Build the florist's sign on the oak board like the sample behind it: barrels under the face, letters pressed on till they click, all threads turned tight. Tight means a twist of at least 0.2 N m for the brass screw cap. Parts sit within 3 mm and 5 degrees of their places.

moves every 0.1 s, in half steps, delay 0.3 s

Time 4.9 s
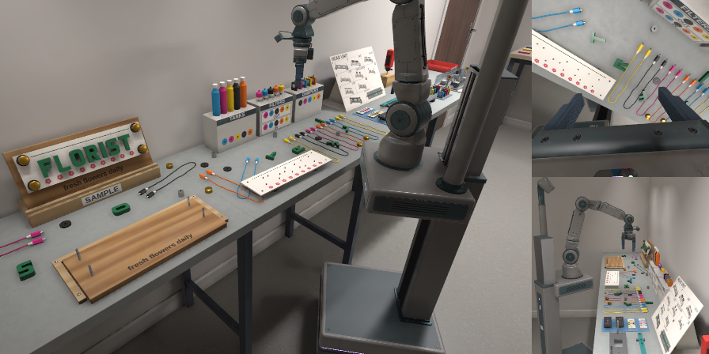C531 R535601587500600500515500599110e602515537

hold
R502504504
R509520522
R523548552
R541582585499500501500
R564610610
R593632623e485532592
R620646621
R641650607
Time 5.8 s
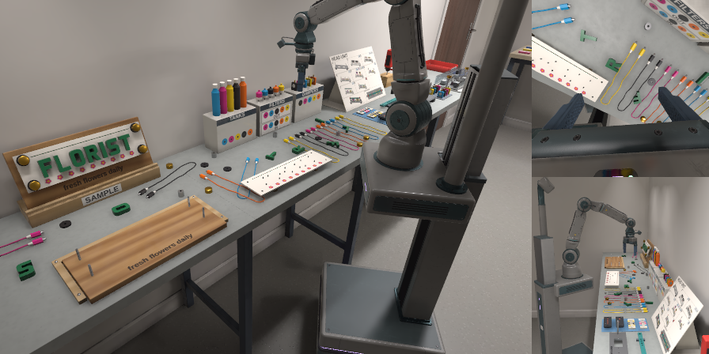C531 R539610596499600500514501599110e599517543

R649644584
R643630560
R626606538
R597578522503500497500
R558546511
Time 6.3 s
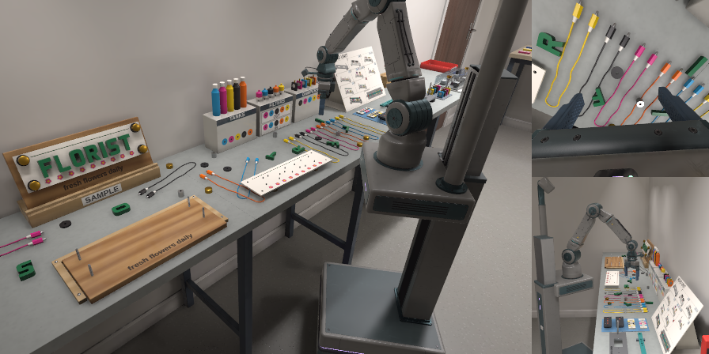C531 R568645624499600499515501599110e599527567

R523518502
hold
hold
R500500500
hold
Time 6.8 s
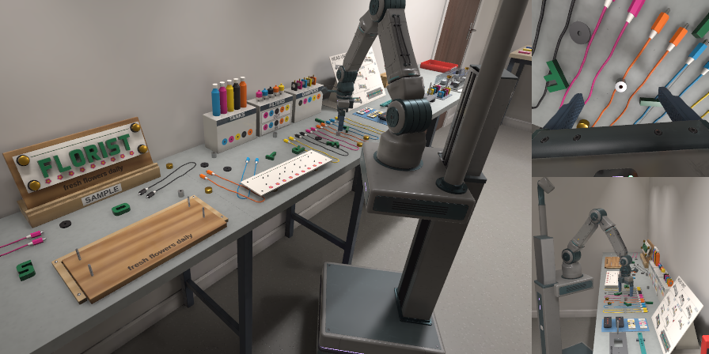C531 R589663630500600500515500599110e604534580

R499502501500500500460
R497506503499500501460
R496516502499500501460
R497526503501500501462
R499534501
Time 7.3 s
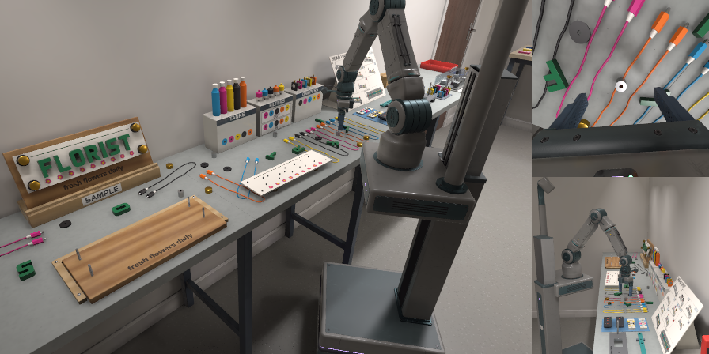C531 R589663630500600500515500599083e604534580

R500540500500500500500
R500538500
R500532500
R500520500
hold
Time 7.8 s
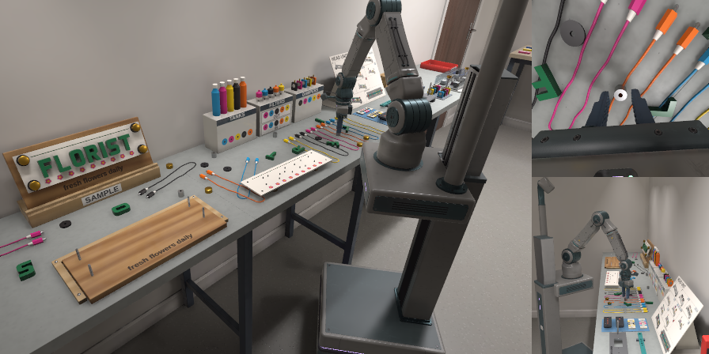C531 R589671630500600500515500599032e603538584

hold
hold
R499500499500500500468
hold
hold
R500500500
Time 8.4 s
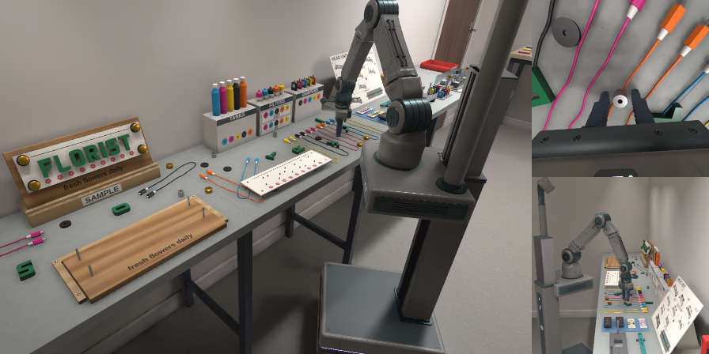C531 R589674630500600500515500599032e602541587

R500496500
R500472500
R494444500
R474418498
R447410495
R418418491
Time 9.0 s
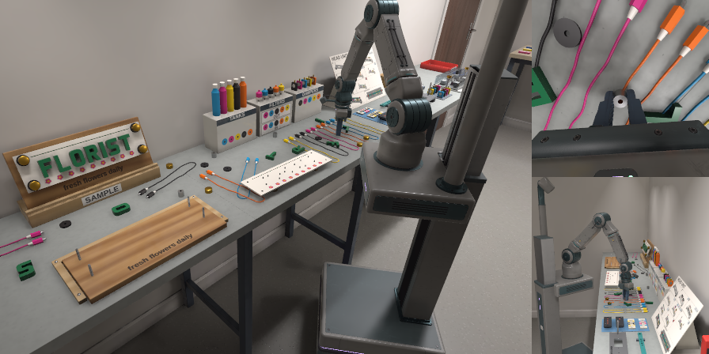C531 R588673630500600500515500599018e602540586

R398434489
R385454488
R378468490
R377484489
R375492490
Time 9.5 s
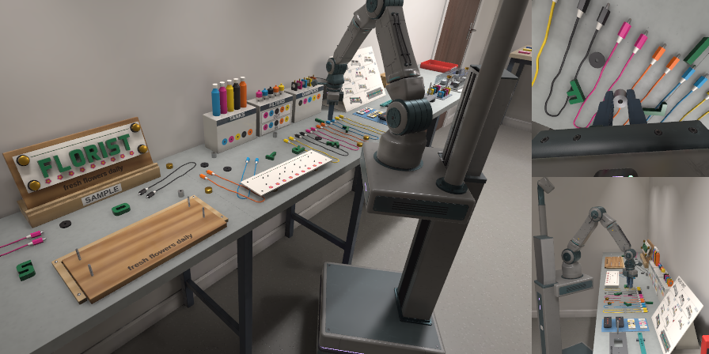C531 R574653628500600500515500599018e598531574

R377500489
R378500487
R393502488
R415500491
R452500496
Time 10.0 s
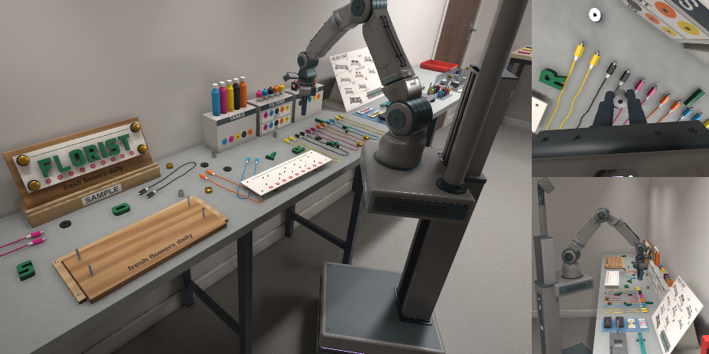C531 R543648625500600500515500599018e584535572

hold
hold
hold
hold
hold
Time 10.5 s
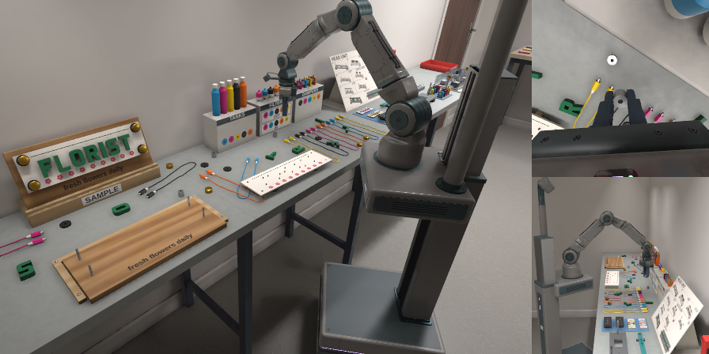C531 R525648623500600500514500599018e575540572

B500500505
B500500514
B500500527
R497500497 B500500539
B500500549
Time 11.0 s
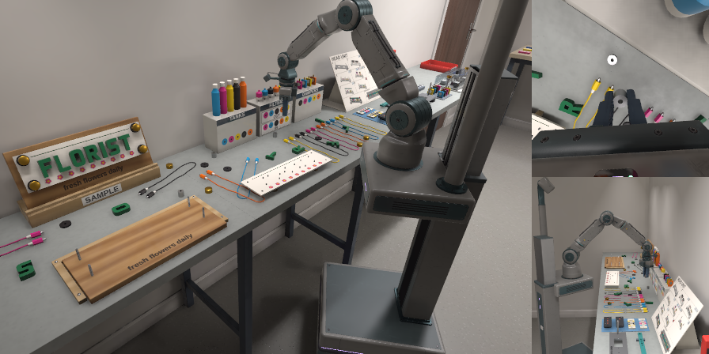C531 R525648623499600500514500599018e575540572

B500500557
B500500564
B500500571
R500498497 B500500577
B500500583
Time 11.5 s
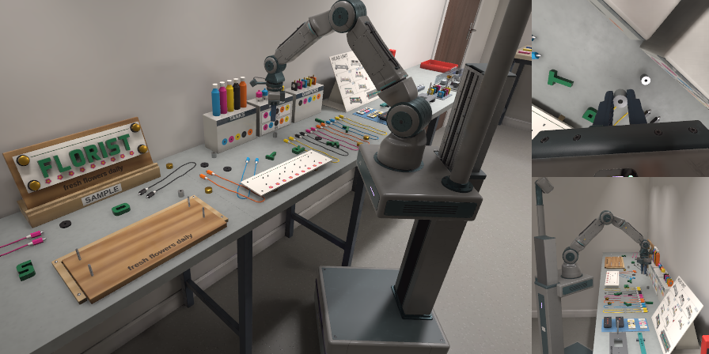C531 R510649605500600500499500600018e569540563

B500500586
R500500500 B500500588
B500500588
B500500587
B500500585
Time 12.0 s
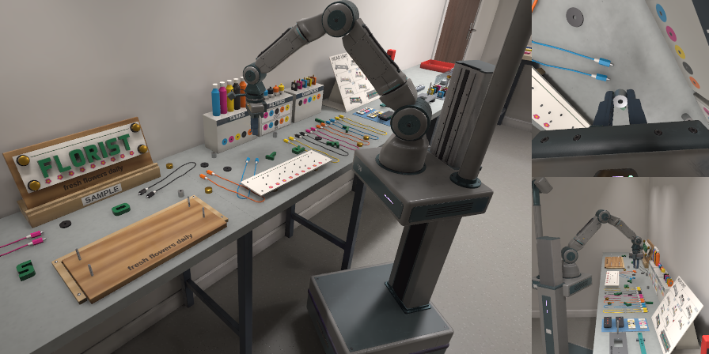C531 R492648567500600499471500596018e560540544

B500500580
B500500575
B500500568
B500500560
B500500551
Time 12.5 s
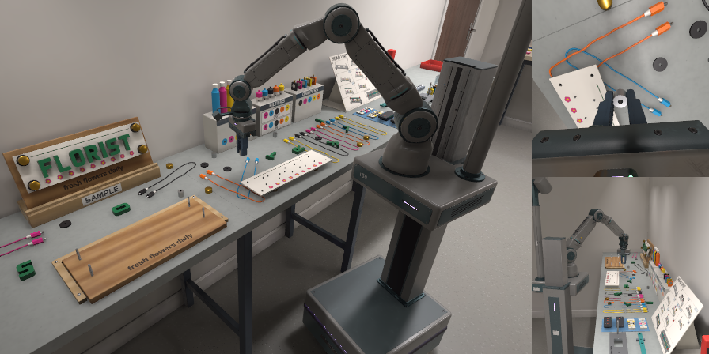C531 R484648524500600499445500583018e556540521

R500500503 B500500541
B500500531
B500500520
hold
R500500503 B507500502
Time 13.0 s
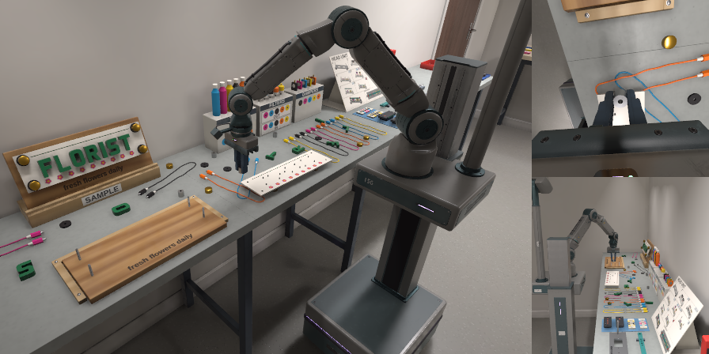C531 R486648496500600500430500572018e557540505

B521500499
R497500500 B538500499
B551500499
B558500499
B560500500
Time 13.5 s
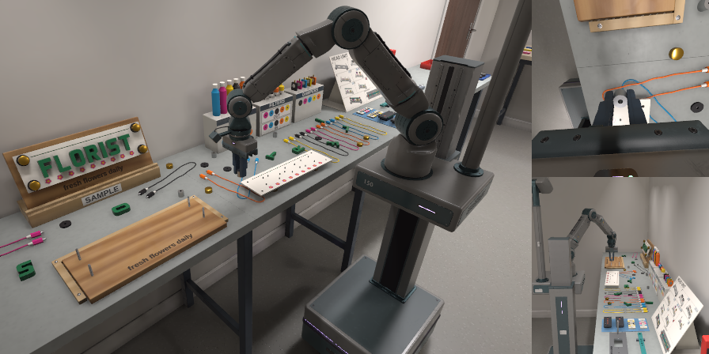C531 R483648490500600499429500570018e555540501

B555500500
B544500500
B528500500
B512500500
hold
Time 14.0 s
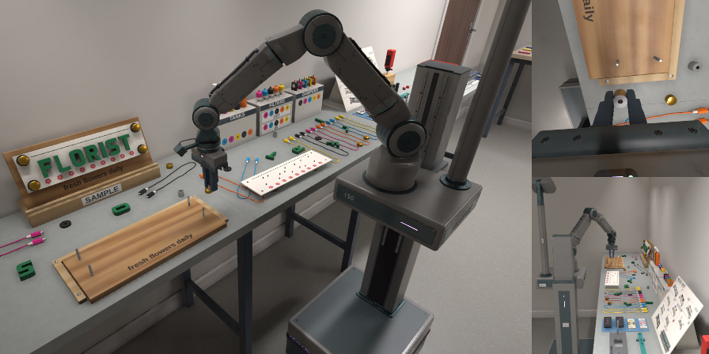C531 R463649469500600500429500570018e536540481

hold
hold
hold
hold
hold
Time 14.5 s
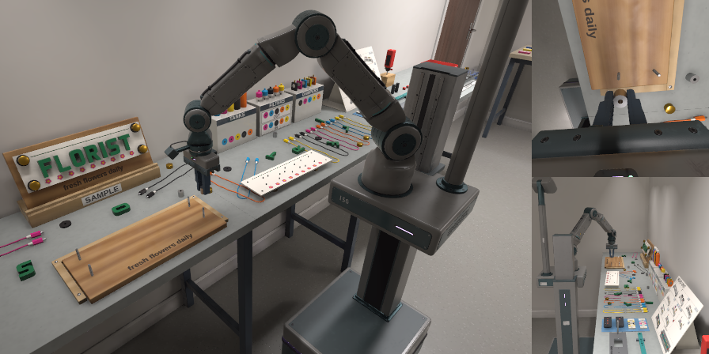C531 R460648466500600499429500570018e531540476

R497524494
R493546488
R494558486
R496548493
R501536499
R501524501
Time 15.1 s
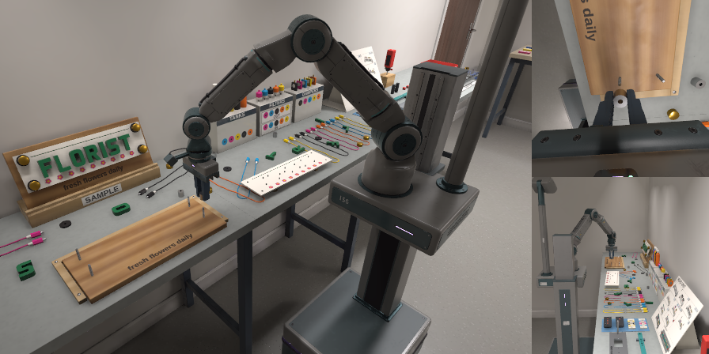C531 R459654465500600499429501570018e528542475

R500512500
hold
hold
hold
R501522501
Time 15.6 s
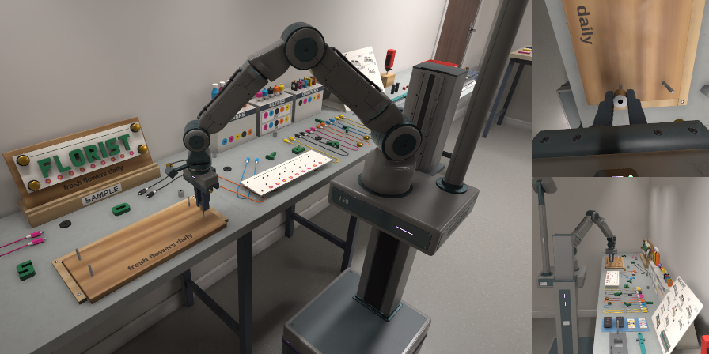C531 R459661464500600499429500570018e525546474

R501542501
R501546501
R500532500
hold
R500504500
R500500500
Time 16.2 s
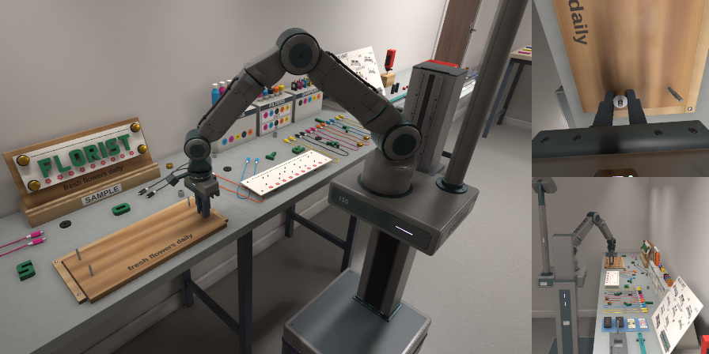C531 R459668464500600499429501570018e522550474

hold
hold
R500500500500500500511
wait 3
R500484500
R500458500
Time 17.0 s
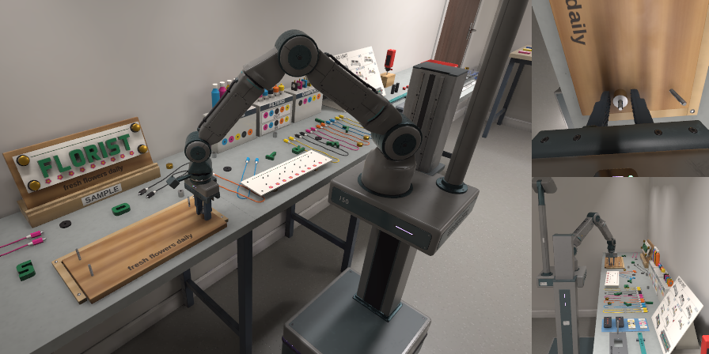C531 R459670464500600499429500570029e521551474

R505432515499506501500
R516420542499516501500
R528432575497526503500
R539458599497532503500
R543482615497534503503
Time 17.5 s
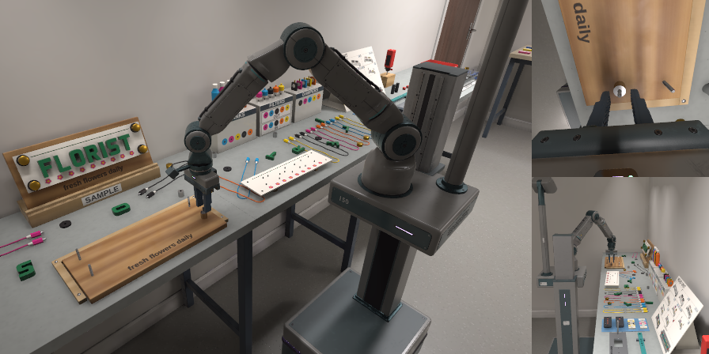C531 R459660466499600499430500572029e525547475

R544494620499534504500
R545498622499534504500
R546498620499534504500
R545498622499534504500
R546500620499532504500
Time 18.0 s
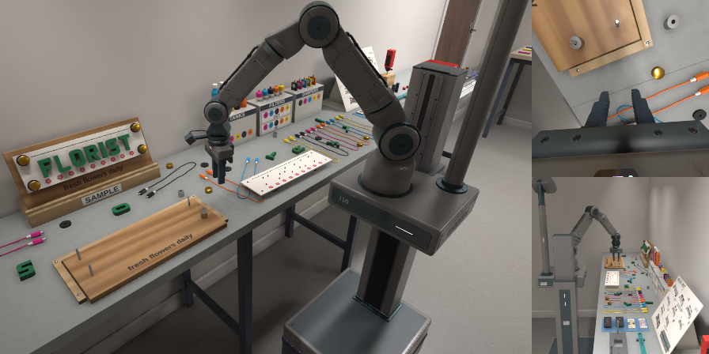C531 R469653492495600498453500588032e535536486

R545500622499532504500
R545500622499534504500
R545500622499534504500
R546500620500534506500
R545500622500534506500
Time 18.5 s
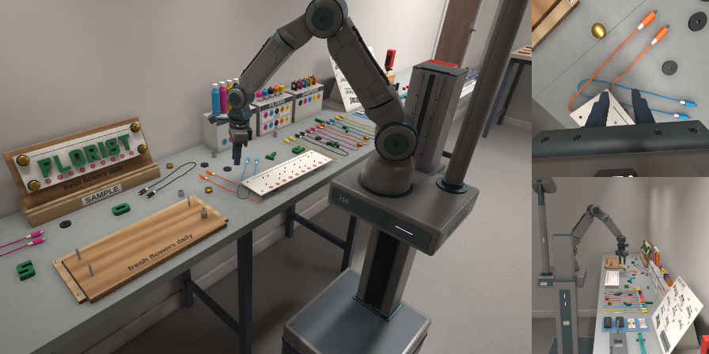C531 R480652523491600498480500598032e542532499

R545500622502534504500
R545500622502534504500
R545500622502534504500
R546500623500534506500
R546500623502534504500
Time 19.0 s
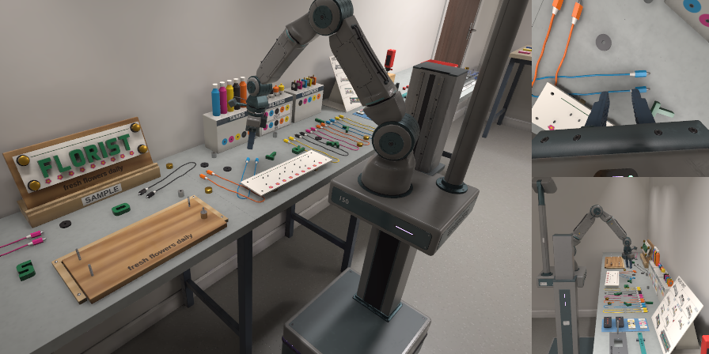C531 R491653553486599501510500600032e546533511

R546500623503534506500
R545500622503532506500
R546500623503534506500
R546502623504534504500
R545512619504534504500
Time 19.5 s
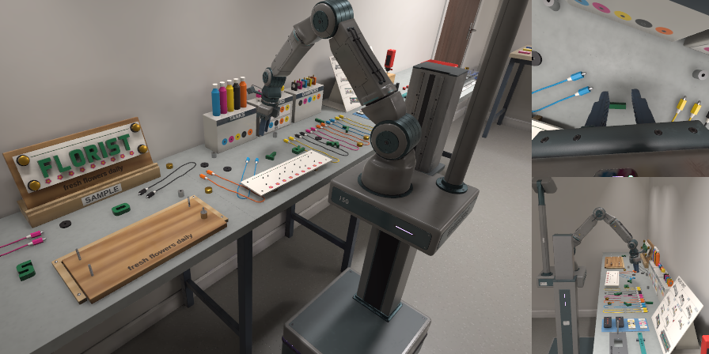C531 R502652584483598507539500592032e550537525

R543526615504532504500
R537542595503530503500
R525552564503524503500
R512544531503516503500
R503522511
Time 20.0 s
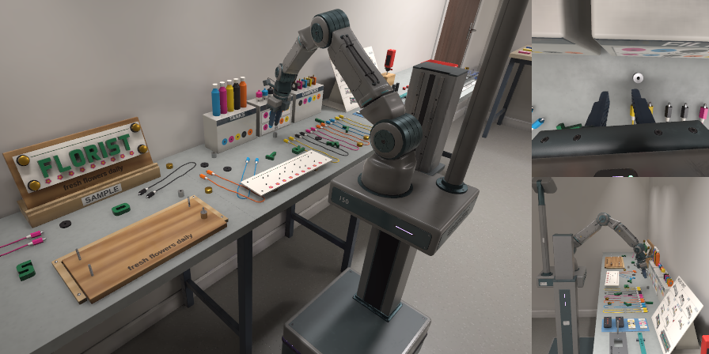C531 R513656614482597514563500577032e551546539

hold
hold
hold
R496520502500498500500
R492540506500496500500
R493550507500496500500
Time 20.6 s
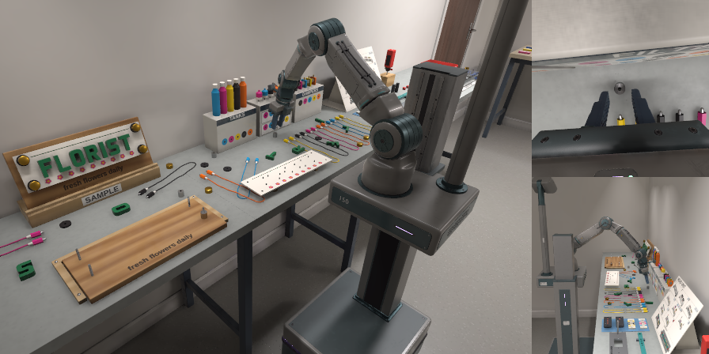C531 R516663621483597517570500571032e550554545

R496542504
R499530499
R499520499
R500510500
hold
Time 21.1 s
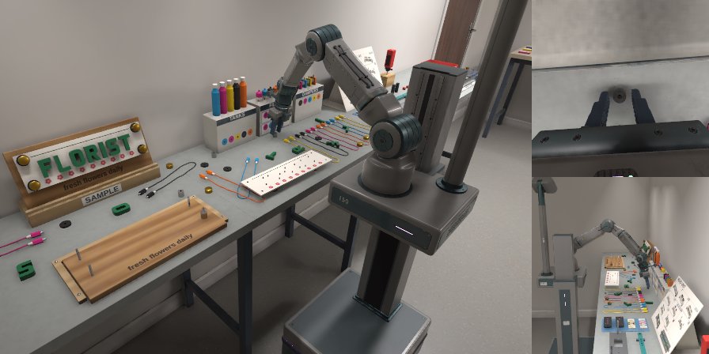C531 R515671622482597516569500573032e549559549

hold
hold
R500500500500498500468
hold
hold
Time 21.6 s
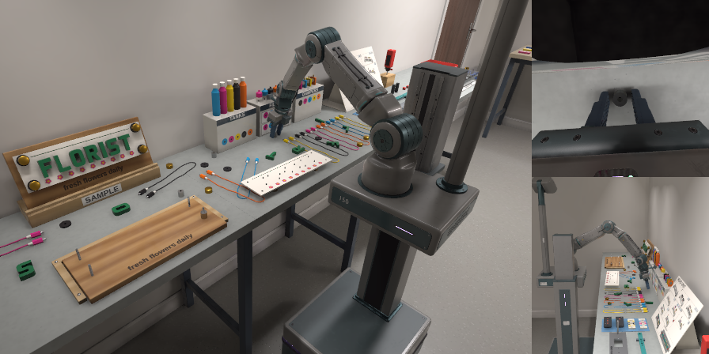C531 R514674622482597517569500573032e549561550

hold
R501496499
R500472497500498500500
R498442493500494500500
R488416472500484500500
R478408444500472500500
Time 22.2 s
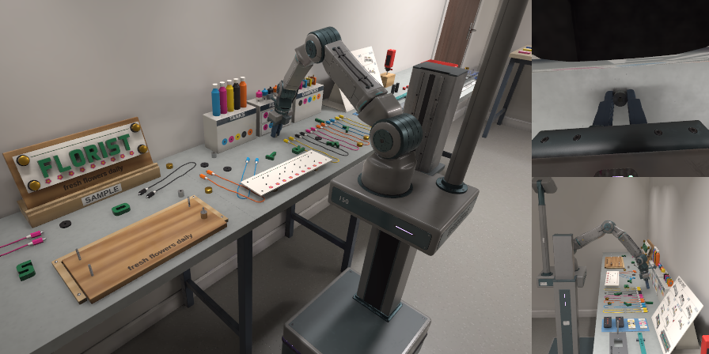C531 R515673622482597516568500573019e549560550

R469416413500466500500
R465432396499466499500
R461454384499466499500
R458470381499464499500
R456484377500464500500
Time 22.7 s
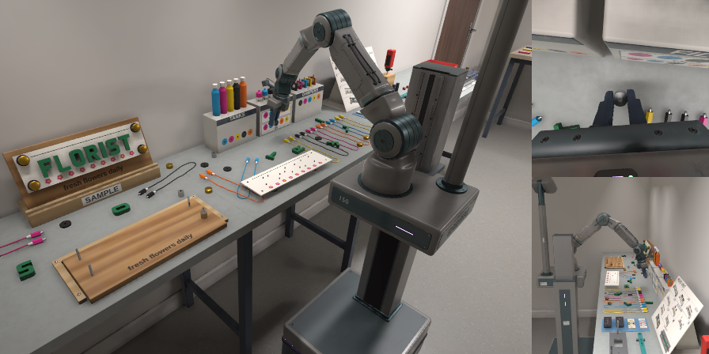C531 R510654609479597513553500585019e553546540

R458492375499464501500
R458498375499466501500
R458500375499466499500
R458500375499466499500
R459500374500464500500
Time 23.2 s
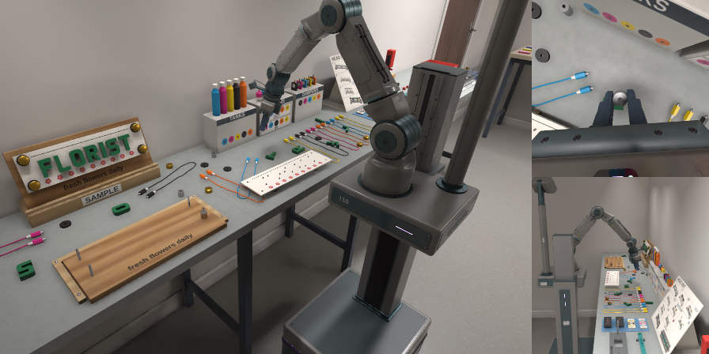C531 R499648575476597505522500598019e555533523

R458498375500464500500
R459500377500466500500
R458500375500466500500
R459500374499466501500
R461498375497466500500
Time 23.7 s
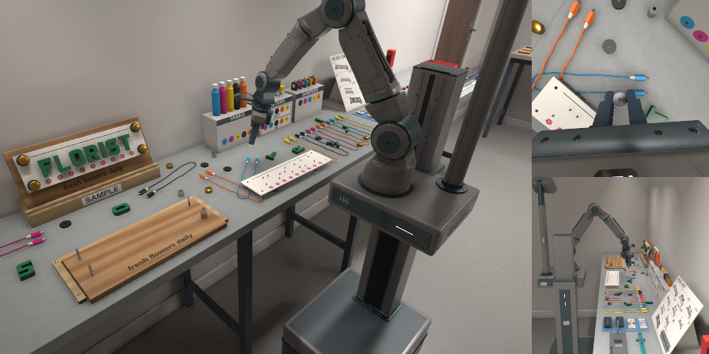C531 R490648547476597499494500600019e554529514

R459498377499466499500
R458500375500464500500
R459500374500464500500
R461500375499466501500
R459500377500466500500
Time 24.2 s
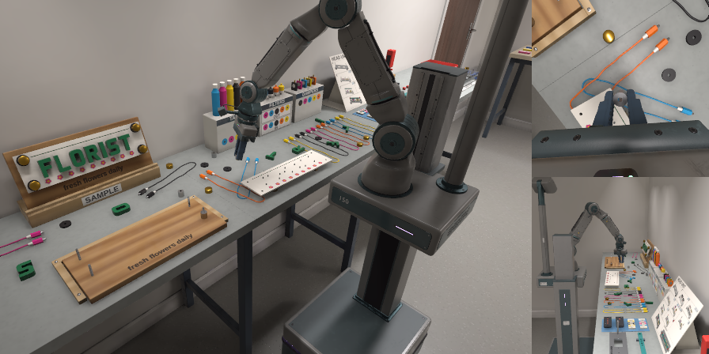C531 R480648516478597492465500594019e551528504

R459500377500466500500
R461500378500466500500
R465498394499470501500
R473500415499476501500
R484500452
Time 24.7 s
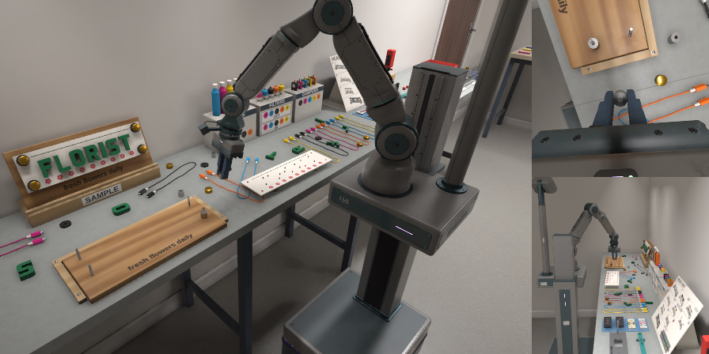C531 R470648484481597485439500579019e544530494

R495500482500496500500
hold
hold
hold
hold
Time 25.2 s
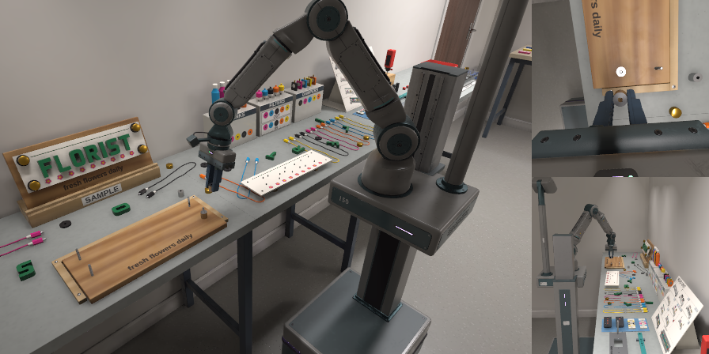C531 R465648470483597483428500570019e539532488

hold
hold
R500500503
hold
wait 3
B505500500
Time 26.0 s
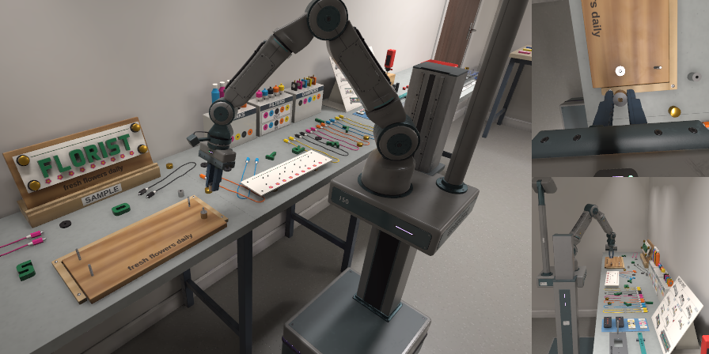C531 R465648470483597483428500570019e539532488

B514500500
B526500500
B538500500
B548500500
R499500499 B556500500
B562500500
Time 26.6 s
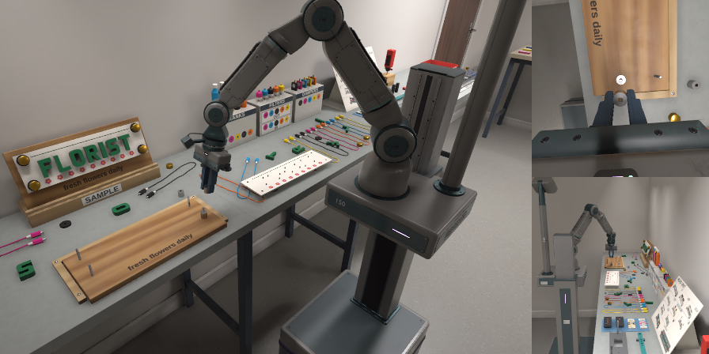C531 R461648466483597483428500570019e536532485

B567500500
B571500500
B573500500
B574500500
B572500500
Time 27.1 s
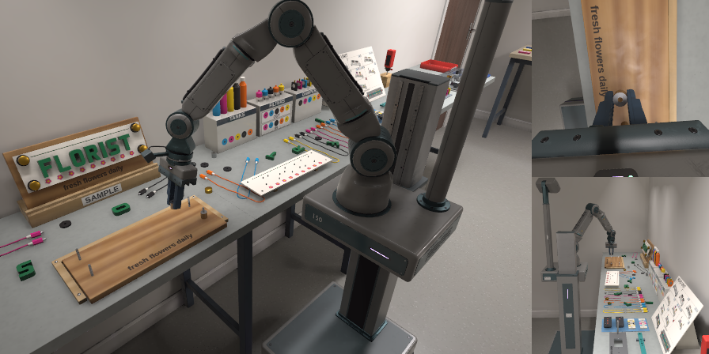C531 R439648444483597483428500570019e516532465

B568500500
B562500500
B555500500
B547500500
B538500500
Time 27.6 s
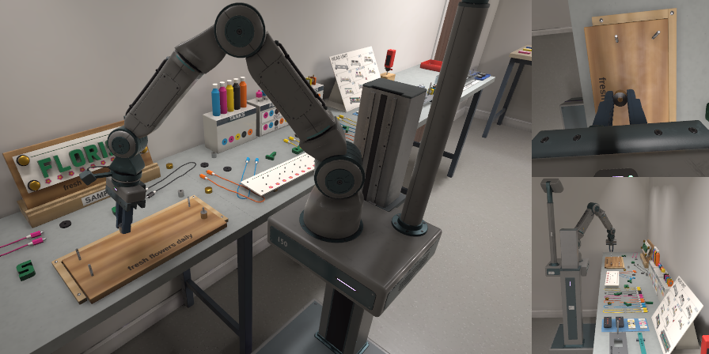C531 R414648419483597483428500570019e490532439

B528500500
B516500500
hold
hold
hold
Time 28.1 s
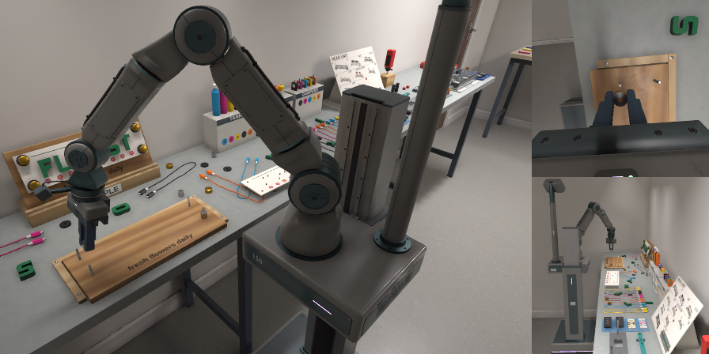C531 R399648405483597483428500570019e474532423

hold
hold
hold
R499524499
R497546494
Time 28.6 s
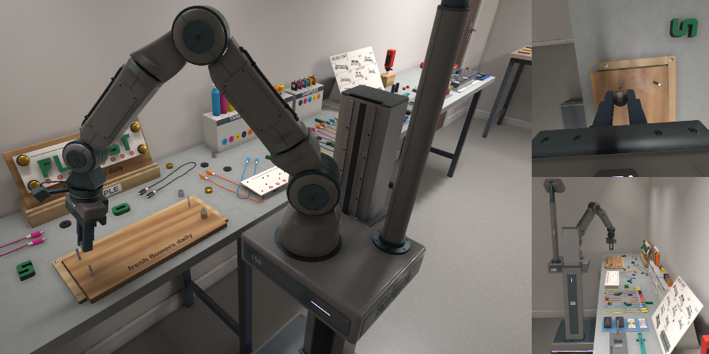C531 R399648404483597483428500570019e474532423

R497558494
R498548496
R501536499
R500524500
R500512500
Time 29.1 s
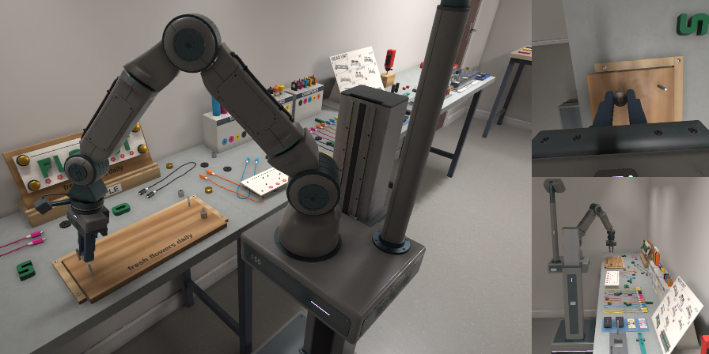C531 R399657404483597483428500570019e469536423

hold
hold
hold
hold
R500522500
R501544501
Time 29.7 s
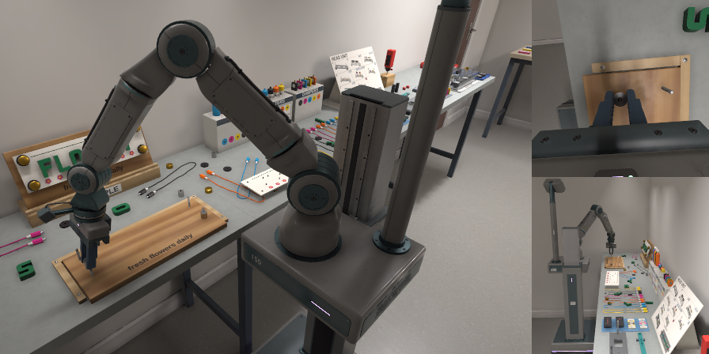C531 R399661404483597483428500570019e466539423

R501548501
R500532500
R501514499
hold
hold
hold
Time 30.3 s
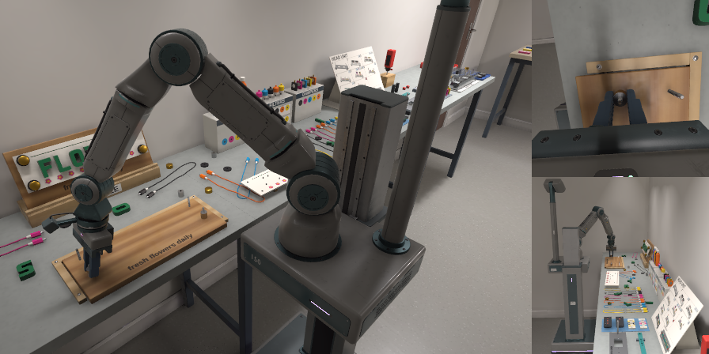C531 R399669404483597483428500570019e462543424

R500500500500498500510
hold
hold
hold
R500484500
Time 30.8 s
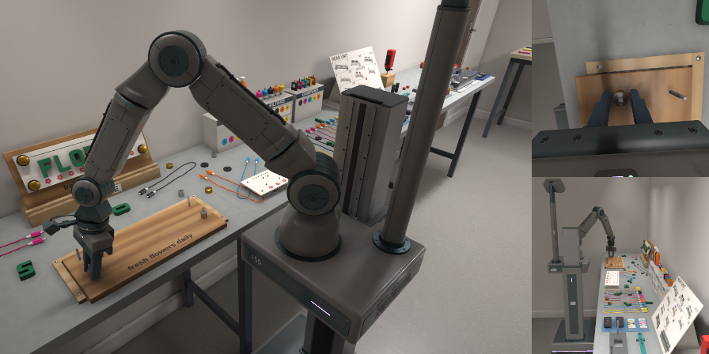C531 R399669404483597483428500569029e461543424

R500458500
R505432515
R516422542501500499500
R528432575504500496500
R536458602505500494500
R542482616507500493503
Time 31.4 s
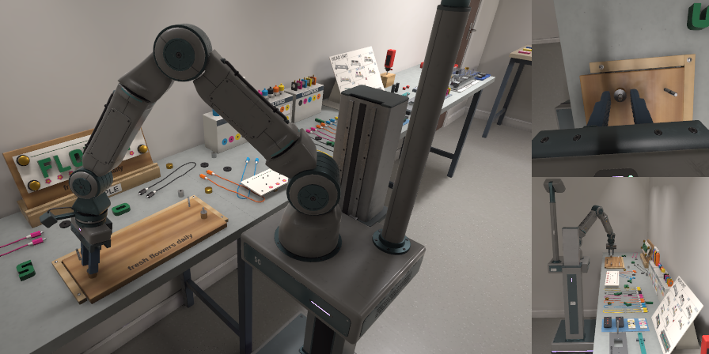C531 R399662404483597483428500569029e466539424

R544496623507500493500
R545498624505498494500
R545500624505498494500
R546500623507500493500
R545500622508500494500
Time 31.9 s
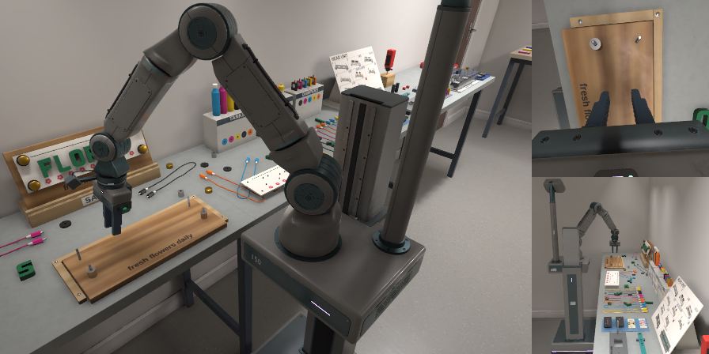C531 R408652429488598487428500569032e476532433

R545500622507500496500
R544502623505500494500
R544502623507500493500
R545504622507498493500
R545512619507498496500
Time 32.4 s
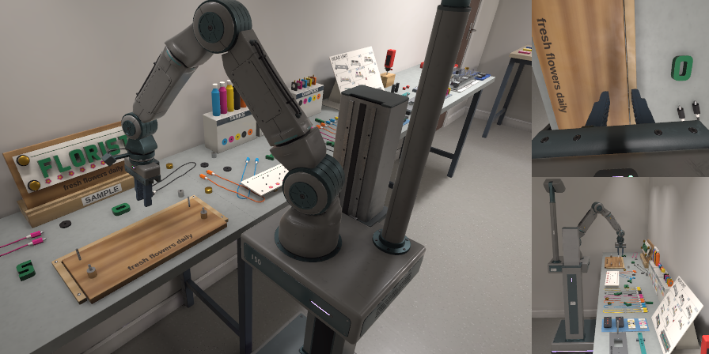C531 R419652460492599492427500569032e481532444

R543528615507498496500
R534542595505500494500
R523552563505500494500
R511544532
hold
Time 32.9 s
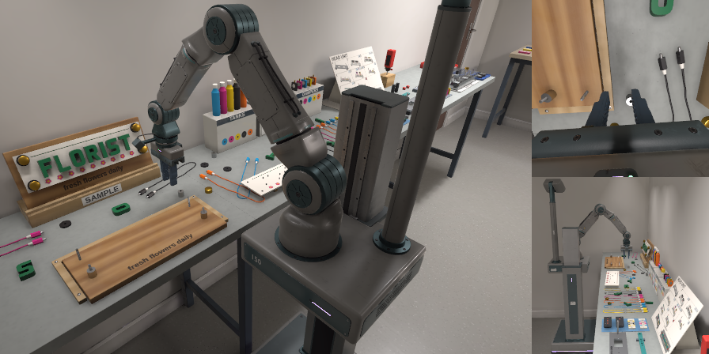C531 R430655490497600497426500568032e484536457

R501504501
R501498499
hold
hold
R500500500
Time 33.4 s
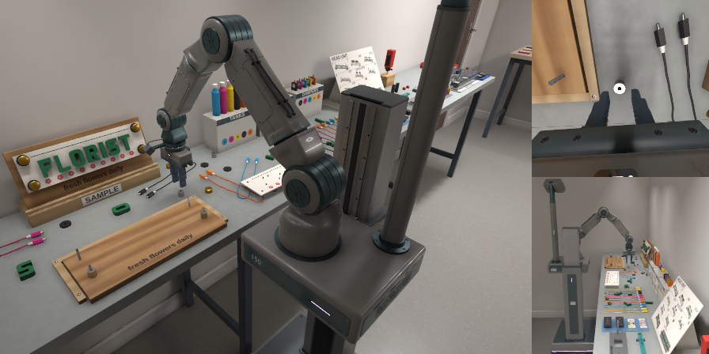C531 R433663499500600500426500568032e481541462

R500514500
R500540500500498500500
R500554500500496500500
R500552500
R500534500
R501516499
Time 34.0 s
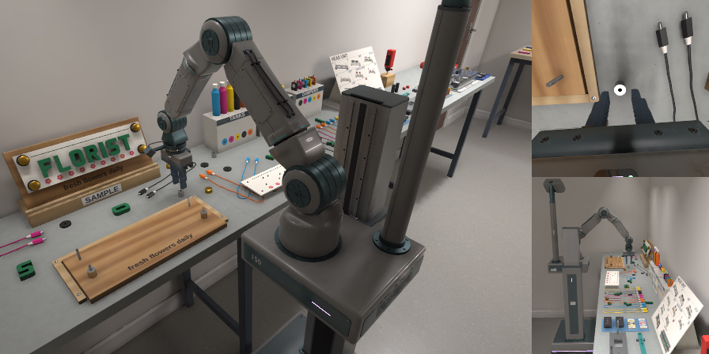C531 R433666499500600500426500568032e480543463

hold
hold
R500500500
R500500500500500500468
hold
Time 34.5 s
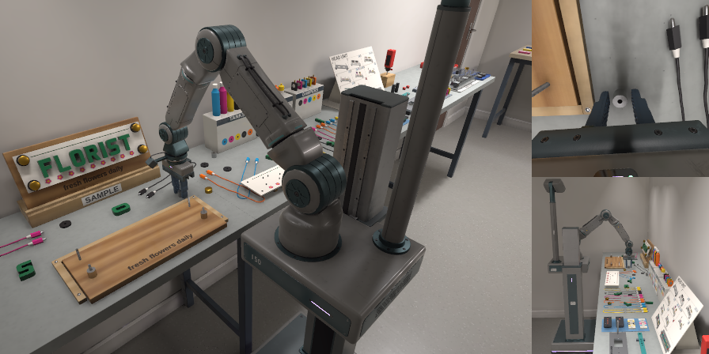C531 R433674499500600500425500567032e477547466

hold
hold
R500494500
R499470499
R496440493
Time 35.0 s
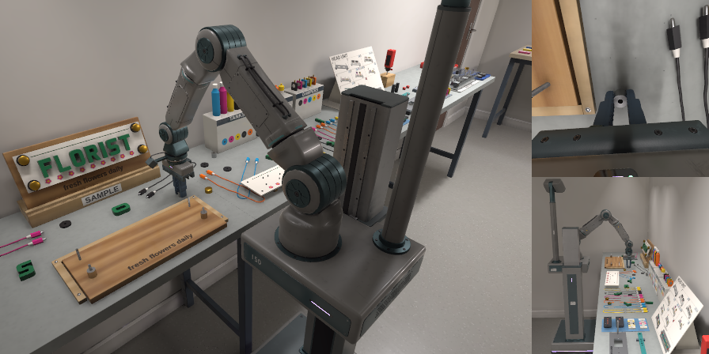C531 R433674499500600500425500567017e477547466

R482414472
R469404446
R452416420500502500500
R443434403
R436458390
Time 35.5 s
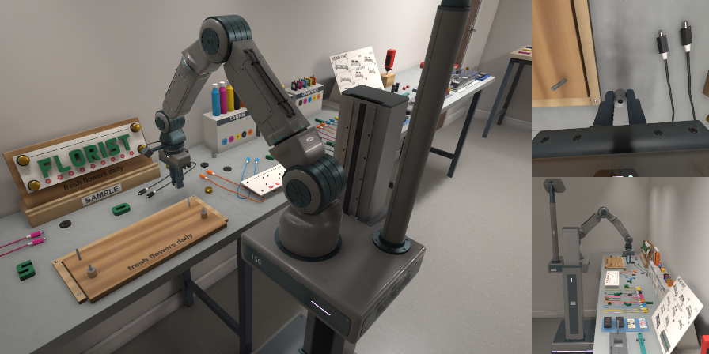C531 R431661496499600500425500567017e480541461

R431472386500502500500
R433488385
R433494385500502500500
R431500383
R431500383500502500500
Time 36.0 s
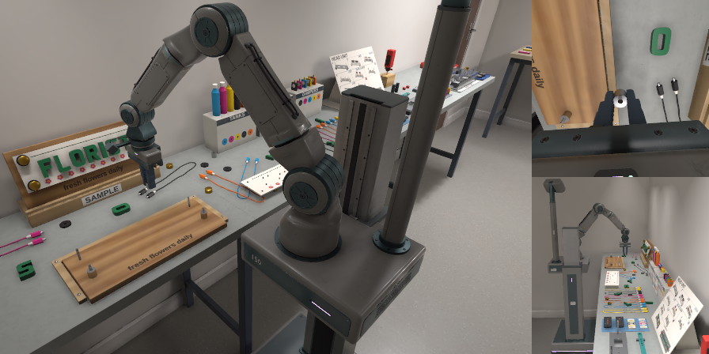C531 R416648470499600500427499568017e479534445

R431500383
R433500385
R433500385499502501500
R436500390
R445500407
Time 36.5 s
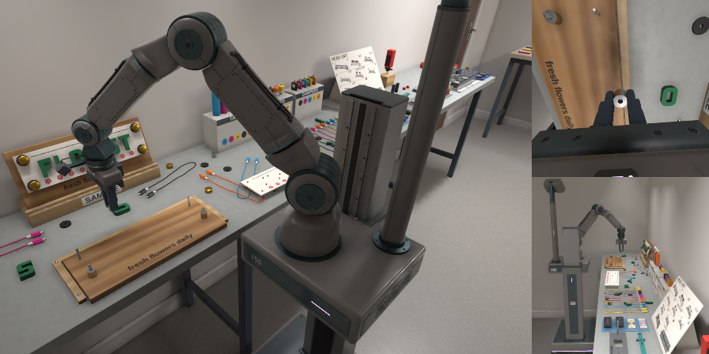C531 R399648441500600500427499569017e470537431

R457500429
R476500461
hold
R501500501500502500500
R501500501
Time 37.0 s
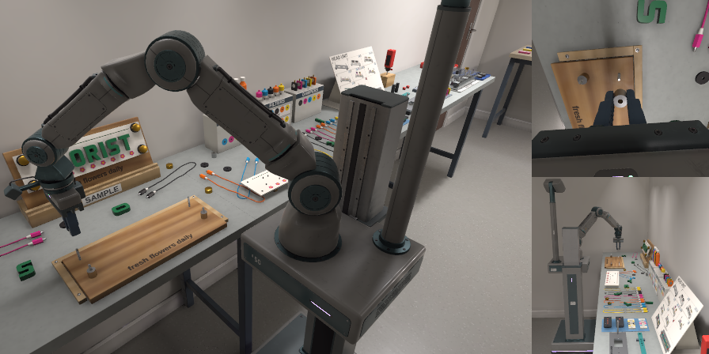C531 R385648417499600500428499569017e461544420

hold
hold
R501524501
R501546501
R501558501
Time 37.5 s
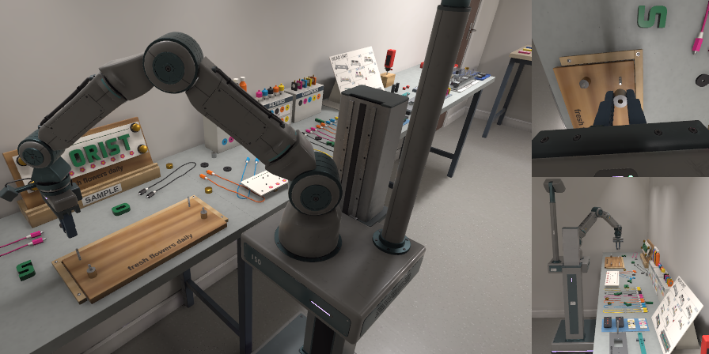C531 R385648417499600500429500570017e460544419

R500548500
R500536500
R500524500
R500512500
hold
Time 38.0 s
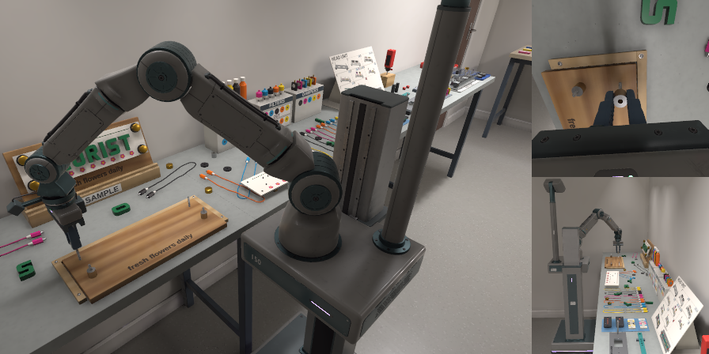C531 R385659417500600500429500570017e457548419

hold
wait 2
R500522500
R500542500
R500548500
R500532500
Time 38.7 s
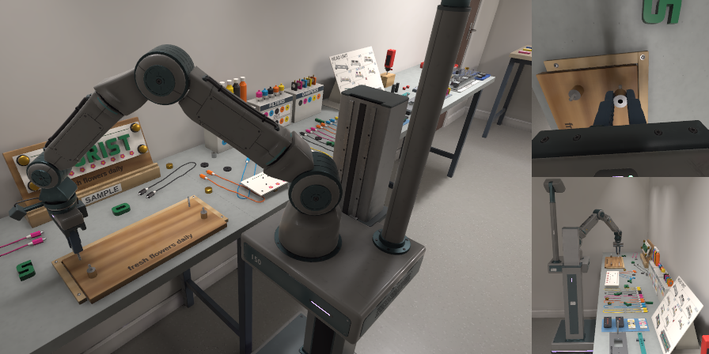C531 R385661417499600500429499570017e456550419

R503514500
hold
R500500500
hold
hold
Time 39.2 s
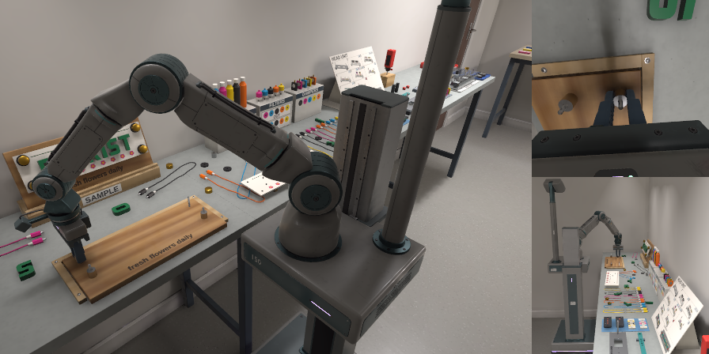C531 R385669417499600500429499570017e452554419

R500500500500500500512
hold
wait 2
R500486500
R500460500
R505434513500510500500
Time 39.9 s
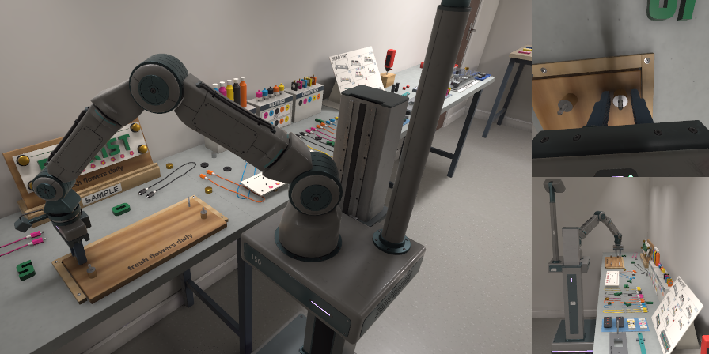C531 R385669417499600500429499570029e452554419

R512420534500528500500
R523428566500546500500
R530450594499560499500
R538476612499564499503
R539492616500566500500
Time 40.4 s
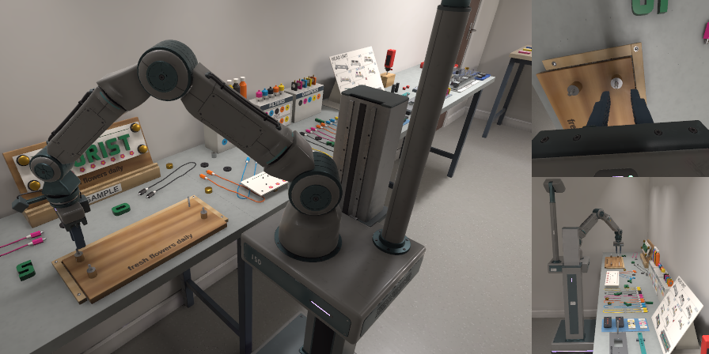C531 R387656421499600500437499578029e457548420

R537498606500560500500
R531498590500552500500
R520500563500536500500
R510500531
hold
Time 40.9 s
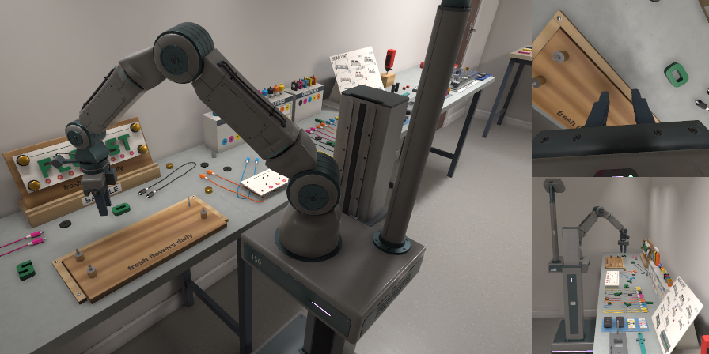C531 R396651450499600499491500600032e464541429

hold
hold
hold
hold
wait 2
B496500500
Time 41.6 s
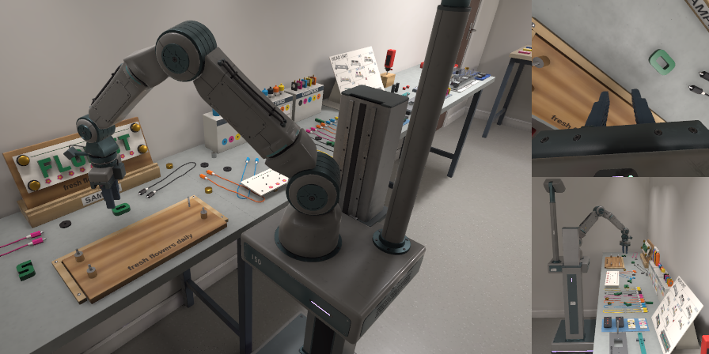C531 R397652454499600500498500600032e464541430

B485500500
B469500500
B454500500
R503498503 B444500500
B440500500
B442500500
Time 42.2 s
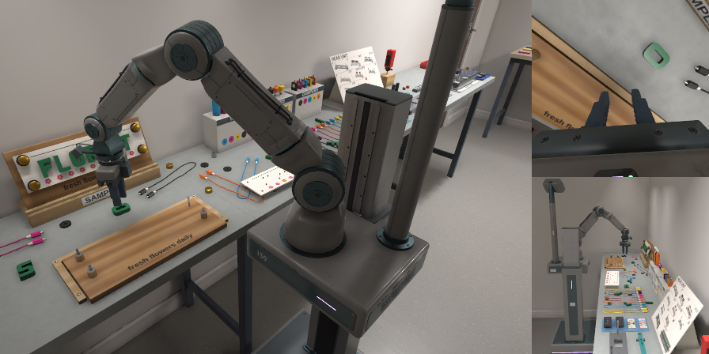C531 R403652459499600500498500600032e468541433

B451500500
B465500500
B482500500
hold
hold
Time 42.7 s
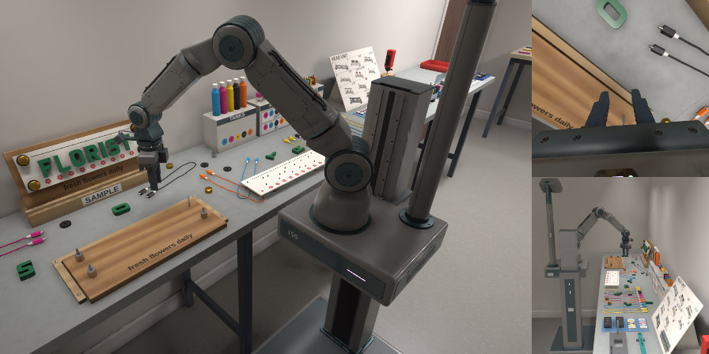C531 R423651479499600500498500600032e488541453

hold
hold
hold
hold
R508500527502516504500
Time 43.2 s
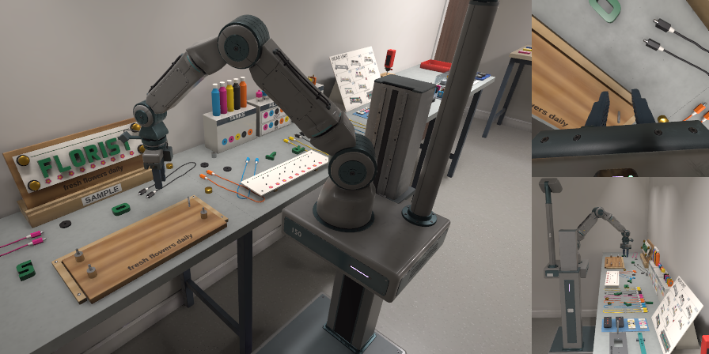C531 R424652480499600500498500600032e491541456

R519500559500536508500
R529500595500554514500
R533500614503566517500
R537500625508572518500
R540500627509576517500
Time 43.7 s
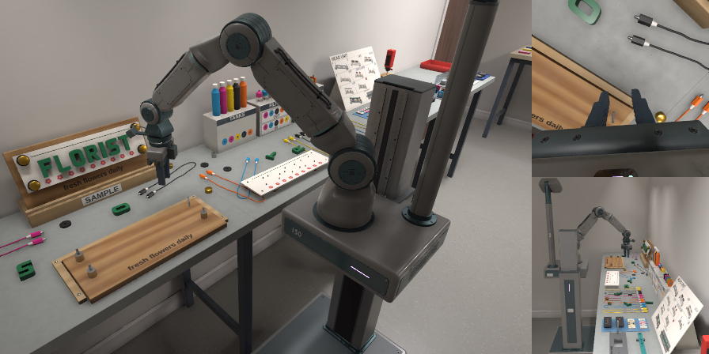C531 R426652487496600500513500599032e492541458

R540500630512576517500
R541500632515574514500
R542500630516574512500
R542500630517574511500
R544504632519574509500
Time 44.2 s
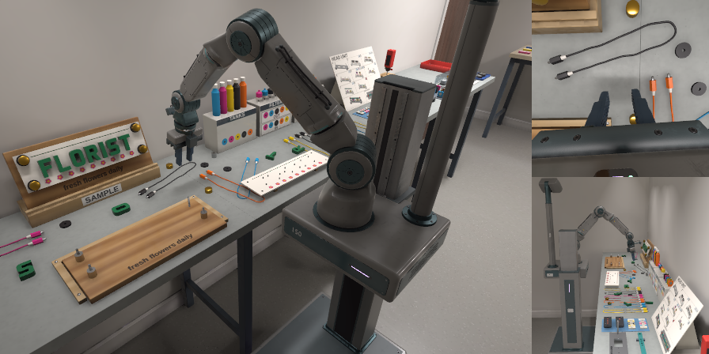C531 R435652519485598514570501572032e495540465

R547512629520574505500
R546526623520574502500
R543538612518570501500
R533548585517560499500
R523548554514546500500
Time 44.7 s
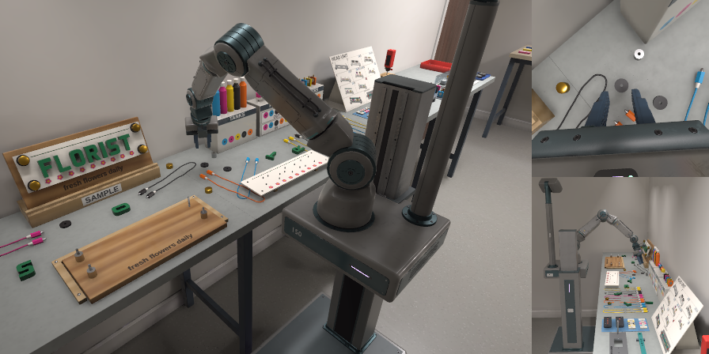C531 R446653552494593536599500515032e487549467

R511532524508526500500
R504512507
hold
hold
hold
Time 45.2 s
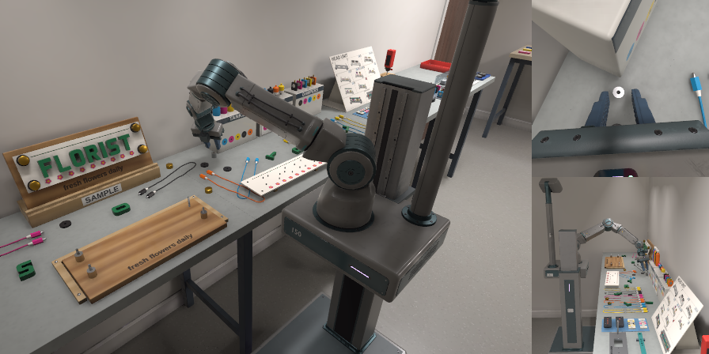C531 R452663568511589545597501474032e475570470

hold
R497526506
R496552510500500497500
R496560510
R497544506
R500524500
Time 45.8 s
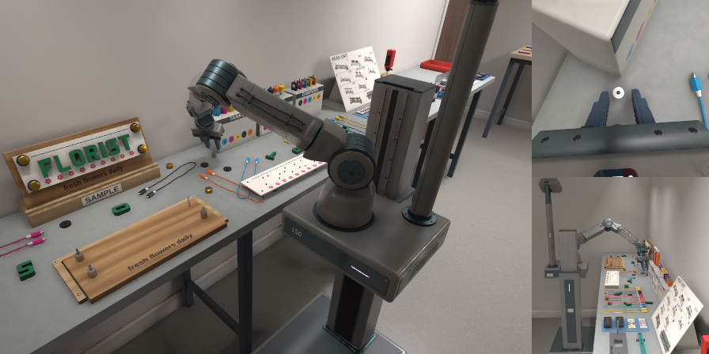C531 R452664568510589545597501475032e475570471

hold
hold
hold
R500500500499500501467
R500500500
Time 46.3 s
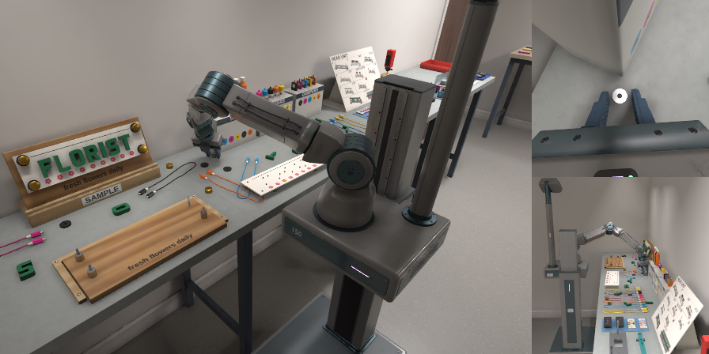C531 R452674569512589545597500475032e473578473

hold
hold
R500494500
R500470500
R500442494501504499500
R499416469501510499500
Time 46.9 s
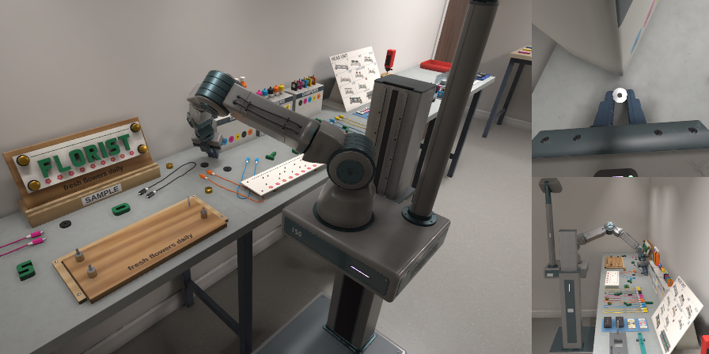C531 R452674569511589544597500475017e473577474

R495408438500514500500
R491414410500518500500
R491432393500520500500
R489456380501520499500
R489470372500520500500
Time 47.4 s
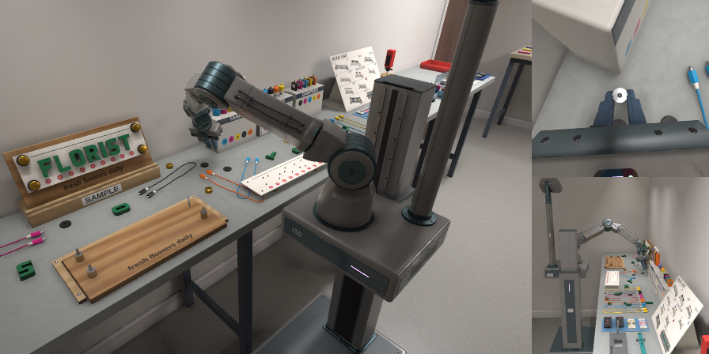C531 R451660564514589544595500470017e474569466

R489486369500520500500
R489494369500520500500
R489500369500520500500
R487500367500520500500
R489500369500520500500
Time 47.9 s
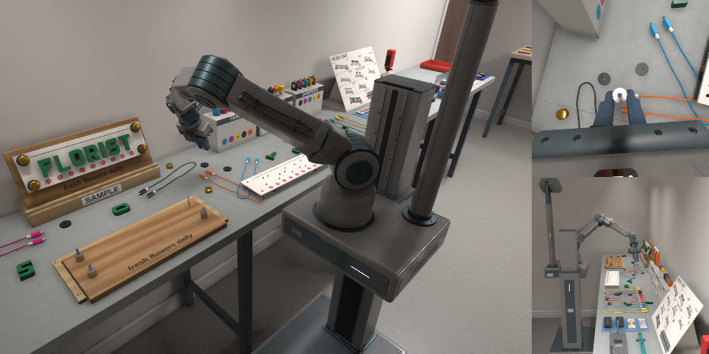C531 R449648534520589541589501454017e475560440

R489500369499520499500
R489500372499520499500
R490500376500518500500
R491500396500516500500
R493500422500512500500
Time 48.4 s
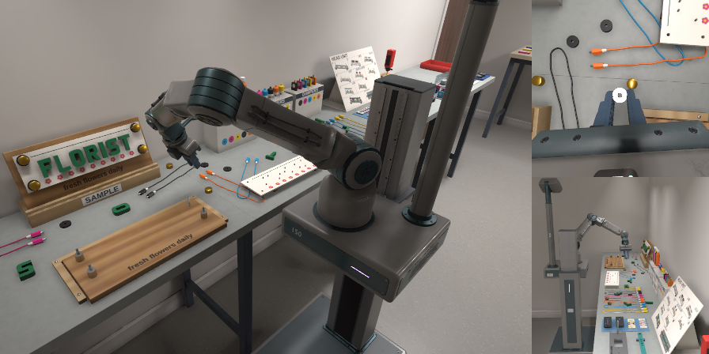C531 R446648501527589537580501439017e480561416

R496500458
hold
hold
hold
hold
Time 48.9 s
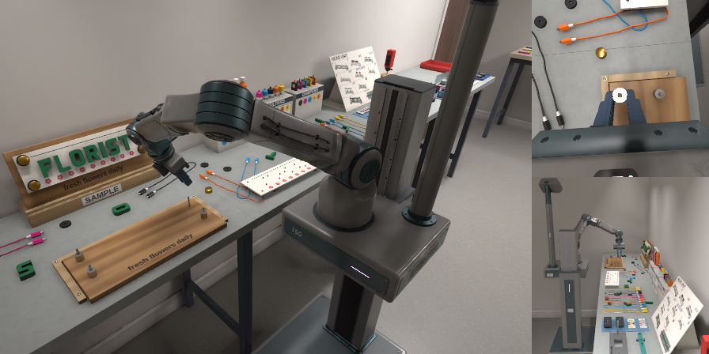C531 R444648478532589533572501430017e485562403

R500524500
R500548500
R500558500499502499500
R499550499
R500536500500500500500
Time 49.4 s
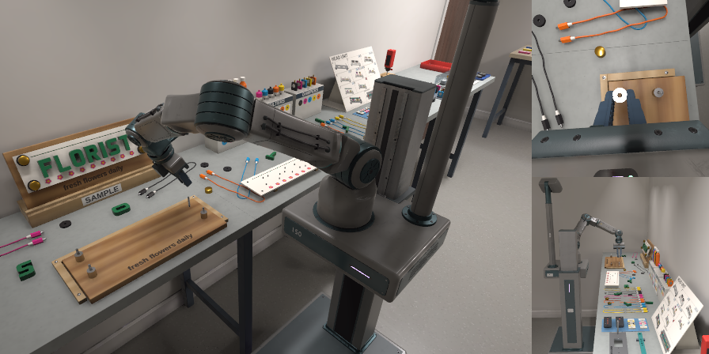C531 R444650477531589533572500431017e484563403

R500524500
R501512499
hold
hold
hold
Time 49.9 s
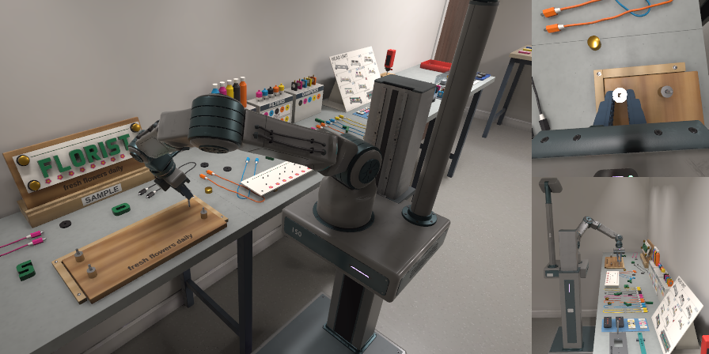C531 R444661477532589533572500430017e481569404

R500522500
R500542500
R500546500
R500532500
R500516500
hold
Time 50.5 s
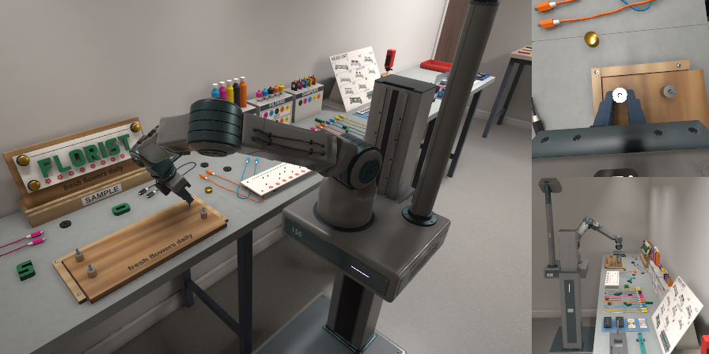C531 R444666477532589533572500430017e479571404

hold
R500500500500500500512
hold
hold
hold
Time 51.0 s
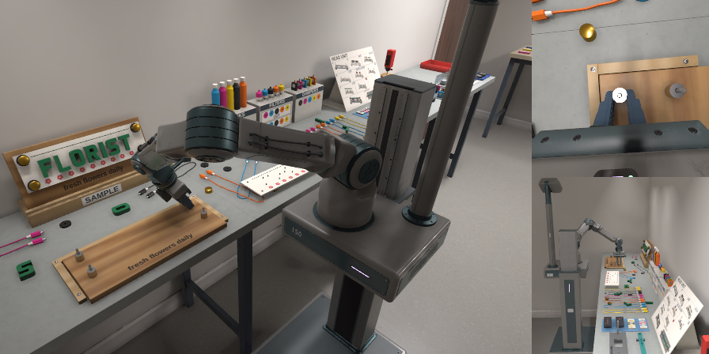C531 R444670477532589533572500430017e478574404

R500496500
R500470500
R503440503500496500500e518468492
R516420512496476502500
R533422526492452500500
R557442542487432499500
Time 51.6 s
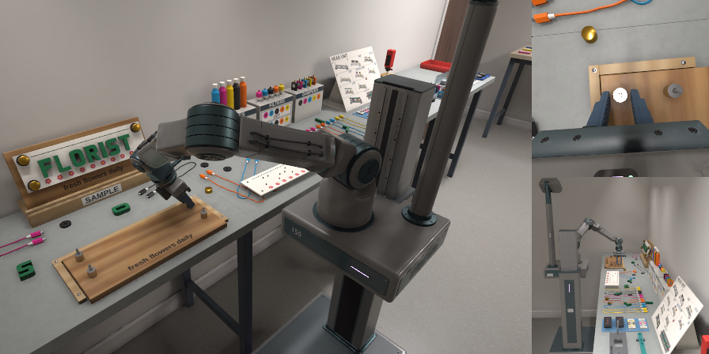C531 R444666477532589533572500430029e479573404

R573466554486420498540
R583486558484416496540
R584494559484414493540
R585500558486414492540
R584502557487416491500
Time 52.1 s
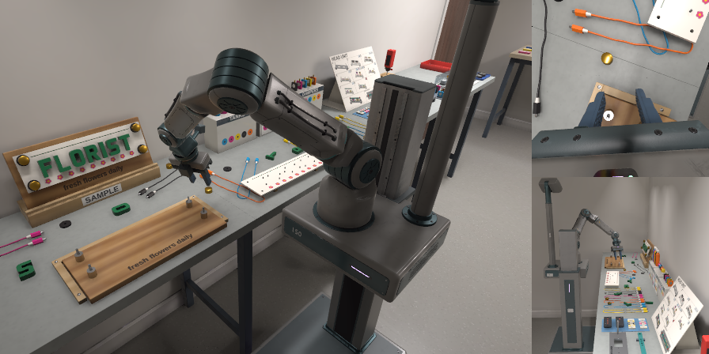C531 R458652488512593536598495481070e494544413

R585500555488416489500
R585500555491416486500
R585500555494416486500e574462608
R585500555495418485500e568476591
R585500555495420485500e562482577
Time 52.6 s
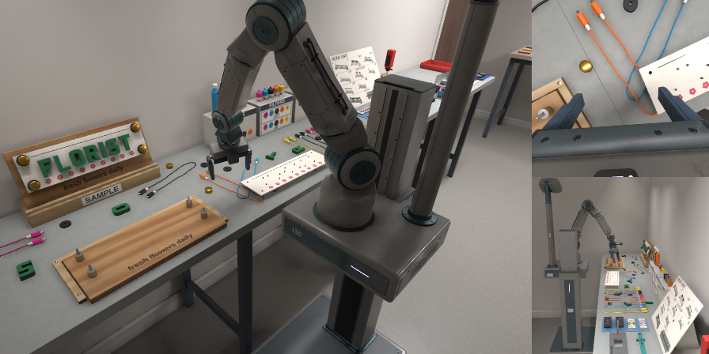C531 R478652501496596529588490546110e508527438

R587500557498420484500e556488569
R585502555501422484500e556492563
R582502552502422486500e560494559
R581500551504424487500e563496556
R580500553505426489500e565498553
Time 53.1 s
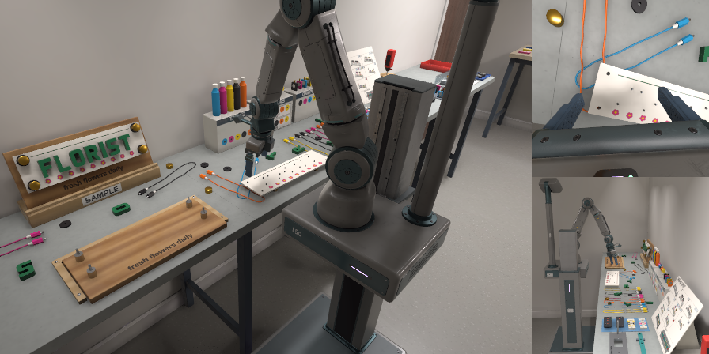C531 R499652515490597521535484592110e525520461

R577504553508428488500e567502552
R572514549510430490500e563510553
R568524544510432493500e561514557
R555534535508440494500e560520562
R539540526508448494500
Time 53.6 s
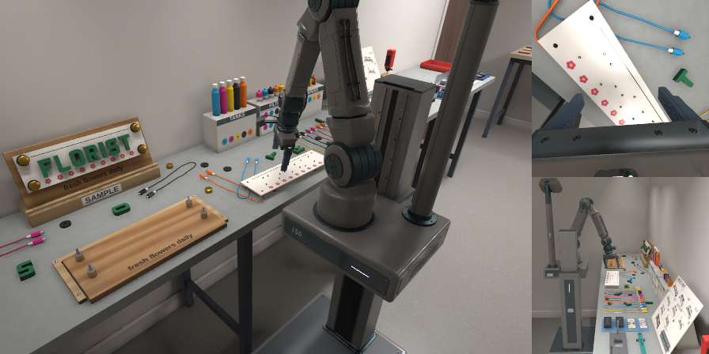C531 R518653528487597519471478593110e541520475

R520532513506466497500
R506516505503484500500
hold
hold
hold
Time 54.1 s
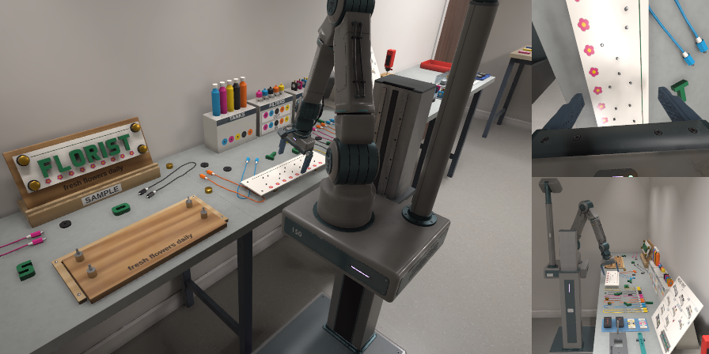C531 R528661535483597518434475571110e554525489

R501514499
R501530499
R496546502
R492550509
R492538509
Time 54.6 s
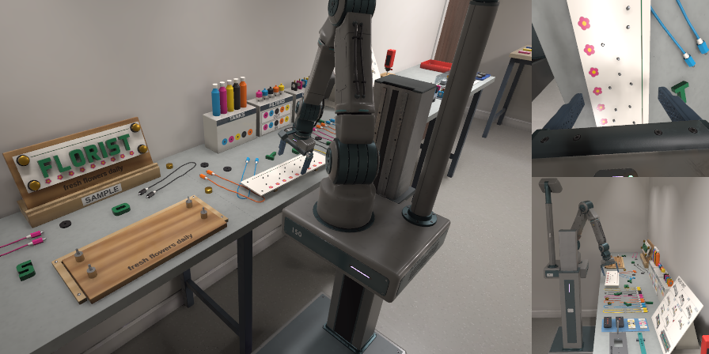C531 R528662535483597519434475570110e555525491

R493520507499500499500
R493506504
R493502504499500499500
R495502506496500496500
R499504504493500493500
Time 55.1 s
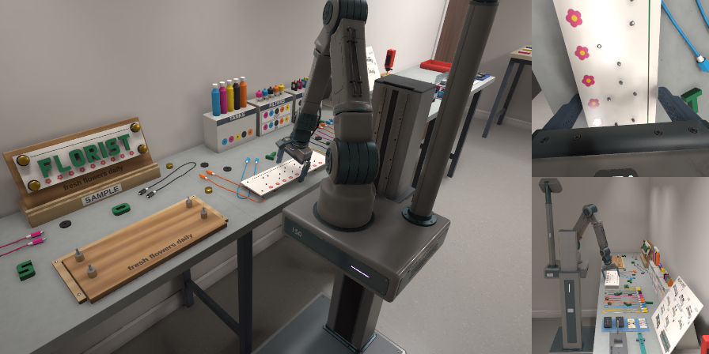C531 R527671536484597518434476571110e554532500

R497508500490500490500
R500508500488500489500
R500508500487500488500
R500508500485500486500
R501510499485500486500
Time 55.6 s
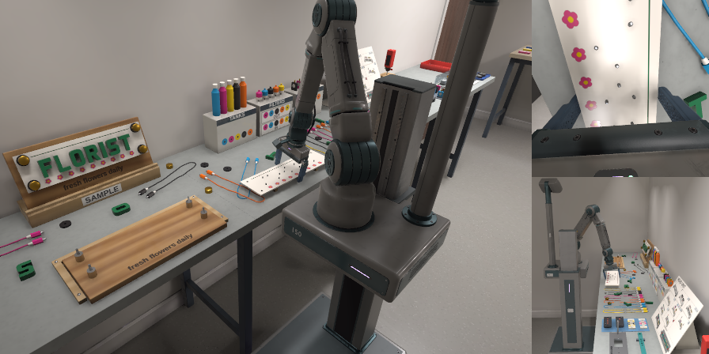C531 R526673537489599511432484572110e544533501

R501510499487500488500
R501510499490500490500
hold
hold
hold
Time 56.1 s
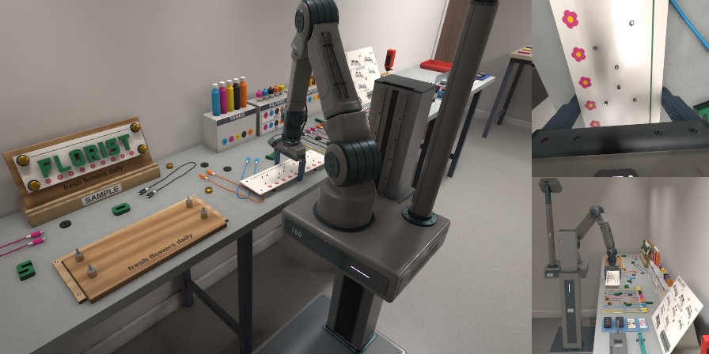C531 R526674537498600502432497573110e536535501

R501504499
R501502499500500500460
R501502499500500500490
R501502499500500500490
R501502499500500500490
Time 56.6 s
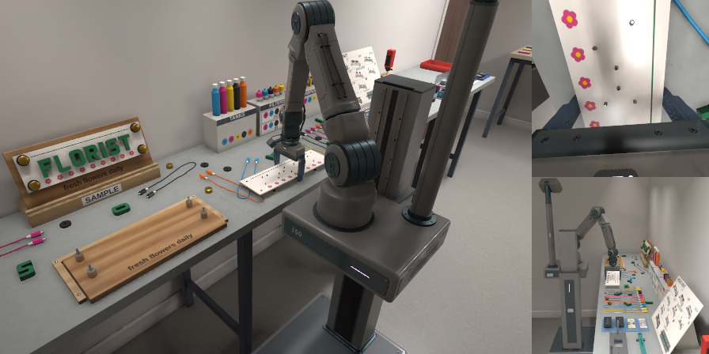C531 R526674537500600500431500573110e533536501

R501486499
R499458499
R484430488
R462412467
R437416444
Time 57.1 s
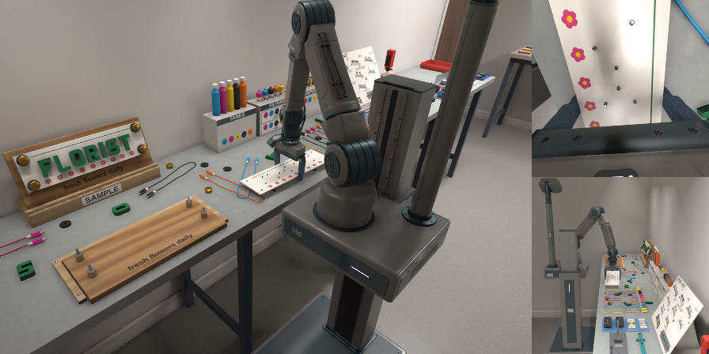C531 R526673537500600500432500573109e534536501

R420434428500498500500
R411458417
R405476414
R404488413500498500500
R404496413
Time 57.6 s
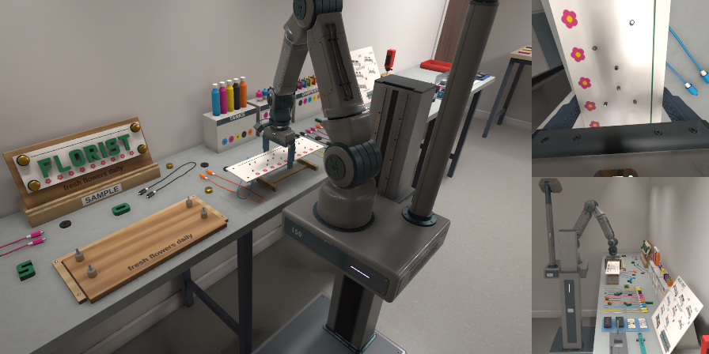C531 R513655525500600500431500573109e533524481

R402500411
R402500411
R404498410
R405498411499498501500
R404498413e453512456
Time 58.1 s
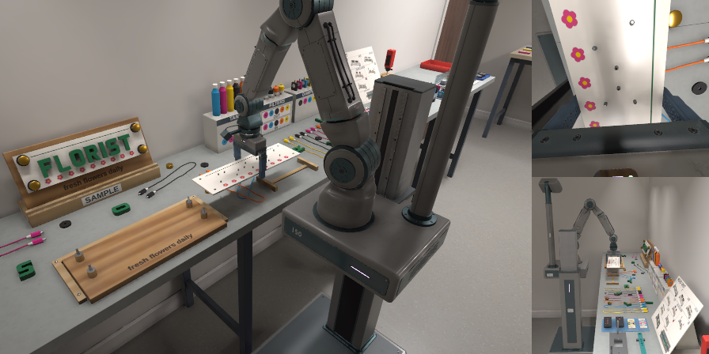C531 R489653503500600501431500572109e525522468

R404500413e452516455
R402500411500498500500e453518456
R402500411
R404498413
R402498411
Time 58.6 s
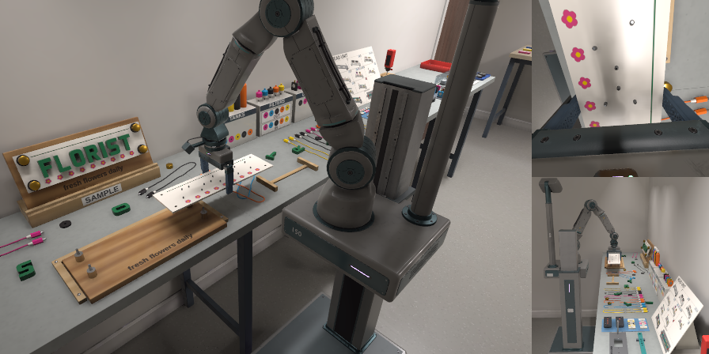C531 R465653480500600500430500572109e514525457

R404500410499498501500
R405502411
R407510415
R410524418501498501500
R424540432
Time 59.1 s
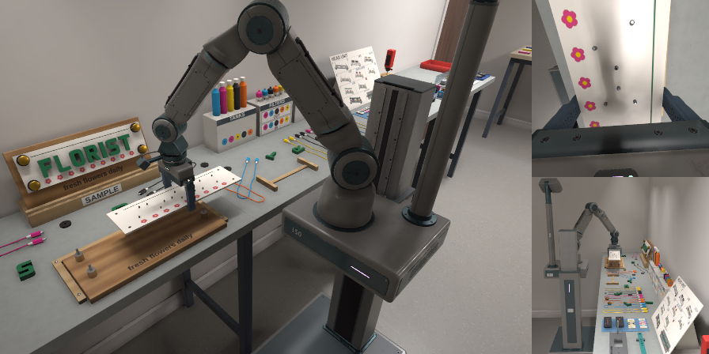C531 R441653458501600500429501571109e502531447

R449550452
R475542477499500501500
R493522493
hold
hold
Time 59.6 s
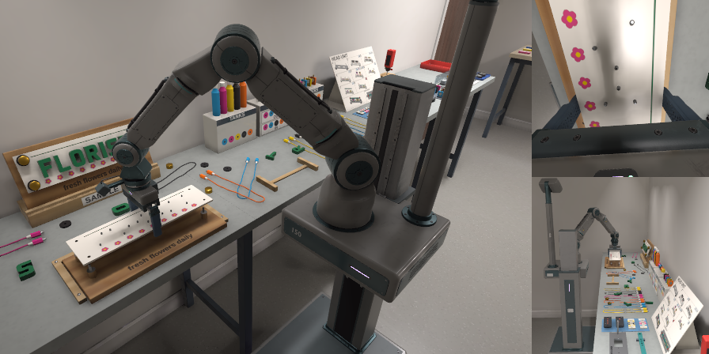C531 R422661441501600501429500570109e488543437

hold
R500506500
R501514501
R501516501500498500500
R500512503
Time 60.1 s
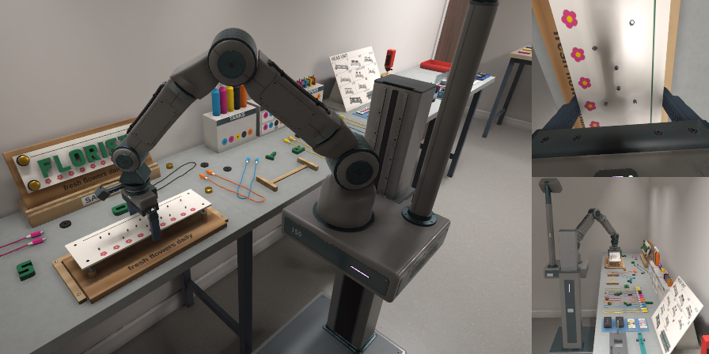C531 R422663440500600500429500570109e486545437

hold
hold
hold
R501506499
R501516499
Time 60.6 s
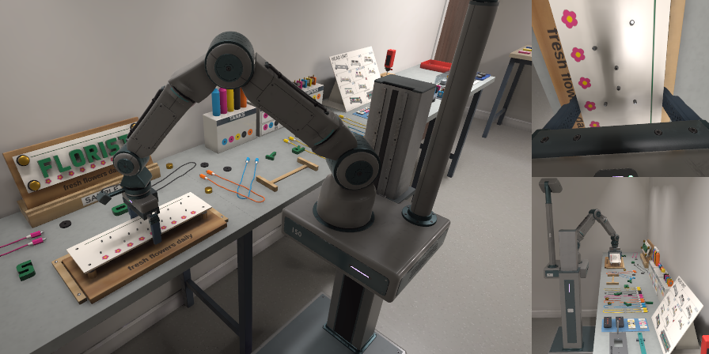C531 R422666441500600500428500569109e485547438

R501518499
R501512501
hold
hold
hold
R500500500500500500510
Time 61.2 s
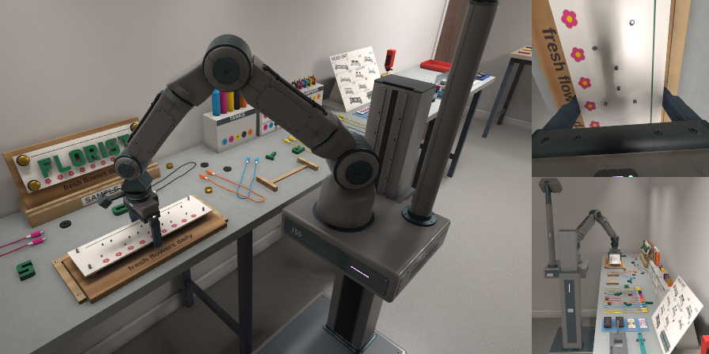C531 R422669441500600500428500570109e484549438

hold
R499500501
R495500506
R492500509
R492500509
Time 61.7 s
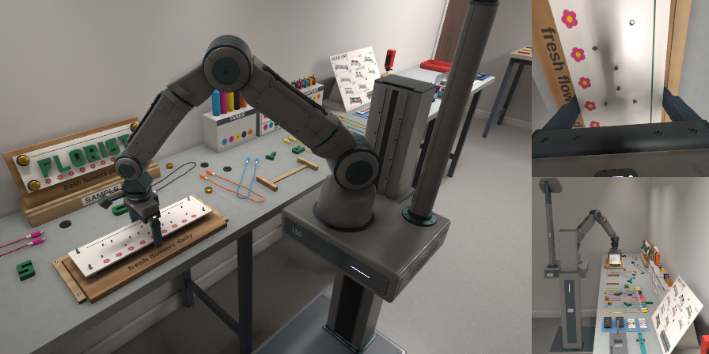C531 R422670441500600500428500570110e483549438

R493500507
hold
R493498507503500503500
R493496507507500507500
R493492507509500511500
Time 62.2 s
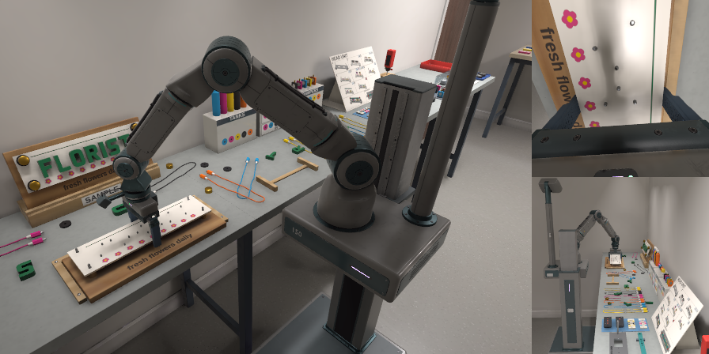C531 R421670441501600500428501569110e483550438

R493492510512500514500
R493490510513500512500
R493490510515500514500
R493490510515500514500
R492490509513500515500
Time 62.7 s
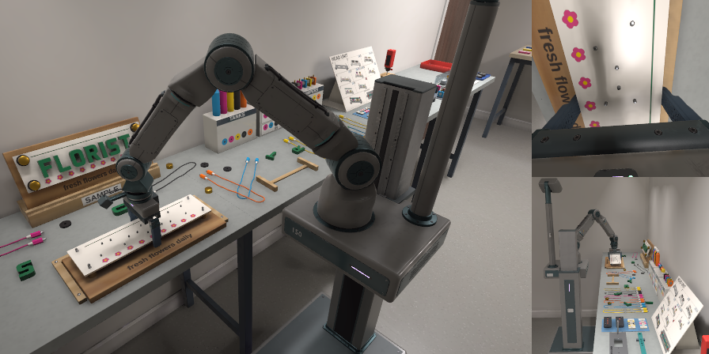C531 R421669441494600506428492569110e485548435

R492492509512500511500
R493494507
hold
hold
R501496499
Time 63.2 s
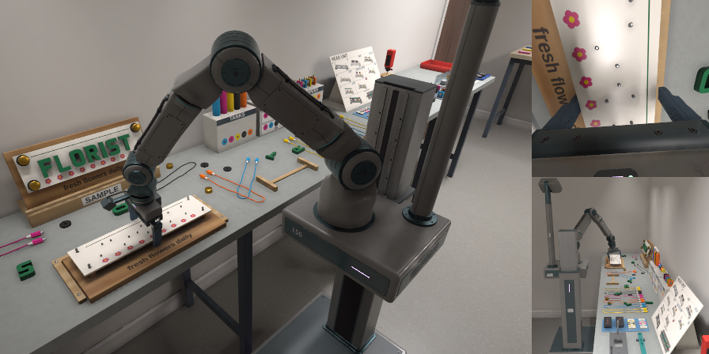C531 R421667442485598516430478568110e488545426

R508492491
R512482487
R511468488
R508456488
R510450493500500500466
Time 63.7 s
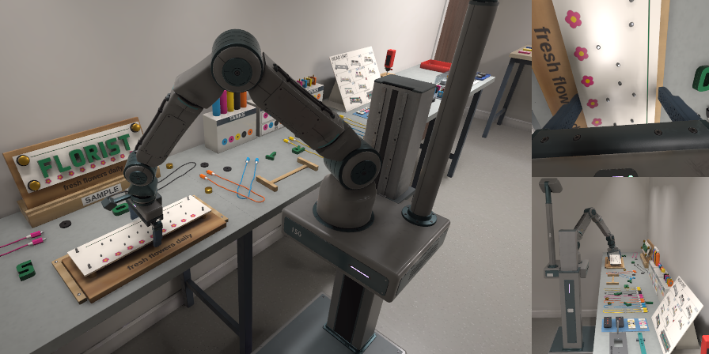C531 R422666441485597516430478568110e489545425

R523454511499508499500
R538460536499518499500
R562474566499528499500
R581486586497536497500
R592494600497540497500
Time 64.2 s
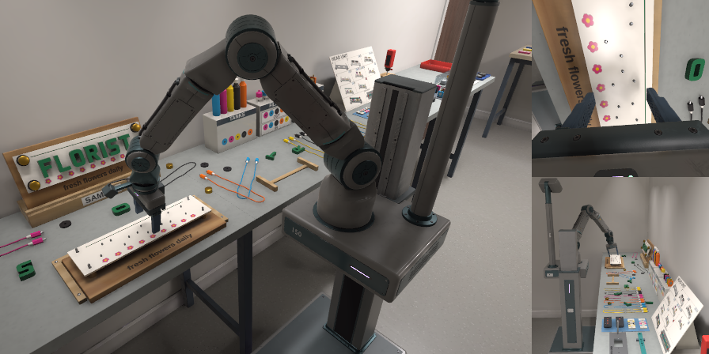C531 R426655441485598516432478570076e496538425

R595498603497540497500
R595500600497540497500
R595500600496542499500
R592498600496540499500
R595498600496540499500
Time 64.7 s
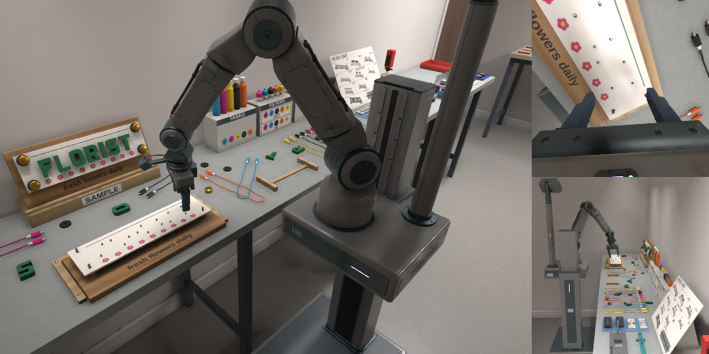C531 R446652463492598517457481588076e505530433

R594500599499540499500
R595500597499542499500
R595500597496540499500
R594500599496540499500
R594500599497540500500
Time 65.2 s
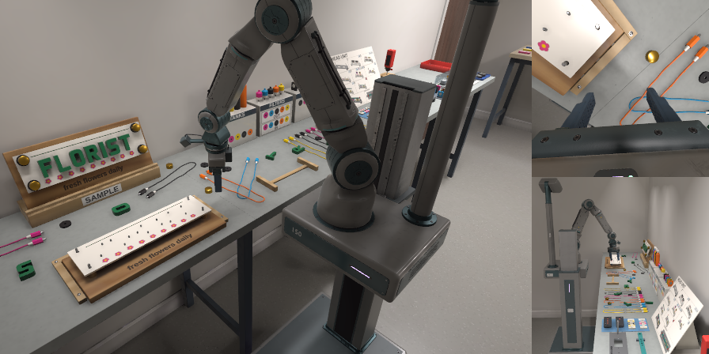C531 R470652488498599516491484598076e511525445

R592500597497540500500e509504552
R594500596497540500500
R594500599497542500500
R594500599497542500500
R594500599496540502500
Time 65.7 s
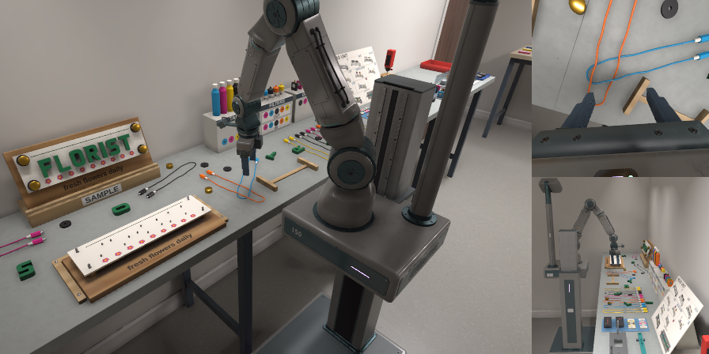C531 R493652513503599512525488596076e516524459

R592500597497540503500
R592500597499540501500
R591500596499540501500
R591502596499540501500
R592502597497540503500
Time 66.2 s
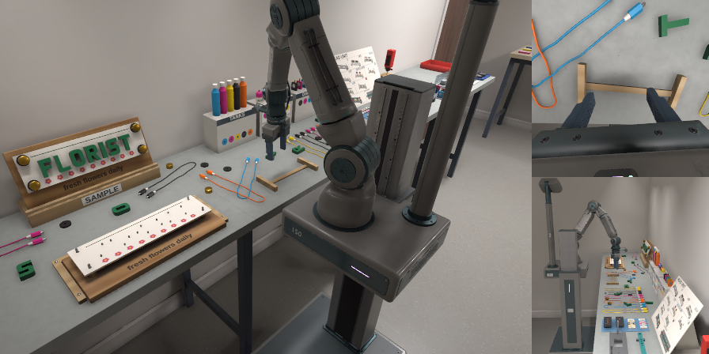C531 R516652538505600507558492581076e519527475

R592500597497540503500
R591500599500540503500
R591500599500540503500
R591500599500542503500
R592502597499542504500
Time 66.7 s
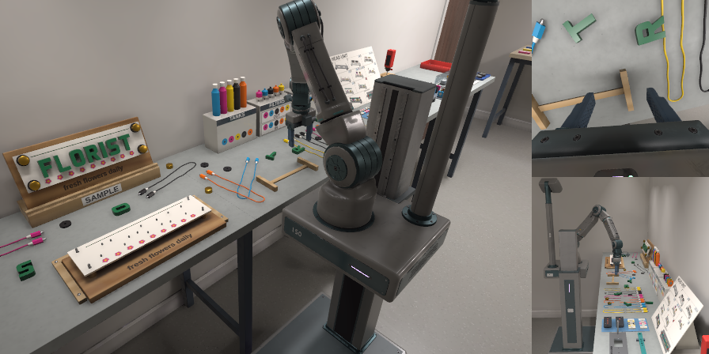C531 R539652562504600502582495557076e523535494

R592504597500540503500
R590510598500540503500
R587524595502540504500
R579542585502538504500
R559556563502532504500
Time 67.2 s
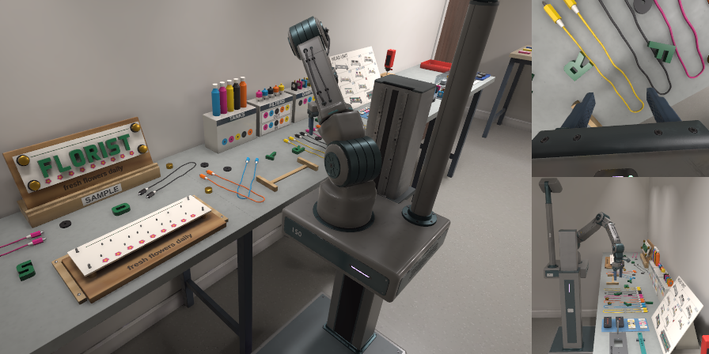C531 R562653587502600500597498524076e532550514

R535556538501524501500
R512538517501514501500
R503514506
hold
hold
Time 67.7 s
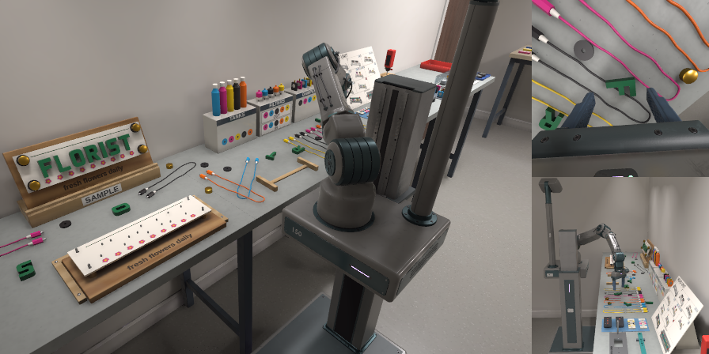C531 R577664604500600500600500497076e545570530

hold
hold
R499522501501494499488e493514504
R499544501500490500500e496528510
R499552501500490500500
R501538501
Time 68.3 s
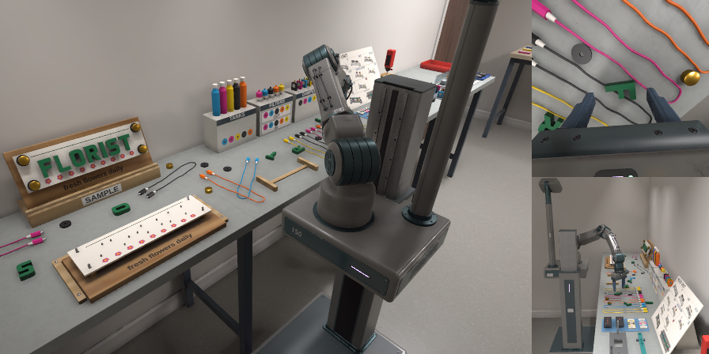C531 R577665604499600500600501496076e546571530

R500522500
hold
hold
hold
hold
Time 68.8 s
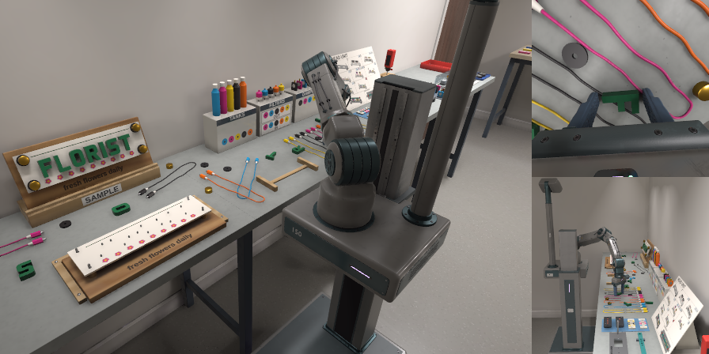C531 R577674605499600501600501501064e546577533

hold
R501498499500500500460
R501498499500500500460
R500500500500500500460
R500500500500500500490
R499484499500498500490
R497454497500494500490
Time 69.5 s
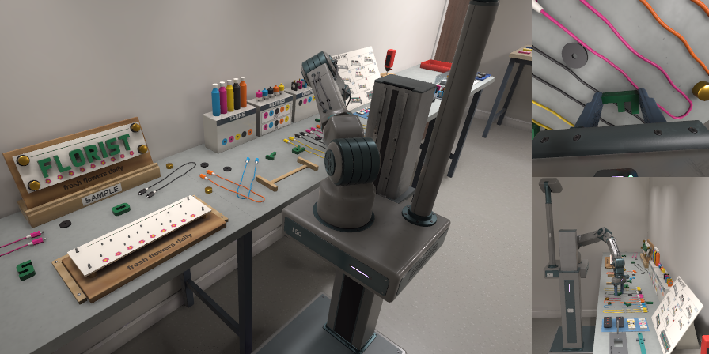C531 R577674605499600501600501501051e546577532

R482428484500488500500
R460414460500478500500
R436420434499470499500
R418436418499466499500
R411462408499464499500
R406480404497464500500
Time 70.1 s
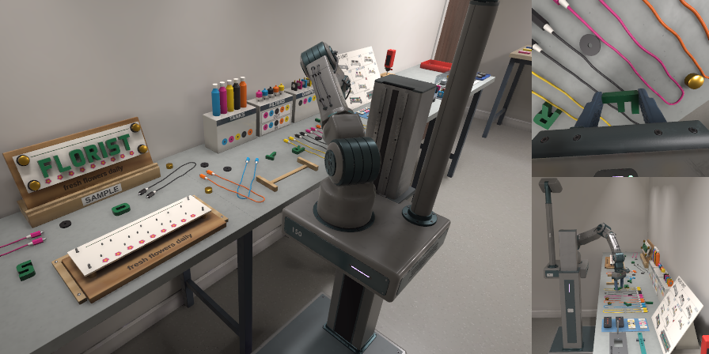C531 R574662601499600501600501510051e543566528

R406490401499466501500
R405496403499466501500
R406498401500466500500
R405500403499466499500
R406500404499466499500
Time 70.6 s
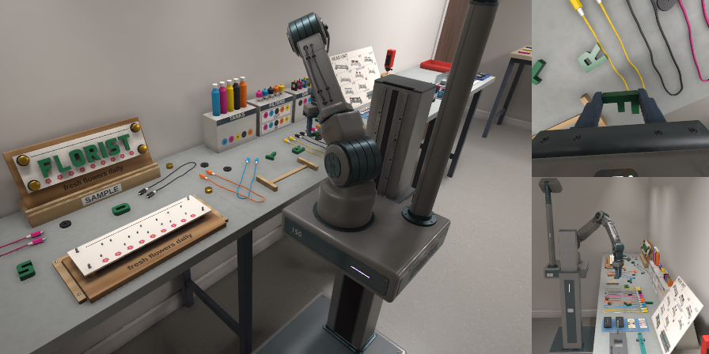C531 R552653579499600501592500539051e530545509

R406500404497466500500
R406498404499466501500
R406498404500466500500
R406498404500466500500
R405500403500466500500
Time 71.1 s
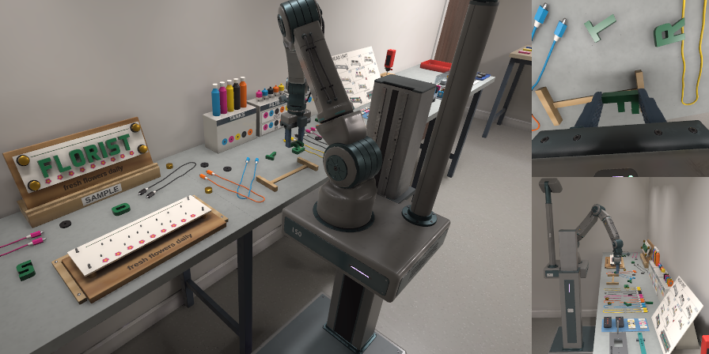C531 R529653554500600500577500564051e523533491

R406500404499466501500
R405500403499466501500
R406500404500466500500
R405500403500466500500
R408500403500466500500
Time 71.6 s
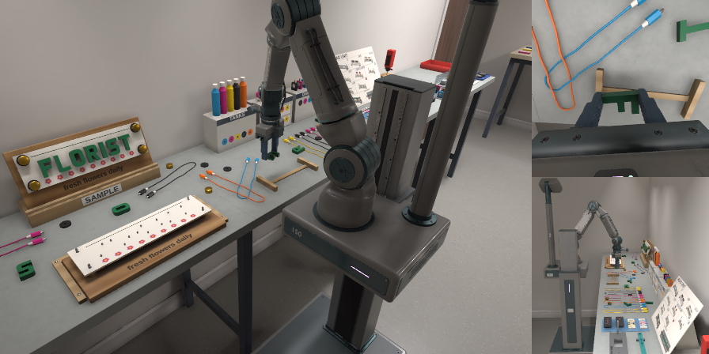C531 R505653529500600500554500584051e519527475

R406500404499466501500
R406500404499466501500
R405500403499466501500e470508450
R405500403500466500500e467510450
R405500403500466500500e467512453
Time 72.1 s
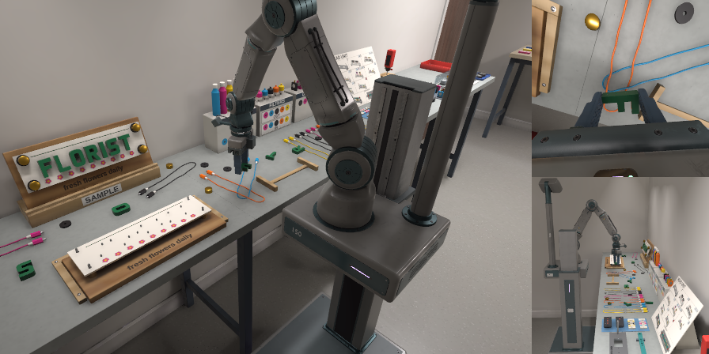C531 R482653505500600500527500596051e515525462

R406500404500466500500
R406500404499466501500
R405500403499466501500
R406500404500466500500
R406500404500466500500
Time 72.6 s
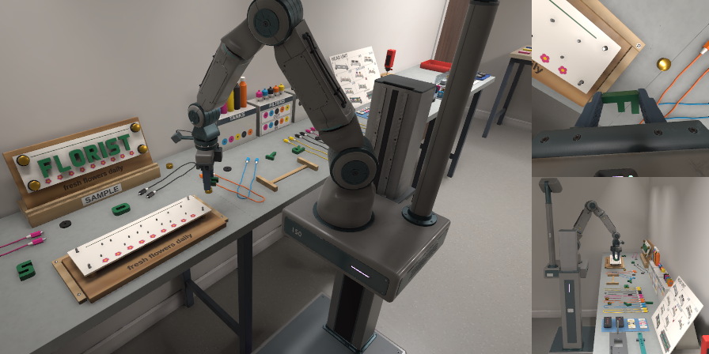C531 R458653480500600500498500600051e507528450

R406500401500466500500
R406502401499466501500
R405502403499466501500
R406500404499466501500
R406500404500468500500
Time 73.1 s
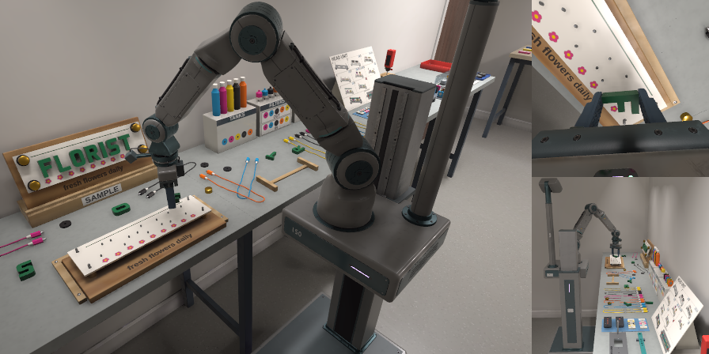C531 R435652456500600500468500595051e497535440

R408502403500468500500
R408504405499466501500
R419510416499470501500
R440524441500476503500
R463528463500484503500
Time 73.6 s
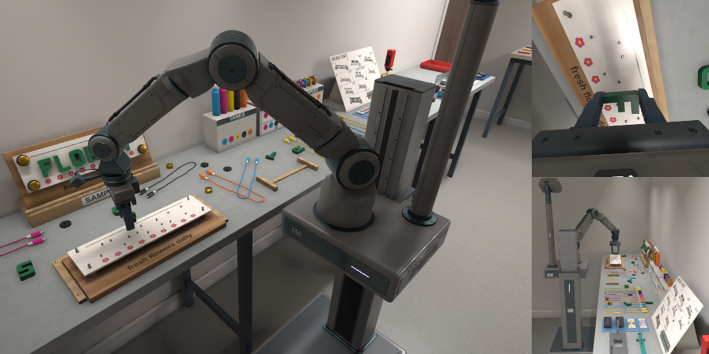C531 R411653431500600500442500582051e485548431

hold
R497502497500498500500
R501498501
hold
R500502500
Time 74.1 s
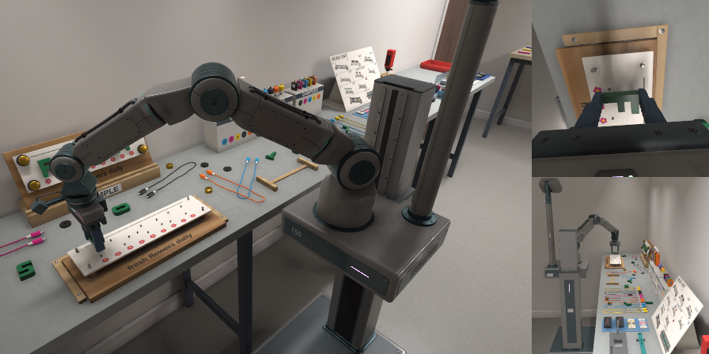C531 R398657417499600500428500570051e477560426

R501512501
R501522501
R501528501
R500524500
R500516500
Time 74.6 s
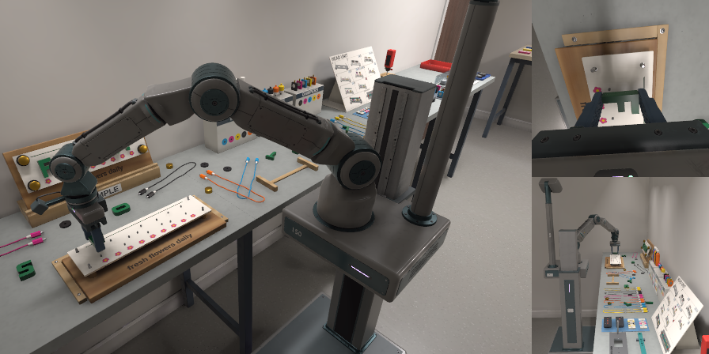C531 R398657417500600500428500570051e477561426

R500510500
R500506500
hold
hold
R500510500
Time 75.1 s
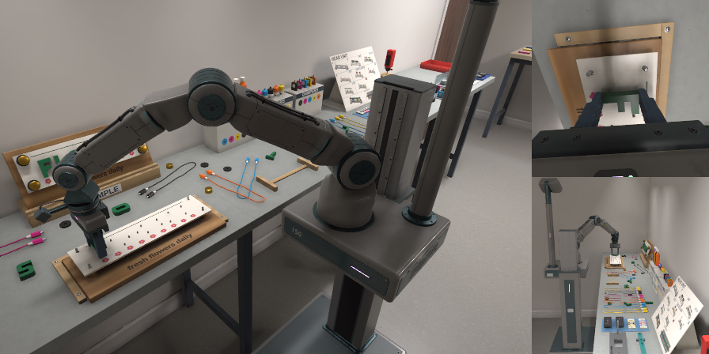C531 R398663417500600500428500570051e475563426

R500520500
R500526500
R500532500
hold
hold
R500522500
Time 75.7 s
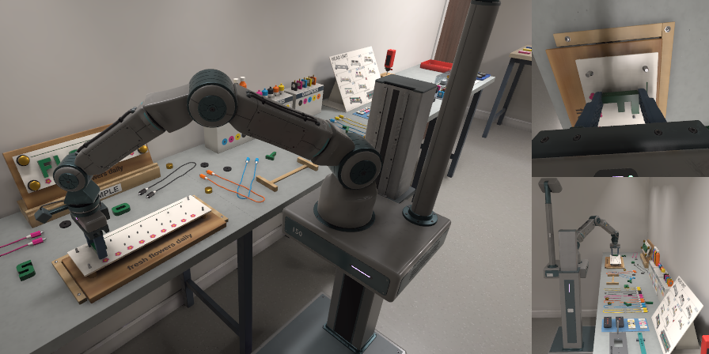C531 R398663417499600500428500570051e475564426

R500516500
R500512500
R500508500
hold
hold
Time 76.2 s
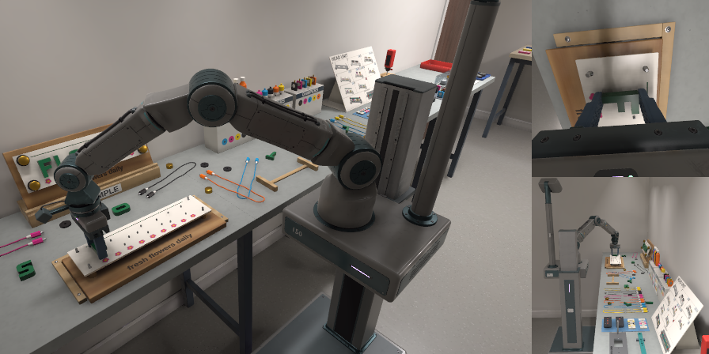C531 R398663417499600499428500570051e475564426

R500504500500500500510
R501496501
R504472507500502500500
R515446516501506499500
R535440544500514500500
R562452572500520500503
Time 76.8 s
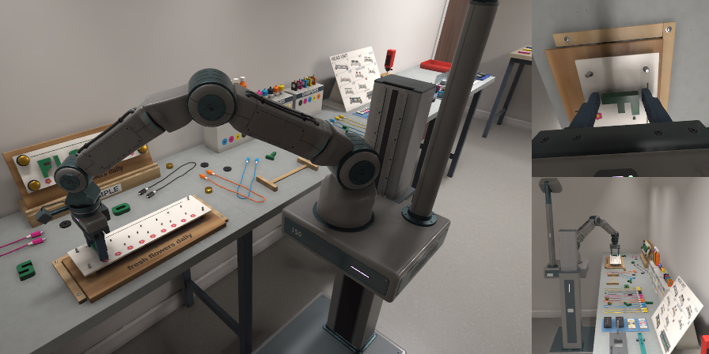C531 R398663418499600499428500570061e476562427

R579470594500522500500
R584484598500522497500
R584496598500522497500
R583498599500522500500
R584498601500522500500
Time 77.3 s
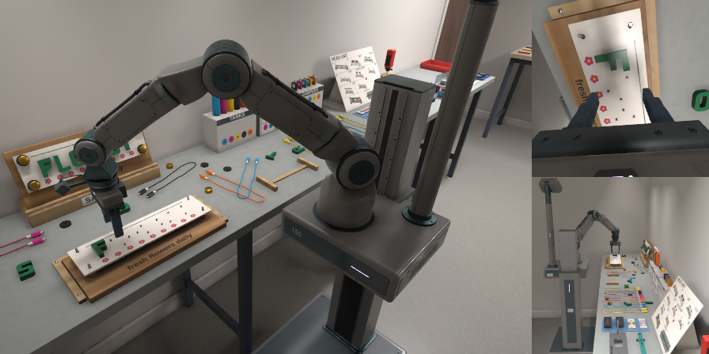C531 R409652430499600500437499578064e484548432

R585498599500524500500
R584500598501524499500
R585500599501522499500e535472533
R585500599500522497500
R585500599499522499500
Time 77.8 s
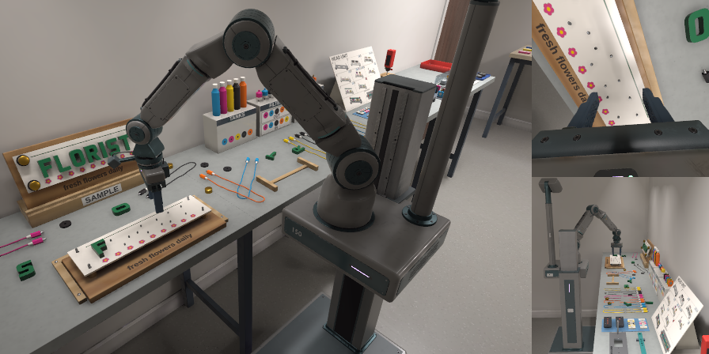C531 R430652455499600499454500589064e495536442

R584500598500522500500
R584498598500522500500
R584500598501524499500
R584500601501524499500
R584500601501522499500
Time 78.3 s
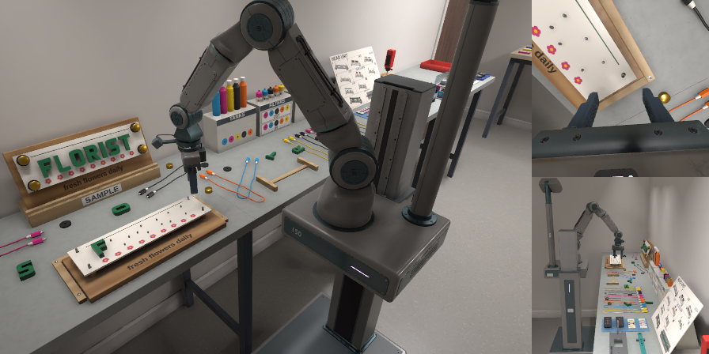C531 R451652480499600499472501596064e504530452

R584500598500522500500
R584500598500522500500
R585500599500522500500
R585500599501522499500
R585500599501524499500
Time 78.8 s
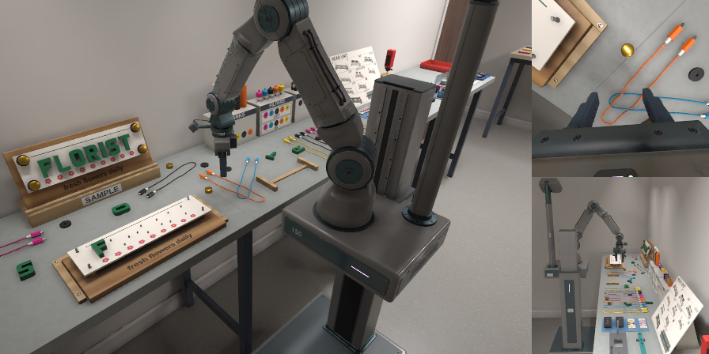C531 R472652505499600500492500600064e512527464

R584500598500524500500
R583500599500522500500
R584500598500522500500
R581500595501522499500
R572500584501520499500
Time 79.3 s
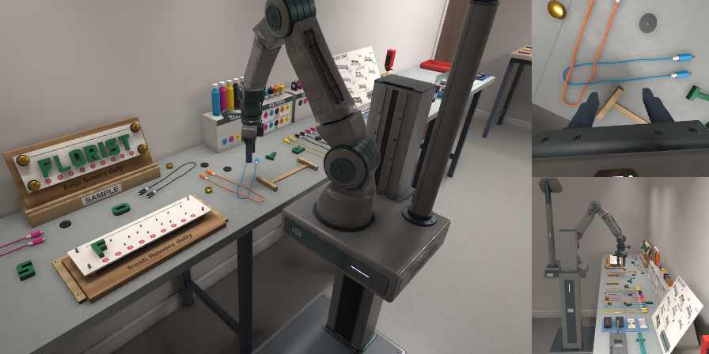C531 R493652530499600500512500599064e517528476

R557500567500516500500
R532500539
R513500515
R500500500501500499500
hold
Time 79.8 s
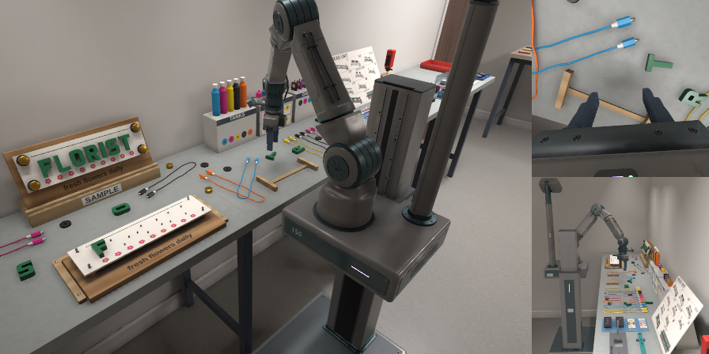C531 R512652552499600500529501596064e521533490

hold
hold
B498500500
B493500500
B484500500
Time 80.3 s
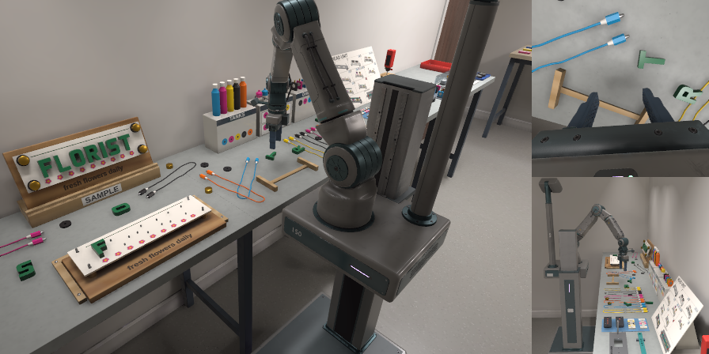C531 R513652554500600500530500595064e522534491

B474500500
B465500499
B457500499
B449500499
B442500500
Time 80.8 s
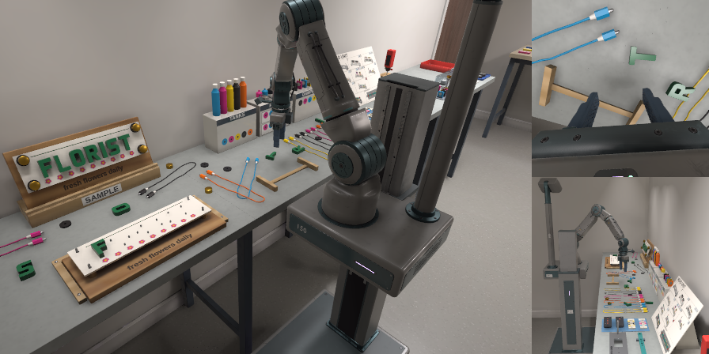C531 R518652559500600500530500595064e526534495

B437500500
B433500499
B429500499
B425500499
B424500500
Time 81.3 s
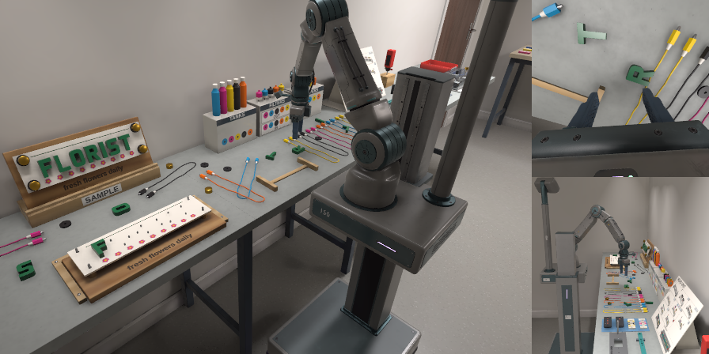C531 R538652579500600500530500595064e544534513

B423500500
B425500500
B426500499
B429500499
B433500499
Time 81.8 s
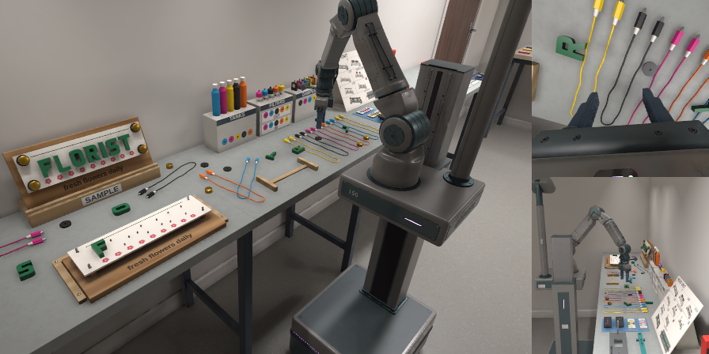C531 R565652606500600500530500595064e570534539

B439500500
B445500500
B451500500
B459500500
B467500500
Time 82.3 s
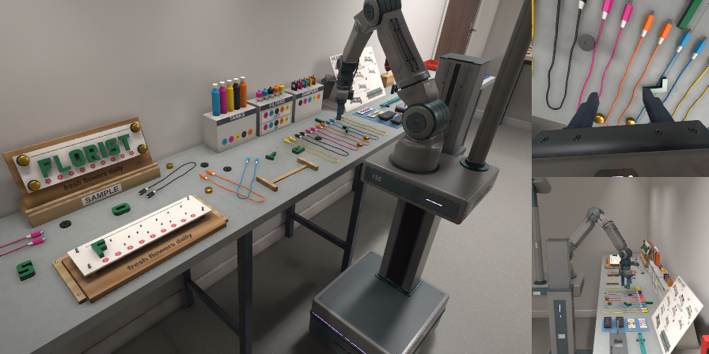C531 R589652630500600500531500595064e595534564

B476500500
B485500500
hold
hold
hold
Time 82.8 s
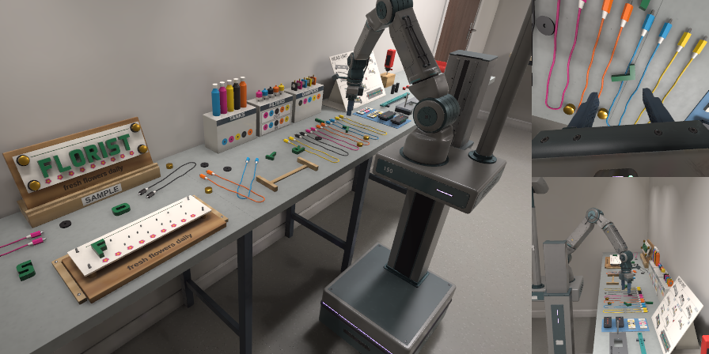C531 R601652642500600500531500595064e609534578

hold
hold
hold
R500504500
R499528501
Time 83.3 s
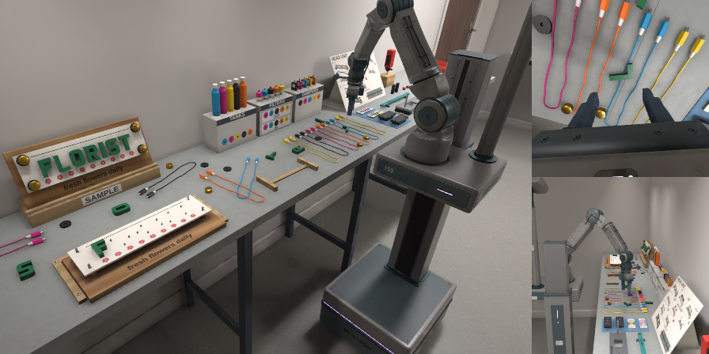C531 R602652642500600500531500595064e610534579

R496554504
R496572504500498500500
R499574504
R501568501
R501558499
R500542500
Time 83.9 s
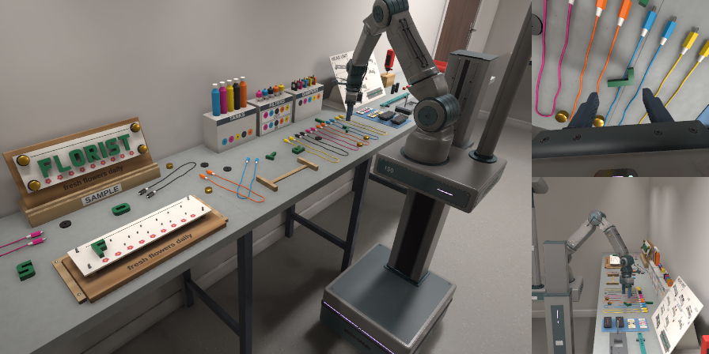C531 R601661643500600500530500595064e608538584

R500526500
R500512500
hold
hold
hold
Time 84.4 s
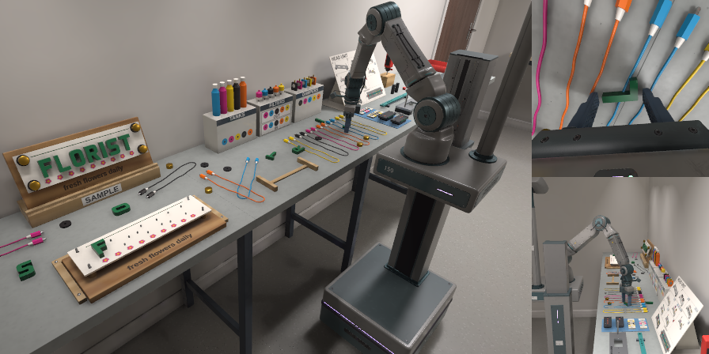C531 R601674643500600500530500595064e606545591

R500500500500500500460
R500500500500500500460
R500500500500500500460
R500500500500500500490
R499484499500502500490
R499456499500506500490
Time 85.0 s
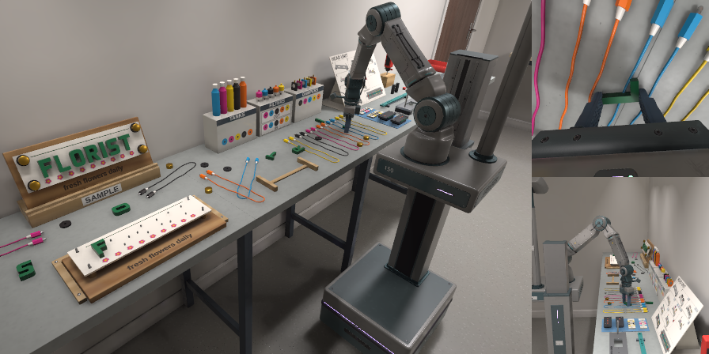C531 R601674643500600500530500595051e606546591

R487428485500516500500
R469412460500530500500
R446418435500540500500
R429434417500544500500
R423456406500546500500
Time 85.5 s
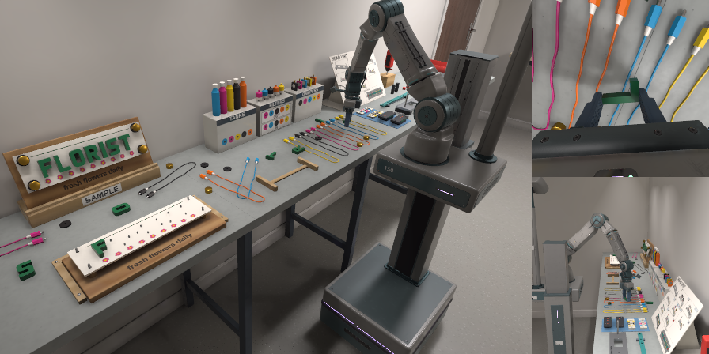C531 R600665641499600500537500593051e606541586

R420474401499546499500
R419488399499546499500
R416496399500546500500
R416498399501546501500
R416500397500544500500
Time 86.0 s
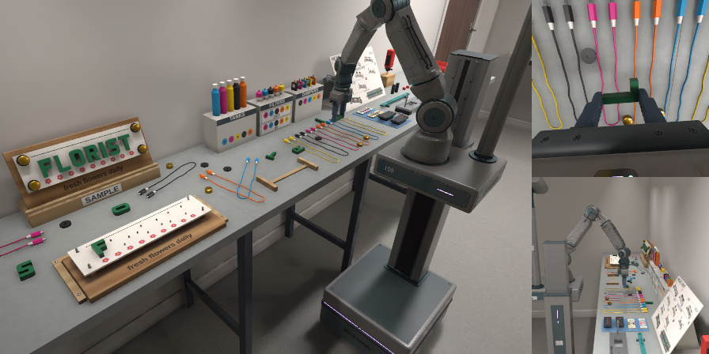C531 R582652619500600500569500572051e601530563

R416500399500546500500
R416502399500546500500
R416500399499546501500
R416500399499546501500
R415500398500546500500
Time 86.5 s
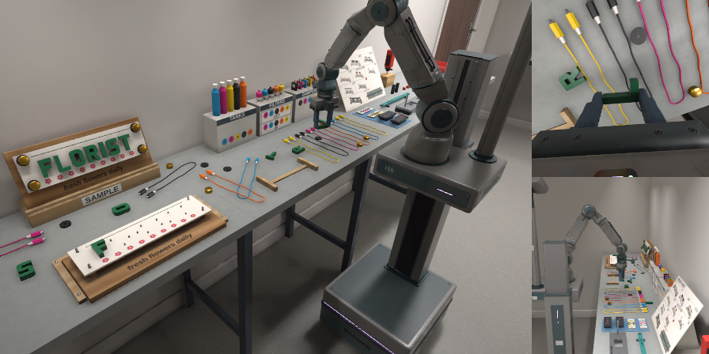C531 R561652594500600500592500540051e593530544

R415500398501546501500
R416500397501546501500
R416500399500546503500
R416502399499546501500
R416500399499546501500
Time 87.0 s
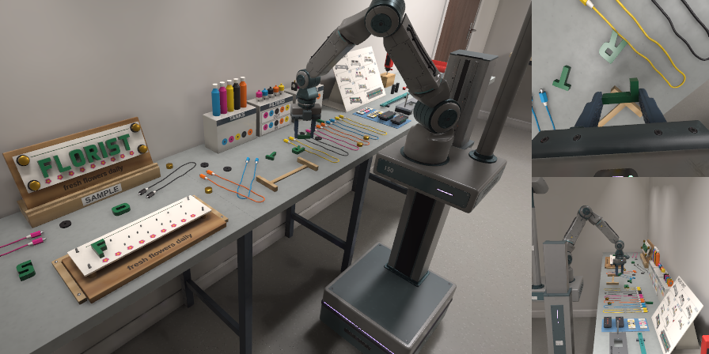C531 R540652568500600500600500501051e587534524

R416500399500546500500
R417500398500546500500
R416502399500544503500
R416502399500544503500
R423500406499542501500
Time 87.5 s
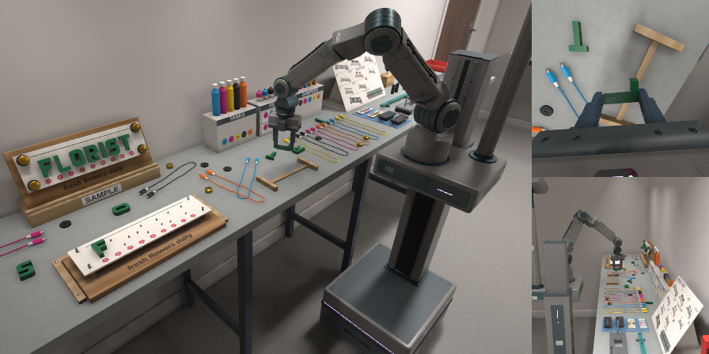C531 R519651542501600500592499462051e581543506

R434500419499538501500
R453500445499526501500
R478500474
hold
hold
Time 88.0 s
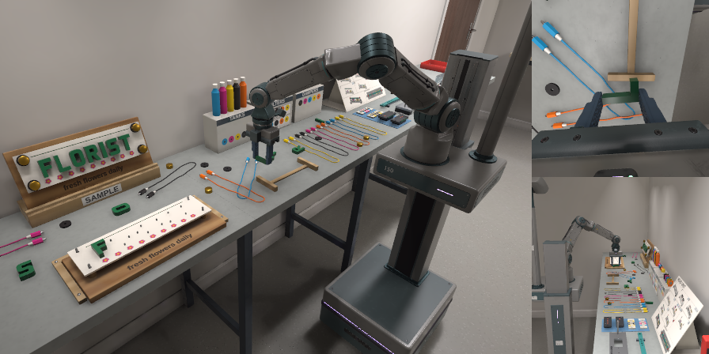C531 R501652519500600500574500432051e576556493

R500500500
hold
B502500500
B508500500
B516500500
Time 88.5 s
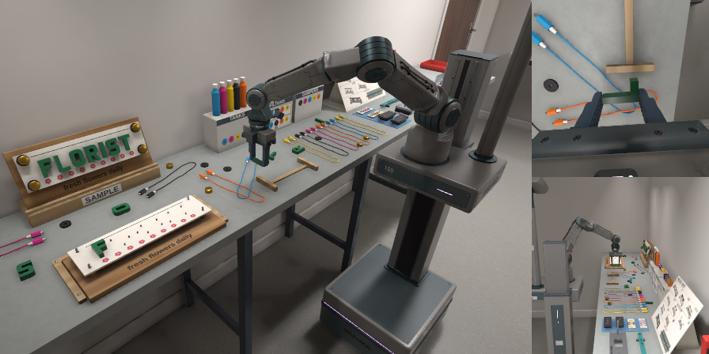C531 R499652517500600499572500431051e575558492

B525500500
B533500500
B542500501
B549500501
B556500501
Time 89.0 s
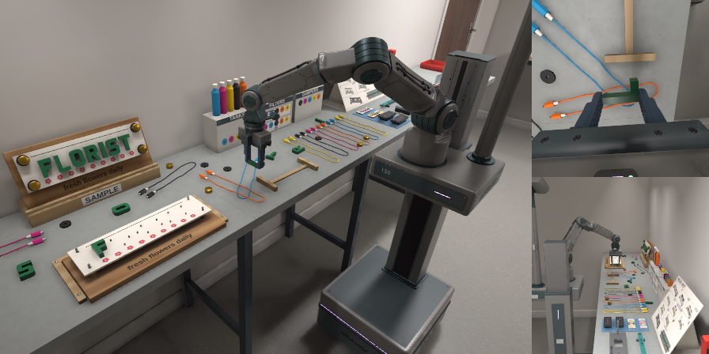C531 R494652512500600499572500431051e571558488

B561500501
B567500501
B571500501
B574500500
B575500500
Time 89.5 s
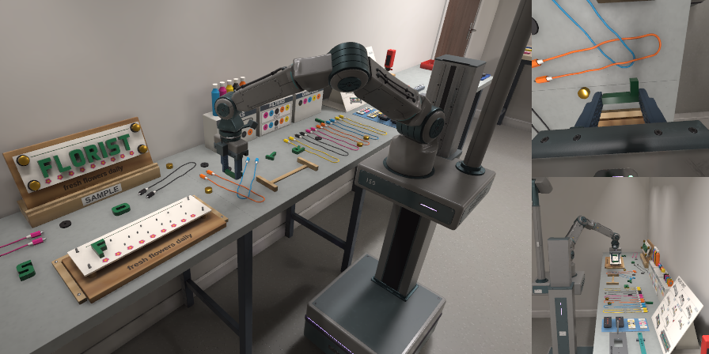C531 R475652493500600499572500431051e553558470

B576500501
B577500501
B576500501
B573500501
B570500501
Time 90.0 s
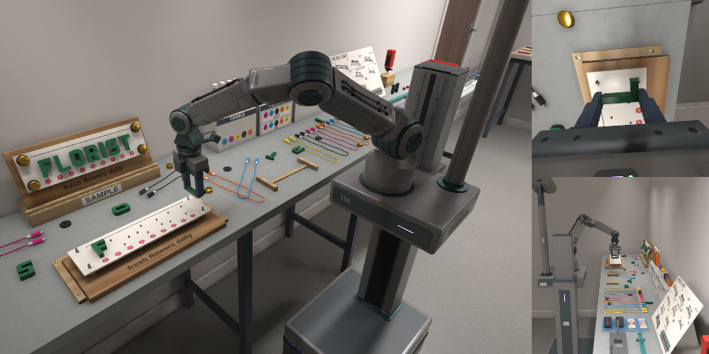C531 R449652466500600499572500431051e527558444

B566500501
B561500500
B554500500
B548500500
B540500500
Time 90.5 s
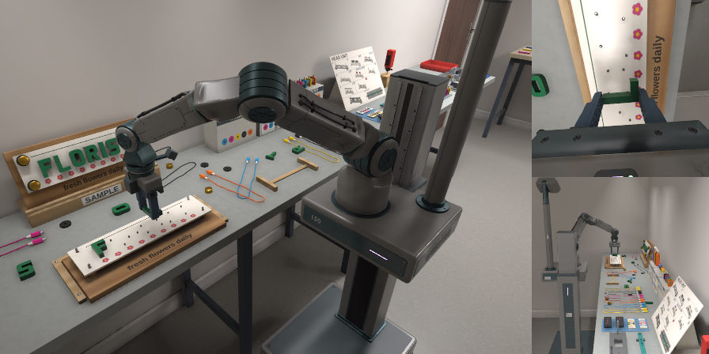C531 R423652440500600499572500431051e502558418

B533500500
B524500500
B515500501
B506500500
hold
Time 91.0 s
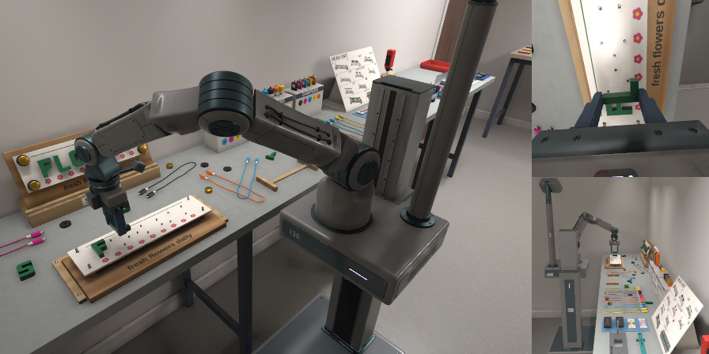C531 R408652425500600499572500431051e486558402

hold
hold
hold
R496522504
R495542509500502500500
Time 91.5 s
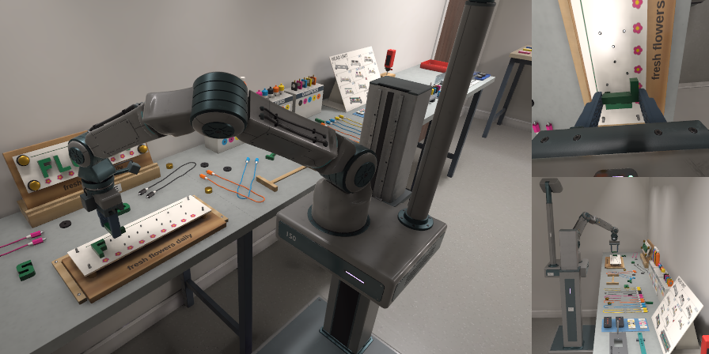C531 R407652424500600499572500431051e483558399

R495552509
R496542504
R499532501
R500522500
R500512500
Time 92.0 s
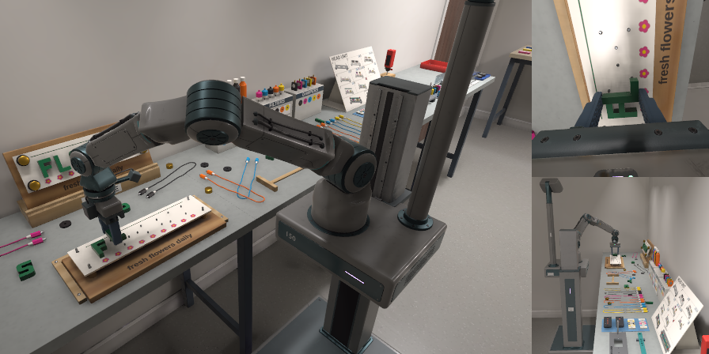C531 R406659425500600499572500430051e480562400

hold
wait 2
R500510500
R500518500
R500524500
R500530500
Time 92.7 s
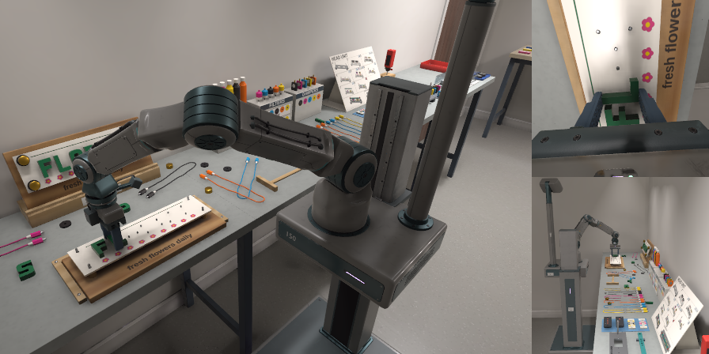C531 R406663425500600499572500430051e479564400

R500530500
hold
R500522500
R500514500
R500510500
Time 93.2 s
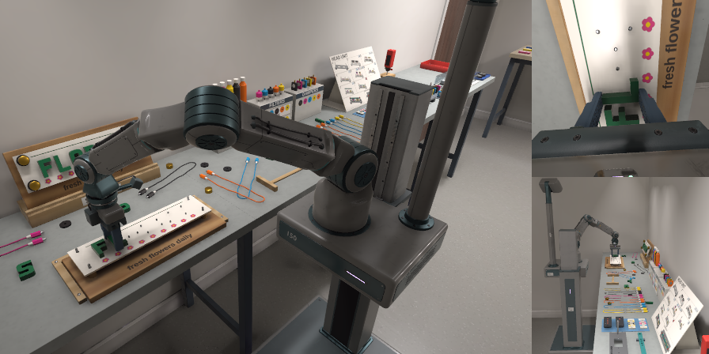C531 R406663425499600499572500430051e478564400

R500508500
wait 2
R499504501501500499510
R499496501501498499500
R497472509500488500500
R495448520500474500500
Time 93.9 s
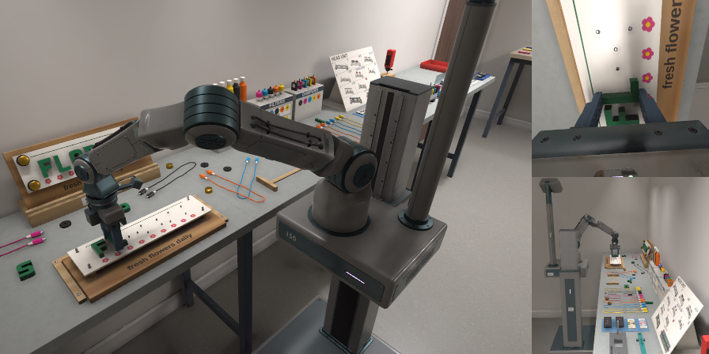C531 R406663425499600499572500430051e479564400

R485444557500448500500
R473458590500426500503
R467476614500412500500
R466490619501410499500
R466502619501408499500
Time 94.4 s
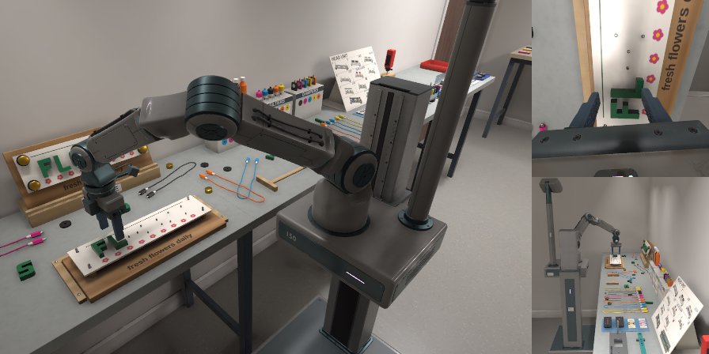C531 R404656429499600499583500445061e479560404

R466512616500408500500
R467528614500408500500e466544592
R472542603500412500500e467554585
R478554573500426500500
R487552546499444501500
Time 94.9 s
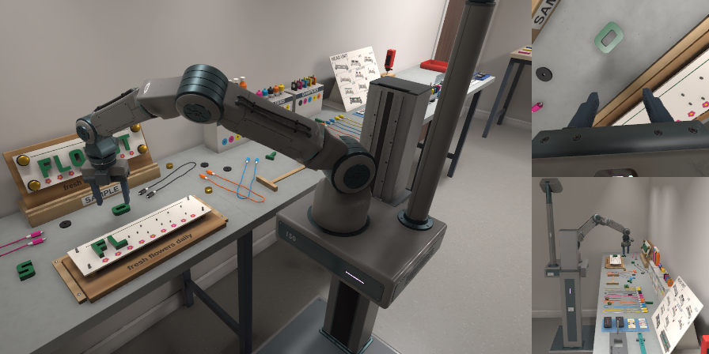C531 R395653459500600500598500519064e471563428

R495534517500468500500
R499514504500488500500
hold
hold
hold
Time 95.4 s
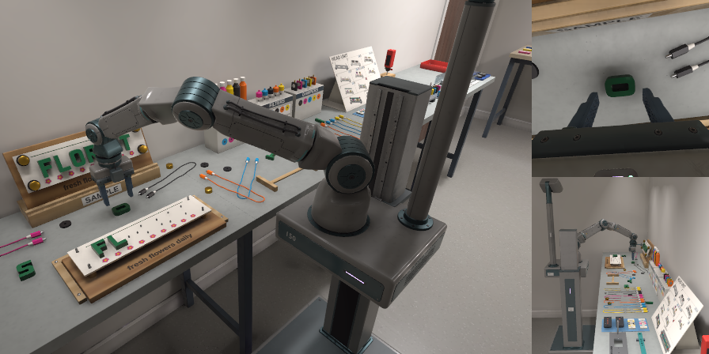C531 R391664476500600499572500569064e465574443

R500522500
R500542500
R500550500
R500536500
R503520500
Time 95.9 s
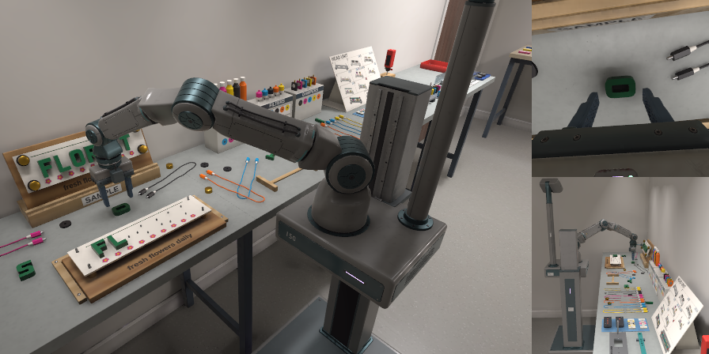C531 R391666475500600499572500570064e465574443

R500508500
hold
R500500500
hold
hold
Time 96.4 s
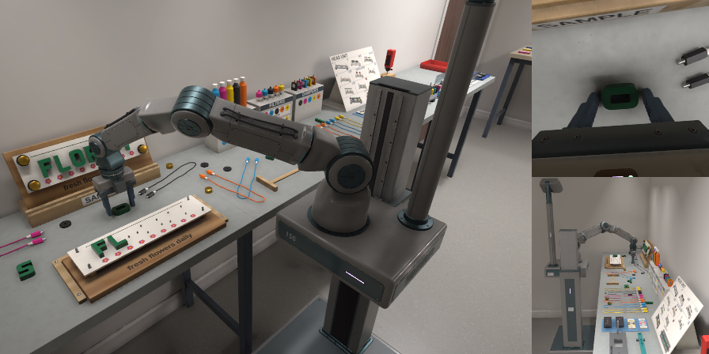C531 R391674475500600499572500569064e463579443

R500500500501500501460
R500500500501500501460
R501498499500500500460
R500500500500500500490
R500494500500502500490
R501470499500510500490
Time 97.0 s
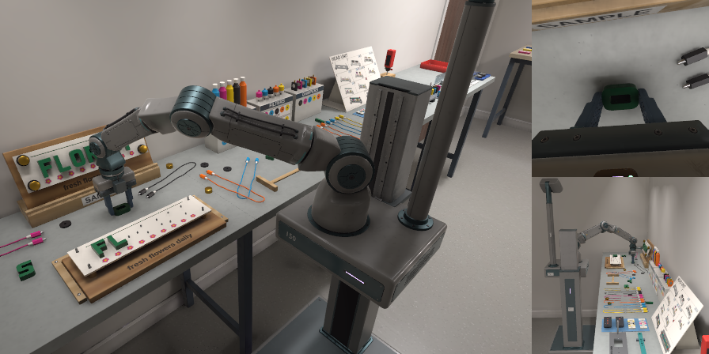C531 R391674475500600500572500569051e463578443

R504442493500522500500
R516424471500548500500
R532422445500574500500
R544432421500590500500
R554448411500592500500
R558468403500592500500
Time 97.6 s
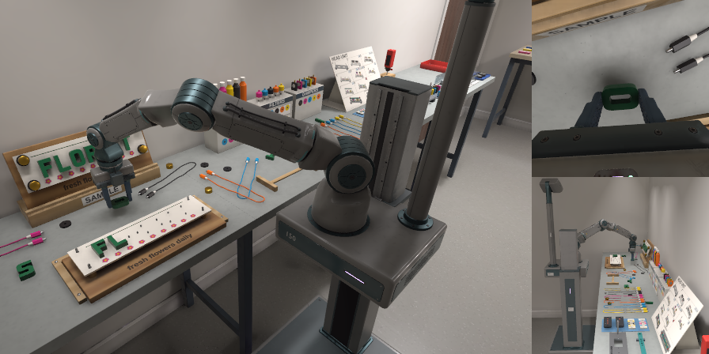C531 R392665474500600500582500557051e465572440

R559480402500594500500e546460401
R559492399499592499500
R556502405499588499500
R546516425500576500500
R531526449500558500500
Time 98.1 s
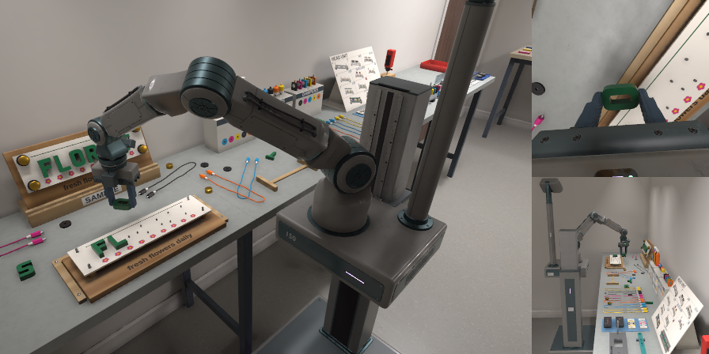C531 R405653451499600500598501481051e477556418

R515524475500532500500
hold
R501500499500502500500
hold
hold
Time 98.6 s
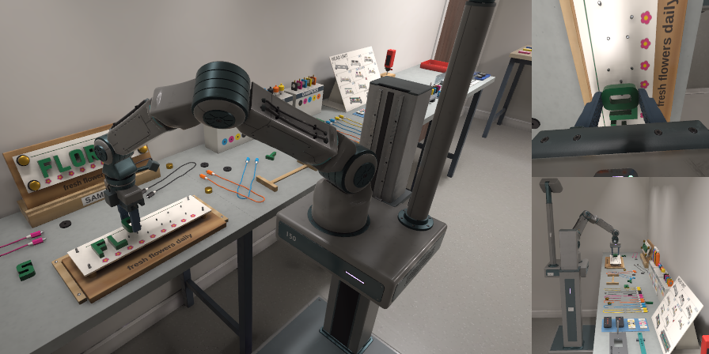C531 R415657435499600499572500431051e484555402

R500512500
R500524500
R500530500
R500524500
R500518500
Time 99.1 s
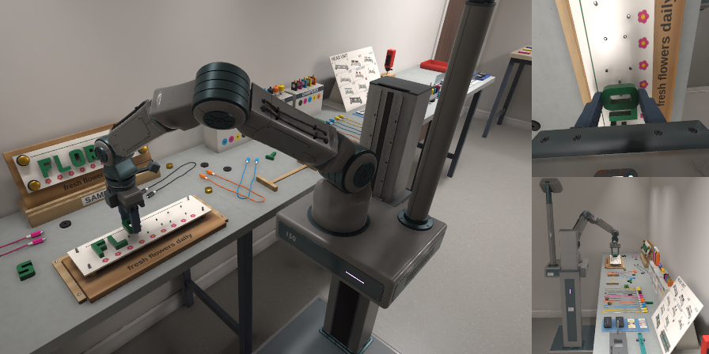C531 R415657435499600499571500430051e484555402

R500512500
hold
hold
hold
hold
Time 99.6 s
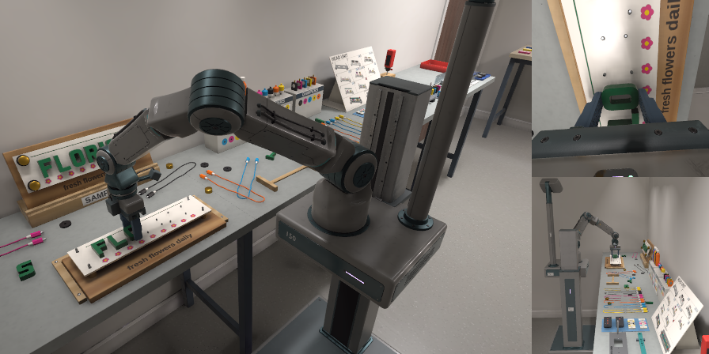C531 R415663434499600499571500430051e482558402

R500510500
R500518500
R500526500
R501530499499500499500
R500530500
R501528499
R501522499
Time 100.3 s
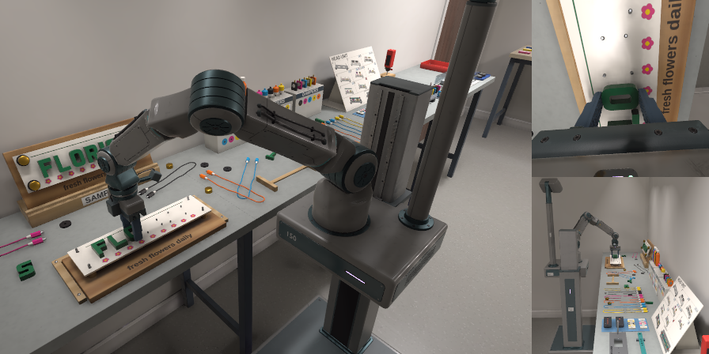C531 R415663434499600499571500430051e481558402

R501514499
R501510499
R500508500
hold
hold
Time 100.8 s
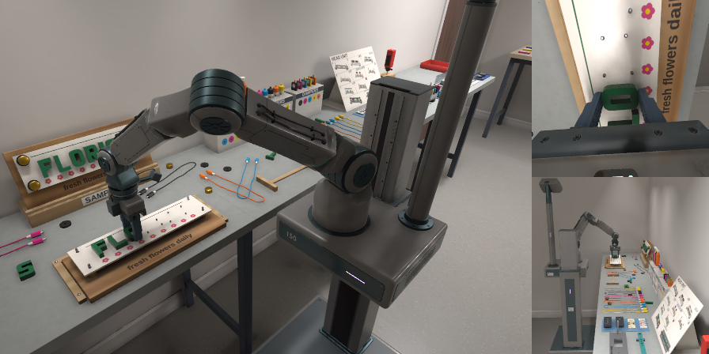C531 R415664434499600498571500430051e481558403

R500504500501500499510
R501496501
R506472505501496499500
R515448516500492500500
R535444544500484500500
R559456574500476500503
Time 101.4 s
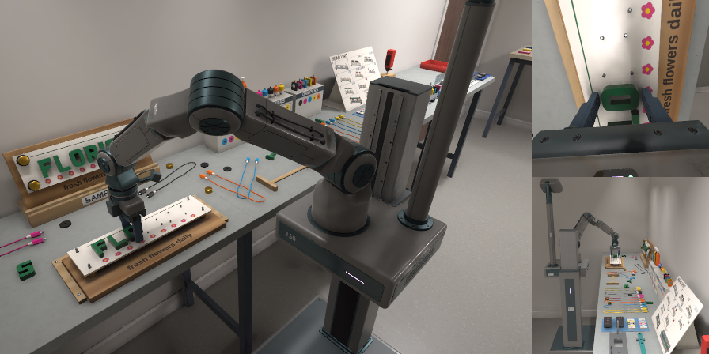C531 R415664434499600499571500430061e481558402

R577472594500472497500
R581486598500470497500
R583496599501470499500e516462556
R581500601500470500500e515466558
R581500601500472500500e515468563
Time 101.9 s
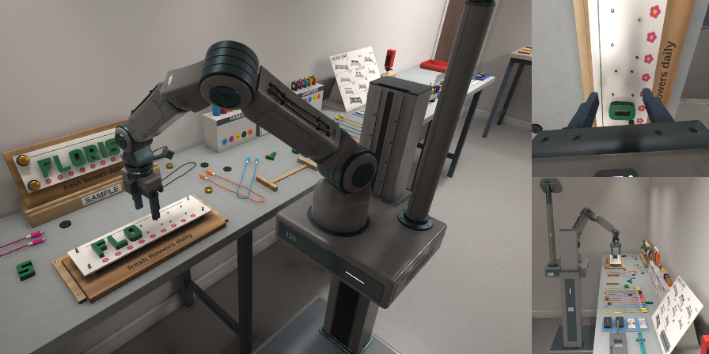C531 R426653447499600499581500442064e488546410

R581500601501472499500
R583500599501470499500
R583500599501470499500
R583500599499470499500
R580500599499470499500
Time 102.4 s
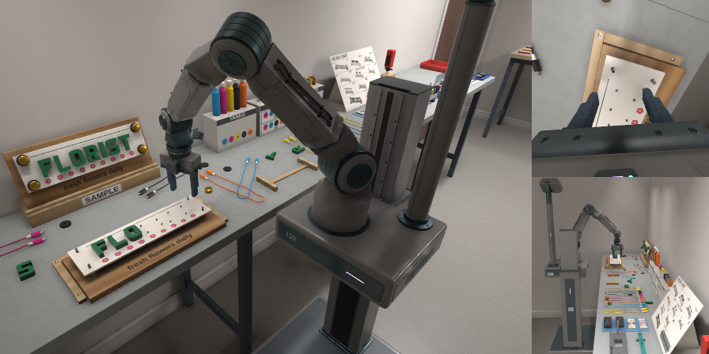C531 R446653473499600499593500464064e492537426

R581500598500470500500
R581500598501472499500
R583500599501472499500
R583500599500470500500
R581498601500470500500
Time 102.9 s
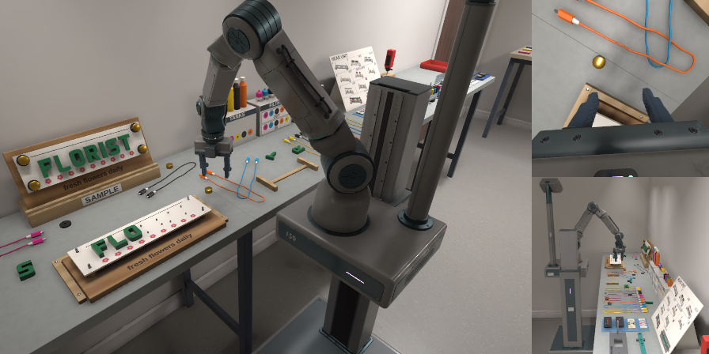C531 R466653498500600499599500489064e496532445

R583500599500470500500
R580500599500472500500
R581500598500472500500
R581500601501470499500
R583502599501470499500
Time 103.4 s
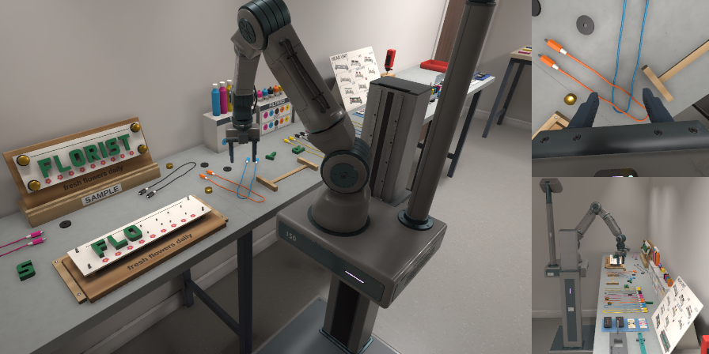C531 R486653523500600500599500515064e502532464

R580500599500470500500
R581500598500472500500
R580500599500472500500e534532572
R581502598500472500500e535536574
R581506601501470501500e541540574
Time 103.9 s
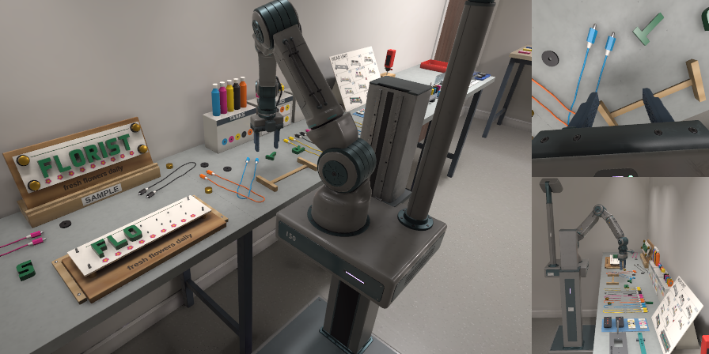C531 R507653548500600500592500539064e510536483

R581512598501470501500
R577528594500472500500
R569542584500474500500
R550554561501478501500
R529552536501482501500
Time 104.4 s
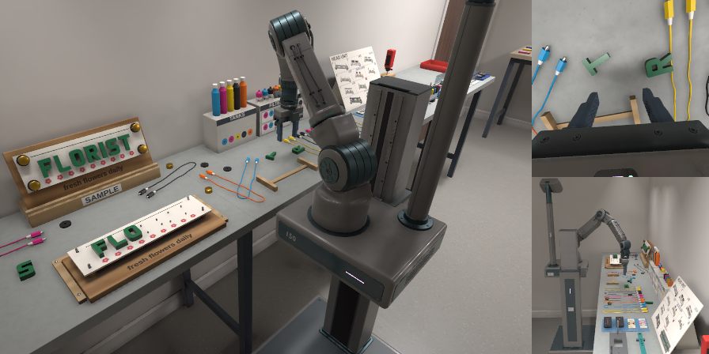C531 R527654573499600500579501561064e519546502

R510534515
R503514506501496499500
hold
hold
hold
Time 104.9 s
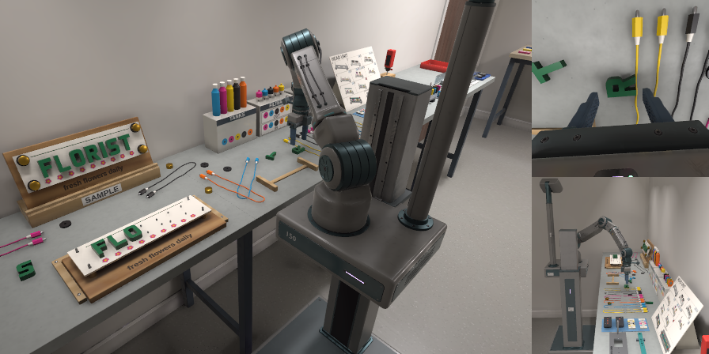C531 R538665587499600499567501574064e527558515

R499522499
R500542497
R500550497
R500538500501500501500
R499520499
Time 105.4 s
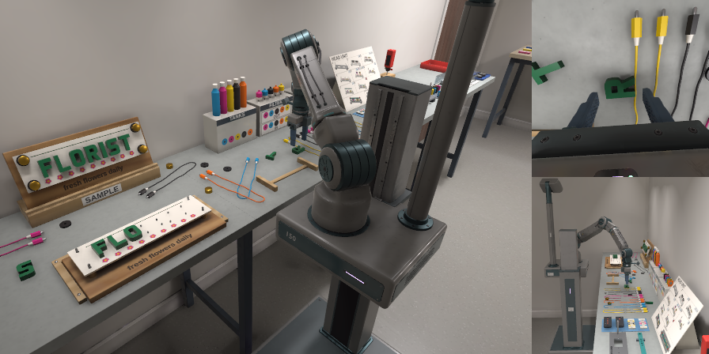C531 R538666587500600500567500574064e527558516

hold
R499500499
hold
R500500500
R500500500500500500460
R500500500500500500460
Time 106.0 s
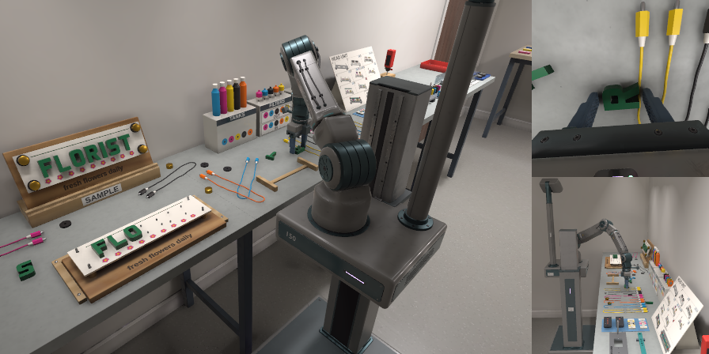C531 R538674587499600500567500574064e527562518

R500500500500500500460
R500500500500500500490
R500484500500502500490
R499456499500504500490
R487430485500510500500
R468416459500520500500
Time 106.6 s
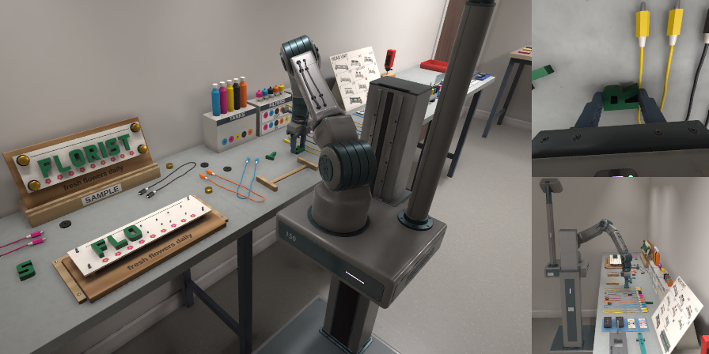C531 R538674587499600501567500574051e527562518

R445420432499528499500
R431436416499530499500
R423460406499532499500
R420478401500532500500
R419490397500532500500
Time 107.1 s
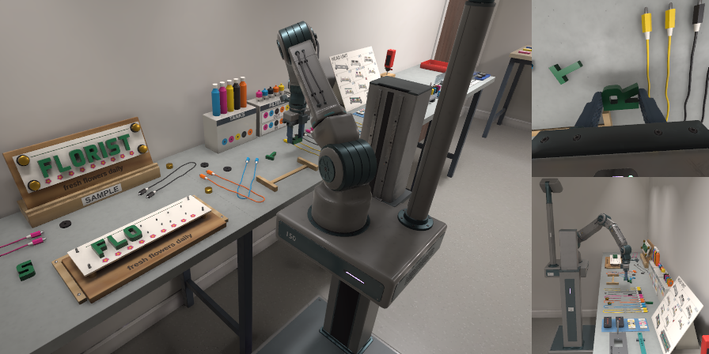C531 R530657578499600501578500563051e521547504

R417496398500530500500
R417498398499530499500
R417498398499530499500
R417500398500532500500
R417500398500532500500
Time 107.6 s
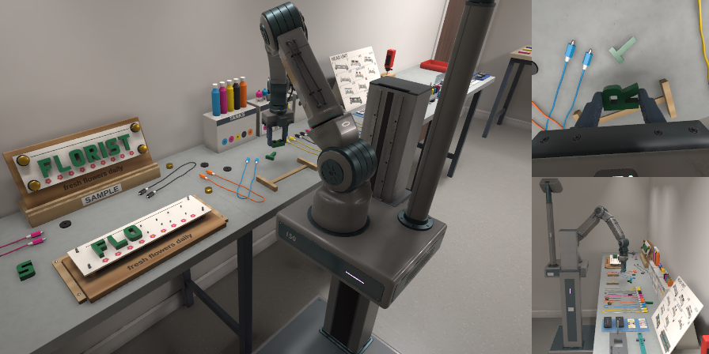C531 R512653555499600501591500542051e512538488

R417500398500532500500
R417498398500530500500
R417500398500530500500
R419500399499532501500
R416500399499532501500
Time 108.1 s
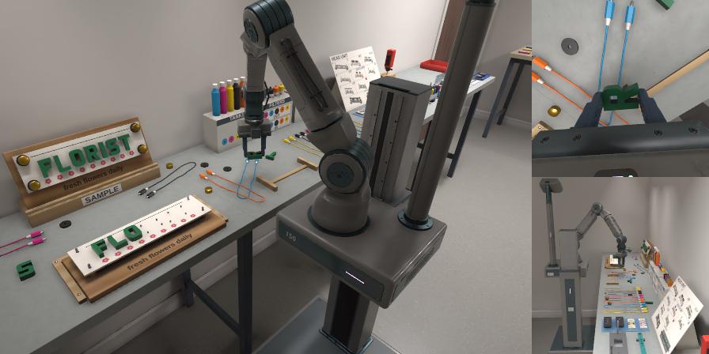C531 R492653529500600501599500516051e503533468

R417500398500532500500e475504416
R417500398500532500500e476508414
R417500398501532501500
R419500399501532501500
R419500399499530501500
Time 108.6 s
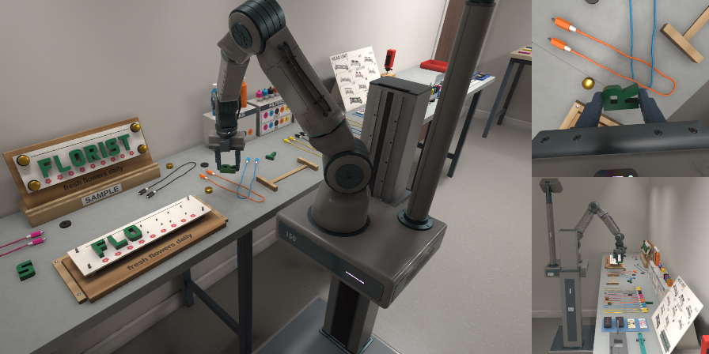C531 R471653503500600500599500489051e497532448

R416500397499530501500
R416500399499532501500
R417500398500532500500
R417500398500532500500
R417502398501532501500
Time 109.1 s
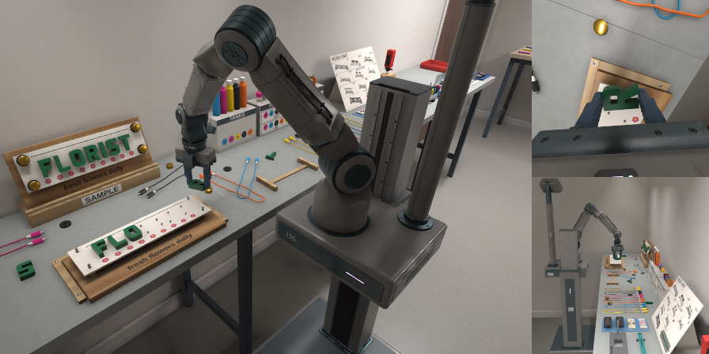C531 R451653478500600500593500463051e493536428

R419502402500532503500
R429510415499528501500
R448524438499522501500
R469528463499514501500
R487516485
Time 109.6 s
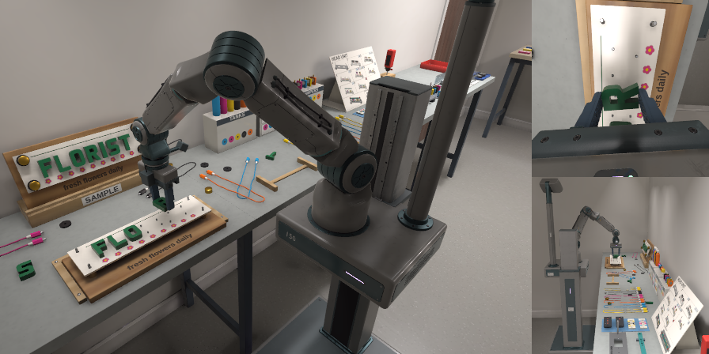C531 R428653449500600500577500436051e488547408

hold
R501500501
hold
hold
hold
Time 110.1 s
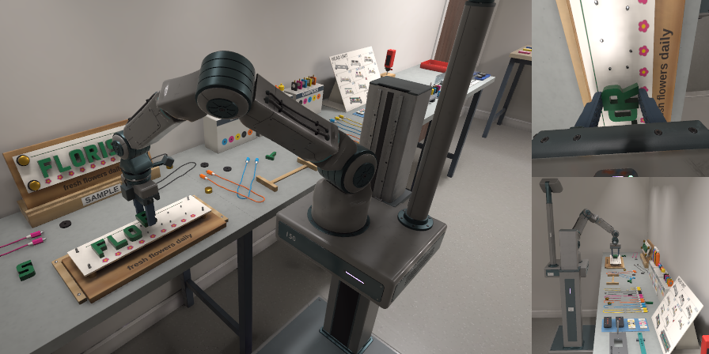C531 R423657442500600499572500430051e486551405

R500510500
R500522500
R501528501
R501526501
R500518500
R501512499
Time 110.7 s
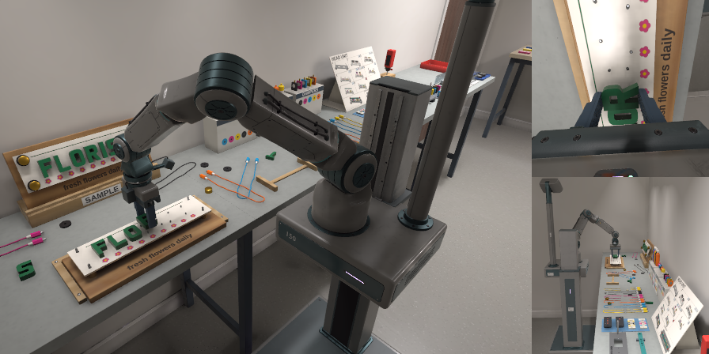C531 R423660443500600499572500430051e485551405

hold
hold
hold
R500510500
R500518500
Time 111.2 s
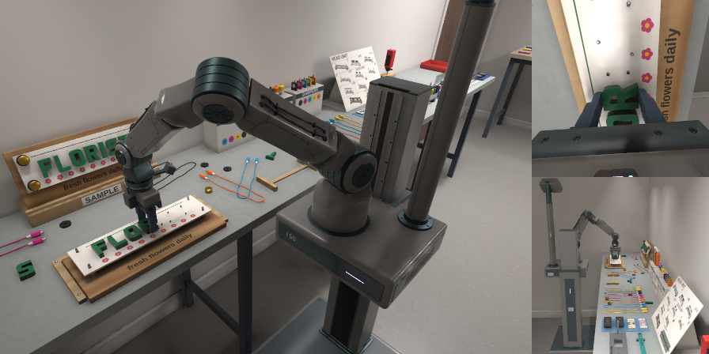C531 R423663443500600499572500430051e483553405

R500526500
R500530500
R500530500
R500528500501500499500
R500522500
R500514500
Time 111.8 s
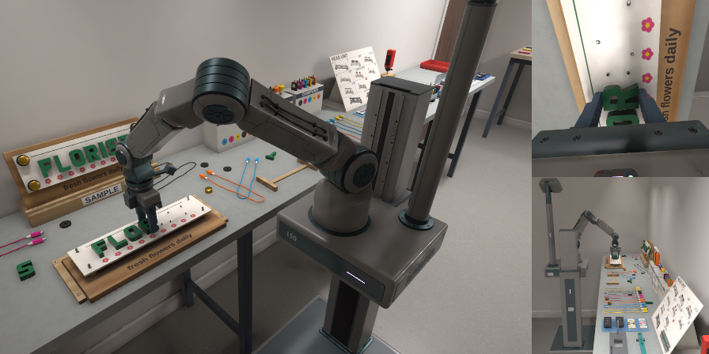C531 R423663443499600499572500430051e482554406

R500510500
R500508500
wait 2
R500504500501500499510
R501496501
R503472508
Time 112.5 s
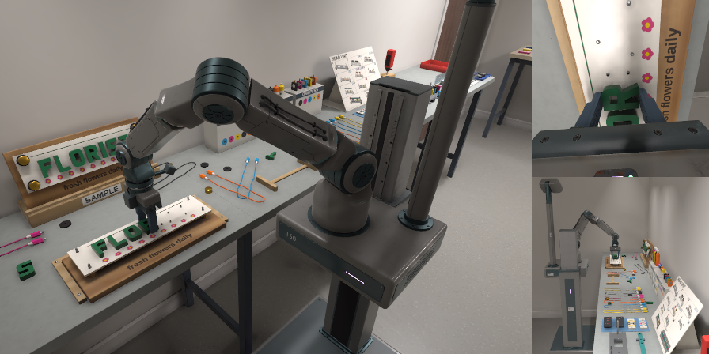C531 R423663443500600499572500430051e483554406

R509446522
R527440556
R545452592500502500503
R556472616e505468554
R559488624e496478560
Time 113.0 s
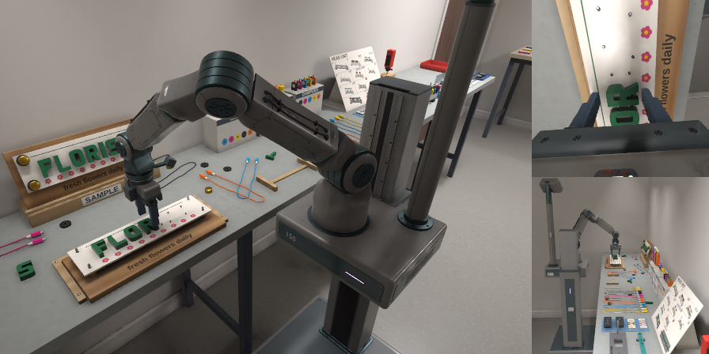C531 R424657445500600500572500430061e485551406

R561498623
R559500624500502500500
R561500623
R559500621
R559500621
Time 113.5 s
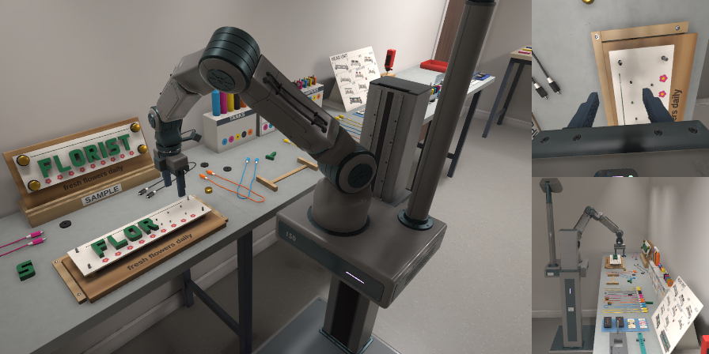C531 R438652474500600499571500430064e486543420

R558500620
R552500606500502500500
R541500585
R526500549
R510500518
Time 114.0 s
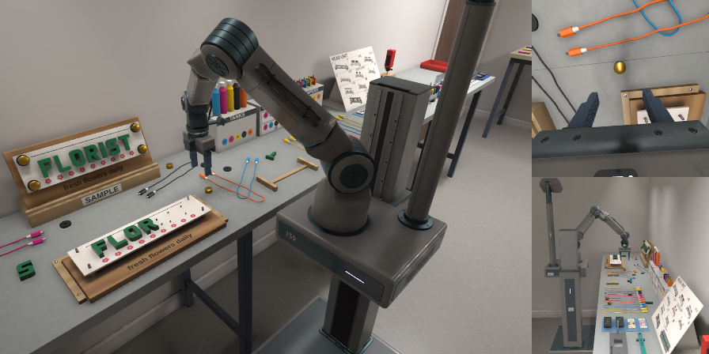C531 R453652505499600499570500429064e485542440

hold
hold
hold
hold
B495500500
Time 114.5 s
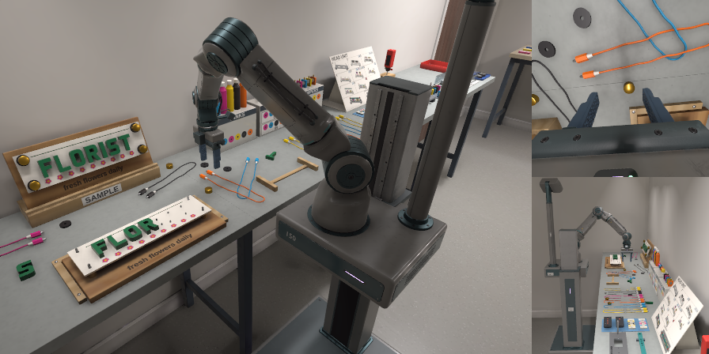C531 R457652514499600499570500429064e484543448

B487500500
B476500500
B467500500
B458500500
B450500500
B443500500
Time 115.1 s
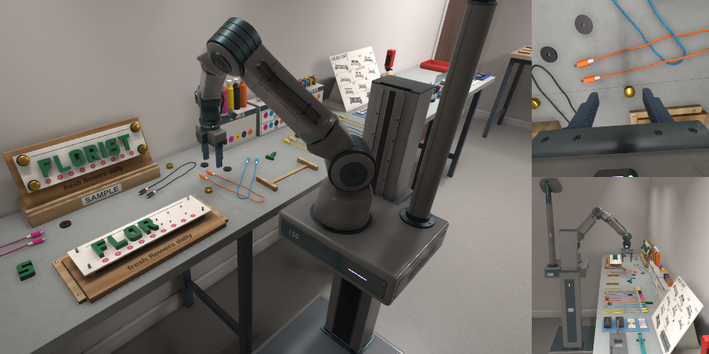C531 R460652517499600500570500429064e487543451

B436500500
B431500500
B428500500
B426500500
B425500500
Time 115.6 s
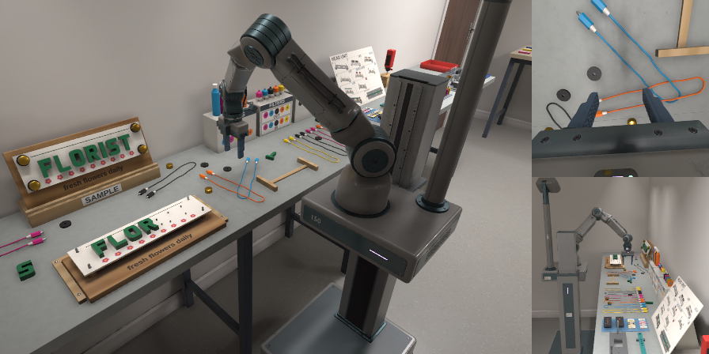C531 R478652535499600500570500429064e505543469

B425500500
B427500500
B430500500
B435500500
B441500500
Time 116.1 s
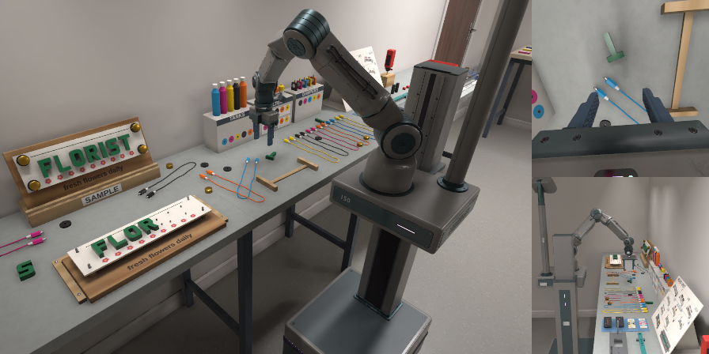C531 R504652561499600499570500429064e532543495

B447500500
B455500500
B463500500
B473500500
B483500500
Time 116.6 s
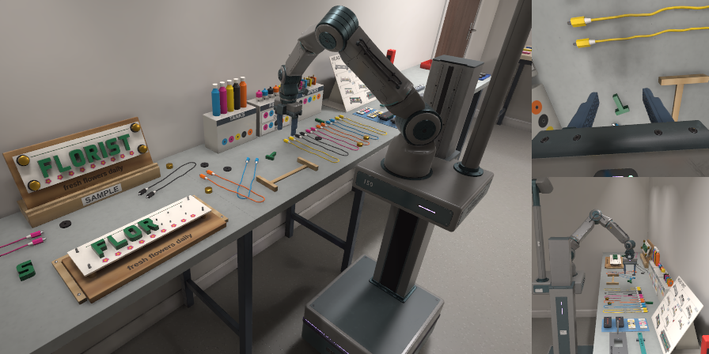C531 R527652584499600499570500429064e554543518

hold
hold
hold
R511500524 B499500500
R526500552
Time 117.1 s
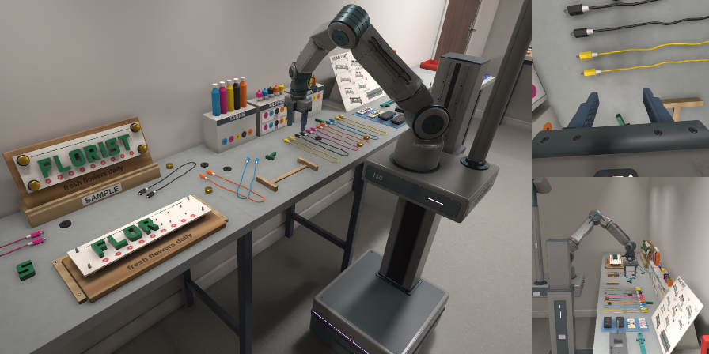C531 R536652593499600499570500429064e563543527

R541502582
R548502597500502500500
R552502606
R553500610500502500500
R555502611
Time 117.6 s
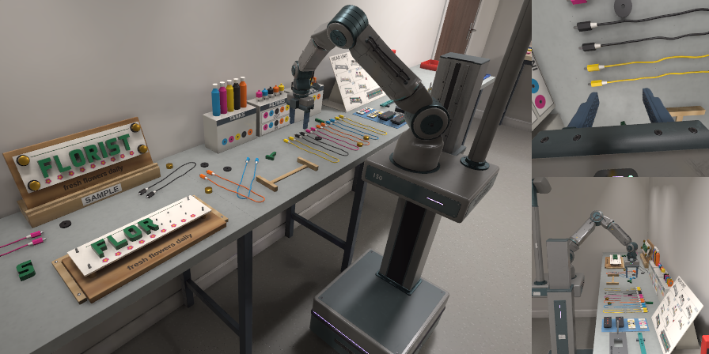C531 R540652602499600499570500429064e563544533

R555502611
R555502611500502500500
R553504610
R553510610
R553518607
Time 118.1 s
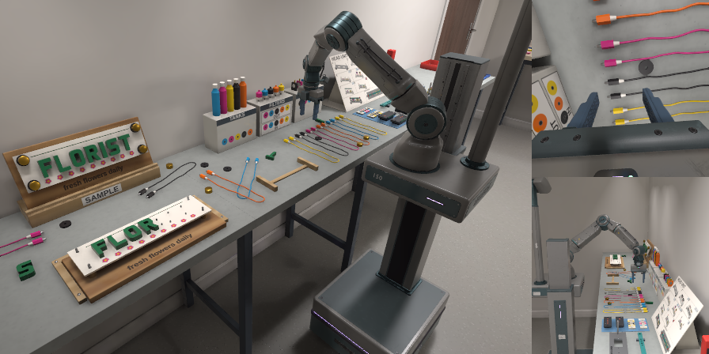C531 R553652629499600499569500428064e565551554

R552530603501502501500
R544542593
R532552568
R521550542
R509532517
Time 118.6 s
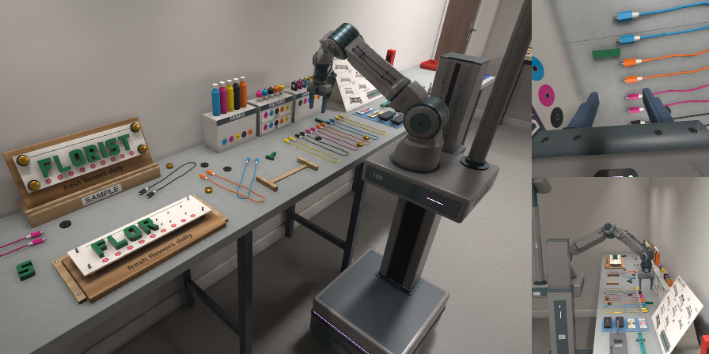C531 R566656657499600499568500427064e572564577

hold
R500500500
hold
hold
R501520501
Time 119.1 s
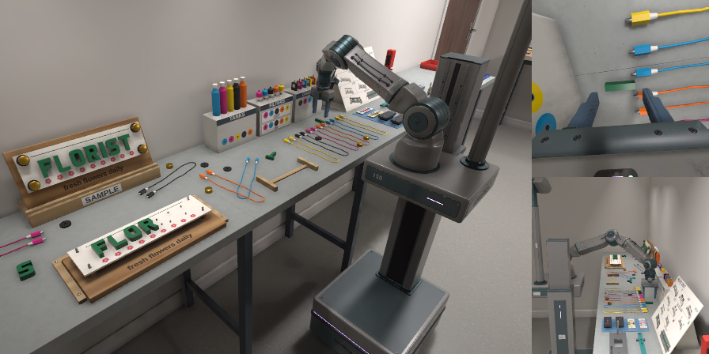C531 R571665667499600500568500427064e575573586

R503542503501502499500e492530509
R503550503e493532510
R501538501e493526507
R501520501
hold
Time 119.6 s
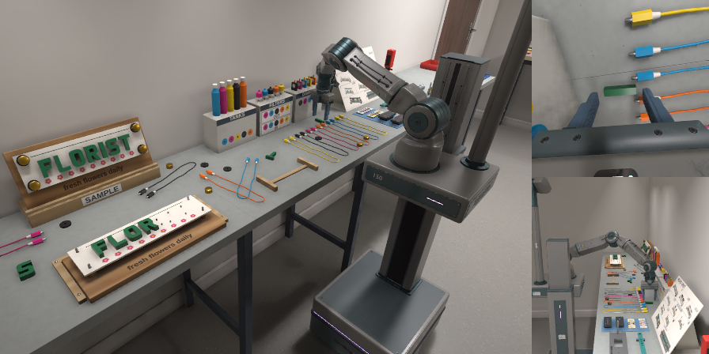C531 R571670667499600500567500426064e575576587

hold
hold
R501498499500500500460
R501500499500500500460
R500500500500500500460
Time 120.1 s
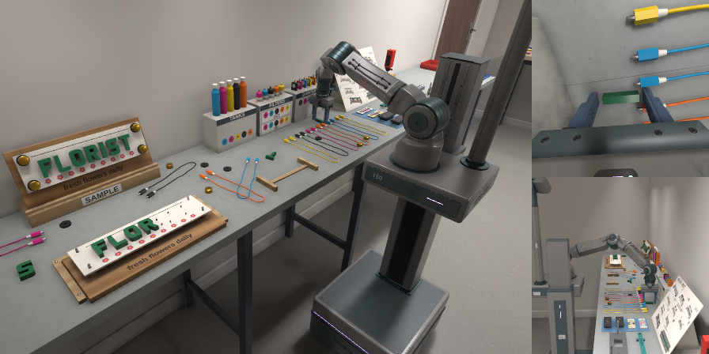C531 R571674668500600500567501426064e574579588

R500500500500500500490
R500496500500500500490
R500472497500500500490
R497442492
R490420466
R482416437500498500500
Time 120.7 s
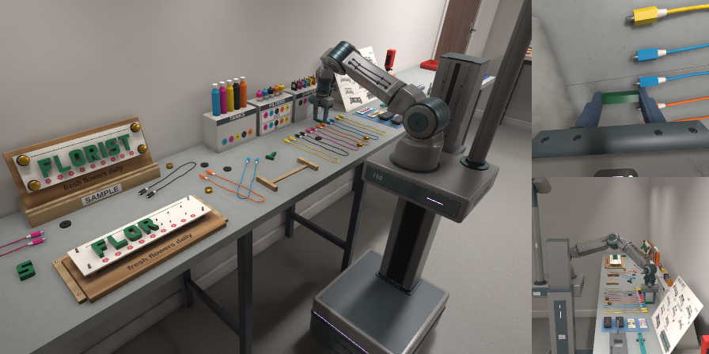C531 R571674668500600500567501426051e574579588

R474426407
R470444392499498499500
R466466381
R466480378499498499500
R466492375
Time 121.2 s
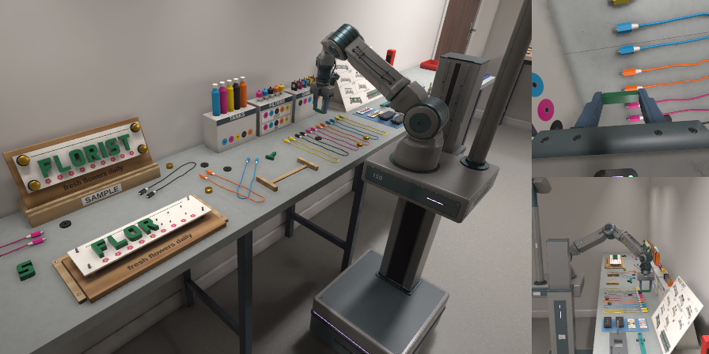C531 R567655654499600501568501427051e572563576

R468496374499496499500
R466500375
R466498375e497462407
R466498375500498500500e501464408
R466498375e508466409
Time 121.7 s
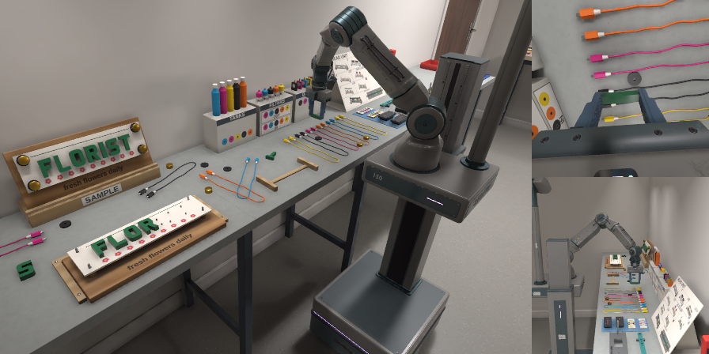C531 R559652623500600500570500428051e568547552

R466500375
R468500377500498500500
R465500377
R466500381
R471500393497498500500
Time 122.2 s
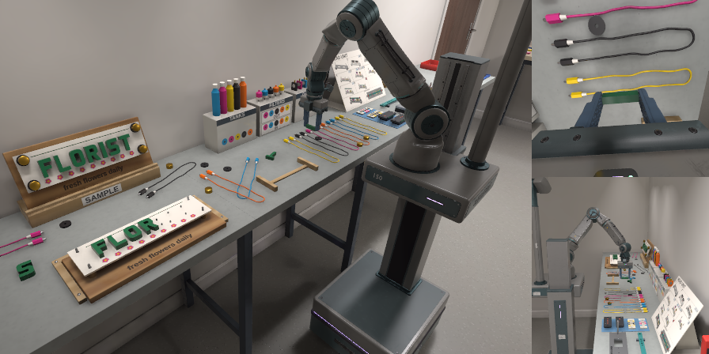C531 R551652591500600500570500429051e569538529

R477498416
R487500452
R495500482
R499500499500500500500
hold
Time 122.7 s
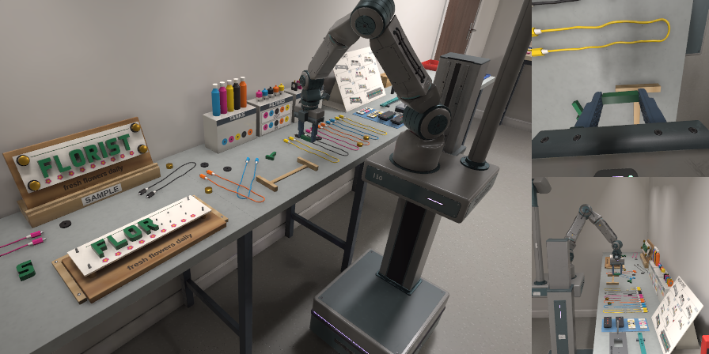C531 R544652565500600499572500430051e574533511

hold
B502500500
B506500500
B513500500
B521500500
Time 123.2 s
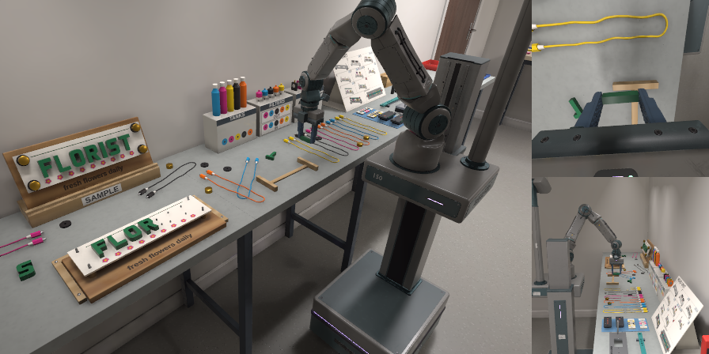C531 R544652564500600499572500430051e575532510

B529500500
B536500500
B543500500
B549500500
B554500500
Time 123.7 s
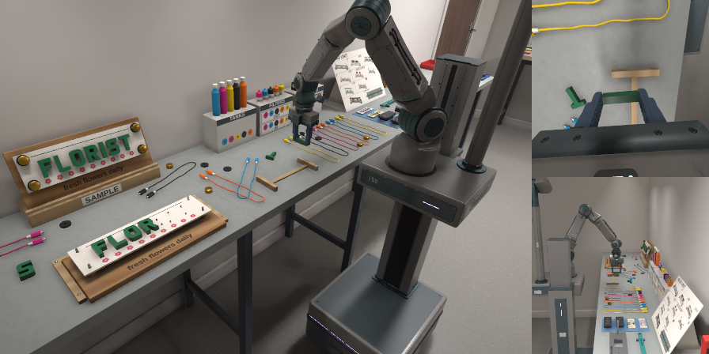C531 R537652558500600499572500430051e569532504

B559500500
B564500501
B569500501
B572500500
B575500500
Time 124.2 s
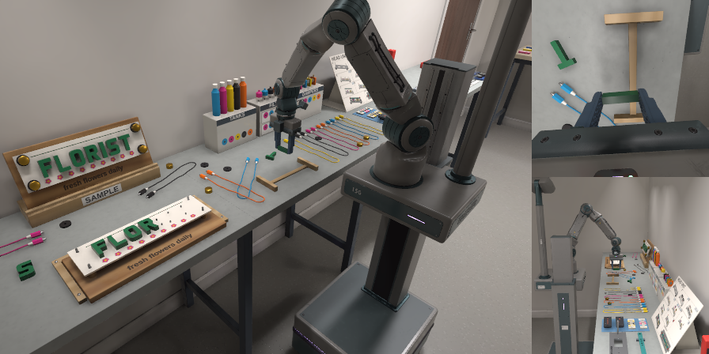C531 R519652539500600499572500430051e552532487

B576500500
B578500500
B578500500
B579500500
B578500500
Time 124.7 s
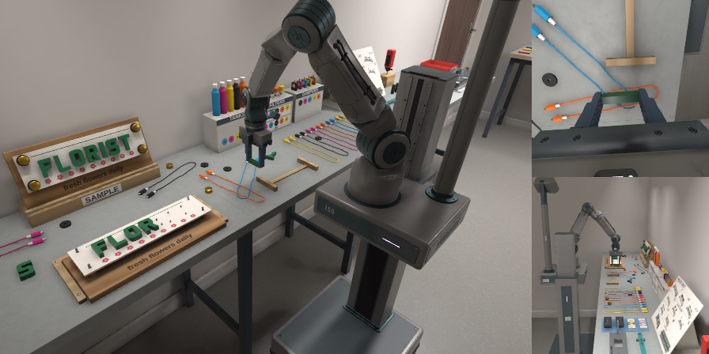C531 R493652513500600499572500430051e526532461

B576500500
B573500500
B571500500
B567500500
B563500500
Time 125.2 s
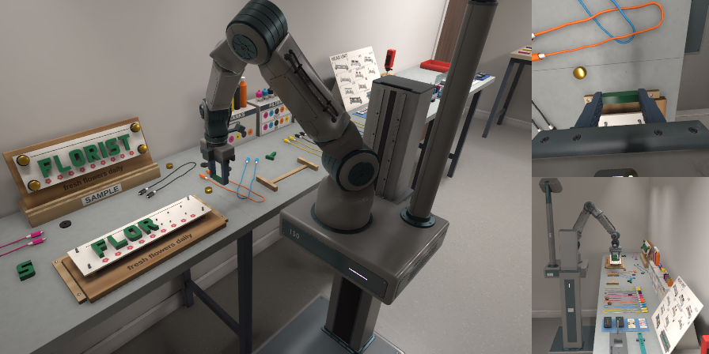C531 R465652485500600500572500430051e499532433

B558500501
B553500501
B546500500
B540500500
B533500500
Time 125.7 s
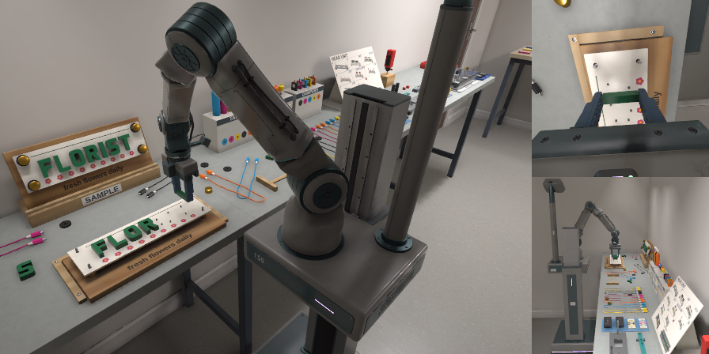C531 R442652462500600500572500430051e475532410

B526500500
B519500500
B511500500
hold
hold
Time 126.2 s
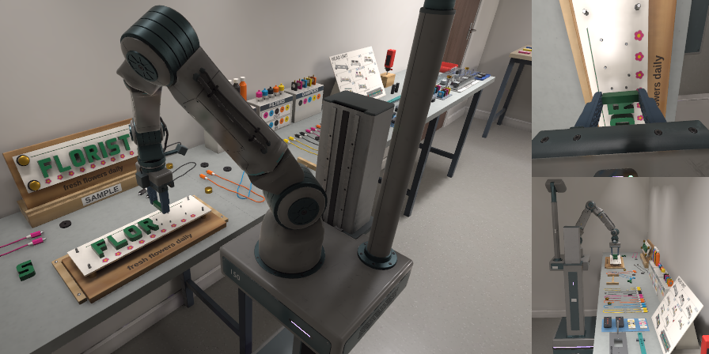C531 R430652449500600500572500430051e462532396

hold
hold
hold
hold
R500522503
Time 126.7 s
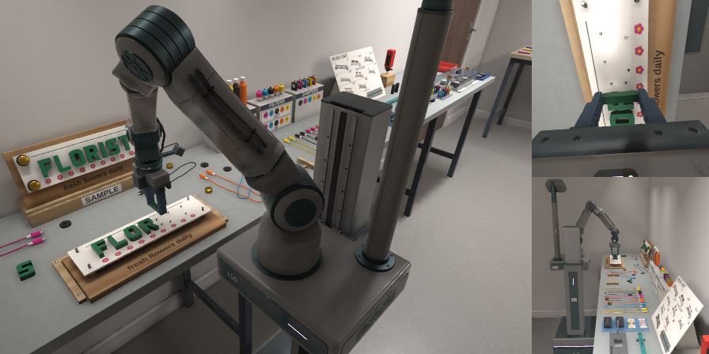C531 R429652448500600499572500430051e460532394

R497542506
R497552506
R499544504
R503534500
R501522499
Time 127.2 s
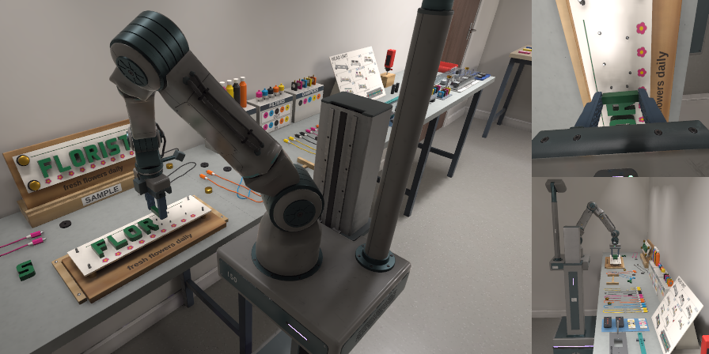C531 R428657449500600500572500430051e457534395

R500510500
R500504500
hold
hold
R500510500
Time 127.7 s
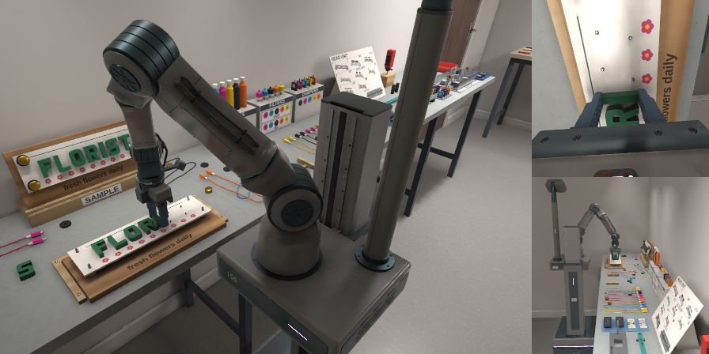C531 R429663449500600500572500430051e453538398

R500520500
R500526500
R500530500
R500532500
R500528500
R500520500
R500512500
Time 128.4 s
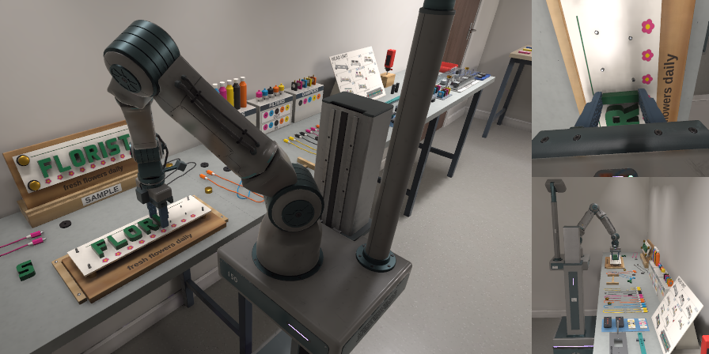C531 R429664449499600500572500430051e452538399

R500508500
R500504500
hold
hold
R500502500500500500510
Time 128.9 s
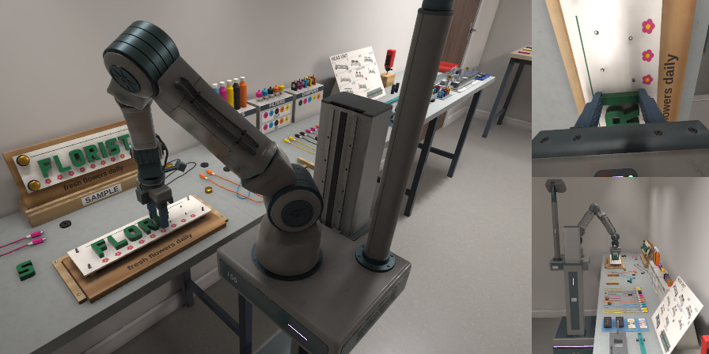C531 R429664449499600499572500430051e452539399

R499496499
R493472496
R481446491500502500500
R447440472
R409454453500504500503
R383476440
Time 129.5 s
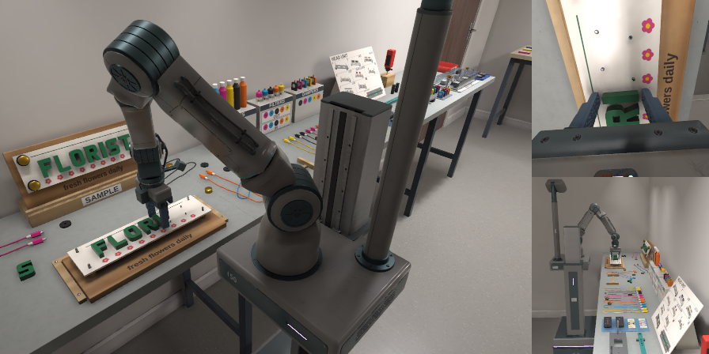C531 R428663449499600499572500430061e453538398

R380490437500504500500
R380498437500504500500
R379500436500504500500
R378502435500504500500
R378504435500504503500
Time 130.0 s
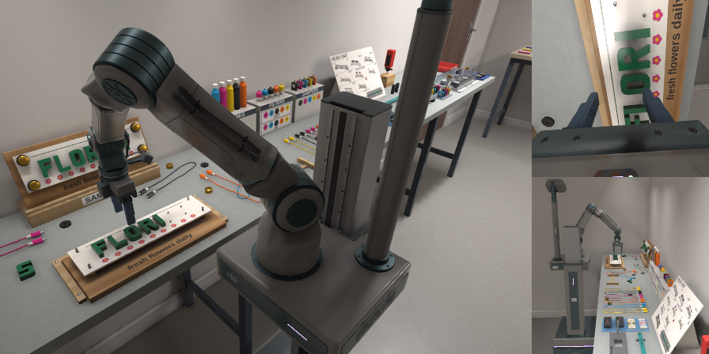C531 R407653438500600499570500428064e452540386

R379506436500504503500
R380510437499504501500
R385526442499504501500
R395542445499504501500
R422556460
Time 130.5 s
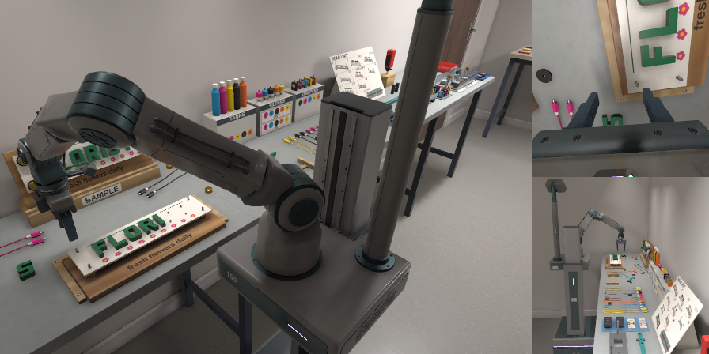C531 R377653421500600500567500426064e442555378

R453558478499502501500
R480538492
R493514499500502503500
hold
hold
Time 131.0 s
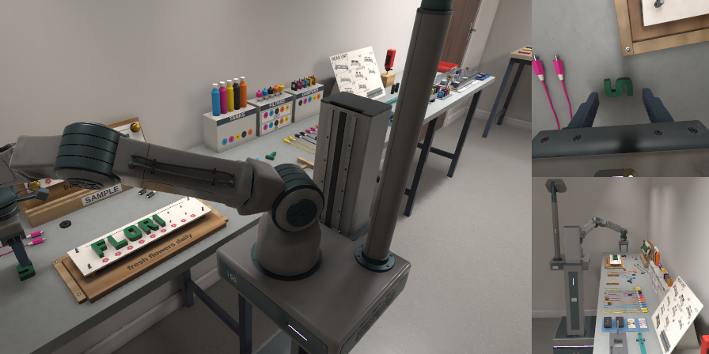C531 R354663409500600499565499424064e431575380

hold
hold
R501522501
R500544503
R500552503
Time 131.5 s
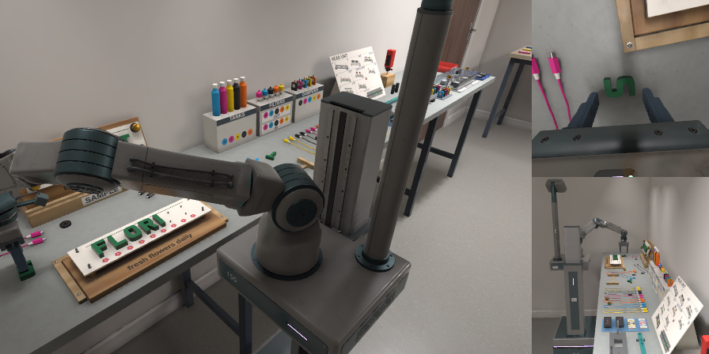C531 R353665409499600499564500424064e430576380

R499538501
R500520500500498500500
hold
hold
hold
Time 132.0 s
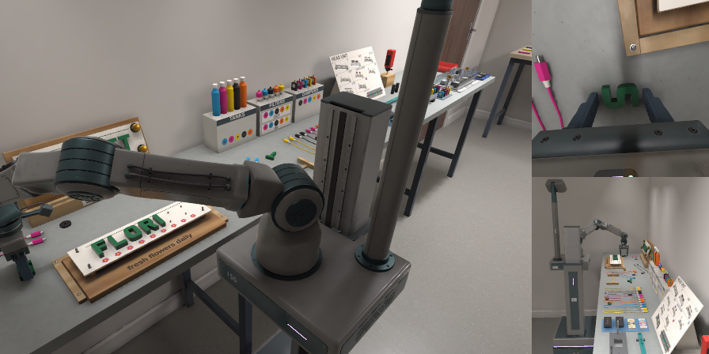C531 R353674409499600499565500424064e429581380

R501500499500500500460
R500500500500500500460
R500500500500500500460
R500500500500502500490
R501494501500500500490
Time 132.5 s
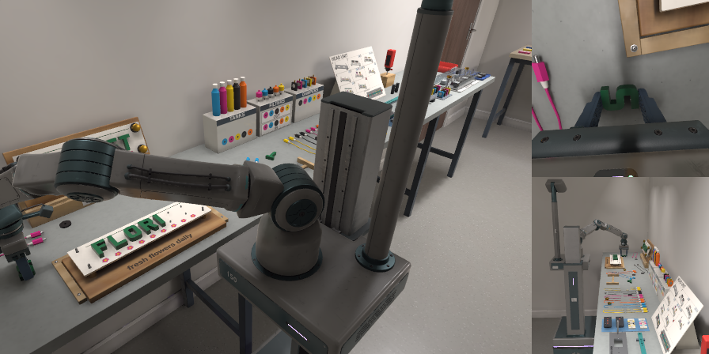C531 R353674409500600499565500424051e429581380

R501470501500500500490e508486491
R507442504
R533420517500498500500
R562414536
R589426551500496500500
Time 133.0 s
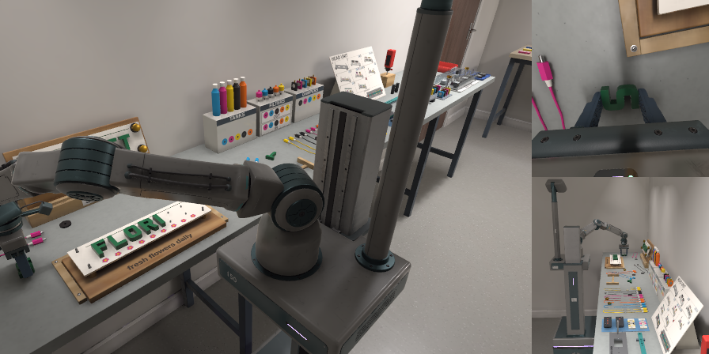C531 R353670410499600499565500424051e429580380

R604448556
R612470561500496497500
R615484564
R617494565501496499500
R618498564501496499500
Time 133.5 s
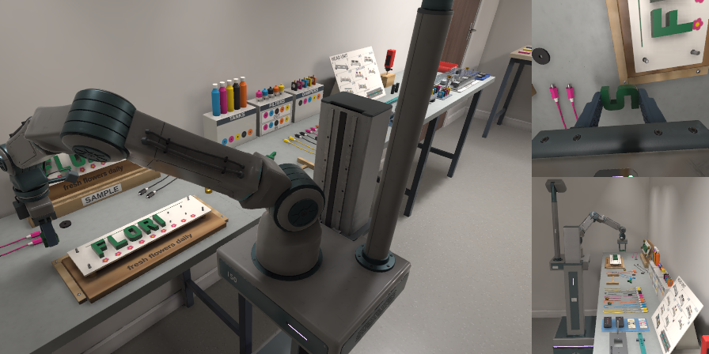C531 R375653422499600499567500426051e441556379

R618498564e536452526
R617498565500498497500
R615500564500496500500
R615500564500496500500
R615500564
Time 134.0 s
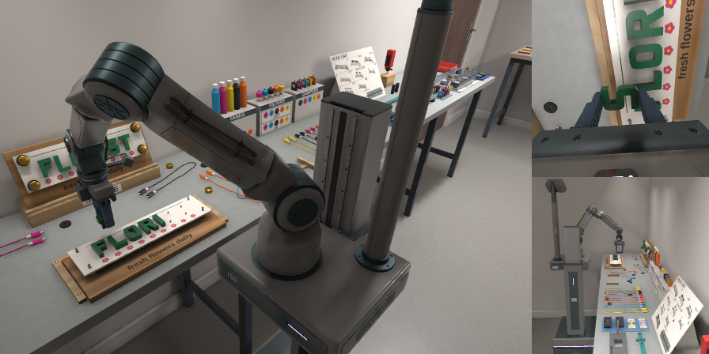C531 R401652436499600499569500427051e449544384

R608504560500498497500
R585518547
R558530532501496499500
R529526516
hold
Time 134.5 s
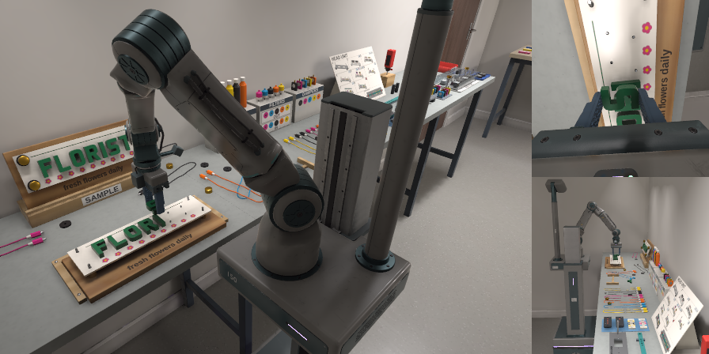C531 R429653452499600499571500429051e458534396

hold
hold
hold
R500512500
R500522500499502501500
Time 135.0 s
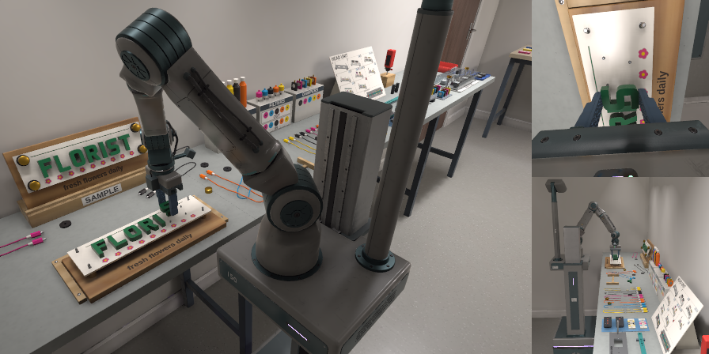C531 R434657455500600500572500430051e457534401

R500528500
R499524499
R500518500
R499512499
hold
hold
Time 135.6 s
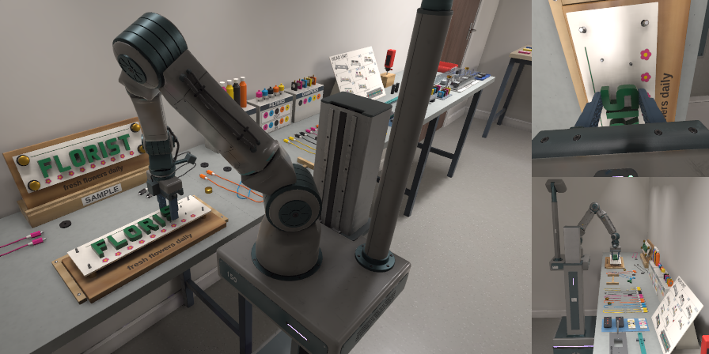C531 R434662455499600499571500430051e455536403

hold
R500510500
R500518500
R500524500
R500528500
R500530500
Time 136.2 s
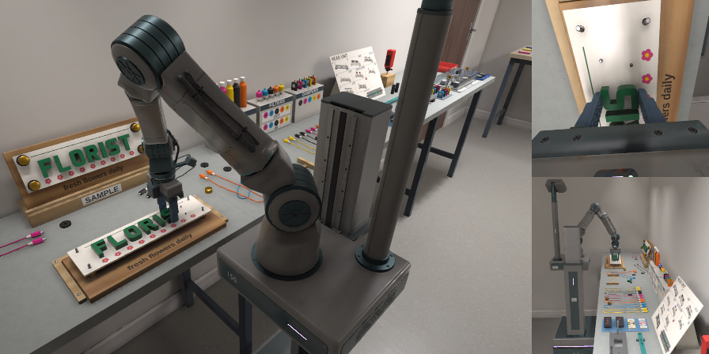C531 R434664455499600499571500430051e454537404

R500528500
R500522500
R500514500
R500510500
R500508500
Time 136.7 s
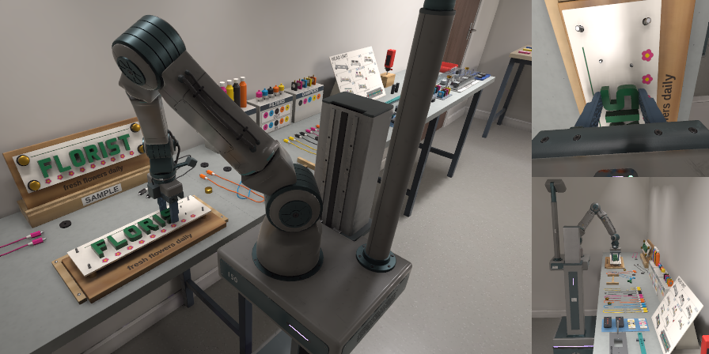C531 R434664455498600499571501430051e453537405

hold
R500506500
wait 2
R500504500499498499510
R501496501
R504472507501494499500
R512446519501486499500
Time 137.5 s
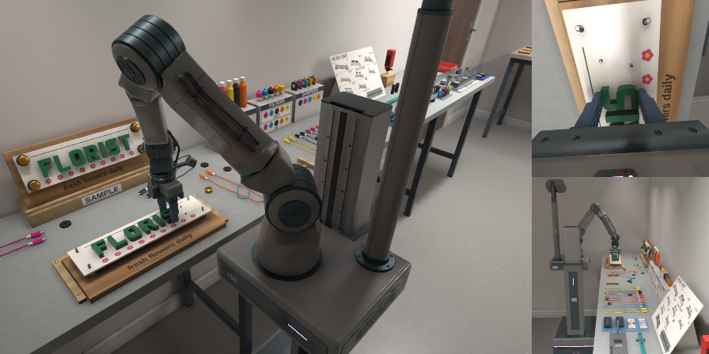C531 R434664455498600499571500430051e454537404

R534442551500472500500
R557454586500460500503
R571476608499454499500
R573490612499452499500
R573498612499452499500
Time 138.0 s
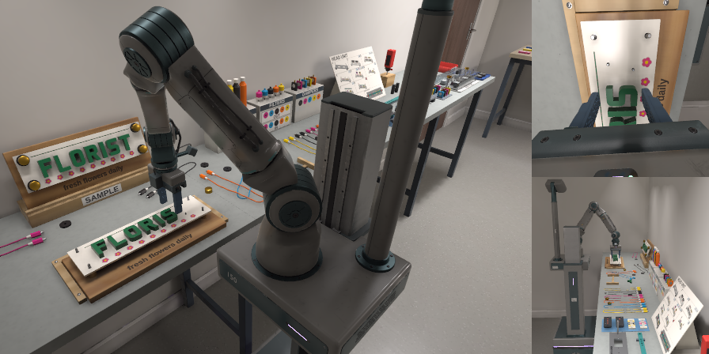C531 R437656459499600499578500438061e459533405

R576500615500450500500
R577502613500450500500
R576502612500450500500
R574502614500450500500e523524587
R574500614500450500500
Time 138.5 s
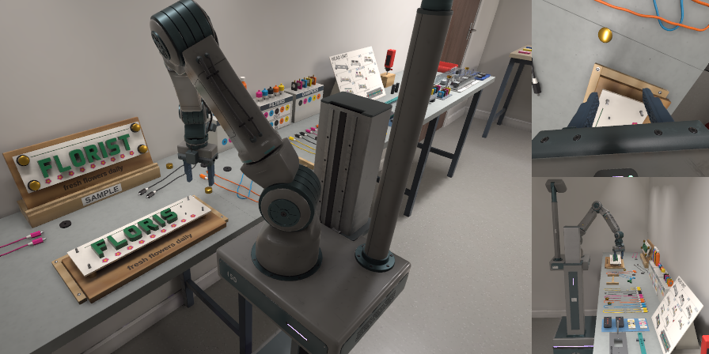C531 R457652490500600499598500479064e466533432

R574500614500452500500
R574500614500452500500
R576502615501452501500
R574502614501450501500
R574500614501450501500
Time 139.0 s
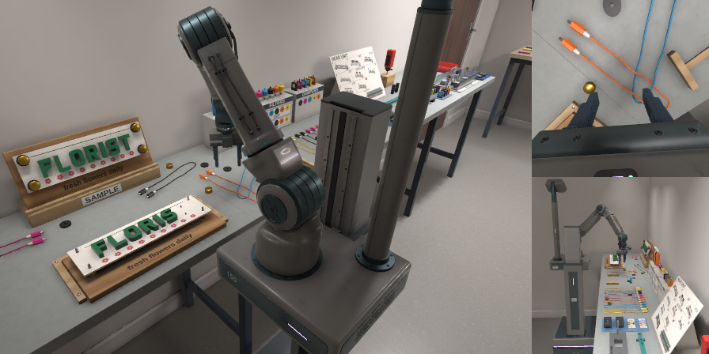C531 R474653516500600498599500517064e472539450

R573500612500450500500
R574504614500452500500
R573510612501452501500
R573526609503452500500
R566542600503454500500
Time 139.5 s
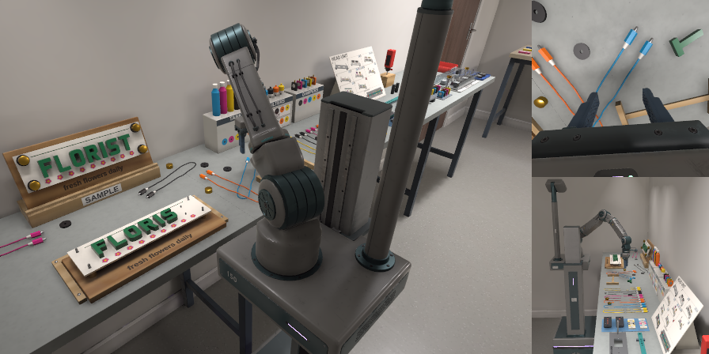C531 R493652545500600499582500557064e485550471

R546556573501460501500
R527556544501470501500
R510538518501482501500
hold
hold
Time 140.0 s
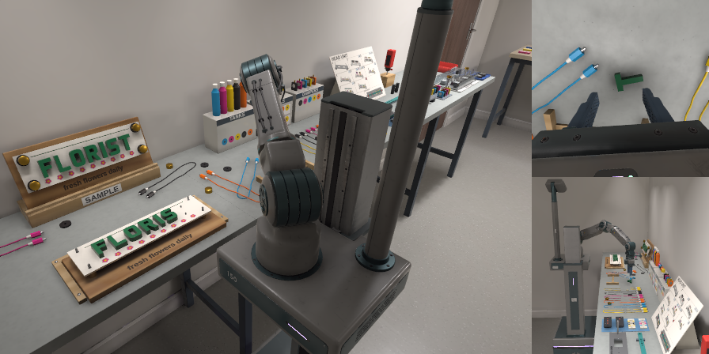C531 R509660571500600499554500584064e501571489

hold
hold
R499522501
R499542501
R500550500
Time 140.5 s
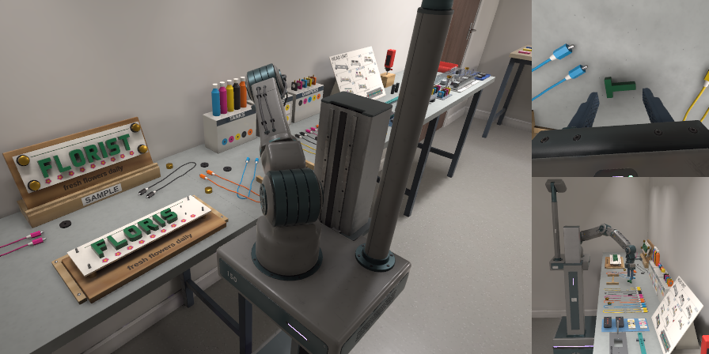C531 R511665573500600500547500588064e503576491

R500536500
R500520500
hold
hold
R500500500
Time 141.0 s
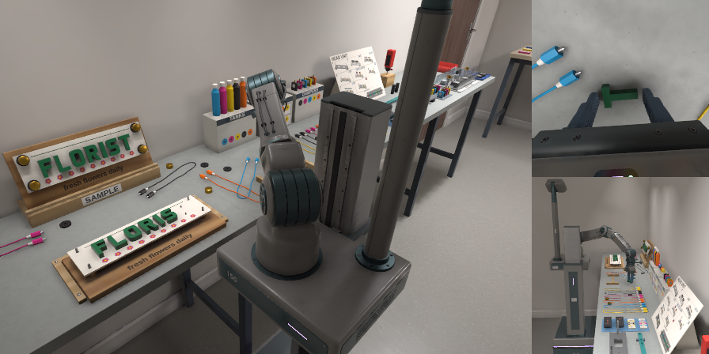C531 R511673573500600500547500588064e503581493

hold
R500500500500500500460
R500500500500500500460
R500500500500500500460
R500500500500500500490
R500484497500502500490
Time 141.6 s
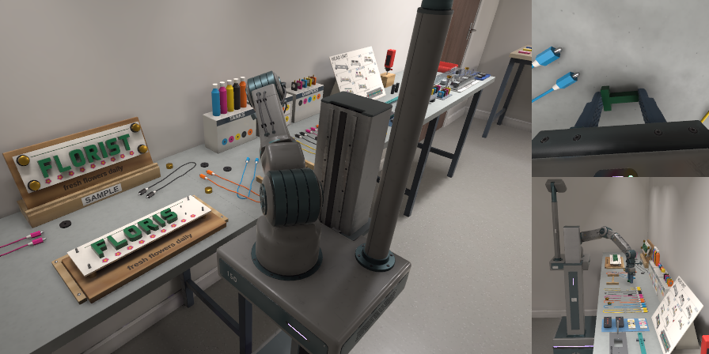C531 R510674573500600500547500588051e503582493

R498458496500506500490
R488430483501518499500
R472416457501534499500
R454420429500544500500e442400442
R443438408499548499500
R437460397499550499500
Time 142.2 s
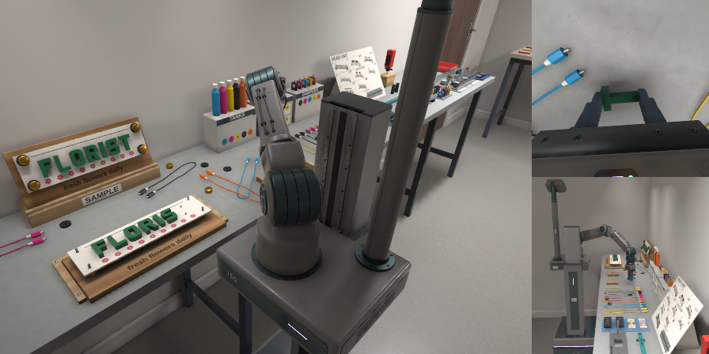C531 R509665571500600501554499584051e500571488

R433476393499550499500
R431488389497550500500
R431496389497550500500
R431498389500548500500
R430498391500548500500
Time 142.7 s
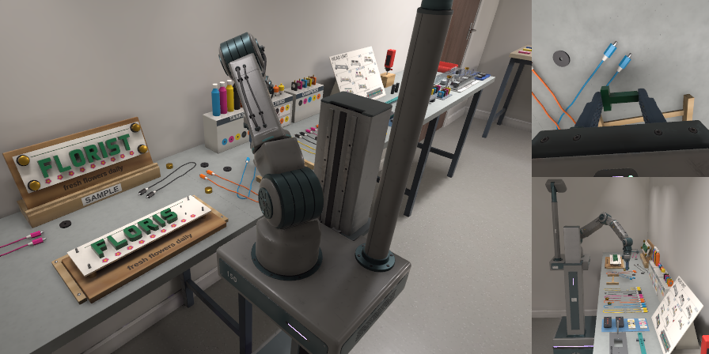C531 R496653550500600501582499558051e487553474

R430500391500550500500
R431500392499550499500
R433500390499550499500
R433498390500550500500
R431498392499550501500
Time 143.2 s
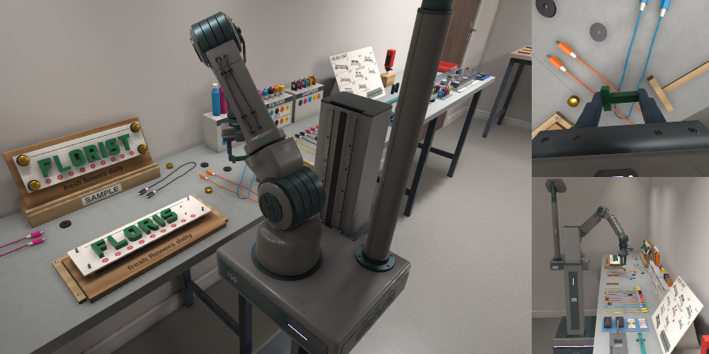C531 R479653522500600500598500518051e474540454

R431498392499548501500
R431500392500548500500
R430500391500550500500
R431500392500550500500
R433502393500550500500
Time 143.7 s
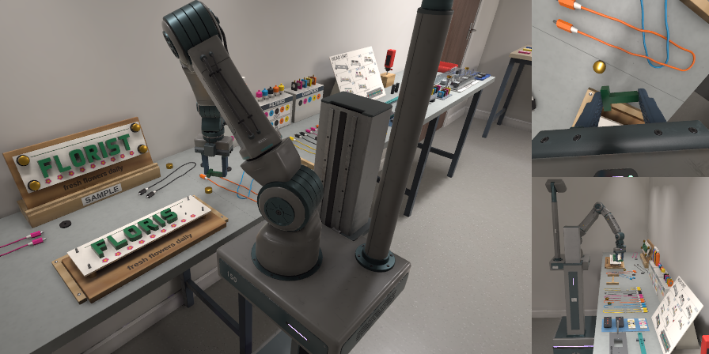C531 R462652495500600499597500475051e466533432

R443512408500544500500
R457526432499536501500
R475528463499524501500
R490516485
R498504496
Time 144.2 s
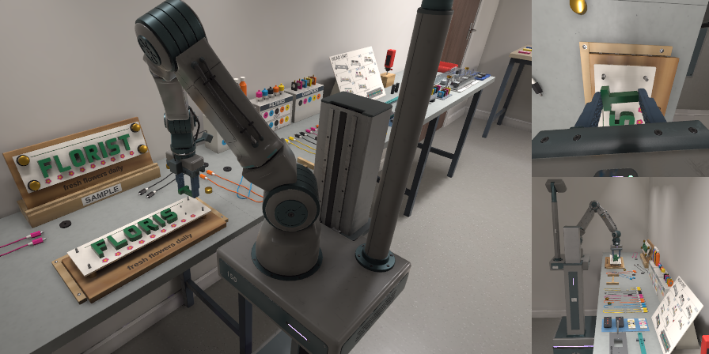C531 R445653468500600499578500438051e461531411

hold
hold
R499512501
R500522500
R500528500
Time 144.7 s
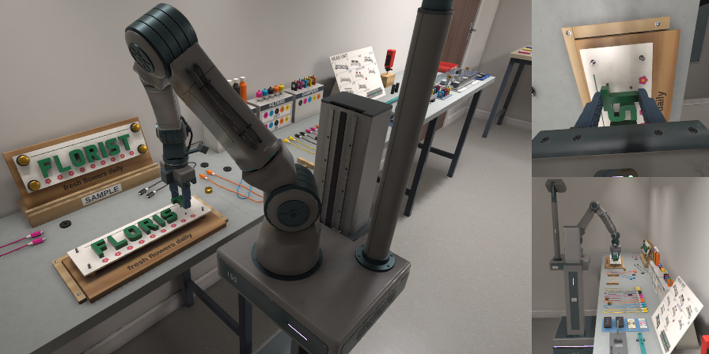C531 R442657463499600499571500430051e459533408

R500524500501500501500
R500518500
R500512500
R500506500
hold
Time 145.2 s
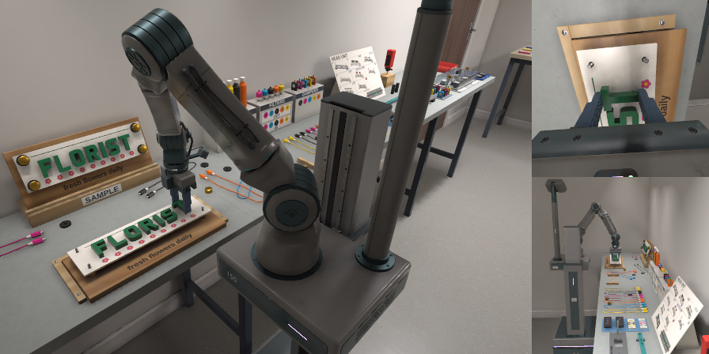C531 R442662463499600499571500430051e456535410

hold
R501510499
R501518499
R501524499
R501530499
R500530500
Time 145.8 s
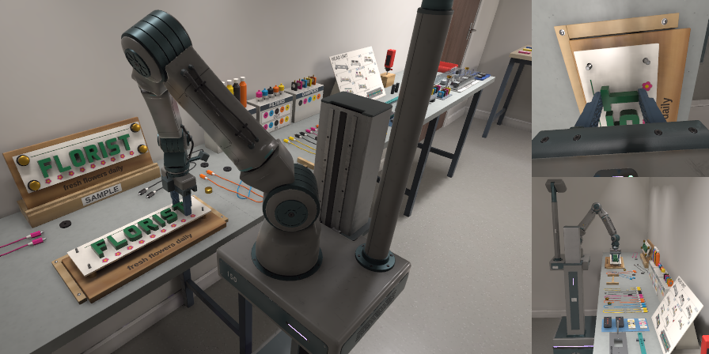C531 R442663463498600499571501430051e456536411

hold
R500522500
R500514500
R500510500
R500508500
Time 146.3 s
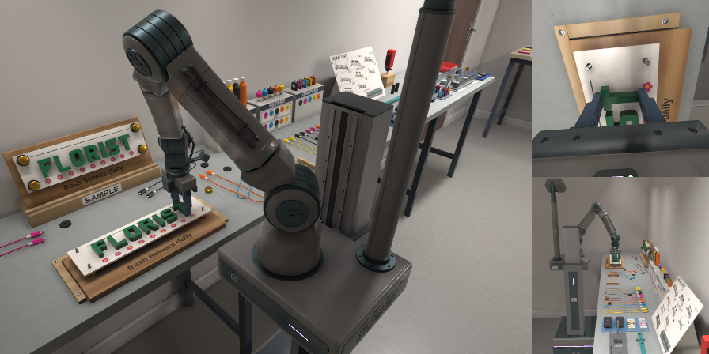C531 R442664463498600499571501430051e455536412

R500506500
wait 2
R500504500500500497510
R501496501
R503470508
R506444522
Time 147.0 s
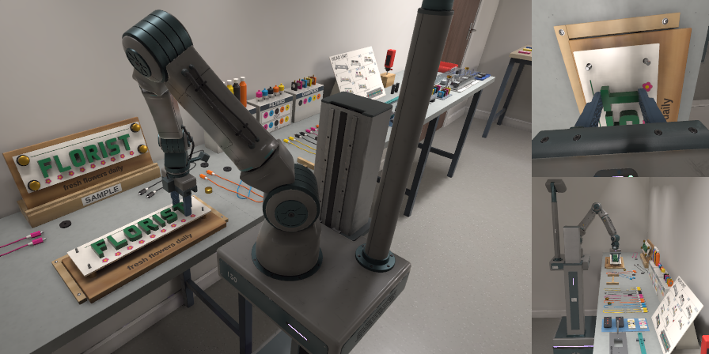C531 R442664463498600500571501430051e456536412

R518442560
R530458599500500500483
R538478626
R541492632
R542498630
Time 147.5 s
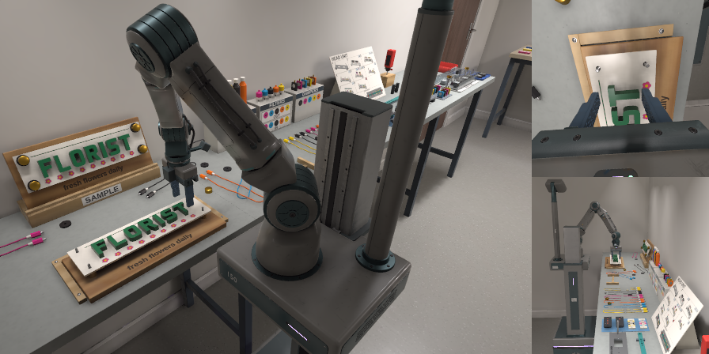C531 R443656468499600500571501430061e459533411

R542502630
R541502632
R541502632
R540504630
R541510629
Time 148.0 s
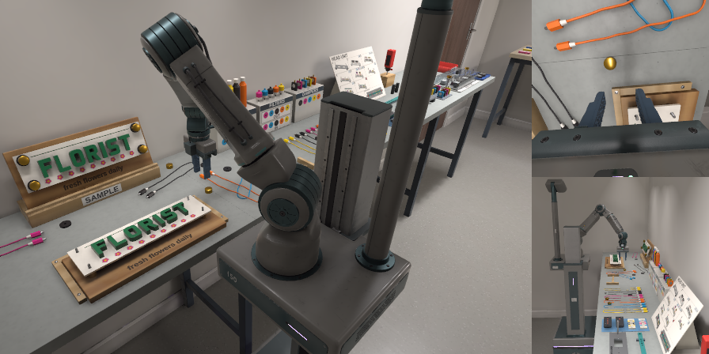C531 R454653504499600499571500430044e457543437

R539526625
R536544613e517582593
R525558584
R514560552
R505538521
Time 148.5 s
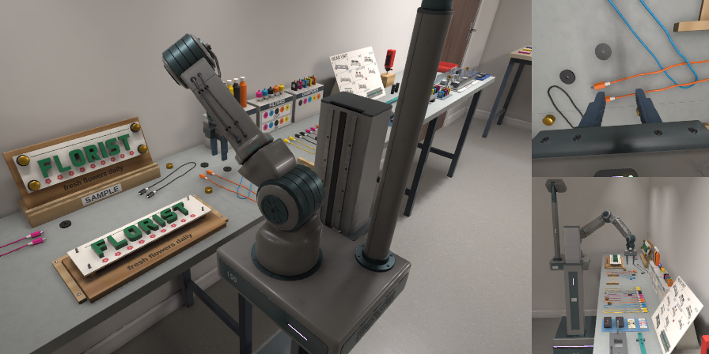C531 R463655533499600500572500430044e460555457

hold
R499500499
hold
hold
R500524500
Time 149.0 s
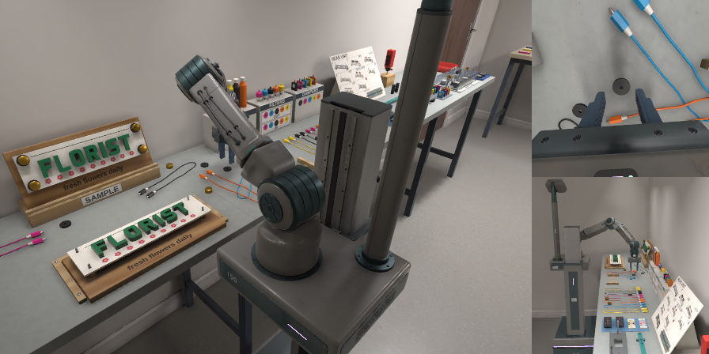C531 R467665546499600500572501430044e462567468

R501546499
R501554499
R501540499
R500524497
hold
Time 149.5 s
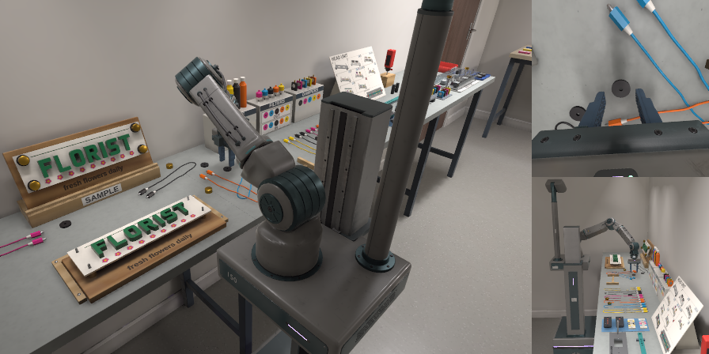C531 R467670546499600500572501430044e462569469

hold
R499502501500498500460
R499502501500498500460
R500502500500500500468
hold
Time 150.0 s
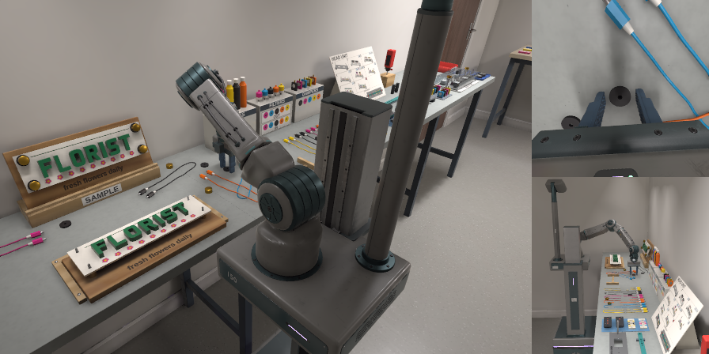C531 R467675545499600500572501430044e462572471

R500498500
R499474499
R497442494
R486412474
R476404447
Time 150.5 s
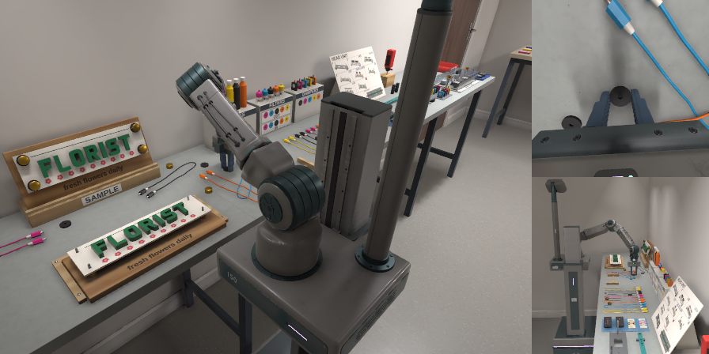C531 R467675546499600500572501430030e462572471

R461414422
R452432403499500499500
R445452391
R444466387
R444480384e478454403
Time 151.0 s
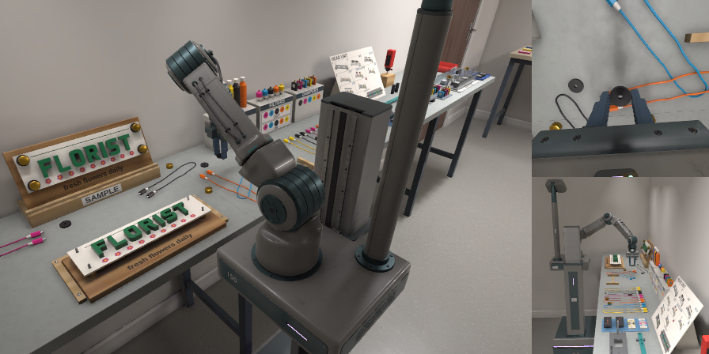C531 R461655534499600500572501430030e460557459

R442490383
R441498382
R442500383
R442500383
R442498383
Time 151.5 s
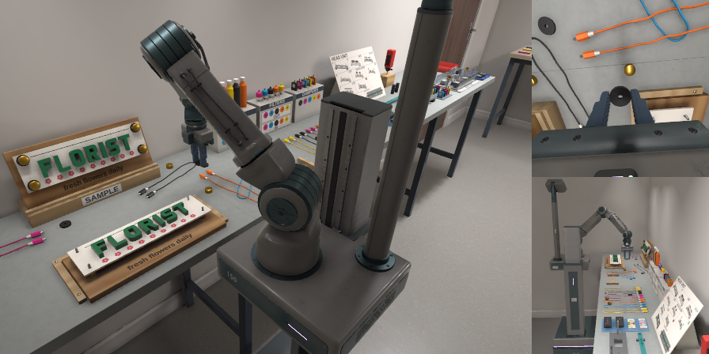C531 R447648505499600500572500430030e455543434

R441500382
R441500382
R441500382
R442500383
R442500383
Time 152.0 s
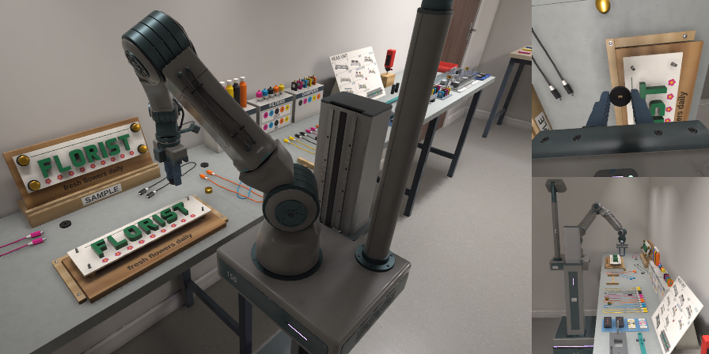C531 R433649475499600499572500430030e455536412

R441500384
R441500384
R442500383
R441500382
R441500382
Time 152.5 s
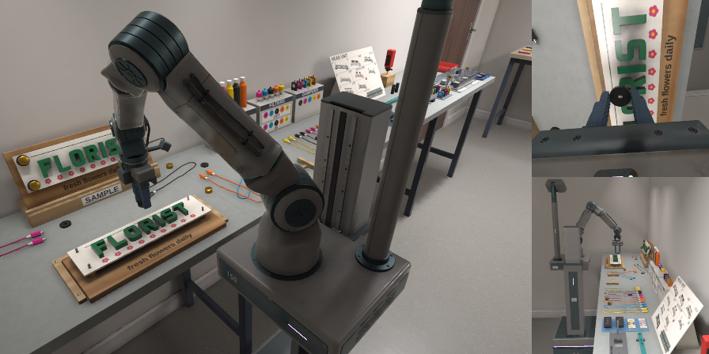C531 R419649446500600499572500430030e458534393

R441500384
R444500390
R453500407
R465502429
R482500461
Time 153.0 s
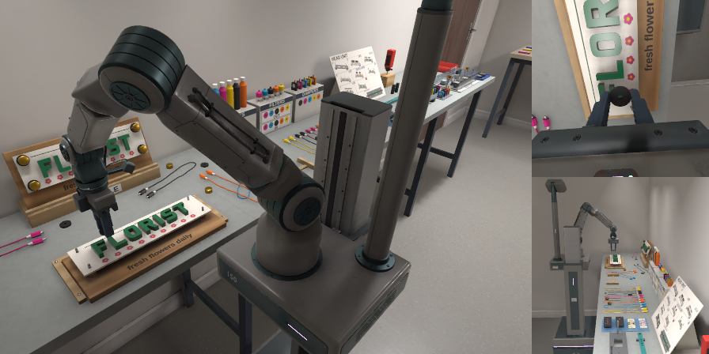C531 R404648416500600499572499430030e460537376

R494500486
hold
hold
hold
R500526500
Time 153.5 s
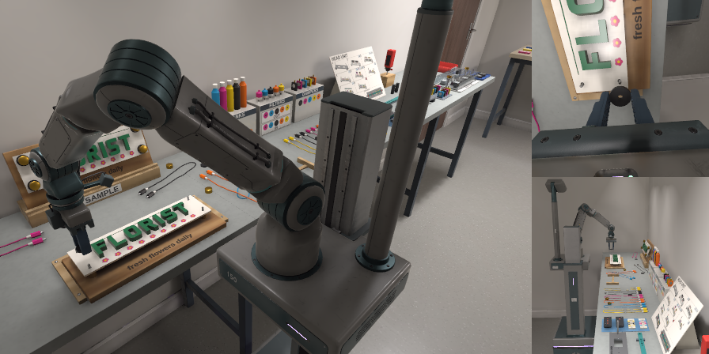C531 R398649404500600499572499430030e460540368

R500550500
R499562501
R499552499e474528492
R500538500
R501526499
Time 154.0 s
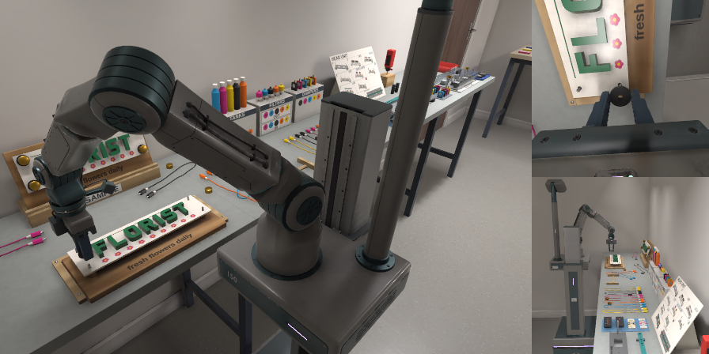C531 R398655404500600499572499430030e458542368

R500514500501500501500
hold
R500500500
hold
hold
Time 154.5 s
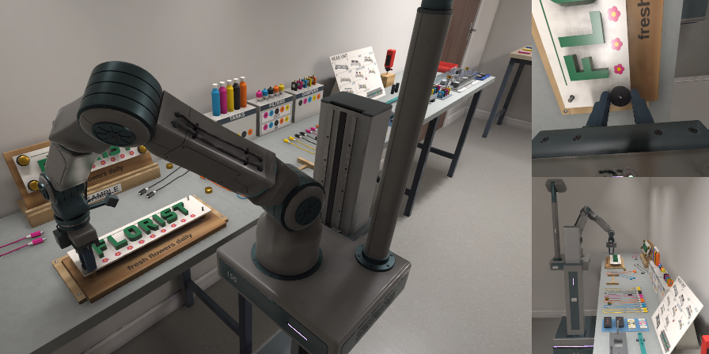C531 R398662404500600499572500430030e453547367

R500504500
R500510500
R500514500
R500510500
hold
hold
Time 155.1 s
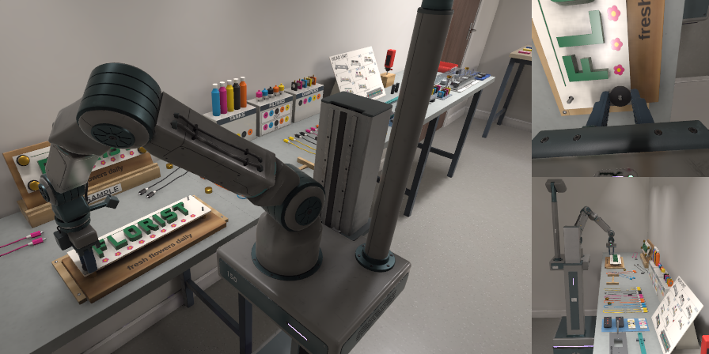C531 R398664404500600499572500430030e452548367

R500500500500500500511
hold
hold
hold
R499496501500498500500
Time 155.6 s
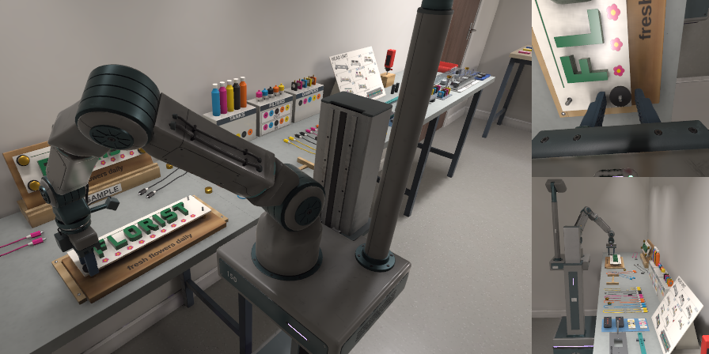C531 R398665404500600499572500430041e452548367

R496472504501492499500
R489448515503484497500
R467440544507460496500
R445452577511438491503
R425472600515426490500
R420490606518422492500
R417498606517420497500
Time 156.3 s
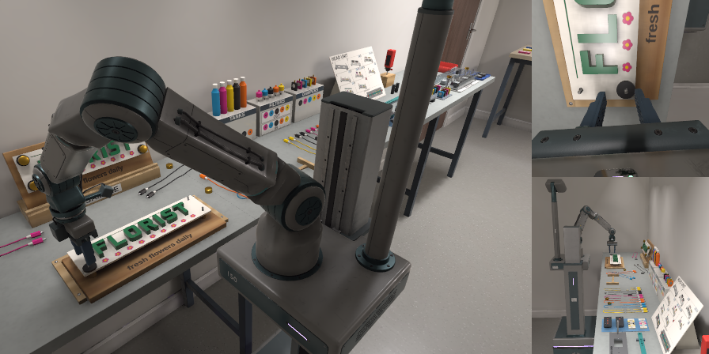C531 R396656407501600502580500441041e454545369

R416500607517420499500
R413504608517422502500
R413510605517422505500
R417524598517422508500
R424540590516426509500
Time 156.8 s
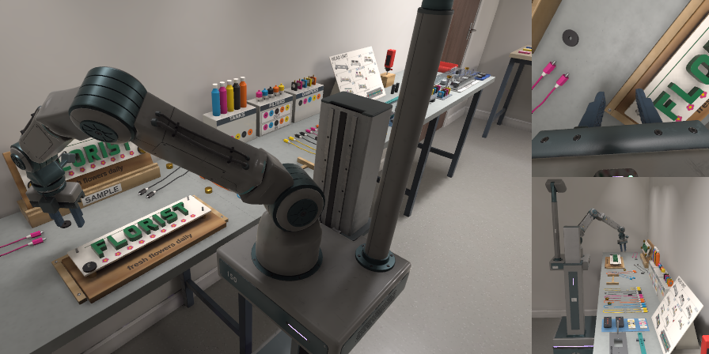C531 R376653433500599517600500504044e441553383

R443554564513438509500
R464554538509452508500
R483536512504472507500
R494514503
hold
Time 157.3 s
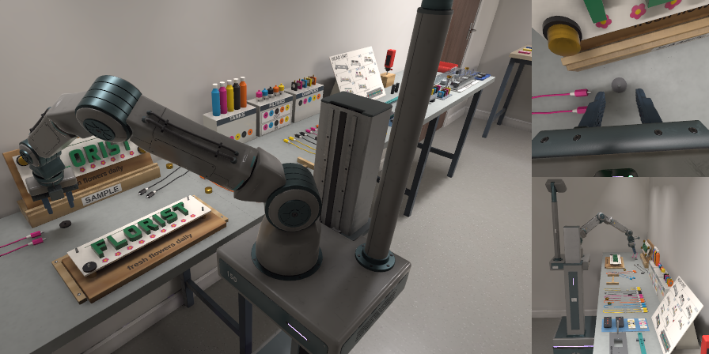C531 R356660457481595525578500562044e434562403

hold
R501524499
R501546499
R500554497
R499540499
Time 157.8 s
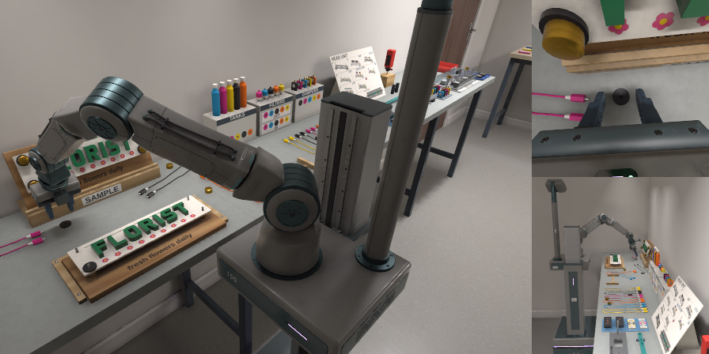C531 R354664458475594524570500571044e433564407

R500522500
hold
hold
hold
R500500500500500500483
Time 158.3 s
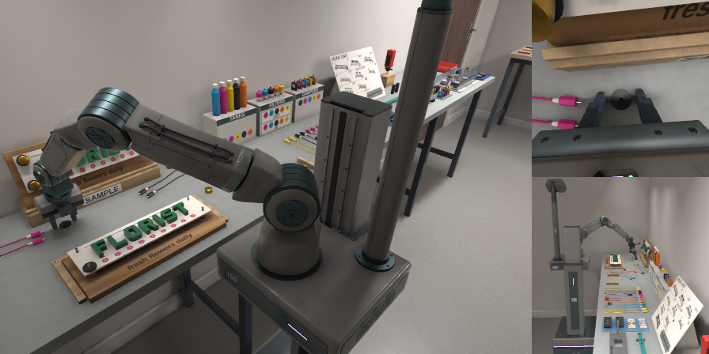C531 R354674458475594524570500571044e430569408

hold
hold
hold
R500484500500504500500
R503456500500514500500
R511426488501536501500
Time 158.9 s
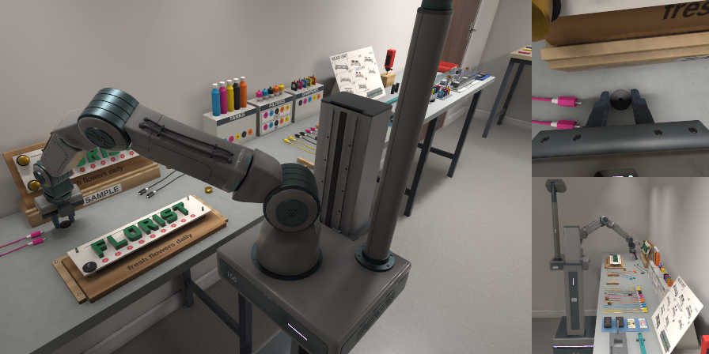C531 R354674458475594524570500571031e430569408

R527410468501564499500
R545412443501584499500
R560424424501594499500
R571442413501596499500
R575456406500596500500
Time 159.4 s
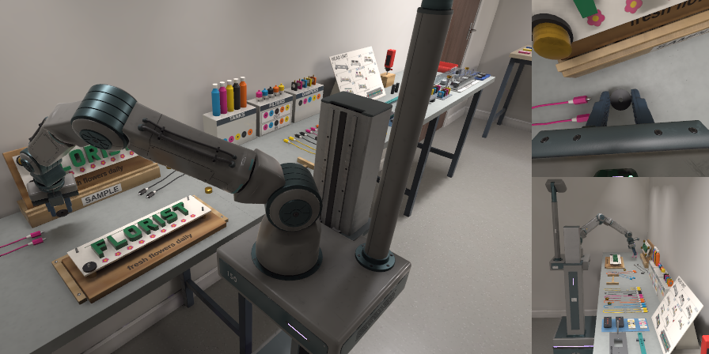C531 R357660454483594531589501546031e433565399

R579474401500596500500
R579486398500594500500
R572494406500586497500e522514433
R557498422500570497500
R538500448499548499500
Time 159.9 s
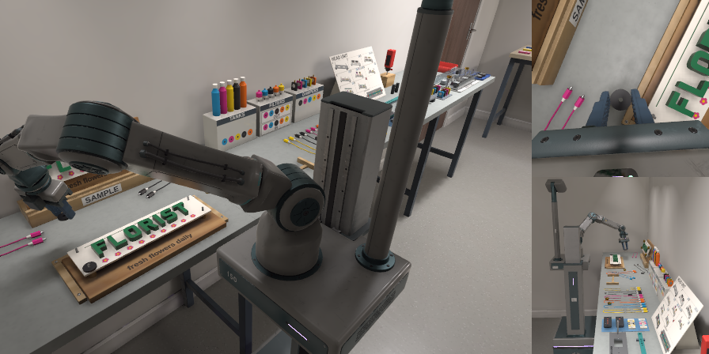C531 R377648429513594532592501460031e440563369

R520502475500524500500
hold
hold
hold
R499524499
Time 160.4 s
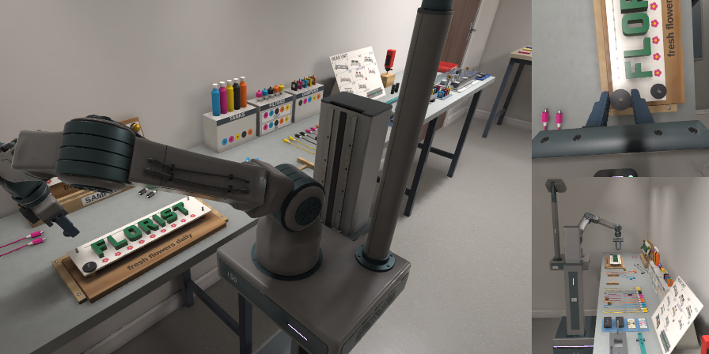C531 R386647418524594525571500430031e443564362

R499550499
R500562500499500499500
R500554500
R500538500
R500526500
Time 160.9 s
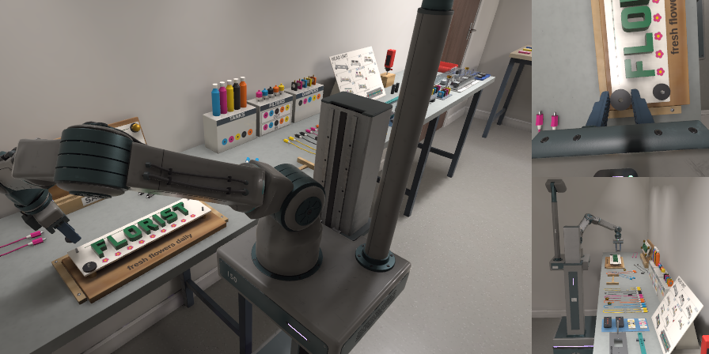C531 R386654418524594525572500430031e442566362

R500514500
hold
hold
hold
R500506500
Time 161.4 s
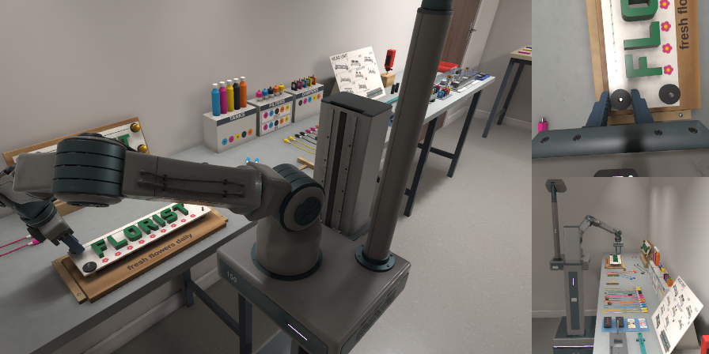C531 R385661418524594524572499430031e439571362

R500512500
R501514499
R500508500
hold
R500502500
hold
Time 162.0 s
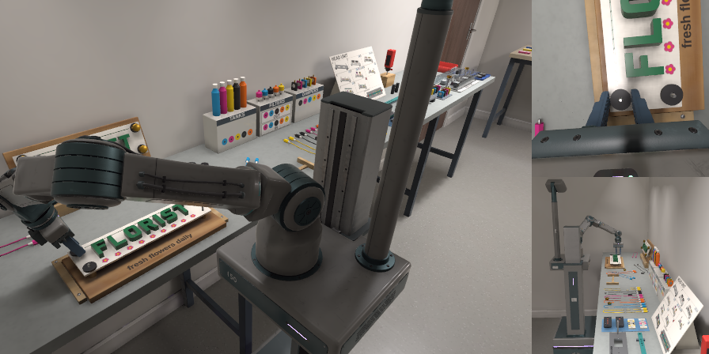C531 R386664418525594524572499430031e439572362

hold
R500500500500500500510
hold
hold
hold
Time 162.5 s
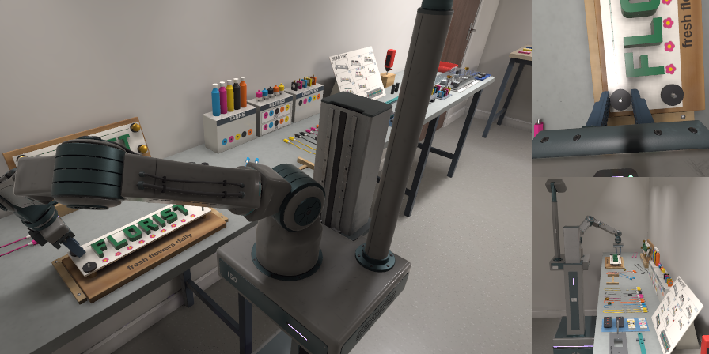C531 R386664418524594524572499430033e439572362

R501496501
R503472506
R508448515499500501500
R521442550496500504500
R540454586495500506503
R550472613495500506500
R553488619495500506500e495468561
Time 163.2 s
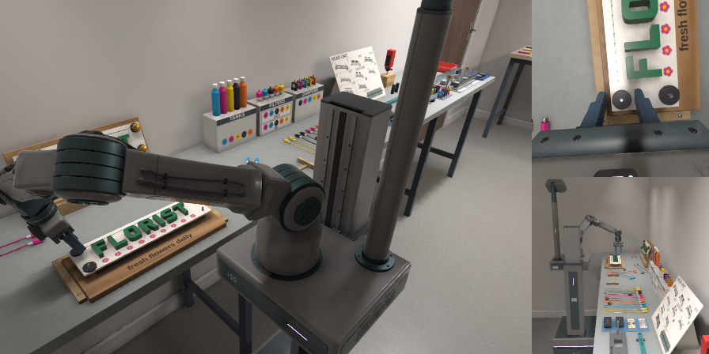C531 R386659419524594524572499430041e440569363

R553498619495500506500
R552500620495500506500
R554500621495500506500
R555500620495500506500
R553500619495500506500
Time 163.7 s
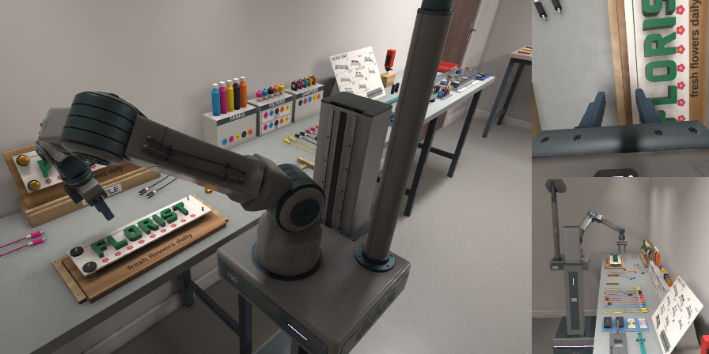C531 R397653445519596519572500430044e440559376

R553500619495500506500
R555500620495500506500
R553500619495500506500
R553500619495500506500
R552500620495500506500
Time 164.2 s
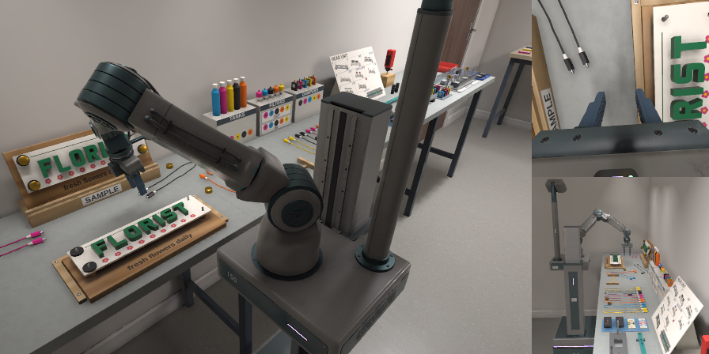C531 R410653475514598514572500430044e439554399

R553500619493500507500e513518606
R553500619493500507500
R553502619495500506500
R553502619495500506500
R553506619495500506500
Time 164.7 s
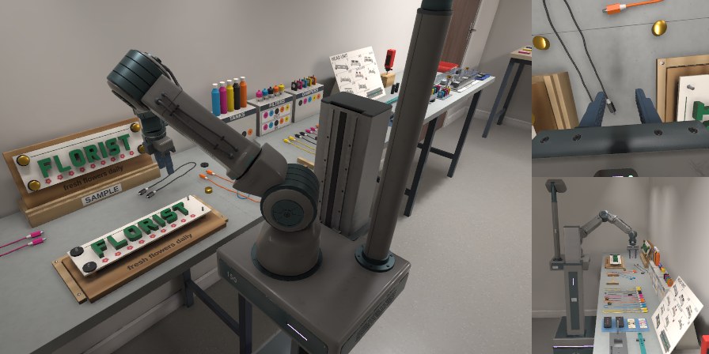C531 R424653505509599509572500430044e442555426

R553512619493500507500
R550528613493500507500
R546544603496500507500
R534556572497500506500
R520556543497500506500
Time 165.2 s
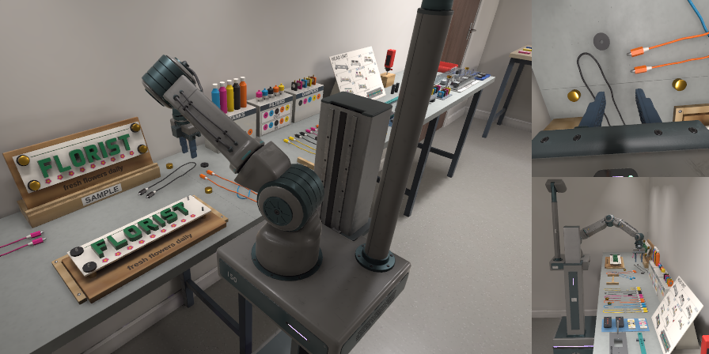C531 R437654535504600503572500430044e450565453

R506536517
hold
R499500499
hold
hold
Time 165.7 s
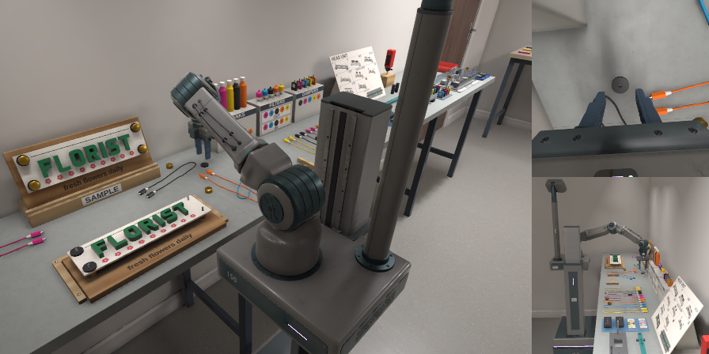C531 R444665552499600499572500430044e458578471

R500524500
R500546500
R500554500
R500540500
R501522499
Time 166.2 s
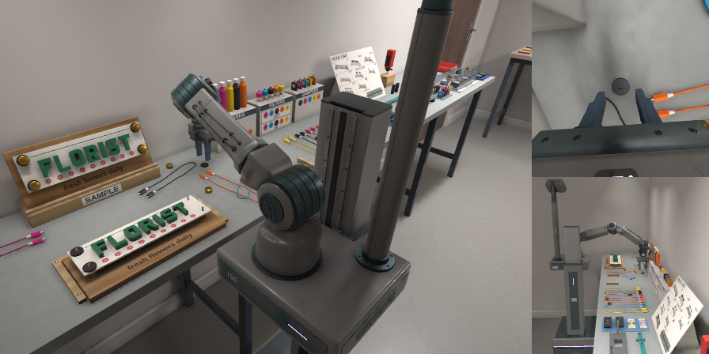C531 R444668552499600500572501430044e458579471

hold
hold
R500502500499500499460
R500502500500498500460
R500502500500498500465
R501502499500500500500
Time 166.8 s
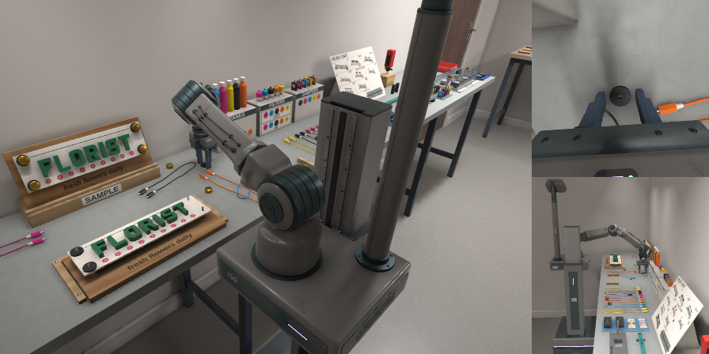C531 R444675552499600500572501430044e458584472

R500498500
R500474500
R500446494
R501416473e487438464
R498408446
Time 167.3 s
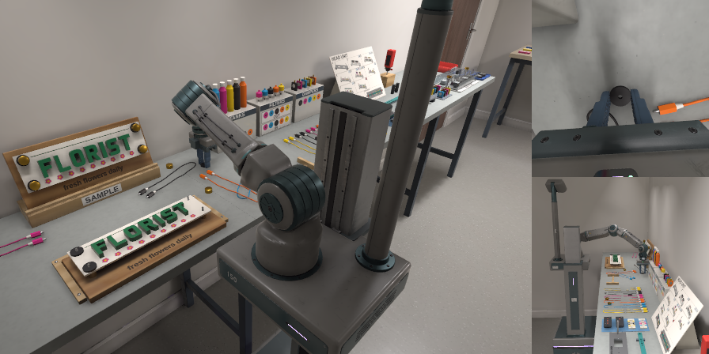C531 R444675552499600500572500431029e458584472

R497414418
R498430400
R499448384
R499464378
R499478376
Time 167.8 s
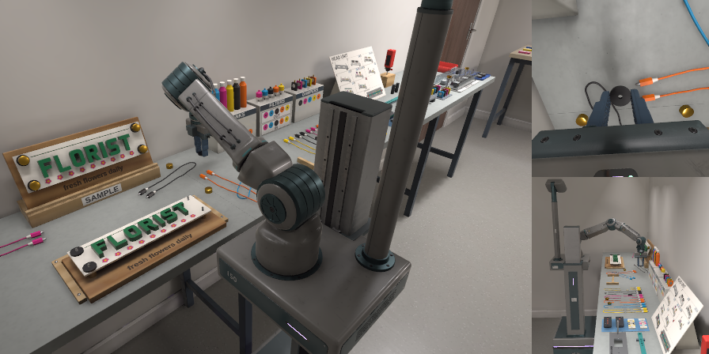C531 R444657543499600500572501431029e455568462

R497488374
R499496373
R499498373
R499498376
R498498383
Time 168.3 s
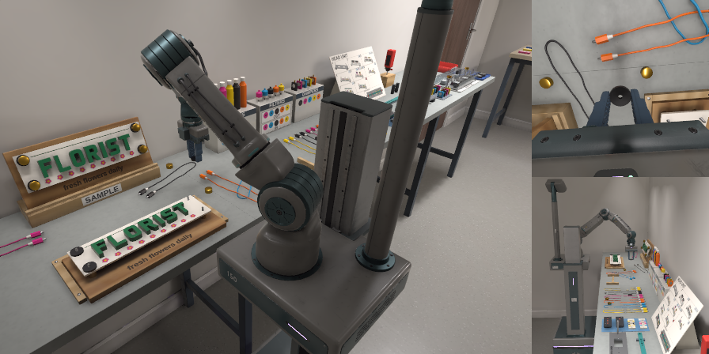C531 R444649513499600500572501431029e453547438

R500500401
R499500425
R500500459
hold
hold
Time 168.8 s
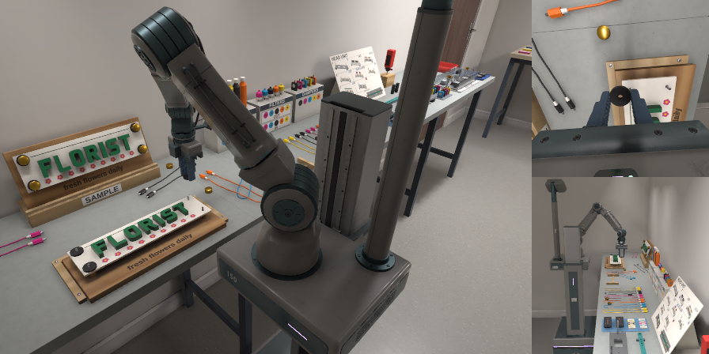C531 R444648483499600500572501431029e458535417

hold
hold
R500526500
R499552501
R499562501
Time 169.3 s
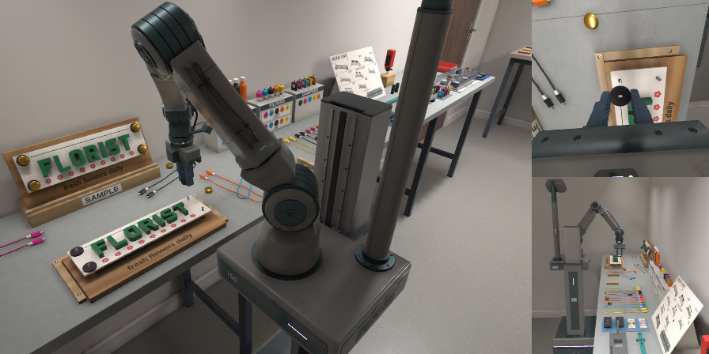C531 R444649478499600499572500431029e459533414

R499552499
R501538499
R501526499
R500514500
R500504500
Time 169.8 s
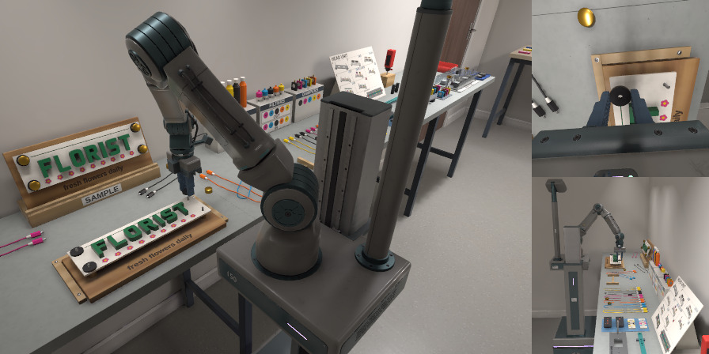C531 R443659478499600499572500431029e455538418

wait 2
R500500500
hold
R500506500
R500512500
R500514500
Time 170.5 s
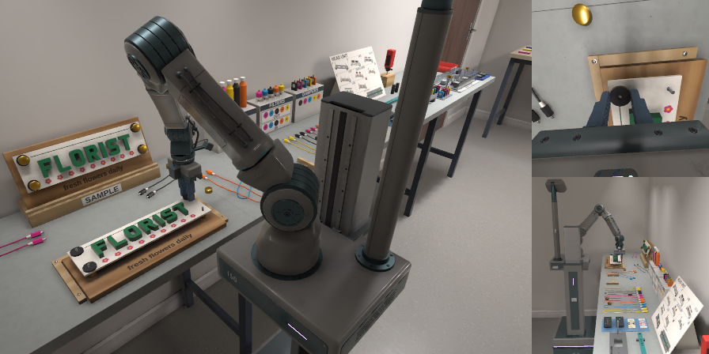C531 R443662478499600499572500431029e453540420

R500510500
hold
hold
R500500500500500500512
hold
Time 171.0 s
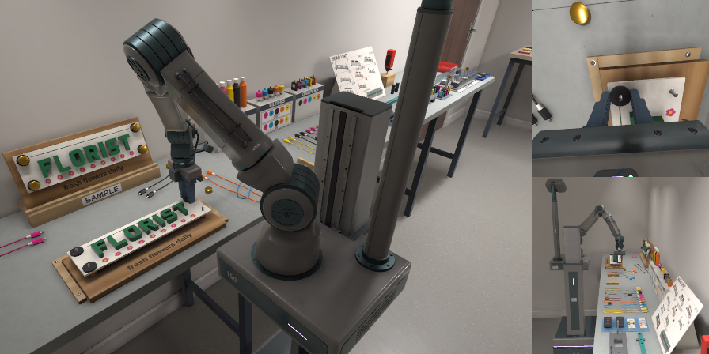C531 R443665478499600499572500431029e452541421

R500496500
R501474501
R506450508
R524440536
R545446566500502500503
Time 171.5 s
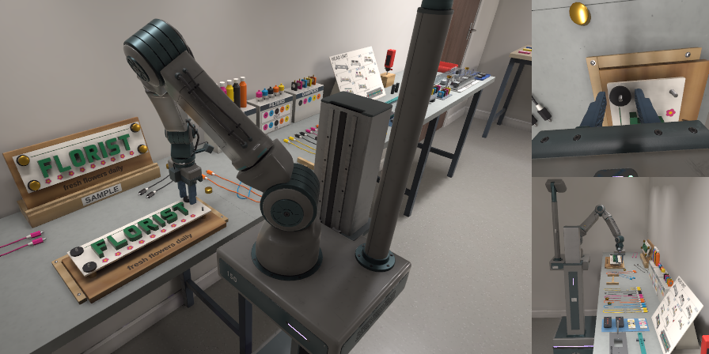C531 R443665478499600499572500430041e452541421

R560464591
R566480600
R567494601
R567500601e507530578
R567502601
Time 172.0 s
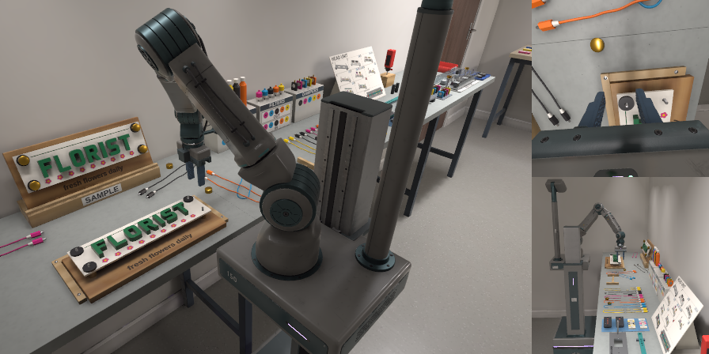C531 R451653490499600499571500430044e458537424

R568500602
R568500602
R566500600
R557500586
R545500566
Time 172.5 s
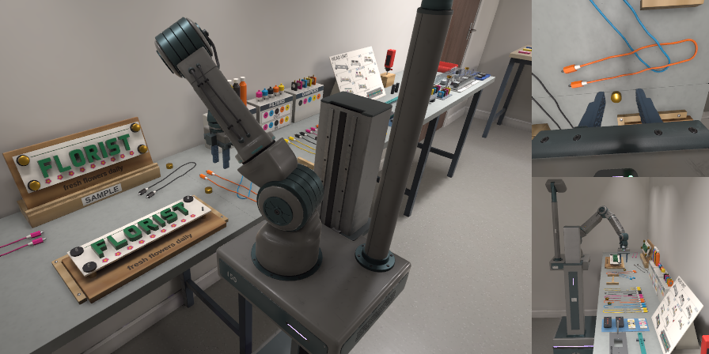C531 R468652515499600499571500430044e461544444

R525500537
R509500514
hold
hold
R500500500
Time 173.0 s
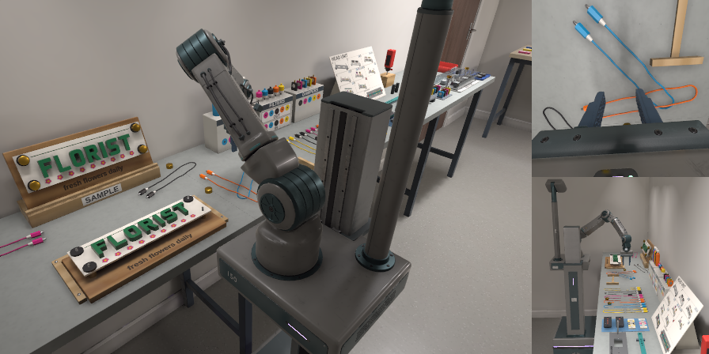C531 R480652535499600499571500430044e467551460

B498500500
B492500500
B483500500
B473500500
B463500500
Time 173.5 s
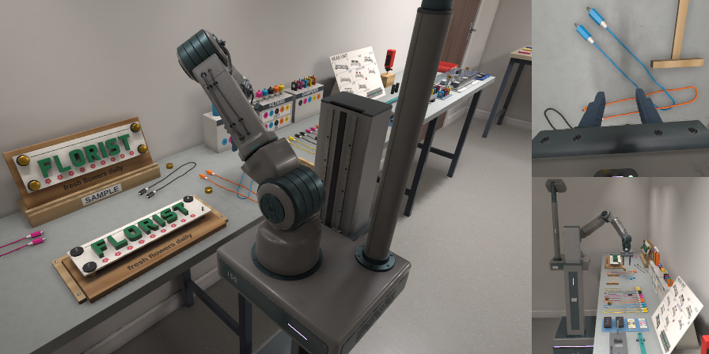C531 R480652535499600500571501430044e467551460

B455500499
B448500499
B441500499
B435500500
B431500500
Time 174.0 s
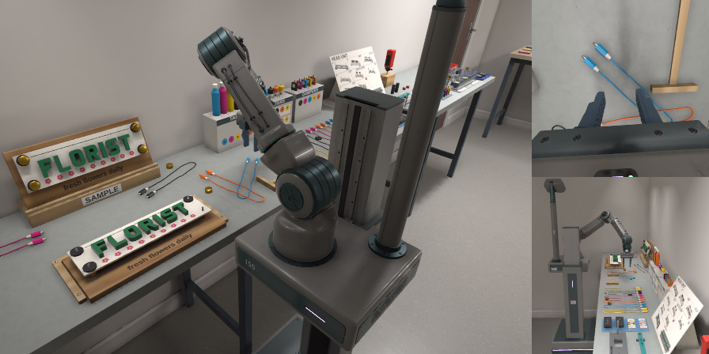C531 R492652547499600500571501430044e477551470

B428500500
B425500500
B424500500
B424500500
B426500499
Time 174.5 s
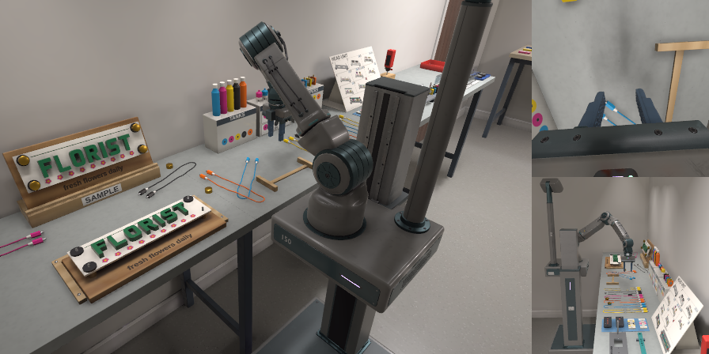C531 R516652571499600500571501430044e500551493

B429500499
B433500500
B438500500
B444500500
B451500500
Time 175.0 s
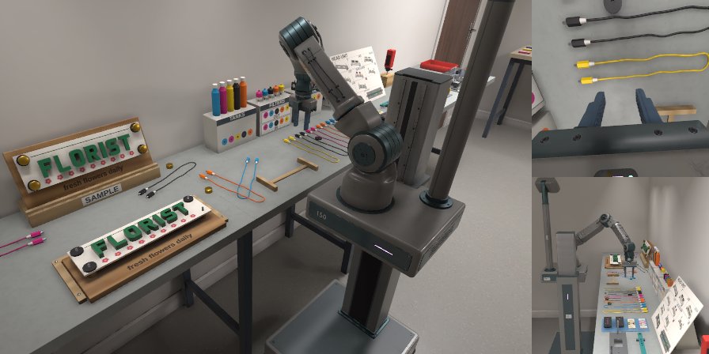C531 R543652598499600500571501430044e526551520

B459500500
B468500500
B477500500
B486500500
hold
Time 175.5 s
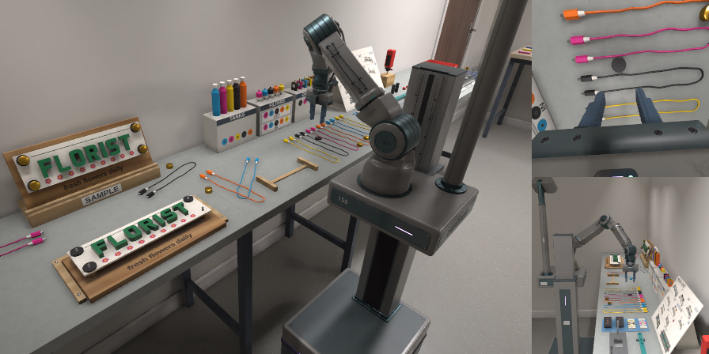C531 R560652616499600500571501430044e546551539

hold
hold
hold
hold
R499530501
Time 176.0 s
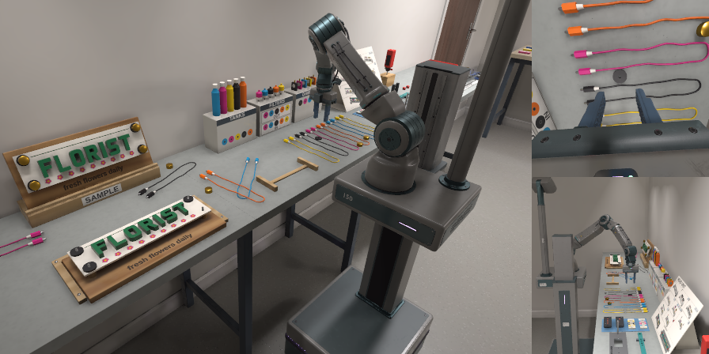C531 R564652619499600500571501430044e550551544

R499558501
R500580503
R501578501
R500570500
R499560499
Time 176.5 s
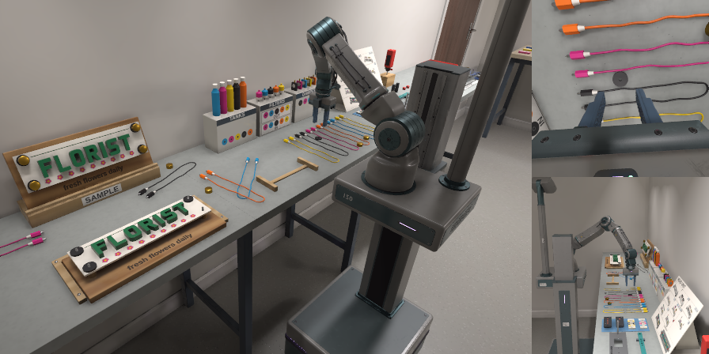C531 R563659619499600500571500430044e549554546

R500544500
R501528499
R500512500
R500504500
hold
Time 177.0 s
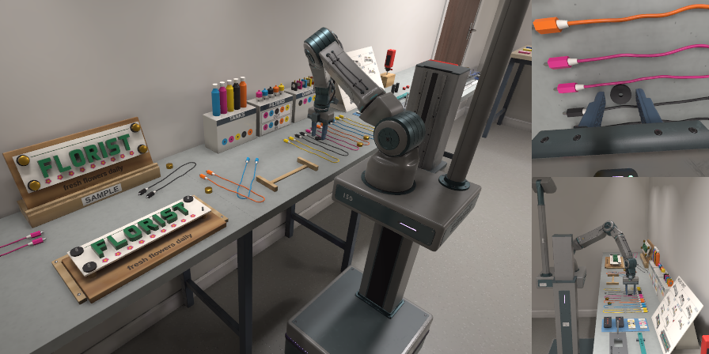C531 R564674620499600500571500430044e548562552

hold
R500502500500500500460
R500502500500500500460
R500502500500500500460
R500502500500500500490
R499486499500500500490
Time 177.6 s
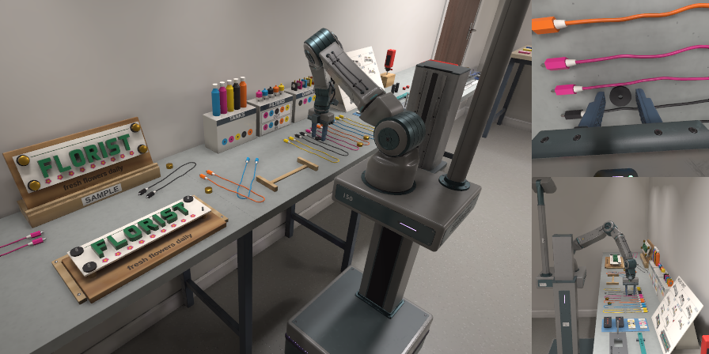C531 R564675619499600500571501430032e548563552

R499458499500500500490
R488426486
R475404463
R456404439
R443420417
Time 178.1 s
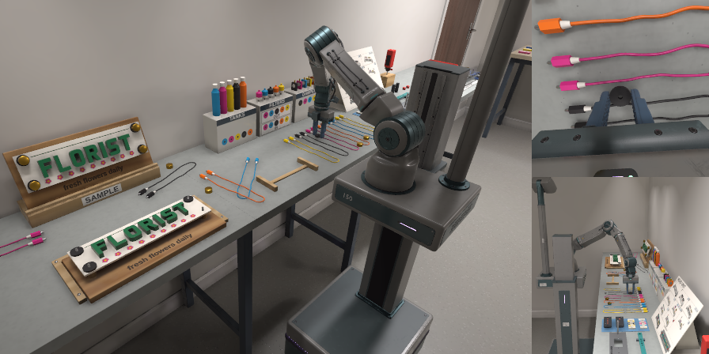C531 R563670619499600500571501430030e549561551

R433442405
R427460396
R426474392
R424488391e480470404
R424496391
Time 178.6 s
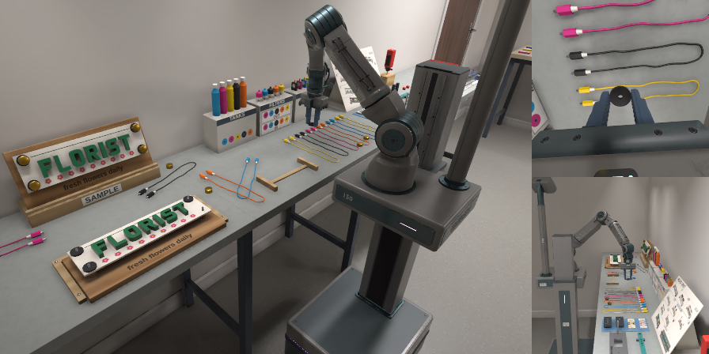C531 R551651601499600500571501430030e546544531

R424500391
R424500391
R424498391
R424500391
R424500391
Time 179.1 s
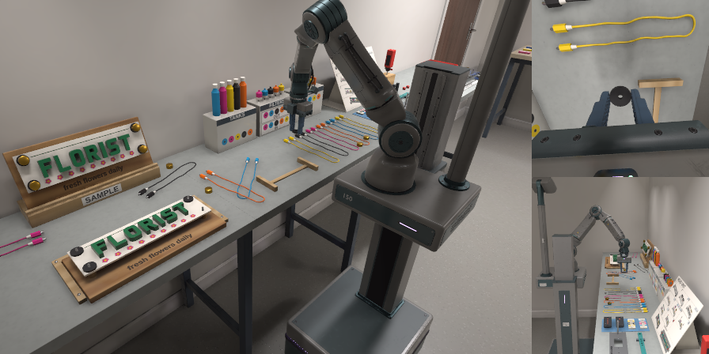C531 R532648573499600500571501430030e542536507

R424500391
R423500389
R423500389
R424500391
R424500391
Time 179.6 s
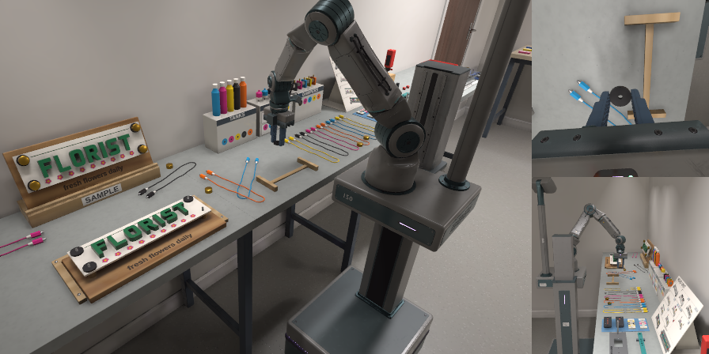C531 R513648545499600500571500430030e542533487

R424500391
R423500389
R423500389
R424502391
R424502391
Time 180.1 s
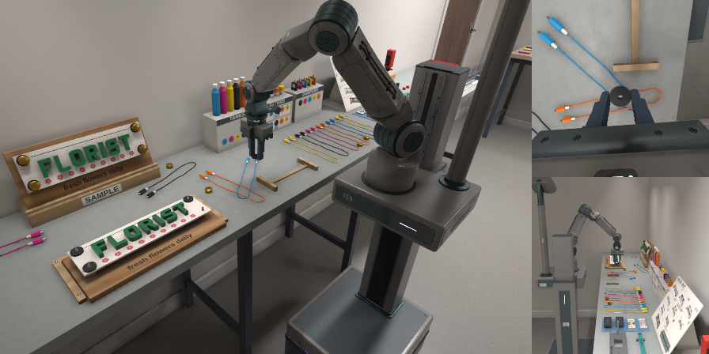C531 R494648517500600499571500430030e541535469

R424500391
R423500389
R424500391
R426502392
R433502402
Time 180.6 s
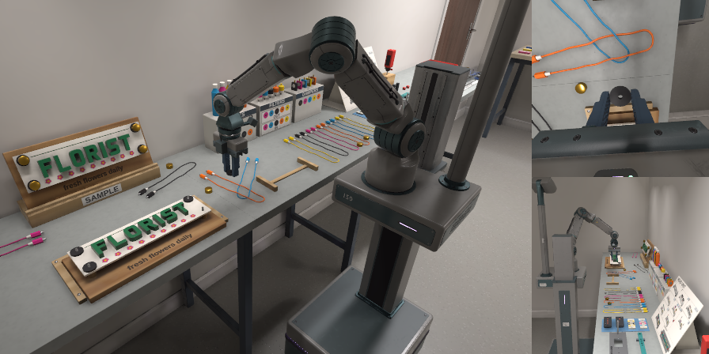C531 R476648489500600499571499430030e540542454

R445502421
R463500449
hold
hold
R501498501
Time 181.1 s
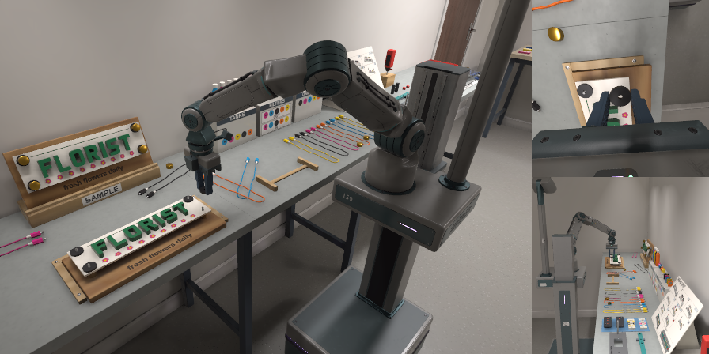C531 R459648466500600499571499430030e536552444

hold
R500504500
R500526500
R499550501500498500500
R499560501
R500552500e484528491
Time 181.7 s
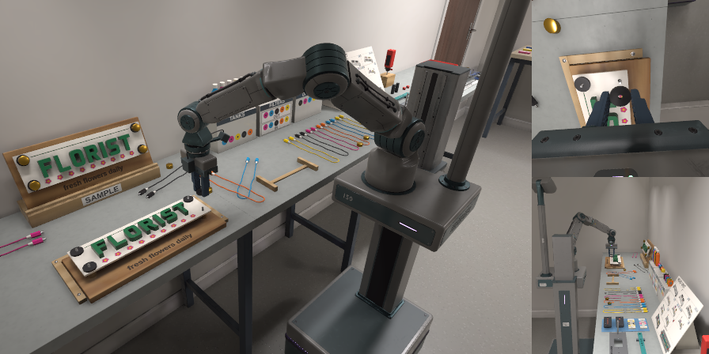C531 R458648464500600499571499430030e535554443

R500538500
R500526500
R500514500
R501504501
hold
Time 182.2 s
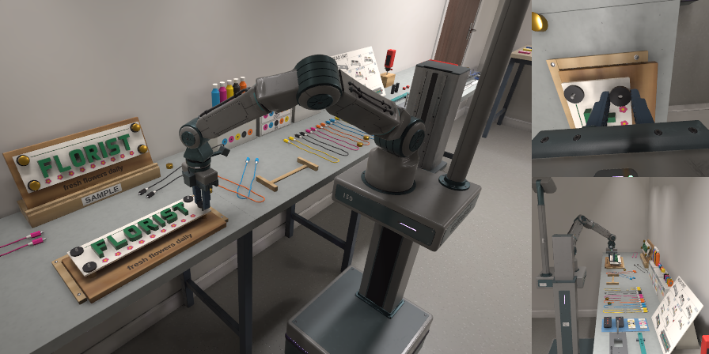C531 R458660464500600499572499431030e531560442

hold
hold
R500506500
R500512500
R500514500
R500508500
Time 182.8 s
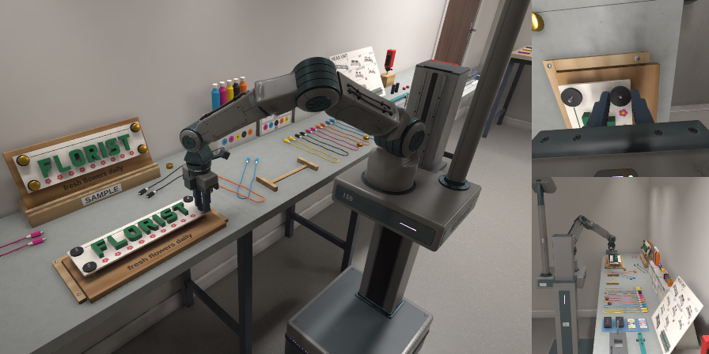C531 R458662464500600499572499431030e531561442

R500504500
hold
hold
R500500500500500500511
hold
hold
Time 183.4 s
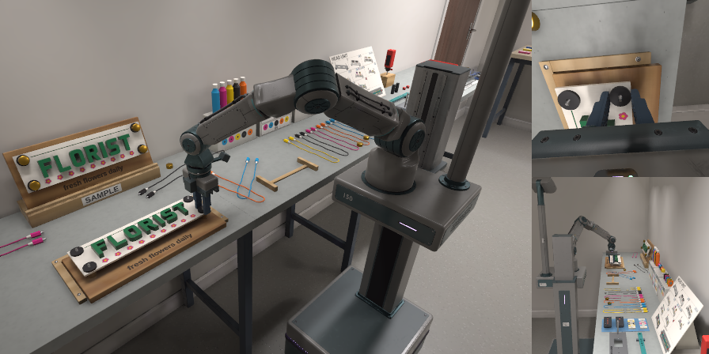C531 R458664464500600499572499431030e530562442

hold
R501496501
R504472504
R515448514
R542440540500498500500
R570452568500498500496
R589470586500498500500
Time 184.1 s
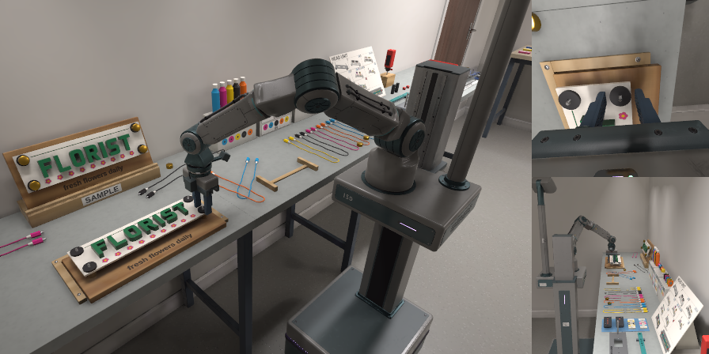C531 R458663464500600499572499431041e531561442

R596486593500496500500
R599496593501496499500
R598498594501496499500
R596498593
R596500593501498499500
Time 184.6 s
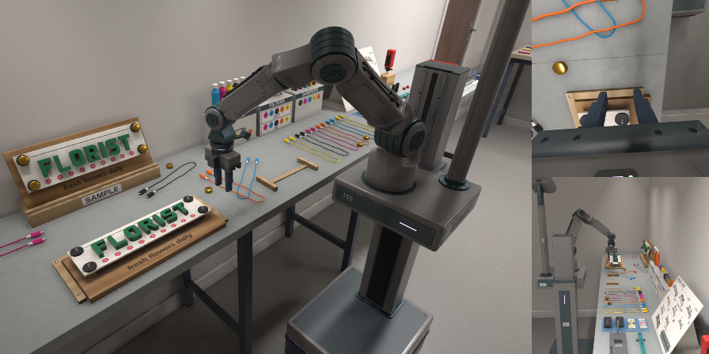C531 R475653481499600499573500432037e540545449

R598500592501498499500
R598500592501496499500
R599498593e519470559
R599498593500496500500e518476560
R599498590e519478564
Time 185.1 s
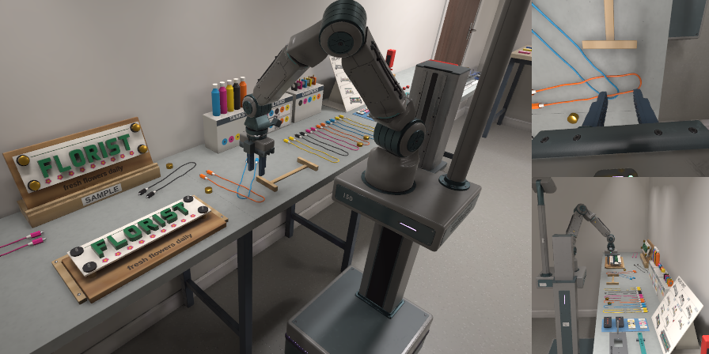C531 R499653504499600499575500434037e546533462

R598500592e518482569
R598500592501498499500e516484570
R598500592501496499500
R599500590500496497500
R599500590
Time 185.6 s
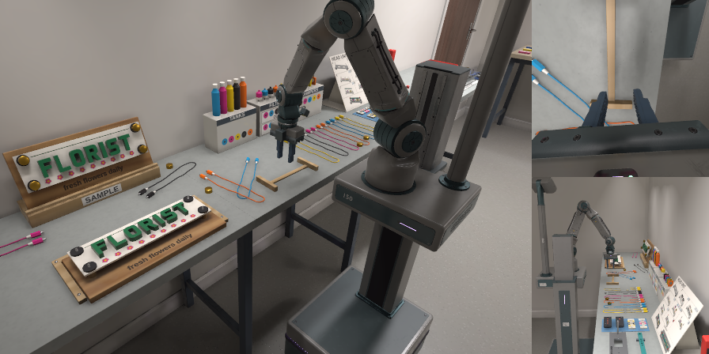C531 R524653528499600499577501436037e551527479

R599500590500496500500
R599500590500496500500
R599500590
R599500590501498499500
R599500590501496499500
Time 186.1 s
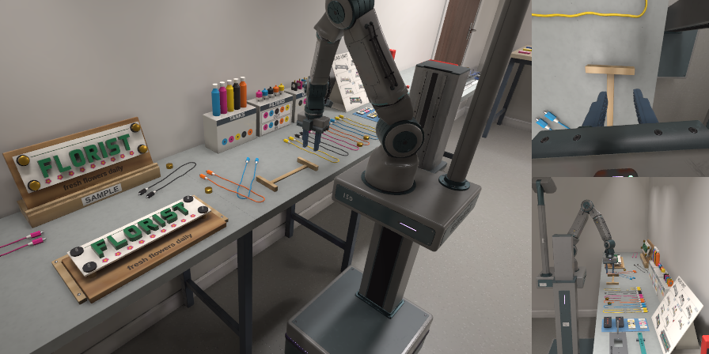C531 R548653551499600499578501438037e555525498

R601500589
R601500589500498500500
R599502587500498500500
R601504589500496500500
R599510587
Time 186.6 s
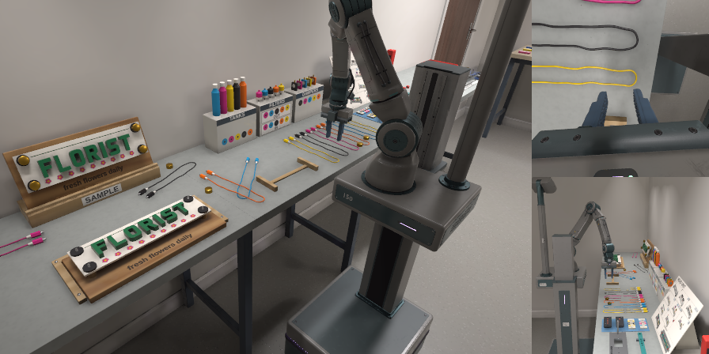C531 R573653574499600500580501440037e560528518

R595526583500498500500
R586544575500498500500
R563556556501498499500
R539556534
R515536514503498500500
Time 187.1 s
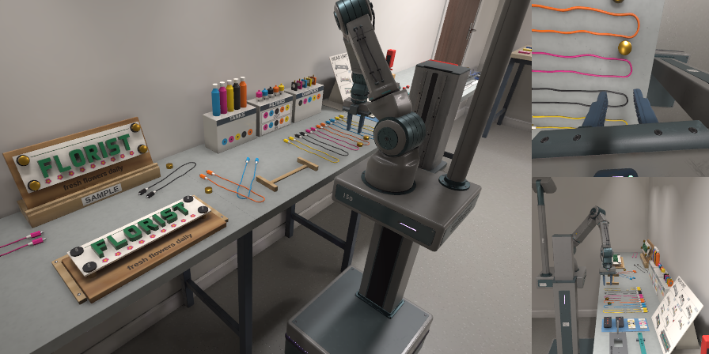C531 R598655596499600500582501442037e568537540

R504514504
hold
hold
hold
R500522500
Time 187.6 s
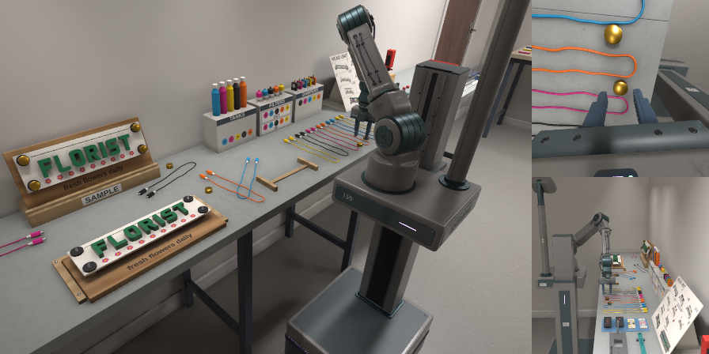C531 R608665604499600500583501444037e573545553

R500542500499502499500
R500550500
R499538499
R500522497
R501508499
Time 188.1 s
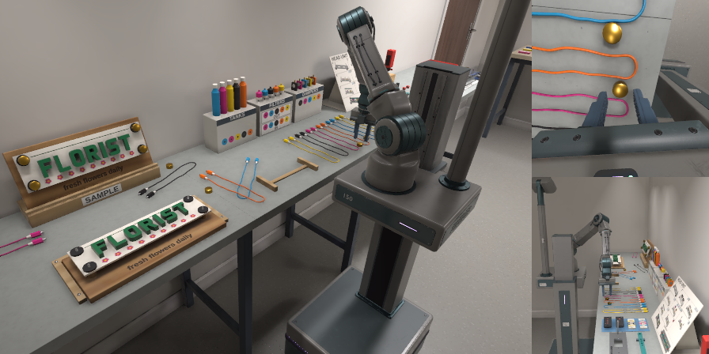C531 R608669604499600500582501443037e573548555

hold
hold
R500498500501500501462
hold
R500500500
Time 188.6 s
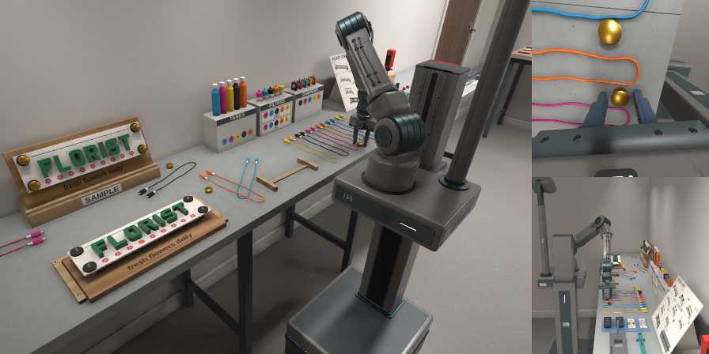C531 R607675604500600500582500443037e573551557

hold
R499484499499496499500
R499458499500490500500e491480478
R487428491500470500500e491454456
R468412473500442500500
R443412452499420499500
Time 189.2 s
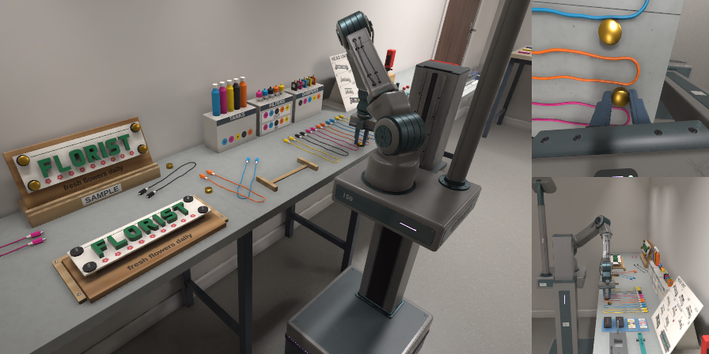C531 R607674604499600500582501443025e573550557

R427428434497412500500
R414448425497410500500
R410464421499410501500
R405478417500412500500
R405490414500412500500
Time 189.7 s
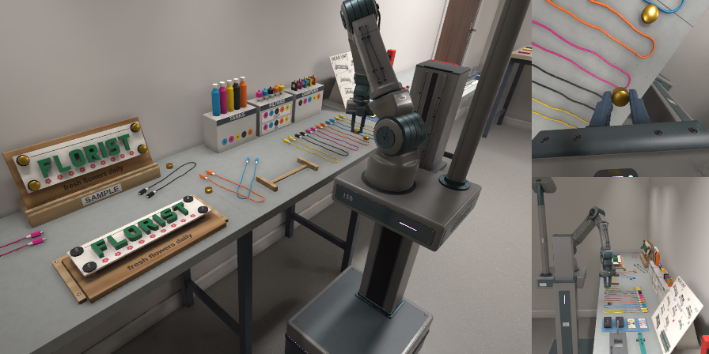C531 R598655596500600500600500491025e572534540

R404496415499412499500
R405500417497410500500
R404500415499410501500
R405500414499412501500
R405498414500412500500
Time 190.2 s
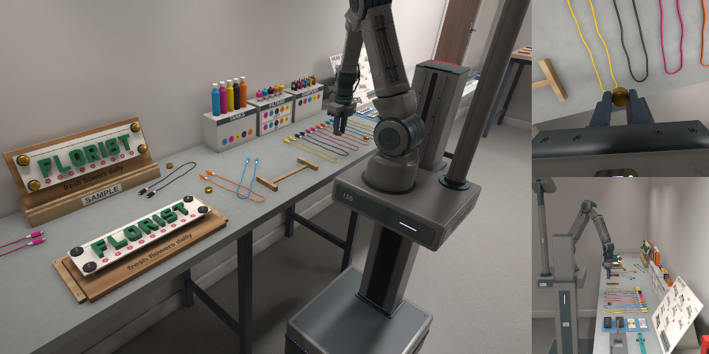C531 R575650575500600500577500563025e574523520

R405500414500412500500
R405500414499412501500
R407500415499412501500
R408498414499412501500
R407500413500412500500
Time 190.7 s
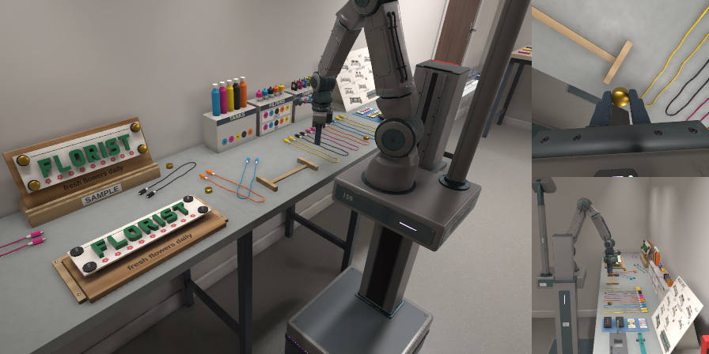C531 R551650553501600500510500599025e573519508

R407500413500412500500
R405500414500410500500
R405500414499412501500
R405500414499412501500
R407500413499412501500
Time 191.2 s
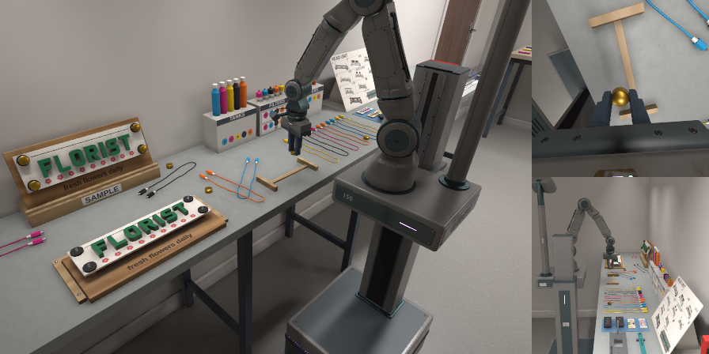C531 R528650531501600501438500578025e568519502

R407500413499412501500
R407500413499412501500
R407500413500412500500
R408500411500410500500
R408500411499412501500
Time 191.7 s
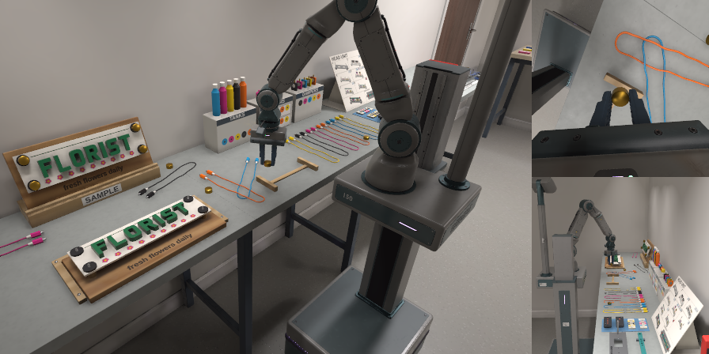C531 R504650509500600501401500512025e559523498

R408500411499412501500
R407500413499412501500
R409500412499412501500
R411500414499414501500
R421500423499422501500
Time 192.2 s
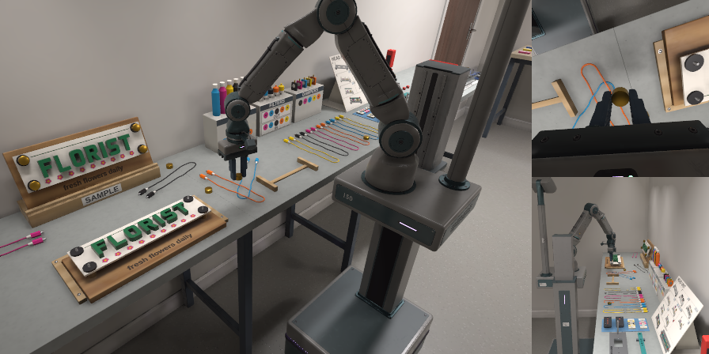C531 R481649487500600500421500439025e545531496

R434500436500436500500
R458500458500458500500
hold
R496500496499496501500
hold
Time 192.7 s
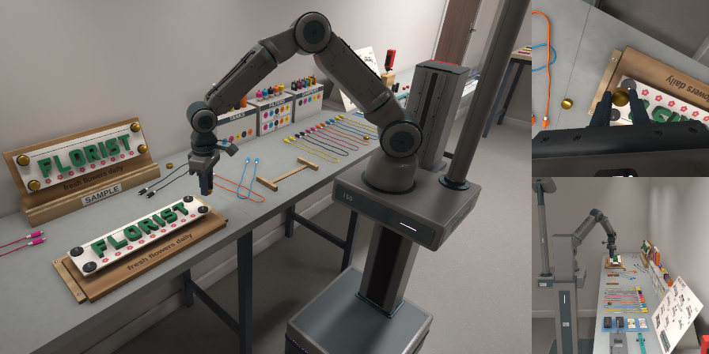C531 R461649467500600500479500402025e530544494

hold
R501522501
R502542504501500501500
R502554504
R501546501
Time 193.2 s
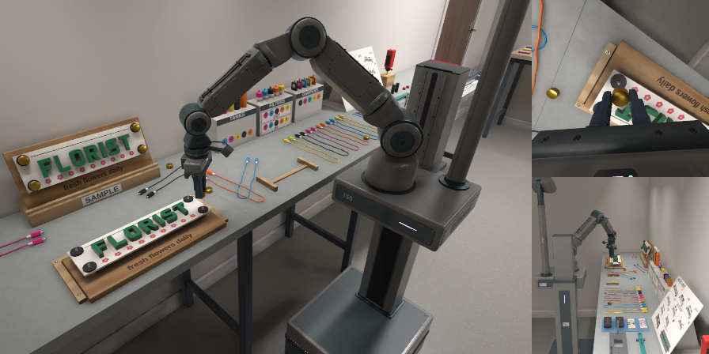C531 R458650464500600499488499401025e528546493

R501534501
R501522501
R500510500
R500502500
hold
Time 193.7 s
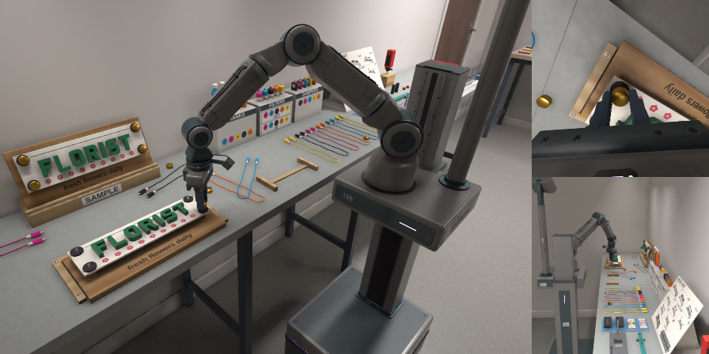C531 R458660465499600500488500401025e524551493

hold
R500502500501550499500
R500502500501598499500
R500502500500626500500
R501502501500628500500
R501502501500630500500
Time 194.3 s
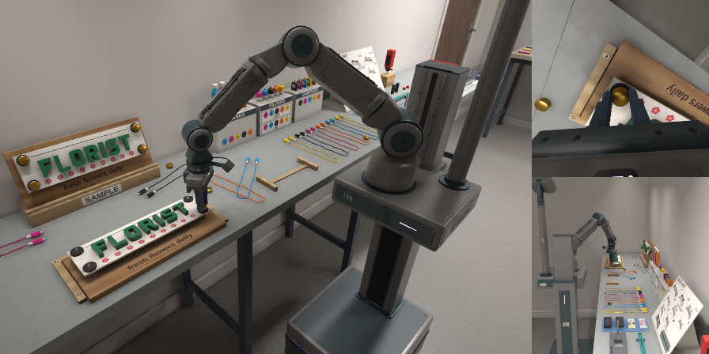C531 R458661465500600500467500405025e524551490

R501504501501628499500
R500504503501628499500
R500504503500628500500
R500504503501630501500
R500504503501630499500
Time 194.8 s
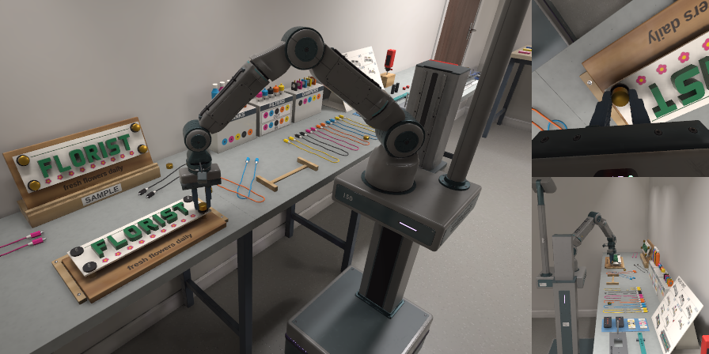C531 R458661465500600500403500476025e526549481

R500504503501628499500
R500504503501628501500
R500504503501628501500
R500504503501630501500
R500504503501630499500
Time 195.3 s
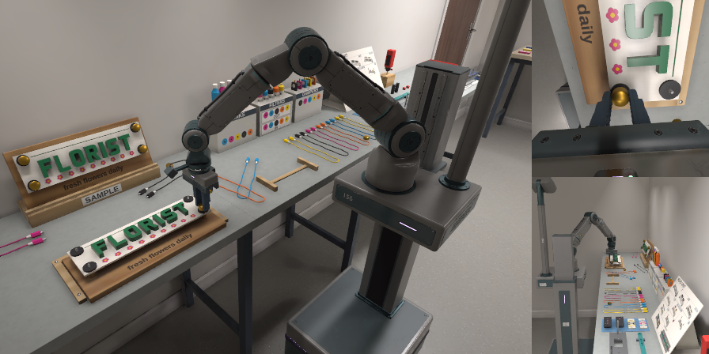C531 R458661464500600500436500576025e527549470

R500504503500628500500
R500504506501628501500
R500504506501628501500
R500504506503630500500
R500504506501630501500
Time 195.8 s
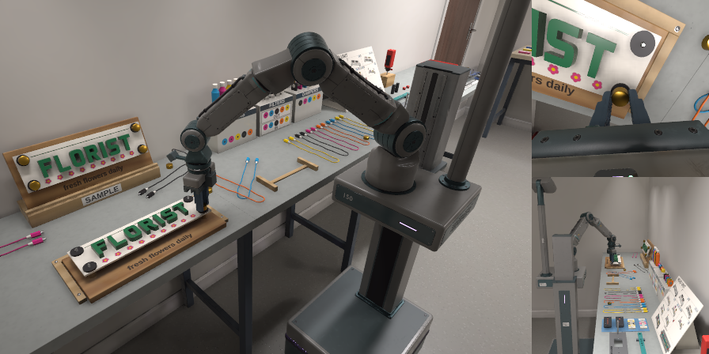C531 R458661464500600499540501592025e528551460

R500504506501628501500e507526452
R500504506501628501500
R500504506501628501500
R500502506501630501500
R500502506501630501500
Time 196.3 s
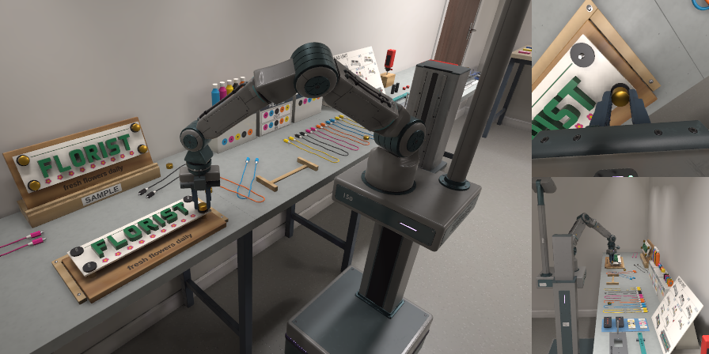C531 R458661464500600499600500505025e530556449

R500502506501620501500
R500502506503580500500
R500502506503534500500
hold
hold
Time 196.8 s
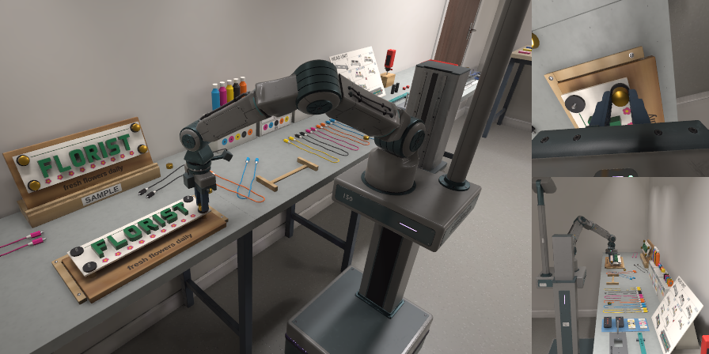C531 R458662464500600499550499413025e531562440

R500502506503500500510
R500502506503500500508
hold
R501502501
R501502501500490500500
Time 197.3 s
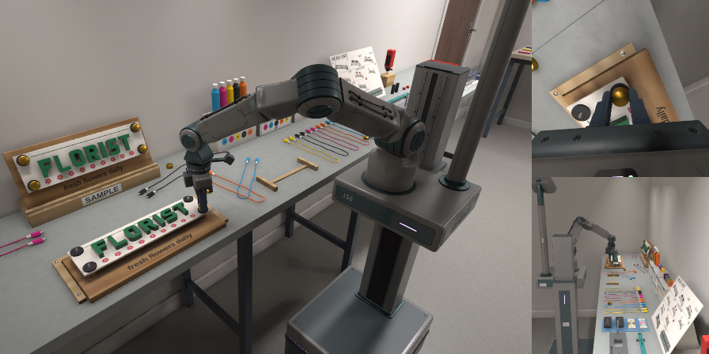C531 R458662465500600500535500406034e531563438

R500500500500450500500
R500500497499404499500
R501498496499376499500
R500498497499370499500
R501498499499370499500e494478536
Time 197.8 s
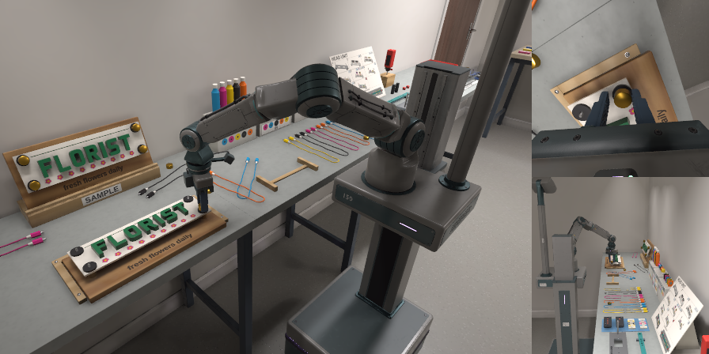C531 R458662465500600500547500412033e531563439

R501500499499372499500
R500500497499372499500
R500500500500370497500
R500498500500370497500
R500500500499370499500
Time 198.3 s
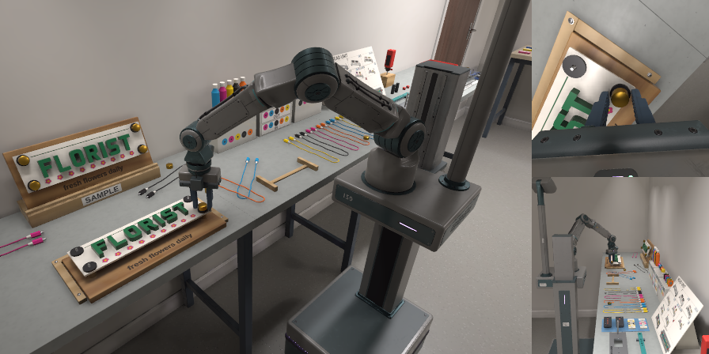C531 R458662464500600499600500501033e530556448

R499498499499372499500
R500500500500372500500
R500500500500372500500
R501500499499370499500
R500500500499370499500
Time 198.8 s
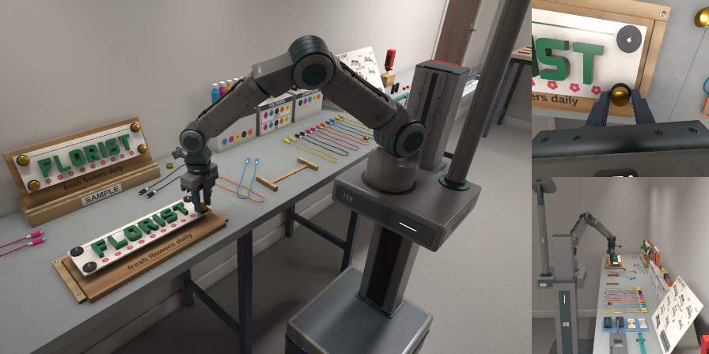C531 R458662464501600500542499591033e528552459

R500500500500370500500
R500500500500372500500
R500498500500372500500
R499500499500372500500e494498538
R500500500500370500500
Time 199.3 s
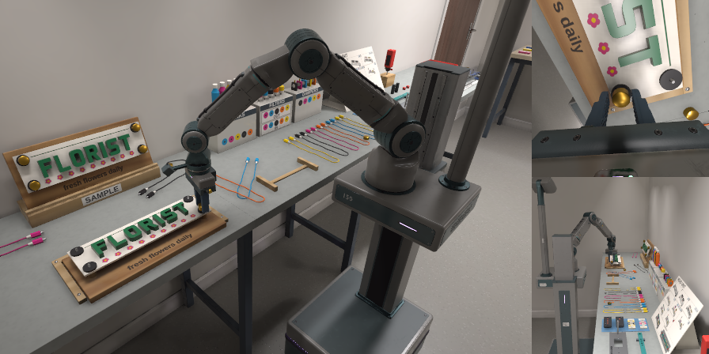C531 R458662464500600501437499577033e527550470

R501500499499370499500
R500500500499380499500
R500500500500422500500
R500500497500466500467
hold
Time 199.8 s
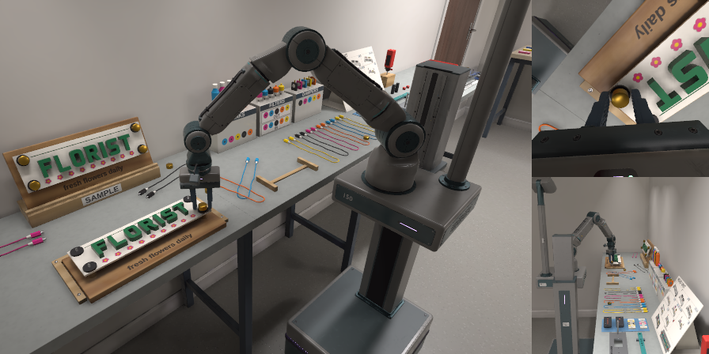C531 R458662464499600501403499477033e526549480

R500500500
hold
R499500501499510501500
R499500501499550501500
R499500501500596500500
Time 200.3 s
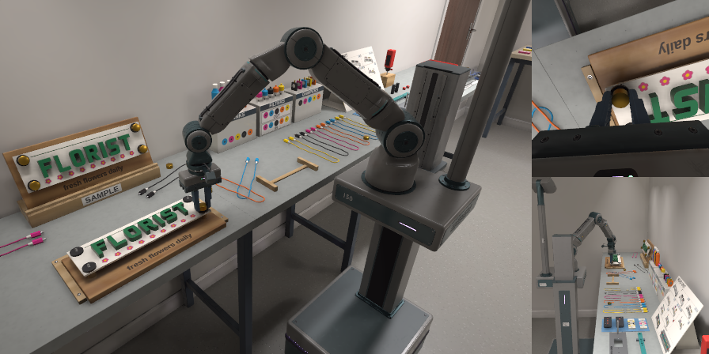C531 R458662464500600500417500444024e525550484

R499500501500624500500
R501500501500630500500
R501500501500630500500
R503500503500630500500
R503500503500630500500
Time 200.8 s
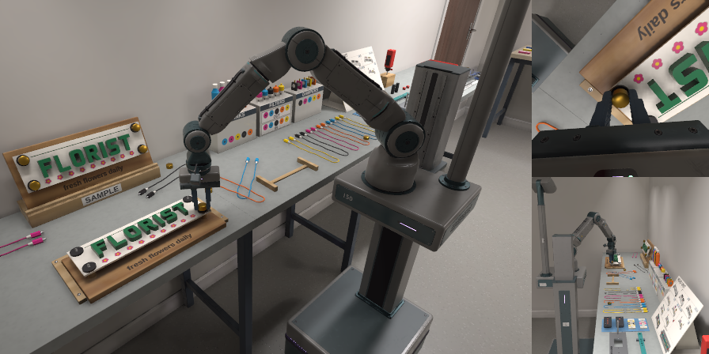C531 R458662464499600500400499495024e526549479

R503500503500630500500
R504500501500628500500
R504500501500628500500
R504500501500630500500
R503500500500630500500
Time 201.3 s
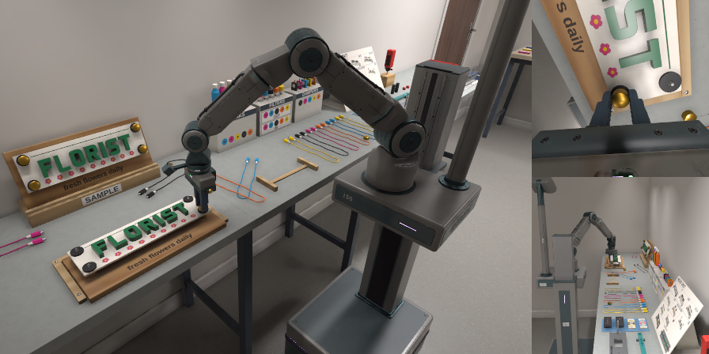C531 R458662464499600500453500588024e527550468

R503500500500630500500e507516449
R503500500499630501500
R501500499499630501500
R501500499499628501500
R500500500499628501500
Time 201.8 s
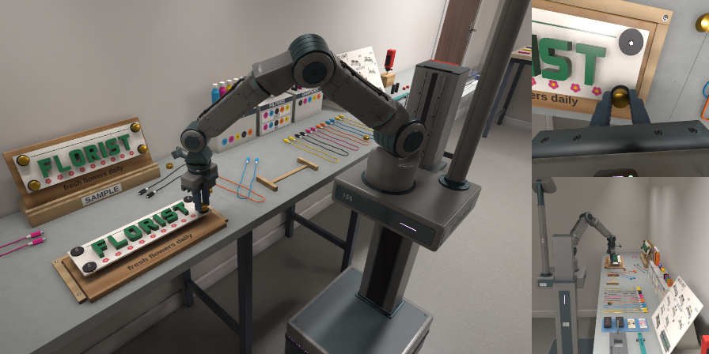C531 R458662464499600500559500581024e529552457

R499500499500630503500
R499500499500630503500
R497500500500630503500
R497500500500628503500
R497500500500620503500
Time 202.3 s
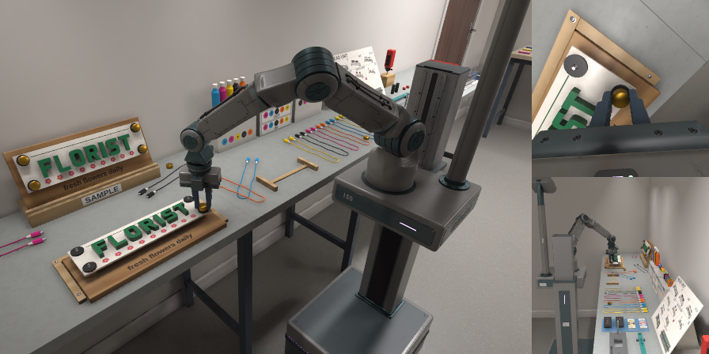C531 R459662464500600500598500482024e530557446

R497500500500580503500
hold
R499500501501506501500
hold
hold
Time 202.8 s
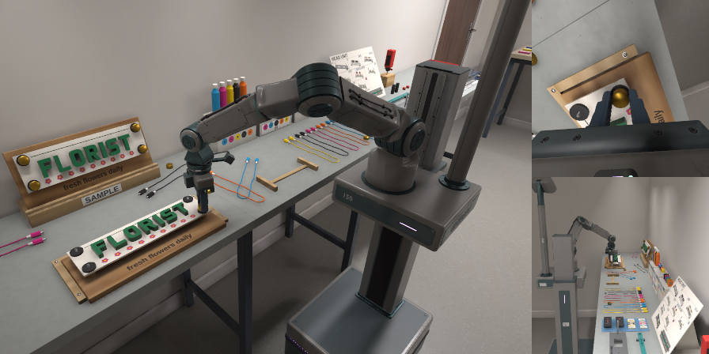C531 R458662464500600499539499408024e531563438

R499500501501498501510
R497500503501500501509
hold
hold
R501500499500472500500
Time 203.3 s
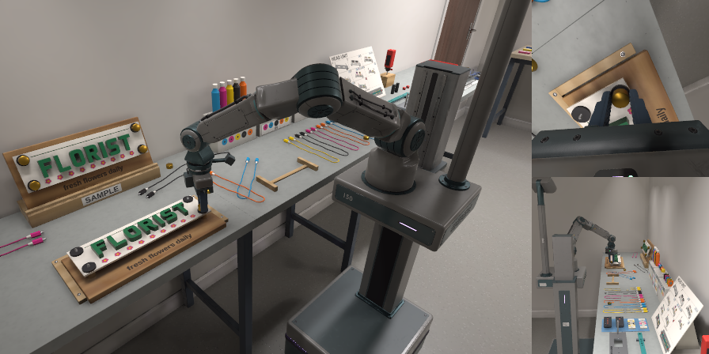C531 R458662464499600499536500407035e532563438

R501500499500424500500e499486516
R501500499499386499500
R500500500500372497500
R499500499500372497500
R499500499500372497500
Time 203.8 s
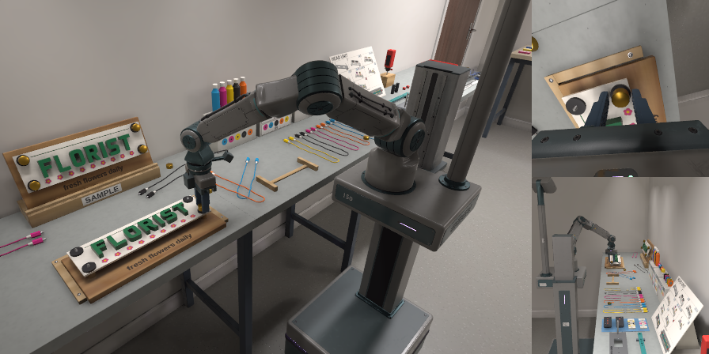C531 R458662464499600499572500430033e531561441

R501500499499370499500
R501498499499370499500
R500500500499370499500
R499500499500370500500
R499500499500372500500
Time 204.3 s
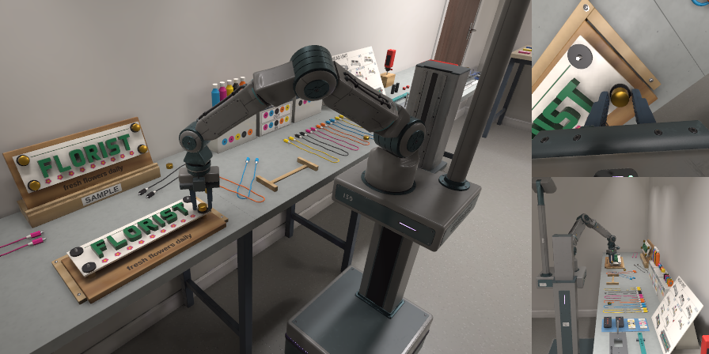C531 R458662464501600499597499524033e530556449

R500498500500372500500e495488534
R500500500500372497500
R500500500500370497500
R500500500499370499500
R500500500499370501500
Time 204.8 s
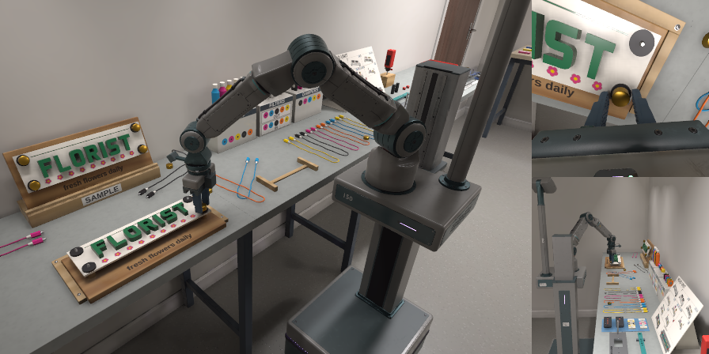C531 R458662464500600501521499598033e528552459

R501500499500372500500
R501500499500372500500
R500500500500372500500
R500500500499370499500
R499498499499370499500
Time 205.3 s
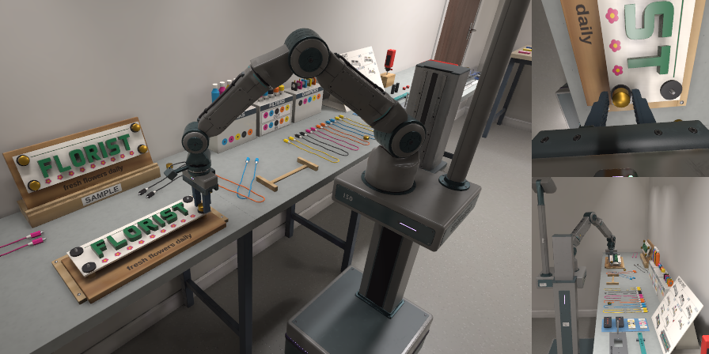C531 R458662464500600501421499562033e527550470

R499500499500370500500
R500500500500398500500
R501500499500446500500
R501500499500484500467
R500500500
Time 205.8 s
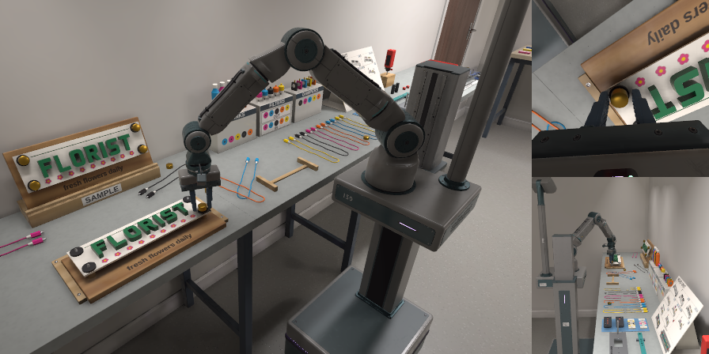C531 R458662464499600500410499456033e525550481

hold
hold
R499500499499528501500
R500500500499576501500
R500500500499614501500
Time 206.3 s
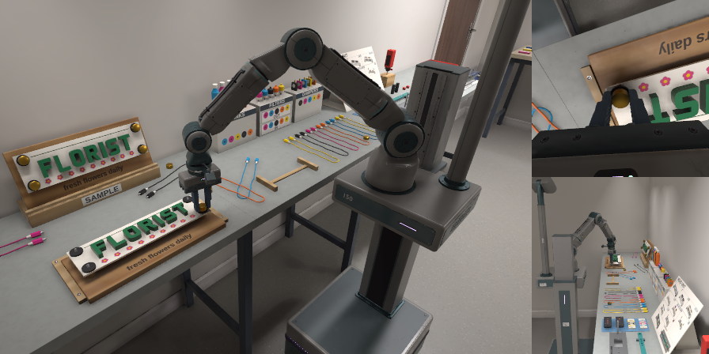C531 R458662464499600501417500444025e525550484

R500500500500628500500
R501500501500628500500
R501500501500628500500
R503500503500630500500e508502447
R503500503500630500500
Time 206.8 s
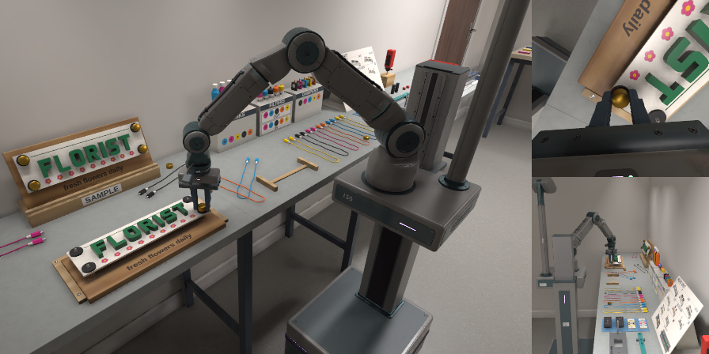C531 R458662464500600500402499518025e526549477

R504500501500630500500
R503500500500630500500
R503500500500630500500
R503500500500630500500
R503500500500628500500
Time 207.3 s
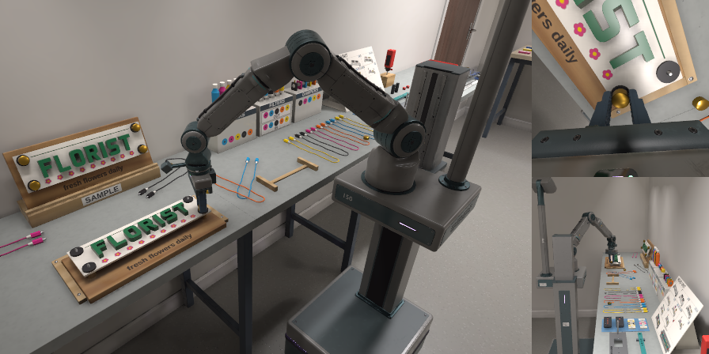C531 R458662464499600500473500596025e528550466

R503500500499628501500
R501500501499630501500
R500500500499630501500
R500500500499630501500
R499500499500630503500
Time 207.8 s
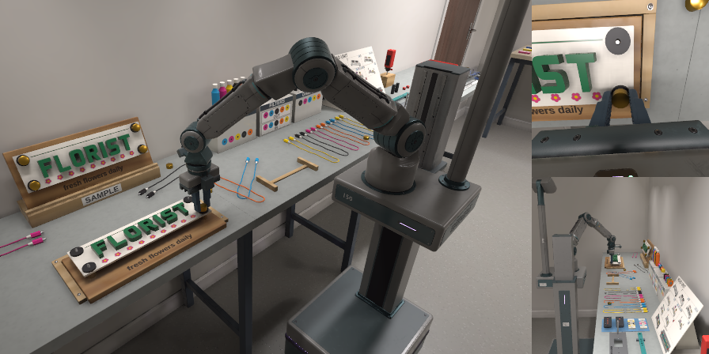C531 R458662464499600500575501566025e529553455

R499500499500630503500
R497500500500628503500
R497500500500628503500
R497500500500630503500
R497500500500604503500
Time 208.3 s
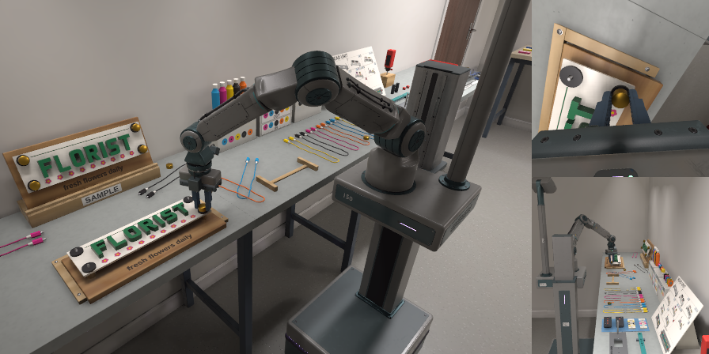C531 R458662464500600500587500451025e531559443

R497500500500556503500
hold
hold
R496500502501498501500
hold
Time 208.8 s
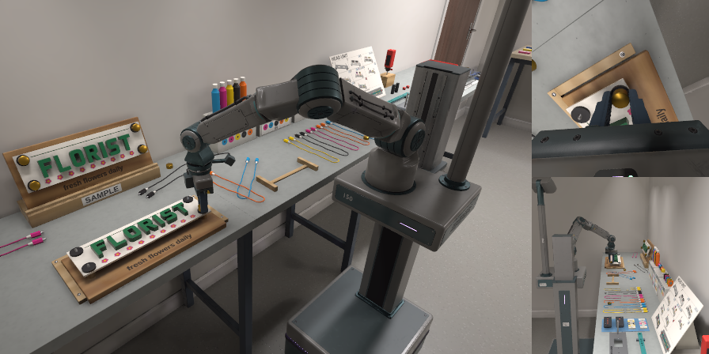C531 R459662464499600499535499407025e532563438

R496500502501498501510
R497500500501498501508
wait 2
R501500501500492500500
R500500500500450500500
R500500500499404499500e496484521
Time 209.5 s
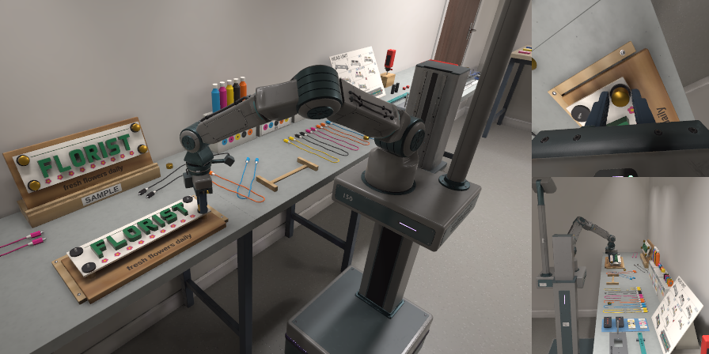C531 R458662464499600500536500407033e532563438

R501500499500378497500
R501500499500372497500
R501500499500372497500
R500498500499372499500
R500500500499370499500
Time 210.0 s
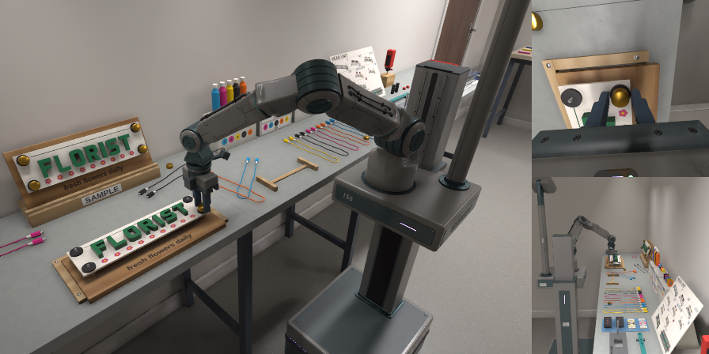C531 R458662464500600499579500438033e531561441

R499500499499370499500
R500500500499370499500
R500498500500372500500
R500500500500372500500
R500500500500370500500
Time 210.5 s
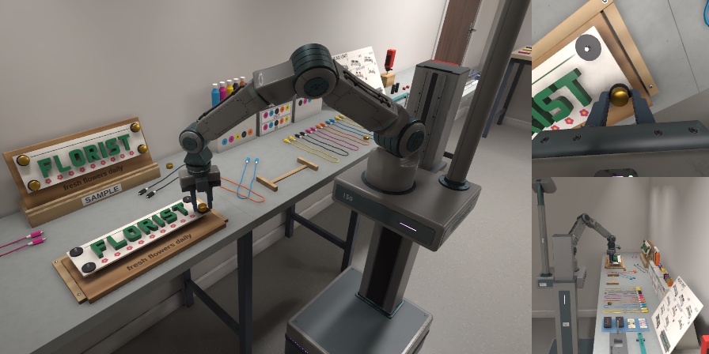C531 R458662464501600500590499544033e529555451

R500500500500370497500
R500498500499370499500
R499498499500372500500
R500500500500372500500
R501502499500372500500
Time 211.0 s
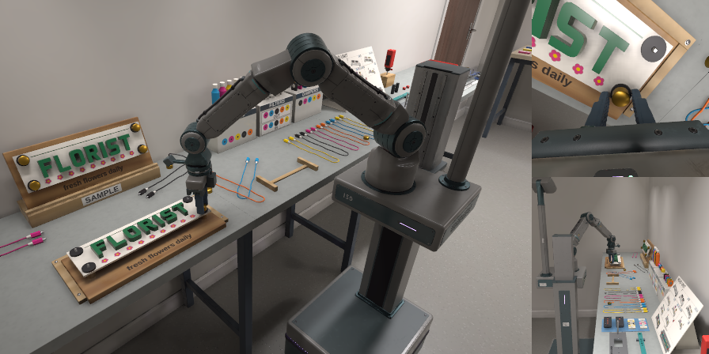C531 R458662464501600501499499600033e528551462

R500500500499370499500e496496537
R500500500500370500500
R500500497500370500500
R501500499500372500500
R500498500500380500500
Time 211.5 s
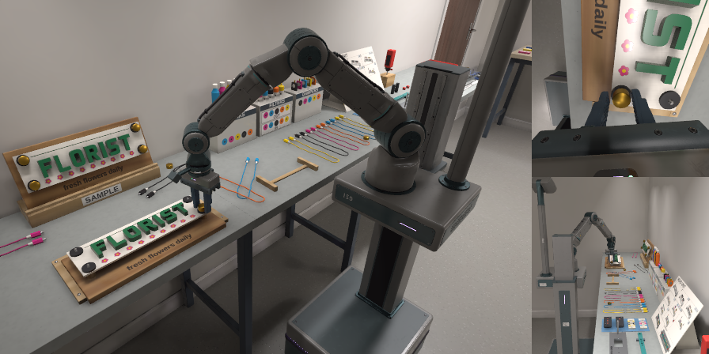C531 R458662464500600501410499543033e526550473

R500500500500422500500
R500500500500466500467
hold
hold
hold
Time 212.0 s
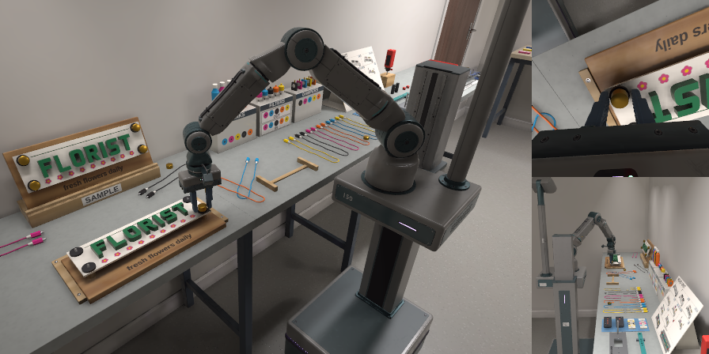C531 R458662464499600500415499447033e525550482

R499500499500510500500
R499500499499550501500
R499500499499596501500
R500500500499624501500
R500500500499630501500
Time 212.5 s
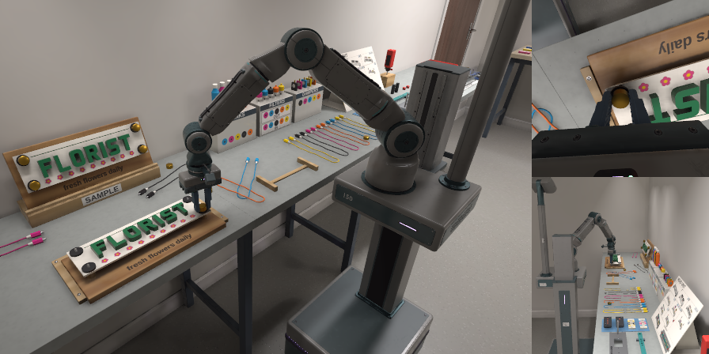C531 R458662464499600501416500446025e525550482

R501500501499630501500
R503500500500630500500
R503500500500630500500
R503500500500630500500
R503500500500630500500
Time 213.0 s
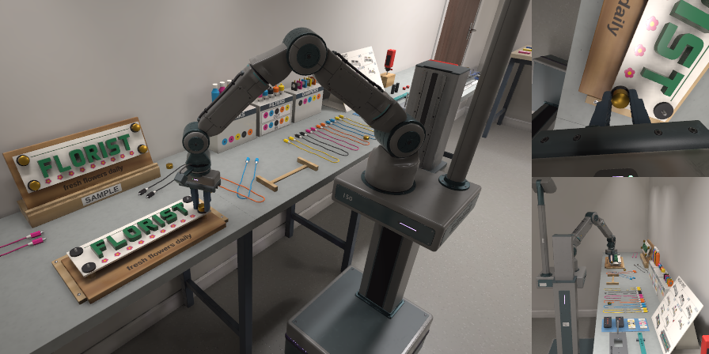C531 R458662464499600500408499540025e526550473

R503500500500628500500
R503500500500628500500
R501500501499630501500
R501500501499630501500
R503500500499630501500
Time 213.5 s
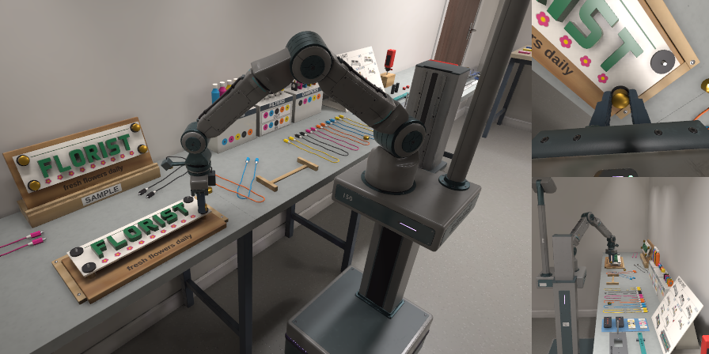C531 R458662464499600500496500600025e528551462

R501500499499628501500
R501500499499630501500
R499500499500630503500
R499500499500630503500
R497500500500628503500
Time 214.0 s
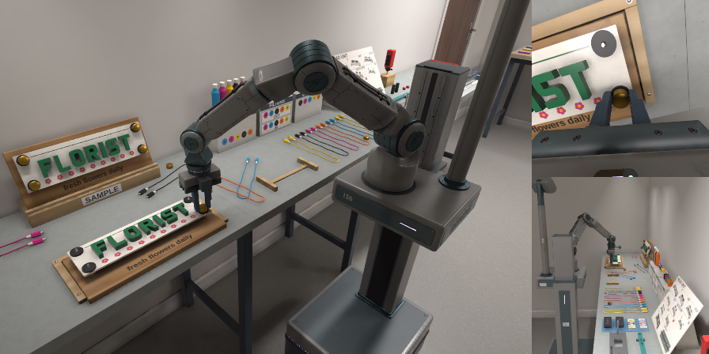C531 R458662464500600500588500547025e530555452

R496500499500628503500
R496500499500630503500e507532457
R496500499502622504500
R496500499502580504500
hold
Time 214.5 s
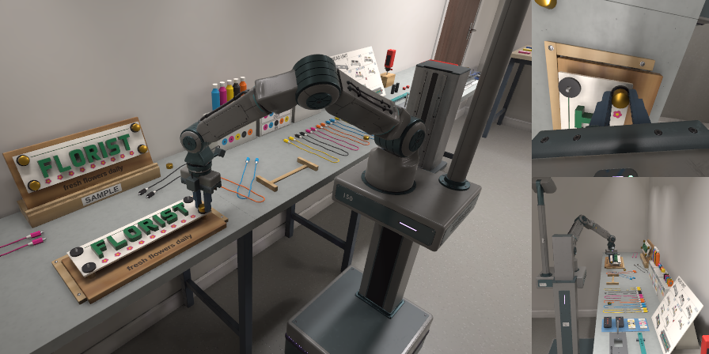C531 R459662464500600500581500442025e531560442

R494500500501506501500
hold
hold
hold
R496500499500498503510
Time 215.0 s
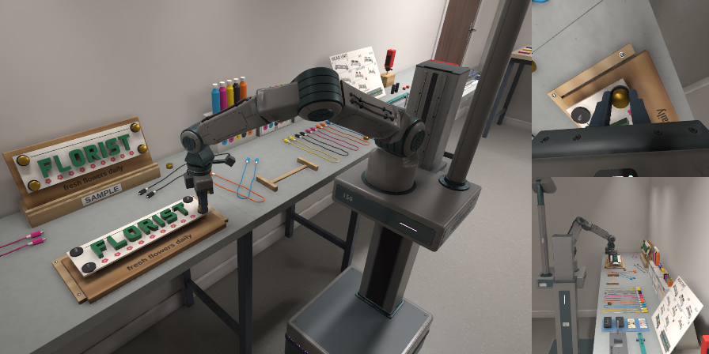C531 R459662464500600500535500406025e532564437

R496500499500498503508
hold
R501500501
R501500501501472499500
R501500501500426497500
R500500500500388497500
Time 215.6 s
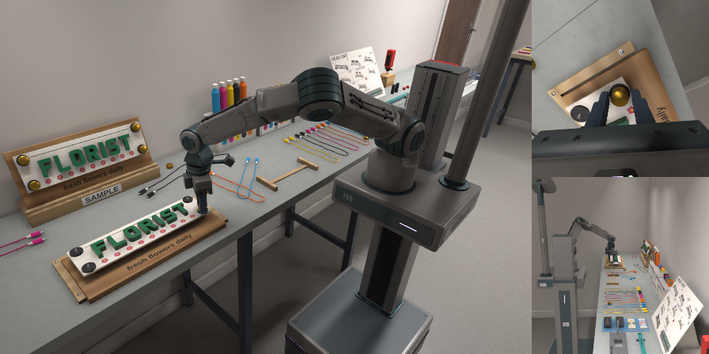C531 R458662463499600500535500406033e532564437

R500500500499374499500
R500500500499372499500
R500500500500370497500
R500500500500370497500e494482533
R500498500499370499500
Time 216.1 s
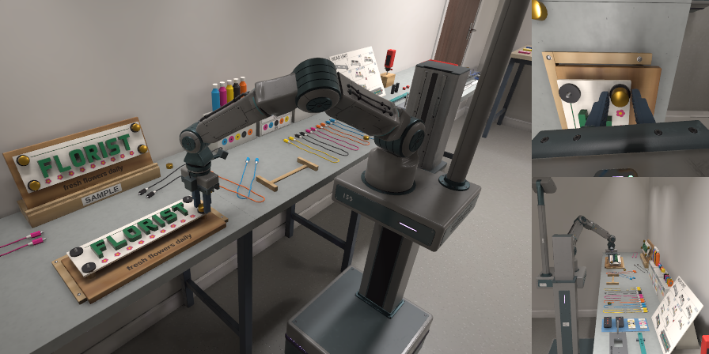C531 R458663463500600499590500457033e530559445

R501500499499372499500
R501500501499372499500
R500500500500370500500
R500500500500370500500
R499498499500370500500
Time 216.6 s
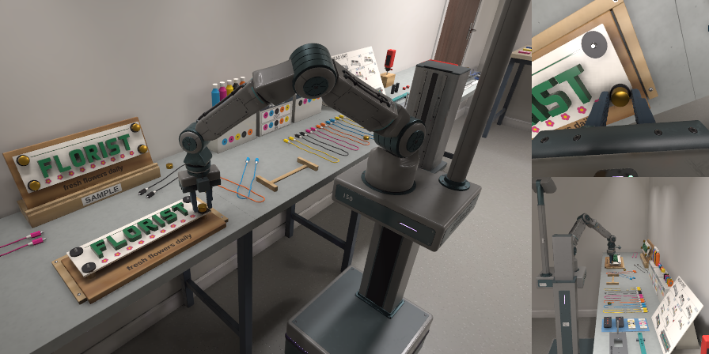C531 R458662464501600500585499553033e529555452

R500500500500372497500
R500500500499372499500
R500500500500372500500
R500500500500370500500
R500500500500370500500
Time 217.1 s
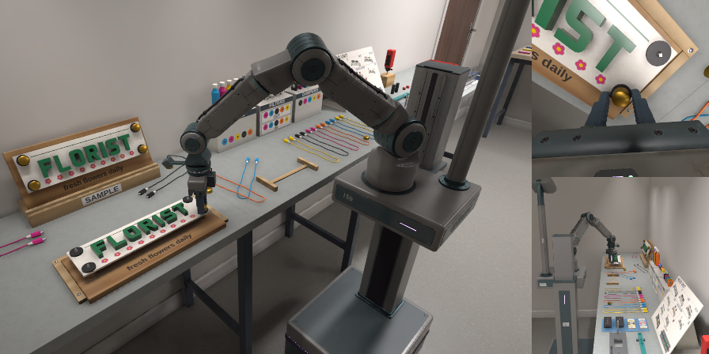C531 R458662464501600501489499599033e528551462

R499500499499372499500e494498538
R500498500499372499500
R501500499500370500500
R500500500500370500500
R500500500500398500500
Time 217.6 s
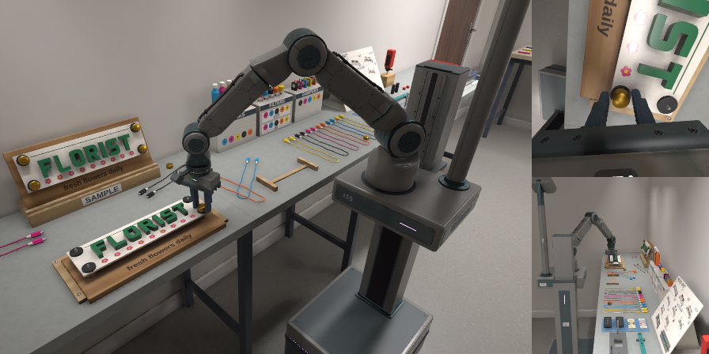C531 R458662464500600501406499533033e526550473

R500500500500446500500
R501500499500484500467
hold
hold
hold
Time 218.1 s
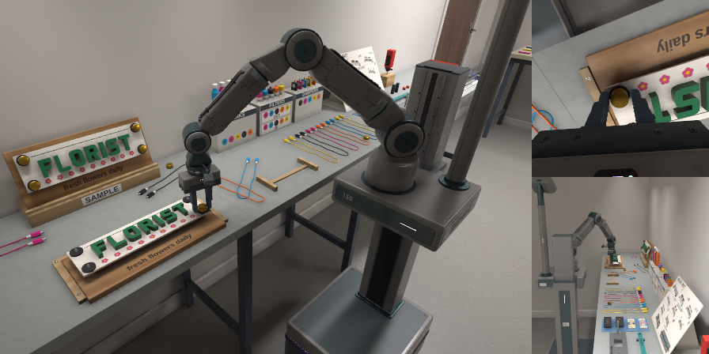C531 R458662464499600500416500446033e525550482

R499500499499528501500
R499500499499576501500
R499500499499614501500
R499500499499628501500
R500500500499628501500
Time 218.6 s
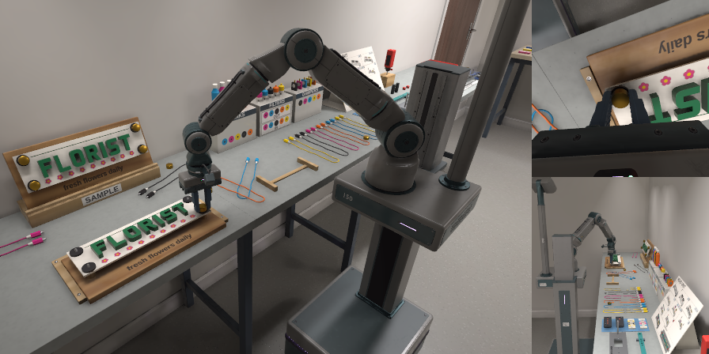C531 R458662464499600501413500450024e525550482

R500500500500628500500
R501500501500630500500
R503500500500630500500
R503500500500630500500
R503500500500628500500
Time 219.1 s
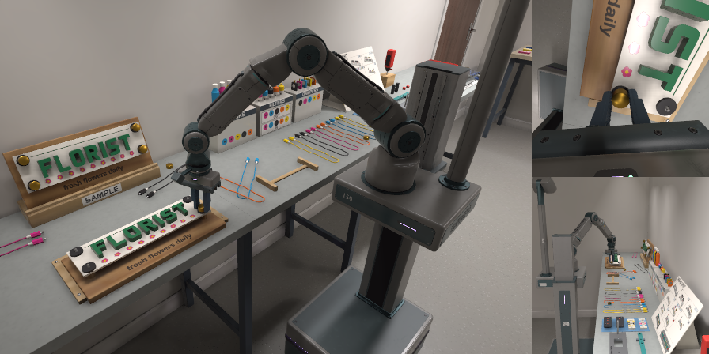C531 R458662464500600500413500550024e526550472

R501500501500628500500
R501500501500630500500
R503500500500630500500
R501500499499630501500
R501500499499628501500
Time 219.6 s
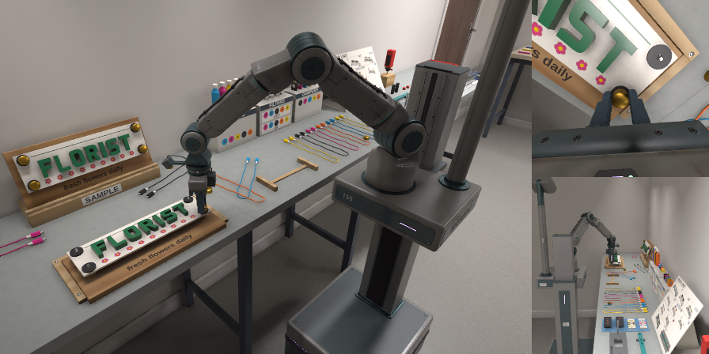C531 R458663464500600500507500600024e528551461

R500500500500628503500
R499500499500630503500e507524452
R499500499500630503500
R499500499500630503500
R497500500500628503500
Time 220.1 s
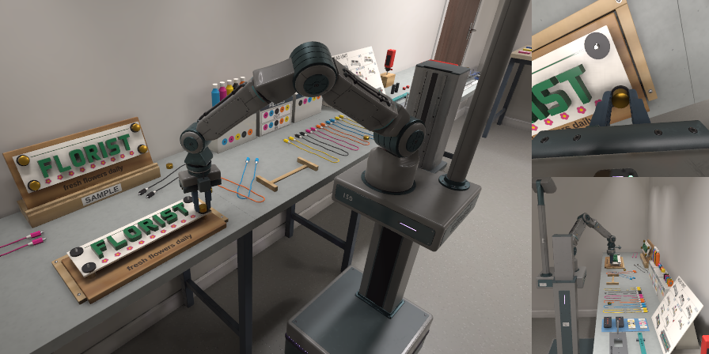C531 R458663464500600500593500537024e530555451

R496500499500620503500
R496500499500606503500
R496500499502584504500
R497500500500562503500
R500500503500540503500
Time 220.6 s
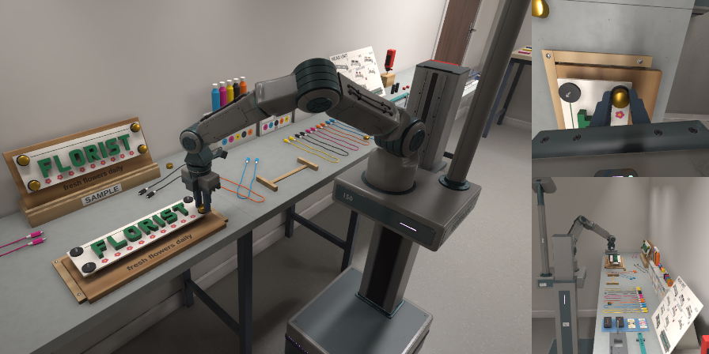C531 R459663464500600500575499434024e531562441

R500500503500522500500
hold
hold
R500500503501532501500
R500500503501562501500
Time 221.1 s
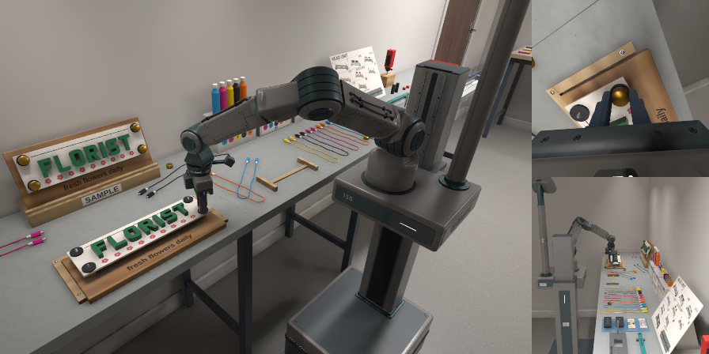C531 R458663463499600500537500407025e532564437

R500500503501566501500
R499500501500548500500
R500500503500528500500
hold
hold
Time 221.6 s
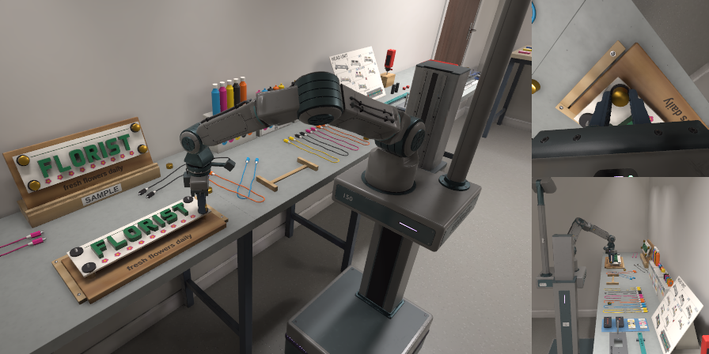C531 R458663463499600500507500400025e532566435

hold
R500500503500502500510
hold
hold
hold
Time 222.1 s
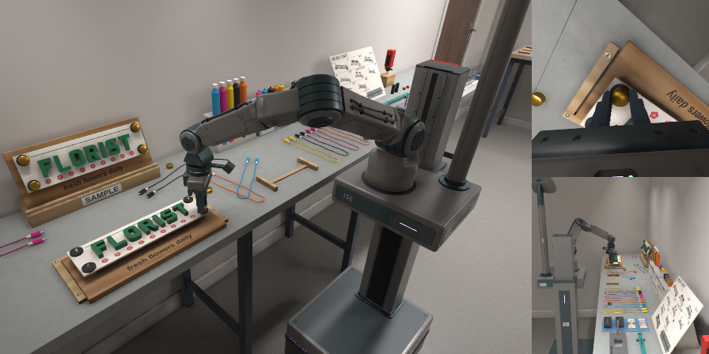C531 R458663463499600500495500400033e532567434

R506488503500494500500
R512464511500484500500e516476501
R534450531500468500500
R561452560500452500500
R582468579500440500516
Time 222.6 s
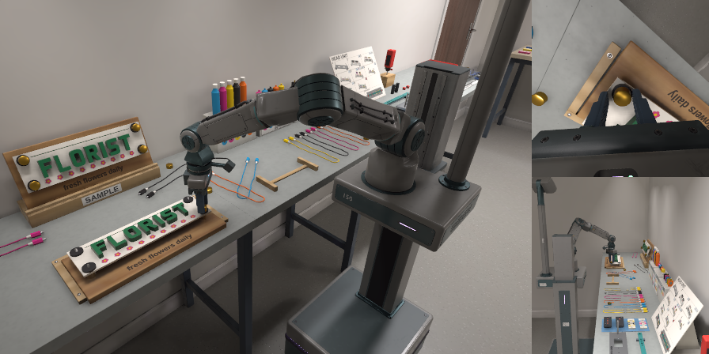C531 R459661464499600500497500400034e532566435

R592484589501434499500
R595494589500432497500
R595498592500432497500
R595498592500432497500
R594500590500432497500
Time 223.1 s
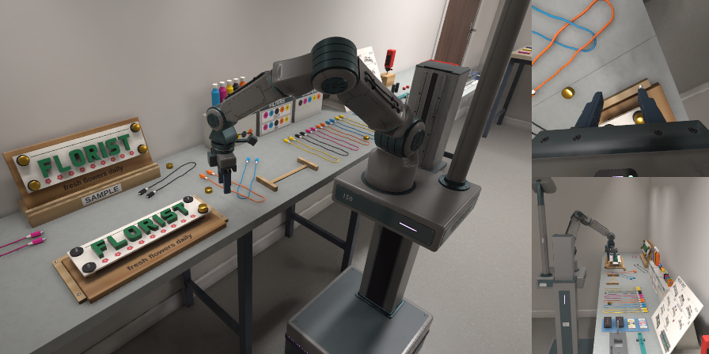C531 R476653481499600500542500409050e539550442

R594500590500432497500
R594500590499434499500
R595498592500434500500e525458578
R594498590500432500500e527464577
R594498590501432499500e527470580
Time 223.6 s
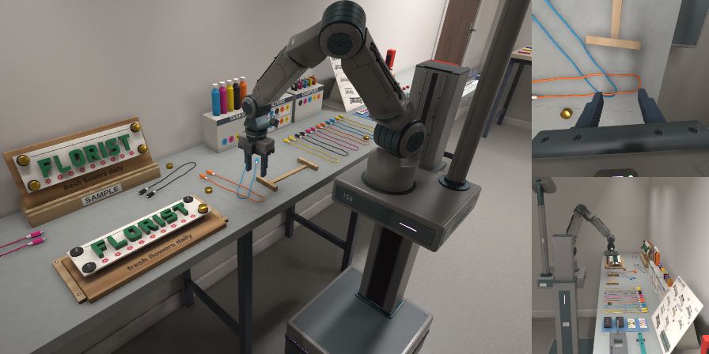C531 R501653506500600499588500452050e547532465

R594500590500432497500
R595500592500432497500
R594500590500432497500
R594500590500434500500
R594500590500434500500
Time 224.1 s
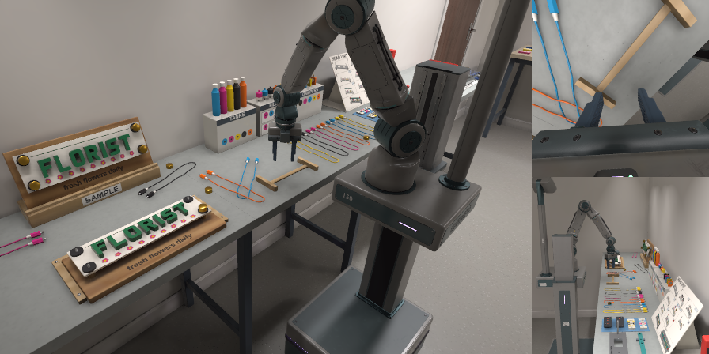C531 R523653527500600499600500503050e552526482

R595500592500434500500
R594500590500432497500
R594500590500432497500
R594500590501432499500
R595500592500432500500
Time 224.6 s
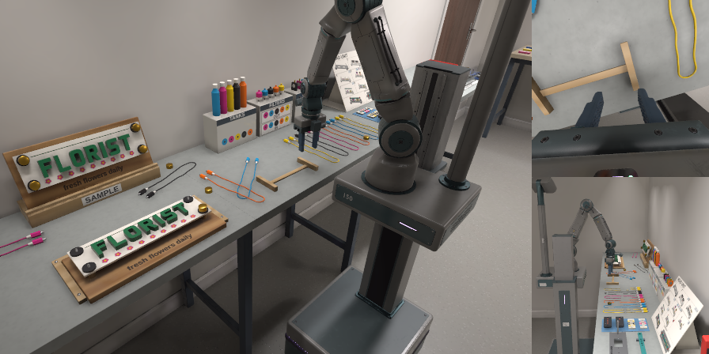C531 R546653550500600499582500557050e561522502

R595500592500434500500
R595500592500434500500
R594500590500432500500
R594500590500432500500
R594502590500432500500
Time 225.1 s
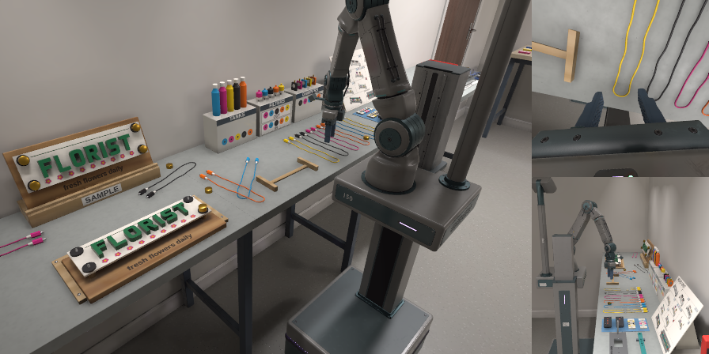C531 R569653573500600500537500593050e571524520

R594500590500434500500
R594500590500434500500e551530559
R592502592501434501500e553534561
R592508592501432501500e560540562
R591520588501434501500
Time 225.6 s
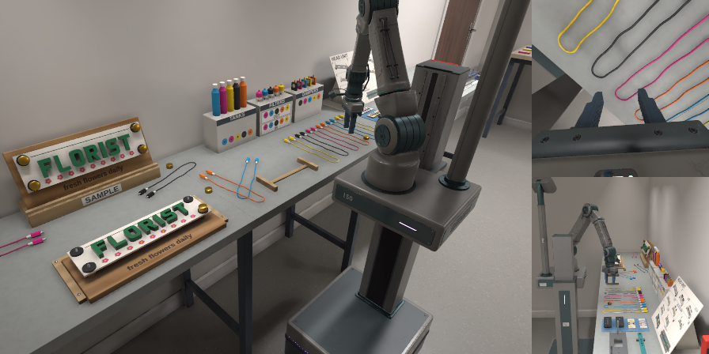C531 R593653596500600500480500598050e584529537

R588538582500434500500
R569550567501442499500
R545558545503452500500
R521546522503468500500
R509524508
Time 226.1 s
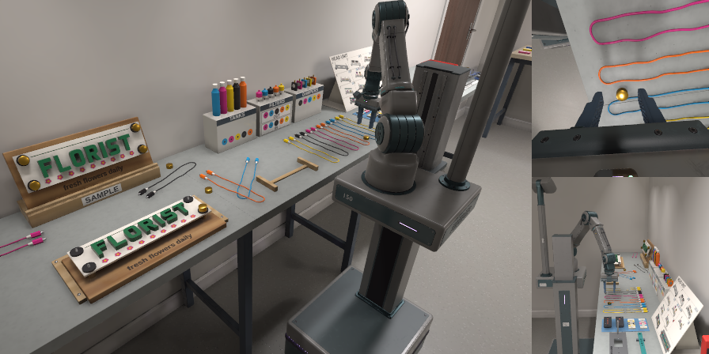C531 R615658618499600500430500571050e599540553

R500506503500496500500
hold
hold
R498520496500502500487
R496538493
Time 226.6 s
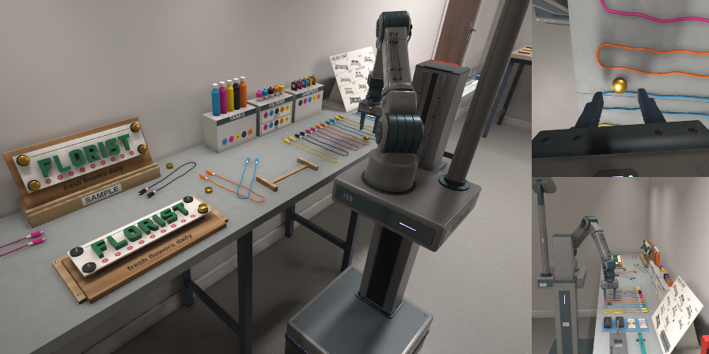C531 R620666623499600500417499556050e606548560

R496546493
R498536496
R500520497501500499500
hold
R499500501
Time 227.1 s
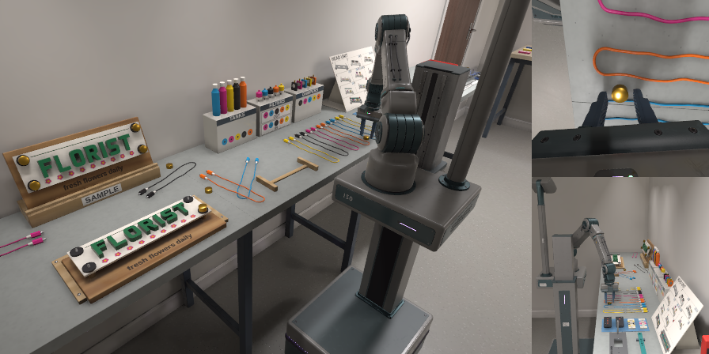C531 R619672622499600500418499557037e606551562

hold
hold
R500500500500500500463
hold
hold
hold
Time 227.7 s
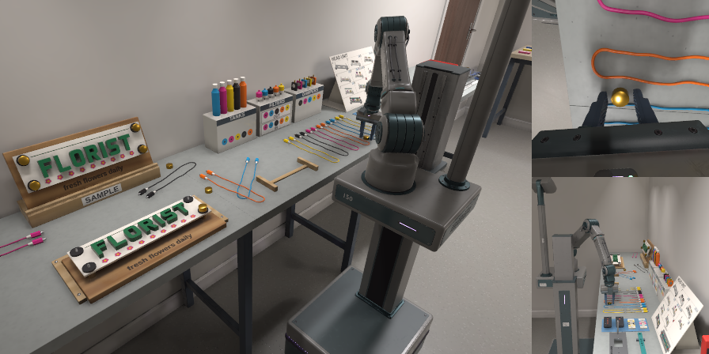C531 R619674622500600501418500557037e606552563

R499484499500498500500
R497454497500496500500
R483424489500486500500
R457406470500474500500
R429410453499466499500
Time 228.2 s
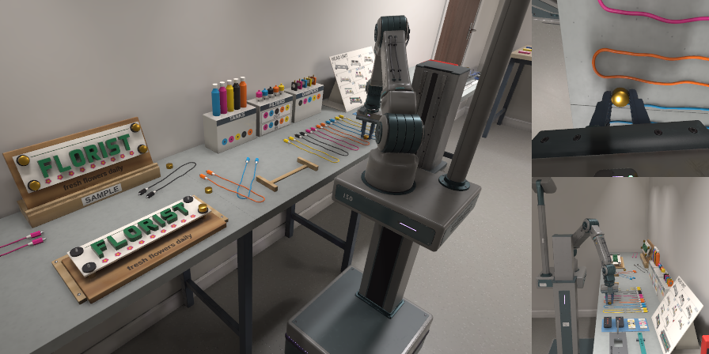C531 R619672622500600501417499556024e606551563

R409428437499464499500
R397452428499464501500
R390470424499464501500e474454440
R389484423499464501500e474464448
R387494422500464500500e467470456
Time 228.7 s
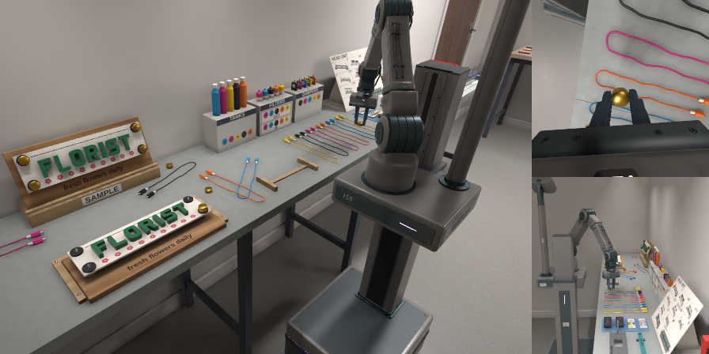C531 R604653611500600501406500535024e601536549

R387498422500462500500
R387500422500462500500
R387500422499464501500
R387500422499464501500
R387498422500464500500
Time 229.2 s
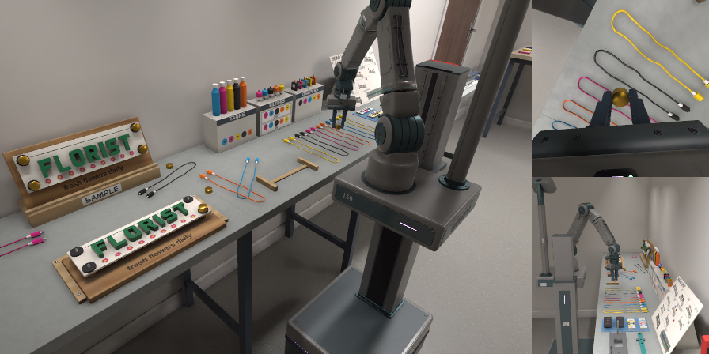C531 R573650590500600501400500500024e591526534

R387498422500464500500
R387498422500464500500
R387500422499462501500
R389500423499462501500
R389500423500464500500
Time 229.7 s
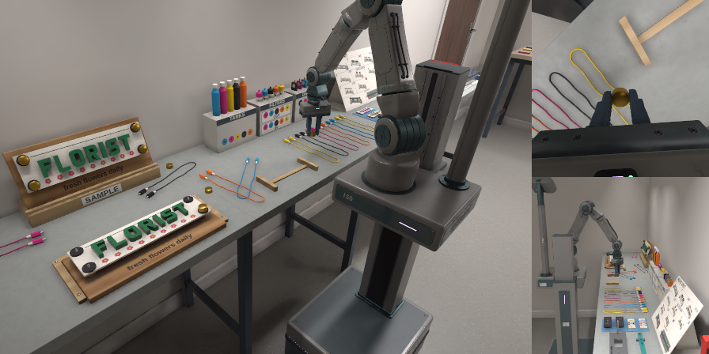C531 R548650572500600501404500472024e582524527

R396500427500466500500
R409500437500472500500
R439500457499480501500
R471500478
hold
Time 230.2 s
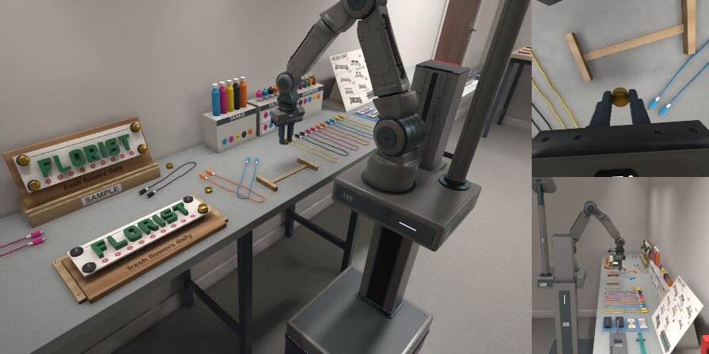C531 R521650553500600501417501443024e571525523

R501498501500500500500
hold
hold
hold
B505500500
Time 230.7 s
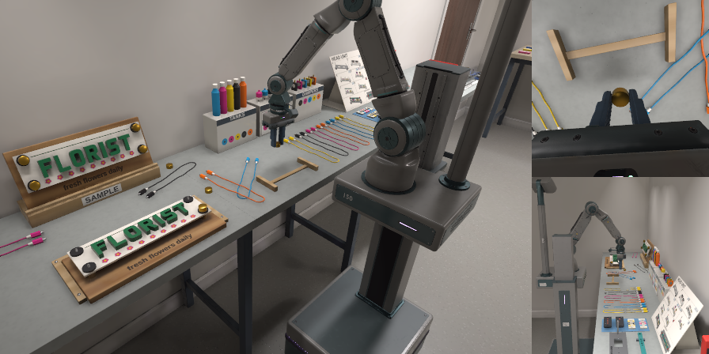C531 R515650548500600500421500438024e567526522

R500500500 B514500500
B525500500
B536500500
B545500501
B553500501
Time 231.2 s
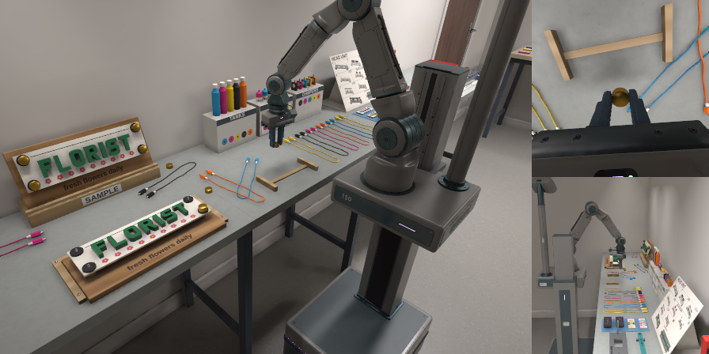C531 R513650547500600500421500438024e566526520

B560500501
B566500500
B571500500
B573500500
B575500501
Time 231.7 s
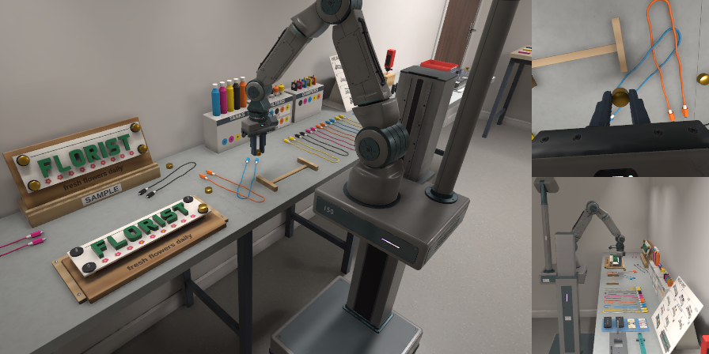C531 R495650529500600500421500438024e550526504

B574500500
B572500500
B568500500
B564500501
B557500501
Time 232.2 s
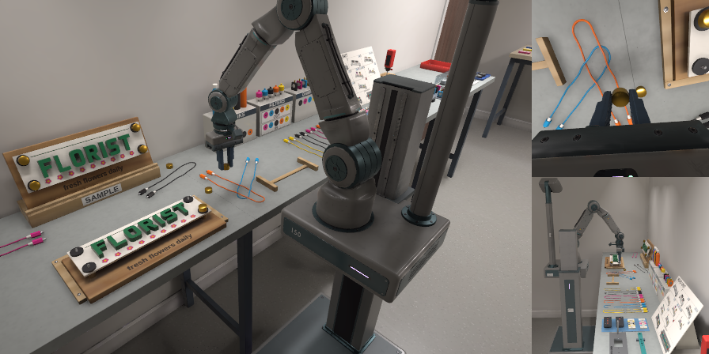C531 R469650502500600501421500438024e524526478

B549500500
B540500500
B531500500
B521500500
B510500500
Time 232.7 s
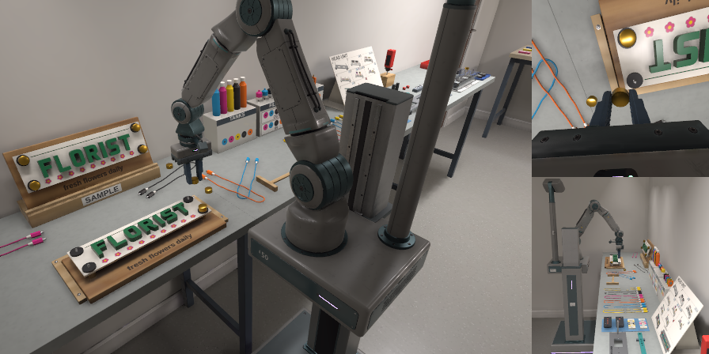C531 R447650480500600501421500438024e499526453

hold
hold
hold
hold
hold
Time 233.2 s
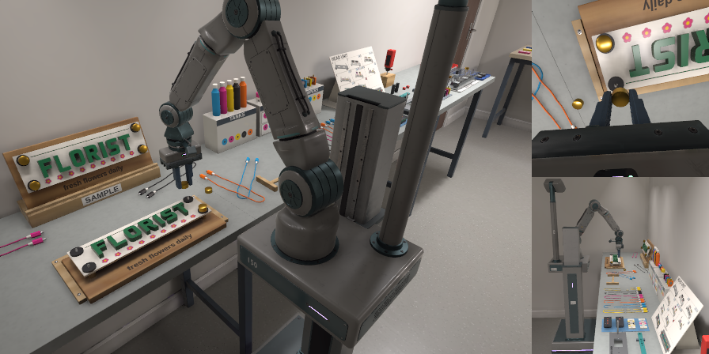C531 R443650476500600501421500438024e495526449

hold
R503522506
R505544510
R506554508
R503544506
R503532500
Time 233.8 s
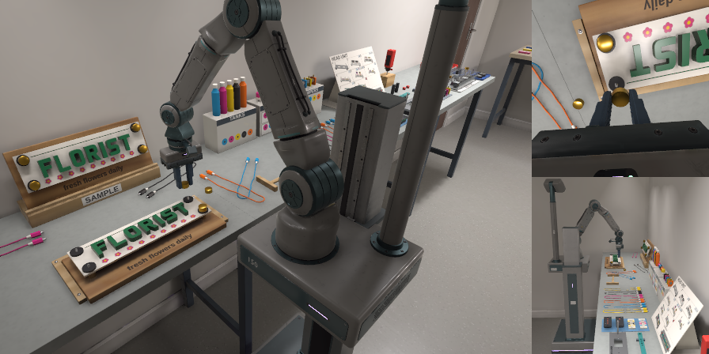C531 R444651476500600501421500438024e495526450

R501522501
R500512500
hold
hold
R499502499500550500500
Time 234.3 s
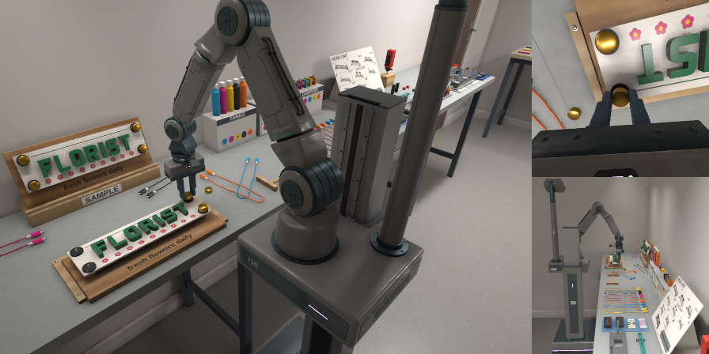C531 R444661478500600501421500438024e490531455

R500502500500598500500
R500502500501626501500
R500502500501630501500
R500502500501632501500
R501502501499630501500
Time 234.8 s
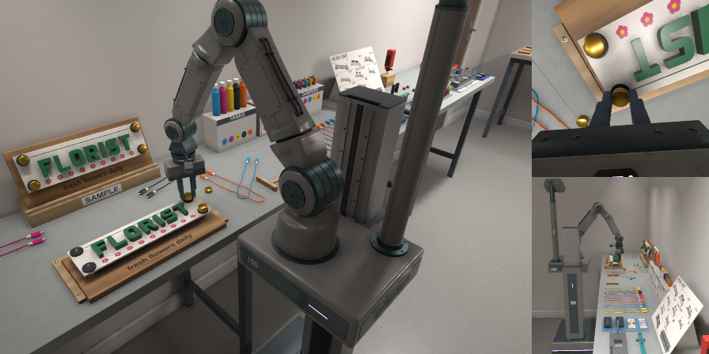C531 R444662478500600501406500465024e488531453

R503502500500630503500
R503502500501630501500
R503502500501632501500
R503502500501632501500
R503502500501630501500
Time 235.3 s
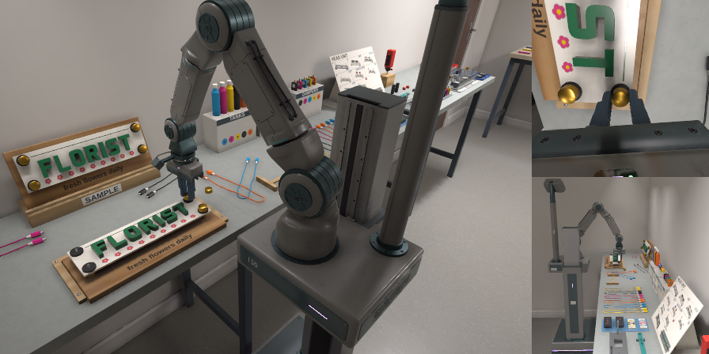C531 R444662478499600501427499568024e481531444

R503502500500630500500
R504502501500630500500
R504502501501632501500
R504502501501632501500
R504502501501630501500
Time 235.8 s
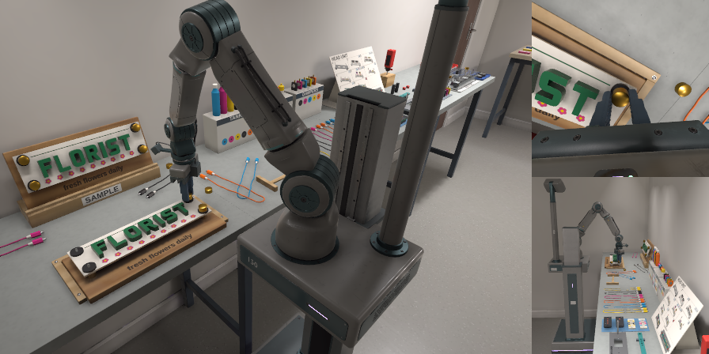C531 R444662478499600501530500596024e475533435

R503502500500630500500
R501502501500630500500
R501502501501632501500e462530453
R501502501501632501500
R501502501501630501500
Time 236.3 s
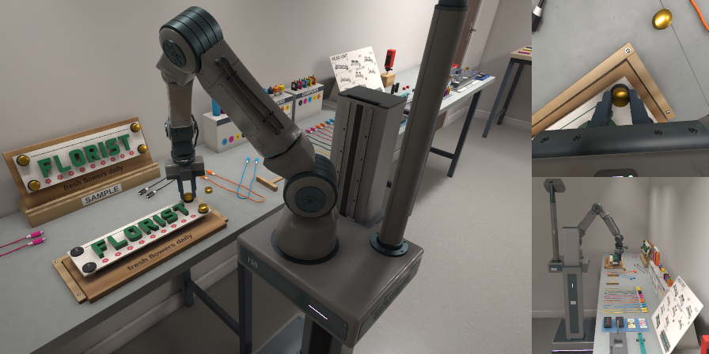C531 R444662478500600501599500515024e467536426

R501502501503630503500
R503502503503630503500
R503502503503632503500
R503502503504632501500
R503502503503622500500
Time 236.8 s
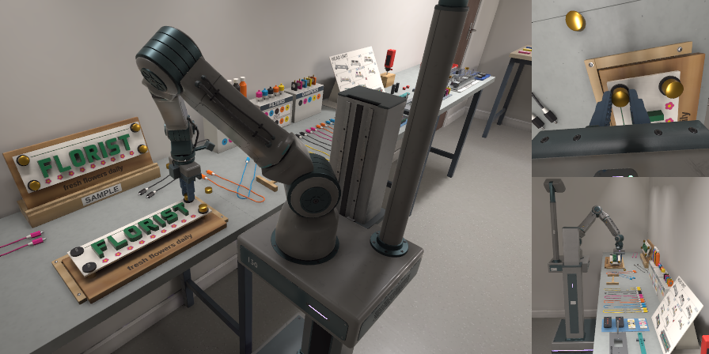C531 R444662478500600500547500412024e457545414

R503500503503580500500
R502500504503536500500
hold
hold
R502502504503500500510
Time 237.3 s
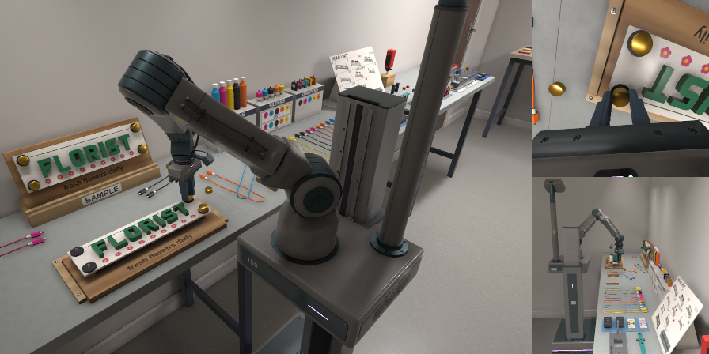C531 R444662477499600500462499408024e452552408

R502502504503500500508
R501502501
hold
R499498499500492500500
R500498500499454499500
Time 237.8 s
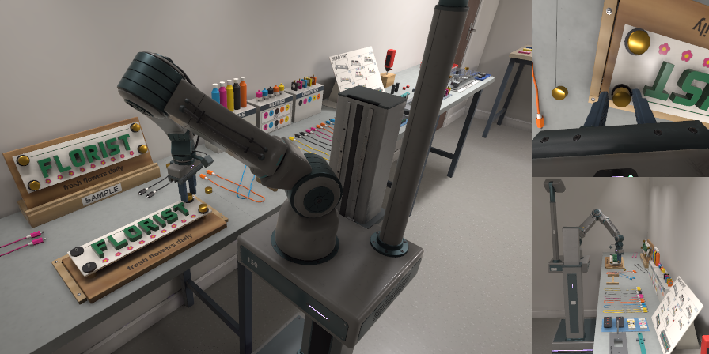C531 R444662478499600500458500409032e452552408

R500498500499410499500e516476524
R499500499497386500500
R499500499497380500500
R499498499496380499500
R499498499497380497500
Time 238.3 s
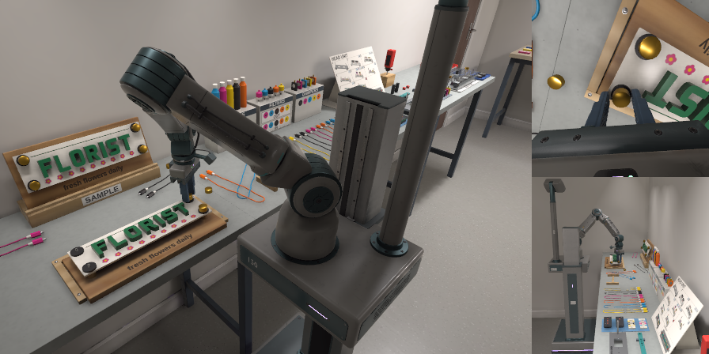C531 R444662478500600500487500401032e454550409

R500498500499380499500
R501500499499380499500
R501500499497380500500e525478532
R500500500497380500500
R500500500500380500500
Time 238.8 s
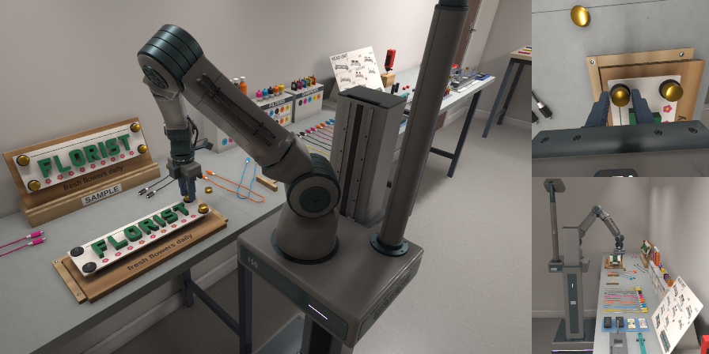C531 R444662477501600499579499439032e460542418

R499500501500380500500
R500500500499380499500
R500500500499380499500
R500500500499380499500
R500500500500380500500
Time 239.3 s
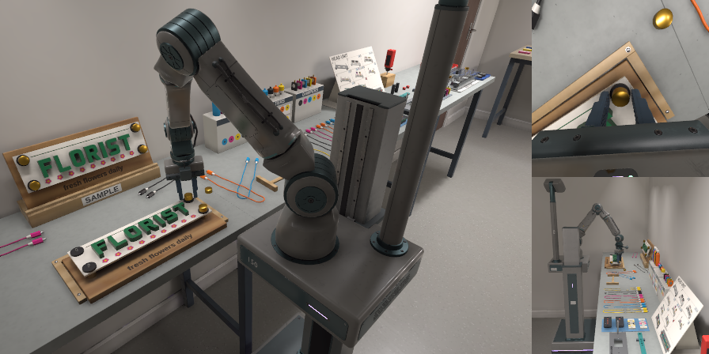C531 R444662477501600500593499537032e467536427

R499500499499380501500
R499500499497380500500
R500500500499380499500
R499498501500380500500
R499500499500382500500
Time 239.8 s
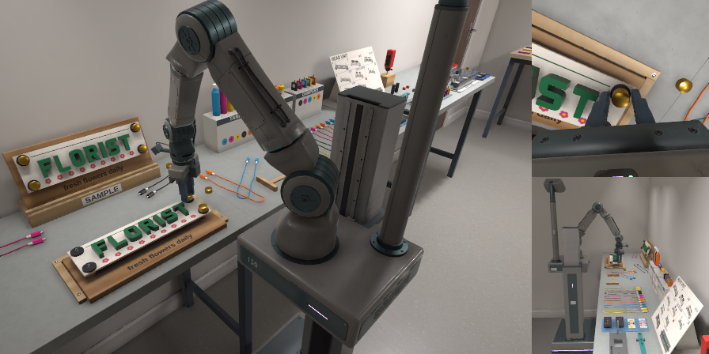C531 R444662478501600501514499599032e475533436

R500500500499382501500
R499500499500380500500e524498530
R500498500500388500500
R500500497500426500500
R500500500499470501467
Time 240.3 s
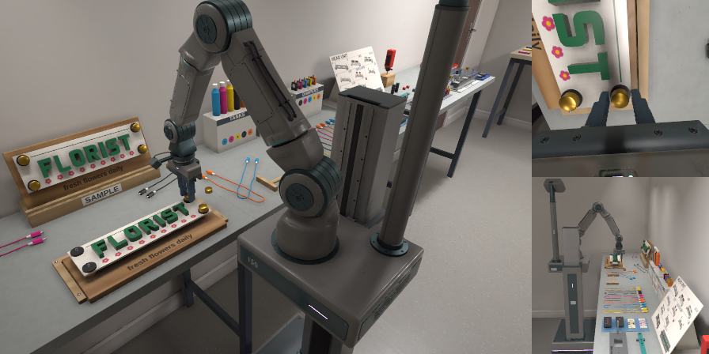C531 R444662478500600501422499562032e482531445

hold
hold
hold
R500500500500508500500
R500500500500546500500
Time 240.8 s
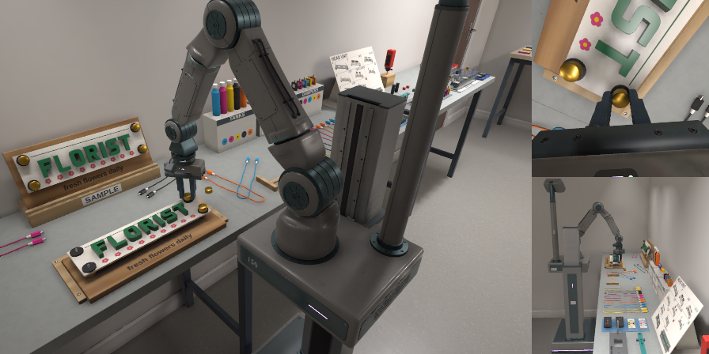C531 R444662478499600501401499513025e485531449

R500500500500590500500
R500500500500616500500
R501500501500620500500
R503500500500620500500
R503500500499620501500
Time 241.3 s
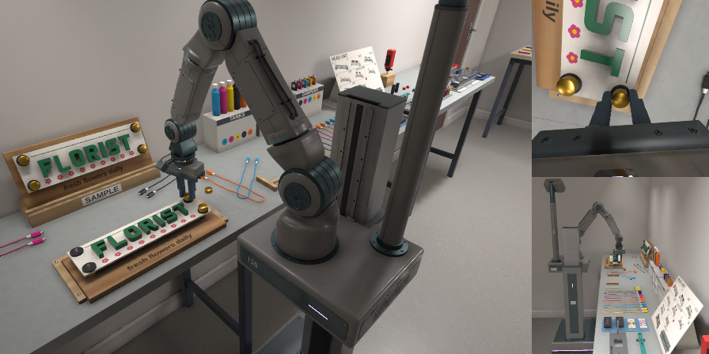C531 R444662478499600501420499560025e482531445

R503500500499620501500
R503500500500620500500
R503500500500620500500
R503500500500620500500
R501500499500620500500
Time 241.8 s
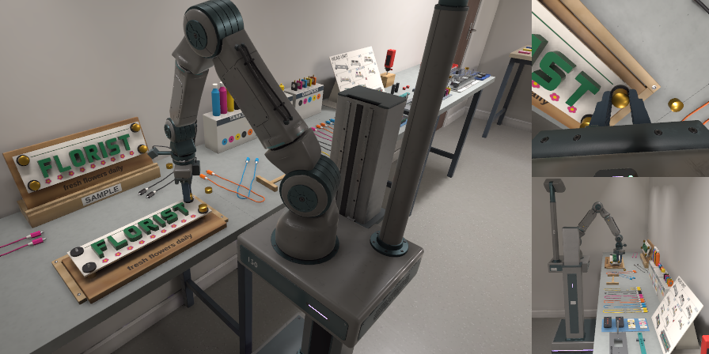C531 R444662478499600501501499600025e477532439

R501500499500620500500e469516457
R501500499501620501500
R501500499501620501500
R500500497500620503500
R500500497500618503500
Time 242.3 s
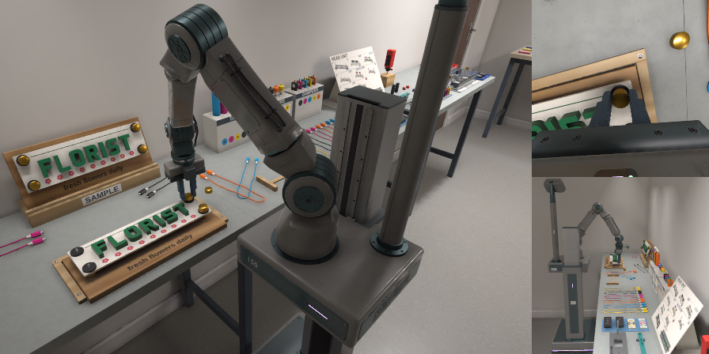C531 R444662478500600501587500549025e470535430

R500500497500618503500
R499500499500620503500
R499500499500620503500
R497500500501620501500
R499500501501620501500
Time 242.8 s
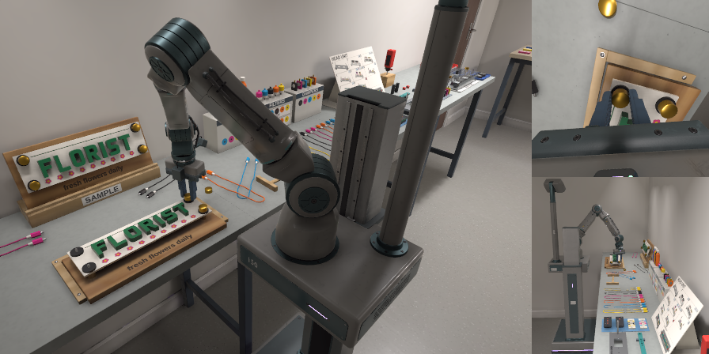C531 R444662478500600500587500450025e462540420

R499500501503620503500
R500500500503620503500
R501500501503614503500e475536465
R501498501501574501500
R500498503503532500500
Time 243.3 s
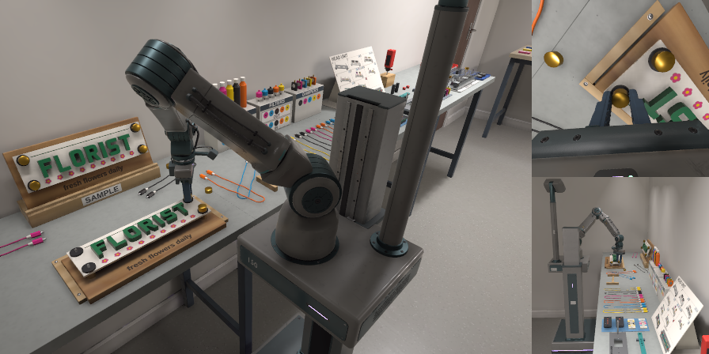C531 R444662477499600500501500400025e455548411

hold
hold
hold
R501498501501498499510
R501498501501498499508
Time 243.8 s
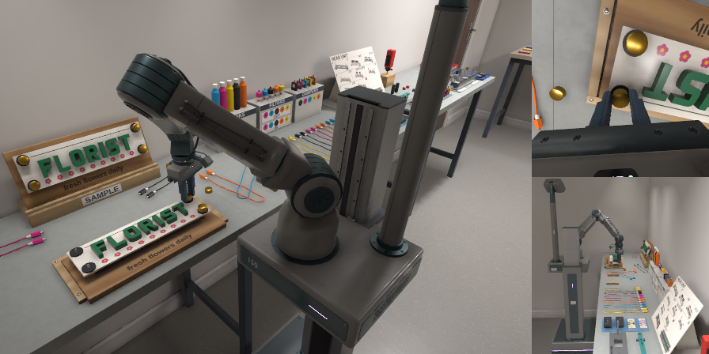C531 R444662477499600500458499409025e452553407

hold
hold
R500502500500476500500
R500502500500432500500
R500500500497396500500
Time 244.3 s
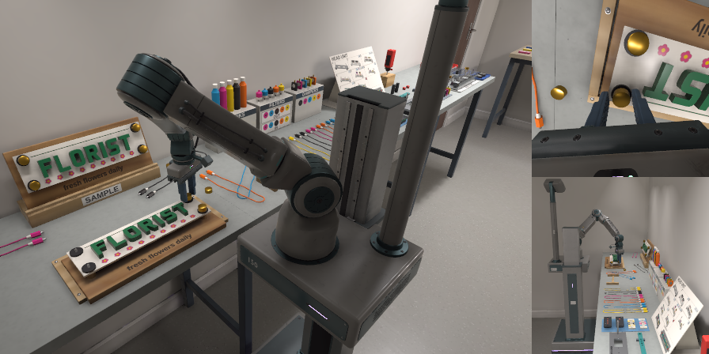C531 R444662478499600500459500409033e452553407

R499500499497382500500
R499500499499380499500
R499500499499380499500
R499500499497380497500e521476530
R500500500499380499500
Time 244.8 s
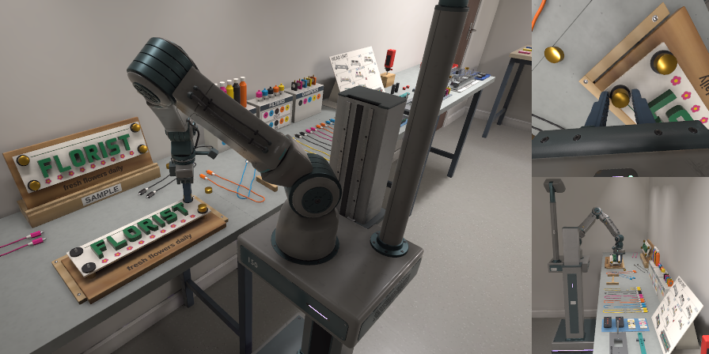C531 R444662478499600499527499404033e456547412

R500500500499380499500
R500500500499380499500
R500500500499380499500
R500500500499380499500
R500498500497380500500
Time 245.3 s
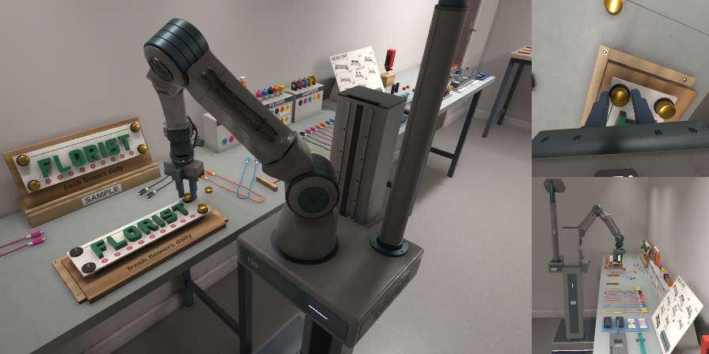C531 R444662477501600499597499475033e462540421

R500500500497380500500
R500500500499380501500
R500500500500380500500
R500500500500380500500e524490528
R499500499500380500500
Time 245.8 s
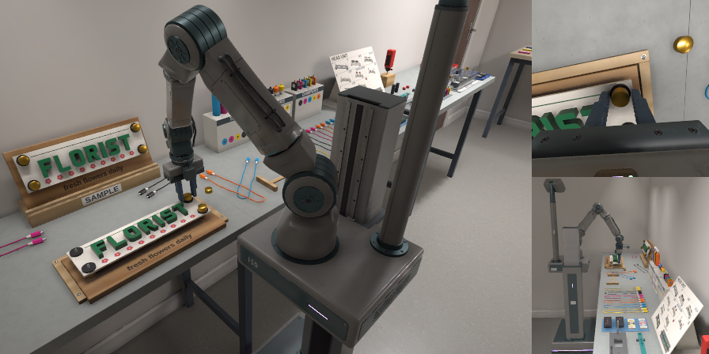C531 R444662478501600500570499571033e469535430

R499500499499380499500
R500500500499380499500
R500500500500382500500
R499500499499382501500
R499498499499380501500
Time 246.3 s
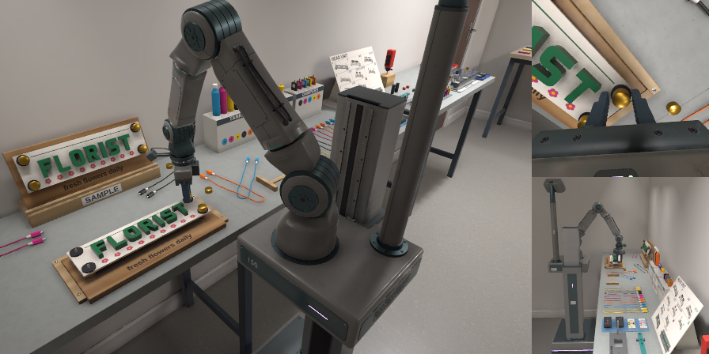C531 R444662478501600501473499596033e476532438

R499500501500380500500
R500500500500406500500
R500500497500450500500
R499500499500484500467
R500500500
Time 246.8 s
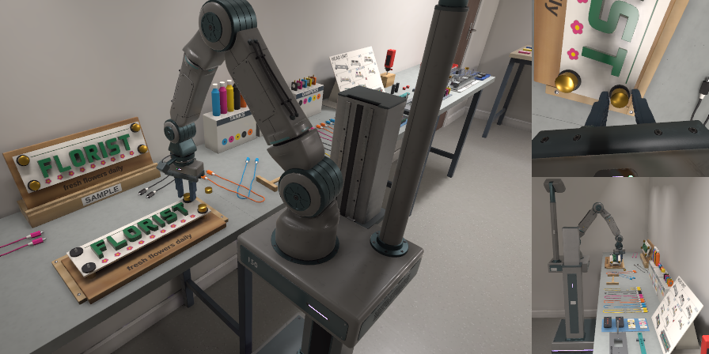C531 R444662478499600501404499527033e483531447

hold
hold
R500500500500526500500
R500500500500570500500
R500500500499606501500
R500500500499620501500
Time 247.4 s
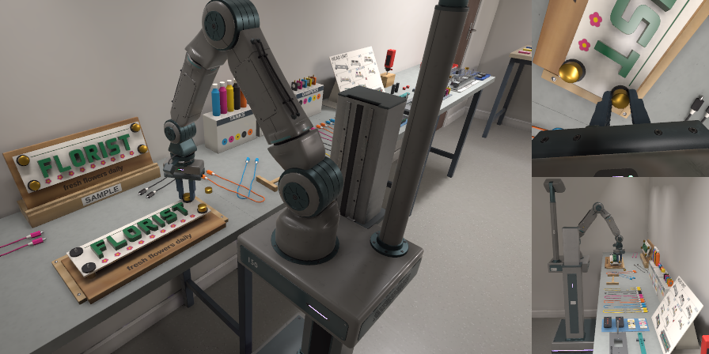C531 R444662477499600501401499515024e484531449

R501500501500620500500
R503500500500620500500
R503500500500620500500
R503500500500620500500
R503500500500620500500e469508460
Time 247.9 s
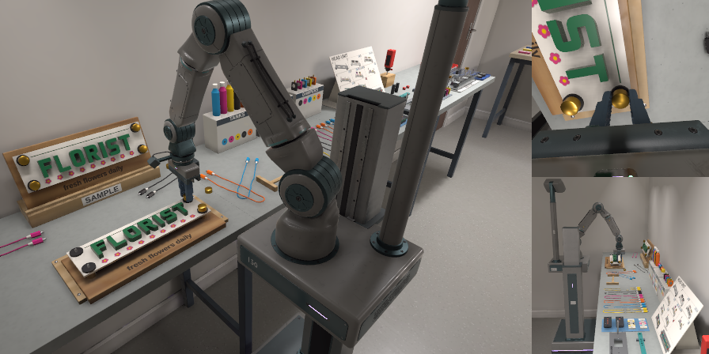C531 R443662478499600501443499582024e479532443

R504500498501620501500
R503500497501620501500
R501500499500620500500
R501500499500620500500
R499500499500620500500
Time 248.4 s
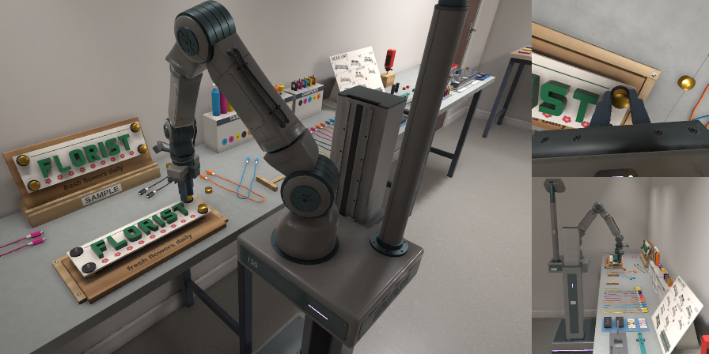C531 R443662478499600501542500591024e472534434

R499500499500620503500
R499500499500620503500
R499500499500620503500
R497500497501620501500
R497500497501620501500
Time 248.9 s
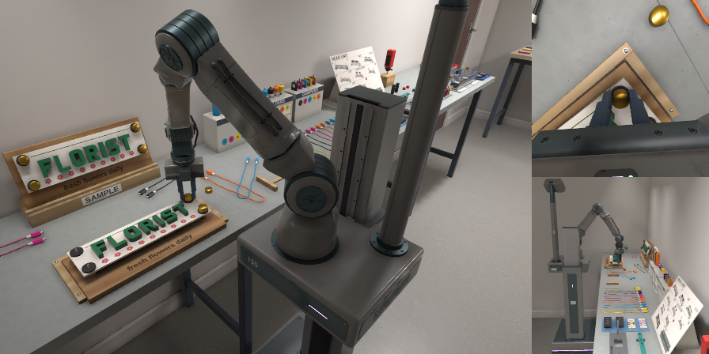C531 R444663478500600501600500509024e465538425

R497500497500618503500
R497500497502618504500
R499500499503620503500
R499500499501620501500e472538460
R497500500501620501500
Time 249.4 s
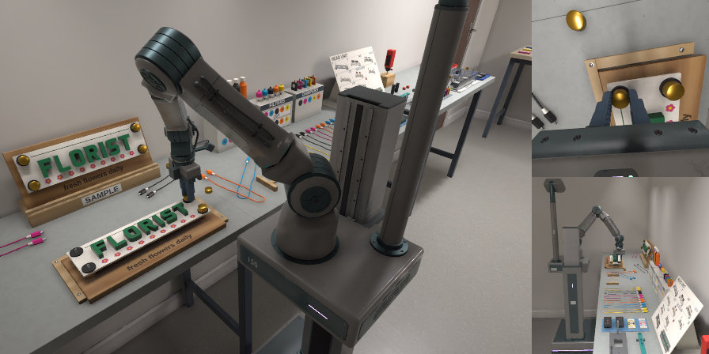C531 R444663478500600500558500419024e458544416

R497500500501596501500
R497500500501552501500
hold
hold
hold
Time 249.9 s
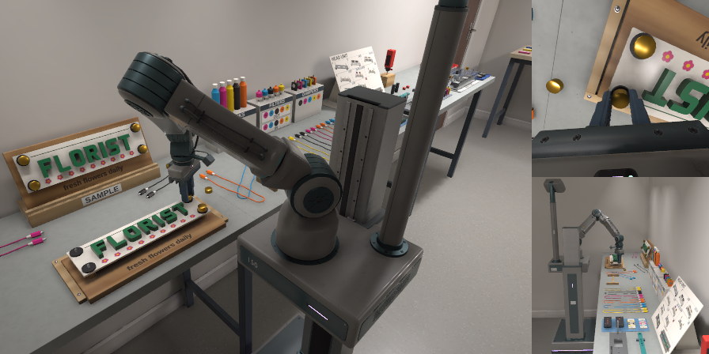C531 R444663477499600500464499407024e452553407

R499500501501498501510
R499500501501498501509
hold
hold
R501500499499474499500
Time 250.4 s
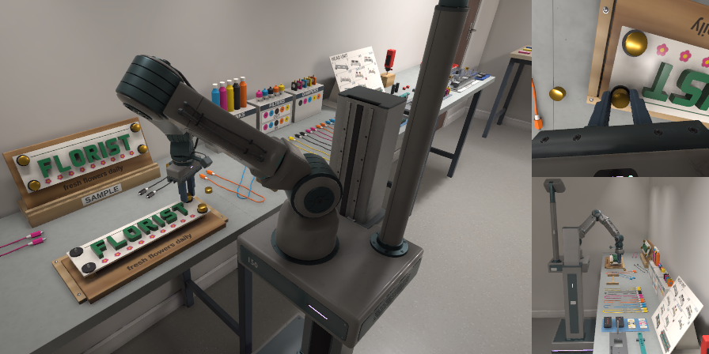C531 R443663477499600500458499409034e451553407

R500500500499430499500
R500500500499396499500
R500500500499382499500
R500500500499380499500e521472530
R500500500497380497500
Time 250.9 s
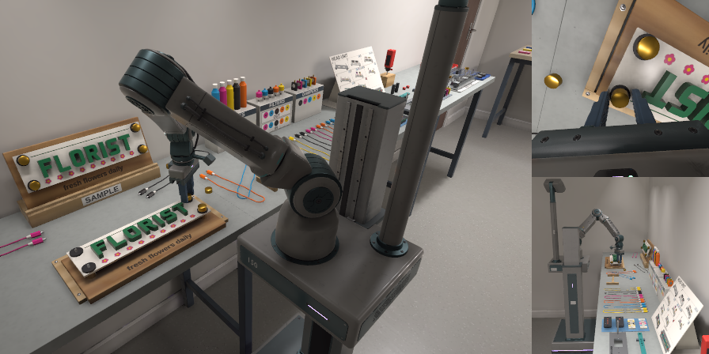C531 R443663478499600500487500401033e453551409

R500500500497382497500
R500500500499380499500
R500498500497380500500
R500500500497380500500
R499500501499380499500
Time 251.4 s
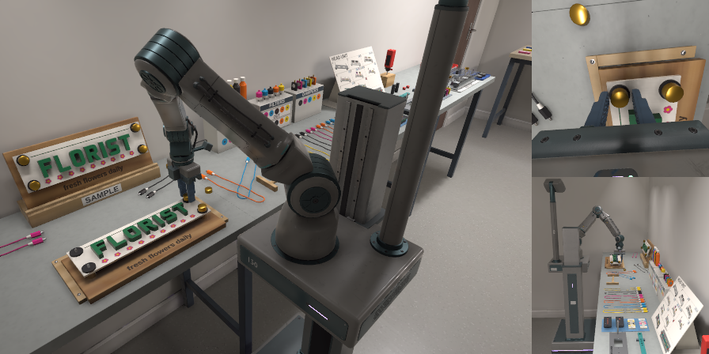C531 R443663478501600499578499438033e458544417

R500500500500380500500
R500498500500380500500
R500500500497380500500
R500500500499380499500
R500500500499380499500
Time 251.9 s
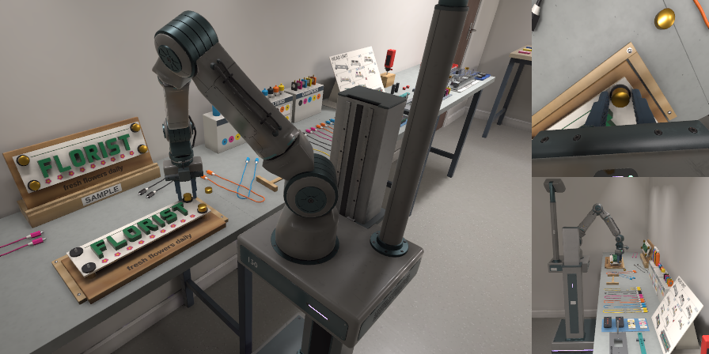C531 R444663478501600500593499536033e466538426

R499500499500380500500e525488529
R499500499499380501500
R499500499497380500500
R500500500499380499500
R500500500500380500500
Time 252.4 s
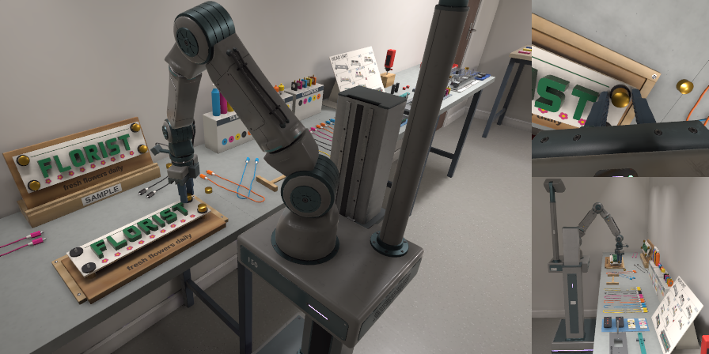C531 R443663478501600501515498599033e473534435

R499500499500382500500
R500500500500382500500
R500500500500380500500
R499500499499404501500
R500498500499450501500
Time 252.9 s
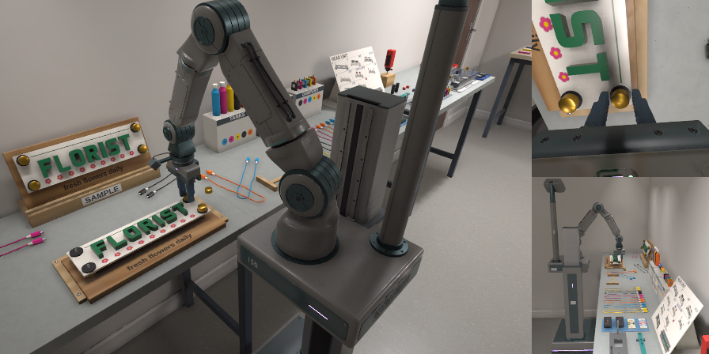C531 R443663478500600501423499563033e480532444

R500500500500486500467
hold
hold
hold
R497500500500526500500
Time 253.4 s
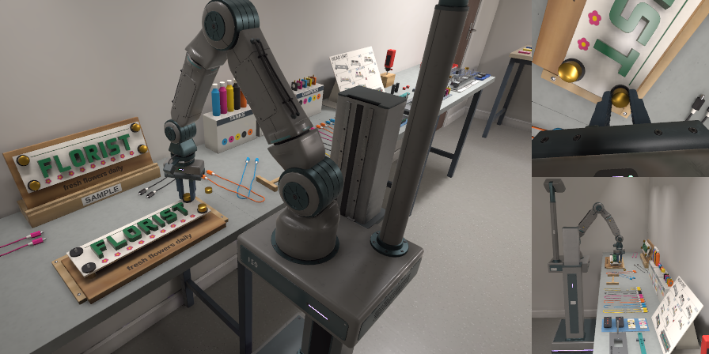C531 R444663478499600501401499514025e484531450

R497500500499570501500
R499500499499606501500
R499500499499620501500e469502460
R499500499500622500500
R500500500500622500500
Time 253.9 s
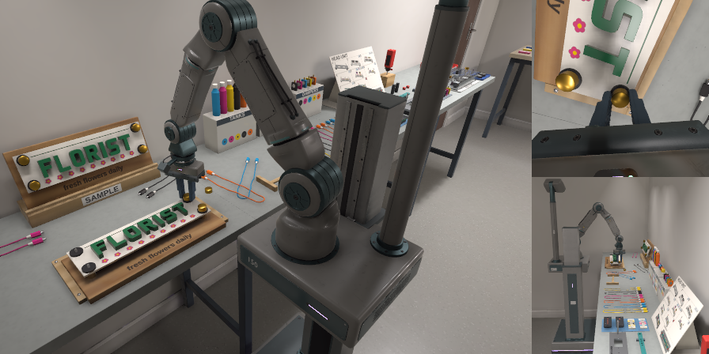C531 R444663478499600501409499542025e483531448

R500500500501622501500
R500500500501620501500
R500500500501620501500
R501500499501620501500
R501500499501620501500
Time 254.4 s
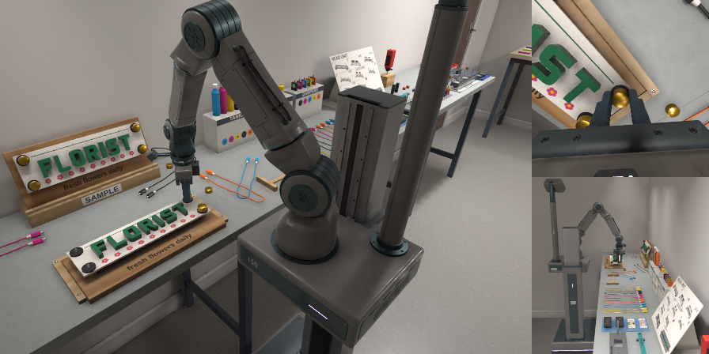C531 R443663478499600501502499600025e474533437

R501500499501620501500
R501500499501620501500
R501500499501620501500
R501500499499620501500
R501500499499620501500
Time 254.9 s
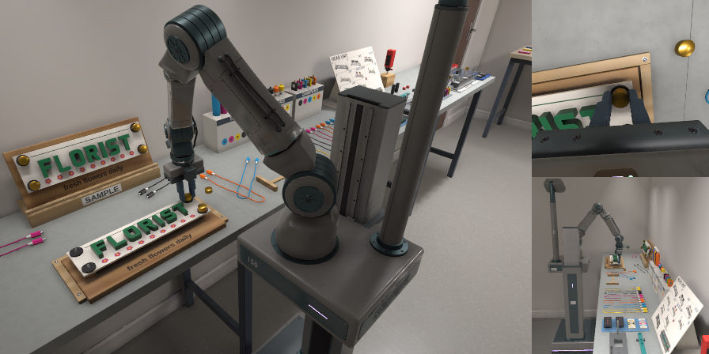C531 R443663478499600501582500558025e469535430

R500500500500620503500
R500500500501620501500
R500500500501620501500
R500500500501620501500
R500500500501620501500
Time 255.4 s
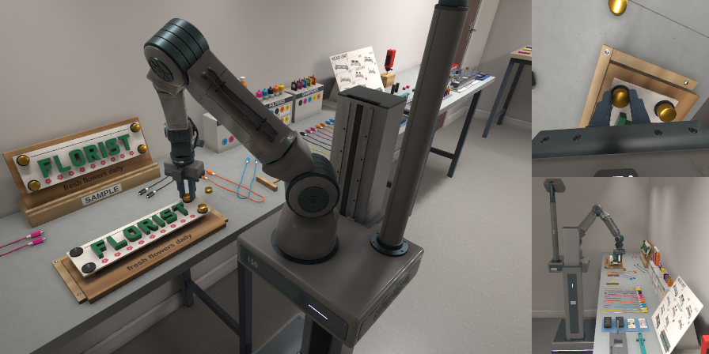C531 R444663478500600500591500459025e462540421

R499500501503620503500
R499500501503620503500
R499500501503620503500
R499500501501596501500
R499500501503552500500
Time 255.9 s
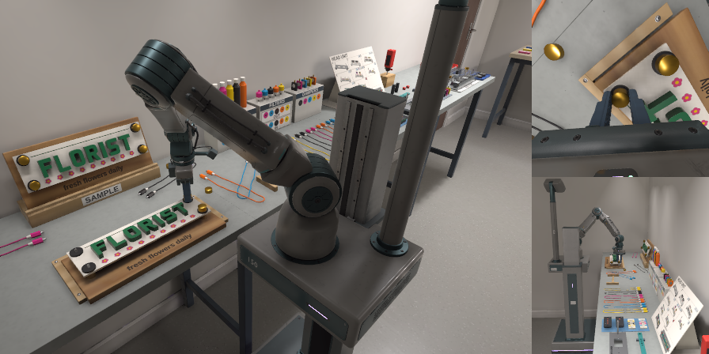C531 R443663478500600500510500401025e455548412

hold
hold
hold
R500500500501498501510
R500500500501498501508
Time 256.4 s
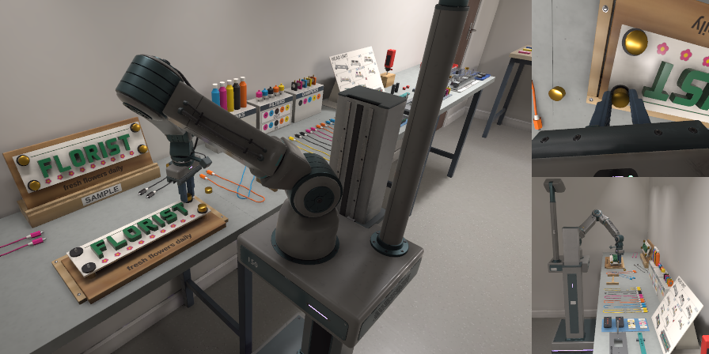C531 R443663477499600500457499410025e451553407

hold
R500500500
R500500500501474499500e501500501
R500500500499430499500
R500500500499396499500
R501498501499382499500
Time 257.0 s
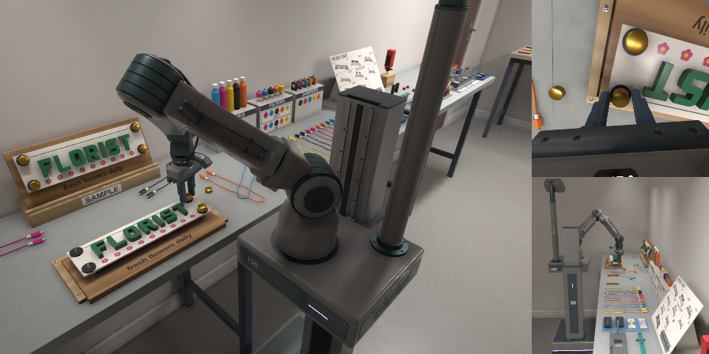C531 R443663478499600500458500409033e451553407

R501500499497380497500
R501500499497380497500
R500500500499382499500e522476532
R500498500497382500500
R500500500499380499500
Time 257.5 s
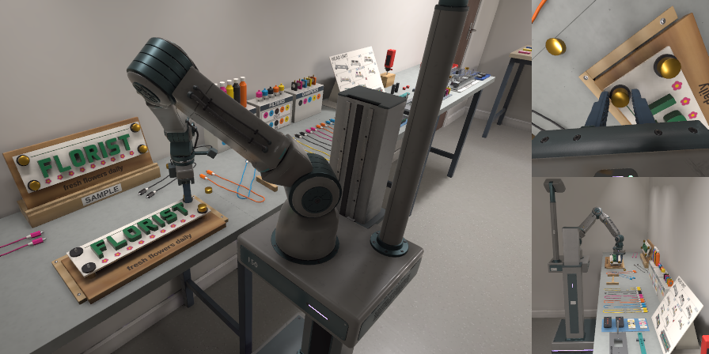C531 R443663477500600499537500407033e456547414

R500500500499380499500
R500500500499380499500
R500498500497380500500
R500500500497380500500
R500500500500380500500
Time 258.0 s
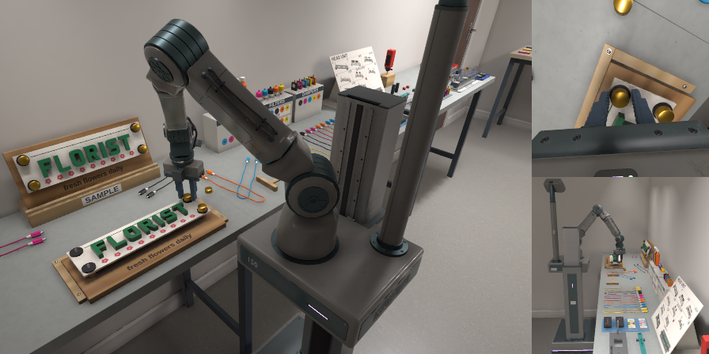C531 R444663478501600499599499484033e462540422

R500500500500380500500
R500500500500380500500
R500500500499380499500
R500500500499380499500e524490530
R499500499499380499500
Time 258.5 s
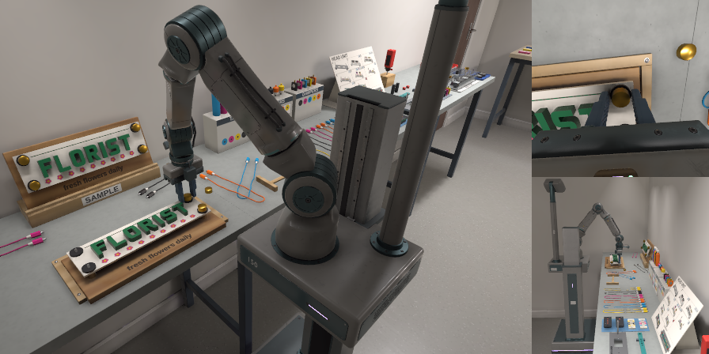C531 R443663478501600501563499578033e470535431

R499500499499380501500
R499500499499380501500
R500500500500382500500
R500500500500382500500
R499500499500380500500
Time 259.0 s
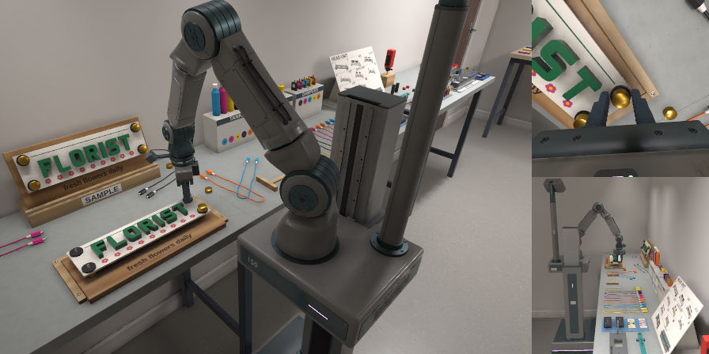C531 R443663478500600501464499593033e476532440

R500498500500404500500
R500500500500450500500
R500500500500486500467
hold
hold
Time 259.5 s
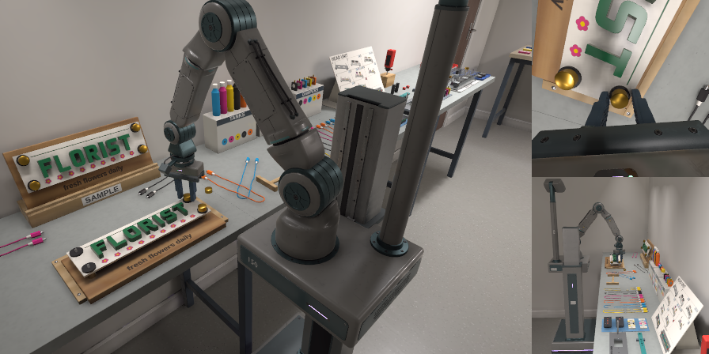C531 R443663478499600501402499521033e483531449

hold
R497500500499526501500
R497500500499570501500
R499500501499606501500
R499500501500618500500e470502461
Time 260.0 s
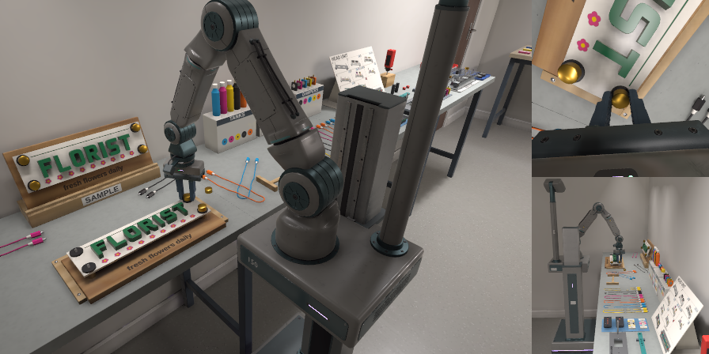C531 R444663478499600501401499516025e484532449

R499500501501620501500
R500500500501620501500
R501500501501620501500
R503500500501620501500
R503500500501618501500
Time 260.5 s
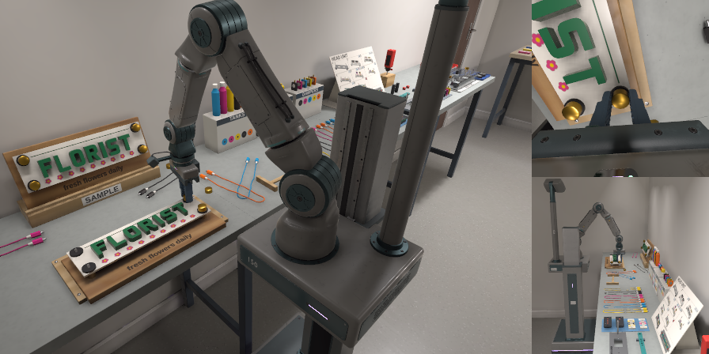C531 R443663478499600501452499588025e478532442

R503500500501618501500
R501500499500618500500
R501500499500620500500
R501500499500620500500
R501500499501620501500
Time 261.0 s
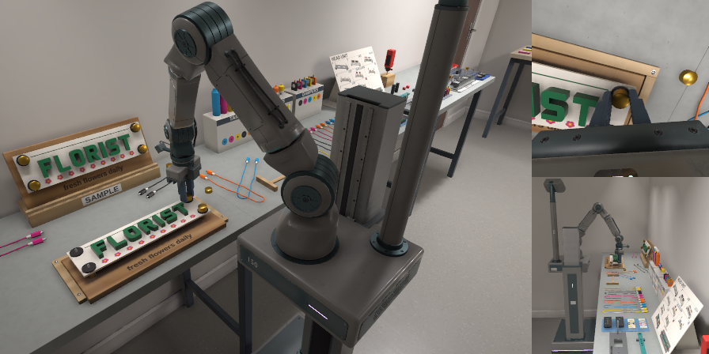C531 R443663478499600501551500586025e472534434

R501500499501618501500
R500500497501618501500
R499500499500618503500
R499500499500620503500
R499500499500620503500
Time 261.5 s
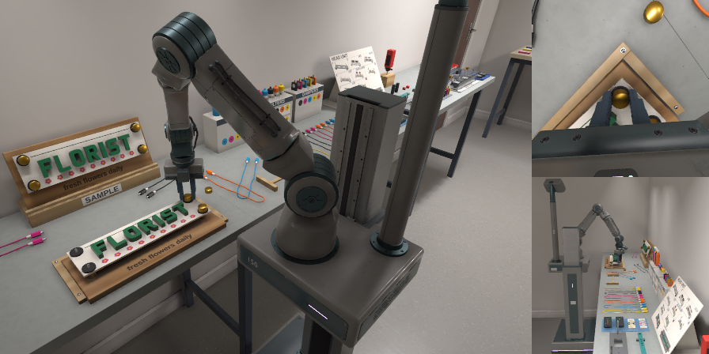C531 R444663478500600501600500500025e465538425

R499500499500618503500e470532459
R497500500503618503500
R497500500503620503500
R497500500503614503500
R499500501501602501500
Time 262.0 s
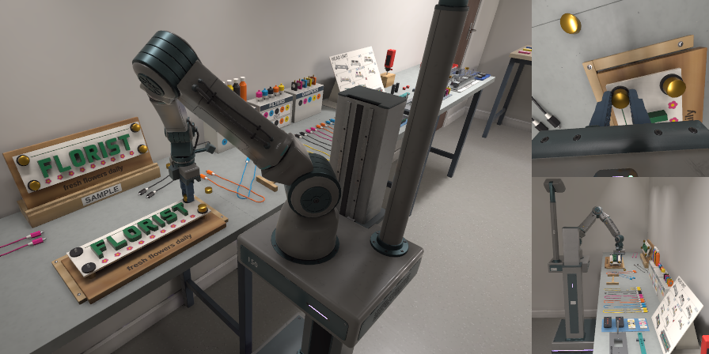C531 R444663478500600500552500415025e457545415

R501500501501584501500
R501500501501562501500
R501500501500540500500
R500500500500520500500
hold
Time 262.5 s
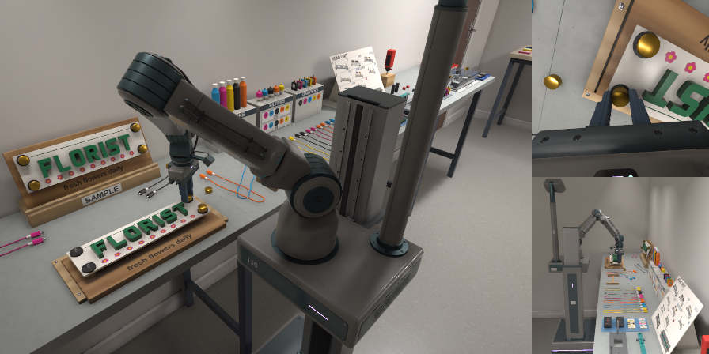C531 R443663477499600500470500404025e452552408

hold
R501500501500502500511
hold
hold
hold
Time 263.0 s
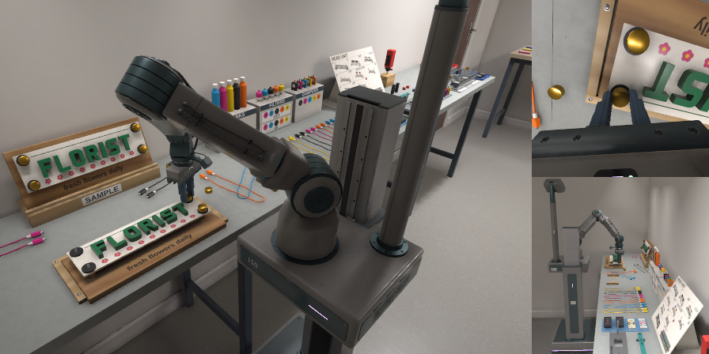C531 R443663477499600500459500409025e451554407

R500496500
R500480503500490500500
R502462507500474500500
R509456522500450500500
R517460538499430499503
R523472554499416499500
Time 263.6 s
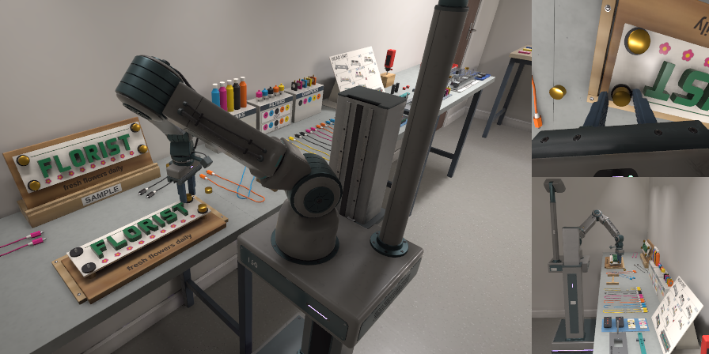C531 R443662478499600500460500408035e452553407

R525482561499414499500
R526496563500414500500e515486569
R525504564500414500500
R523516560500412500500
R523526557500412500500
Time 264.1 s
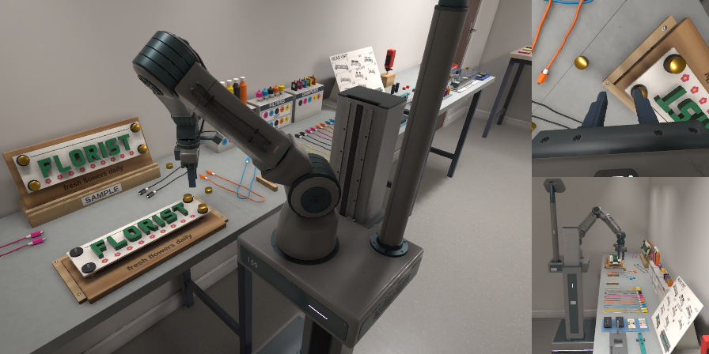C531 R448654488499600500518500402038e458544417

R523538549500414500500
R517546540500418500500
R509544525500432500500
R505536513500448500500
R503520503500470500500
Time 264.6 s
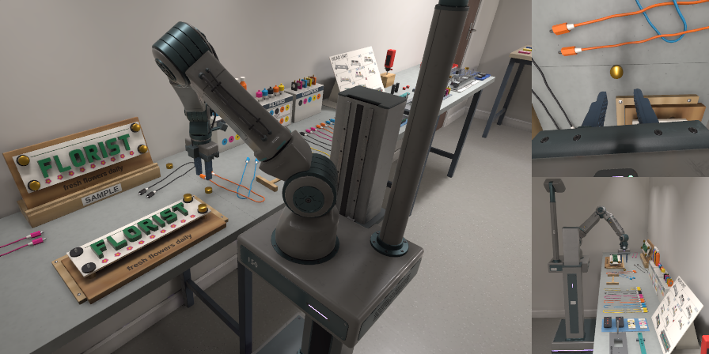C531 R453658503499600500580501441038e462544436

hold
hold
hold
R500508500500470500500
R500516500500438500500
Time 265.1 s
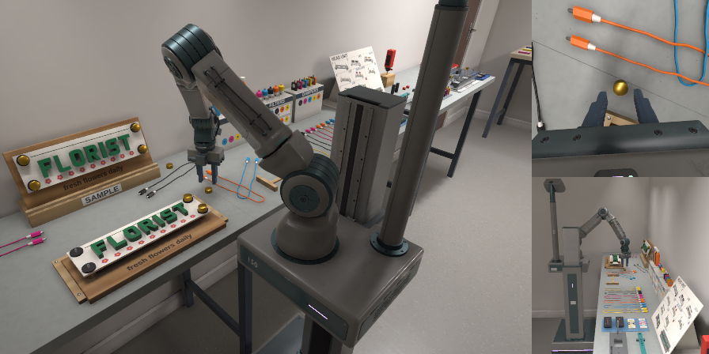C531 R455666506499600500597501476038e463546444

R500526500500428500500
R500532500500438500500
R500536500500460500500
R500532500500480500500
R501520499500494500500
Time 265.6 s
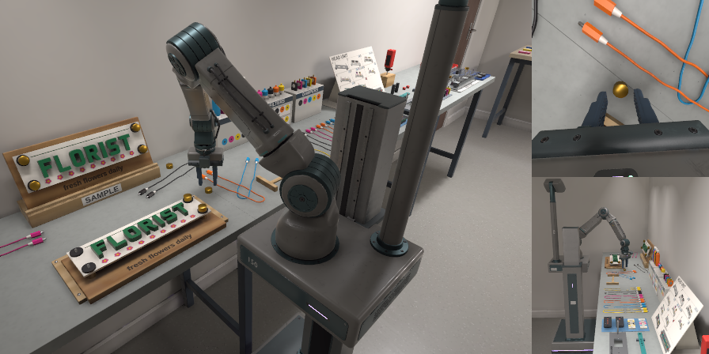C531 R455668506499600500600501508038e465546448

hold
hold
R500500500500500500500
hold
R500500500500500500462
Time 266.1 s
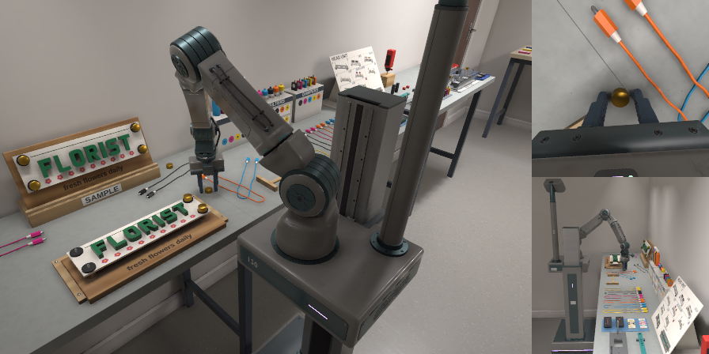C531 R455675506499600500596501526038e465548452

hold
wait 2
R499484499500496500500
R499458499500486500500
R493434490500466500500
R482424478500438500500
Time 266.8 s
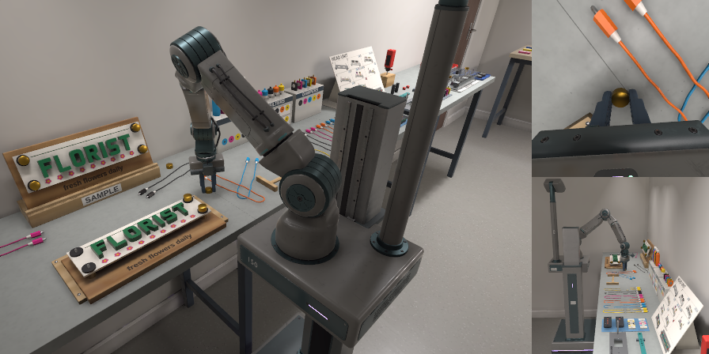C531 R455675506499600500596501526025e465548452

R468426461499416499500e531450455
R456436448499408499500
R448450438499408499500
R445462432500408500500
R443470430500406500500
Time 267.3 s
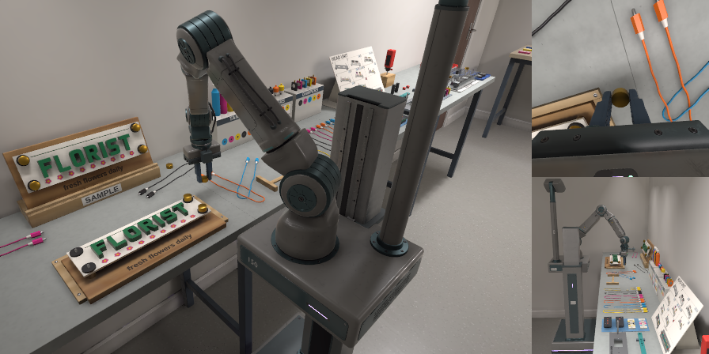C531 R452660502499600500579501561025e471538445

R441478426500406500500
R441486426500408500500
R441494426500408500500
R438498426499408501500
R438500426499408501500
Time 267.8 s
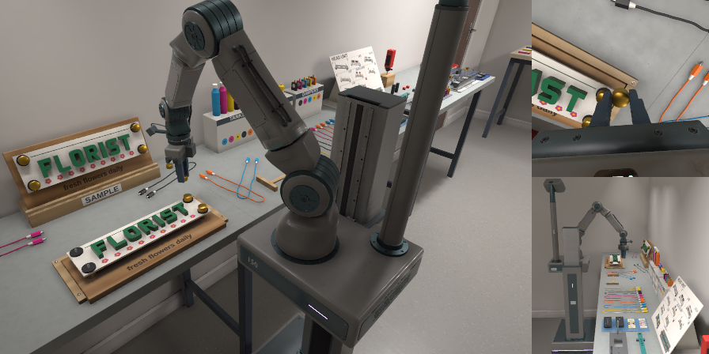C531 R438651485500600500510500600025e477531436

R439500424500408500500
R439500424500406500500
R439500424500406500500
R441500426499408501500
R441500426499408501500
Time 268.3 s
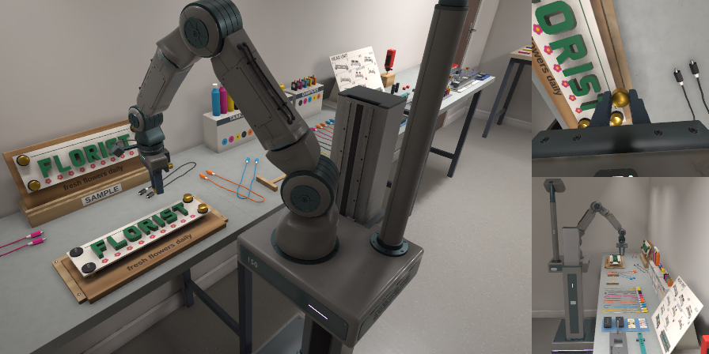C531 R423650466500600500435500576025e476530432

R439500424500408500500
R439500424500408500500
R439500424499408501500
R439500424499406501500
R439500424499406501500e467528491
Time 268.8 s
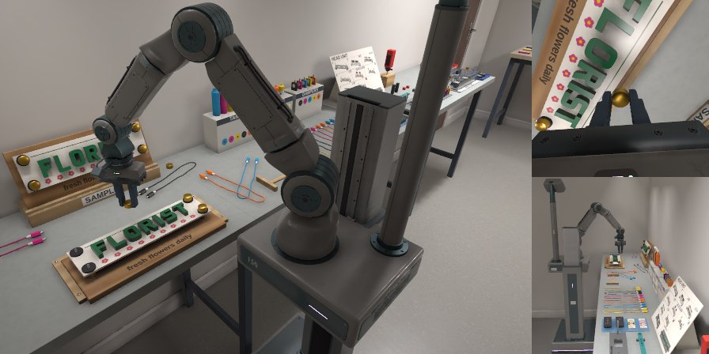C531 R407650446500600500400500496025e470534430

R439500424500408500500
R441500426500410500500
R447500434499418501500
R457500446499432501500
R473500464499456501500
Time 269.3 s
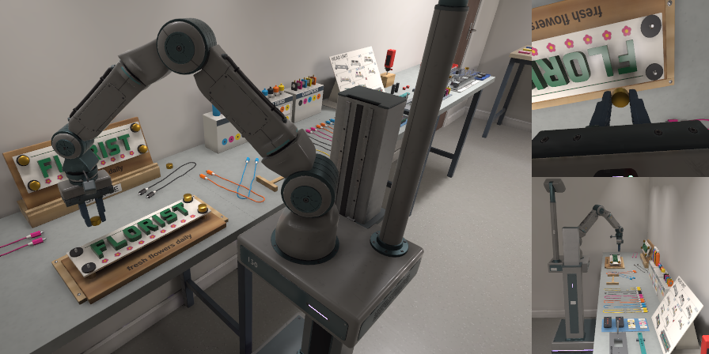C531 R393650428500600500428500430025e464540429

R487498482500480500500
hold
R500500500500500500500
hold
R501504501
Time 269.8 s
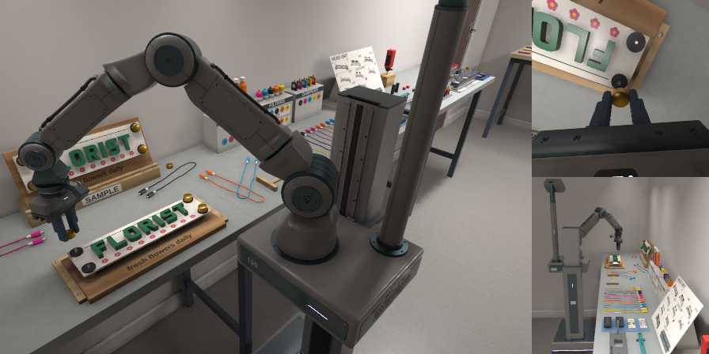C531 R384650417500600499470499404025e458546428

R503522503
R506542503
R504550501
R503544500
R501532501501500501500
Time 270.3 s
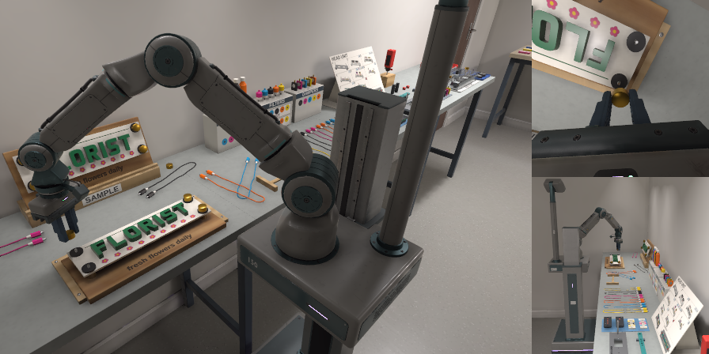C531 R384651417500600499471499404025e458546428

R501522501
R500510500
hold
hold
R500502500500548500500
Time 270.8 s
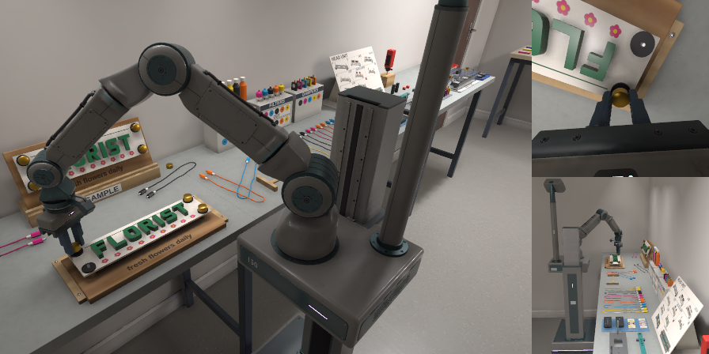C531 R385661417499600500471500404025e454550428

R500502500500598500500
R500504500500626500500
R500504500500628500500
R501504501500630500500
R501504501500630500500
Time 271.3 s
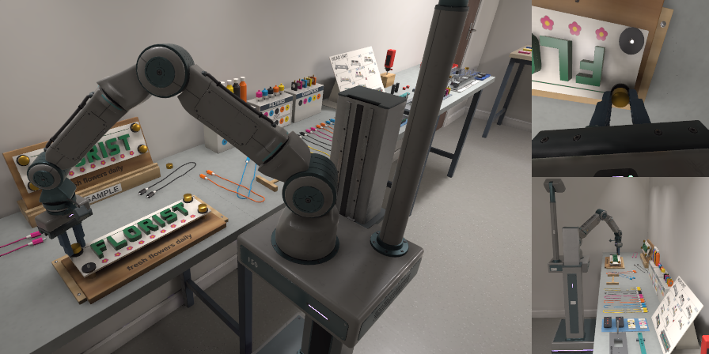C531 R385662417499600500443500418025e454550425

R501504501500630500500
R500504503500630500500
R500504503500630500500
R500504503500628500500
R500504503501628501500
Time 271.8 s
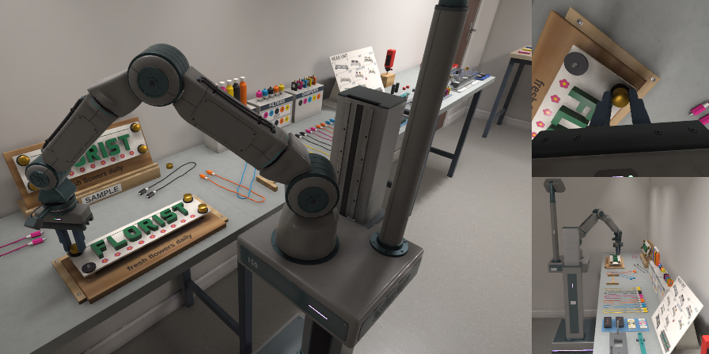C531 R385662417500600500401500515025e454549414

R503504503503630500500
R503504503503630500500e497514448
R502504504501630501500
R502504504501630501500
R502504504503630500500
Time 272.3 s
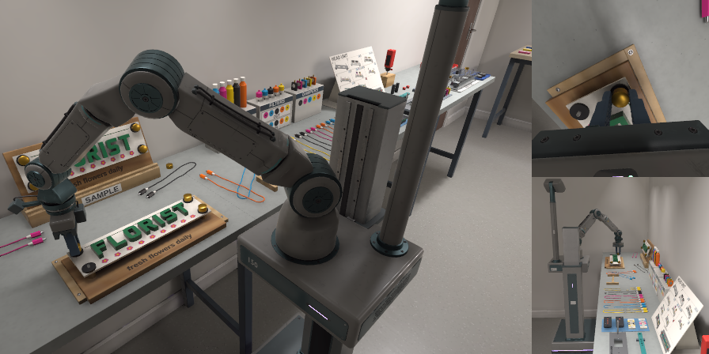C531 R385662417500600500470500595025e453551404

R503504503501630499500
R503504503500630500500
R502504504501628501500
R502504504503628500500
R502504504503630500500e497532453
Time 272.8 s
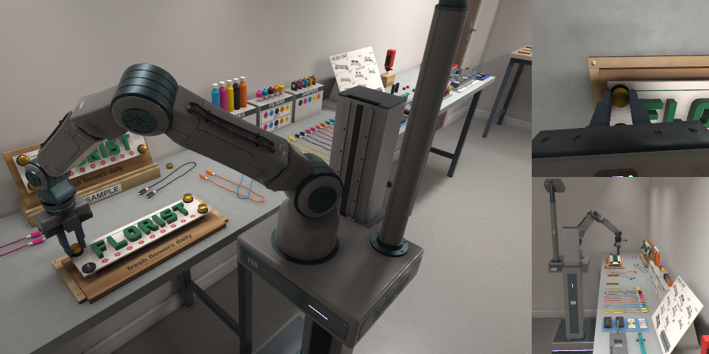C531 R385662417500600500572500569025e453555393

R502504504501630501500
R502504504501630501500
R502504504501630501500
R502504504501630501500
R502502504501622501500
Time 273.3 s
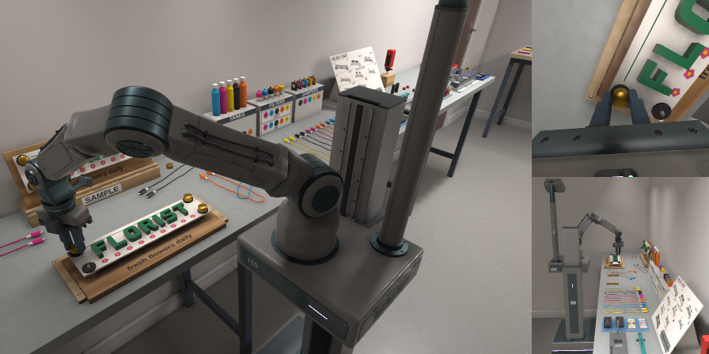C531 R385662417500600500594500466025e452561382

R502502504503580500500
R502502504503534500500
hold
hold
R502502504503500500510
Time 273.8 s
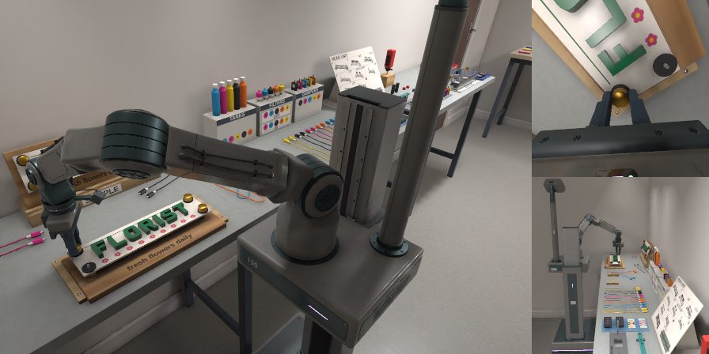C531 R385662416500600499522499403025e452567376

R502502504503500500508
R501502501500492500500
R500500500500452500500e500494506
R500498500499410499500
R500498497499386499500
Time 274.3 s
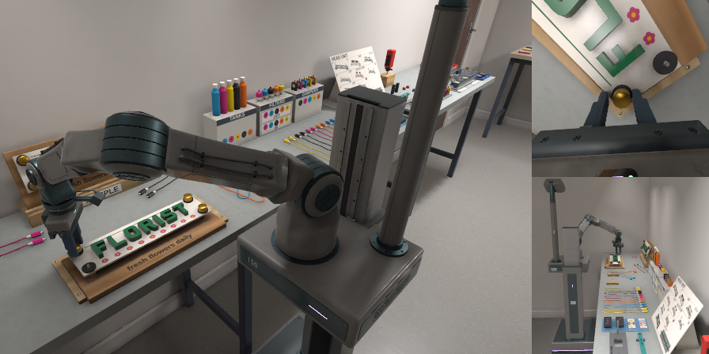C531 R385662417500600500519500402033e452567375

R499498499499380499500
R500498497499380499500
R500498497499380499500
R499498499499380499500e501478531
R500498500499380499500
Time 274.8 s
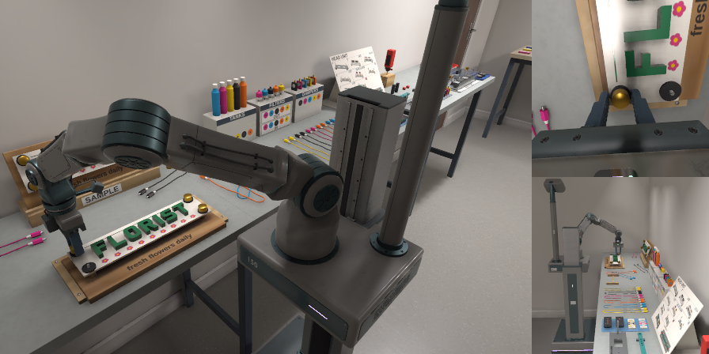C531 R385662417500600499579499438033e452563380

R500500500499380499500
R500500500499380499500
R500500500499380499500
R500500500500380500500
R500500500500380500500e504486531
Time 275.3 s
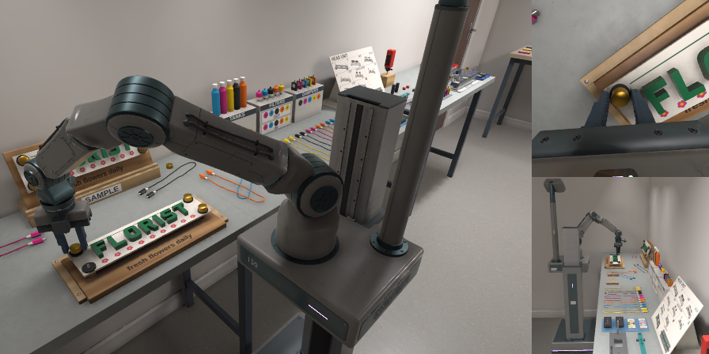C531 R385662417501600500589499546033e452556391

R500500500500380500500
R500500500499380499500
R500498500499380499500
R500498500500380500500
R499500499500380500500
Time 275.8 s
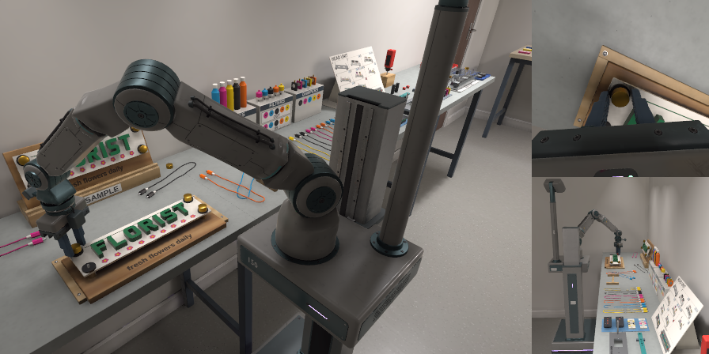C531 R385662417500600501515499599033e453553397

R501500499500380500500
R500500500500380500500
R500500500500380500500
R500500500500380500500e500498538
R499500499499380499500
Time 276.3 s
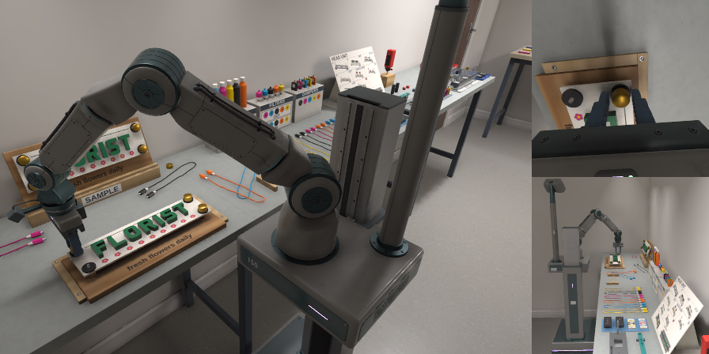C531 R385662417500600501422499563033e454550408

R501500499500388500500
R501500499500426500500
R500500500500468500467
hold
R499500499
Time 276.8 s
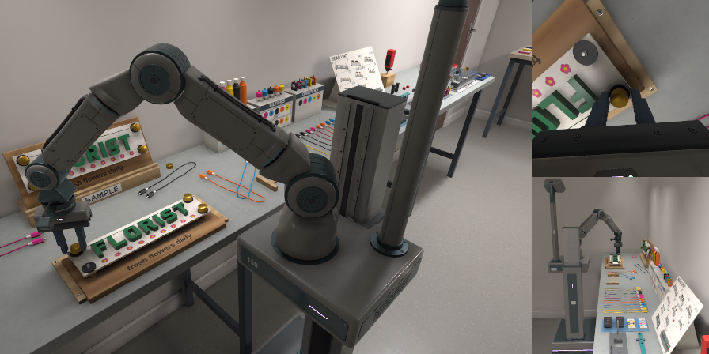C531 R385662417499600500409499458033e454549420

hold
R499500499500508500500
R499500499500548500500
R499502499500590500500
R500502500500616500500
R500502500499620501500
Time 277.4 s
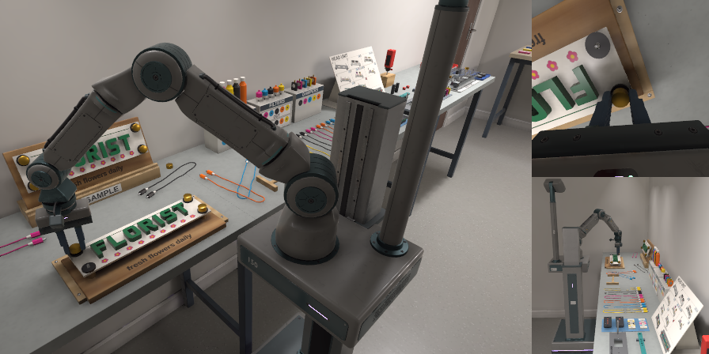C531 R385662417499600500411499454025e454549420

R500502500499622501500
R500502500499620501500
R501502501500620500500
R501502501500620500500
R503502500500622500500
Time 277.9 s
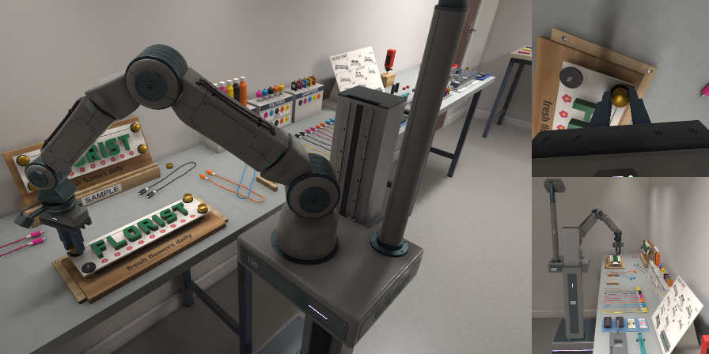C531 R384662417499600500414499551025e454550409

R503502500500622500500
R503502500500620500500e498514452
R503502500499620501500
R503502500499620501500
R503502500500620500500
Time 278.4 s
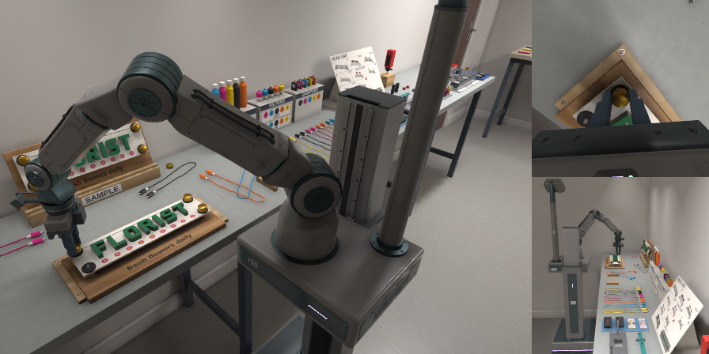C531 R384662417500600500501500600025e453552398

R503502500500620500500
R503502500499620501500
R503502500499620501500
R501502499499620501500
R500502500500620503500
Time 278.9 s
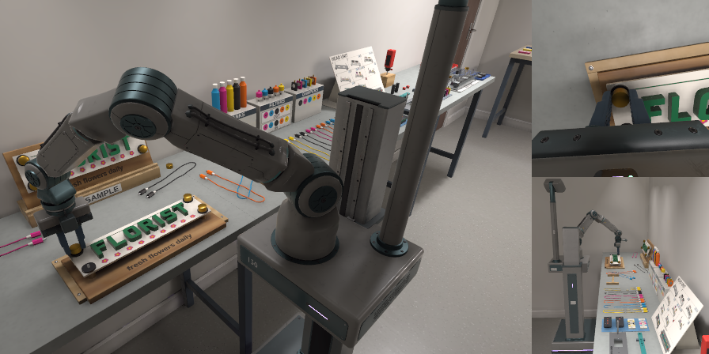C531 R384662417500600500581500558025e453555390

R500502500500622503500
R500502500500622503500e499528460
R500500500500620503500
R499500501501620501500
R499500501501612501500
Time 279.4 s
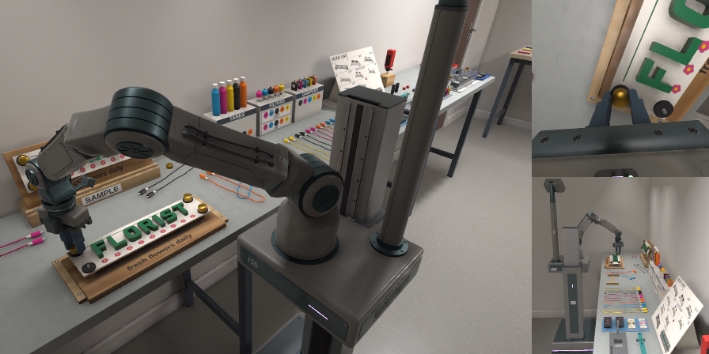C531 R385662417500600499586500450025e452562380

R499500501501574501500
R499500501501532501500
hold
hold
R499500501501500501510
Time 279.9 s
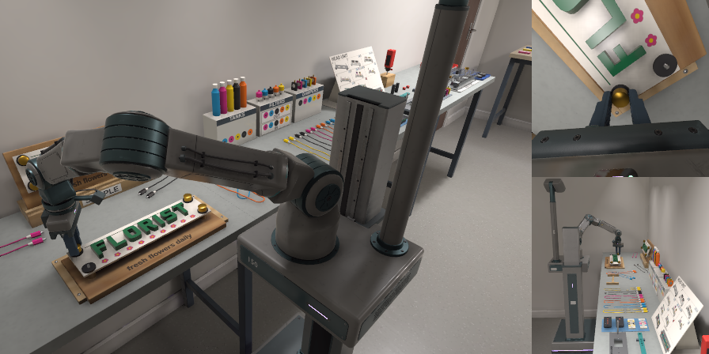C531 R385662416500600499522499402025e452567375

R499500501501500501508
R500500500501492501500
R500500500500452500500
R501500499499410499500
R500500500499386499500e499480527
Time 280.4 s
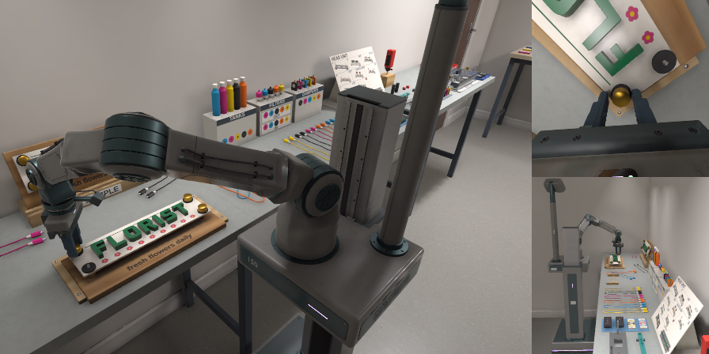C531 R384662417499600500519500402033e452567375

R501500499500380497500
R501500499500380497500
R500500500499380499500
R500500500499380499500
R500500500499380499500
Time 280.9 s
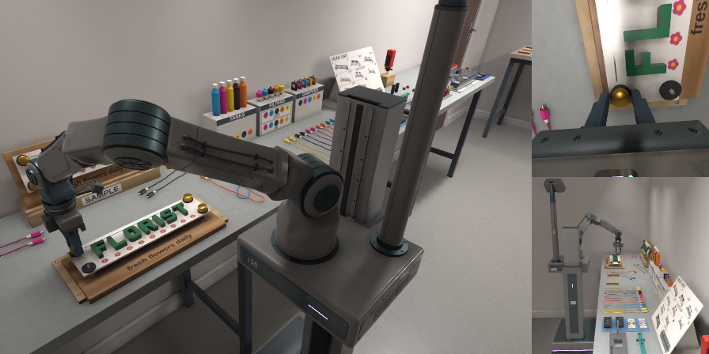C531 R385662416500600499579499438033e452563379

R500498500499380499500
R500500500500380500500
R500500500500380500500
R501500499501380499500e501486528
R499500501499380499500
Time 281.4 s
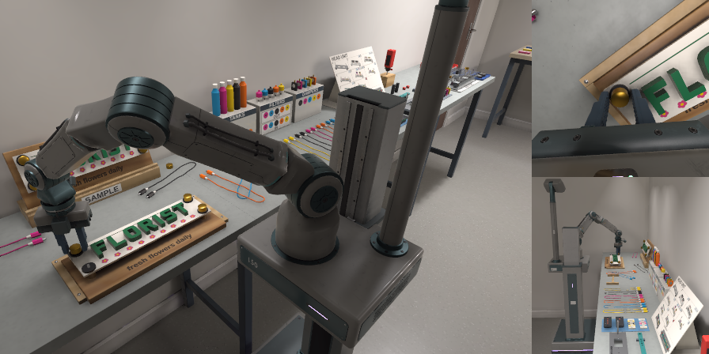C531 R385662417501600500593499537033e452557389

R500500500499378499500
R500500500499380499500
R500498500500380500500
R499500499500380500500
R499500499500380500500
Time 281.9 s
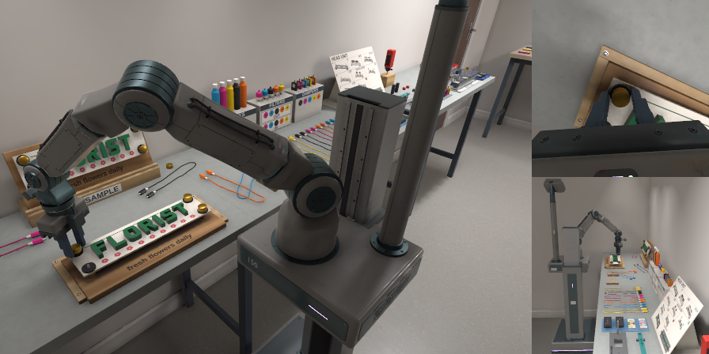C531 R385662417501600501515499599033e453553398

R501500499500380500500
R500500500500380500500e501494537
R500500500500380500500
R499500499499380499500
R501500499499380499500
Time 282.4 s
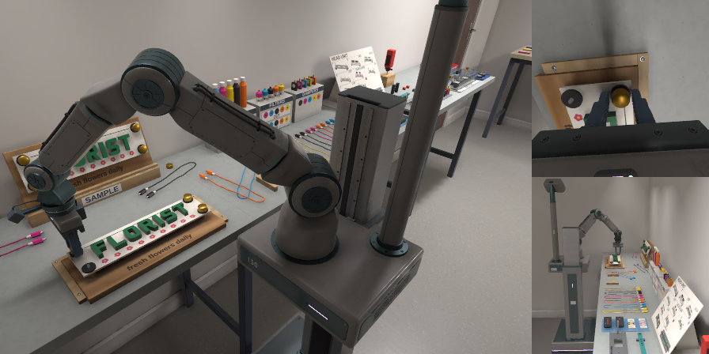C531 R385662416499600501422499563033e454550408

R500498500500388500500
R501500499500426500500
R500500500500470500467
R500500500
hold
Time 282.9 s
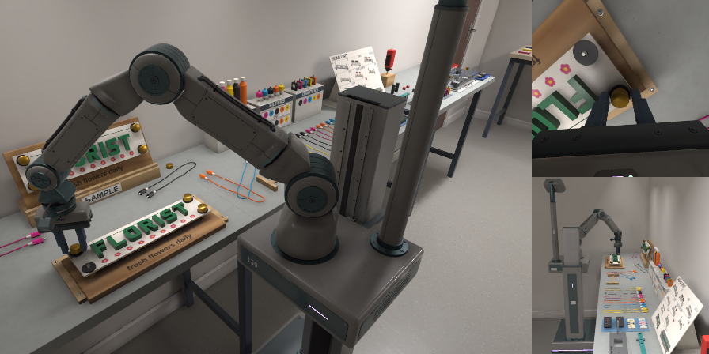C531 R385662417499600500406499466033e454549418

hold
R499500499499508501500
R499500499499546501500
R499500499499590501500
R497500500499616501500
R500500500499620501500
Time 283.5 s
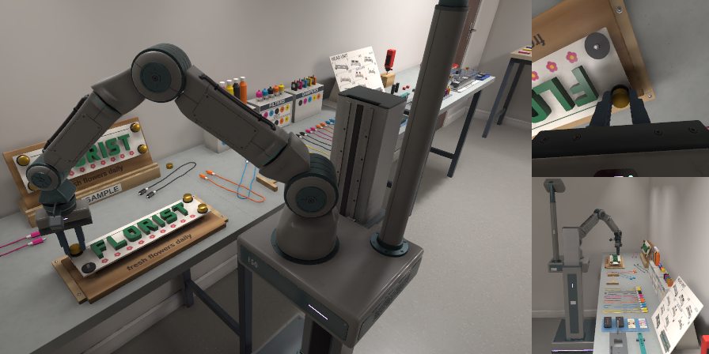C531 R385662417499600500411499454024e454549420

R500500500500620503500
R501500501501620501500
R501500501501620501500
R501500501501620501500e500508450
R501500501501620501500
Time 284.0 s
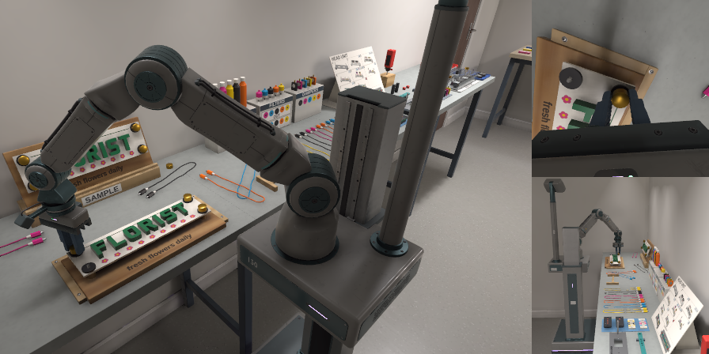C531 R384662416499600500409499542024e454550411

R501500501501622501500
R503500500501622501500
R503500500501620501500
R503500500500620500500
R503500500500620500500
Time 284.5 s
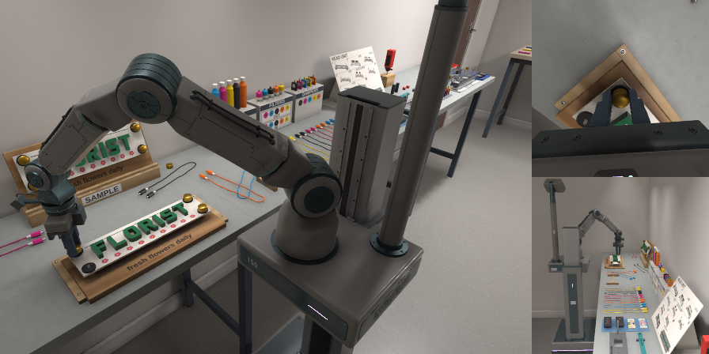C531 R384662417499600500491500600024e453552400

R503500500500620500500
R501500499499620501500
R501500499499620501500e499524458
R501500499500620503500
R501500499500620503500
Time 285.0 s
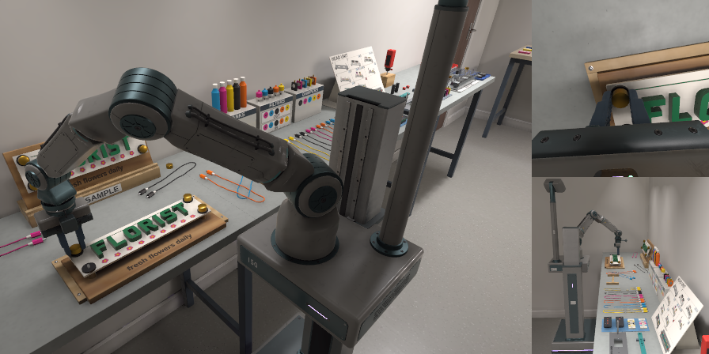C531 R384662417500600500581500558024e453556390

R500500500500620503500
R499500499500620503500
R499500499500620503500
R497500500502622504500
R497500500502614504500
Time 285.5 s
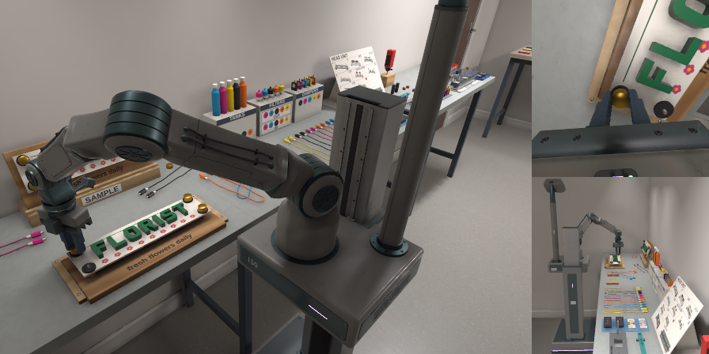C531 R385662417500600500591500459024e452562381

R497500500503574503500
R497500500501530501500
hold
hold
R496500502501500501510
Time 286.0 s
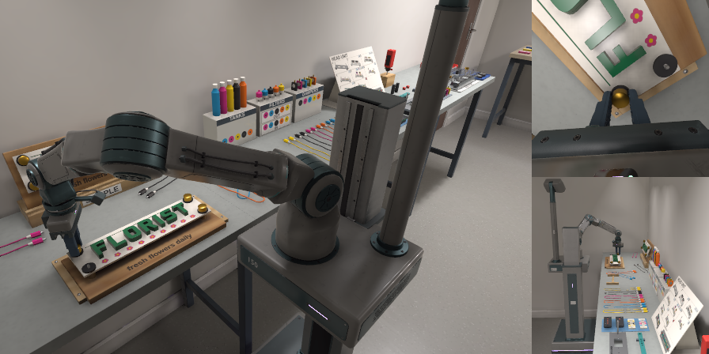C531 R385662416500600499522499402024e452567375

R496500502501500501509
hold
R501500501
R503500500500474500500
R503500500500430500500e500488511
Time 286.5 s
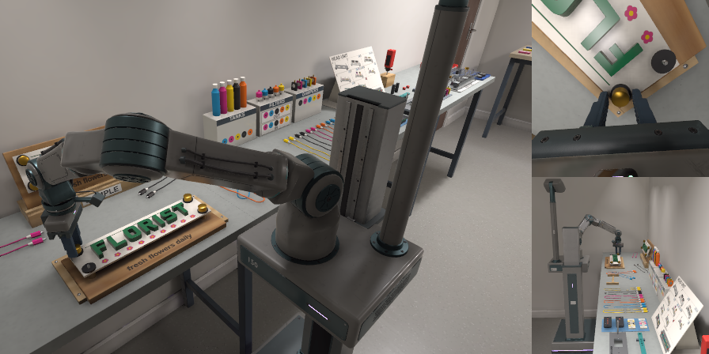C531 R384662416499600499519499402033e452567375

R500500500499394499500
R500500500500382497500
R500500500500380497500
R501500499499380499500
R501500499499378499500
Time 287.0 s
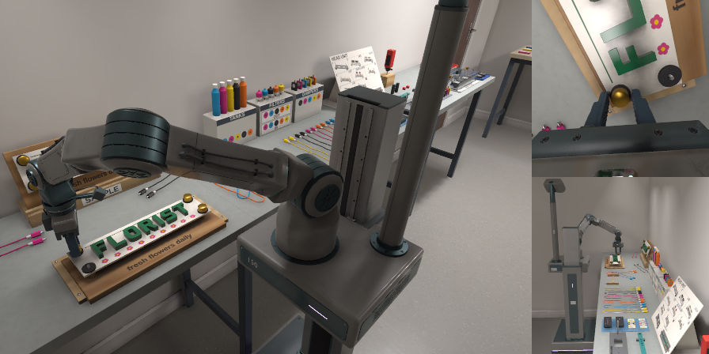C531 R385662416499600499556500417033e452565377

R500498500499380499500
R500498500499380499500e501482528
R500500500500380500500
R500500500500380500500
R500500500500380500500
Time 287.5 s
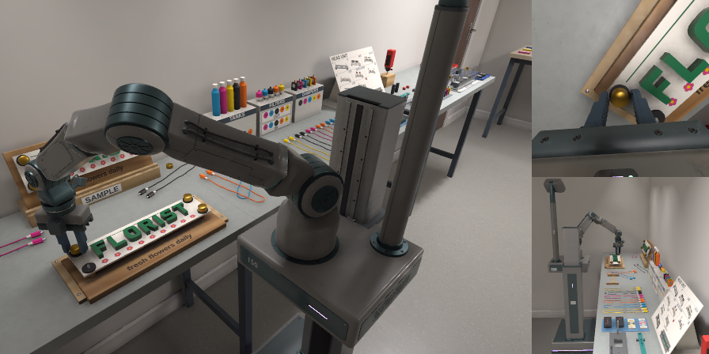C531 R385662416501600499600499507033e452559386

R500500500499380499500
R500500500499380499500
R500500500501380499500
R500498500500380500500
R501500499500380500500
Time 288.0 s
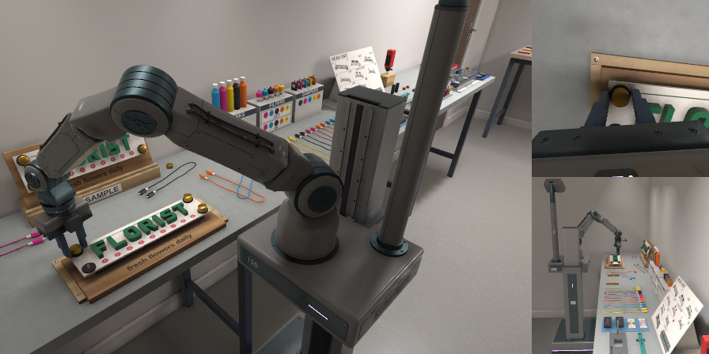C531 R385662416501600500545499589033e453554394

R499500501499380499500
R500500500499380499500
R499500499500380500500e501494537
R500500500500380500500
R500500497500380500500
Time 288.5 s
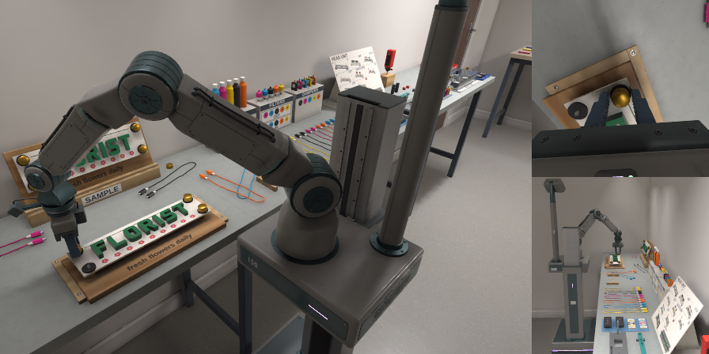C531 R385662416500600501445499584033e453551404

R500500500500380500500
R500498500500380500500
R500498500500404500500
R500500500500450500500
R501502499500486500467
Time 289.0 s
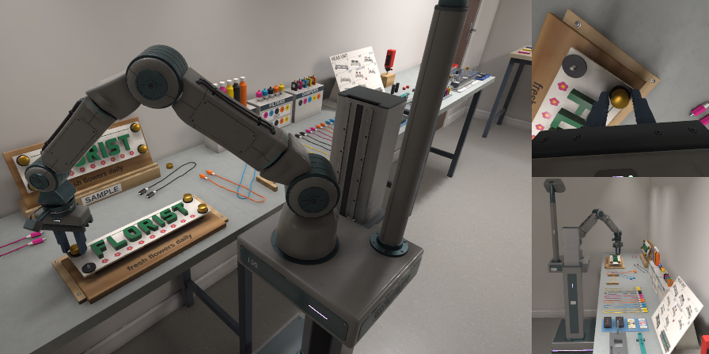C531 R385662416499600501400499495033e454549415

hold
hold
hold
R499498499499526501500
R499500499499570501500
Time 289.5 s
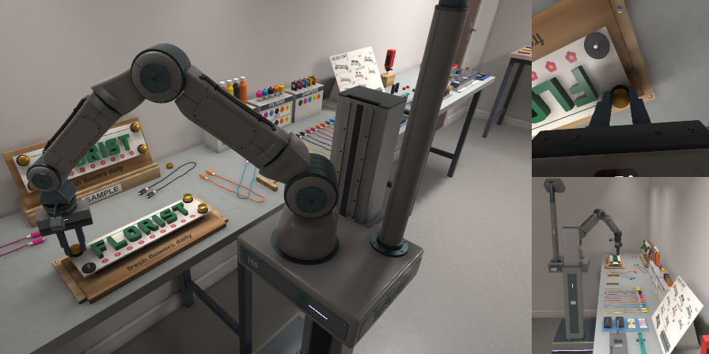C531 R385662417499600501412499453025e454549419

R499500499499604501500
R499500499499618501500
R499500499499620501500
R500500500499620501500e498504452
R500500500499620501500
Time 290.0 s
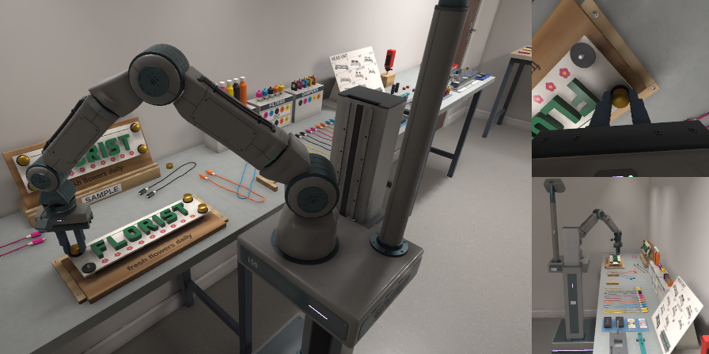C531 R385662417499600501400499501025e454550414

R500500500501620501500
R500500500501620501500
R500500500500620500500
R501500499500620503500
R503500500501620501500
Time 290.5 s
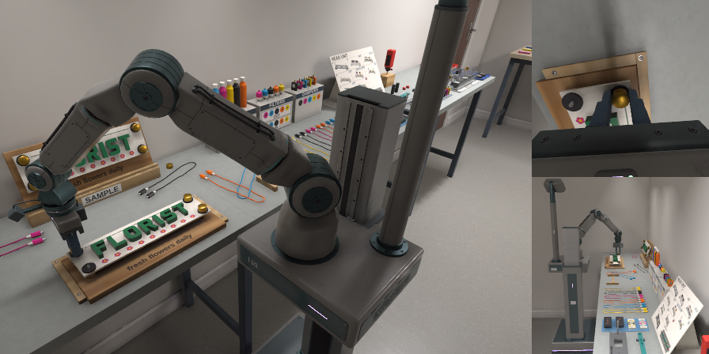C531 R384662416499600500442500582025e453551404

R503500500500620500500
R501500499500622500500
R501500499500622500500
R501500499499620501500
R501500499499620501500
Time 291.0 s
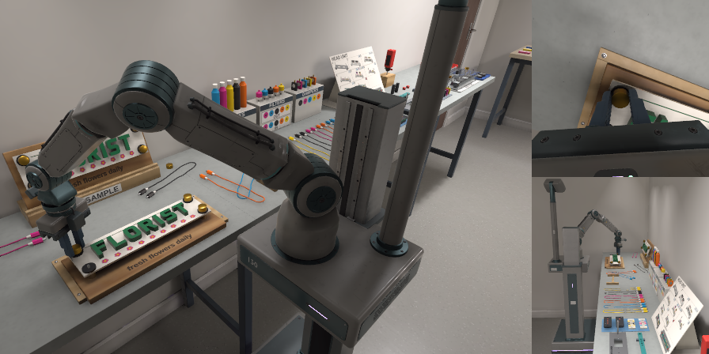C531 R384663417499600500541500591025e453554395

R501500499499620501500
R501500499500620503500e500524459
R500500500500620503500
R500500500500620503500
R499500499500620503500
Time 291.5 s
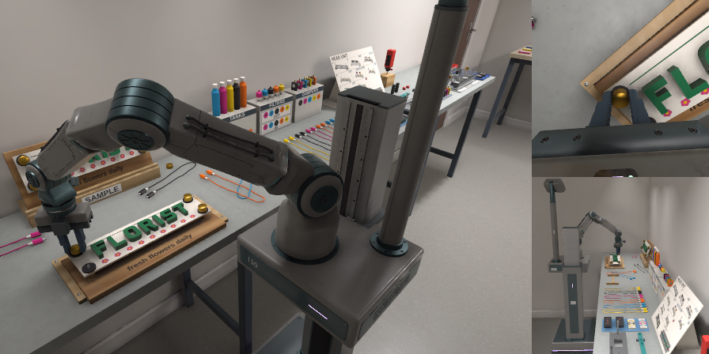C531 R385663417500600500600500510025e453559385

R499500499500620503500
R499500499500620503500
R497500500500596503500e501524473
R497498500501552501500
R497498500501516501500
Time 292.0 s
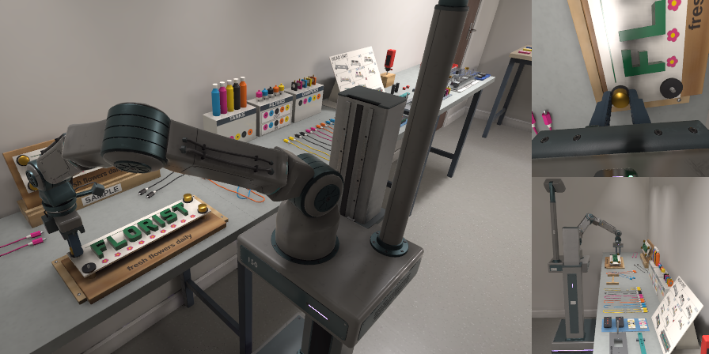C531 R385663416500600500559500419025e452565377

hold
hold
R497498500501498501510
R497498500501498501508
hold
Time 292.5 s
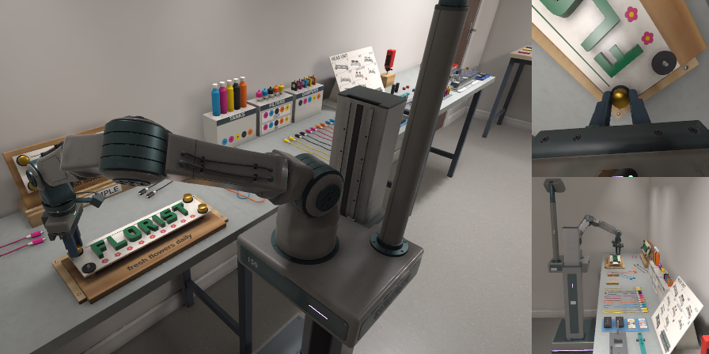C531 R385663416500600499519499402025e452568374

hold
R501502501500476500500
R501502501499432499500
R501500501499396499500
R500498500499382499500
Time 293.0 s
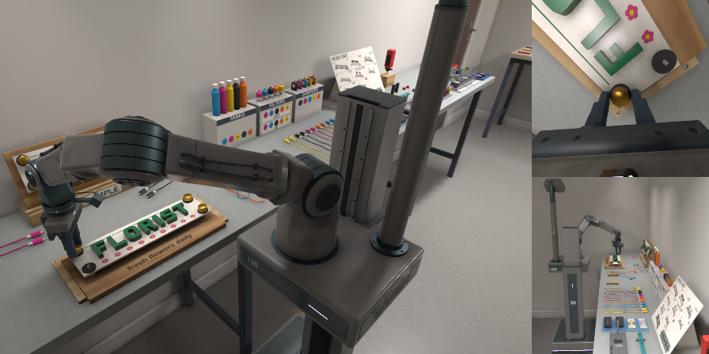C531 R384662416499600500520500402033e452568373

R501500499499380499500e501478528
R501500499500380497500
R501500499500380497500
R500498500499380499500
R499500501499380499500
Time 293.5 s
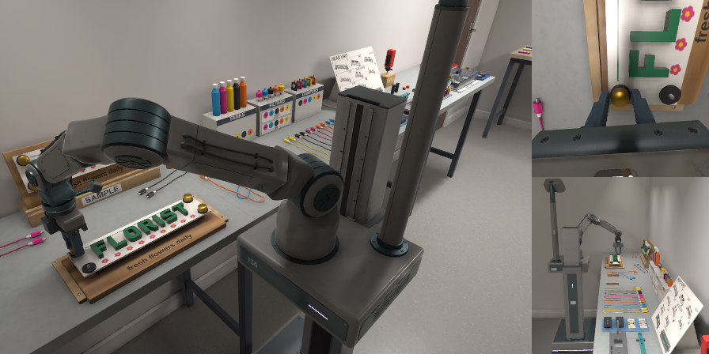C531 R385663416500600499584500446033e452563380

R499500501499380499500
R500500500500380500500
R500498500500380500500
R501500499499380499500e502484530
R500500500499380499500
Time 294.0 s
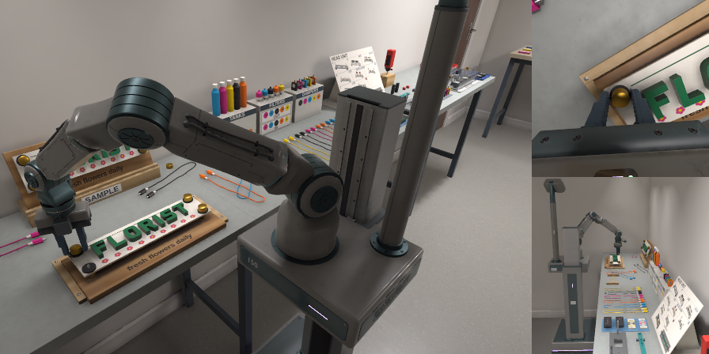C531 R385663416501600500589499546033e452558388

R500500500500380500500
R500498500500380500500
R500500500500380500500
R500502500501380499500
R500500500500380500500
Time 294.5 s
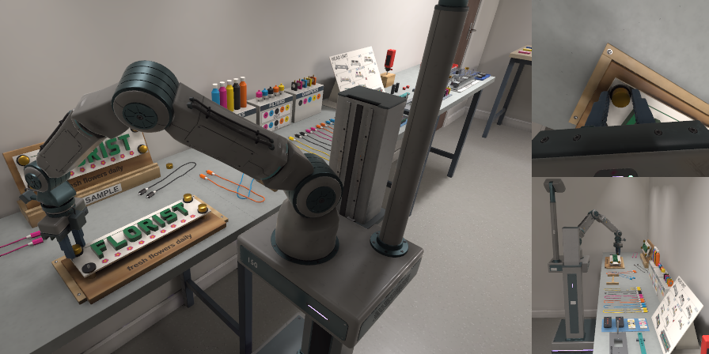C531 R385663416500600501505499600033e453553397

R500498497499380499500
R500500500499380499500
R500500500500380500500
R500500500500380500500
R500498497500380500500e501498537
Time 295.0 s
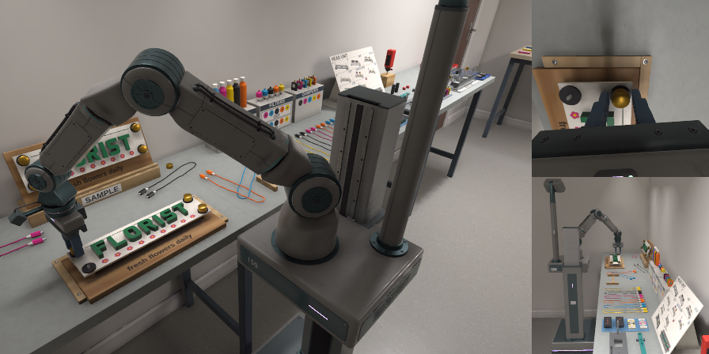C531 R385663416499600501416499555033e453550408

R499500499500406500500
R500500497500450500500
R500500500500486500467
hold
hold
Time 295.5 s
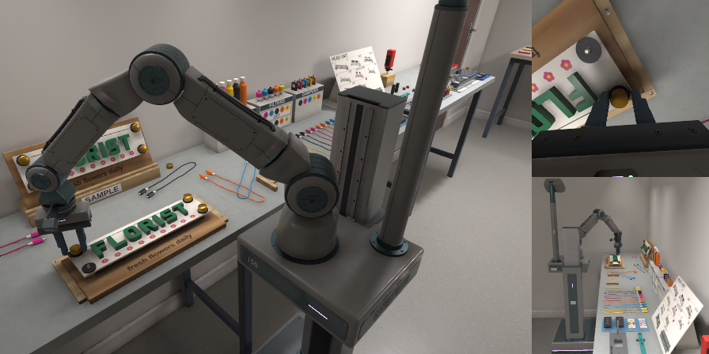C531 R384663416499600500408499460033e454549418

hold
R499500499499526501500
R499500499499568501500
R499500499499604501500
R499500499499618501500
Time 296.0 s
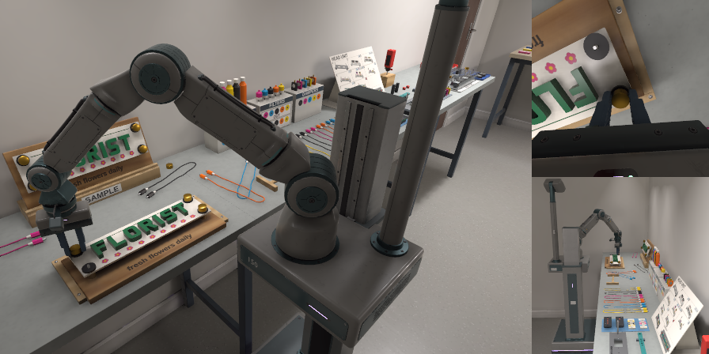C531 R385663416499600500411499455025e454549418

R500500500499620501500
R500500500499620501500
R501500501501620501500
R501500501500620500500
R501500501500620500500
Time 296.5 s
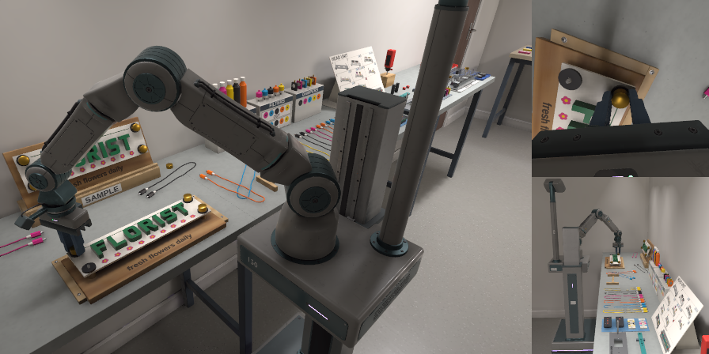C531 R385663416499600500409499542025e453550411

R503500500500620500500
R503500500500618500500e500514450
R503500500500618500500
R503500500500620500500
R503500500501620501500
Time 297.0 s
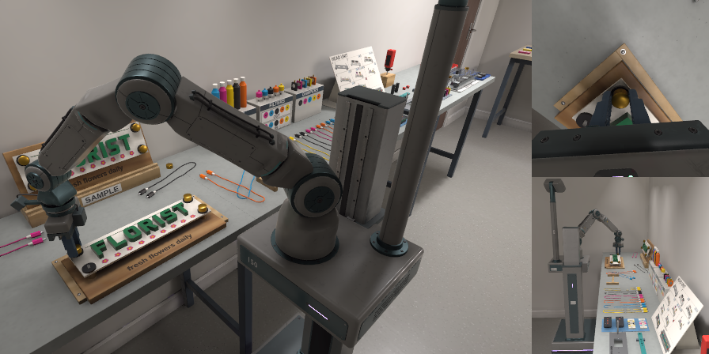C531 R384663416499600500501500600025e453552398

R501500499501620501500
R501500499499620501500
R501500499499620501500
R501500499499618501500
R500500497500618503500
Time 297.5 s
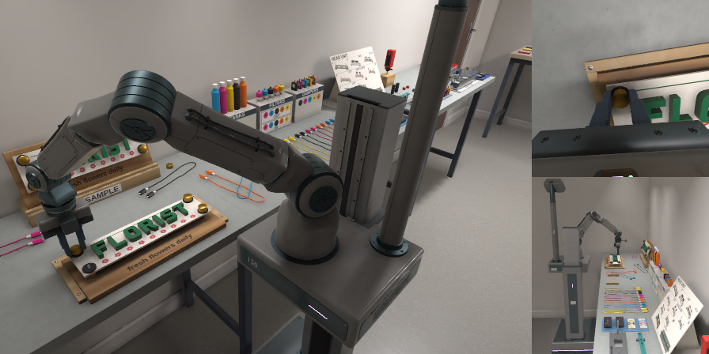C531 R385663417500600500581500559025e453556390

R499500499500620503500
R499500499500620503500
R499500499500620503500e499528463
R497500500500614503500
R497500500500602503500
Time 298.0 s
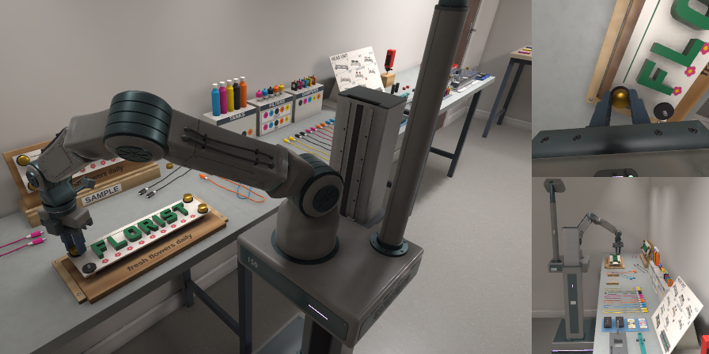C531 R385663416500600500592500461025e452561382

R499500501501584501500
R501500501501562501500
R500500500501540501500
R501500501500520500500
hold
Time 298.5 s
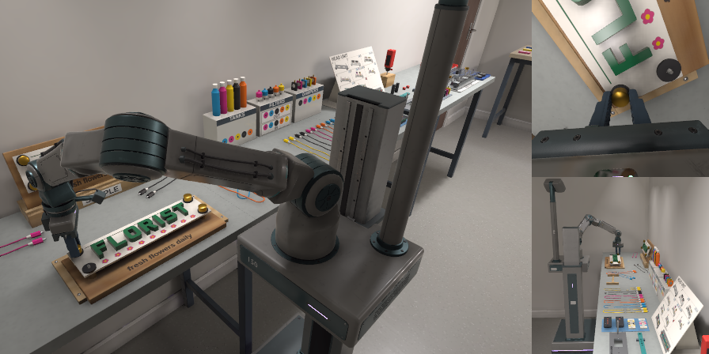C531 R385663416499600500532500405025e452567375

hold
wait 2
R501500501500502500510
hold
R500500500
hold
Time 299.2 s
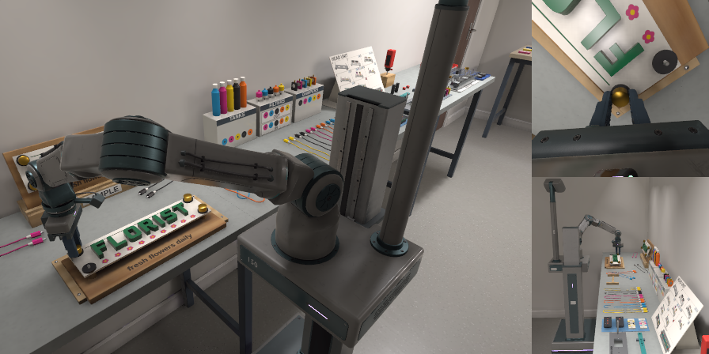C531 R385663416499600500520500402024e452568373

R502488504499492499500
R503466514500478497500
R511452538501456496500
R523454569501434496500
R537468595503418494503e500460552
R544482605504412493500
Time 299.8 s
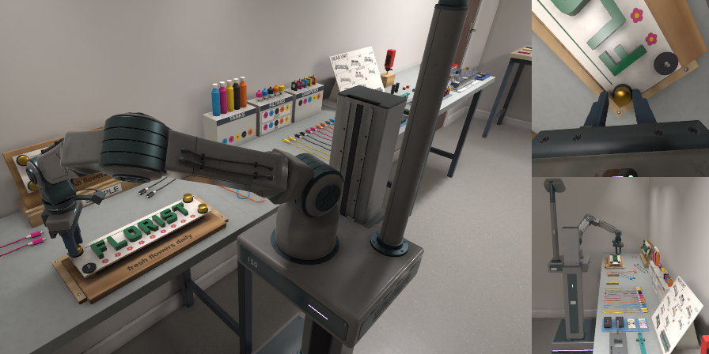C531 R385660417500600500525500403035e452566375

R550494602505410494500
R554498600505408494500
R557498603507408496500
R557498600507408496500
R557498597506410497500
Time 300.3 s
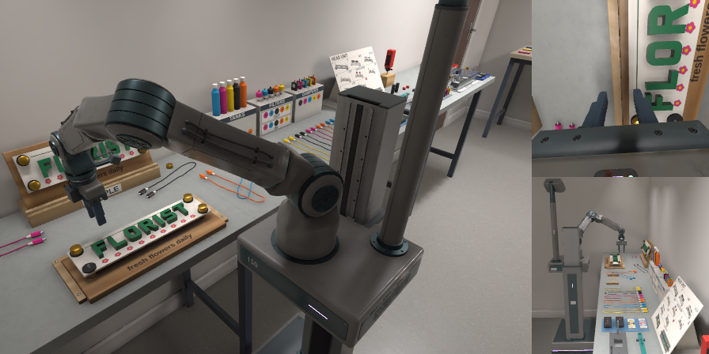C531 R395653441503600505585500447037e454554391

R557500597507410498500
R556500599507408501500
R556500599507408501500
R553498599506410503500
R550498599504410504500e545472607
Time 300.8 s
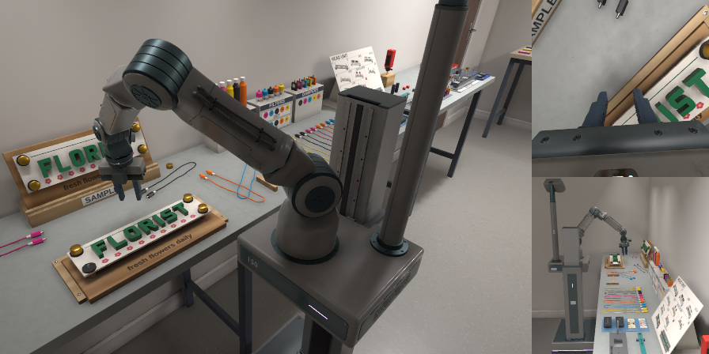C531 R408653464498599511599500515037e458545406

R547498599504408504500e549480614
R543500600504408504500e552490620
R535500604503408506500e552502623
R528500605502410507500e548518619
R516500608499412507500
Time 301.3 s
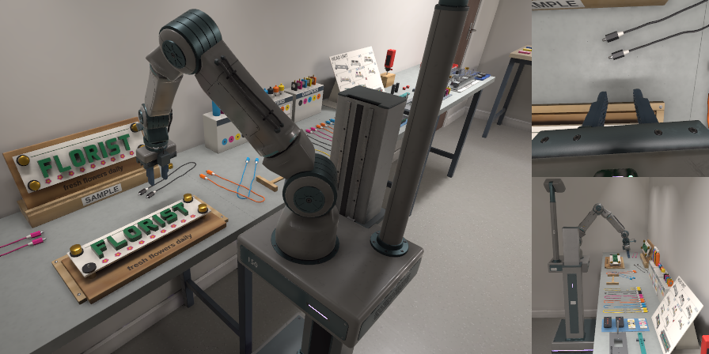C531 R421653489486599510559500581037e468537432

R505500609499418507500
R488502615500438506500
R470508620500468503500
R451518616
R438536607
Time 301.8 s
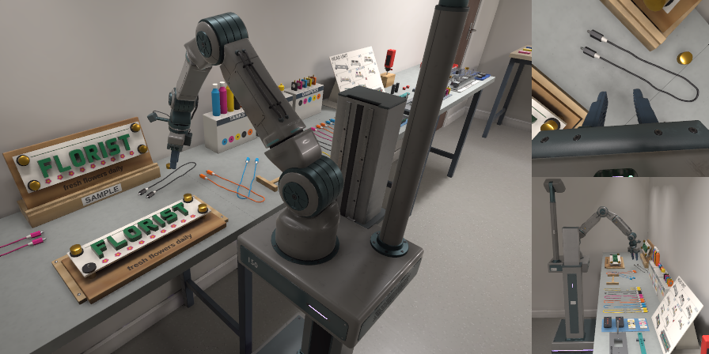C531 R426653516477597497487500599037e479542461

R442550583
R456558552
R474546525
R489524509
hold
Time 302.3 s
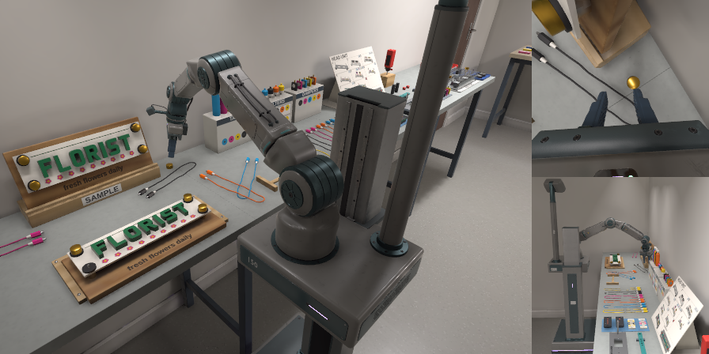C531 R415659543477597493472501596037e473568480

R500500500
hold
R500504500
R500520500
R501540501
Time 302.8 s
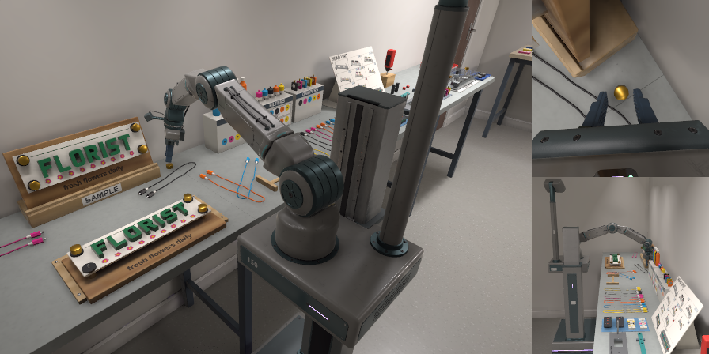C531 R411665546477597494473500596037e471576483

R501546501
R501538501
R500520500
hold
hold
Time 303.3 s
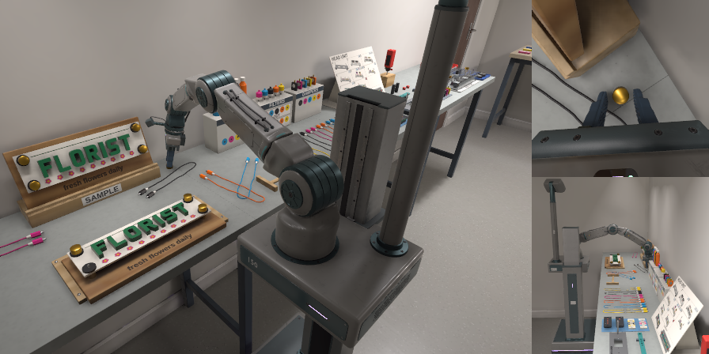C531 R412672547477597494473500596037e471580484

hold
R500500500500500500463
hold
hold
hold
R500486500
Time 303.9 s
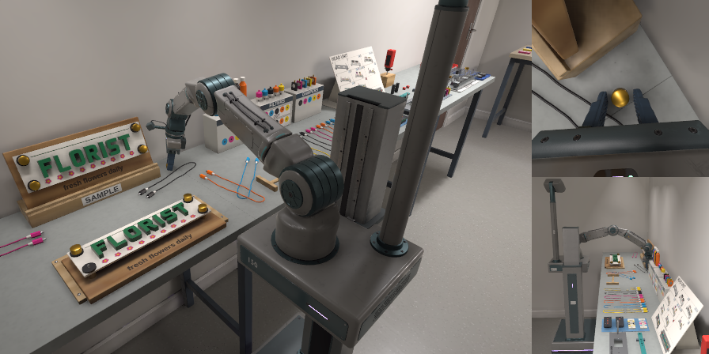C531 R412674547477597494473500596032e471581484

R501458499
R512428487
R531410466
R546414442
R555426420
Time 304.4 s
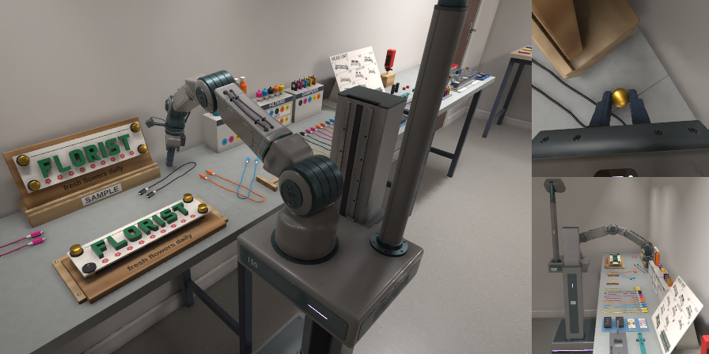C531 R412669546477597494473500596025e471579484

R555448401500494500500
R549464387500482500500
R538480377499462499500
R524490372499442499500
R508498368499428499500e511460459
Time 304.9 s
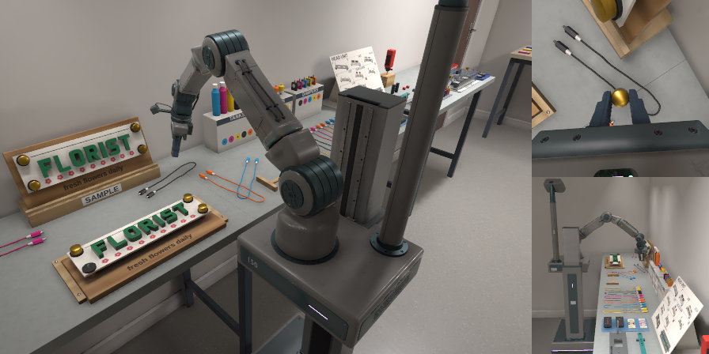C531 R424652529476597494471499596025e479552472

R496500367499422499500
R483500369499420499500
R476500373499422499500
R469498375499422499500
R462498377499422499500
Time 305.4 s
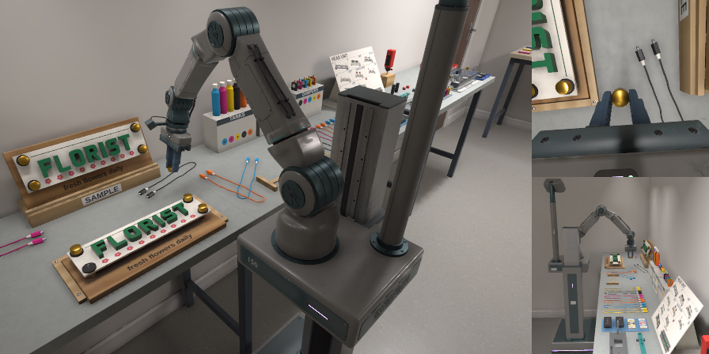C531 R427650496483597483426499567025e484537460

R459500380500422500500
R457500383500422500500
R455500381499424501500
R454500383499424501500
R454500385500424500500
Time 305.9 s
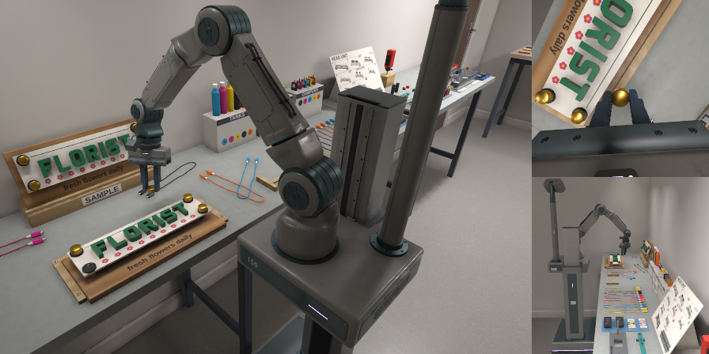C531 R419650466499597476400500505025e480535452

R454498385500422500500
R455500384500422500500
R458500384500424500500
R461500384500424500500
R465500385500426500500
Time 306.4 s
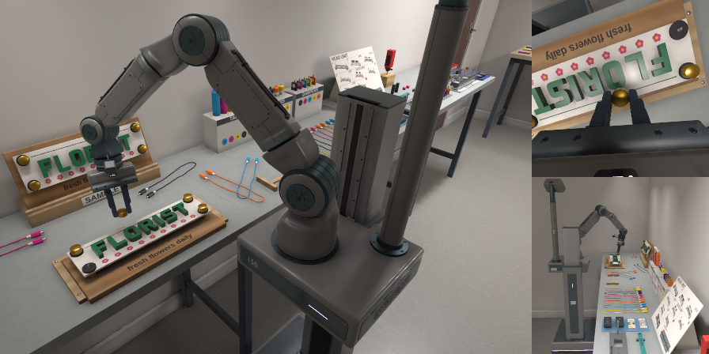C531 R408650436514597481419500441025e470539443

R474500396499434501500
R483500416499446501500
R491498445500464500500
R496500475500484500500
R498500493
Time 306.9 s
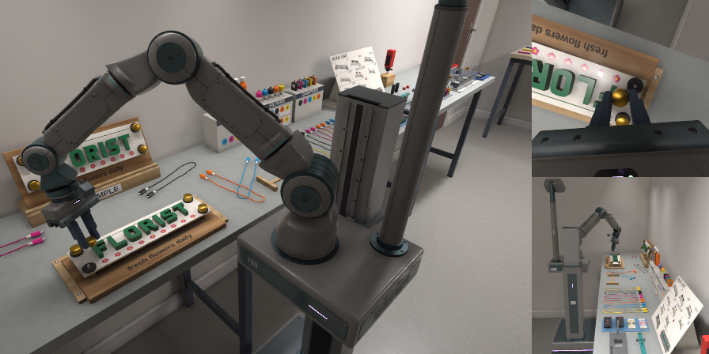C531 R400650408523597493469500405025e459545431

hold
hold
R500520503500500500500
R500542503
R500554503
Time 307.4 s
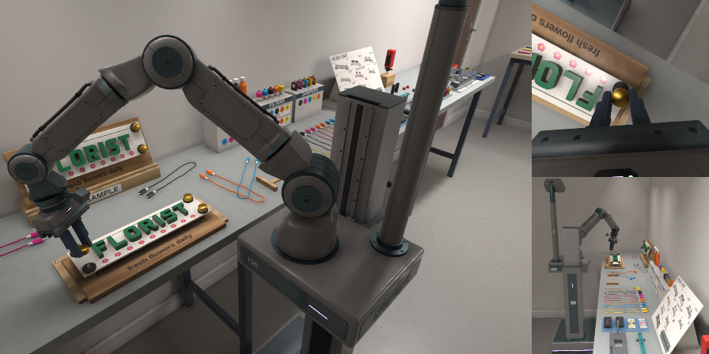C531 R399650403523597495480500402025e457547427

R500546500
R501532501
R501520501
R500510500
hold
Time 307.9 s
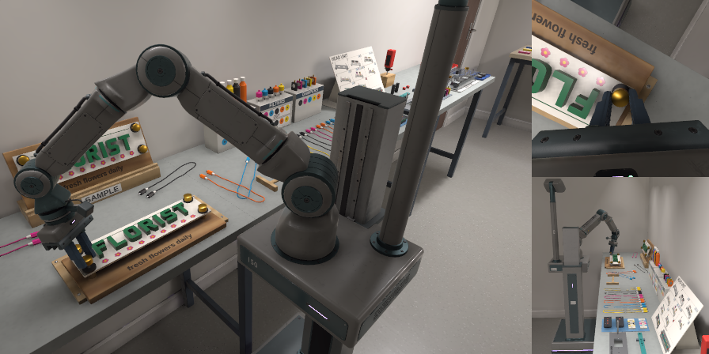C531 R399660404523597495481500402025e453552428

hold
R501500499500500500510
R501500499500500500508
R500500500
hold
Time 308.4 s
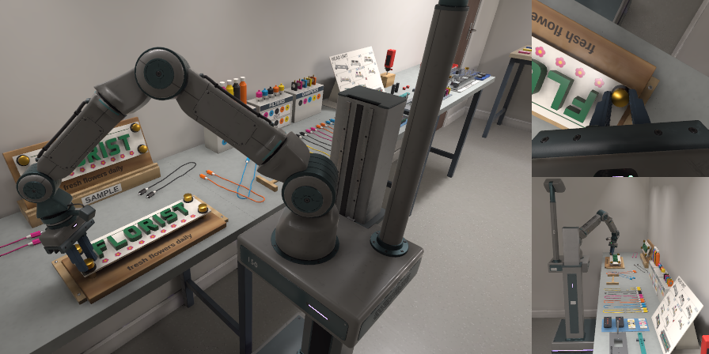C531 R399662404523597495481500402025e452553428

R500500500501500501500
R500500500503500508500
R500498500503500517500
R500498500504500523500
R501498501504500523500
R500498500505500521500
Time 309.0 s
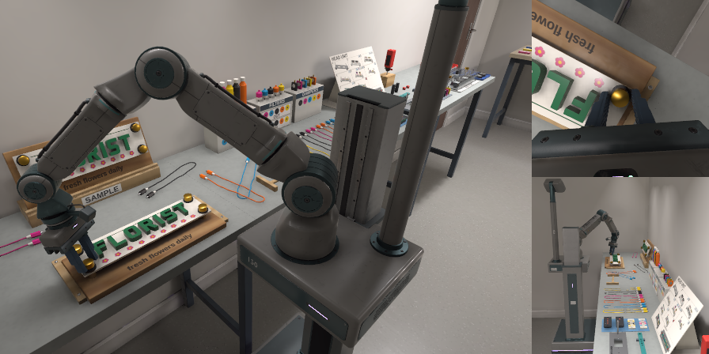C531 R399662404521598496480501402033e453552427

R500498500505500521500
hold
R499498501500500506467
hold
hold
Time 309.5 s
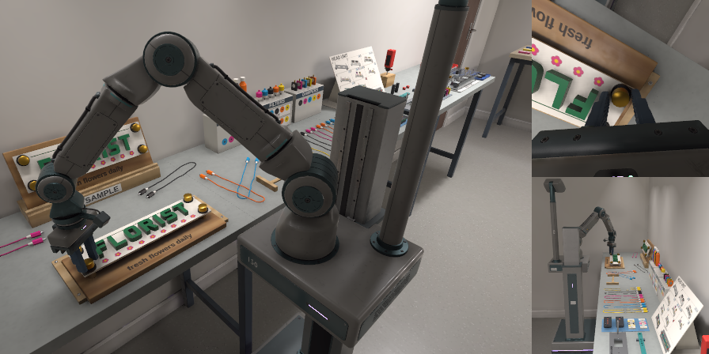C531 R399661404503600500480500402033e459544425

hold
R499500501500508500500
R499500501500548500500
R499500501501594501500
R499502501501624501500
R500502503501630501500
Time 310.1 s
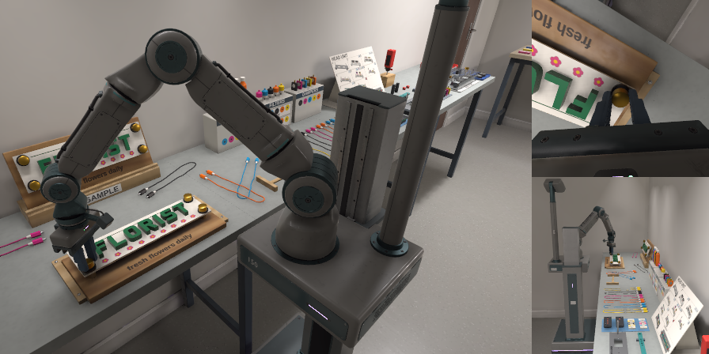C531 R399661404500600500479500402025e460543424

R500502503500630500500
R500502503500628500500
R502502504500628500500
R502502504503630500500
R503502506503630500500
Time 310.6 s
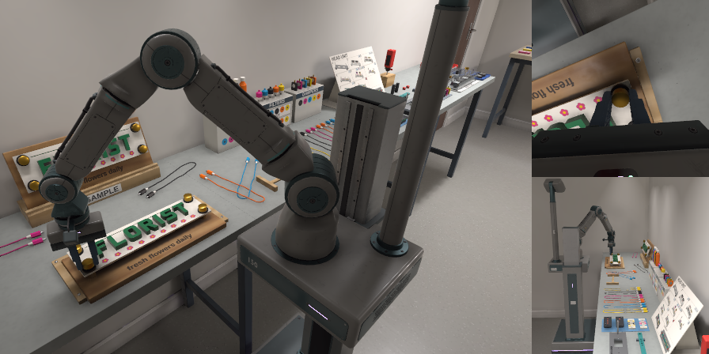C531 R398661404500600500408500462025e460542414

R503502506503628500500
R504502504500628500500e504506446
R504502504501630501500
R503502503503630500500
R503502503501628499500
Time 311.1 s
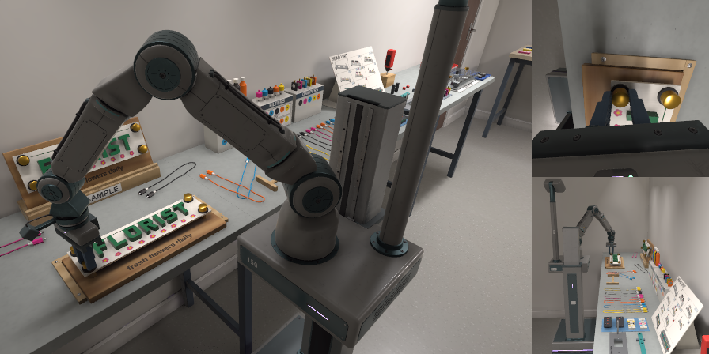C531 R398661404500600500425500566025e461542403

R503502503500628500500
R504502501501628501500
R504502501501630501500
R504502501500630500500
R504502501500628500500
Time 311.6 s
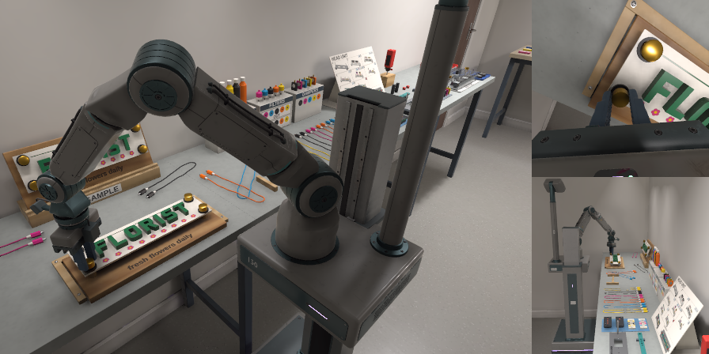C531 R398661404500600500526500596025e462544390

R503502500500628500500
R501502501501628501500
R501502501501630501500
R501502501501630501500
R501502501501628501500
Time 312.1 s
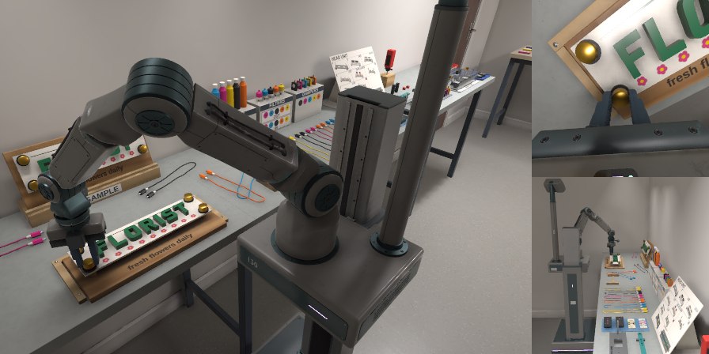C531 R398661404500600500598500519025e463549379

R500502500503628503500
R499500501503620503500e503536456
R499500501503580503500
R499500501501534501500
hold
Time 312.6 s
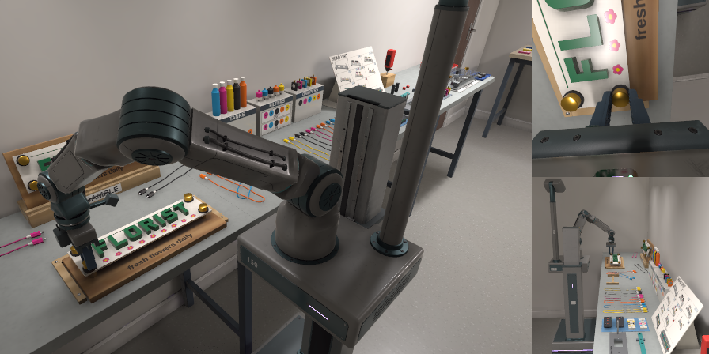C531 R399662404501600500560499420025e463556368

hold
R499500501501498501510
R499500501501500501508
R500502500500492500500
R500502500500454500500
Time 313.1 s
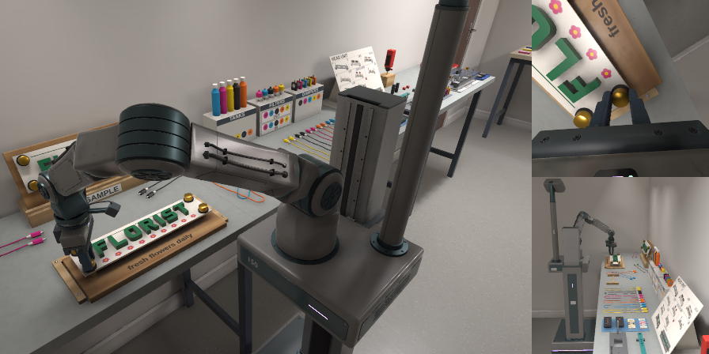C531 R399662404501600500528500404025e463560365

R500500500499410499500
R501498499499386499500
R501500499499380499500
R501500499499380499500
R500500500499380499500e496478537
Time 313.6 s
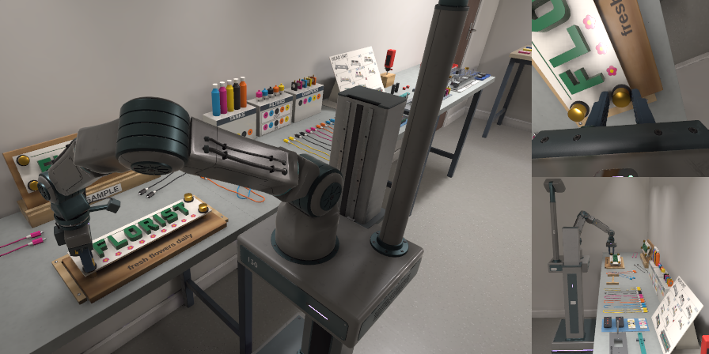C531 R398662404500600500555500417033e463557367

R500500500500380497500
R499500499500380497500
R499500499499380499500
R499498501499380499500
R501500501499380499500
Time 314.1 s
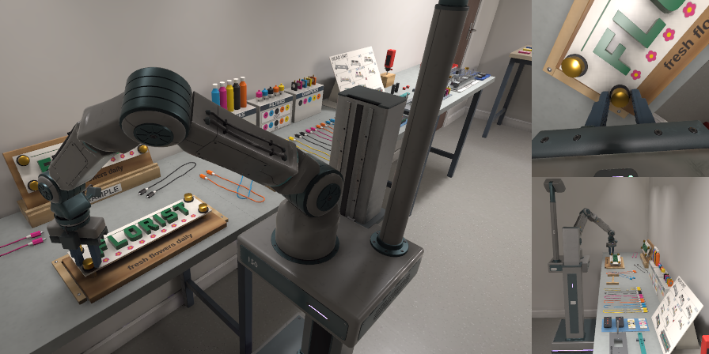C531 R399662404501600500600499505033e462550377

R501500499499380499500
R501500499500380500500
R500500500500380500500
R499500499500380500500
R499500499499380499500
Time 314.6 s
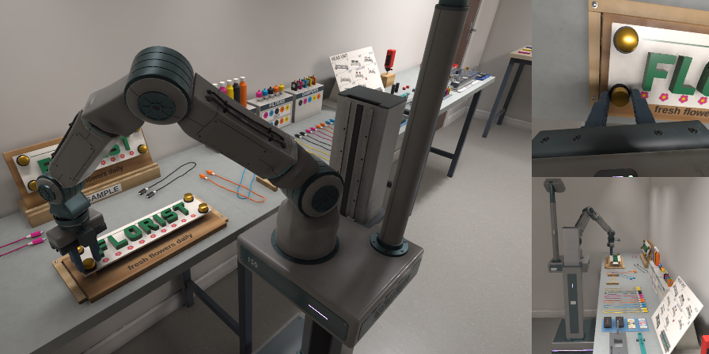C531 R399662404501600500546499589033e462545388

R500500500499380499500e498494537
R500500500500380500500
R501500499500380500500
R500498500500380500500
R500500500500380500500
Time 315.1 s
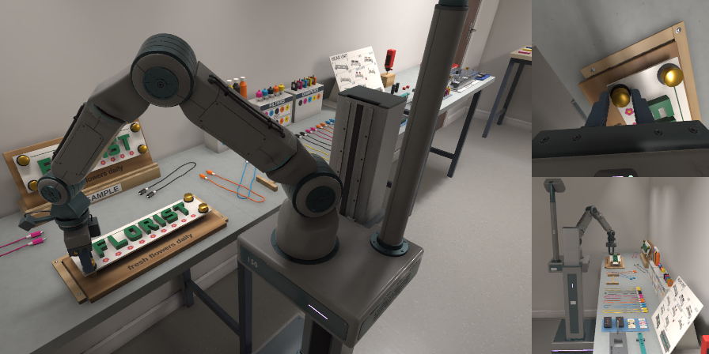C531 R398662404500600500446499584033e461542399

R500500497500380500500
R500500497500380500500
R500500500500388500500
R500500500500426500500
R500500500499470499467
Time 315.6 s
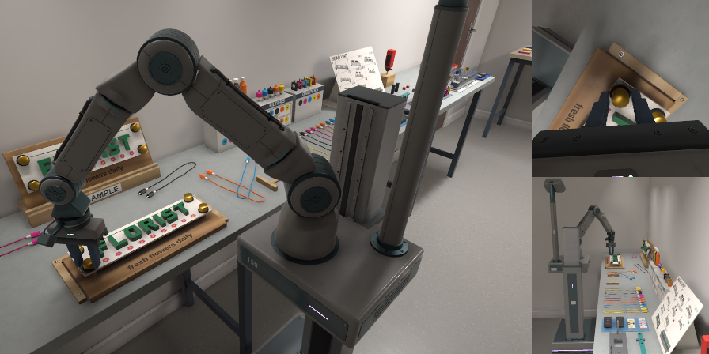C531 R398662404499600500400499496033e461541410

hold
hold
hold
R499500499501508501500
R500500500500546500500
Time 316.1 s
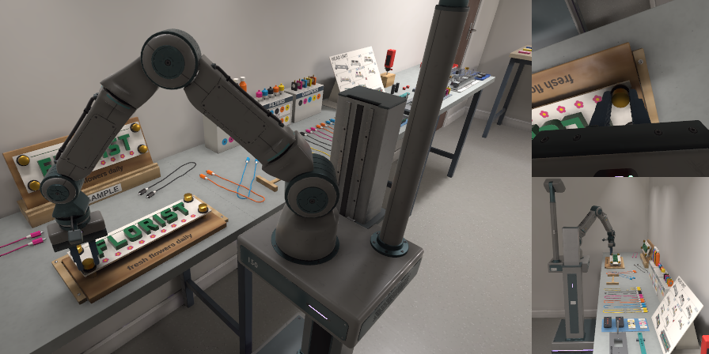C531 R399662404500600500417499445025e460542416

R500500500499590501500
R500500500499616501500
R500502500500620500500
R501502501500620500500
R501502501500620500500
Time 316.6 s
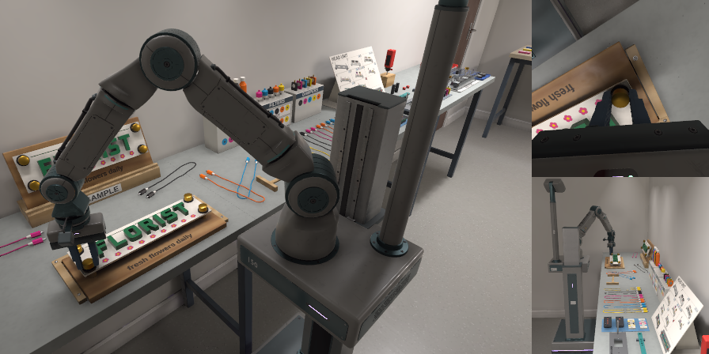C531 R399662404499600500404499472025e461541413

R503502503500622500500
R503502503500622500500
R503502503500620500500
R504502501500620500500
R504502501500620500500
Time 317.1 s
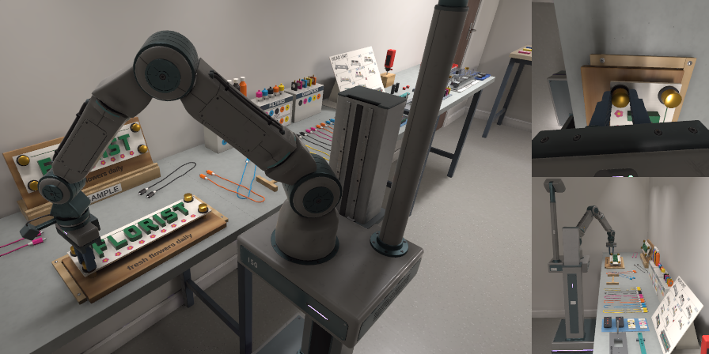C531 R398662404499600500427499569025e461542402

R504502501500620500500e503514448
R504502501500620500500
R504502501500620500500
R503502500499620501500
R503502500499620501500
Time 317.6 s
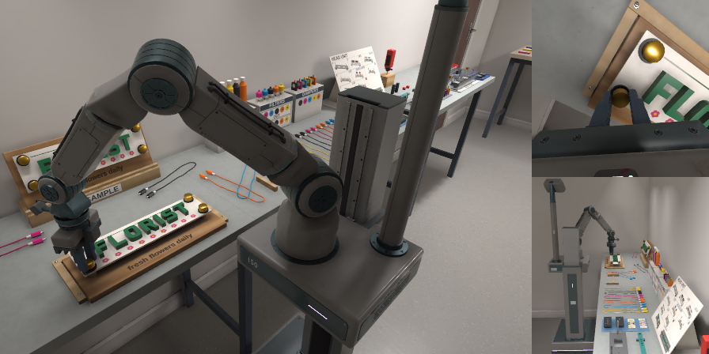C531 R398662404499600500523500597025e462544391

R503502500499622501500
R503500500499622501500
R501500499499620501500
R500500500500620503500
R500500500500620503500
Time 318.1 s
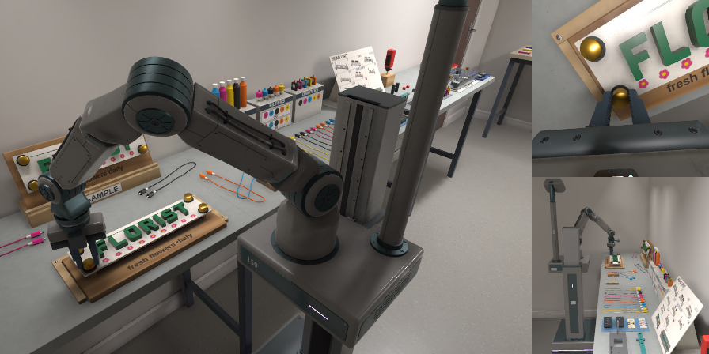C531 R398662404499600500596500529025e462549379

R500500500500620503500
R499500501500620503500e503534456
R499500501501612501500
R499500501501574501500
R499500501501532501500
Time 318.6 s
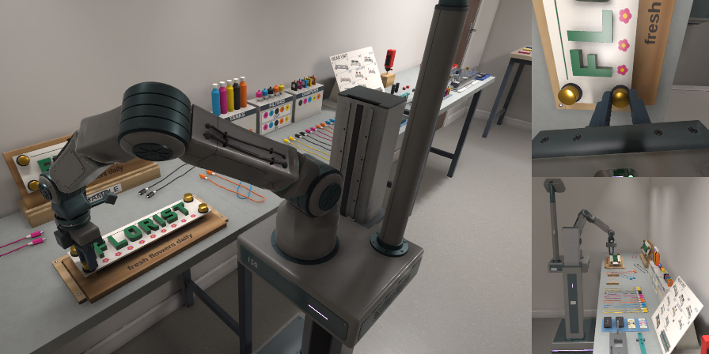C531 R399662404500600499573500432025e463555370

hold
hold
R499500501501498501510
R499500501501498501508
hold
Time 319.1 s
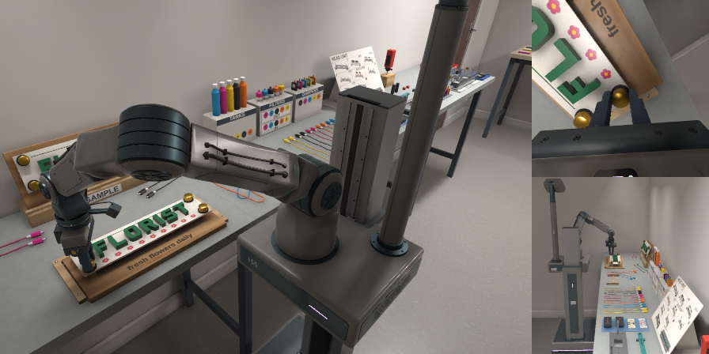C531 R399662404500600499528499404025e463560364

hold
R500500500500492500500
R500500500500454500500
R500502500499412499500
R501500499500386497500
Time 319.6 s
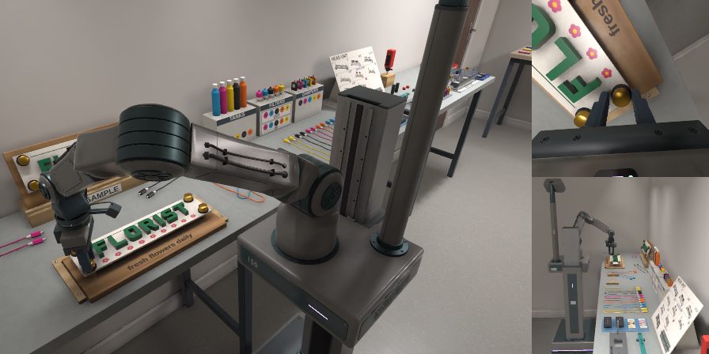C531 R399662404499600500529500404033e463560364

R500500500500380497500
R500500497499380499500
R500500500499380499500
R500500500499380499500
R500498500500380497500e498482534
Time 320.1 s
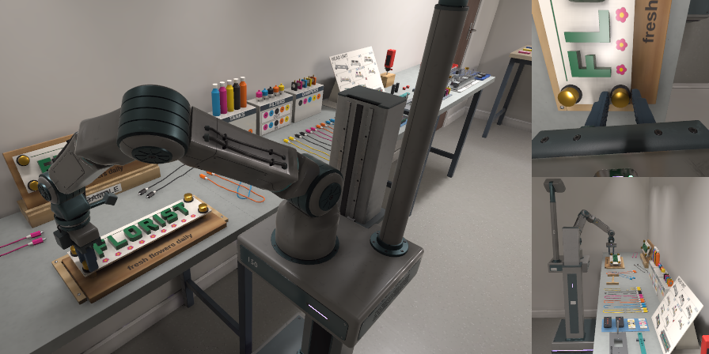C531 R399662404500600500584500446033e463554371

R500500500501380499500
R499500499500380500500
R500500500499380499500
R500498500499380499500
R500500500499380499500
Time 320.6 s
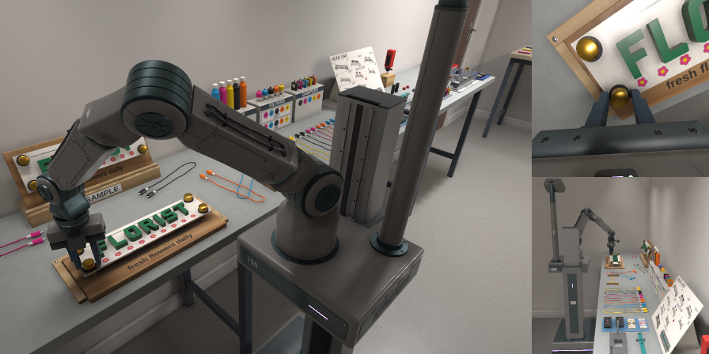C531 R399662404501600501589499545033e462549381

R501500499500380500500
R500500500500380500500
R499500499500380500500
R500500500499380499500e497492538
R500500500499380499500
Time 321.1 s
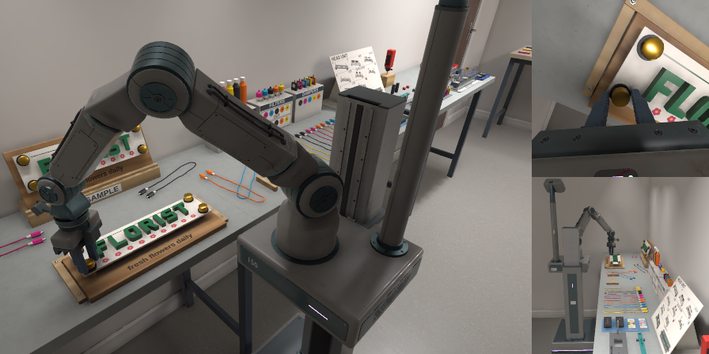C531 R399662404500600501506499600033e462544392

R501500499500380500500
R500500500500380500500
R500500500500380500500
R499500499500380500500
R500500497500380500500
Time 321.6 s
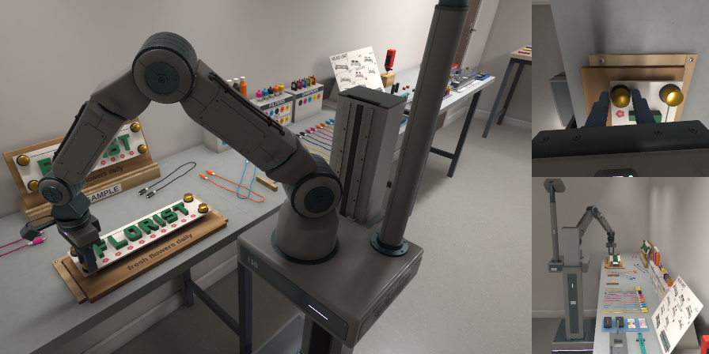C531 R398662404499600500417499555033e461542402

R501500499500388500500
R500500500500428500500
R500500500500470500467
hold
hold
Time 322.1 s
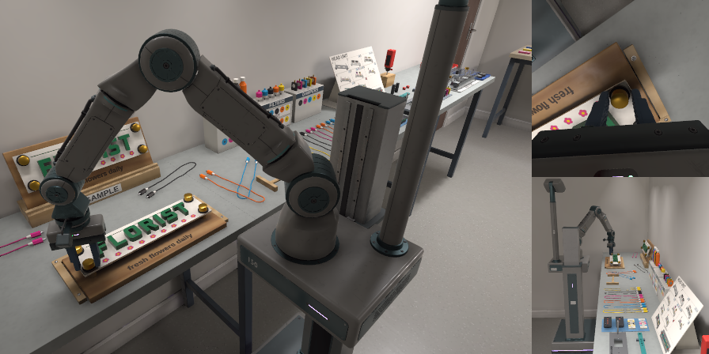C531 R398662404499600500410499457033e460542414

hold
R500500500500508500500
R500500500500546500500
R500500500499590501500
R500500500499616501500
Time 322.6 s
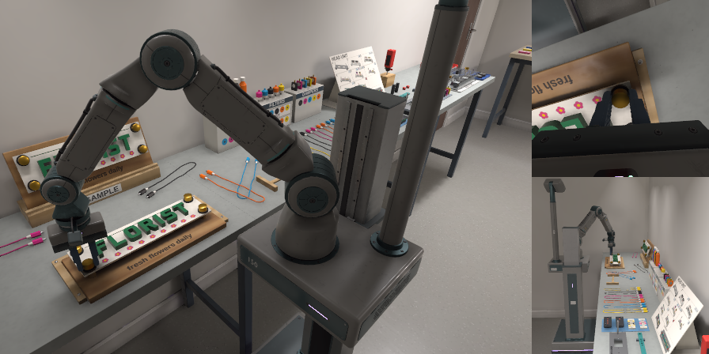C531 R399662404499600500416499446024e460542415

R500500500499620501500
R501500501500620500500
R501500501500620500500
R503500500500620500500
R504500501500620500500
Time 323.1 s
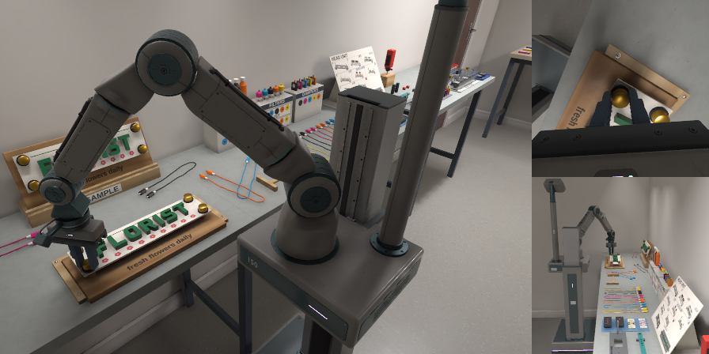C531 R398662404499600500403499524024e461542408

R504500501499620501500
R503500503499620501500e504510449
R503500503500620500500
R503500500500620500500
R503500500500620500500
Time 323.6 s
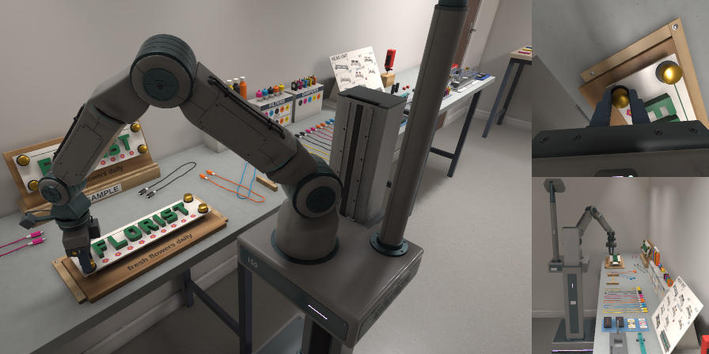C531 R398662404498600500472500596024e461543397

R503500500500620500500
R503500500499620501500
R501500501499620501500
R501500501499620501500
R500500500499620501500
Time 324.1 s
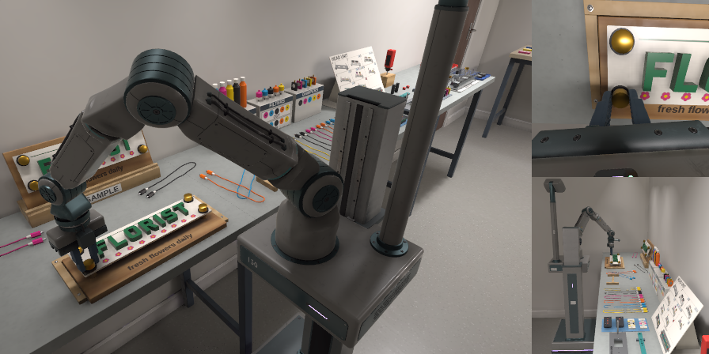C531 R398662404499600501569500573024e462546385

R500500500499620501500
R500500500500620503500
R499500501500620503500
R497500500500622503500
R497500500500622503500
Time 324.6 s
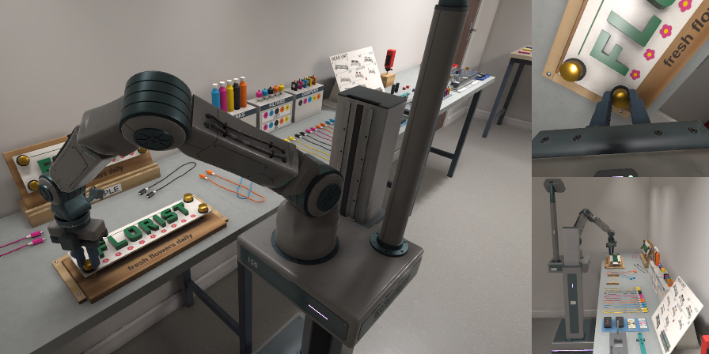C531 R399662404500600500597500478024e463552375

R499500501500612503500
R499500501501574501500
hold
hold
hold
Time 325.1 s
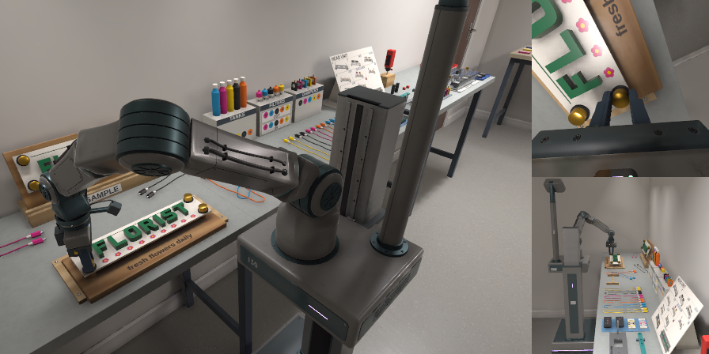C531 R399662403500600499534499406024e463558366

R499500501501500501510
R499500501501500501509
hold
hold
R500500500501474499500e500500500
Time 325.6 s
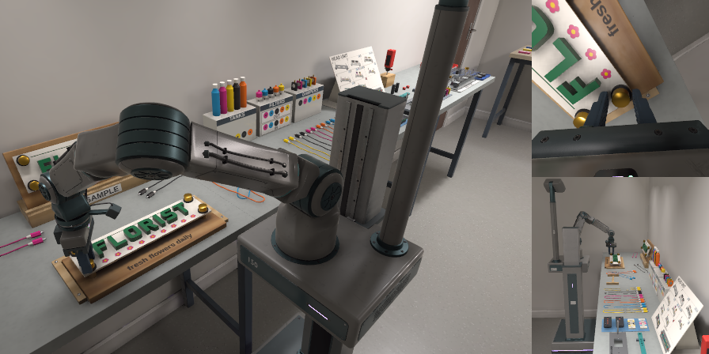C531 R398662403499600499527499404034e463559365

R500500500501430499500
R501500499499394499500
R500500500499382499500
R501500501500380497500
R501500499500380497500e495478534
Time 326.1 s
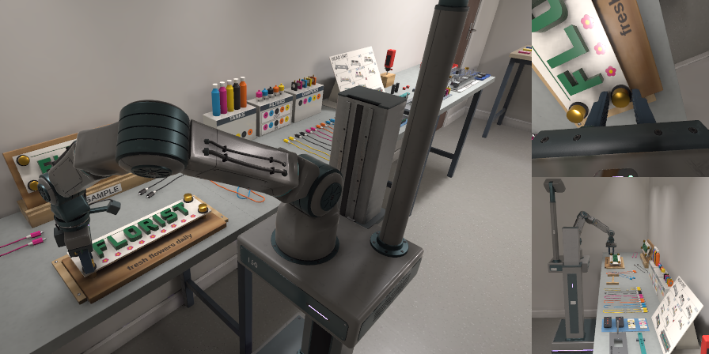C531 R398663403500600500555500416033e463559366

R500498497500380497500
R500500500499380499500
R499500499499380499500
R500500500499380499500
R500498500499380499500
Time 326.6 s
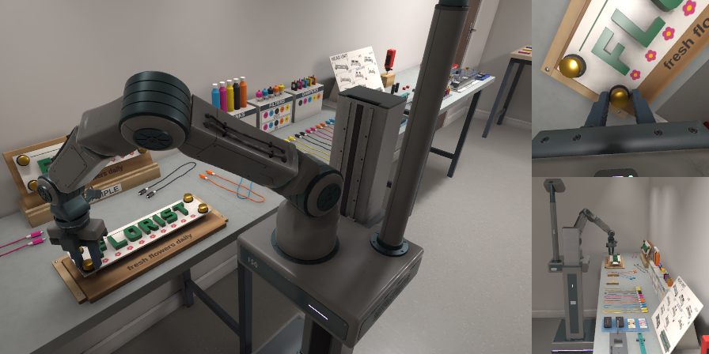C531 R399662403501600500600499505033e462552375

R500500500500380500500
R500500500500380500500
R499500499500380500500
R500500500500380497500e497490538
R500500500500380497500
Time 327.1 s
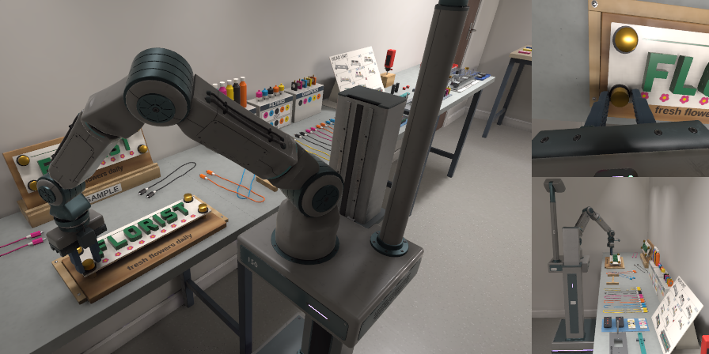C531 R399663404500600501546499589033e462546386

R500500500499380499500
R500498500499380501500
R500500500500380500500
R500500497500380500500
R500500497500380500500
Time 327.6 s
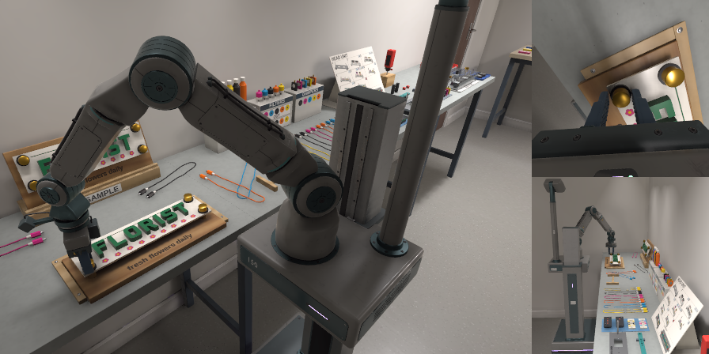C531 R398663404500600501447499585033e461543397

R500500500500380500500
R500500500499380499500e497500541
R501500499499380499500
R500500500500404500500
R500500500500448500500
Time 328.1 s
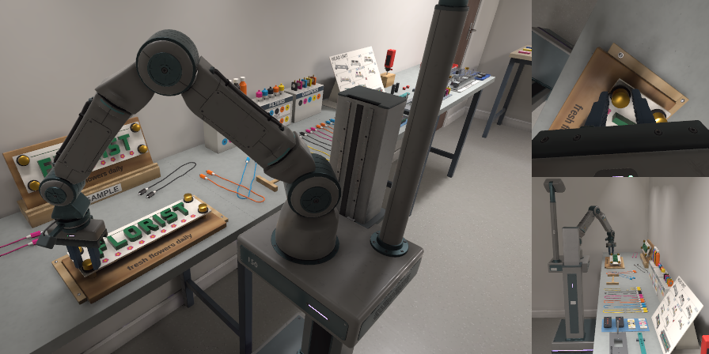C531 R398662403499600500400499496033e460542408

R500500500500486500467
hold
hold
hold
R500500500499526501500
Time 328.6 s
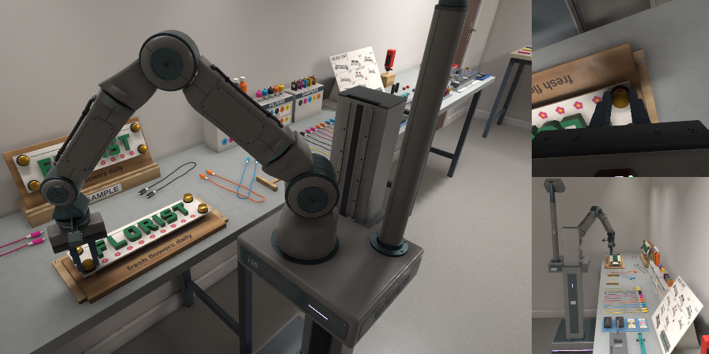C531 R398662404500600500416500445025e460542415

R500500500499570501500
R500500500500604500500
R500500500500618500500
R501500501500620500500
R501500501500620500500
R503500500500620500500
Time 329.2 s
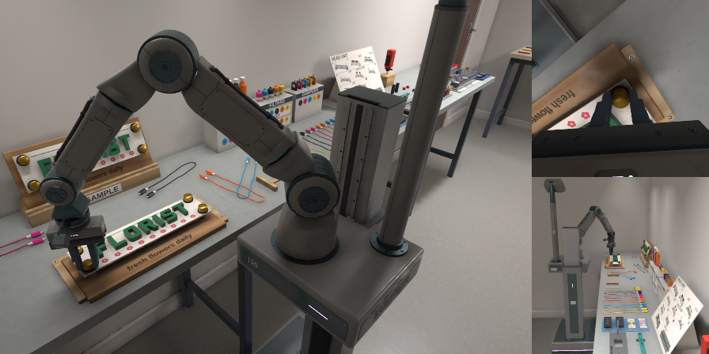C531 R398662403499600500400499493025e460542409

R503500500500620500500
R504500501500620500500
R503500503500620500500
R503500503500620500500
R503500503500620500500
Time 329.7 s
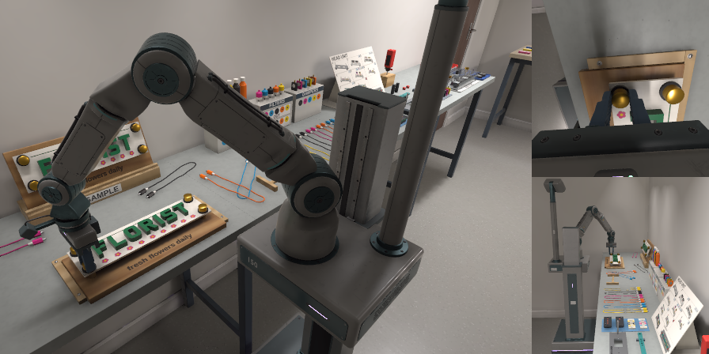C531 R398663403499600500435500576025e461543400

R503500500500620500500
R503500500500620500500e505516447
R503500500500620500500
R503500500501620501500
R501500501500620503500
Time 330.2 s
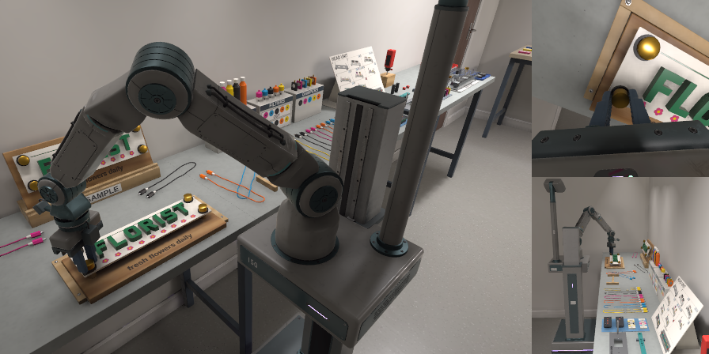C531 R398663403499600500533500594025e462545389

R501500501500620503500
R501500501499620501500
R500500500499620501500
R500500500500620503500
R500500500500620503500
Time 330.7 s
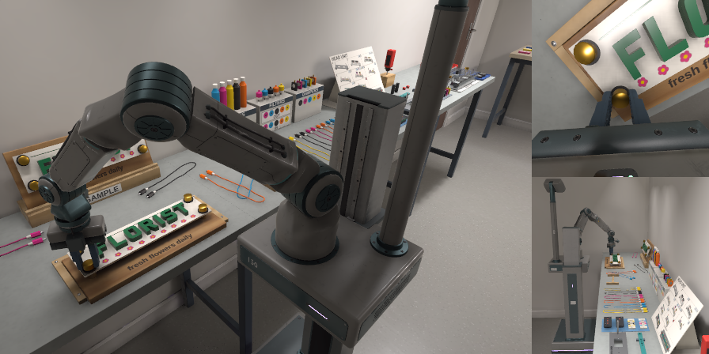C531 R398663404499600500598501519025e462550377

R499500501500620503500
R499500501500620503500e503534459
R499500501501596501500
R499500501501552501500
hold
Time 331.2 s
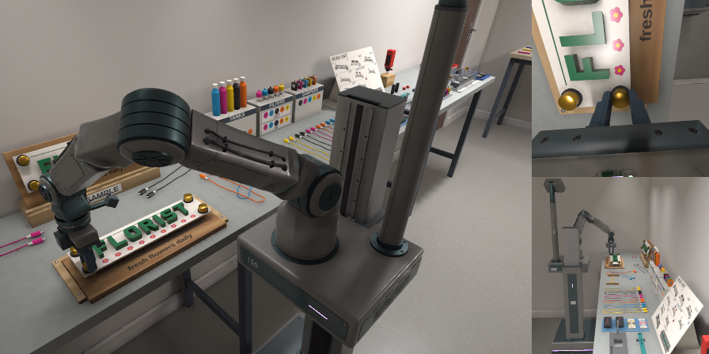C531 R399663403500600499566500425025e463557368

hold
hold
R499500501501500501510
R499500501501500501508
hold
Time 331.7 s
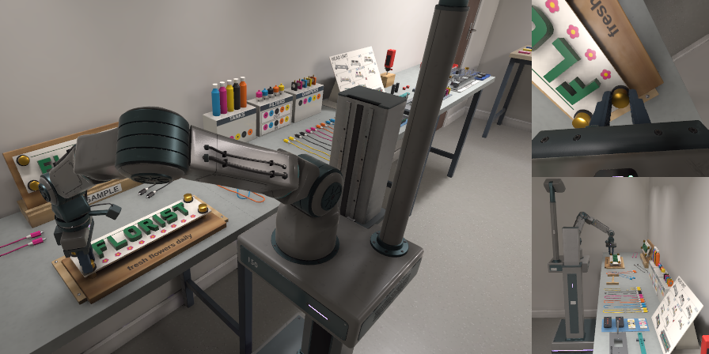C531 R399663403500600499528499404025e463561364

R500500500
R500500500500474500500
R500500500499430499500
R500500500500396497500
R501500499500382497500
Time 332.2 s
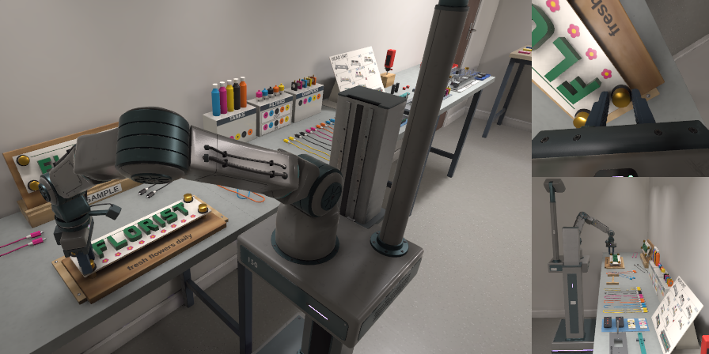C531 R398663403499600500529500404033e463561364

R501500499500380497500
R501498499499380499500e497474535
R500498500499380499500
R500500497499380499500
R499500499499380499500
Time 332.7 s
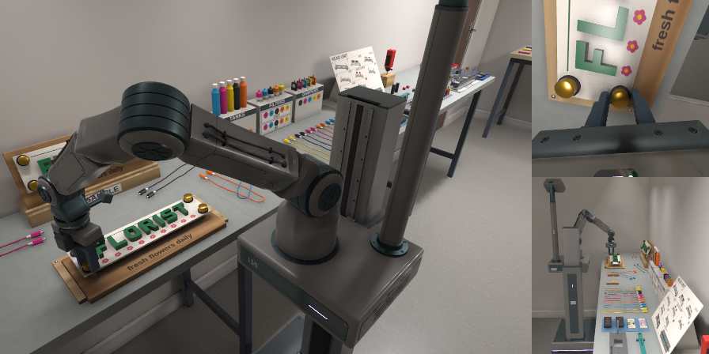C531 R399663403501600500593499464033e462554371

R500500500499380499500
R500500500500380500500
R500500500500380500500
R500500500500380500500
R500500500500380497500
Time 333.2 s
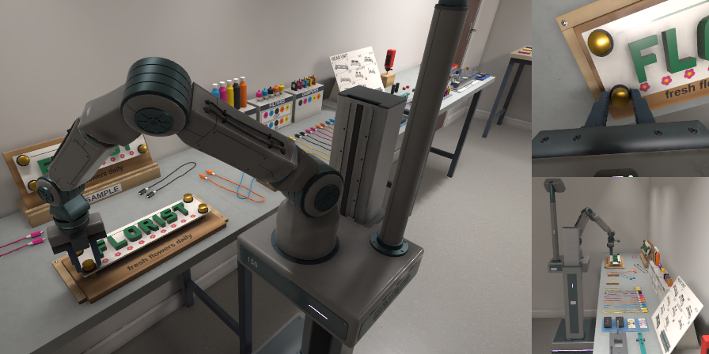C531 R399663403501600500578499563033e462548381

R500500500500380497500e498490537
R499500499499380499500
R499500499500380500500
R500498500500380500500
R501500499500380500500
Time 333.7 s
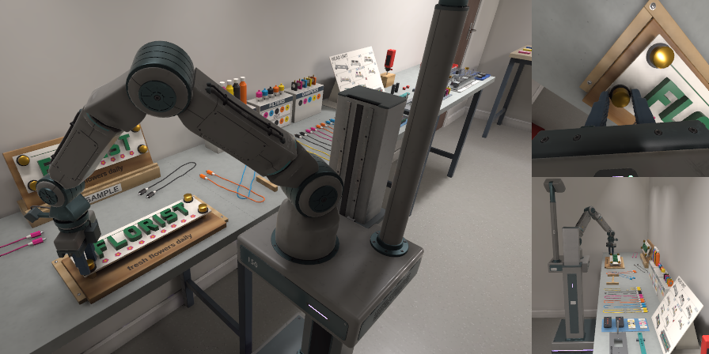C531 R398663403500600501475499597033e461544394

R501500499499380499500
R500500500499380499500
R500500500500380500500
R499500499499382501500
R501500499500382500500e497500541
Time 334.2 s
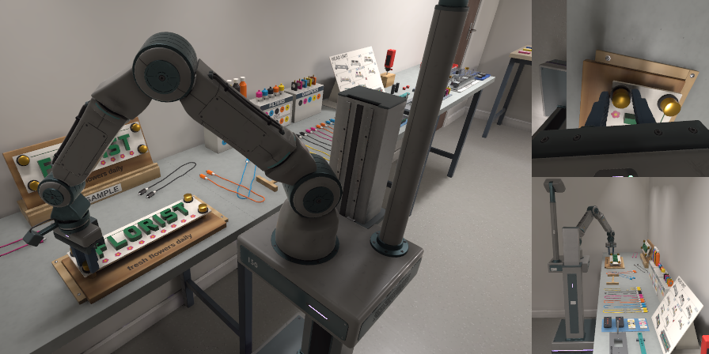C531 R399663403499600501407499537033e461542403

R500500500500406500500
R501500499500448500500
R500500500499484499467
hold
R500500500500502500500
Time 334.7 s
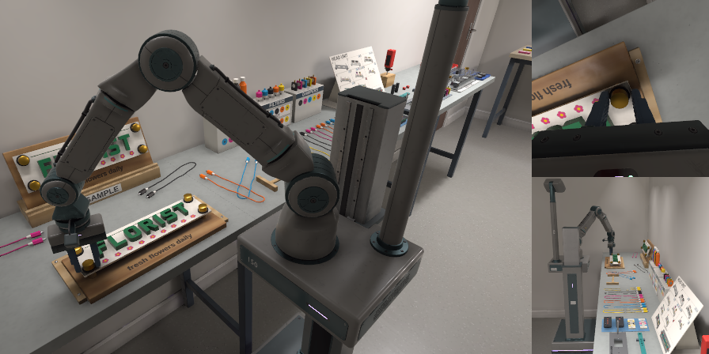C531 R398663403499600500415499448033e460542414

hold
R499500499500526500500
R500500500500568500500
R500500500500604500500
R500500500500618500500
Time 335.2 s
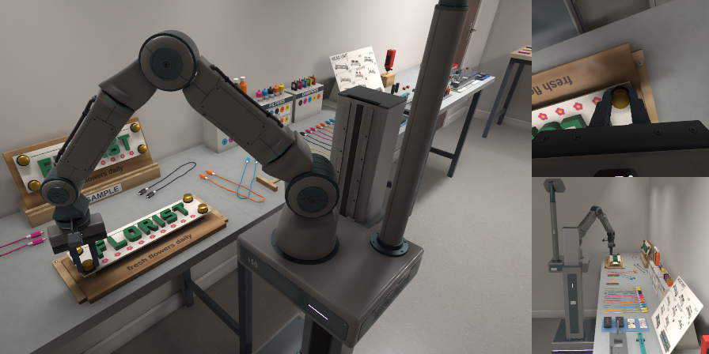C531 R399663403499600500416499446025e460542415

R501500501500620500500
R501500501499620501500
R501500501500620500500
R503500503500620500500e504506449
R504500501500618500500
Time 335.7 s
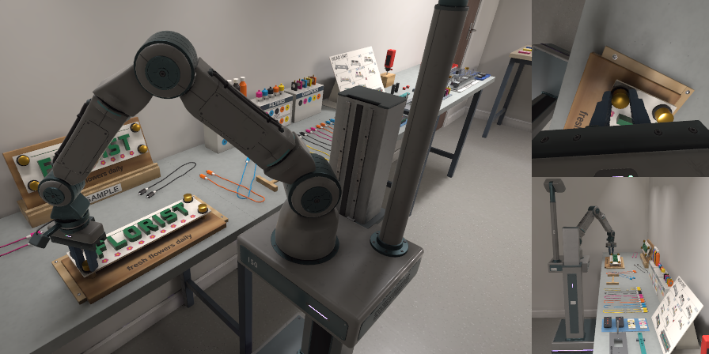C531 R398663403499600500406499534025e460542406

R504500501500618500500
R504500501500620500500
R501500501500620500500
R501500501500620500500
R501500501499618501500
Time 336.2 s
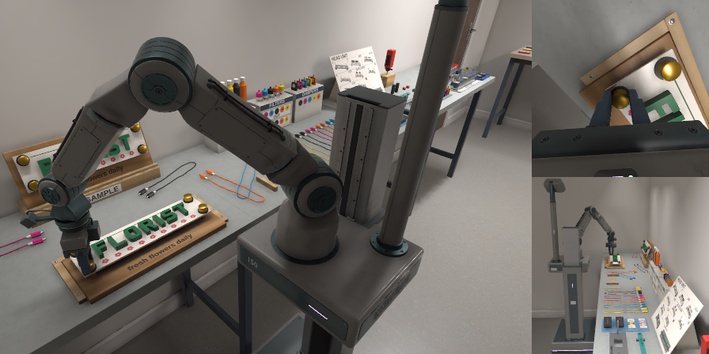C531 R398663403499600500480500598025e461543395

R503500500499620501500
R503500500499620501500
R501500499499620501500
R500500500499618501500
R500500500500618503500
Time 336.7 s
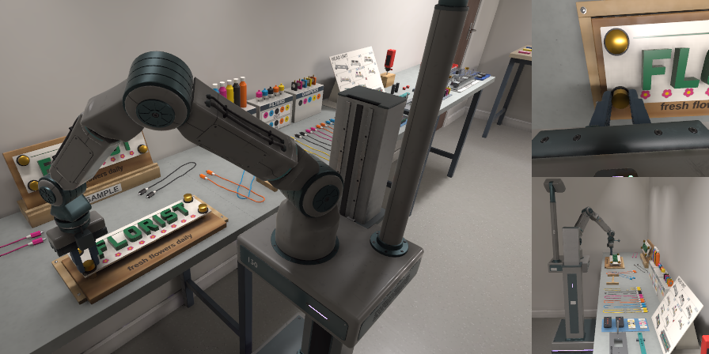C531 R398663403499600500575500566025e462547384

R500500500500620503500e503528453
R499500499500620503500
R497500500500620503500
R497500500500612503500
R497500500500602503500
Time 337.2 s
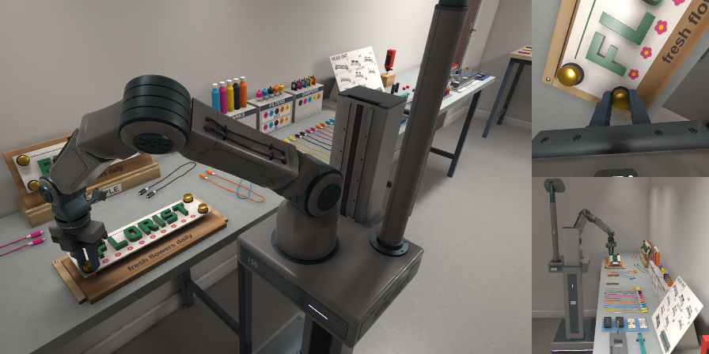C531 R399663403500600500592500460025e463554371

R500500500501584501500
R501500501500562500500
R501500501500540500500
hold
hold
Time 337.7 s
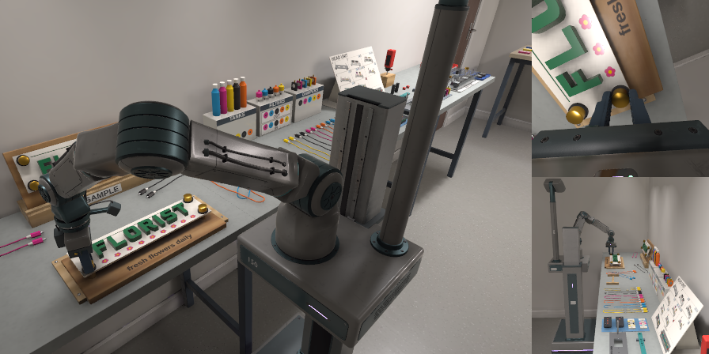C531 R398663403499600500541500409025e463559365

hold
hold
R500500503500502500510
hold
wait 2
R500494497
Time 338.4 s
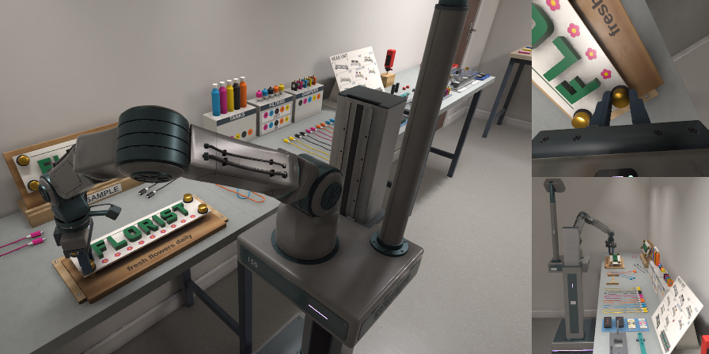C531 R398663403499600499530500405026e463560364

R501466499
R504432498e528470496
R516396501
R530382500500498500535
R547398503
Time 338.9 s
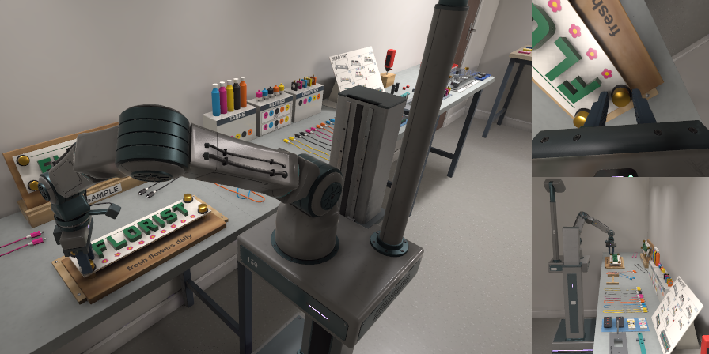C531 R398661403500600500529500404034e464559364

R552434503
R537470502500500497500
R513490501
hold
hold
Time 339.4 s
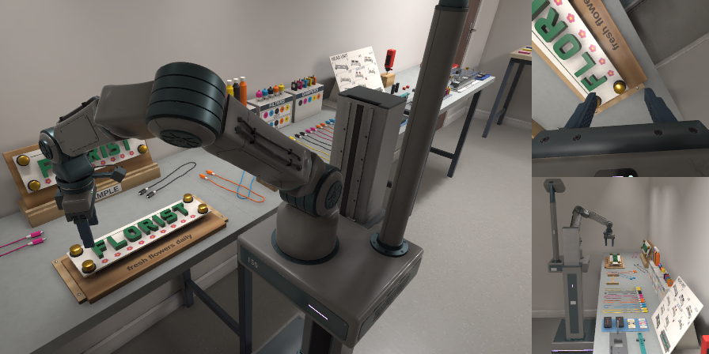C531 R407637404499600499530500404069e478545365

hold
hold
R500500500
hold
hold
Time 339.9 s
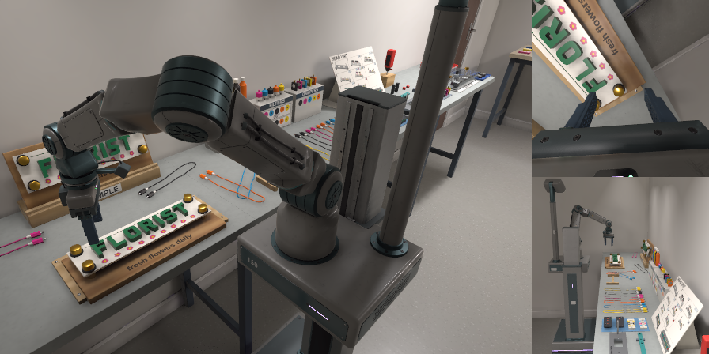C531 R409636404500600499530499404069e479543365

hold
hold
hold
hold
hold
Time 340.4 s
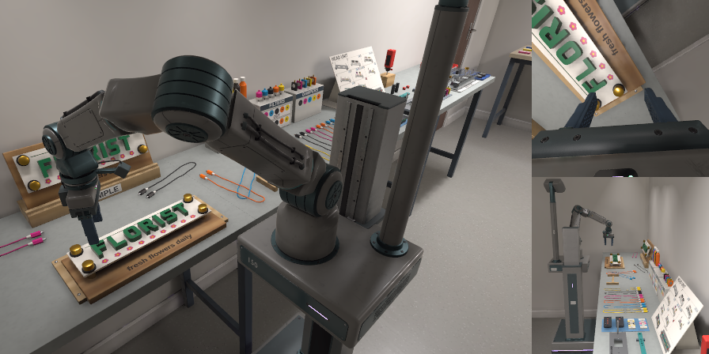C531 R409636404500600499530499404069e479543365

hold
hold
hold
hold
hold
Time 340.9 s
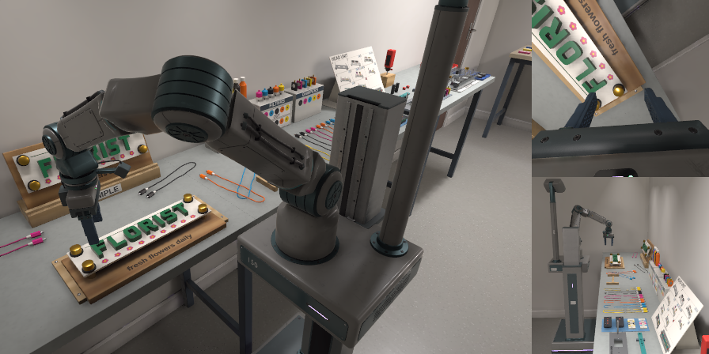C531 R409636404500600499530499404069e479543365

done
